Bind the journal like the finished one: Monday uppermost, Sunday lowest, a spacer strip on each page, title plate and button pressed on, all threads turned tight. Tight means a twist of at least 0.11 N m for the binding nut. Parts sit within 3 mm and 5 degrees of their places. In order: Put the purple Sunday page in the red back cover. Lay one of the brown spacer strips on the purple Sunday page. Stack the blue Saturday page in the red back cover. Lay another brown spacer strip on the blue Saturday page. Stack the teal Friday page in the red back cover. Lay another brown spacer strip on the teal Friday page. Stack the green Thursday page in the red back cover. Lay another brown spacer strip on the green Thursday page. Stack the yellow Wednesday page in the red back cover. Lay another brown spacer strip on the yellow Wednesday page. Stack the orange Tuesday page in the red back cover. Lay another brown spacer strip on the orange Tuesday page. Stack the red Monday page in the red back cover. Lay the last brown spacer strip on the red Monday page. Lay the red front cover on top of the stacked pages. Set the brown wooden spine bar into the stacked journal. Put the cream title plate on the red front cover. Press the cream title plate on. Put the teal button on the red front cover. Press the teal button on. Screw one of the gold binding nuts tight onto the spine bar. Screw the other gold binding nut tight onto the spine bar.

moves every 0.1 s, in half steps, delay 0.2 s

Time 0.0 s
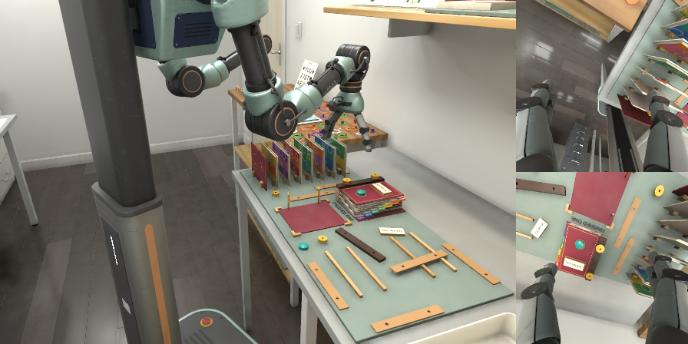C525 R562602518500600500433500575126t500425646i512574647m488574647e506568467 L500602603500600500567500425126t500575645i512426647m488426647e441564553

R498498499 L498498499
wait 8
Lt500499500i500501500m500501500
Lt500491500i500509500m500509500
L499496497t500488500i500512500m500512500
Lt500489500i500511500m500511500
Lt500492500i500511500m500511500
Lt500493500i500511500m500511500
Lt500494500i500511500m500511500
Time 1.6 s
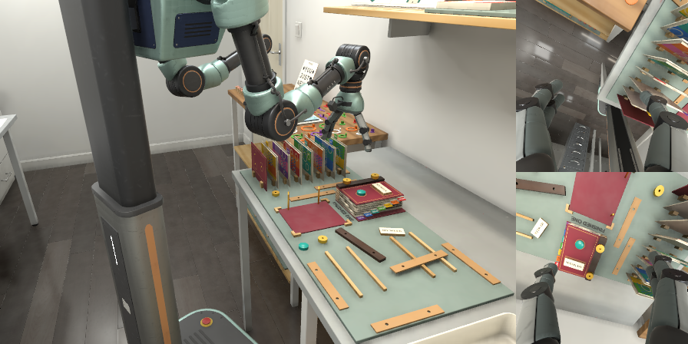C525 R562602518500600500433500575126t500425646i512574647m488574647e506568467 L500602603500600500567500425109t500564646i512438647m488438647e442564552

Lt500494500i500511500m500511500
Lt500494500i500511500m500511500
L496498499t500493500i500511500m500511500
L496496499t500492500i500511500m500511500
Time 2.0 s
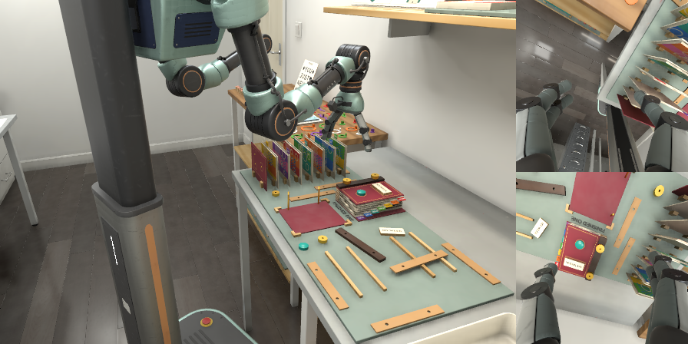C525 R562602518500600500433500575126t500425646i512574647m488574647e506568467 L500602603500600500567500425088t500556646i512451647m488451647e442564552

Lt500491500i500512500m500512500
Lt500491500i500512500m500512500
Lt500491500i500512500m500512500
Lt500490500i500513500m500513500
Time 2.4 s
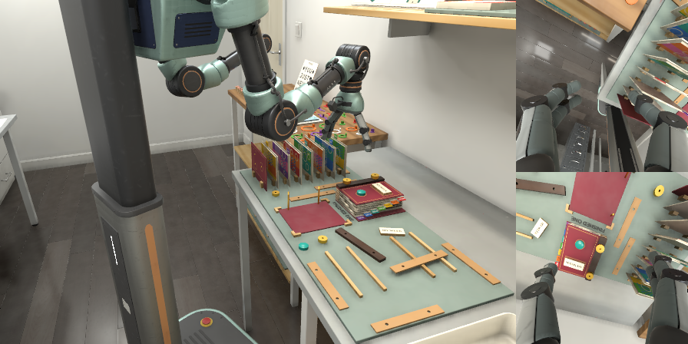C525 R562602518500600500433500575126t500425646i512574647m488574647e506568467 L499602603500600500567500425066t500547646i512464647m488464647e441564552

Lt500488500i500512500m500512500
Lt500488500i500506500m500506500
Lt500487499i500504499m500504499
Lt500492499i500503499m500503499 B500502498
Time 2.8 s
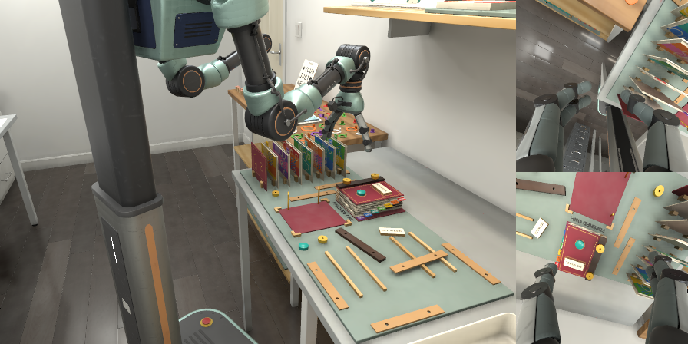C525 R562602518500600500433500575126t500425646i512574647m488574647e506568467 L499602603500600500567500425039t500534646i512479647m488479647e441564552

Lt500490496i500510497m500510497 B502509488
Lt500495500i500501500m500501500 B505521472
L495500502 B508534455
Lt500501501i500497501m500497501 B510544442
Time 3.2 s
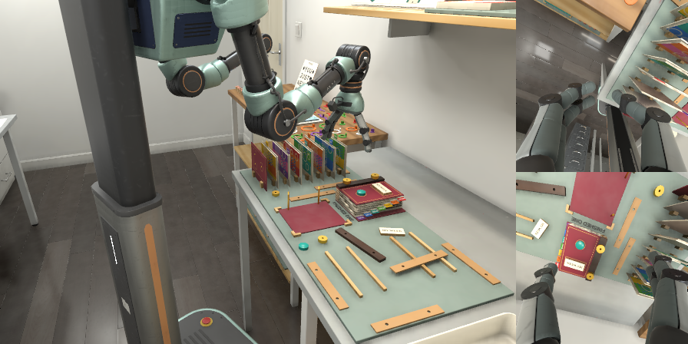C525 R562602517500600500434500575126t500425646i512574647m488574647e505568468 L500602603500600500566500425020t500522645i512485646m488485646e442564553

Lt500499501i500498501m500498501 B512550434
B513553429
B513553428
B512549433
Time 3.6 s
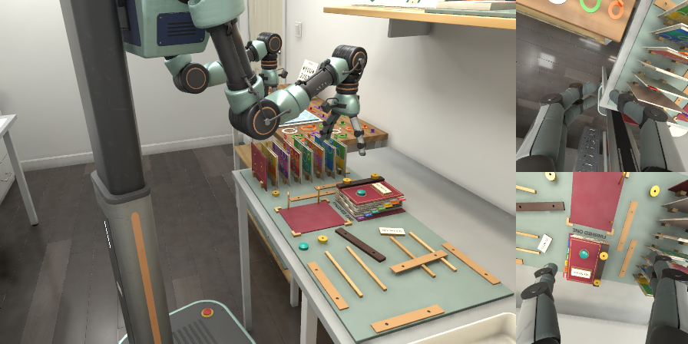C525 R558602513500600500447500585126t500425646i512574647m488574647e494568473 L510602607500600500553500415018t500519645i512484646m488484646e444564567

B511543441
B508533455
B505522470
B502509487
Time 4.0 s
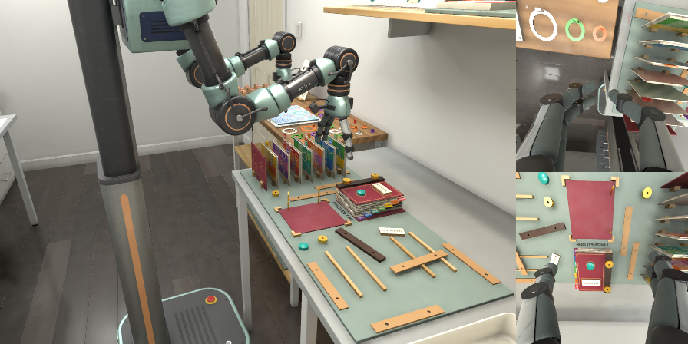C525 R552602508500600500464500593126t500425646i512574647m488574647e481568480 L523602610500600500536500407018t500518646i512483647m488483647e451564583

hold
hold
hold
hold
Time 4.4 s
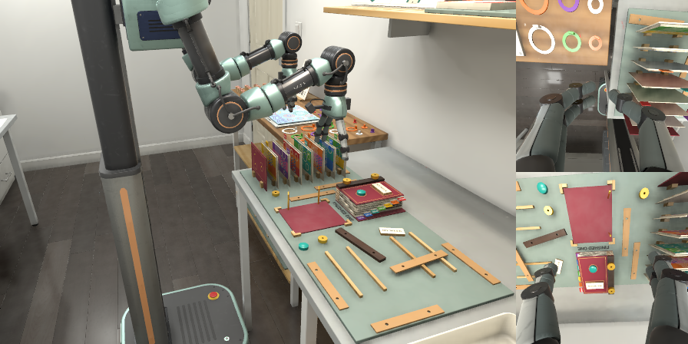C525 R550602507500600500469500595126t500425646i512574647m488574647e478568483 L527602610500600500531500405018t500518646i512483647m488483647e454564587

hold
R492508499500520500500 L490502499496512492500
R484522490500544500500 L483506488495524485500
R475536481500566500500 L475510481493538478500
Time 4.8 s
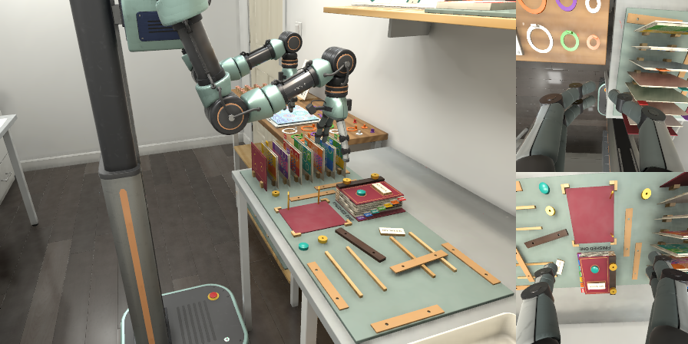C525 R550602506500600500469500595126t500425646i512574647m488574647e478568483 L527602609500600500531500405018t500518646i512483647m488483647e454564586

R470544477500578500500 L473512476490546475500
R470546477500584500500 L472514477488550473500
R471546479498586499500 L473514480488550473500
R471548481498588499500 L473516480488550473500
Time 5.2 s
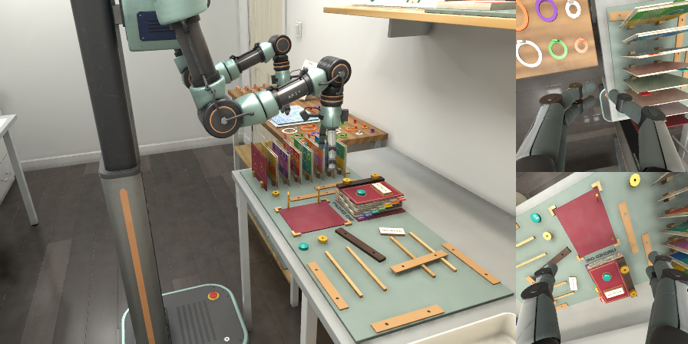C525 R546609503499600500511500599126t500425646i512574647m488574647e473570479 L523604606512599493506492401018t500518646i512483647m488483647e443568586

R471548481501586498500 L474516478488550473500
R471548479501588498500 L472516477487550470500
R472544477500584500500 L472514477487550470500
R478534484500566500500 L472514477488550473500
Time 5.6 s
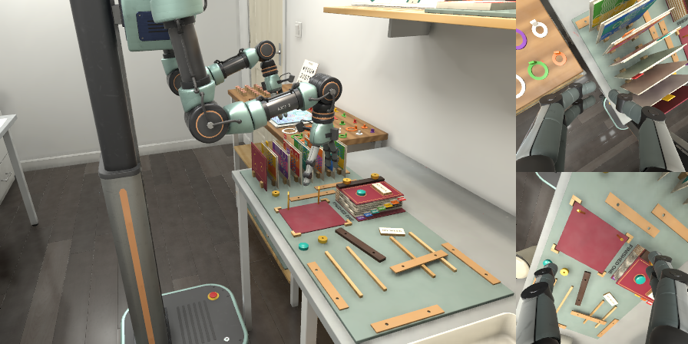C525 R541619499500600500566500575126t500425646i512574647m488574647e466571474 L519608601526594478469487406018t500518646i512483647m488483647e430571590

R485524488500546500500 L474514478488550473500
R491512495500526500500 L476516479488550473500
R497504497 L476516479488550473500
R498500499501502498500 L476516479488550473500
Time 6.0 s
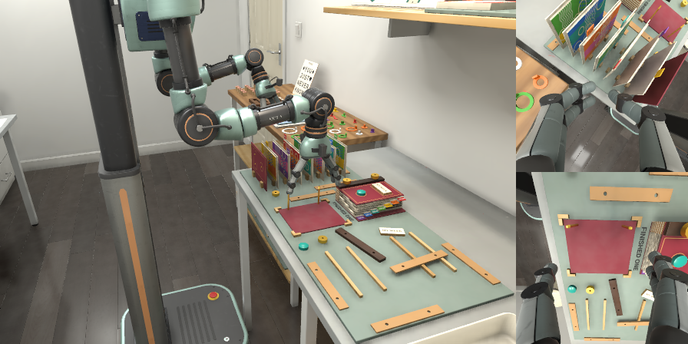C525 R536627495500600500594500535126t500425646i512574647m488574647e461572471 L513610596533585459435489425018t500518646i512483647m488483647e418571597

L476514479488548473500
R498496499500500500500 L481510483491538478500
L486508486493528485500
R498498499 L492504493496514492500
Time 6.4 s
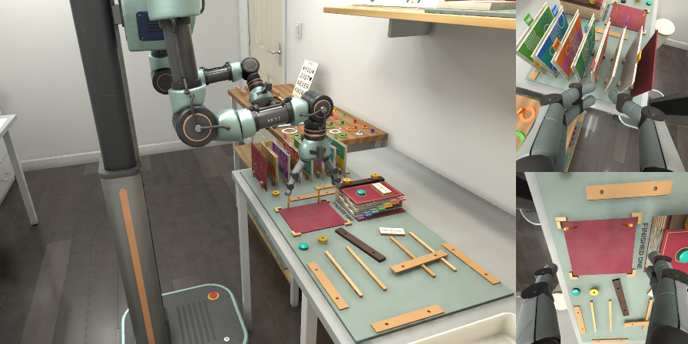C525 R536628495500600500595500531126t500425646i512574647m488574647e460572470 L509614591531575441412499452018t500518646i512483647m488483647e414570603

L497500497499506496500
hold
L498498499500500500500
hold
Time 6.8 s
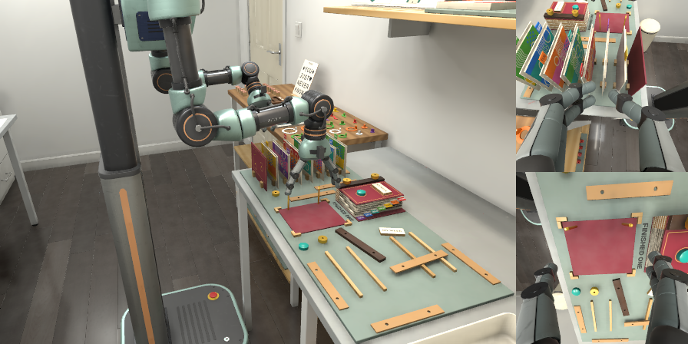C525 R536628495500600500595500531126t500425646i512574647m488574647e460572470 L507615590529570435407505464018t500518646i512483647m488483647e414570604

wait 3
R497498497
hold
L499500497
hold
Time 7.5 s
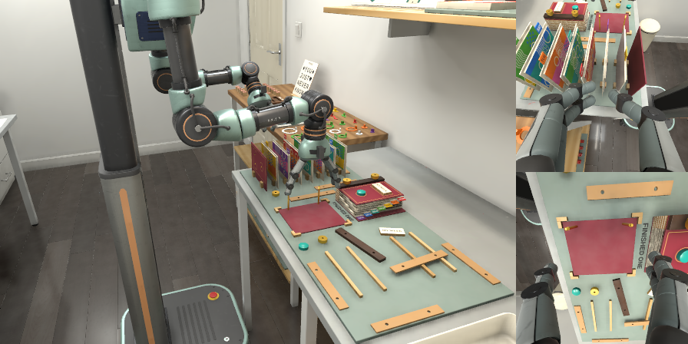C525 R536628495500600500595500531126t500425646i512574647m488574647e460572470 L507615590529570435407505464018t500518646i512483647m488483647e414570604

hold
R498498499500520500500 L503506486
R498500499500544500500 L505516474
R499502502500566500500 L508522465
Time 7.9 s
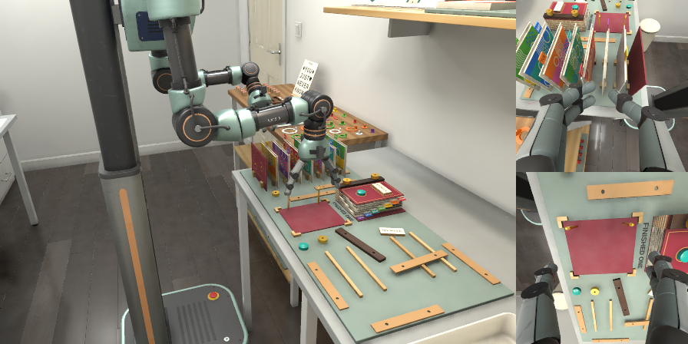C525 R536628495500600500596500527126t500425646i512574647m488574647e460572470 L507616589529570435407505464018t500518646i512483647m488483647e415570603

R499504502500578500500 L508524465
R497504501500586500500 L508522471
R497504501501588498500 L506520477
R497504503501588498500 L507520481
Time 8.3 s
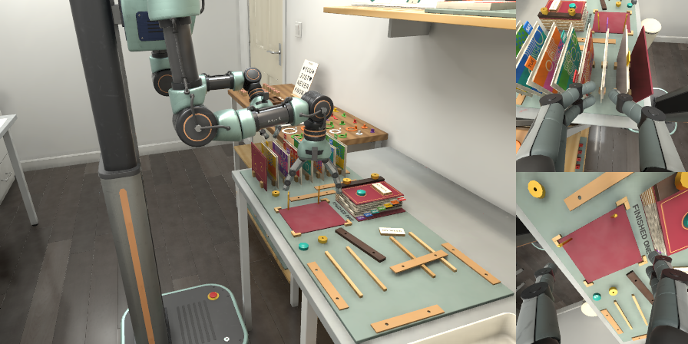C525 R536629495500600500598500483126t500425646i512574647m488574647e460572471 L509620582529570435407505464018t500518646i512483647m488483647e416571597

R497504503500586500500 L507520481
R497504503500586500500 L507518481
R499502504500582500500 L505514485
R497502501500564500500 L501508490
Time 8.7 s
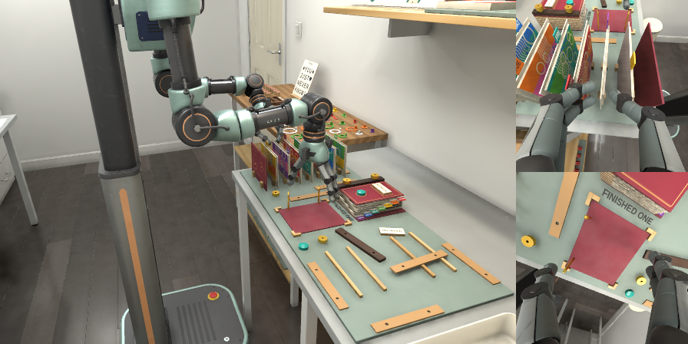C525 R536630496500600500569500428126t500425646i512574647m488574647e460572471 L511625578529570435407505464018t500518646i512483647m488483647e419572593

R497500501500544500500 Lt500502500
R498500499501524498500 L496502494500500500500
R498500499501512498500 Lt500503500
R497498497
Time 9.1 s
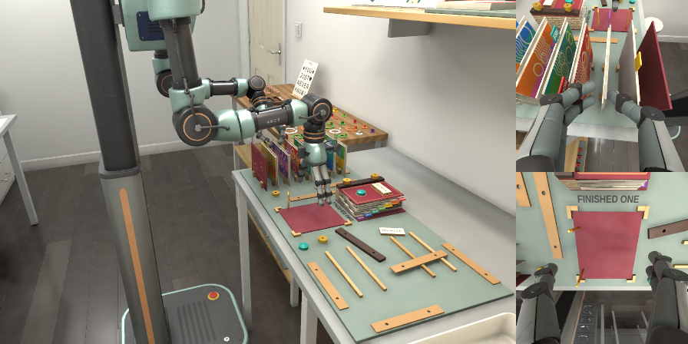C525 R536630497500600500534500406126t500425646i512574647m488574647e460572472 L512626577528570435407505465016t500516645i512483647m488483647e420572591

Lt500504501
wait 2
Lt500497501i500506500m500506500
hold
Lt500496501i500506500m500506500
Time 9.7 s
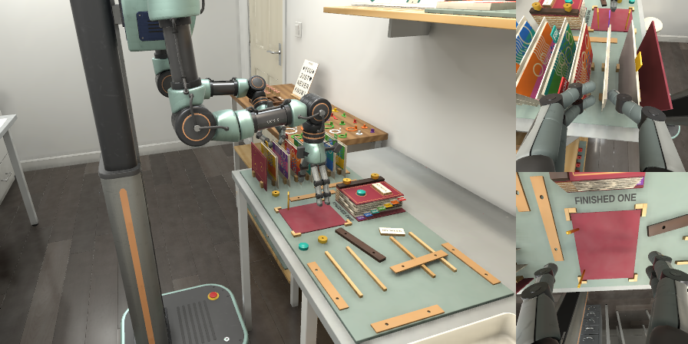C525 R535630496501600500531500405126t500425646i512574647m488574647e459572472 L512626577528570435406505465016t500517645i512483647m488483647e421572591

Lt500495500i500506500m500506500
Lt500495500i500506500m500506500
Lt500499500i500506500m500506500
Lt500495498i500504498m500504498
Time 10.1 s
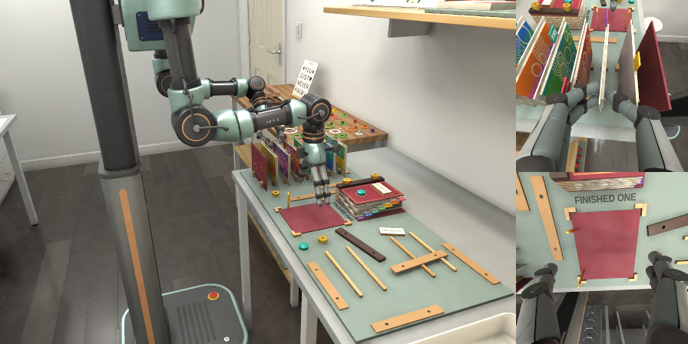C525 R535630496501600500531500405126t500425646i512574647m488574647e459572472 L511626577528570435406505465005t500512646i512490647m488490647e420572591

Lt500490495i500506496m500507496
Lt500486493i500509495m500509495
hold
Lt500487494i500510496m500510496
hold
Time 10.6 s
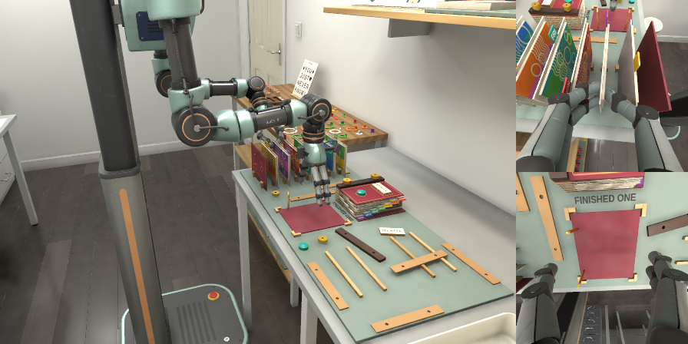C525 R535630496501600500531500405126t500425646i512574647m488574647e459572472 L511626577528570435407505465001t500510645i512492647m488492647e420572591

L498496499
L498490499
L498482499
L498474499
L498468499
L500466500
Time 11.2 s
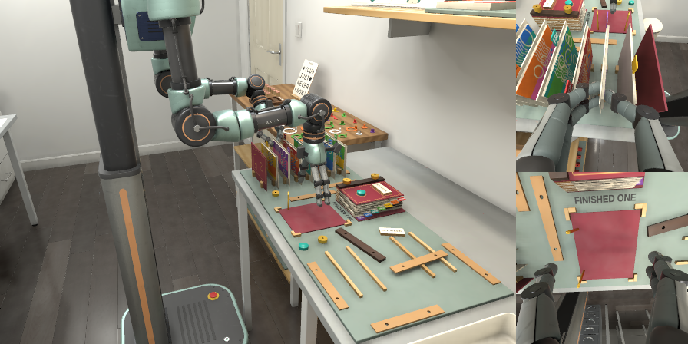C525 R535630496501600500531500405126t500425646i512574647m488574647e459572472 L511623577528570435407505465001t500510645i512492647m488492647e420572590

L498472499
hold
hold
hold
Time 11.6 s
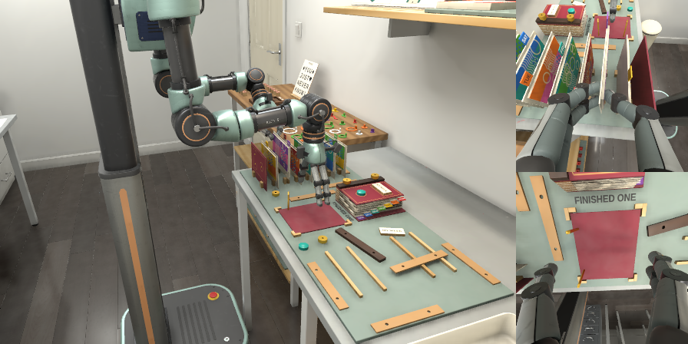C525 R535630496501600500531500405126t500425646i512574647m488574647e459572472 L511618577528570435407505465001t500510645i512492647m488492647e419572590

hold
R502486507501490496500 L497474501
R507474515503476491500 L497448501
R509462522503466486500 L498424499
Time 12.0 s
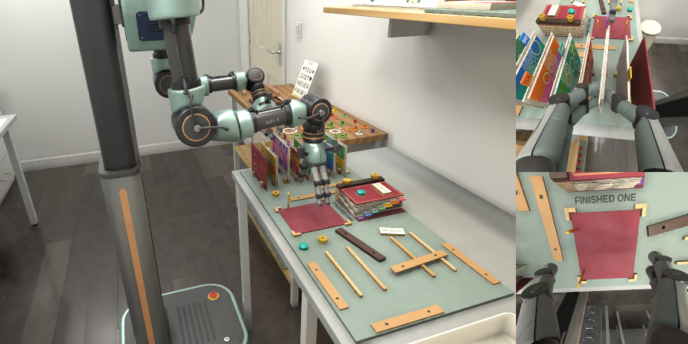C525 R536630496501600500532500405126t500425646i512574647m488574647e459572472 L511618577528570435407505465001t500510645i512492647m488492647e419572590

R512456526504458482500 L499412497
R513450528504454482500 L501406498
R515448529505452480500 L507406498499498504500
R515448529505452480500 L525424494495494513500
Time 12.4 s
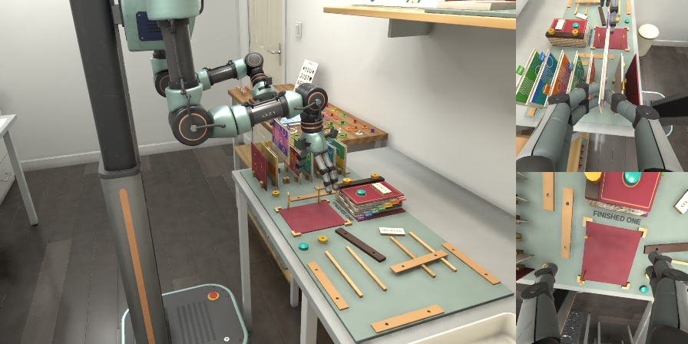C525 R538622501511599504555498417126t500425646i512574647m488574647e457572474 L511602577528571435407505465001t500510645i512492647m488492647e419572591

R517448531507450481500 L548446489490488522500
R517448529507450481500 L570474488485484531500
R517448529505450479500 L585492487482480538500
R517448529505450479500 L593504484482478540500
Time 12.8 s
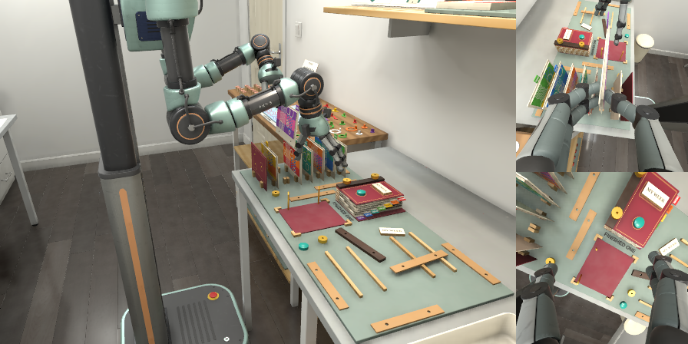C525 R542612508521597513580491440126t500425646i512574647m488574647e456572476 L518589576525571434409493459001t500510645i512492647m488492647e429571591

R515448531505450480500 L593508482483478543500
R515446529505450480500 L590504474484478545500
R515448529507450481500 L585496469485478548500
R516450527507452481500 L573488460487480548500
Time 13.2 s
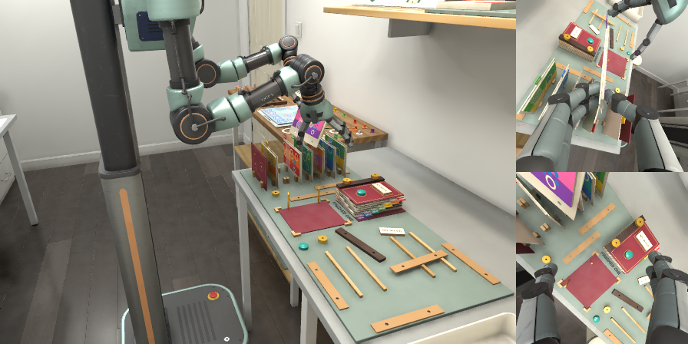C525 R546601514528593525594480472126t500425646i512574647m488574647e457572476 L537590572513567427423461449001t500510645i512492647m488492647e451565591

R514450526507454481500 L567480456491482550500
R514450526505454480500 L552476455495484551500
R515448529505452480500 L542470453497486550500
R515452529504454482500 L527474461500488542500
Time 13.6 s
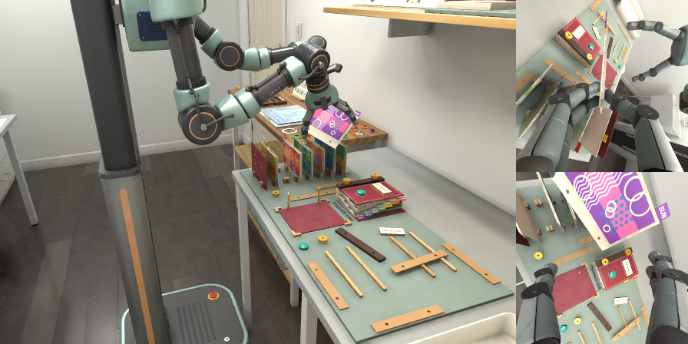C525 R550591520529587539594467503126t500425646i512574647m488574647e463572474 L553587564500564423450433445001t500510645i512492647m488492647e472551592

R513452528506456483500 L516476467499492532500
R512460521505464485500 L504486482500496519500
R509470516504472489500 L498492493500498506500
R505492517502484494500
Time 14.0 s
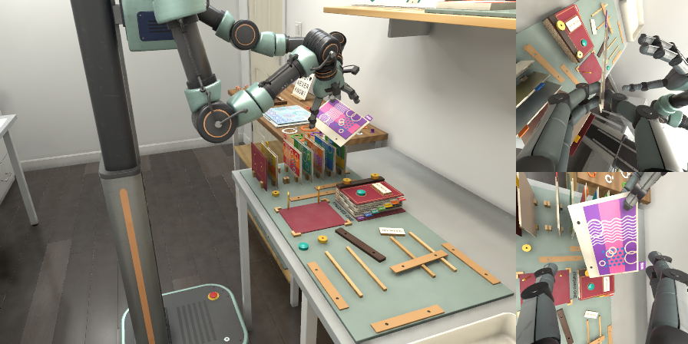C525 R553581526526582551584455531126t500425646i512574647m488574647e471570473 L558582556487561422474422443001t500510645i512492647m488492647e486535592

R504510518501494498500
R502520518
R503520516
R501512509
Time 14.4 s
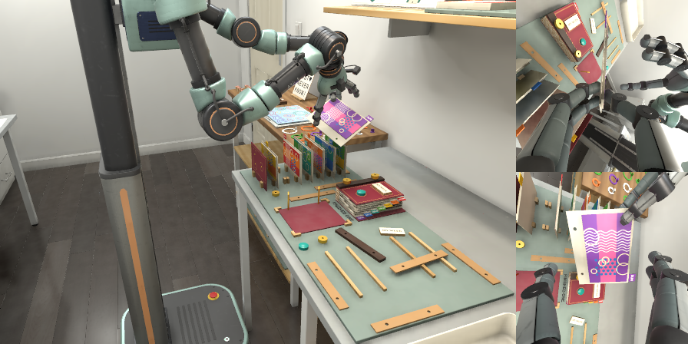C525 R555581530523581554578452539126t500425646i512574647m488574647e475570474 L558582555487561422476422443001t500510645i512492647m488492647e488533592

R501506504
hold
hold
hold
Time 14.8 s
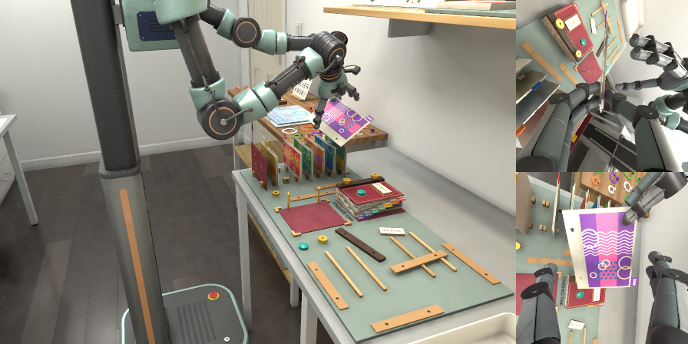C525 R556583532523581554578452539126t500425646i512574647m488574647e474570476 L559582555487561422476422443001t500510645i512492647m488492647e488533592

hold
hold
R496498501 L493496502
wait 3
R501510509
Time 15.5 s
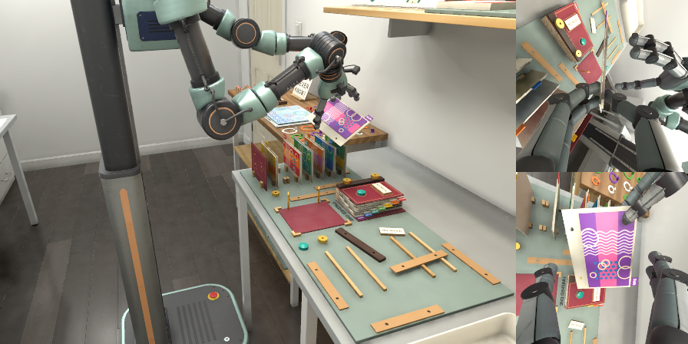C525 R556583532523581554578451539126t500425646i512574647m488574647e474570477 L558582556487561422476422443001t500510645i512492647m488492647e487534592

R505524517501502498500
R505530523
R503528520
R504524518
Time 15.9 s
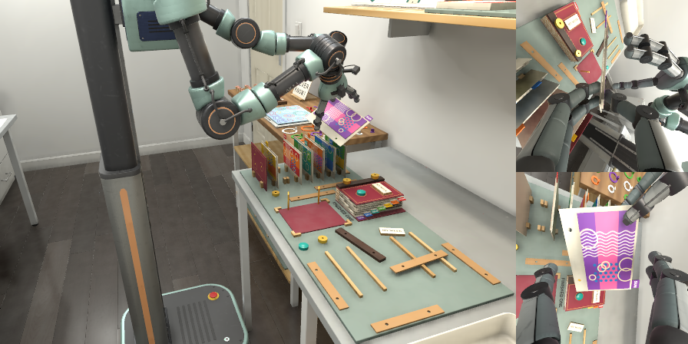C525 R557586533524581554578451538126t500425646i512574647m488574647e473570479 L558582556487561422476422443001t500510645i512492647m488492647e487534592

R505520515
R502516511
R501512509
R500506506
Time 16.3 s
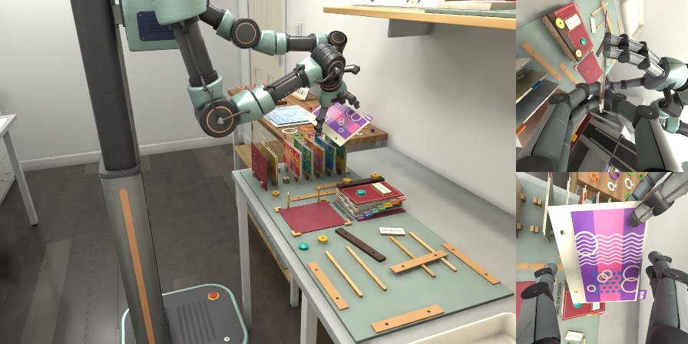C525 R558591537524581554578451538126t500425646i512574647m488574647e472570483 L558582556487561422476422443001t500510645i512492647m488492647e487534592

hold
hold
hold
Rt500508500i500492500m500492500
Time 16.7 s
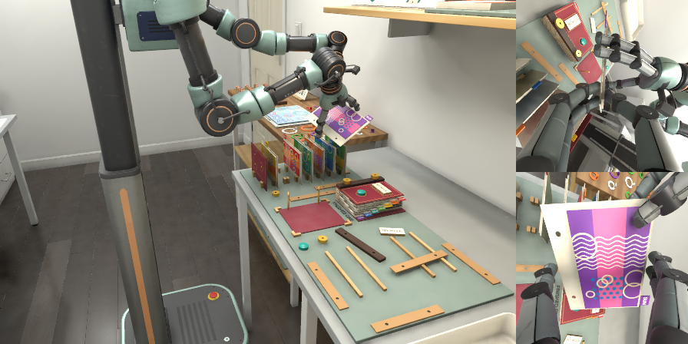C525 R559593539524581554578451538126t500425646i512574647m488574647e471570484 L558582556487561422476422443001t500510645i512492647m488492647e487534592

Rt500512500i500488500m500488500
Rt500511500i500489500m500489500
Rt500505500i500501500m500498500
Rt500504503i500497502m500498502
Rt500511504i500491503m500492503
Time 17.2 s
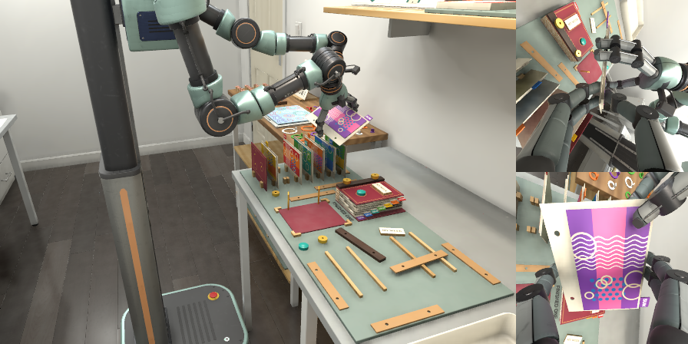C525 R559593538524581554578451538115t500433645i512565646m488565646e471570484 L558582556487561422476422443001t500510645i512492647m488492647e487534592

Rt500515504i500485503m500486503
Rt500516503i500487503
Rt500517502i500485502m500486502
Ri500486502
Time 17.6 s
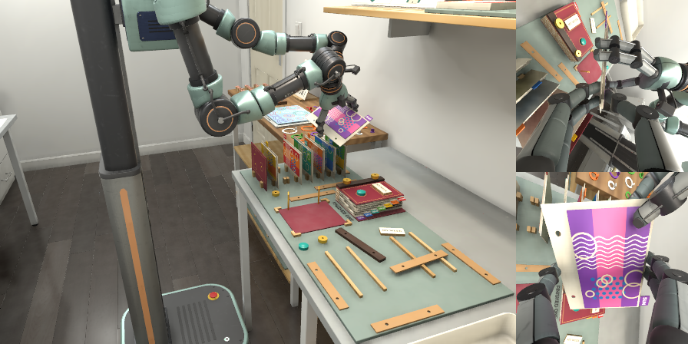C525 R559593538524581554578451538115t500434647i512565647m488565647e471570484 L558582556487561422476422443001t500510645i512492647m488492647e487534592

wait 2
Lt500491496i500508496m500508496
Lt500497499i500503499m500503499
Lt500501500i500499500m500499500
Lt500502500i500498500m500498500
Lt500503500i500497500m500496500
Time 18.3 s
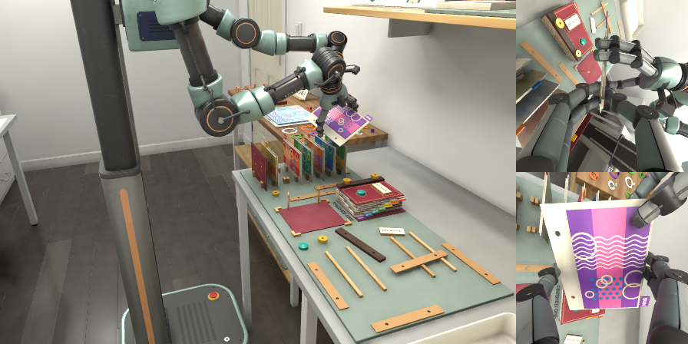C525 R559593538524581554578451538114t500434646i512565647m488564647e471570484 L558582556487561422475422443002t500511646i512492647m488492647e487534592

Lt500504500i500496500m500496500
Lt500506500i500493500m500493500
Lt500504500
hold
hold
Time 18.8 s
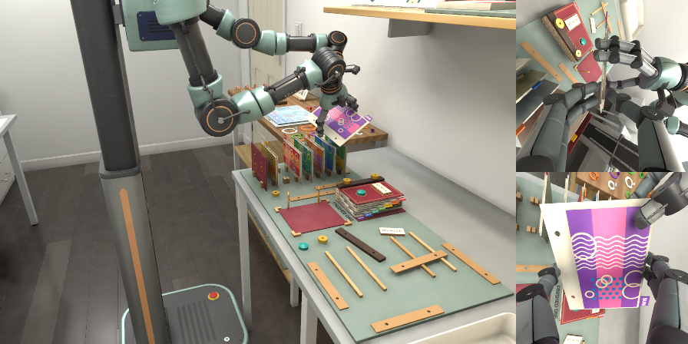C525 R559593538524581554578451538114t500433646i512565647m488564647e471570484 L558582556487561422476422443014t500517646i512486647m488485647e487534592

hold
L494496504
L489496513
L484494528
R496500499500504500500 L479496541501500496500
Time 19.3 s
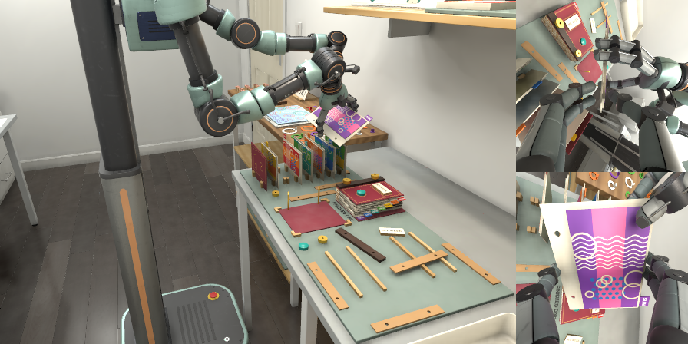C525 R559593538524581554578451538114t500433646i512565647m488564647e471570484 L558582556487561422476422443018t500518646i512483647m488483647e487534592

R491508488500514506500 L478514556500506481500
R483520477498528512500 L481534565500510464500
R475532464496544518500 L485552567500516451500
R471540456495554521500 L488560566503518444500
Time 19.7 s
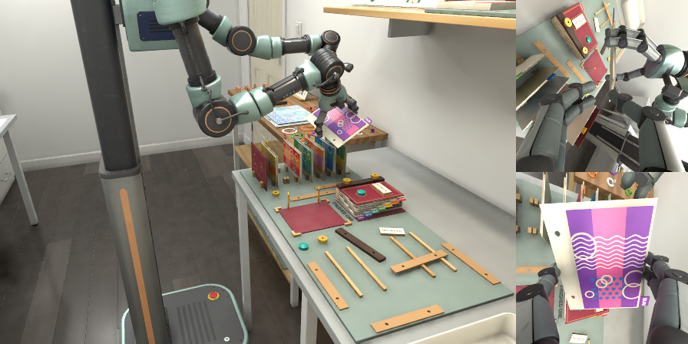C525 R558595537525581552582453533114t500433646i512565647m488564647e470570484 L555584566491562422467425443018t500518646i512483647m488483647e483540595

R469546451494558523500 L488564566508520441500
R470546451492558523500 L485564567510520440500
R469546451493562525500 L480564569515522440500
R470544451494560523500 L475560570518524443500
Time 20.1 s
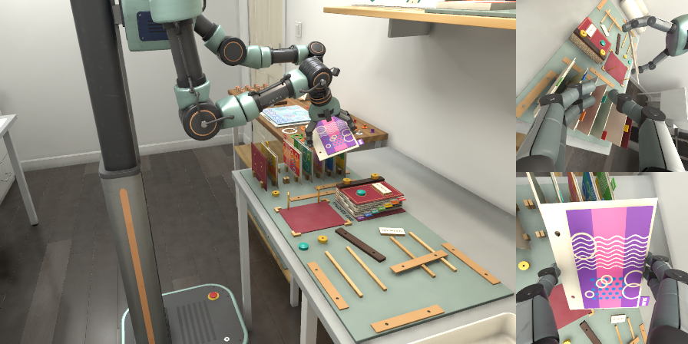C525 R552604527530587538595468500114t500433646i512565647m488564647e462571482 L553596580506566425434446448018t500518646i512483647m488483647e474548601

R469546449494560523500 L474556569522526444500
R471546450494560523500 L471550564522526448500
R471546450493560525500 L476538549521520459500
R471548450493560525500 L483528536515514469500
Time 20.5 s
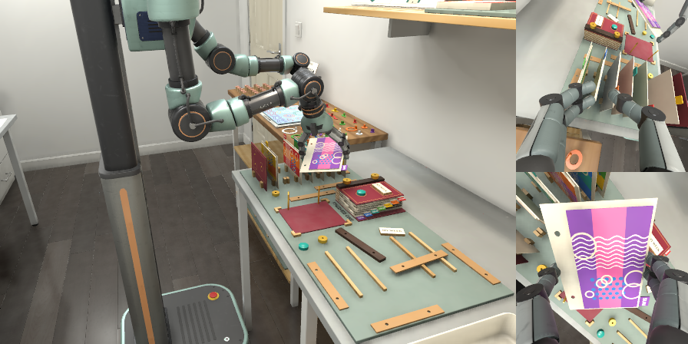C525 R546614517527594522590483460114t500433646i512565647m488564647e455572481 L549609594521569431411484457018t500518646i512483647m488483647e464556607

R473546450493560525500 L491514518508508484500
R472546448493560525500
R474546448494560523500
R475544451494556523500
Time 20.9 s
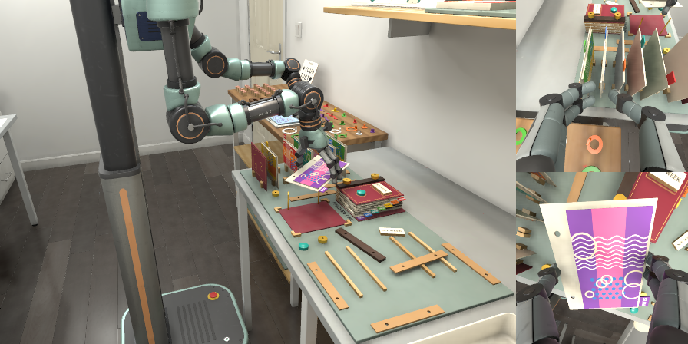C525 R540624506516598508567495426114t500433646i512565647m488564647e455572478 L546614601528570435407505465018t500518646i512483647m488483647e457559610

R478534460495544520500
R485522471495532513500
R492510487498516506500
R496502494499506502500
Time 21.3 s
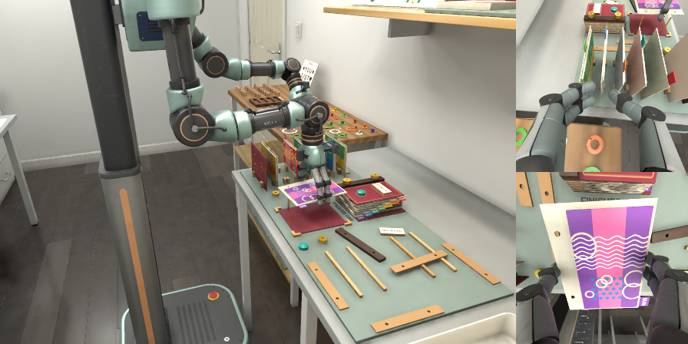C525 R535633497502600501537500407114t500433646i512565647m488564647e458572472 L546614601528571435407505465018t500518646i512483647m488483647e457559610

R496498499500502500500
hold
hold
hold
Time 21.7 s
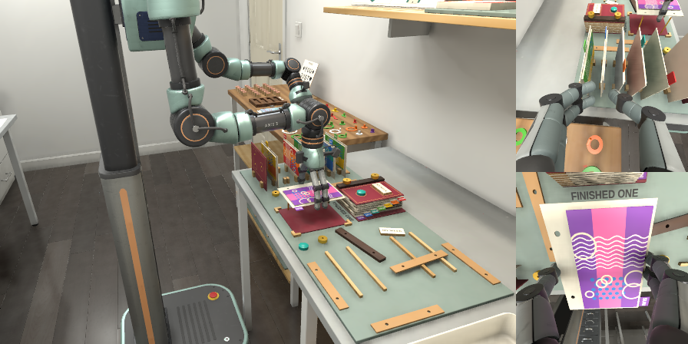C525 R535634496500600500532500405114t500433646i512565647m488564647e458572471 L546614601528571435407505465018t500518646i512483647m488483647e457559610

hold
hold
L499498497
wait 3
R500506500
R500512500
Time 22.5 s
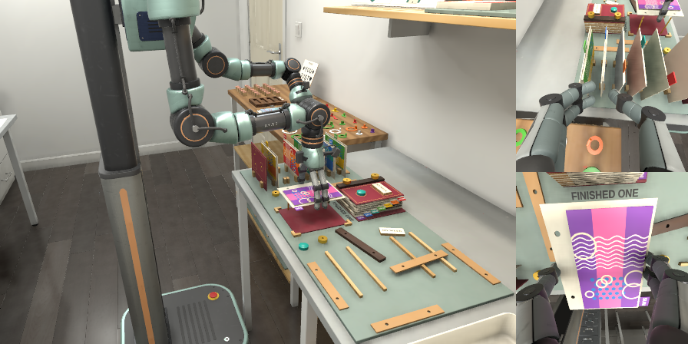C525 R535634496501600500532500405114t500433646i512565647m488564647e458572471 L547614601528571435407505465018t500518646i512483647m488483647e457559610

R500512500
R498508499
R498506499 L498498499
R498506499
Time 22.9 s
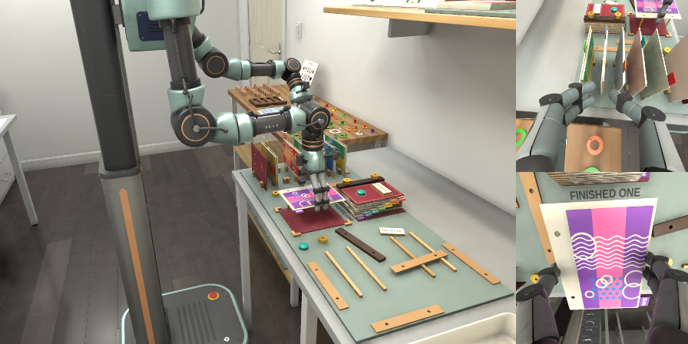C525 R535636496501600500532500405114t500433646i512565647m488564647e459572471 L547614601528571435407505465018t500518646i512483647m488483647e457559610

R498506499
R498504499
hold
hold
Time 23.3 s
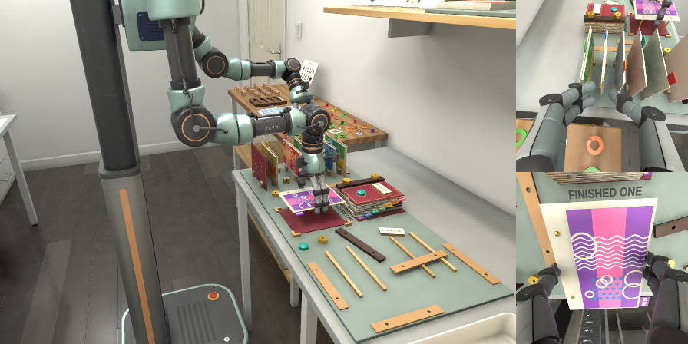C525 R535638496501600500532500405114t500433646i512565647m488564647e459572471 L547615601528571435407505465018t500518646i512483647m488483647e457559610

hold
R498510499
R498522499
R498530499
R498530499
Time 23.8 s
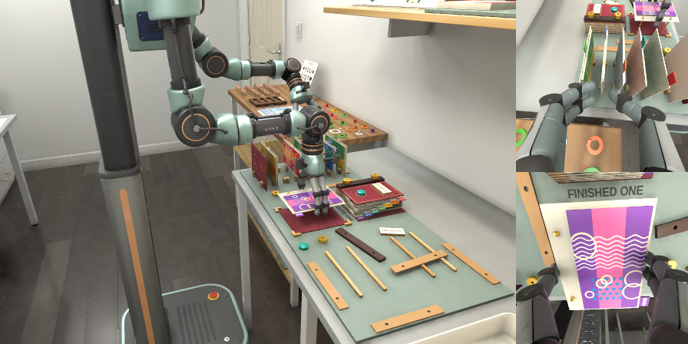C525 R535639496501600500532500405114t500433646i512565647m488564647e459572472 L547614601528571435407505465018t500518646i512483647m488483647e457559610

R498530499
R498528499
R498524499
R498518499
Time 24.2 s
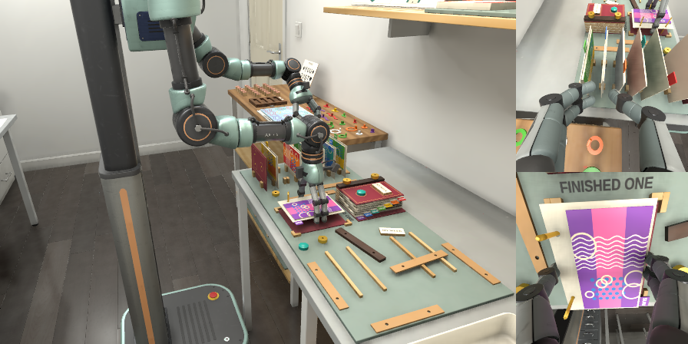C525 R535646496500600500532500405114t500433646i512564647m488564647e460572472 L547615601528571435407505465018t500518646i512483647m488483647e457559610

R498510499
hold
hold
hold
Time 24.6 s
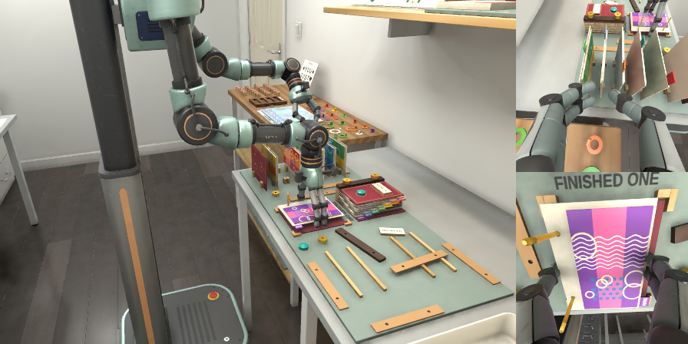C525 R535648496501600498532498405114t500434646i512565647m488565647e460572473 L546614601528571435407505465018t500518646i512483647m488483647e457559610

Rt500508502i500493502m500493502 L501498498
R499504497t500501500i500500501m500500501
Rt500499500i500502500m500502500
Rt500497500i500502500m500502500
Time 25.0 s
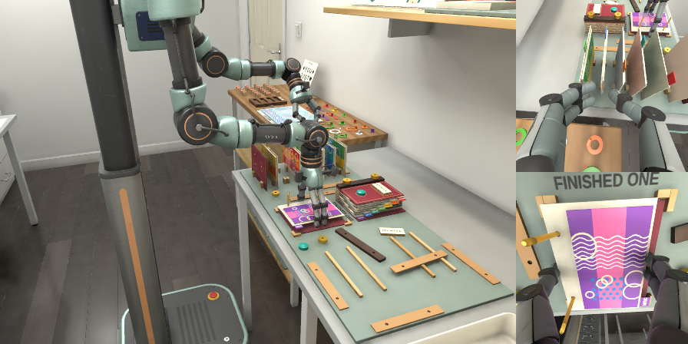C525 R535649496501600498532498405115t500433646i512565647m488565647e460572474 L547614601528571435407505465018t500518646i512483647m488483647e457559610

Rt500496500i500503500m500503500
Rt500494500i500506500m500507500
Rt500495500i500507500m500508500
Ri500506500m500506500
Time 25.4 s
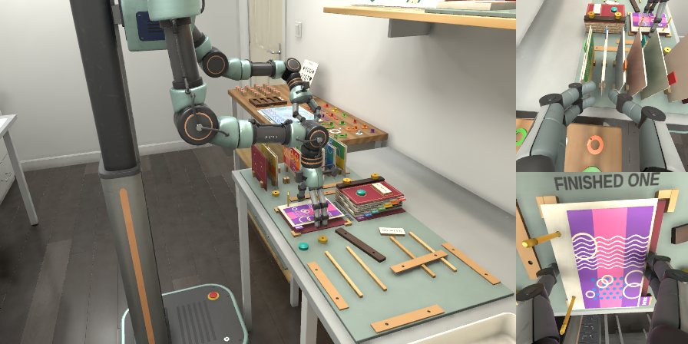C525 R535649496501600498532498405122t500429646i512569647m488569647e460572473 L547614601528571435407505465018t500518646i512483647m488483647e457559610

Ri500504499m500504499
hold
R497492497
R497472497m500501500
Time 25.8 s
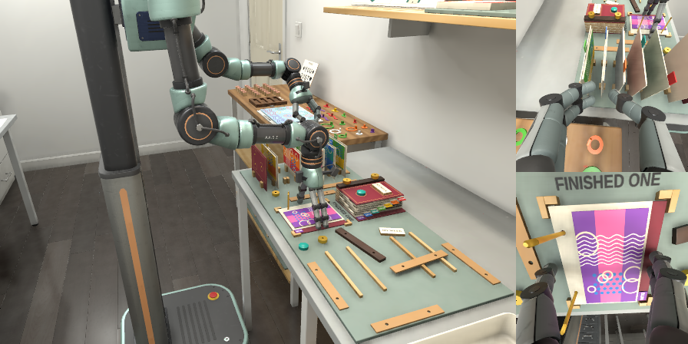C525 R535649496501600499532499405126t500425646i512575647m488575647e460572473 L547614601528571435407505465018t500518646i512483647m488483647e457559610

R499446497i500500499m500499500
R499426497i500498501m500497501
R496426499
R496440499m500499500
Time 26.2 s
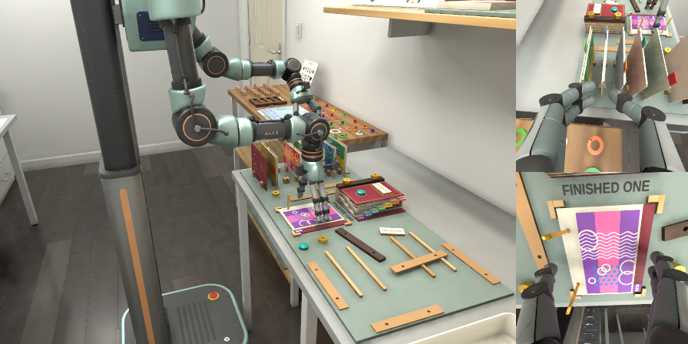C525 R535642496501600500532499405126t500425646i512576646m488576646e459572472 L547615601528571435407505465018t500518646i512483647m488483647e457559610

R497464501i500499500
R500484500
hold
hold
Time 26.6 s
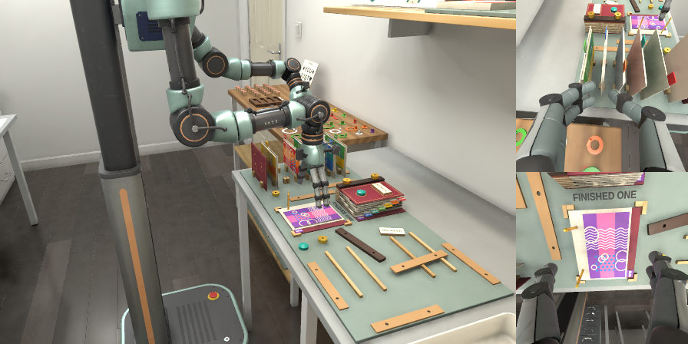C525 R535631496501600500532500405126t500425646i512574647m488574647e458572471 L547614601528571435407505465018t500518646i512483647m488483647e457559610

hold
R498496499t500508500i500492500m500492500
Rt500512500i500488500m500488500
Rt500511500i500489500m500489500
Rt500508499i500489499m500489499
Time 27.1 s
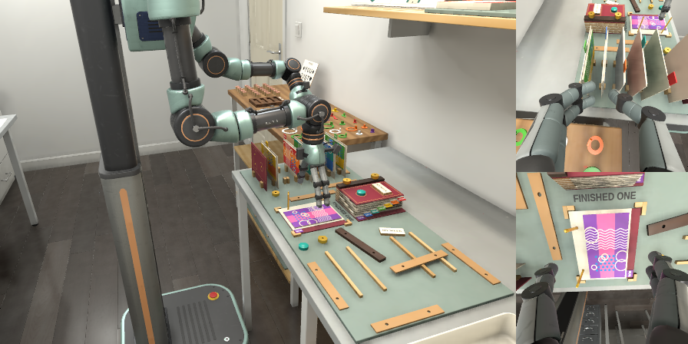C525 R535631496501600500532500405126t500427646i512572647m488572647e459572471 L547614601528571435407505465018t500518646i512483647m488483647e457559610

Rt500506500i500489500m500489500
Rt500506500i500489500m500489500
Rt500506500i500488500m500488500
Rt500507499i500488496m500488496
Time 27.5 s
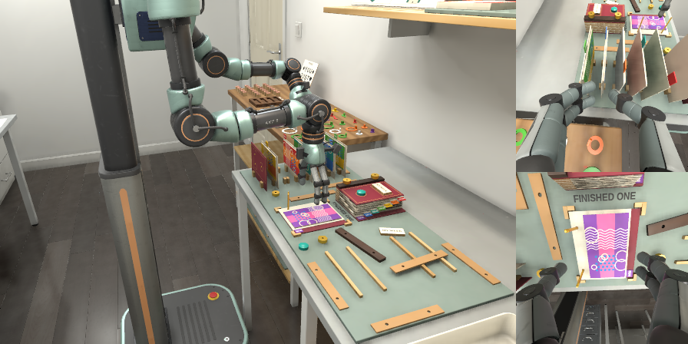C525 R535631496501600500532500405099t500440646i512556647m488556647e459572471 L547615601528571435407505465018t500518646i512483647m488483647e457559610

Rt500508499i500488491m500488491
Rt500508500i500487485m500487485
Rt500509497i500489488m500489488 B500508500
Rt500509494i500490493m500490493 B499522500
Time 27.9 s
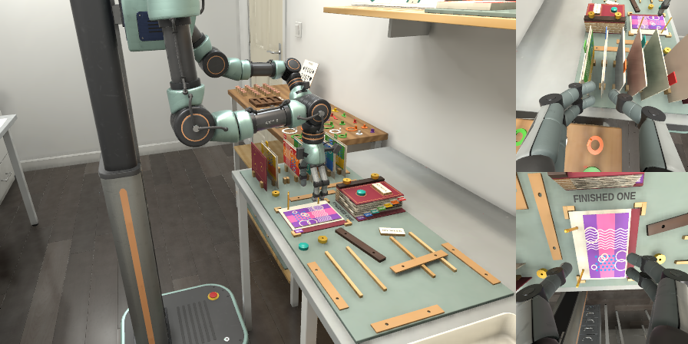C525 R535631496501600500532500405075t500449645i512540643m488540643e459572471 L547614601528571435407505465018t500518646i512483647m488483647e457559610

Rt500509490i500490498m500490498 B499535501
R493494513t500512487i500494499m500494499 B499539501
Rt500511490i500494499m500494499 B499531501
Rt500509494 B499517500
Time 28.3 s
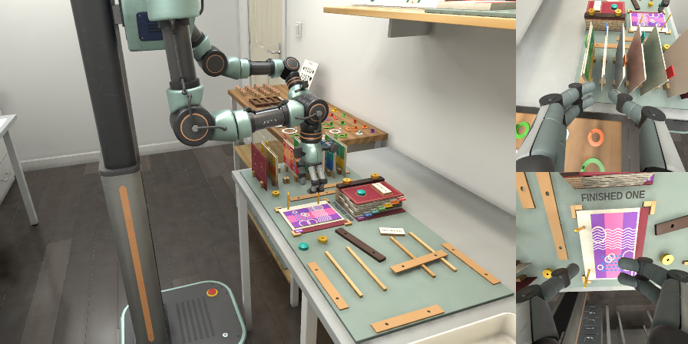C525 R533631501500600501532500405049t500460639i512527631m488527631e456572478 L545614606528571436407505465018t500518646i512483647m488483647e454559617

Rt500506498
Rt500505500i500499500m500499500
Rt500505500
Rt500506499i500498499m500498499
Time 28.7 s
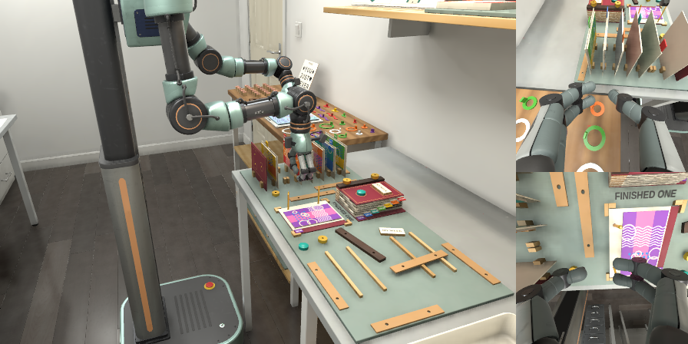C525 R529630514501600499532499405032t500473629i512521630m488521630e453572486 L540615619529570435407505464018t500518646i512483647m488483647e451559625

Rt500502500i500500501m500500501
Rt500502499i500498499m500497499
Rt500500501i500501500m500501500
hold
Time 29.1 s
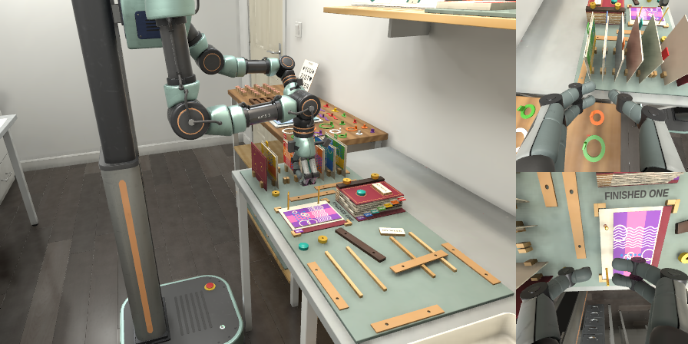C525 R530631510500600500532500405025t500478629i512520630m488520630e454572486 L542614615528571435407505465018t500518646i512483647m488483647e452559624

hold
hold
R512502515 L504498482
R527506533 L510498465
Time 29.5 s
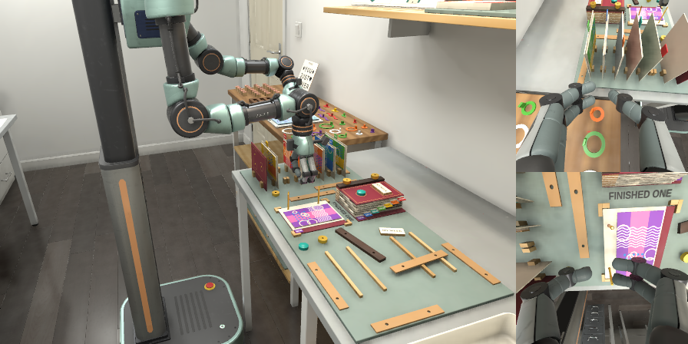C525 R530631511501600500532500405026t500478630i512521630m488521630e453572486 L541614616528571435407505465018t500518646i512483647m488483647e452559625

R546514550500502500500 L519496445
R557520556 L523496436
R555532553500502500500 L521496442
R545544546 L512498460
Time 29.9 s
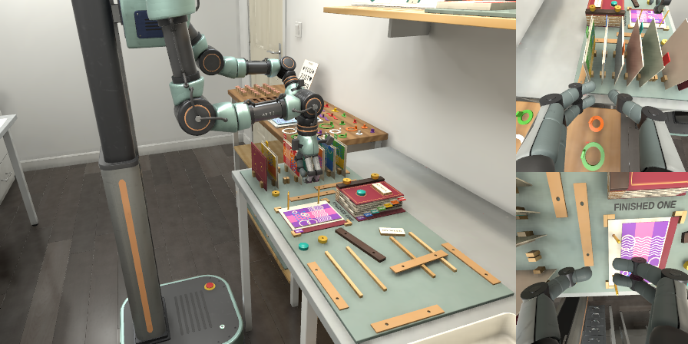C525 R535633517500600500532500405026t500478630i512521630m488521630e459571492 L543614610528571435407505464018t500518646i512483647m488483647e453559621

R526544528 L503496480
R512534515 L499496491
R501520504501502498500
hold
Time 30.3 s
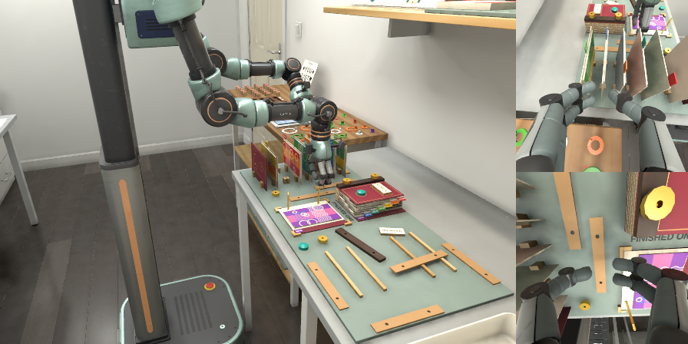C525 R545641526500600500531500405026t500478630i512521630m488521630e470569501 L547614601528571435407505465018t500518646i512483647m488483647e455559615

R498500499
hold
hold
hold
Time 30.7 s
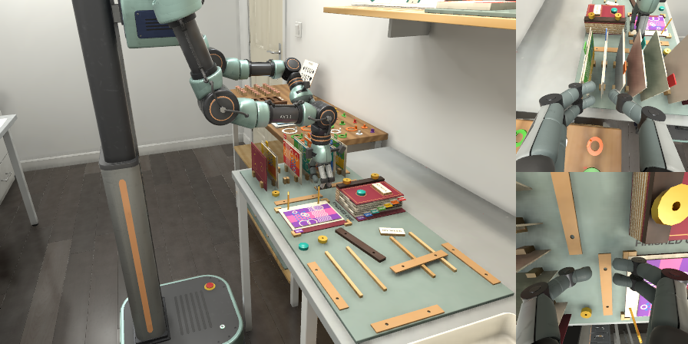C525 R545644527500600500530500405026t500478630i512521630m488521630e471568501 L547614600528571435407505465018t500518646i512483647m488483647e455559615

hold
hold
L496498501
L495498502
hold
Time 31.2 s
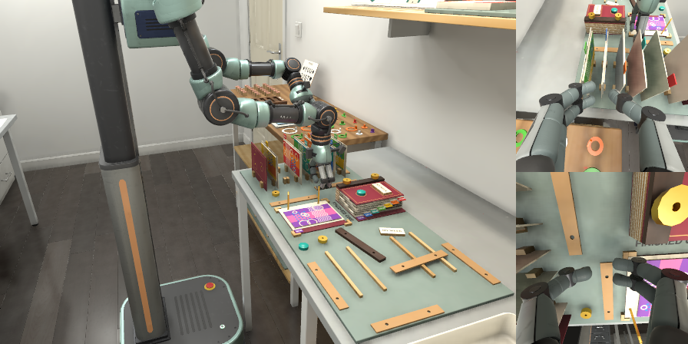C525 R545644527500600500530500405026t500478630i512521630m488521630e471568501 L547614601528571435407505465018t500518646i512483647m488483647e455559615

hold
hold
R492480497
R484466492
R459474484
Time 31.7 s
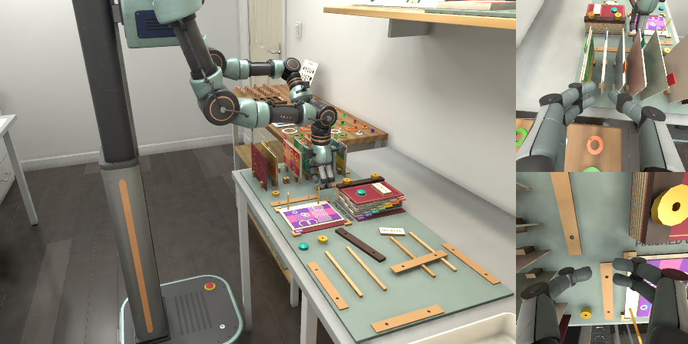C525 R545644527500600500530500405026t500478630i512521630m488521630e471568501 L547614601528571435407505465018t500518646i512483647m488483647e455559615

R435492473499498502500
R424510469
R428518468
R443520476
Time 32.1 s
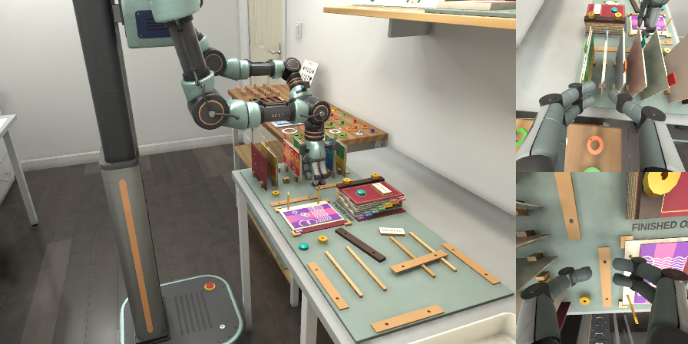C525 R538640524500600500530500405026t500478630i512521630m488521630e463570498 L547614601528571435407505465018t500518646i512483647m488483647e455559615

R463514485
R481506493
R491502497
hold
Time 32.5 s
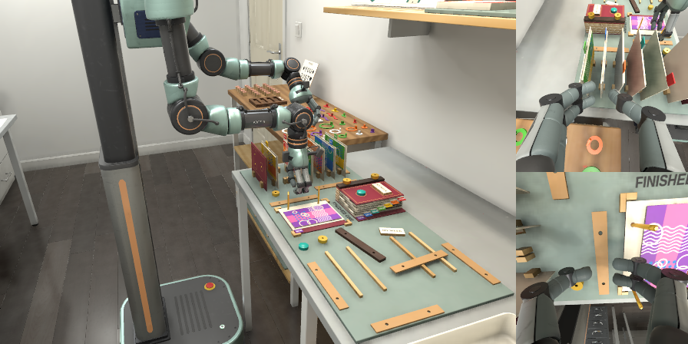C525 R526643519500600500531500405026t500478630i512521630m488521630e452572494 L546614601528571435407505465018t500518646i512483647m488483647e455559615

hold
hold
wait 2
R499498502
hold
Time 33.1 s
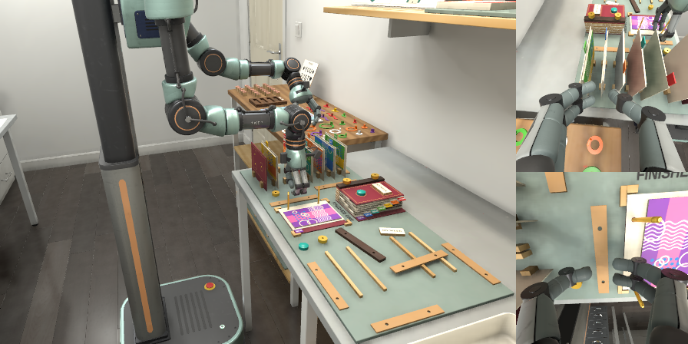C525 R525644518500600500531500405026t500478630i512521630m488521630e451572494 L547614601528571435407505465018t500518646i512483647m488483647e455559615

hold
hold
R498508499 L503512486
R498518499 L509526474
R498524499 L512532466
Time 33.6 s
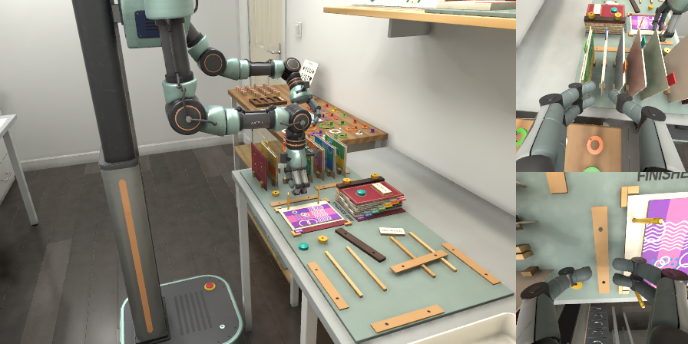C525 R525644519500600500531500405026t500478630i512521630m488521630e451572494 L547614601528571435407505465018t500518646i512483647m488483647e455559615

R498524499503500499500 L513530469
R498524499 L511526474
R498520499 L508522477
R497516501 L507520479
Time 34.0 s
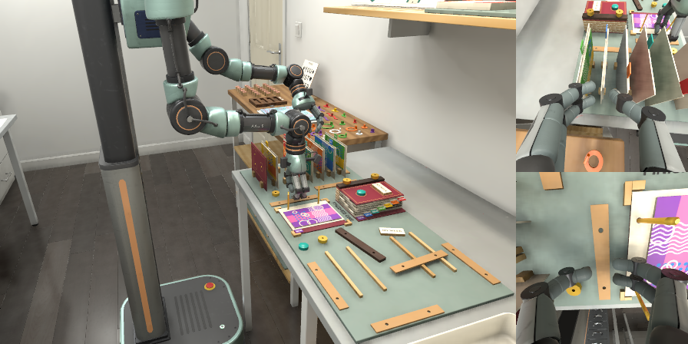C525 R525648519500600500531500405026t500478630i512521630m488521630e452572494 L549620595528571435407505465018t500518646i512483647m488483647e458557613

R497514501 L504518482
R498510499 L501508490
R498508499
Lt500501500
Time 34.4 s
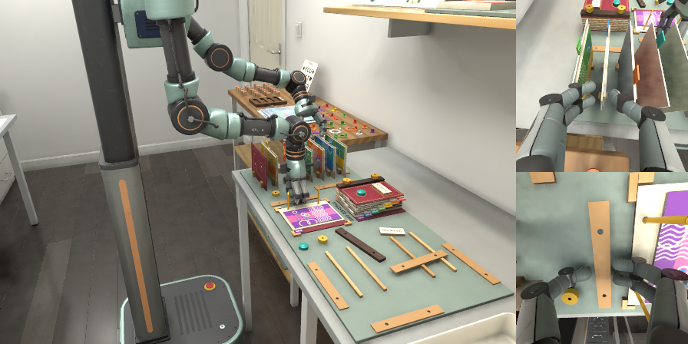C525 R525652519500600501531501405026t500478630i512521630m488521630e452572494 L551625591528571435407505465018t500518646i512483647m488483647e462555611

Ri500500501m500500501
hold
Rt500499500
Lt500503501
hold
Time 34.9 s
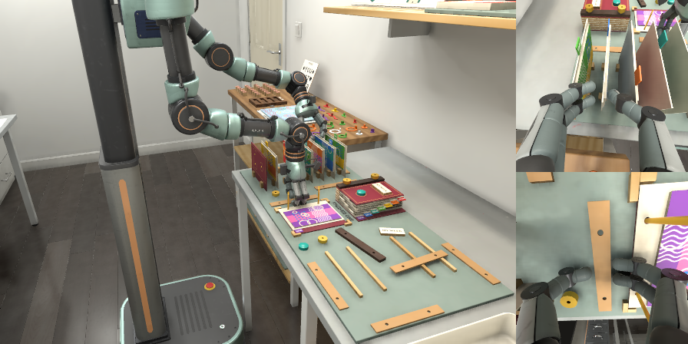C525 R525653519500600500531500405026t500478630i512521631m488521630e453572494 L551625591528571435407505465017t500517645i512483647m488483647e463554611

Rt500504500i500496500m500496500 Lt500497501i500505500m500505500
Rt500505500i500495500m500495500 Lt500496500i500506500m500506500
Ri500495500m500495500 Lt500495500i500506500m500506500
Rt500503500i500495500m500495500 Lt500494500i500506500m500506500
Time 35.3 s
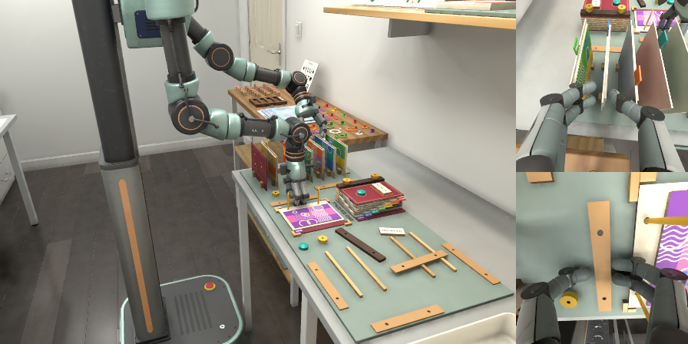C525 R525653519500600500531500405023t500480630i512519631m488520630e453572494 L551625591528571435407505465014t500516646i512485647m488485647e463554611

Rt500499500i500495500m500495500 Lt500495500i500506500m500506500
Rt500499499i500499499m500499499 Lt500495500i500506500m500506500
Rt500502498i500498499m500498499 Lt500497499i500503499m500503499
Ri500499499m500499499 Lt500492496i500506497m500506497
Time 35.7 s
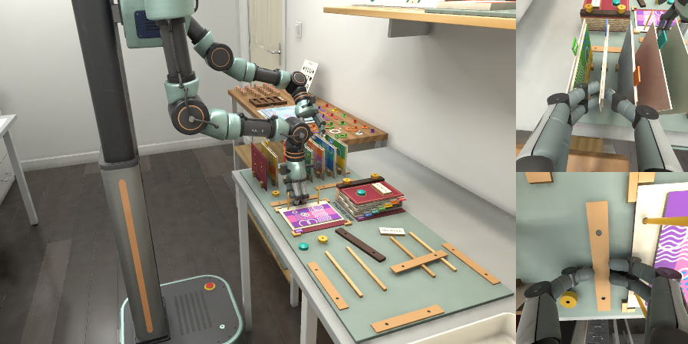C525 R525653518500600500531500405018t500481630i512516631m488516631e453572494 L551625590528571435407505465003t500511646i512491648m488491648e463555611

Rt500504499i500498500m500498500 Lt500487493i500509495m500509495
Ri500498499 Lt500486493i500510495m500510495
hold
hold
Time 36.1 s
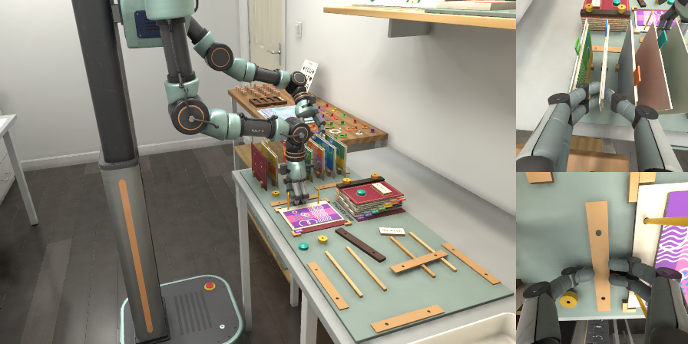C525 R525653519500600500531500405017t500482629i512516630m488516630e453572494 L551626591528571435407505465001t500510645i512492647m488491647e462555611

Rm500497499
R496496499 L498492499
R496490499 L498486499
R498482499 L498478499
R498476499t500504498i500497499m500497499 L498470499
R497468501 L498464499
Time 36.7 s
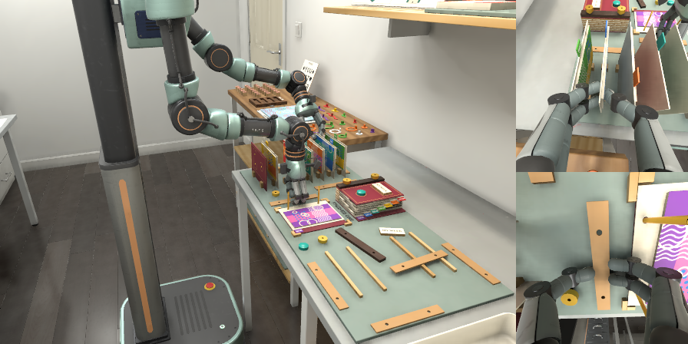C525 R525652518500600501531501405016t500482629i512516630m488516630e452572494 L551624591528571435407505464001t500510645i512492647m488492647e462555611

R497466501t500505498i500496499m500496499 L496466499
R498476499 L496478499
R498490499t500506497i500494498m500495498
Rt500507496m500494497
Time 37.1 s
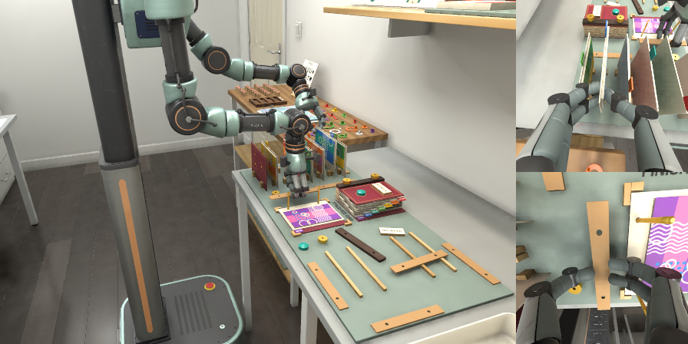C525 R525646519500600501531501405016t500483630i512516631m488516631e451572494 L551618590528571435407505465001t500509645i512492647m488492647e460557610

L500498500
Rt500508496i500493497m500493497
R498496499 L497494501
R498482499 L496480501
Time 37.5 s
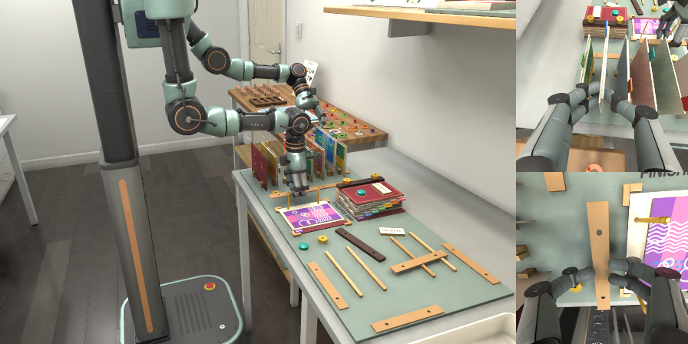C525 R525646519500600501531501405016t500483630i512515631m488515631e451572494 L551618590528571435407505465001t500509645i512492647m488492647e459557609

R498464499 L496468499
R498444499 L498462499
R498436499 L498466499
R497444501 L498478499
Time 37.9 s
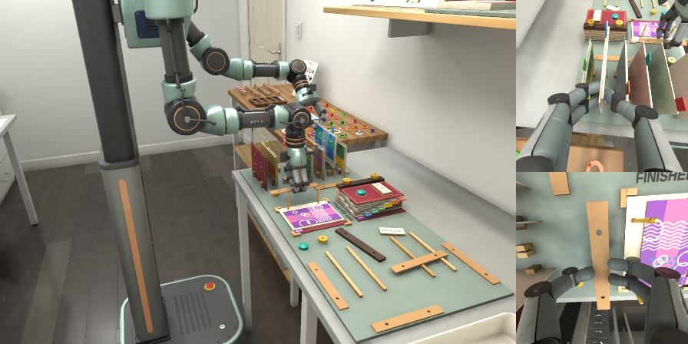C525 R525641519500600501531501405016t500482630i512515631m488515631e450572493 L551614590528571435407505464001t500509645i512492647m488492647e458558609

R497462501
R498480499
hold
hold
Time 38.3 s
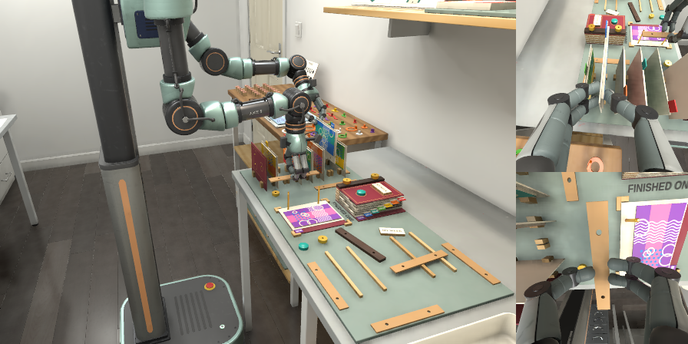C525 R525631519500600501531501405016t500482630i512515631m488515631e449572494 L551610590528571435407505465001t500509645i512492647m488492647e458558608

R498498499
B500499500
B500491500
B500476499
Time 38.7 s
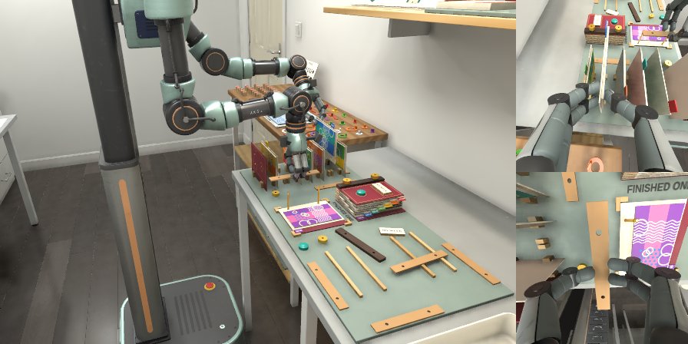C525 R525631519500600501531501405016t500482630i512515631m488515631e449572494 L551610590528571435407505465001t500509645i512492647m488492647e458558608

B500463499
B500462499
B500472499
L498496499
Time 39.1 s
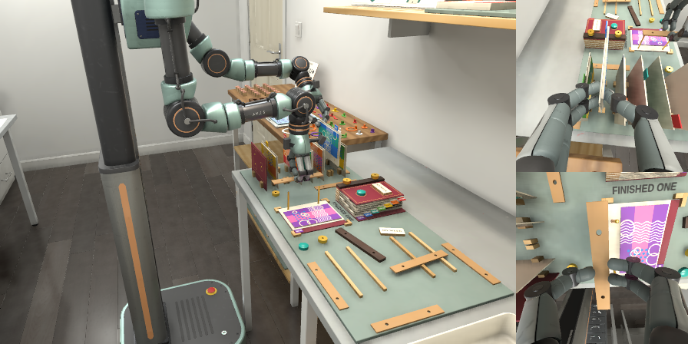C525 R528630510500600500531500405016t500482630i512515631m488515631e452572486 L554610582528570435407505465001t500509645i512492647m488492647e461558601

hold
hold
hold
hold
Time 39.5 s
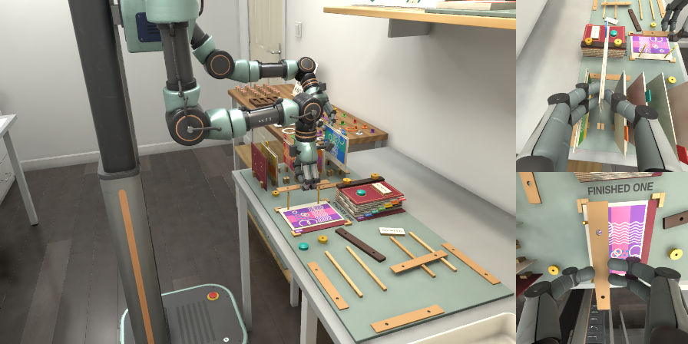C525 R530631503500600501530501405016t500482630i512515631m488515631e454572479 L556610575528571435406505465001t500509645i512492647m488492647e463558594

hold
hold
hold
hold
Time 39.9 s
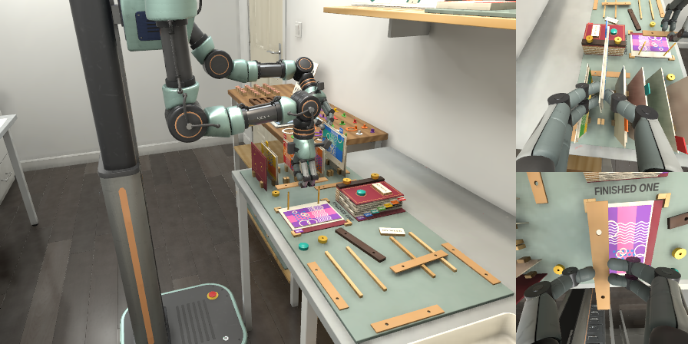C525 R530631504500600501530501405016t500482630i512515631m488515631e454572480 L556610576528571435406505465001t500509645i512492647m488492647e463558594

hold
R500504513 L497474503
R505512517498498499500 L499448497
R507514517 L499422496
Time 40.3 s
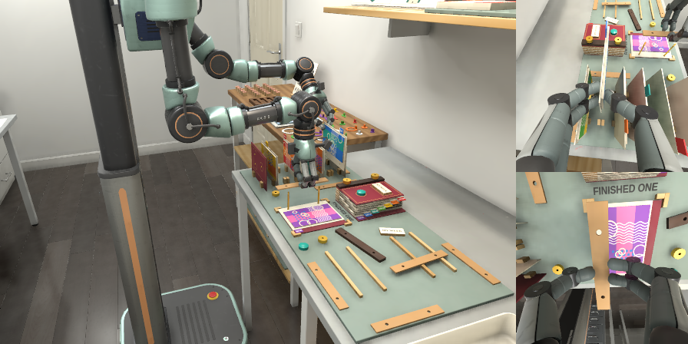C525 R530631504500600501530501405016t500482630i512515631m488515631e454572479 L556610576528571435407505465001t500509645i512492647m488492647e463558594

R505510515 L497414497
R503506510 L496420499
L496444499
L498468499
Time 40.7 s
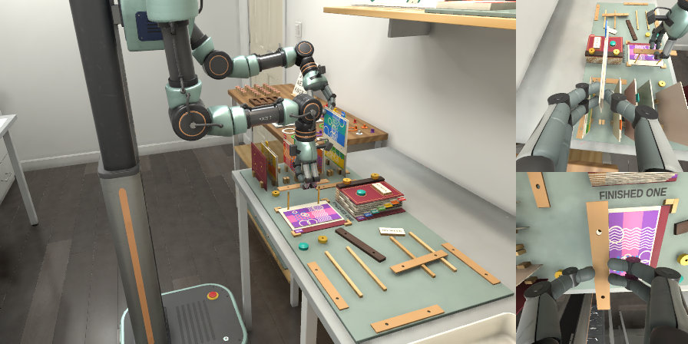C525 R531634508500600500531500405016t500482630i512515631m488515631e455572483 L556594576528571436407505465001t500509645i512492647m488492647e462558593

hold
hold
hold
R497498501
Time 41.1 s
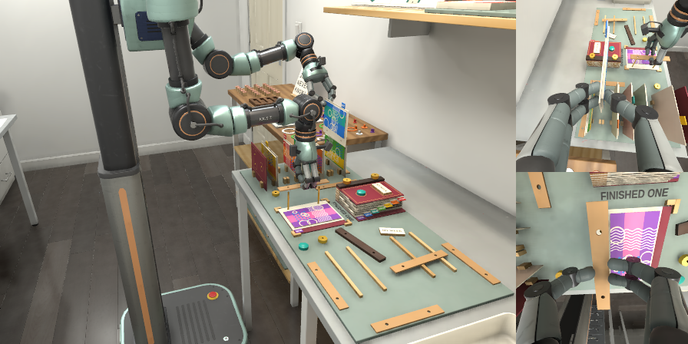C525 R531634508500600500531500405016t500482630i512515631m488515631e455572484 L556589576528571435406505465001t500509645i512492647m488492647e463558593

hold
hold
L498498499
hold
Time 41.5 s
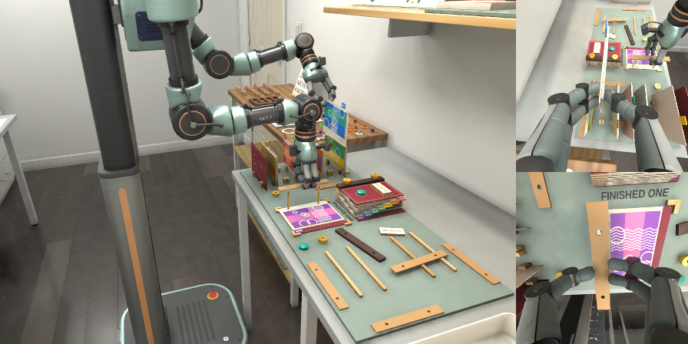C525 R531634508500600500531500405016t500482630i512515631m488515631e455571484 L556589576528571435406505465001t500509645i512492647m488492647e463558593

hold
R499504496
R500510494
R500512494
R501508498
R498506499
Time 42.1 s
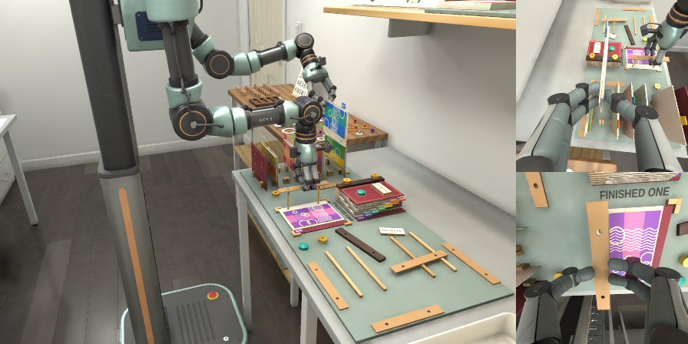C525 R531635507500600500531500405016t500482630i512515631m488515631e455572483 L556589576528571435406505465001t500509645i512492647m488492647e463558593

R498506499 L498498499
R498506499
R500504500
hold
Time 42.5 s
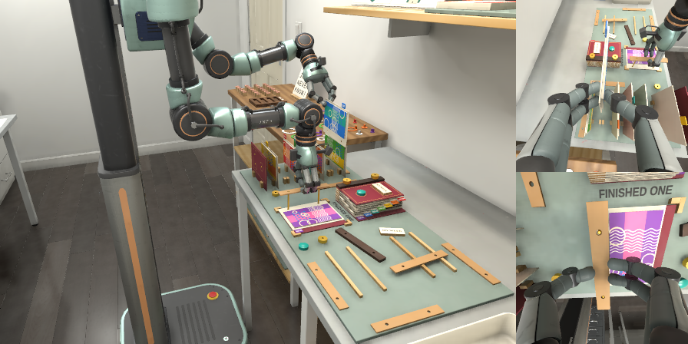C525 R532637507500600500531500405016t500482630i512515631m488515631e456572483 L556589576528571435406505465001t500509645i512492647m488492647e463558593

R498500499
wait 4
R497498497
hold
hold
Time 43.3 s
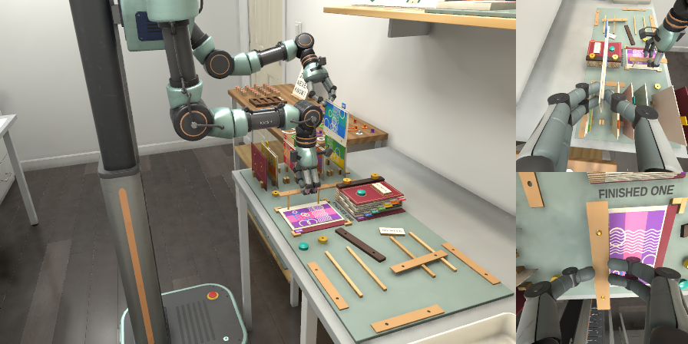C525 R532638507500600500531500405016t500482630i512515631m488515631e456572483 L556589576528571435406505465001t500509645i512492647m488492647e463558593

Rt500509495i500494498m500493496
Lt500488494i500511495m500509496
R498500499
R498510499
R498522499
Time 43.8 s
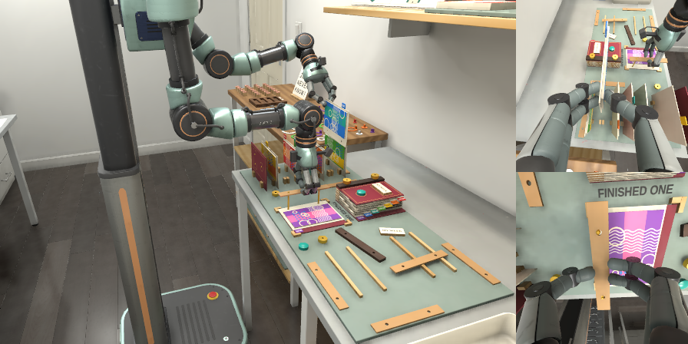C525 R532638507500600500531500405016t500482630i512515631m488515631e456572482 L556589576528571435406505465001t500509645i512492647m488492647e463558593

R498532499
R500538500
R500532500
R498530499
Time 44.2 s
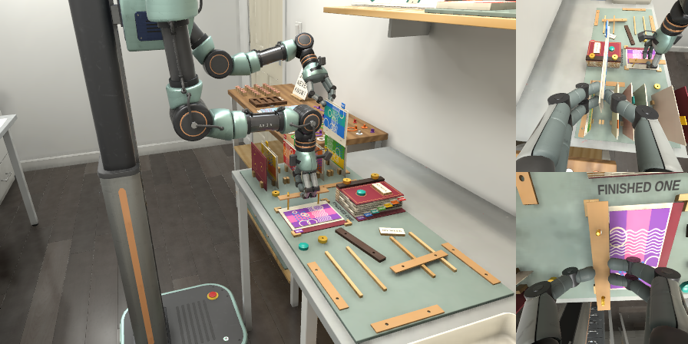C525 R531642507500600500531500405016t500483630i512515631m488515631e456572482 L556589576528571435406505465001t500510645i512492647m488492647e463558593

R496526499
R496520499
hold
hold
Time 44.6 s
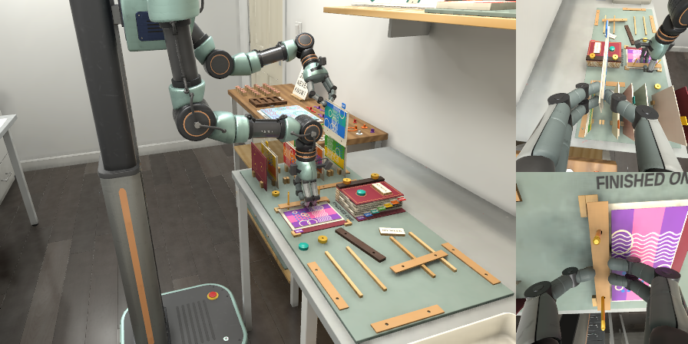C525 R532649507500600500531500405016t500483630i512515631m488515631e458572482 L556589576528571435406505465001t500510645i512492647m488492647e463558593

hold
Rt500504497i500497498m500496498 L500496494497496508500
Rt500500499i500499500m500499500 L503496491493494514500
Rt500498500i500502500m500502500 L505496487491492518500
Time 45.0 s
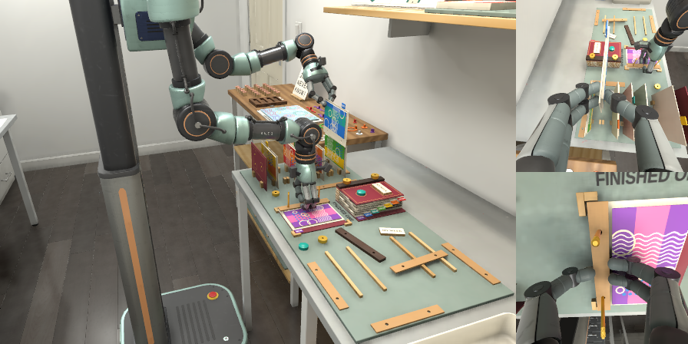C525 R531650507500600500531500405016t500483630i512515631m488515631e458572482 L556589576528571435406505465001t500510645i512492647m488492647e463558593

R500494500t500497500i500503500m500503500 L505498487491490520500
R498470499t500496500i500505500m500505500 L503496484491488525500
R498442499500498500500t500490501i500511500m500511500 L504494482490488528500
R497414501t500485503i500518504m500518504 L505492480489486530500
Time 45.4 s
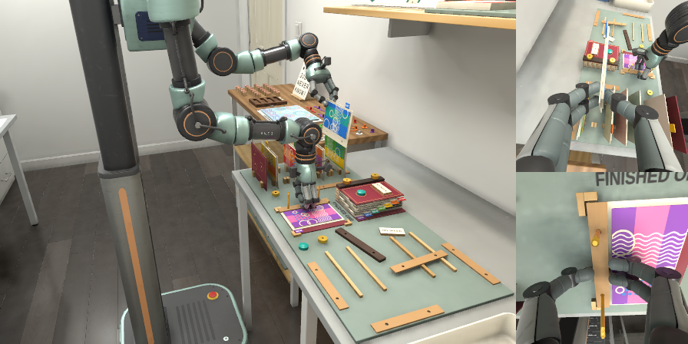C525 R532650507500600500531500405018t500481630i512517631m488517631e458572482 L557589573523570433409492460001t500510645i512492647m488492647e467555593

R501400504501492498500t500484509i500523515m500523515 L505492479489486530500
R511406512501472490500t500476514i500526514m500526514 L503492480489486530500
R518418521505450480500t500473512i500525509m500525509 L503490480491486531500
R522428527506440477500t500471507i500526503m500526503 L500492481491486531500
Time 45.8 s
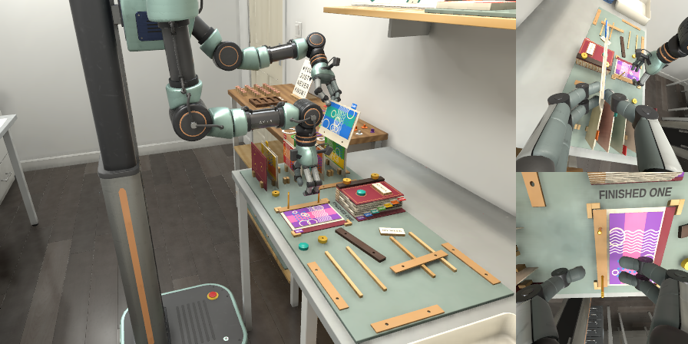C525 R532634507501600500534500406051t500467634i512534638m488534637e455572483 L559588569515569430417470453001t500510645i512492647m488492647e472551593

R523430525507436475500t500476502m500518502 L498490480493488532500
R525432526507436475500t500484499i500513499m500512500 L498488480493488532500
R525432526507434473500t500493499i500507499m500507499 L499486478493488532500
R525432526507436473500 L497488480495488532500
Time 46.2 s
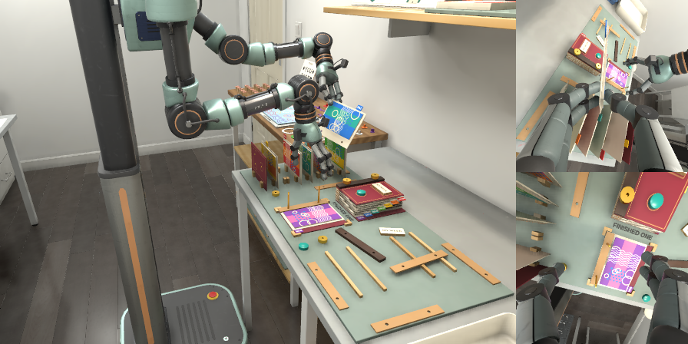C525 R537618512515599507567495426118t500432646i512567647m488567647e452571486 L559587565506567426432449448001t500510645i512492647m488492647e477546593

R526432524507436475500 L494486481497488533500
R527430526507434475500 L494484481497488533500
R526432524507436475500 L494486481498488531500
R525432526507436475500 L493488483497490527500
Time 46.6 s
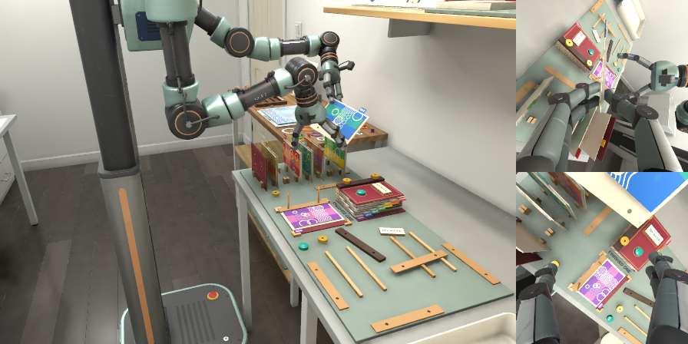C525 R543604518527594522591483463126t500425645i512574646m488573646e453571485 L559584561497565424450433445001t500510645i512492647m488492647e482540593

R527432526507434475500 L494488487498492523500
R526432524507436475500 L493490491498494518500
R526434524509438475500 L494490492499496515500
R521446520507448479500 L493494495499496508500
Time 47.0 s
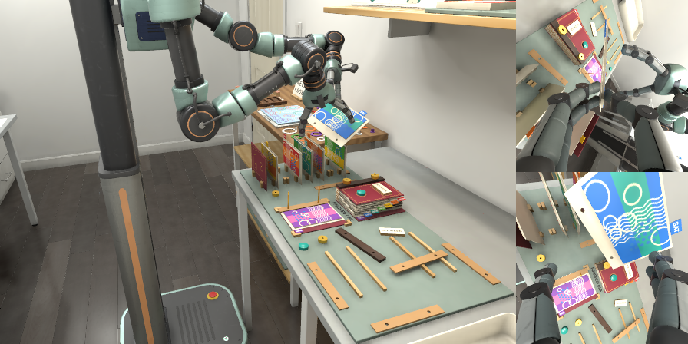C525 R549590524529588539594466507126t500425645i512574646m488574646e462571479 L558582557490562422469424443001t500510645i512492647m488492647e485535593

R514464515505464485500
R507490515503482492500 L494500500500500500500
R504510518 L496496501
R504522518
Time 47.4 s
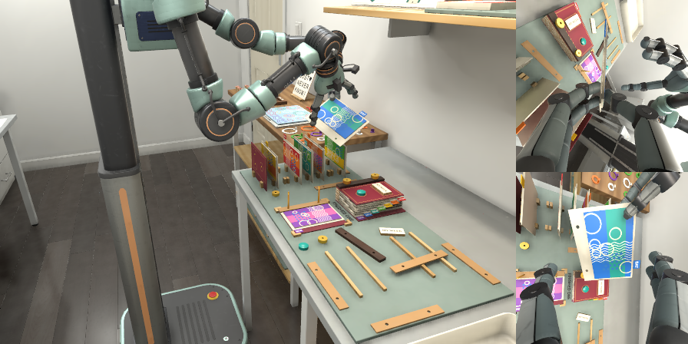C525 R553579528524582553580452537126t500425645i512574646m488574646e473570473 L558581556487561422476422443001t500510645i512492647m488492647e486534592

R504520514500500500500
R502512507
R499504502
R497500501
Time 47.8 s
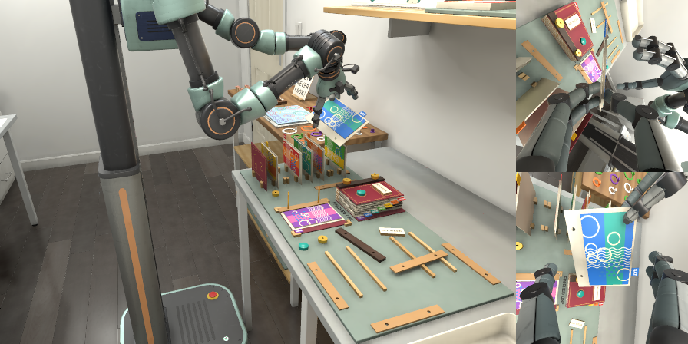C525 R555583532523581554578451539126t500425645i512574646m488574646e473570477 L558581556487561422476422443001t500510645i512492647m488492647e487533592

hold
hold
hold
hold
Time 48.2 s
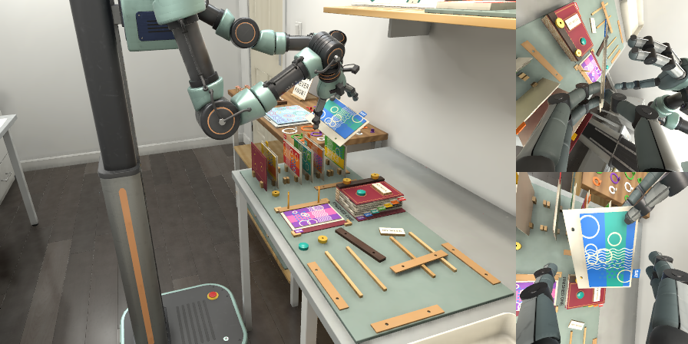C525 R555583532523581554578451539126t500425645i512574646m488574646e473570477 L558581556487561422476422443001t500510645i512492647m488492647e487533592

hold
L494496500
hold
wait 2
R501510509501502498500
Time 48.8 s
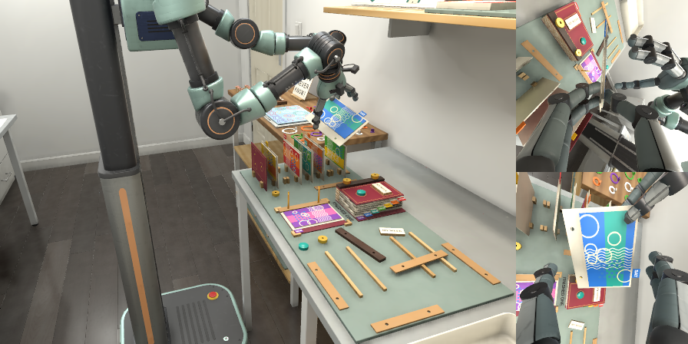C525 R555583532523581554578451539126t500425645i512574646m488574646e473570477 L558581556487561422476422443001t500510645i512492647m488492647e486534592

R505524517503502497500
R505530521503502497500
R506528519 L496498501
R505524517501502498500
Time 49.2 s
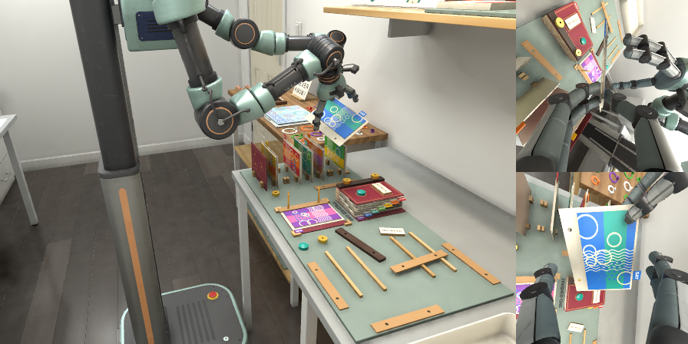C525 R556586534524580554578450538126t500425645i512574646m488574646e472570479 L558581556487561422476422443001t500510645i512492647m488492647e486534592

R504520514
R502514511
R503510510
R502506507
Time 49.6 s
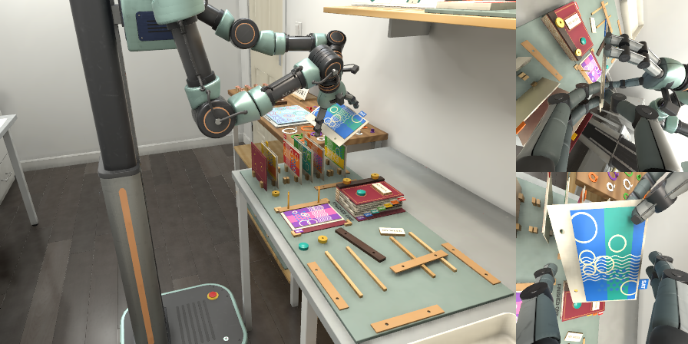C525 R557592537526580555578449537126t500425645i512574646m488574646e470570482 L558581556487561422476422443001t500510645i512492647m488492647e486534592

hold
hold
hold
Rt500509500i500491500m500491500
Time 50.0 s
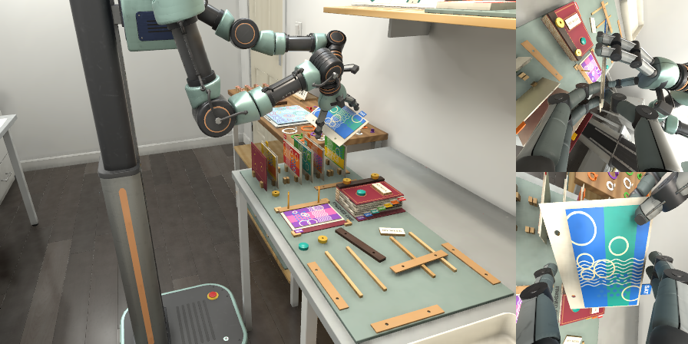C525 R558593539526580555578449537126t500425645i512574646m488574646e470570484 L558581556487561422476422443001t500510645i512492647m488492647e486534592

Rt500512500i500487500m500487500
Rt500511500i500488500m500488500
Rt500504500i500501500m500501500
Rt500505503i500497502m500497502
Rt500512504i500490503m500490503
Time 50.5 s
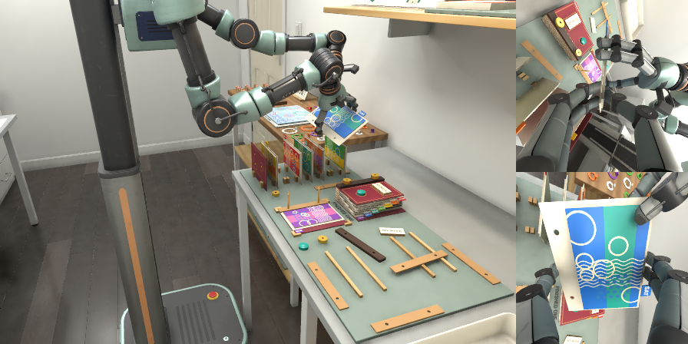C525 R558593539526580555578449537115t500433645i512565646m488565646e470570484 L557581556487561422476422443001t500510645i512492647m488491647e486534592

Rt500516504i500485503m500485503
hold
Rt500518502i500485502m500484502
Rm500485502
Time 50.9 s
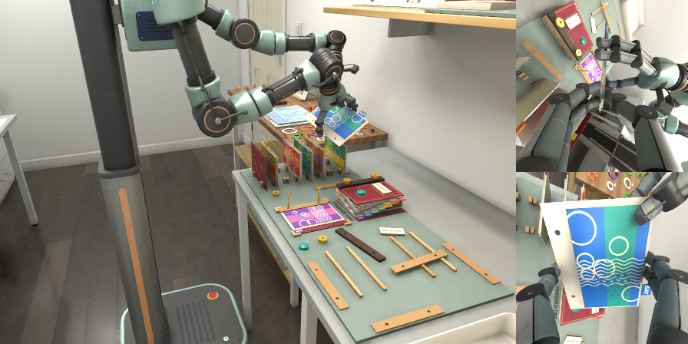C525 R558593539526580555578449537114t500433646i512565647m488565647e470570484 L558581556487561422476422443001t500510645i512492647m488491647e486534592

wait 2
Lt500491496i500508496m500507497
Lt500497499i500503499m500502499
Lt500501500i500499500m500499500
Lt500502500i500498500m500498500
Lt500503500i500497500m500497500
Lt500504500i500496500m500496500
Lt500506500i500493500m500494500
hold
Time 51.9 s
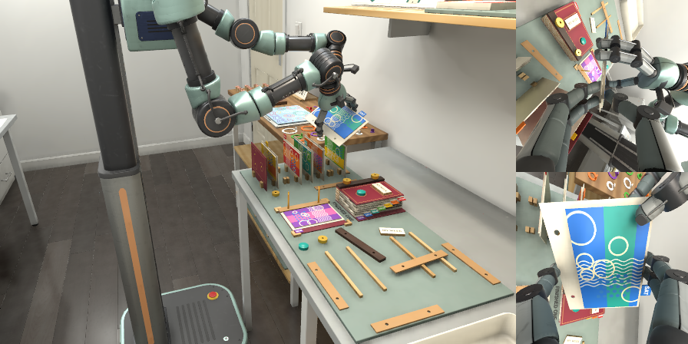C525 R558593538526580555578449537114t500433646i512564647m488564647e470570484 L558581556487561422476422443006t500512646i512490647m488489647e486534592

hold
hold
hold
L494496506
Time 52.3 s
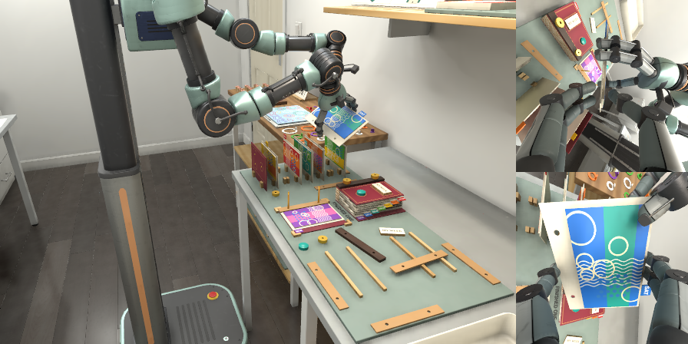C525 R558593538526580555578449537114t500433646i512564647m488564647e470570484 L558581556487561422476422443018t500518646i512483647m488483647e486534592

L489496513
L484494528
R496498499500502500500 L477496541499500496500
R489508488500514506500 L472516556500504483500
R483520477498528512500 L465540562501508466500
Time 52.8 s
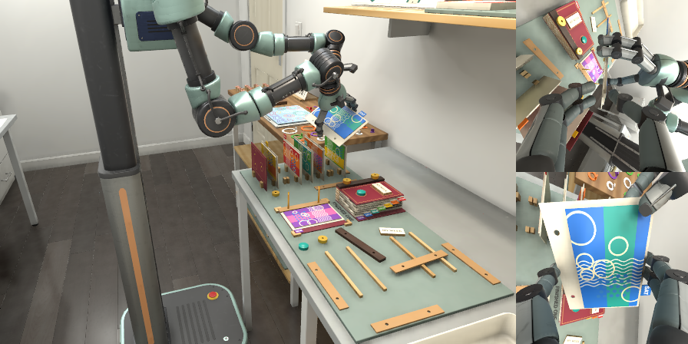C525 R558593538526580555578449537114t500433646i512564647m488564647e470570484 L556581559487561422476422443018t500518646i512483647m488483647e485536593

R475534464496544518500 L463560563502512452500
R471542456495554521500 L462570561503516444500
R469544451494558523500 L459572558507518443500
R471544450493560525500 L452570557512520443500
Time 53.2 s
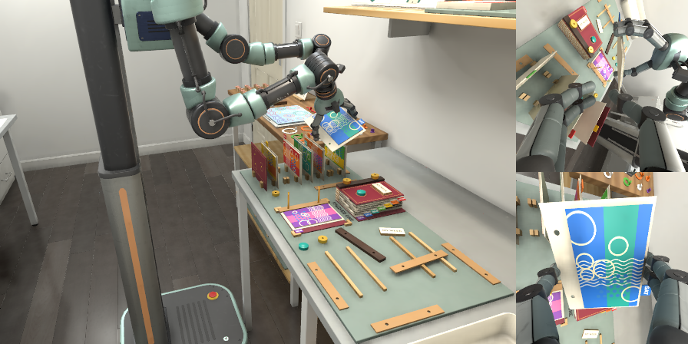C525 R556598534529582549587456522114t500433646i512564647m488564647e465571483 L551588571497564423457430444018t500518646i512483647m488483647e475548598

R471546450493562525500 L445564555515522440500
R471546450493562525500 L438558555519526441500
R469546449493560525500 L431552550522528442500
R472546448493560525500 L432544544523528447500
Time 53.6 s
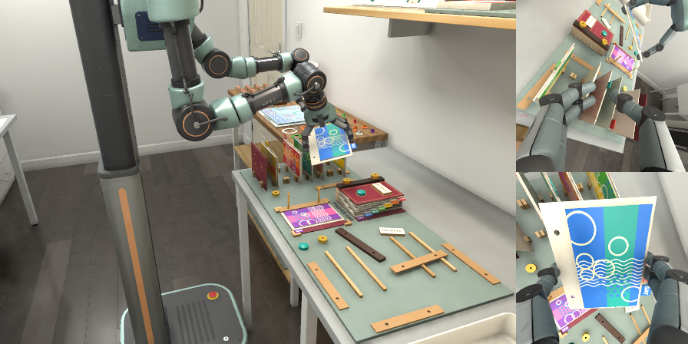C525 R550607523531589532595472485114t500433646i512564647m488564647e457572482 L542603583514567427425458448018t500518646i512483647m488483647e458560602

R474546448494560523500 L444532531519524458500
R472548448493562525500 L460522522515518469500
R474548448493560525500 L480512510508510484500
R474546448493560525500
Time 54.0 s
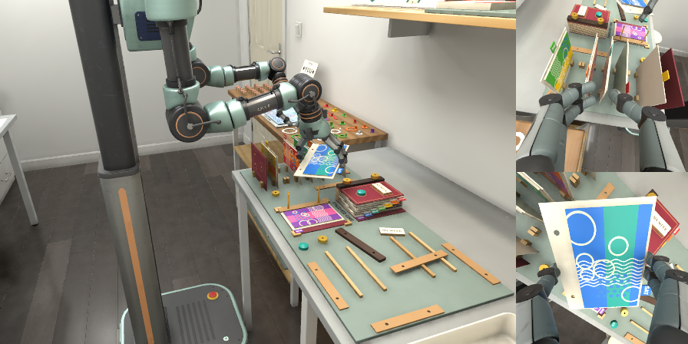C525 R544618513525596516583487446114t500433646i512564647m488564647e454572480 L529612593526570433408497461018t500518646i512483647m488483647e439567605

R474546448494560523500
R475542451494556523500
R480534461495546520500 L498496499
R485522471497532514500
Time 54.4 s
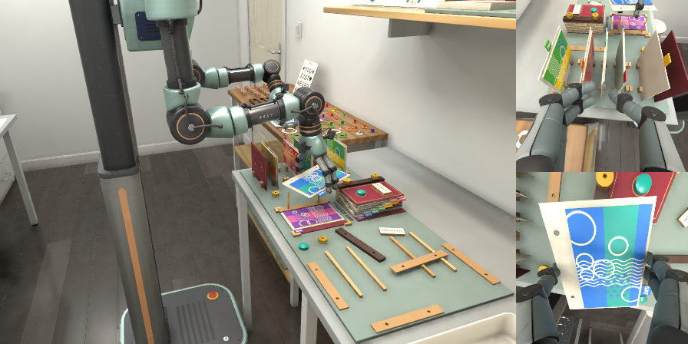C525 R538628502511599503554496416114t500433646i512564647m488564647e456572475 L527614594528570435406505465018t500518646i512483647m488483647e436568606

R490510486498516506500
R496504494499508502500
hold
hold
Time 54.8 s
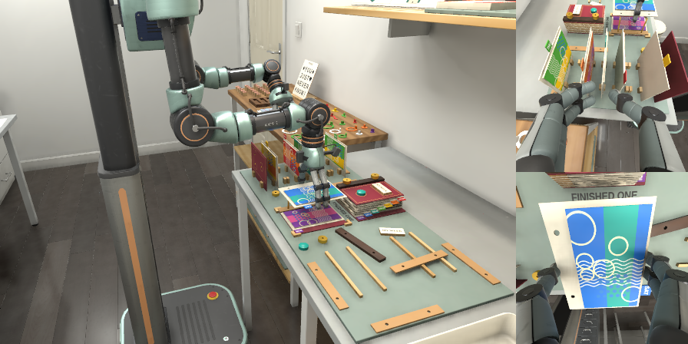C525 R535633495501600499532499405114t500433646i512564647m488564647e458572471 L527614594528570435406505465018t500518646i512483647m488483647e436568606

R498498499
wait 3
L498500499
L500500500
hold
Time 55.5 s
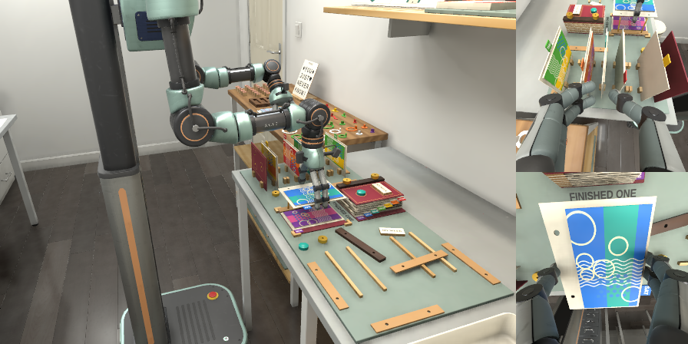C525 R535634495501600499531499405114t500433646i512564647m488564647e458572471 L527614594528570435406505465018t500518646i512483647m488483647e436568606

hold
hold
R498504499
R498510499
R498512499
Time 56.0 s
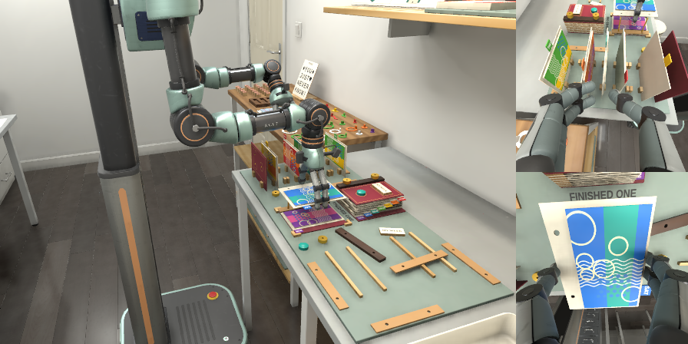C525 R535634495501600499531499405114t500433646i512564647m488564647e458572471 L527614594528570435406505465018t500518646i512483647m488483647e436568606

R498508499
R497506501
R497506501
R498504499
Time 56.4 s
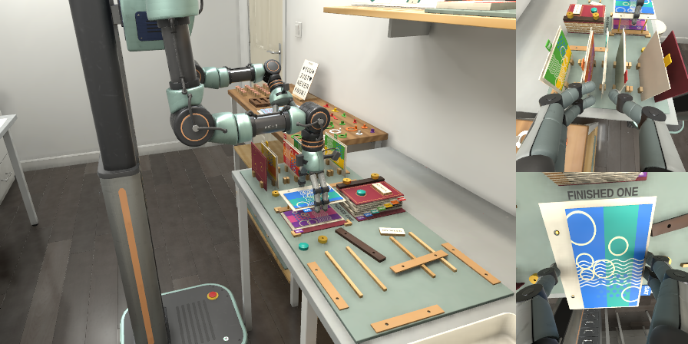C525 R535636495501600499531499405114t500433646i512564647m488564647e459572471 L527614594528570435406505465018t500518646i512483647m488483647e436568606

R498504499
hold
hold
hold
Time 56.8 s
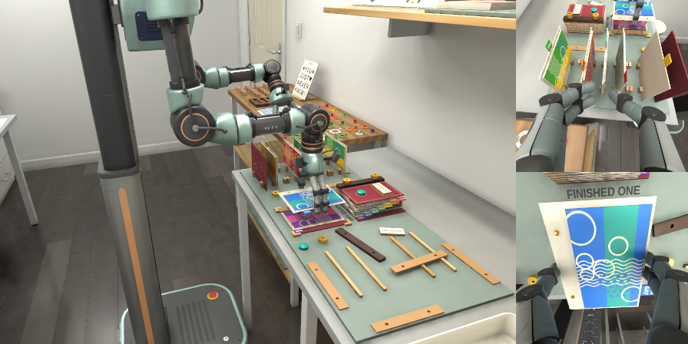C525 R535637495501600499531499405114t500433646i512564647m488564647e459572472 L527614594528570435406505465018t500518646i512483647m488483647e436568606

R498508499
R498518499
R498526499
R498526499
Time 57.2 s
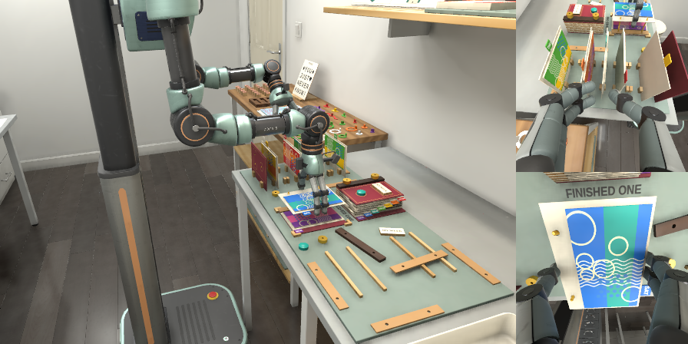C525 R535639495501600499531499405114t500433646i512564647m488564647e459572472 L527614594528570435406505465018t500518646i512483647m488483647e436568606

R498526499
R498524499
R498522499
R500516500
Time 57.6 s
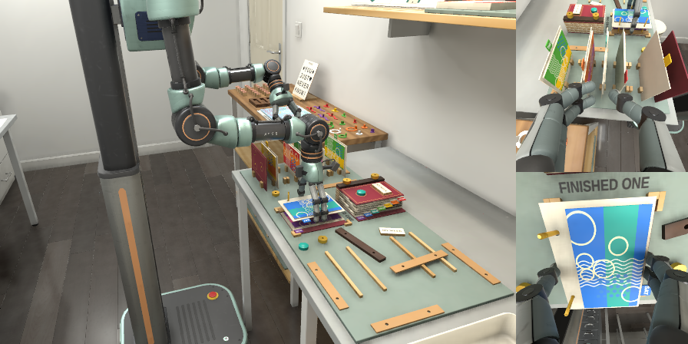C525 R535645495501600499531499405114t500433646i512564647m488564647e459572472 L527614594528570435406505465018t500518646i512483647m488483647e436568606

R501508498
hold
hold
hold
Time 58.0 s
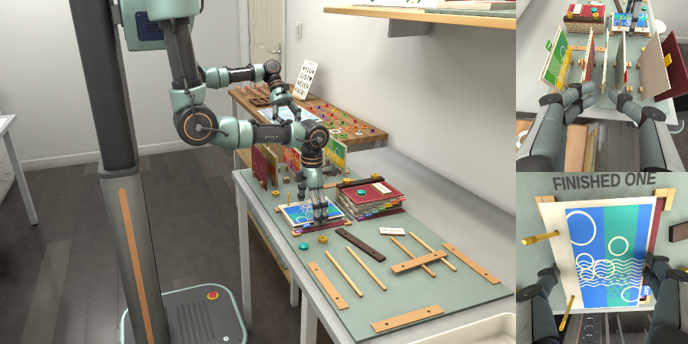C525 R535648495501600499531499405114t500433646i512564647m488564647e460572473 L527614594528570435406505465018t500518646i512483647m488483647e436568606

Rt500509502i500493501m500493501
Rt500501500i500500501m500500501
Rt500499500i500501500m500501500
Rt500498500i500502500m500502500
Rt500497500i500503500m500503500
Rt500495501i500508500m500508500
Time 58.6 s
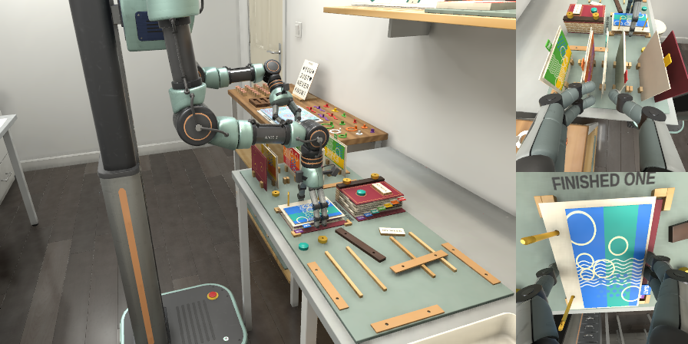C525 R535648495501600499531499405118t500431645i512566647m488566647e460572473 L527614594528570435406504465018t500518646i512483647m488483647e436568606

Rt500494500
Rt500497500
hold
hold
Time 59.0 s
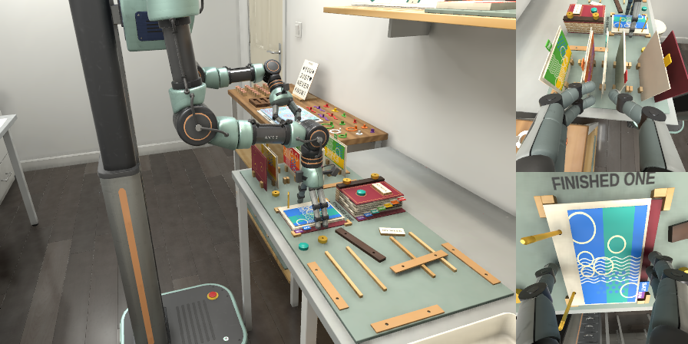C525 R535648495501600499531499405126t500425645i512574646m488574646e460572473 L527614594528570435406505465018t500518646i512483647m488483647e436568606

R497488501
R497470501
R498448499
R499432497
R498430499
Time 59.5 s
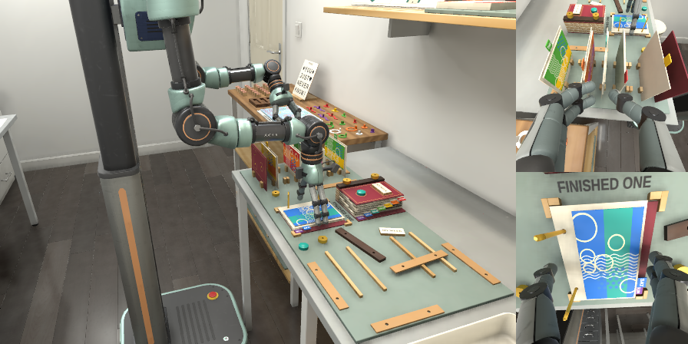C525 R535644495501600499531499405126t500425645i512574647m488574647e459572472 L527614594528570434406504465018t500518646i512483647m488483647e436568606

R498444499
R498466499
hold
hold
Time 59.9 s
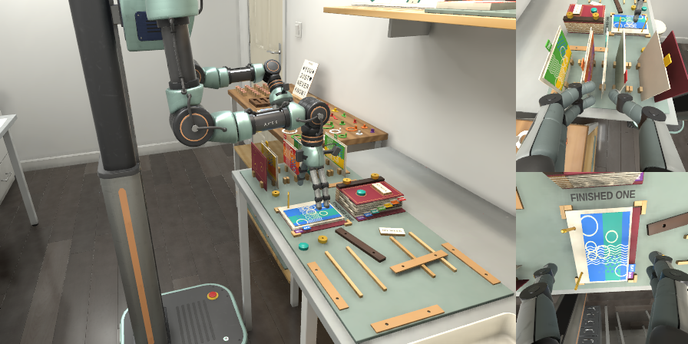C525 R535632495501600499531499405126t500425645i512574647m488574647e458572471 L527614594528570434406505465018t500518646i512483647m488483647e436568606

hold
R512488479t500509500i500491500m500491500 L498476499
R526478456500498500500t500513500i500488500m500488500 L497450497
R543468432t500512500i500489500m500489500 L497424497503500499500
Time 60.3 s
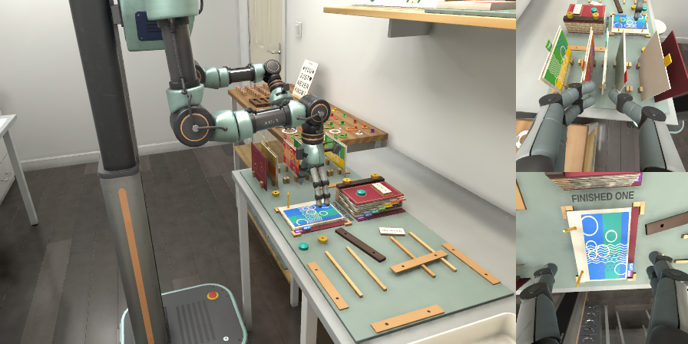C525 R535631495501600499531499405126t500425645i512574647m488574647e458572471 L527614594528570434406504465018t500518646i512483647m488483647e436568606

R552462419500496500500t500508500i500489500m500489500 L499408497
R556458412t500506500i500489500m500489500 L499400497
R554458413501498503500t500505500i500489500m500489500 L499402497
R556458414500498500500t500506500i500489500m500489500 L498402499
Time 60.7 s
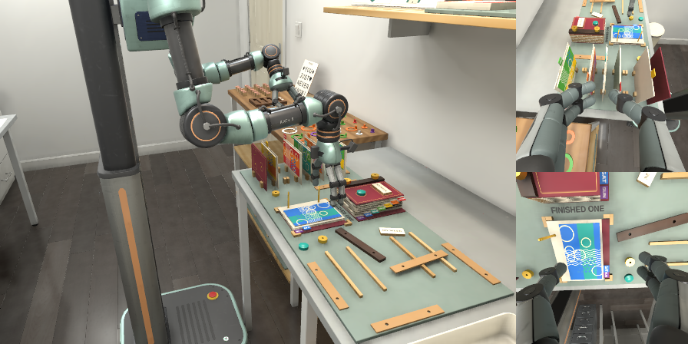C525 R544624481501600499533499406101t500440646i512558647m488558647e467569458 L527598594529571436407506465018t500518646i512483647m488483647e435568607

R555458416500496500500t500507500i500489497m500489497 L497406501
R553456415500496500500t500508500i500489493m500489493 L497424501
R553456415t500508500i500488487m500488487 L496448499
R554458413500498500500t500508497i500488487m500488487 L496472499
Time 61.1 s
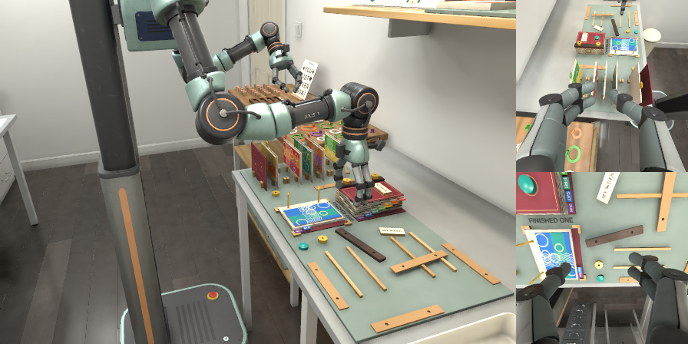C525 R556616463500600500535500406079t500447646i512544645m488544645e478561443 L527578594528571436407506465018t500518646i512483647m488483647e439566610

R556458414500496500500t500509493i500489491m500489491
R555458416t500509490i500490496m500490496
R553458417500496500500t500512487
R540464434t500511490
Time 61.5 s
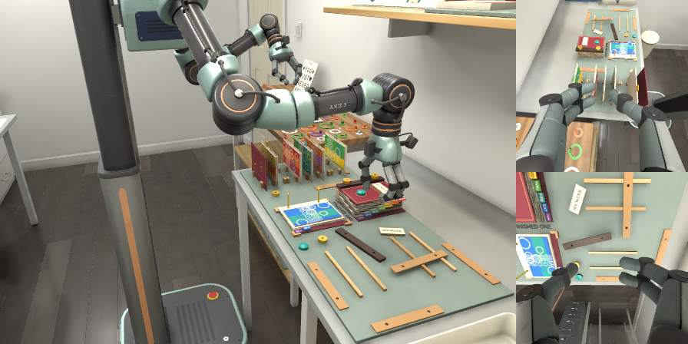C525 R568608445499600500537500407053t500459641i512529632m488529632e488551433 L527574594528571435406505465018t500518646i512483647m488483647e441565612

R527476454t500508494 L497498501
R514486477t500506498
R503492492t500505500
Rt500495503i500498499m500498499
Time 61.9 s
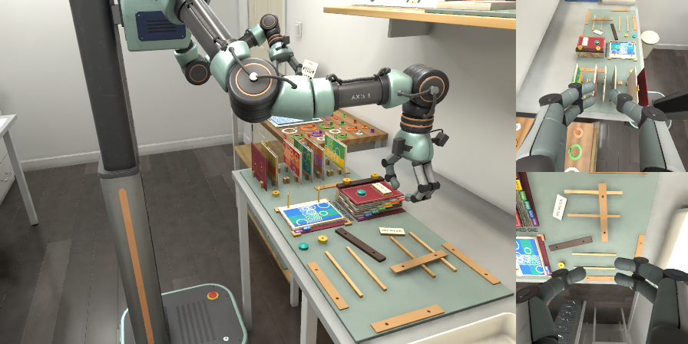C525 R576602432499600500538501408035t500471630i512524631m488524631e496544431 L527574594528571435406505465018t500518646i512483647m488483647e441565612

Rt500502500i500499500m500499500
hold
hold
hold
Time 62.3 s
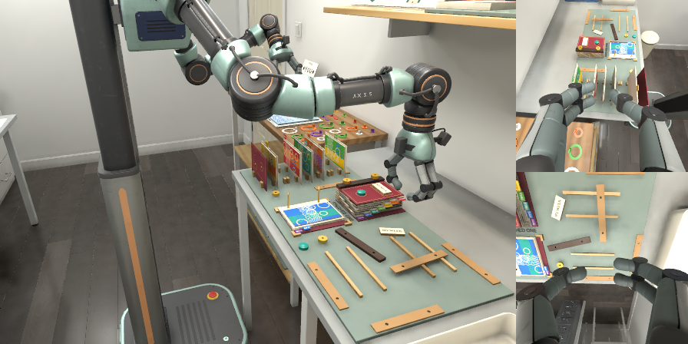C525 R576601432499600500538500408033t500473631i512523631m488523631e497543431 L527574594528571435406505465018t500518646i512483647m488483647e441565612

R497498503
hold
hold
hold
R497500501 L497502501
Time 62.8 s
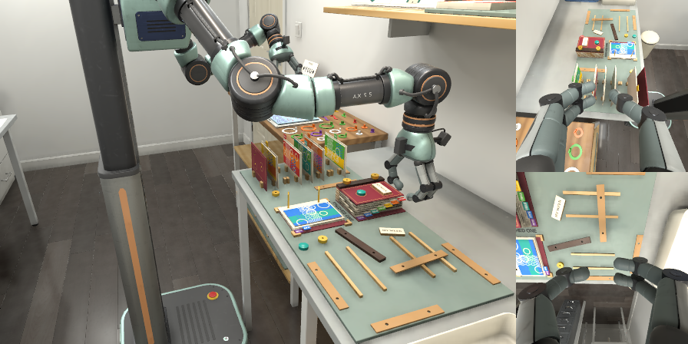C525 R576601432499600500538500408030t500475630i512523631m488523631e497543431 L527574594528571435406505465018t500518646i512483647m488483647e441565612

R497508501e501512503 L497510501e503510499
R497522501e501526503 L497522501e503524499
R497534501e501538503 L497536501e503538499
R498544499e501544503 L497544501e501542498
R497550501e502548505 L497552501e499544497
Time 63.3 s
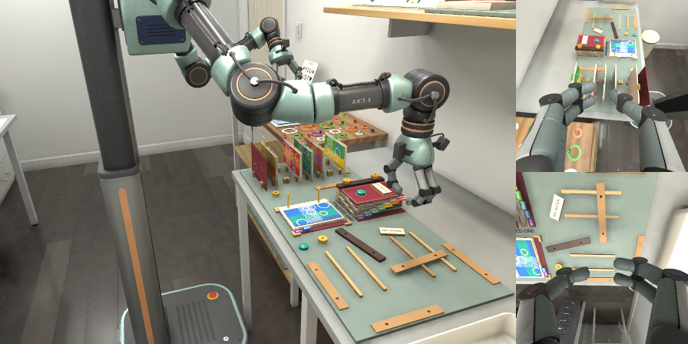C525 R576605432499600500538500408030t500475630i512523631m488523631e497546431 L527577594528571435406505465018t500518646i512483647m488483647e441567612

R497550501e501548504 L497552501e499546497
R497544501e501546503 L497546501e503544499
R497538501e501544503 L496540501e503542499
R497540501e501544503 L496542501e503544499
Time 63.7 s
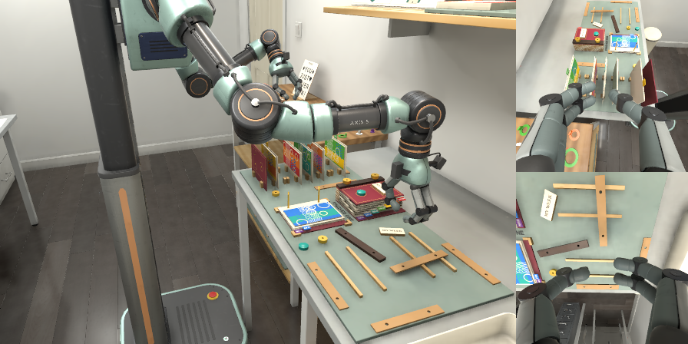C525 R576616432499600500538500408030t500475630i512523631m488523631e497555432 L527588594528571435406505465018t500518646i512483647m488483647e440577612

R497542501e501544503 L497542501e503544499
R497542501e501544503 L497542501e504542499
R497538501e501542503 L497540501e504542499
R497538501e502544501 L497540501e504542499
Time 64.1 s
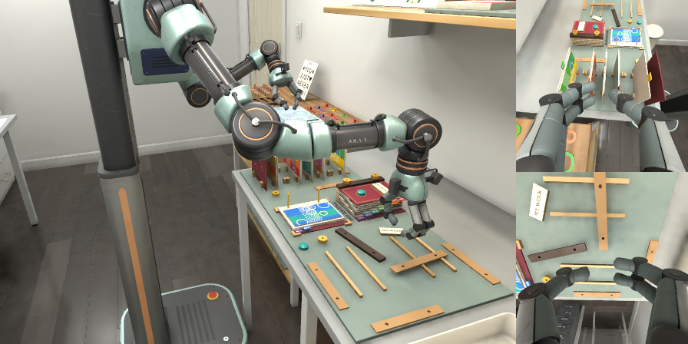C525 R576625432499600500538500408030t500475630i512523631m488523631e497565432 L527597594528571435406505465018t500518646i512483647m488483647e440586611

R497538501e502544501 L497540501e504544499
R497540501e501544503 L497540501e504544499
R497544501e501546503 L497544501e503544499
R497540501e501544503 L497540501e502544501
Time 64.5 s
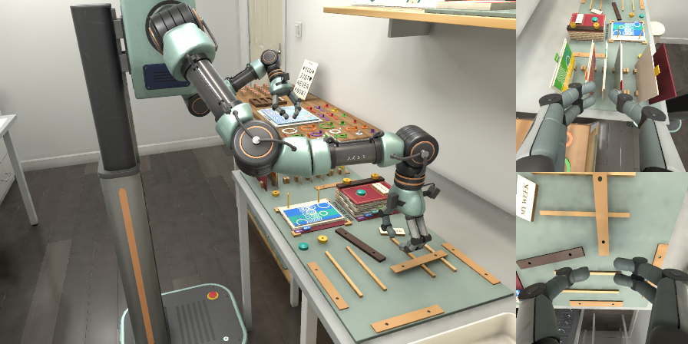C525 R576634432499600500538500408030t500475630i512523631m488523631e497573432 L527606594528571435406505465018t500518646i512483647m488483647e440595612

R497530501e501542498 L497532501e506542502
R498514499e501528496 L497516501e506528502
hold
L497498501
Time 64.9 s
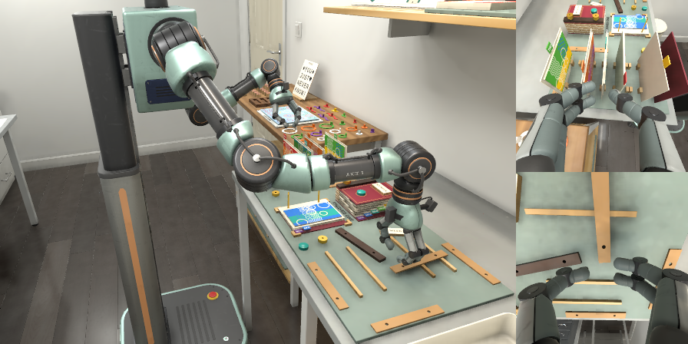C525 R577641432499600500538500408030t500475630i512523631m488523631e497582432 L527614594528571435406505465018t500518646i512483647m488483647e440604612

R497498501
hold
hold
R517498506
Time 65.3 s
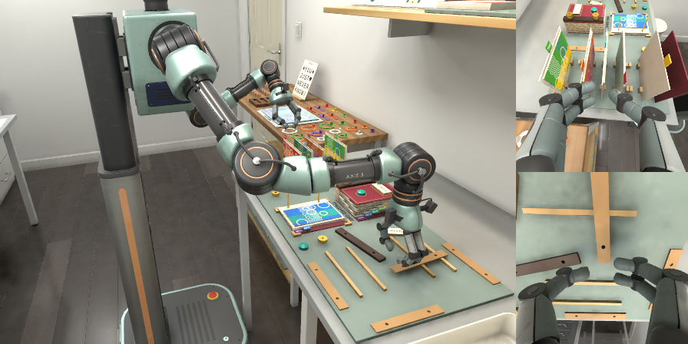C525 R576642432499600500538500408030t500475630i512523631m488523631e497584431 L527614594528571435406505465018t500518646i512483647m488483647e441606612

R536498513501500498500
R556498522
R566498523
R556498522
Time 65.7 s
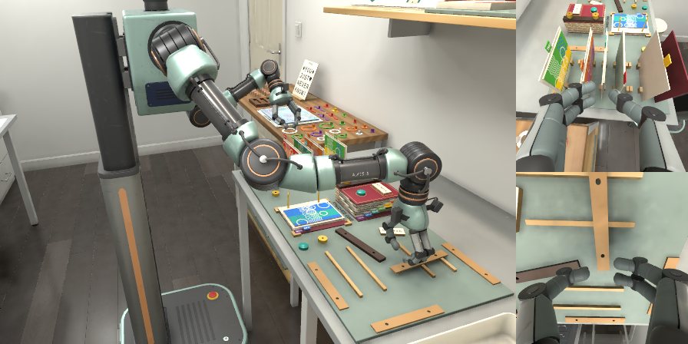C525 R582642433500600500538500408030t500475630i512523631m488523631e501584435 L527614594528571435406505465018t500518646i512483647m488483647e441606612

R539496516
R516496508
R504496501499500497500
R500498500
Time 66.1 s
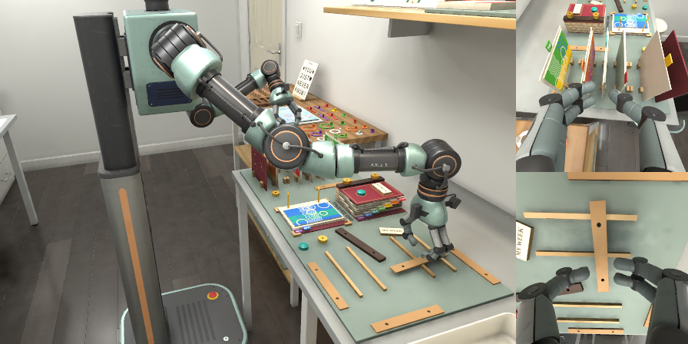C525 R593642437500600501538501408030t500475630i512523631m488523631e513579446 L527614594528571435406505465018t500518646i512483647m488483647e441606612

hold
hold
hold
R497506503 L502514488
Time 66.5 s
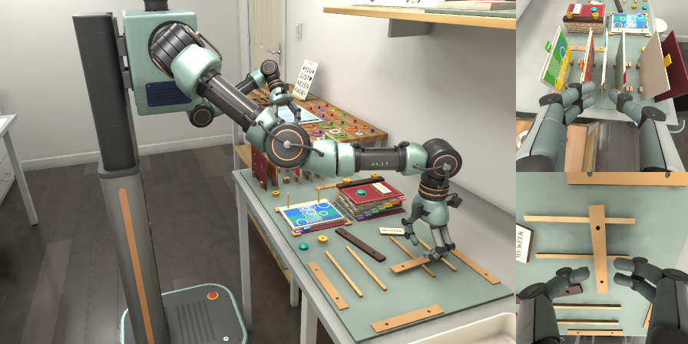C525 R593642437500600500538500408030t500475630i512523631m488523631e514578447 L527614594528571435406505465018t500518646i512483647m488483647e441606612

R497516503 L507528475
R496524505 L511536468
R499524504500498500500 L511532470
R499522504 L509528475
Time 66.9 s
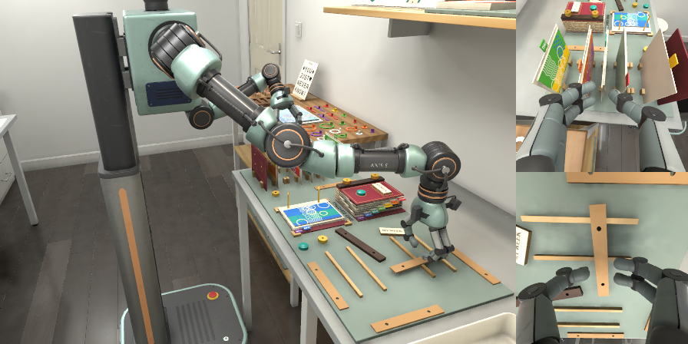C525 R593644438500600500538500408030t500475630i512523631m488523631e514579448 L528618591528571435406505465018t500518646i512483647m488483647e441607609

R497518501 L507522479
R496514501 L506520483
R497512501 L504516482
R497506501 L501510490
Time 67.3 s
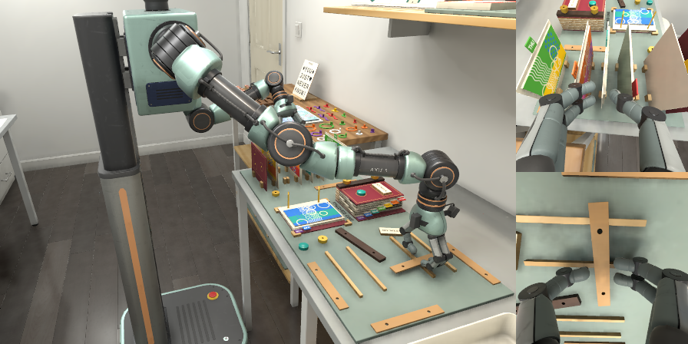C525 R593649438500600500539500408030t500475630i512523631m488523631e515578450 L531624585528571435406505465018t500518646i512483647m488483647e442608601

R497504501
hold
hold
hold
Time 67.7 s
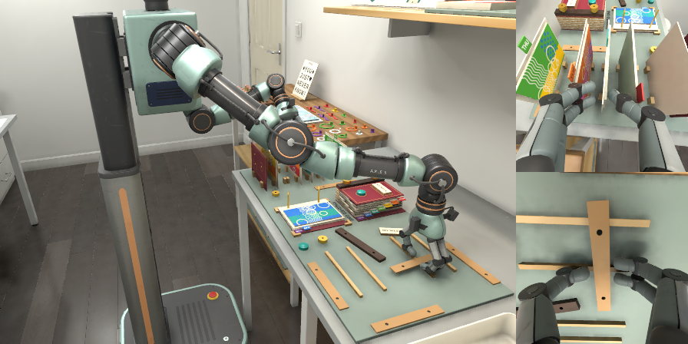C525 R593651438500600500539500408030t500476629i512523631m488523631e516578450 L532625584528571435406505465017t500517645i512483647m488483647e443608599

Lt500502501
hold
Lt500503501
Lt500503500
hold
Lt500503500
Rt500501501
Rt500504501i500495500m500495500 Lt500498501i500505500m500505500
Rt500504500 Lt500497501i500506500
R496498499t500505500i500495500m500495500 Lt500496501i500506500m500506500
Ri500495500m500495500 Lt500495500i500506500m500506500
Rt500503500i500495500m500495500 Lt500495500i500506500m500506500
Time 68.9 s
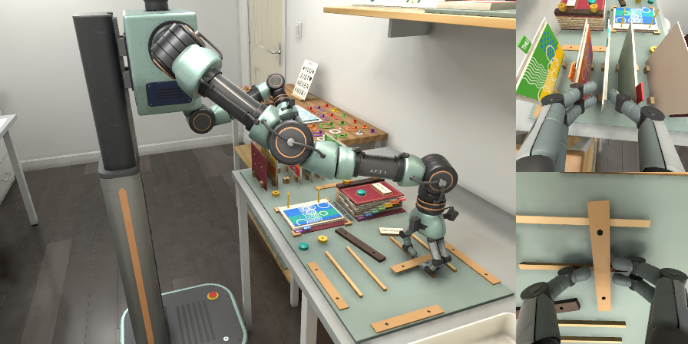C525 R593651438500600500539500408024t500478630i512520631m488520631e516578450 L531626584528571435406505465012t500515645i512486647m488486647e443608599

Rt500503500i500495500m500495500 Lt500494500i500506500m500506500
Rt500500499i500499499m500499499 Lt500497499i500502499m500502499
Rt500502498i500498498m500498498 Lt500493496i500505497m500506497
Lt500488493i500509495m500509495
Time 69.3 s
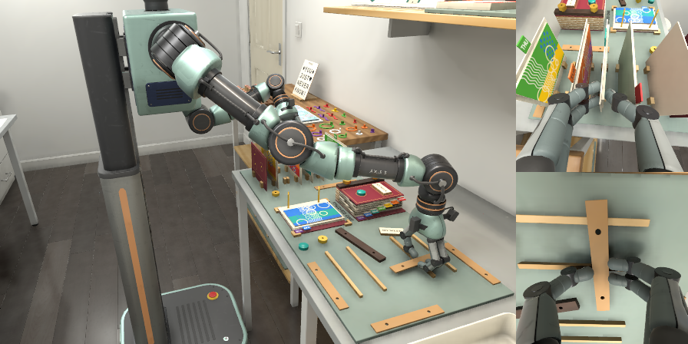C525 R593651438500600500539500408017t500481630i512515631m488515631e515578450 L531626584528571435406505465003t500511646i512491648m488491648e442608598

Rt500504499i500496499m500497499 Lt500487493i500510495m500510495
Rt500504499i500497499 Lt500487494m500510495
Li500510496
Rm500497499 L497496501m500510496
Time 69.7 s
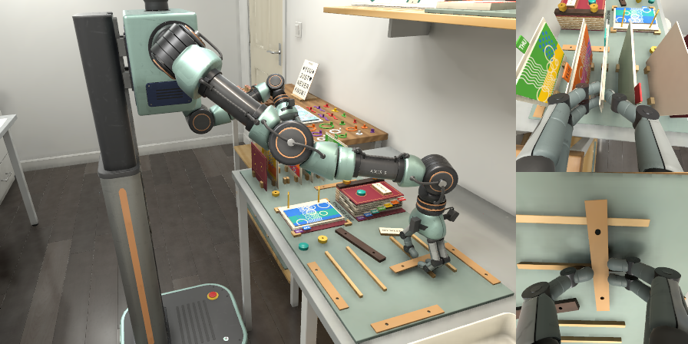C525 R593651438500600500539500408017t500481629i512515630m488515630e515578450 L531626584528571435406505465001t500510645i512492647m488492647e442608598

R497492501 L497492501
R496486501 L497486501
R496480501 L497478501
R496474501t500504498i500496499m500496499 L497472501
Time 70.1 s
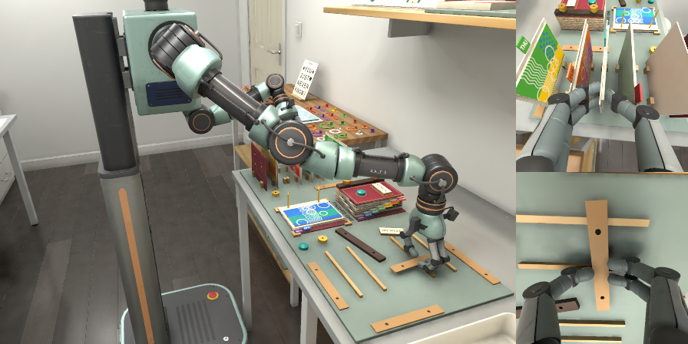C525 R593651438500600500539500408016t500481630i512514631m488514631e515578450 L531625584528571435406505465001t500510645i512492647m488492646e442608598

R497466501 L497468501498500499500
R497462501t500506497i500495498m500495498 L497468501
R497474501 L497478501
Rt500507496i500494497m500494497
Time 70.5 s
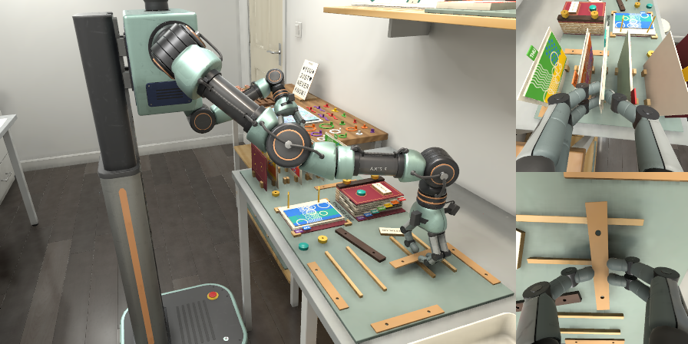C525 R593646438500600500539500408016t500481630i512514631m488514631e514579449 L531620584528571435406505465001t500510645i512492647m488492646e444608599

R497496501
Rt500508496i500493497m500493497
hold
hold
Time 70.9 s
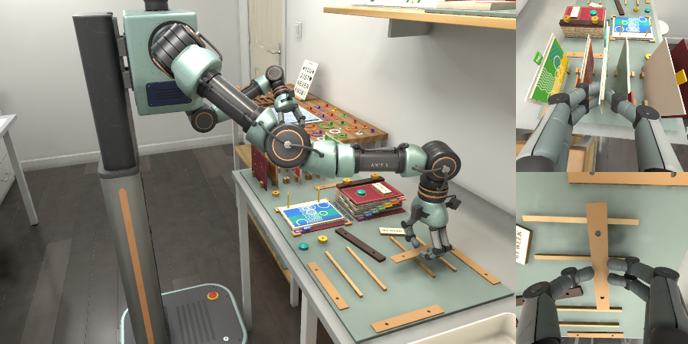C525 R593643438500600500539500408016t500481630i512514631m488514631e514579448 L531618584528570435406505465001t500510645i512492647m488492646e444607600

Rt500509495m500493496
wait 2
R479498495
R458498487
R435498479
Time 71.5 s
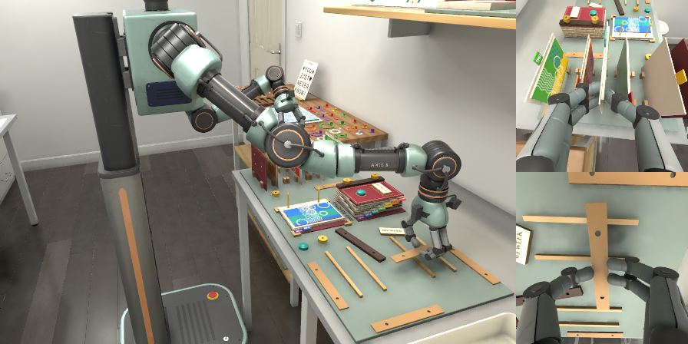C525 R593643438500600500539500408016t500481630i512514631m488514631e514579448 L531618584528570435406505465001t500510645i512492647m488492646e445607600

R427496479
R434496483
R455496489
R476496496
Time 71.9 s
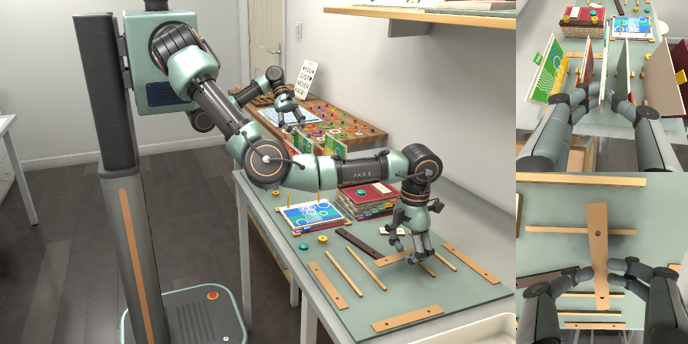C525 R580643434501600500539500408016t500481630i512514631m488514631e502584437 L531618583528570435406505465001t500510645i512492647m488492646e444607600

hold
R497498501
hold
R497496501 L497496501
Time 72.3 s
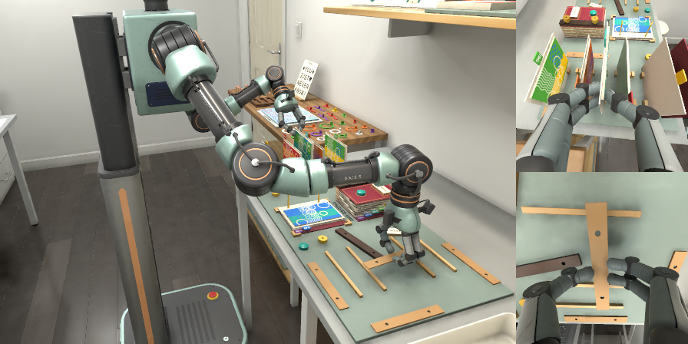C525 R576643433500600500539500408016t500481630i512514631m488514631e496585431 L531618584528570435406505465001t500510645i512492647m488492646e445607600

R497490501e504494506 L497490501e504492501
R497478501e504482506 L497480501e504480501
R497466501e502470505 L497468503e502468501
R497454501e503460503 L497456503e504458501
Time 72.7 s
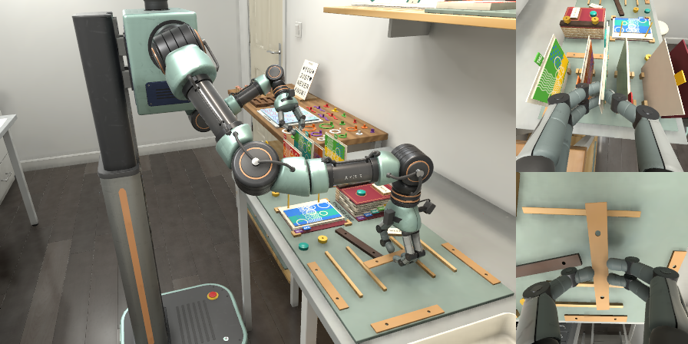C525 R576642433500600500539500408016t500481630i512514631m488514631e496584431 L531617584528570435406505465001t500510645i512492647m488492646e445607600

R497444501e504454501 L496446501e506454502
R497444501e504454501 L497444501e506452500
R497448501e504456501 L497448501e506454500
R496456501e503458503 L497456501e504456501
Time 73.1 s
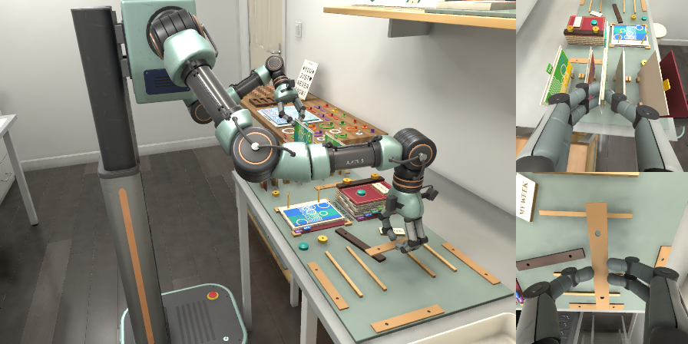C525 R576633433500600500539500408016t500481630i512514631m488514631e496576431 L531607584528570435406505465001t500510645i512492647m488492646e445599600

R497456501e503458503 L497458501e503456499
R497456501e502458505 L497458501e503456499
R497452501e503458503 L497454501e504456501
R496454501e503460503 L497456501e504458501
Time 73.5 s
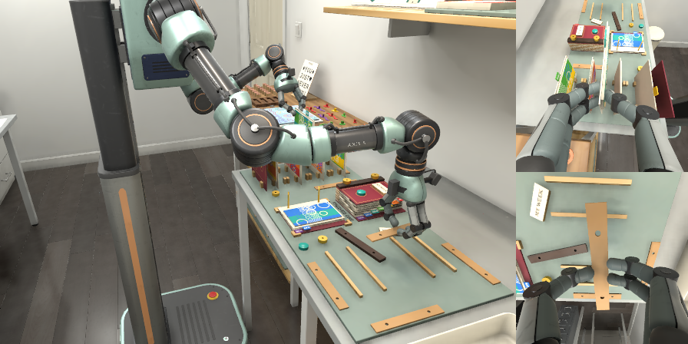C525 R576623433500600500539500408016t500481630i512514631m488514631e496567431 L531598584528570435406505465001t500510645i512492647m488492646e445590600

R496454501e503458503 L497456501e504458501
R497456501e502458505 L497458501e502456501
R497456501e502458505 L497458501e502456501
R497456501e502460505 L496458501e502456501
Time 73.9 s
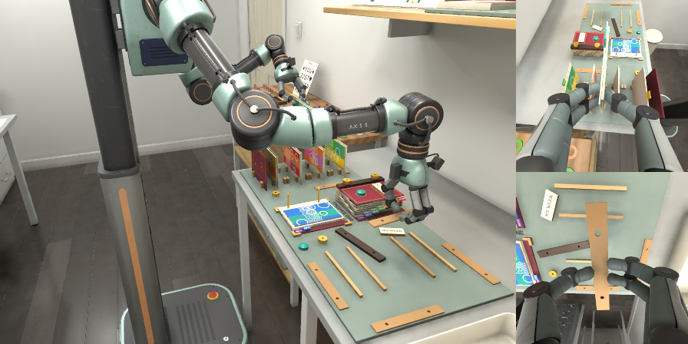C525 R576613433500600500539500408016t500481630i512514631m488514631e496556431 L532588584528570435406505465001t500510645i512492647m488492646e445579600

R497456501e502458505 L496456501e502456501
R497460501e502460505 L497460501e500456500
R497468501e504462508 L497468501e500458500
R496480501e502476507 L497482501e500474500
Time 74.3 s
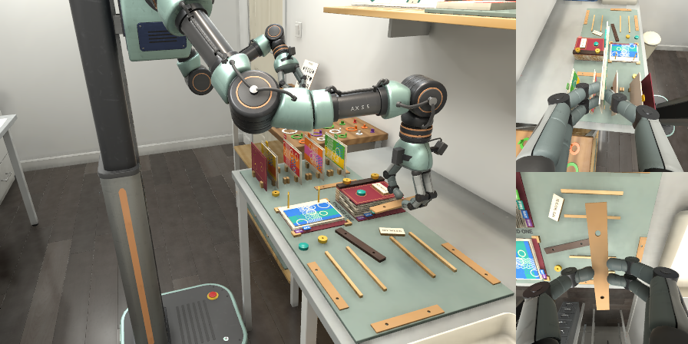C525 R576606433500600500539500408016t500481630i512514631m488514631e496549431 L531580584528570435406505465001t500510645i512492647m488492646e445572600

hold
hold
hold
hold
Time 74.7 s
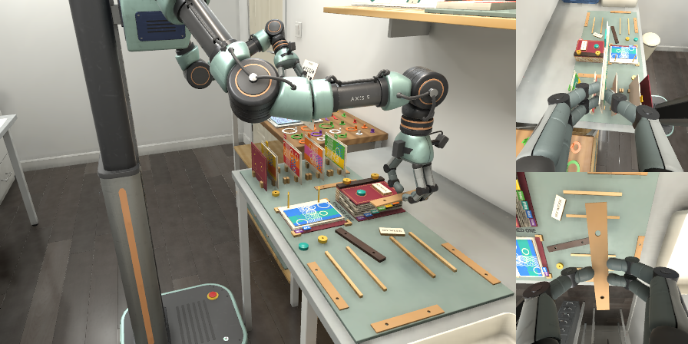C525 R576603433500600500539500408016t500481630i512514631m488514631e496544431 L531578584528570435406505465001t500510645i512492647m488492646e444567600

hold
R484504522500502500500
R471514547
R456526569500502500500
R448530581
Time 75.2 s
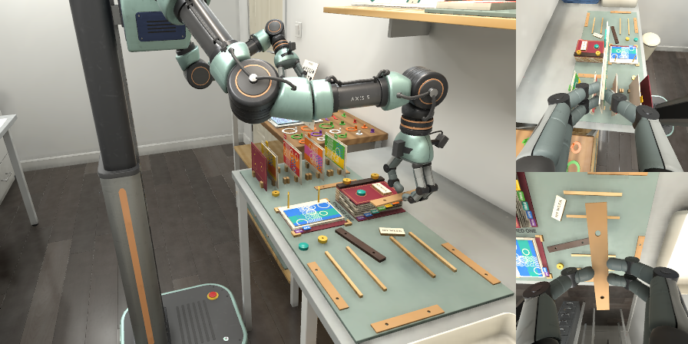C525 R576603434500600500538500408016t500481630i512514631m488514631e495545431 L532578584528570435406505465001t500510645i512492647m488492646e445567600

R444534588500504500500
R445534589
R445534589
R445534589500502500500
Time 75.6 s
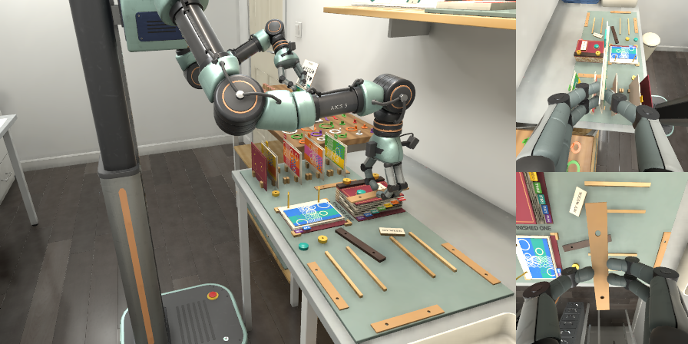C525 R566610450500600500537500407016t500481630i512514631m488514631e487553435 L531578584528570435406505465001t500510645i512492647m488492646e445567600

R445534591500504500500
R445534589500504500500
R443534590
R445534591500502500500
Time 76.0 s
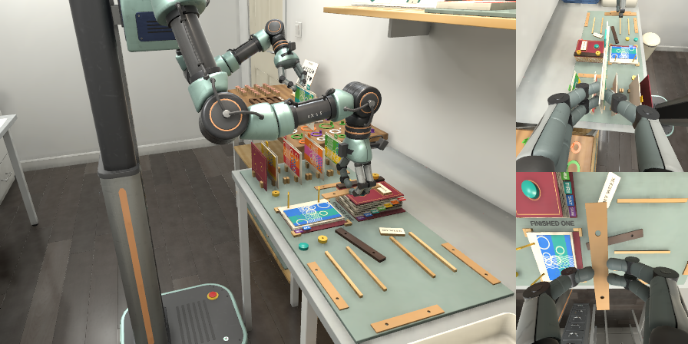C525 R555618468500600500535499406016t500481630i512514631m488514631e479562446 L531578584528570435406505465001t500510645i512492647m488492646e445567600

R445534589500504500500
R445536591
R445536589500504500500
R447534585 Lt500488495i500511495
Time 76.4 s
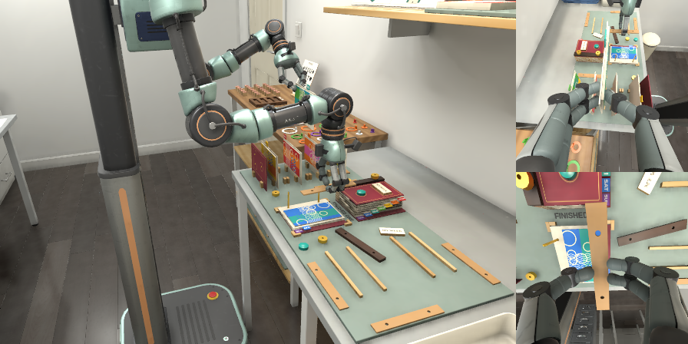C525 R544625487500600499533499406016t500481630i512514631m488514631e468570462 L531578584528570435406505465001t500510645i512492647m488492646e445567600

R458526566500502500500
R469516546
R482510526
hold
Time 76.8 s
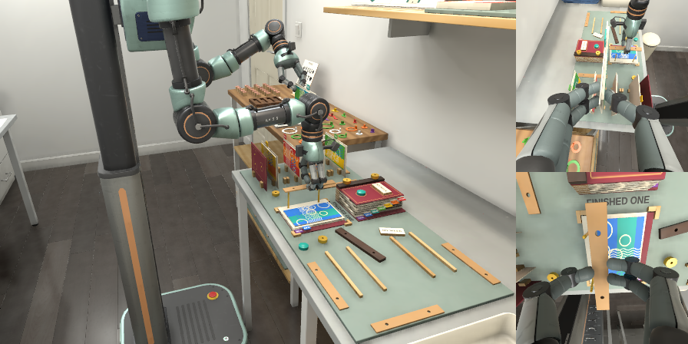C525 R534632504500600499531499405016t500481630i512514631m488514631e458572480 L531578584528570435406505465001t500510645i512492647m488492646e445567600

R498500499
hold
hold
hold
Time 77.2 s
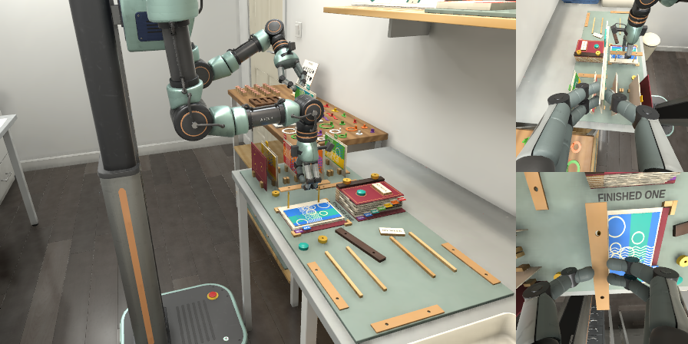C525 R532634507500600499531499405016t500481630i512514631m488514631e456572483 L531578584528570435406505465001t500510645i512492647m488492646e445567600

hold
hold
R501498498
hold
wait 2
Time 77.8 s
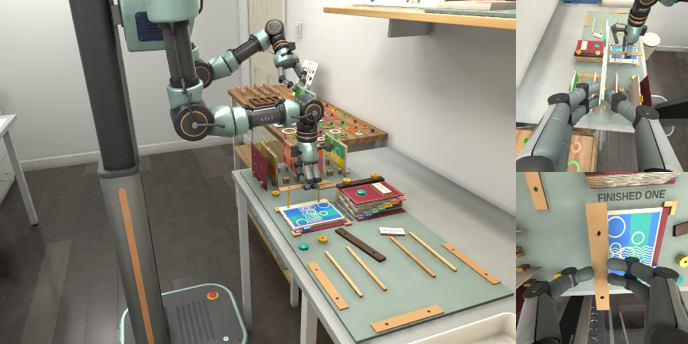C525 R532634507500600499531499405016t500481630i512514631m488514631e456572483 L531578584528570435406505465001t500510645i512492647m488492646e445567600

R497504497
R495508496502500501500
R495510496
R496508499
R498506499
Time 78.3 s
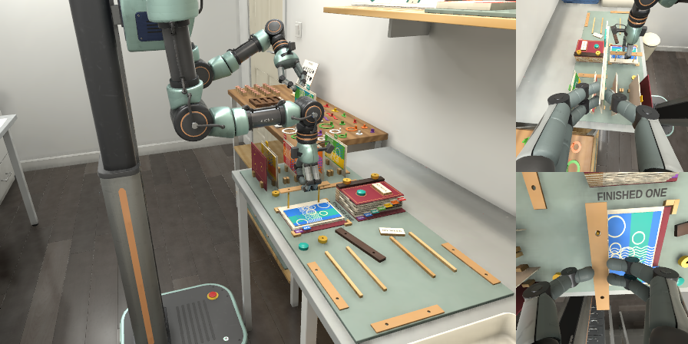C525 R532635507500600500531500405016t500481630i512514631m488514631e456572482 L531578584528570435406505465001t500510645i512492647m488492646e445567600

R497506501
R498506499
R498504499
hold
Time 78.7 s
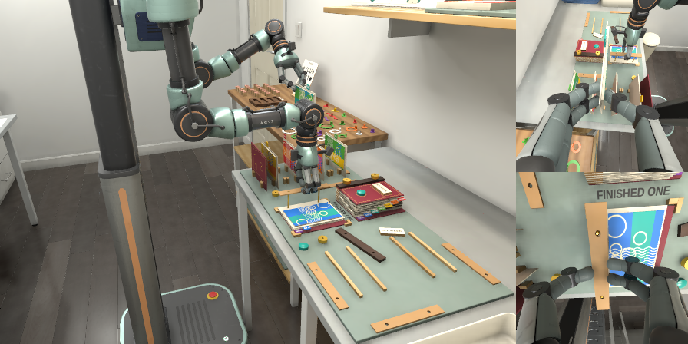C525 R532637507500600500531500405016t500481630i512514631m488514631e456572482 L531578584528570435406505465001t500510645i512492647m488492646e445567600

R500500500
hold
hold
R498508499
R498520499
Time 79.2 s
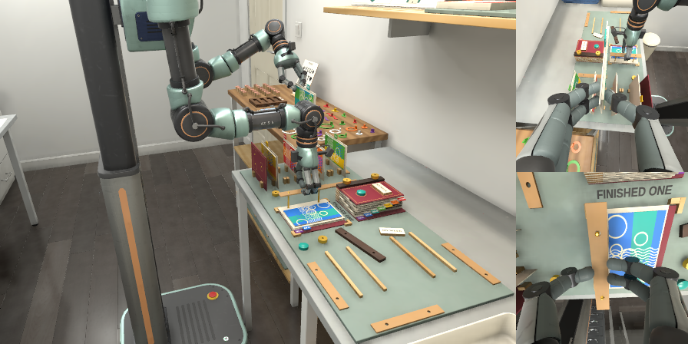C525 R532638507500600500531500405016t500481630i512514631m488514631e457572482 L531578584528570435406505465001t500510645i512492647m488492646e445567600

R498528499
R496538499
R496548499
R496558499
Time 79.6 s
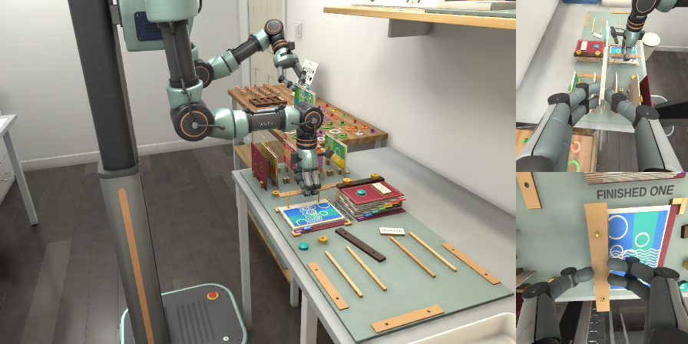C525 R532639507501600500531500405016t500481628i512514630m488514630e457572482 L531577584528570435406505465001t500510645i512492647m488492646e445567600

R503536499i500491496m500491496 L504498499
R499518497
hold
hold
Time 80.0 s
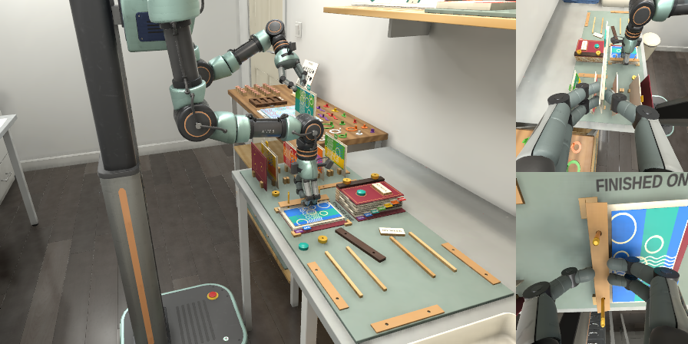C525 R532648507499600500531501405015t500482628i512514631m488515631e458572482 L532578584528570435406505465001t500510645i512492647m488492646e445567600

hold
hold
Rt500506498i500493497m500493497 L506510494498498506500
Rt500502499i500498499m500498499 L512522491496494511500
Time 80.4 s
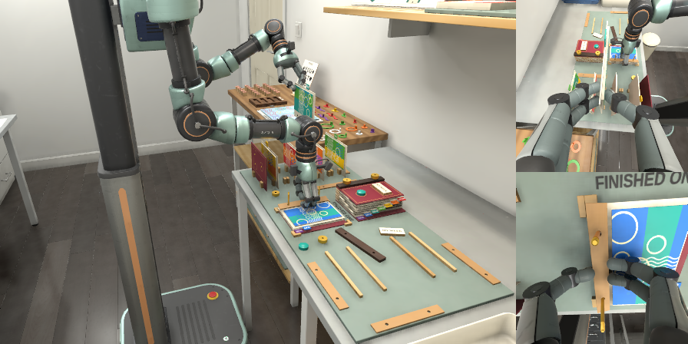C525 R532649507500600500531500405015t500482629i512514631m488514631e458572482 L531577584528570435406505465001t500510645i512492647m488492646e445567600

Rt500499500i500501500m500501500 L515526486495492515500
R499494497t500498500i500503500m500503500 L519526488494492517500
R499472497t500497500i500504500m500504500 L529520485492488523500
R498444499t500496500i500505500m500505500 L538514482488484528500
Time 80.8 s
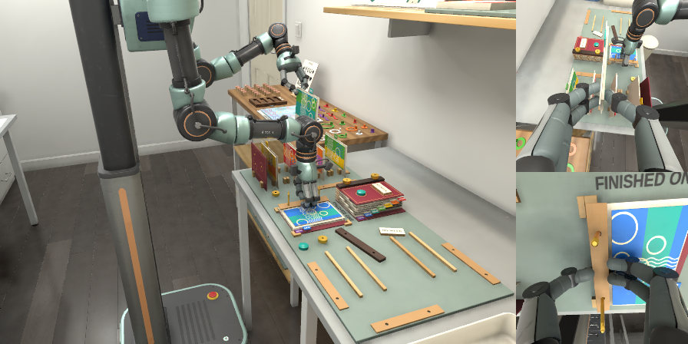C525 R532649507500600500531500405016t500481629i512514632m488514631e458572482 L533581583526571434408498462001t500510645i512492647m488492646e447566598

R499414502501496498500t500489500i500513499m500512499 L543510479487482531500
R502402507501490496500t500485506i500520506m500519506 L541508479487484531500
R509406516502470488500t500482514i500523515m500523515 L538502475489484532500
R515420524505450480500t500477515i500524514m500525514 L535500474489484532500
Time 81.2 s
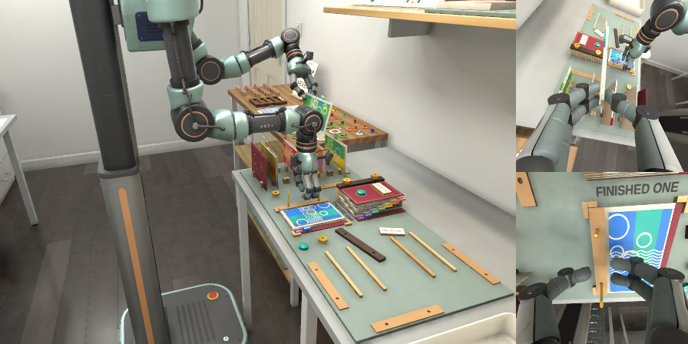C525 R532638507500600500532500405028t500476629i512521631m488521631e456572482 L541585579519570431414477454001t500510645i512492647m488492646e456562596

R518430527506438477500t500472510i500526508m500527508 L533498473491486533500
R522430529507434475500t500472504i500522503m500522503 L530496470491486533500
R522432529505436474500t500479501i500522500m500522500 L526492467492486533500
R522432529507438475500t500486499 L522492467493488532500
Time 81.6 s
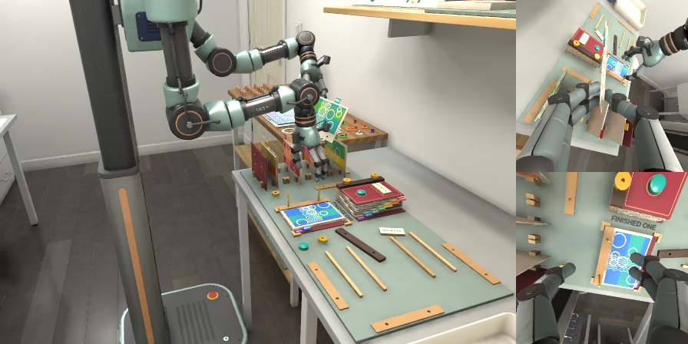C525 R535621511512599505559497419086t500448645i512552647m488552647e452572485 L549586574510567426428454448001t500510645i512492647m488492646e466556596

R521430531507436473500t500494499 L521490465495488532500
R522432529507436473500 L514490467497488533500
R522432529507434473500i500501500 L513486464497490533500
R520432526507436475500 L509488467498490531500
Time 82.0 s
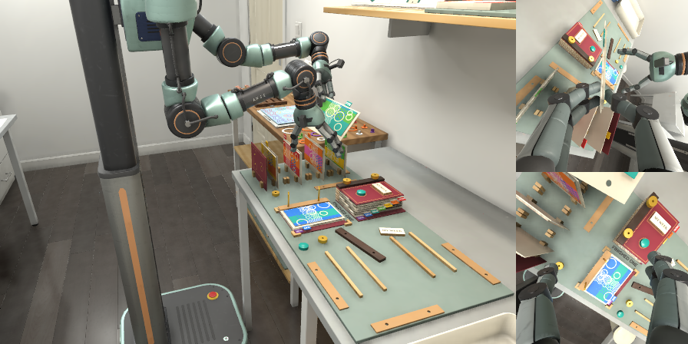C525 R541607518524595518587487453126t500425646i512573647m488573646e451571487 L554585567501565424446436445001t500510645i512492647m488492646e475548594

R522432527507436475500 L506488470499492527500
R524430529507434475500 L502490475500494523500
R524432529507436475500 L500490481500494519500
R522434527507440475500 L499492485499496515500
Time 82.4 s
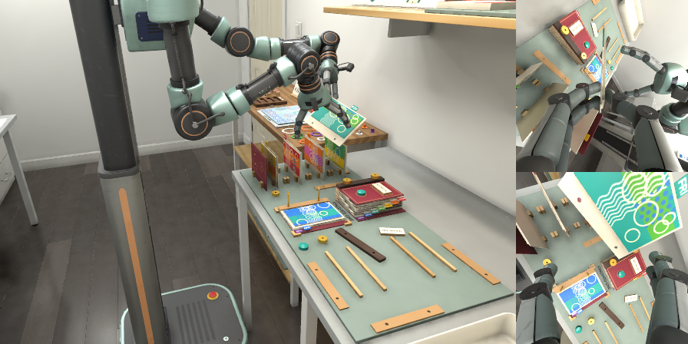C525 R546593524530589535595470495126t500425645i512574647m488574646e457572483 L556583560491562422466425443001t500510645i512492647m488492646e483540593

R515446522505450480500 L497494490499498508500
R511462517505464487500
R507490515503480492500
R507512517
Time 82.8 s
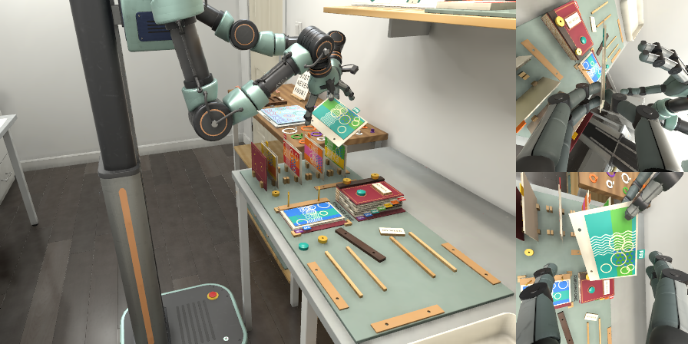C525 R550580530526582550583454533126t500425645i512574647m488574646e469571478 L557581557487561422476422443001t500510645i512492646m488492646e486535592

R502522518
R503518516
R501510509
hold
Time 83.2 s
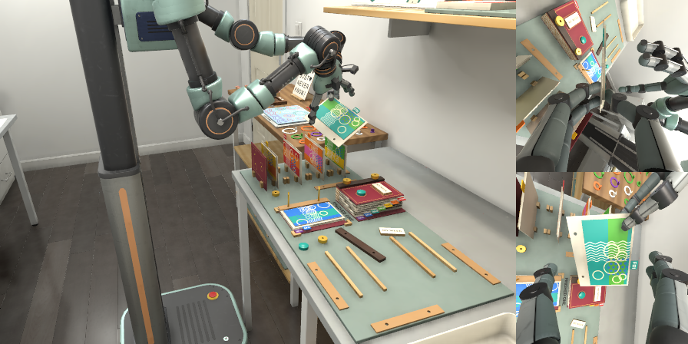C525 R552581533523581554578451539126t500425645i512574647m488574646e471570480 L557581557487561422476422443001t500510645i512492646m488492646e486535592

R498500499
hold
hold
hold
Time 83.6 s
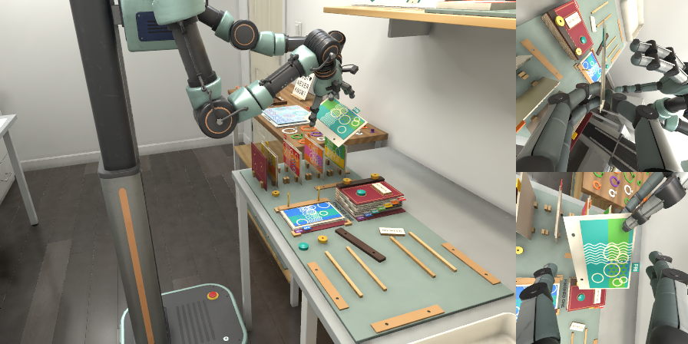C525 R553582534524581554578451539126t500425645i512574647m488574646e471570481 L557582557487561422476422443001t500510645i512492646m488492646e486535592

hold
R500510511504500499500
R502524520507500498500
R502532524508500496500
R503528522508502496500
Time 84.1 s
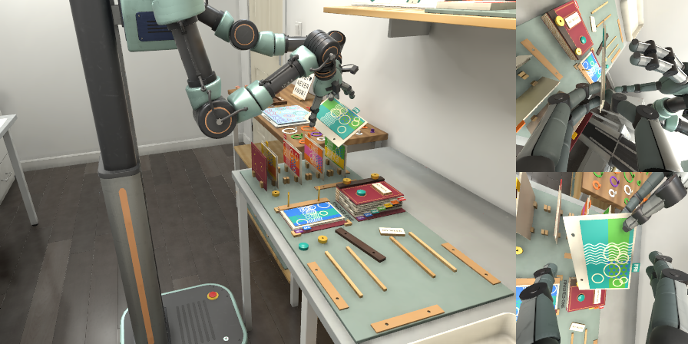C525 R553583535524580554578451538126t500425645i512574647m488574646e470570481 L557581557487561422476422443001t500510645i512492646m488492646e486535592

R503524520
R503520516
R504516514
R502514511
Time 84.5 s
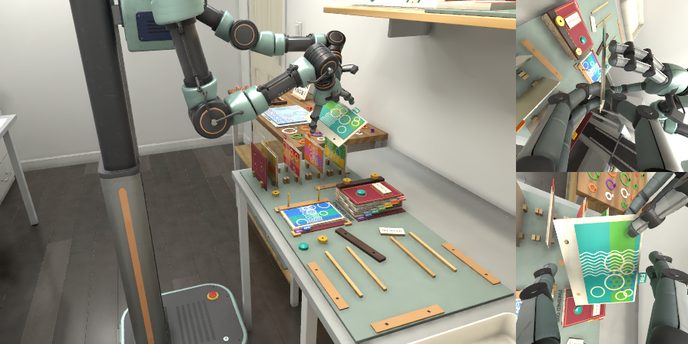C525 R554589540525577558578448535126t500425645i512574647m488574646e467571484 L557581557487561422476422443001t500510645i512492646m488492646e486535592

R502506507
hold
hold
hold
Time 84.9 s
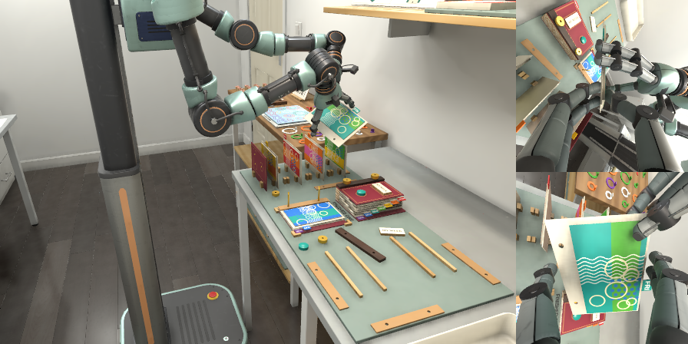C525 R555592542525577558578448535126t500425645i512574647m488574646e467570486 L557582557487561422476422443001t500510645i512492646m488492646e486535592

Rt500509500i500491500m500491500
Rt500513500i500488500m500488500
Rt500512500i500489500m500489500
Rt500504501i500501500m500501500
Rt500504503i500498502m500496502
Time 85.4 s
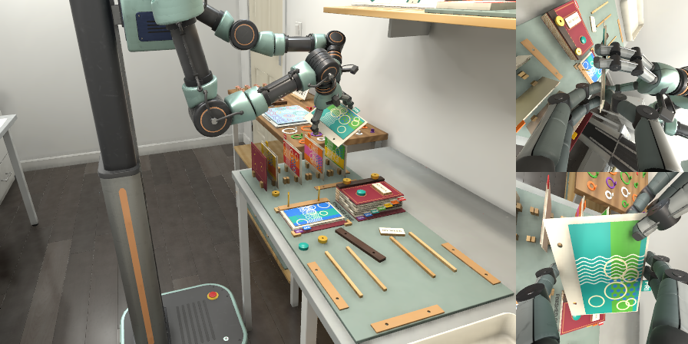C525 R555592542525577558578448535115t500433645i512566647m488566646e467570486 L557581557487561422476422443001t500510645i512492646m488492646e486535592

Rt500511504i500491503m500490503
Rt500515503i500486503m500485503
Rt500516503m500486503
Rt500517502i500486502m500485502
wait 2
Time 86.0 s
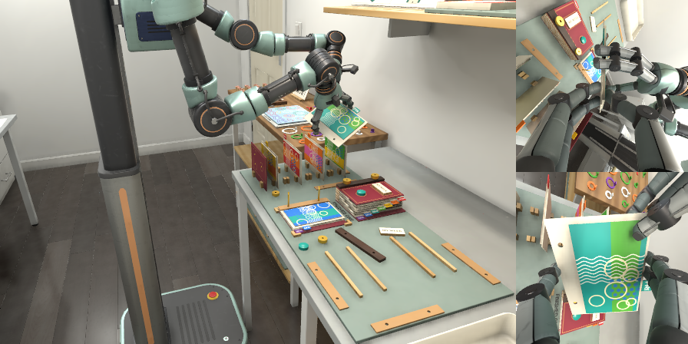C525 R555592542525577558578448535114t500434646i512565647m488565647e467570486 L557581557487561422476422443001t500510645i512492646m488492646e486535592

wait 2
Lt500493497i500505498m500505498
Lt500501500i500501500m500501500
L497498501t500502500i500498500m500498500
Lt500502500i500497500m500497500
Lt500503500i500496500m500496500
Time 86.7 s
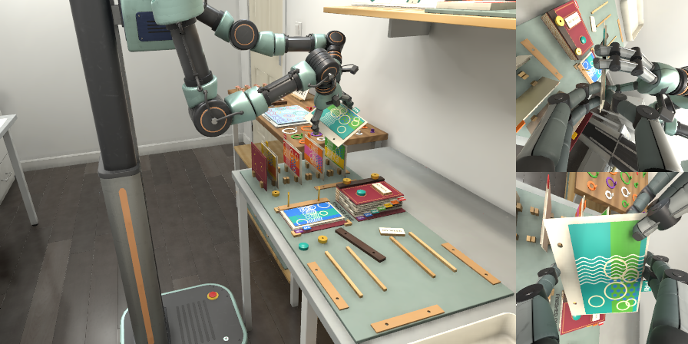C525 R555592542525577558578448535114t500434646i512565647m488565647e467570486 L557581557487561422476422443002t500511646i512492647m488492647e486535592

Lt500506500i500493500m500493500
hold
Lt500503500
hold
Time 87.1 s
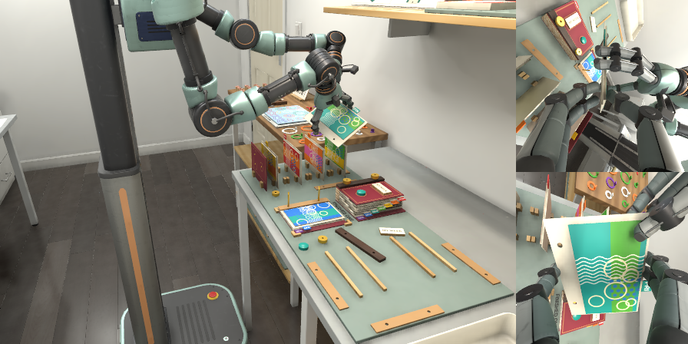C525 R555592542525577558578448535114t500434646i512565647m488565647e467570486 L557582557487561422476422443011t500515646i512488647m488488647e486534593

Li500499500m500499500
L493496502
L492496506
L487496519
L480494533
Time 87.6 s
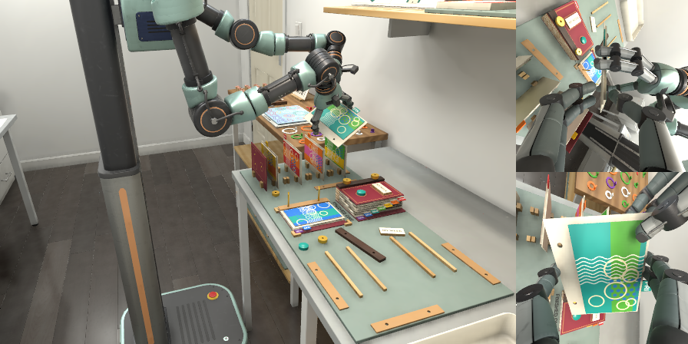C525 R555592542525577558578448535114t500434646i512565647m488565647e467570486 L557581557487561422476422443018t500518646i512483647m488483647e486535593

R494504494499508502500 L480504550500504489500
R490514481497520508500 L489522562499508472500
R483528469497536516500 L498542565501514456500
R479538457495550521500 L505556565503518444500
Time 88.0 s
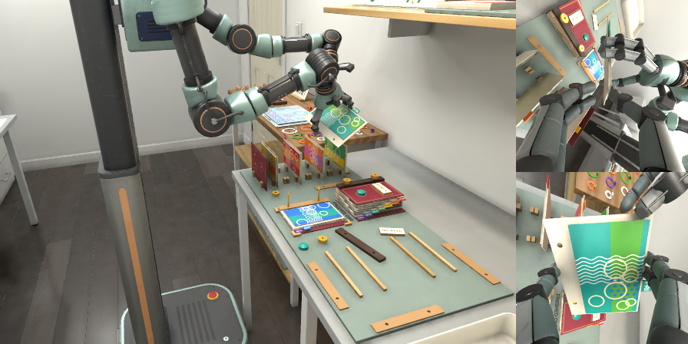C525 R555593542526577558579448534114t500434646i512565647m488565647e467571486 L555582563488562422473422443018t500518646i512483647m488483647e483539595

R476546449493558525500 L507560566504522440500
R477548445493560525500 L506562568509522439500
R478546448493560525500 L505560572513522439500
R478544448493560525500 L500560572516522442500
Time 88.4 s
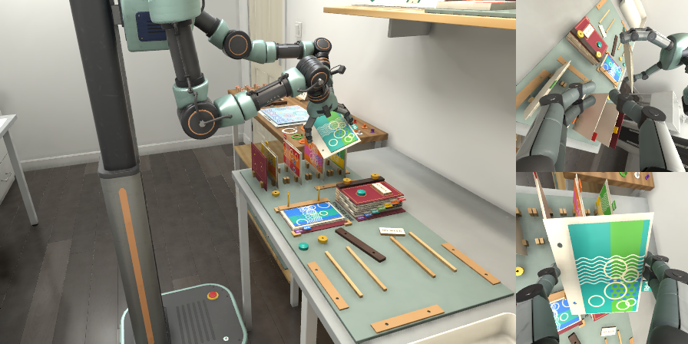C525 R552601533531583545592461508114t500434646i512565647m488565647e459572485 L556592577501564423441439448018t500518646i512483647m488483647e478543602

R476546447493562527500 L497560575520524443500
R478548448491560525500 L495556575522524444500
R478548448491560525500 L493550568521522452500
R481546447493560525500 L493536550518516466500
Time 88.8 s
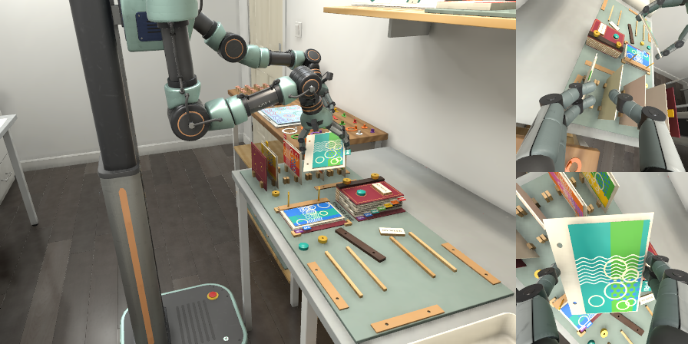C525 R547611522531591528592478468114t500434646i512565647m488565647e454572483 L557605592517568429414474455018t500518646i512483647m488483647e474546609

R479546444493562527500 L496520530512510477500
R481546447493558525500 L497508509
R481546447493558525500
R481546445493560525500
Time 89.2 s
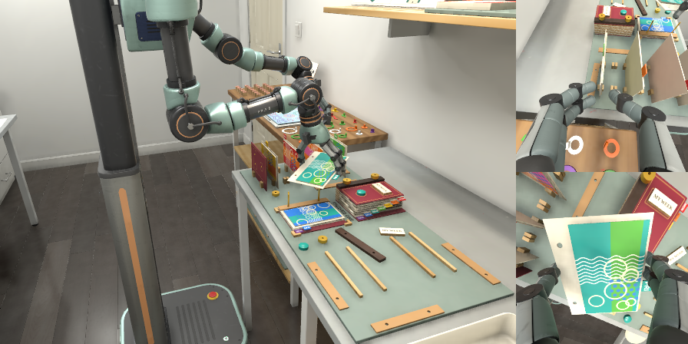C525 R543621511522597511573491432114t500434646i512565647m488565647e455572480 L557614604528571435407504465018t500518646i512483647m488483647e470548613

R483540452495552521500
R487530464496540518500
R490516480497524509500
R494506492499512504500
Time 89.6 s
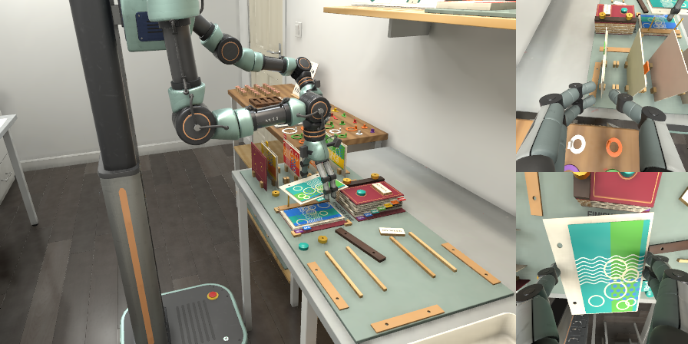C525 R539631499507600501541498409114t500434646i512565647m488565647e459572475 L557614604528571435407505465018t500518646i512483647m488483647e470548613

R495502496
hold
hold
hold
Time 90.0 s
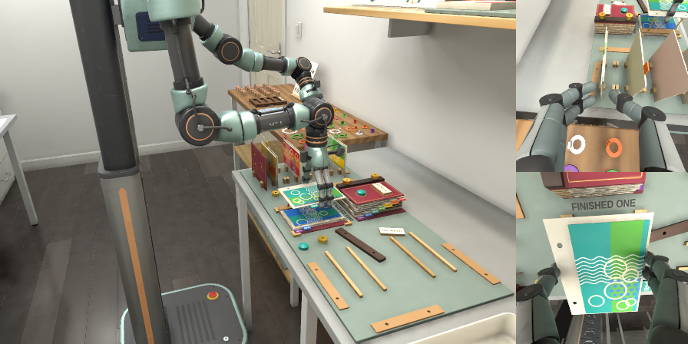C525 R538634497502600499530498405114t500434646i512565647m488565647e461572473 L557614604528571435407505465018t500518646i512483647m488483647e470548613

hold
hold
L499496497
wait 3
R498504499499500502500
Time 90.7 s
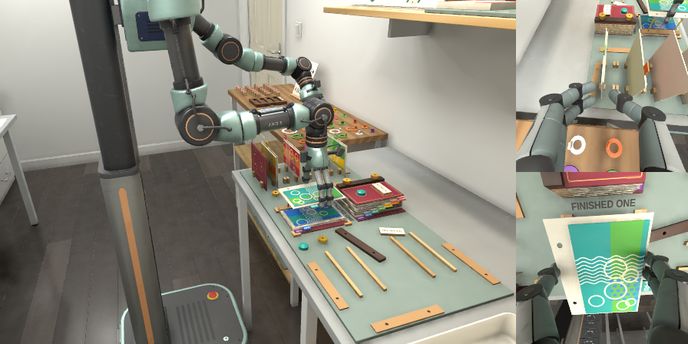C525 R538634497502600499530498405114t500434646i512565647m488565647e461572473 L557614604528571435407505465018t500518646i512483647m488483647e470548613

R499510497499500504500
R501510498
R500508500
R498506499
R498506499
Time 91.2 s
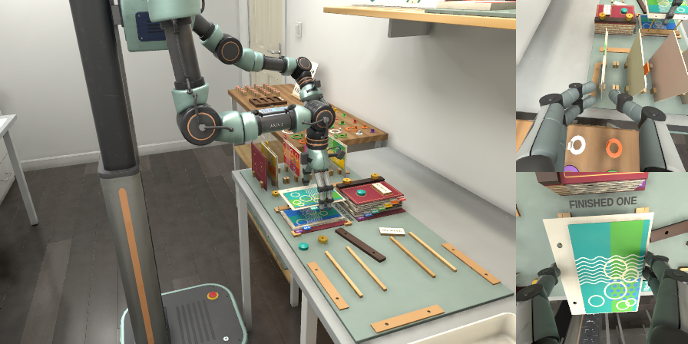C525 R538636496500600498531498405114t500434646i512565647m488565647e462572473 L557614604528571435407505465018t500518646i512483647m488483647e470548613

R498504499
R498504499
hold
hold
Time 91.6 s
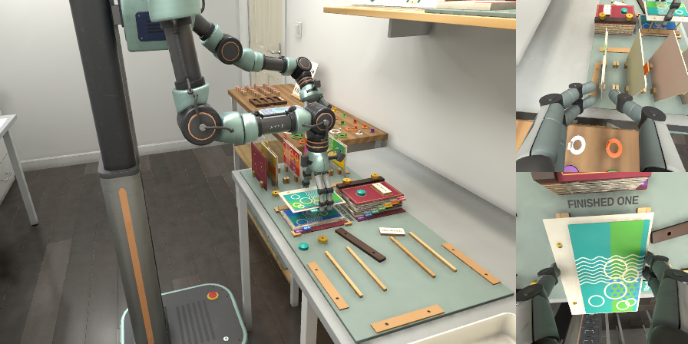C525 R538637496500600498531498405114t500434646i512565647m488565647e462572473 L557614604528571435407505465018t500518646i512483647m488483647e470548613

L496496499
hold
hold
R498512499
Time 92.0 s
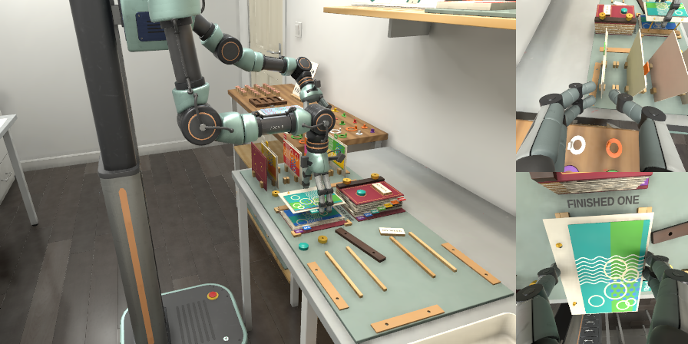C525 R538638496500600498531498405114t500434646i512565647m488565647e462572473 L557614604528571435407505465018t500518646i512483647m488483647e470548613

R498526499
R498534499
R498538499
R498534499m500485503
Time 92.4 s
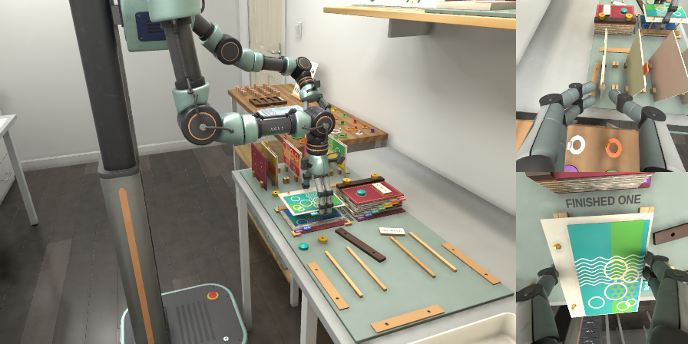C525 R538640496500600499531499405113t500434646i512564647m488565647e462572473 L557614604528571435407505465018t500518646i512483647m488483647e470548613

R498526499
hold
R497506497
hold
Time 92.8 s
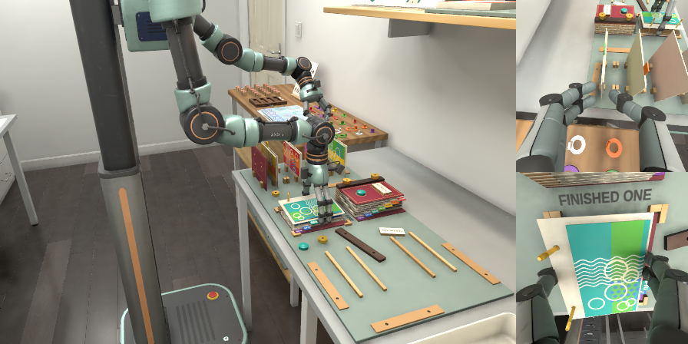C525 R538647497500600499531499405113t500434646i512564647m488564647e464572474 L557614604528571435407505465018t500518646i512483647m488483647e470548613

hold
Rt500513503i500491502m500489502
Rt500504501i500497501m500496501
R497502497t500499500i500501500m500501500
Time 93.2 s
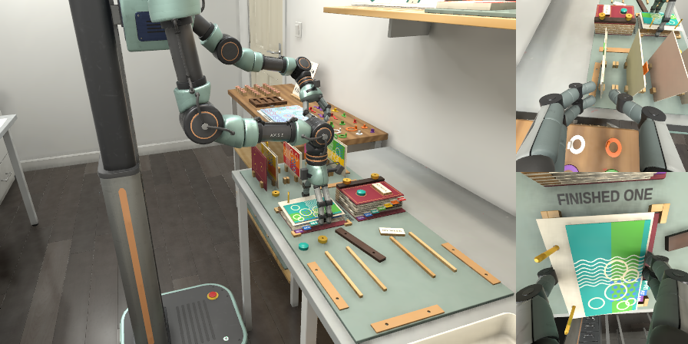C525 R538647497500600498531498405113t500434646i512564647m488564647e464572475 L557614604528571435407505465018t500518646i512483647m488483647e470548613

Rt500498500i500502500m500502500
Rt500497500i500503500m500503500
Rt500497500i500504500m500504500
Rt500494500i500506500m500506500
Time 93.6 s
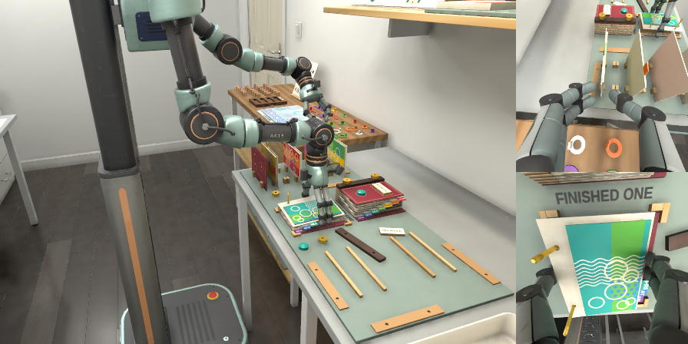C525 R538648496500600498531498405119t500431645i512567647m488567647e464572474 L557614604528571435407505465018t500518646i512483647m488483647e470548613

Rm500505500
hold
Ri500501500
R498496499
R498480499
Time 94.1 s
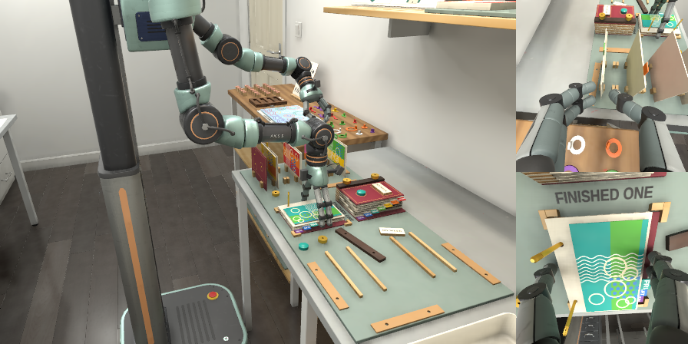C525 R538648496500600498531498405126t500424645i512574647m488574646e464572474 L557614604528571435407505465018t500518646i512483647m488483647e470548613

R498460499
R498438499
R498428499
R498436499
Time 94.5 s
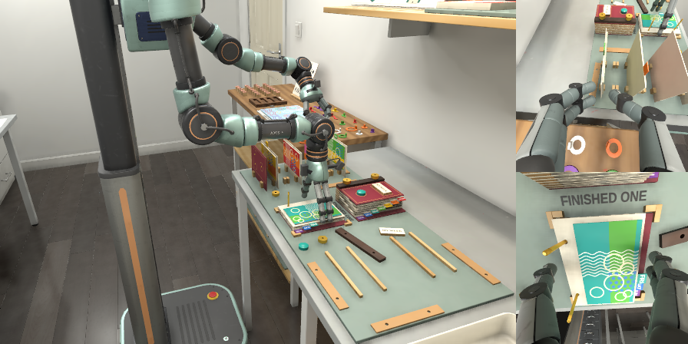C525 R538643496500600498531498405126t500424645i512574647m488574647e463572474 L557614604528571435407505465018t500518646i512483647m488483647e470548613

R498458499
R500476500
hold
hold
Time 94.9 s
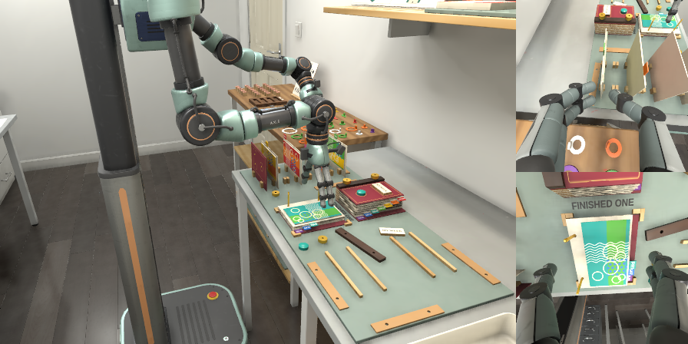C525 R538631496500600498531498405126t500424645i512574647m488574647e462572473 L557614604528571435407505465018t500518646i512483647m488483647e470548613

hold
R496486501503500491500t500505500i500496500m500496500 L500482489
R496474501505500480500t500513500i500488500m500488500 L504464478
R492464497508500471500t500512500i500489500m500488500 L509444463
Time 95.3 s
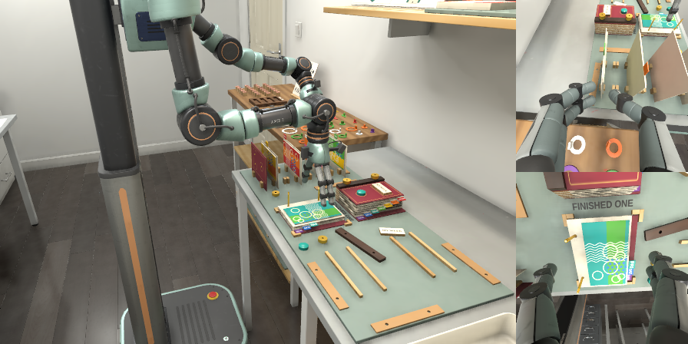C525 R538631496500600498530498405126t500425645i512574647m488574647e462572473 L557614604528571435407505465018t500518646i512483647m488483647e470548613

R492458497512500466500t500510500i500490500m500489500 L510434455
R492452497513500462500t500507500i500489500m500489500 L513428452
R495454496513500464500t500506500i500489500m500489500 L513434456
R497464497508500471500t500505500i500490500m500489500 L513446464
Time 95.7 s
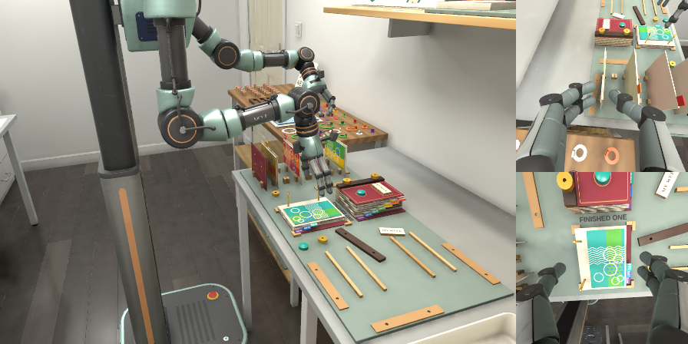C525 R538623497522597505530498405104t500439646i512560647m488559647e452572468 L559602596528571435407505465018t500518646i512483647m488483647e468552609

R498476499507500479500t500506500i500489499m500489498 L508464477
R499486502504500489500t500507499i500489495m500489493 L502480488
Rt500508500i500489491m500488488
Rt500509498i500487485m500488486
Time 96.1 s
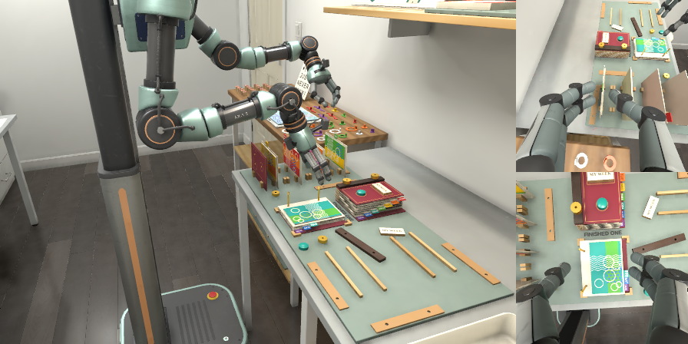C525 R538616496540591511530499405083t500446646i512546646m488545646e441570463 L561593590528571435407505465018t500518646i512483647m488483647e469552604

Rt500509495i500489488m500489490
Rt500509492i500490493m500489495
Rt500510489i500492498
Rt500511489
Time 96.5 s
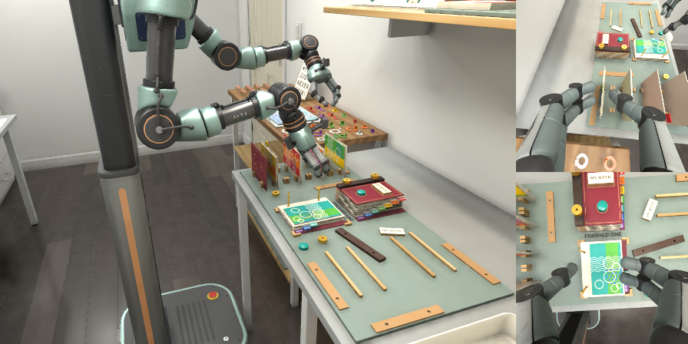C525 R538616496540591511530498405055t500457642i512530632m488529631e440570463 L562593589528571435406505465018t500518646i512483647m488483647e469552604

Rt500509492i500496500
Rt500507496
Rt500506499 B500503500
Rt500494504m500499500 B500514501
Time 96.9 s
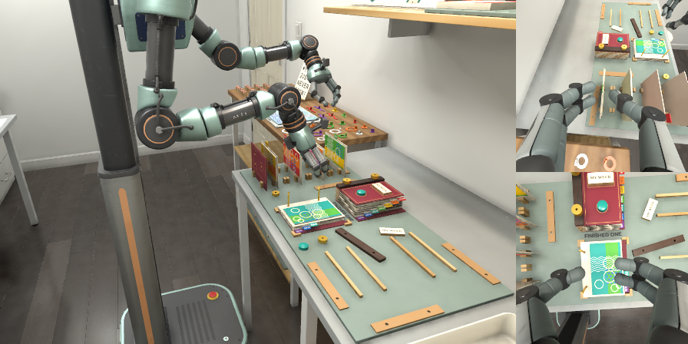C525 R538616496540591511530498405035t500471629i512523631m488524631e440570463 L561593589528571435406505465018t500518646i512483647m488483647e469552604

Rt500503500 L497498501 B500529502
B501539503
R493494514 B501537502
B501523502
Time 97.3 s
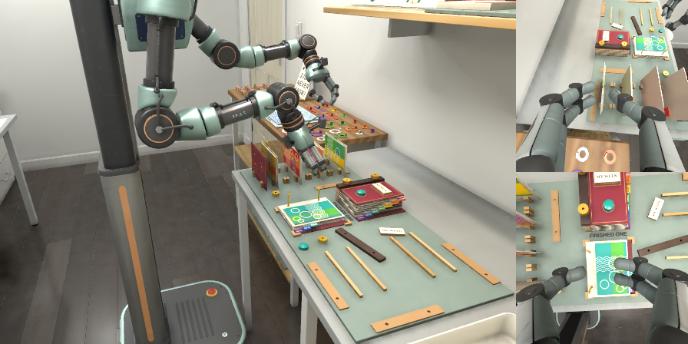C525 R536617502540591512530499405034t500472631i512523631m488523630e438570468 L560592595528571436407505465018t500518646i512483647m488483647e467552609

hold
hold
hold
hold
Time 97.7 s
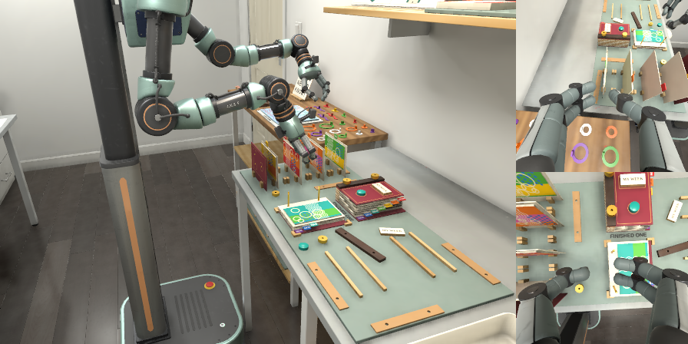C525 R533615515540591510531497405030t500476629i512523631m488523630e436570479 L556593609529570435407505464018t500518646i512483647m488483647e464552620

hold
hold
hold
hold
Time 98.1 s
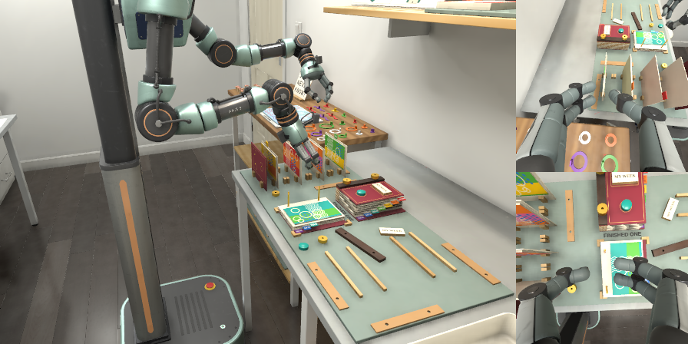C525 R534616511540591511531499405030t500476629i512523631m488523630e436570477 L557593604528571435407505464018t500518646i512483647m488483647e464552618

hold
hold
R499500497 L499500497
R497508503e502510501 L497508503e502508501
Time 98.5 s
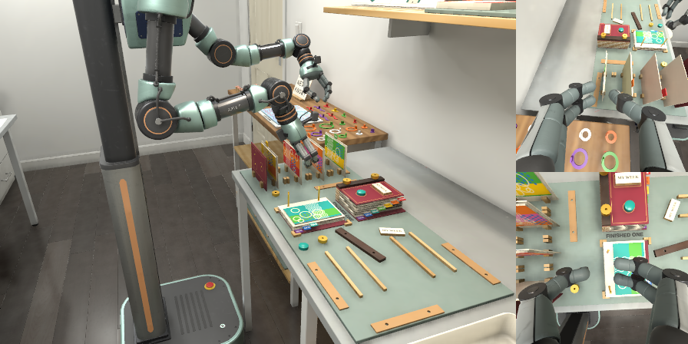C525 R534616512540591511531498405030t500476629i512523631m488523630e436570478 L557593605529571435407505464018t500518646i512483647m488483647e464552619

R497522503e502526501 L496524505e502524501
R497538501e501540503 L497540503e502538501
R498550499e501544503 L498550499e502542501
R498554499e501544503 L499552497e502542501
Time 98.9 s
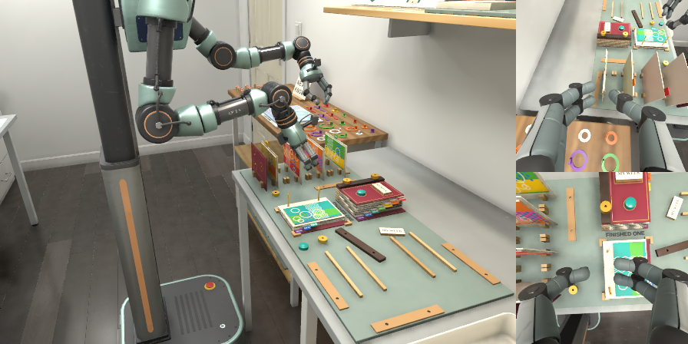C525 R534620512540591511531498405030t500476629i512523631m488523630e436572478 L556596606528571435407505464018t500518646i512483647m488483647e464554619

R498546499e502544501 L497544497e502542501
R498540499e502544501 L496540499e502542501
R498538499e502544501 L496538501e502542501
R498538499e502544501 L497538501e502540501
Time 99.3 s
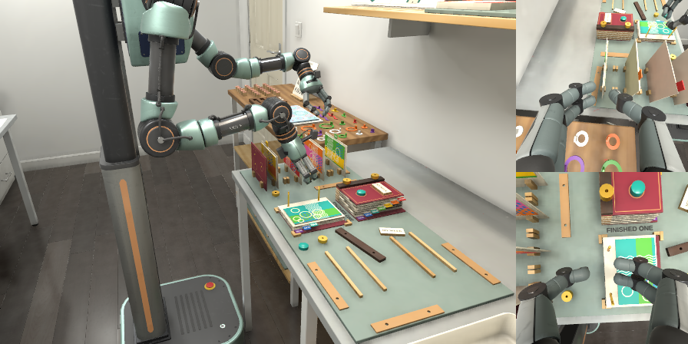C525 R534630512540591511531498405030t500476629i512523631m488523630e436581478 L557607605529571435407505464018t500518646i512483647m488483647e464563619

R498528499e504544499 L498528499e502540501
R498514499e504528499 L498514499e502526501
L498500499
hold
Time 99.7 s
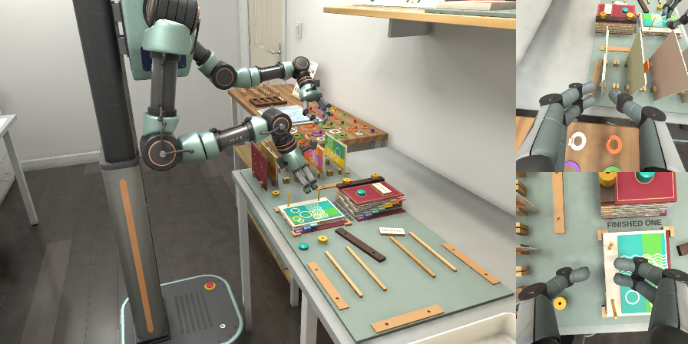C525 R534638512540591511531498405030t500476629i512523631m488523630e436590478 L556614605528571435407505464018t500518646i512483647m488483647e464573619

hold
hold
R511478512499500504500
R527458526497500509500
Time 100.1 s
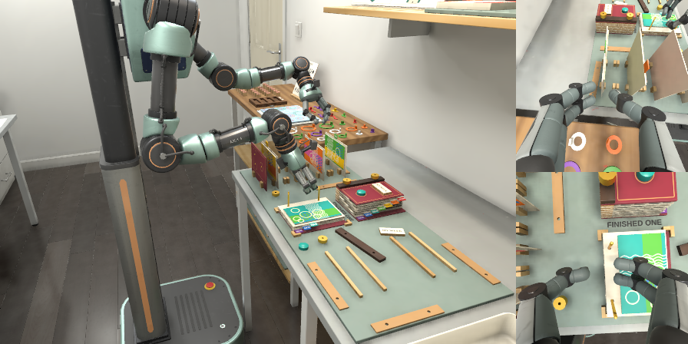C525 R534637512540591511531498405030t500476629i512523631m488523630e436591478 L556614605528571435407505464018t500518646i512483647m488483647e464574619

R551458548496500518500
R568476566494500523500
R578486578493500527500
R582492582493500527500
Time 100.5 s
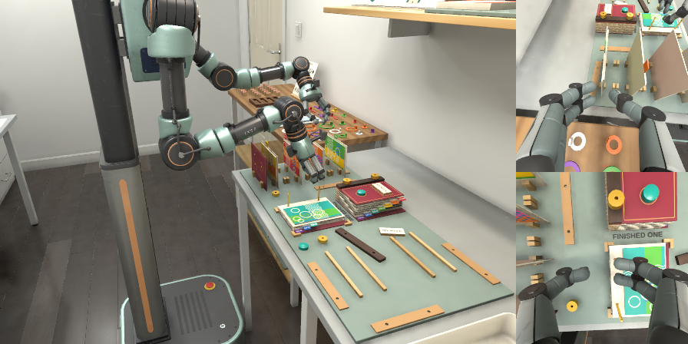C525 R541631519532594509531499405030t500476629i512523631m488523630e446593486 L556614605529571435407505464018t500518646i512483647m488483647e464574619

R578496578493502527500
R574500573491502525500
R562516560493500521500
R551538548496500518500
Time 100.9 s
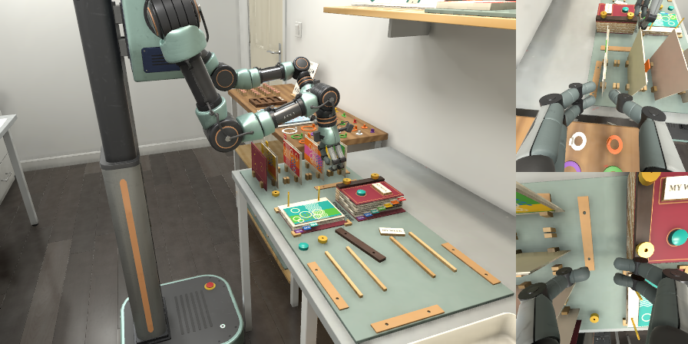C525 R557631535513599504530500405030t500476629i512523631m488523630e473589506 L557614606529571435407505464018t500518646i512483647m488483647e464574619

R534554535498500512500
R522554522500500506500
R507546509499500502500
R502526501500500500500
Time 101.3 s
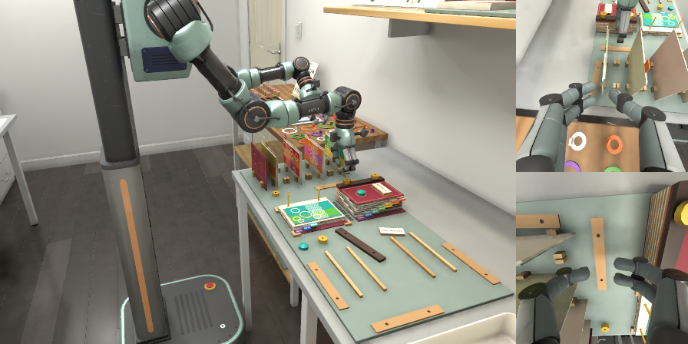C525 R567639545501600500530500405030t500476629i512523631m488523630e491578514 L557614605529571435407505464018t500518646i512483647m488483647e464574619

R498510499
hold
hold
hold
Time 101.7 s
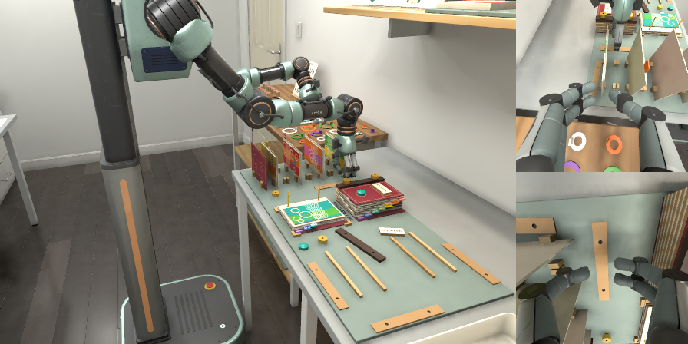C525 R568644546500600500530500405030t500476629i512523631m488523630e495576515 L556614605529571435407505464018t500518646i512483647m488483647e464574619

hold
hold
R497498501
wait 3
R496516499 L503508486
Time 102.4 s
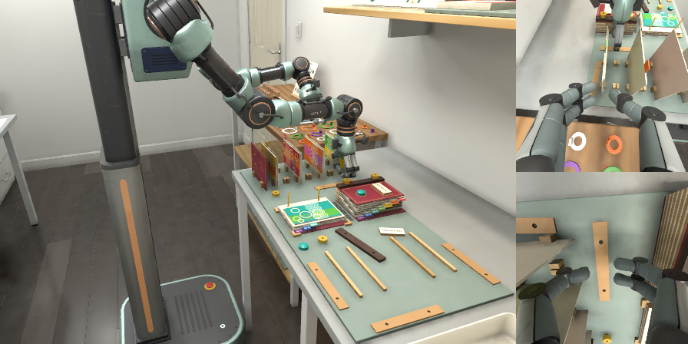C525 R568644546500600500530500405030t500476629i512523631m488523630e495576515 L557614605529571435407505464018t500518646i512483647m488483647e464574619

R494534500 L507520473
R494536498 L510526465
R499524497 L509524467
R499516497 L508522471
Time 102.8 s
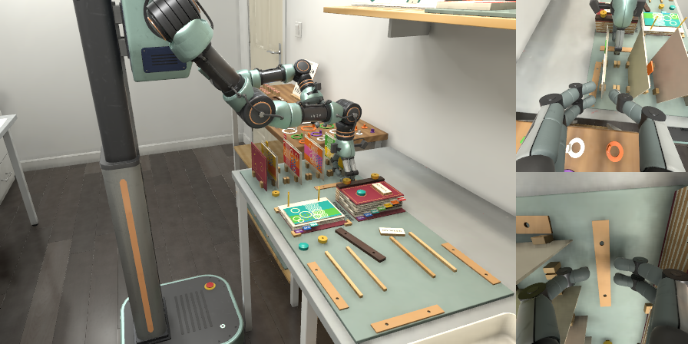C525 R568649546500600500530500405030t500476629i512523631m488523630e495575515 L558617602528571435407505464018t500518646i512483647m488483647e464574617

R498512499 L507520475
R496508499 L505518480500502500500
R496506499 L506518483
R498504499 L506514483
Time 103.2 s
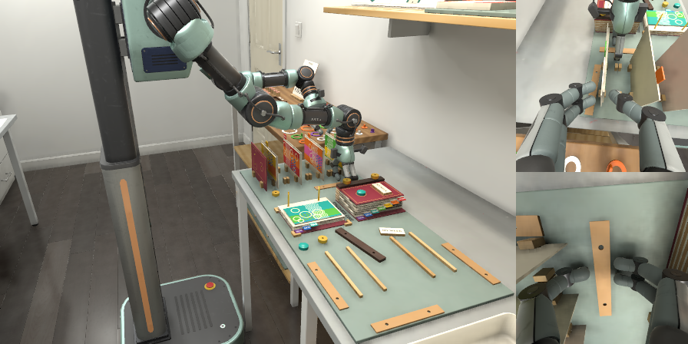C525 R568653546500600500530500405030t500476629i512523631m488523630e496575515 L560622597528571435407505464018t500518646i512483647m488483647e466573614

L503512484
hold
Rm500501500 L499502497
hold
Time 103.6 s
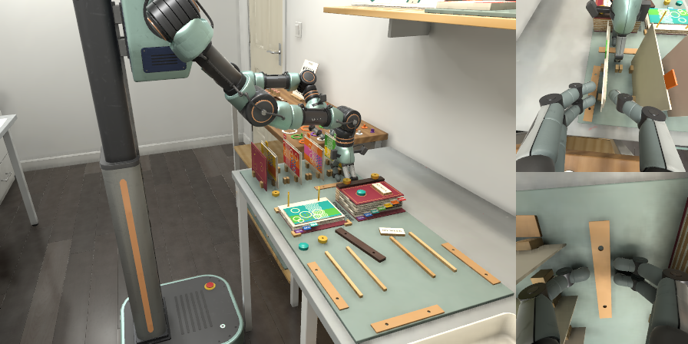C525 R568653546500600500530500405030t500476629i512523630m488523630e497574515 L561625593528571435406504465018t500518646i512483647m488483647e468571613

hold
Rm500501501
Rt500500501 L498498499
Rt500505500i500495500m500496500 Lt500494500i500505500m500505500
hold
Ri500495500m500495500 Lt500494500i500505500m500505500
R496500499t500503500i500495500m500495500 Lt500494500i500506500m500506500
Ri500495500 Lt500494500i500505500m500505500
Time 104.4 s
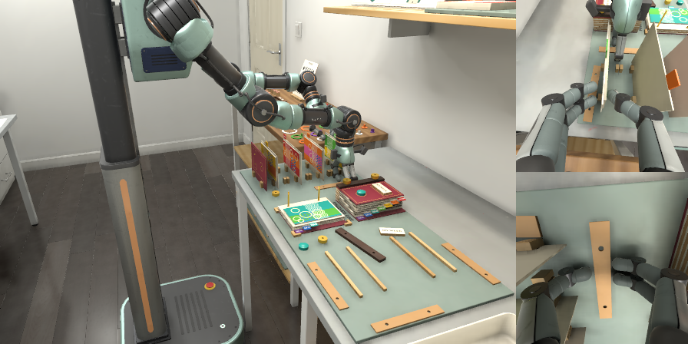C525 R568653546500600500530500405024t500479629i512520630m488521630e497574515 L561626593528571435406505465011t500514646i512486647m488486647e469571613

Rt500503500i500495500m500495500 Lt500494500i500506500m500506500
Rt500498500i500500501m500495500 Lt500496498i500503499m500503499
Rt500500499i500499500m500499500 Lt500492496i500506497m500506497
Rt500503499i500498499m500499499 Lt500487493i500510495m500510495
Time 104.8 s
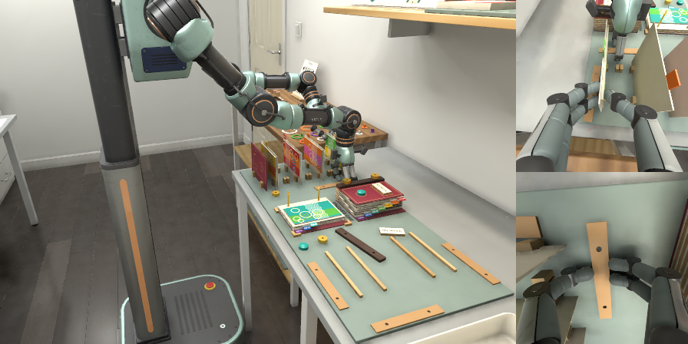C525 R568653546500600500530500405018t500481629i512515631m488516630e497574515 L561626593528571435406505465003t500510647i512490648m488490648e468571613

Rt500504499 Lt500486493i500510495m500510495
Rt500504499i500497499m500499499 Lt500486493i500511495m500511495
Rm500498499
R496496499 L498494499
R496492499 L498488499
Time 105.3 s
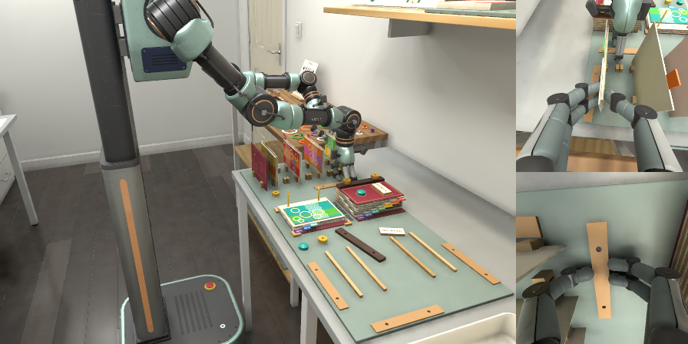C525 R568653546500600500530500405017t500481629i512515630m488516630e497574515 L561626593528571435406505465001t500509646i512491647m488491647e468571613

R496484499 L498482499
R496476499t500504498i500496498m500497499 L496474499
R496470499 L496468499
R496464499 L496464499
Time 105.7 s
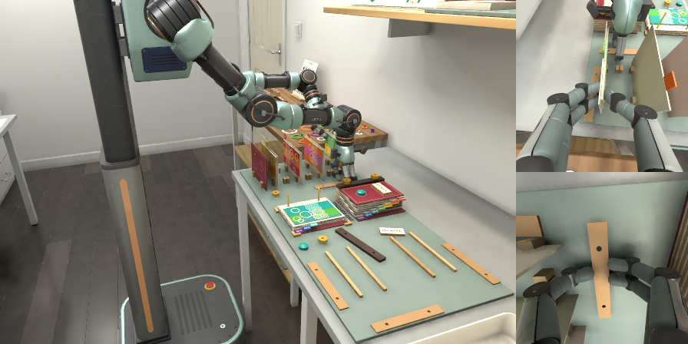C525 R568652546500600500530500405016t500482629i512515631m488515630e496575515 L562624594528571435406504465001t500509646i512491647m488491647e468571612

R498468499t500506497i500495498m500496499 L498472499
L498484499
Rt500507497i500494498
Rt500508496i500493497m500495498
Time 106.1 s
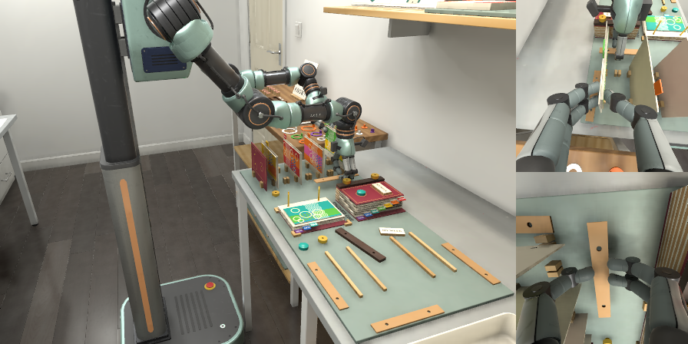C525 R568646546500600500530500405016t500482629i512515630m488515630e494576515 L561618593528571435406505465001t500509646i512491647m488491647e468572612

hold
Rt500509496i500492496m500493497
hold
L495498502
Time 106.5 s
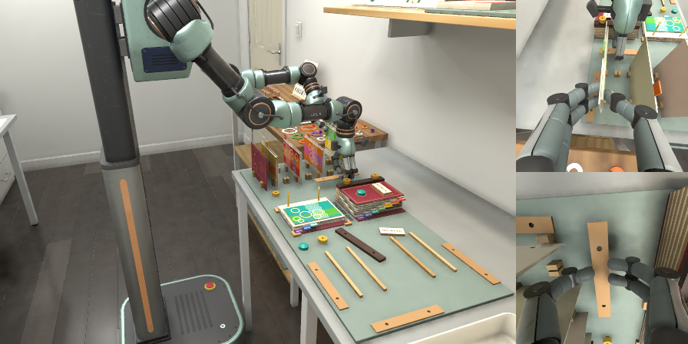C525 R568646546500600500530500405016t500482630i512515631m488515631e494576515 L562618593528571435406504465001t500509646i512491647m488491647e468572612

hold
hold
hold
R498492499 L498494499
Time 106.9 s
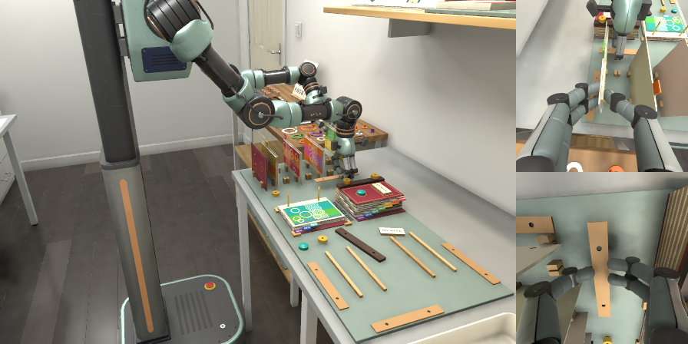C525 R568646546500600500530500405016t500482630i512514631m488515631e494576515 L561618594528571435406505465001t500509646i512491647m488491647e467572612

R498480499e506480500 L498482499e504482501
R498466499e506462500 L498464499e502464501
R496452499e506452500 L496450499e502454501
R496444499e504450501 L496442499e502452501
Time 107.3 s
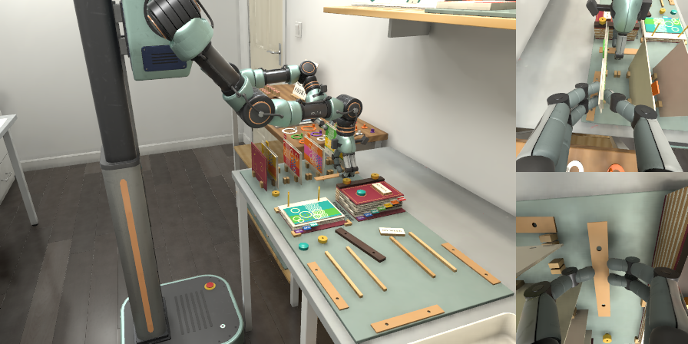C525 R568643546500600500530500405016t500482630i512514631m488515631e494575515 L561615594528571435406505465001t500509646i512491647m488491647e467571612

R496448499e506452502 L496448499e504454501
R498452499e506452502 L498454499e504454501
R498456499e506452500 L498456499e504454501
R498456499e506452500 L498456499e503454503
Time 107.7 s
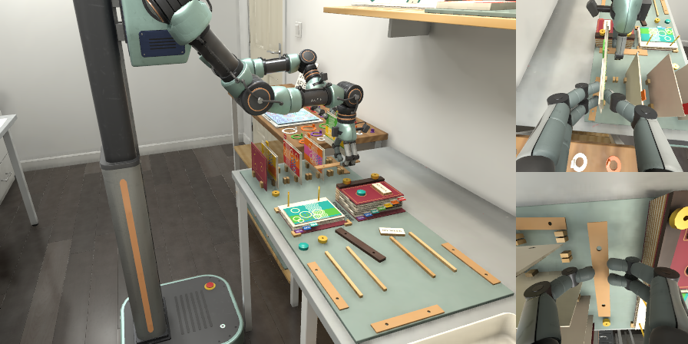C525 R568633546500600500530500405016t500482630i512514631m488515631e494566515 L561605594528571435406505465001t500509646i512491647m488491647e467562612

R498460499e508450501 L498460499e503454503
R496474499e508458501 L496474499e503460503
hold
hold
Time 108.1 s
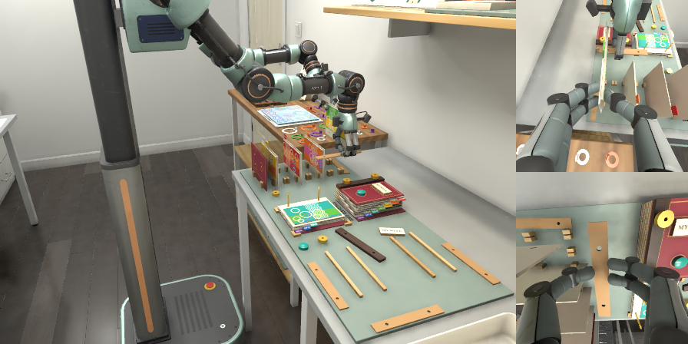C525 R568624546500600500530500405016t500482630i512514631m488515631e494557515 L561597594528571435406505465001t500509646i512491647m488491647e467553612

hold
hold
hold
B500497500
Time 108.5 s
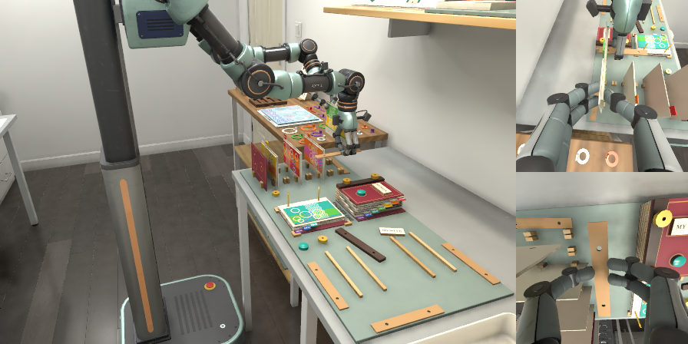C525 R568624546500600500530500405016t500482630i512514631m488515631e494554515 L561596594528571435406505465001t500509646i512491647m488491647e467551612

B500485500
B500470499
L501498492 B500460499
Rt500509494m500494498 B500464499
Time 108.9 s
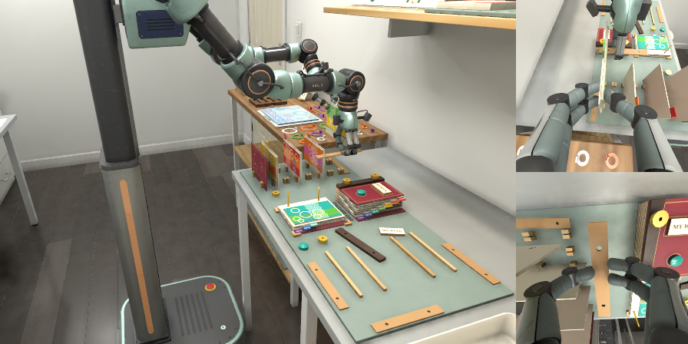C525 R568624544500600499530499405016t500482630i512514631m488515631e495555513 L562596592528570434406505465001t500509646i512491647m488491647e468551610

R501500490502500501500 B500476499
hold
R491492520
hold
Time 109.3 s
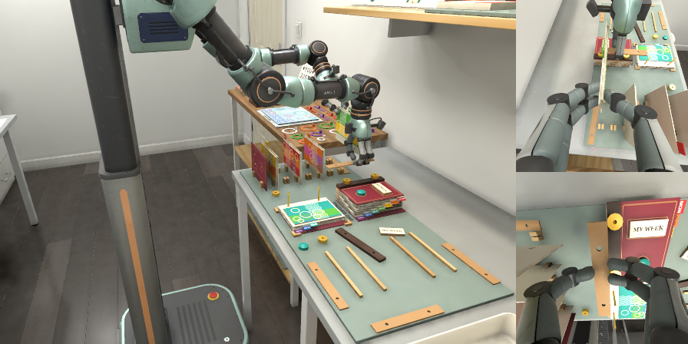C525 R574625527500600501530501405016t500482630i512515631m488515631e499555499 L568596574527572436406505465001t500509646i512491647m488491647e473550596

hold
hold
hold
hold
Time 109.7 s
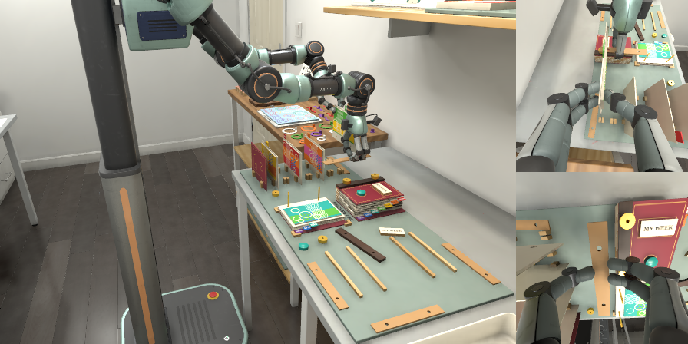C525 R572624532500600499530499405016t500482630i512515631m488515631e499554500 L566596581528570434406504465001t500509646i512491647m488491647e472551597

hold
hold
hold
R476502489 L496482501
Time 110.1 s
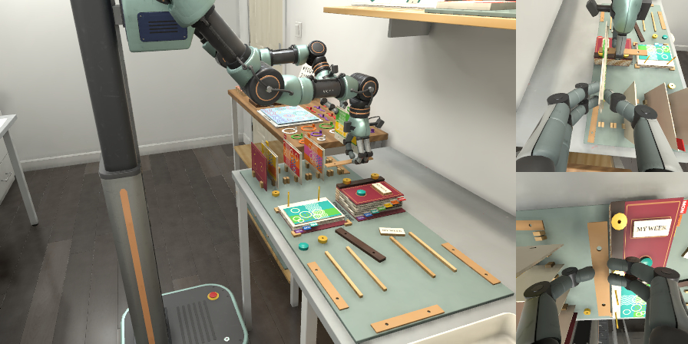C525 R573624529500600500530500405016t500482630i512515631m488515631e499554500 L567596577527571435406505465001t500509646i512491647m488491647e473550597

R455510471 L497466497
R431516456 L498460495
R416518449 L497466497
R410520449 L496478499
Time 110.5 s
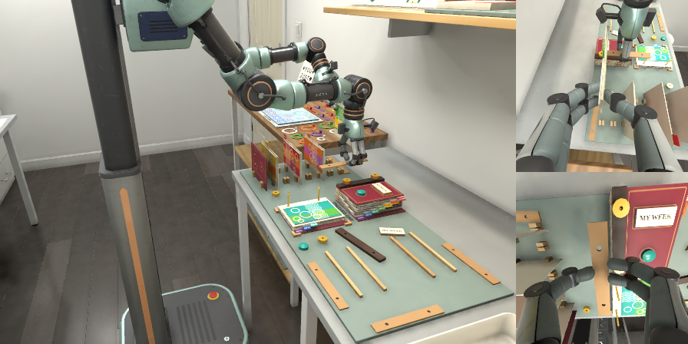C525 R567626527500600500530500405016t500482630i512515631m488515631e495558498 L566592579528571435406504465001t500509646i512491647m488491647e472551597

R410522449
R412522450
R414522451
R431518461
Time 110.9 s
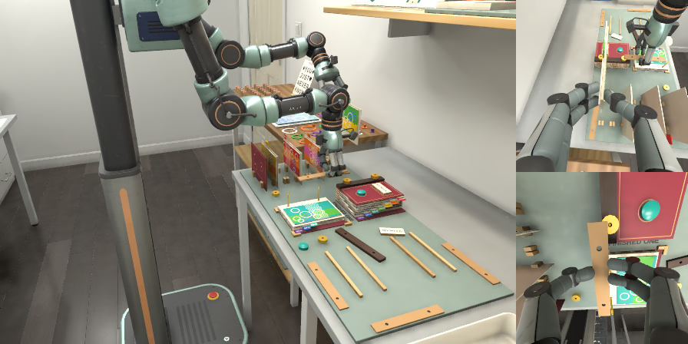C525 R549630516500600500530500405016t500482630i512515631m488515631e476568491 L566589578528571435406505465001t500509646i512491647m488491647e473551596

R452510475
R475504487
R489502494
hold
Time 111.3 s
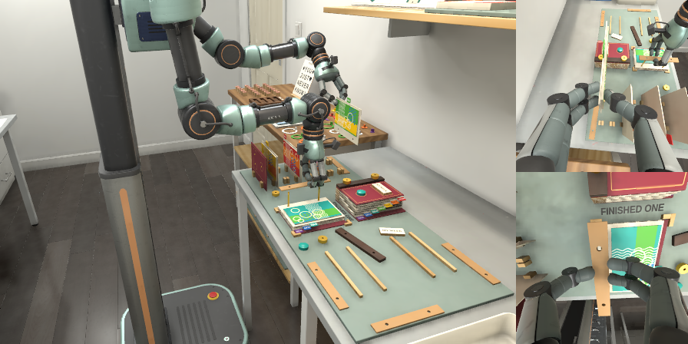C525 R536633509500600500530500405016t500482630i512515631m488515631e461571484 L566589578528571435406505465001t500509646i512491647m488491647e473550596

hold
hold
hold
hold
hold
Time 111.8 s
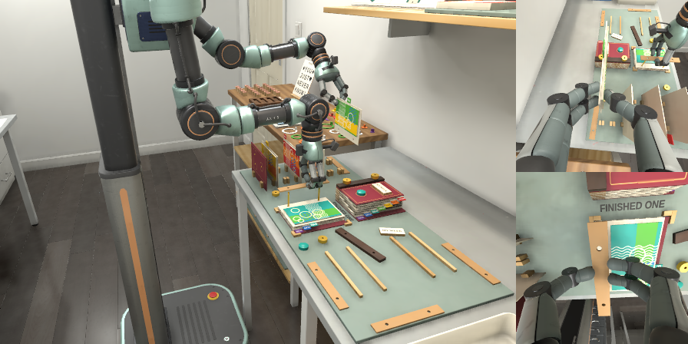C525 R536634509500600500530500405016t500482630i512515631m488515631e460572484 L566589578528571435406505465001t500509646i512491647m488491647e473550596

R500498500 L499498497
hold
L499498497
hold
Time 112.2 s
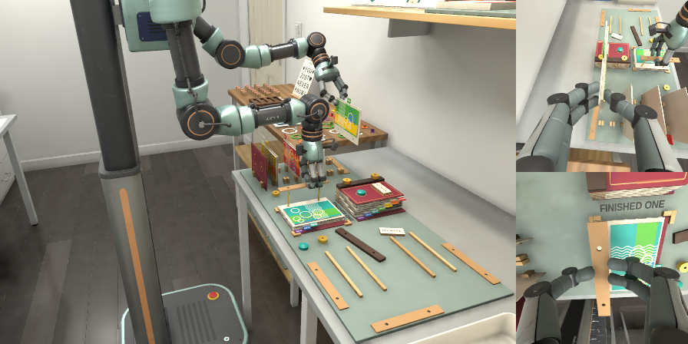C525 R536634509500600500530500405016t500482630i512515631m488515631e460572484 L566589578528571435406504465001t500509646i512491647m488491647e473550596

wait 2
R497504497
R496510494497500501500
R498512495
R499508497
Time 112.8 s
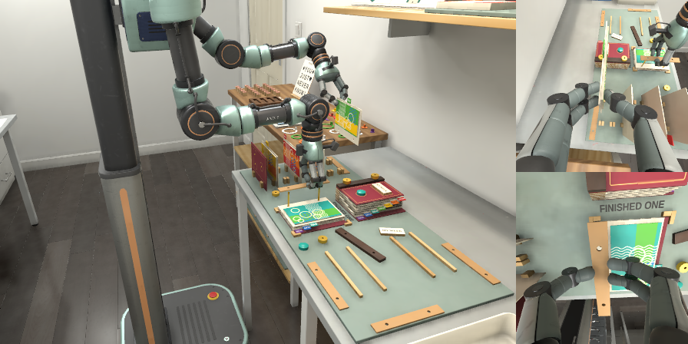C525 R536634509500600500530500405016t500482630i512515631m488515631e460572484 L567589578528571435406505465001t500509646i512491647m488491647e473550596

R498506499
R498506499
R498506499
R498504499
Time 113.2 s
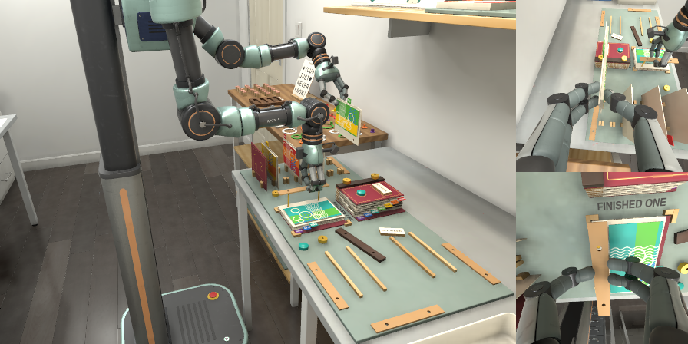C525 R536636508499600499530499405016t500482630i512515631m488515631e460572483 L567589578528571435406505465001t500509646i512491647m488491647e473550596

hold
hold
hold
R497512501i500493497m500494497
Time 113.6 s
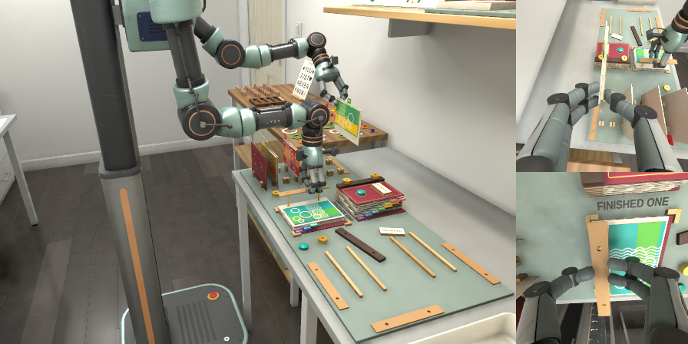C525 R536638508499600499530499405016t500482630i512515631m488515631e461572483 L567589578528571435406505465001t500509646i512491647m488491647e473550596

R498526499
R496534499
R498534499
R498528499
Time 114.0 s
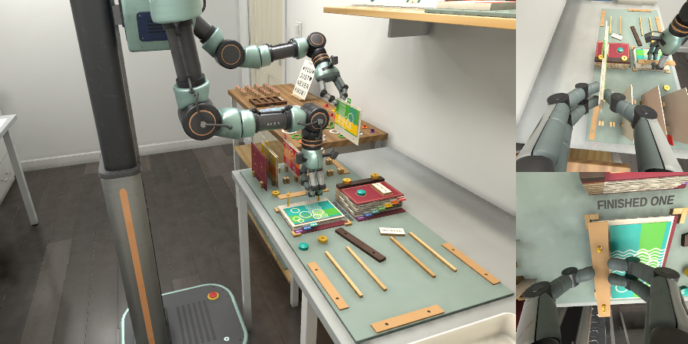C525 R536641508499600499530499405016t500482630i512515631m488515631e461572483 L566589578528571435406505465001t500509646i512491647m488491647e473550596

R496520499
R496510499
hold
hold
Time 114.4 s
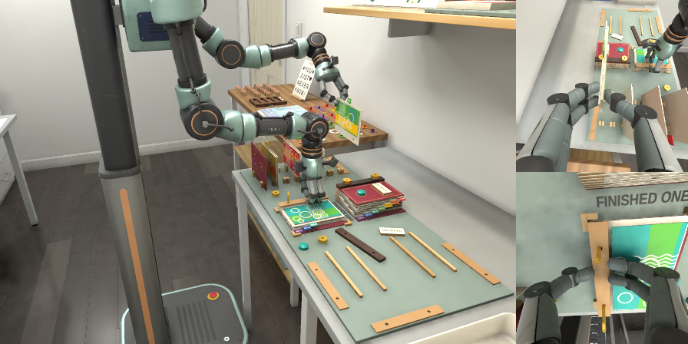C525 R536647508499600499530499405016t500482630i512515631m488515631e462572483 L567589578528571435406505465001t500509646i512491647m488491647e473550596

hold
Rt500505497i500496498m500496498 L496496494497496508500
Rt500501500i500499500m500499500 L496494488493494514500
R498498499t500498500i500502500m500502500 L497494484491492518500
R498494499t500497500i500503500m500503500 L495496483493490521500
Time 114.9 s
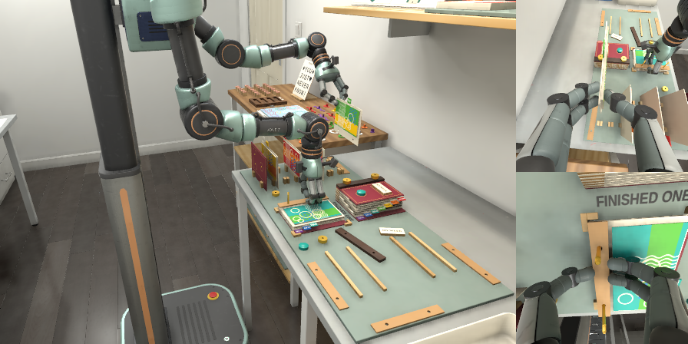C525 R536647508499600499530499405016t500482630i512515631m488515631e462572483 L566589577526571434407501464001t500509646i512491647m488491647e473550596

R500472500t500495500i500505500m500505500 L494494481492488523500
R500444500501498498500t500489500i500512499m500512499 L493492478491486526500
R501416503501492496500t500485503i500519505m500519505 L492492476489486530500
R502406505502484494500t500484511i500520514m500520514 L491492478489486532500
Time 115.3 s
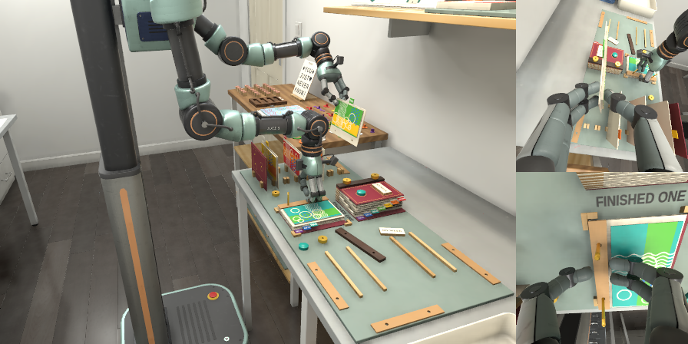C525 R536643508499600499530499405023t500478630i512518631m488519631e462572483 L566588573520570432411484457001t500509646i512491647m488491647e476548595

R513412511505466487500t500478514i500521513m500521513 L491490478489486530500
R523426514505448480500t500475511i500526509m500525509 L491492478489486530500
R524436515506438477500t500472505i500529503m500529503 L492490476491486533500
R524438515507436475500t500478503i500522502m500522502 L489490477492488533500
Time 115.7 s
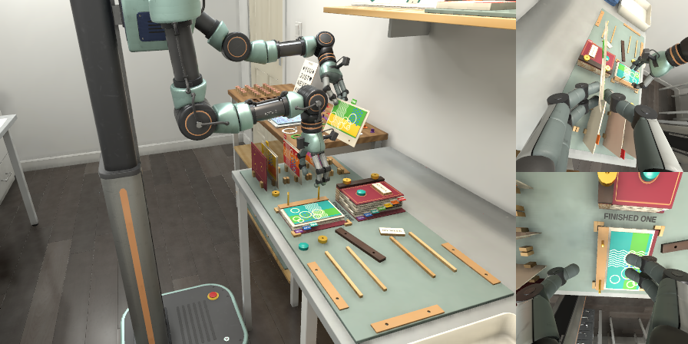C525 R538626510507600502546499411072t500455642i512544644m488544644e458572484 L564587569512569428422462451001t500509646i512491647m488491647e479544595

R524438515507436475500t500485501i500513501 L489488477493488532500
R526436516507436475500t500492500i500507500m500507500 L487488476495488532500
R526436516507436475500t500496499 L486488478495488532500
R526436516507436473500 L486488478497488533500
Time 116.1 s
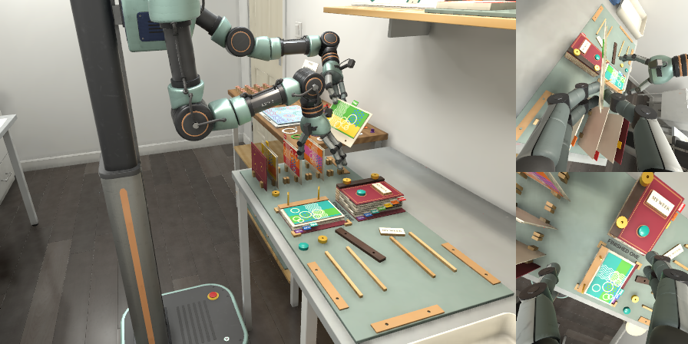C525 R544613513521597513580491441126t500428646i512571647m488570647e457572483 L563585564502566425438442447001t500509646i512491647m488491647e482540594

R528436516507436473500 L486488478497488533500
R526438516507438475500 L486486480498488531500
R527438514507436475500 L487488483497490527500
R527438514507436475500 L489490488497492520500
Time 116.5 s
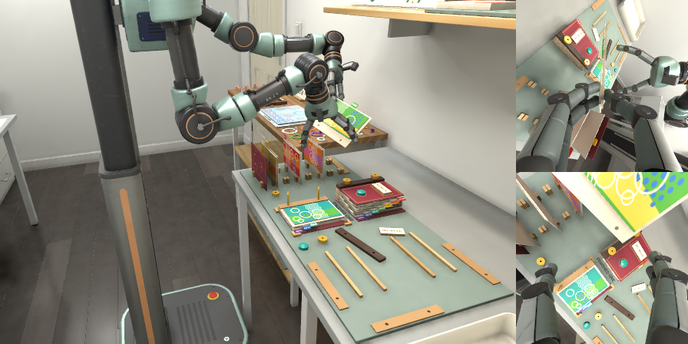C525 R550600517529591529595476481126t500425646i512574647m488574647e460572477 L560583559493564424458429444001t500509646i512491647m488491647e485536593

R526438516507438475500 L491492490498494516500
R528438516507438475500 L491492490499496515500
R521452512505450480500 L492494493499498508500
R516466510505464487500 L494496498
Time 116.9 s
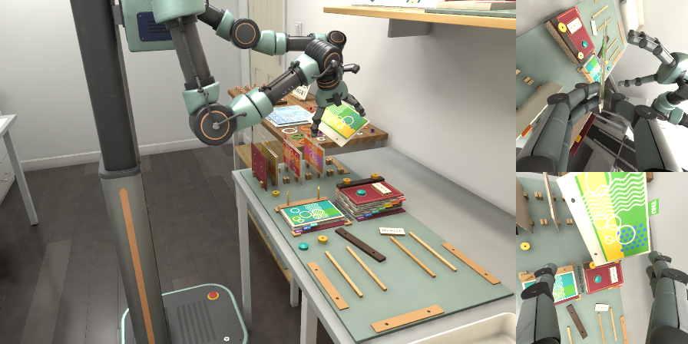C525 R556587520528584546588459522126t500425645i512574647m488574647e470570468 L559582557488562422473423443001t500509646i512491647m488491647e487534593

R508492513503482492500
R505512517 L495496502500500500500
R502520518500500500500
R503518516
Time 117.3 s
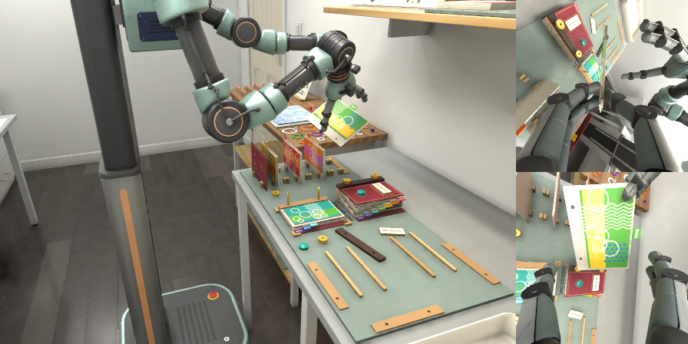C525 R560583523524581554578451540126t500425645i512574647m488574647e478568464 L559581556487561422475422443001t500509646i512491647m488491647e487533592

R501510509
R499504504
R498500499
hold
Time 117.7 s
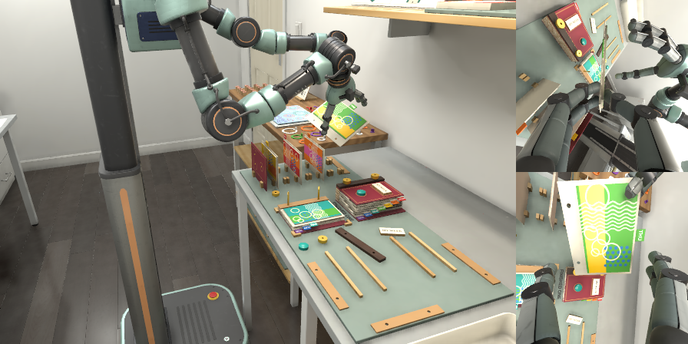C525 R561586526523581554578451540126t500425645i512574647m488574647e478569468 L558581556487561422475422443001t500509646i512491647m488491647e487533592

hold
hold
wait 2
L494498500
hold
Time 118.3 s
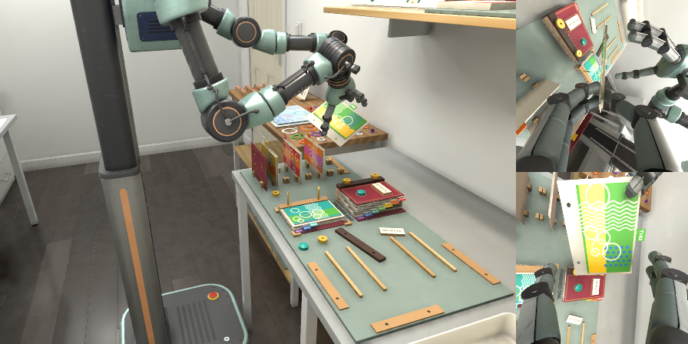C525 R561586526524581554578451540126t500425645i512574647m488574647e477569468 L558581556487561422475422443001t500509646i512491647m488491647e487533592

hold
hold
R501510509 L496496501
R504524518503502499500
R505530523504502499500
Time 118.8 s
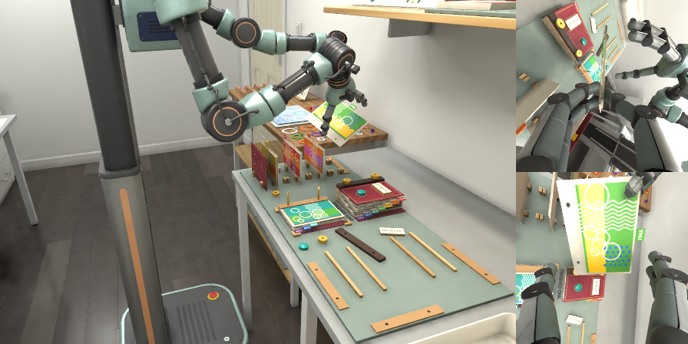C525 R561586525524581554578451540126t500425645i512574647m488574647e477569468 L558582556487561422475422443001t500509646i512491647m488491647e487533592

R505528523504502499500
R504524518
R503520516
R502516513
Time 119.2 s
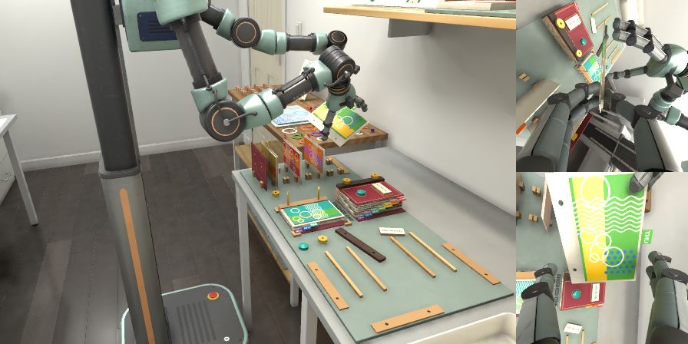C525 R562592529524580555578450538126t500425645i512574647m488574647e476569472 L558581556487561422475422443001t500509646i512491647m488491647e487533592

R502512511
hold
R499502502
hold
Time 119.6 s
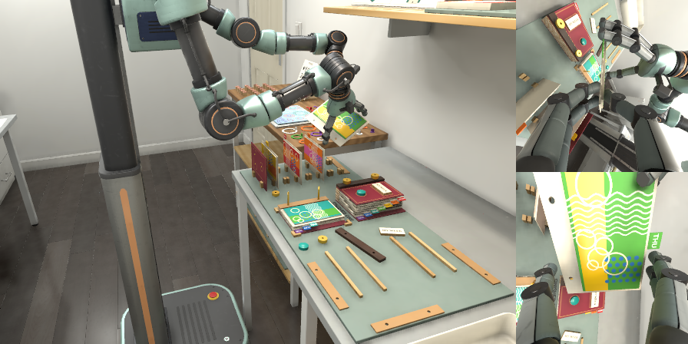C525 R563596532525580555578450537126t500425645i512574647m488574647e475570475 L558581556487561422475422443001t500509646i512491647m488491647e487533592

hold
hold
Rt500509500i500492500m500492500
Rt500512500i500488500m500488500
Rt500511499i500490499m500489499
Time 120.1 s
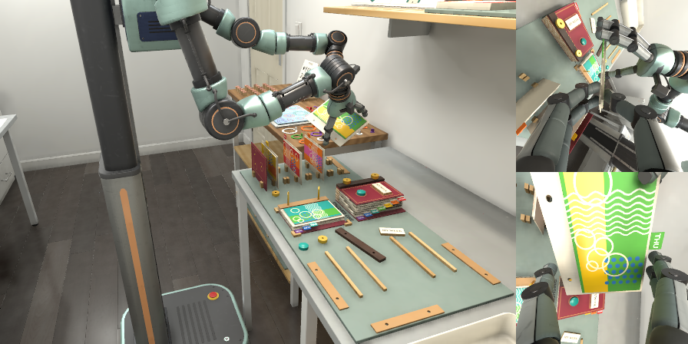C525 R563596533525580555578450537126t500425646i512573647m488573647e475570476 L558581556487561422475422443001t500509646i512491647m488491647e487533592

Rt500505500i500501500m500498500
Rt500504503i500498502m500498502
Rt500511504i500491503m500492503
Rt500515504i500486503m500486503
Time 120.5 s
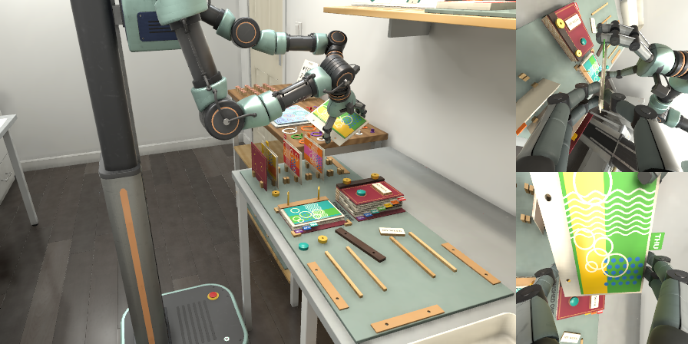C525 R563596533525580555578450537116t500433645i512567647m488566646e475570476 L558581556487561422475422443001t500509646i512491647m488491647e487533592

Rm500487503 Lt500487494i500512495
Rt500518502i500486502m500485502
hold
Rm500486502
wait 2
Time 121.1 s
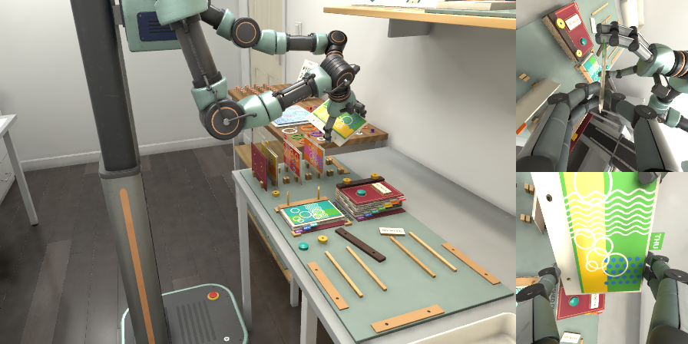C525 R563596533525580555578450537114t500434646i512565647m488565647e475570476 L558581556487561422475422443001t500509646i512491647m488491647e487533592

Lt500493497i500506498m500505498
Lt500501500i500501500m500501500
Lt500501500i500499500m500499500
L495498502t500502500i500497500m500497500
Lt500503500i500496500m500496500
Lt500508499i500493499m500492499
Lt500506500m500494500
Lt500504500i500496500m500496500
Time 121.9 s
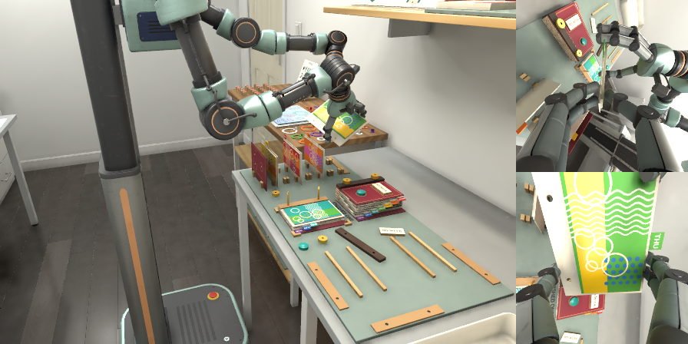C525 R563596533525580555578450537114t500434646i512565647m488565647e475570476 L558581557487561422475422443008t500513646i512488647m488488647e487533592

R498496499 Lt500501500m500499500
hold
L493496502
L492496506
L486496521
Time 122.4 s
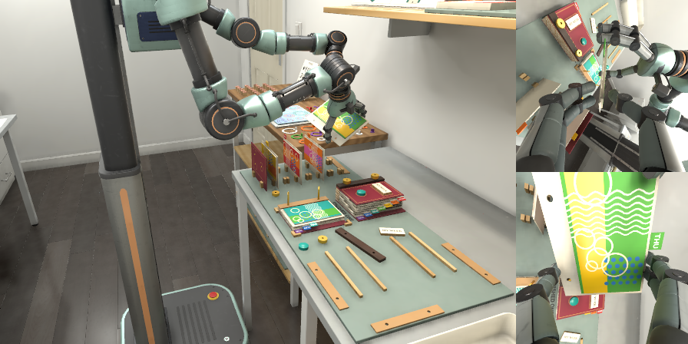C525 R563596532525580555578450537114t500434646i512565647m488565647e475570476 L558582557487561422475422443018t500518646i512483647m488483646e487533592

L477492541
R491504495499508502500 L466508556500500489500
R479512486497522508500 L454540558500502475500
R467524474497536514500 L444566557502504465500
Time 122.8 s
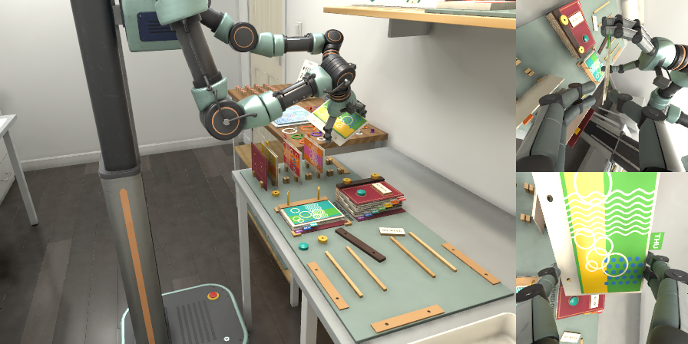C525 R564596532525580555578450537114t500434646i512565647m488565647e476570476 L555581562488562422475422442018t500518646i512483647m488483646e485537594

R458534462495550520500 L438580555503506456500
R454540456494558523500 L433580551504508453500
R453542454493560525500 L425578546506512451500
R455542454493560525500 L418566541510514453500
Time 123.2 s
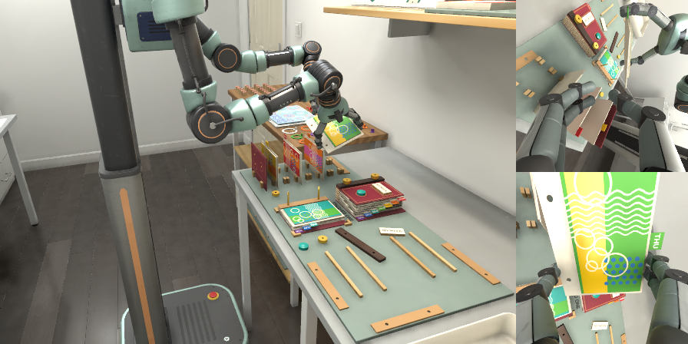C525 R557602526530584545591460514114t500434646i512565647m488565647e468571475 L545595574502564423453433443018t500518646i512483647m488483646e469553597

R455544454493560525500 L409558536514516454500
R455544454493560525500 L398548530517520453500
R455542454494560523500 L391538521518524453500
R455542454494560523500 L388524511520528454500
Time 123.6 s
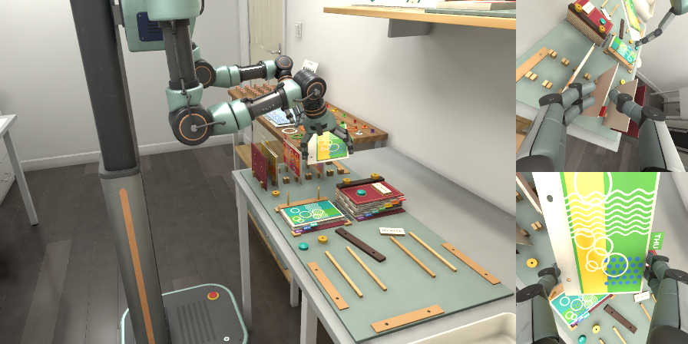C525 R548612516530591528594477475114t500434646i512565647m488565647e457572475 L528609582517567428429457444018t500518646i512483647m488483646e446567599

R455542454494560523500 L386512504520530456500
R457544453493560525500 L396506500518528460500
R457542453493560525500 L422502498515522469500
R460542452493560525500 L450500497509514482500
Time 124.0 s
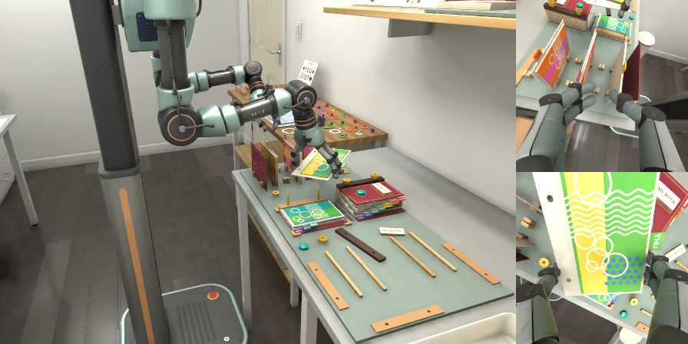C525 R539621506522597512577490437114t500434646i512565647m488565647e450572475 L505614585525570433410492457018t500518646i512483647m488483646e417571600

R460542452494558523500 L478500496503506492500
R464538458495552521500
R473526469497538516500
R481516481497524509500
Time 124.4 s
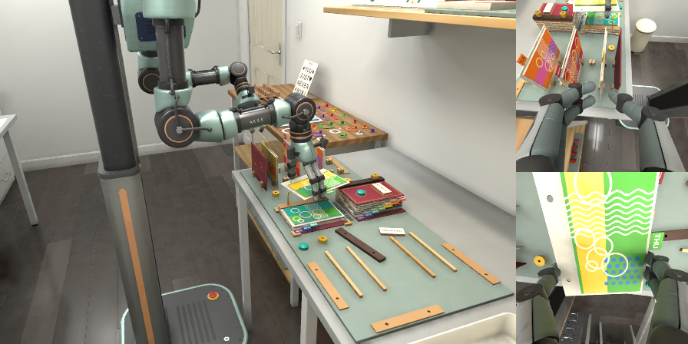C525 R530630496508600501546498411114t500434646i512565647m488565647e450572471 L496614585529570435407505464018t500518646i512483647m488483646e403570601

R491506490499512504500
R494500498
hold
hold
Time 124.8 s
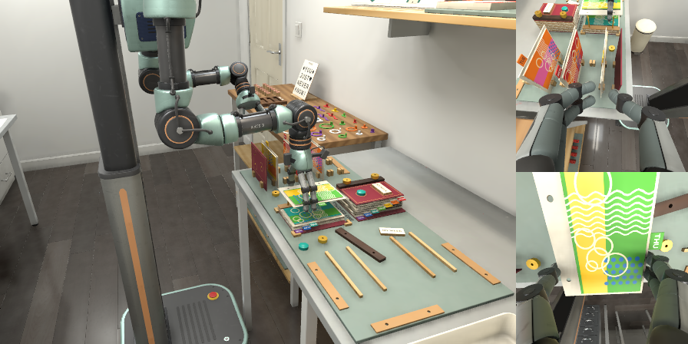C525 R527634493502600499531499405114t500434646i512565647m488565647e450572468 L496614585528570435407505464018t500518646i512483647m488483646e403570601

hold
hold
R498498499500500500500
L501498498
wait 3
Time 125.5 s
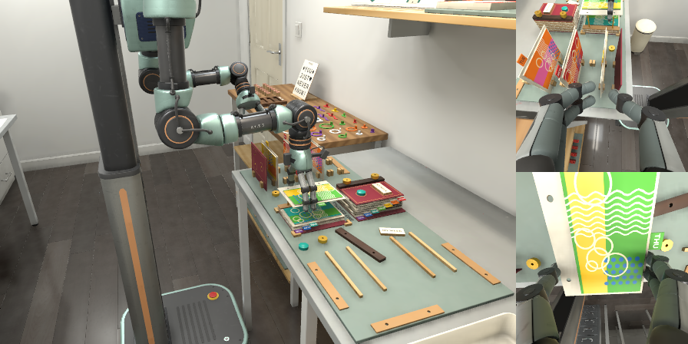C525 R526634493502600499531499405114t500434646i512565647m488565647e450572468 L496614585528570435407505464018t500518646i512483647m488483646e403570601

R500506500501500496500
R500512500502500494500
R498514499
R498508499
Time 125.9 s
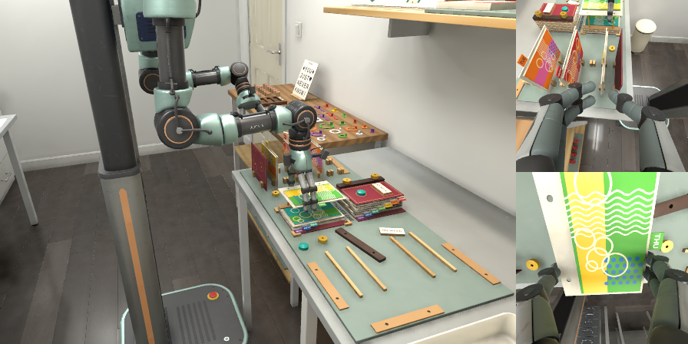C525 R527635493503600500531499405114t500434646i512565647m488565647e450572468 L497614585528570435407505464018t500518646i512483647m488483646e404570601

R498506499
R500506500
R500506500
R498504499
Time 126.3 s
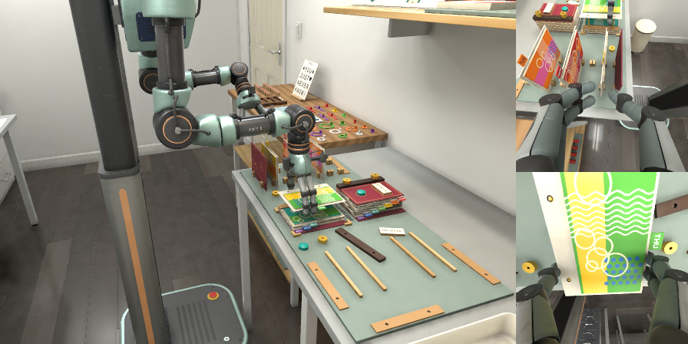C525 R527637493504600500531499405114t500434646i512565647m488565647e449572468 L497614585528570435407505464018t500518646i512483647m488483646e404570601

hold
hold
hold
R498508499
R498518499
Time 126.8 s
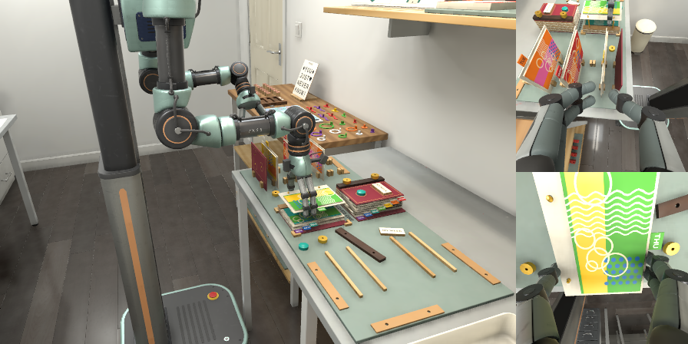C525 R527638493504600500531499405114t500434646i512565647m488565647e449572468 L497614585528570435407505464018t500518646i512483647m488483646e404570601

R498524499
R498522499
R498518499
R498514499
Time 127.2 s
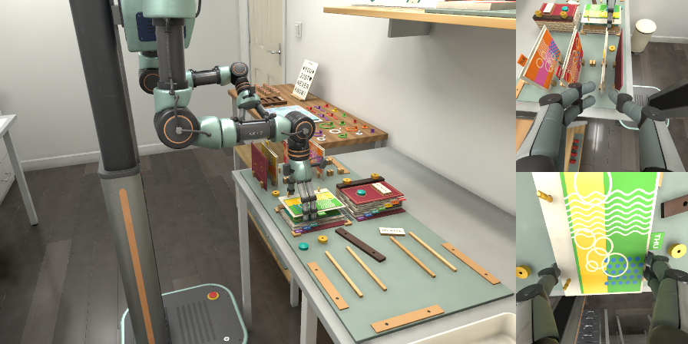C525 R527642493504600500531499405114t500434646i512565647m488565647e450572468 L497614585528570435407505464018t500518646i512483647m488483646e404570601

R498508499
hold
hold
hold
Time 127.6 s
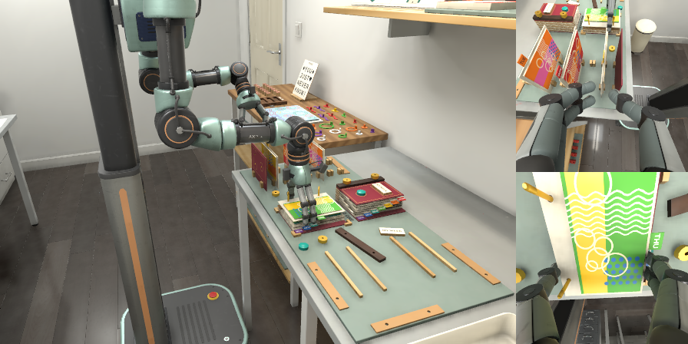C525 R527645493504600500531499405114t500434646i512565647m488565647e450572469 L497614585528570435407505464018t500518646i512483647m488483646e404570601

Rt500509502i500493502m500493502
Rt500499500i500500501m500500501
Rt500499500i500501500m500501500
Rt500498500i500502500m500502500
Rt500497500i500503500m500503500
Rt500494500i500506500m500507500
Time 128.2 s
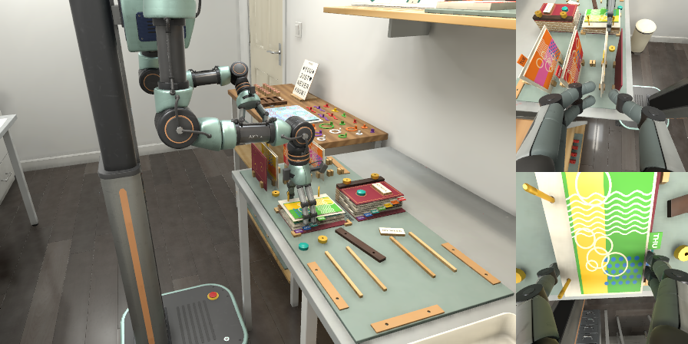C525 R527645493504600500531499405118t500432646i512567647m488567647e450572469 L497614585528570435407505464018t500518646i512483647m488483646e404570601

Rt500494500
Ri500503500
Rt500499500
hold
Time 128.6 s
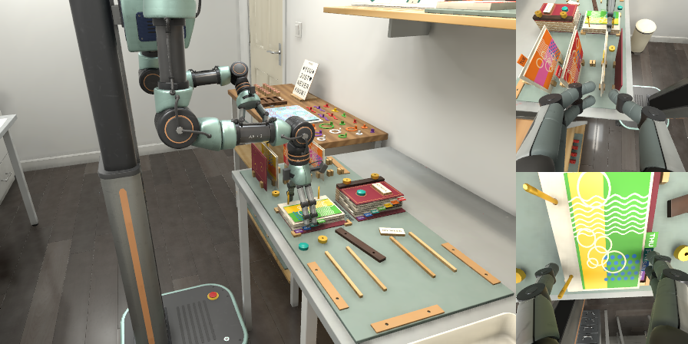C525 R527645493504600500531499405126t500426645i512573647m488573647e450572469 L497614585528570435407505464018t500518646i512483647m488483646e404570601

R498482499
R498454499
R498436499
R496436499
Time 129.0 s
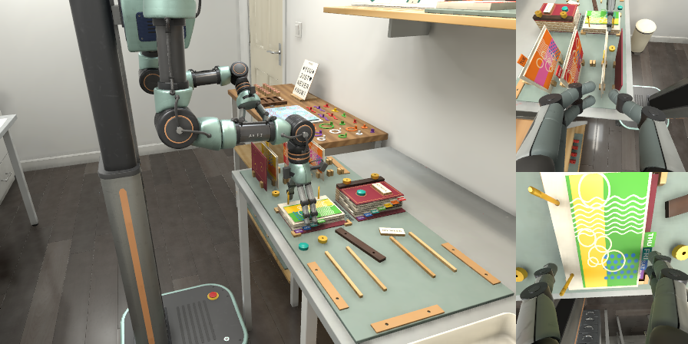C525 R527640493504600500531499405126t500425645i512574647m488574647e449572468 L497614585528570435407505464018t500518646i512483647m488483646e404570601

R498452499
R498476499
hold
hold
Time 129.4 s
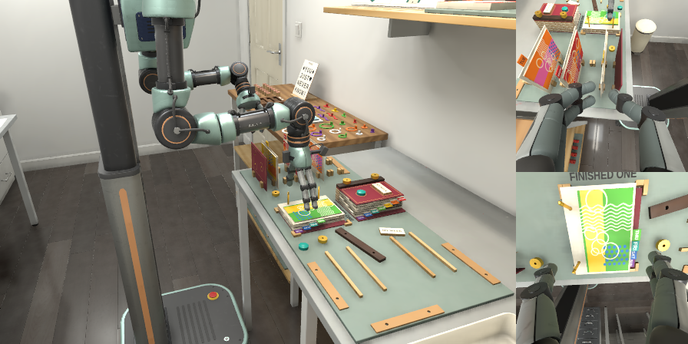C525 R527631493504600500531499405126t500425645i512574647m488574647e449572467 L497614585528570435407505464018t500518646i512483647m488483646e404570601

hold
R502490477500486500500t500509500i500492500m500492500
R504484453500472500500t500512500i500488500m500488500
R508492424500456500500t500511499i500490499m500489499
R508506405499442502500t500509499i500491499m500490499
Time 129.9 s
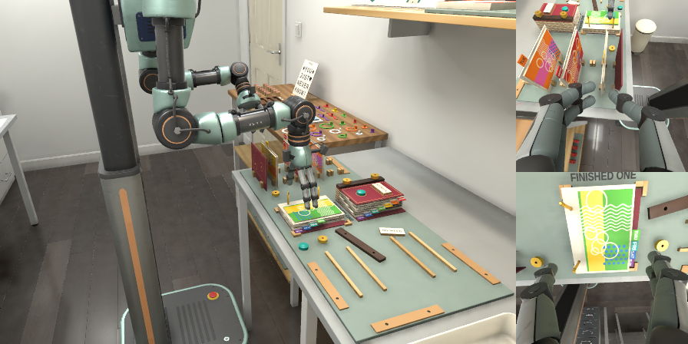C525 R527630492504600500535499406126t500427646i512571647m488572647e449571465 L497614585528570435407505464018t500518646i512483647m488483646e404570601

R509514397499436502500t500507500i500490500m500489500
R509516397499436502500t500506500i500489500m500488500
R508516399499438502500t500506500i500489500m500488500
R509516397498436499500t500506500i500489498m500488496
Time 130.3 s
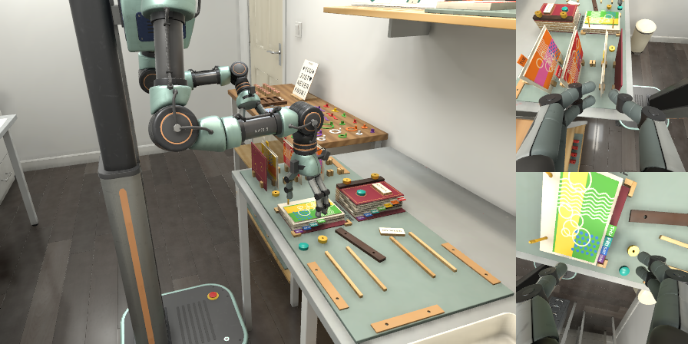C525 R529631474503600501567499426099t500441645i512557647m488557647e454566444 L497614584528570435407505464018t500518646i512483647m488483646e404570601

R508516399498436499500t500507500i500489493m500488491
R509516401500436500500t500508500i500488487m500486485
R509516401499436502500t500509497i500488486m500489488
R510518400497436501500t500509494i500489491m500490493
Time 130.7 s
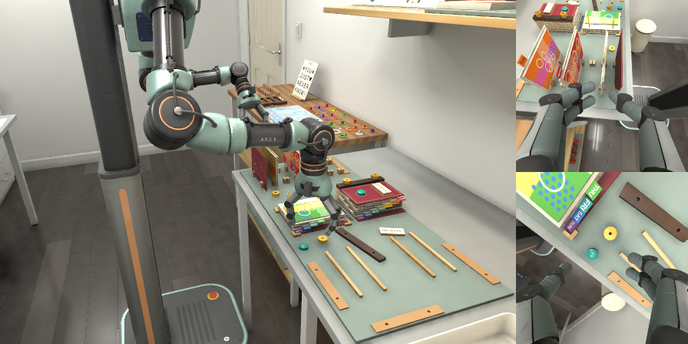C525 R531635453502600501593499463076t500448645i512542644m488540643e458555426 L497614584528570435407505464018t500518646i512483647m488483646e404570601

R507522401498436499500t500509490i500489496m500492498
R507524409498442499500t500513487m500494499
R503526431498456499500t500511490
R503524456500470500500t500508494
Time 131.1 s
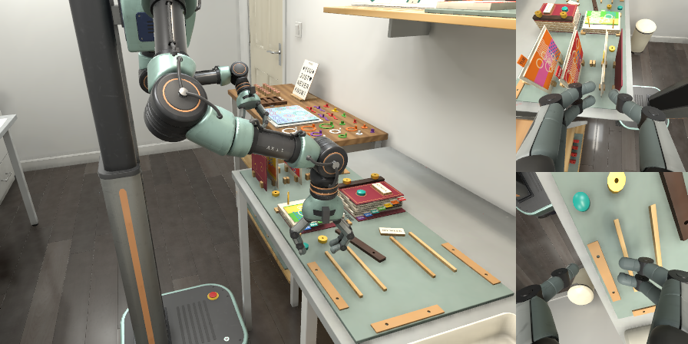C525 R533639432500600501600500507050t500460640i512528631m488527631e462547417 L497614584528570435407505464018t500518646i512483647m488483646e404570601

R501516479500484500500t500505498
Rt500505500
R497498501498498499500t500497502i500498499m500498500
Rt500502500i500500499m500499500
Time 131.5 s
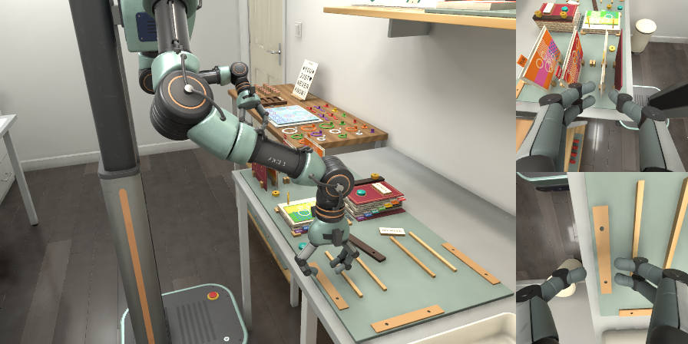C525 R534644421500600501595500530034t500472629i512523631m488524631e465547417 L497614584528570435407505464018t500518646i512483647m488483646e404570601

hold
Rt500504499i500501500
hold
Rt500501500
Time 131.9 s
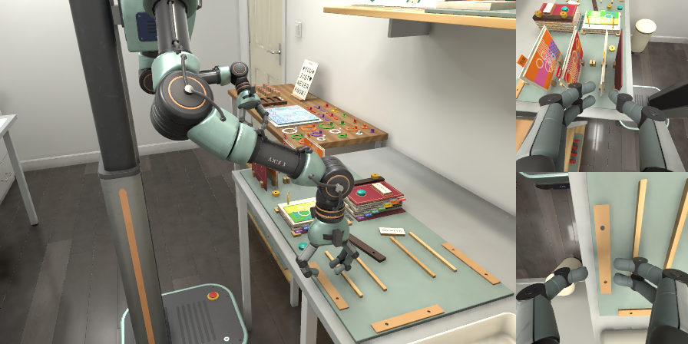C525 R534644421500600500595500531032t500474630i512523630m488522630e465547417 L497614584528570435407505464018t500518646i512483647m488483646e404570601

R499504502 L502508494
R499512502 L506522483
R501520503 L512530472500502500500
R503522503 L513532470
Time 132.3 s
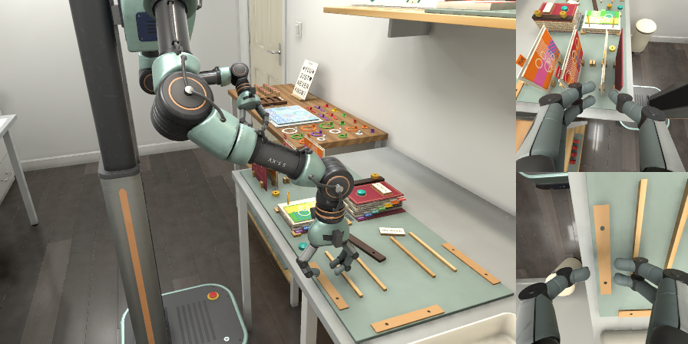C525 R534645422500600500595500531030t500476630i512523630m488522630e465547418 L497615584528570435407505464018t500518646i512483647m488483646e404570600

R501522503 L509530474
R499520502 L508526477
R497518501 L507522479
R497514501 L506520483
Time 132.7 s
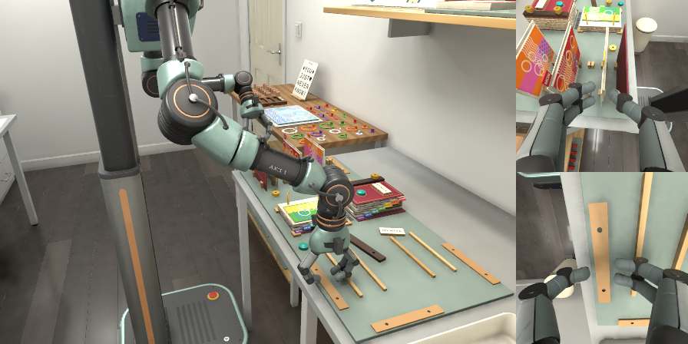C525 R535650422500600501595500531030t500476630i512523630m488522630e466551422 L500622577528570435406504465018t500518646i512483647m488483646e408571593

R497510501 L503514486
R497508501
R498504499
R497502501m500501500
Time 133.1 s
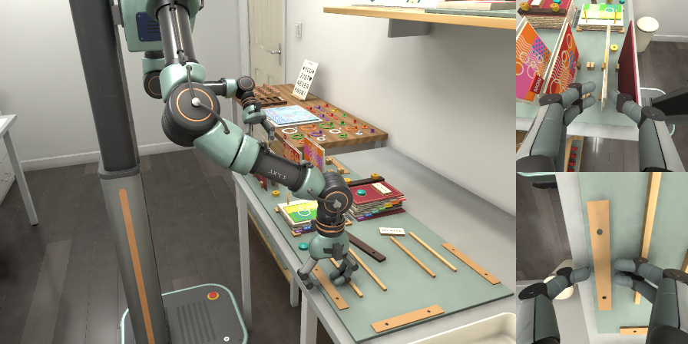C525 R535653422500600500595500531030t500476630i512523630m488522630e467553424 L502625574528571435406505465017t500517645i512483647m488483646e410572589

hold
Ri500500501 Lt500502500
hold
Rt500505500i500496500m500496500 Lt500496500i500505500m500505500
hold
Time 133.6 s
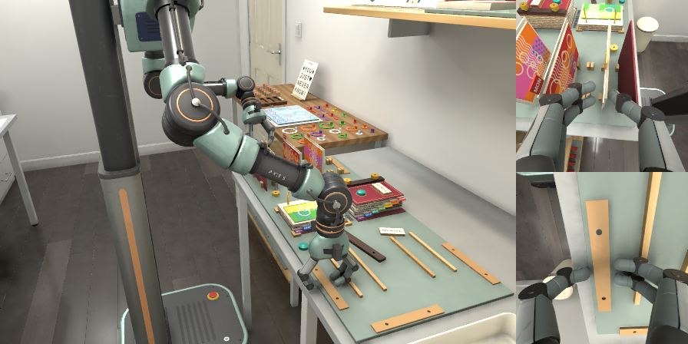C525 R535653422500600500595499531030t500476629i512523630m488522630e467553425 L502625574528571435406505465017t500517645i512483647m488483646e411572588

Ri500495500m500496500 Li500506500m500505500
Rt500503500i500496500m500496500 Lt500496500i500506500m500505500
Ri500496500m500496500 Lt500496500i500506500m500505500
Rt500503500i500496500m500496500 Lt500496500i500506499m500505500
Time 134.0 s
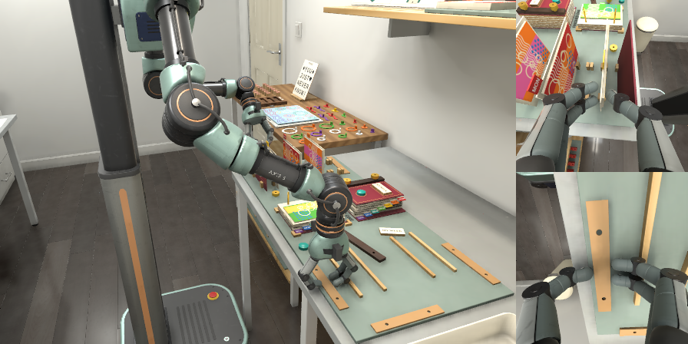C525 R535653422500600500595500531023t500480629i512520630m488519630e467553425 L501626574528571435406504465009t500513645i512487647m488487647e411572588

Rt500503500i500496500m500496500 Lt500501500i500501499m500502500
Rt500499500i500496500m500499500 Lt500495498i500504498m500503498
R498502499t500502499i500499500 Lt500490496i500508497m500506497
R498502499i500499499m500499499 Lt500486494i500510496m500509496
Rt500504499m500498500
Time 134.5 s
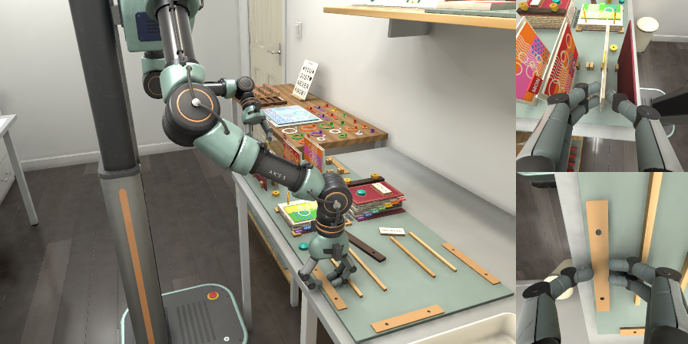C525 R535653422500600500595500531018t500481629i512515630m488515630e467553425 L501626574528570435406505465003t500512646i512491647m488491647e410572588

Ri500498500 Li500511495m500510496
R498498499 L499494502
R498492499 L499490502
R498486499 L500482500
R498478499t500504499i500497499m500497499 L498476499
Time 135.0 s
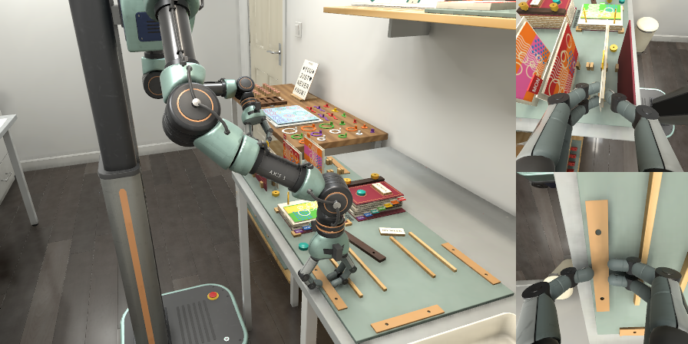C525 R535653422500600500595500531017t500481629i512515630m488515630e467553425 L501625574528570435406505465001t500510645i512492647m488492646e410572588

R497470501 L497470501
R495464502t500505498i500496498m500496498 L496466501
R497468501 L496472501
R497482501t500506497i500495498m500495498 L497484501
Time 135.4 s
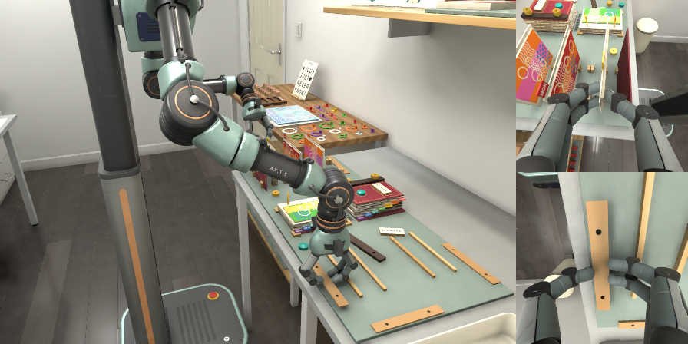C525 R535650422500600500595500531016t500482630i512515631m488515631e466551422 L502621574528571435406505465001t500510645i512492647m488492646e410572588

hold
Rt500507496i500494497m500494497
hold
Rt500508496i500493497m500493497
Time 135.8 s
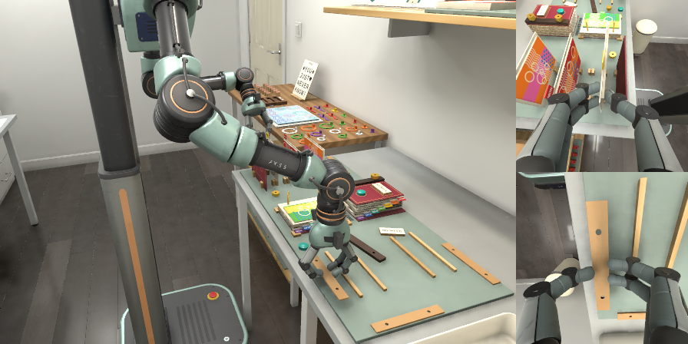C525 R535646422500600500595500531016t500482630i512515631m488515631e465549419 L501618574528571435406505465001t500510645i512492647m488492646e409572588

hold
L497500503
hold
hold
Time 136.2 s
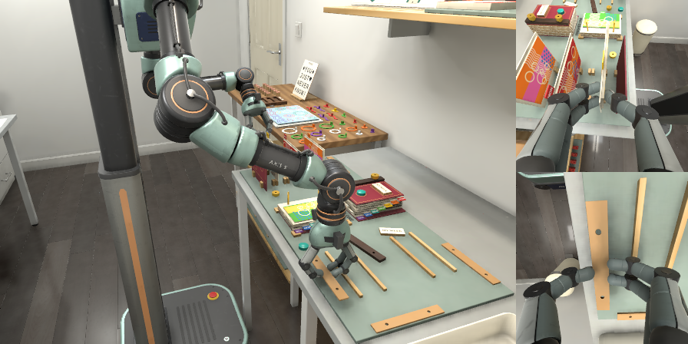C525 R535646422500600500595500531016t500482630i512515631m488514631e465549419 L501618574528571435406505465001t500510645i512492647m488492646e409572588

hold
R498492525500512500500 L497476501
R495488551500526500500 L497452501
R494482578500540500500 L497428501
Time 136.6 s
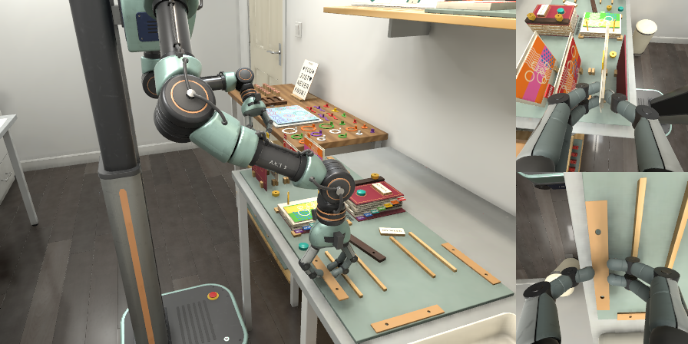C525 R535646422500600500595500531016t500482630i512514631m488514631e465549419 L501618574528571435406505465001t500510645i512492647m488492646e409572588

R493480593498548499500 L495416502
R493478604500554500500 L497406501
R493480604500554500500 L497412501
R493480604500554500500 L497430501
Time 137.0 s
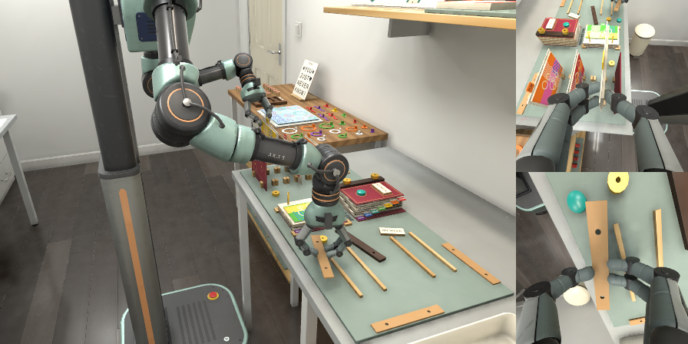C525 R534643439500600500600500501016t500482630i512514631m488514631e463552423 L501602574528571435406505465001t500510645i512492647m488492646e409572589

R493480604500556500500 L497452501
R494478602500556500500 L497474501
R494478602500554500500
R492480601500554500500
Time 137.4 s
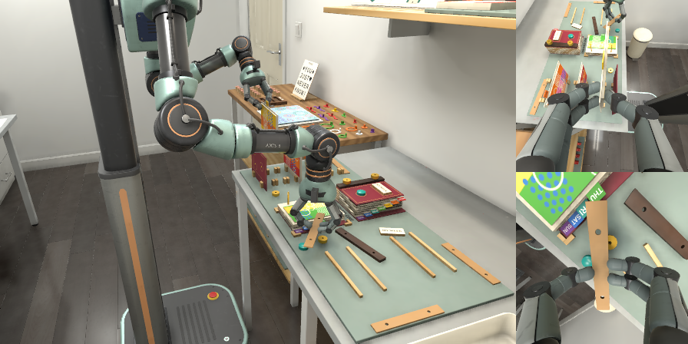C525 R533639460500600500593500462016t500482630i512514631m488514631e460561435 L501589574528571435406505465001t500510645i512492647m488492646e412572591

R494480602501554498500
R494480602500554500500
R494480602500554500500
R494484602500554500500
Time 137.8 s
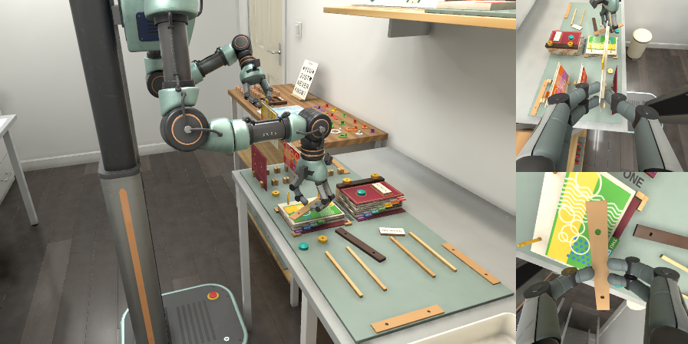C525 R532635481501600500571499430016t500482630i512514631m488514631e457569453 L501589575528571435406505465001t500510645i512492647m488492646e412572591

R493490597500552500500
R494502576500540500500
R495510551500526500500t500509495 Li500510496m500509496
R498508525501514498500
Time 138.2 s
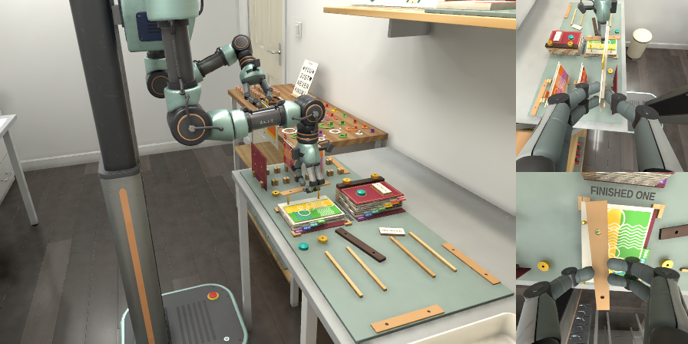C525 R532632502500600500540500408016t500482630i512514631m488514631e456572475 L501589575528571435406505465001t500510645i512492647m488492646e412572591

R499504510
hold
hold
hold
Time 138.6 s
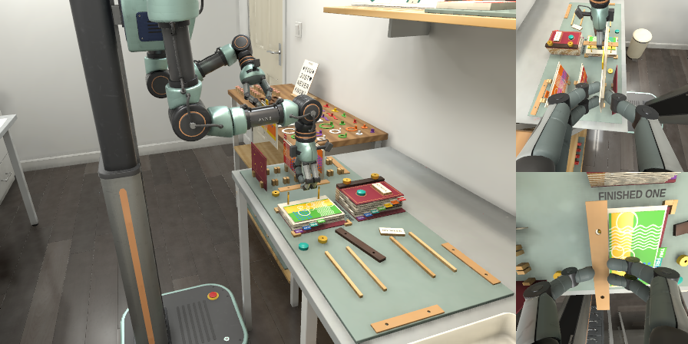C525 R531634507501600499532499405016t500482630i512514631m488514631e455572483 L501589575528571435406505465001t500510645i512492647m488492646e412572591

hold
hold
L499498497
hold
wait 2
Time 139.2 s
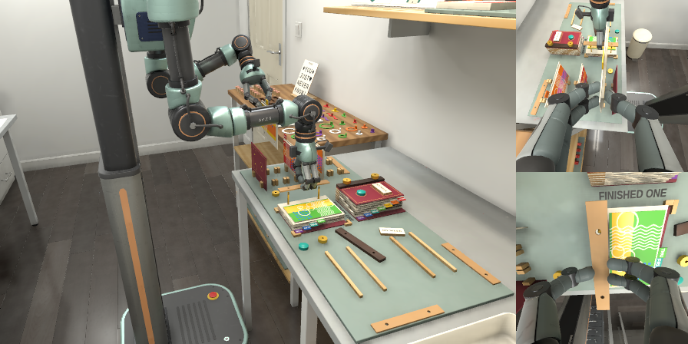C525 R531634507501600500532499405016t500482630i512514631m488514631e455572483 L501589575528571435406505465001t500510645i512492647m488492646e412572591

R499504497502502501500
R499508497
R499508497 L499498497
R499506497
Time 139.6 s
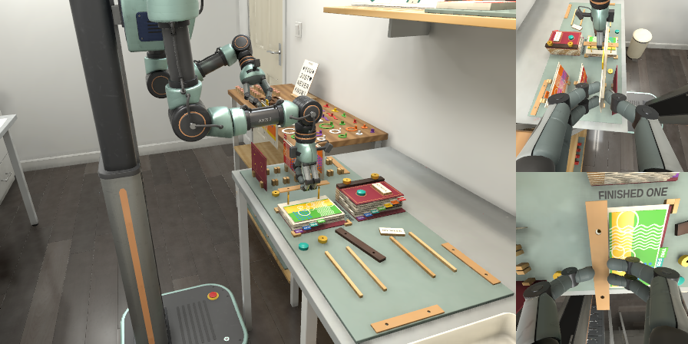C525 R531635507500600500531500405016t500482630i512514631m488514631e455572482 L501589575528571435406505465001t500510645i512492647m488492646e412572591

R498506499
R498506499
R498506499
R498504499
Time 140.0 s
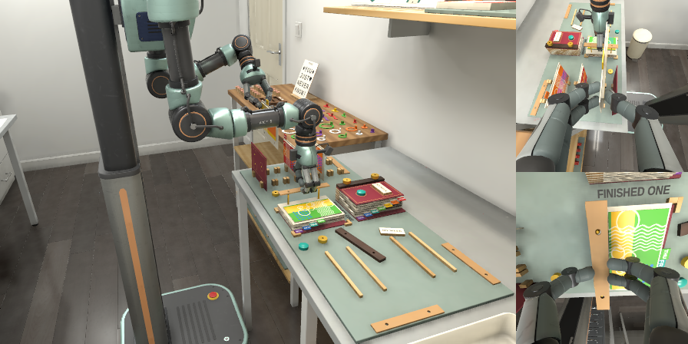C525 R531637507500600500531500405016t500482630i512514631m488514631e456572482 L501589574528571435406505465001t500510645i512492647m488492646e413572591

R498502499 Lt500487494
hold
hold
hold
R498510499
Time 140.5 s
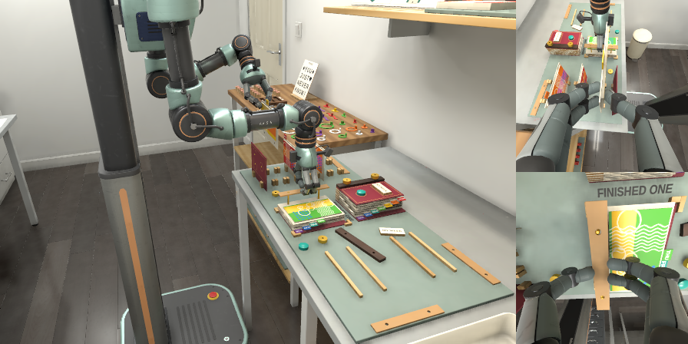C525 R531638507500600500531500405016t500482630i512514631m488514631e456572482 L501589574528571435406505465001t500510645i512492647m488492646e413572591

R498522499
R498528499
R498528499
R498524499
R498520499
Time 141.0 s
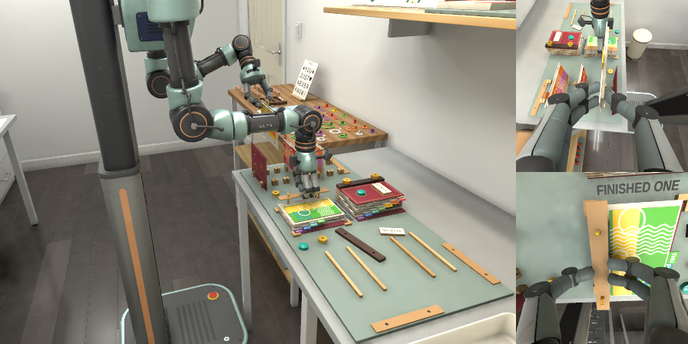C525 R531642507500600500531500405016t500482630i512514631m488514631e456572481 L501589574528571435406505465001t500510645i512492647m488492646e413572591

hold
R498502499
hold
hold
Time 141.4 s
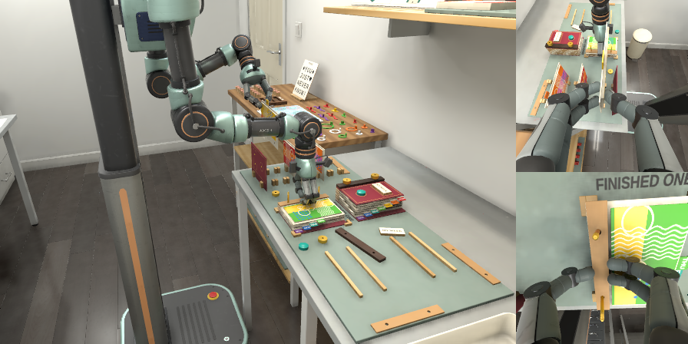C525 R531646507500600500531500405016t500482630i512514631m488514631e457572481 L501589574528571435406505465001t500510645i512492647m488492646e413572591

Rt500505497i500497498m500496498 L515502501498496506500
Rt500500501i500499500m500499500 L531508502494492511500
Rt500498500i500502500m500502500 L544510503491490514500
R500494500t500497500i500503500m500503500 L550512503490488516500
R498472499t500494499i500507500m500507500 L556514503491486520500
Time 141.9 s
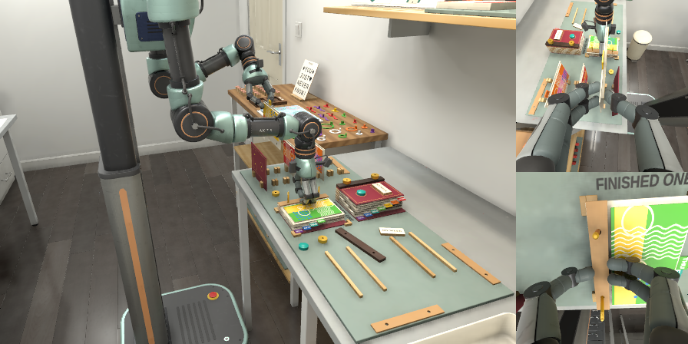C525 R531646507501600500531500405016t500482630i512514631m488514631e457572481 L504590575527570434407501463001t500510645i512492647m488492646e416572590

R498446499t500488500i500514500m500514500 L563516503490484522500
R501422503501492496500t500484505i500521508m500521508 L566512498488484523500
R507410505501482492500t500482513i500525516m500525516 L565508495487484525500
R518414510503464484500t500477514i500527514m500527514 L567504492488484528500
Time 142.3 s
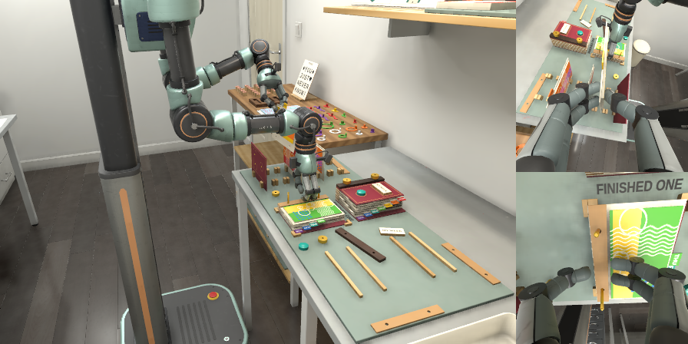C525 R532640507501600501531500405029t500475630i512521631m488521631e456572481 L516593575523569431412485455001t500510645i512492647m488492646e429571591

R526428516505448479500t500475509i500522507m500522507 L567502490490484528500
R529436519506438477500t500471504i500523502m500523502 L568498488490486528500
R530438517506438477500i500518500m500518500 L565494483489486530500
R530438517505436474500t500487499i500513499m500513499 L563486478491488533500
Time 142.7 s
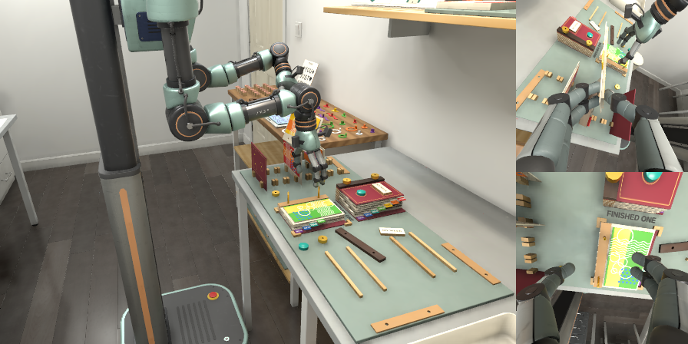C525 R535624509510599504553498415088t500448645i512553647m488553647e453572483 L530595574517567428423464448001t500510645i512492647m488492646e445567592

R530436517505436474500t500494499i500507499m500507499 L559480472492488533500
R530438517507436475500 L556476469492488533500
R531438515507438475500t500499500 L552474467494488536500
R531438515507438475500 L546468465496490537500
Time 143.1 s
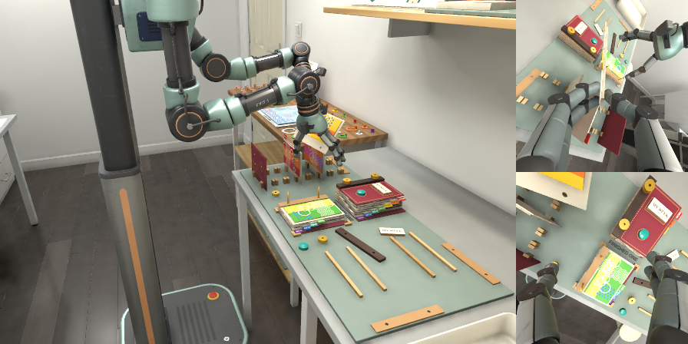C525 R542611513523596516584488446126t500426645i512572647m488572647e454572481 L544593569508565424438444445001t500510645i512492647m488492646e462559592

R532436518507438475500 L536464464498492535500
R532436518507436475500 L527464465499494532500
R532436518507436475500 L523468470501494528500
R530438517507438475500 L517474476500496523500
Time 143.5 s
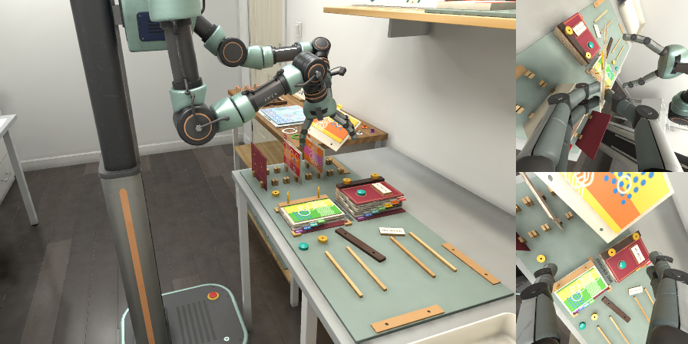C525 R549598517529590532596474486126t500425645i512574646m488574646e461572474 L553587562497563422459428444001t500510645i512492647m488492646e477547592

R530440517506442477500 L510478482500498519500
R525452513507454481500 L501486490
R518468510505466487500
R508492513503482492500 L494498500500498500500t500487493m500508497
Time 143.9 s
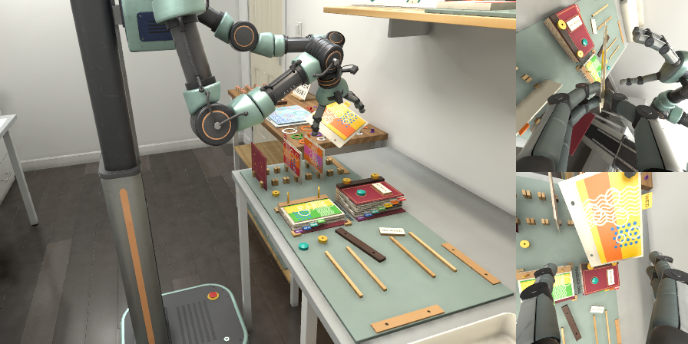C525 R556585521527583548586457527126t500425645i512574646m488574646e473570465 L558582557488561422474422443001t500510645i512492647m488492646e486535592

R505512517
R502520518 L495496502
R503518516
R501510509
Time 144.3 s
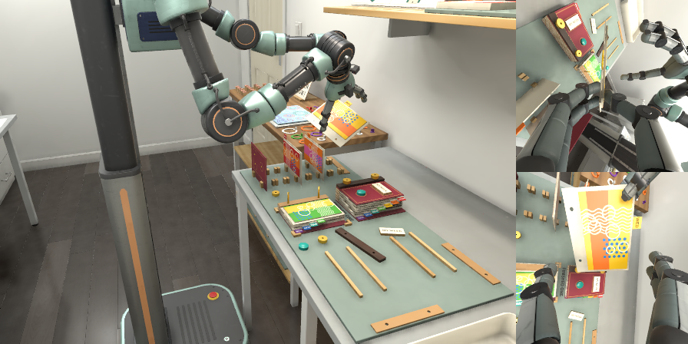C525 R559583523524581554578451539126t500425645i512574646m488574646e478568465 L558581556488561422476422442001t500509645i512491647m488491646e486535592

R501506504
hold
hold
hold
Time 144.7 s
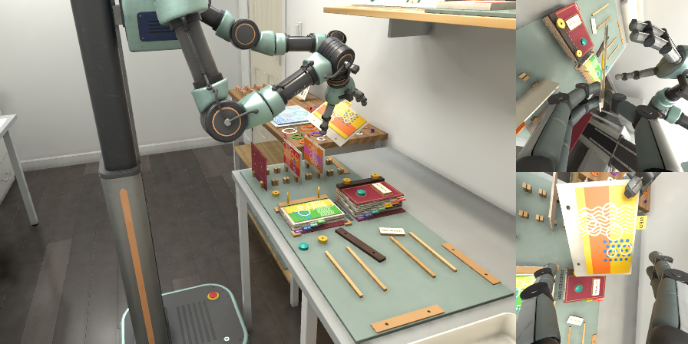C525 R560586526524581554578451539126t500425645i512574646m488574646e477569468 L558581556488561422476422442001t500509645i512491647m488491646e486534592

hold
hold
L493498502
hold
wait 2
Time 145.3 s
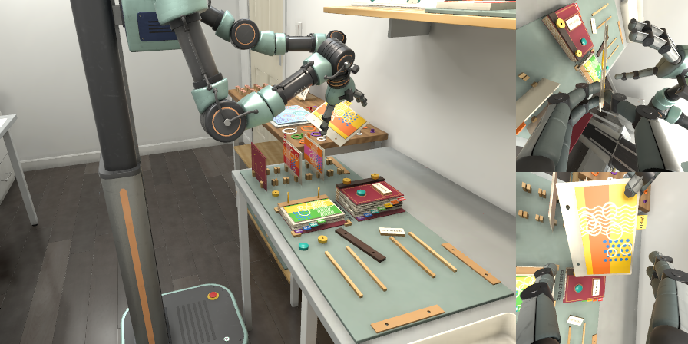C525 R560586526524581554578451538126t500425645i512574646m488574646e477569468 L558581556488561422476422442001t500509645i512491647m488491646e486535592

R499510508
R502522518501500498500
R504530525 L496496501
R505528523
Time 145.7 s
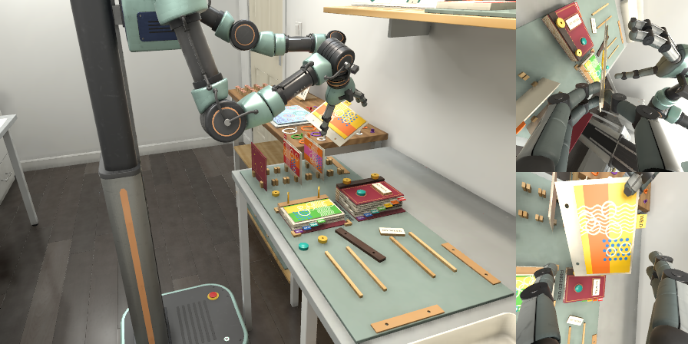C525 R560587526524581554578451538126t500425645i512574646m488574646e477569468 L558581556488561422476422442001t500509645i512491647m488491646e486535592

R504524518
R504518514501502498500
R502514511
R500512511
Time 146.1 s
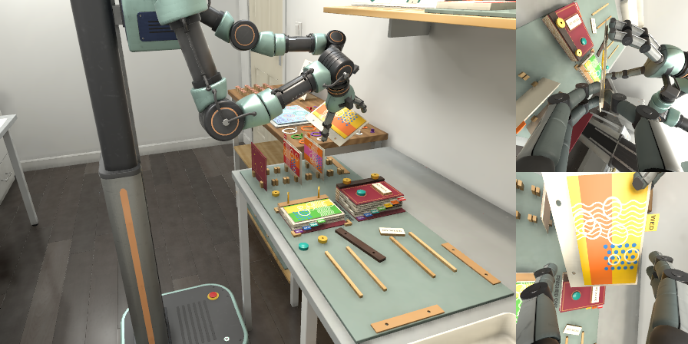C525 R562593531524580554578450538126t500425645i512574646m488574646e475570474 L558581557488561422476422442001t500509645i512491647m488491646e486535592

R500506506
hold
hold
hold
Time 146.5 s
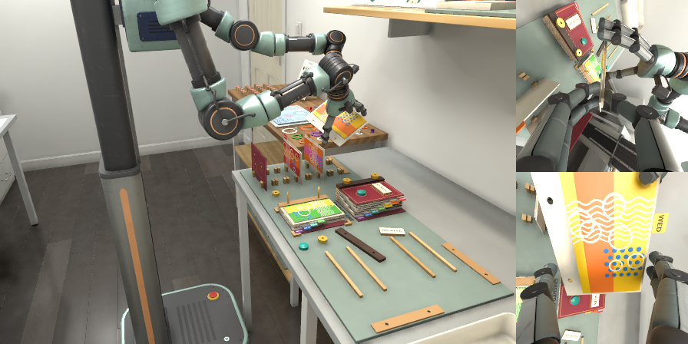C525 R563596533525580554578450538126t500425645i512574646m488574646e475570476 L558581556488561422476422442001t500509645i512491647m488491646e486535592

Rt500509500i500491500m500491500
Rt500512500i500487500m500487500
Rt500511500i500488500m500488500
Rt500504500i500501500m500501500
Rt500505503i500497502m500497502
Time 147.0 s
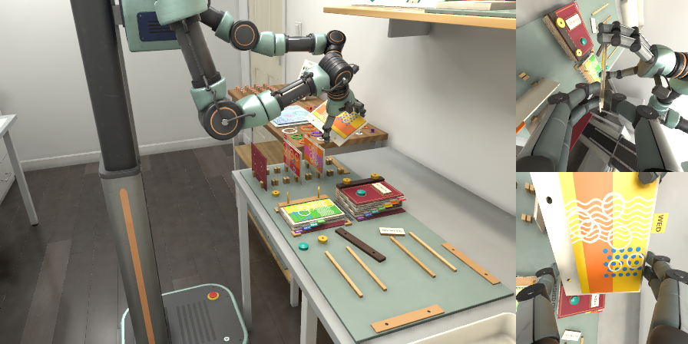C525 R563596533525580554578450537116t500433645i512565646m488565646e475570476 L558581556488561422476422442001t500509645i512492647m488491646e486535592

Rt500511504i500490503m500490503
Rt500516504i500485503m500485503
hold
Rt500518502i500485502m500485502
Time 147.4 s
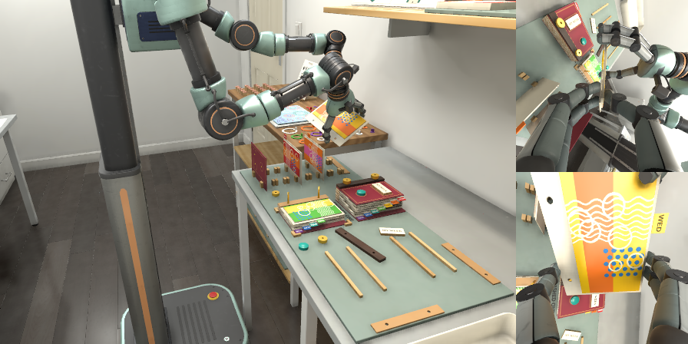C525 R563596533525580554578450538115t500433646i512565647m488565647e475570476 L558581556488561422476422442001t500509645i512492647m488491646e486535592

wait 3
Lt500490495i500508497m500507497
Lt500497499i500503499m500502499
Lt500501500i500499500m500499500
Lt500502500i500498500m500498500
Lt500503500i500497500m500497500
Lt500504500i500496500m500496500
Lt500506500i500493500m500494500
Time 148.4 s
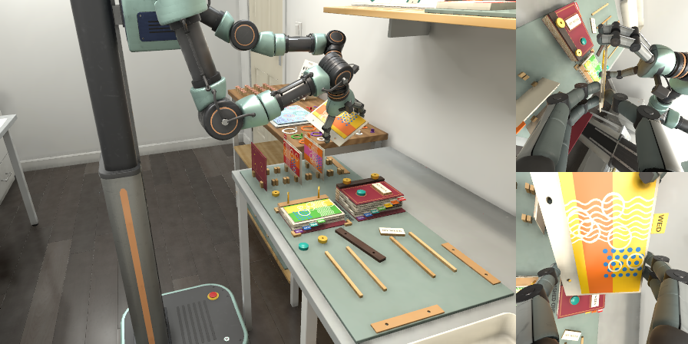C525 R563596533525580554578450537114t500433646i512564647m488564647e475570476 L558581556488561422476422442005t500512645i512490647m488489647e486535592

Lt500504500
Lt500503500
hold
hold
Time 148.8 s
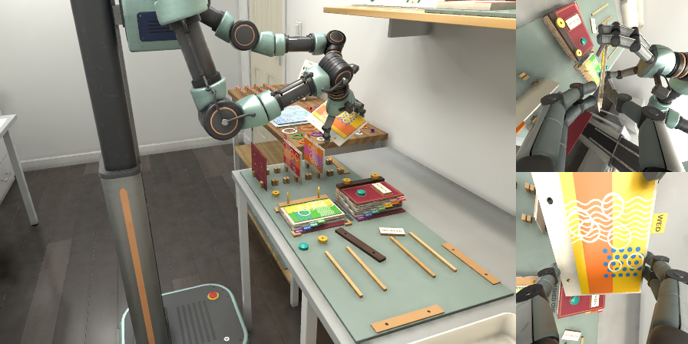C525 R563596532525580554578450538114t500433646i512564647m488564647e475570476 L558581556488561422476422442017t500517645i512483647m488484647e486535592

L494496506
L489496513
L484494528
R496500499500502500500 L479496541499502496500
R487508489500514506500 L476514557500506481500
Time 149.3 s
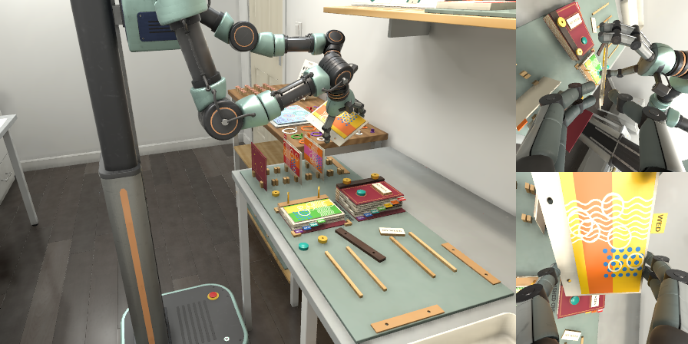C525 R563596532525580554578450538114t500433646i512564647m488564647e475570476 L557581558488561422476422442018t500518645i512482647m488483647e485536592

R476518479498528512500 L474538563501510466500
R463530466496544518500 L473556565502514452500
R457538459495554521500 L474564563503516442500
R454542456494560523500 L470568561507520439500
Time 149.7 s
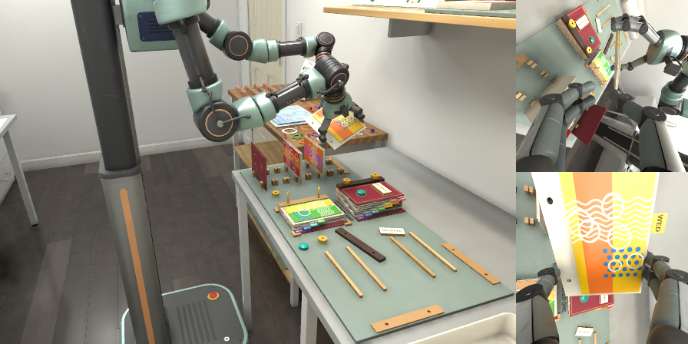C525 R560599529528582550585455527114t500433646i512564647m488564647e472571475 L553586570494563423461427443018t500518645i512482647m488483647e479543596

R455542454494560523500 L468564561510522442500
R456542455493560525500 L464562560514522441500
R457542453493560525500 L460560560518524443500
R457542453493560525500 L454556558522526444500
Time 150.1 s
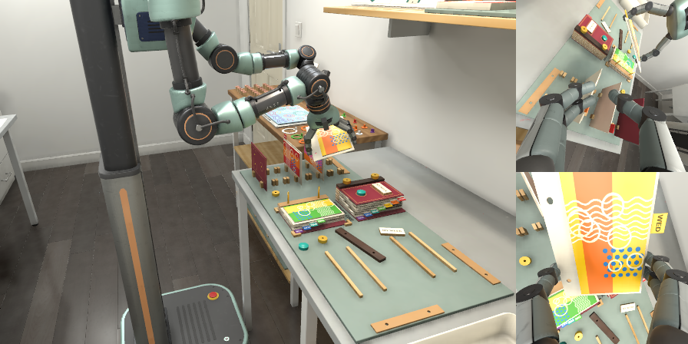C525 R551608520531589534595471490114t500433646i512564647m488564647e460572475 L547600583511566426427454449018t500518645i512482647m488483647e467555602

R455544452493560525500 L454548554523528447500
R455544452493560525500 L460536541522522457500
R457544453493560525500 L471524528515516469500
R459542454492560523500 L485512514508508484500
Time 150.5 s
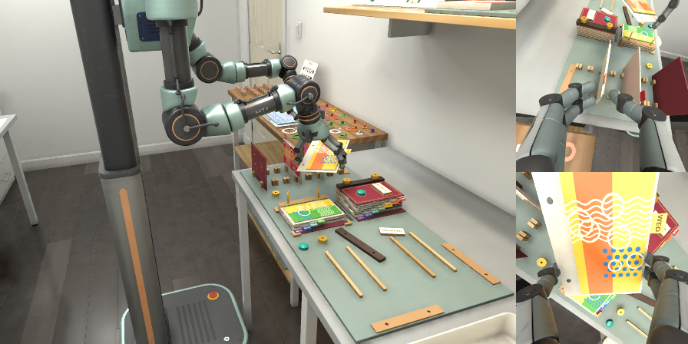C525 R542617510525595517586486451114t500433646i512564647m488564647e453572475 L539611595525570433408494460018t500518645i512482647m488483647e452563606

R460542452492560523500
R458544451493560525500
R461540454494558523500
R468530463496544518500
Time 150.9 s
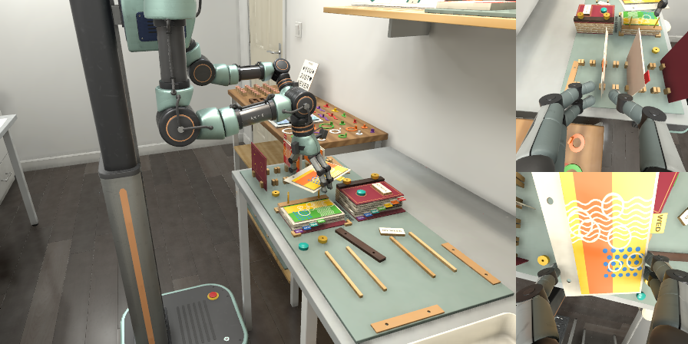C525 R533627500513599504559495419114t500433646i512564647m488564647e450572473 L536614598529570435407506465018t500518645i512482647m488483647e445565607

R477520475497532514500
R488510487
R495504496499506502500
hold
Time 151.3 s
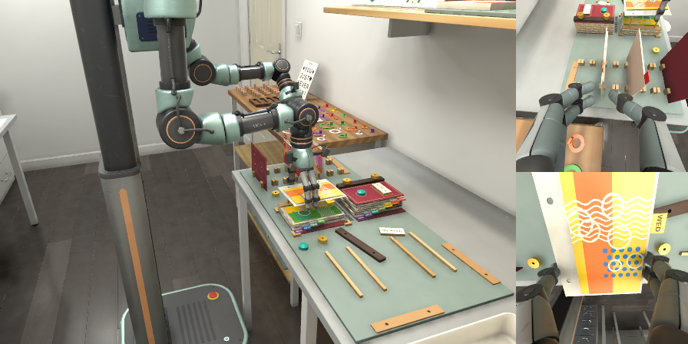C525 R527633493501600499533499406114t500433646i512564647m488564647e451572468 L536614598529571435407505465018t500518645i512482647m488483647e445565607

R498498499
R498496499500500500500
hold
hold
hold
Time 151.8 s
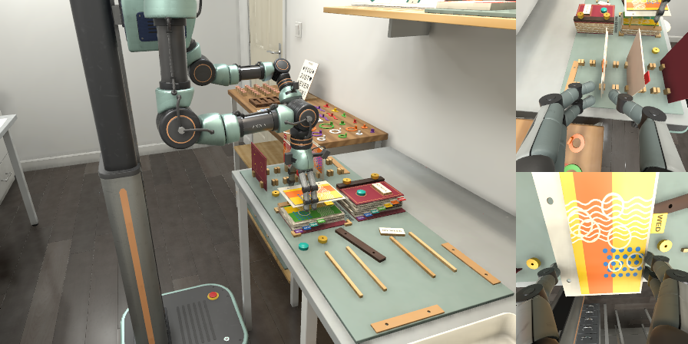C525 R527633493501600499532499405114t500433646i512564647m488564647e451572468 L536614598529571435407505465018t500518645i512482647m488483647e446565607

L500498500
L501498498
hold
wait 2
R498506499501500496500
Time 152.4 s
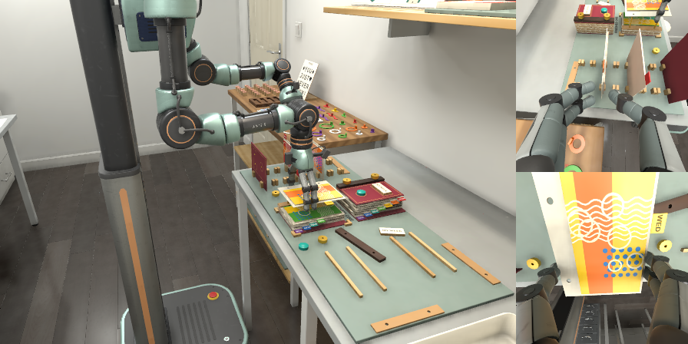C525 R527633493501600499532499405114t500433646i512564647m488564647e451572468 L537614597529571435407505465018t500518645i512482647m488483647e446565607

R498514499502502494500
R498514499
R498508499501500498500
R500506500
R498506499
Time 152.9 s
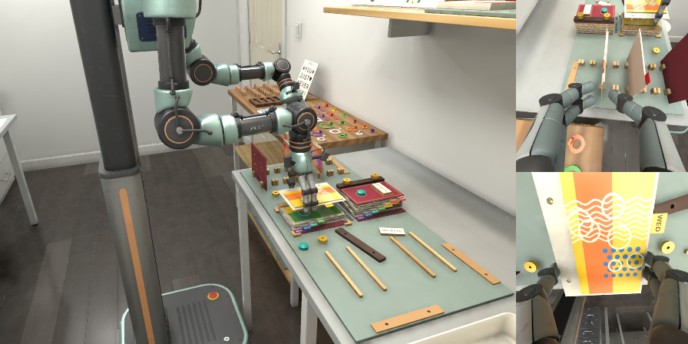C525 R527636493503600500531499405114t500433646i512564647m488564647e450572468 L537614597529571435407505465018t500518645i512482647m488483647e446565607

R498506499
R498504499
R498502499
hold
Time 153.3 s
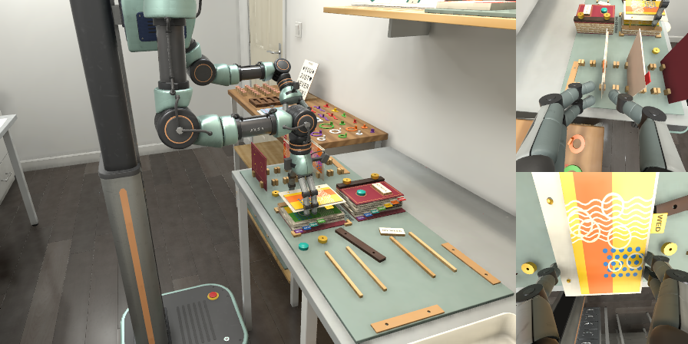C525 R527637493503600500531499405114t500433646i512564647m488564647e450572468 L537614597529571435407505465018t500518645i512482647m488483647e446565607

hold
R498508499
R498518499
R498522499
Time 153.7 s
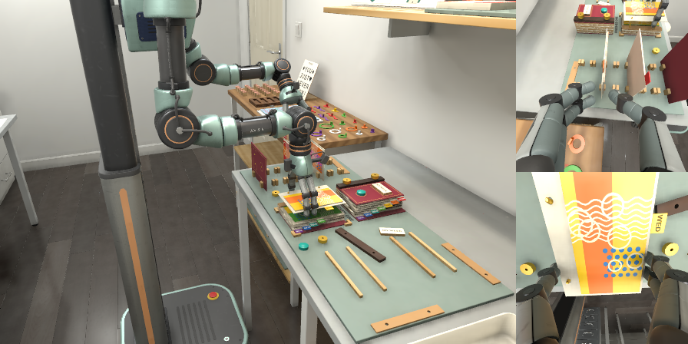C525 R527638493503600500531499405114t500433646i512564647m488564647e450572468 L537614597529571435407505465018t500518645i512482647m488483647e446565607

R498522499
R498520499
R498514499
R498506499
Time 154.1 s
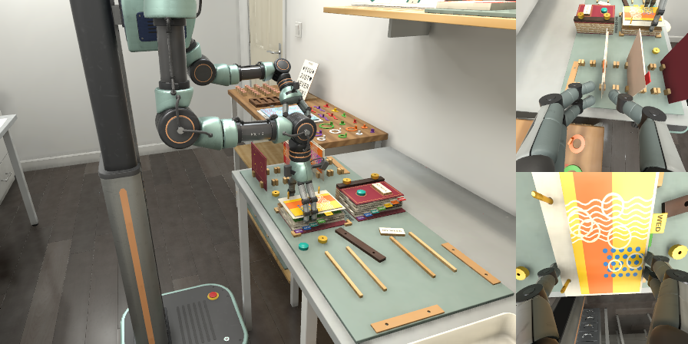C525 R527643493503600500531499405114t500433646i512564647m488564647e450572468 L537614597529571435407505465018t500518645i512482647m488483647e446565607

R498502499
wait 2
Rt500514503i500490502m500490502
Rt500505501i500497501m500497501
R498498499t500499500i500501500m500501500
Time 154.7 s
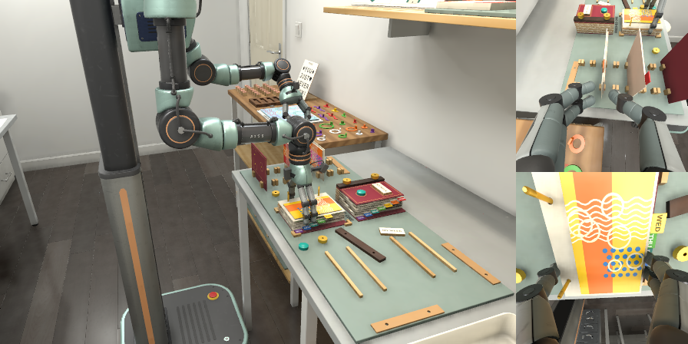C525 R527644493503600500531499405114t500433646i512564647m488564647e451572468 L537614597529571435407505465018t500518645i512482647m488483647e446565607

Rt500498500i500502500m500502500
Rt500497500i500503500m500503500
Rt500497500i500504500m500504500
Rt500494500i500507500m500507500
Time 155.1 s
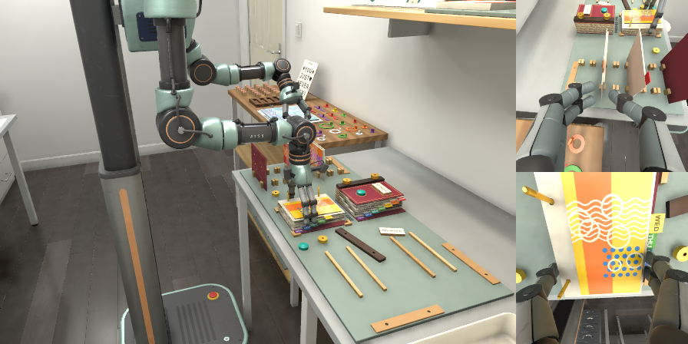C525 R527644493503600500531499405118t500431645i512566647m488566647e451572468 L537614597529571435407505465018t500518645i512482647m488483647e446565607

Rt500496500
hold
hold
R498494499
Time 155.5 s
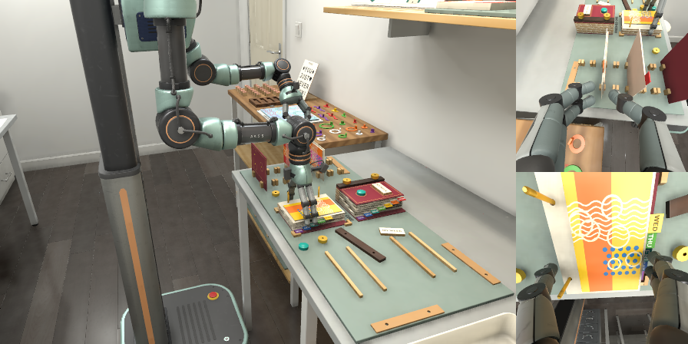C525 R527644493503600500531499405126t500425645i512574646m488574646e451572468 L537614597529571435407505465018t500518645i512482647m488483647e446565607

R498470499
R498444499
R498436499
R498442499
R498464499
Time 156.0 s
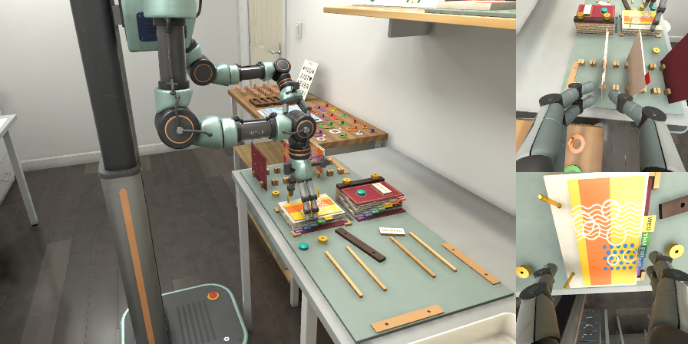C525 R527639493503600500531499405126t500425645i512574647m488574646e450572468 L537614597529571435407505465018t500518645i512482647m488483647e446565607

hold
hold
hold
R510494478t500505500i500496500m500495500 L489498524
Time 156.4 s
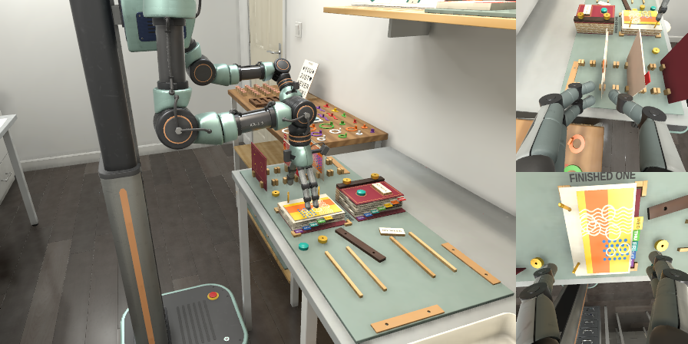C525 R527631493503600500531499405126t500425645i512574647m488574646e450572467 L537614597529571435407505465018t500518645i512482647m488483647e446565607

R522490455t500513500i500488500m500488500 L482500551
R535486432t500512500i500488500m500488500 L473500575
R542484417t500510500i500489500m500489500 L470498591
R546482410t500507500i500489500m500489500 L467498599
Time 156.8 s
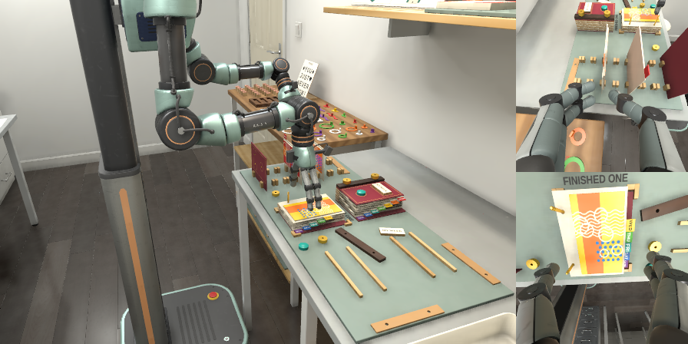C525 R529630489503600500531499405121t500431646i512569647m488568647e452571462 L535614602529571435407505465018t500518645i512482647m488483647e445564611

R547480408501500503500t500505500i500489500m500489500 L468498597
R548480407t500505500i500489500m500489500 L472498579
R547482408t500506500i500489498m500489497 L481498555
R547482408t500508500i500489494m500488493 L488498528
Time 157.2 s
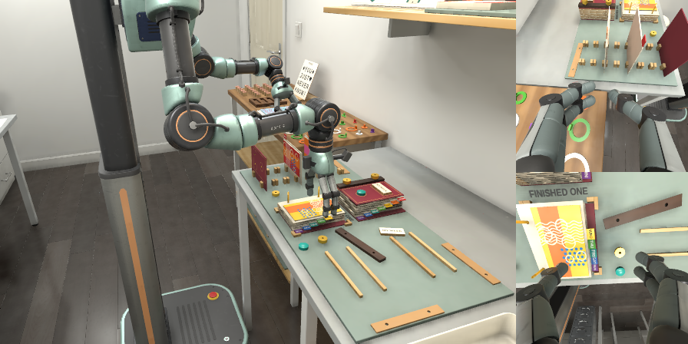C525 R539627471502600500531499405095t500442646i512554647m488554647e463565443 L529614622529570435407505465018t500518645i512482647m488483647e443560623

R547482408499500502500t500508500i500488488m500487487
R547480408t500509498i500488486m500488487
R546482410t500509494i500489490m500489491
R547482408t500509491i500489495m500490496
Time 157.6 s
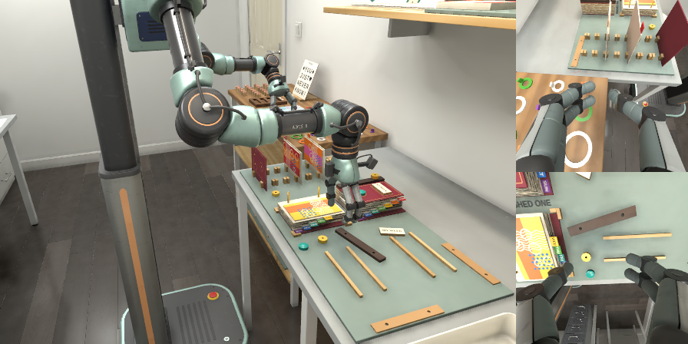C525 R549623452501600500531500405071t500450646i512539641m488537640e473555429 L527614630529570435407505465018t500518645i512482647m488483647e443558628

R543482413500500500500t500510488i500490499m500491499
R535484432t500511489i500494499
R523488453t500509493i500496500
R511492476t500507497
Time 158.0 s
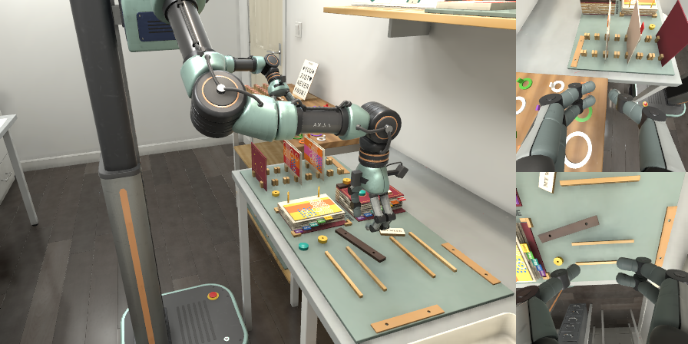C525 R559620433500600501531500405045t500463637i512525631m488525631e481547423 L527614629529571435407505465018t500518645i512482647m488483647e443558627

Rt500506499 L497498501
Rt500505500
Rt500504499i500499499m500499499
Rt500506498i500497498m500497498
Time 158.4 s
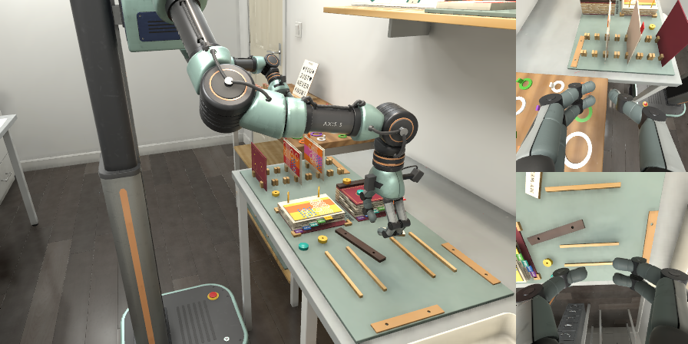C525 R563619427500600501531500405031t500473629i512521631m488521631e484545422 L527614629529571435407505465018t500518645i512482647m488483647e442558627

Rt500501500i500499500m500499500
Rt500503499i500497499m500497499 B500496500
Rt500499501i500501501m500501501 B500484499
B500468499
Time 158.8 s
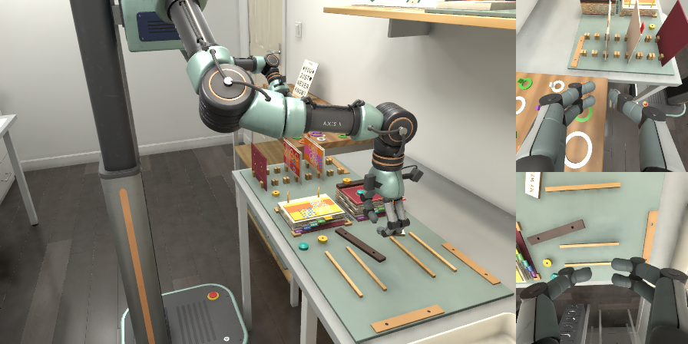C525 R562619427500600500531500405024t500479628i512519630m488520630e484545422 L527614630529571435407505465018t500518645i512482647m488483647e443558627

Rt500499501i500502501 B500454499
B499445499
R502506488 B499443498
B500450498
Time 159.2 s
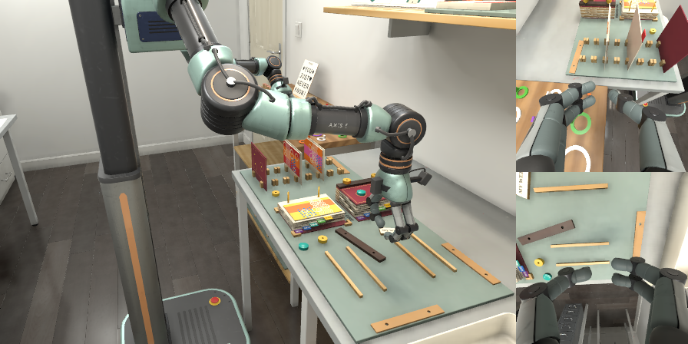C525 R565618418501600500531499405025t500478629i512520631m488520630e487545412 L530615621529570435407505465018t500518645i512482647m488483647e446558617

B500462499
B500478500
hold
hold
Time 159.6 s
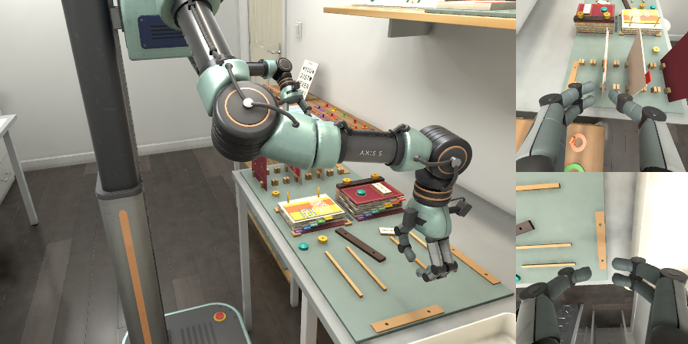C525 R572620393500600501531501405025t500478629i512521631m488520631e493545392 L538614596528571435406505465018t500518645i512482647m488483647e453558597

hold
hold
hold
hold
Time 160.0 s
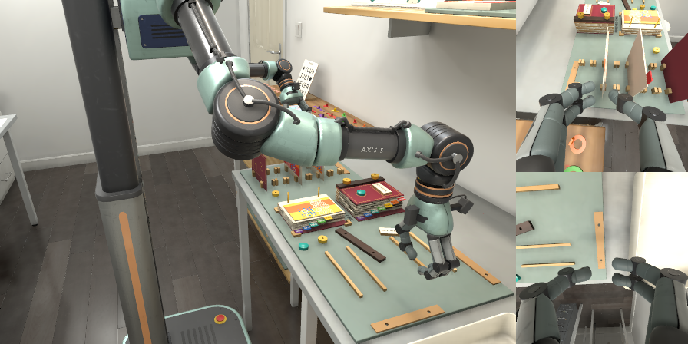C525 R572618395501600500531500405025t500478629i512521631m488520631e493545390 L537614598528570435406505465018t500518645i512482647m488483647e453557596

hold
hold
hold
hold
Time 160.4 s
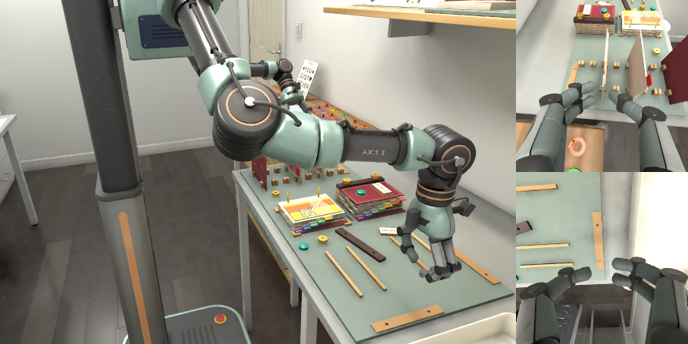C525 R572619393500600501531500405025t500478629i512521631m488520631e493545390 L538614596528571435406505465018t500518645i512482647m488483647e453558595

R497526503
R496558501
R494588504
R497596503
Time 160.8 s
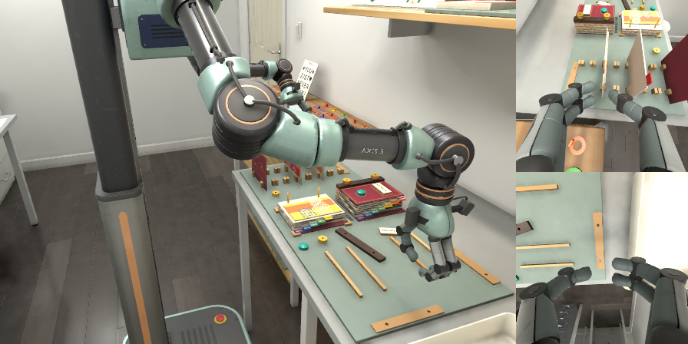C525 R572620394501600500531500405025t500478629i512521631m488520631e493546391 L537614597528570435406505465018t500518645i512482647m488483647e453558595

R494586506
R494558504498500499500
R497528501
R498510499
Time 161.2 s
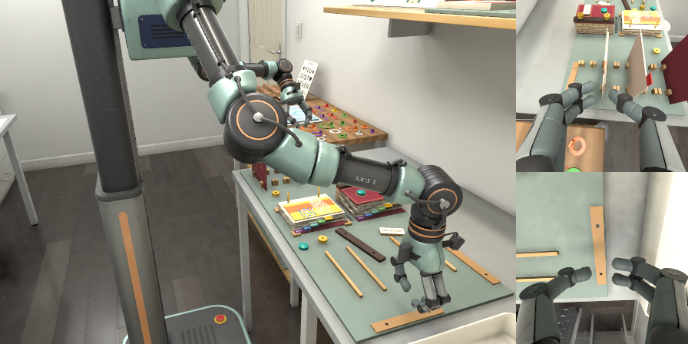C525 R571639395500600501531501405025t500478629i512521631m488520631e497553401 L538614597528571435406505465018t500518645i512482647m488483647e453558595

hold
hold
hold
R497498501
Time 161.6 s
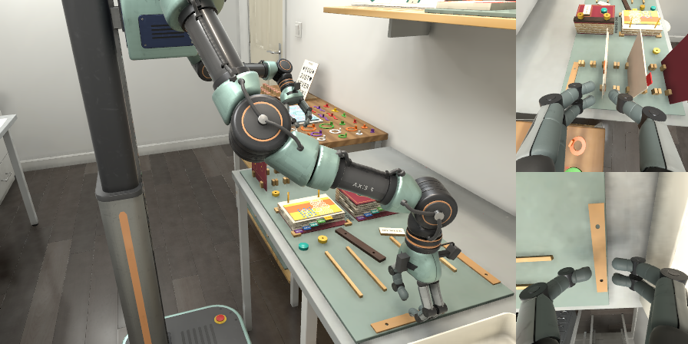C525 R571644395500600500531500405025t500478629i512521631m488520631e498554404 L538614597528571435406505465018t500518645i512482647m488483647e453558595

hold
hold
R495498502
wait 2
R500496500
hold
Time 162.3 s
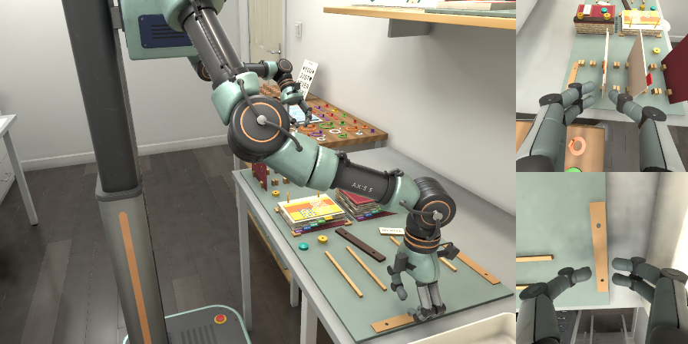C525 R571644395500600500531500405025t500478629i512521631m488520631e498554404 L538614597528571435406505465018t500518645i512482647m488483647e453558595

R500502500t500498500i500502500m500503500 L500506494
R499512502 L504520482
R501520504i500502500m500502500 L507532473
R503524503 L508532471
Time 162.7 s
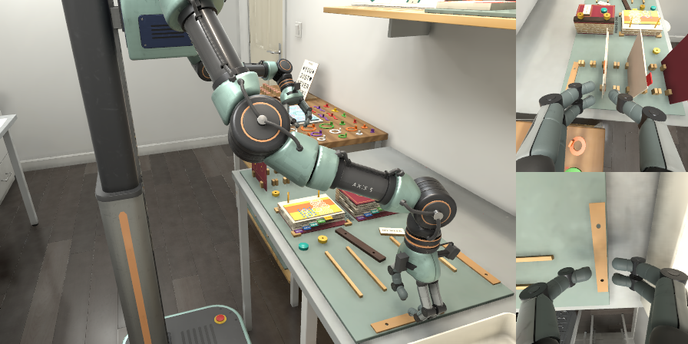C525 R571644395500600500531500405026t500478629i512521631m488521631e498554404 L538615597528571435406505465018t500518645i512482647m488483647e454558595

R503524503 L507528473
R499522502 L508524477
R497516501 L507522479
R498512499 L505518480
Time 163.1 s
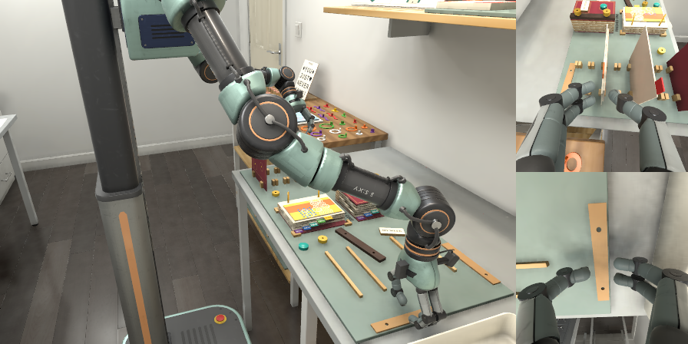C525 R572649396500600500531500405030t500476629i512523631m488523631e502554408 L540621591528570435406505465018t500518645i512482647m488483647e456559591

R497510501 L503512486
R497510501 L500504494
R497506501
hold
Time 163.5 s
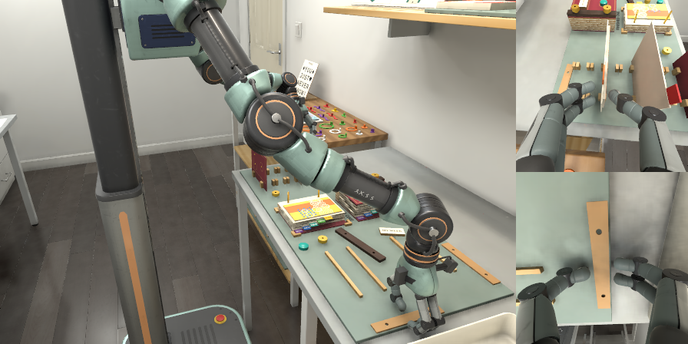C525 R572652396500600500531500405030t500476629i512523631m488523631e504554411 L541625587528570435406505465018t500518645i512482647m488483647e458559588

hold
hold
Rt500499501
L497498501
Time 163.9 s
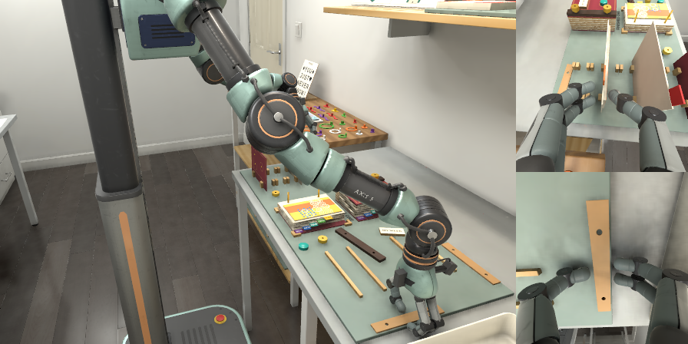C525 R572653396500600500531500405029t500476629i512523631m488523631e505554411 L541626587528571435406505465018t500518645i512482647m488483647e458559588

hold
L497498501
hold
Rt500499501
hold
Rt500505501i500495500m500495500 Lt500495500i500506499m500505500
Rt500505500
Ri500495500m500495500 Lt500495500i500506500m500505500
Rt500503500i500495500m500495500 Lt500495500i500505500m500505500
Ri500500499m500500499 Lt500495500i500505500m500505500
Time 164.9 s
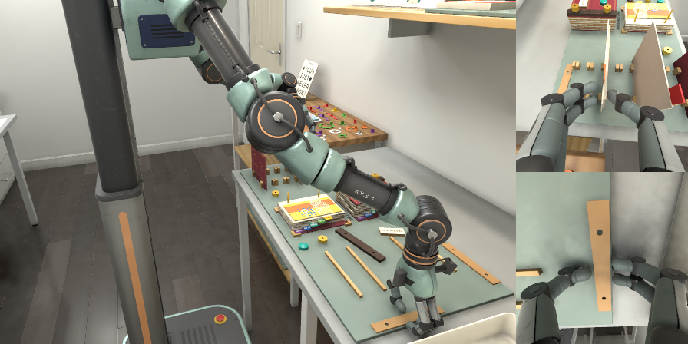C525 R572653396500600500531500405022t500480629i512519631m488519631e505554411 L541626587528571435406505465010t500514645i512487646m488487647e458559588

Rt500503500 Lt500495500i500505500m500505500
Rt500503500m500501500 Lt500499500i500501500m500501500
Rt500504500 Lt500495498i500504498m500504498
Lt500490495i500508496m500508496
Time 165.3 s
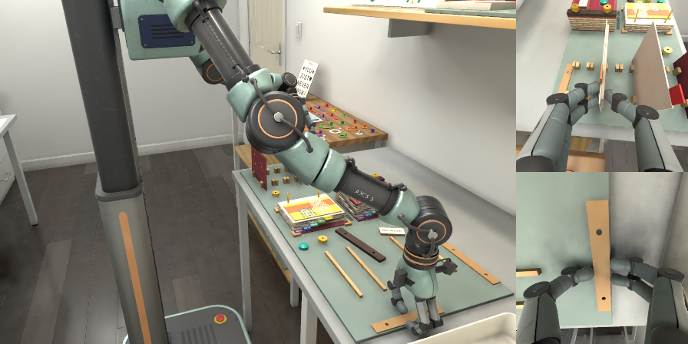C525 R572653396500600500531500405020t500482629i512518631m488518630e505554411 L541626587528571435406505465003t500511646i512490647m488490647e458559588

Rt500499500m500499500 Lt500487493i500510495m500510495
Rt500501498i500497499m500497498
Lt500487494i500510496m500510496
Rt500502499m500497499
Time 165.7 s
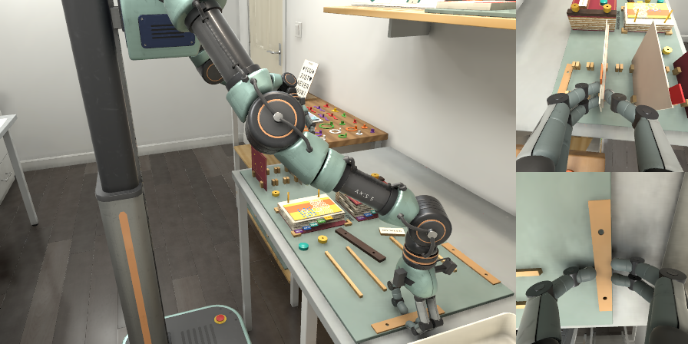C525 R572653396500600500531500405018t500484629i512519630m488519631e505554411 L541626587528571435406505465001t500510645i512491646m488491646e458559588

hold
R497494501 L497494501
R497490501 L497490501
R498484499 L497482501
R498476499t500502499 L498474499
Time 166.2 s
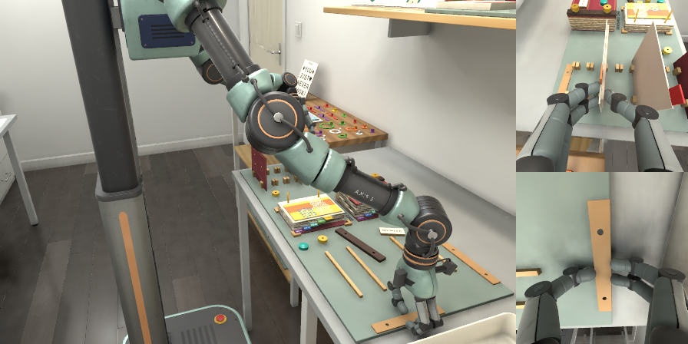C525 R572653396500600500531500405017t500484628i512518630m488518630e505554411 L541625587528571435406505465001t500509645i512491646m488491646e458559588

R498470499t500503499i500498499m500498499 L498468499
R496464501i500497499m500497499 L498466499
R497468501t500504498 L496472501
R497482501t500505498i500496499m500496499
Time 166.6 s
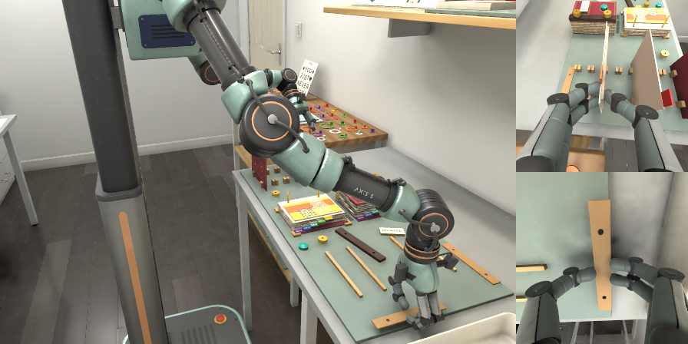C525 R572649396500600500531500405016t500484629i512517630m488517630e502555408 L541621587528571435406505465001t500509645i512491647m488492646e456560589

Rm500495498
Rt500506497i500495498
Ri500494498m500494498
Rt500507496m500494497
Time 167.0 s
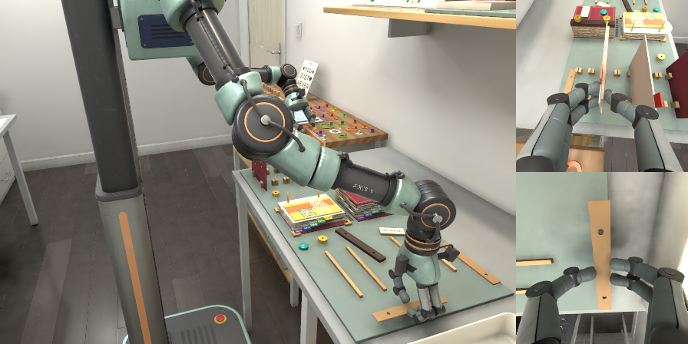C525 R572646396500600500531500405016t500484629i512517630m488517630e499554406 L541618587528571435406505465001t500509645i512491647m488491646e455560589

R497496503 L498492499
R490490522 L498472499
R480486546 L497446501
R470480572 L497418501
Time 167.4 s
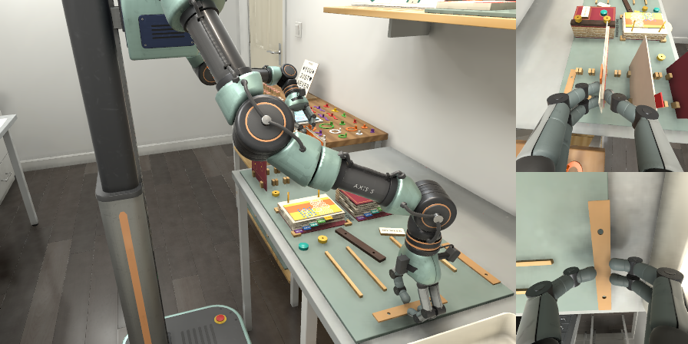C525 R572645396500600500531500405016t500484629i512517630m488517631e499554406 L541617587528571435406505465001t500509645i512491647m488491646e455560589

R463476587 L496400501
R461476592 L497394497497498503500
R462476597 L501400490494492511500
R464476597 L513432464487478530500
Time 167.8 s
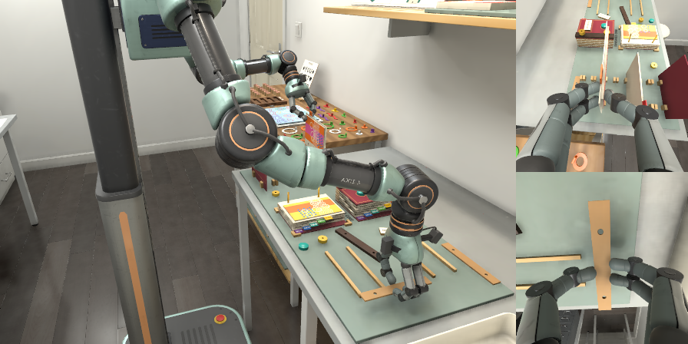C525 R567642409500600500531500405016t500484629i512517630m488517631e491558406 L541602587528571435406505465001t500509645i512491647m488491646e452560592

R464476597 L521466440481462548500
R463476593 L526488426475452559500
R461476592 L527490425474450561500
R463476593 L524490426474452561500
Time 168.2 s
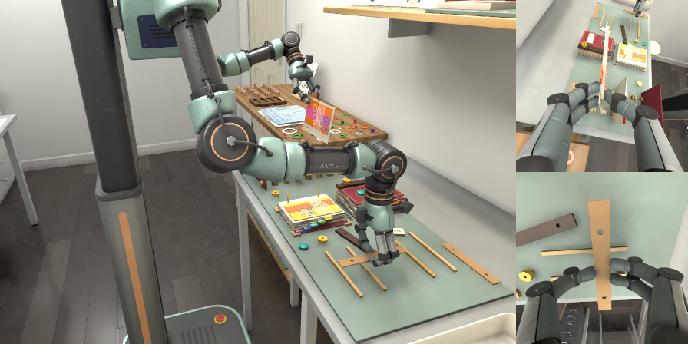C525 R559637429501600500530499405016t500484629i512517630m488517631e483564412 L544588580524571434414484452001t500509645i512491647m488492646e456560590

R462476595 L524490426476452562500
R462474595 L523490428476452562500
R462474597 L523490428476452562500
R463476593 L517492445481462548500
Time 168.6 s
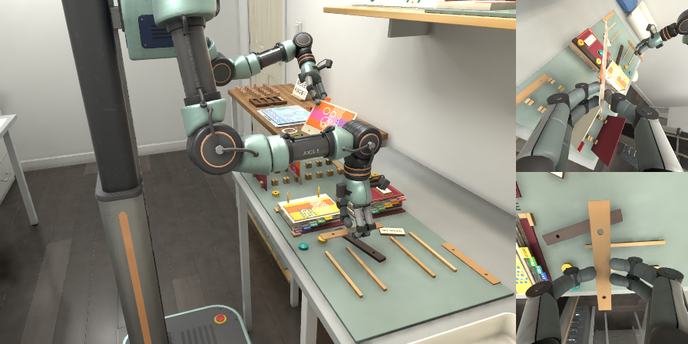C525 R552633448501600500530500405016t500484629i512517630m488517630e476569425 L549587565517568429451443434001t500509645i512491647m488492646e465560580

R463476593 L513494458486472535500
R470480572 L505496480494484517500
R478486552
R487492525
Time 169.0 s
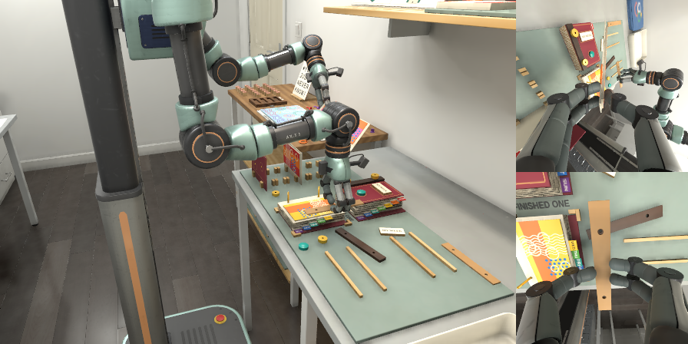C525 R545628468500600500530500405016t500484629i512517630m488517630e468572444 L553585552514564424494424435001t500509645i512491647m488492646e470559572

hold
R499500497502498501500
hold
hold
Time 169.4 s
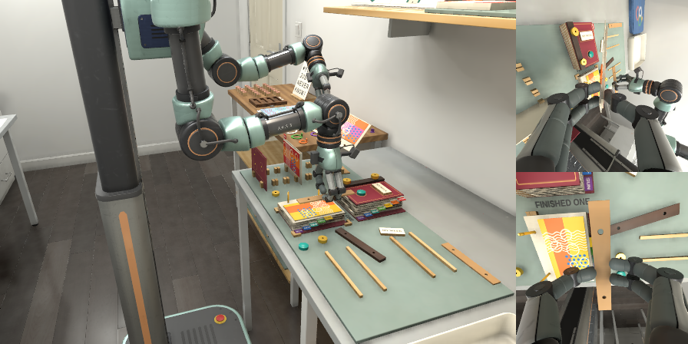C525 R542626475500600500530500405016t500484629i512517630m488517630e466572452 L554585552515563424497424436001t500509645i512491647m488492646e470559571

hold
hold
L496498499 B500504500
B500516499
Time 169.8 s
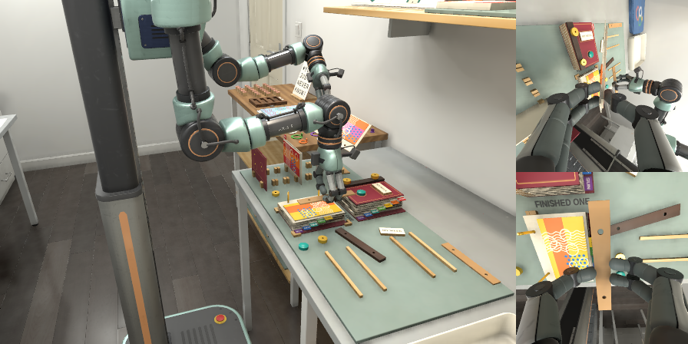C525 R542626475500600500531500405016t500484629i512517630m488517630e466572451 L554585552515563424497424436001t500509645i512491647m488492646e470559571

B500532499
L495498509498500499500 B501546499
B501555499
L495500515 B501556498
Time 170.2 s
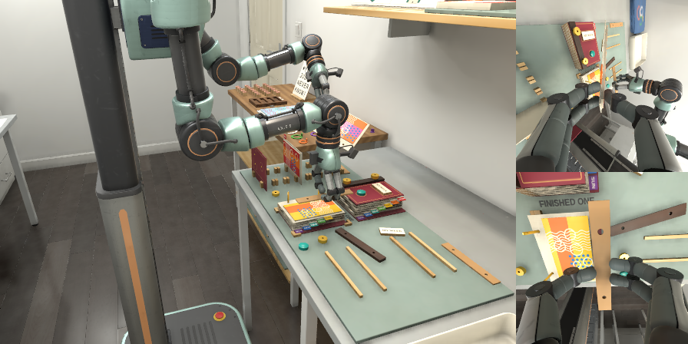C525 R541627479500600501531501405016t500484629i512517630m488517630e464572457 L553585555514564425497424435001t500509645i512491647m488492646e468559577

B500549498
L500496487500500500500 B500538499
B500521500
hold
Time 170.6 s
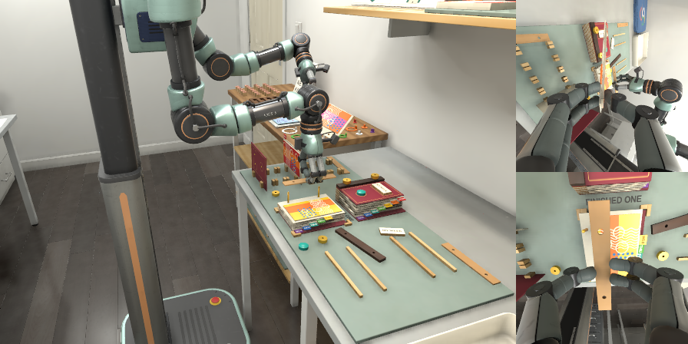C525 R533626503500600500531500405016t500484629i512517630m488517630e457572478 L545585580514563423497423436001t500509645i512491647m488492646e462559598

hold
hold
hold
hold
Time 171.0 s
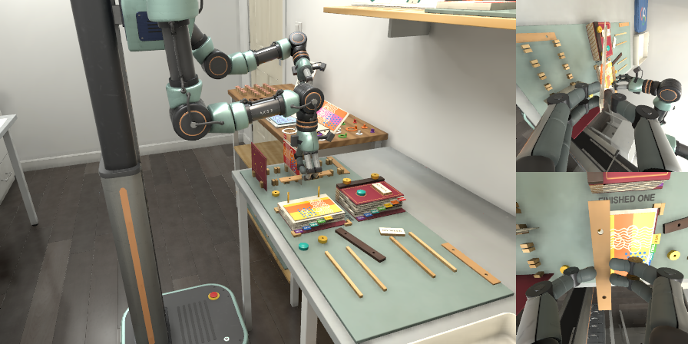C525 R532626506500600500531500405016t500484629i512517630m488517630e456572482 L544585583514563424497423436001t500509645i512491647m488492646e461559603

hold
L497498503
hold
hold
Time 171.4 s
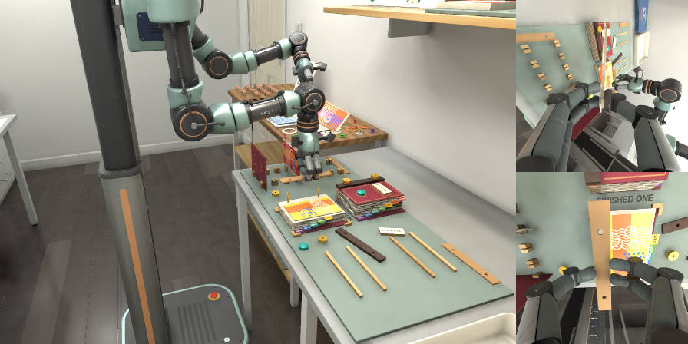C525 R532626506500600500531500405016t500484629i512517630m488517630e456572483 L544585583514563424497423436001t500509645i512491647m488492646e461559603

hold
R496516501
R492532506
R492536506
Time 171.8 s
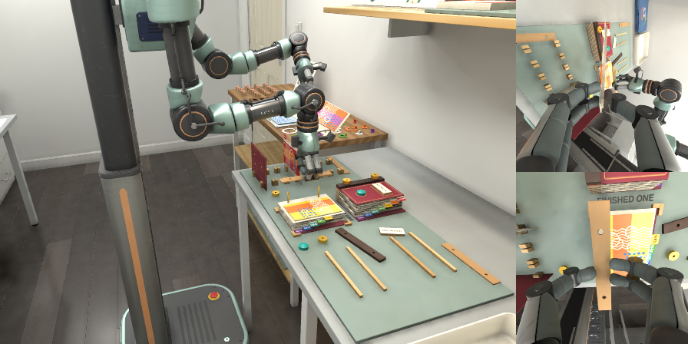C525 R532626506500600501531500405016t500484629i512517630m488517630e456572483 L544585583514563424497423436001t500509645i512491647m488492646e461559603

R494528504501500498500
R496518501
R498508499
R498500499
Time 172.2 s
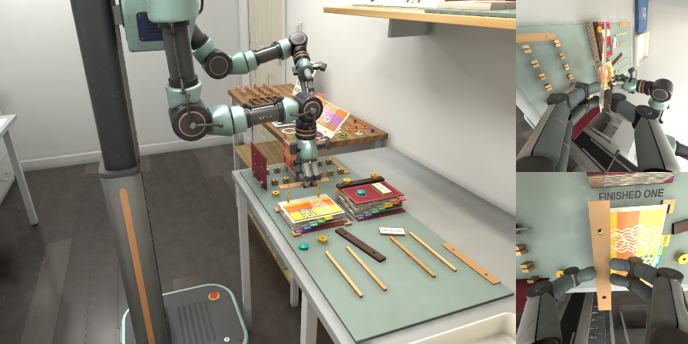C525 R531633507500600500531500405016t500484629i512517630m488517630e455572483 L544585583514563424497423436001t500509645i512491647m488492646e461559603

hold
Li500511495m500509496
Rt500508496i500493497m500494498
R498500499
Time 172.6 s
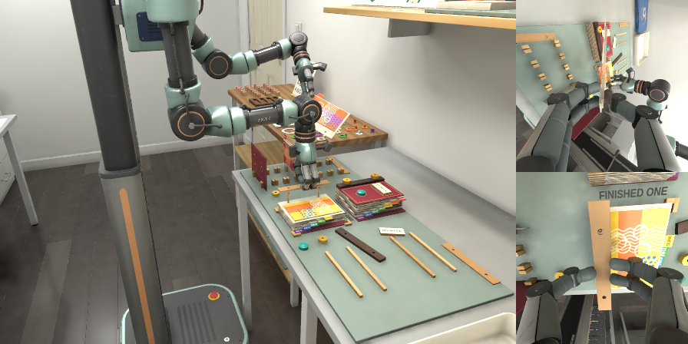C525 R531634507501600501531500405016t500484629i512517630m488517630e454572483 L544585583514563424497423436001t500509645i512491647m488492646e461559603

R498506499
R498510499499500497500
R500510500
R498508499
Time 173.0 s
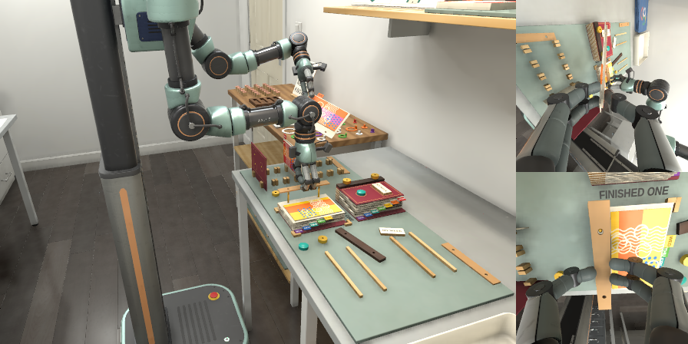C525 R531635507501600501531500405016t500484630i512517631m488517631e454572483 L544585583514563424497423436001t500509645i512491646m488492646e461559603

R498506499500500500500
R498506499
R498504499
R499504497
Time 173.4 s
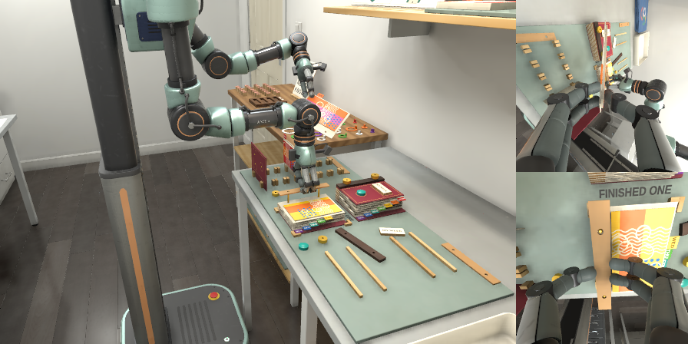C525 R531637507501600500531500405016t500484630i512517631m488517631e454572483 L544585583514563424497423436001t500509645i512491646m488492646e461559603

hold
R498500499
hold
hold
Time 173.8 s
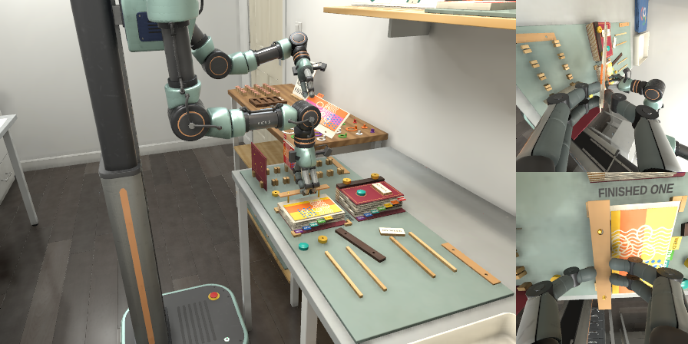C525 R531638507501600500531500405016t500484630i512517631m488517631e454572483 L544585583514563424497423436001t500509645i512491646m488492646e461559603

R498508499
R498516499
R498522499
R498522499
R498518499
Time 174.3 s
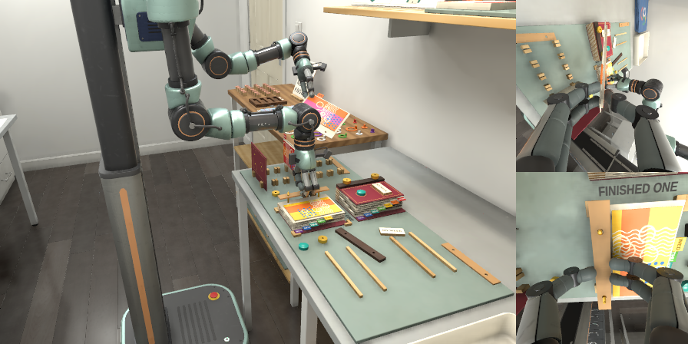C525 R531640507501600500531500405016t500484630i512517631m488517631e455572483 L544585583514563424497423436001t500509645i512491646m488492646e461559603

R498514499
hold
R498502499
hold
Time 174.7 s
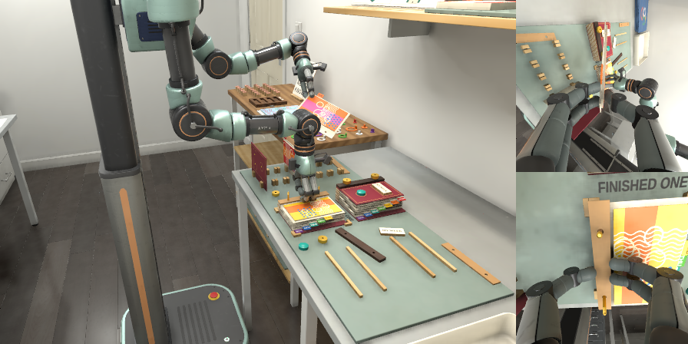C525 R531644507501600500531500405016t500484630i512517631m488517631e455572483 L544585583514563424497423436001t500509645i512491646m488492646e461559603

hold
Rt500504498i500497499m500497499 L501496492500502500500
Rt500500499i500499500m500499500 L505496485500506500500
Rt500498500i500502500m500502500 L509496482500506500500
R498492499t500497500i500503500m500503500 L509496480500506500500
R498472499t500494500i500506500m500506500 L509494480498508499500
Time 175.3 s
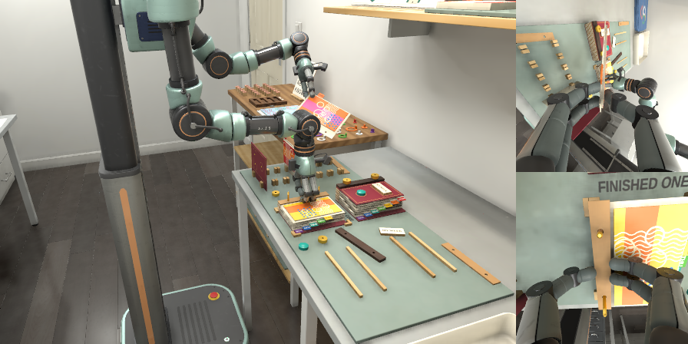C525 R531644507501600500531500405016t500484630i512517631m488517631e456572483 L545585582513563423496423436001t500509645i512491646m488492646e462559602

R500448500500498500500t500487501i500513500m500513500 L510494478498508499500
R503426503501488496500t500483505i500520510m500519509 L511494476500510500500
R509412510501476490500t500481512i500524515m500523515 L513494470500510500500
R516418514503460484500t500475514i500525513m500524513 L515492469500512500500
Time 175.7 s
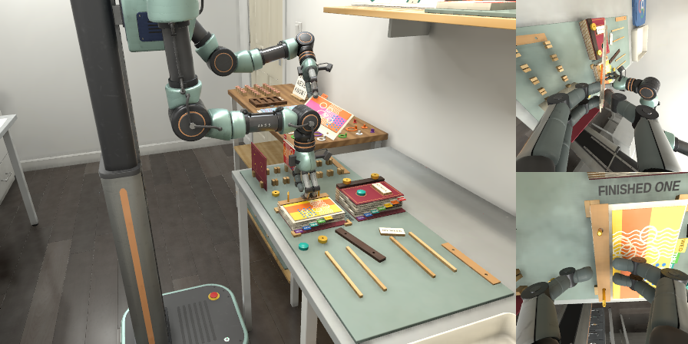C525 R531639507501600500531500405029t500477630i512523631m488523631e455572483 L547584578509562422492423437001t500509645i512492646m488492646e466556600

R523428519505446479500t500474510i500526507m500526507 L516494467500512500500
R526436522506438477500t500470504i500526502m500527502 L516492467498512499500
R526436522504438476500t500480502i500515501m500516501 L516494467498510499500
R526436522504438476500t500487499i500510499m500511499 L515494469501510498500
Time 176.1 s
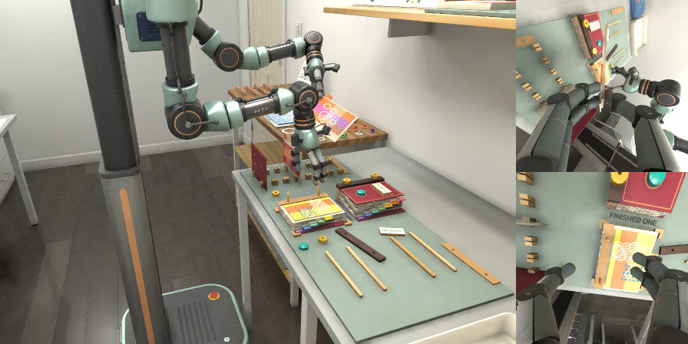C525 R535623510511599504555497416089t500448645i512555647m488554647e452571486 L550584571502562422487423438001t500509645i512492646m488492646e472552597

R529436521507438475500t500494499 L515492469501512498500
R529436521507438475500 L513492469500512500500
R527438520507438475500 L513494469500510500500
R527436520507438475500 L512496472500508500500
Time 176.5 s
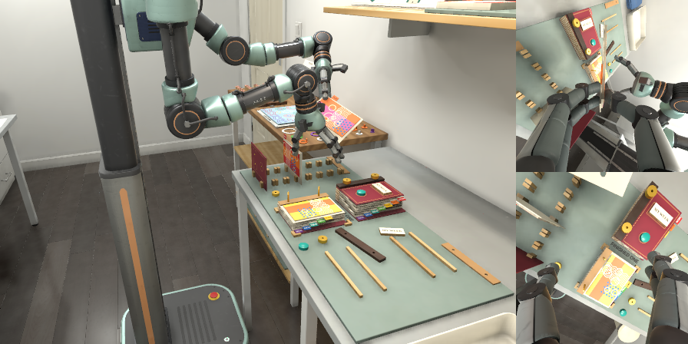C525 R541610515524596516584488448126t500427646i512573647m488573647e452571486 L554583565496562422482422440001t500510645i512492646m488492646e478547594

R529436521506438477500 L509496480500508500500
R529436521506438477500 L506494483498506499500
R529436521507438475500 L505494485498506499500
R529436521507438475500 L505496487500504500500
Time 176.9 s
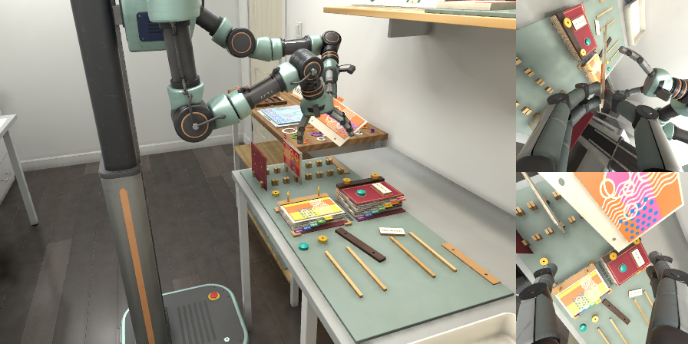C525 R548597520530590532595473487126t500425645i512574646m488574646e458572480 L557582559490562422479422441001t500510645i512492646m488492646e484540593

R527438520506440477500 L504494489500504500500
R522452516504454482500 L501496492
R515466512503468486500
R510492514503482492500
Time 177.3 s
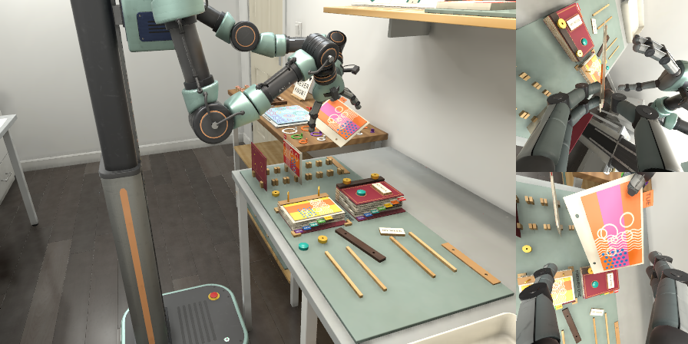C525 R554584525527583549586457527126t500425645i512574646m488574646e471571473 L558582556487561422476422442001t500510645i512492646m488492646e487535592

R505514517
R502520518
R502518513
R501510509 L496498501
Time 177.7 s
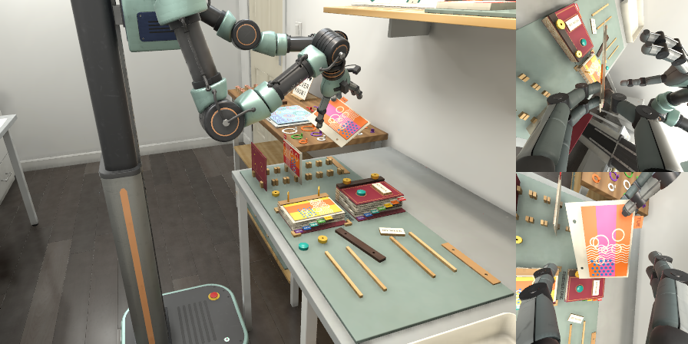C525 R557582528524581554578451540126t500425645i512574646m488574646e475570473 L559582556487561422476422442001t500510645i512492646m488492646e487535592

R501504504
hold
hold
hold
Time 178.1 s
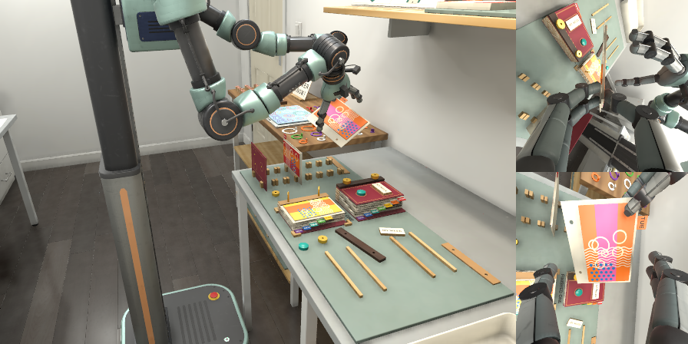C525 R558584530524581554578451539126t500425645i512574646m488574646e475570475 L559582556487561422476422442001t500510645i512492646m488492646e487535592

hold
hold
L493496502
hold
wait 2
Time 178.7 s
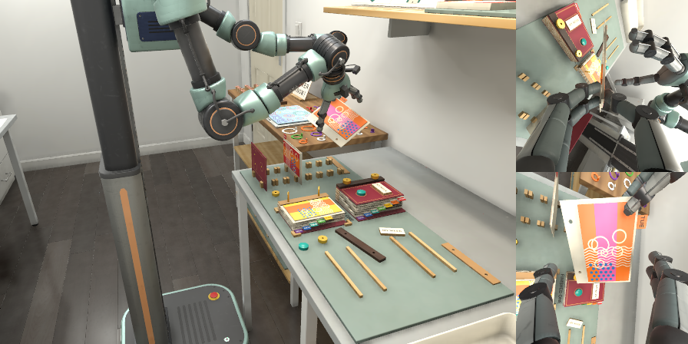C525 R558584530524581554578451539126t500425645i512574646m488574646e475570475 L558581556487561422476422442001t500510645i512492646m488492646e487535592

R499512508
R503526516504502499500
R505532521
R506530519505500498500
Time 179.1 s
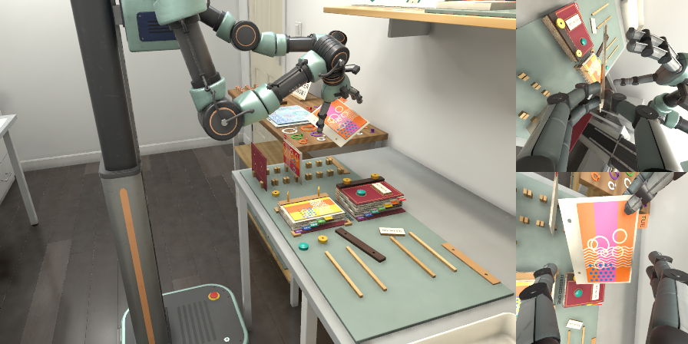C525 R558586531524581554578451539126t500425645i512574646m488574646e474570475 L558581556487561422476422442001t500510645i512492646m488492646e487536592

R505526517
R503520516
R504514514
R502512511
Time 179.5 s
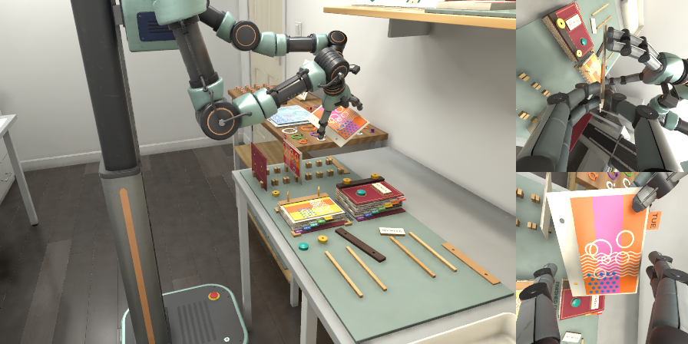C525 R560592534525579557578449537126t500425645i512574646m488574646e473570478 L558581556487561422476422442001t500510645i512492646m488492646e487536592

R500508506
hold
R498498499
hold
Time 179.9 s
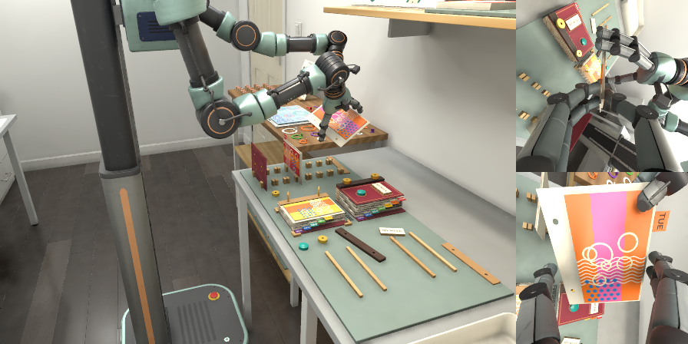C525 R561595537525579557577449537126t500425645i512574646m488574646e472570480 L558581556487561422476422442001t500510645i512492646m488492646e487536592

hold
Rt500509500i500491500m500491500
Rt500513500i500488500m500488500
Rt500512500i500488500m500489500
Rt500504501i500501500m500501500
Rt500504503i500497502m500497502
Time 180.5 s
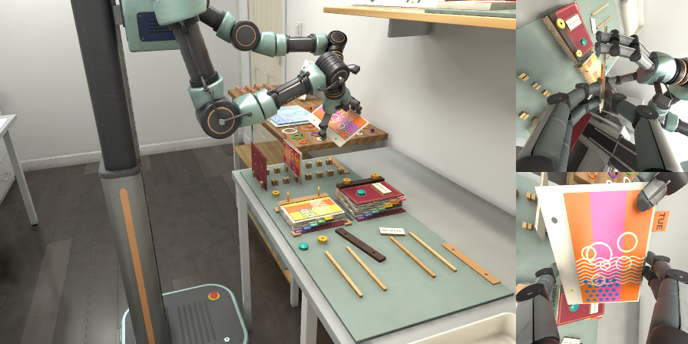C525 R561595536525579557577449537115t500433645i512566646m488565646e473570480 L558581556487561422476422443001t500510645i512492646m488492646e487536592

Rt500511504i500490503m500490503
Rt500515504i500485504m500485504
Rt500516503i500486503m500487503
Rt500518502i500485502m500486502
hold
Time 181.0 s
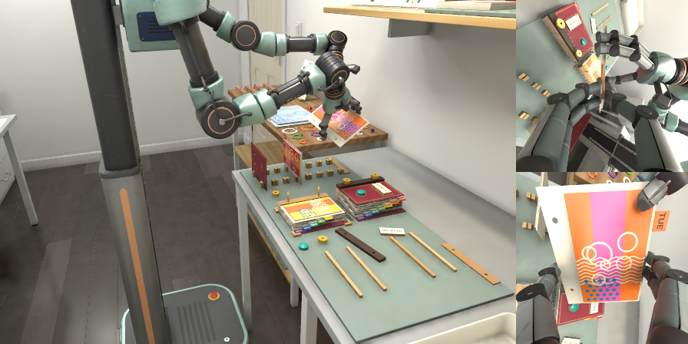C525 R561595536525579557577449537115t500433646i512565647m488565647e473570480 L558581556487561422476422442001t500510645i512492646m488492646e487536592

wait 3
Lt500493497i500505498m500504499
Lt500501500i500501500m500501500
Lt500502500i500498500m500499500
Lt500502500i500497500m500497500
L496498501t500503500i500496500m500496500
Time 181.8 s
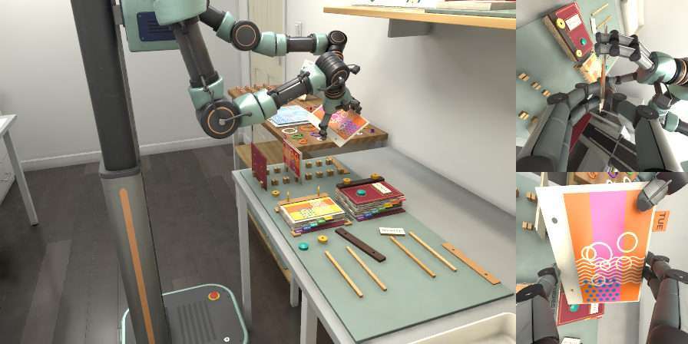C525 R561595536525579556578449537114t500434646i512565647m488565647e473570480 L558581556487561422476422443003t500511646i512491647m488491647e487536592

Lt500506500i500494500m500493500
hold
Li500496500
hold
hold
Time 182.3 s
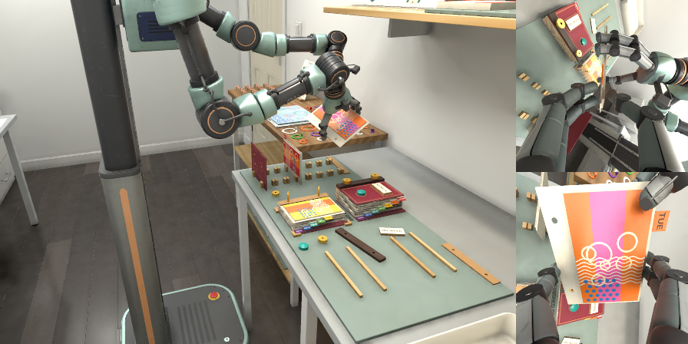C525 R561595536525579557577449537114t500434646i512565647m488565647e473570480 L558581556487561422476422443015t500517646i512485647m488485647e487536592

L495496502
L493496508
L486496521
L479494537501500498500
R491502495499508504500 L469506551500502489500
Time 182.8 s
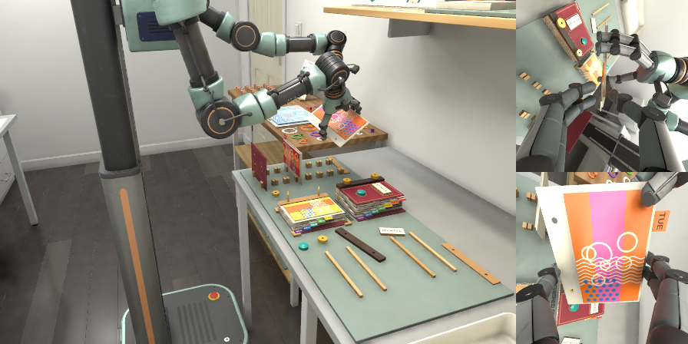C525 R561595536525579557578449537114t500434646i512565647m488565647e473570480 L558581557487561422476422443018t500518646i512483647m488483647e487536592

R484512484497522509500 L462532559501506473500
R475526470495538515500 L456560565502510458500
R468536459493550519500 L451572561503512448500
R462542453494556523500 L446574557504514446500
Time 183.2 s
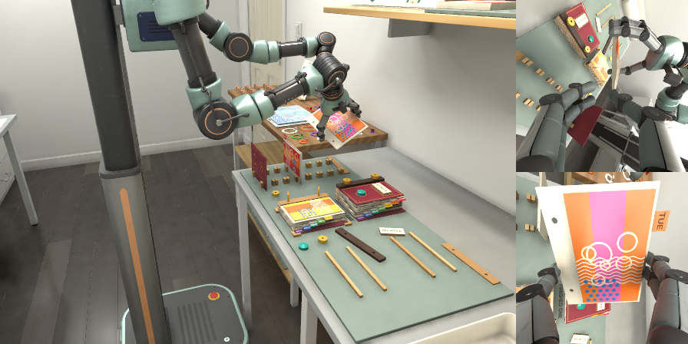C525 R559597534527581553583453530114t500434646i512565647m488565647e471570480 L552586568493563423465426443018t500518646i512483647m488483647e480545595

R460544450493560525500 L438574555509516444500
R462544451493562525500 L431568552514520443500
R463544453491560525500 L422558547518524443500
R464544451491560525500 L413550542521528442500
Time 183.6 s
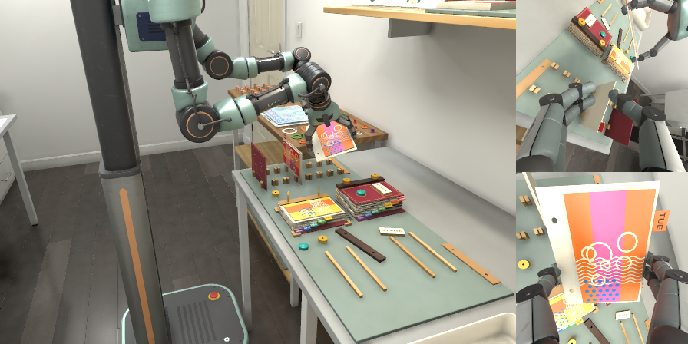C525 R552606524531588537595469495114t500434646i512565647m488565647e460572480 L541601580511566426434449445018t500518646i512483647m488483647e462559600

R464544451493560525500 L406544537522532442500
R466542452494560523500 L416532528522530450500
R465546449491560525500 L432522518520524460500
R467546448491560525500 L456512510513516475500
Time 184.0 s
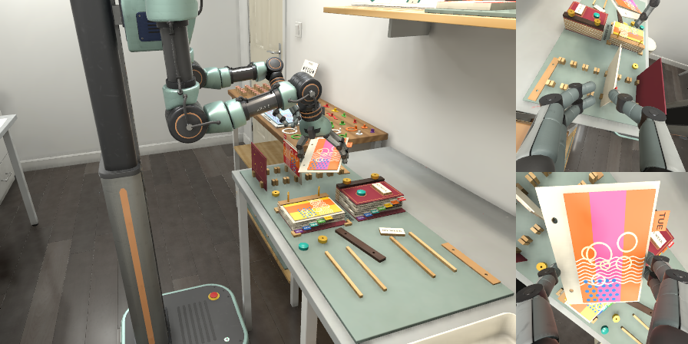C525 R545616514527594520588484456114t500434646i512565647m488565647e454572480 L524612589524569432411488457018t500518646i512483647m488483647e437569603

R469544451494560523500
R467546448493562525500 L496500501
R467544448493560525500 L501498498500500500500
R473536457493550521500
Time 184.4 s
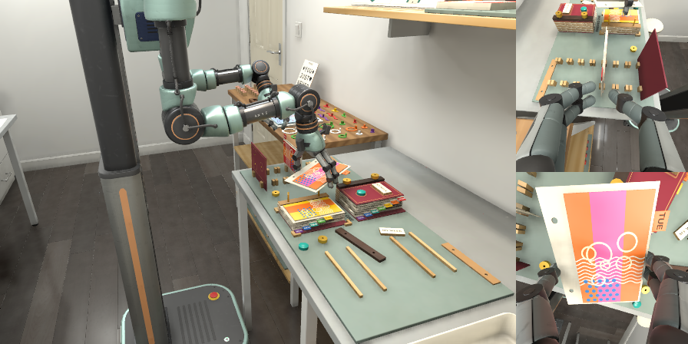C525 R537626503515599506563495422114t500434646i512565647m488565647e452572477 L517614591528571435407505465018t500518646i512483647m488483647e424570605

R476528466494540517500
R484516479497526509500
R493506491499512504500
hold
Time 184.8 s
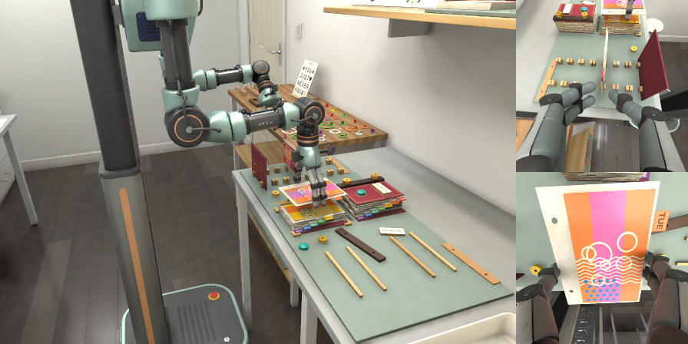C525 R532633495502600498535498406114t500434646i512565647m488565647e455572472 L517614591528571435407505465018t500518646i512483647m488483647e424570605

R498498499
R498498499
hold
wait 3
L500500500
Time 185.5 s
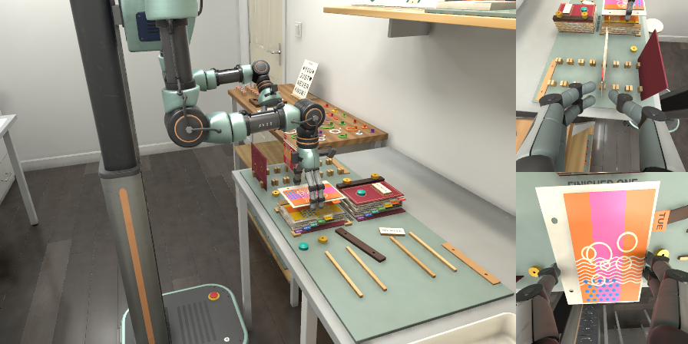C525 R532634494501600498532498405114t500434646i512565647m488565647e455572471 L517614591528571435407505465018t500518646i512483647m488483647e424570605

hold
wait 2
R498506499502500501500
R498512499
R498512499503500499500
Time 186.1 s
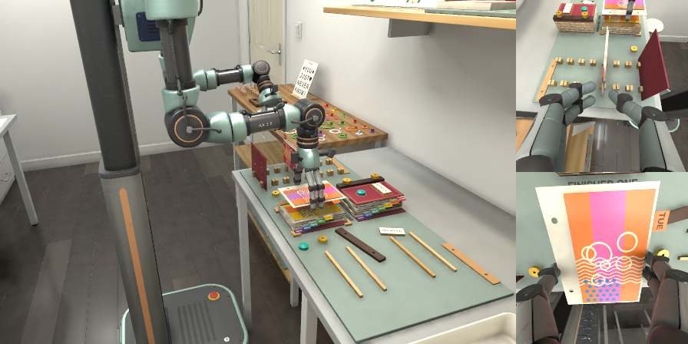C525 R532634494501600498532498405114t500434646i512565647m488565647e455572472 L517614591528571435407505465018t500518646i512483647m488483647e425570605

R500508500
R498506499
R498506499
R498506499
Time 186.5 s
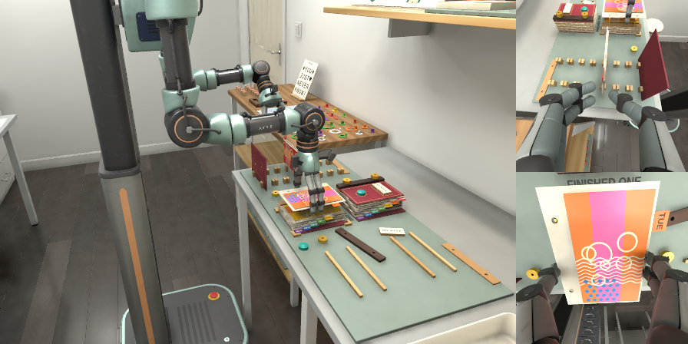C525 R532636494501600499532499405114t500434646i512565647m488565647e455572471 L517614591528571435407505465018t500518646i512483647m488483647e425570605

R498504499
hold
hold
hold
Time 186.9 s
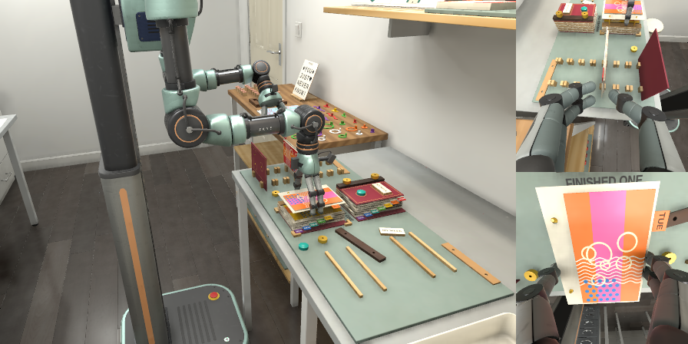C525 R532638494501600499532499405114t500434646i512565647m488565647e455572471 L517614591528571435407505465018t500518646i512483647m488483647e425570605

R498510499
R498522499
R498526499
R498520499
R498510499
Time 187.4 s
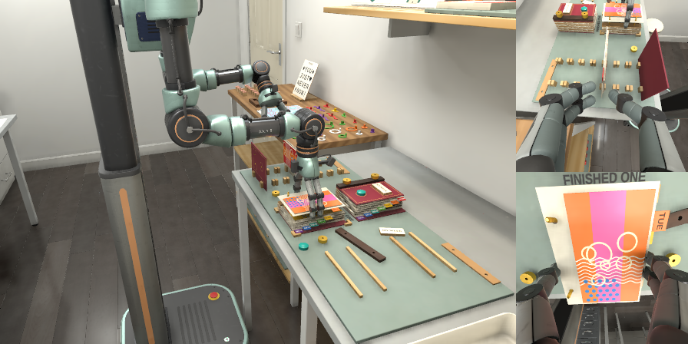C525 R532641494501600499532499405114t500434646i512565647m488565647e455572471 L517614591528571435407505465018t500518646i512483647m488483647e425570605

hold
R498500499
hold
hold
hold
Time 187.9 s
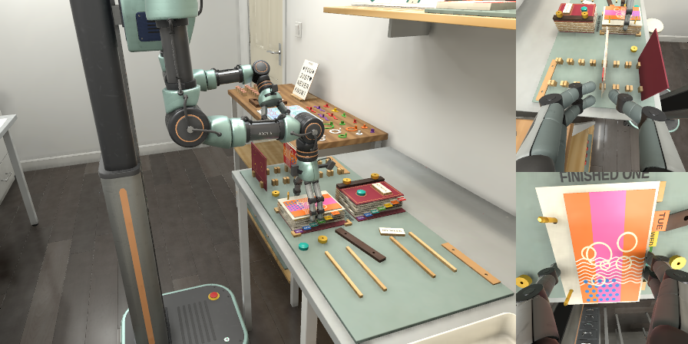C525 R532643494501600499532499405114t500434646i512565647m488565647e456572471 L517614591528571435407505465018t500518646i512483647m488483647e425570605

Rt500509502i500493502m500493502
Rt500501500i500500501m500500501
Rt500499500i500501500m500501500
Rt500497500i500502500m500502500
Rt500496500i500503500m500503500
Rt500494500i500507500m500506500
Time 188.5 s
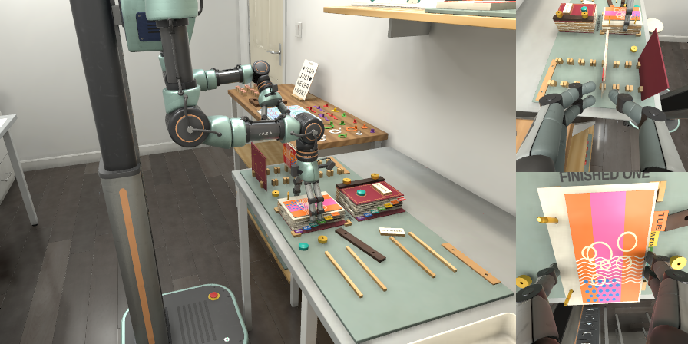C525 R532643494501600499532499405117t500432645i512567647m488567647e456572472 L517614591528571435407505465018t500518646i512483647m488483647e425570605

Rt500495500m500505500
Rm500503500
Rm500501500
hold
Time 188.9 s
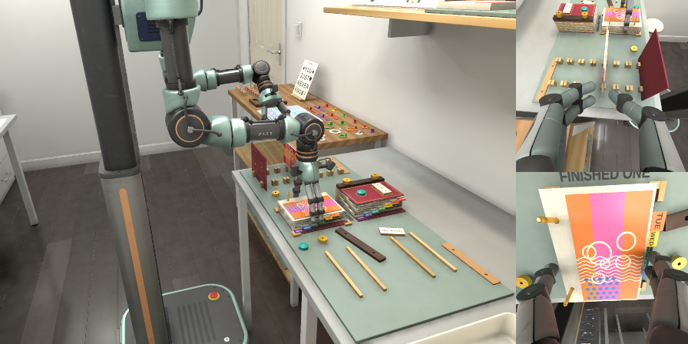C525 R532643494501600499532499405126t500425645i512574647m488573647e456572471 L517614591528571435407505465018t500518646i512483647m488483647e425570605

R498484499
R500458500
R500442500
R498444499
R498458499
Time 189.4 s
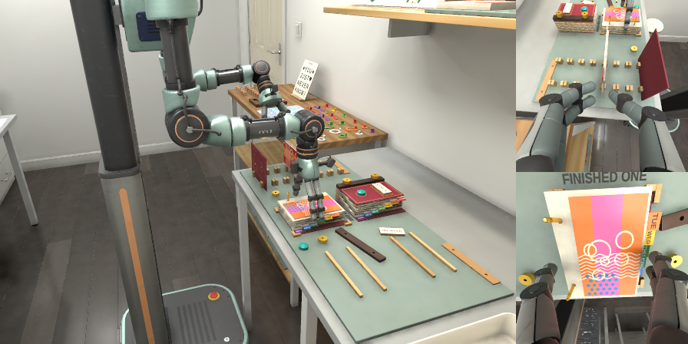C525 R532639494501600499532499405126t500425645i512574647m488574647e455572471 L517614591528571435407505465018t500518646i512483647m488483647e425570605

R498480499
hold
R499498497
hold
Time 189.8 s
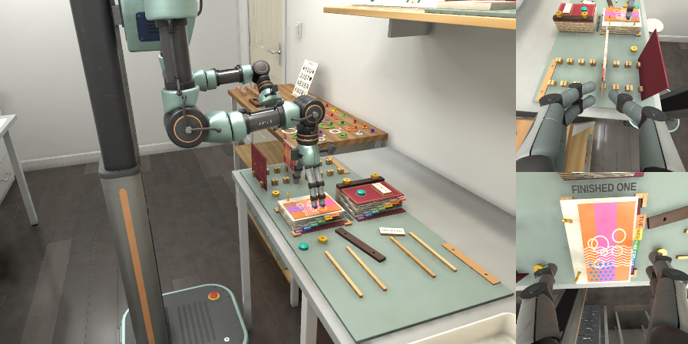C525 R532631495501600499532499405126t500425645i512574647m488574647e455572471 L517614591528571435407505465018t500518646i512483647m488483647e425570605

R505490491501502498500t500509500i500491500m500492500 L499488497501500496500
R517476476501504496500t500512500i500488500m500488500 L499472497505500487500
R532458456504504495500t500511500i500489500m500489500 L496450499508500477500
R542442441505504493500t500509499i500490499m500490499 L494432498509500467500
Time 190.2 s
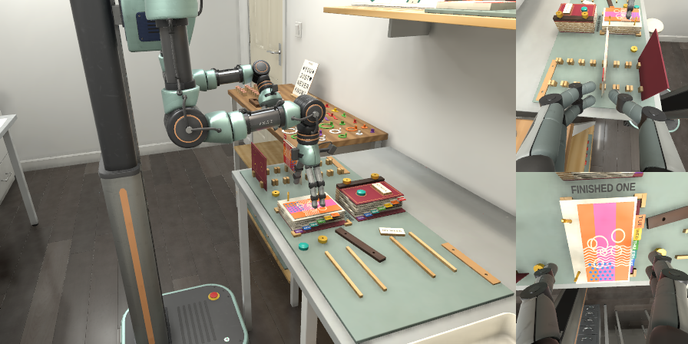C525 R532630494502600499532499405126t500427646i512572647m488571647e455572470 L517614591529570435407506465018t500518646i512483647m488483647e424570604

R547430434505504493500t500507500i500490500m500489500 L494420498511500462500
R543424437505504493500t500506500i500490500m500489500 L495420496511500462500
R540416440505502493500t500506500i500489500m500488500 L496428499510500465500
R532410445504502495500t500507500i500489498m500489497 L496446499507500473500
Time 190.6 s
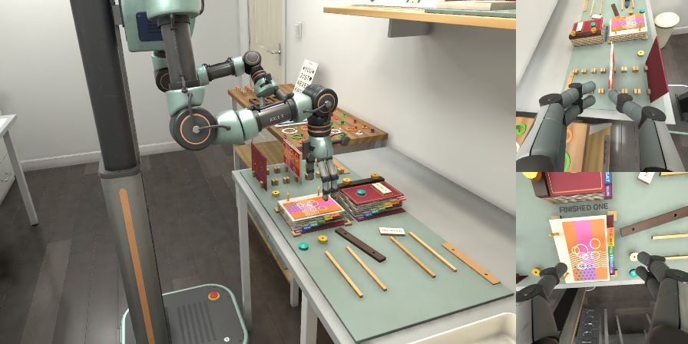C525 R540620483506600502529500404098t500441645i512556647m488556647e462569455 L517601591543567440410528466018t500518646i512483647m488483647e415570606

R522406448503500499500t500508500i500489494m500489492 L498468499505500485500
R515402452502498501500t500508500i500488487m500487485 L498486499502500494500
R506402458499498502500t500508497i500488486m500489487
R497398461499496504500t500509493i500489490m500490492
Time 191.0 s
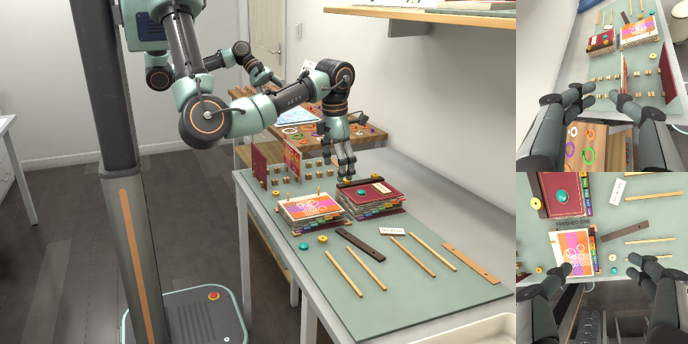C525 R548601471509599504527502404076t500449646i512543645m488541644e472559434 L517590591556561444417546468018t500518646i512483647m488483647e408569608

R487396466495496507500t500509490i500490495m500491497
R477398469495496509500t500512487i500492499m500496499
R473410474492496510500t500510490m500495499
R475430481493498508500t500508494m500497500
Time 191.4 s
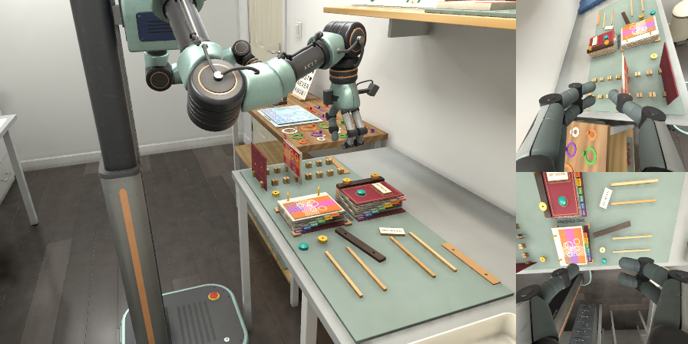C525 R548581463507600503530501405050t500460639i512528631m488528631e481540416 L517589591556561444417547468018t500518646i512483647m488483647e407569609

R482456490496498505500t500506498
R491480495t500505500
Rt500496502i500499499m500499499
Rt500502500i500500499m500500499
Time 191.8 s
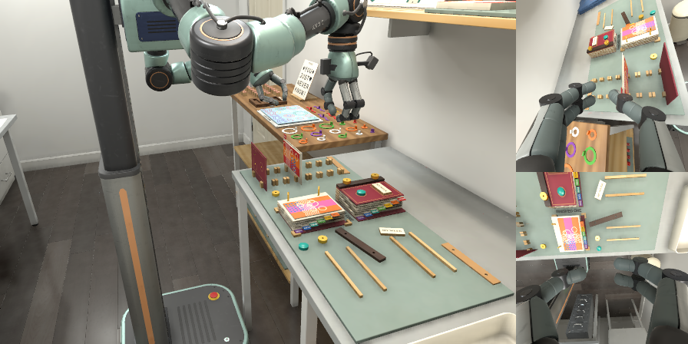C525 R543566459502600499531498405034t500472629i512523631m488523631e485523407 L517589591556561444417547468018t500518646i512483647m488483647e407569609

Rm500501500
Ri500501500m500501500 B500503500
Rt500502500m500500501 B500513500
B500528501
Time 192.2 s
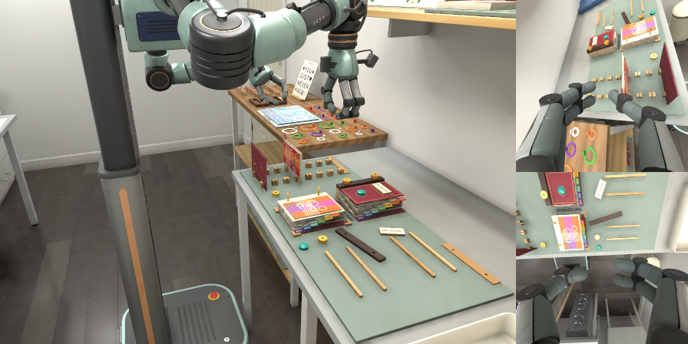C525 R543566459501600499532499405032t500474630i512522630m488523630e485522406 L517589591556561444417547468018t500518646i512483647m488483647e407569609

B499543501
B499553501
B499560501
B499564501
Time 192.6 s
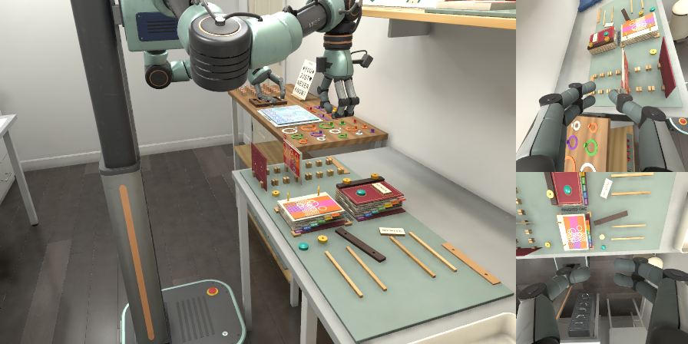C525 R540567469501600500532499405030t500476630i512523630m488523631e480523421 L513589602556562445417547468018t500518646i512483647m488483647e402568624

B499562501
B499555501
B499546501
B500535500
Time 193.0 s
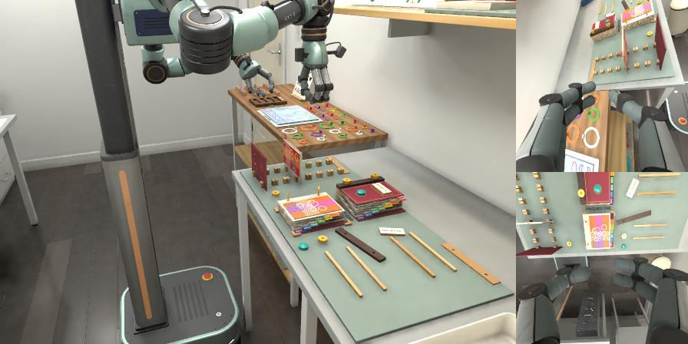C525 R532566494502600499532498405030t500476630i512523630m488523631e474522440 L505590626556561444418547468018t500518646i512483647m488483647e396569642

B500520500
hold
hold
hold
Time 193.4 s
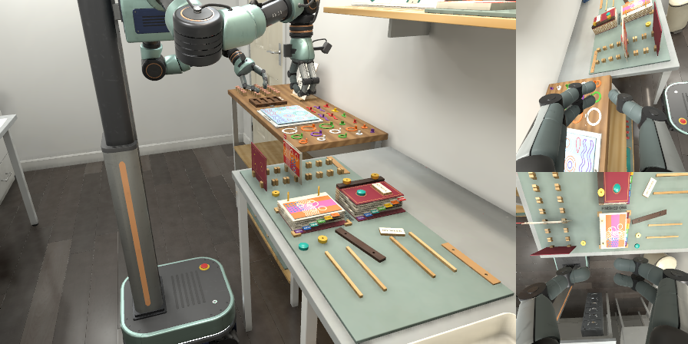C525 R527565509502600498532498405030t500476630i512523630m488523631e469522455 L500590641556561444418547468018t500518646i512483647m488483647e391569657

hold
R496496505500500500500
hold
hold
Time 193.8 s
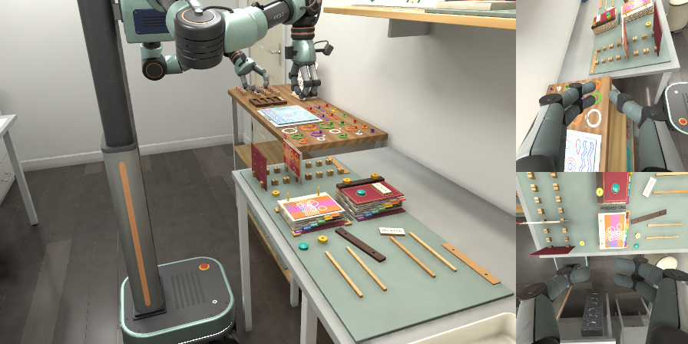C525 R528566506501600499532499405030t500476630i512523630m488523631e469522455 L501589639556561445418547468018t500518646i512483647m488483647e391569656

hold
hold
hold
hold
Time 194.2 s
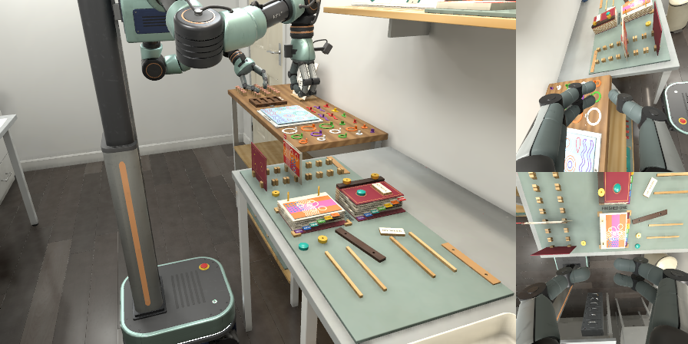C525 R528566508501600499532499405030t500476630i512523630m488523631e469522455 L500589640556561444418547468018t500518646i512483647m488483647e391569657

R497502501 L497502501
R497510503e499516502 L497512503e502512501
R495520502e500526500 L497524503e502526501
R496530501e502536501 L497532501e501538503
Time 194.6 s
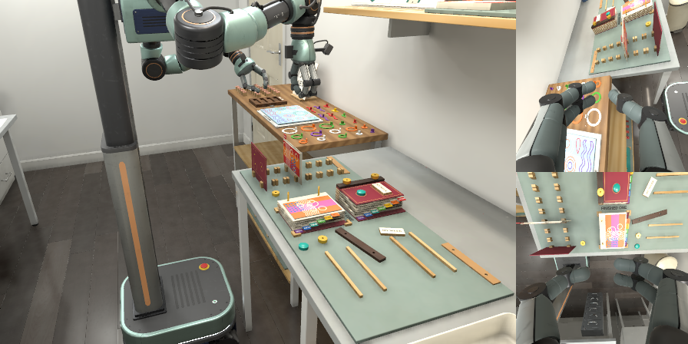C525 R528566507501600499532499405030t500476630i512523630m488523631e469523455 L501590640556561444418547468018t500518646i512483647m488483647e391569657

R498540499e500544500 L498540499e502542501
R498550499e499552504 L498550499e501546498
R498556499e497556503 L497556501e499546496
R497548501e499550504 L497548501e501544498
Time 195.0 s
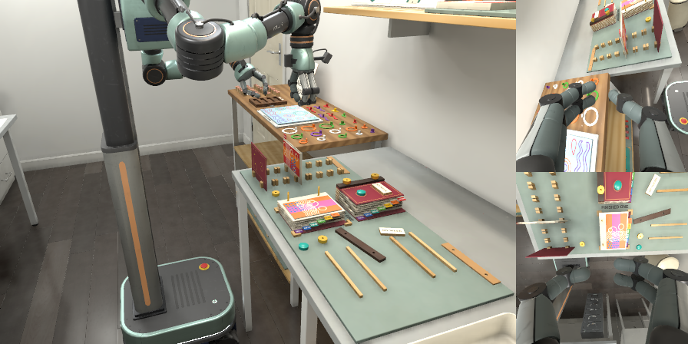C525 R528573508501600499532499405030t500476630i512523630m488523631e469529455 L500596640556561444418547468018t500518646i512483647m488483647e391575657

R496542501e499548502 L497544501e501544498
R496538501e500544500 L497538501e502542501
R497542501e499546502 L497542501e500544500
R497540501e502544501 L498540499e502544501
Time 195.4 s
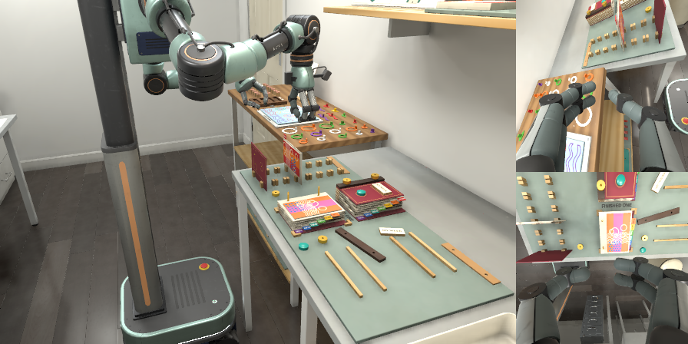C525 R528584508501600499532499405030t500476630i512523630m488523631e469540456 L500607640556561444418547468018t500518646i512483647m488483647e391585656

R498540499e502546501 L498540499e503544499
R498542499e499546502 L497542501e502544501
R497540501e500544500 L497540501e500542500
R496540501e500544500 L497542501e500542500
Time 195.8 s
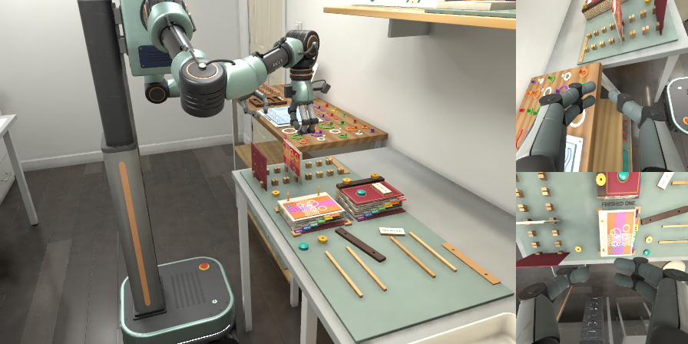C525 R528593508501600499532499405030t500476630i512523630m488523631e469549456 L500616640556561444418547468018t500518646i512483647m488483647e391594656

R496538501e500544500 L497540501e502544501
R498540499e502544501 L497540501e502544501
R498540499e499546502 L498540499e503544499
R497540501e499546502 L498542499e501544498
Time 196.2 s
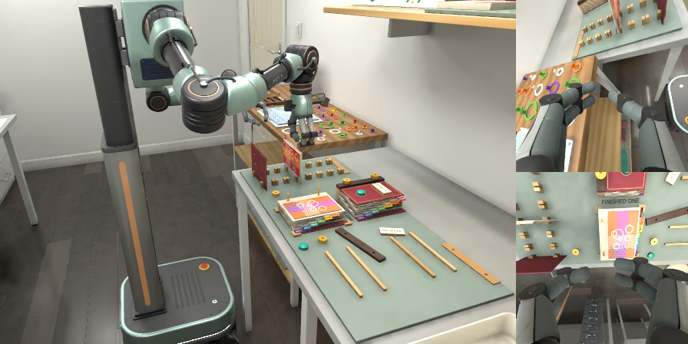C525 R527602508501600499532499405030t500476630i512523630m488523631e469558456 L500625640556561444418547468018t500518646i512483647m488483647e391603656

R497540501e500546500 L497542501e500544500
R497540501e500544500 L497542501e502544501
R498544499e500546500 L497542501e502544501
R498540499e500544500 L498540499e502544501
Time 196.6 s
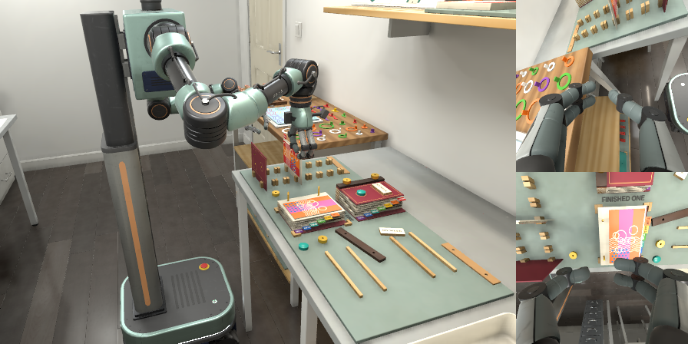C525 R528610508501600499532499405030t500476630i512523630m488523631e469567456 L500634640556561444418547468018t500518646i512483647m488483647e391612656

R497534501e503540499 L497534501e501544503
R496524501e503532497 L497526501e502538505
R496514501e503520499 L497514501e503524503
hold
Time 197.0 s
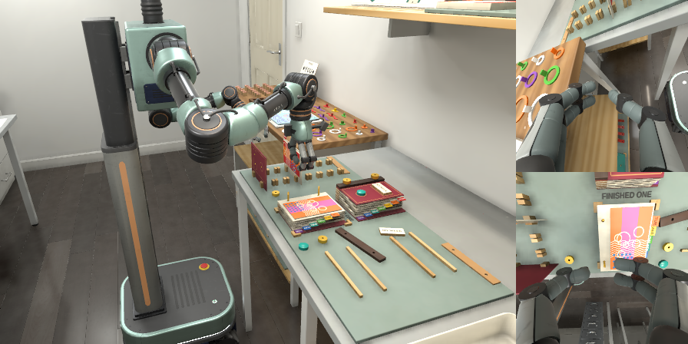C525 R528619508501600499532499405030t500476630i512523630m488523631e469575456 L500643640556561444418547468018t500518646i512483647m488483647e391621656

hold
R502474501
R513454500501498496500
R547468500505492491500
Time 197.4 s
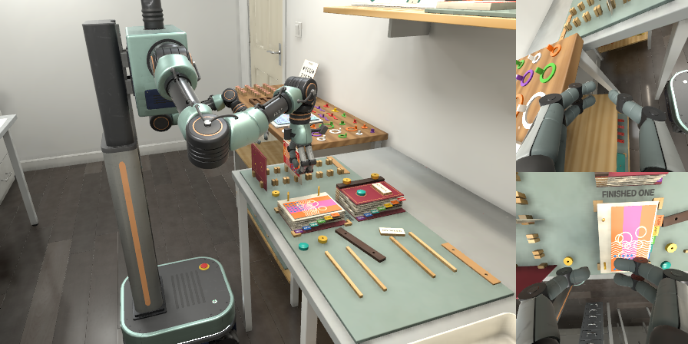C525 R527621508501600499532499405030t500476630i512523630m488523631e470577455 L500644640556561444418547468018t500518646i512483647m488483647e391624657

R580500503507484486500
R600522505510480484500 L500500500
R603528509509480482500
R597534519506476483500
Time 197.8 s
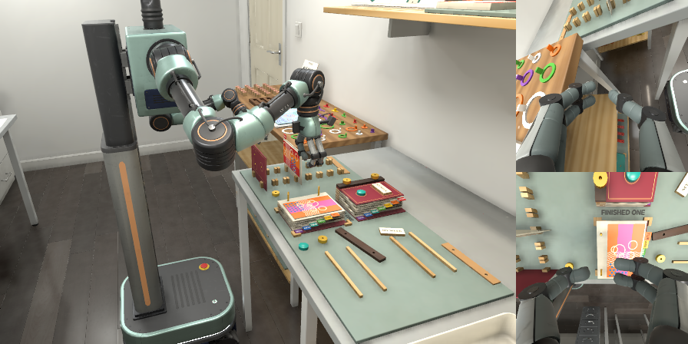C525 R537616508507600503538500407030t500476630i512523630m488523631e474583460 L500644640556561444418547468018t500518646i512483647m488483647e391624657

R593538531505472487500
R583544546501468490500
R575546558498464493500
R563546573496458494500
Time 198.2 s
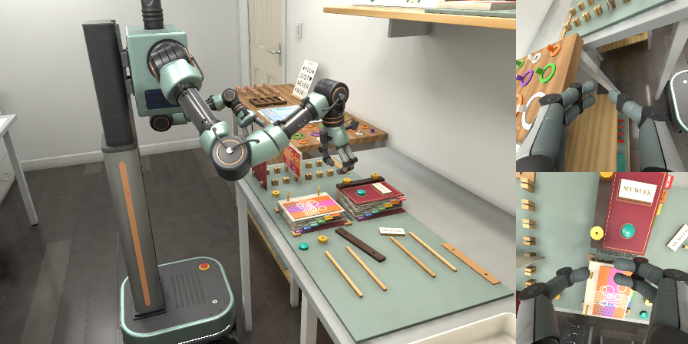C525 R558623511515598510553501415030t500476630i512523630m488523631e482598478 L500644640556561445418547468018t500518646i512483647m488483647e391624657

R552542586494454498500
R536534595494454500500
R527528605493452502500
R516520605491452501500
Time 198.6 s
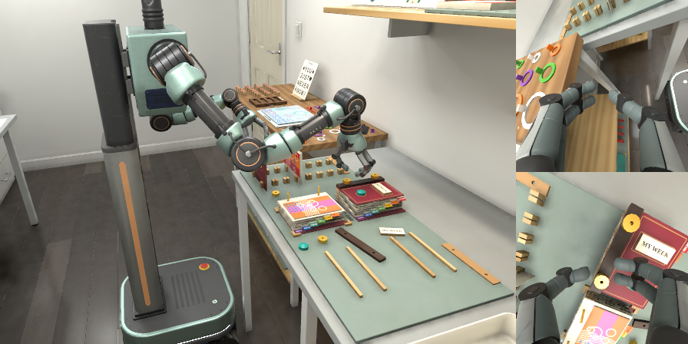C525 R572632526514598513575498433030t500476630i512523630m488523631e491604501 L501645640556561445418547468018t500518646i512483647m488483647e391624657

R510514610489448502500
R502506609489446502500
R495500611489446502500
R489494611489446502500
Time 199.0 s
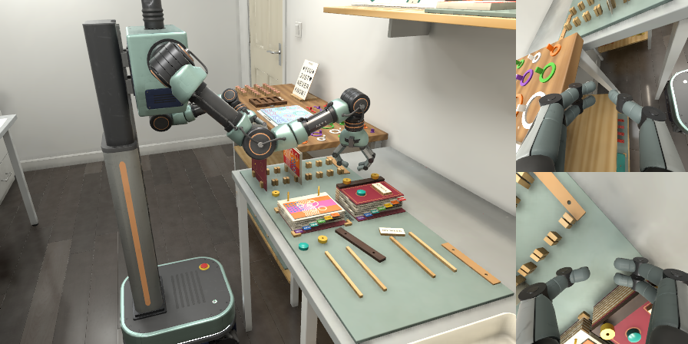C525 R576637547507599511593497464030t500476630i512523630m488523631e498602524 L500645640556561444418547468018t500518646i512483647m488483647e391624657

R485492609489446502500
R484498605489448502500
R484508594490454503500
R490524560495470502500
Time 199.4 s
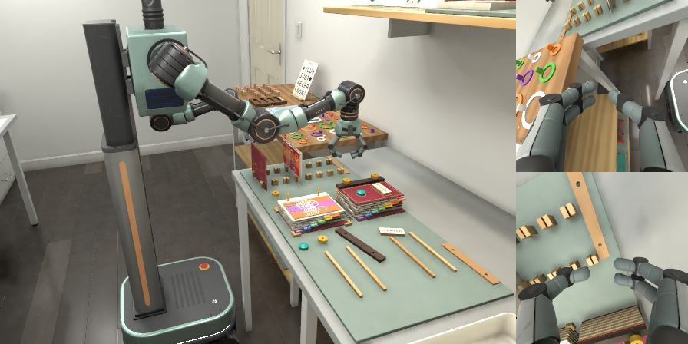C525 R575637570502600504600498503030t500476630i512523630m488523631e500596544 L500645640556561444418547468018t500518646i512483647m488483647e391624657

R495534520498488499500
R499528497
hold
R499502497
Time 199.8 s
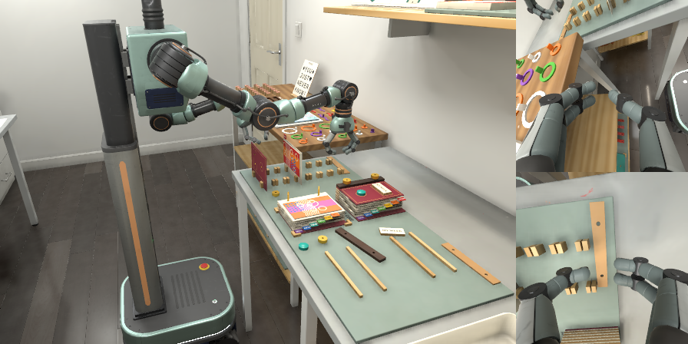C525 R573642584500600499597500525030t500476630i512523630m488523631e500591553 L500645640556561444418547468018t500518646i512483647m488483647e391624657

hold
hold
hold
hold
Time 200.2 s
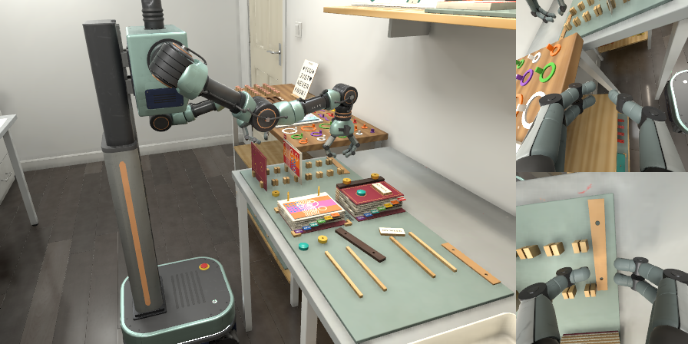C525 R573644584500600500597500525030t500476630i512523630m488523631e500591553 L500645640556561444418547468018t500518646i512483647m488483647e391624657

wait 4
R498508495
R496516494
R494524494
R495524496
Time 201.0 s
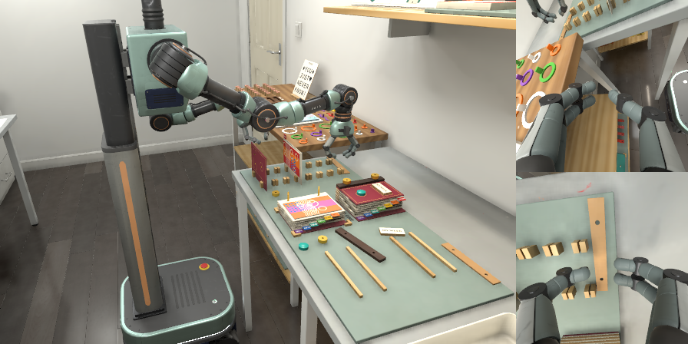C525 R573645583500600500597500525030t500476630i512523630m488523631e499592553 L500645640556561444418547468018t500518646i512483647m488483647e391624657

R497524497
R498518499
R498514499
R498512499
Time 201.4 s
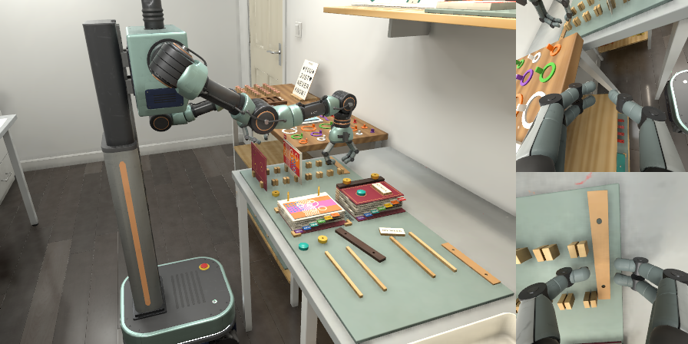C525 R572650583500600500597500525030t500476630i512523630m488523631e499593552 L500645640556561444418547468018t500518646i512483647m488483647e391624657

R499510497
R499508497
hold
hold
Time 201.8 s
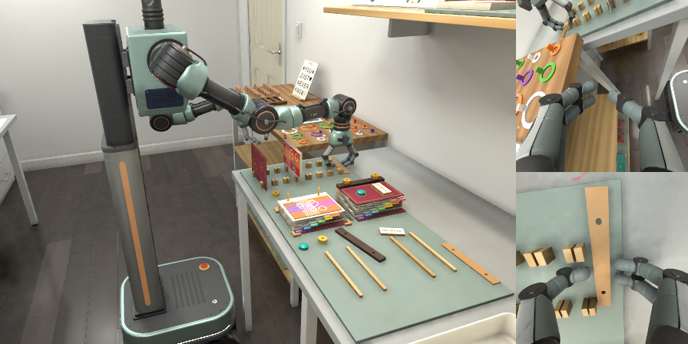C525 R573653583500600500597500525030t500476630i512523630m488523631e499593552 L500645640556561444418547468018t500518646i512483647m488483647e391624657

Rt500504500i500496500m500496500
Rt500505500m500495500
Ri500495500m500495500
Rt500503500i500496500m500495500
Rt500503500i500496500m500495500
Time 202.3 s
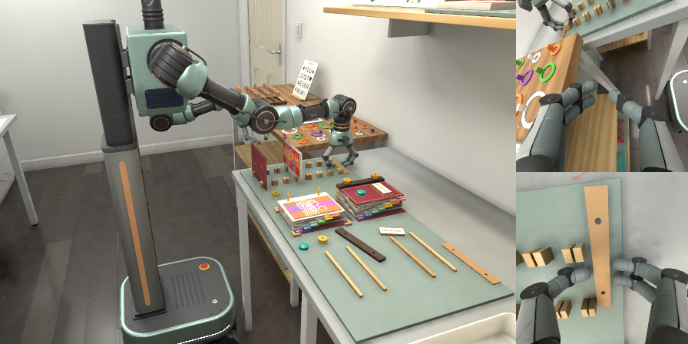C525 R573653583500600500597500525025t500478630i512521630m488520631e499593552 L500645640556561444418547468018t500518646i512483647m488483647e391624657

Ri500496500m500495500
Rt500503500i500496500m500499500
Rt500499500i500495500m500501500
Rt500502499i500499500m500498499
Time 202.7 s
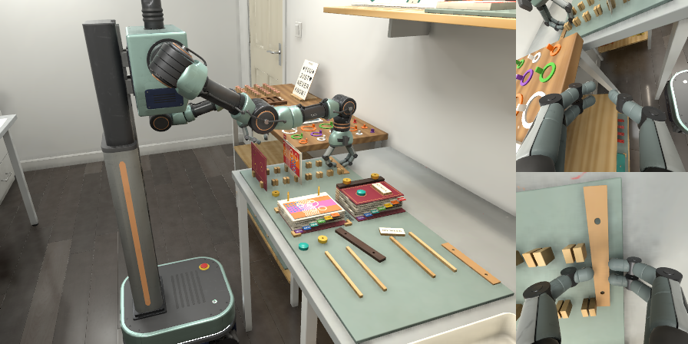C525 R573653583500600500597500525018t500481630i512515631m488516631e499593552 L500645640556561444418547468018t500518646i512483647m488483647e391624657

Rt500503498i500499499m500496498
Ri500498499
Rt500504499m500497499
hold
R496494499
R496488499
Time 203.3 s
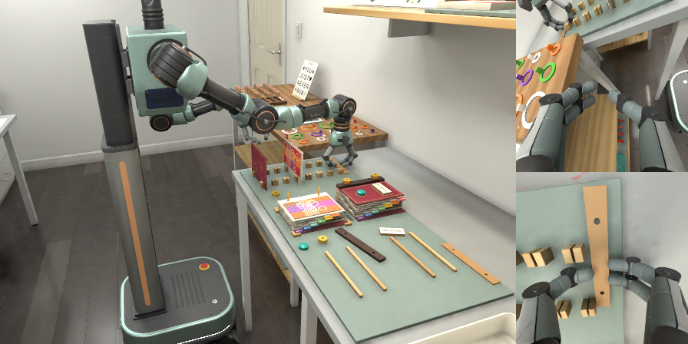C525 R573653583500600500597500525017t500481629i512515630m488515630e499593552 L500645640556561444418547468018t500518646i512483647m488483647e391624657

R496482499
R499474497t500504498i500496498m500495498
R499468497
R498464499
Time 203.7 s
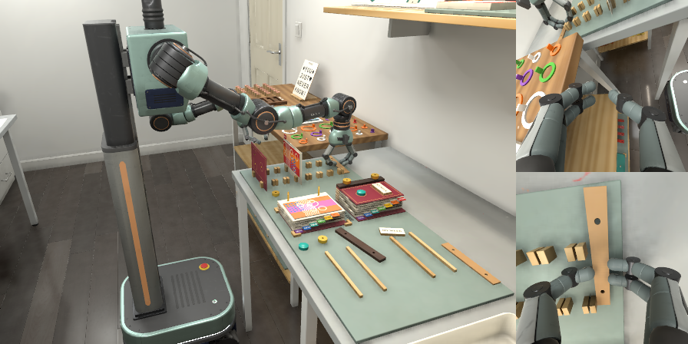C525 R572651583500600500597500525016t500482630i512515631m488515631e499593552 L500645640556561444418547468018t500518646i512483647m488483647e391624657

R498474499t500506497i500495498m500494498
hold
Rt500507496i500494497
hold
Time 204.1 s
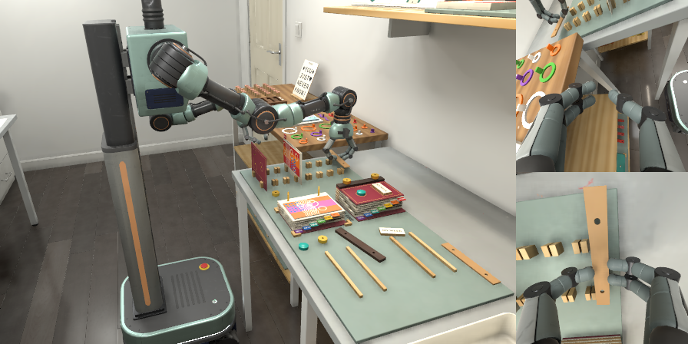C525 R572646583500600500597500525016t500482630i512515630m488515631e499593552 L500645640556561444418547468018t500518646i512483647m488483647e391624657

R499494497t500508496m500493497
R498470499
R498438499
R498408499
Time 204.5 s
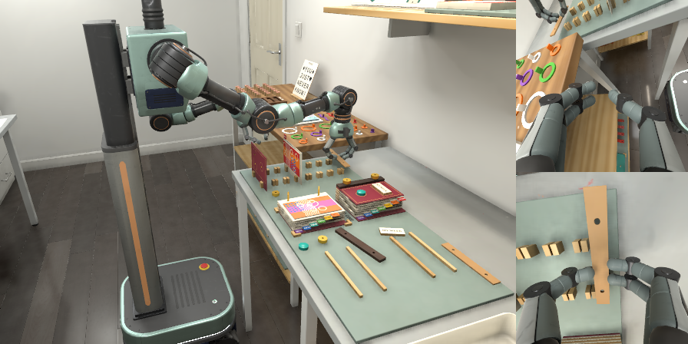C525 R572645583500600500597500525016t500482630i512514631m488514631e499593552 L500645640556561444418547468018t500518646i512483647m488483647e391624657

R499398491503502499500
R508422458507506492500
R517456421512510485500
R516484393514510477500
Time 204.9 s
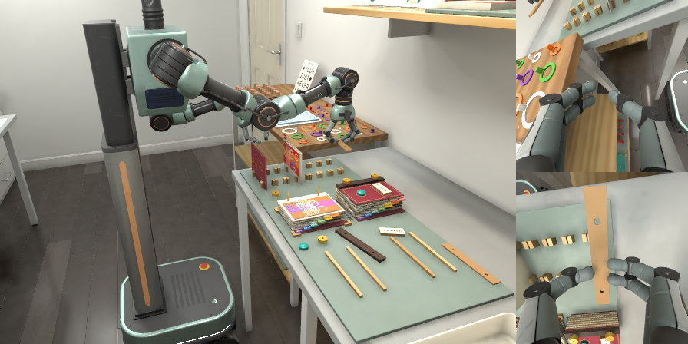C525 R573627582502600501597498524016t500482630i512514630m488514631e500590553 L500645640556561444418547468018t500518646i512483647m488483647e391624657

R510488381514508473500
R495484382509504469500
R480476389506500466500
R463482406504492465500
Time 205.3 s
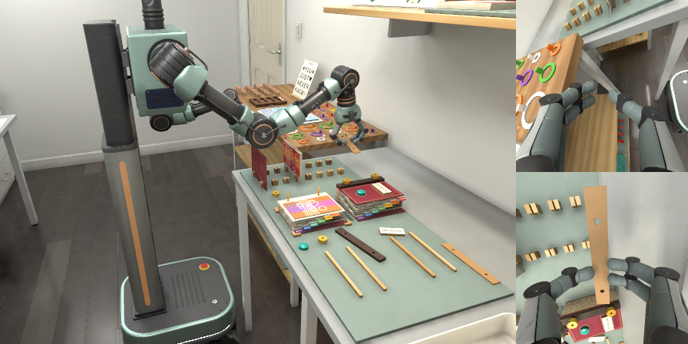C525 R576623560519598510596480517016t500482630i512514630m488514631e498600538 L500645640556561444418547468018t500518646i512483647m488483647e391624657

R456500425500488470500
R470546460498492482500
R488586487
R497590501500500500500
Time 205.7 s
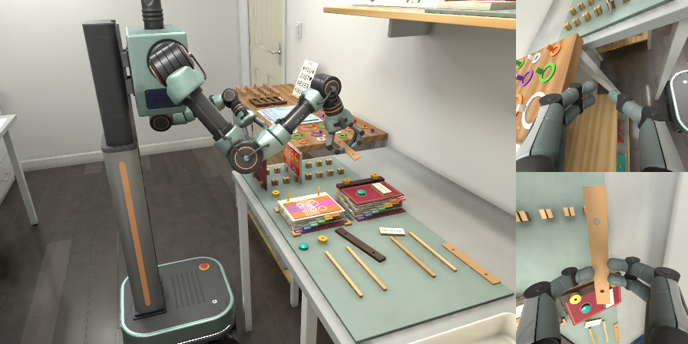C525 R570621542540591513588459522016t500482630i512514630m488514631e487611514 L500644640556561444418547468018t500518646i512483647m488483647e391624657

R499564502
R498532499
R496512499
R498498499t500509495
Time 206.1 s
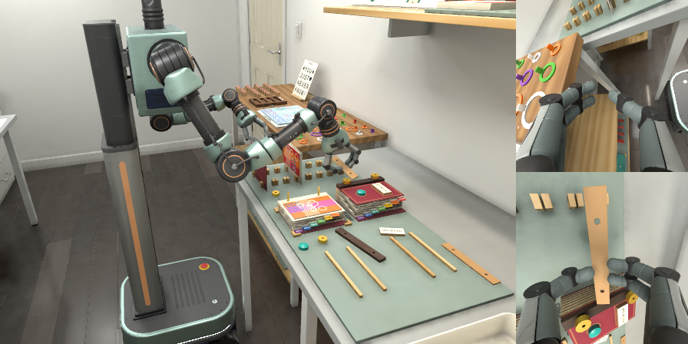C525 R569638542540591513588458522016t500482630i512514630m488514631e478616510 L501645640556561444418547468018t500518646i512483647m488483647e391624657

hold
hold
hold
hold
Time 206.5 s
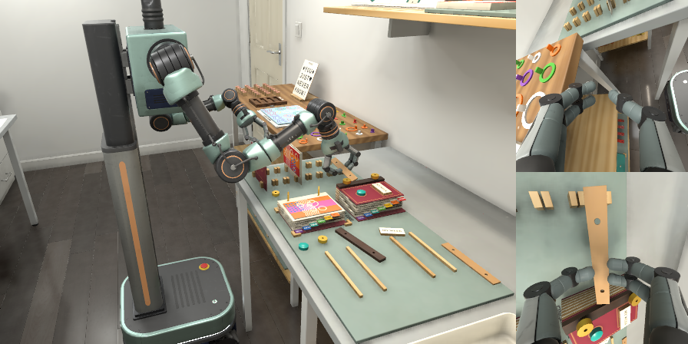C525 R569638542540591513588458522016t500482630i512514631m488514631e477617511 L500645640556561444418547468018t500518646i512483647m488483647e391624657

R499496502
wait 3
R498496499 L498496499
R498488499e500490500 L498490499e502490501
R498478499e500478500 L498478499e502478501
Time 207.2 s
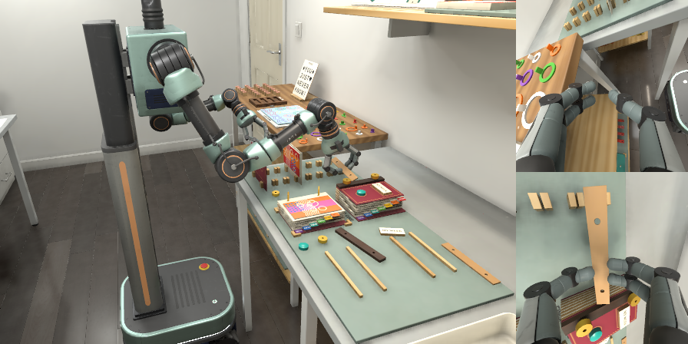C525 R569638542540591513588458522016t500482630i512514631m488514631e477617511 L500645640556561444418547468018t500518646i512483647m488483647e391624657

R498466499e500466500 L498468499e503468499
R498458499e500460500 L498458499e502460501
R498448499e503454499 L498450499e501456503
R498440499e506452500 L498440499e502454505
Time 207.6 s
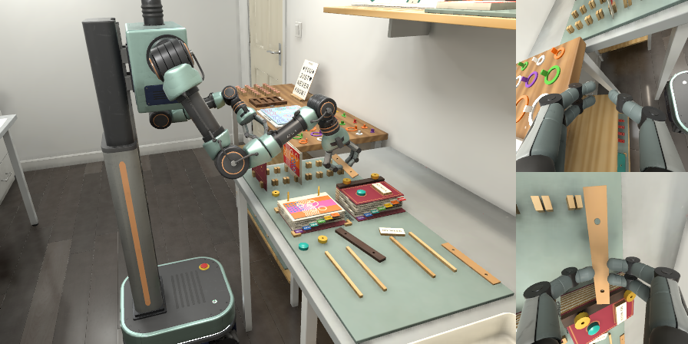C525 R569634542540591513588458522016t500482630i512514631m488514631e477613511 L500641640556561444418547468018t500518646i512483647m488483647e391620657

R498448499e504456499 L498448499e503456503
R498454499e502456501 L497454501e502458501
R498456499e500456500 L497456501e502456501
R498456499e500456500 L498454499e502456501
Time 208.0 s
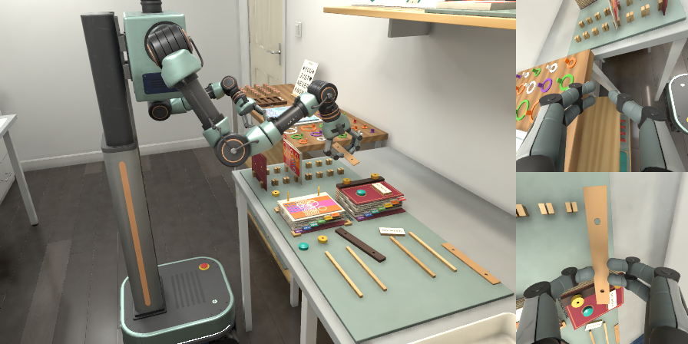C525 R569623542540591513588458522016t500482630i512514631m488514631e478604511 L500630640556561444418547468018t500518646i512483647m488483647e391611657

R498458499e500458500 L498458499e503458499
R498456499e500456500 L498456499e503458499
R498456499e500458500 L498458499e503458499
R498454499e502456501 L498456499e503458499
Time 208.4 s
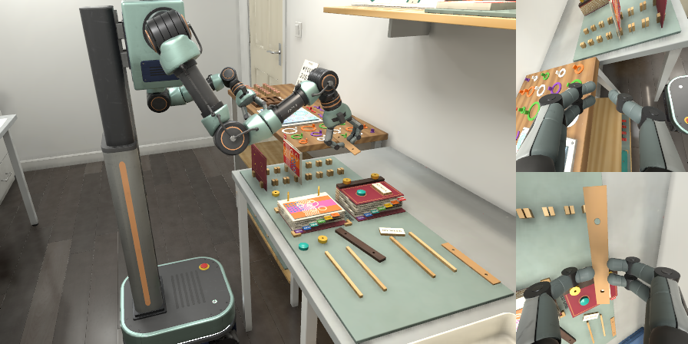C525 R570614542540591513588458522016t500482630i512514631m488514631e478594511 L500621640556561444418547468018t500518646i512483647m488483647e391602658

R498456499e500458500 L498458499e503458499
R497456501e500458500 L498456499e502458501
R497456501e500458500 L498456499e502458501
R498456499e500458500 L498456499e502458501
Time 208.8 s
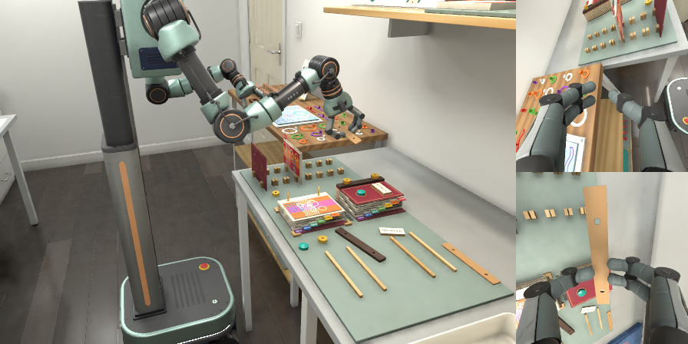C525 R570605542540591513588458522016t500482630i512514631m488514631e478586511 L500612640556561444418547468018t500518646i512483647m488483647e391593657

R498456499e500456500 L497456501e502456501
R498454499e500456500 L498454499e502456501
R496456499e500456500 L498456499e503458499
R498456499e500456500 L498456499e503458499
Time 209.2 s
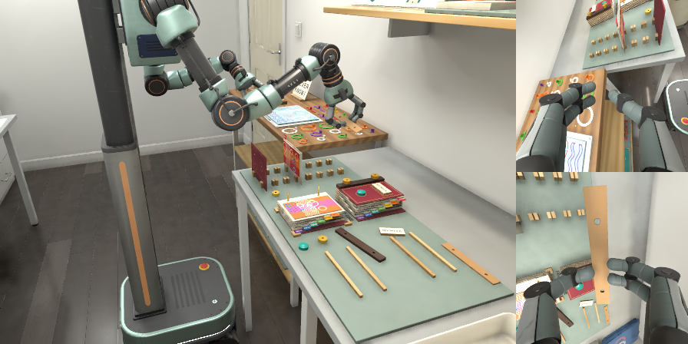C525 R570596542540591513588458522016t500482630i512514631m488514631e478577511 L500603640556561444418547468018t500518646i512483647m488483647e391584657

R498454499e502456501 L498456499e502456501
R497456501e499456502 L498458499e501456498
R498466499e496458501 L498466499e499458496
R498478499e496470501 L498476499e501468496
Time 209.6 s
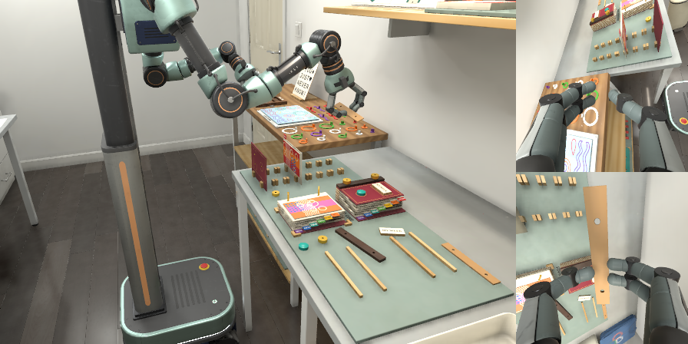C525 R570588542540591513588458522016t500482630i512514631m488514631e478568511 L500594640556561444418547468018t500518646i512483647m488483647e391575657

R498488499
L498496499
hold
hold
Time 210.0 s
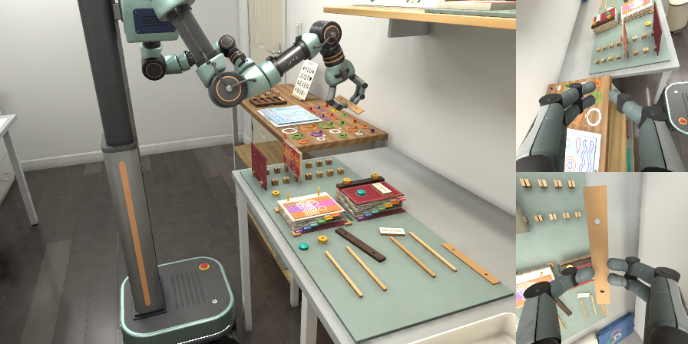C525 R569583542540591513588458522016t500482630i512514631m488514631e477562511 L500589640556561444418547468018t500518646i512483647m488483647e391568657

hold
R496496499
B500494500
B500482500
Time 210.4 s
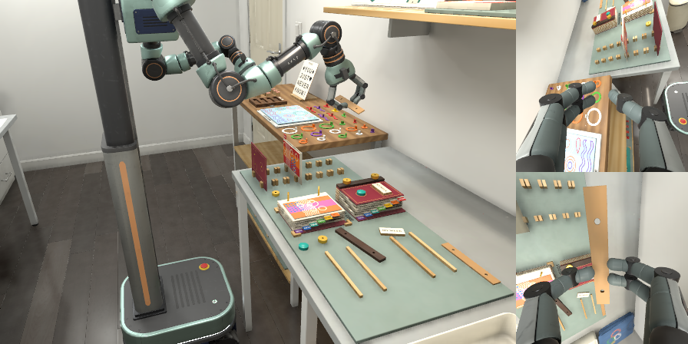C525 R570583542540591513588458522016t500482630i512514631m488514631e477562511 L501589640556561444418547468018t500518646i512483647m488483647e391569657

B500467500
B500453500
B500444500
B500439500
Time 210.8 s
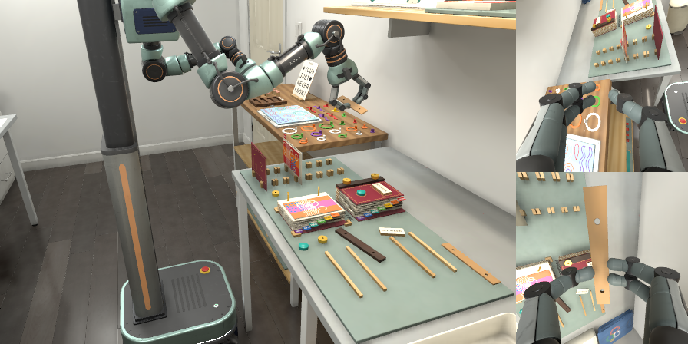C525 R572582536540591512588458522016t500482630i512514631m488514631e479562505 L503590633556561444418546468018t500518646i512483647m488483647e393569650

B500436500
B500440500
B500447500
B500459500
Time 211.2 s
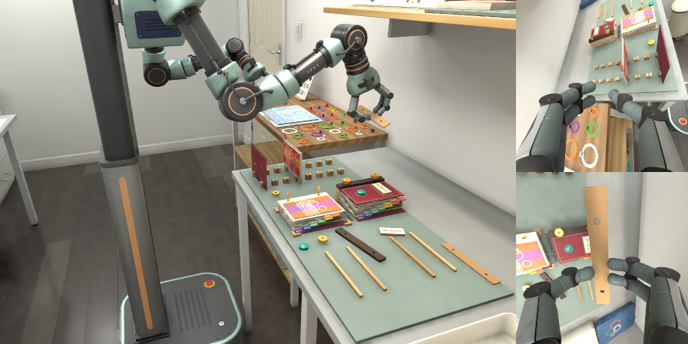C525 R580583509540591513588458522016t500482630i512514631m488514631e486562481 L511589607556561445418547468018t500518646i512483647m488483647e400569627

B500473500
B500488500
hold
hold
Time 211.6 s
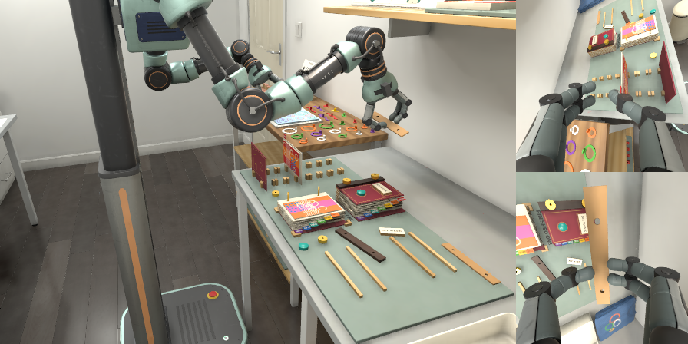C525 R585583493540591513588458522016t500482630i512514631m488514631e492562464 L516589591556562445417547468018t500518646i512483647m488483647e406569610

hold
hold
hold
hold
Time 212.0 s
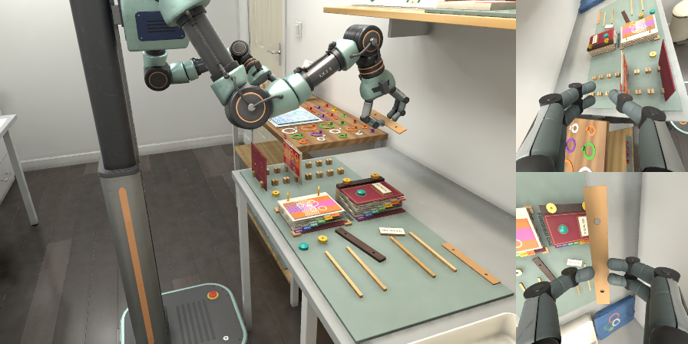C525 R584582496540591512588458522016t500482630i512514631m488514631e492562464 L515590594556561444418546468018t500518646i512483647m488483647e406569610

hold
hold
hold
R479514505501514503500 L497516501497500508500
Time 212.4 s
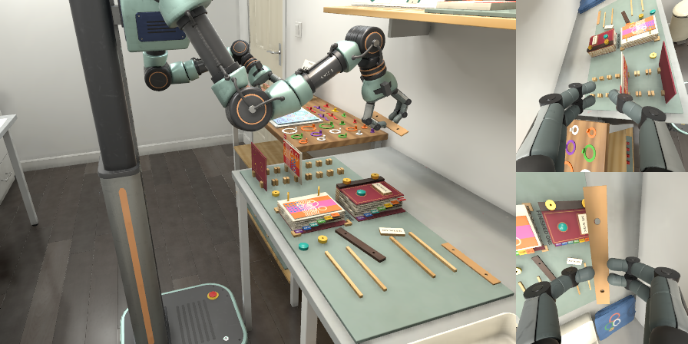C525 R585583495540591513588458522016t500482630i512514631m488514631e492562463 L516589592556561444418547468018t500518646i512483647m488483647e406569609

R459532507504528508500 L501536498493500519500
R441550511506544513500 L503558497490500528500
R429562515507554517500 L503572497487500536500
R424566518507558517500 L503576497487502538500
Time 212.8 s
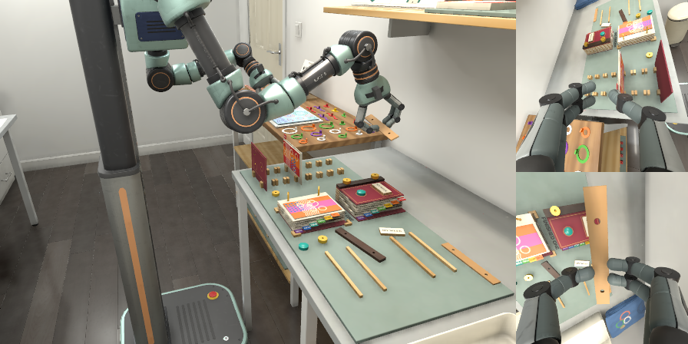C525 R580587496538592509591461509016t500482630i512514631m488514631e489564465 L516595592551564442414538466018t500518646i512483647m488483647e408569608

R419568518507560517500 L503574499489502537500
R422568517509558518500 L503556499492500529500
R422568517509558518500 L501538498495500520500
R423568513507560517500 L499518497499500510500
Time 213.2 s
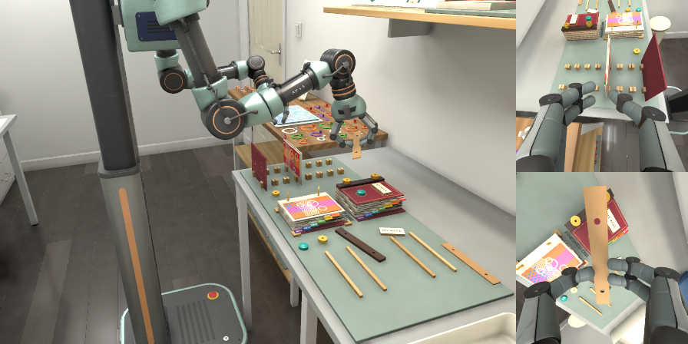C525 R564601499529596500591473469016t500482630i512514631m488514631e477569474 L517610592533570436407512465018t500518646i512483647m488483647e420571605

R423566513507558517500 L498506499499500504500
R423566515509558518500 L498500499
R424566516509558518500
R425568514507558517500
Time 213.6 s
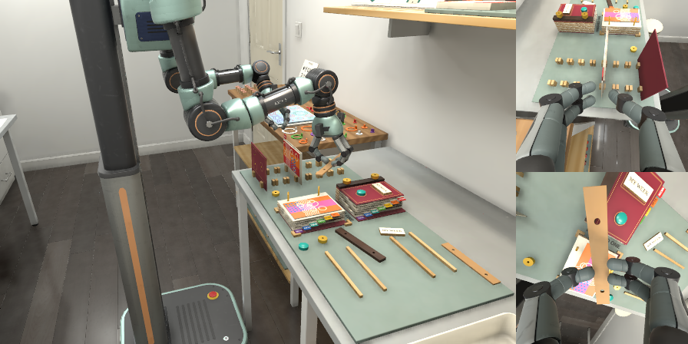C525 R548616502515599496573486433016t500482630i512514631m488514631e465571481 L517614592528570435406505465018t500518646i512483647m488483647e424571605

R428564513507556517500
R441550511506544513500
R460534505506530508500
R478518503502516505500
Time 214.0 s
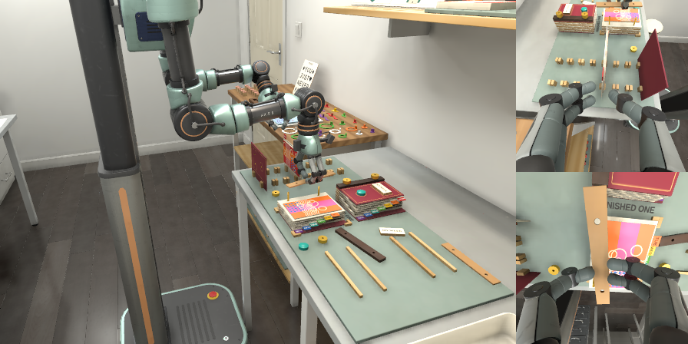C525 R532630506501600498541497409016t500482630i512514631m488514631e456572483 L517614592528570435407505465018t500518646i512483647m488483647e425570605

R491506501501508503500
hold
hold
R499498497
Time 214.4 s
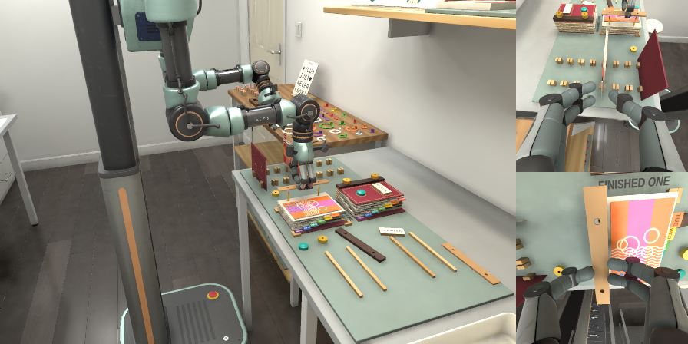C525 R528634507498600499530500405016t500482630i512514631m488514631e454572483 L517614592528570435407505465018t500518646i512483647m488483647e425570605

hold
R497498497
R497498497 L497498497
hold
R499500497
hold
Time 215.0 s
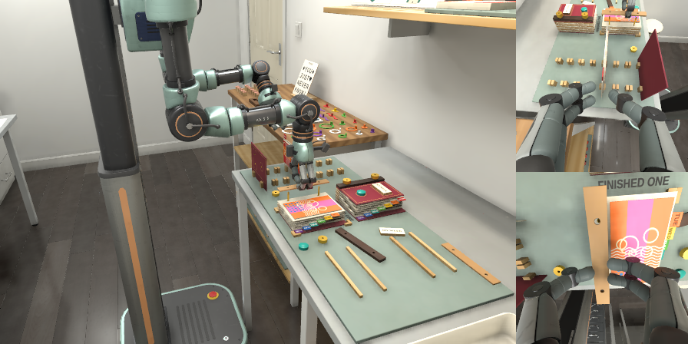C525 R528634506498600499530500405016t500482630i512514631m488514631e453572483 L517614592528570435407505465018t500518646i512483647m488483647e424571604

hold
R501504498 L505512485
R501510498 L510526472
R501512498 L513532464
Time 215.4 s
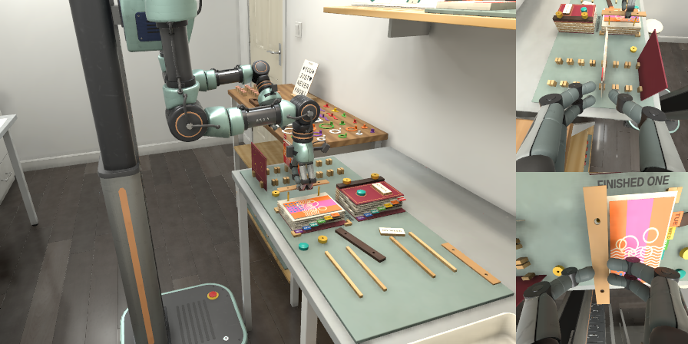C525 R528634506498600499530500405016t500482630i512514631m488514631e453572482 L517614591528570435407505465018t500518646i512483647m488483647e424571604

R499508497 L511530468
R499506497 L511526474
R498506499 L508524477
R498506499 L507518479
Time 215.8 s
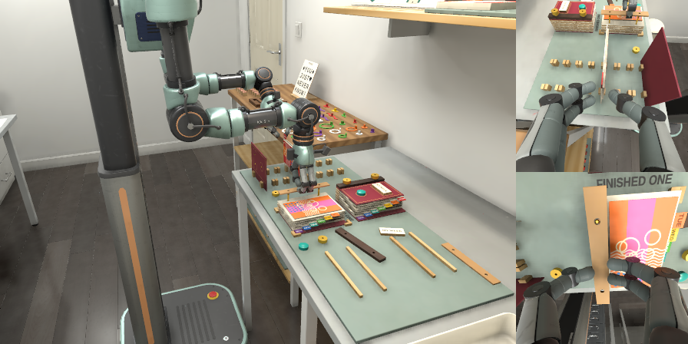C525 R529636506498600499530500405016t500482630i512514631m488514631e454572482 L519620585528570435406505465018t500518646i512483647m488483647e427571599

R498504499 L506516483
R498502499 L502510488
hold
hold
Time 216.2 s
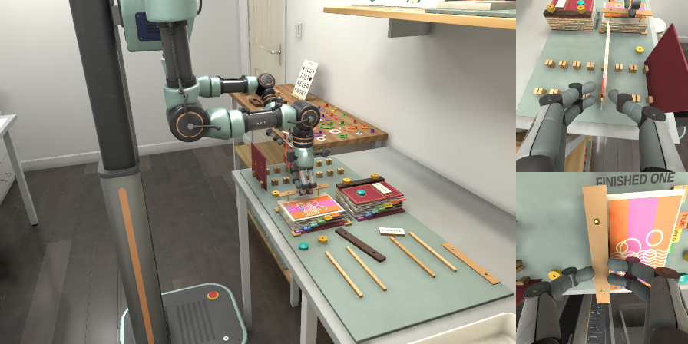C525 R529637506498600499530500405016t500482630i512514630m488514631e454572482 L521625581528570435407505465018t500518646i512483647m488483647e430571595

hold
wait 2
L499498502
R499498502
hold
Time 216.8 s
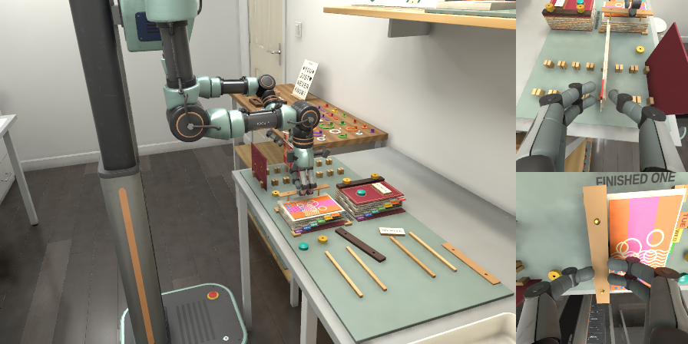C525 R529638506498600499530500405016t500482630i512514630m488514631e454572482 L521626580528570435407505465018t500518646i512483647m488483647e430571594

hold
hold
Lt500495500i500505500m500505500
hold
Lt500495500i500505500m500505500
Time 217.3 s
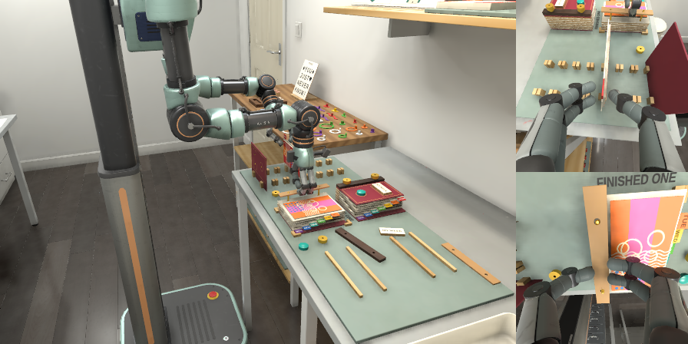C525 R529638506498600499530500405016t500482630i512514630m488514631e454572482 L521626581528570435407505465018t500518646i512483647m488483647e430571595

Lt500495500i500505500m500506500
Lt500495500i500505500m500505500
Rt500509494i500494498 Lt500495500i500505500m500506500
Lt500499499i500501499m500501499
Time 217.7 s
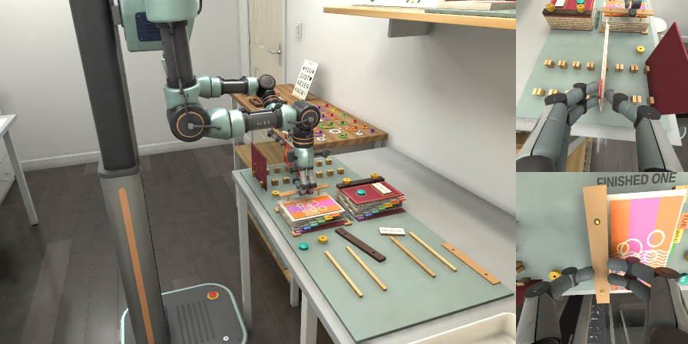C525 R529638506498600499530500405016t500482630i512514630m488514631e454572482 L521626581528570435407505465005t500511646i512489647m488490647e430571595

Lt500494497i500504498m500505498
Lt500489495i500508496m500508496
Lt500486494i500510496m500510496
R498504499 Lt500487494
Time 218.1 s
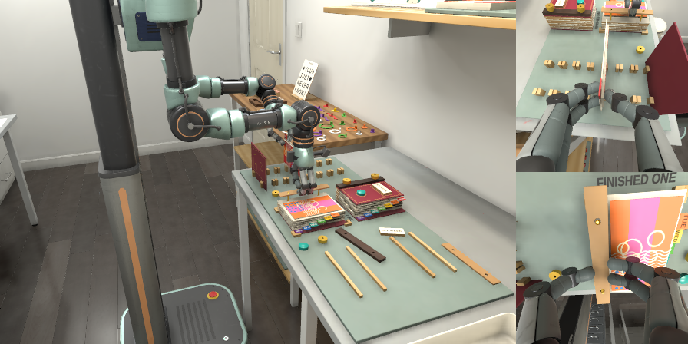C525 R529638506498600499530500405016t500482630i512515631m488515632e454572482 L521626581528570435407505465003t500510646i512491647m488491647e430571595

R498516499 Li500510496m500511495
R498524499 L498496499
R498522499 L498490499
R498516499 L498482499
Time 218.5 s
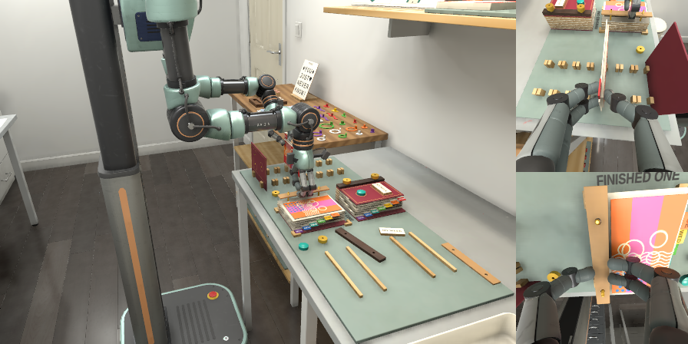C525 R529640506498600499530500405016t500482630i512515631m488515632e454572482 L521626581528570435407505465001t500509645i512491646m488491647e430571595

L498474499
L498470499
L498466499
L498472499
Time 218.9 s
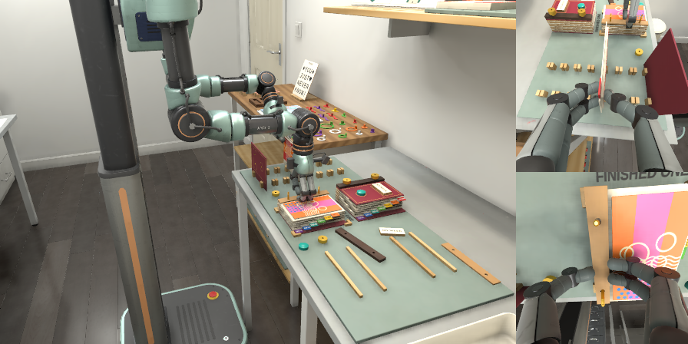C525 R529643506498600499530500405016t500482630i512515631m488515632e455572482 L521622581528570435407505465001t500509645i512491647m488491646e429571594

hold
Rm500492495
hold
hold
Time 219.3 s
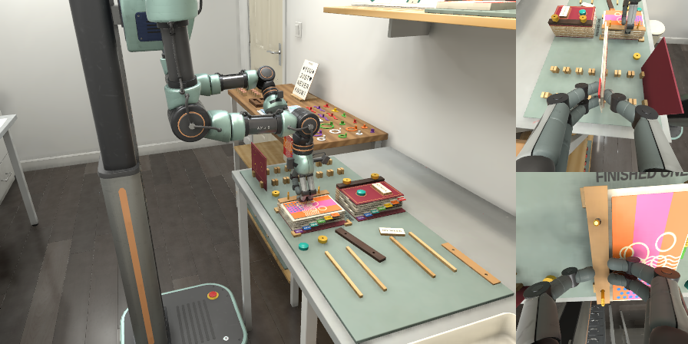C525 R529643506498600499530500405016t500482630i512515631m488515632e455572482 L521618581528570435407505465001t500509645i512491647m488492646e429571594

Rt500504498i500497499m500496498 L498476499
Rt500501500i500499500m500500501 L498454499
Rt500498500i500502500m500502500 L498438499
R498492499t500497500i500503500m500503500 L498432499
R498472499t500495500i500505500m500505500 L501426498499500502500
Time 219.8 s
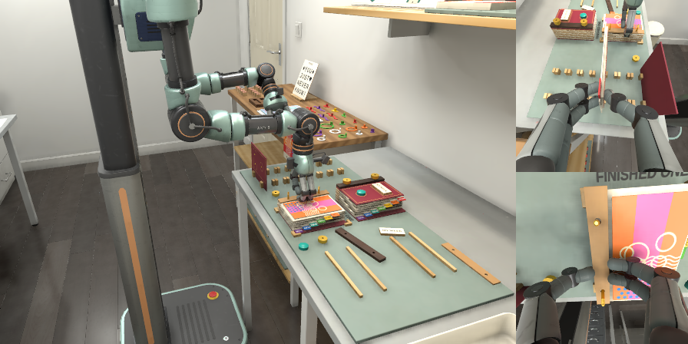C525 R529643506498600499530500405016t500482630i512515631m488515632e455572482 L521613581528570435407505465001t500509645i512491647m488492646e429571594

R500448500501496498500t500489500i500512500m500513500 L504424499499498504500
R504428506502484494500t500485504i500519505m500519505 L511426498495496507500
R511418512502472488500t500483511i500521514m500521513 L520438497494494511500
R519422519504456482500t500474515i500523513m500524513 L541462491488488521500
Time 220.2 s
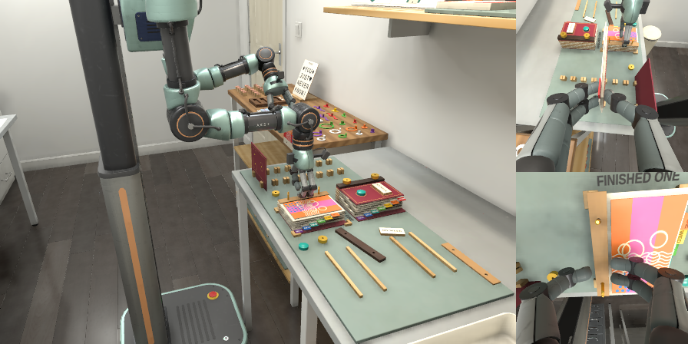C525 R529638506499600500531500405027t500476630i512521631m488521632e454572482 L522599581528571435407504464001t500509645i512491647m488492646e431571595

R523430525505444479500t500472511i500527509m500527509 L562486488482482532500
R527436526506440477500t500472505i500524504m500523504 L574500482480478540500
R527436526507440475500t500479501i500523501m500522501 L576502478483478543500
R527436526507438475500t500486499i500515499m500515499 L571498472484478545500
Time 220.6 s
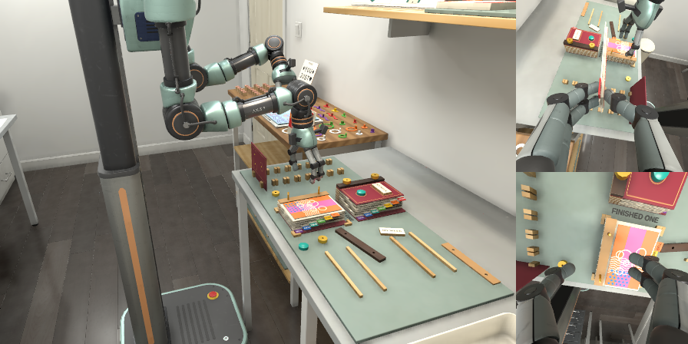C525 R533622510510599504557497418086t500447645i512550646m488551646e451572485 L530591579523569432411487457001t500509645i512491647m488492646e443568596

R525436526507438475500i500508499 L564492468484478545500
R525436526509440475500 L556486462487480544500
R527436526509438475500 L551480458490484545500
R527436524507438475500 L541476455494486547500
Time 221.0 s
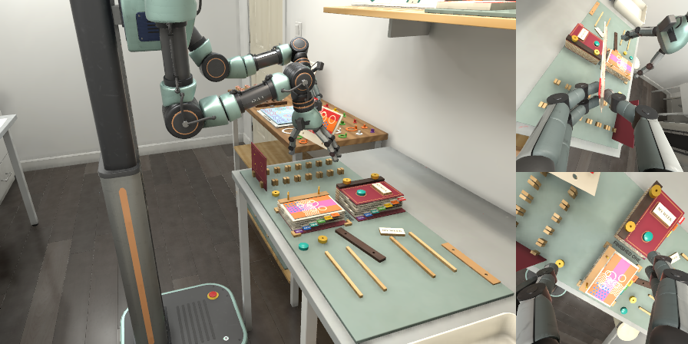C525 R539609516523596516585488449126t500425645i512573647m488573647e450571487 L545591574512566426428455448001t500509645i512491647m488492646e461559595

R527438524506440477500 L532474456497486545500
R527436524506440477500 L523474457497488544500
R527436526507438475500 L518472462497490539500i500511495m500510496
R527438526509440475500 L511476468500492530500
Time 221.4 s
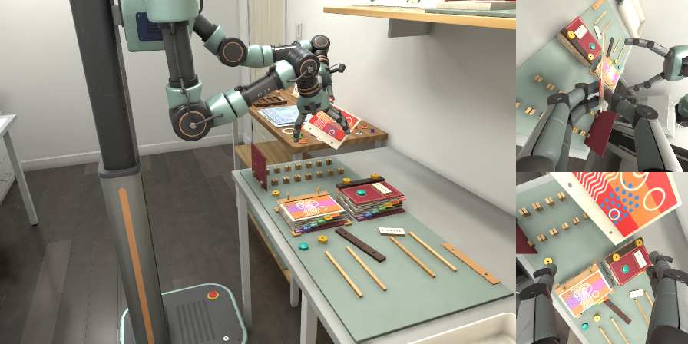C525 R545596522529590532596473489126t500425645i512574646m488574647e456572483 L554587565498564423453431444001t500509645i512491647m488492646e477547594

R527438524508442477500 L507480475500494523500
R521450518507452481500 L501488485500496513500
R514466515505466487500
R507492515503482492500
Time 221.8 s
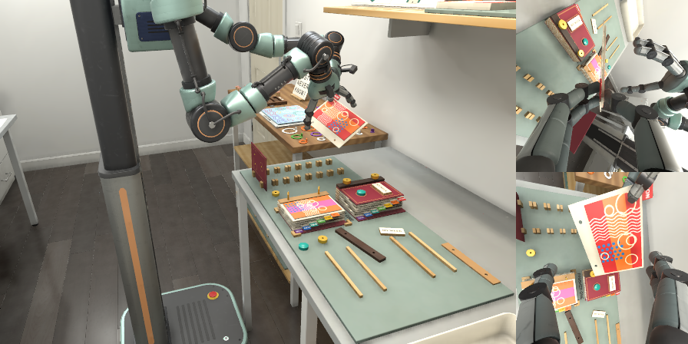C525 R551583528527583548586457527126t500425645i512574646m488574647e469571476 L557582558488561422474422443001t500509645i512491646m488492646e486535593

R504512518
R502522518
R504518514
R501512509
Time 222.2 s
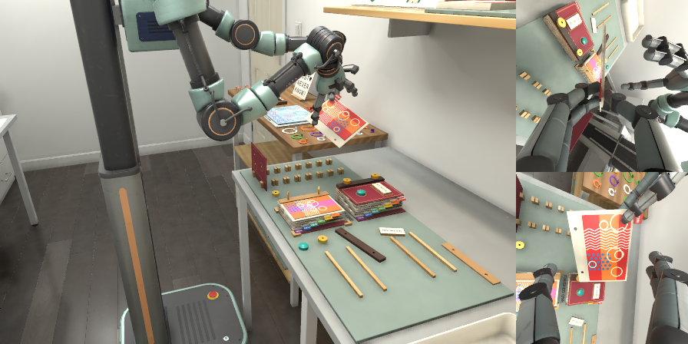C525 R554580531523581554577451540126t500425645i512574646m488574647e473570476 L558582557487561422476422443001t500509645i512491646m488492646e486535593

hold
R497500501
hold
hold
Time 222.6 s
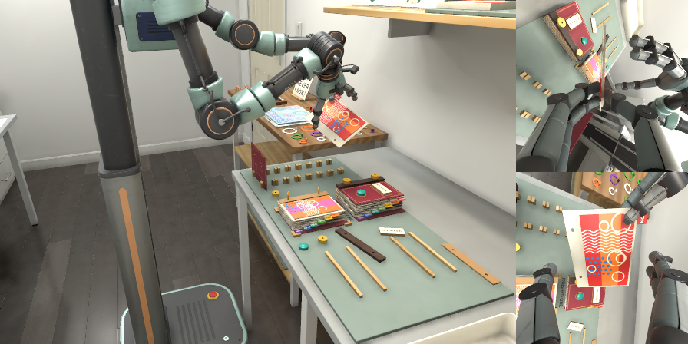C525 R555584533523581554578451540126t500425645i512574646m488574647e472570478 L558582557487561422476422443001t500509645i512491646m488492646e486535593

hold
R498498499
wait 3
R501512509502500501500
R505526517504502499500
R506532519506502500500
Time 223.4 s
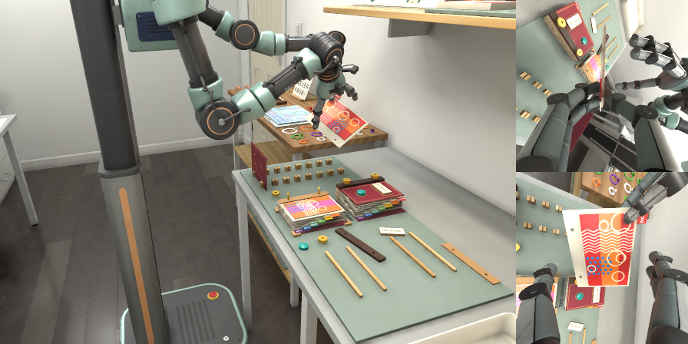C525 R555584533524581554578451539126t500425645i512574646m488574647e472570478 L557582557487561422476422443001t500509645i512491646m488492646e486535593

R506530519
R505526517
R503522516
R504516514
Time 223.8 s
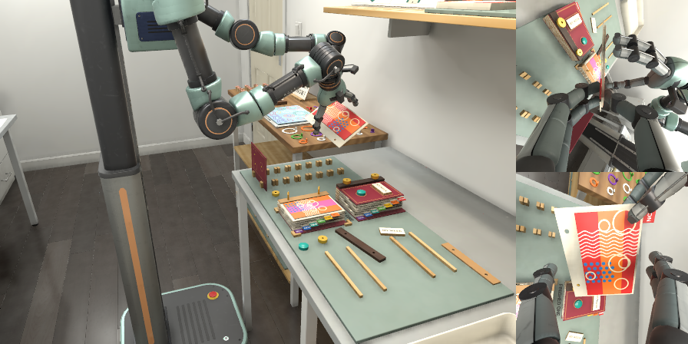C525 R557590536524579557578450537126t500425645i512574646m488574647e471570480 L557582557487561422476422443001t500509645i512491646m488492646e486535593

R502512511 L494496500
R502506507502502501500
hold
hold
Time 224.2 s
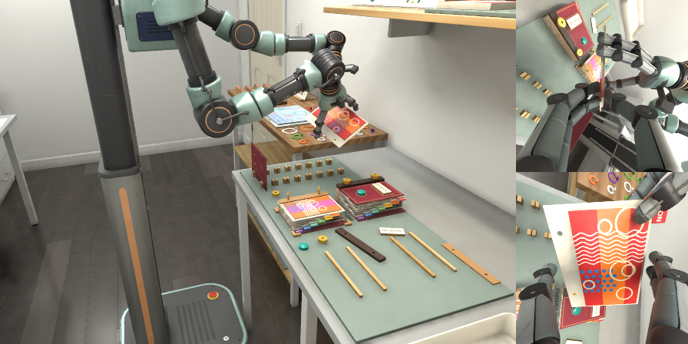C525 R558594539524579557578450537126t500425645i512574646m488574647e471570483 L557582557487561422476422443001t500509645i512491646m488492646e486535593

R496498499
hold
hold
Rt500505500i500495500m500496500
Rt500513500i500488500m500488500
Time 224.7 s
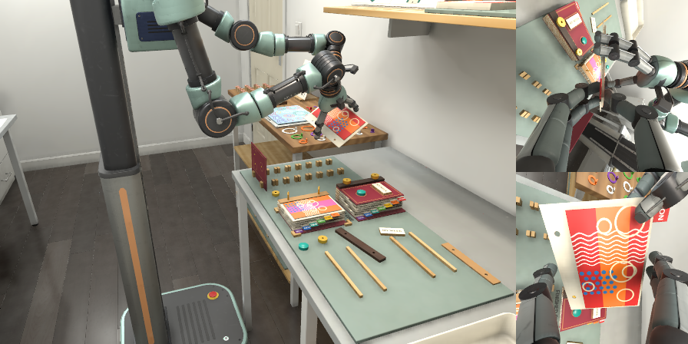C525 R558594540524579557579450536126t500425645i512574646m488574647e471570483 L557582557487561422476422443001t500509645i512491646m488492646e486535593

Rt500513500i500488500m500488500
Rt500510500i500490500m500490500
Rt500503503i500498502m500498502
Rt500510504i500493503m500494503
Rt500516505i500488504m500489504
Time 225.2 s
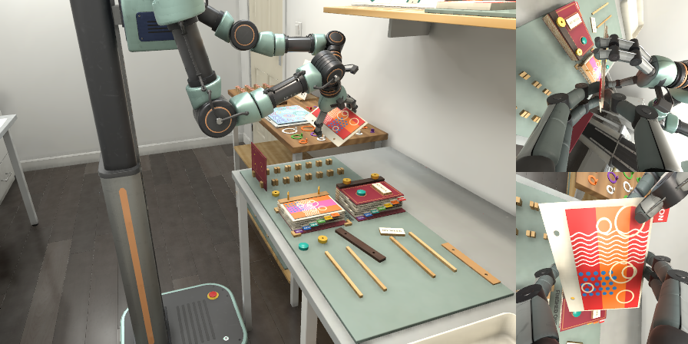C525 R558594540524579557579450536114t500434644i512565646m488565646e471570483 L557582557487561422476422443001t500509645i512491646m488491646e486535593

Rm500488503
Rt500518502i500485502m500486502
hold
Rm500486502
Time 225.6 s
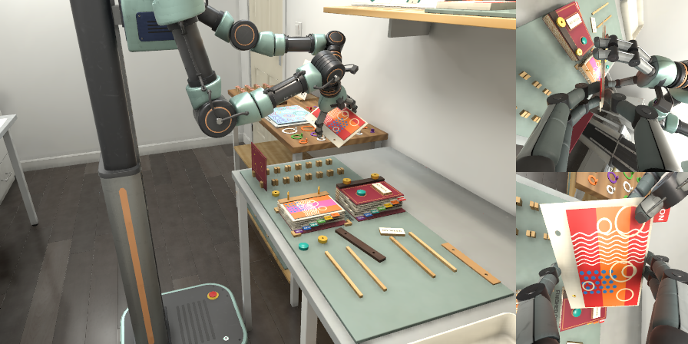C525 R558594540524579557579450536115t500434647i512565647m488566647e471570483 L557582557487561422476422443001t500509645i512491646m488492646e486535593

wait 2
Lt500494497i500505498m500505498
Lt500501500i500501500m500501500
Lt500501500i500498500m500498500
Lt500502500i500497500m500497500
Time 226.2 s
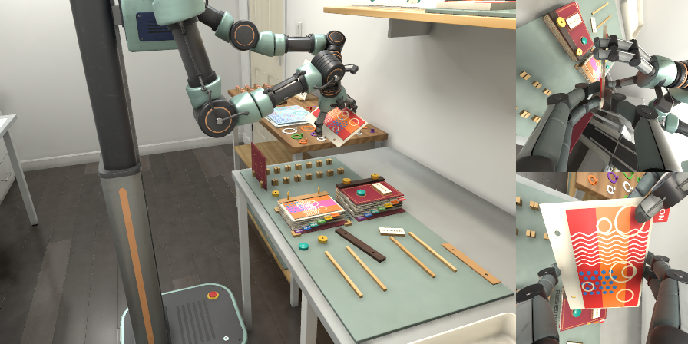C525 R558594540524579557579450536114t500434646i512565647m488565647e471570483 L557582557487561422476422443001t500510645i512491646m488491647e486535593

Lt500503500i500496500m500496500
Lt500507500i500494500m500493500
Lt500505500
hold
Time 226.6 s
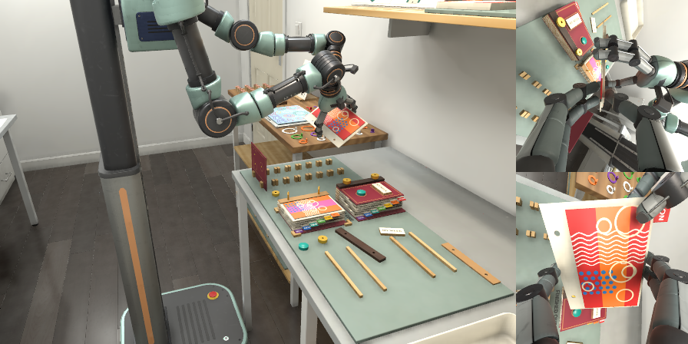C525 R558594540524579557579450536114t500434646i512565647m488565647e471570483 L557582557487561422476422443011t500515646i512487647m488487647e486535593

Li500498500
hold
L495498502
L493496508
L486494521
L479494537
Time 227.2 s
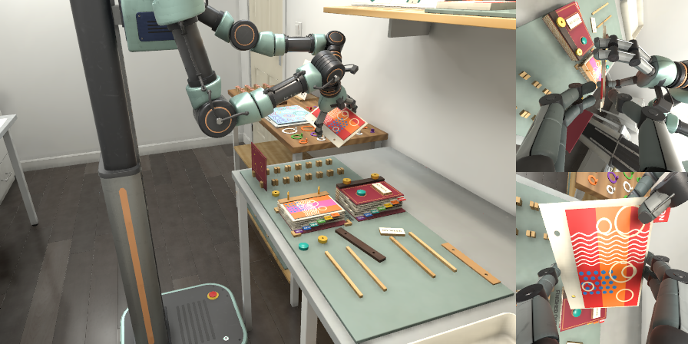C525 R558594540524579557579450536114t500434646i512565647m488565647e471570483 L557582558487561422476422443018t500518646i512483647m488483647e486535593

R494502494499506502500 L466510549501500492500
R487514483497520508500 L452536551501502479500
R479526469495536515500 L443562548502504471500
R472536458493550521500 L439576542502506465500
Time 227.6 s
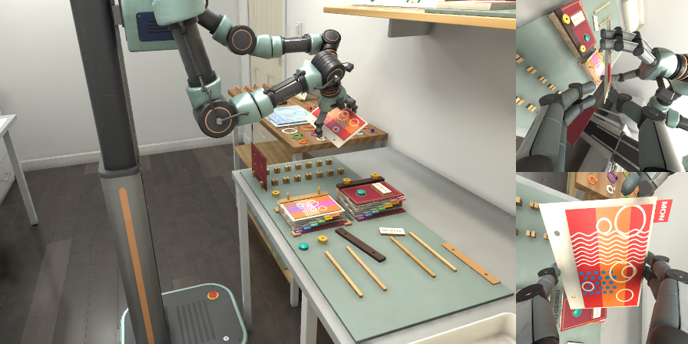C525 R558595539524579557579450535114t500434646i512565647m488565647e470570483 L554582564489562422474422442018t500518646i512483647m488483647e482541595

R470540451492558523500 L436578537503506461500
R469544449494560523500 L429578534504508459500
R469544449493560525500 L421572532508510458500
R471546450491560525500 L414564527510512459500
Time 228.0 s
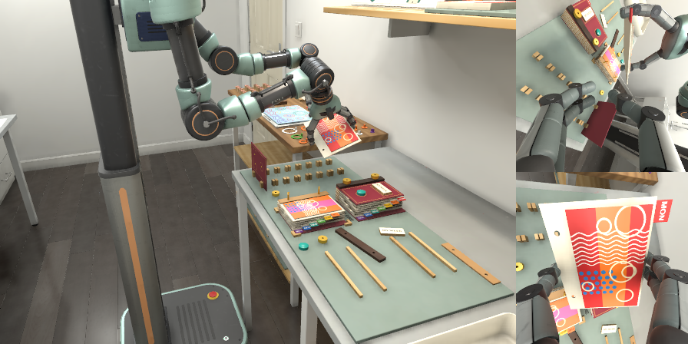C525 R553602531530585544593463508114t500434646i512565647m488565647e462572482 L542597573501564423454432442018t500518646i512483647m488483647e464557597

R473544450491560525500 L407552523512514460500
R471544450493560525500 L400544518514518460500
R472544448493560525500 L396532512516520459500
R472544448491560525500 L391522504516524459500
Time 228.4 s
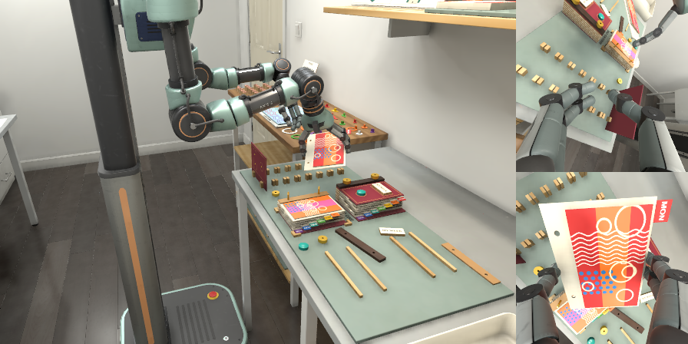C525 R547612520529592527593479469114t500434646i512565647m488565647e455572482 L525611580515567427432453443018t500518646i512483647m488483647e441569598

R472544448491560525500 L388512499516526459500
R472544448493560525500 L390502493518526462500
R474546446493560525500 L401496491516524465500
R476544449493560525500 L425496491511520474500
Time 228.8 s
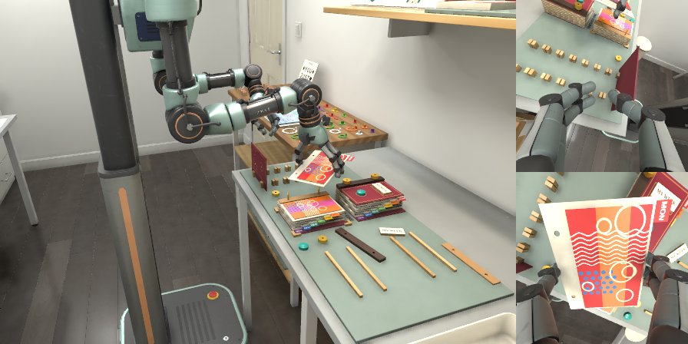C525 R542622509520597511574492433114t500434646i512565647m488565647e454572479 L503616581524569432414482452018t500518646i512483647m488483647e414572597

R478538454492552523500 L453498494508514484500
R485528465494538517500
R490516480497524509500
R493508489 L500498500
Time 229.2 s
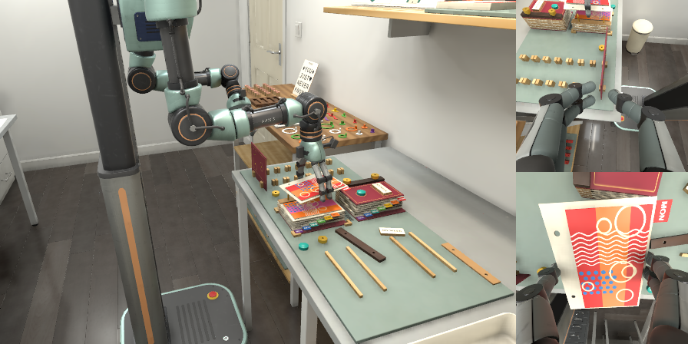C525 R536631498505600500541498409114t500434646i512565647m488565647e458572474 L487615580528571435407504464018t500518646i512483647m488483647e394568598

R496500499499504502500
R496498501
hold
hold
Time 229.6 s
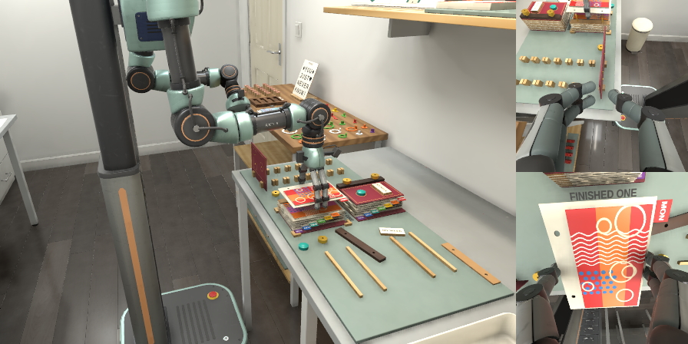C525 R535634495500600499531499405114t500434646i512565647m488565647e459572472 L487615580528571435406505465018t500518646i512483647m488483647e394568598

hold
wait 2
L501500498
hold
L498500499
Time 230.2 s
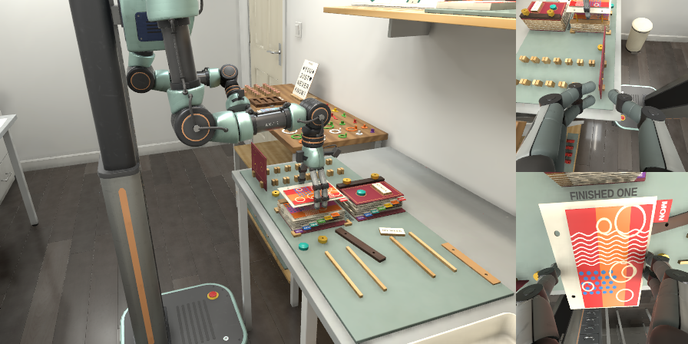C525 R535633496500600499530499405114t500434646i512565647m488565647e459572472 L487615580528571435406505465018t500518646i512483647m488483647e394568598

hold
hold
R499506497
R499512496501500498500
R499512497
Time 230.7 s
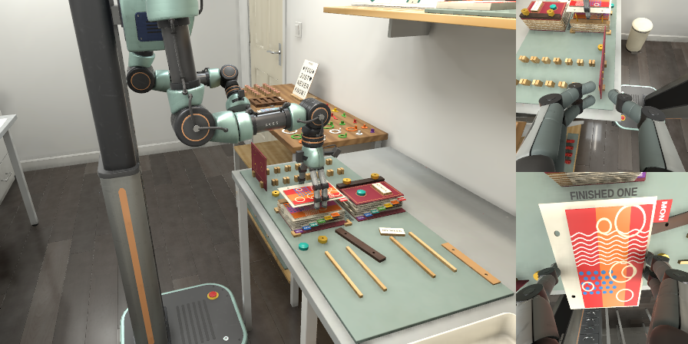C525 R535634496500600499531499405114t500434646i512565647m488565647e459572472 L487616580528571435406505465018t500518646i512483647m488483647e394568598

R498508499
R500508500
R500506500
R498504499
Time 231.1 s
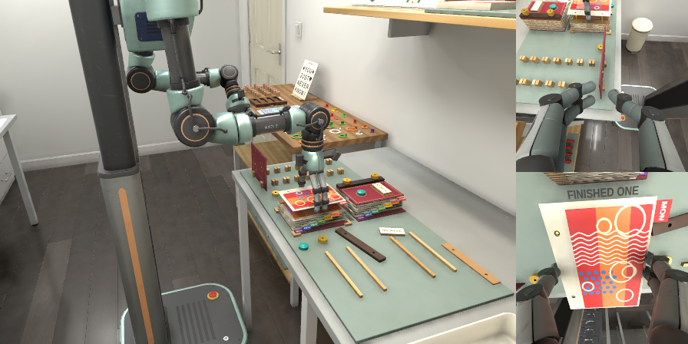C525 R535636495500600499531499405114t500434646i512565647m488565647e459572472 L487616580528571435406505465018t500518646i512483647m488483647e394568598

R498504499
hold
hold
hold
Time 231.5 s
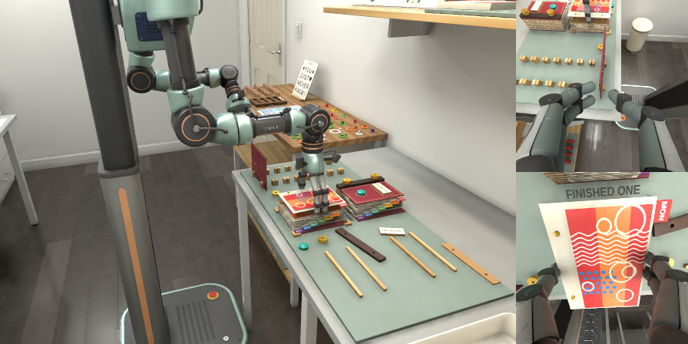C525 R535638495500600499531499405114t500434646i512565647m488565647e459572472 L487616580528571435406505465018t500518646i512483647m488483647e394568598

R498506499
R498516499
R498518499
R498514499
hold
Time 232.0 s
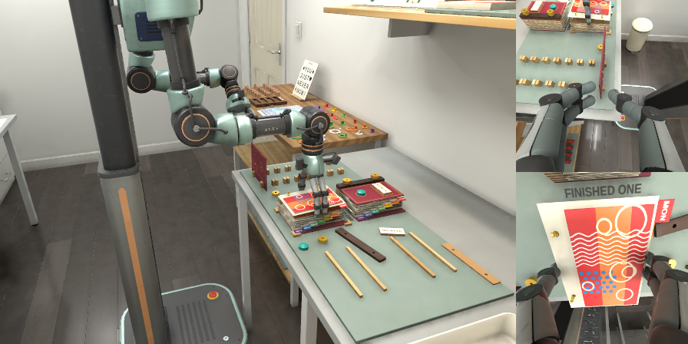C525 R535639495500600499531499405114t500434646i512564647m488565647e459572472 L487616580528571435406505465018t500518646i512483647m488483647e394568598

R498502499
hold
hold
Rt500513502i500489502m500490502
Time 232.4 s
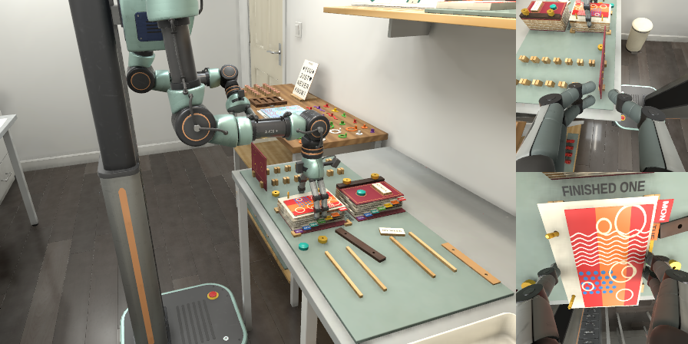C525 R535641495501600499531499405114t500434646i512564647m488565647e459572472 L487616580528571435406505465018t500518646i512483647m488483647e394568598

Rt500504501i500496501m500497501
Rt500499500i500501500m500501500
R498498499t500498500i500502500m500502500
Rt500497500i500503500m500503500
Rt500497500i500504500m500504500
Rt500494500i500506500m500506500
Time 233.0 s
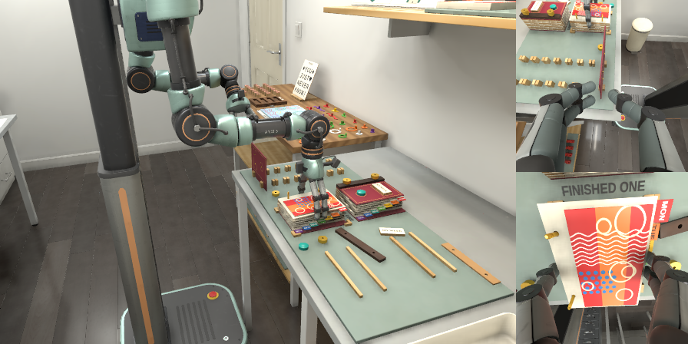C525 R535642495500600499531499405118t500431645i512566647m488567647e459572472 L487616580528571435406505465018t500518646i512483647m488483647e394568598

Rt500496500i500505500
hold
hold
R498496499
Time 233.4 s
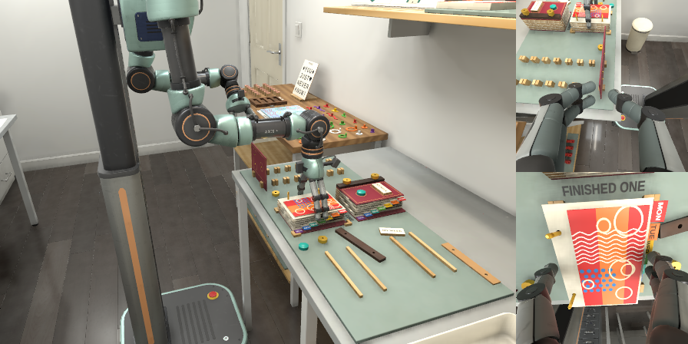C525 R535641495500600499531499405126t500425645i512574646m488574647e459572472 L487616580528571435406505465018t500518646i512483647m488483647e394568598

R498476499
R498456499
R498448499
R498454499
R498472499
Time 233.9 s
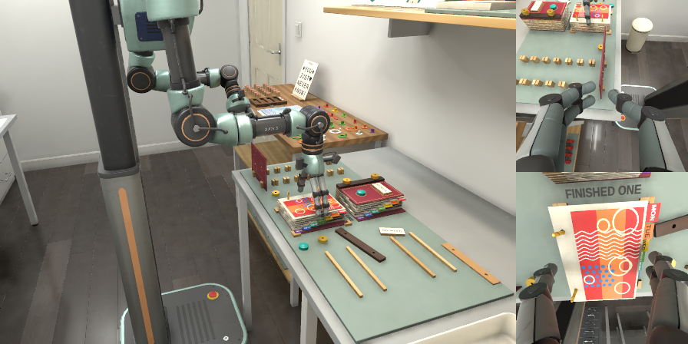C525 R535637495501600499531499405126t500425645i512574647m488574647e459572472 L487616580528571435406505465018t500518646i512483647m488483647e394568598

hold
hold
hold
R510478497499484497500t500509500i500491500m500492500 L475498491
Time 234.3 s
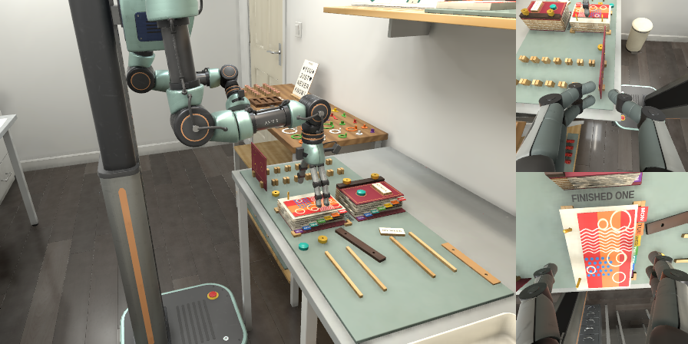C525 R535631495501600499530499405126t500425645i512574647m488574647e459572472 L487616580528571435406505465018t500518646i512483647m488483647e394568598

R524454493496470492500t500513500i500488500m500488500 L447498481
R539430492494454487500t500512500i500489500m500489500 L418498473
R546418491493444485500t500509500i500489500m500490499 L403498468
R552412491493440483500t500506500i500489500m500490499 L397498466
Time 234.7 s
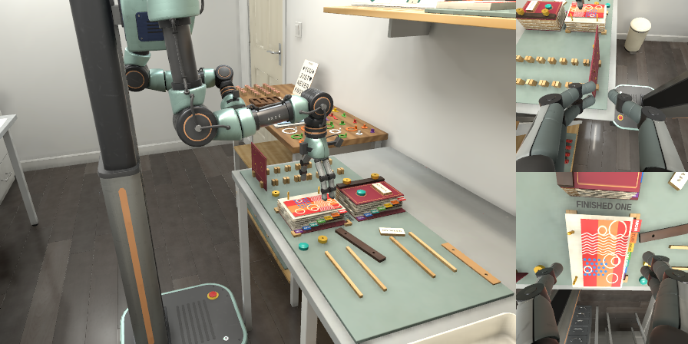C525 R538625495504600497544496410111t500435646i512564647m488564647e460572471 L481616578528571435406505465018t500518646i512483647m488483647e389566597

R554410491491438482500t500505500i500489500m500490500 L396500465
R554410491491440484500t500506500i500489500m500488500 L399500467
R552412491491440484500t500507500i500489496m500488496 L403500468
R553412489491440482500t500508500i500489492m500488493 L420498474
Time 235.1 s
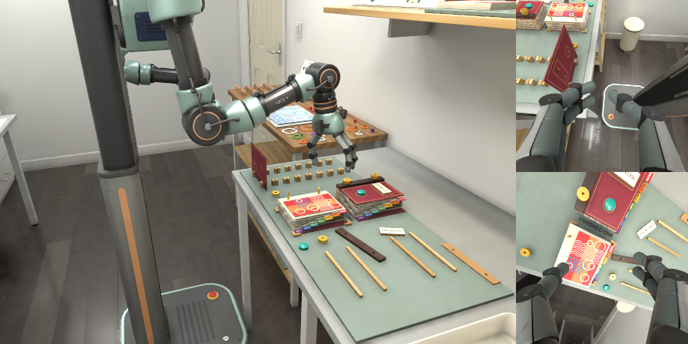C525 R550607493518598496576484437091t500443646i512551647m488552647e466571470 L459616571528571435407505465018t500518646i512483647m488483647e370556595

R553410489491438482500t500508500i500487485m500487485 L441498481
R552410491493438485500t500508496i500488487m500489487 L472498490
R554410491493438485500t500509493i500489492m500490492 L489500496
R555414490493440483500t500509489i500491497m500491497 L500500500
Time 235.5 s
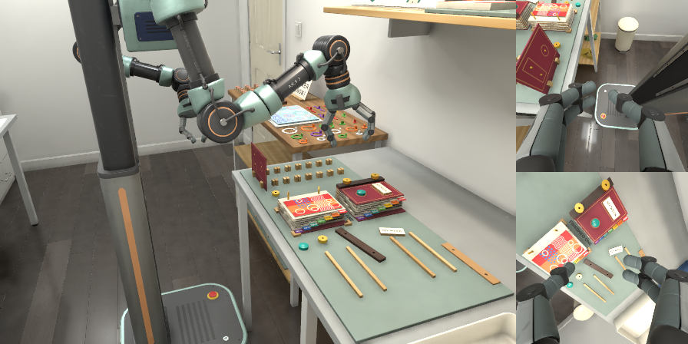C525 R561588491530595501593471476064t500453646i512534636m488534636e476568464 L445616566528571435407505465018t500518646i512483647m488483647e357543594

R553414489491442482500t500512487i500495499m500495499
R539432492494454487500t500510491i500496500m500496500
R527450495495466490500t500508495
R514474496498482495500t500506498
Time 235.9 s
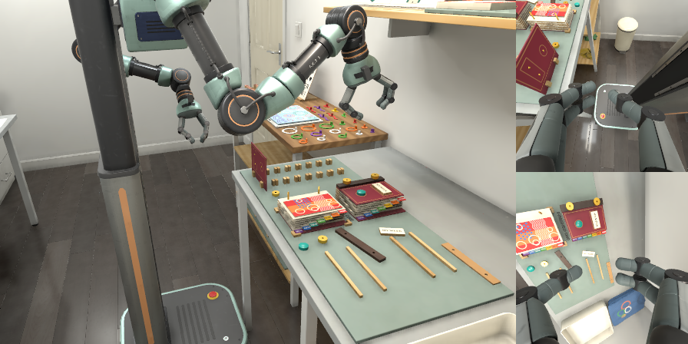C525 R572571489539592510590460518041t500467632i512525630m488525631e489561454 L444616566528571435406505465018t500518646i512483647m488483647e356542594

Rt500505500m500499500
Rt500498501i500498499m500498499
Rt500502500i500500499m500499500
Ri500501500 B500499500
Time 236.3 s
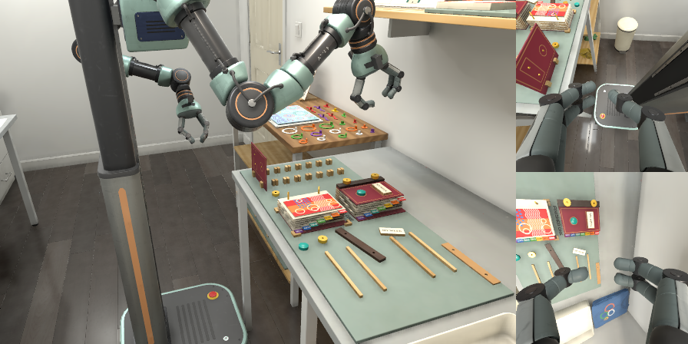C525 R575566489540591513586458529032t500474630i512523631m488523631e494557451 L444616566528571435406505465018t500518646i512483647m488483647e356542594

Ri500501500 B500493500
Ri500500501 B500482500
B500468499
B500455499
B500445499
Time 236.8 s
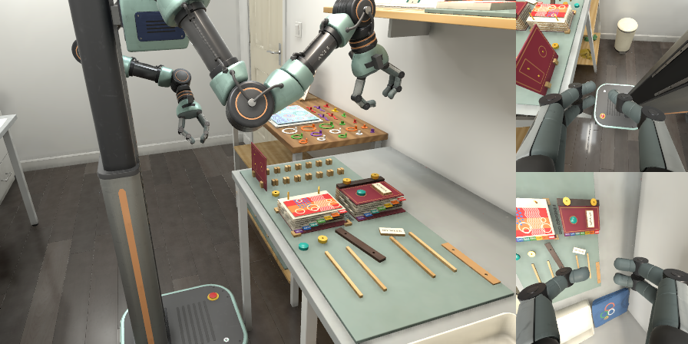C525 R576566487540591513586458529030t500475629i512523630m488523631e494558448 L445616564528570435406505465018t500518646i512483647m488483647e357542591

B501438500
B501434499
B501433499
B500436499
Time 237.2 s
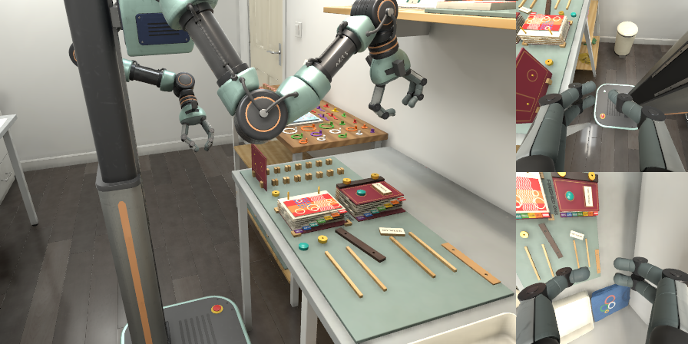C525 R583566465540591513586458528030t500476629i512523631m488523631e501557427 L452616543528571435406505465018t500518646i512483647m488483647e363543570

B500442499
B500449499
B500458500
B500470500
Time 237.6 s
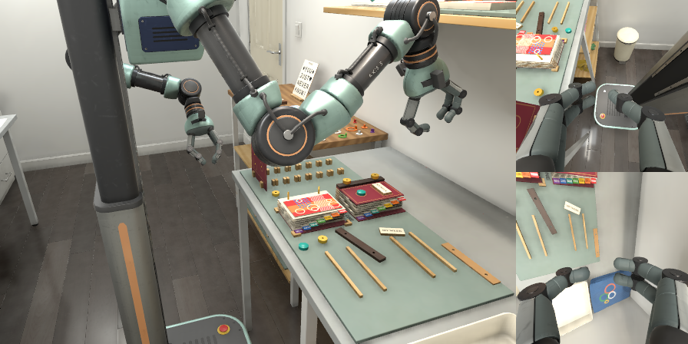C525 R591567439540591513586458528030t500476629i512523631m488523631e509558402 L461616517528571435406505465018t500518646i512483647m488483647e372543546

B500485500
hold
hold
hold
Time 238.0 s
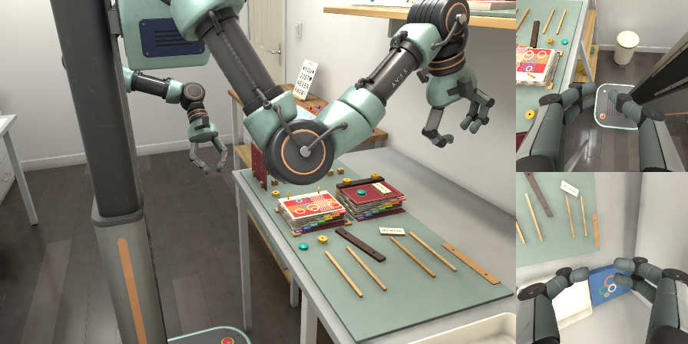C525 R595567425540591514587458527030t500476629i512523631m488523631e513558389 L465616503527571435406505465018t500518646i512483647m488483647e376542533

hold
hold
hold
hold
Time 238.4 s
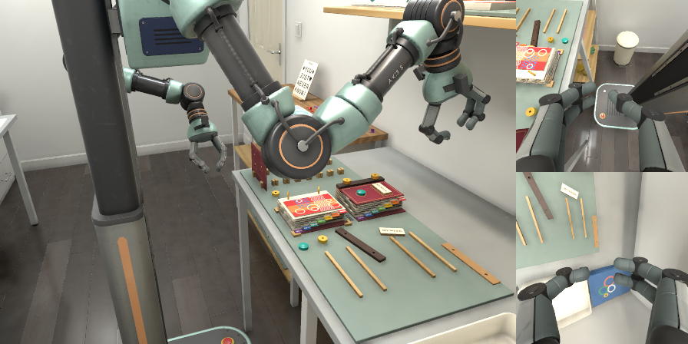C525 R594566428540591513586458528030t500476629i512523631m488523631e513558389 L464616506528571435406505465018t500518646i512483647m488483647e376542533

hold
R496496505
hold
R498498499
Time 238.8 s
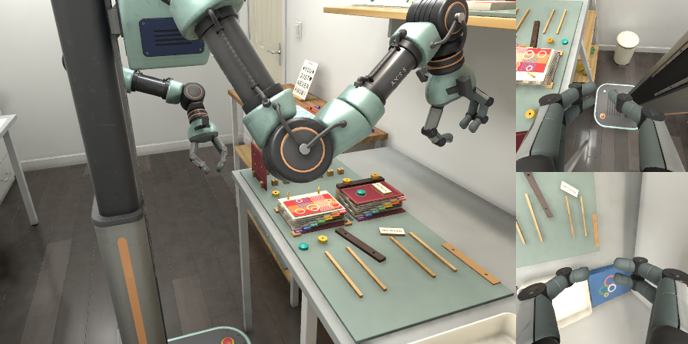C525 R595567426540591513586458528030t500476629i512523631m488523631e513557389 L464616505528571435406505465018t500518646i512483647m488483647e376543533

R499504497 L498504499
R499512497e500512500 L498512499e500512500
R498520499e502524501 L498520499e500524500
R497528501e502532501 L500528500e497532501
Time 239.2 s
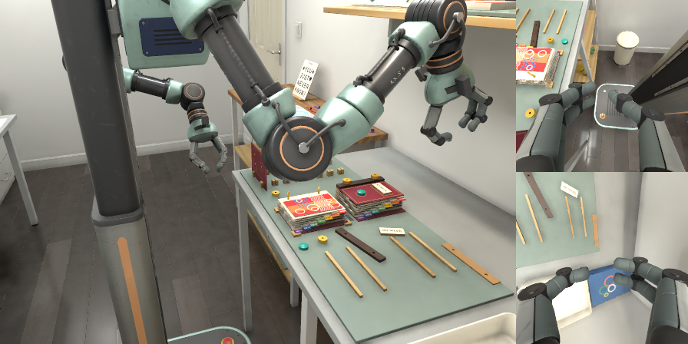C525 R595567427540591513586458528030t500476629i512523631m488523631e513558389 L464616505528571435406505465018t500518646i512483647m488483647e376543533

R497534501e500538500 L498536499e500538500
R497544501e498544499 L498546499e501544498
R498552499e496548501 L498554499e503550497
R498552499e496548501 L500552500e503550497
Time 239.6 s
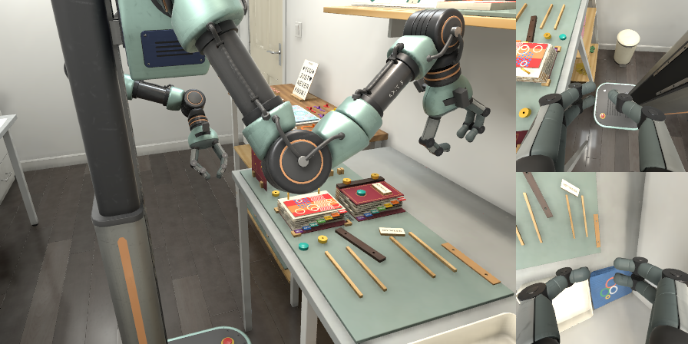C525 R595573427540591513586458528030t500476629i512523631m488523631e513564389 L464622505528571435406505465018t500518646i512483647m488483647e376549533

R498544499e498544499 L498544499e501544498
R498542499e500544500 L497542501e500542500
R498540499e500542500 L497542501e500542500
R497540501e500542500 L498542499e501542498
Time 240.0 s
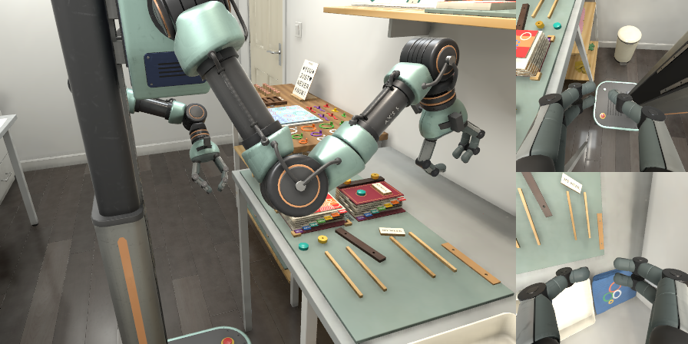C525 R595584427540591513586458528030t500476629i512523631m488523631e512574389 L464633505528571435406505465018t500518646i512483647m488483647e377559532

R497540501e500542500 L498540499e500542500
R498538499e502542501 L498538499e499542502
R498540499e502544501 L498542499e499544502
R498542499e500544500 L498544499e500544500
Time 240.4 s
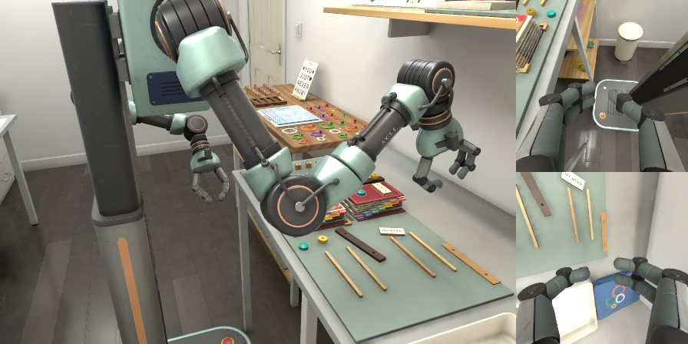C525 R595592427540591513586458528030t500476629i512523631m488523631e512582389 L464642505528571435406505465018t500518646i512483647m488483647e377567532

R497542501e500544500 L498544499e500544500
R498542499e500544500 L500544500e500544500
R500538500e502542501 L499540502e499542502
R498542499e500542500 L497542501e500542500
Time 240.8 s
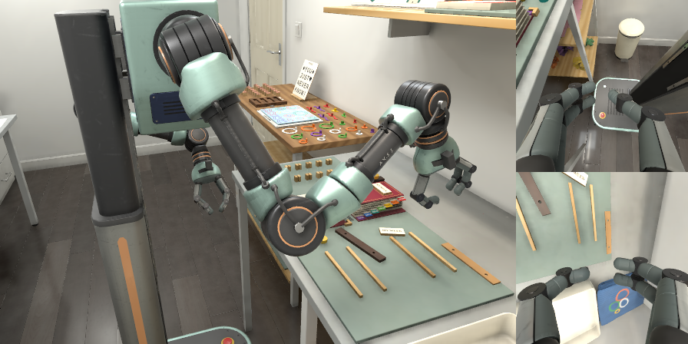C525 R595602427540591513586458528030t500476629i512523631m488523631e512592389 L464651505528571435406505465018t500518646i512483647m488483647e377577532

R497540501e500542500 L498540499e500542500
R497540501e500542500 L498542499e501542498
R498538499e502542501 L498538499e500542500
R498544499e500544500 L498544499e500544500
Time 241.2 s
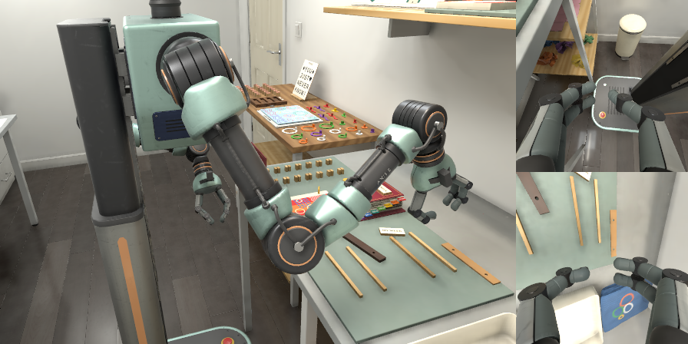C525 R595611427540591513586458528030t500476629i512523631m488523631e512601389 L464660505528571435406505465018t500518646i512483647m488483647e377586532

R498542499e500544500 L498542499e500544500
R498542499e500544500 L500544500e500544500
R500540500e500544500 L499542502e499544502
R500540500e502542501 L497542501e499542502
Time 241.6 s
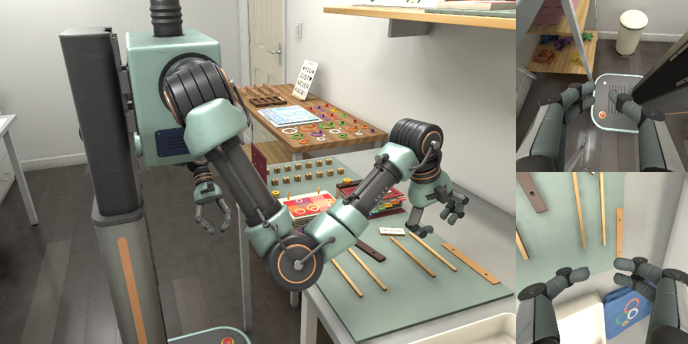C525 R595620427540591513586458528030t500476629i512523631m488523631e512610389 L464669505528571435406505465018t500518646i512483647m488483647e377595532

R497540501e502542501 L498540499e499542502
R497542501e500544500 L498542499e500544500
R497538501e502544501 L500540500e499542502
R498532499e504540499 L500534500e496540505
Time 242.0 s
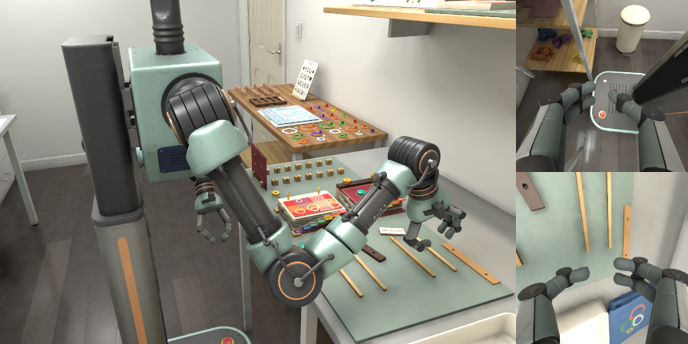C525 R595629427540591513586458528030t500476629i512523631m488523631e512618389 L464678505528571435406505465018t500518646i512483647m488483647e376604532

R498524499e506532500 L498524499e496532505
R498514499e503520499 L498514499e497518503
hold
hold
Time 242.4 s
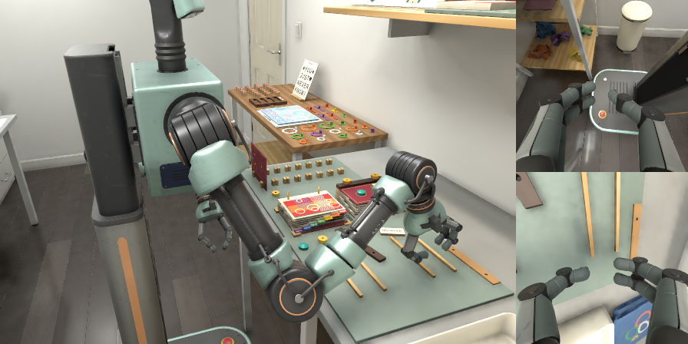C525 R595636427540591513586458528030t500476629i512523631m488523631e513627389 L464685505528571435406505465018t500518646i512483647m488483647e376612533

hold
R523506508497500509500
R547510517493500519500
R565514527491500525500
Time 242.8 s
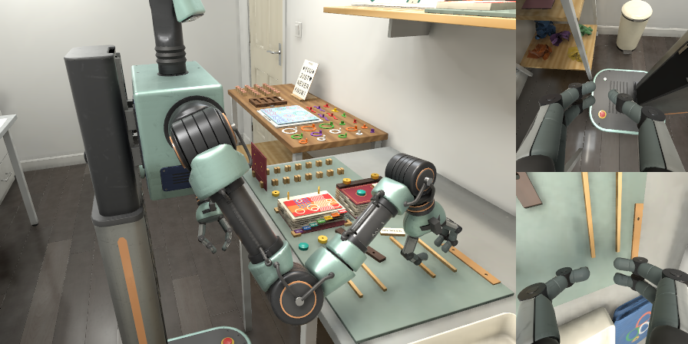C525 R595636427540591513586458528030t500476629i512523631m488523631e513628389 L464686505528571435406505465018t500518646i512483647m488483647e376613533

R572516530490500528500
R570514529490500528500
R559512525491500525500
R554512521493500521500
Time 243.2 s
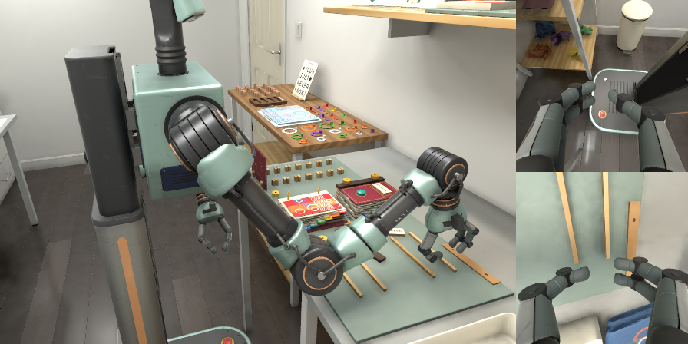C525 R607640431524597508592475530030t500476629i512523631m488523631e526622407 L464686505528571435406505465018t500518646i512483647m488483647e376613533

R550510520493500519500
R547508518494500517500
R535508514493500514500
R519506507
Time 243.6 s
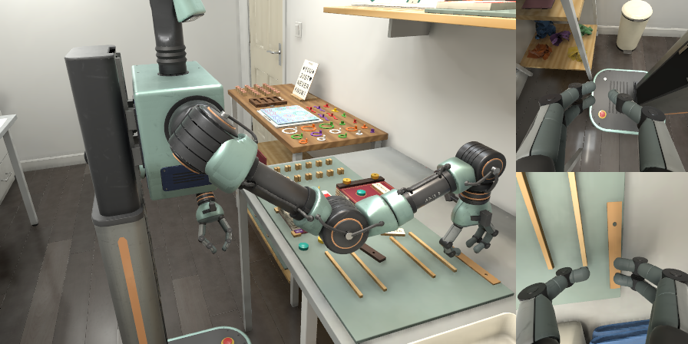C525 R619642436507600503595492531030t500476629i512523631m488523631e540608419 L464686505528571435406505465018t500518646i512483647m488483647e376613533

R506502502499500502500
hold
hold
hold
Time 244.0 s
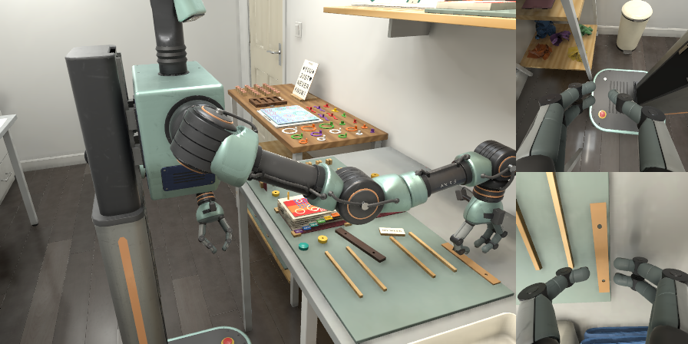C525 R624644438500600500595500531030t500476629i512523631m488523631e546596424 L464686505528571435406505465018t500518646i512483647m488483647e376613533

hold
R497508501
R496518501
R495524502500498500500
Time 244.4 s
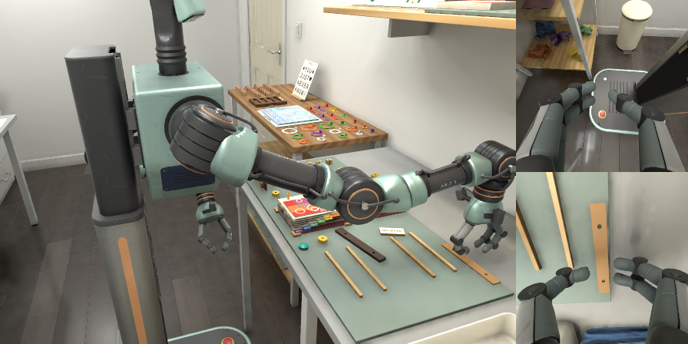C525 R624644438500600500595500531030t500476629i512523631m488523631e546596424 L464686505528571435406505465018t500518646i512483647m488483647e376613533

R497522503
R497522503
R497520501
R498516499
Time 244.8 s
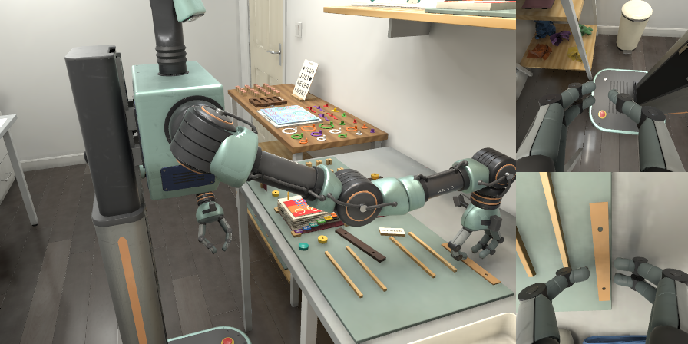C525 R623649438500600500595500532030t500476629i512523631m488523631e545598424 L464686505528571435406505465018t500518646i512483647m488483647e376613533

R498512499
R498510499
R498508499
R498504499
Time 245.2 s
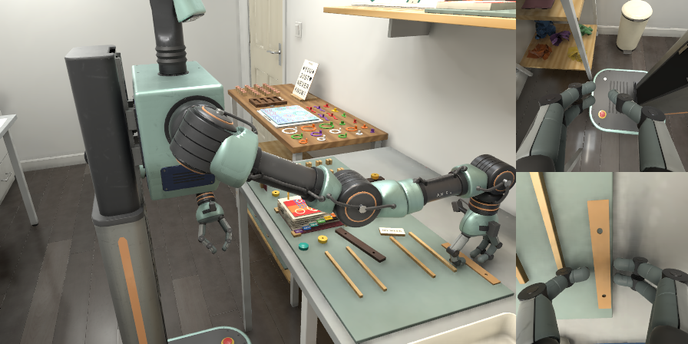C525 R623653439500600500595500532030t500476629i512523631m488523631e545598424 L464686505528571435406505465018t500518646i512483647m488483647e376613533

hold
Rt500500501
hold
Rt500504501i500495500m500496500
Rt500505500m500495500
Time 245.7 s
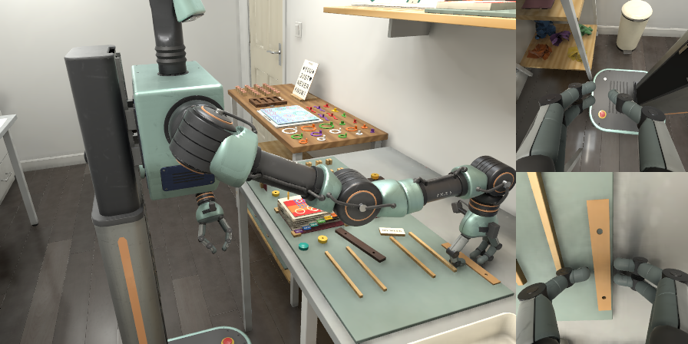C525 R623653439500600500595500532030t500476629i512523631m488523631e545598424 L464686505528571435406505465018t500518646i512483647m488483647e376613533

Ri500495500m500495500
Rt500503500i500500499m500500499
Rt500503500
hold
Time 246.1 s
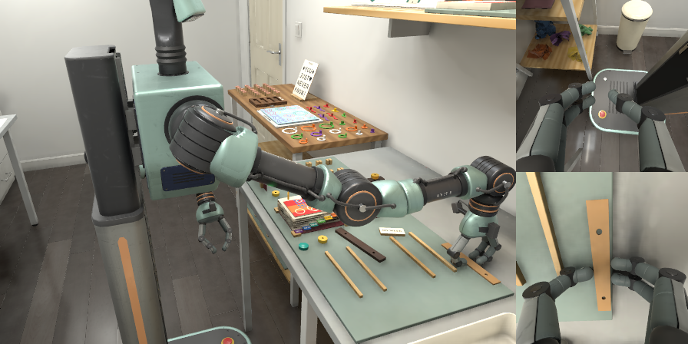C525 R623653439500600500595500532022t500480629i512519631m488519631e545598424 L464686505528571435406505465018t500518646i512483647m488483647e376613533

Rt500503500
Rt500503500
hold
Rt500502500
hold
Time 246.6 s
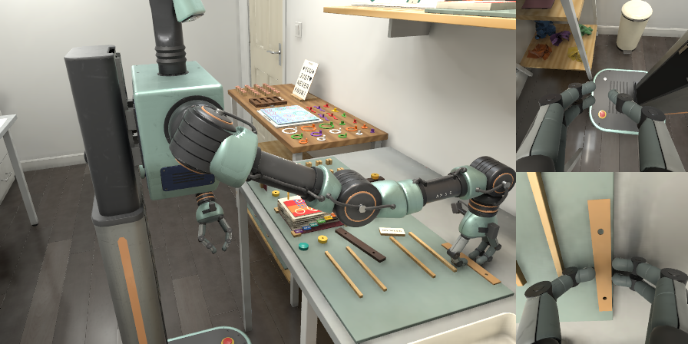C525 R623653439500600500595500532020t500483629i512521631m488521630e545598424 L464686505528571435406505465018t500518646i512483647m488483647e376613533

Rt500502500
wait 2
Rt500498500i500499500
Rt500501499i500496499m500497499
Rt500502499m500496499
Rt500502499i500497499m500497499
Ri500497499
Rt500503499m500497499
R496498499i500496499
R496494499m500496499
R498488499i500495498
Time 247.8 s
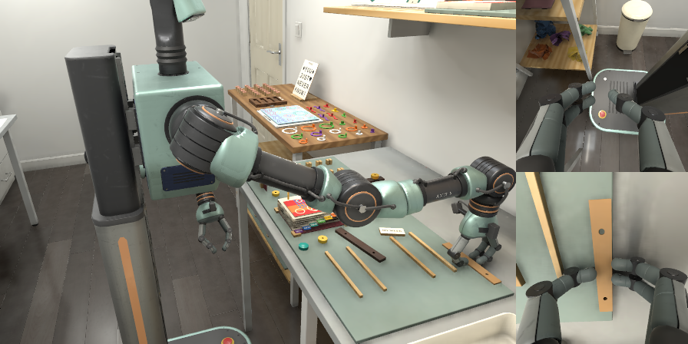C525 R623653439500600500595500532018t500485628i512520630m488520630e545598424 L464686505528571435406505465018t500518646i512483647m488483647e376613533

R498478499t500504498i500494497m500494498
R498470499
R498466499t500506497i500495498m500495498
R498466499
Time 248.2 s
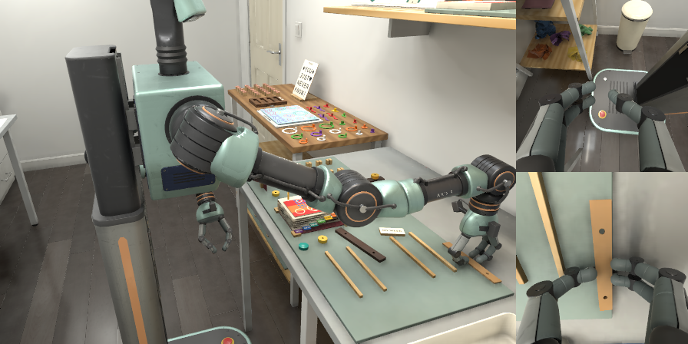C525 R623651439500600500595500532016t500485629i512519630m488519630e545598424 L464686505528571435406505465018t500518646i512483647m488483647e376613533

R498476499i500494498
Rm500494498
hold
hold
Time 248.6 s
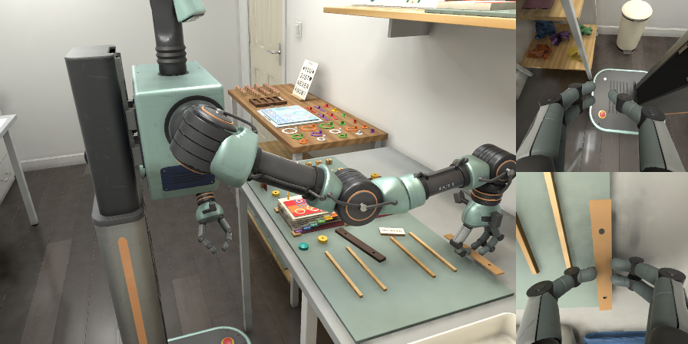C525 R623646438500600500595500532016t500485629i512518630m488518630e545597424 L464686505528571435406505465018t500518646i512483647m488483647e376613533

R487498495503500492500 L513500505
R475498493506500483500 L526500509
R462500489507500475500 L532500511
R457498485507500473500 L526500509
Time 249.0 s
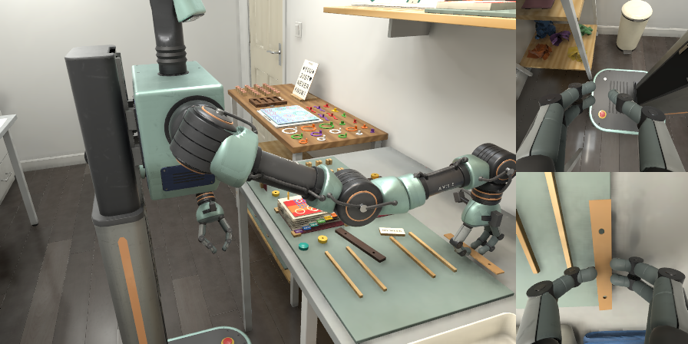C525 R623645438502600501595498532016t500485629i512518630m488518630e544600423 L465686505528571435406505465018t500518646i512483647m488483647e377613533

R451498483510500472500 L519500507
R449498482511500468500 L509500503
R449498482512500466500
R458498487510500472500
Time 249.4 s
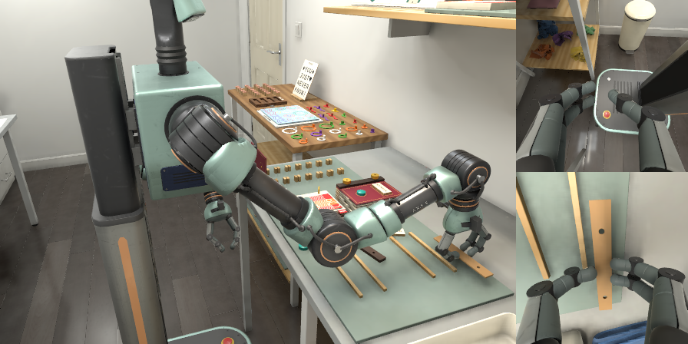C525 R615646436521598506593478531016t500485629i512518630m488518630e531619415 L471686507527571435406505466018t500518646i512483647m488483647e381618534

R471496492507500481500
R486498497
hold
Rt500507496
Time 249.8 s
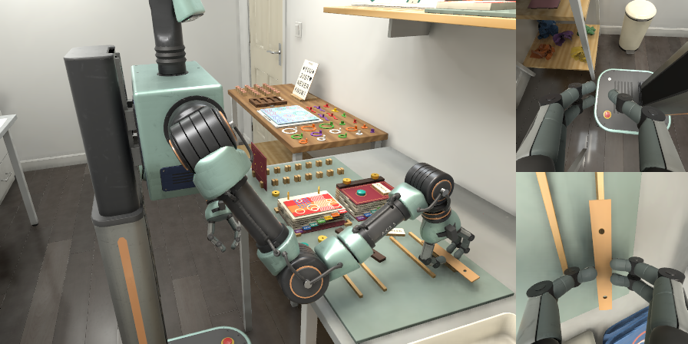C525 R606646433541591513586458529016t500485629i512518630m488518630e516629402 L471686507528571435406505465018t500518646i512483647m488483647e381619534

hold
R497496501 L498496499
R497490501e500494500 L498492499e499492504
R498482499e500484500 L497484501e499484502
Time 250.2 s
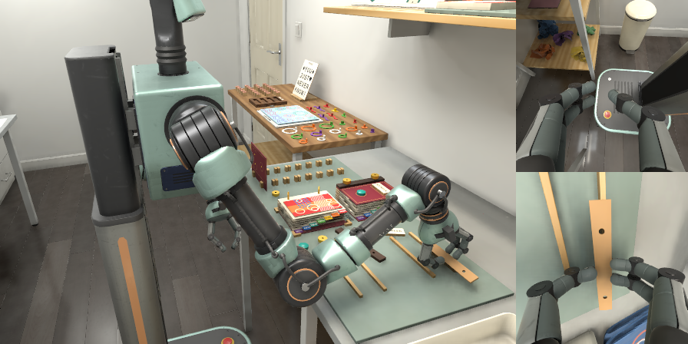C525 R606646433540591513586458529016t500485629i512518630m488518630e516629403 L472686507528571435406505465018t500518646i512483647m488483647e381619534

R498472499e501474498 L497474501e501474503
R498466499e500466500 L498466499e500466500
R498458499e500460500 L498458499e500460500
R498450499e503456499 L500450500e499456502
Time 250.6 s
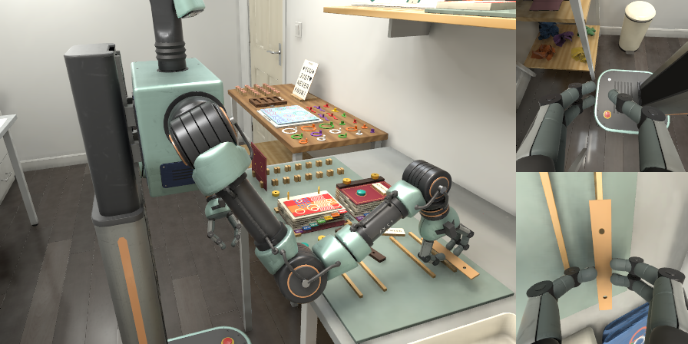C525 R606643433540591513586458529016t500485629i512518630m488518630e516627403 L471683507528571435406505465018t500518646i512483647m488483647e381616534

R498446499e504456499 L500448500e498456506
R498450499e502456501 L498452499e499456504
R498452499e500456500 L498454499e499454502
R498456499e500456500 L498456499e500456500
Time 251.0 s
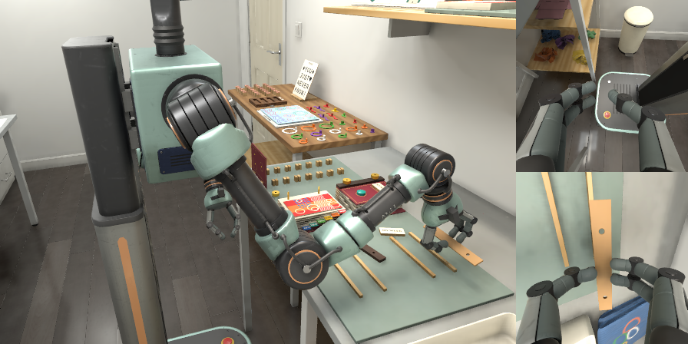C525 R606633433540591513586458529016t500485629i512518630m488518630e517618403 L472674507528571435406505465018t500518646i512483647m488483647e381607535

R498454499e500456500 L500454500e499456502
R497452501e500456500 L498454499e499456502
R497454501e500456500 L498456499e500456500
R498456499e500458500 L498458499e500458500
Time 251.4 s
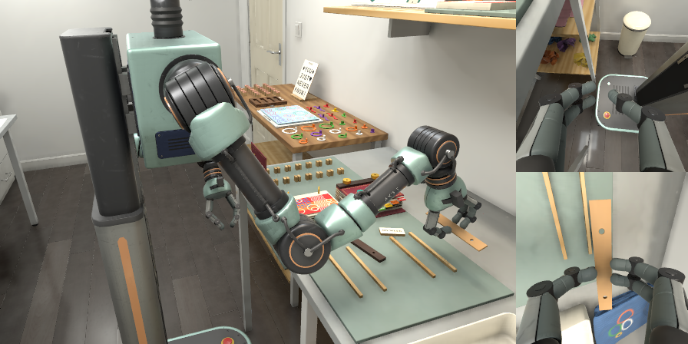C525 R606624433540591513586458529016t500485629i512518630m488518630e517609403 L472664507528571435406505465018t500518646i512483647m488483647e381598535

R498456499e500458500 L498456499e499458502
R498458499e500458500 L498458499e499458502
R498458499e498458499 L498460499e500458500
R498458499e498458499 L498460499e503458499
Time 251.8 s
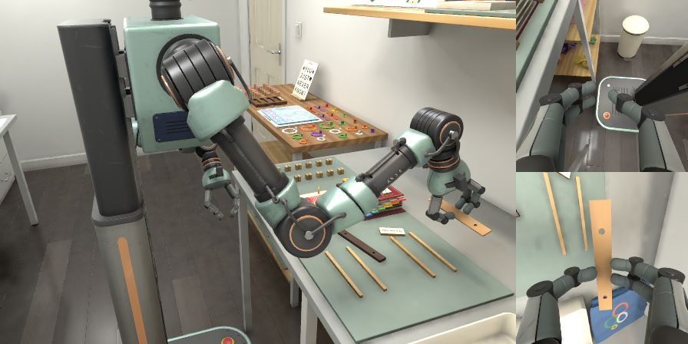C525 R606615433540591513586458529016t500485629i512518630m488518630e517600403 L472655507528571435406505465018t500518646i512483647m488483647e381589535

R498456499e500458500 L498456499e499458502
R497456501e500458500 L498456499e499458502
R497454501e500456500 L498454499e499456502
R496456499t500507495i500495498e498458499 L498458499e500458500
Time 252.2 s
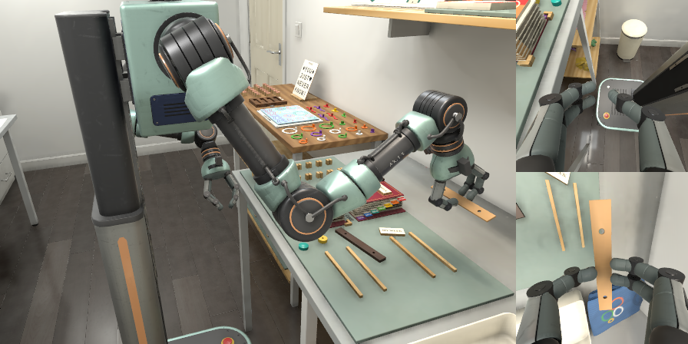C525 R606605433540591513586458529016t500485629i512518630m488518630e517589403 L472645507528571435406505465018t500518646i512483647m488483647e381578535

R496456499e501458498 L498458499e499458502
R498458499e498458499 L498460499e502458501
R498454499e500456500 L498456499e499458502
R498454499e500456500 L498456499e499456502
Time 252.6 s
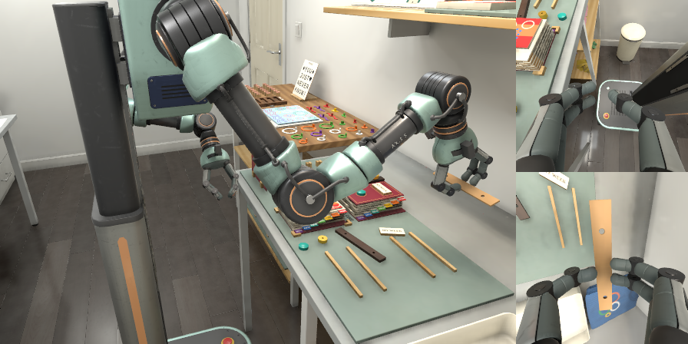C525 R606597433540591513586458529016t500485629i512518631m488518631e517582403 L472638507528571435406505465018t500518646i512483647m488483647e381571535

R498454499e500456500 L498456499e499456502
R498456499e500458500 L498458499e500458500
R498458499e498458499 L498458499e500458500
R498456499e500456500 L498456499e499456502
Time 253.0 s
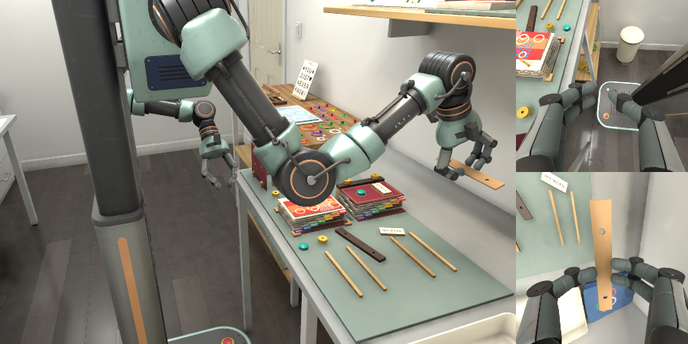C525 R606588433540591513586458529016t500485629i512518631m488518631e517573403 L472629507528571435406505465018t500518646i512483647m488483647e381562535

R496456501e498458499 L498458499e500458500
R496460501e498460499 L498462499e503460499
R496468499e494462500 L498470499e504462495
R498480499e496474499 L498480499e503474497
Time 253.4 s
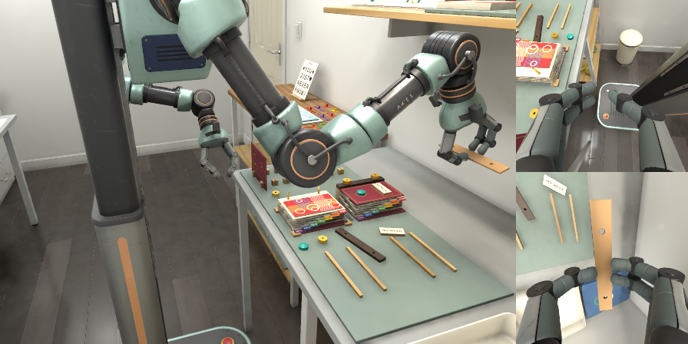C525 R607580433540591513586458529016t500485629i512518631m488518631e517565403 L472620507528571435406505465018t500518646i512483647m488483647e381554535

R498490499e498488499 L498488499e500488500
hold
hold
hold
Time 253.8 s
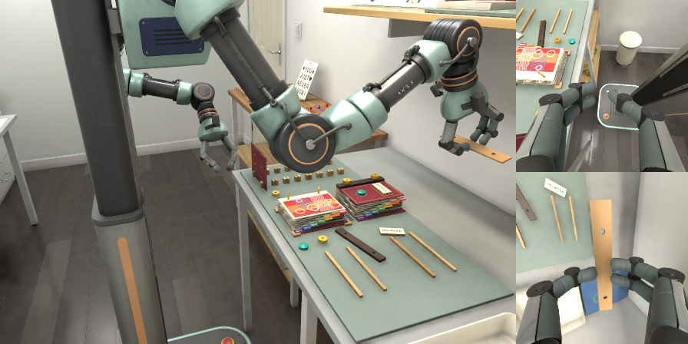C525 R606576433540591513586458529016t500485629i512518631m488518631e516559403 L472616507528571435406505465018t500518646i512483647m488483647e381548534

hold
hold
B500504500
B500514500
B500528500
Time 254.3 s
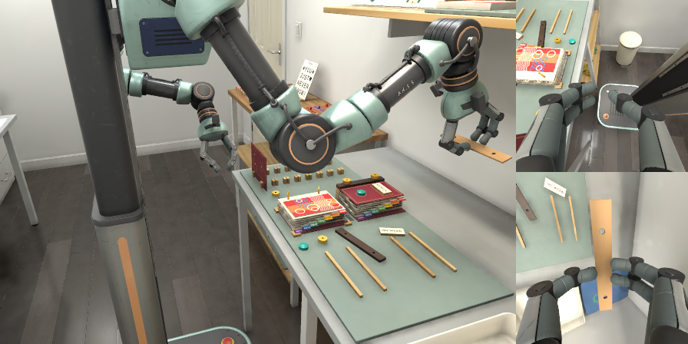C525 R606576433540591513586458529016t500485629i512518631m488518631e516559403 L472616507528571435406505465018t500518646i512483647m488483647e381548534

B500541501
B500552501
B500561501
L496500505 B500566501
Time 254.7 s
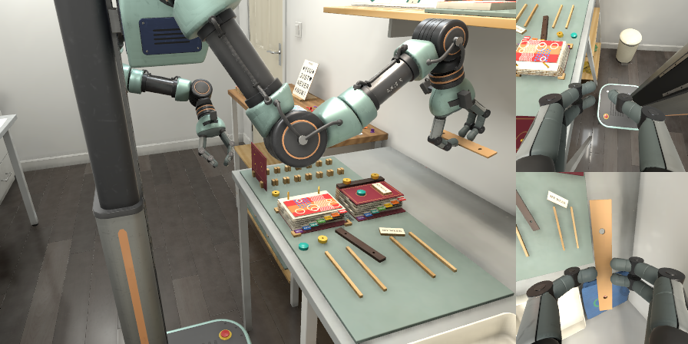C525 R603576444540591513586458528016t500485629i512518631m488518631e513559412 L468616518528571435406505465018t500518646i512483647m488483647e378548544

B500565501
B500563501
B500561501
B500554501
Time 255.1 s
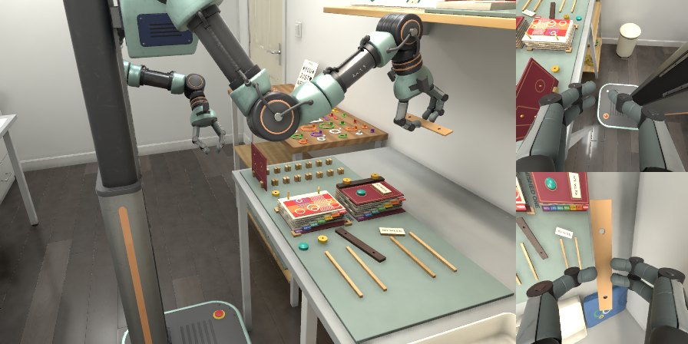C525 R595575472540591513586458529016t500485629i512518631m488518631e506559437 L459616546528571435406505465018t500518646i512483647m488483647e370548568

B500543500
B500532500
B500519500
hold
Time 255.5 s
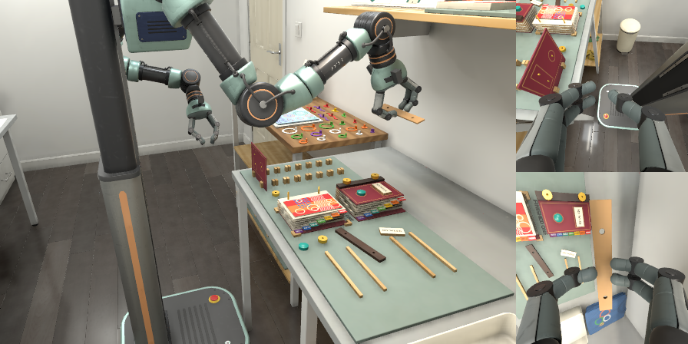C525 R588575493540591512586458529016t500485629i512518631m488518631e499559459 L453616566528570435406505465018t500518646i512483647m488483647e363548590

hold
hold
hold
R495494507
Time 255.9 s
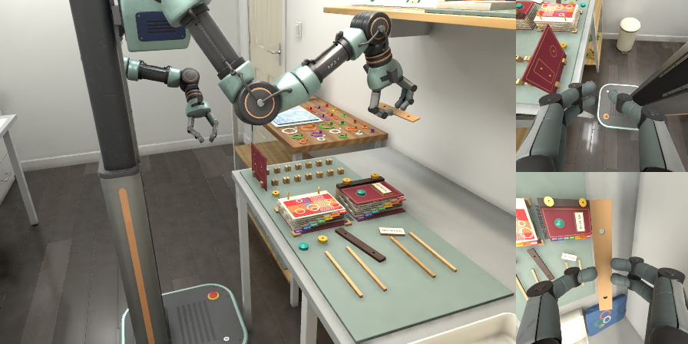C525 R588576494540591513586458529016t500485629i512518631m488518631e497559463 L452616568528571435406505465018t500518646i512483647m488483647e362548594

hold
hold
hold
Rt500507496i500495498m500493496
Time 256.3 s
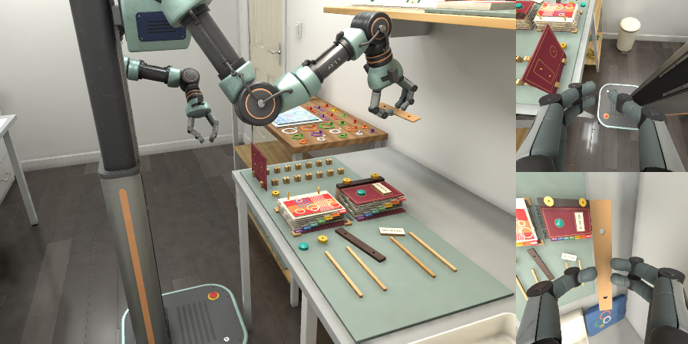C525 R587575495540591513586458529016t500485629i512518631m488518631e498559463 L452616568528571435406505465018t500518646i512483647m488483647e362548594

hold
R496500499 L500498500
R482512504501512503500 L518498509
R463532510504528508500 L545500518
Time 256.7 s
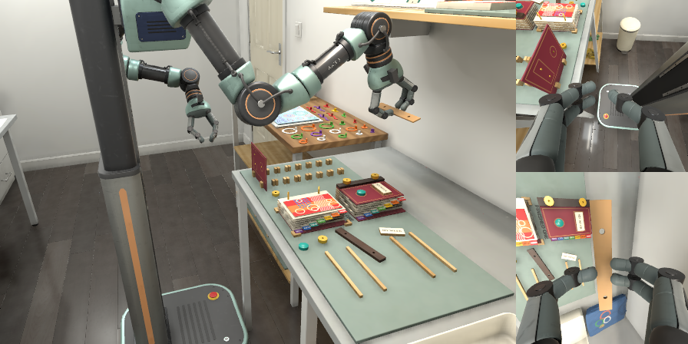C525 R588575494540591513586458529016t500485629i512518631m488518631e498559464 L452616568528571435406505465018t500518646i512483647m488483647e362548594

R443554516507542511500 L575500527
R430570518507554515500 L599498533
R424576518509560516500 L606498535
R421578519509562518500 L608498536
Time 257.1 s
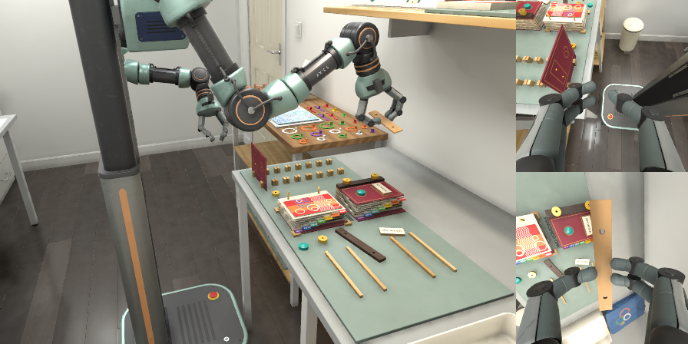C525 R579584496537593508592462508016t500485629i512518631m488518631e492563467 L464616572528571435406505465018t500518646i512483647m488483647e369555595

R422578517509560518500 L589498531
R422576517509560516500 L562498522
R420578516509562516500 L534498512
R419578518509562516500 L514498503
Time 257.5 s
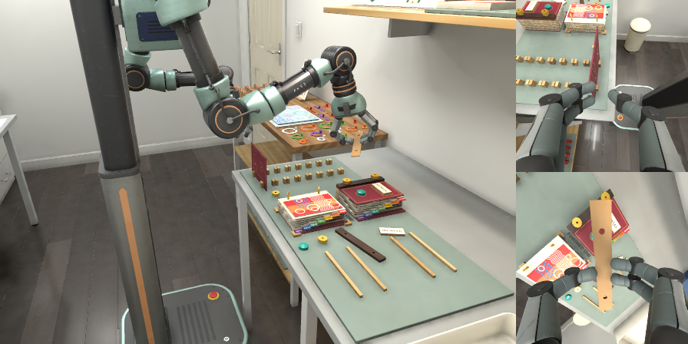C525 R564600500527596500590475466016t500485629i512518631m488518631e478569476 L484616579528571435406505465018t500518646i512483647m488483647e389566597

R422576517509560516500
R422578517510562519500
R426576516509560518500
R428576517509558516500
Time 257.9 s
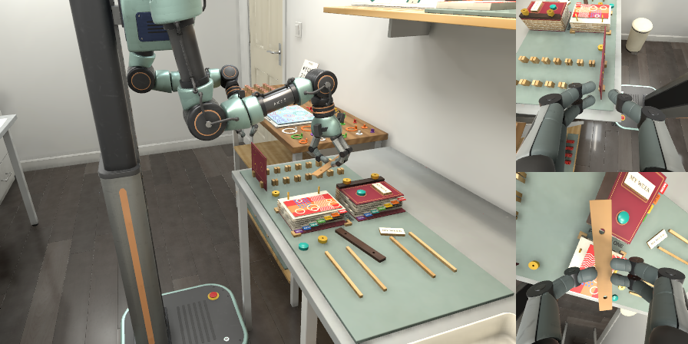C525 R547617504514599497569488428016t500485629i512518631m488518631e465571482 L487616580528571435406505465018t500518646i512483647m488483647e394568598

R438562512508550513500
R452546509505538510500
R473524505502522505500
R487510502 L498498499
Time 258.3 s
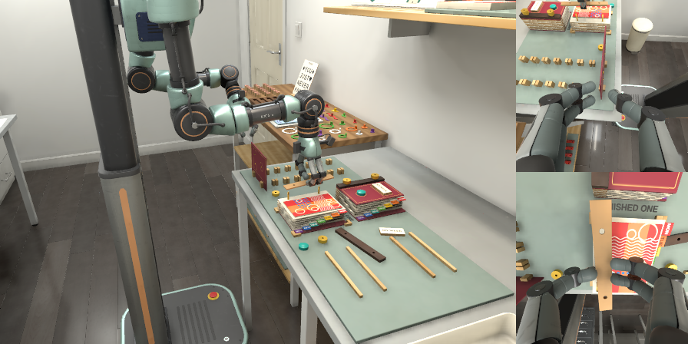C525 R532632507502600499535499406016t500485629i512518631m488518631e455572483 L487616580528571435406505465018t500518646i512483647m488483647e394568598

R496502499502502501500
hold
hold
hold
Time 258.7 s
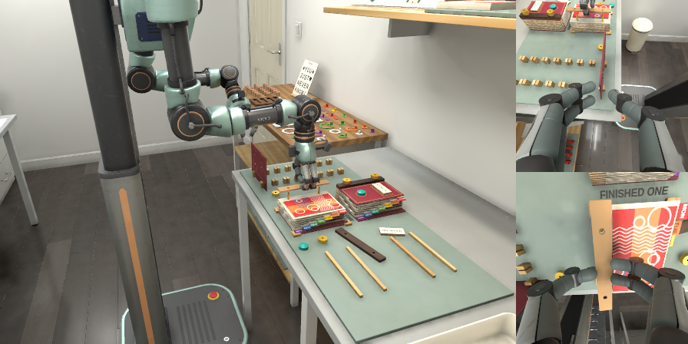C525 R531634508501600500531500405016t500485629i512518631m488518631e455572483 L487616580528571435406505465018t500518646i512483647m488483647e394568598

R500504500 L505512487
R499510502500498500500 L513528475
R500510500 L518534468
R498506499 L516530467
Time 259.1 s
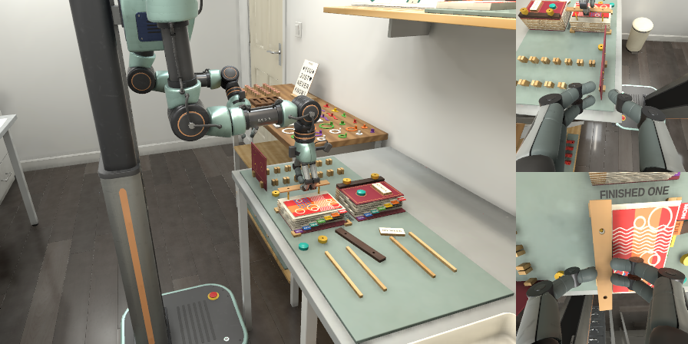C525 R531635508501600500531500405016t500485629i512518631m488518631e455572483 L488618578528571435406505465018t500518646i512483647m488483647e395568597

R499506497 L512526472
R496506499 L509522475
R498506499 L507520481
R497504501 L506516483
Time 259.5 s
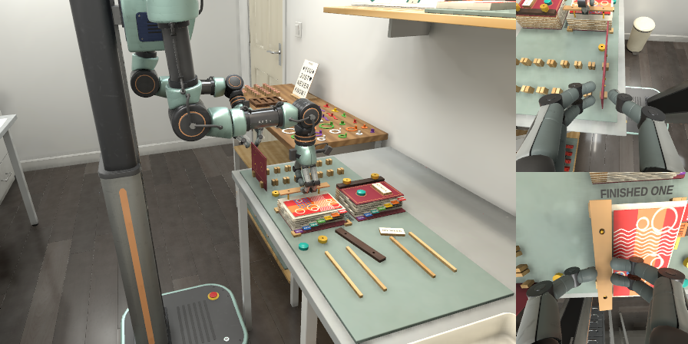C525 R531637508501600500531500405016t500485629i512518631m488518631e455572483 L492624572528571435406505465018t500518646i512483647m488483647e400570588

R500502500 L502510488
hold
hold
hold
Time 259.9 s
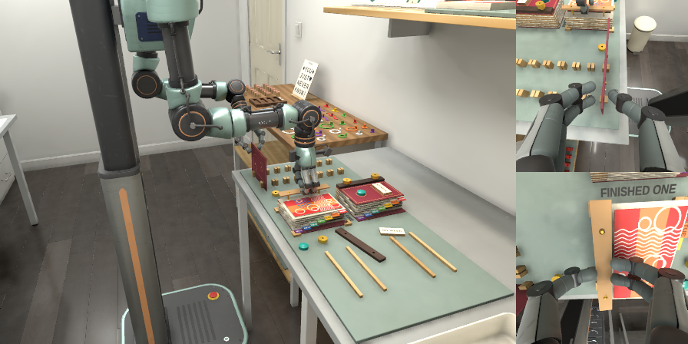C525 R531638508501600500531500405016t500485629i512518631m488518631e455572483 L493627569528571435406505465018t500518646i512483647m488483647e402570584

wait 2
Lt500494500i500505500m500505500
hold
Lt500494500i500505500m500505500
Lt500494500i500505500m500506500
Lt500494500i500505500m500505500
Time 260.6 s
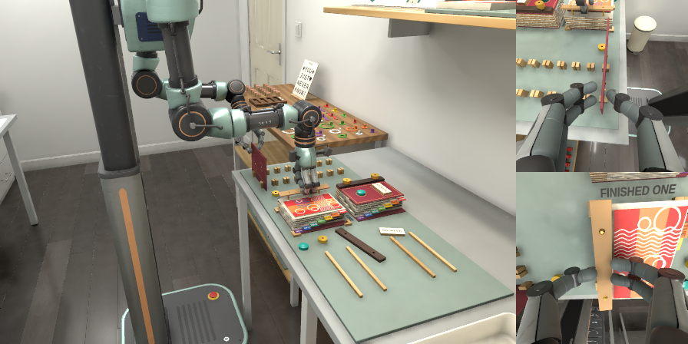C525 R531638508501600500531500405016t500485629i512518631m488518631e455572483 L493627569528571435406505465011t500514646i512486647m488486647e402570584

Lt500495500i500505500m500506500
R498502499 Lt500499500i500503500m500506500
R498510499 Lt500495497i500504498m500504498
R498516499 L498496499t500489494i500507496m500507496
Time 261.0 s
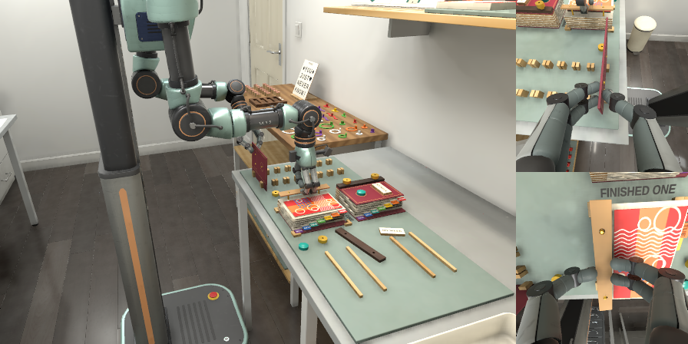C525 R531638508501600500531500405016t500485629i512518631m488518631e455572483 L493627569528571435406505465000t500508646i512490647m488491647e402570584

R498516499 L498490499t500485492i500509495m500509495
R498518499 L500482500t500487493
R498518499 L503476499t500487494i500509496
Ri500493497m500494498 L503470499
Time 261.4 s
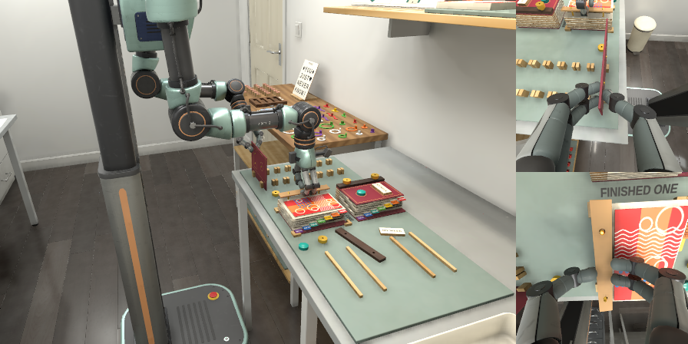C525 R531639508501600500531500405017t500485628i512519630m488519630e456572483 L492626569528571435406505465000t500507645i512492646m488492647e402570584

L501466498
L496472499
hold
L498494499498500499500
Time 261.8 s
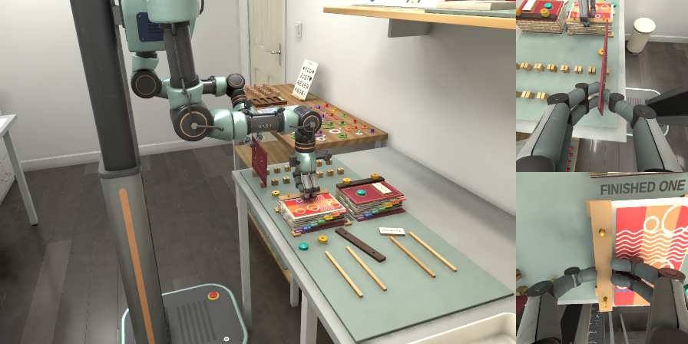C525 R531642508500600500531500405016t500485629i512519631m488519630e456572483 L493621569528571435406505465000t500507645i512492646m488492647e401570583

L500498500
hold
hold
Rt500503498i500497499m500497499 L498476499
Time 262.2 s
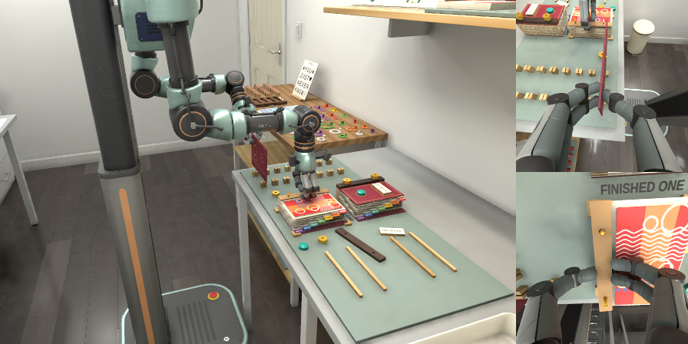C525 R531641508501600500531500405016t500485629i512519631m488519630e456572483 L493619569528570435407505465000t500507645i512492646m488492647e401570584

Rt500500499i500499500m500499500 L504460499499498502500
Rt500498500i500502500m500502500 L532468501494492511500
R498494499t500497500i500503500m500503500 L564488499488486521500
R500470500t500492501i500506500m500506500 L585500498484482528500
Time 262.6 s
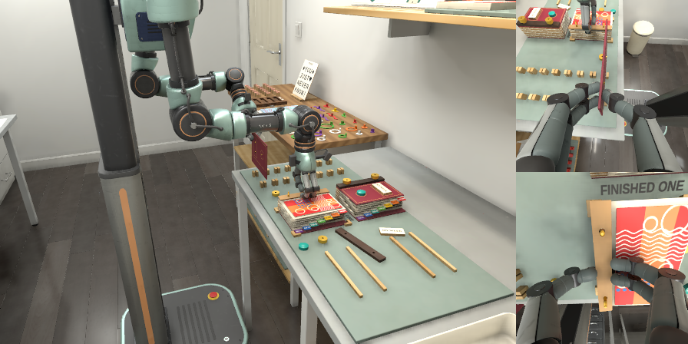C525 R531641508501600500531500405016t500485628i512518631m488519630e456572483 L493615570528570435407504464000t500507645i512492646m488492647e401570584

R502446501501496498500t500484502i500513502m500514503 L592504498483480530500
R514428507506480494500t500482507i500520513m500521514 L592500496484480533500
R526422516512460489500t500478515i500524515m500521514 L590492491486482533500
R537424521516444484500t500475514i500526511m500527511 L589482487486484535500
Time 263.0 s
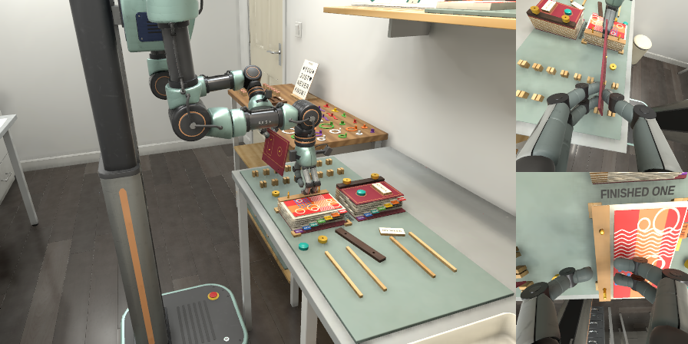C525 R531636508501600500532500405031t500477629i512525631m488525631e455572483 L509615569523568431413484454000t500507645i512492646m488492647e420572585

R542432525517436483500t500471509i500526505m500523505 L588476484486484535500
R542436525516434480500t500470503i500525502m500522503 L584468483488486534500
R541432527514434477500t500480500i500516500m500513501 L581458480490486535500
R535430527513434475500t500489499i500508499m500510499 L576450478491488537500
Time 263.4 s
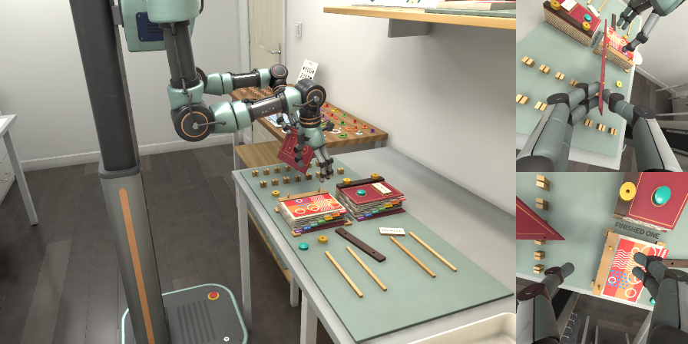C525 R539621512509599512563504423094t500446646i512557647m488557647e458572482 L528612567515566426426458448000t500507645i512492646m488492647e443569588

R531428526514434473500 L569444473493488538500
R525428526513434470500 L562436473495490539500
R523428525509434467500 L554432472497490537500
R519426524508434465500m500501500 L548428472500492536500
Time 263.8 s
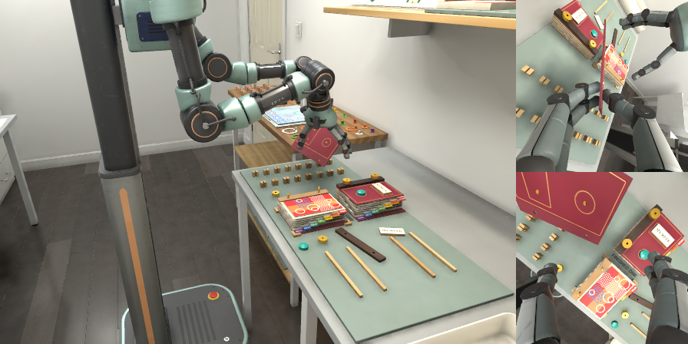C525 R547607518516595528592496461126t500425646i512573647m488572647e464572479 L544603562504563422445437446000t500507645i512492646m488492647e464558590

R515424522506436464500 L537430473501494534500
R511424523507436462500 L529440478501494528500
R507424524505438461500 L521454484501496522500
R504440518502450469500 L507476492500498511500
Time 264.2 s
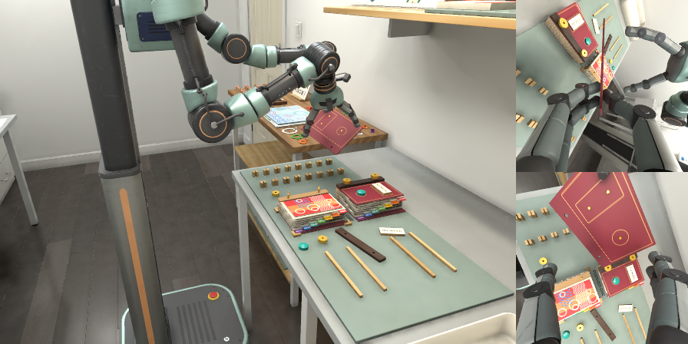C525 R552592524522588542596473505126t500424646i512574647m488574646e469571476 L554589556492562422467424444000t500507645i512492646m488492647e480544590

R503456516502462477500
R503486516502480488500
R504510518 L496498501
R505522517
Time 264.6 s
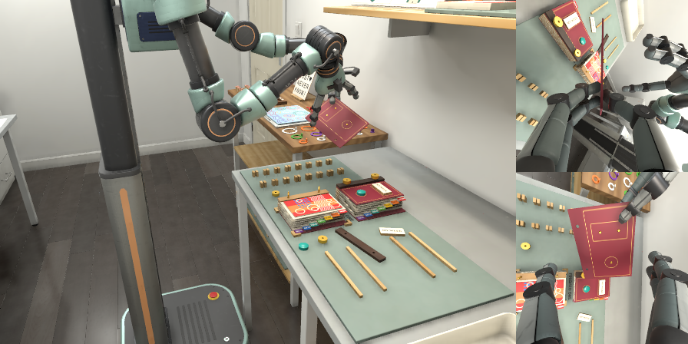C525 R554579528524582553580453537126t500424646i512574647m488574647e474570473 L557583554487561422476422443000t500507645i512492646m488492647e486536591

R502518513500500500500
R501510509
R499506504 Lm500510495
hold
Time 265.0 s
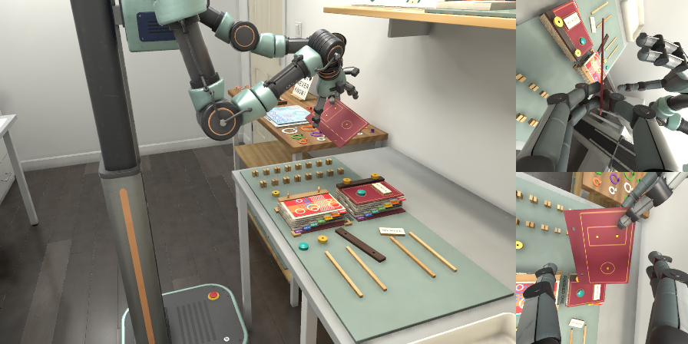C525 R555582531523581554578451540126t500424646i512574647m488574647e473570477 L557583554487561422476422443000t500507645i512492646m488492647e486536591

hold
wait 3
R497498501 L495496502
hold
hold
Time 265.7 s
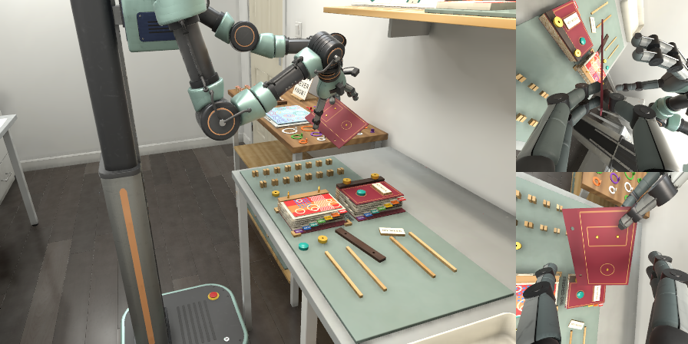C525 R555583532523581554578451539126t500424646i512574647m488574647e473570477 L557583554487561422476422443000t500507645i512492646m488492646e486536591

hold
R501512509504500499500
R503526516508500501500
R505534521510502501500
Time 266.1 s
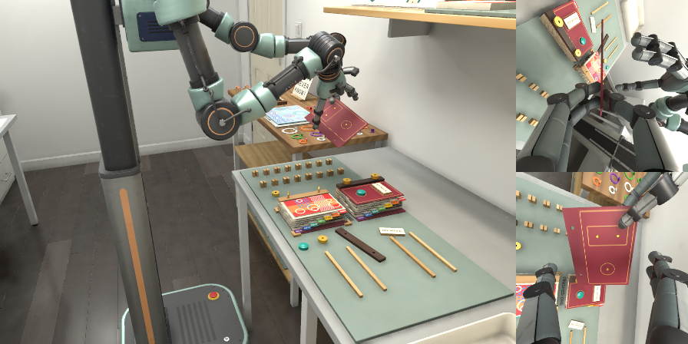C525 R555583532524581554578451539126t500424646i512574647m488574647e473570477 L557583554487561422476422443000t500507645i512492646m488492646e486536591

R505532521510502501500
R505526521
R504520518
R504516514
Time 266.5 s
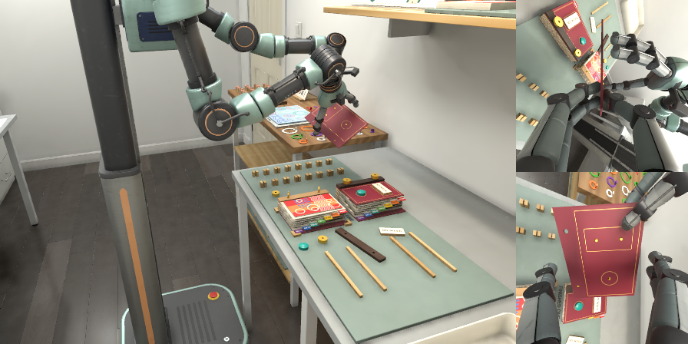C525 R557590536523577559579450535126t500424646i512574647m488574647e471571478 L557583554487561422476422443000t500507645i512492646m488492646e486536591

R502514511
R500506506
R499500504
hold
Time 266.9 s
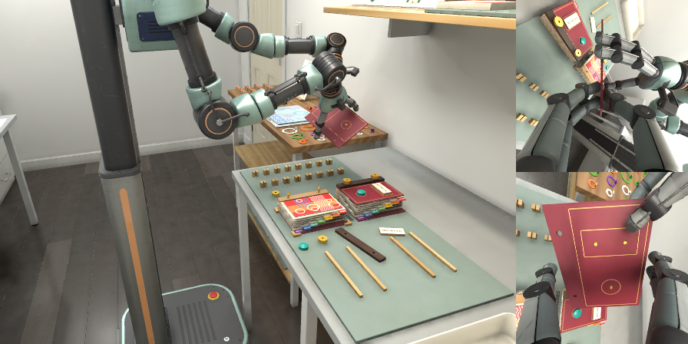C525 R558594539523577559579449535126t500424646i512574647m488574647e471571481 L557583554487561422476422443000t500507645i512492646m488492646e486536591

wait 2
Rt500509500i500492500m500492500
Rt500513500i500488500m500488500
Ri500489500m500489500
Rt500504500i500501500m500497500
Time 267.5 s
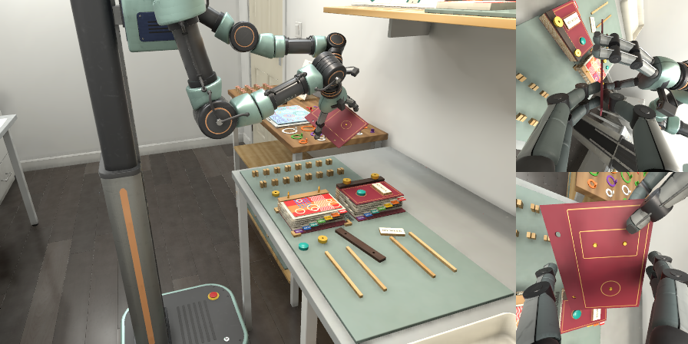C525 R558594539523577559579449535126t500427646i512572647m488572647e471570481 L557583554487561422476422443000t500507645i512492646m488492646e486536591

Rt500503503i500497502m500497502
Rt500510504i500491503m500492503
Rt500516504i500485503m500487503
Ri500487503
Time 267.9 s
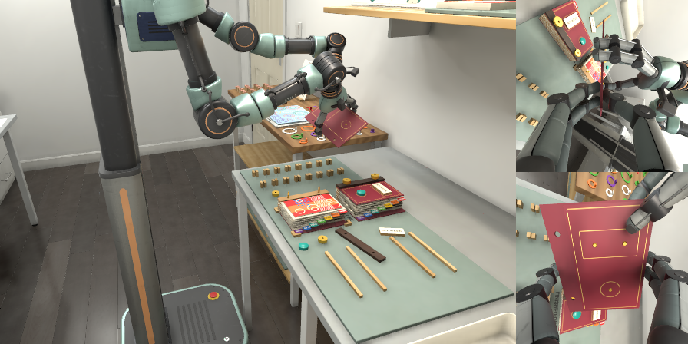C525 R558594539523577559579449535117t500433646i512567647m488566646e471570481 L557583554487561422476422443000t500507645i512492646m488492646e486536591

Rt500518502i500486502m500486502
hold
Ri500486502
hold
hold
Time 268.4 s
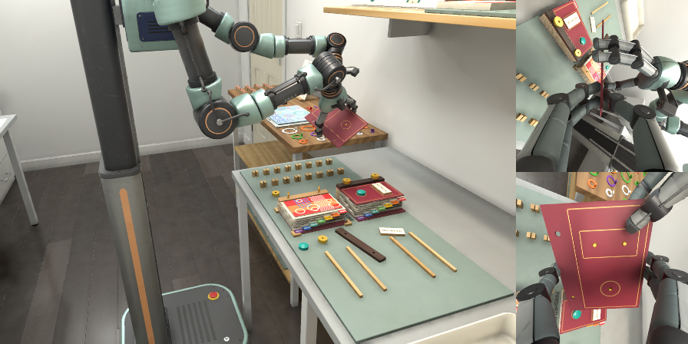C525 R558594539523577559579449535114t500434646i512565647m488565647e471570481 L557583554487561422476422443000t500507645i512492646m488492646e486536591

Lt500490495i500507497m500507497
Lt500497499i500502499m500502499
Lt500501500i500499500m500499500
Lt500502500i500498500m500498500
Lt500503500i500497500m500497500
Lt500504500i500496500m500496500
Lt500509500i500493500m500493500
Lt500507500i500495500
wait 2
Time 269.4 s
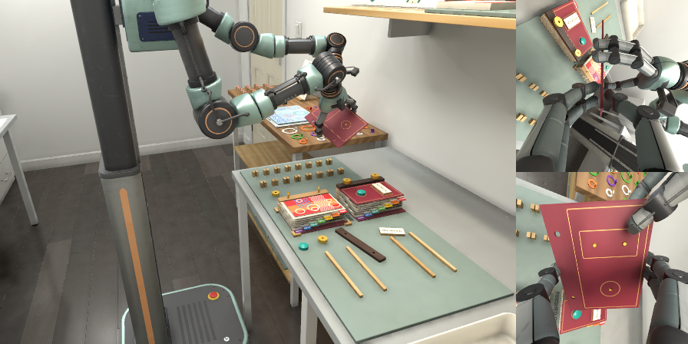C525 R558594539523577559579449535114t500434646i512565647m488565647e471570481 L557583554487561422476422443010t500513646i512486646m488487646e486536591

hold
L494496506
L489496513
L481494529
R497500497500502500500 L471498545501502498500
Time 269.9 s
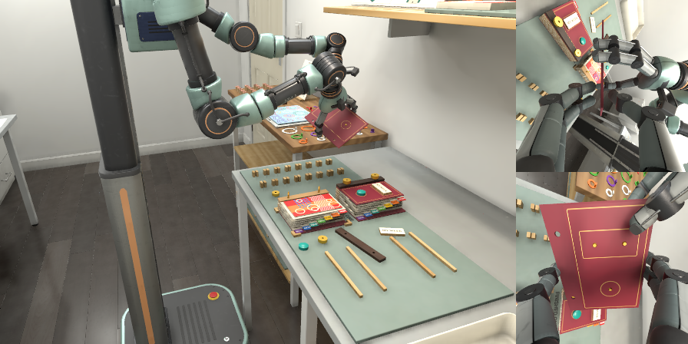C525 R558594539523577559579449535114t500434646i512565647m488565647e471570481 L557583555487561422476422443018t500518646i512483646m488483646e486537591

R489508488498514506500 L455524550505510487500
R483520477496528511500 L442554543509518475500
R475532464495544520500 L434576536511524468500
R470540453494554523500 L434584532512526466500
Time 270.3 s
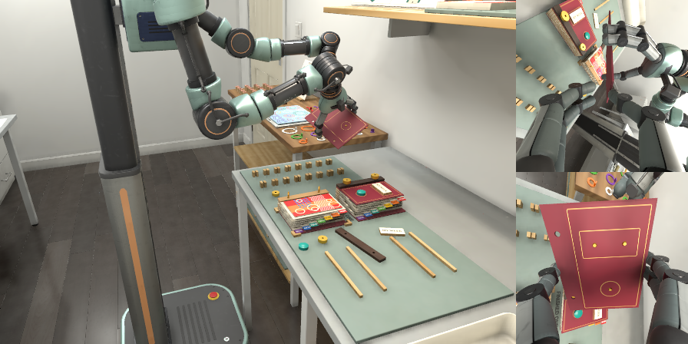C525 R557595538524578558581451533114t500434646i512565647m488565647e470571481 L552584563488563423471424442018t500518646i512483646m488483646e481543593

R469544449491560525500 L432588529513528464500
R471546450491560525500 L432586529513528464500
R472544452491558525500 L430582530512530466500
R470544451491558526500 L428580530514532467500
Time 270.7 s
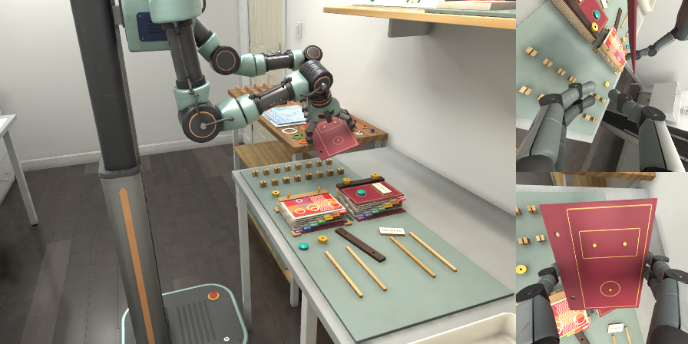C525 R552603529530584545594465503114t500434646i512565647m488565647e460572480 L539602570491572431444439444018t500518646i512483646m488483646e467556592

R471544450491560526500 L420576529514534467500
R471546450491560525500 L415570530516536467500
R471544450491560525500 L409564529518540468500
R471544450491560525500 L407556529517544470500
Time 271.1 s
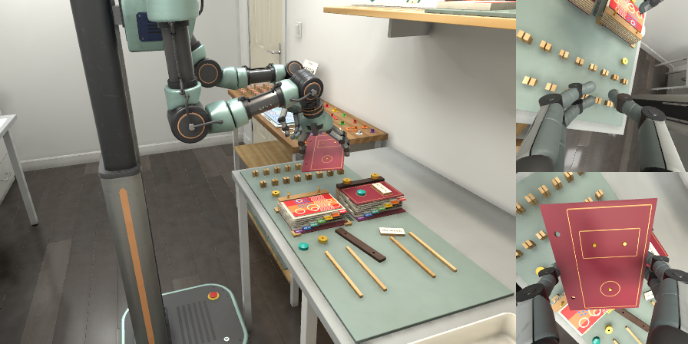C525 R547613518529592527592482464114t500434646i512565647m488565647e454572480 L524619577495579439420460455018t500518646i512483646m488483646e451566590

R474544448491560525500 L401550529518546472500
R476546449493558525500 L402542527520548473500
R477544450493558525500 L398536526519550475500
R475542451491558525500 L393530526521556476500
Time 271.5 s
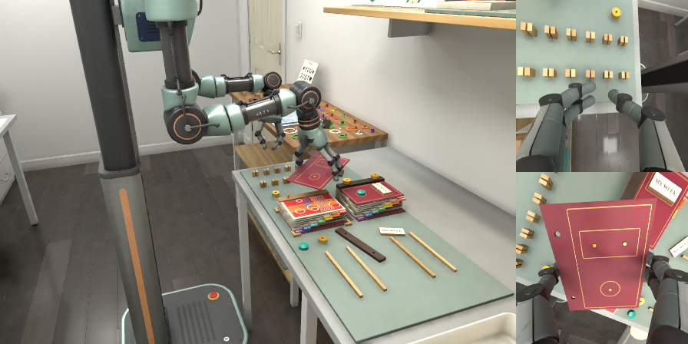C525 R541623507520597510570493429114t500434646i512565647m488565647e453572478 L505632583496587451404484478018t500518646i512483646m488483646e432571588

R478534460493546521500 L391520525521560478500
R486522474495532513500 L390510523520562479500
R493510485497518508500 L386500523522566480500
R496502494 L390492523521568482500
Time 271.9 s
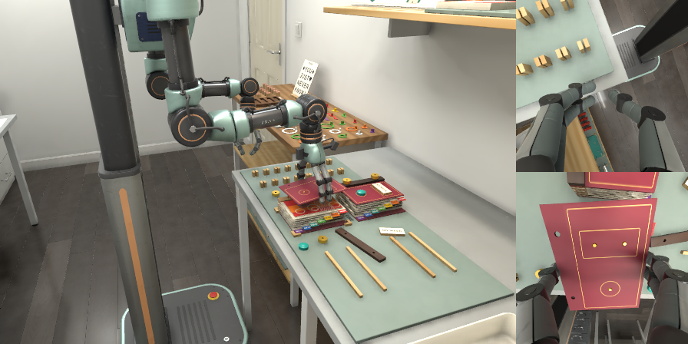C525 R536632498505600500539498408114t500434646i512565647m488565647e457572473 L484638589496594466401502516018t500518646i512483646m488483646e411572585

L391482521520572486500
L392476519521574488500
L397470517521574488500
L399468517520572490500
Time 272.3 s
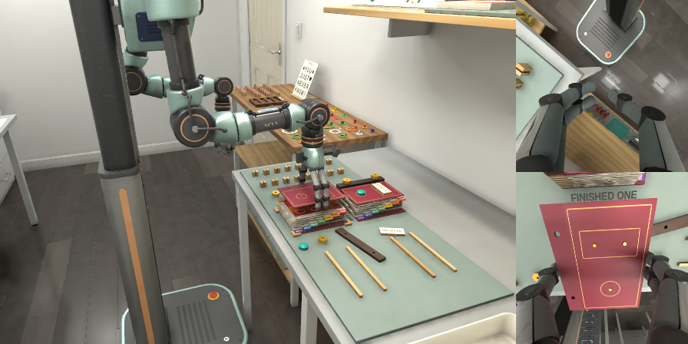C525 R535634496501600499532499405114t500434646i512565647m488565647e458572472 L461637594496598482421508561018t500518646i512483646m488483646e388566582

L419472514515558493500
L439480510513542494500
L469490504508522496500
L489496500503508499500
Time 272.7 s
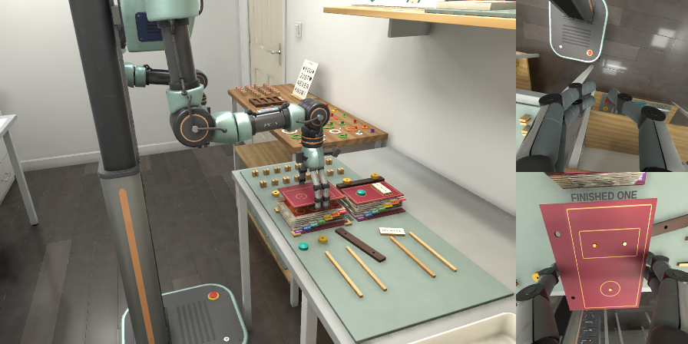C525 R535633496502600499532499405114t500434646i512565647m488565647e459572472 L441631598499600497460502592018t500518646i512483646m488483646e367553581

R500500500
L500500500
hold
hold
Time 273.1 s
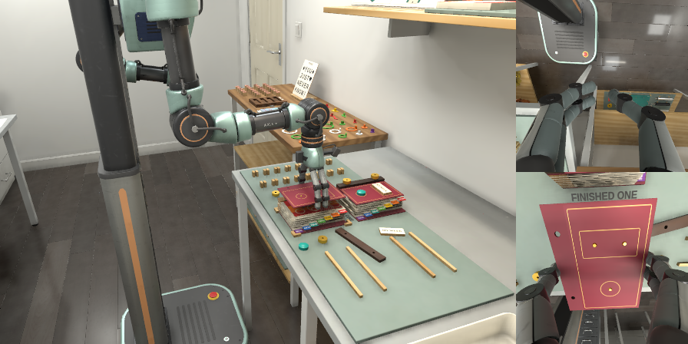C525 R535634496502600499532499405114t500434646i512565647m488565647e458572472 L437630599500600500470500595018t500518646i512483646m488483646e363549581

L500500500
hold
L501500498
hold
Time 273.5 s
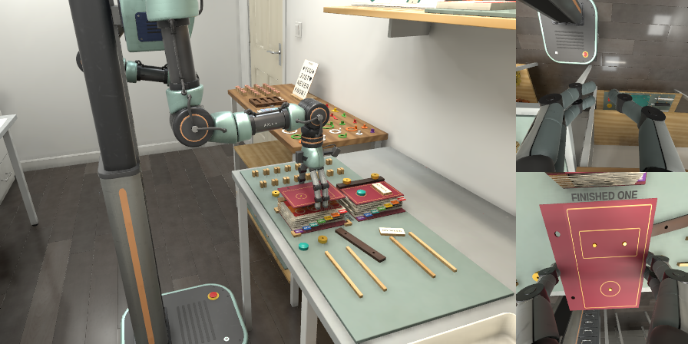C525 R535634496502600499532498405114t500434646i512565647m488565647e458572472 L437630599500600500469500595018t500518646i512483646m488483646e363549581

hold
hold
R499504497500502500500
R499512497
R501512498
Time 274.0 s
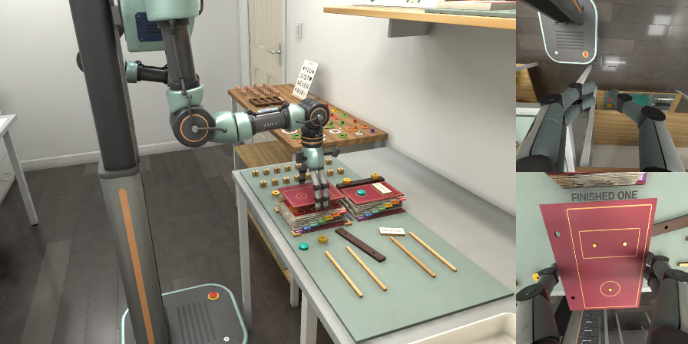C525 R535634496502600499532499405114t500434646i512565647m488565647e458572472 L437630599500600500469500595018t500518646i512483646m488483646e363549580

R500508500
R500506500
R498506499
R498506499
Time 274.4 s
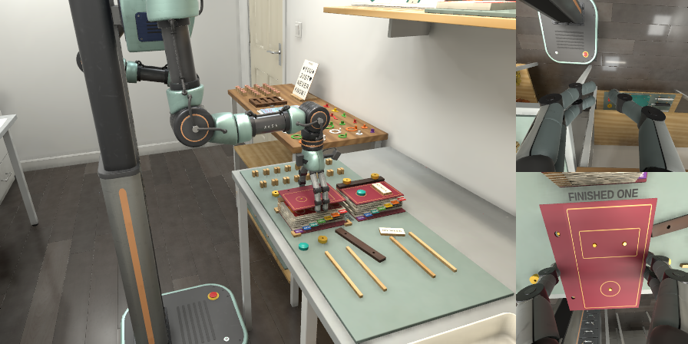C525 R535636495502600499531499405114t500434646i512565647m488565647e459572472 L437630599500600500469500595018t500518646i512483646m488483646e363549580

R498504499
hold
R500500500
hold
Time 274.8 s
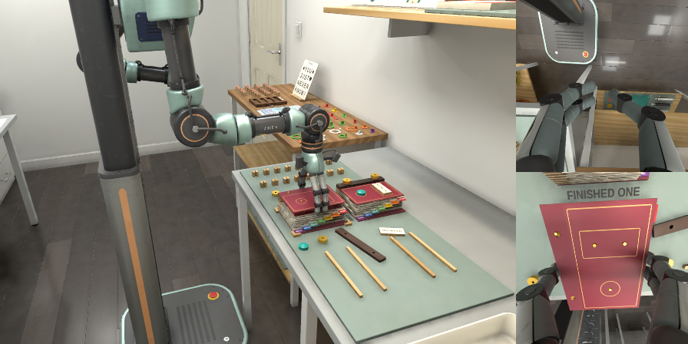C525 R535637495502600499531499405114t500434646i512565647m488565647e459572472 L437630599500600500469500595018t500518646i512483646m488483646e363549580

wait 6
R500508500
R500516500
R500516500
R498512499
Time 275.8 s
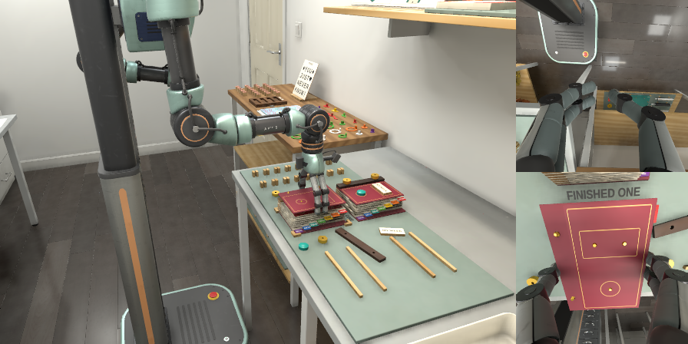C525 R535638495502600499531499405114t500434646i512565647m488565647e459572472 L437630599500600500469500595018t500518646i512483646m488483646e363549580

R498508499
hold
L500500500
hold
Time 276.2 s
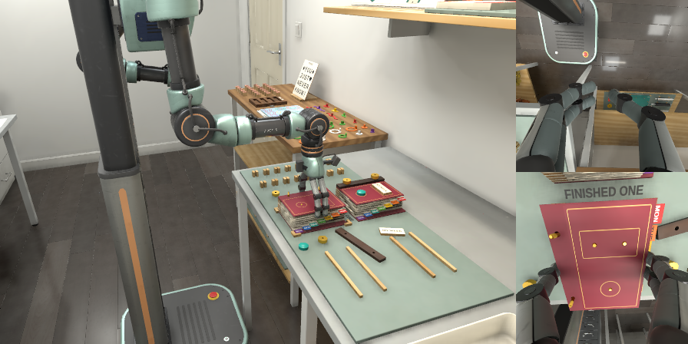C525 R535640496502600499531498405114t500433646i512565647m488565647e459572472 L437630599500600500469500595018t500518646i512483646m488483646e363549580

Rt500513503i500490502m500490502
Rt500504501i500497501m500497501
R499504497t500499500i500501500m500501500
Rt500498500i500502500m500502500
Rt500497500i500503500m500503500
Rt500497500i500504500m500504500
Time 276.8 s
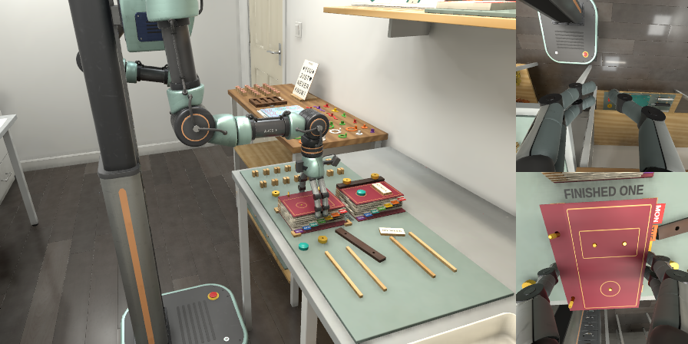C525 R535641496502600499531498405117t500432646i512566647m488566647e459572473 L437630599500600500469500595018t500518646i512483646m488483646e363549580

Rt500495500i500505500m500506500
Ri500504500
hold
Ri500501500
R500494500
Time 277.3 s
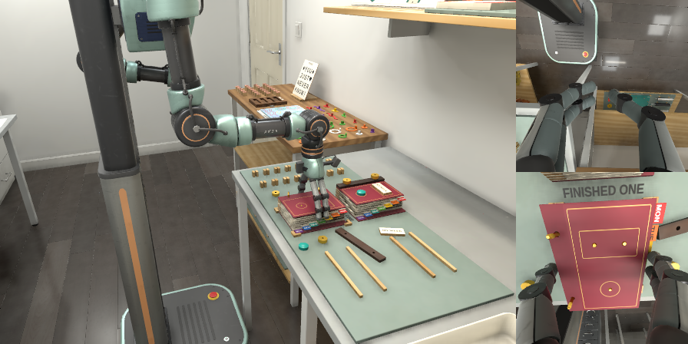C525 R535641495502600499531499405126t500425646i512573647m488574646e459572472 L437630599500600500469500595018t500518646i512483646m488483646e363549580

R498476499
R498458499
R498450499
R498454499
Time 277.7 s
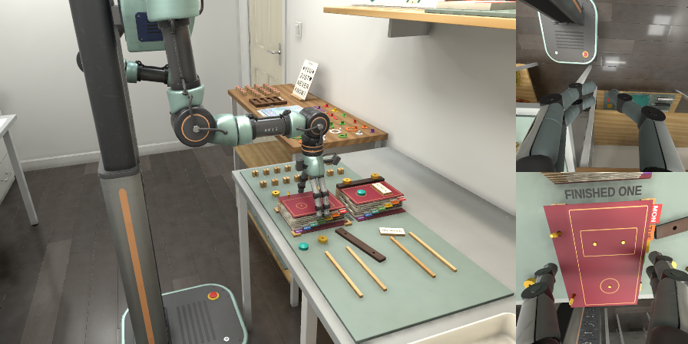C525 R535638495502600499531499405126t500425646i512574646m488574647e459572472 L437630599500600500469500595018t500518646i512483646m488483646e363549580

R500472500
hold
R500498500
hold
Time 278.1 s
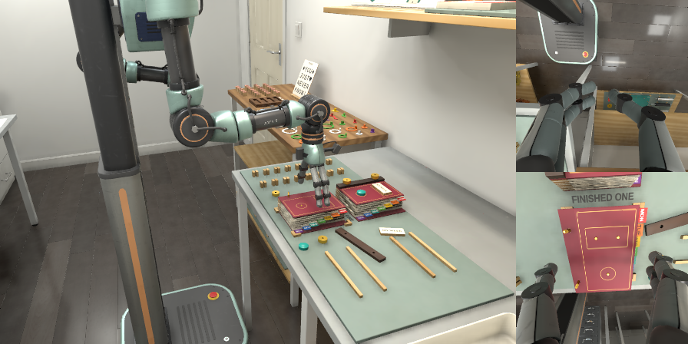C525 R535631495502600499531499405126t500425646i512574646m488574647e459572471 L437630599500600500469500595018t500518646i512483646m488483646e363549580

R501500498499498502500t500504500i500495500m500496500
R507502487499480502500t500512500i500488500m500488500
R518502472500458500500i500488500m500488500
R529504459500438500500t500510500i500489500m500489500
R537506449500422500500t500507500i500489500m500489500
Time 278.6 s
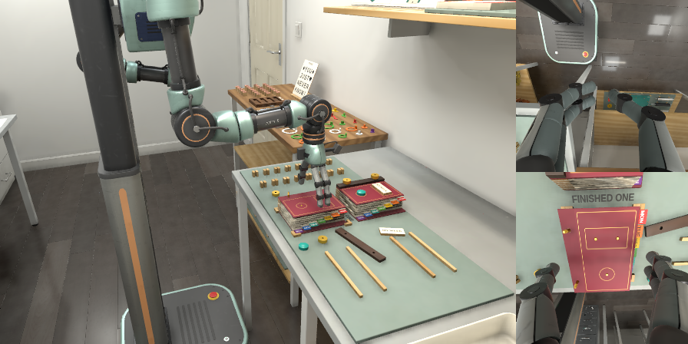C525 R536631494501600499536498407121t500430646i512568647m488568647e460572471 L437630599500600500469500595018t500518646i512483646m488483646e363549580

R538508446502416501500t500506500i500489500m500489500
R539508444502412501500t500505500i500489500m500489500
R538506446500414500500t500506499i500489497m500489498
R538506446500414500500t500507500i500488493m500489494
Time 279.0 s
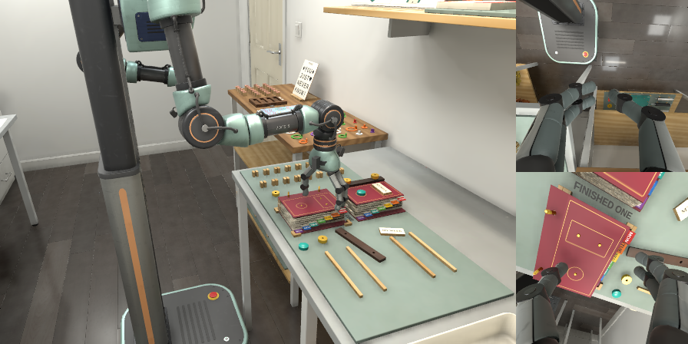C525 R544633483501600500582499443093t500442646i512552647m488552647e468570459 L437630599500600500469500595018t500518646i512483646m488483646e363549580

R539506444500412500500t500508499i500487487m500488488
R539508444500412500500t500509498i500488487m500488486
R538518447500414500500t500509495i500489491m500489490
R535532449499418502500t500509491i500490496m500490495
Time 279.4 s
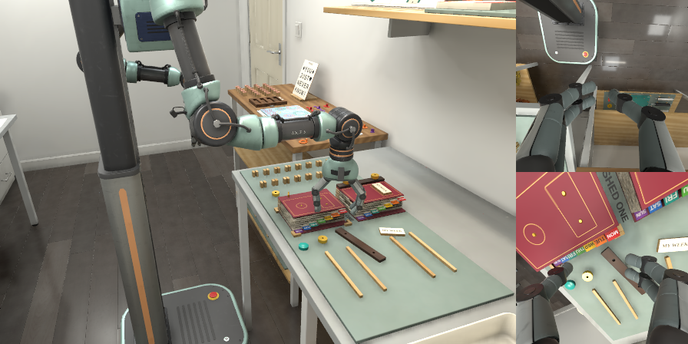C525 R551634473500600500600500494071t500449646i512537640m488538641e474567454 L437630599500600500469500595018t500518646i512483646m488483646e363549580

R525540464500440500500t500510488m500492499
R514538477498464499500t500512488m500495499
R505524491498484499500t500510493
Rt500507497
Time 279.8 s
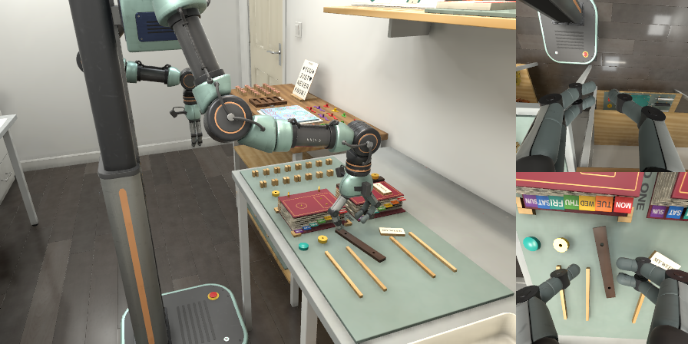C525 R558641463499600501589501546046t500462637i512525631m488526631e482564452 L437630599500600500469500595018t500518646i512483646m488483646e363549581

R497500501501498498500t500505500
R497498501t500494503i500499499m500499500
Rt500503500i500499500
hold
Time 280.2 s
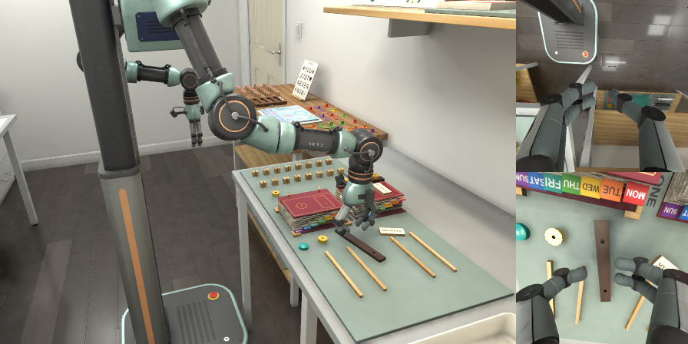C525 R559644462499600500585501553033t500473629i512524631m488524630e484564453 L437630599500600500469500595018t500518646i512483646m488483646e363549580

R500500500
R499508502
R499516502
R499520504498502499500
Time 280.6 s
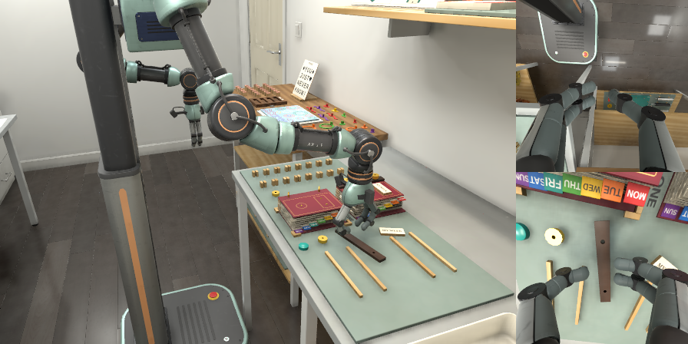C525 R559644462500600500585500553031t500475630i512523631m488523630e483564453 L437630599500600500469500595018t500518646i512483646m488483646e363549580

R501522504
R499522504
R498520499
R498516499
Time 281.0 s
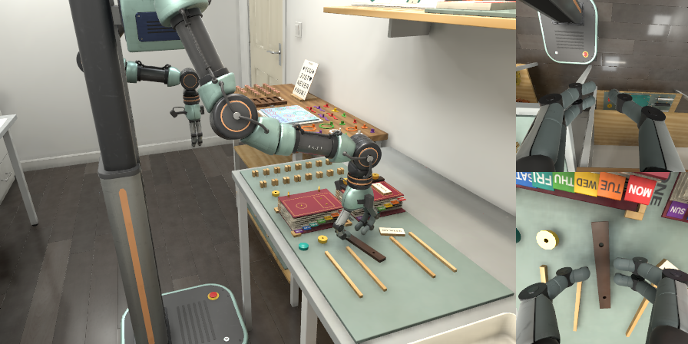C525 R559648463500600499585501552030t500476630i512523631m488523630e485564455 L437630599500600500469500595018t500518646i512483646m488483646e363549580

R500512500
R500510500
R497508501
R497504501
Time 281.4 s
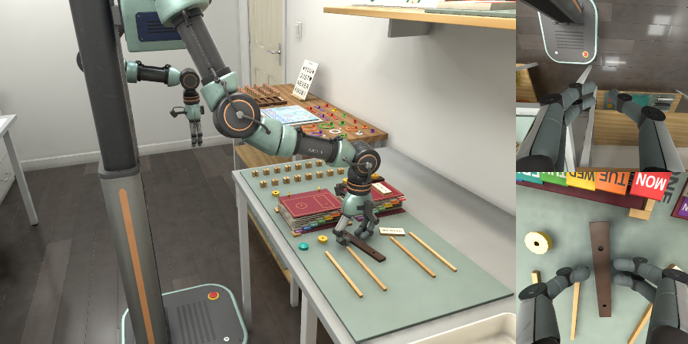C525 R560652463500600499585501552030t500476630i512523631m488523630e486564457 L437630599500600500469500595018t500518646i512483646m488483646e363549580

Ri500501500
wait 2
Rt500505500i500496500m500495500
hold
Ri500496500
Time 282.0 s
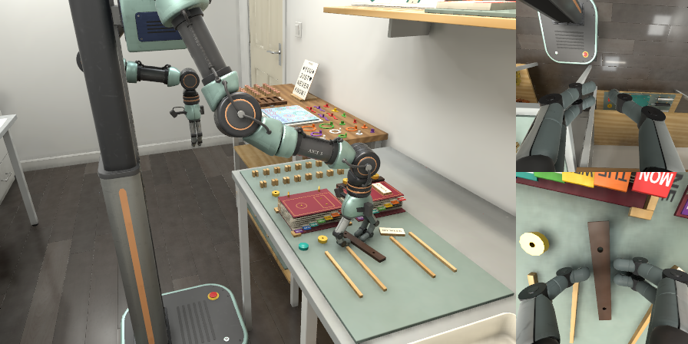C525 R560653463500600499585500552030t500476629i512522630m488523630e487564457 L437630599500600500469500595018t500518646i512483646m488483646e363549580

Rt500503500i500496500m500495500
Ri500496500
Rt500498500i500496500m500500501
Rt500500499i500499500m500499500
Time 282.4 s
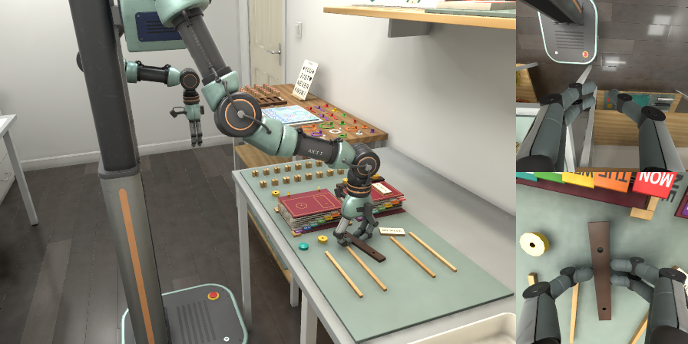C525 R559653463500600499585501552020t500480629i512518630m488517630e487564457 L437630599500600500469500595018t500518646i512483646m488483646e363549580

Rt500503498i500498499m500497499
Rt500507497i500497498m500495498
Rt500507497i500496498
Rt500507497i500495498m500494498
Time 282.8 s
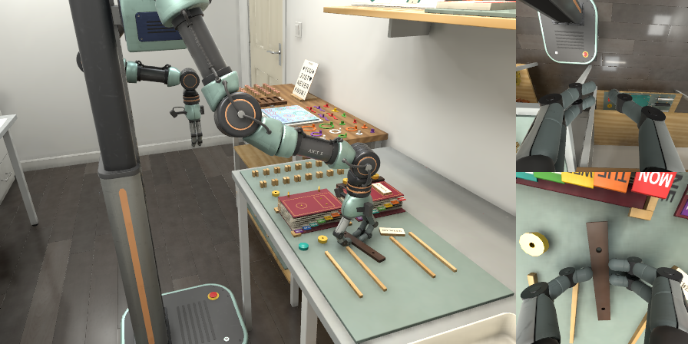C525 R560653463500600499585500552020t500480629i512516630m488516630e487564457 L437630599500600500469500595018t500518646i512483646m488483646e363549580

Ri500494498
R498496499m500493498
R498490499t500507497
R498484499
R498478499
R497470501
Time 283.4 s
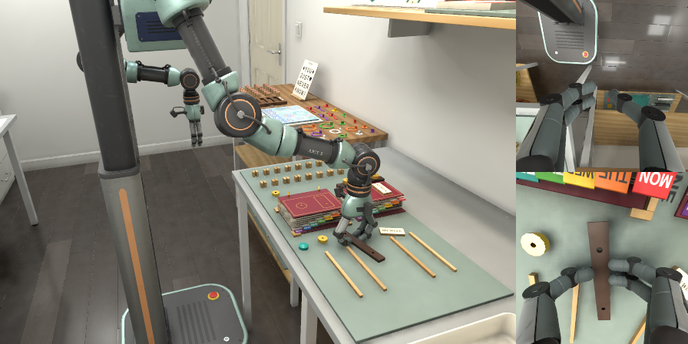C525 R559653463500600499585501552017t500482629i512516630m488516630e486564457 L437630599500600500469500595018t500518646i512483646m488483646e363549580

R500464500
R500468500
hold
hold
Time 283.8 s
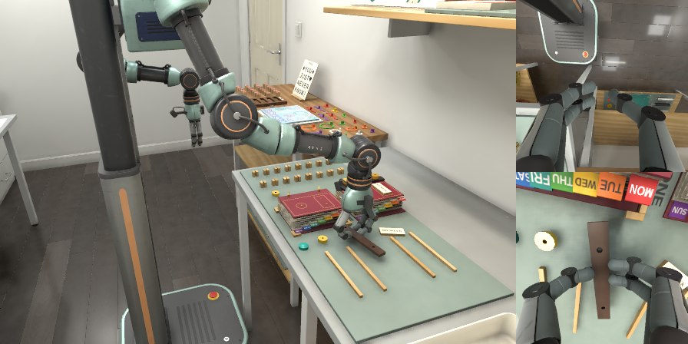C525 R559647463500600499585500552017t500482629i512516630m488516631e484564455 L437630599500600500469500595018t500518646i512483646m488483646e363549580

hold
hold
R493476513500512500500
R484454526500528500500
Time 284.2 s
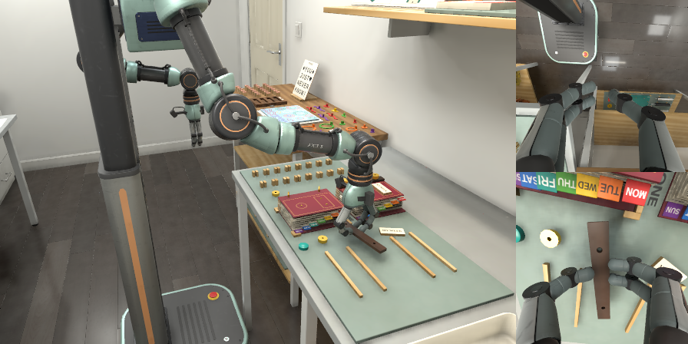C525 R559646463500600499585501552017t500482629i512516630m488516631e484564454 L437630599500600500469500595018t500518646i512483646m488483646e363549580

R473452546500552500500
R465466564500572500500
R460478577500586500500
R460488577497586501500
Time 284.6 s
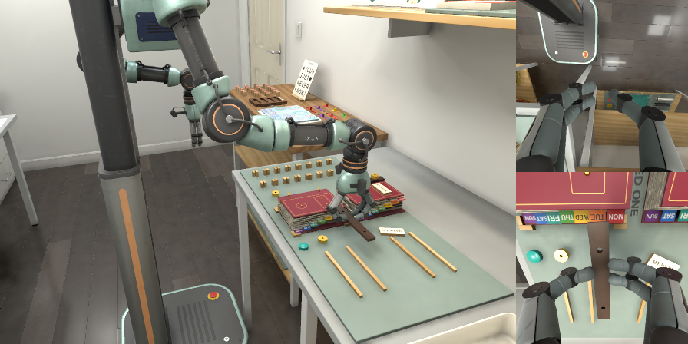C525 R556638469500600499596501528017t500482629i512516630m488516631e480565454 L437630599500600500469500595018t500518646i512483646m488483646e363549580

R461492575497586501500
R461494575500586500500
R458494576500588500500
R459494575499588502500
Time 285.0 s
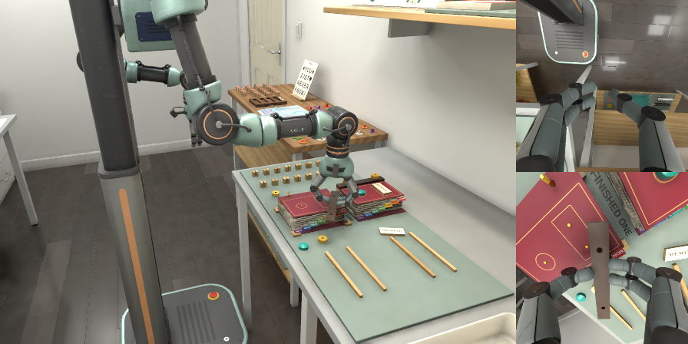C525 R548636485499600499595501467017t500482629i512516630m488515631e473569463 L437630599500600500469500595018t500518646i512483646m488483646e363549580

R459492575499586502500
R461492573499584502500
R469496557497566501500
R480496540498546499500
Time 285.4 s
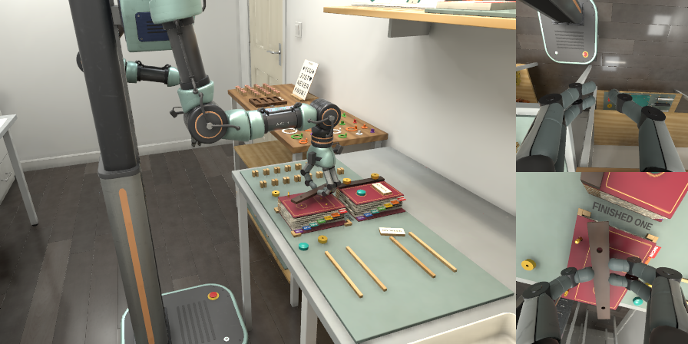C525 R540635501498600499558501419017t500482629i512516630m488515631e466571476 L437630599500600500469500595018t500518646i512483646m488483646e363549580

R489498519500524500500
R495498507502510501500
R498500499
hold
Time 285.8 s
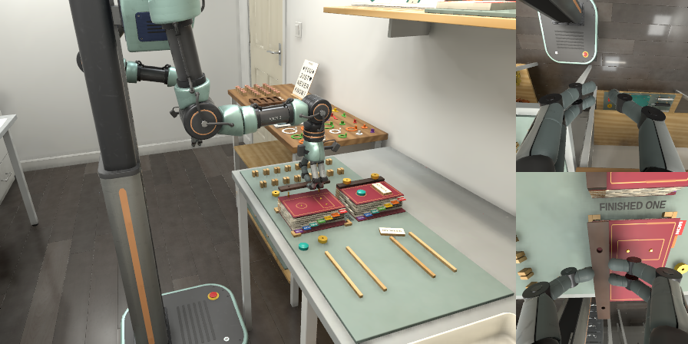C525 R536634508497600499532500405017t500482629i512516630m488515631e462571484 L437630599500600500469500595018t500518646i512483646m488483646e363549580

Rt500507497m500493496
hold
hold
R498504499499502497500
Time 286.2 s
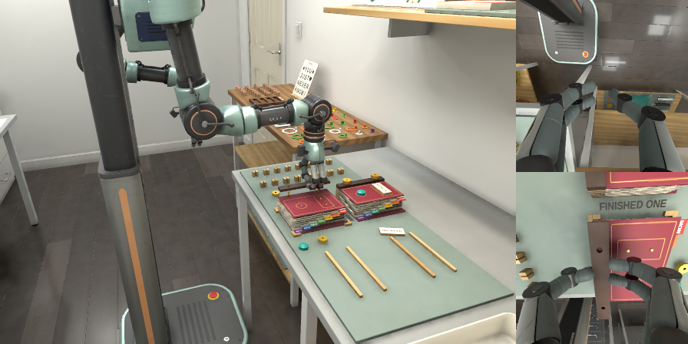C525 R536634508497600500532501405017t500481629i512516630m488515630e462571484 L437630599500600500469500595018t500518646i512483646m488483646e363549580

R498510499
R498512499
R500508500
R500506500
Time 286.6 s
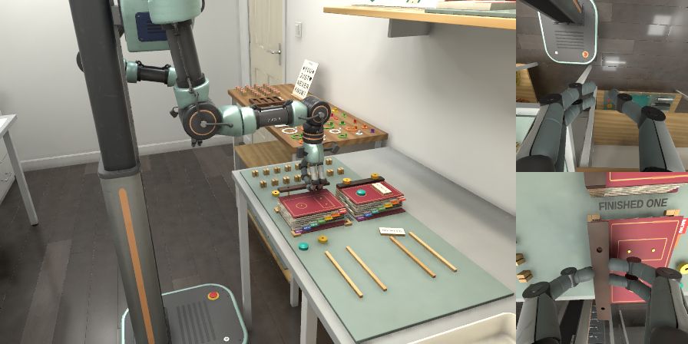C525 R536636508498600499531500405017t500481629i512515630m488515630e462572484 L437630599500600500469500595018t500518646i512483646m488483646e363549580

R498506499
R498506499
R499506497
hold
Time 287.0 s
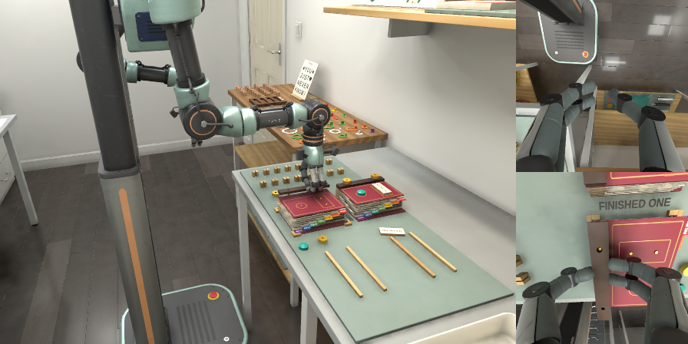C525 R536638509498600499531500405017t500481629i512515630m488515630e462571484 L437630599500600500469500595018t500518646i512483646m488483646e363549580

hold
R500498500
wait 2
R498504499
R498508499
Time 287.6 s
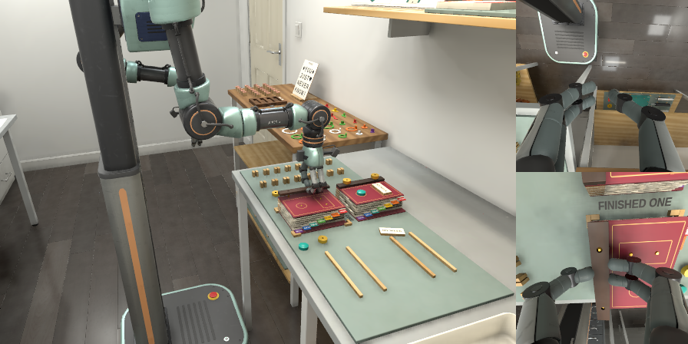C525 R536638508498600499531500405017t500481629i512515630m488515630e462571484 L437630599500600500469500595018t500518646i512483646m488483646e363549580

R498510499
R500508500
hold
hold
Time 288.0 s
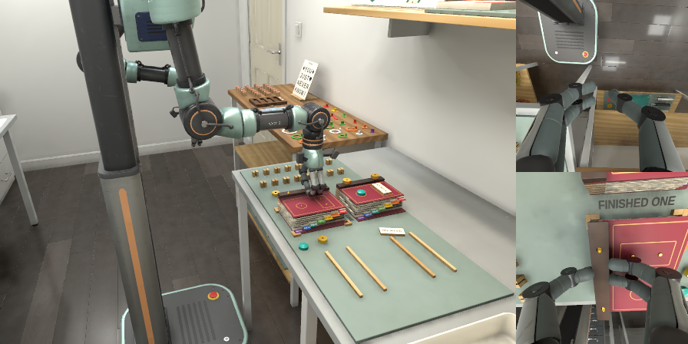C525 R536640508498600499531500405017t500481629i512515630m488515630e462571484 L437630599500600500469500595018t500518646i512483646m488483646e363549580

R498500499
hold
Rt500505498i500496499m500495498
Rt500502499i500499499m500498499
Rt500499500i500501500m500501500
Rt500498500i500502500m500502500
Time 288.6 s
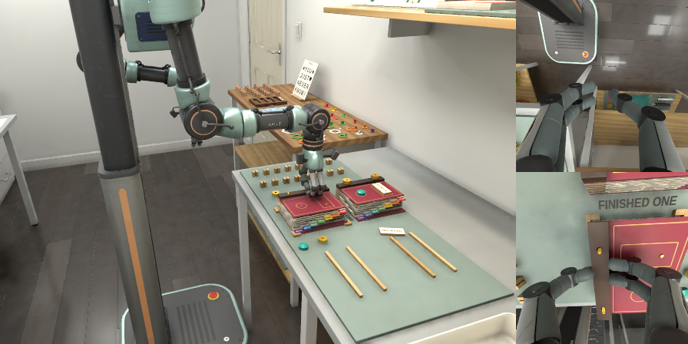C525 R536641509498600499531500405017t500481629i512515630m488515630e462571484 L437630599500600500469500595018t500518646i512483646m488483646e363549580

Rt500497500i500503500m500503500
Rt500496500i500504500m500504500
Rt500493500i500508500m500508500
Rt500495500
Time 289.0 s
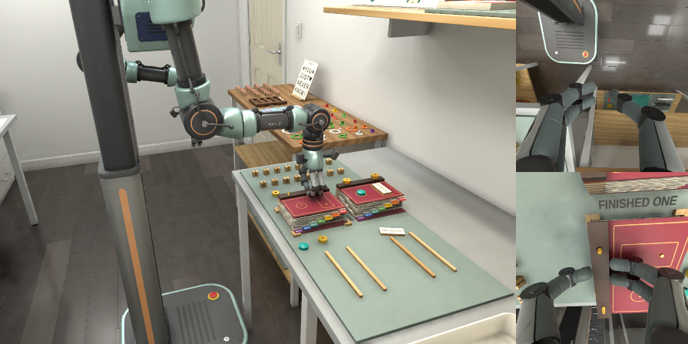C525 R536641509498600499531500405023t500478630i512518630m488518630e462571484 L437630599500600500469500595018t500518646i512483646m488483646e363549580

Ri500505500m500505500
Rm500503500
hold
hold
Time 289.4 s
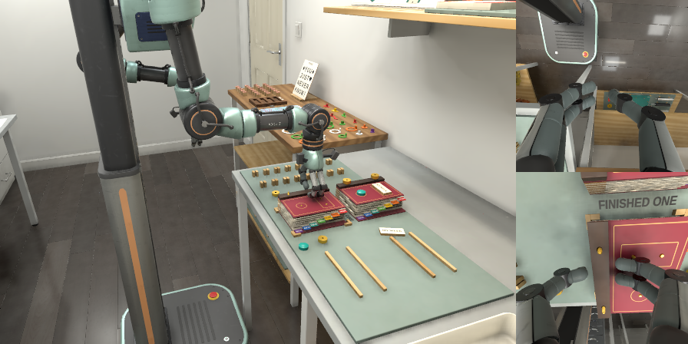C525 R536641509498600499531500405036t500473630i512525630m488525630e462571484 L437630599500600500469500595018t500518646i512483646m488483646e363549580

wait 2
R499492497
R499470497
R503448497500494500500
R522446486500468500500
R542458470500440500500
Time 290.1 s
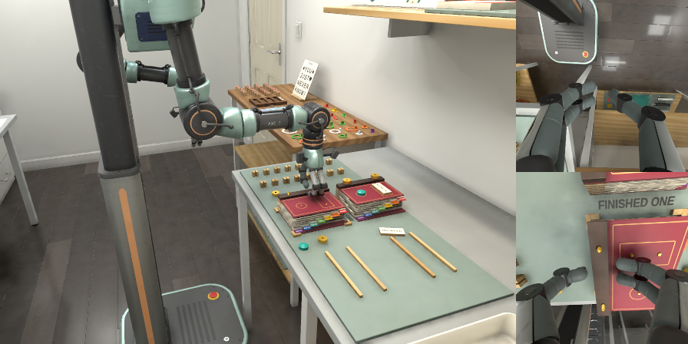C525 R536638508498600499531500405036t500473630i512526630m488526631e462572484 L437630599500600500469500595018t500518646i512483646m488483646e363549580

R557474459500420500500
R562484456500412500500
R563488454500408500500
R560488455502410501500
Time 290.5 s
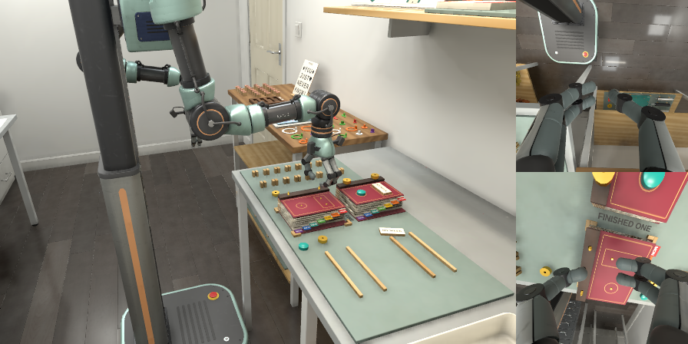C525 R543630504499600499563500422036t500473630i512526630m488526630e468571480 L437630599500600500469500595018t500518646i512483646m488483646e363549580

R558488457502410501500
R560488457500410500500
R560488457500410500500
R560488457500412500500
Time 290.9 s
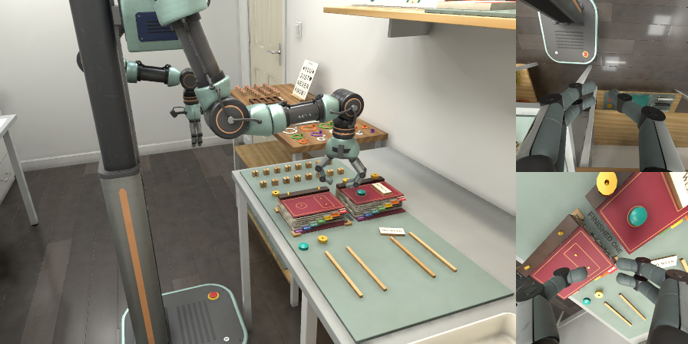C525 R556628494499600499597501476036t500473630i512526630m488526630e480568473 L437630599500600500469500595018t500518646i512483646m488483646e363549580

R560488455500410500500
R560488457500410500500
R560486457502410501500
R558486457503412499500
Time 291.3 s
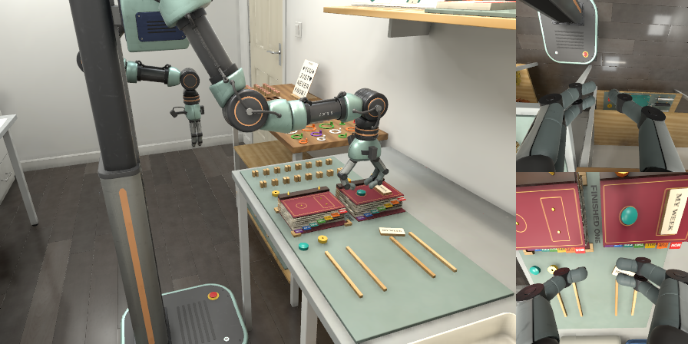C525 R569626485500600498592501539036t500473630i512526630m488526630e492563469 L437630599500600500469500595018t500518646i512483646m488483646e363549580

R558486457501410498500
R554488460501414498500
R545490467500428500500
R532492475500448500500
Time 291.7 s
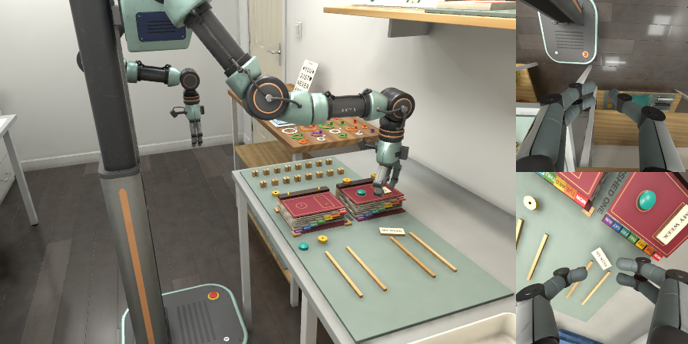C525 R582623476500600499550500586036t500473630i512526630m488526630e503556466 L437630599500600500469500595018t500518646i512483646m488483646e363549580

R517494489498472499500
hold
hold
hold
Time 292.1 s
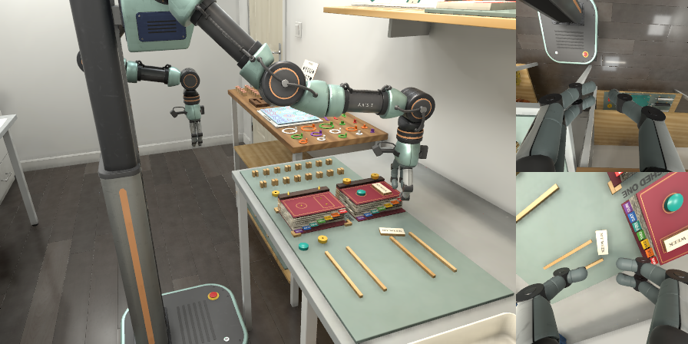C525 R590622471500600500514500599036t500473630i512526630m488526630e511549466 L437630599500600500469500595018t500518646i512483646m488483646e363549580

hold
hold
R498502499 L500502500
R498514499e501516498 L498514499e503518499
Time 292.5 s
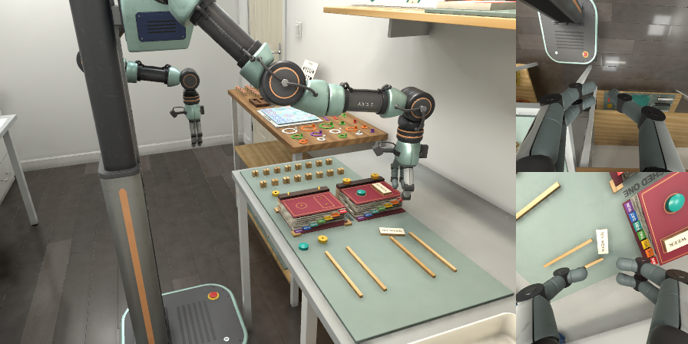C525 R590622471500600499513501599036t500473630i512526630m488526630e511549466 L437630599500600500469500595018t500518646i512483646m488483646e363549580

R498530499e499534497 L498532499e501536498
R496546501e500546500 L497546501e502546501
R498554499e502542501 L497554501e504548499
R497552501e504542501 L497552501e504548499
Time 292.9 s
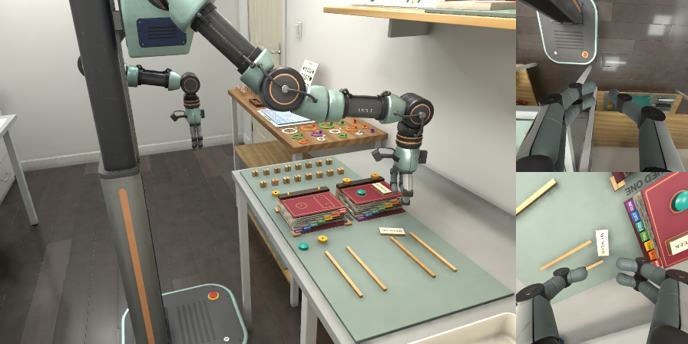C525 R590627471500600499513501599036t500473630i512526630m488526630e511552466 L437635599500600500469500595018t500518646i512483646m488483646e363553580

R499542502e500542500 L498546499e503546499
R499536502e501542498 L498540499e503544499
R498538499e501542498 L498540499e502544501
R498534499e499544497 L497534501e499544502
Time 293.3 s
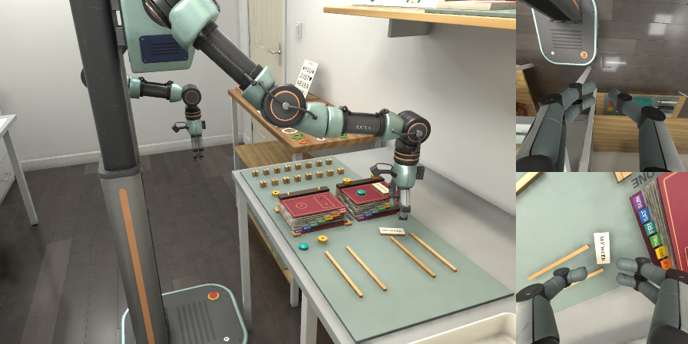C525 R590637471500600499513501599036t500473630i512526630m488526630e512561467 L437646599500600500469500595018t500518646i512483646m488483646e364562580

R498518499e498536495 L497520501e497532503
hold
hold
hold
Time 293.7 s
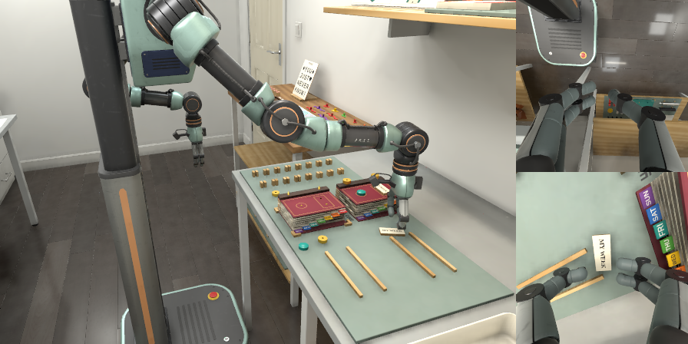C525 R590643471500600499513501599036t500473630i512526630m488526630e511570466 L437652599500600500469500595018t500518646i512483646m488483646e363571580

hold
R497502501 L500500500
R497510501502498501500
R499520502
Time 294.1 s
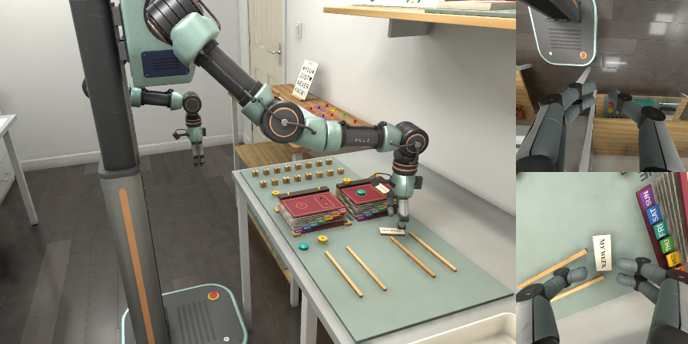C525 R590643471500600499513501599036t500473630i512526630m488526630e511570466 L437651599500600500469500595018t500518646i512483646m488483646e363571580

R499524502
R499526504501498498500
R499524502
R497522501
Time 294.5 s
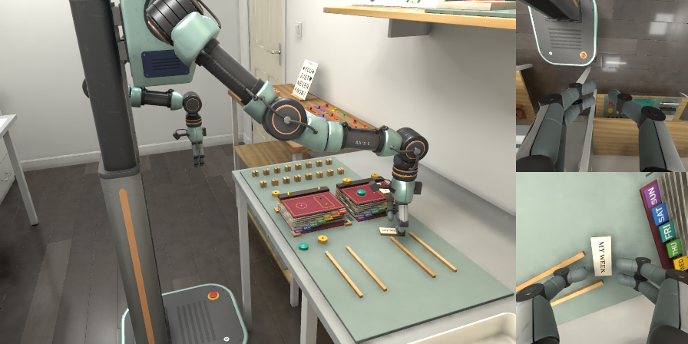C525 R590648471500600500512500599036t500473630i512526630m488526630e513569467 L437651599500600500469500595018t500518646i512483646m488483646e363571580

R497514501
R497512501
R498508499500500500500
R498508499
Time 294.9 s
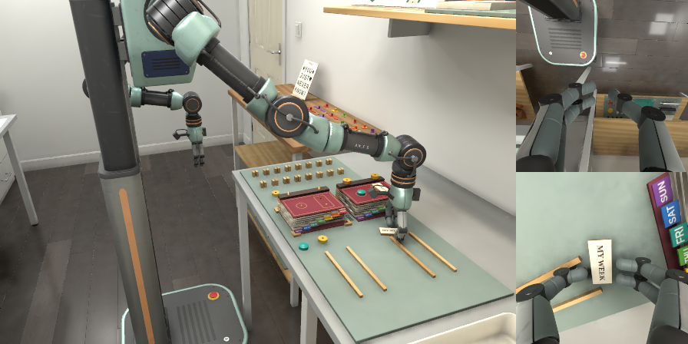C525 R590652471500600500512500599036t500473630i512526630m488526630e514568469 L437651599500600500469500595018t500518646i512483646m488483646e363571580

hold
hold
hold
Rt500507500i500495500m500495500
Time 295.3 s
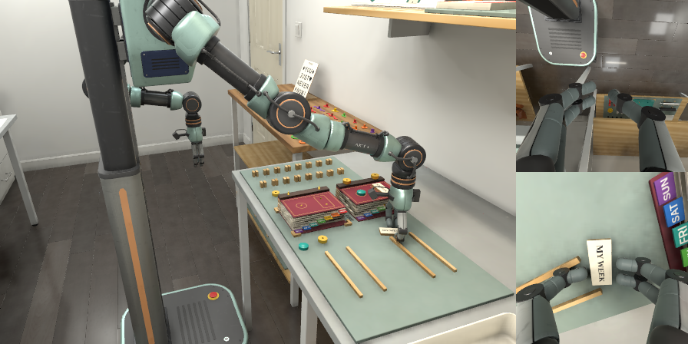C525 R590653472500600500512500599037t500472629i512526630m488526630e515566470 L437652599500600500469500595018t500518646i512483646m488483646e363571580

hold
Rm500495500
Ri500495500m500495500
Rt500499500m500495500
Rt500498500i500500501m500499500
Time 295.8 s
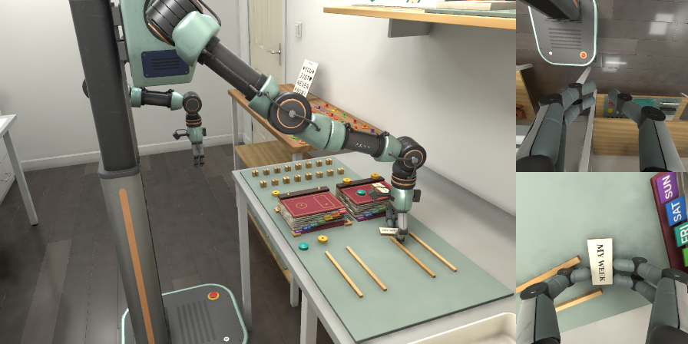C525 R590653471500600499511500599027t500478629i512521630m488522630e516566470 L437652599500600500469500595018t500518646i512483646m488483646e363571580

Rt500501499i500500499m500499499
Rt500504498i500498499m500498499
Rt500506497i500497498m500497498
Rt500505498
Rt500506499i500495499m500495499
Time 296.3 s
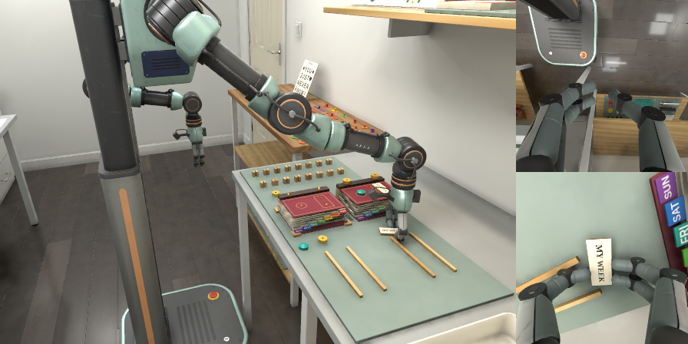C525 R590653472500600500511500599024t500478628i512519630m488519630e515566470 L437651599500600500469500595018t500518646i512483646m488483646e363571580

Rm500495499
R496498499
R494492498t500506498i500495498m500494498
R496486499
R498478499t500505498i500495498m500495498
R498470499t500504499i500496499m500496499
R496464501t500504498
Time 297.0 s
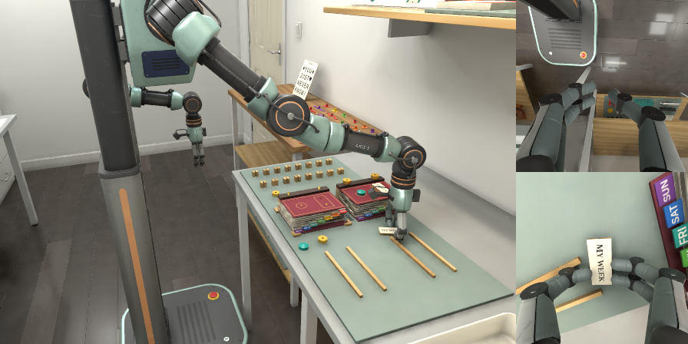C525 R590652471500600500511500599023t500479629i512519630m488519630e514567469 L437652599500600500469500595018t500518646i512483646m488483646e363571580

R497468501
hold
hold
hold
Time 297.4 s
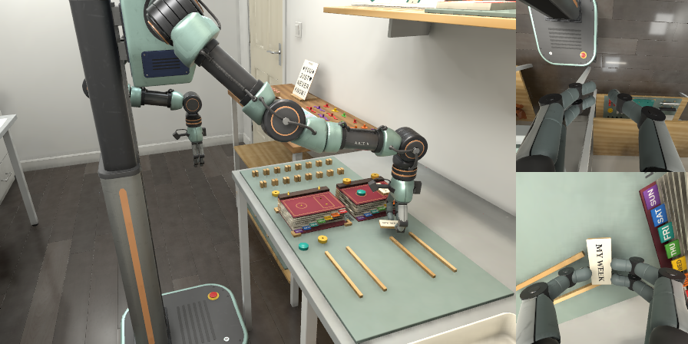C525 R589646471500600500512500599023t500478630i512519630m488519631e512570467 L437651599500600500469500595018t500518646i512483646m488483646e363571580

hold
R490476505500508500500
R474456512500518500500
R450452523500534500500
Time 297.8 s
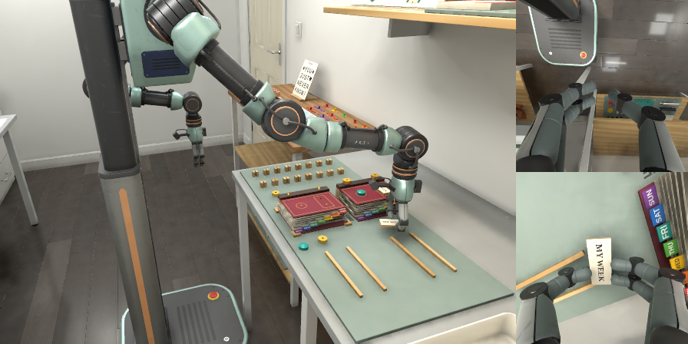C525 R590646471500600500512500599024t500478630i512519630m488519631e512570467 L437651599500600500469500595018t500518646i512483646m488483646e363571580

R427462534500550500500t500505497i500496498m500496498
R413472542501562503500t500506497i500495498m500495498
R408482546501568503500
R408490546501568503500
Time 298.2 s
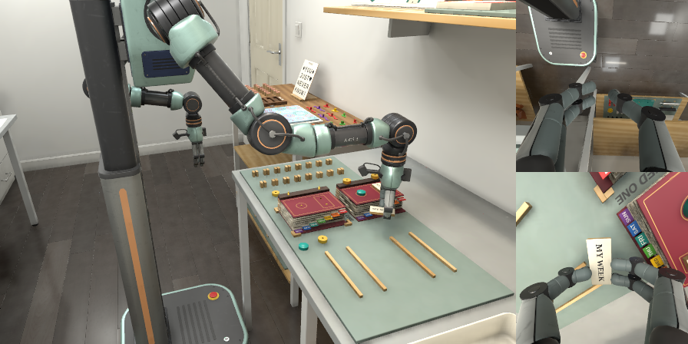C525 R581638476501600500534500594023t500478629i512519630m488519631e502578463 L437651599500600500469500595018t500518646i512483646m488483646e363571580

R407492548501568503500
R408490546501568503500
R410490545499568502500
R427492534500554500500
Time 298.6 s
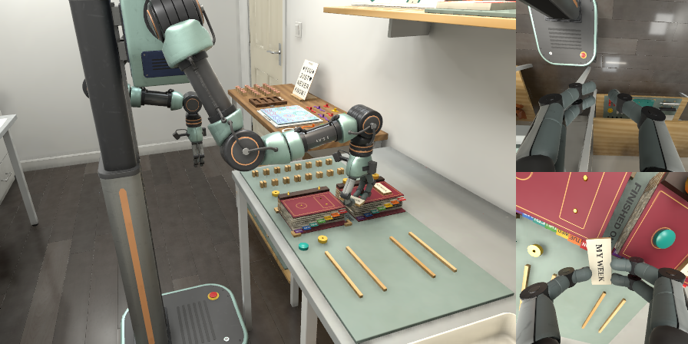C525 R562635485500600501573500568023t500478629i512518630m488519630e486587463 L437651599500600500469500595018t500518646i512483646m488483646e363571580

R452494521500534500500
R473498512499520502500t500504498i500497499m500497499
R487500506501510503500
R495500502
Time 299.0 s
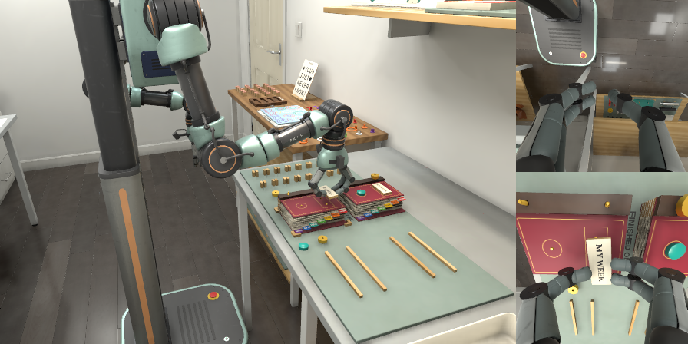C525 R547633492500600501593499536023t500478629i512518630m488519630e473591467 L437652599500600500469500595018t500518646i512483646m488483646e363571580

R497498501500502500500
hold
hold
hold
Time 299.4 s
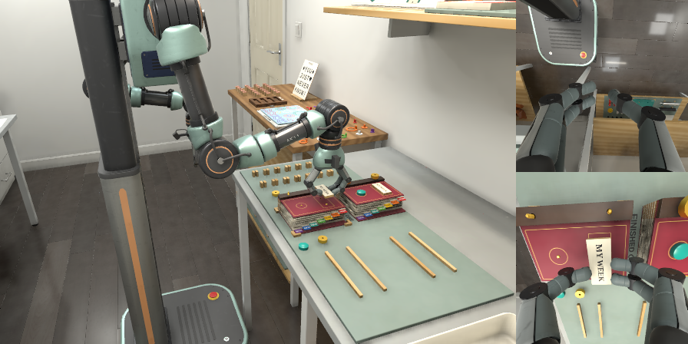C525 R545634493499600501595500531024t500478629i512519630m488519631e472592468 L437651599500600500469500595018t500518646i512483646m488483646e363571580

R500508500
R500518500
R498522499
R498520499
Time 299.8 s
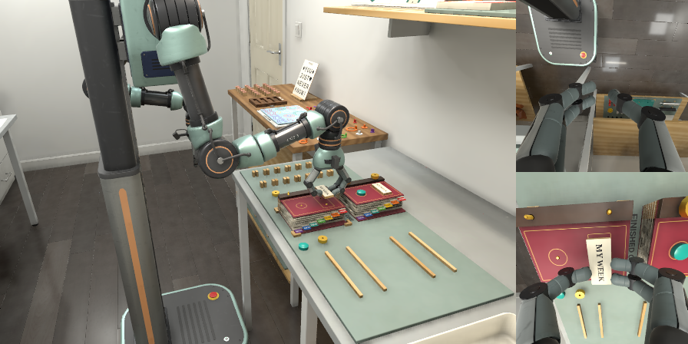C525 R545635493499600501595500531024t500478629i512519630m488519631e472592468 L437651599500600500469500595018t500518646i512483646m488483646e363571580

R498516499
R498512499
R498508499500502500500
R498504499
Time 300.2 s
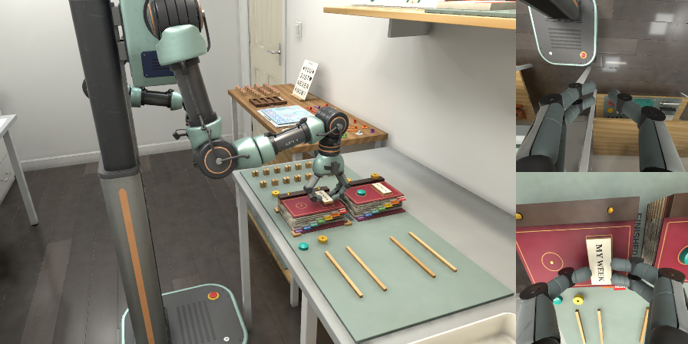C525 R545639493499600501595500531024t500478629i512519630m488519631e471592468 L437651599500600500469500595018t500518646i512483646m488483646e363571580

R498504499
R498504499
hold
hold
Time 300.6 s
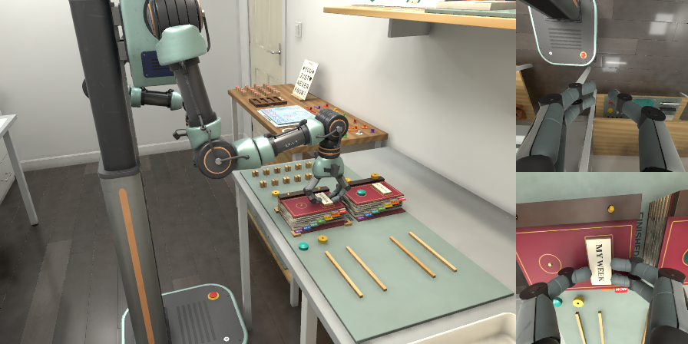C525 R545640493499600501595500530023t500478629i512519630m488519631e471592468 L437651599500600500469500595018t500518646i512483646m488483646e363571580

hold
Rt500502499i500498499m500498499
R500498500t500500501i500499500m500499500
R500496500t500498500i500501500m500501500
Rt500497500i500503500m500503500
R498492499t500496500i500505500m500504500
R497486501t500496500i500506500m500506500
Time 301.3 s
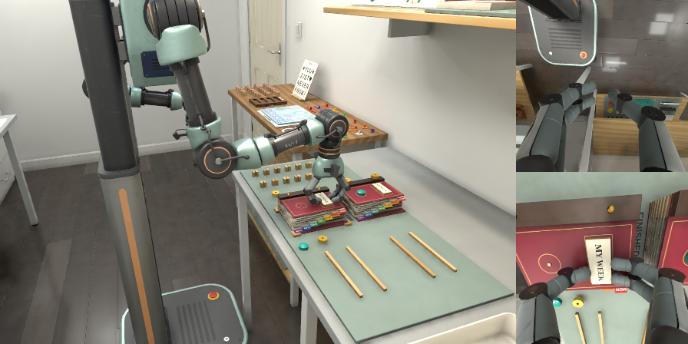C525 R545640493499600501595501530025t500477630i512519631m488519631e471592468 L437652599500600500469500595018t500518646i512483646m488483646e363571580

R495486509t500498500
R492488516498500499500
hold
R498496506
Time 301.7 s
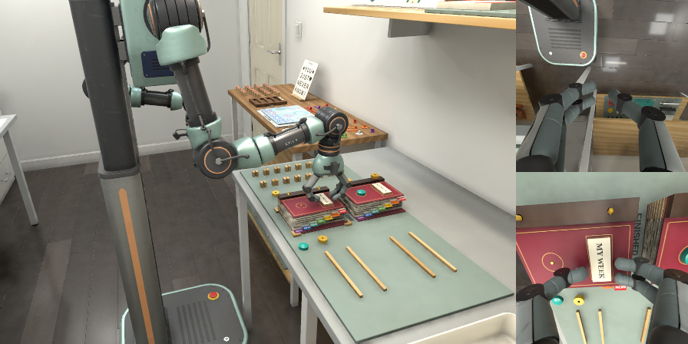C525 R545638494499600501595500530035t500473629i512525631m488525631e471592469 L437651599500600500469500595018t500518646i512483646m488483646e363571580

hold
hold
hold
Rt500507500i500495500m500494500
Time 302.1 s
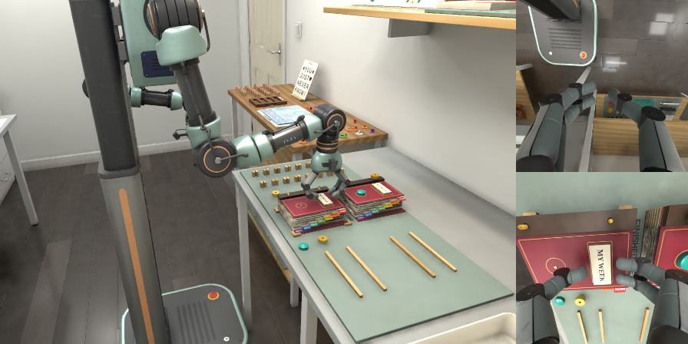C525 R545638496500600500595500530036t500473629i512526631m488526631e470592471 L437652599500600500469500595018t500518646i512483646m488483646e363571580

hold
Ri500495500
Ri500495500m500494500
Rt500501500i500495500m500494500
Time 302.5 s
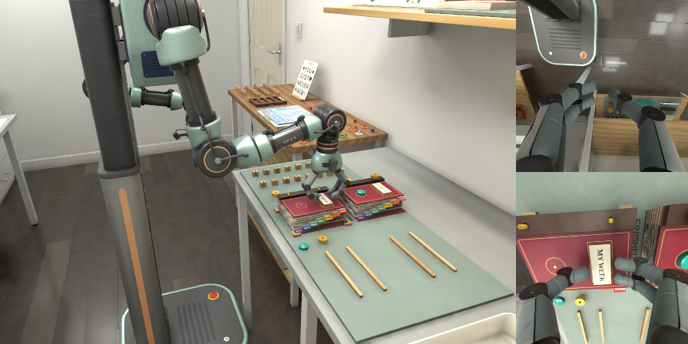C525 R545638496500600500595500530028t500478629i512523631m488522631e470592471 L437652599500600500469500595018t500518646i512483646m488483646e363571580

Rt500502500i500495500m500494500
Rt500503500i500495500m500494500
Rt500504500i500495500m500494500
Rt500504500i500495500m500494500
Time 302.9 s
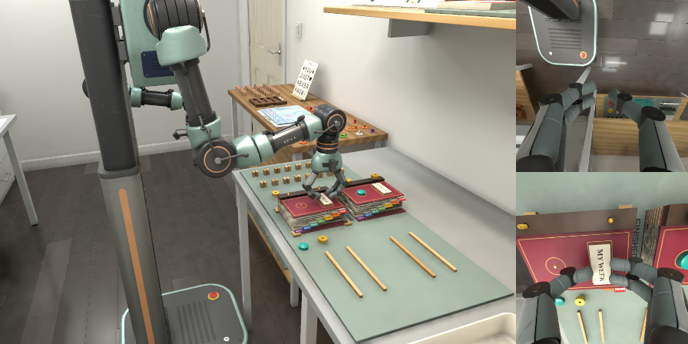C525 R545638496500600500595500530019t500480630i512517631m488516631e470592471 L437651599500600500469500595018t500518646i512483646m488483646e363571580

Rt500504500i500495500m500494500
Rt500504500i500495500m500494500
Rt500504500i500495500
Rt500505500i500495500m500497499
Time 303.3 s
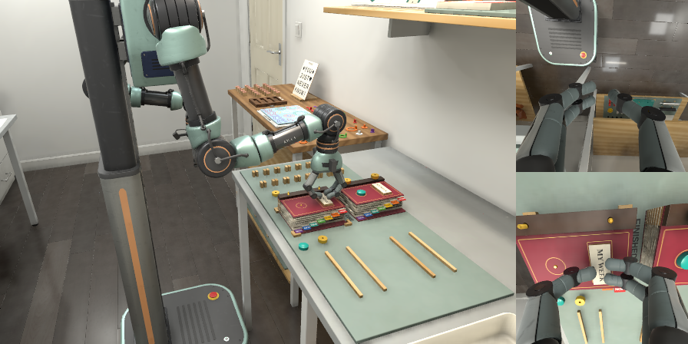C525 R545638496500600500595500530008t500485630i512511631m488509631e470592471 L437652599500600500469500595018t500518646i512483646m488483646e363571580

Rt500505500i500496500
R497500501t500505500
R497504501501500498500t500502500i500499500
R498510499t500501498i500498499m500498499
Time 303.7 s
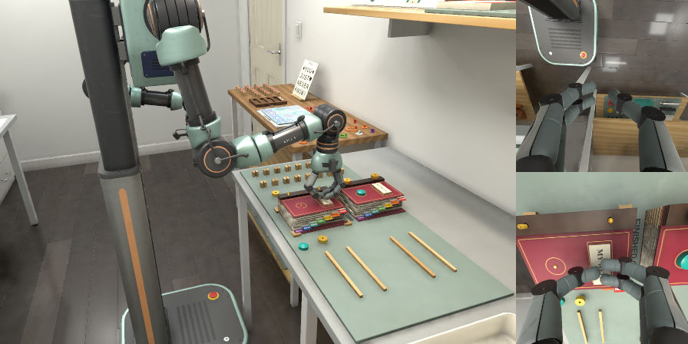C525 R545638496500600500595500530000t500490630i512506631m488505631e470592471 L437651599500600500469500595018t500518646i512483646m488483646e363571580

R498512499t500503497i500496498m500496498
R498514499t500505496i500494497m500495497
R496518499
R494522498
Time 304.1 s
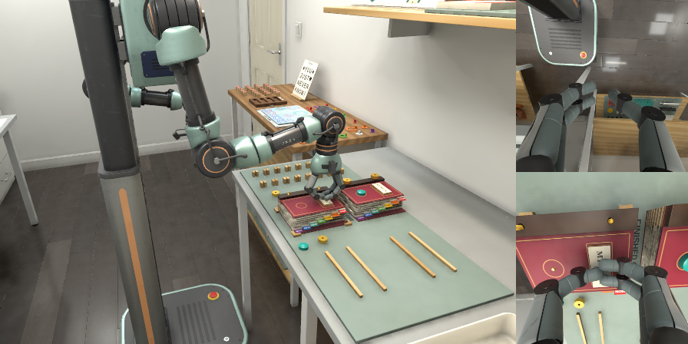C525 R545639496501600500595499530000t500493628i512503630m488503630e470592471 L437651599500600500469500595018t500518646i512483646m488483646e363571580

R494526498i500497499
R494530498
R492534497
R492534497
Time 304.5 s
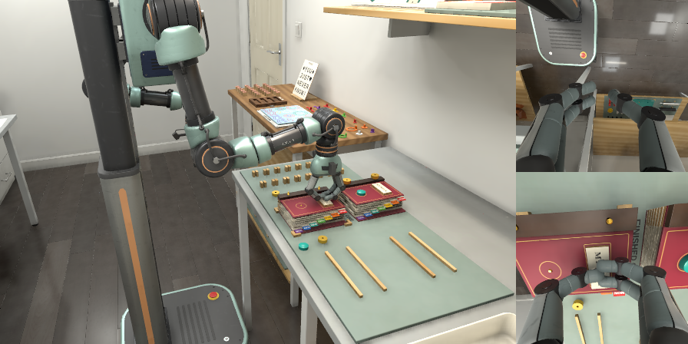C525 R545640496502600500595498530000t500494626i512501627m488502627e470592471 L437652599500600500469500595018t500518646i512483646m488483646e363571580

hold
hold
R492520497t500501501i500500502m500500502
R492508497t500492504i500510504m500510504
R492498497t500482504i500521504m500521504
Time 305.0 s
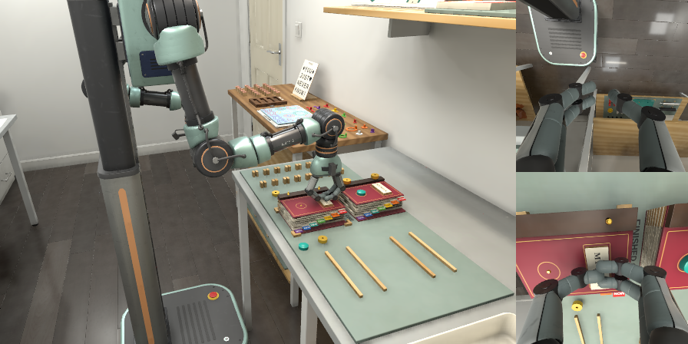C525 R545641496502600500595498530000t500494625i512501626m488501626e470592471 L437652599501600500469500595018t500518646i512483646m488483646e363571580

R494490498t500479505
R496488499t500480505i500519503m500519503
R498488499t500485503i500513501m500513501
Rt500495501i500506500m500506500
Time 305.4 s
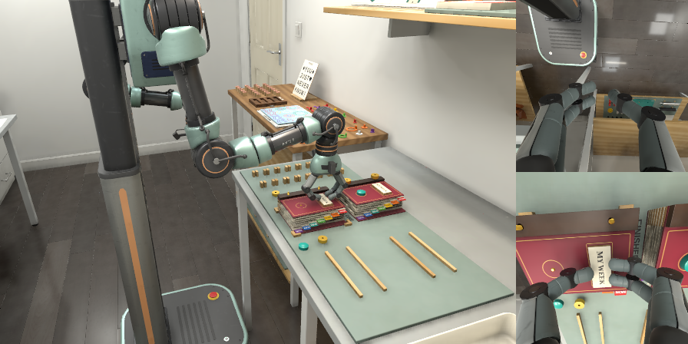C525 R544639496500600500595500530024t500478629i512519630m488519630e469593471 L437651599500600500469500595018t500518646i512483646m488483646e363571580

R500494500t500501500
Rt500504498i500499500m500499500
hold
R498500499t500502499
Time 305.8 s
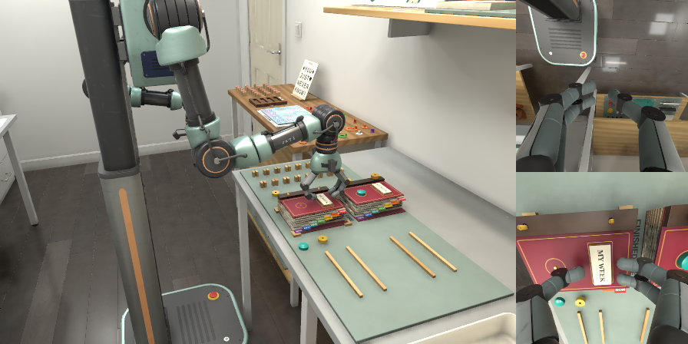C525 R544638496500600500595500530040t500470631i512527630m488527630e470592471 L437651599500600500469500595018t500518646i512483646m488483646e363571580

R498502499
R498508499
R498512499
R498512499
R498510499
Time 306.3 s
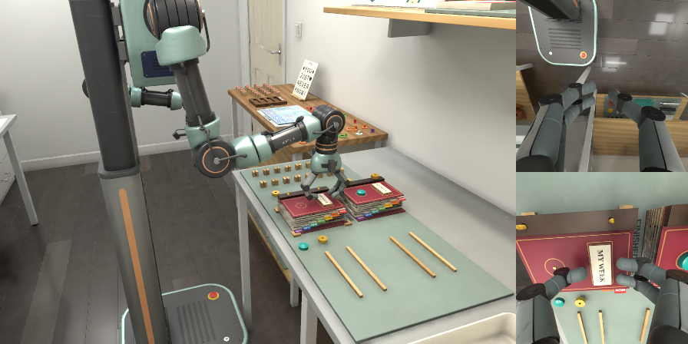C525 R544639496500600500595500530036t500473629i512526630m488526630e470592471 L437651599500600500469500595018t500518646i512483646m488483646e363571580

R500506500
hold
hold
hold
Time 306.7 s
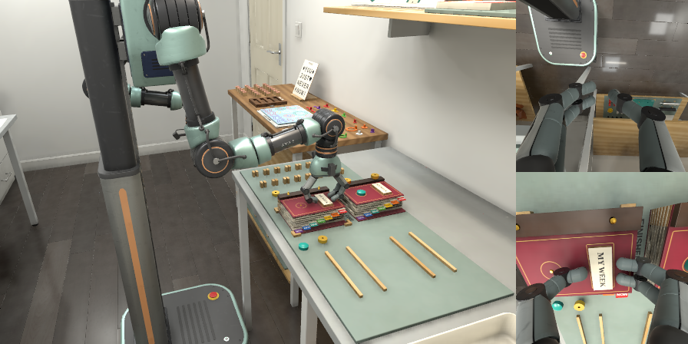C525 R544641496500600500595500530036t500473629i512526630m488526630e469592471 L437651599500600500469500595018t500518646i512483646m488483646e363571580

Rt500504500i500495500m500495500
hold
Rt500504500i500495500m500495500
Rt500503500i500495500m500495500
Ri500495500m500495500
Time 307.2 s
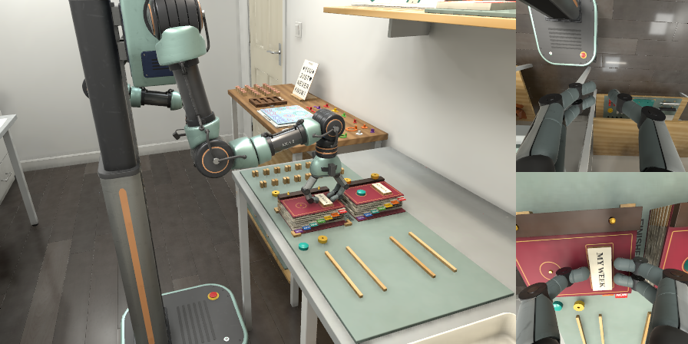C525 R544641496500600500595500530029t500476629i512522630m488522630e469592471 L437651599500600500469500595018t500518646i512483646m488483646e363571580

Rt500498500i500495500m500498500
Rt500500499i500500499
Rt500503498i500499499m500498499
Rt500505497i500498498m500497498
Rt500505498
R498498499t500505499i500495499m500495499
hold
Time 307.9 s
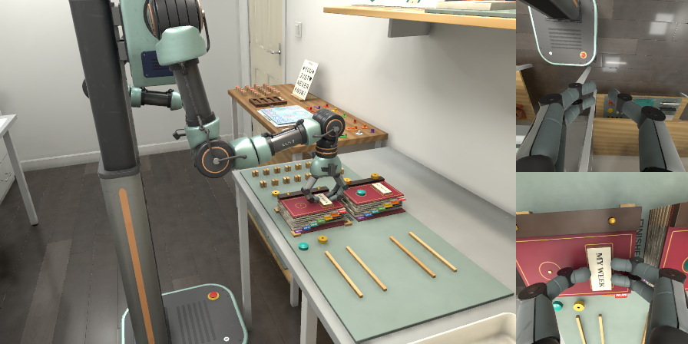C525 R544641496500600500595500530024t500477629i512519630m488519630e469592471 L437651599500600500469500595018t500518646i512483646m488483646e363571580

R498496499t500505499
R498494499m500495498
R498494499
R498492499
R500492500
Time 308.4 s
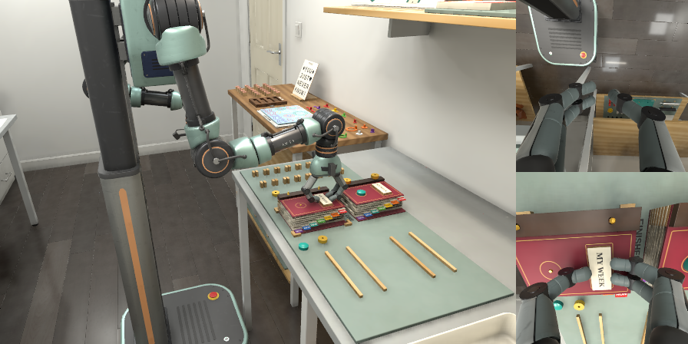C525 R544640496500600500595500530023t500478629i512518631m488518631e469592471 L437651599500600500469500595018t500518646i512483646m488483646e363571580

hold
hold
R498498499
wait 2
Rt500506498i500495498m500494498
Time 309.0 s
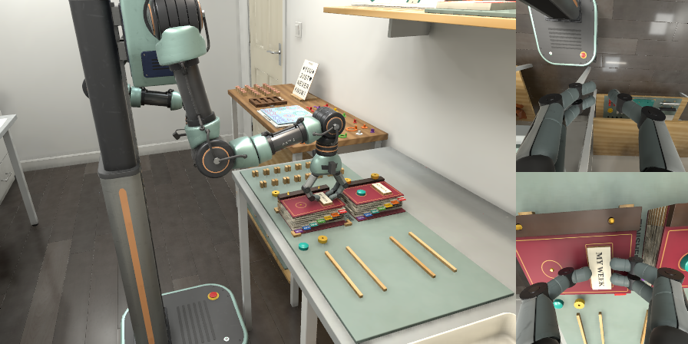C525 R544639496500600500595500530023t500478630i512518631m488518631e470592471 L437651599500600500469500595018t500518646i512483646m488483646e363571580

R498502499t500503499i500498499m500498499
R498506499t500499500i500501500m500501500
R498506499t500498500i500502500m500502500
Rt500496500i500504500m500504500
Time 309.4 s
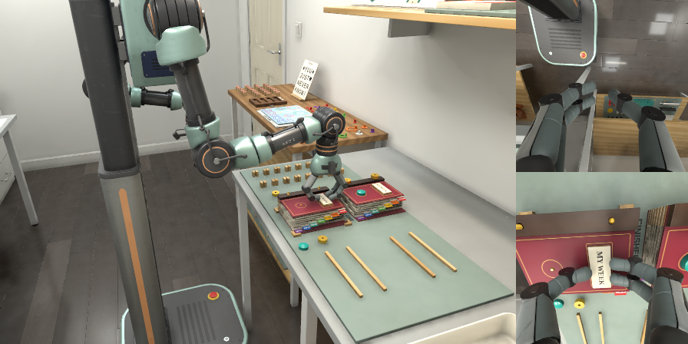C525 R544640496500600500595500530022t500479630i512517631m488517631e470592471 L437651599500600500469500595018t500518646i512483646m488483646e363571580

R498494499t500495501i500505501m500505501
R498476499t500496500i500507500m500507500
R500464500t500498500i500505500m500505500
R500462500i500503500m500503500
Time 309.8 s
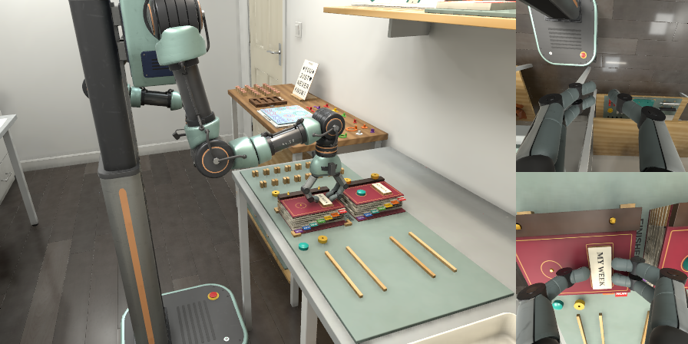C525 R544640496500600500595500530029t500475630i512521631m488521631e469592471 L437652599500600500469500595018t500518646i512483646m488483646e363571580

R498472499
R498486499t500501500
hold
hold
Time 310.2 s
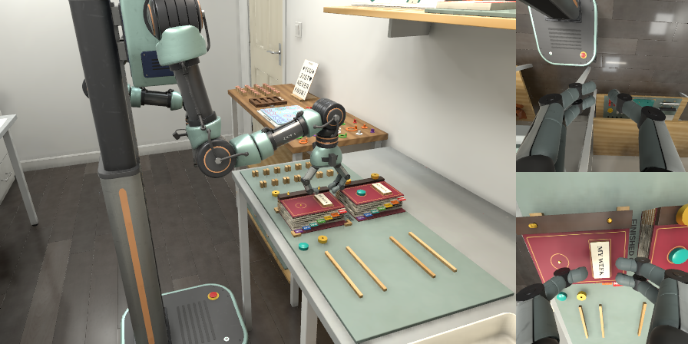C525 R544633496501600500595499530035t500473630i512525631m488525631e471592471 L437651599500600500469500595018t500518646i512483646m488483646e363571580

hold
R500494500 L498494499
R500480500e501482503 L498480499e501482498
R500466500e499464502 L498466499e503466499
R498458499e499456502 L498460499e503458499
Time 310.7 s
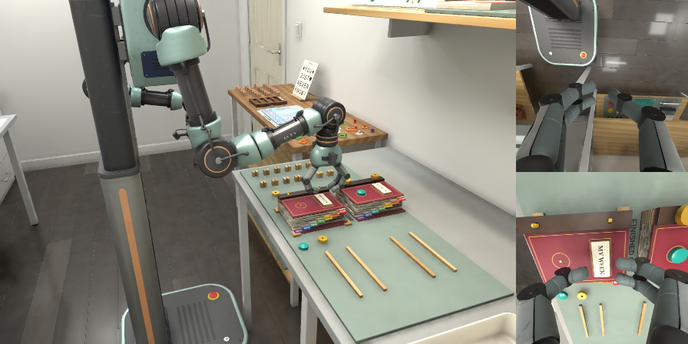C525 R544633496500600500595500530034t500474630i512525631m488525631e471592471 L437651599500600500469500595018t500518646i512483646m488483646e363571580

R497468501e497468501 L498470499e503468499
Re499484502
R498496499 L500496500
hold
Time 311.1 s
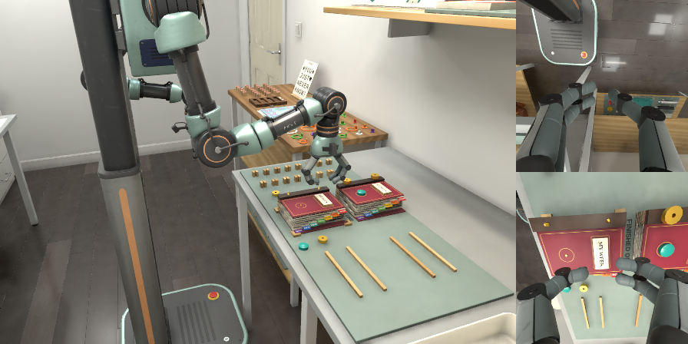C525 R544626496500600500595500530034t500474630i512525631m488525631e471585471 L437644599500600500469500595018t500518646i512483646m488483646e363564580

hold
hold
R489508477500510500500
R476520453500524500500
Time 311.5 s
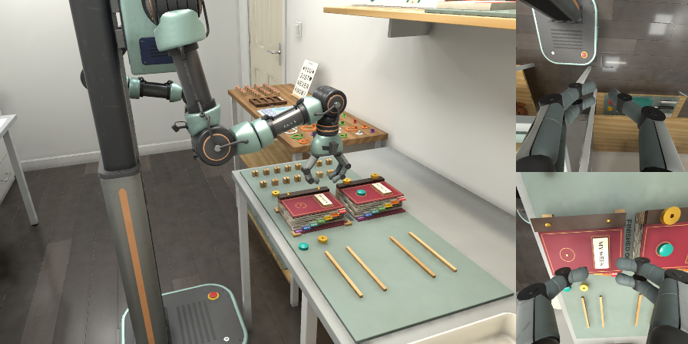C525 R544625496500600500595500530034t500474630i512525631m488525631e471584471 L437644599500600500469500595018t500518646i512483646m488483646e363563580

R462534427500536500500
R456538415500542500500
R453540409500546500500
R454542408500548500500
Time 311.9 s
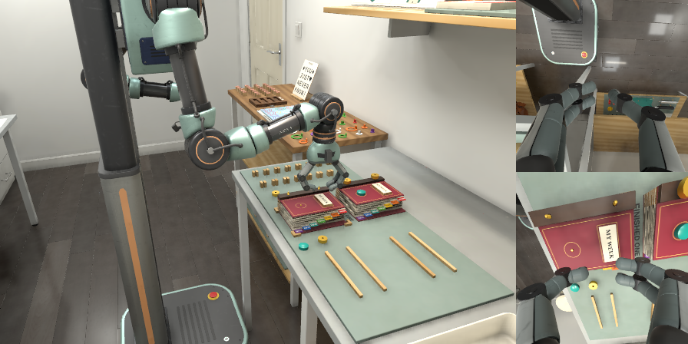C525 R540629487500600500599500515034t500474630i512525631m488525631e466584460 L437644599500600500469500595018t500518646i512483646m488483646e363563580

R453542409500548500500
R455542412500546500500
R463532430500536500500
R475522451500526500500
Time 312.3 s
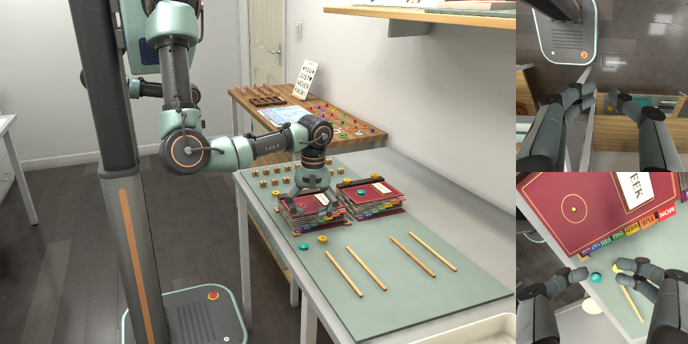C525 R531638468500600500598500482034t500474630i512525631m488525631e458577437 L437644598500600500469500595018t500518646i512483646m488483646e363563580

R488510474500514500500
R495504490500506500500
hold
hold
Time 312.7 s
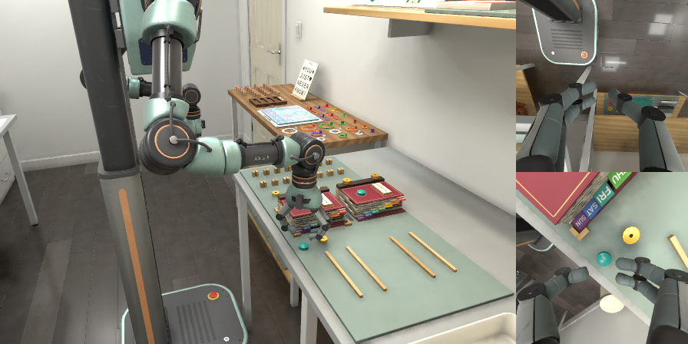C525 R525644457500600500593500463034t500474630i512525631m488525631e454569425 L437644598500600500469500595018t500518646i512483646m488483646e363563580

hold
R499508502
R501518503
R502524501
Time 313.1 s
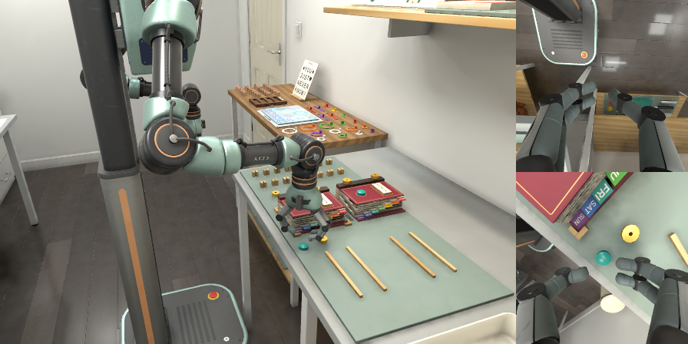C525 R525644457500600500593500462034t500474630i512525631m488525631e454569425 L437644599500600500469500595018t500518646i512483646m488483646e363563580

R504522501
R502522501
R500520500
R498518499
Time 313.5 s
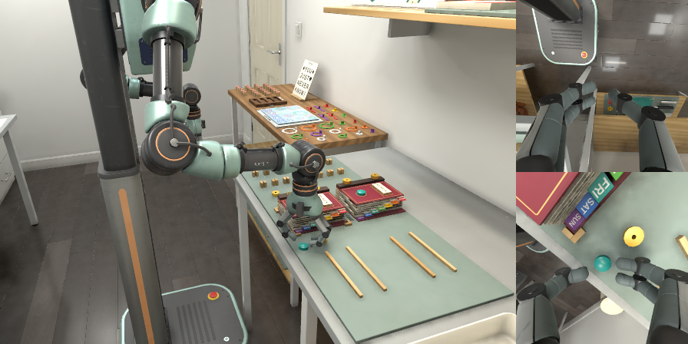C525 R526649457500600500593500462034t500474630i512525631m488525631e454571428 L437644599500600500469500595018t500518646i512483646m488483646e363563580

R499514502
R499510502
R500506500
R500504500
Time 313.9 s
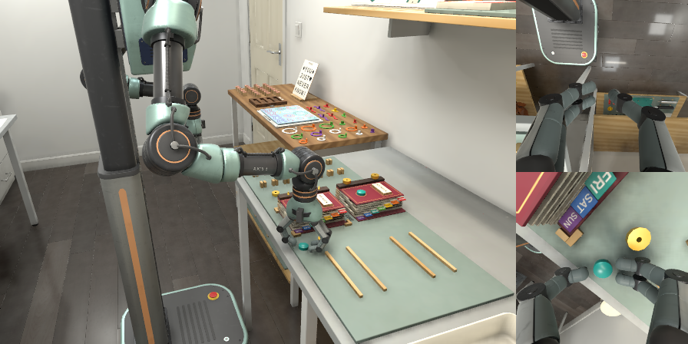C525 R526653457500600500593500462034t500474630i512525631m488525631e454573431 L437644598500600500469500595018t500518646i512483646m488483646e363563580

hold
hold
Rt500505500i500495500m500495500
hold
Ri500495500m500495500
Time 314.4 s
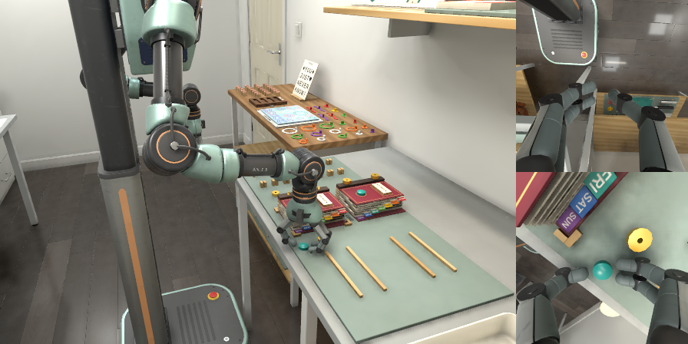C525 R526653457500600500593500463034t500474630i512525630m488525630e454573432 L437644599500600500469500595018t500518646i512483646m488483646e363563580

Ri500495500m500495500
Rt500502500i500495500m500495500
Rt500503500i500495500m500495500
Rt500503500i500495500m500495500
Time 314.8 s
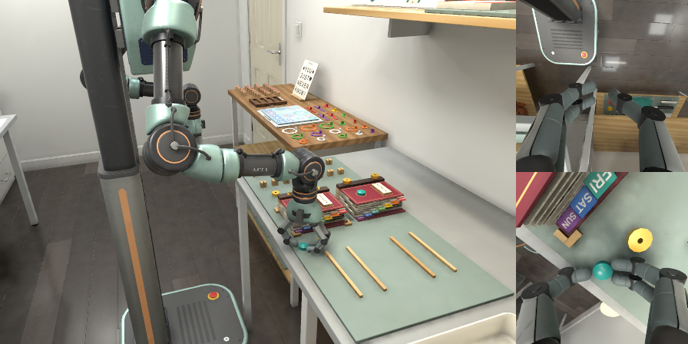C525 R526653457500600500593500463023t500478629i512519630m488519630e454573432 L437644599500600500469500595018t500518646i512483646m488483646e363563580

Rt500501500i500495500m500495500
Ri500499500m500499500
Rt500503499i500498499m500499499
Rt500506497i500497498m500497498
Rt500507496i500496497m500496497
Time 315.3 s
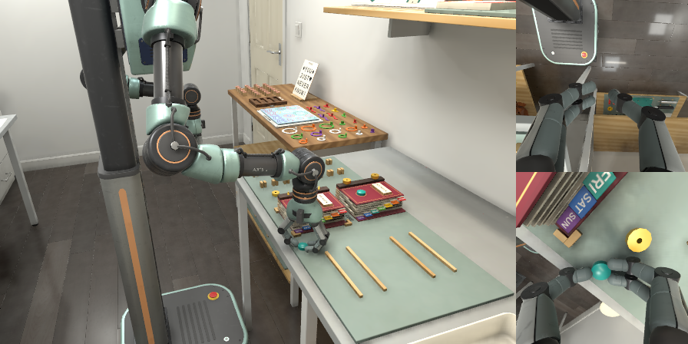C525 R526653457500600500593500463019t500479630i512515631m488515631e454573432 L437644599500600500469500595018t500518646i512483646m488483646e363563580

Rt500506497
Rt500507498i500494498m500494498
R500496500t500506498
R499492502
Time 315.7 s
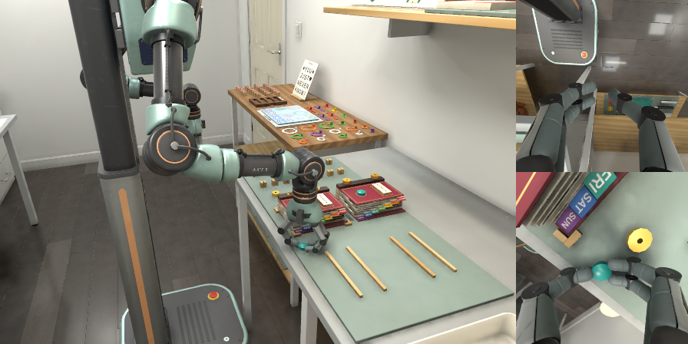C525 R526653457500600500593500462018t500481628i512515630m488515630e454573432 L437644599500600500469500595018t500518646i512483646m488483646e363563580

R499486502
R500478500
R500470500
R498466499
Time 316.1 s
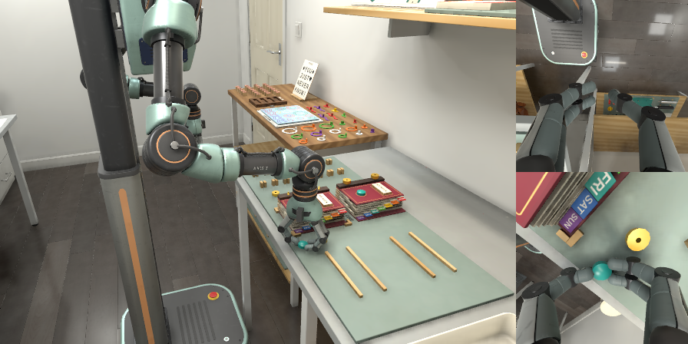C525 R526651457500600500593500462017t500481629i512515631m488515631e454573431 L437644599500600500469500595018t500518646i512483646m488483646e363563580

R497472501
R500482500
R499494502t500505498i500493496m500493496
hold
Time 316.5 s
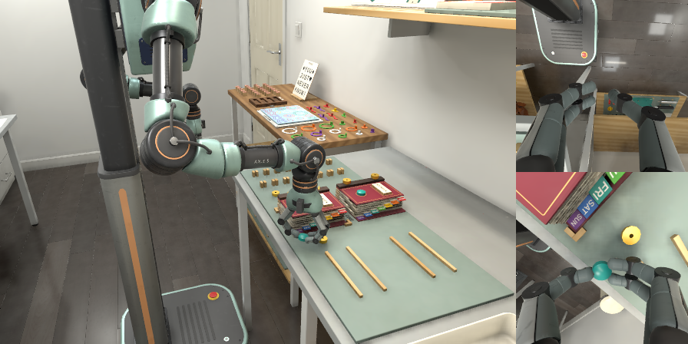C525 R526646457500600500593500462017t500481629i512515631m488515631e454570427 L437644598500600500469500595018t500518646i512483646m488483646e363563580

hold
hold
R502488520
R502476541
R503462563
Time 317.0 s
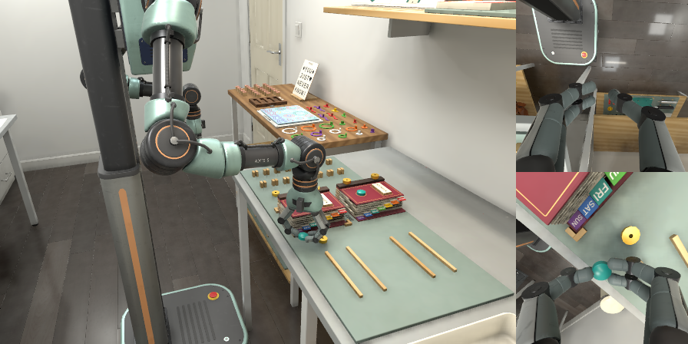C525 R526645457500600500593500462017t500481629i512515631m488515631e454570427 L437644599500600500469500595018t500518646i512483646m488483646e363563580

R504454578
R506450585
R506452587
R506462587
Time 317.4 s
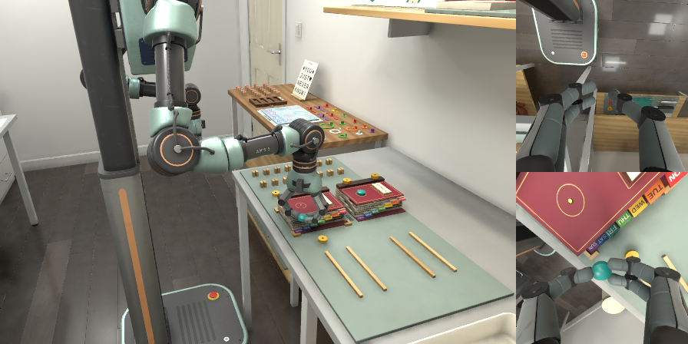C525 R527637471500600500593500462017t500481629i512515631m488515631e454576436 L437644598500600500469500595018t500518646i512483646m488483646e363563580

R504476580
R503498558
R500516530
R499518510
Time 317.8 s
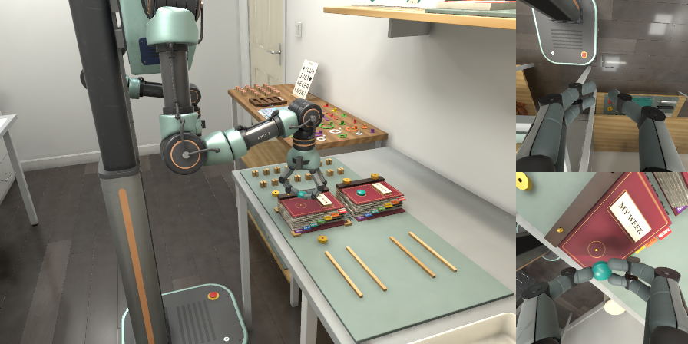C525 R528631488500600500593500462017t500481629i512515631m488515631e455584457 L437644599500600500469500595018t500518646i512483646m488483646e363563580

R499512502502500501500
Rt500505499
R500502500
hold
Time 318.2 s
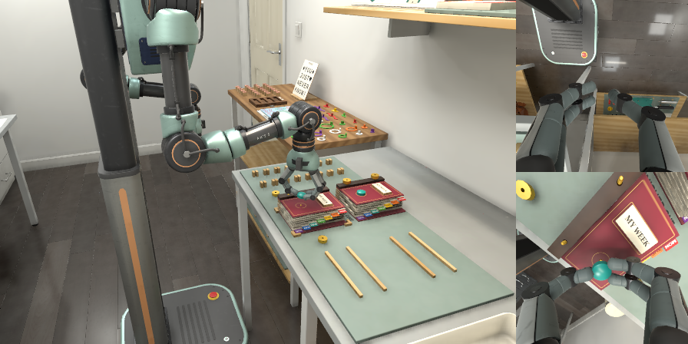C525 R528634490500600500593500462017t500481629i512515631m488515631e454585464 L437644599500600500469500595018t500518646i512483646m488483646e363563580

hold
hold
R498508499
R497518501
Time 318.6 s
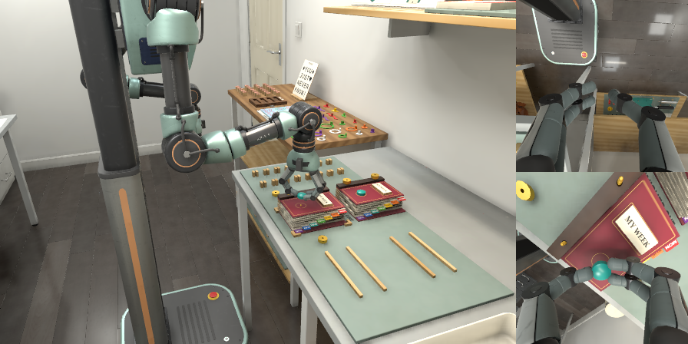C525 R528634490500600500593500462017t500481629i512515631m488515631e454585463 L437644599500600500469500595018t500518646i512483646m488483646e363563580

R497522501
R497520501
R497516501
R498512499
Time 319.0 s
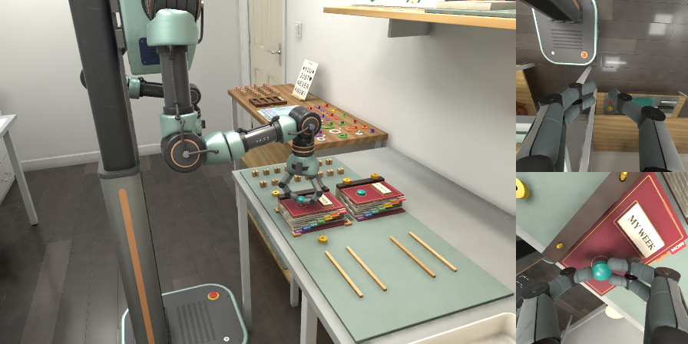C525 R528638491500600500593500462017t500480629i512515631m488515631e453585464 L437644599500600500469500595018t500518646i512483646m488483646e363563580

R500506500
R500506500
R500504500
R500504500
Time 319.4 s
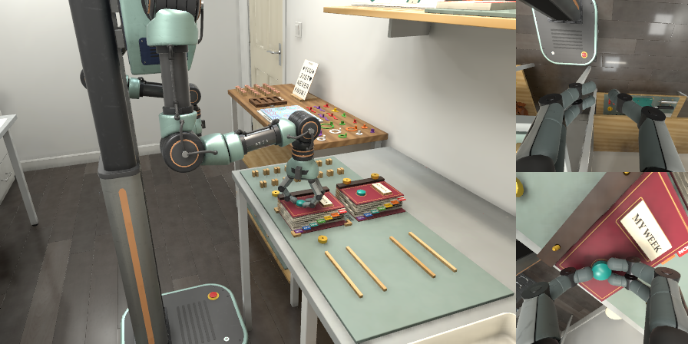C525 R527640491500600500593500462017t500480629i512515631m488515631e453585464 L437644599500600500469500595018t500518646i512483646m488483646e363563580

hold
hold
Rt500504499i500495497m500495497
R498500499t500501500i500498499m500498499
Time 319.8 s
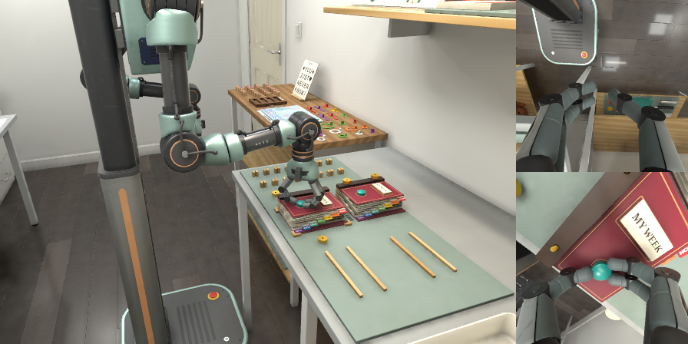C525 R528641491500600500593500462017t500480629i512515631m488515631e453585464 L437644599500600500469500595018t500518646i512483646m488483646e363563580

Rt500499500i500501500m500501500
R500498500t500498500i500502500m500502500
R500492500t500497500i500504500m500504500
R500486500t500496500i500505500m500505500
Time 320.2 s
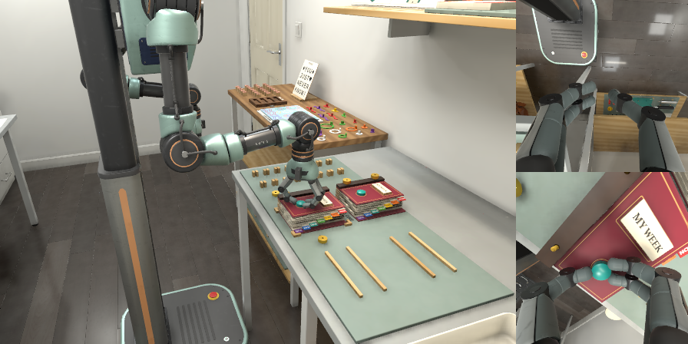C525 R527641491500600500593500462019t500479630i512516631m488515631e453585464 L437644599500600500469500595018t500518646i512483646m488483646e363563580

R500482500t500496500i500507500m500507500
R501482498498500499500t500498500i500505500
R501486498
Rt500501500
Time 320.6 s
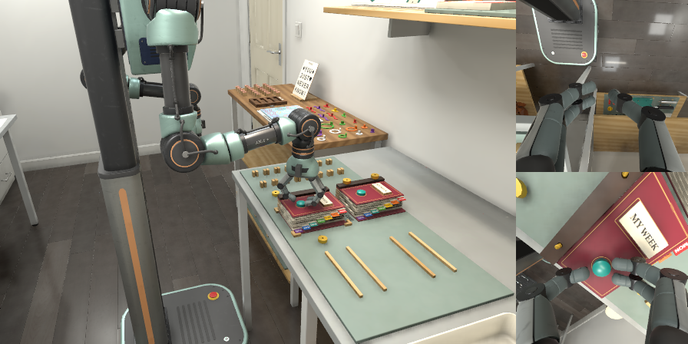C525 R528638491500600500593500462030t500475630i512522631m488521631e453585464 L437644599500600500469500595018t500518646i512483646m488483646e363563580

hold
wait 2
Rt500505500i500495500m500495500
hold
Rt500505500i500495500m500495500
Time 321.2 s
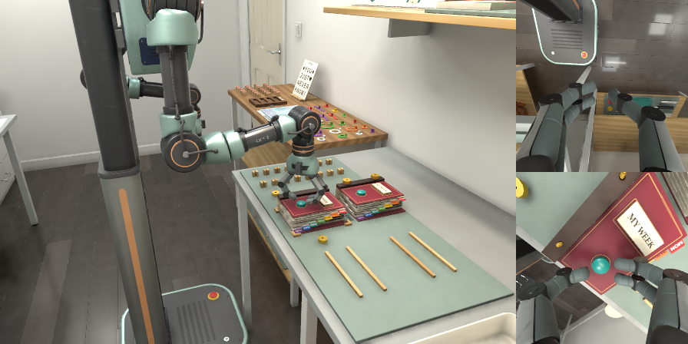C525 R528637490500600500593500462029t500477630i512523631m488523631e453585464 L437644599500600500469500595018t500518646i512483646m488483646e363563580

Ri500495500m500495500
Rt500502500i500495500m500495500
Rt500502500i500495500m500495500
Rt500503500i500495500m500495500
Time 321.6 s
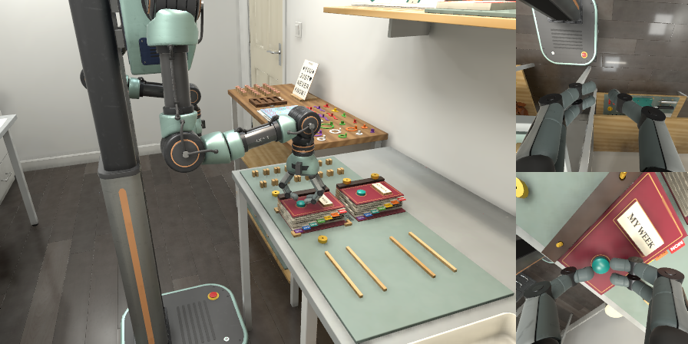C525 R528637490500600500593500462019t500481630i512517631m488517631e453585464 L437644599500600500469500595018t500518646i512483646m488483646e363563580

Rt500504500i500495500m500495500
Rt500504500i500495500m500495500
Rt500504500i500495500m500495500
Rt500504500i500495500m500495500
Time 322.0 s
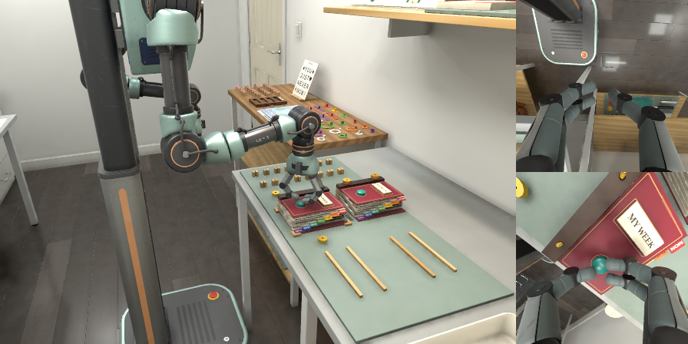C525 R528637490500600500593500462010t500485630i512511631m488511631e453585464 L437644599500600500469500595018t500518646i512483646m488483646e363563580

Rt500505500i500495500m500495500
Rt500505500
Rt500505500
R498500499t500500499i500499499
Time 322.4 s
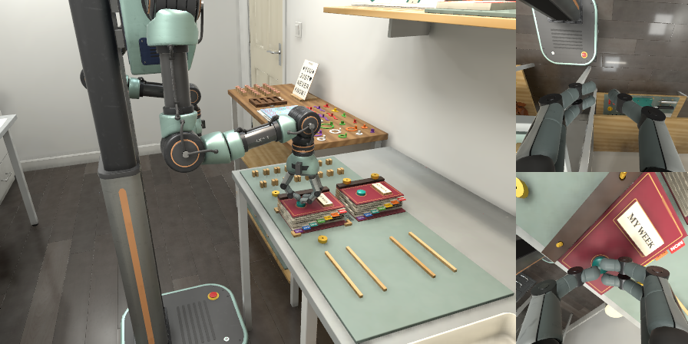C525 R528637490500600500593500462000t500490630i512505631m488506631e453585464 L437644599500600500469500595018t500518646i512483646m488483646e363563580

R498504499t500502498i500498499m500497499
R500508500502500501500t500504497i500496498m500496498
R499512502t500506496i500495497m500495497
R500514500t500504498i500497498m500497498
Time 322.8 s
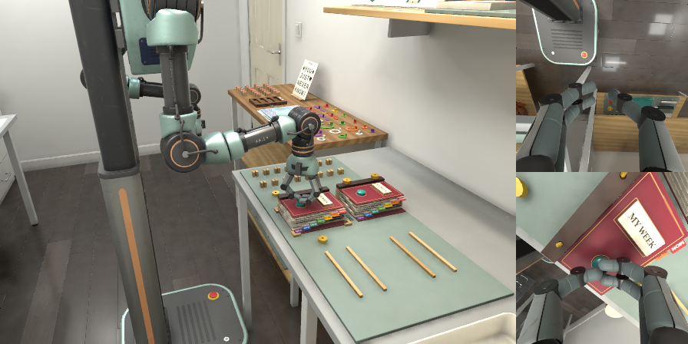C525 R528638490500600500593500462000t500492629i512504630m488503631e453585464 L437644599500600500469500595018t500518646i512483646m488483646e363563580

R498516499t500501499i500499499m500499499
R498522499t500503499i500498499m500498499
R498528499i500497499m500497499
R498530499
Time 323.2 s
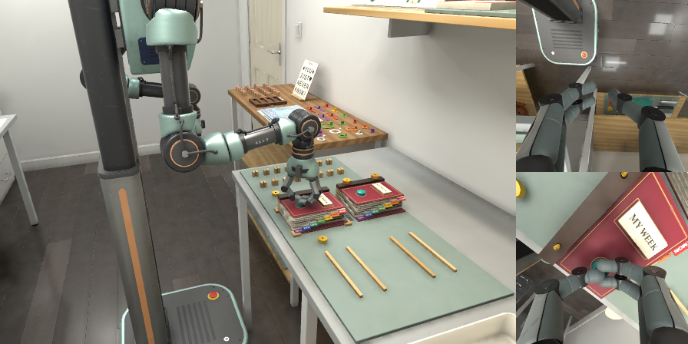C525 R528639491500600501593500462000t500495626i512502628m488502628e453585464 L437644599500600500469500595018t500518646i512483646m488483646e363563580

R498534499
R498536499m500498501
hold
R496534499499500504500
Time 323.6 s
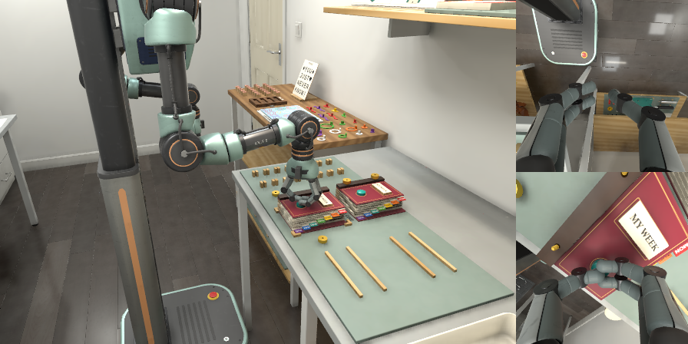C525 R528640490501600501593499462000t500494624i512502627m488501626e453585464 L437644599501600500469500595018t500518646i512483646m488483646e363563580

hold
hold
R496520499t500501502i500500502m500500502
R496508499t500493504i500509504m500509504
R496498499t500484506i500515503m500518504
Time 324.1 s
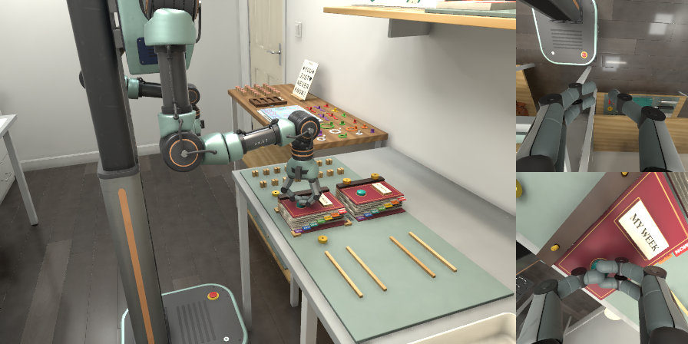C525 R528640491501600500593499463000t500495624i512502626m488501626e453585464 L437644599501600500469500595018t500518646i512483646m488483646e363563580

R498490499t500481505i500520503m500517503
R496486499t500481504i500519502m500519502
R498486499t500488502i500511501m500511501
Rt500497500i500505501m500506501
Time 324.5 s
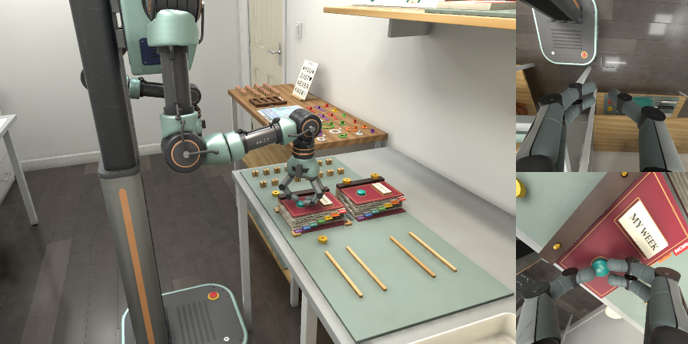C525 R528639490499600500593501463020t500480629i512517630m488516630e453585464 L437644599500600500469500595018t500518646i512483646m488483646e363563580

Rt500501500
hold
hold
Ri500499500
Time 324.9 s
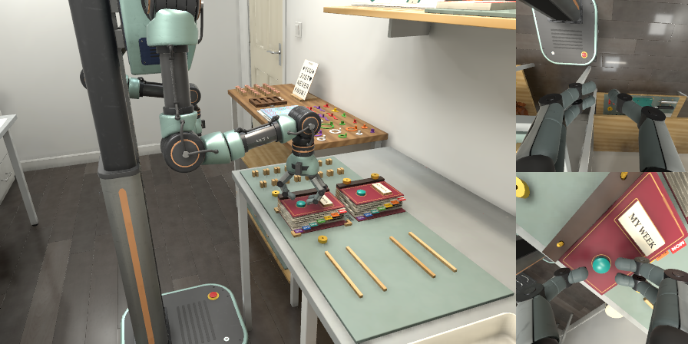C525 R528637490500600500593500462034t500474630i512525631m488524631e453585464 L437644599500600500469500595018t500518646i512483646m488483646e363563580

R498502499
R497508501
R497514501
R497516501
R497514501
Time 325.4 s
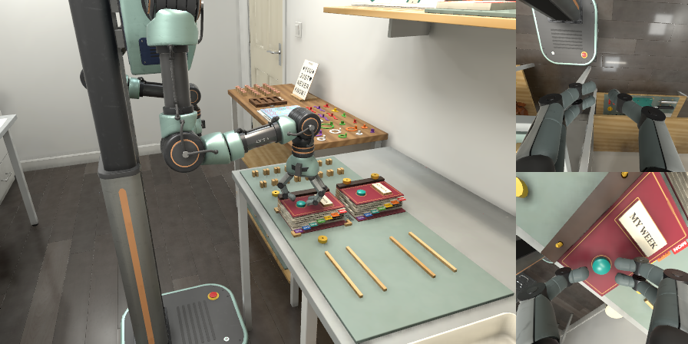C525 R527638490500600500593500462033t500474630i512524631m488525631e453585464 L437644599500600500469500595018t500518646i512483646m488483646e363563580

hold
R498502499
hold
hold
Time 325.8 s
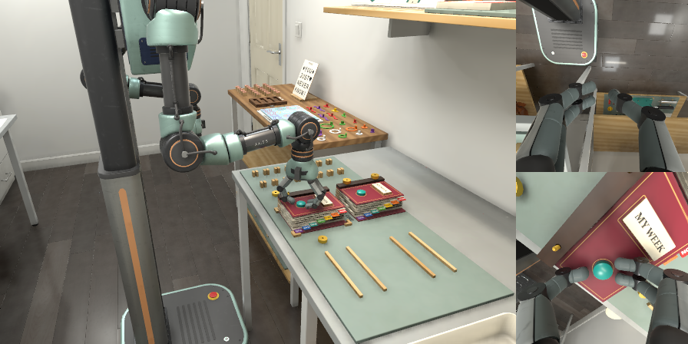C525 R527641491499600500593500462033t500474630i512524631m488525631e452585465 L437644599500600500469500595018t500518646i512483646m488483646e363563580

Rt500504500i500496500m500496500
Rt500505500i500495500m500495500
Ri500495500m500495500
Rt500503500i500495500m500495500
Rt500503500i500495500m500495500
Ri500495500m500495500
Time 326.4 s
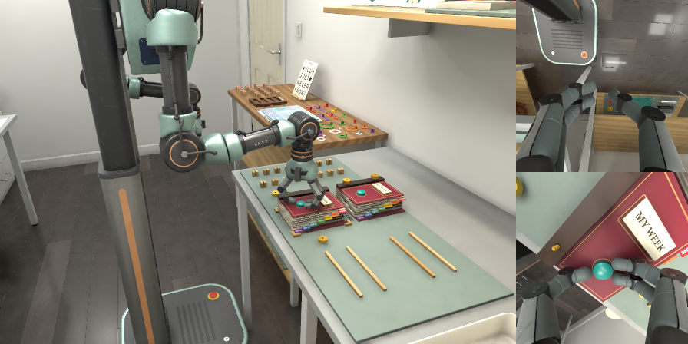C525 R527641491500600500593500462024t500479630i512520631m488520631e452585465 L437644599500600500469500595018t500518646i512483646m488483646e363563580

Rt500501500i500500499m500495500
Rt500498499i500500499m500495500
Rt500501499i500498499m500499499
Rt500504498i500496499m500497498
Rt500506497i500495498m500496497
Rt500503498m500497498
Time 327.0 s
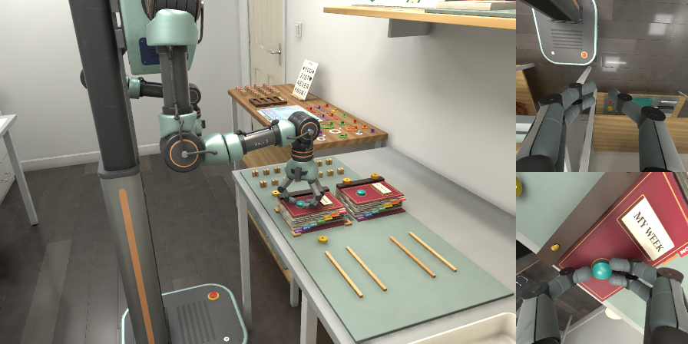C525 R527641490500600500593500462019t500480630i512517631m488515631e452585465 L437644599500600500469500595018t500518646i512483646m488483646e363563580

hold
R499496502t500503498
R499494502t500504498m500496498
R499494502i500495498
R497494501
hold
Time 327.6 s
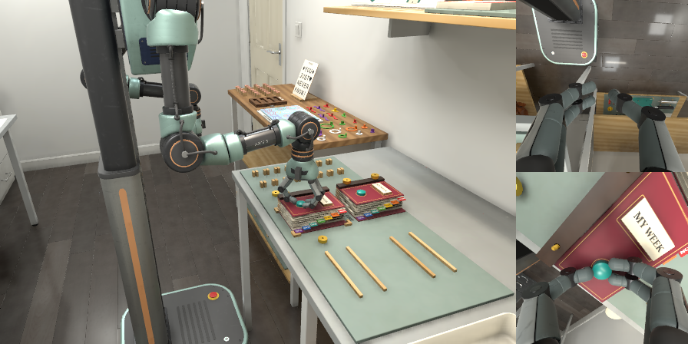C525 R527641490500600500593500462018t500481629i512516630m488515631e452585465 L437644599500600500469500595018t500518646i512483646m488483646e363563580

R498496499
hold
hold
R499498502t500503499i500496498m500497499
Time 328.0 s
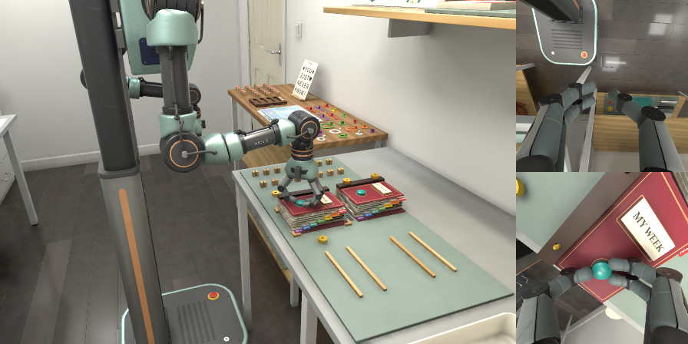C525 R527640490500600500593500462018t500481629i512516631m488515631e452585464 L437644599500600500469500595018t500518646i512483646m488483646e363563580

hold
Rt500502499i500497499m500498499
R499502502t500501500i500499500m500499500
R499504502t500499500i500501500m500501500
Rt500498500i500502500m500502500
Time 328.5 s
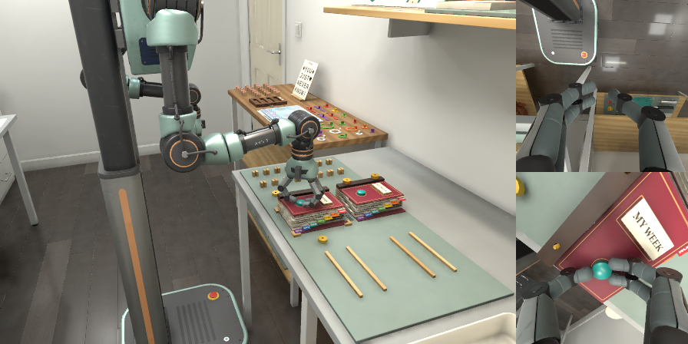C525 R527640490500600500593500462018t500481629i512516631m488515631e452585465 L437644599500600500469500595018t500518646i512483646m488483646e363563580

R500496500t500496500i500504500m500503500
R498478499t500495500i500505500m500505500
R499456497t500489501i500512500m500513499
R498448499t500490501i500512500m500514499
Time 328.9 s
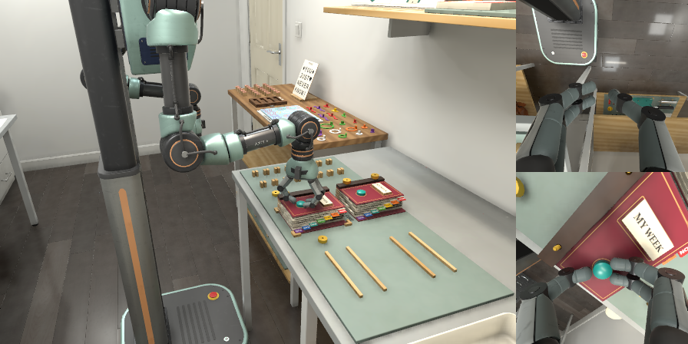C525 R527640491500600500593500462024t500478629i512519631m488518631e452585465 L437644599500600500469500595018t500518646i512483646m488483646e363563580

R500454500
R500472500m500505500
hold
Rt500500499
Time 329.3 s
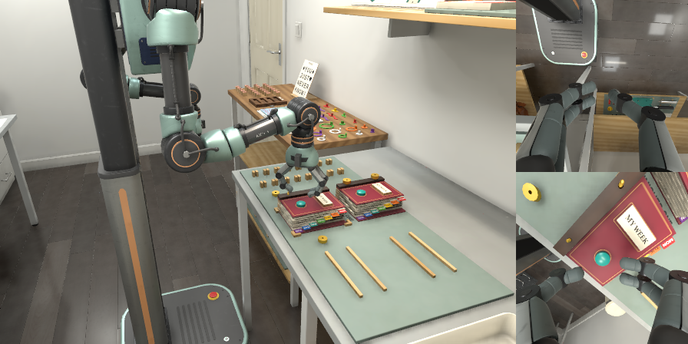C525 R527630491500600500593500463047t500467630i512531631m488531631e454585464 L437644599500600500469500595018t500518646i512483646m488483646e363563580

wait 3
Rt500498502i500502501m500502502
Rt500490510i500511509m500511509
Rt500475516i500526515m500526515
Rt500469514i500531514m500531514
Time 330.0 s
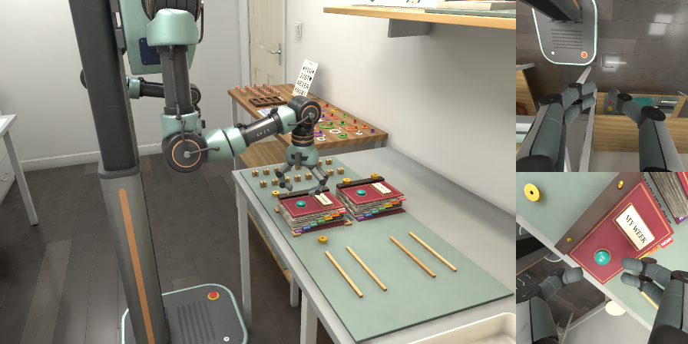C525 R527630491500600500593500462050t500466631i512533632m488533632e454585463 L437644599500600500469500595018t500518646i512483646m488483646e363563580

Rt500473507i500525507m500525507
Rt500482501
Rt500490498i500509499m500508499
Rt500495499m500505499
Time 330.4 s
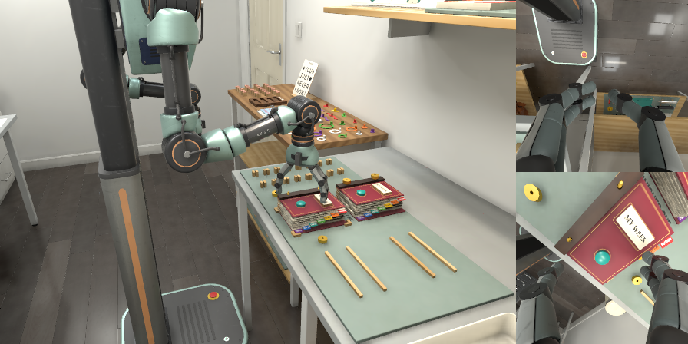C525 R527630491500600500593500462126t500427646i512571647m488570647e454585463 L437644599500600500469500595018t500518646i512483646m488483646e363563580

Rt500498499
R501498498500488500500t500509500i500491500m500491500
R503498492500468500500t500512500i500488500m500488500
R505498485500444500500t500511500i500489500m500489500
R507500479501424498500t500509499i500490499m500489499
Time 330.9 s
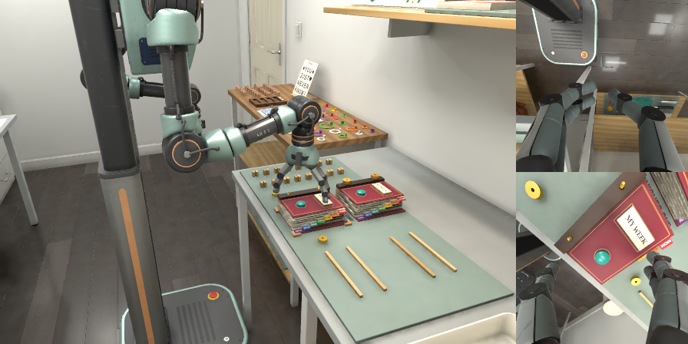C525 R527630490500600500595500468120t500430646i512568647m488567647e454585463 L437644599500600500469500595018t500518646i512483646m488483646e363563580

R510500478501416498500t500507500i500489500m500489500
R508500477500412500500t500506500i500489500m500489500
R508498477500410500500t500506500i500488500m500488500
R508498477500410500500t500507500i500488500m500488500
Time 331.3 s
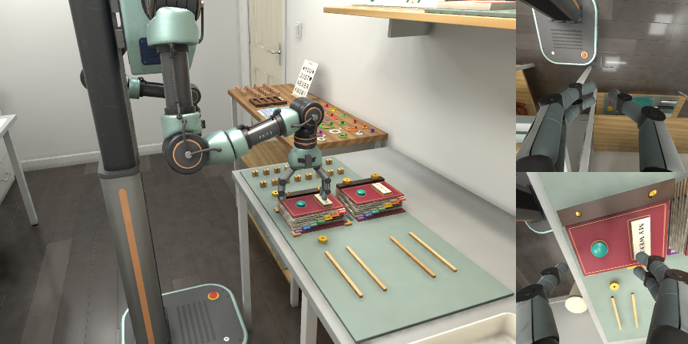C525 R529630486500600500598500520095t500442646i512554647m488553647e456584458 L437644599500600500469500595018t500518646i512483646m488483646e363563580

R508498477500410500500t500508500i500488500m500488500
R510498478500410500500t500508500i500488500m500488500
R510496478501410498500t500509500i500488500m500488500
R508496477501410498500t500509500i500488500m500489500
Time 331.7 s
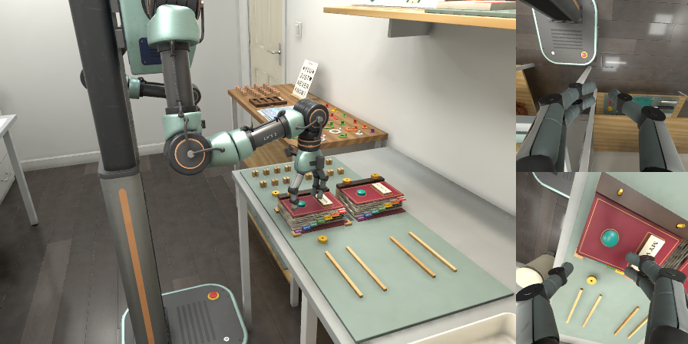C525 R531630482500600500566500575072t500450646i512540647m488539647e458582452 L437644599500600500469500595018t500518646i512483646m488483646e363563580

R506494477498410499500t500509500i500495500m500495500
R508494477498410499500t500511500i500495500m500495500
R510494478500410500500t500512500
R508494477500410500500t500501500
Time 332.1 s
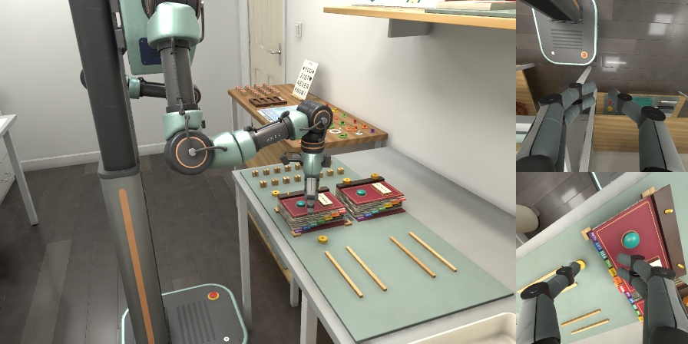C525 R533629477501600500507500600051t500461646i512529647m488529647e460580445 L437644599500600500469500595018t500518646i512483646m488483646e363563580

R508492477500410500500t500504499i500495499m500495499
R506492477500410500500i500499500m500499500
R508492477500412500500t500506499i500498499m500498499
R507492479498410499500t500503500i500502500m500502500
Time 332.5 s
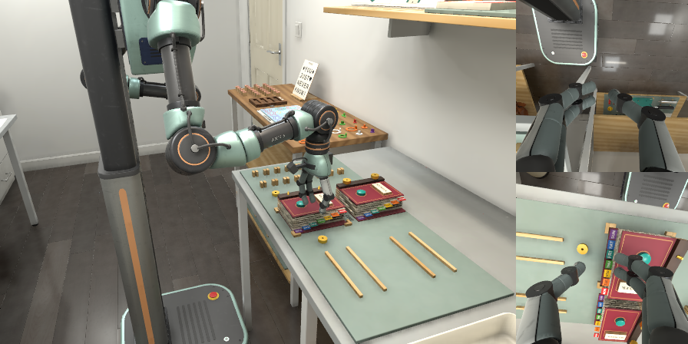C525 R535628472500600500445500584039t500468645i512525646m488524646e463577439 L437644599500600500469500595018t500518646i512483646m488483646e363563580

R508490477498408499500t500501500i500499500m500501500
R507490479500410500500t500501501i500502501m500502501
R508510477500422500500
R509544475500442500500t500501500i500501500m500501500
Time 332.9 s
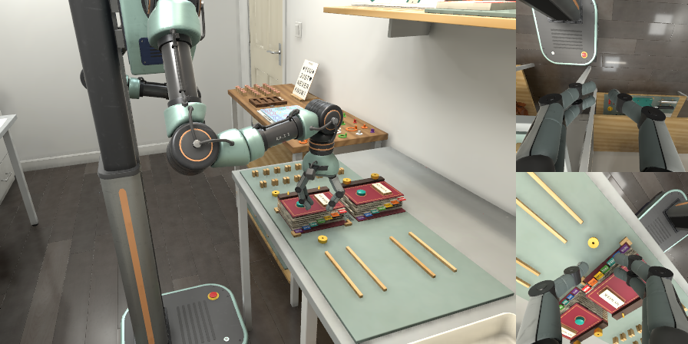C525 R536627467500600500406500534036t500472645i512525646m488525646e465574433 L437644599500600500469500595018t500518646i512483646m488483646e363563580

R507560479500468500500
R504554489500494500500
R501536496500508500500
R500520500
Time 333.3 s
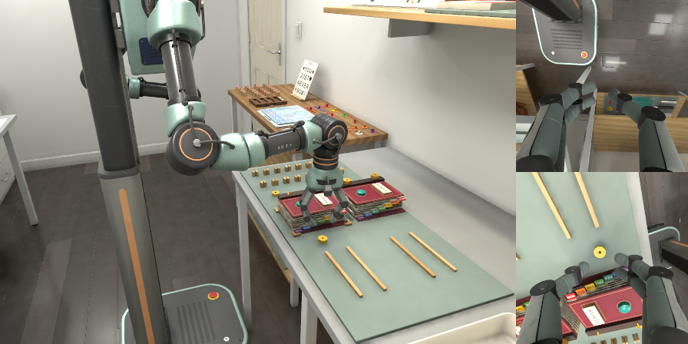C525 R538636463500600500400500499036t500473645i512526647m488526647e465573432 L437644598500600500469500595018t500518646i512483646m488483646e363563580

R499508497498504499500
R498502499
hold
hold
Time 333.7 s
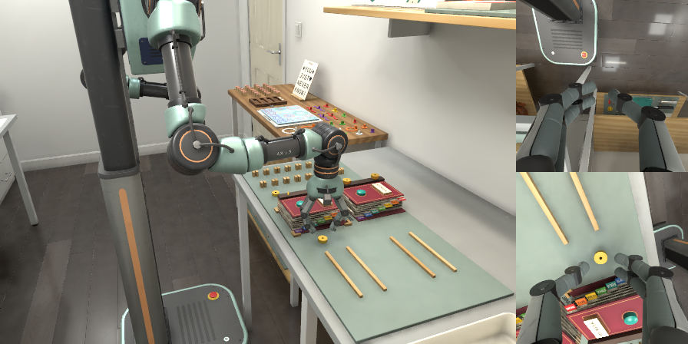C525 R538640462500600500400500504036t500473645i512526647m488526646e464575435 L437644599500600500469500595018t500518646i512483646m488483646e363563580

R500498500
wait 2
R501508503
R501520503
R503526503
R504522501501500498500
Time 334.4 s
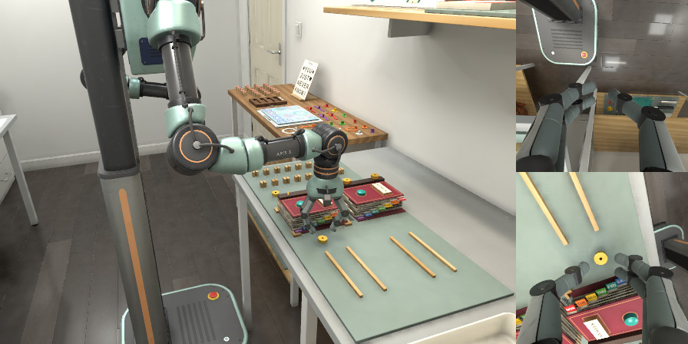C525 R539640462500600500400500504036t500473645i512526647m488526646e464575435 L437644599500600500469500595018t500518646i512483646m488483646e363563580

R502520501
R500518500
R500514500
R500510500
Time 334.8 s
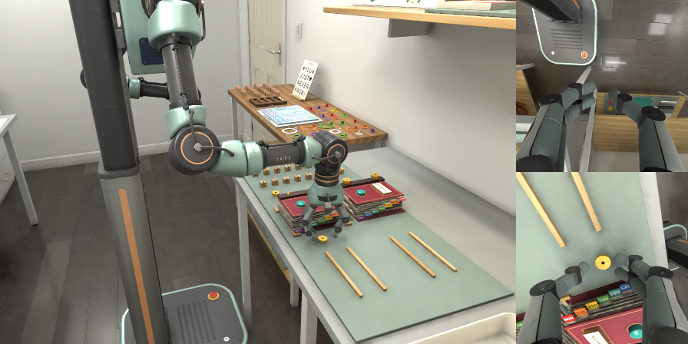C525 R539646462500600500400500504036t500473645i512526647m488526646e464576438 L437644599500600500469500595018t500518646i512483646m488483646e363563580

R499506502
R499504502
hold
hold
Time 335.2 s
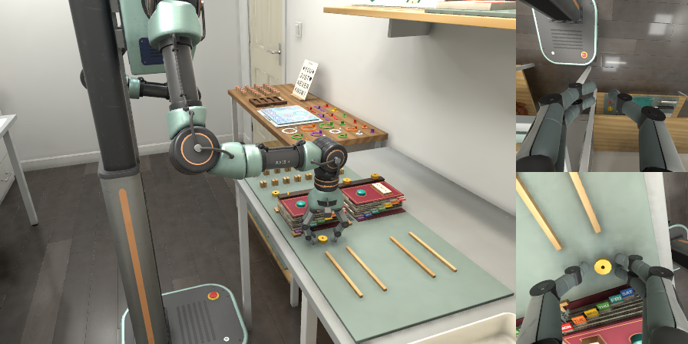C525 R539648462500600500400500504036t500473645i512526647m488526646e464577439 L437644599500600500469500595018t500518646i512483646m488483646e363563580

hold
Rt500505500i500495500m500495500
hold
Ri500495500
Rt500505500i500495500m500495500
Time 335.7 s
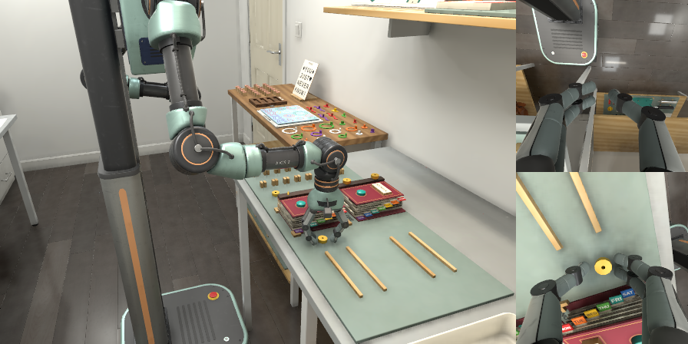C525 R539649462500600500400500504032t500475645i512524647m488524646e464577440 L437644599500600500469500595018t500518646i512483646m488483646e363563580

Ri500495500m500495500
Rt500504500i500495500m500495500
Rt500504500i500495500m500495500
Rt500505500i500498500m500495500
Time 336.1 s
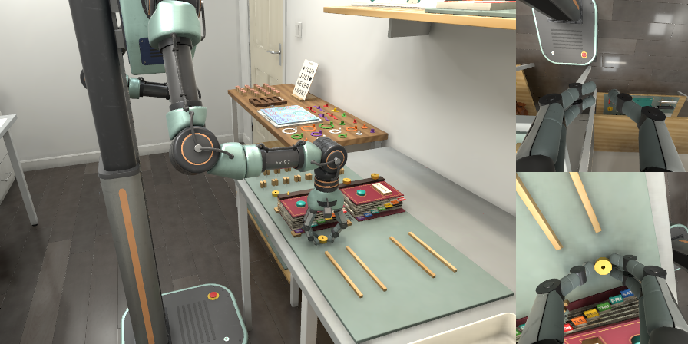C525 R539649462500600500400500504021t500481645i512518647m488518646e464577440 L437644599500600500469500595018t500518646i512483646m488483646e363563580

Rt500499500i500501500m500495500
Rt500504499i500496499m500497499
Rt500512495i500489496m500492496
Rt500517493i500487495m500490495
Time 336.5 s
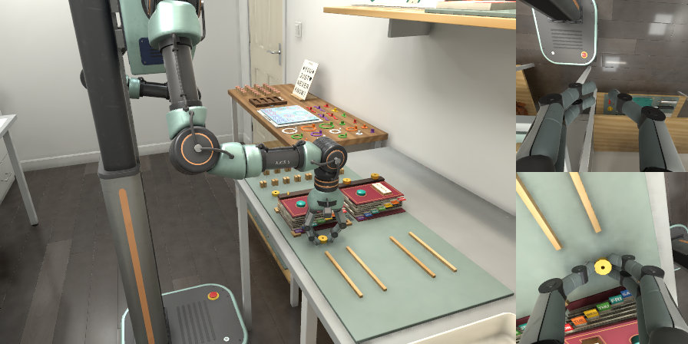C525 R539649462500600500400500504018t500481646i512517647m488515647e464577440 L437644599500600500469500595018t500518646i512483646m488483646e363563580

Ri500489496
Ri500489496m500489496
R498494499t500515494i500488496
R498488499m500488496
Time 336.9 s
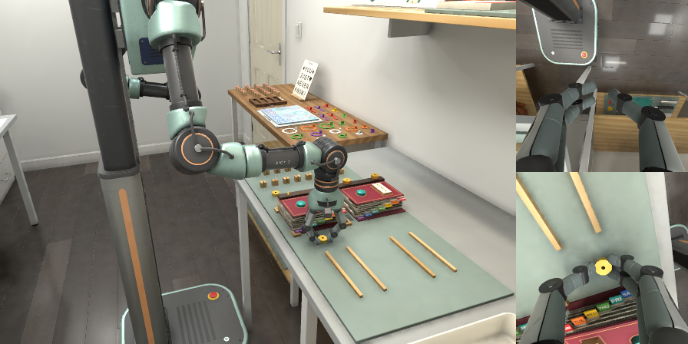C525 R539649462500600500400500504014t500484645i512515646m488514646e464577440 L437644599500600500469500595018t500518646i512483646m488483646e363563580

R500482500t500516493
R499476502i500487495
R498470499m500487495
R498466499t500517493i500486495
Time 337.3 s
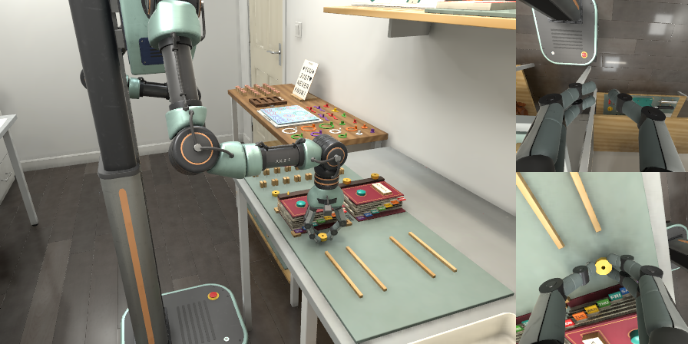C525 R539646462500600500400500504013t500484645i512515647m488514646e464577439 L437644599500600500469500595018t500518646i512483646m488483646e363563580

R498472499
Rt500517492i500486494m500486494
R499496502t500518492i500485494
hold
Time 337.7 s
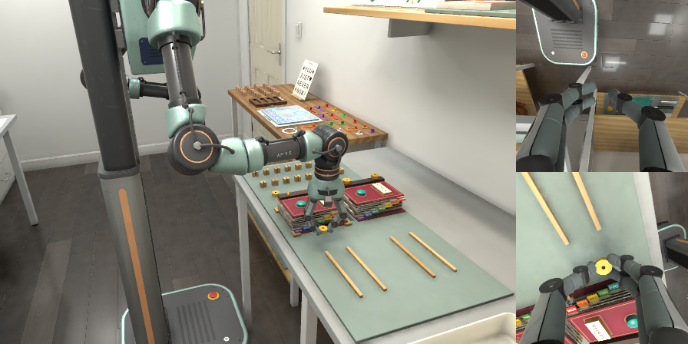C525 R539641462501600500400500504013t500484645i512515647m488514646e465575436 L437644599500600500469500595018t500518646i512483646m488483646e363563580

hold
Ri500484494m500485494
R499496504t500519491
R500486523i500484493m500484493
R502474547
R506462572
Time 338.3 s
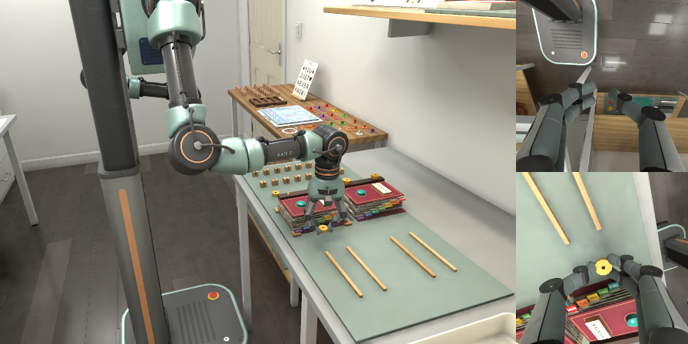C525 R539641463500600500400500504013t500484645i512515647m488514646e465575436 L437644599500600500469500595018t500518646i512483646m488483646e363563580

R507454587500498500500
R509450594
R509450596
R508450598500498500500
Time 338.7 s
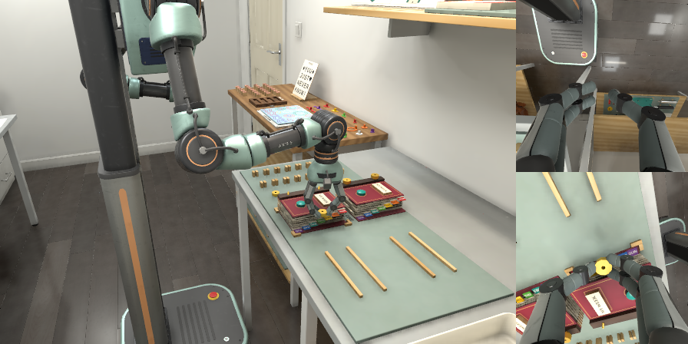C525 R541634476500600500400500503013t500484645i512514646m488514646e466580447 L437644598500600500469500595018t500518646i512483646m488483646e363563580

R507452596
R507460596
R506472591499498502500
R505494572
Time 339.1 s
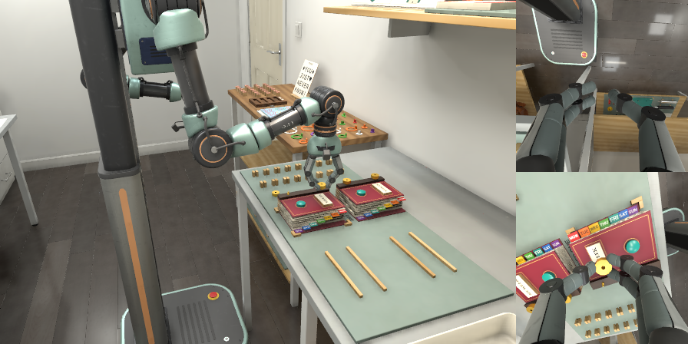C525 R542624496500600500400500502013t500484645i512514646m488514646e469585471 L437644599500600500469500595018t500518646i512483646m488483646e363563580

R503514539
R499520515
R499510504501500498500
R499504502
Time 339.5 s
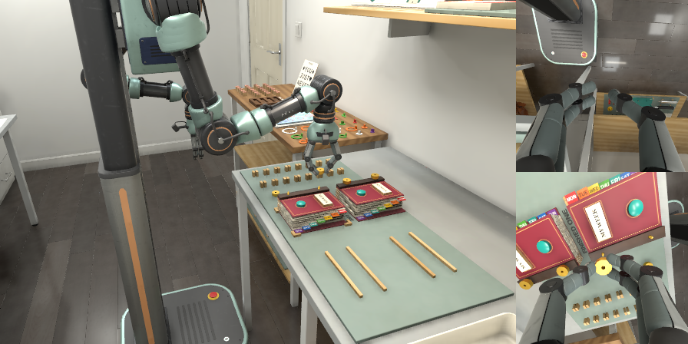C525 R544622511499600500400499501013t500484645i512514646m488514646e471583488 L437644599500600500469500595018t500518646i512483646m488483646e363563580

hold
hold
R498498499
hold
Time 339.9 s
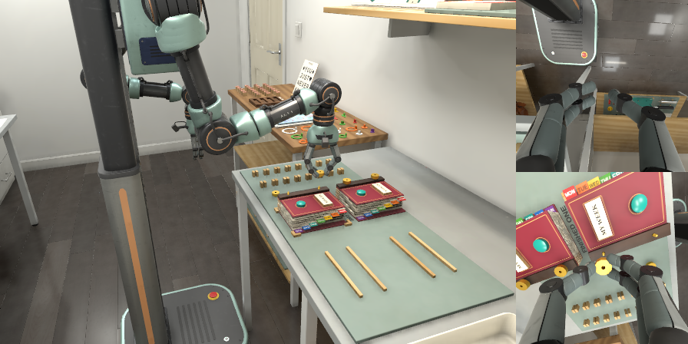C525 R544624511500600500400500501013t500484645i512514646m488514646e470583489 L437644599500600500469500595018t500518646i512483646m488483646e363563580

hold
hold
R498514499500496500500
R498530499500490500500
R496536499500488500500
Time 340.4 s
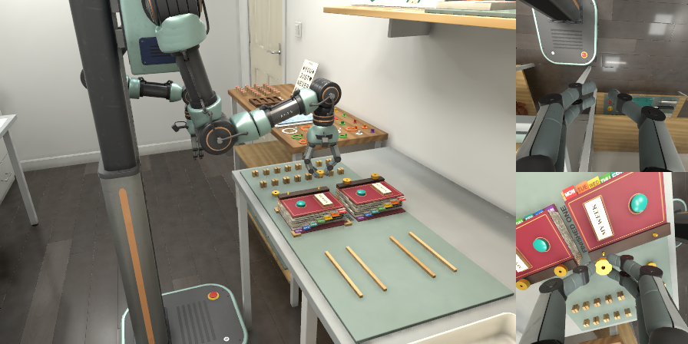C525 R544624511500600500400500501013t500484645i512514646m488514646e470583489 L437644599500600500469500595018t500518646i512483646m488483646e363563580

R496532499500490500500
R496522499500494500500
R498512499
R498506499
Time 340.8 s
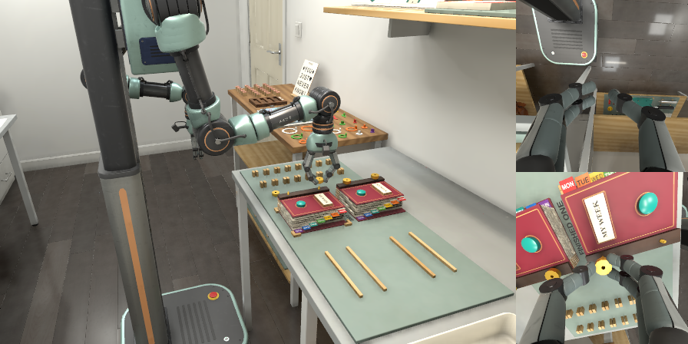C525 R543630511500600500400500494013t500484645i512514646m488514646e469584488 L437644599500600500469500595018t500518646i512483646m488483646e363563580

R500506500
R500506500
R500504500
hold
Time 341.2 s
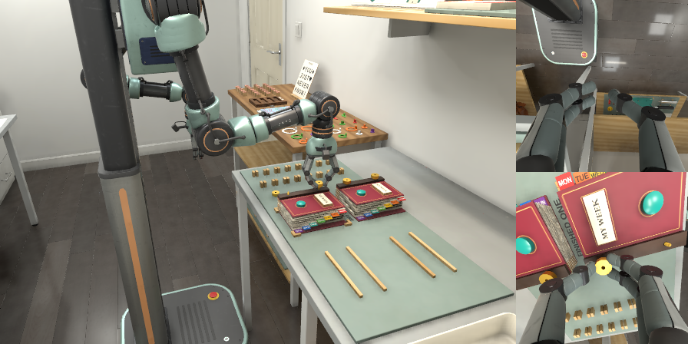C525 R543633511500600500400500493013t500484645i512514646m488514646e468584488 L437644599500600500469500595018t500518646i512483646m488483646e363563580

hold
R498498499
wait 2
R498500499
R498502499
R498502499500510500500
R498502499500528500500
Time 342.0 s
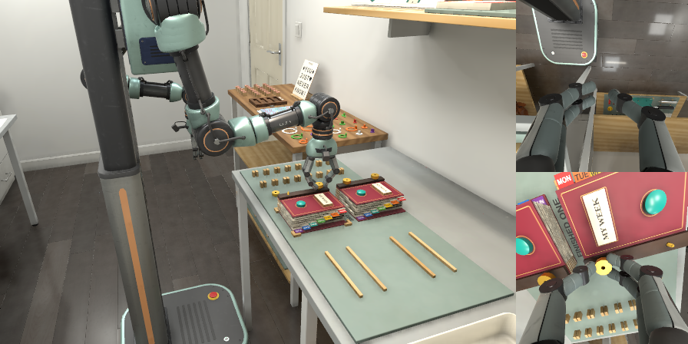C525 R543634511500600500400500493013t500484645i512514646m488514646e468584487 L437644599500600500469500595018t500518646i512483646m488483646e363563580

R499502497500564500500
R499502497500594500500
R499502497500612500500
R499502497500616500500
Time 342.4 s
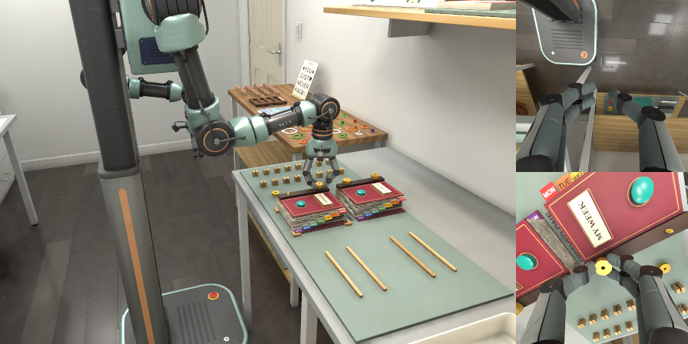C525 R543634511500600500403500523013t500484645i512514646m488514646e468584487 L437644599500600500469500595018t500518646i512483646m488483646e363563580

R496502499500618500500
R496502499500618500500
R498502499500616500500
R496502499500618500500
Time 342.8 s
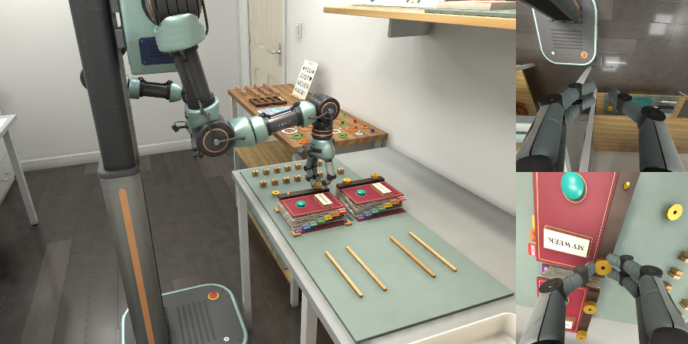C525 R543634511500600500450500586013t500484645i512514646m488514646e468584487 L437644599500600500469500595018t500518646i512483646m488483646e363563580

R496502499500618500500
R498502499500614500500
R498502499500614500500
R497502501500616500500
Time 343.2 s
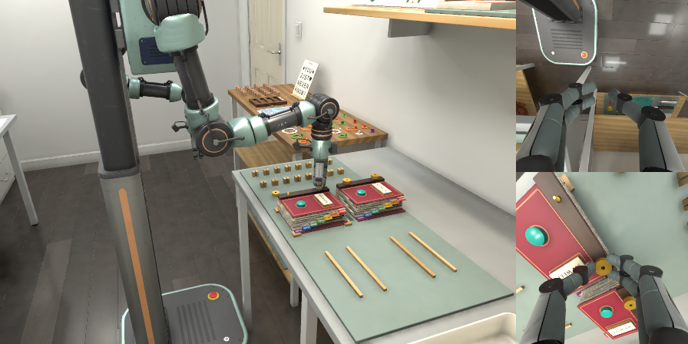C525 R543634511500600500529500596013t500484645i512514646m488514646e468584487 L437644599500600500469500595018t500518646i512483646m488483646e363563580

R497502501500616500500
R497502501500616500500
R497502501500616500500
R497502501500614500500
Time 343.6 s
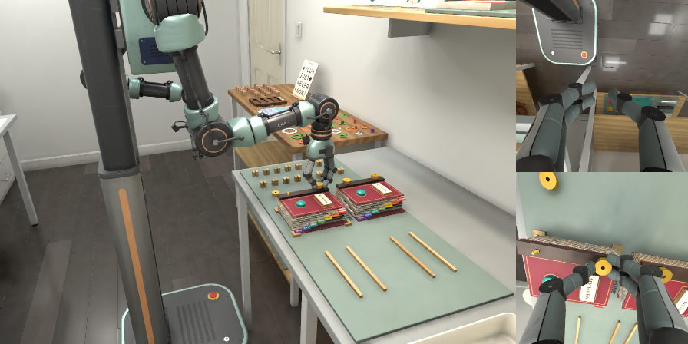C525 R543634511500600500590500543013t500484645i512514646m488514646e468584487 L437644599500600500469500595018t500518646i512483646m488483646e363563580

R499502502500614500500
R499502502500616500500
R500502500500618500500
R500502500500616500500
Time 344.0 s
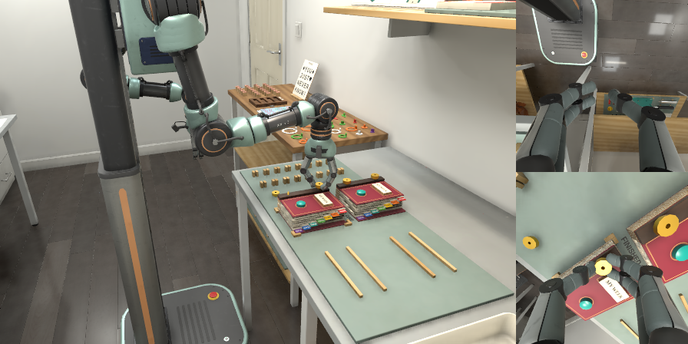C525 R543634511500600500593500464013t500484645i512514646m488514646e467584488 L437644599500600500469500595018t500518646i512483646m488483646e363563580

R500502500500616500500
R500502500500616500500
R500502500500616500500
R500502500500618500500
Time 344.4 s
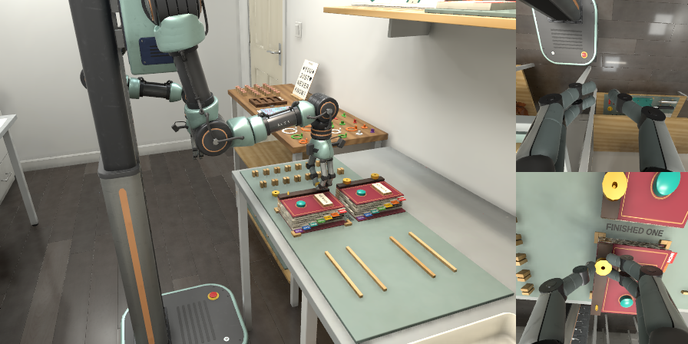C525 R543634512500600500538500407013t500484645i512514646m488514646e468584488 L437644599500600500469500595018t500518646i512483646m488483646e363563580

R500502500500616500500
R501502498500614500500
R501502498500614500500
R501502498500608500500
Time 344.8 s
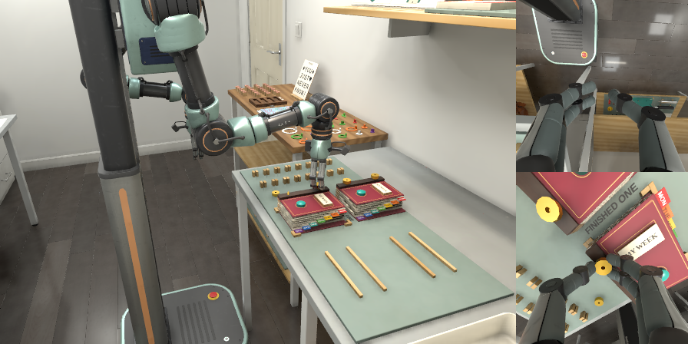C525 R543634512500600500458500409013t500484645i512514646m488514646e468584488 L437644599500600500469500595018t500518646i512483646m488483646e363563580

R499502497500572500500
R498502499500530500500
hold
hold
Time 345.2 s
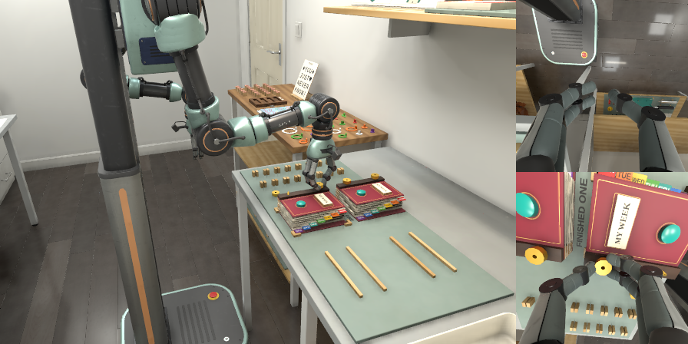C525 R543634512500600500413500450013t500484645i512514646m488514646e468584488 L437644599500600500469500595018t500518646i512483646m488483646e363563580

R498502499500498500500t500516493i500489496m500489496
R498502499500494500500t500505498i500496499m500496499
R498504499500482500500t500499500i500501500m500501500
R496504499500464500500t500498500i500502500m500502500
R497504497500432500500t500497500i500503500m500503500
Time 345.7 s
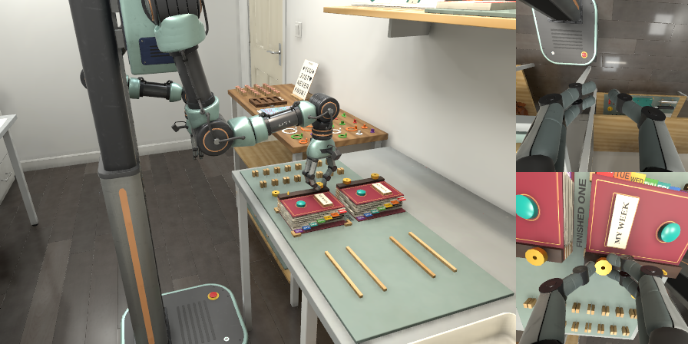C525 R543634512500600500414500449014t500484645i512515646m488514646e468584488 L437644599500600500469500595018t500518646i512483646m488483646e363563580

R499502497500404500500t500497500i500504500m500504500
R499500497500388500500t500496500i500505500m500506500
R498498499500388500500t500496500
R498498499500386500500t500498500
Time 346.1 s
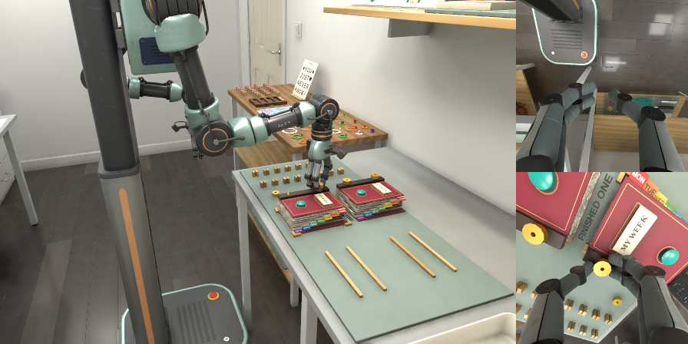C525 R543635511500600499444500417021t500480645i512518646m488517646e468584487 L437644599500600500469500595018t500518646i512483646m488483646e363563580

R498498499500386500500
R498498499500384500500
R500498500500384500500
R500498500500384500500
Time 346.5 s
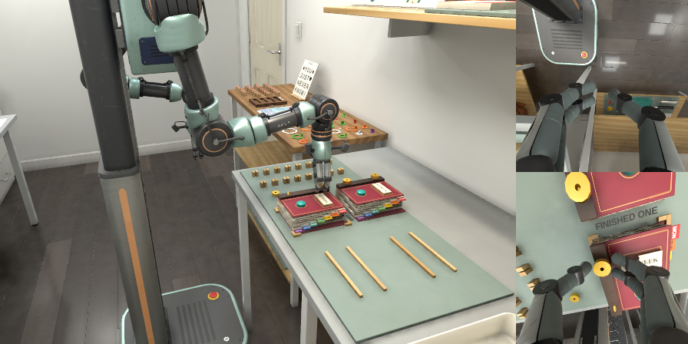C525 R543635511500600499521499402028t500476645i512522646m488522646e468584488 L437644599500600500469500595018t500518646i512483646m488483646e363563580

R498498499500386500500
R498500499500386500500
R498500499500386500500
R499498497500388500500
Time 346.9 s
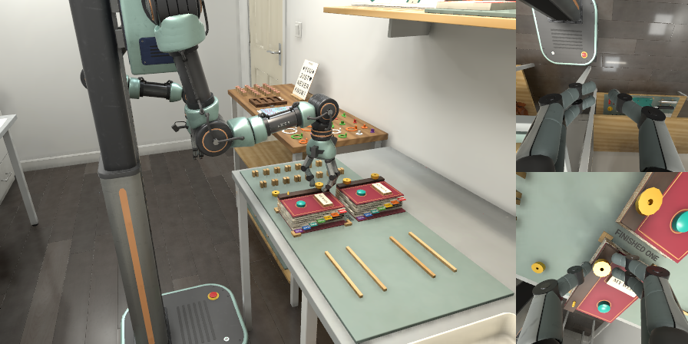C525 R543635511500600500586499449028t500476645i512522646m488522646e468584488 L437644599500600500469500595018t500518646i512483646m488483646e363563580

R499498497499386502500
R501498498499384502500
R500498500500388500500
R498500499500386500500
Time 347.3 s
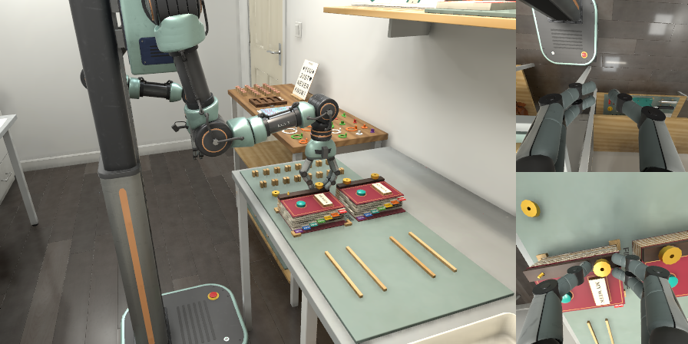C525 R543635511500600500596500528028t500476645i512522646m488522646e468584487 L437644599500600500469500595018t500518646i512483646m488483646e363563580

R498500499500388500500
R498498499500384500500
R498498499500386500500
R498498499500384500500
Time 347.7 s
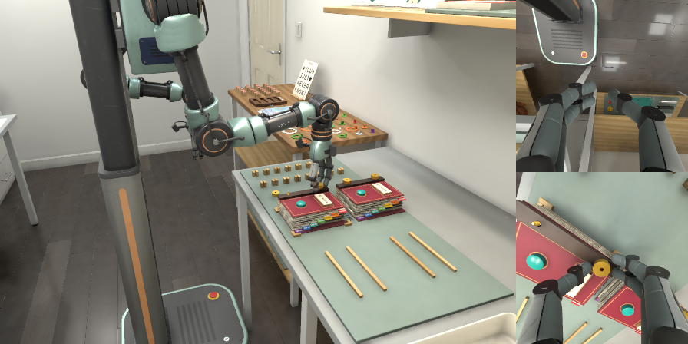C525 R543635511500600500546500589028t500476645i512522646m488522646e468584487 L437644599500600500469500595018t500518646i512483646m488483646e363563580

R500498500500386500500
R500498500500384500500
R498500499500386500500
R498500499500384500500
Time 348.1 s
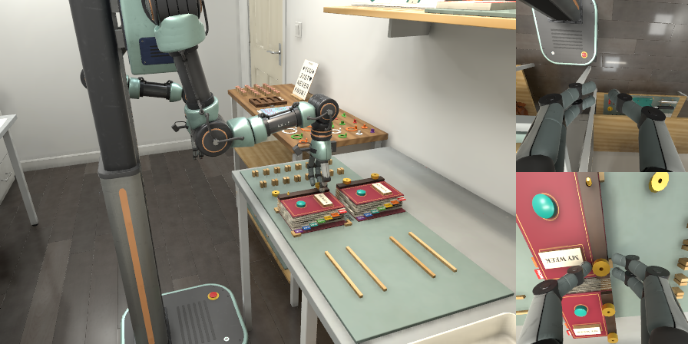C525 R543635511500600500467500594028t500476645i512522646m488522646e468584487 L437644599500600500469500595018t500518646i512483646m488483646e363563580

R498498499500388500500
R499498497500386500500
R499498497500392500500
R501500498500430500500
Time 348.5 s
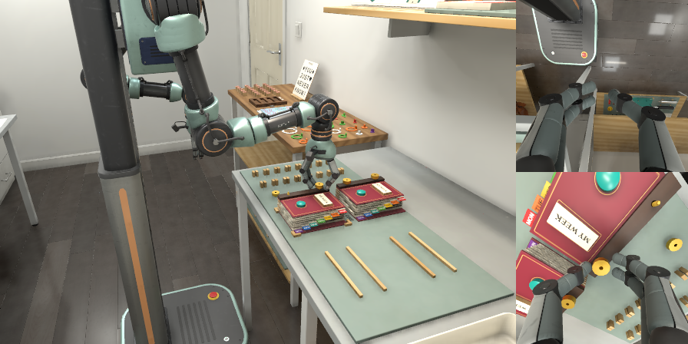C525 R543635512500600500409500541029t500476645i512522646m488522646e468584487 L437644599500600500469500595018t500518646i512483646m488483646e363563580

R500498500500472500500
hold
hold
Rt500504500i500496500m500497500
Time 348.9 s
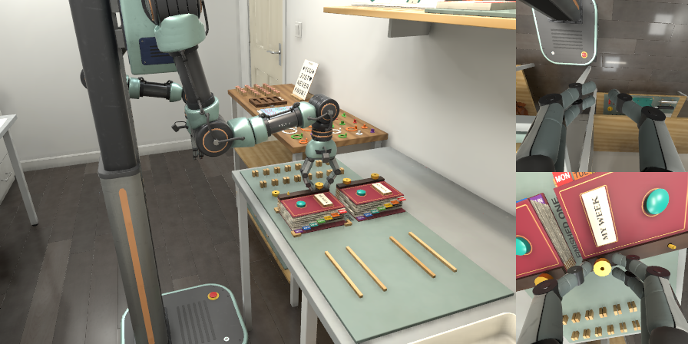C525 R543635511500600500400500490029t500476645i512522646m488522646e468584487 L437644599500600500469500595018t500518646i512483646m488483646e363563580

R498500499t500505500i500495500m500496500
hold
Rt500505500i500495500m500496500
Rt500499500i500495500m500496500
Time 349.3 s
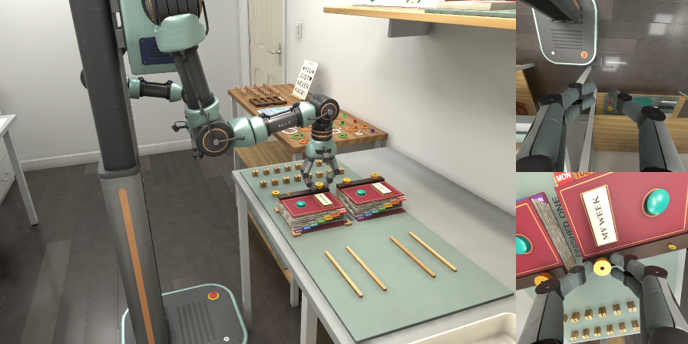C525 R543635511500600500400500491022t500480645i512519646m488519646e468584487 L437644599500600500469500595018t500518646i512483646m488483646e363563580

Rt500499500i500495500m500496500
Ri500501500m500496501
Ri500501500m500496501
Rm500498500
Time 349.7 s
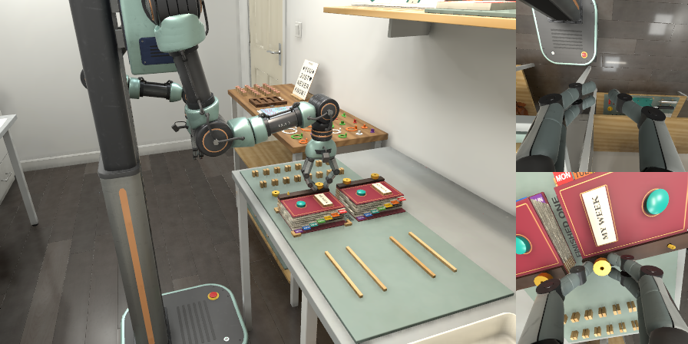C525 R543635511500600500400500491019t500479646i512515647m488515646e468584487 L437644599500600500469500595018t500518646i512483646m488483646e363563580

Rt500508498i500493498m500495498
Rt500515494i500487496m500490495
Rt500520491i500484493m500486493
R498498499500508500500t500516493i500487495m500488495
R498498499500546500500t500514495i500489496m500491497
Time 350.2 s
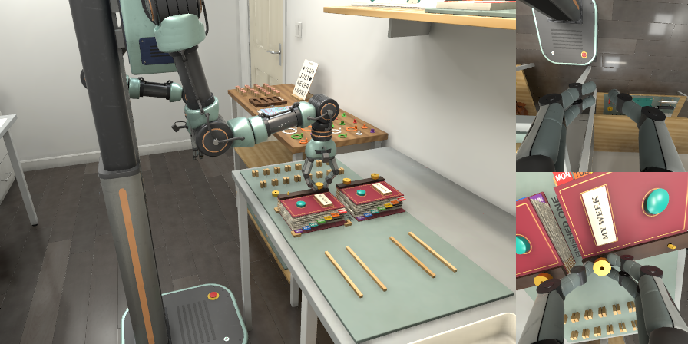C525 R543635511500600500400500491016t500481645i512514647m488513647e468584487 L437644599500600500469500595018t500518646i512483646m488483646e363563580

R498498499500586500500
R498498499500608500500
R498498499500612500500
R498498499500616500500
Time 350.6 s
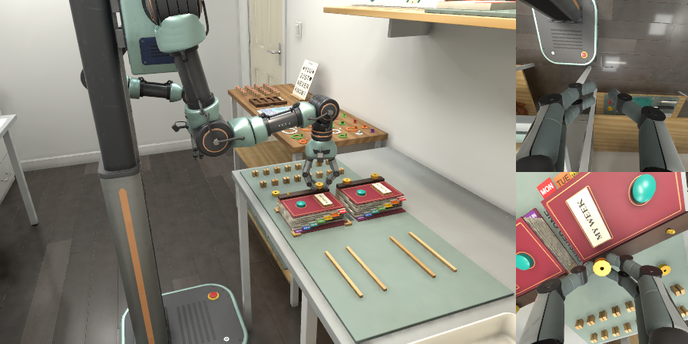C525 R543635511500600500402500522014t500482645i512514646m488512646e468584487 L437644599500600500469500595018t500518646i512483646m488483646e363563580

R498498499500614500500
R498498499500614500500
R498498499500616500500
R498498499500616500500
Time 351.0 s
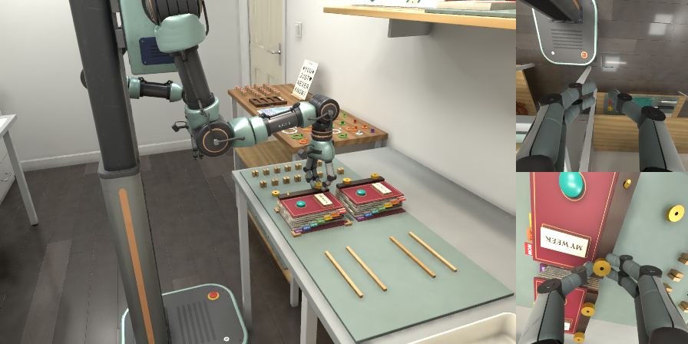C525 R543635511500600500448500586014t500482645i512513646m488512646e468584487 L437644599500600500469500595018t500518646i512483646m488483646e363563580

R497498501500614500500
R497498501500614500500
R497498501500616500500
R498498499500616500500
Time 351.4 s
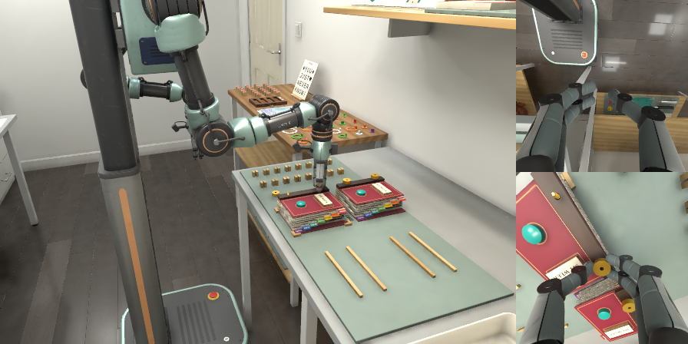C525 R543635511500600500527500596014t500482645i512513646m488512646e468584487 L437644599500600500469500595018t500518646i512483646m488483646e363563580

R498498499500614500500
R500498500500616500500
R500498500500614500500
R500498500501614498500
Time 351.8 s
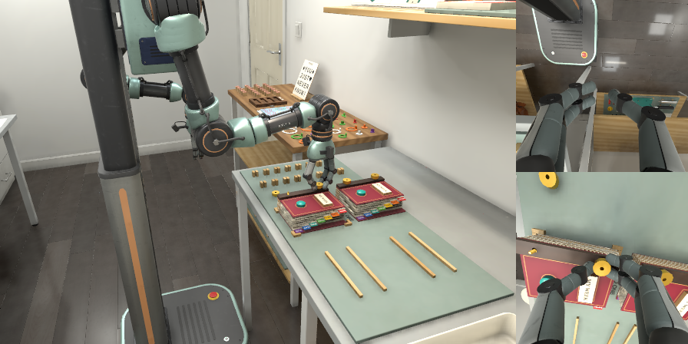C525 R543635511500600500589500545014t500482645i512513646m488512646e468584487 L437644599500600500469500595018t500518646i512483646m488483646e363563580

R500498500499614497500m500491496
R500498500500616500500
R500498500500614500500
R500498500500616500500
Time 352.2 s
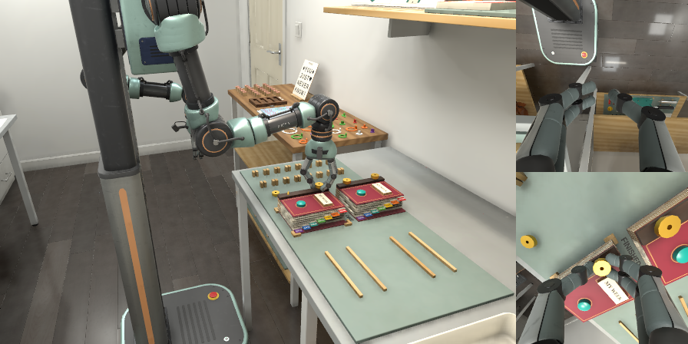C525 R543635511500600500594500466014t500482645i512513646m488512646e468584487 L437644599500600500469500595018t500518646i512483646m488483646e363563580

R500498500500616500500
R498498499500612500500
R498498499500616500500
R498498499500614500500
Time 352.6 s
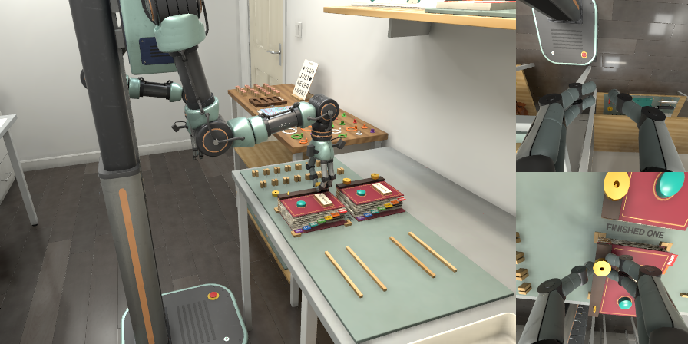C525 R543635511500600500540500408014t500482645i512513646m488512646e468584487 L437644599500600500469500595018t500518646i512483646m488483646e363563580

R498496499500614500500
R498496499500614500500
R498498499500608500500
R499498497500586500500
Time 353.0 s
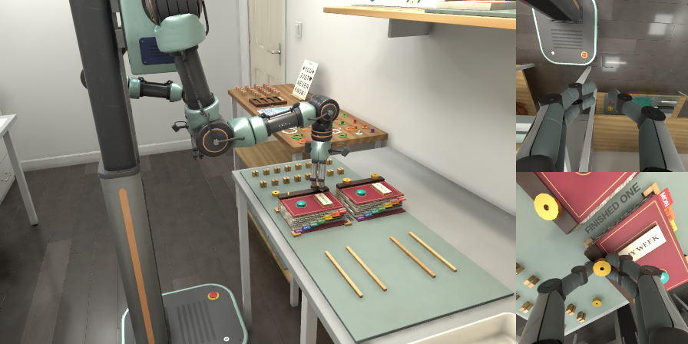C525 R543635511500600500460500408014t500482645i512513646m488512646e468584487 L437644599500600500469500595018t500518646i512483646m488483646e363563580

R498498499498556499500
R498498499500528500500t500514494i500489496m500489495
R498498499500510500500t500513495i500490496m500490496
hold
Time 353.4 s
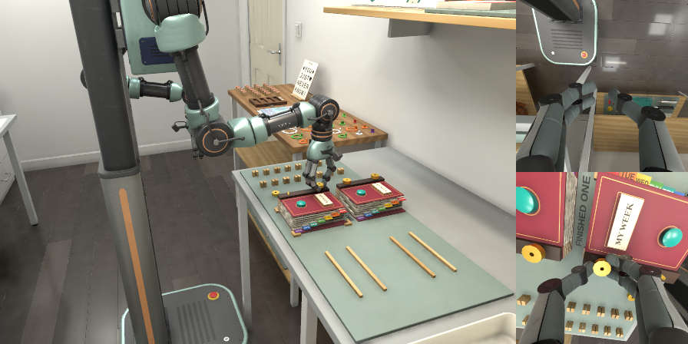C525 R543635511500600500415500447014t500482645i512513646m488513646e468584487 L437644599500600500469500595018t500518646i512483646m488483646e363563580

hold
R498498499500498500500t500510496i500493497m500492497
R498498499500494500500t500503499i500497499m500497499
R498498499500482500500t500499500i500501500m500501500
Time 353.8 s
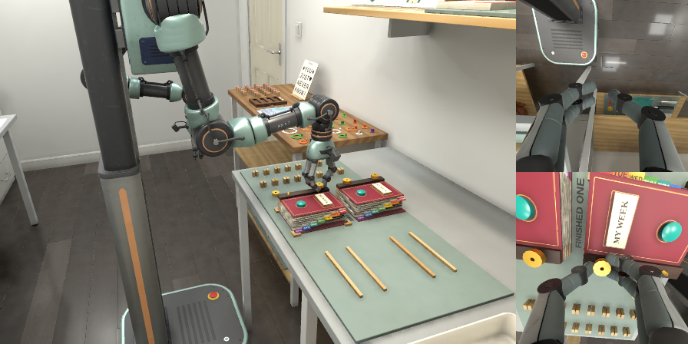C525 R543635511500600500413500451014t500482645i512513646m488513646e468584487 L437644599500600500469500595018t500518646i512483646m488483646e363563580

R498498499500464500500t500498500i500502500m500502500
R498498499500432500500t500497500i500503500m500503500
R498498499500404500500t500496500i500504500m500504500
R500498500500388500500t500496500i500507500m500507500
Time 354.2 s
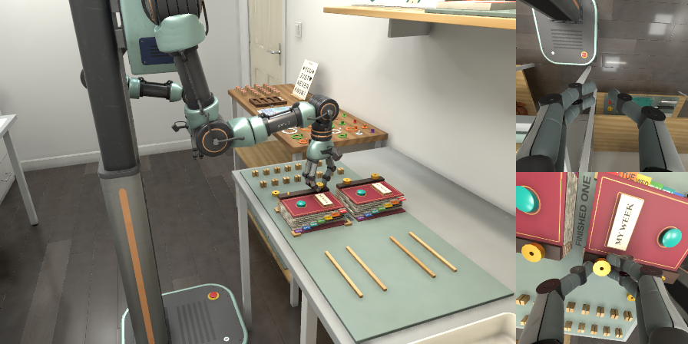C525 R543635511500600500420500440017t500480645i512515647m488514646e468584487 L437644599500600500469500595018t500518646i512483646m488483646e363563580

R500498500500386500500t500498500i500505500
R498498499500386500500t500501500
R498498499500386500500t500501500
R498500499500386500500
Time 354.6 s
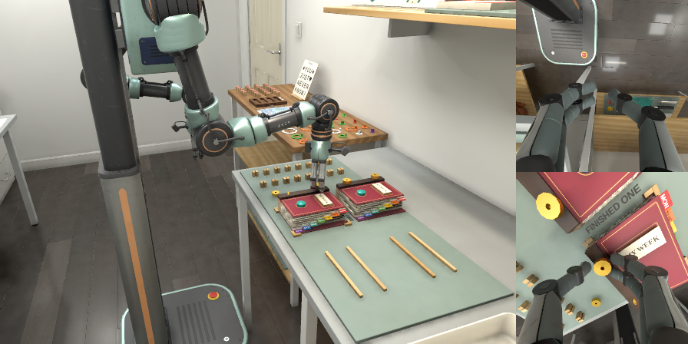C525 R543635512500600500481500402028t500476645i512521647m488520646e468584488 L437644599500600500469500595018t500518646i512483646m488483646e363563580

R501500498500384500500
R499498497500386500500
R498498499500388500500
R498498499500388500500
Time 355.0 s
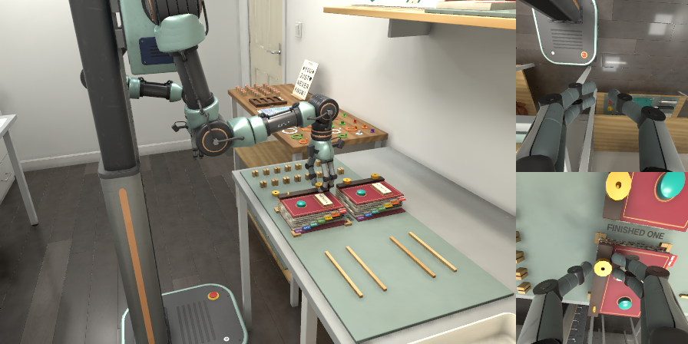C525 R543635512500600500559500419028t500477645i512522647m488522646e468584488 L437644599500600500469500595018t500518646i512483646m488483646e363563580

R500498500500384500500
R500498500500386500500
R498500499500388500500
R498500499500386500500
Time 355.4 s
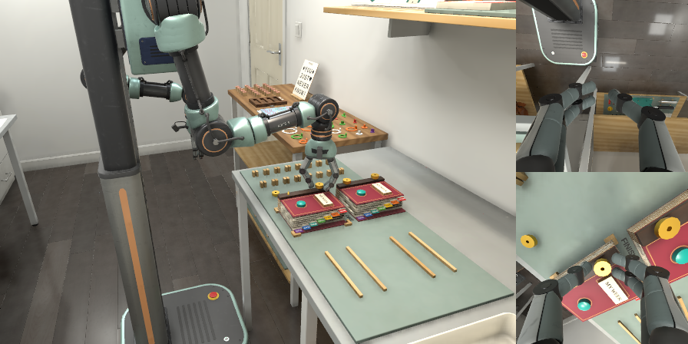C525 R543635512500600500599500487028t500477645i512522647m488522646e468584488 L437644599500600500469500595018t500518646i512483646m488483646e363563580

R499498497500386500500
R499498497500386500500
R498498499500386500500
R498498499500388500500
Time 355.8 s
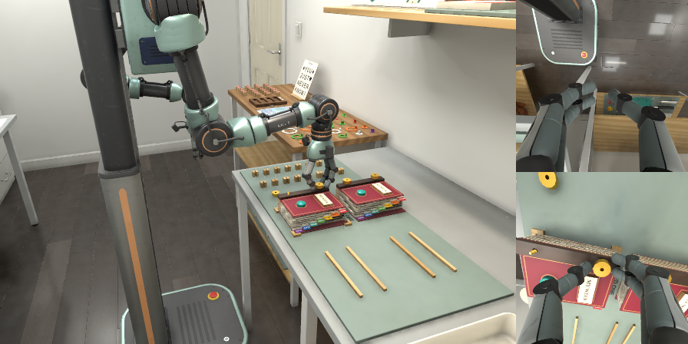C525 R543635512500600500578500563028t500477645i512522647m488522646e468584487 L437644599500600500469500595018t500518646i512483646m488483646e363563580

R500498500500384500500
R500500500500386500500
R500500500500388500500
R498498499500384500500
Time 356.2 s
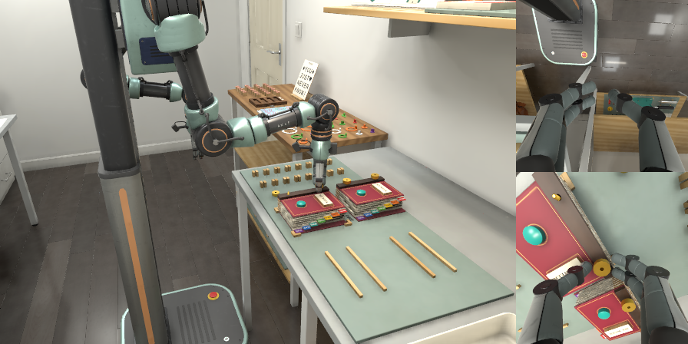C525 R543635511500600500507500600028t500477645i512522647m488522646e468584487 L437644599500600500469500595018t500518646i512483646m488483646e363563580

R498498499500386500500
R498498499500386500500
R498498499500386500500
R498498499500388500500
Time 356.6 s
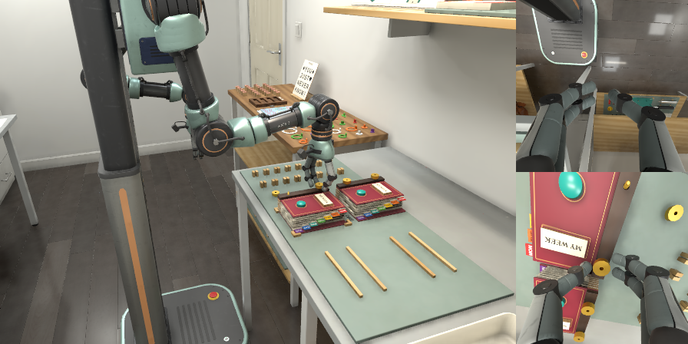C525 R543635511500600500432500574028t500477645i512522647m488522646e468584487 L437644599500600500469500595018t500518646i512483646m488483646e363563580

R500498500500394500500
R500500500500432500500
hold
R498498499500496500500
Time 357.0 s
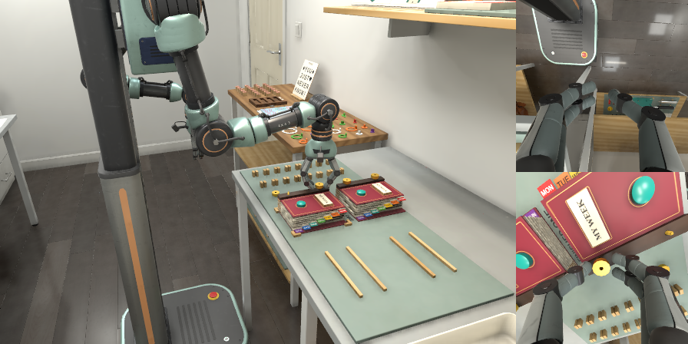C525 R543635512500600500400500503028t500477645i512522647m488522646e468584487 L437644599500600500469500595018t500518646i512483646m488483646e363563580

hold
hold
Rt500504500i500496500m500496500
Rt500505500i500495500
Ri500495500m500496500
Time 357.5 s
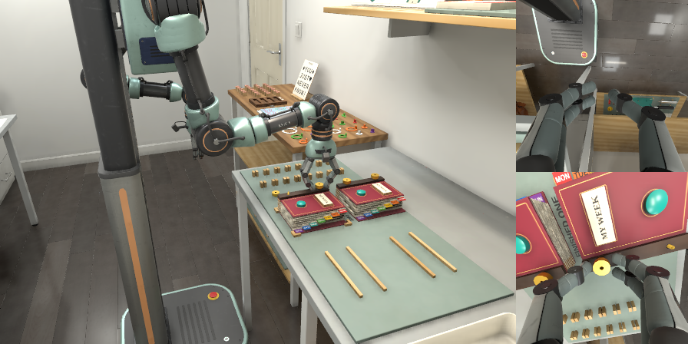C525 R543635512500600500400500491028t500477645i512522647m488522646e468584487 L437644599500600500469500595018t500518646i512483646m488483646e363563580

Rt500499500i500495500m500495500
Rt500499500i500495500
Ri500495500m500495500
Ri500500499m500495500
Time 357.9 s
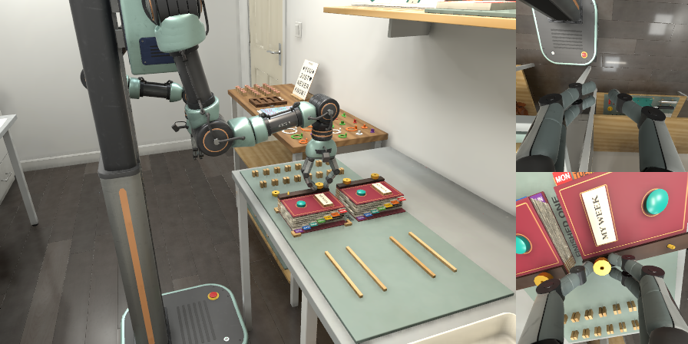C525 R543635512500600500400500491020t500479646i512516647m488517646e468584487 L437644599500600500469500595018t500518646i512483646m488483646e363563580

Ri500501500m500495500
Rt500505499i500496499m500498499
Rt500512496i500490497m500493497
R501500498501506498500t500513495i500489496m500492496
R499500497501544498500t500514495i500488496m500490496
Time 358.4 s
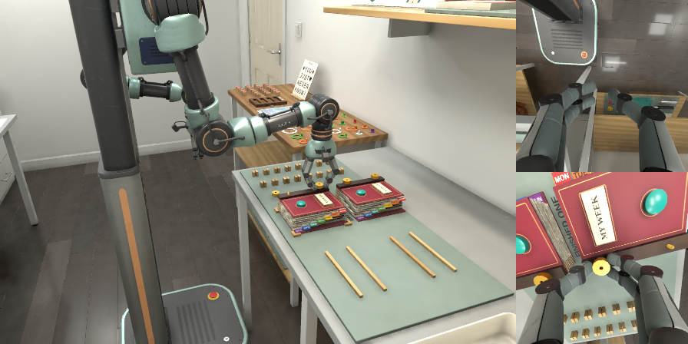C525 R543635512500600500400500491018t500479646i512515647m488513647e468584487 L437644599500600500469500595018t500518646i512483646m488483646e363563580

R499498497500586500500t500514494i500488495m500489495
R498498499500610500500
R498498499500616500500m500490496
R498498499500614500500
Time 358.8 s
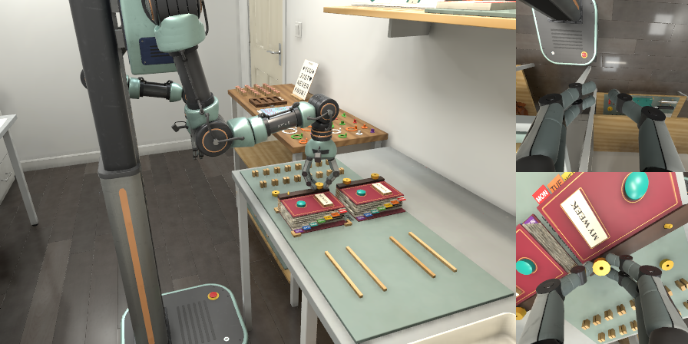C525 R543635512500600500405500531015t500481645i512513646m488512646e468584487 L437644599500600500469500595018t500518646i512483646m488483646e363563580

R499498497500614500500
R497498497500616500500
R496498499500616500500t500515494i500488496m500489496
R496498499500614500500t500517493i500486495m500488495
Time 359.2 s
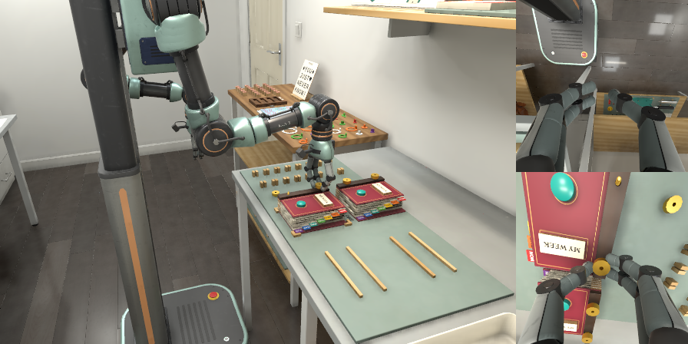C525 R543635512500600500458500591015t500481645i512513646m488512646e468584487 L437644599500600500469500595018t500518646i512483646m488483646e363563580

R498498499500614500500t500519492i500485494m500486494
R498498499500614500500t500520491i500484493
R498498499500612500500m500486494
R497498501500614500500
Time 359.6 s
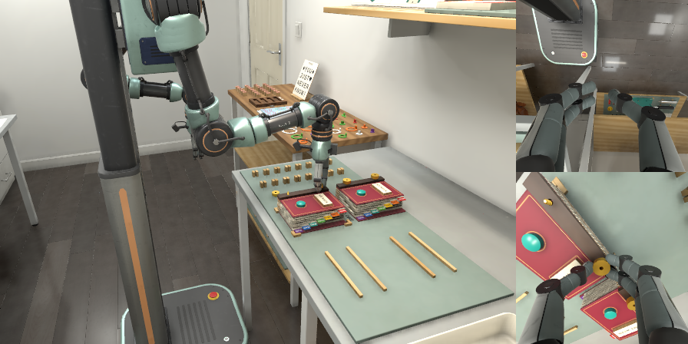C525 R543635511500600500537500593015t500481645i512513646m488512646e468584487 L437644599500600500469500595018t500518646i512483646m488483646e363563580

R497498501500614500500
R497498501501614498500
R498498499501618498500
R498496499500614500500
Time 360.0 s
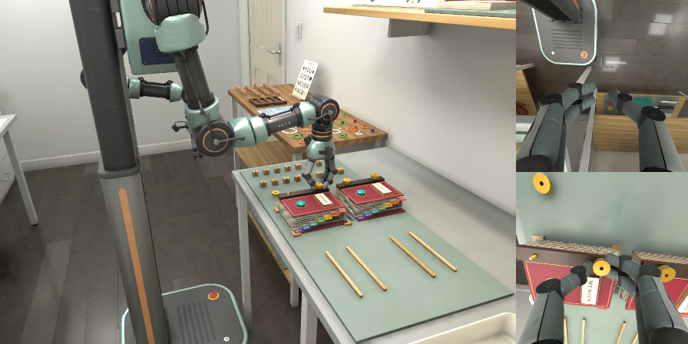C525 R543635511500600500593500537014t500481645i512513646m488512646e468584487 L437644599500600500469500595018t500518646i512483646m488483646e363563580

R500496500500616500500
R500498500500614500500
R498496499500616500500
R498496499500614500500
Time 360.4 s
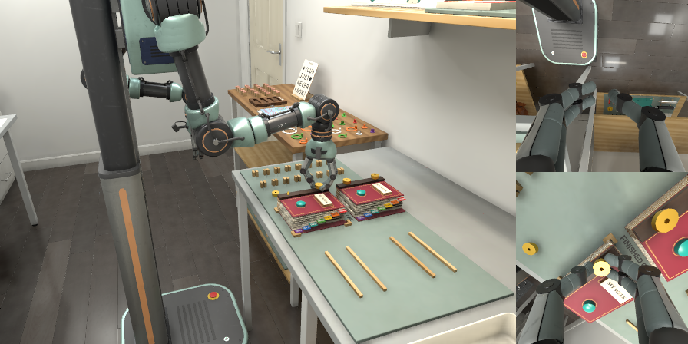C525 R543635511500600500590500457013t500482644i512511646m488512646e468584487 L437644599500600500469500595018t500518646i512483646m488483646e363563580

R500498500500614500500
R500498500500614500500
R500496500501616498500
R500496500501614498500
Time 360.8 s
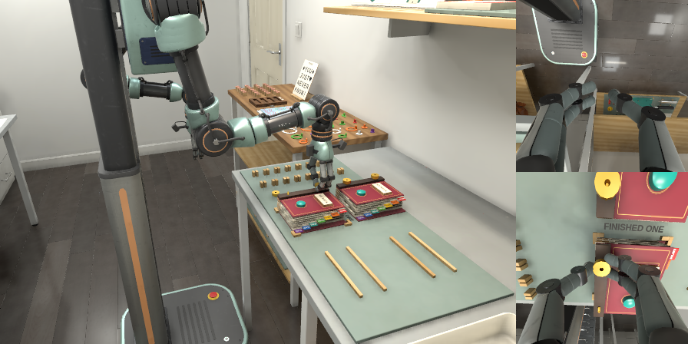C525 R543635511500600500531500405013t500482644i512511646m488512646e468584487 L437644599500600500469500595018t500518646i512483646m488483646e363563580

R500496500500614500500
R497496501500616500500t500519492i500486494m500485493
R497496501500610500500
R498496499500584500500
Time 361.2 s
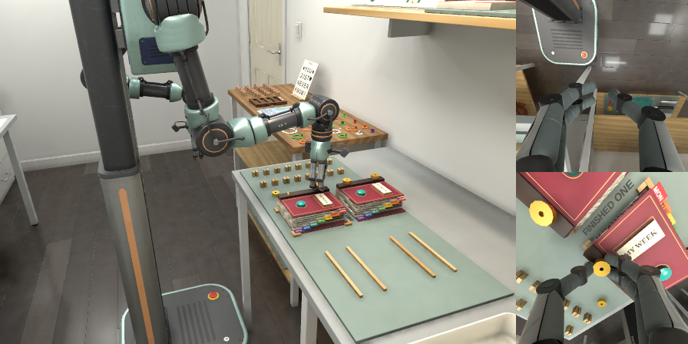C525 R543635511500600500451500413013t500482644i512512646m488512646e468584487 L437644599500600500469500595018t500518646i512483646m488483646e363563580

R498496499500554500500
R498496499500526500500
R498498499500510500500
hold
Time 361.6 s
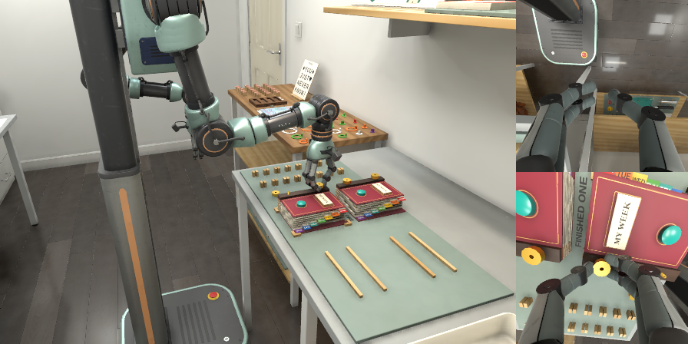C525 R543635511500600500414500449013t500482644i512512646m488512646e468584487 L437644599500600500469500595018t500518646i512483646m488483646e363563580

hold
R498496499500498500500t500514494i500489495m500488495
R498496499500494500500t500505499i500496499m500496499
R500496500501482498500t500499500i500501500m500501500
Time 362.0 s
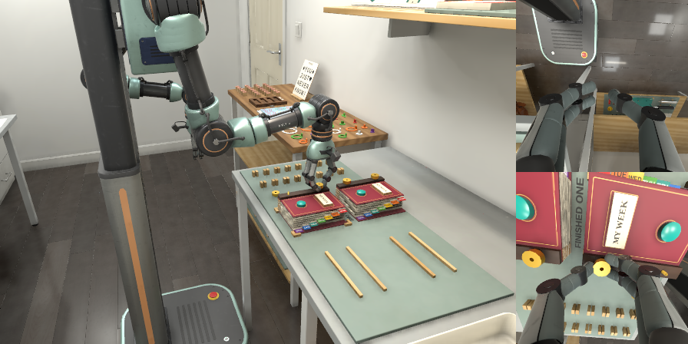C525 R543635511500600500413500451013t500482644i512512646m488512646e468584487 L437644599500600500469500595018t500518646i512483646m488483646e363563580

R500498500501464498500t500498500i500502500m500502500
R498498499500432500500t500497499i500503499m500503499
R499498497500404500500t500497500i500503500m500503500
R501498498500388500500i500502500
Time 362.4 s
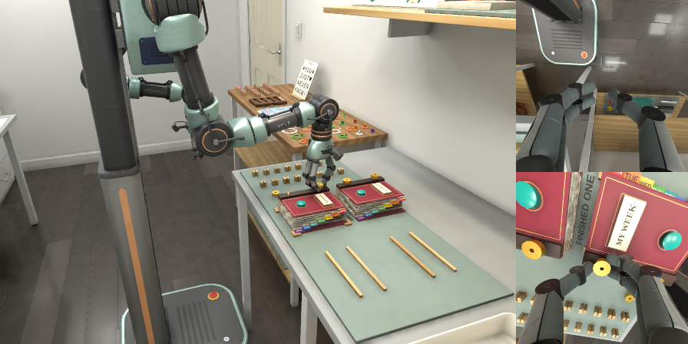C525 R543635512500600500423500436018t500479645i512514646m488515646e468584487 L437644599500600500469500595018t500518646i512483646m488483646e363563580

R500500500500386500500
R498500499500386500500t500501500i500505500m500504500
R498498499500388500500t500501500m500504500
R498498499500384500500t500500501m500504500
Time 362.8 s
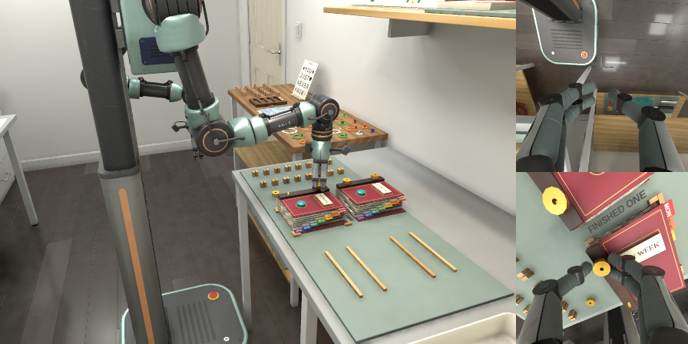C525 R543635511500600500491500400023t500477645i512517646m488517646e468584487 L437644599500600500469500595018t500518646i512483646m488483646e363563580

R498498499500384500500
R498500499500386500500i500501500
R498498499500384500500
R498498499500386500500
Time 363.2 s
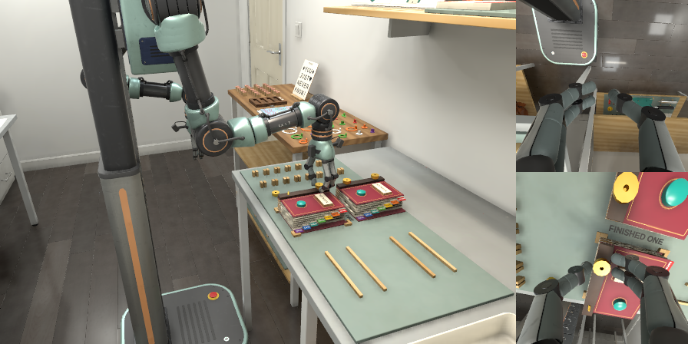C525 R543635511500600500566500425027t500477646i512521646m488522646e468584487 L437644599500600500469500595018t500518646i512483646m488483646e363563580

R498498499500386500500
R498500499500384500500
R501498498500384500500
R501498498500386500500
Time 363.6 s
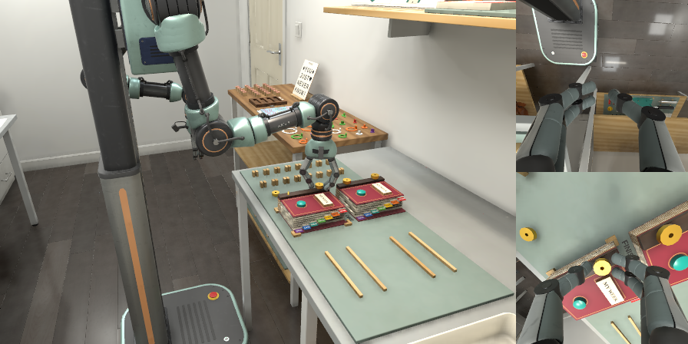C525 R543635512500600500600500497027t500477646i512522646m488522646e468584487 L437644599500600500469500595018t500518646i512483646m488483646e363563580

R499500497500386500500
R498500499500384500500
R498498499500386500500
R500498500500388500500t500499500
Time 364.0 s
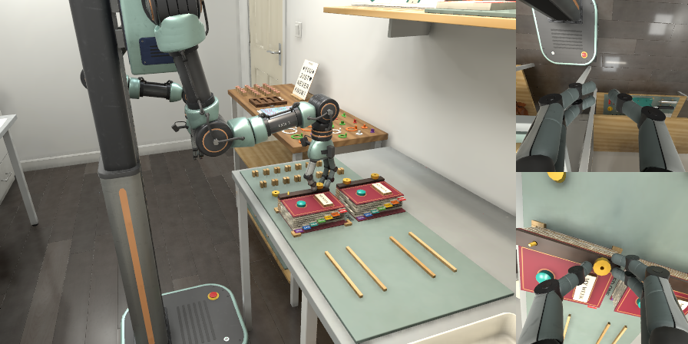C525 R543635511500600500570500571027t500477646i512522646m488522646e468584487 L437644599500600500469500595018t500518646i512483646m488483646e363563580

R500498500500388500500
R498500499500386500500
R498500499500386500500
R498498499500384500500
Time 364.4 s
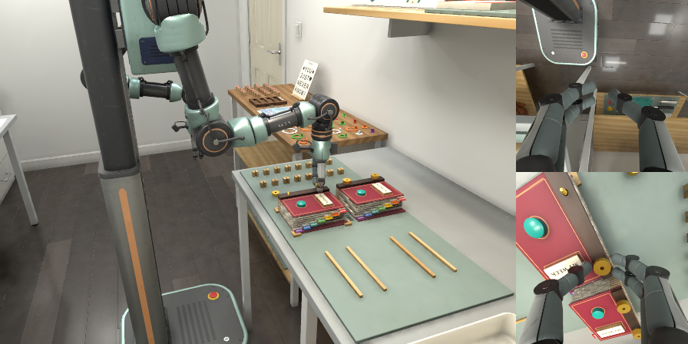C525 R543635511500600500497500600028t500477646i512522646m488522646e468584487 L437644599500600500469500595018t500518646i512483646m488483646e363563580

R500498500500384500500
R500498500500388500500
R498498499500384500500
R498498499500384500500
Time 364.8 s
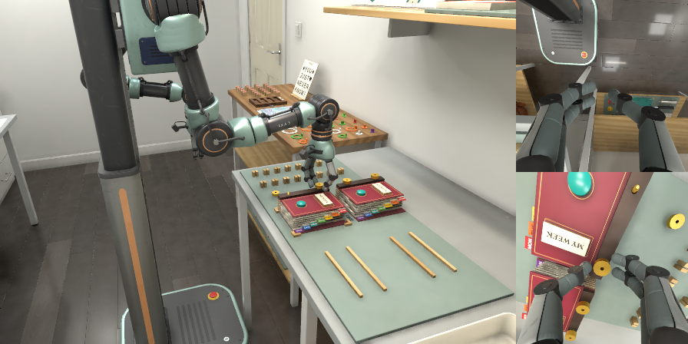C525 R543635512500600500425500567028t500477646i512522646m488522646e468584487 L437644599500600500469500595018t500518646i512483646m488483646e363563580

R498498499500394500500
R498498499500432500500
R498498499500474500500
hold
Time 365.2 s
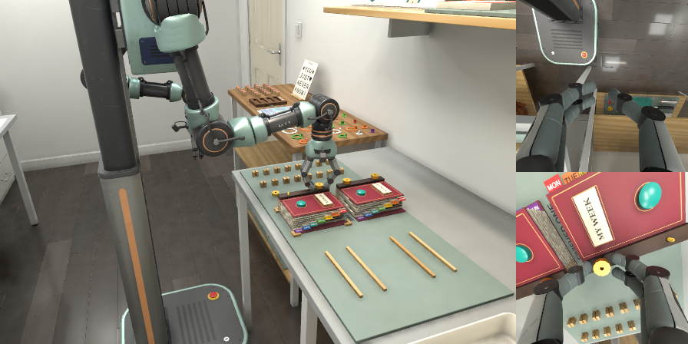C525 R543635511500600500400500496028t500477646i512522646m488522646e468584487 L437644599500600500469500595018t500518646i512483646m488483646e363563580

hold
Rt500505500i500496500m500496500
Rt500506500
Ri500496500m500496500
Rt500500499i500496500m500495500
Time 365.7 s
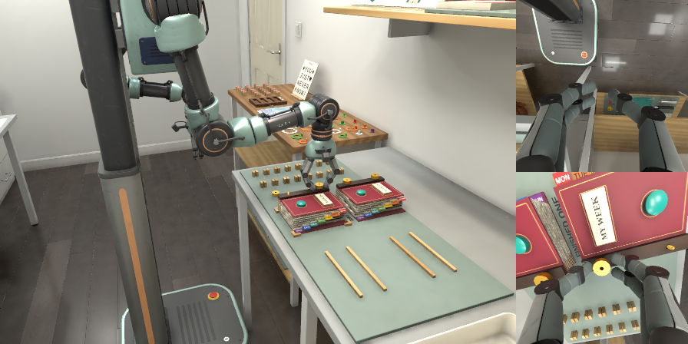C525 R543635512500600500400500491024t500479646i512520646m488520646e468584487 L437644599500600500469500595018t500518646i512483646m488483646e363563580

R499500497i500496500
Ri500496500m500495500
Ri500495500m500498500
Ri500499500m500499500
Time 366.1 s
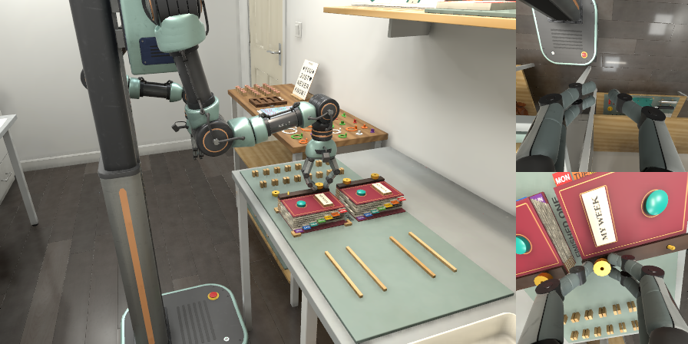C525 R543635511500600500400500491019t500479645i512516646m488516647e468584487 L437644599500600500469500595018t500518646i512483646m488483646e363563580

Rt500509498i500495498m500494498
Rt500517494i500489495m500488495
R500498500500506500500t500521491i500485493m500484493
R498498499500544500500
R498498499501586498500t500520491i500485494m500483493
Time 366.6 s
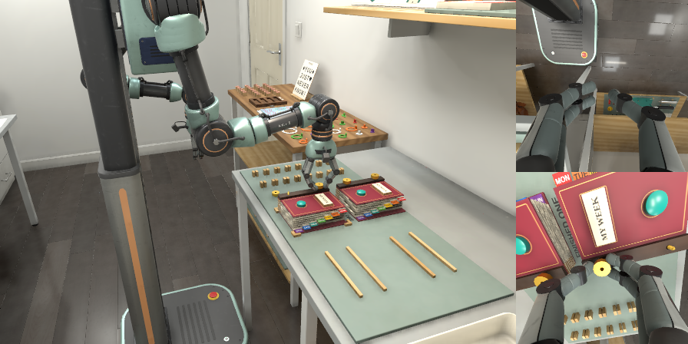C525 R543635511500600500400500491016t500481645i512514646m488514646e468584487 L437644599500600500469500595018t500518646i512483646m488483646e363563580

R498498499501610498500t500517493i500487495m500485494
R500498500500616500500t500513495i500490496m500488495
R500498500500616500500i500490497
R500498500500614500500
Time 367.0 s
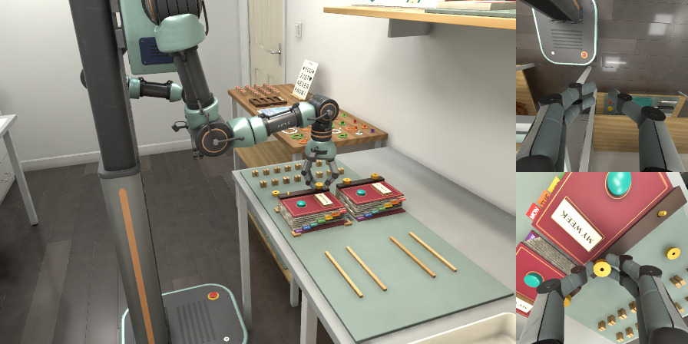C525 R543635511500600500413500549015t500482645i512513646m488514646e468584487 L437644599500600500469500595018t500518646i512483646m488483646e363563580

R500498500500612500500i500490496
R500498500500616500500t500514495
R500498500500616500500
R500498500500616500500
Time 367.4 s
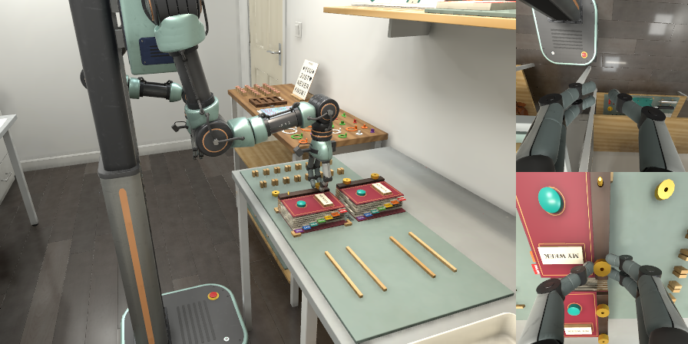C525 R543635511500600500476500597015t500481645i512513646m488514646e468584487 L437644599500600500469500595018t500518646i512483646m488483646e363563580

R499498497500616500500
R499498497500616500500
R499498497500616500500
R498498499500614500500
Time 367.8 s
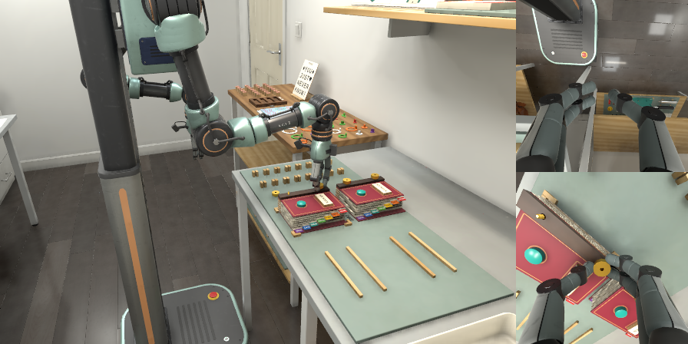C525 R543635512500600500555500584015t500481645i512513646m488514646e468584487 L437644599500600500469500595018t500518646i512483646m488483646e363563580

R499498497500616500500
R499498497500614500500
R498498499500614500500
R498498499500614500500
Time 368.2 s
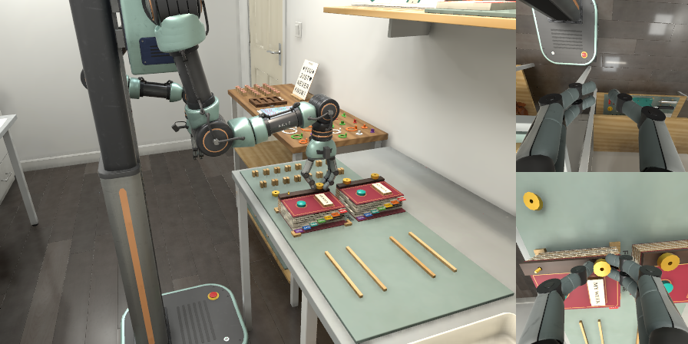C525 R543635512500600500599500517015t500481645i512513646m488514646e468584487 L437644599500600500469500595018t500518646i512483646m488483646e363563580

R496498499500614500500
R496498499500614500500
R498498499500616500500
R498498499500614500500t500515494i500489496m500487495
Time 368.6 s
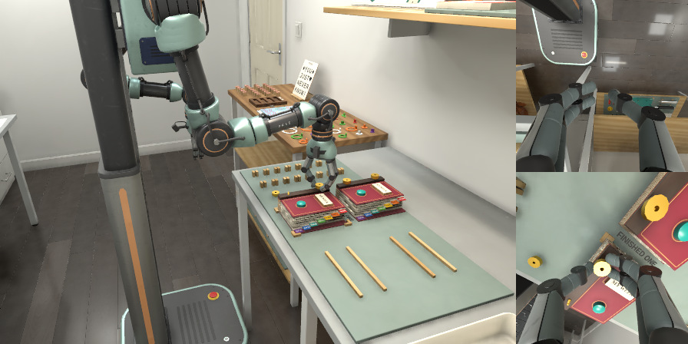C525 R543635511500600500580500440015t500481645i512513646m488514646e468584487 L437644599500600500469500595018t500518646i512483646m488483646e363563580

R498496499500614500500t500514494i500490496
R498498499500614500500
R498498499500614500500
R496498501500618500500t500515494m500485494
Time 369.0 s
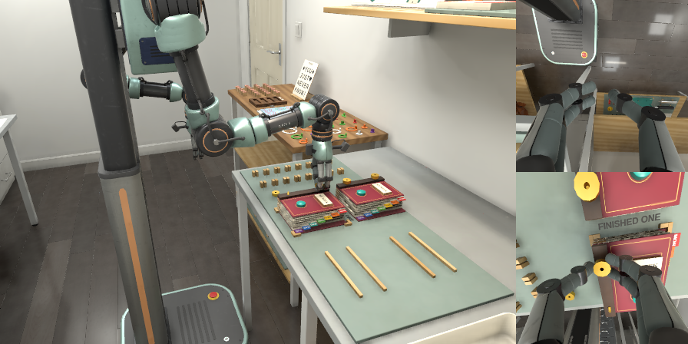C525 R543635511500600500512500401015t500481645i512513646m488514646e468584487 L437644599500600500469500595018t500518646i512483646m488483646e363563580

R497498501500616500500
R497498501500610500500t500517493i500490496m500484494
R497498501500584500500t500518492i500488495m500482493
R497498501501556498500t500519491m500481492
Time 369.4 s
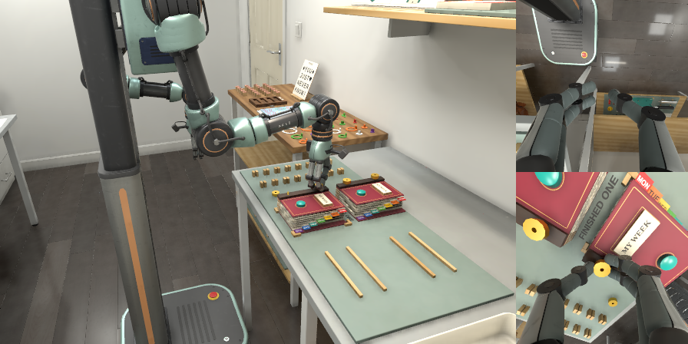C525 R543635511500600500435499424014t500482645i512512646m488515646e468584487 L437644599500600500469500595018t500518646i512483646m488483646e363563580

R499498502501528498500
hold
hold
R499498504500496500500t500514494i500491496m500486494
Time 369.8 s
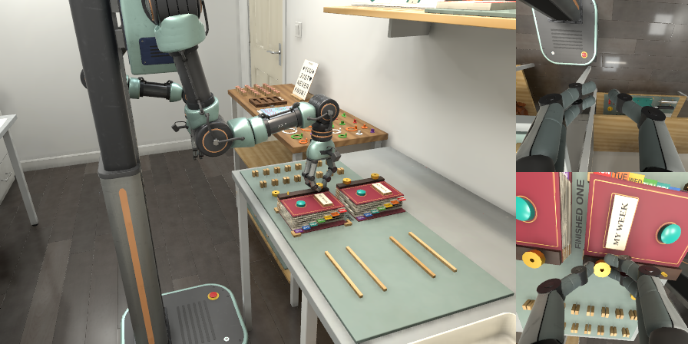C525 R543635511500600500413500451014t500482644i512511646m488515646e468584487 L437644599500600500469500595018t500518646i512483646m488483646e363563580

R499498504500492500500t500505498i500497499m500495498
R499498504500480500500t500499500i500501500m500501500
R499498502501464498500t500498500i500502500m500502500
R497498501503432499500t500497500i500503500m500503500
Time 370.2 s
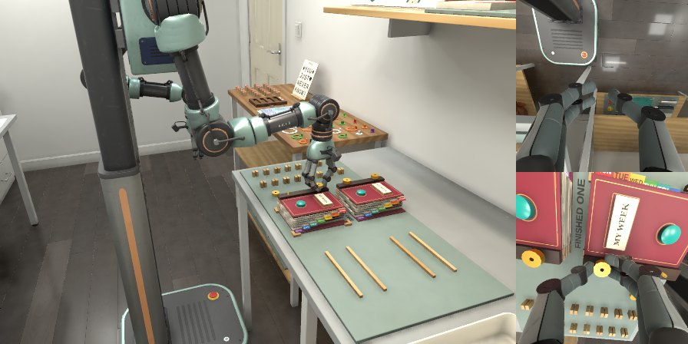C525 R543635511500600499414499448015t500481645i512512646m488515646e468584487 L437644599500600500469500595018t500518646i512483646m488483646e363563580

R497498501500404500500t500497500m500504500
R498498499500388500500i500501499m500503500
R500498500500388500500t500500499
R501498498500390500500t500502500
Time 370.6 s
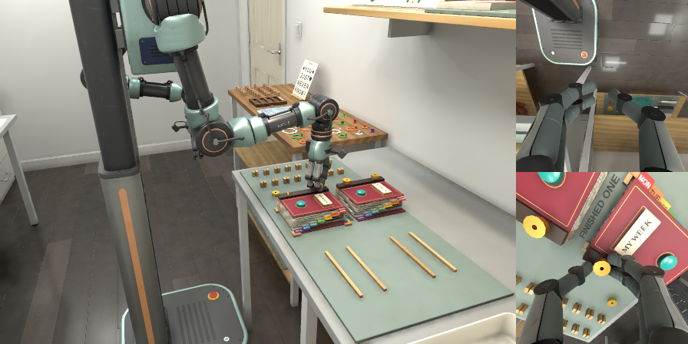C525 R543635512500600500452500412022t500478645i512516646m488519646e468584487 L437644599500600500469500595018t500518646i512483646m488483646e363563580

R498498499500390500500t500501500i500505500m500502500
R498498499500386500500t500500501i500505501
R498500499500386500500t500499501
R500500500500386500500t500499501
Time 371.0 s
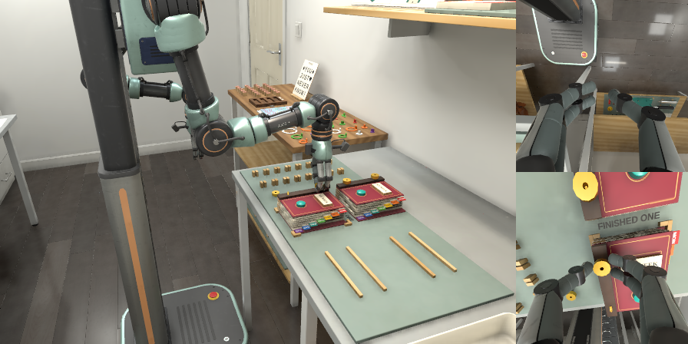C525 R543635511500600500529500404024t500479645i512518645m488521646e468584487 L437644599500600500469500595018t500518646i512483646m488483646e363563580

R498498499500390500500t500499500
R498498499500388500500i500501500
R499498497500388500500
R499498497500388500500
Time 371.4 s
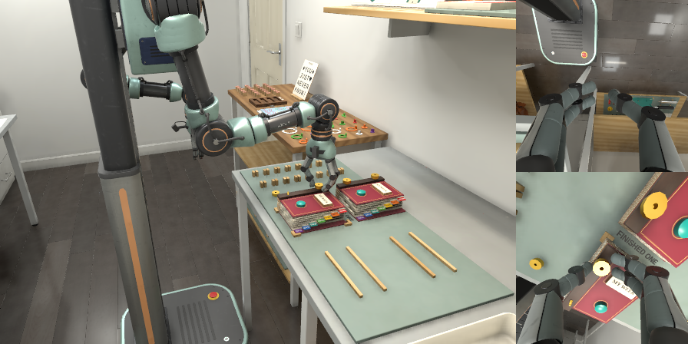C525 R543635512500600500589500455027t500478645i512521646m488522646e468584488 L437644599500600500469500595018t500518646i512483646m488483646e363563580

R498498499500388500500
R498500499500386500500
R500500500500396500500
R500498500500434500500
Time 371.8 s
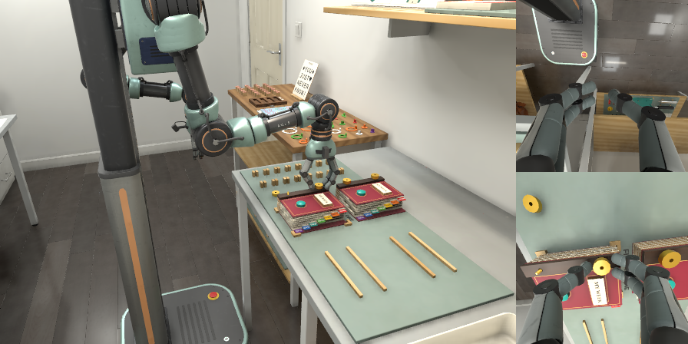C525 R543635511500600500594500533027t500477645i512521646m488522646e467584487 L437644599500600500469500595018t500518646i512483646m488483646e363563580

R500498500500472500500
hold
hold
Rt500503500i500497500m500496500
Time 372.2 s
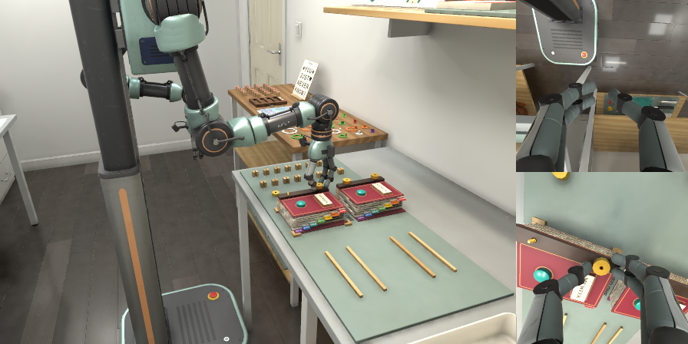C525 R543635512500600500574500567027t500477645i512522646m488522646e468584487 L437644599500600500469500595018t500518646i512483646m488483646e363563580

Rt500504500i500496500
Rt500504500m500495500
Rt500499500i500496500m500495500
Ri500496500m500495500
Ri500496500m500495500
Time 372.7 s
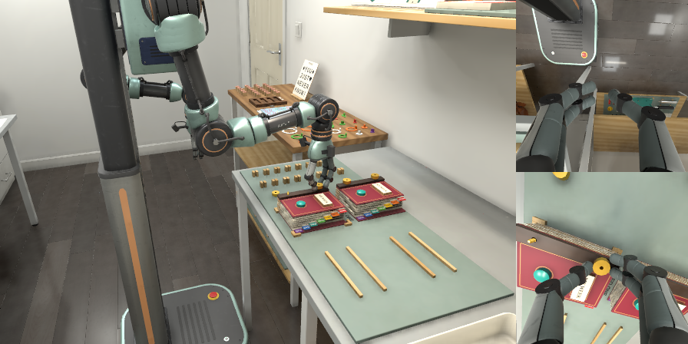C525 R543635511500600500574500567022t500479645i512518646m488518646e468584487 L437644599500600500469500595018t500518646i512483646m488483646e363563580

Ri500496500m500495500
Ri500496500m500499500
Rt500507498i500496498m500496498
Rt500519493i500488495m500487494
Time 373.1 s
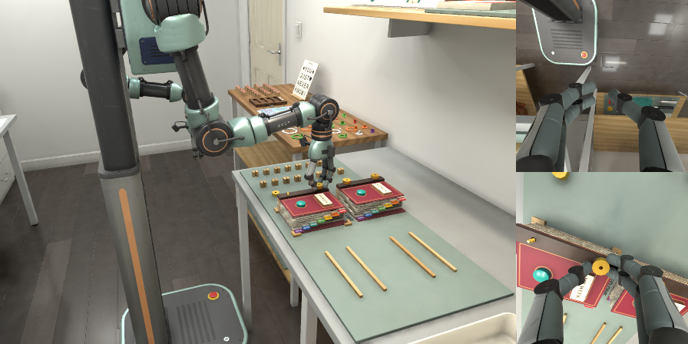C525 R543635512500600500574500567019t500478645i512514647m488513647e468584488 L437644599500600500469500595018t500518646i512483646m488483646e363563580

Rt500528486i500480490m500479489
Rt500529485i500478489m500477489
R498498499500508500500i500477489m500477489
R498496499500544500500
R498496499500582500500
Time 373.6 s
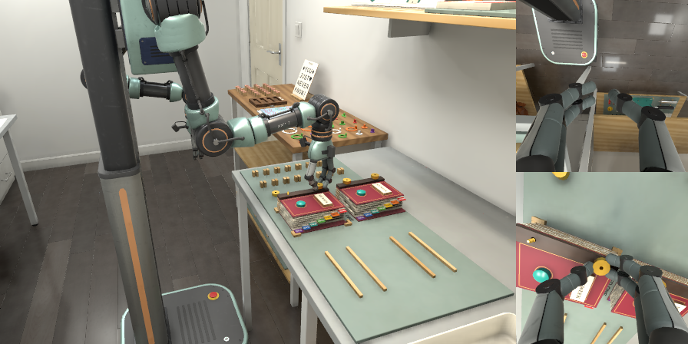C525 R543635511500600500574500567013t500482644i512513646m488511645e468584487 L437644599500600500469500595018t500518646i512483646m488483646e363563580

R498496499500604500500
R498496499500606500500
R497496501500608500500
R497496501500606500500
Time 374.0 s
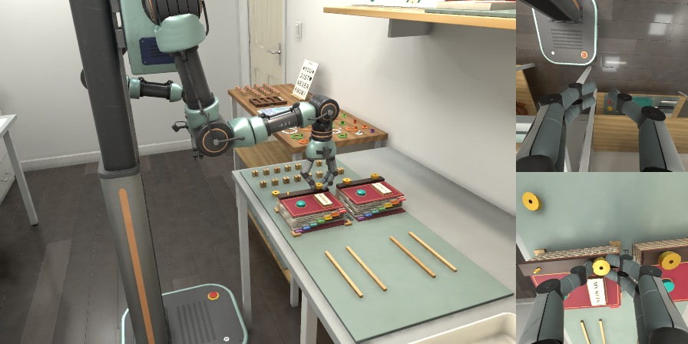C525 R543635511500600500599500515013t500482644i512513646m488511646e468584487 L437644599500600500469500595018t500518646i512483646m488483646e363563580

R497496501500608500500
R499496502500610500500
R499496502501608498500
R499496502501608498500
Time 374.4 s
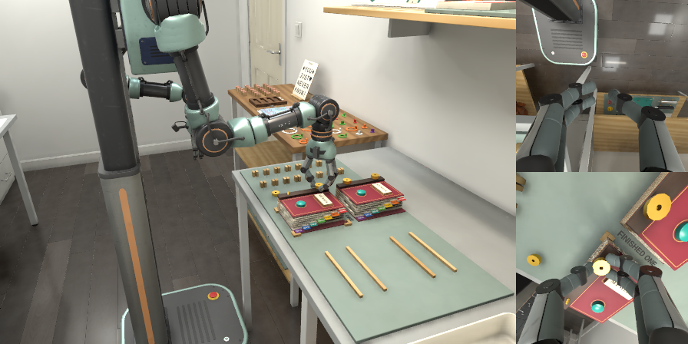C525 R543635511500600499582500443013t500482644i512513646m488511646e468584487 L437644599500600500469500595018t500518646i512483646m488483646e363563580

R499496502500608500500
R500496500500610500500
R500496500500610500500
R500496500501604498500
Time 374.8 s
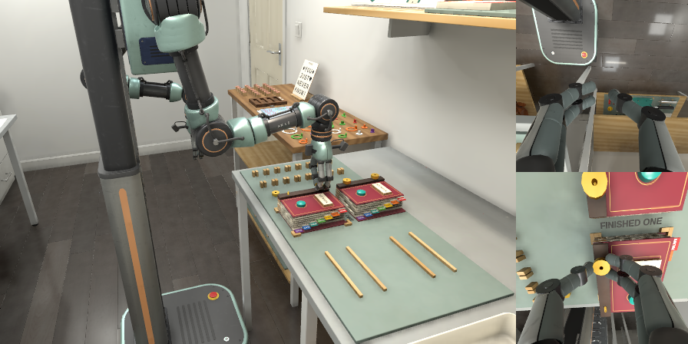C525 R543635511500600499519499402013t500482644i512513646m488511646e468584487 L437644599500600500469500595018t500518646i512483646m488483646e363563580

R503496499501582498500i500476488m500484492
R504496499501554498500t500528486i500475487m500487493
R505496498500528500500
hold
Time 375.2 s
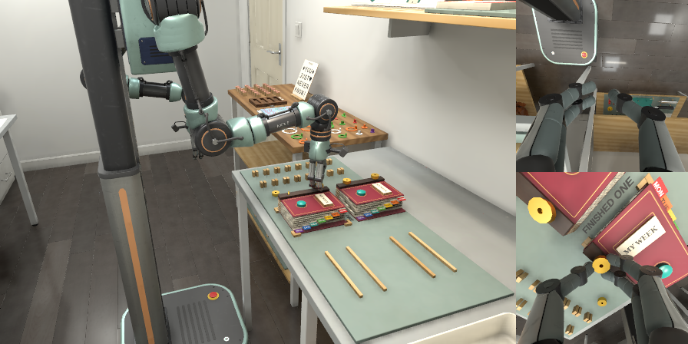C525 R542635512500600500456500410011t500482644i512514646m488506644e467584488 L437644599500600500469500595018t500518646i512483646m488483646e363563580

hold
hold
Rt500514494i500486494m500492496
Rt500499500i500499500m500499500
Rt500498500i500501500m500501500
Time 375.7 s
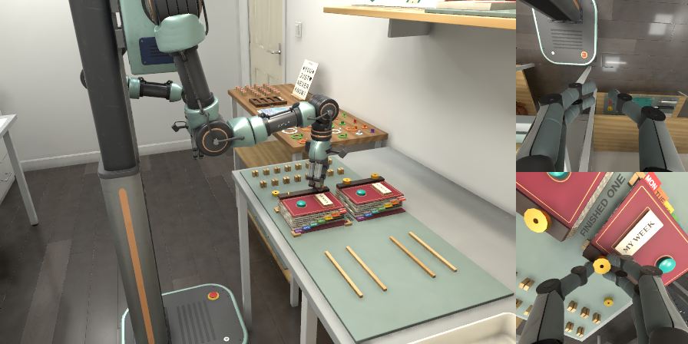C525 R543635512499600500450499414013t500482644i512514646m488508645e468584488 L437644599500600500469500595018t500518646i512483646m488483646e363563580

Rt500498500i500502500m500502500
Rt500497500i500503500m500503500
Rt500492500i500509499m500513500
Rt500492501i500510500m500517501
Rt500496501i500507500m500517501
Rt500500501m500507501
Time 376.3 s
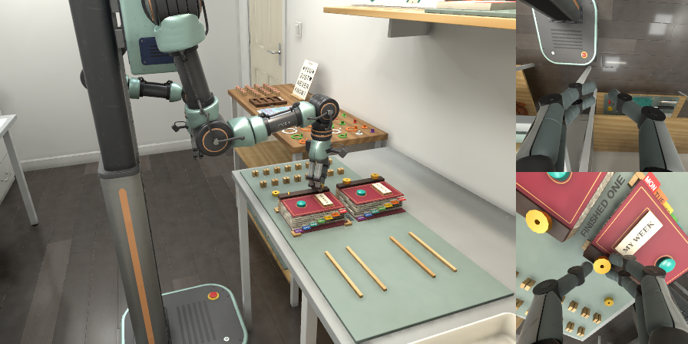C525 R543635512500600500449500414023t500477645i512519646m488514645e468584487 L437644599500600500469500595018t500518646i512483646m488483646e363563580

Rm500501500
Rm500498500
hold
R498490499
R498476499
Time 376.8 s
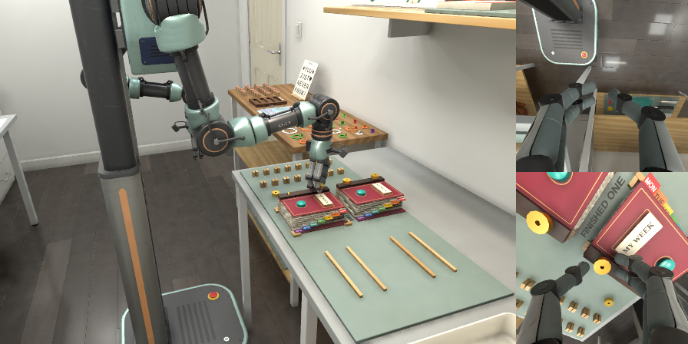C525 R543635511500600500449500414036t500473646i512526646m488527646e468584487 L437644599500600500469500595018t500518646i512483646m488483646e363563580

R498458499
R498444499
R498442499
R498454499
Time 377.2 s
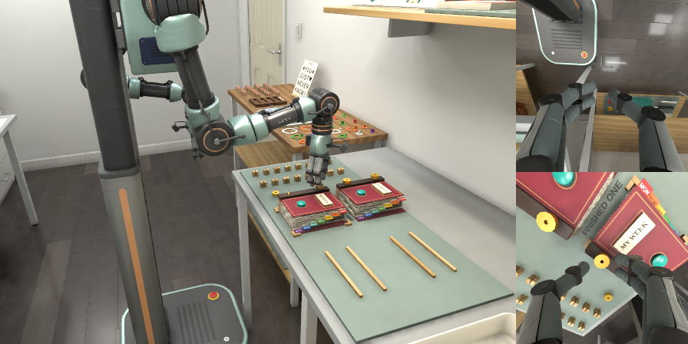C525 R543629511500600500449500414036t500473646i512526646m488526646e468584488 L437644599500600500469500595018t500518646i512483646m488483646e363563580

R499472497
hold
hold
hold
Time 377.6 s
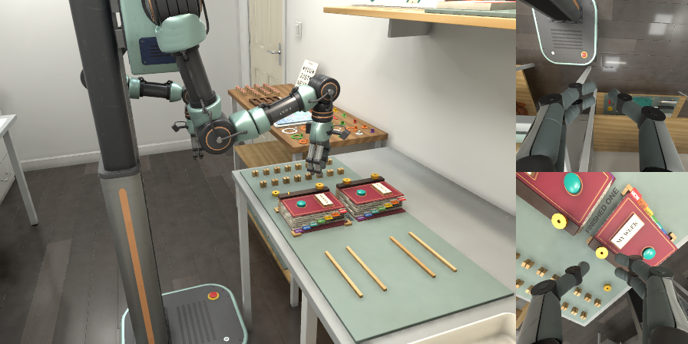C525 R543621511500600500449500414036t500473646i512526646m488526646e470583489 L437644599500600500469500595018t500518646i512483646m488483646e363563580

hold
B500501500
B500509500
B500524500
B500541500
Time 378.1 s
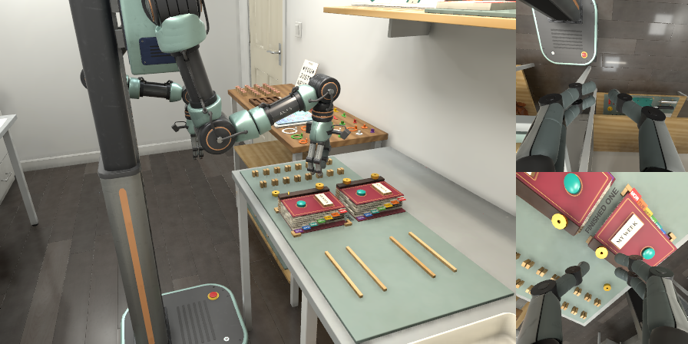C525 R543621511500600500449500414036t500473646i512526646m488526646e470583489 L437644599500600500469500595018t500518646i512483646m488483646e363563580

B501551500
B501555500
B500551500
R501500496 B500540500
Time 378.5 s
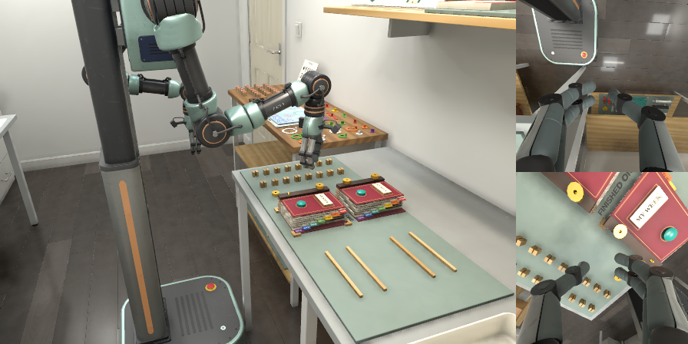C525 R538621528500600500449500414036t500473646i512526646m488526646e465583503 L432644615500600500469500595018t500518646i512483646m488483646e359563594

B500523500
hold
hold
hold
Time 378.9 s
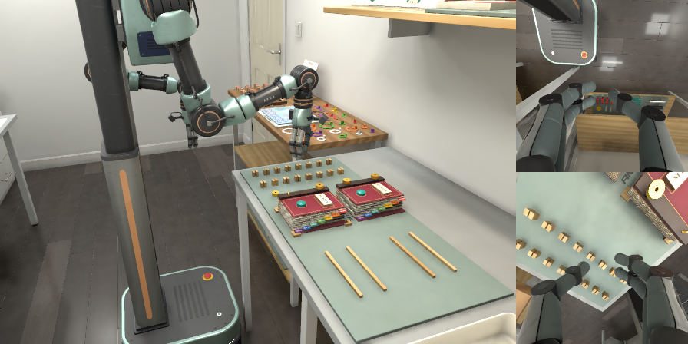C525 R533620543500600499449499414036t500473646i512526646m488526646e460583519 L427644630500600499469501595018t500518646i512483646m488483646e354563610

R498498499
hold
hold
hold
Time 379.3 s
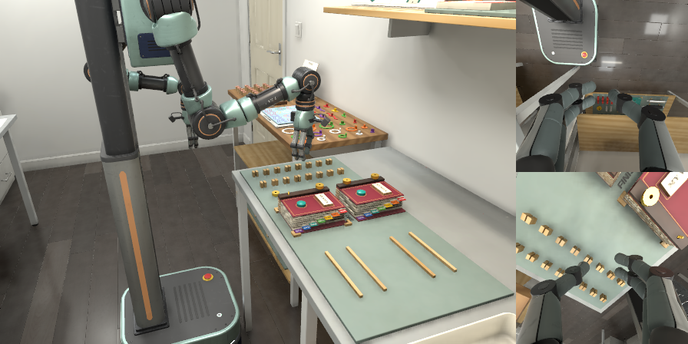C525 R534621540500600500449500414036t500473646i512526646m488526646e461583519 L428644628500600500469500595018t500518646i512483646m488483646e354563610

hold
hold
hold
R494502498500478500500
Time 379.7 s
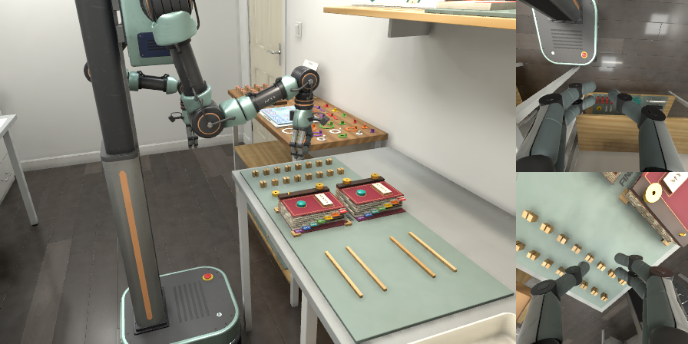C525 R533621542500600500449500414036t500473646i512526646m488526646e460583519 L428644629500600500469500595018t500518646i512483646m488483646e354563610

R491506497500452500500
R487510493500428500500
R487512489500414500500
R485514488500408500500
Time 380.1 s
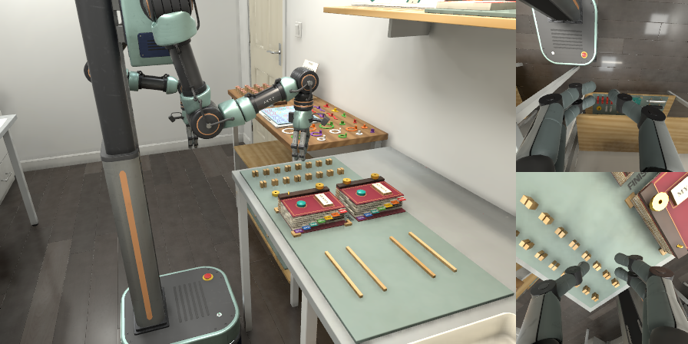C525 R533622541500600500469500405036t500473646i512526646m488526646e460584519 L428644629500600500469500595018t500518646i512483646m488483646e354563610

R486514491500408500500
R484514490500406500500
R484512490500406500500
R484512490502408501500
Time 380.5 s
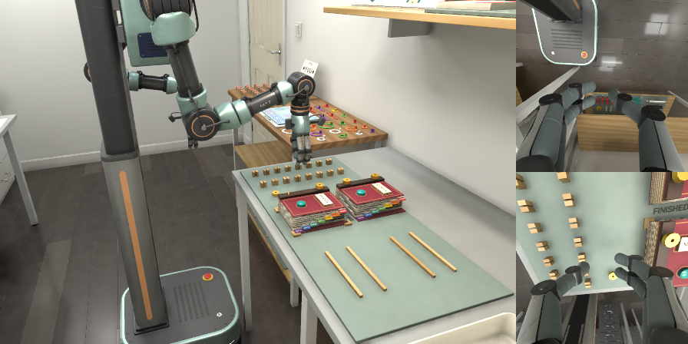C525 R530625539500600499533500406036t500473646i512526646m488526646e456584517 L428644629500600500469500595018t500518646i512483646m488483646e354563610

R486512491502408501500
R486512491500406500500
R484512490500406500500
R484512492500408500500
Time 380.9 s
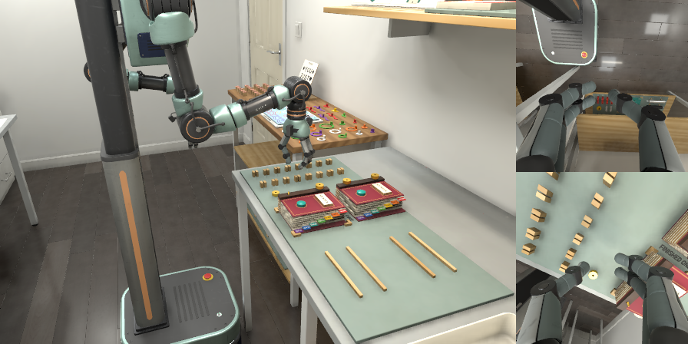C525 R527628537500600500585500447036t500473646i512526646m488526646e453585515 L428644629500600500469500595018t500518646i512483646m488483646e354563610

R484512490500406500500
R484512490500406500500
R484510490500406500500
R484510490500406500500
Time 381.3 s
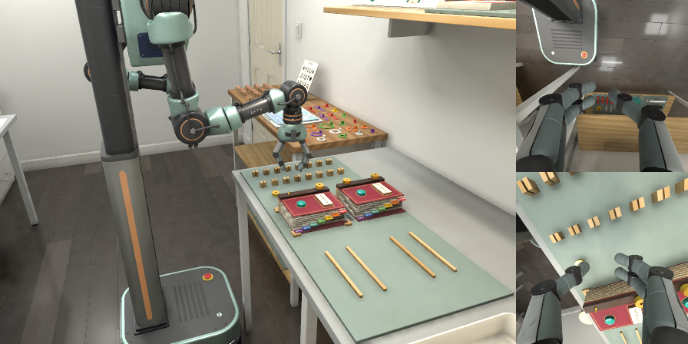C525 R524630535500600499600500510036t500473646i512526646m488526646e450586513 L428644629500600500469500595018t500518646i512483646m488483646e354563610

R484510490500406500500
R484510490500406500500
R484510490500406500500
R484510490500408500500
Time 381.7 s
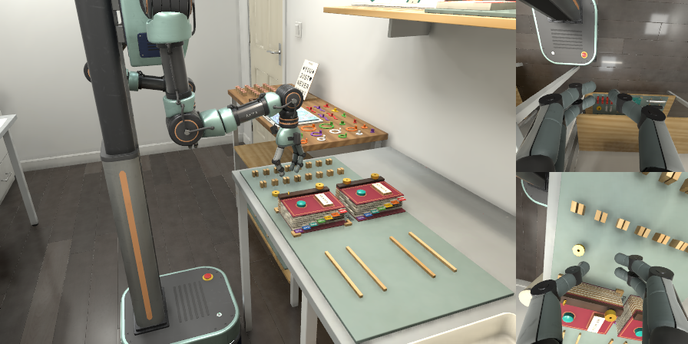C525 R521633534500600500571500570036t500473646i512526646m488526646e446586511 L428644629500600500469500595018t500518646i512483646m488483646e354563610

R484510492500408500500
R484510492502408501500
R484510492500406500500
R482510490500406500500
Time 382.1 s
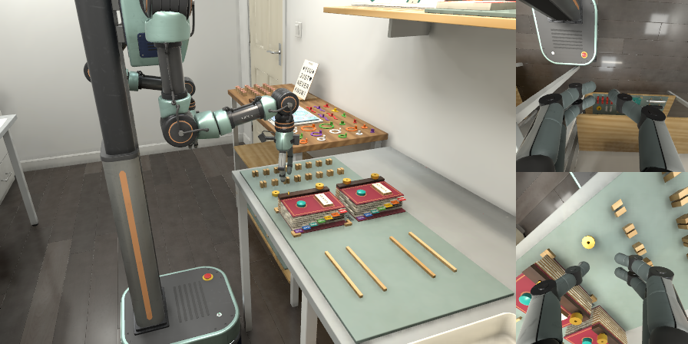C525 R518635532500600500514500599036t500473646i512526646m488526646e443586509 L428644629500600500469500595018t500518646i512483646m488483646e354563610

R484510490500406500500
R484508490500406500500
R484508490500406500500
R482508491500406500500
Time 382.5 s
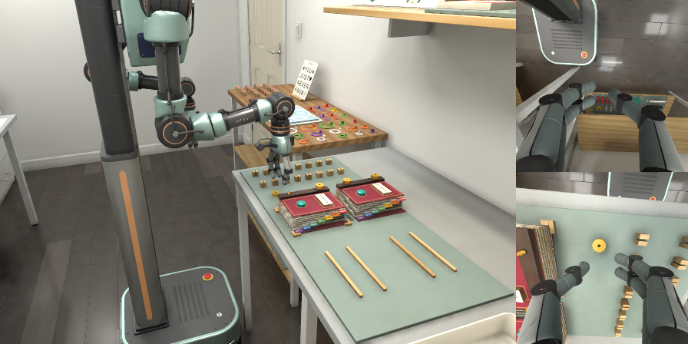C525 R514637530500600500450500586036t500473646i512526646m488526646e439586507 L428644629500600500469500595018t500518646i512483646m488483646e354563610

R484508492500412500500
R487506493500430500500
R491504495500452500500
R494502498500472500500
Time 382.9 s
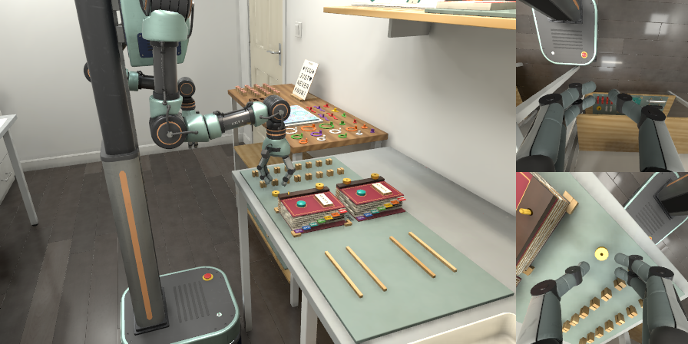C525 R511639528500600500408500539036t500473646i512526646m488526646e436585505 L428644629500600500469500595018t500518646i512483646m488483646e354563610

R498500499500488500500
R498500499500494500500
hold
hold
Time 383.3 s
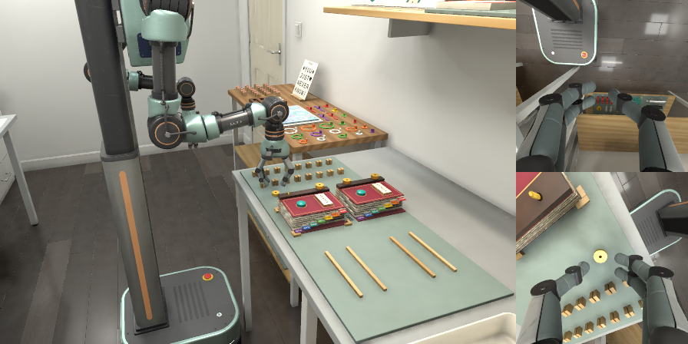C525 R510640528500600500402500522036t500473646i512526646m488526646e435585504 L428644629500600500469500595018t500518646i512483646m488483646e354563610

hold
R503508499
R503520497
R504526495
R504524495
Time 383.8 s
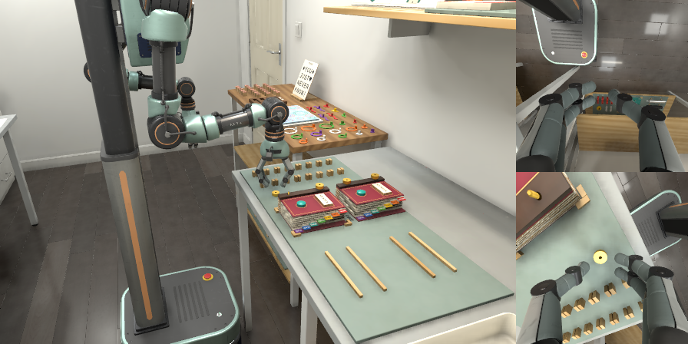C525 R510641528500600500402500521036t500473646i512526646m488526646e435585504 L428644629500600500469500595018t500518646i512483646m488483646e354563610

R501520496
R501518498
R498516499
R500510500
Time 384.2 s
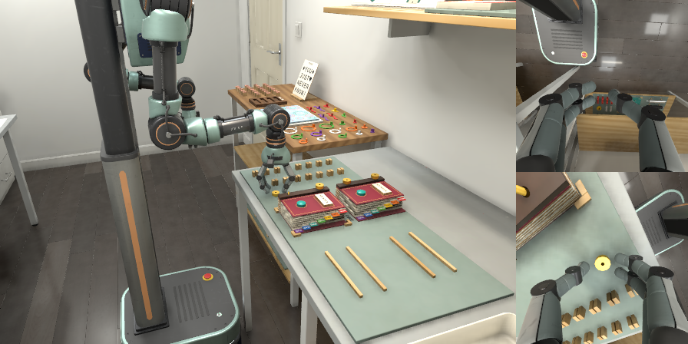C525 R511646527500600500402500521036t500473646i512526646m488526646e436585503 L428644629500600500469500595018t500518646i512483646m488483646e354563610

R498506499
R500504500
hold
R500500500
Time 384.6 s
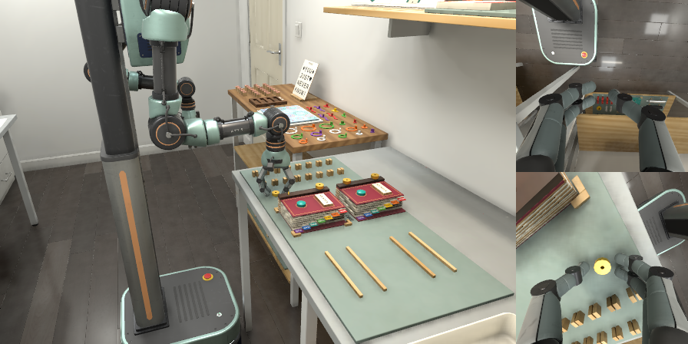C525 R511648527500600500402500521036t500473646i512526646m488526646e436585503 L428644629500600500469500595018t500518646i512483646m488483646e354563610

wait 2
Rt500505500i500495500m500496500
hold
Rt500505500m500496500
Rt500505500i500495500m500496500
Rt500505500i500495500m500496500
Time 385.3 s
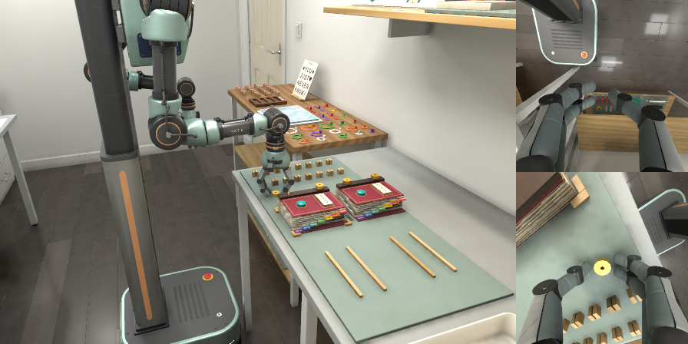C525 R511649527500600500402500521029t500477646i512523646m488524646e436585503 L428644629500600500469500595018t500518646i512483646m488483646e354563610

Rt500505500m500496500
Rt500505500i500495500m500496500
Rt500505500i500495500m500496500
Rt500500499i500498500m500501500
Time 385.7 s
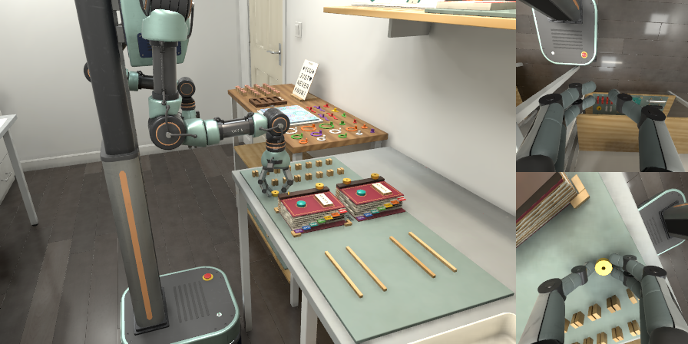C525 R511649527500600500402500521019t500482646i512518646m488519646e436585503 L428644629500600500469500595018t500518646i512483646m488483646e354563610

Rt500508496i500495498m500495498
Rt500516493i500489496m500488496
Rt500522490i500485493m500483494
Rt500520491
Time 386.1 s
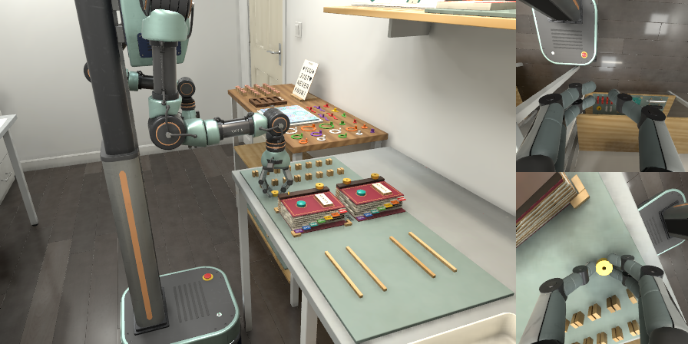C525 R511649527500600500402500521015t500485645i512516647m488518646e436585503 L428644629500600500469500595018t500518646i512483646m488483646e354563610

Ri500484494
R500494500m500484494
R500490500i500485494
R500482500
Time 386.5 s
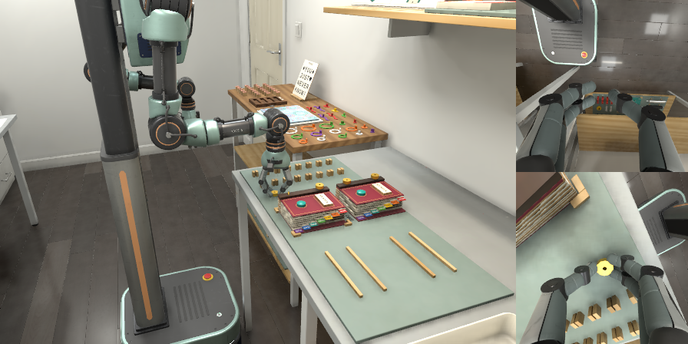C525 R511649527500600500402500521013t500486645i512515646m488517646e436585503 L428644629500600500469500595018t500518646i512483646m488483646e354563610

R498476499
R498470499
R498468499
R500472500
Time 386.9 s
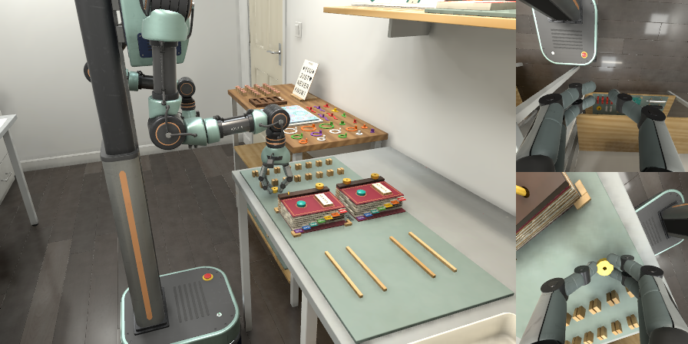C525 R511645527500600500402500521013t500486645i512515646m488517646e435585503 L428644629500600500469500595018t500518646i512483646m488483646e354563610

hold
hold
hold
hold
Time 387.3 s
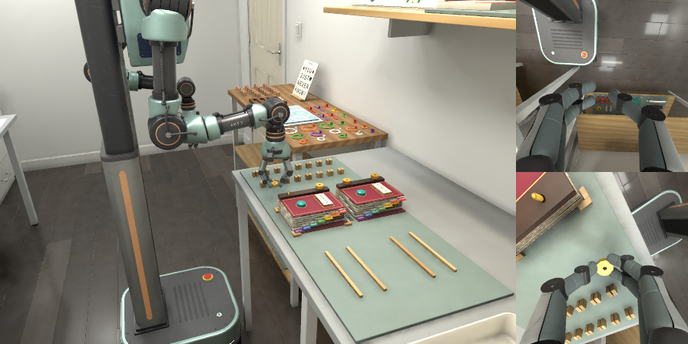C525 R511640527500600500402500521013t500486645i512515646m488517646e435585503 L428644629500600500469500595018t500518646i512483646m488483646e354563610

hold
R506486483500492500500
R513472462500484500500
R522458442500474500500
R527450429500468500500
R528446425500466500500
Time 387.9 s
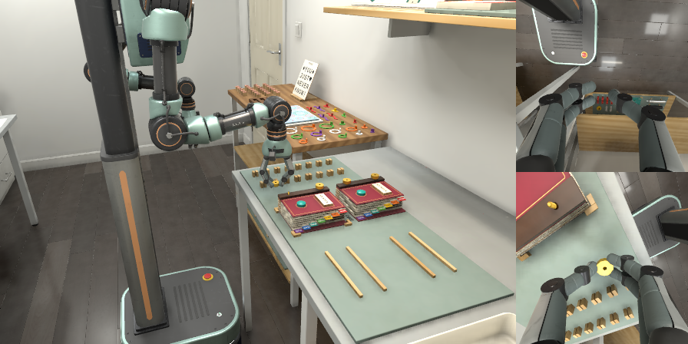C525 R512638524500600500401500516013t500486645i512515646m488517646e437585498 L428644629500600500469500595018t500518646i512483646m488483646e354563610

R528446425500466500500
R521460446500474500500
R514472465500484500500
R506484483500492500500
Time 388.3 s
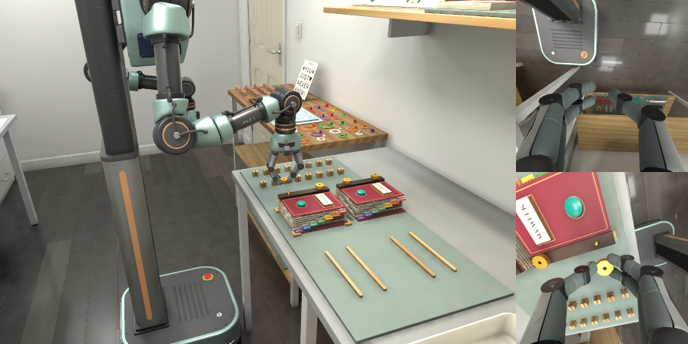C525 R518628509500600500400500492013t500486645i512515646m488517646e447580475 L428644628500600500469500595018t500518646i512483646m488483646e354563610

R503490492500496500500
R501496496500498500500
hold
hold
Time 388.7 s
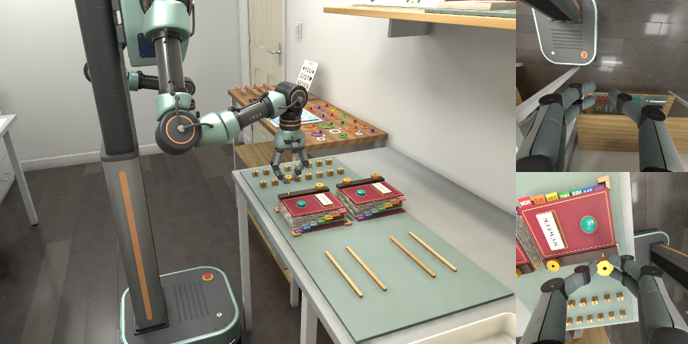C525 R520624503500600500401500484013t500486645i512515646m488517646e451576466 L428644628500600500469500595018t500518646i512483646m488483646e354563610

hold
R499514502500494500500i500484493m500483493
R501528503500490500500
R501536503500490500500
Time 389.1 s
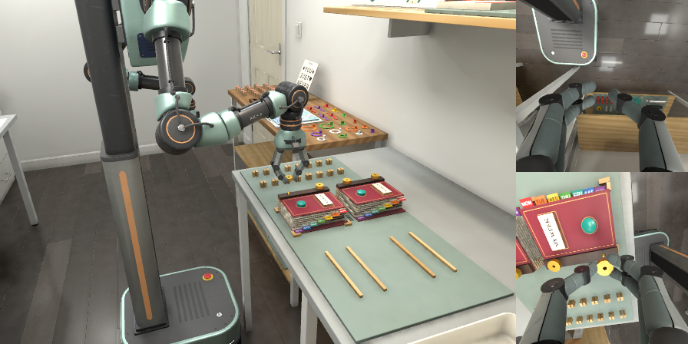C525 R520624503500600500401500484013t500486645i512515646m488517646e451576466 L428644628500600500469500595018t500518646i512483646m488483646e354563610

R501532503498492499500
R499522502500494500500
R499512502
R500508500
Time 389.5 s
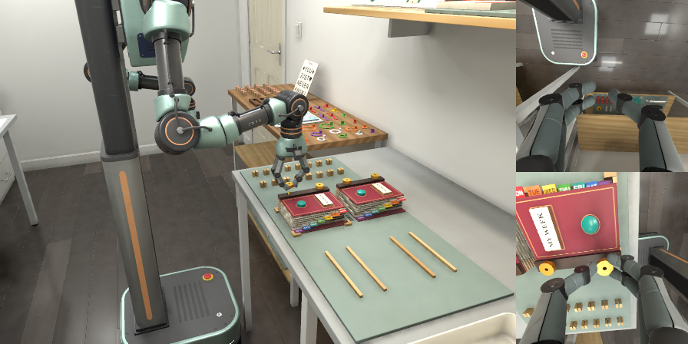C525 R521630504500600500403500477013t500486645i512515646m488517646e449578470 L428644628500600500469500595018t500518646i512483646m488483646e354563610

R498506499
R498504499
R498506499
hold
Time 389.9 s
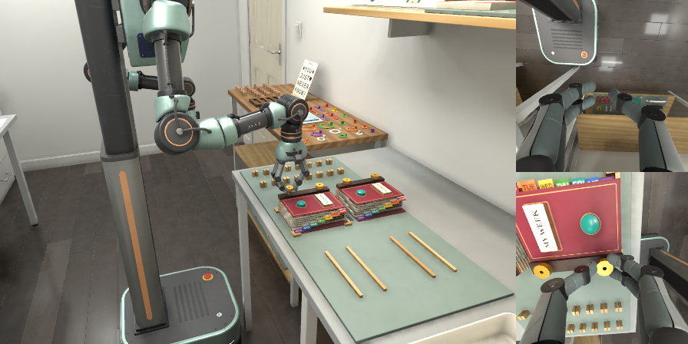C525 R521632504500600500403500476013t500486645i512515646m488517646e449578471 L428644628500600500469500595018t500518646i512483646m488483646e354563610

hold
R500486500
R498466499
R500456500
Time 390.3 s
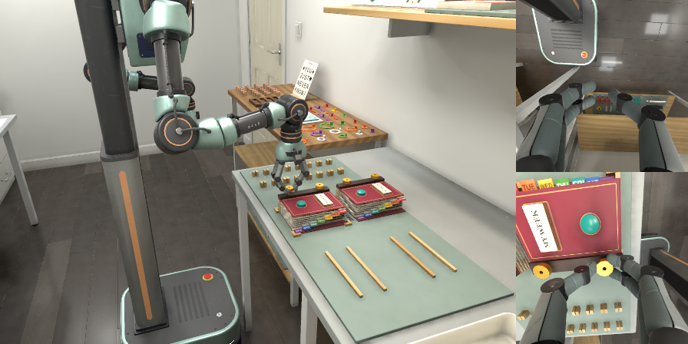C525 R521633504500600500403500476012t500486645i512514646m488517646e449578471 L428644629500600500469500595018t500518646i512483646m488483646e354563610

R500462500
R499474502
R499482502
hold
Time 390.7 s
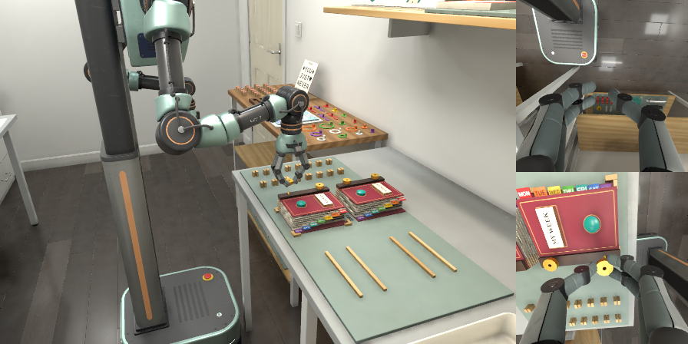C525 R521626504500600500403500476013t500486645i512514646m488517646e451577468 L428644628500600500469500595018t500518646i512483646m488483646e354563610

R500496500
hold
hold
hold
R497514501
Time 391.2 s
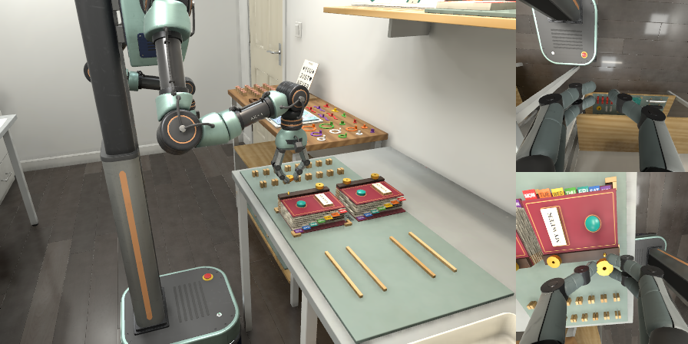C525 R521624504500600500403500476013t500486645i512514646m488517646e451576467 L428644628500600500469500595018t500518646i512483646m488483646e354563610

R497528501
R496534501
R496532501
R498522499499500497500
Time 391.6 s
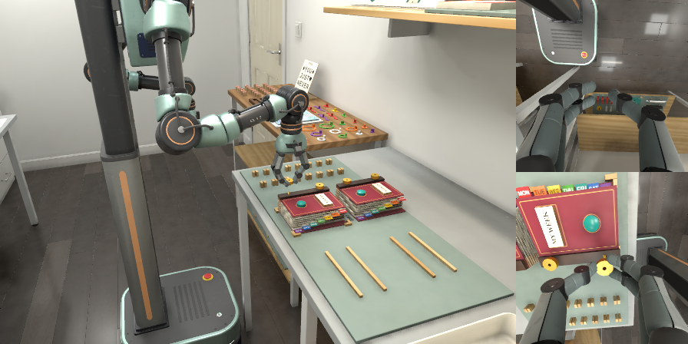C525 R521627504500600500403500476013t500486645i512514646m488517646e450577468 L428644628500600500469500595018t500518646i512483646m488483646e354563610

R500512500
R499508502
R497506501
R498506499
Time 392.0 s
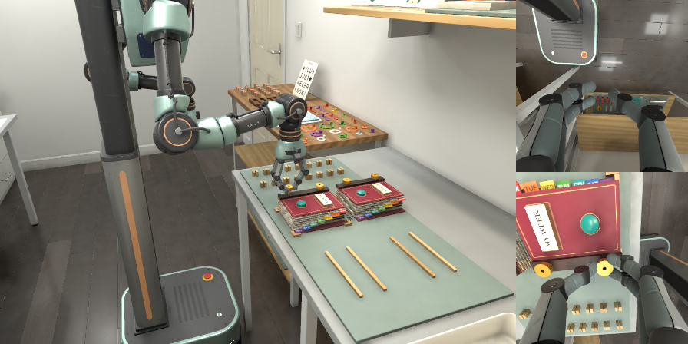C525 R521632504501600500403501476013t500486645i512514646m488517646e448578470 L428644628500600500469500595018t500518646i512483646m488483646e354563610

R500504500
R500502500
hold
hold
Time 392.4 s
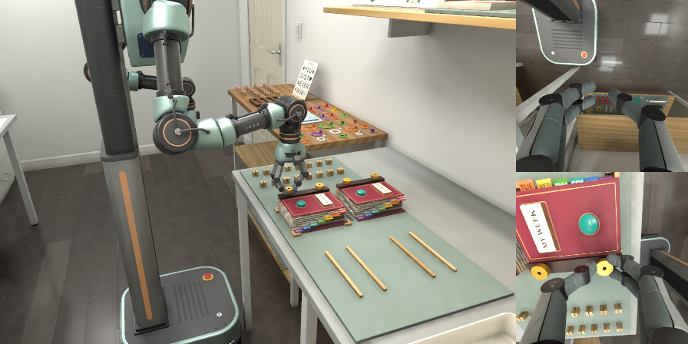C525 R520633504501600500403501476013t500486645i512514646m488517646e448579471 L428644628500600500469500595018t500518646i512483646m488483646e354563610

R500502500
R500504500500502500500
R498502499500512500500
R498500499500528500500
R498500499500562500500
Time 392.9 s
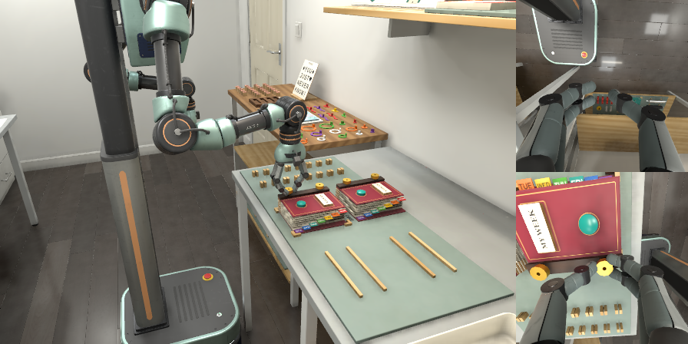C525 R520634504501600500403501477013t500486645i512514646m488517646e448579471 L428644628500600500469500595018t500518646i512483646m488483646e354563610

R499500497500594500500
R496500499502612501500
R496500499501616498500
R496500499500614500500
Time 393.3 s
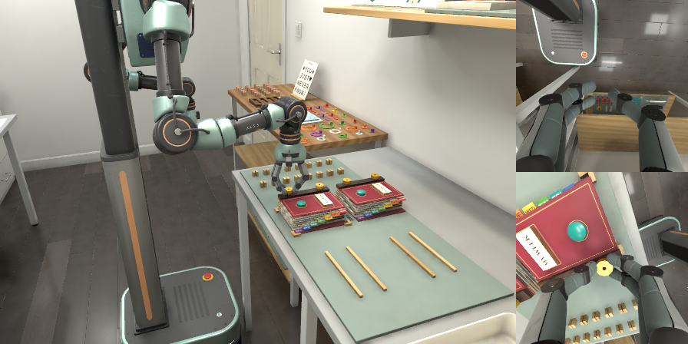C525 R520634503500600499401501517013t500486645i512514646m488517646e448579471 L428644628500600500469500595018t500518646i512483646m488483646e354563610

R496500501500616500500
R496500501500614500500
R495500502501616498500
R495500502501614498500
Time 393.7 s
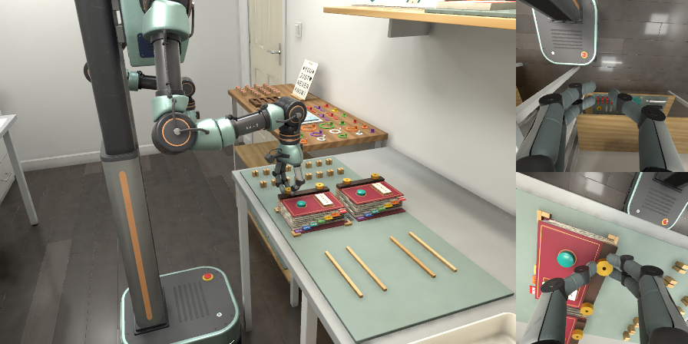C525 R520634503500600500445500584013t500486645i512514646m488516646e447578470 L428644628500600500469500595018t500518646i512483646m488483646e354563610

R495500502500616500500
R497500503502614501500
R496500505502616501500
R498500506500614500500
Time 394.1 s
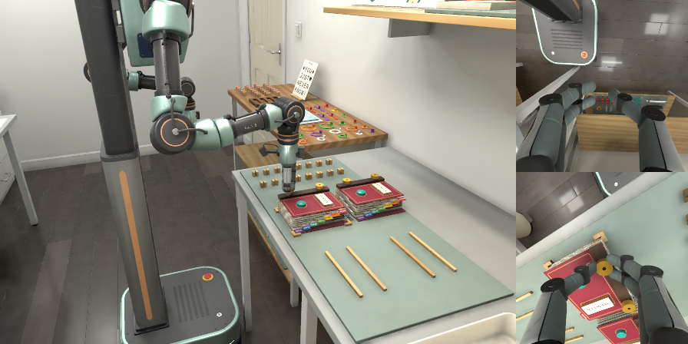C525 R519634503501600499523500597013t500486645i512514646m488516646e447578470 L428644628500600500469500595018t500518646i512483646m488483646e354563610

R498500506500614500500
R500500506500616500500
R501500504501616498500
R501500504501614498500
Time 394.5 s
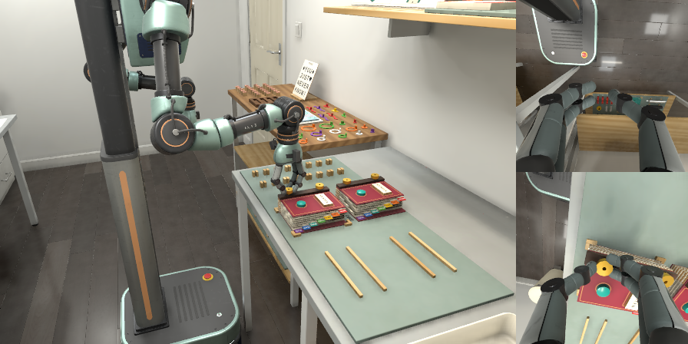C525 R519634504500600500587500549013t500486645i512514646m488517646e446579471 L428644628500600500469500595018t500518646i512483646m488483646e354563610

R502500505500616500500
R503500503502614501500
R503500503500616500500
R503500503501614498500
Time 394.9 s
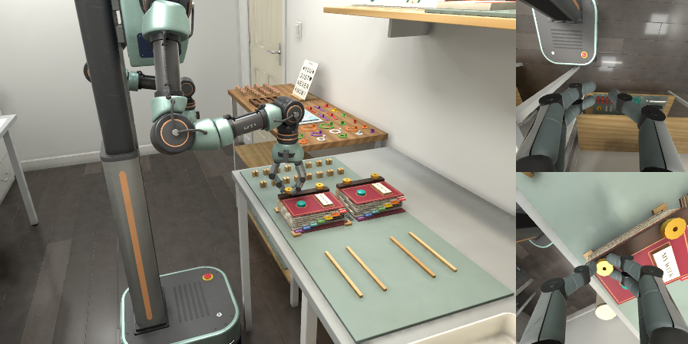C525 R519634504500600499595499470013t500486645i512514646m488517646e446579472 L428644628500600500469500595018t500518646i512483646m488483646e354563610

R504500501501616498500
R504500501500614500500
R504500499500614500500
R503500499500614500500
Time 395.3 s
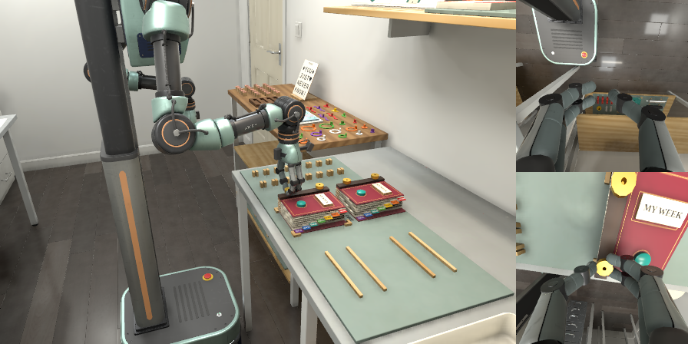C525 R519634505501600500542499409013t500486645i512514646m488517646e447579473 L428644628500600500469500595018t500518646i512483646m488483646e354563610

R503500499501616498500
R503500499501616498500
R501500496501610498500
R501500498500570500500
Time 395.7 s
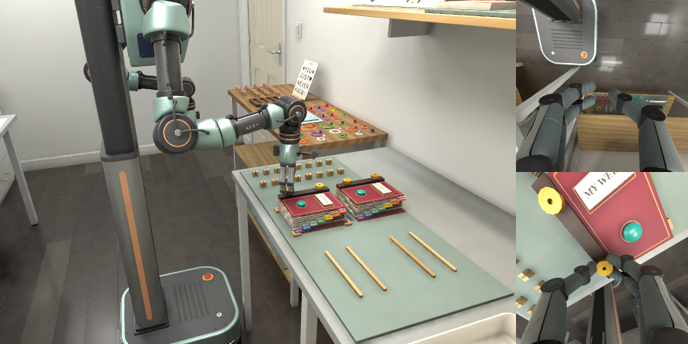C525 R520634504500600499464500407013t500486645i512514646m488517646e448579473 L428644628500600500469500595018t500518646i512483646m488483646e354563610

R500500500500530500500
hold
hold
R498502499500496500500t500514494i500488496m500488496
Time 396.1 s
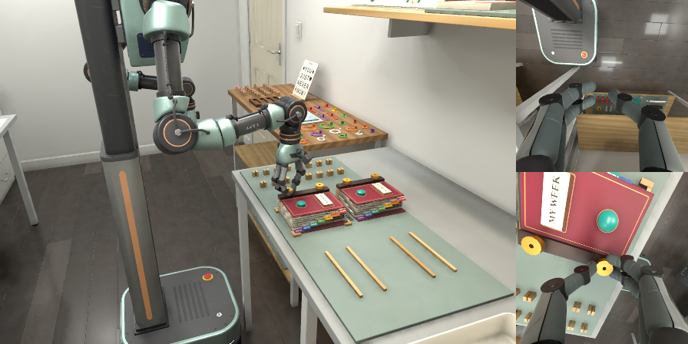C525 R520634504500600499422500438013t500486645i512514646m488517646e448579472 L428644629500600500469500595018t500518646i512483646m488483646e354563610

R498502499500492500500t500505498i500496499m500496499
R498502499500482500500t500499500i500501500m500501500
R496502499500464500500t500498500i500502500m500502500
R496504499500432500500t500497500i500503500m500503500
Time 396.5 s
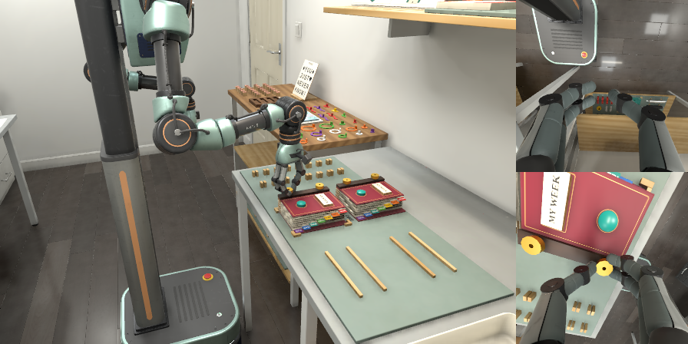C525 R520634504501600499423500436014t500485645i512515646m488517646e448579472 L428644629500600500469500595018t500518646i512483646m488483646e354563610

R496502499499404502500t500497500i500504500m500504500
R496500501499388502500t500495499i500504500m500505500
R497498501500388500500t500495499i500504500m500502500
R500498500500386500500t500496500m500500501
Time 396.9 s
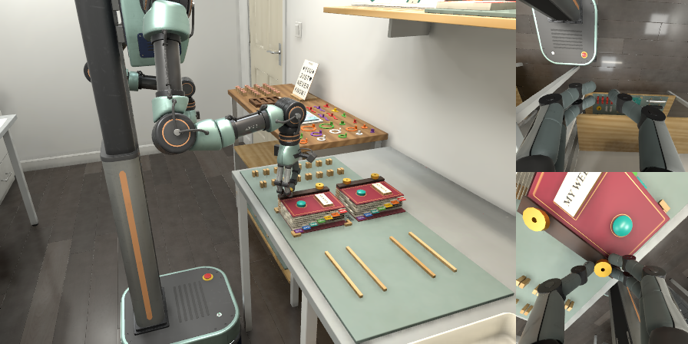C525 R520635504500600500458500409021t500480646i512518646m488520646e447579472 L428644628500600500469500595018t500518646i512483646m488483646e354563610

R500498500500386500500t500499501
R500500500500386500500
R500500500500386500500t500501500
R498498499500384500500
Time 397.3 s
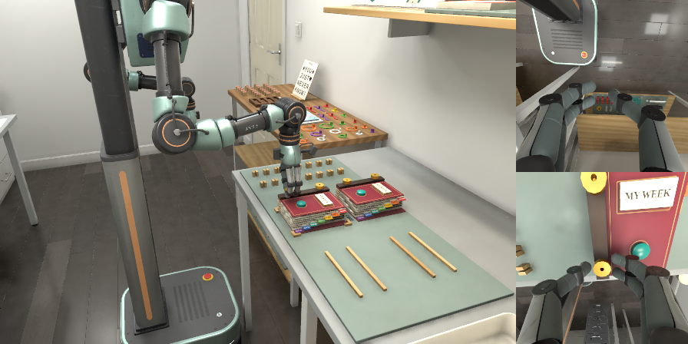C525 R520635504500600500537500407029t500476645i512521646m488522647e447579472 L428644628500600500469500595018t500518646i512483646m488483646e354563610

R497498501500386500500
R499498502500388500500
R500498500498384499500
R500498500498384499500
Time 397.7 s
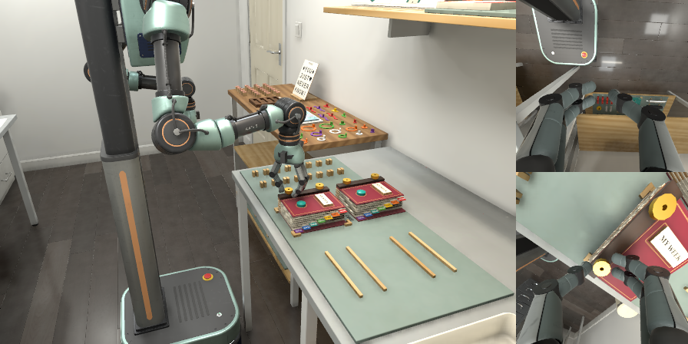C525 R520635504500600500593500462028t500477645i512522646m488522647e447579471 L428644628500600500469500595018t500518646i512483646m488483646e354563610

R497500501500388500500
R499500502500386500500
R500498500500384500500
R500498500499384502500m500501500
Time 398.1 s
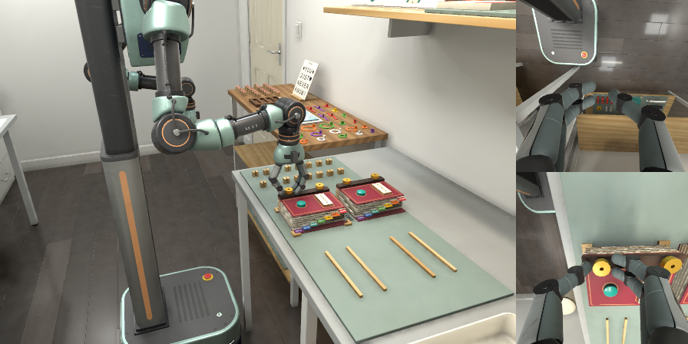C525 R520635504501600500591499542028t500477645i512522646m488522647e447579472 L428644628500600500469500595018t500518646i512483646m488483646e354563610

R500498500497386501500
R500500500498388499500
R500500500500386500500
R498498499500386500500
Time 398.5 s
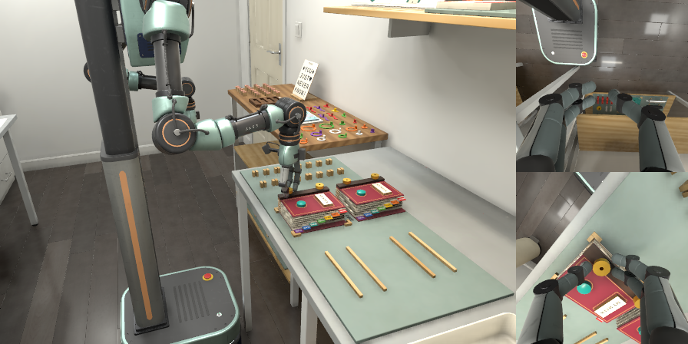C525 R520635504500600499531500595028t500477645i512522646m488522647e447579472 L428644628500600500469500595018t500518646i512483646m488483646e354563610

R498498499500386500500
R497498501500386500500
R499500502500384500500
R499498502500384500500
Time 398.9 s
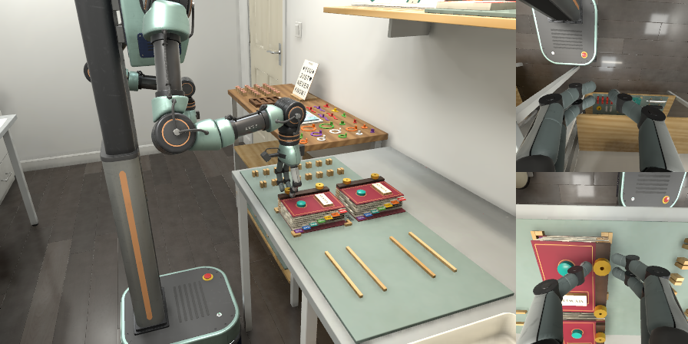C525 R520635504501600500444500583028t500477645i512522646m488522647e447579471 L428644628500600500469500595018t500518646i512483646m488483646e354563610

R500498500498386499500
R500498500498388499500
R500500500500394500500
R500500500500428500500
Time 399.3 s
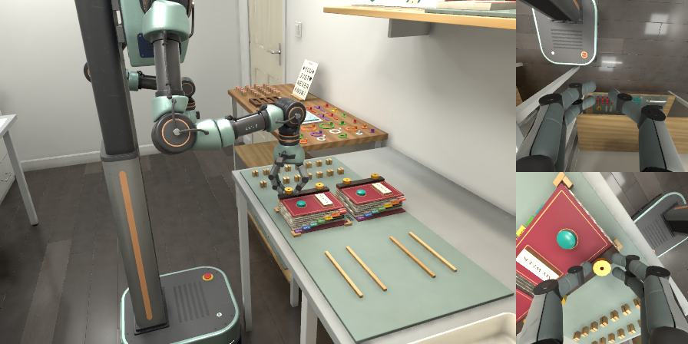C525 R520635504501600500401501516028t500477645i512522646m488522647e447579472 L428644628500600500469500595018t500518646i512483646m488483646e354563610

hold
R498498499
hold
Rt500504500i500497501m500495500
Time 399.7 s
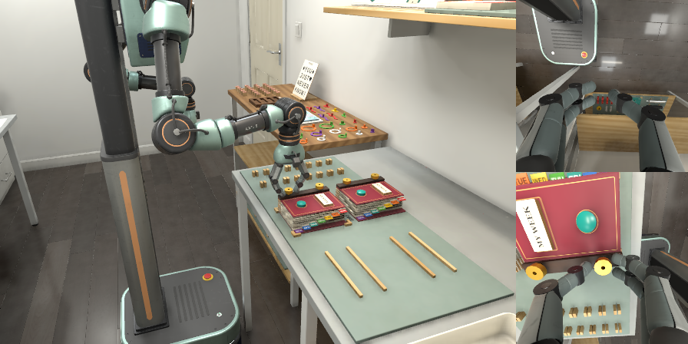C525 R520635504501600500403501475028t500477645i512522646m488522647e447579472 L428644629500600500469500595018t500518646i512483646m488483646e354563610

Rt500505500i500496501m500494500
Rt500505500i500496500
Rt500505500i500494500m500494500
Rt500499500i500494500m500494500
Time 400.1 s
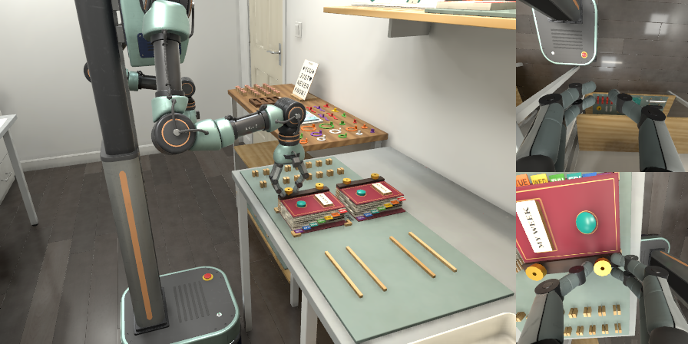C525 R520635504501600500403501475023t500480645i512520647m488519647e447579472 L428644628500600500469500595018t500518646i512483646m488483646e354563610

Rt500499500i500495500m500499500
Rt500506498i500497498m500496498
Rt500516494i500492496m500491496
Rt500523490i500486494m500485494
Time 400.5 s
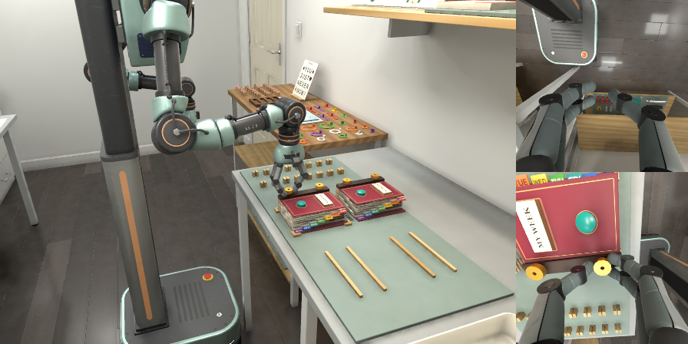C525 R519635504501600500403500475019t500480646i512515647m488515647e447579472 L428644628500600500469500595018t500518646i512483646m488483646e354563610

Rt500523490i500485494m500485494
R498498499500506500500i500484494m500485494
R498498499500544500500t500520491
R498498499500586500500
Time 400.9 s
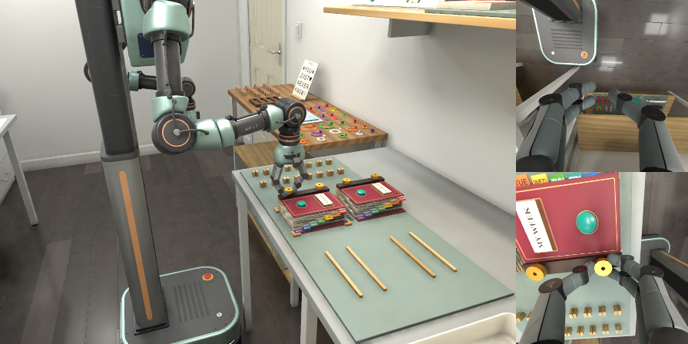C525 R520635504501600500403501475014t500484645i512515646m488514646e447579472 L428644629500600500469500595018t500518646i512483646m488483646e354563610

R497498501500610500500
R497498501500614500500
R497498501500614500500
R497498501500614500500
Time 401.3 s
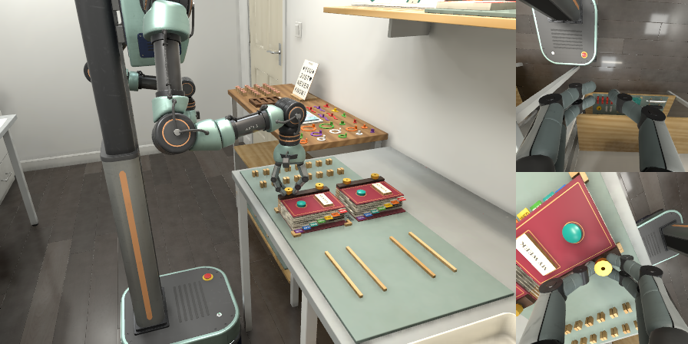C525 R520635504500600500403501525013t500484645i512514646m488514646e447579472 L428644628500600500469500595018t500518646i512483646m488483646e354563610

R497498503501616498500
R499498504501614498500
R499498504501616498500
R499498504502616501500
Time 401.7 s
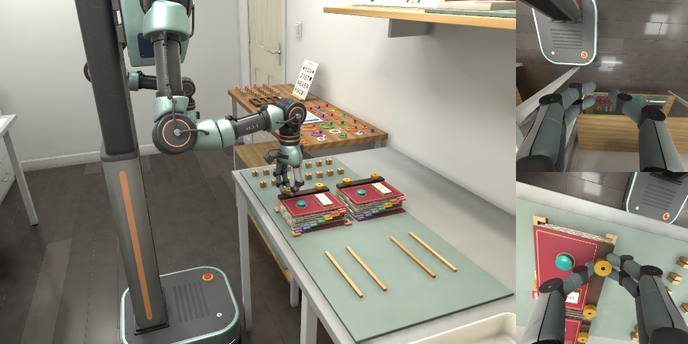C525 R520635504500600499452501588013t500484645i512514646m488513646e447579472 L428644628500600500469500595018t500518646i512483646m488483646e354563610

R499498504502614501500
R501498504501614498500
R501498504501616498500
R501498503501614498500
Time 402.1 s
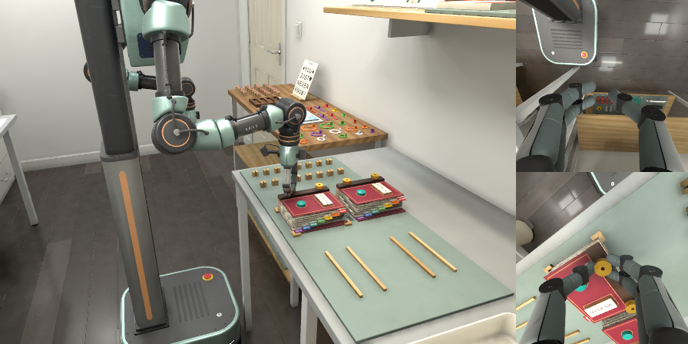C525 R519635503500600500531500595013t500484645i512514646m488513646e447579472 L428644628500600500469500595018t500518646i512483646m488483646e354563610

R503498503500614500500
R503498503500614500500
R503498503501614498500
R501498503501616498500
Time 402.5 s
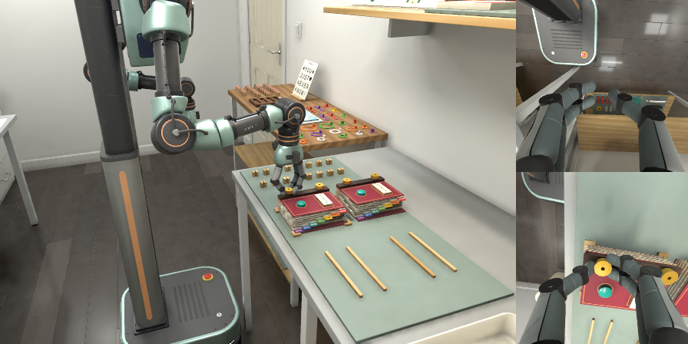C525 R519635504500600499591500542013t500484645i512514646m488513646e447579472 L428644628500600500469500595018t500518646i512483646m488483646e354563610

R502498501501618498500
R502498501501616498500
R502498501501614498500
R502498501501616498500
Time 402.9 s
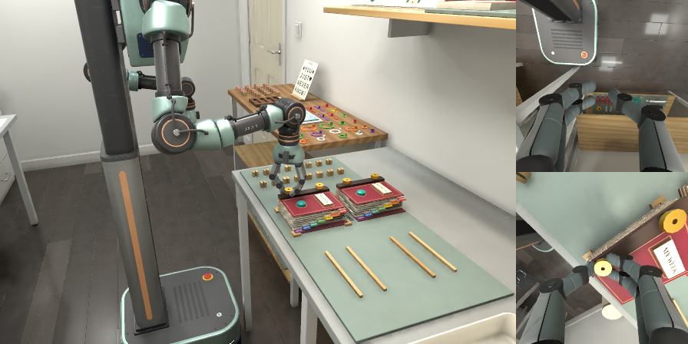C525 R519635504500600500593500462013t500484645i512514646m488513646e447579472 L428644628500600500469500595018t500518646i512483646m488483646e354563610

R502498501500614500500
R502498501500616500500
R502498501500614500500
R500498500501614498500
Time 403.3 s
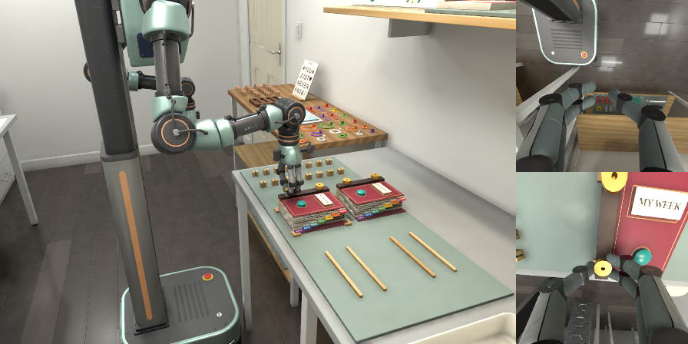C525 R519635504500600500536500407013t500484645i512514646m488513646e447579472 L428644629500600500469500595018t500518646i512483646m488483646e354563610

R500498500501614498500
R500498500500610500500
R500498500500584500500
R498498499500556500500
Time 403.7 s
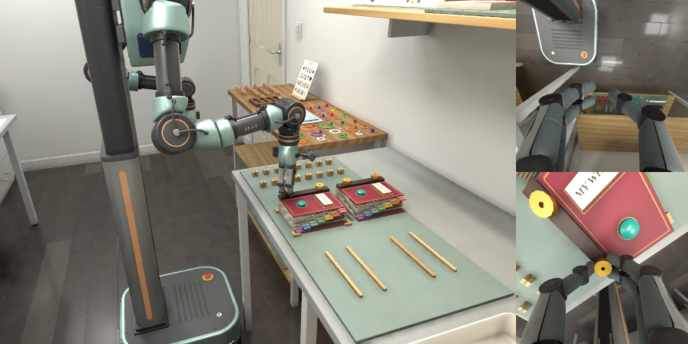C525 R520635504501600500457500410013t500484645i512514646m488514646e447579472 L428644628500600500469500595018t500518646i512483646m488483646e354563610

R498498499500528500500
hold
hold
R498498499500498500500t500515493i500489495m500489495
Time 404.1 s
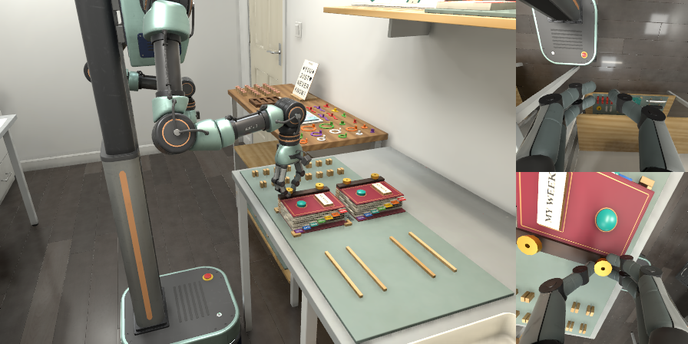C525 R520635504500600500422500437013t500484645i512514646m488514646e447579472 L428644629500600500469500595018t500518646i512483646m488483646e354563610

R498498499500494500500t500505498i500496499m500496499
R498498499500482500500t500499500i500501500m500501500
R498498499500464500500t500498500i500502500m500502500
R498498499500432500500t500497500i500503500m500503500
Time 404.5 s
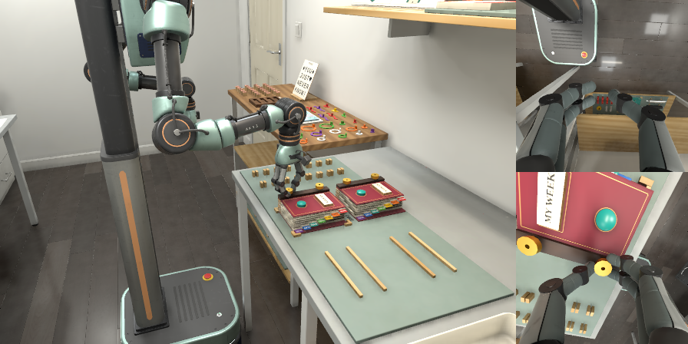C525 R520635504500600499423500437014t500483645i512514646m488514646e447579472 L428644628500600500469500595018t500518646i512483646m488483646e354563610

R498498499500404500500t500497500i500504500m500504500
R500498500500388500500t500495500i500505500m500507500
R500498500500384500500t500497500m500505500
R500498500500384500500t500499500
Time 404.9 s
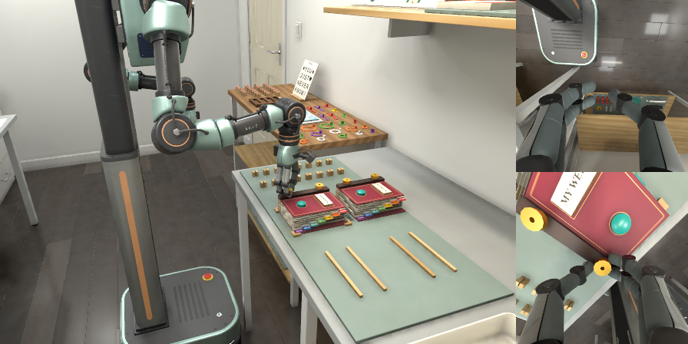C525 R519635504500600500457500410021t500479645i512518647m488517647e447579471 L428644628500600500469500595018t500518646i512483646m488483646e354563610

R498498499500386500500
R497500501500388500500
R499500502500384500500
R500498500500384500500
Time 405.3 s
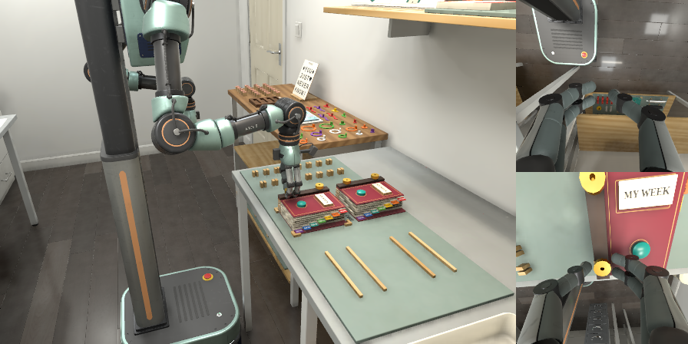C525 R519635504500600500536500407028t500477646i512522647m488522647e447578471 L428644628500600500469500595018t500518646i512483646m488483646e354563610

R500498500498384499500
R499500502500386500500
R499498502500386500500
R500498500500386500500
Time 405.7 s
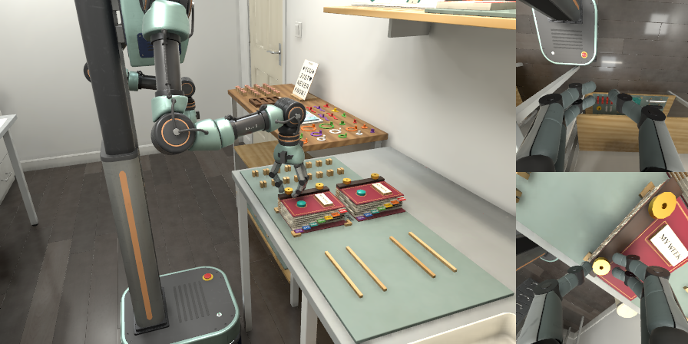C525 R519635503501600500593499463028t500477646i512523647m488522647e447579471 L428644628500600500469500595018t500518646i512483646m488483646e354563610

R500498500498386499500
R500500500498386499500
R499498502500384500500
R498498499499384502500
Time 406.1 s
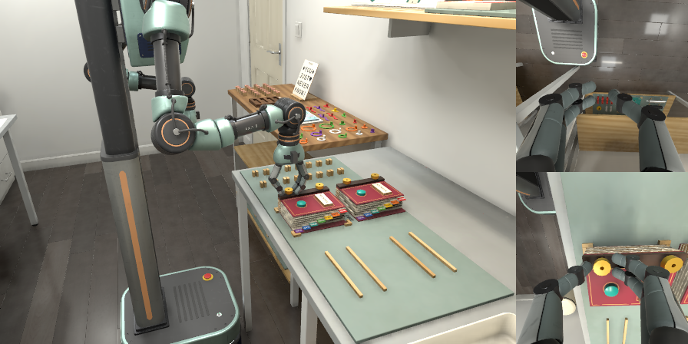C525 R520635504501600500591499542028t500477645i512522647m488522647e447579471 L428644628500600500469500595018t500518646i512483646m488483646e354563610

R498498499499388502500
R500500500498386499500
R500500500500386500500
R497498501500386500500
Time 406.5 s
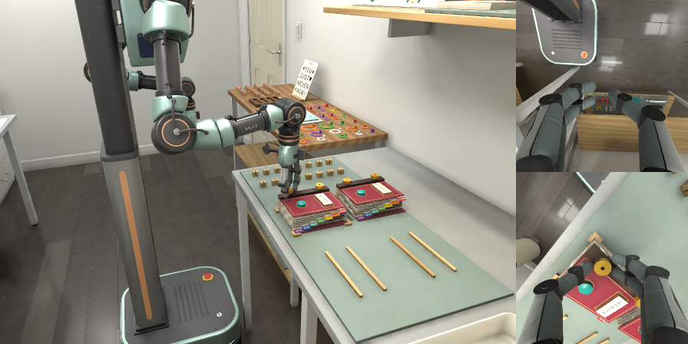C525 R519635504500600500532500595028t500477645i512522647m488522647e447579471 L428644628500600500469500595018t500518646i512483646m488483646e354563610

R500498500500384500500
R500498500498386499500
R500498500498388499500
R497498501500386500500
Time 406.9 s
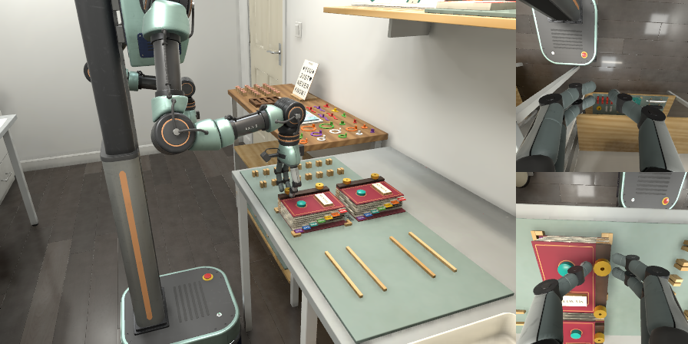C525 R519635504500600500452500588028t500477645i512522647m488522647e447578471 L428644628500600500469500595018t500518646i512483646m488483646e354563610

R497500501500388500500
R500500500500388500500
R500498500500394500500
R500498500498432499500
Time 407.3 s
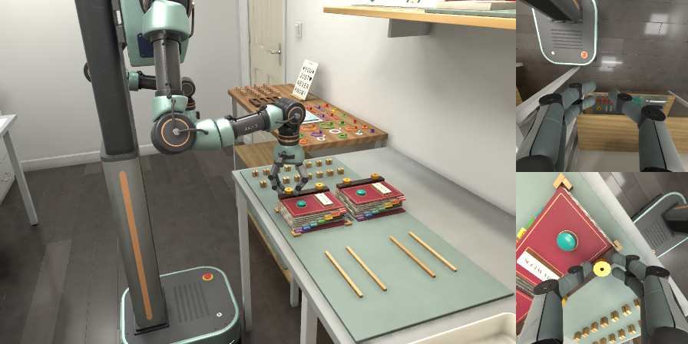C525 R519635504501600500403501526028t500477645i512522647m488522647e447578471 L428644628500600500469500595018t500518646i512483646m488483646e354563610

R500498500498472499500
hold
hold
R497500501t500504500i500495500m500496500
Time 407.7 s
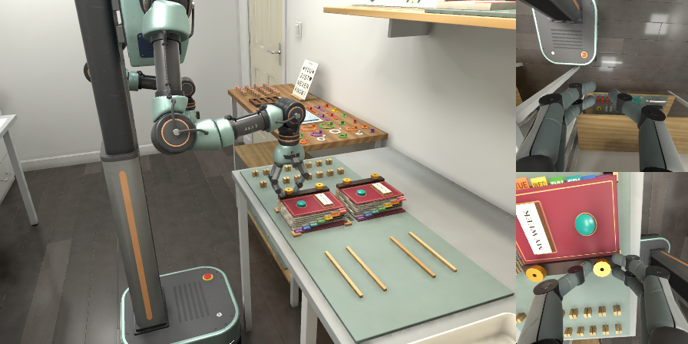C525 R520635504501600499403501475028t500477645i512522647m488522647e447579471 L428644628500600500469500595018t500518646i512483646m488483646e354563610

Rt500505500m500495500
Rt500505500i500495500m500495500
Rt500499500i500495500m500495500
Rt500499500i500495500m500495500
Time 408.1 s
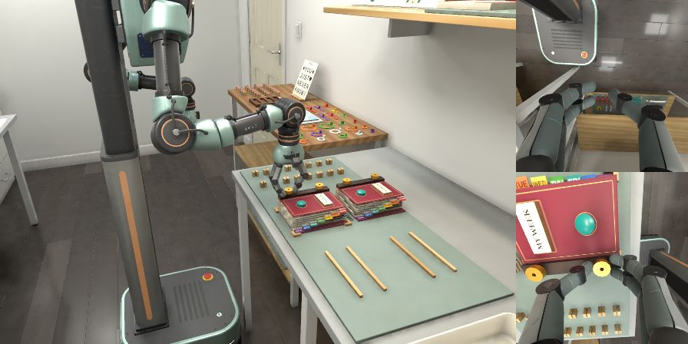C525 R519635504501600499403501475022t500480646i512518647m488519647e447579471 L428644628500600500469500595018t500518646i512483646m488483646e354563610

Ri500495500m500495500
R500498500i500494500m500499500
Rt500509497i500495498m500495498
Rt500518493i500490495m500489495
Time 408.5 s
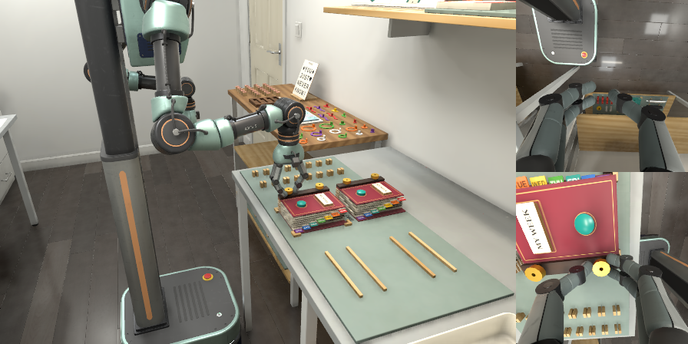C525 R519635504501600499403500475019t500478646i512514647m488514647e447579471 L428644628500600500469500595018t500518646i512483646m488483646e354563610

Rt500520491i500487493m500487494
R500498500500508500500t500515494i500490495m500489495
R499498502500546500500i500490496
R499498502500586500500
R499498502501610498500
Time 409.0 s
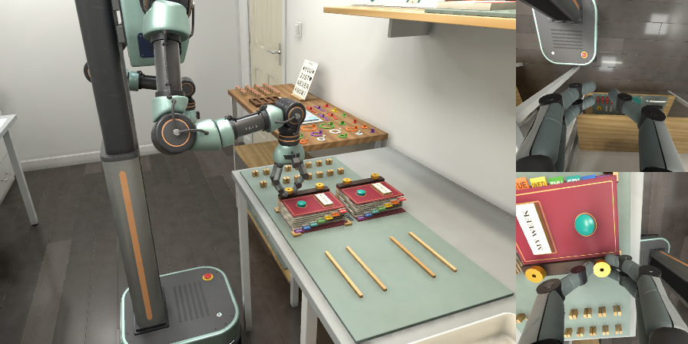C525 R520635503500600499403500477015t500481645i512512646m488514646e447579471 L428644628500600500469500595018t500518646i512483646m488483646e354563610

R499498502501612498500t500516494i500489496m500486495
R499498502500614500500t500515494i500490496m500487495
R500498500502616501500t500517493i500488495m500486494
R502498501501614498500t500515494i500489496m500486495
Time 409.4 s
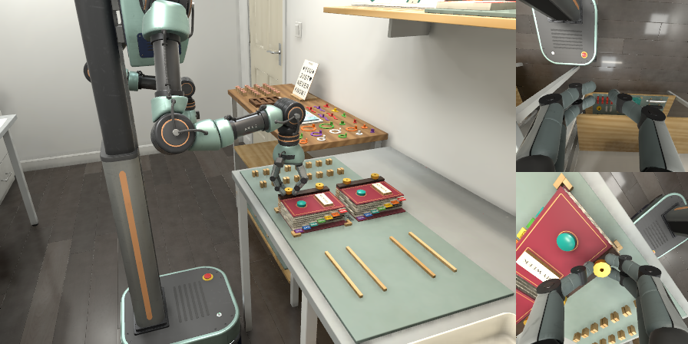C525 R519635504501600499410501544015t500482645i512512646m488514646e447579472 L428644628500600500469500595018t500518646i512483646m488483646e354563610

R502498501501616498500t500516493i500488495m500485494
R502498501500616500500t500518492i500486494m500483493
R502498501500616500500t500519492
R502498501500614500500
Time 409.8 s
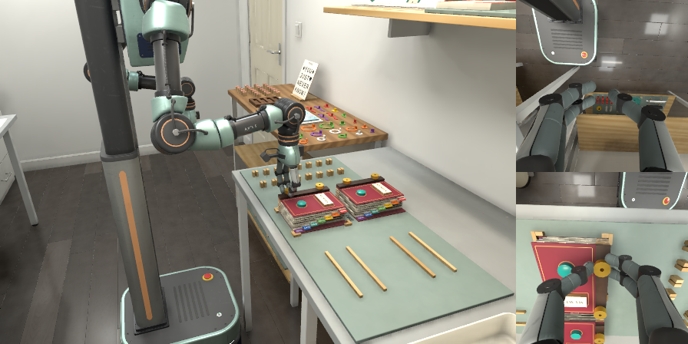C525 R519635504501600500471501596015t500482645i512512646m488515646e447579471 L428644628500600500469500595018t500518646i512483646m488483646e354563610

R500498500501616498500
R501498498501614498500
R501498498500616500500
R501498498500614500500t500517493i500488495m500484494
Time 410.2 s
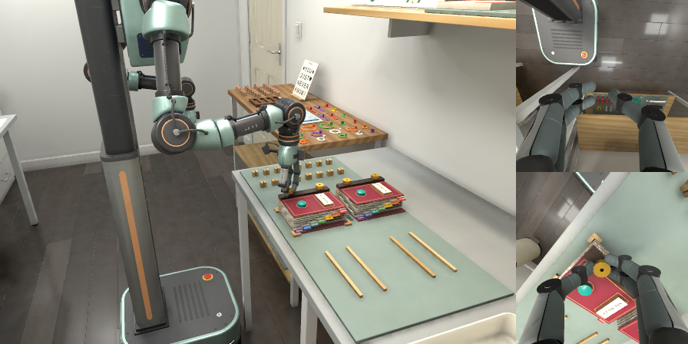C525 R519635504500600500550500586014t500482645i512512646m488515646e447579472 L428644629500600500469500595018t500518646i512483646m488483646e354563610

R501498498500614500500t500518492i500487494m500483493
R499498497500616500500t500519492
R499498497500616500500
R498498499500616500500
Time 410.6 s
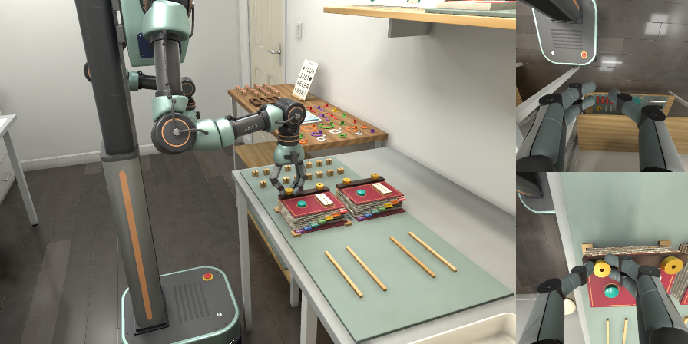C525 R520635504501600500597499523014t500482645i512512646m488515646e447579472 L428644629500600500469500595018t500518646i512483646m488483646e354563610

R496498499500614500500
R496496499500614500500t500516493i500488495m500484493
R496496499500616500500t500513495i500491497m500487495
R498496499501614498500
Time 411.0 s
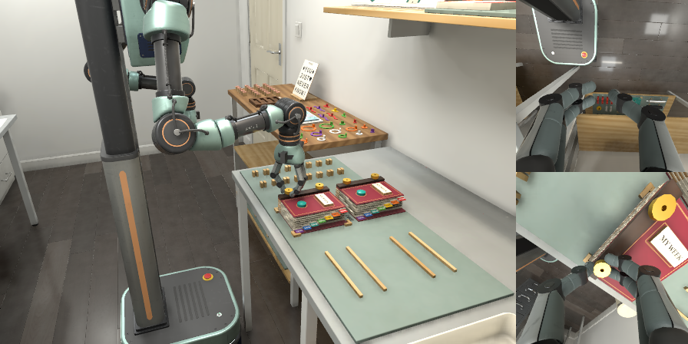C525 R520635504500600500583499445014t500482645i512512646m488515646e447579472 L428644629500600500469500595018t500518646i512483646m488483646e354563610

R498498499501614498500t500515494i500489495m500485494
R497498501500616500500t500514495i500490496m500486495
R497496501502616501500t500513495i500491496m500487495
R497498503502616501500t500515494i500491496m500484493
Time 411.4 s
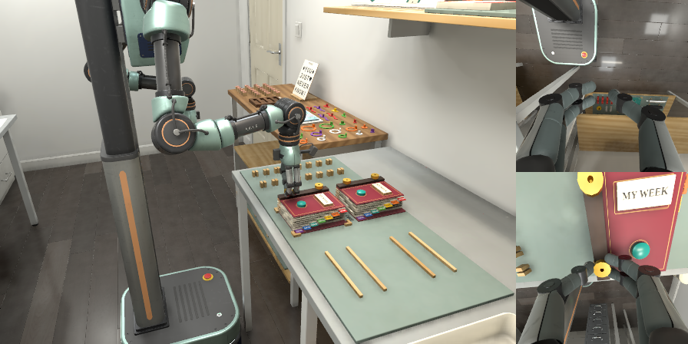C525 R520635503501600499516499401014t500482645i512512646m488515646e447579471 L428644628500600500469500595018t500518646i512483646m488483646e354563610

R497498501500612500500t500517493i500490496m500482493
R497498503500586500500t500519492i500488495m500481492
R497498503501556498500
R499498504501528498500t500517493i500490496m500483493
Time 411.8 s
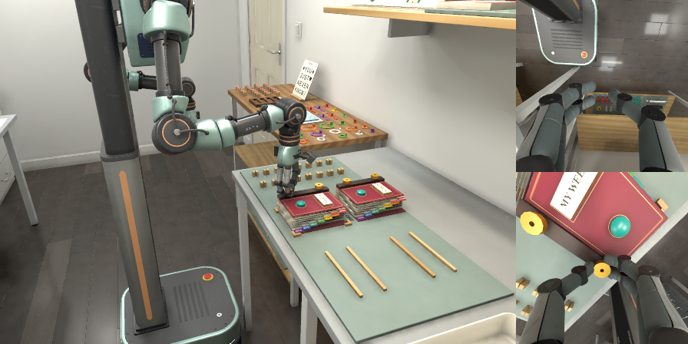C525 R520635503500600499440500420014t500482645i512511646m488515646e447579471 L428644628500600500469500595018t500518646i512483646m488483646e354563610

Rt500518492i500488495m500481492
hold
hold
R499498504500496500500t500510497i500494498m500490497
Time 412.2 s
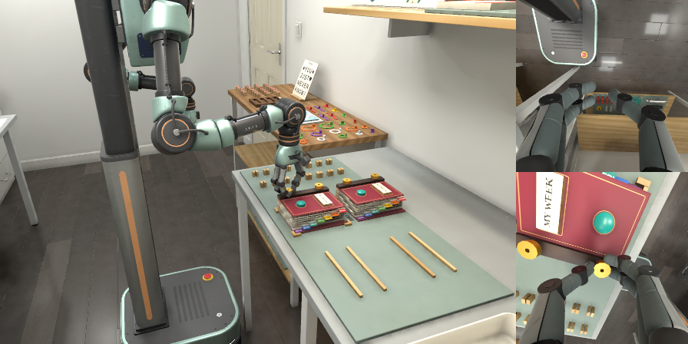C525 R520635503501600499421500439013t500482645i512511646m488515646e447579471 L428644628500600500469500595018t500518646i512483646m488483646e354563610

R499498504500492500500t500500501i500500501m500499500
R499498504500480500500t500499500i500501500m500501500
R499498504500464500500t500498499i500502499m500503499
R497498503500432500500t500497499i500503499m500504499
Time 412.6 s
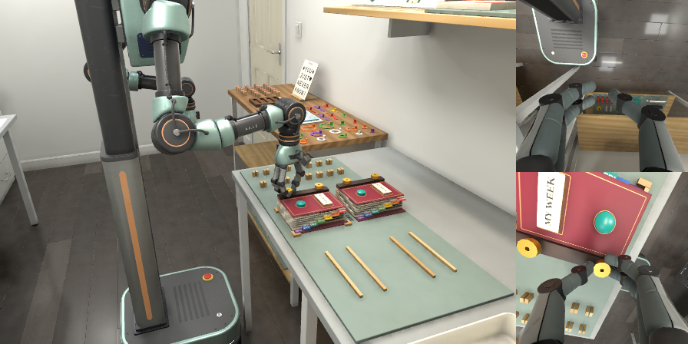C525 R519635503500600499423500436016t500481646i512512647m488516647e447579471 L428644628500600500469500595018t500518646i512483646m488483646e354563610

R497498503500402500500t500496500i500508500m500505500
R497498501500386500500t500495500i500508500
R500498500500384500500t500498500
R500500500500386500500t500501500i500503500
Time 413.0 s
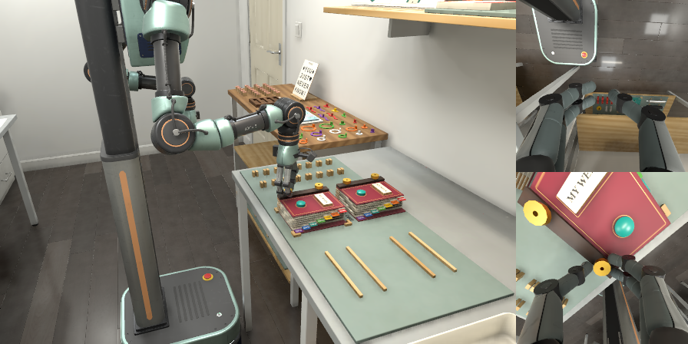C525 R519635504500600499467500406025t500477645i512518646m488520646e447579472 L428644628500600500469500595018t500518646i512483646m488483646e354563610

R500500500500386500500
R500498500500386500500t500501500
R500498500500386500500
R500498500498384499500
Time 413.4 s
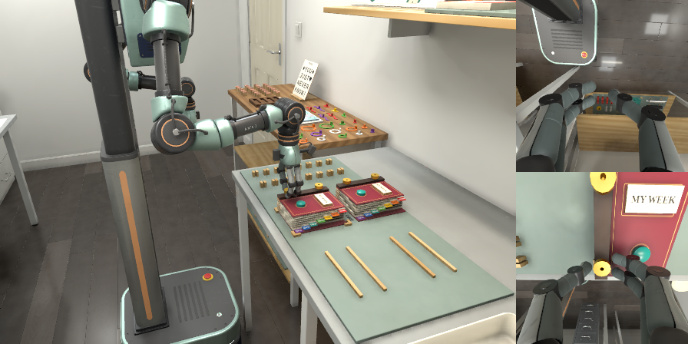C525 R519635504501600500546500411028t500477645i512522646m488522647e447579471 L428644628500600500469500595018t500518646i512483646m488483646e354563610

R500498500498386499500
R497498501499384502500
R497500501499384502500
R500500500500386500500
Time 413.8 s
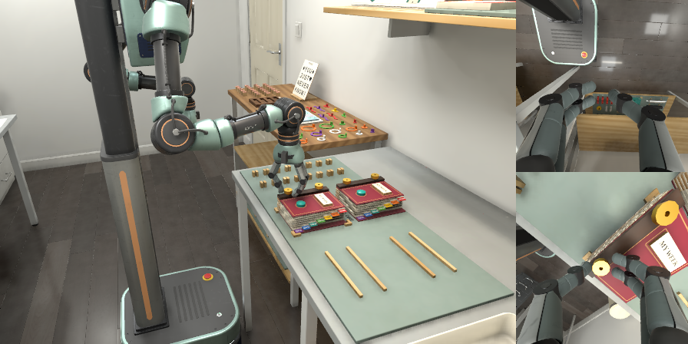C525 R519635504501600500596499472028t500477645i512522646m488522647e447579471 L428644628500600500469500595018t500518646i512483646m488483646e354563610

R500498500500384500500
R500498500500384500500
R500498500500386500500
R500500500500384500500
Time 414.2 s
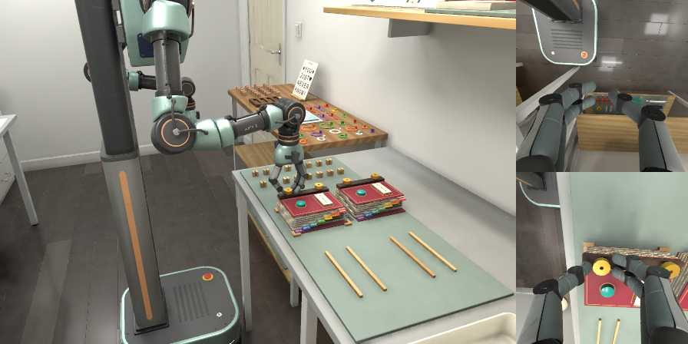C525 R519635504500600500586500551028t500477645i512522646m488522647e447579471 L428644628500600500469500595018t500518646i512483646m488483646e354563610

R498498499498386499500
R497498501498386499500
R497498501500386500500
R500500500499388502500
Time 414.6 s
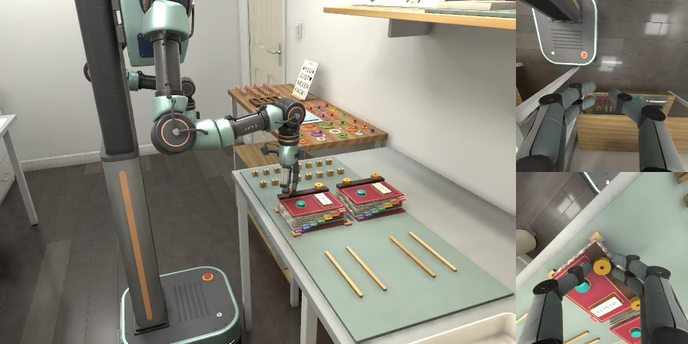C525 R519635504501600500521500598028t500477645i512522646m488522647e447579471 L428644628500600500469500595018t500518646i512483646m488483646e354563610

R500500500500386500500
R499498502500384500500
R500498500498386499500
R500498500498384499500
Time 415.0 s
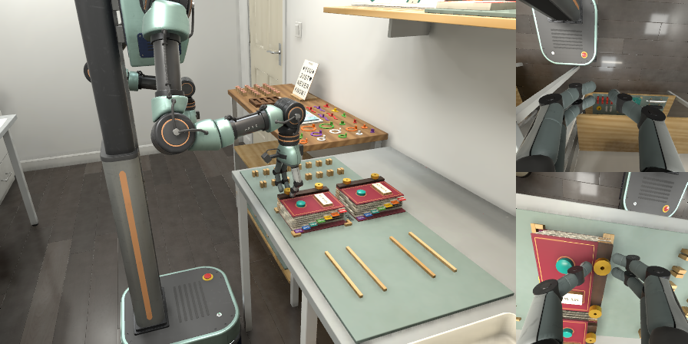C525 R519635504500600500444500583028t500477645i512522646m488522647e447579471 L428644628500600500469500595018t500518646i512483646m488483646e354563610

R500498500500386500500
R497498501500386500500
R498500499500392500500
R500500500500432500500
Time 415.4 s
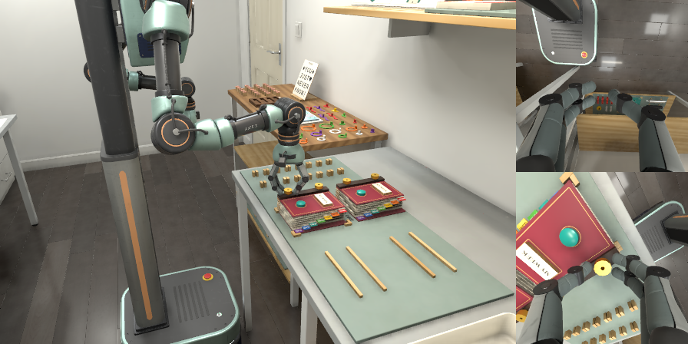C525 R519635504500600500401500515028t500477645i512522646m488522647e447579471 L428644629500600500469500595018t500518646i512483646m488483646e354563610

R500498500500472500500
hold
hold
Rt500503500i500497500m500496500
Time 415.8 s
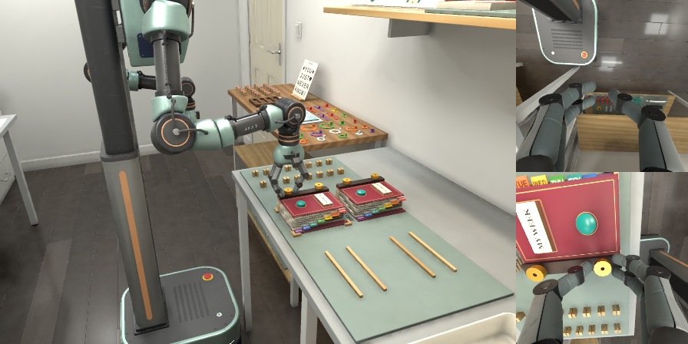C525 R519635504500600500403500475028t500477645i512522646m488522647e447578471 L428644628500600500469500595018t500518646i512483646m488483646e354563610

Rt500504500i500496500m500495500
Rt500504500i500496500m500495500
Rt500504500i500496500m500495500
Rt500499500i500496500m500495500
Rt500499500i500496500m500495500
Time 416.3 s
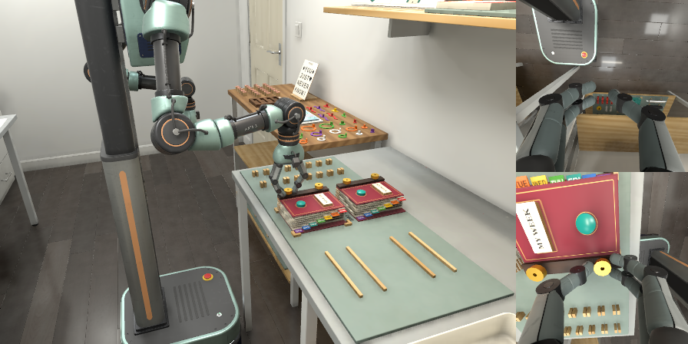C525 R519635504501600500403501475020t500480645i512519646m488517647e447578471 L428644628500600500469500595018t500518646i512483646m488483646e354563610

Ri500496500m500500499
Ri500495500m500501499
Rt500505499i500497499m500495499
Rt500512496i500493497m500489497
R499500502500506500500t500515494i500490495m500487495
R499500502500544500500
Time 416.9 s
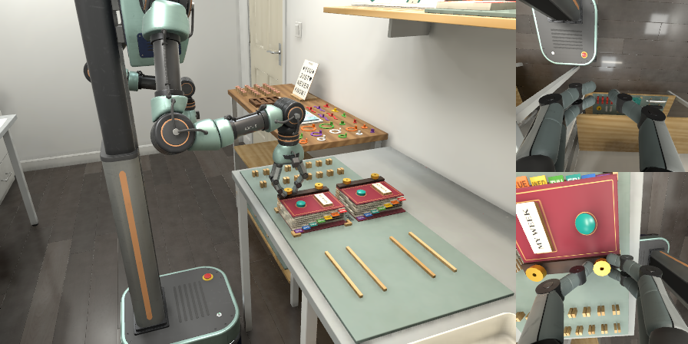C525 R519635504500600500403500475018t500480645i512514647m488515646e447578471 L428644628500600500469500595018t500518646i512483646m488483646e354563610

R500498500500586500500t500514494i500490496m500487495
R500498500500610500500t500514495
R500498500500616500500
R499498502500614500500
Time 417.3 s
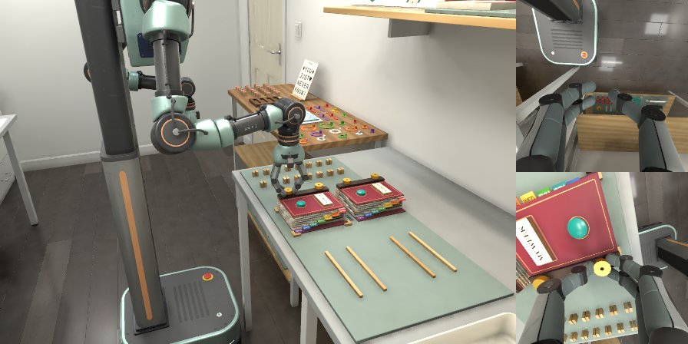C525 R519635504500600500400500504014t500482645i512513646m488513646e447579471 L428644628500600500469500595018t500518646i512483646m488483646e354563610

R500498500500616500500
R500498500500616500500
R500498500500614500500i500491497
R500498500500616500500t500515494i500490496m500486495
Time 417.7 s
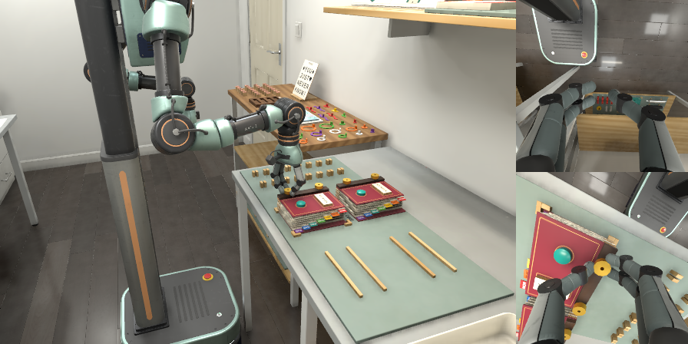C525 R519635504500600500436500576014t500482645i512513646m488513646e447579471 L428644628500600500469500595018t500518646i512483646m488483646e354563610

R502498501501616498500t500514494m500487495
R502498501501614498500
R499498502500614500500
R500498500500616500500i500490497
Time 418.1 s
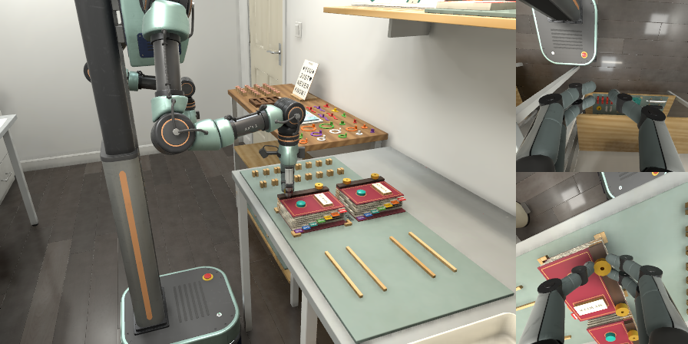C525 R519635504501600500511500599014t500482645i512513646m488513646e447579471 L428644628500600500469500595018t500518646i512483646m488483646e354563610

R500498500500614500500i500490496m500486494
R500498500500616500500
R498498499500614500500t500517493i500488495m500484494
R498498499501616498500t500514495i500491497m500487495
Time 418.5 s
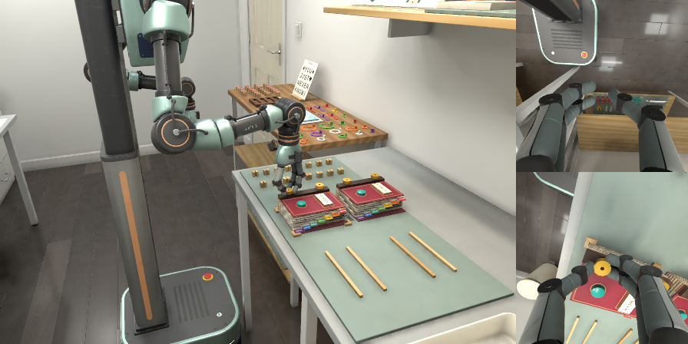C525 R519635504501600499580500560014t500482645i512513646m488513646e447579472 L428644629500600500469500595018t500518646i512483646m488483646e354563610

R498498499501616498500
R498498499502614501500t500515494i500490496m500486494
R498498499502614501500
R498498499500614500500
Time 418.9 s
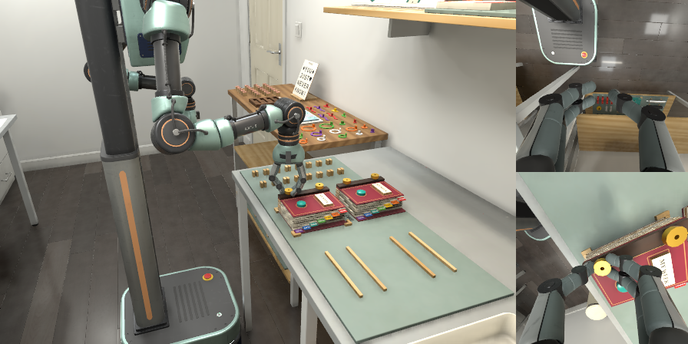C525 R519635504501600499598499482014t500482645i512513646m488513646e446579472 L428644629500600500469500595018t500518646i512483646m488483646e354563610

R498498499500614500500
R498498499500614500500
R498498499500616500500
R497498501500616500500
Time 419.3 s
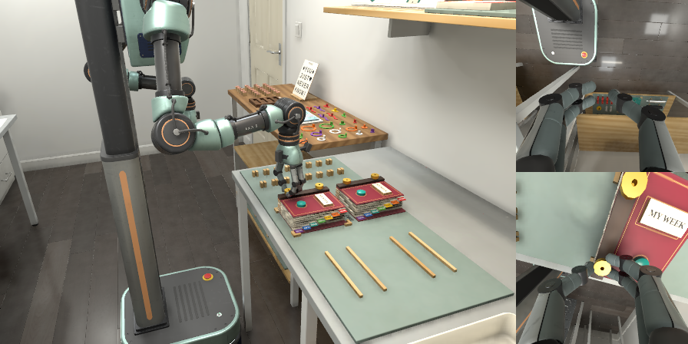C525 R519635504500600500555500416014t500482645i512513646m488513646e447579471 L428644629500600500469500595018t500518646i512483646m488483646e354563610

R497498501500616500500
R497498501501614498500
R497498501501612498500t500518492i500488495m500484493
R497498501500584500500i500487495m500483493
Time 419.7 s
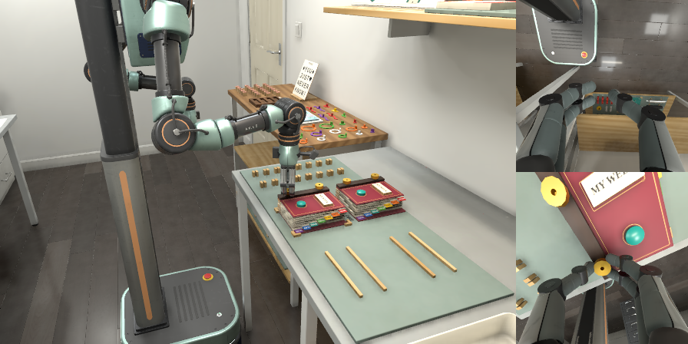C525 R519635504500600500476500403014t500482645i512513646m488513646e447579471 L428644628500600500469500595018t500518646i512483646m488483646e354563610

R499498502500554500500t500520491i500486494m500482492
R499498502500526500500
Rt500517492i500489495m500484493
Rt500513495i500491497m500487495
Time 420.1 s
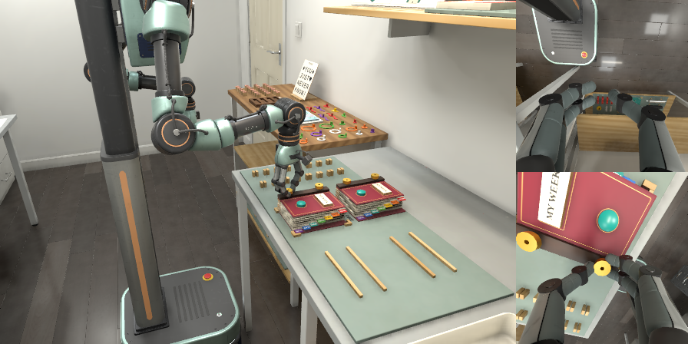C525 R519635504500600500424500435013t500483645i512513646m488513646e447579472 L428644628500600500469500595018t500518646i512483646m488483646e354563610

R497498501500500500500
hold
Rt500510496i500493497m500490496
R497498501500498500500t500504499i500498499m500497499
R499498502500494500500t500499500i500501500m500501500
R499498502500482500500t500498500i500502500m500502500
R500498500500464500500t500497500i500503500m500503500
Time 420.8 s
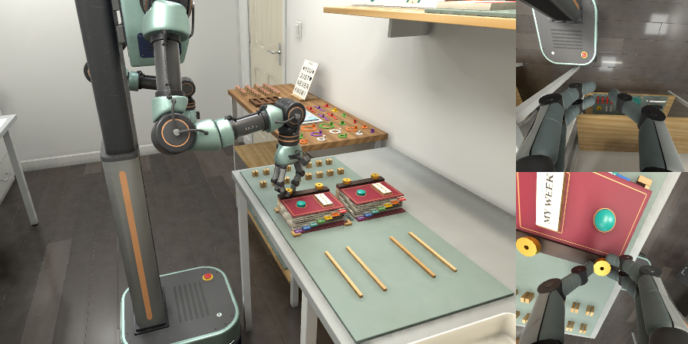C525 R519635504500600500422500437015t500482645i512513646m488513646e447579471 L428644628500600500469500595018t500518646i512483646m488483646e354563610

R500498500500434500500t500496500i500504500m500504500
R500498500500406500500i500506500m500508500
R500498500500390500500t500499500
R498498499500388500500m500504500
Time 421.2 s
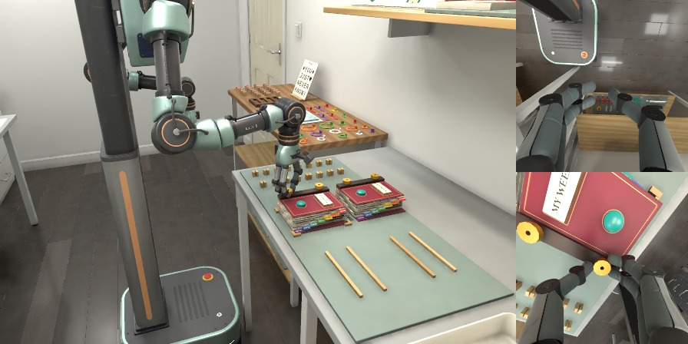C525 R519635504500600500441500419021t500478646i512517646m488517647e447579471 L428644629500600500469500595018t500518646i512483646m488483646e354563610

R498500499500386500500m500501500
R500500500500390500500
R499498502500388500500
R499498502500388500500
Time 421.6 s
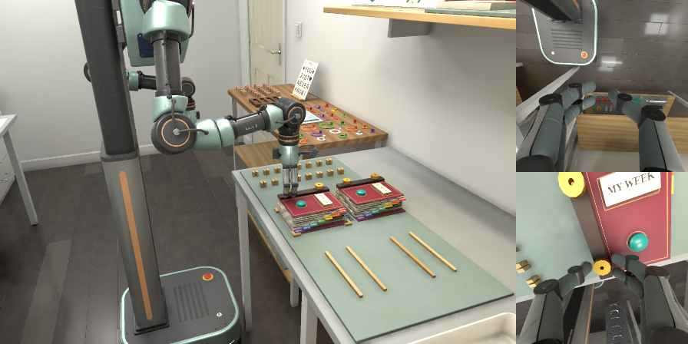C525 R519635504500600500516500401028t500477646i512522646m488522647e447579471 L428644628500600500469500595018t500518646i512483646m488483646e354563610

R498498499500388500500
R498500499500388500500
R500498500498388499500
R500498500498388499500
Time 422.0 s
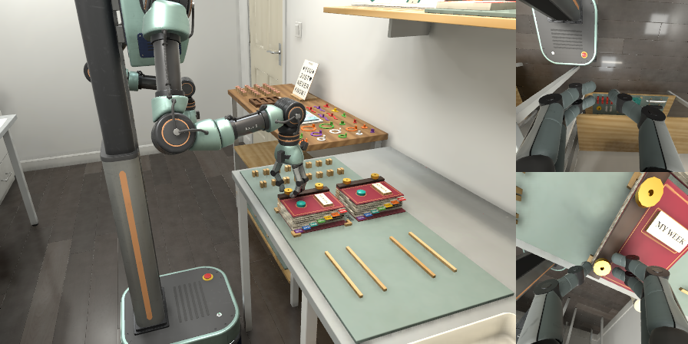C525 R519635504500600500583500444028t500477646i512522646m488522647e447579471 L428644629500600500469500595018t500518646i512483646m488483646e354563610

R499498502500386500500
R499500502500396500500
R500500500500434500500
R498498499500472500500
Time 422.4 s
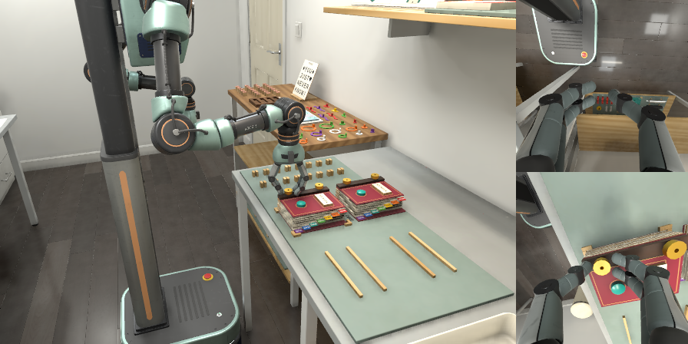C525 R519635504501600500598500521028t500477646i512522646m488522647e447579471 L428644629500600500469500595018t500518646i512483646m488483646e354563610

hold
hold
Rt500504500i500496500m500496500
Rt500505500i500495500m500495500
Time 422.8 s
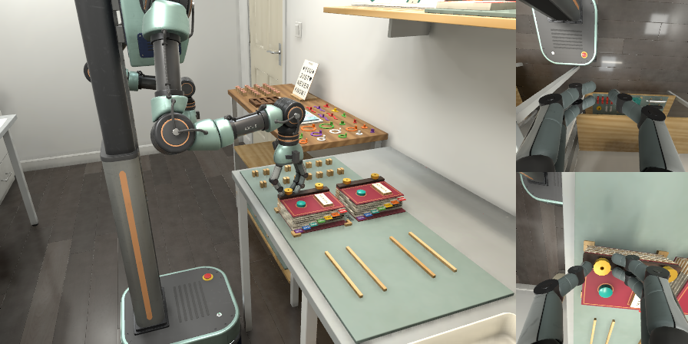C525 R519635504501600500587500549028t500477646i512522646m488522647e447579471 L428644628500600500469500595018t500518646i512483646m488483646e354563610

Rt500505500m500495500
Rt500500499i500495500m500495500
Rt500499500i500495500m500495500
Ri500495500m500495500
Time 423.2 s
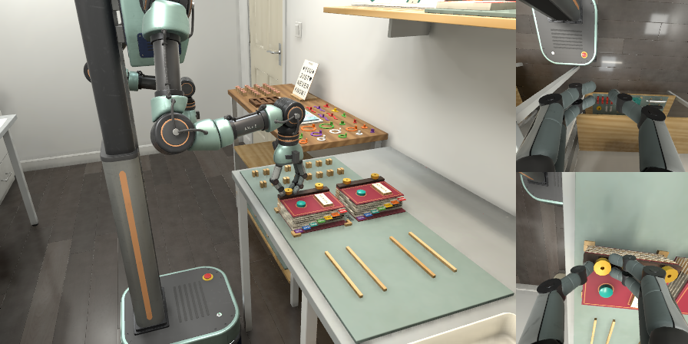C525 R519635504501600500588500548020t500481646i512517647m488518647e447579471 L428644628500600500469500595018t500518646i512483646m488483646e354563610

Ri500501500m500494500
R500500500t500507498i500495498m500496498
Rt500519492i500486494m500488494
Rt500524489i500483492m500484492
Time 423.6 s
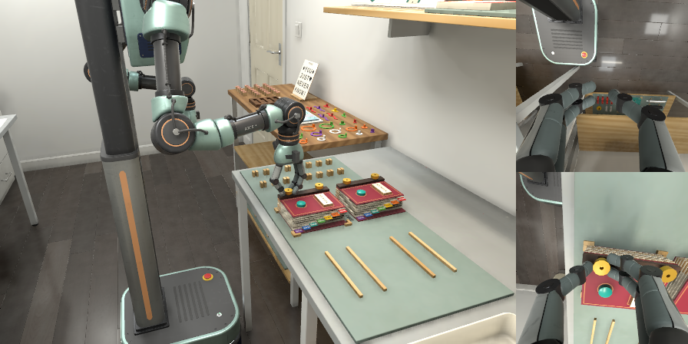C525 R519634504501600500588500548019t500479646i512515647m488514647e447579471 L428644629500600500469500595018t500518646i512483646m488483646e354563610

R500498500500506500500t500522490i500484493
R499498502500542500500i500483493
R500498500500582500500
R500498500500602500500i500484494
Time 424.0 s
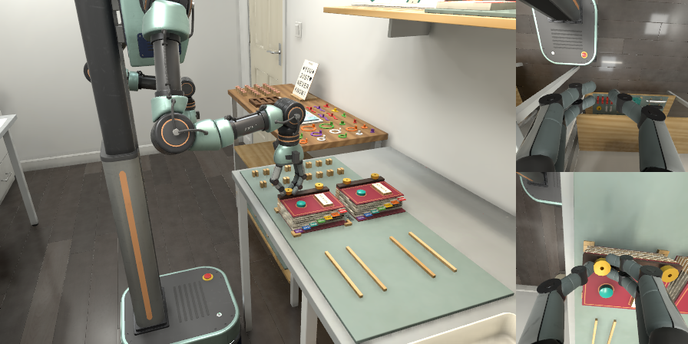C525 R519635504500600500590500544014t500482645i512513646m488513646e447579471 L428644628500600500469500595018t500518646i512483646m488483646e354563610

R500498500500608500500
R500498500500610500500
R500498500500608500500
R500498500501608498500
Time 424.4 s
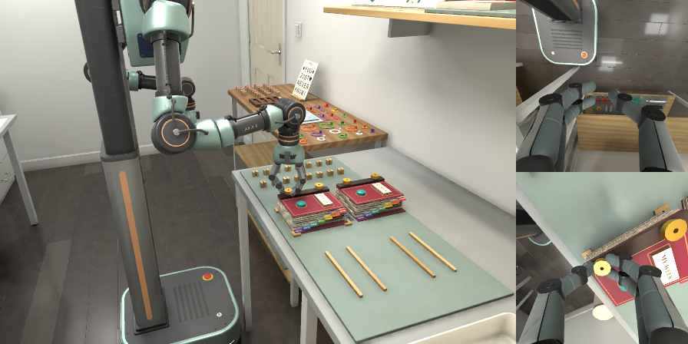C525 R519635504500600500597500474014t500482645i512513646m488513646e447579471 L428644629500600500469500595018t500518646i512483646m488483646e354563610

R500498500501606498500
R498498499500610500500
R500498500500608500500
R500498500500610500500
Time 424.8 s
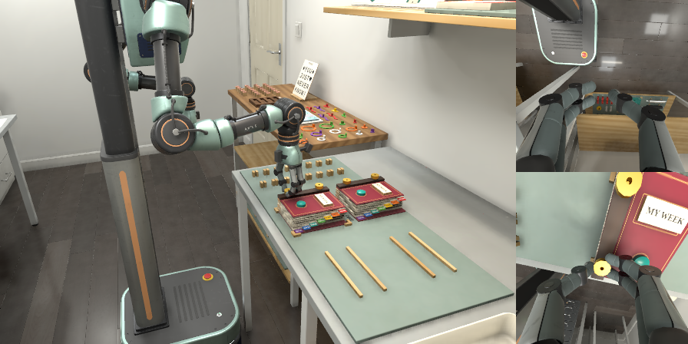C525 R519635504501600500552499414014t500482645i512513646m488513646e447579471 L428644628500600500469500595018t500518646i512483646m488483646e354563610

R498498499500602500500t500524488i500483492m500482492
R498498499500582500500t500527486i500481491m500478490
R496498501500556500500t500528485i500482491m500474488
R493498502500528500500i500484492m500473487
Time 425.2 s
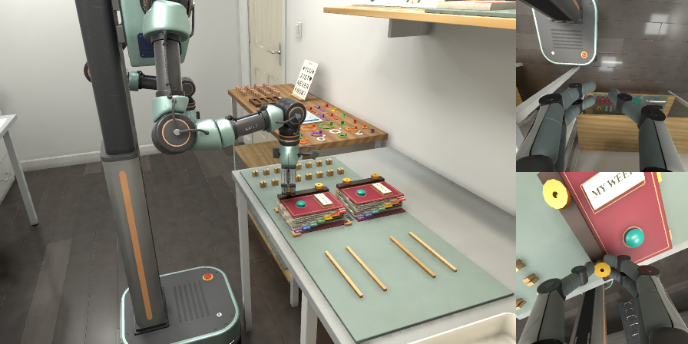C525 R520635503501600499480499402013t500483644i512510645m488515646e447579472 L428644628500600500469500595018t500518646i512483646m488483646e354563610

Rm500472487
R495498502
hold
R495498502502504501500
R495498502502524501500
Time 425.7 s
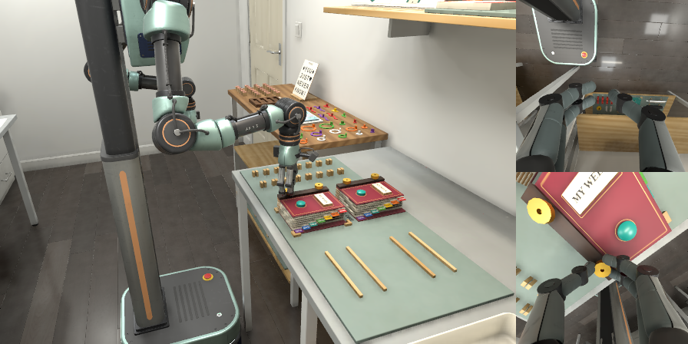C525 R520635503500600499463499407012t500483644i512509645m488515646e447579472 L428644628500600500469500595018t500518646i512483646m488483646e354563610

R495498502501542498500
R495498502501532498500
R495498502500514500500
hold
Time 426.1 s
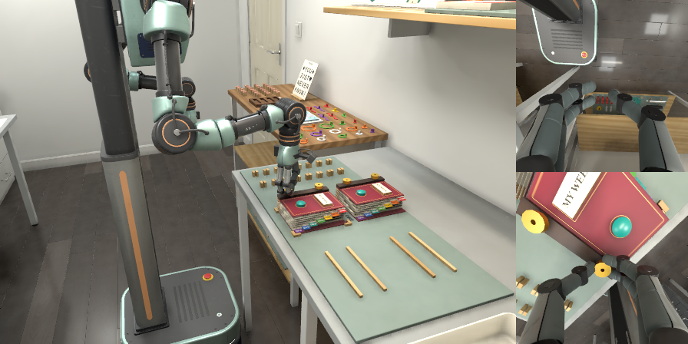C525 R520635503501600499446500416012t500483644i512509645m488515646e447579471 L428644628500600500469500595018t500518646i512483646m488483646e354563610

hold
Rt500522490i500489495m500479491
Rt500508497i500496498m500493497
Rt500499500i500501500m500501500
Rt500498500i500502500m500502500
Rt500497500i500503500m500502500
Rt500496500i500503500m500503500
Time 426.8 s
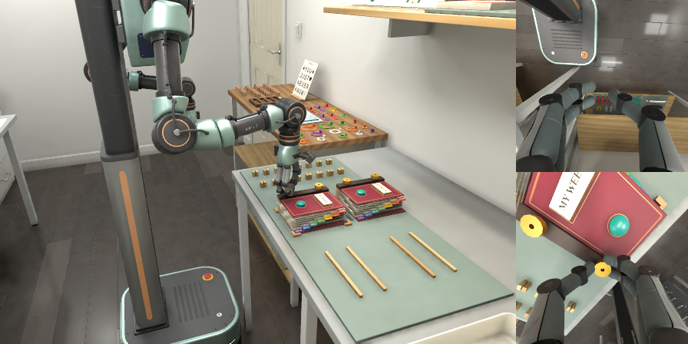C525 R520635504500600499445500417014t500482645i512510645m488516647e447579472 L428644628500600500469500595018t500518646i512483646m488483646e354563610

R497498501t500487500i500518500m500513500
Rt500480501i500529500m500520500
Rt500479501i500531500m500522500
Rt500488500i500517500
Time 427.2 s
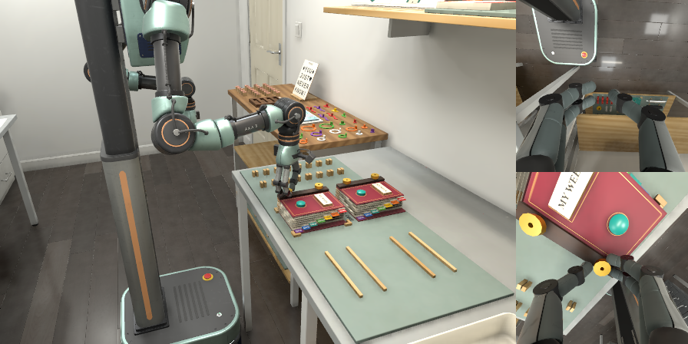C525 R519635504500600499444500417026t500476645i512517646m488521647e447579472 L428644628500600500469500595018t500518646i512483646m488483646e354563610

Ri500506501
hold
Rt500499500i500499500
hold
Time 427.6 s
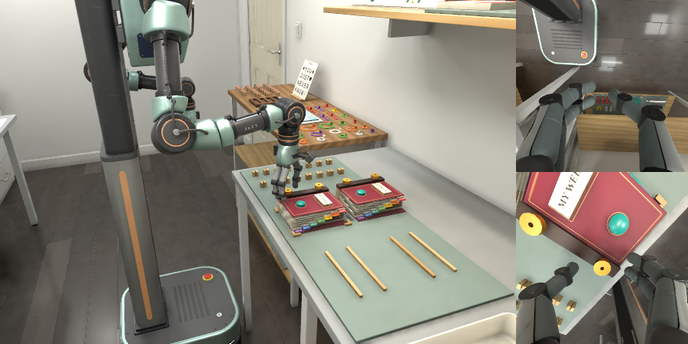C525 R519635504500600499445500417069t500457645i512544647m488542647e447579472 L428644628500600500469500595018t500518646i512483646m488483646e354563610

R500494500
R500474500
R501448496
R505426480
R510412465
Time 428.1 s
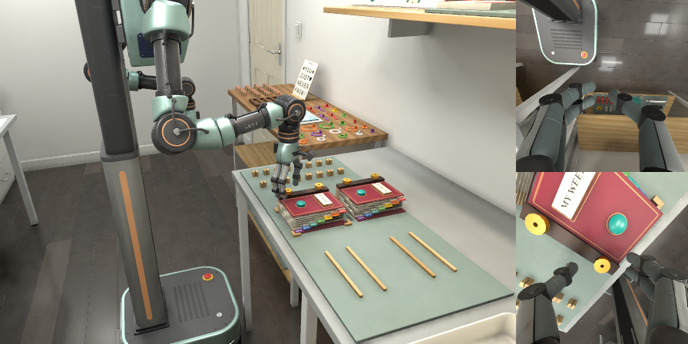C525 R519631504500600500445500417070t500456645i512543646m488543647e447578471 L428644629500600500469500595018t500518646i512483646m488483646e354563610

R513408456
R514410454
R511428463
R506448477
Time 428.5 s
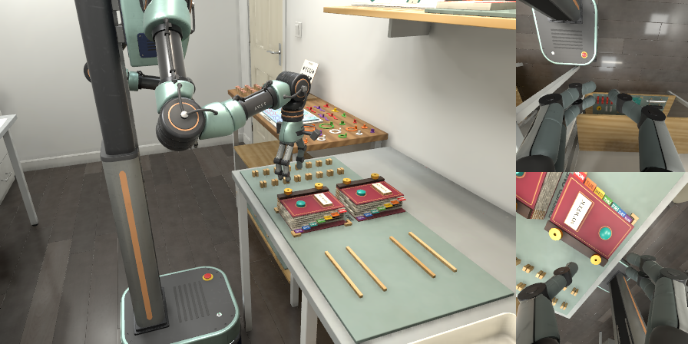C525 R522613496501600499445500417070t500456645i512543646m488543647e455567454 L428644628500600500469500595018t500518646i512483646m488483646e354563610

R501472490
R499488497
hold
hold
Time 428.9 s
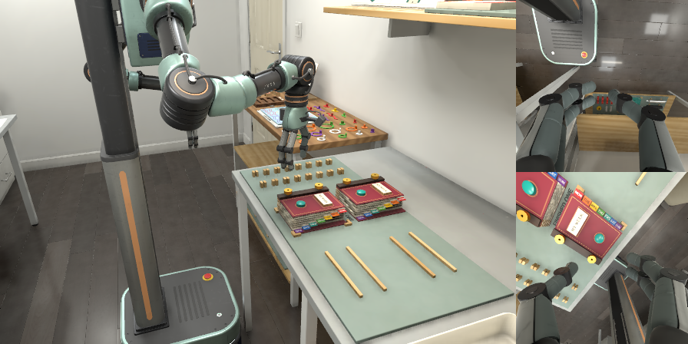C525 R523605492500600499444500417070t500456645i512543646m488543647e463549440 L428644628500600500469500595018t500518646i512483646m488483646e354563610

R500500500
hold
hold
hold
hold
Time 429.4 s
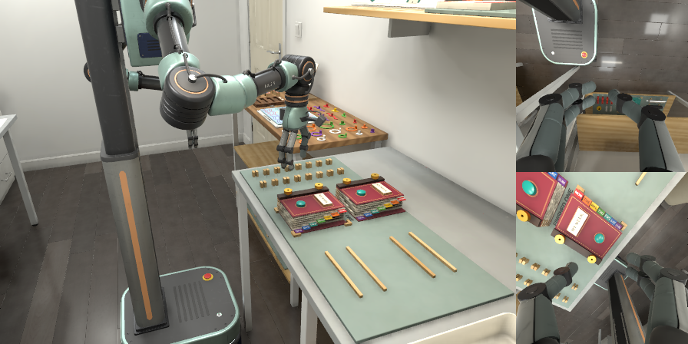C525 R523605492500600500445500417070t500456645i512543646m488543647e464549440 L428644628500600500469500595018t500518646i512483646m488483646e354563610

hold
hold
hold
hold
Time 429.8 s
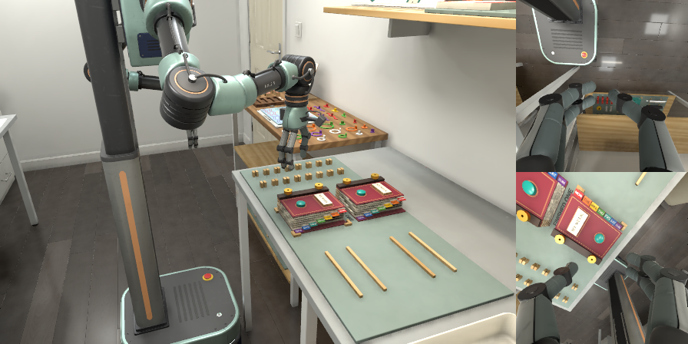C525 R523605492500600499445500417070t500456645i512543646m488543647e463549440 L428644628500600500469500595018t500518646i512483646m488483646e354563610

hold
hold
hold
hold
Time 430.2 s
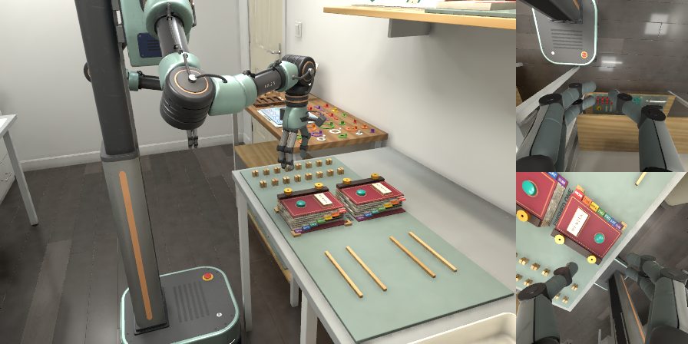C525 R523605492500600499445500417070t500456645i512543646m488543647e463549440 L428644628500600500469500595018t500518646i512483646m488483646e354563610

done
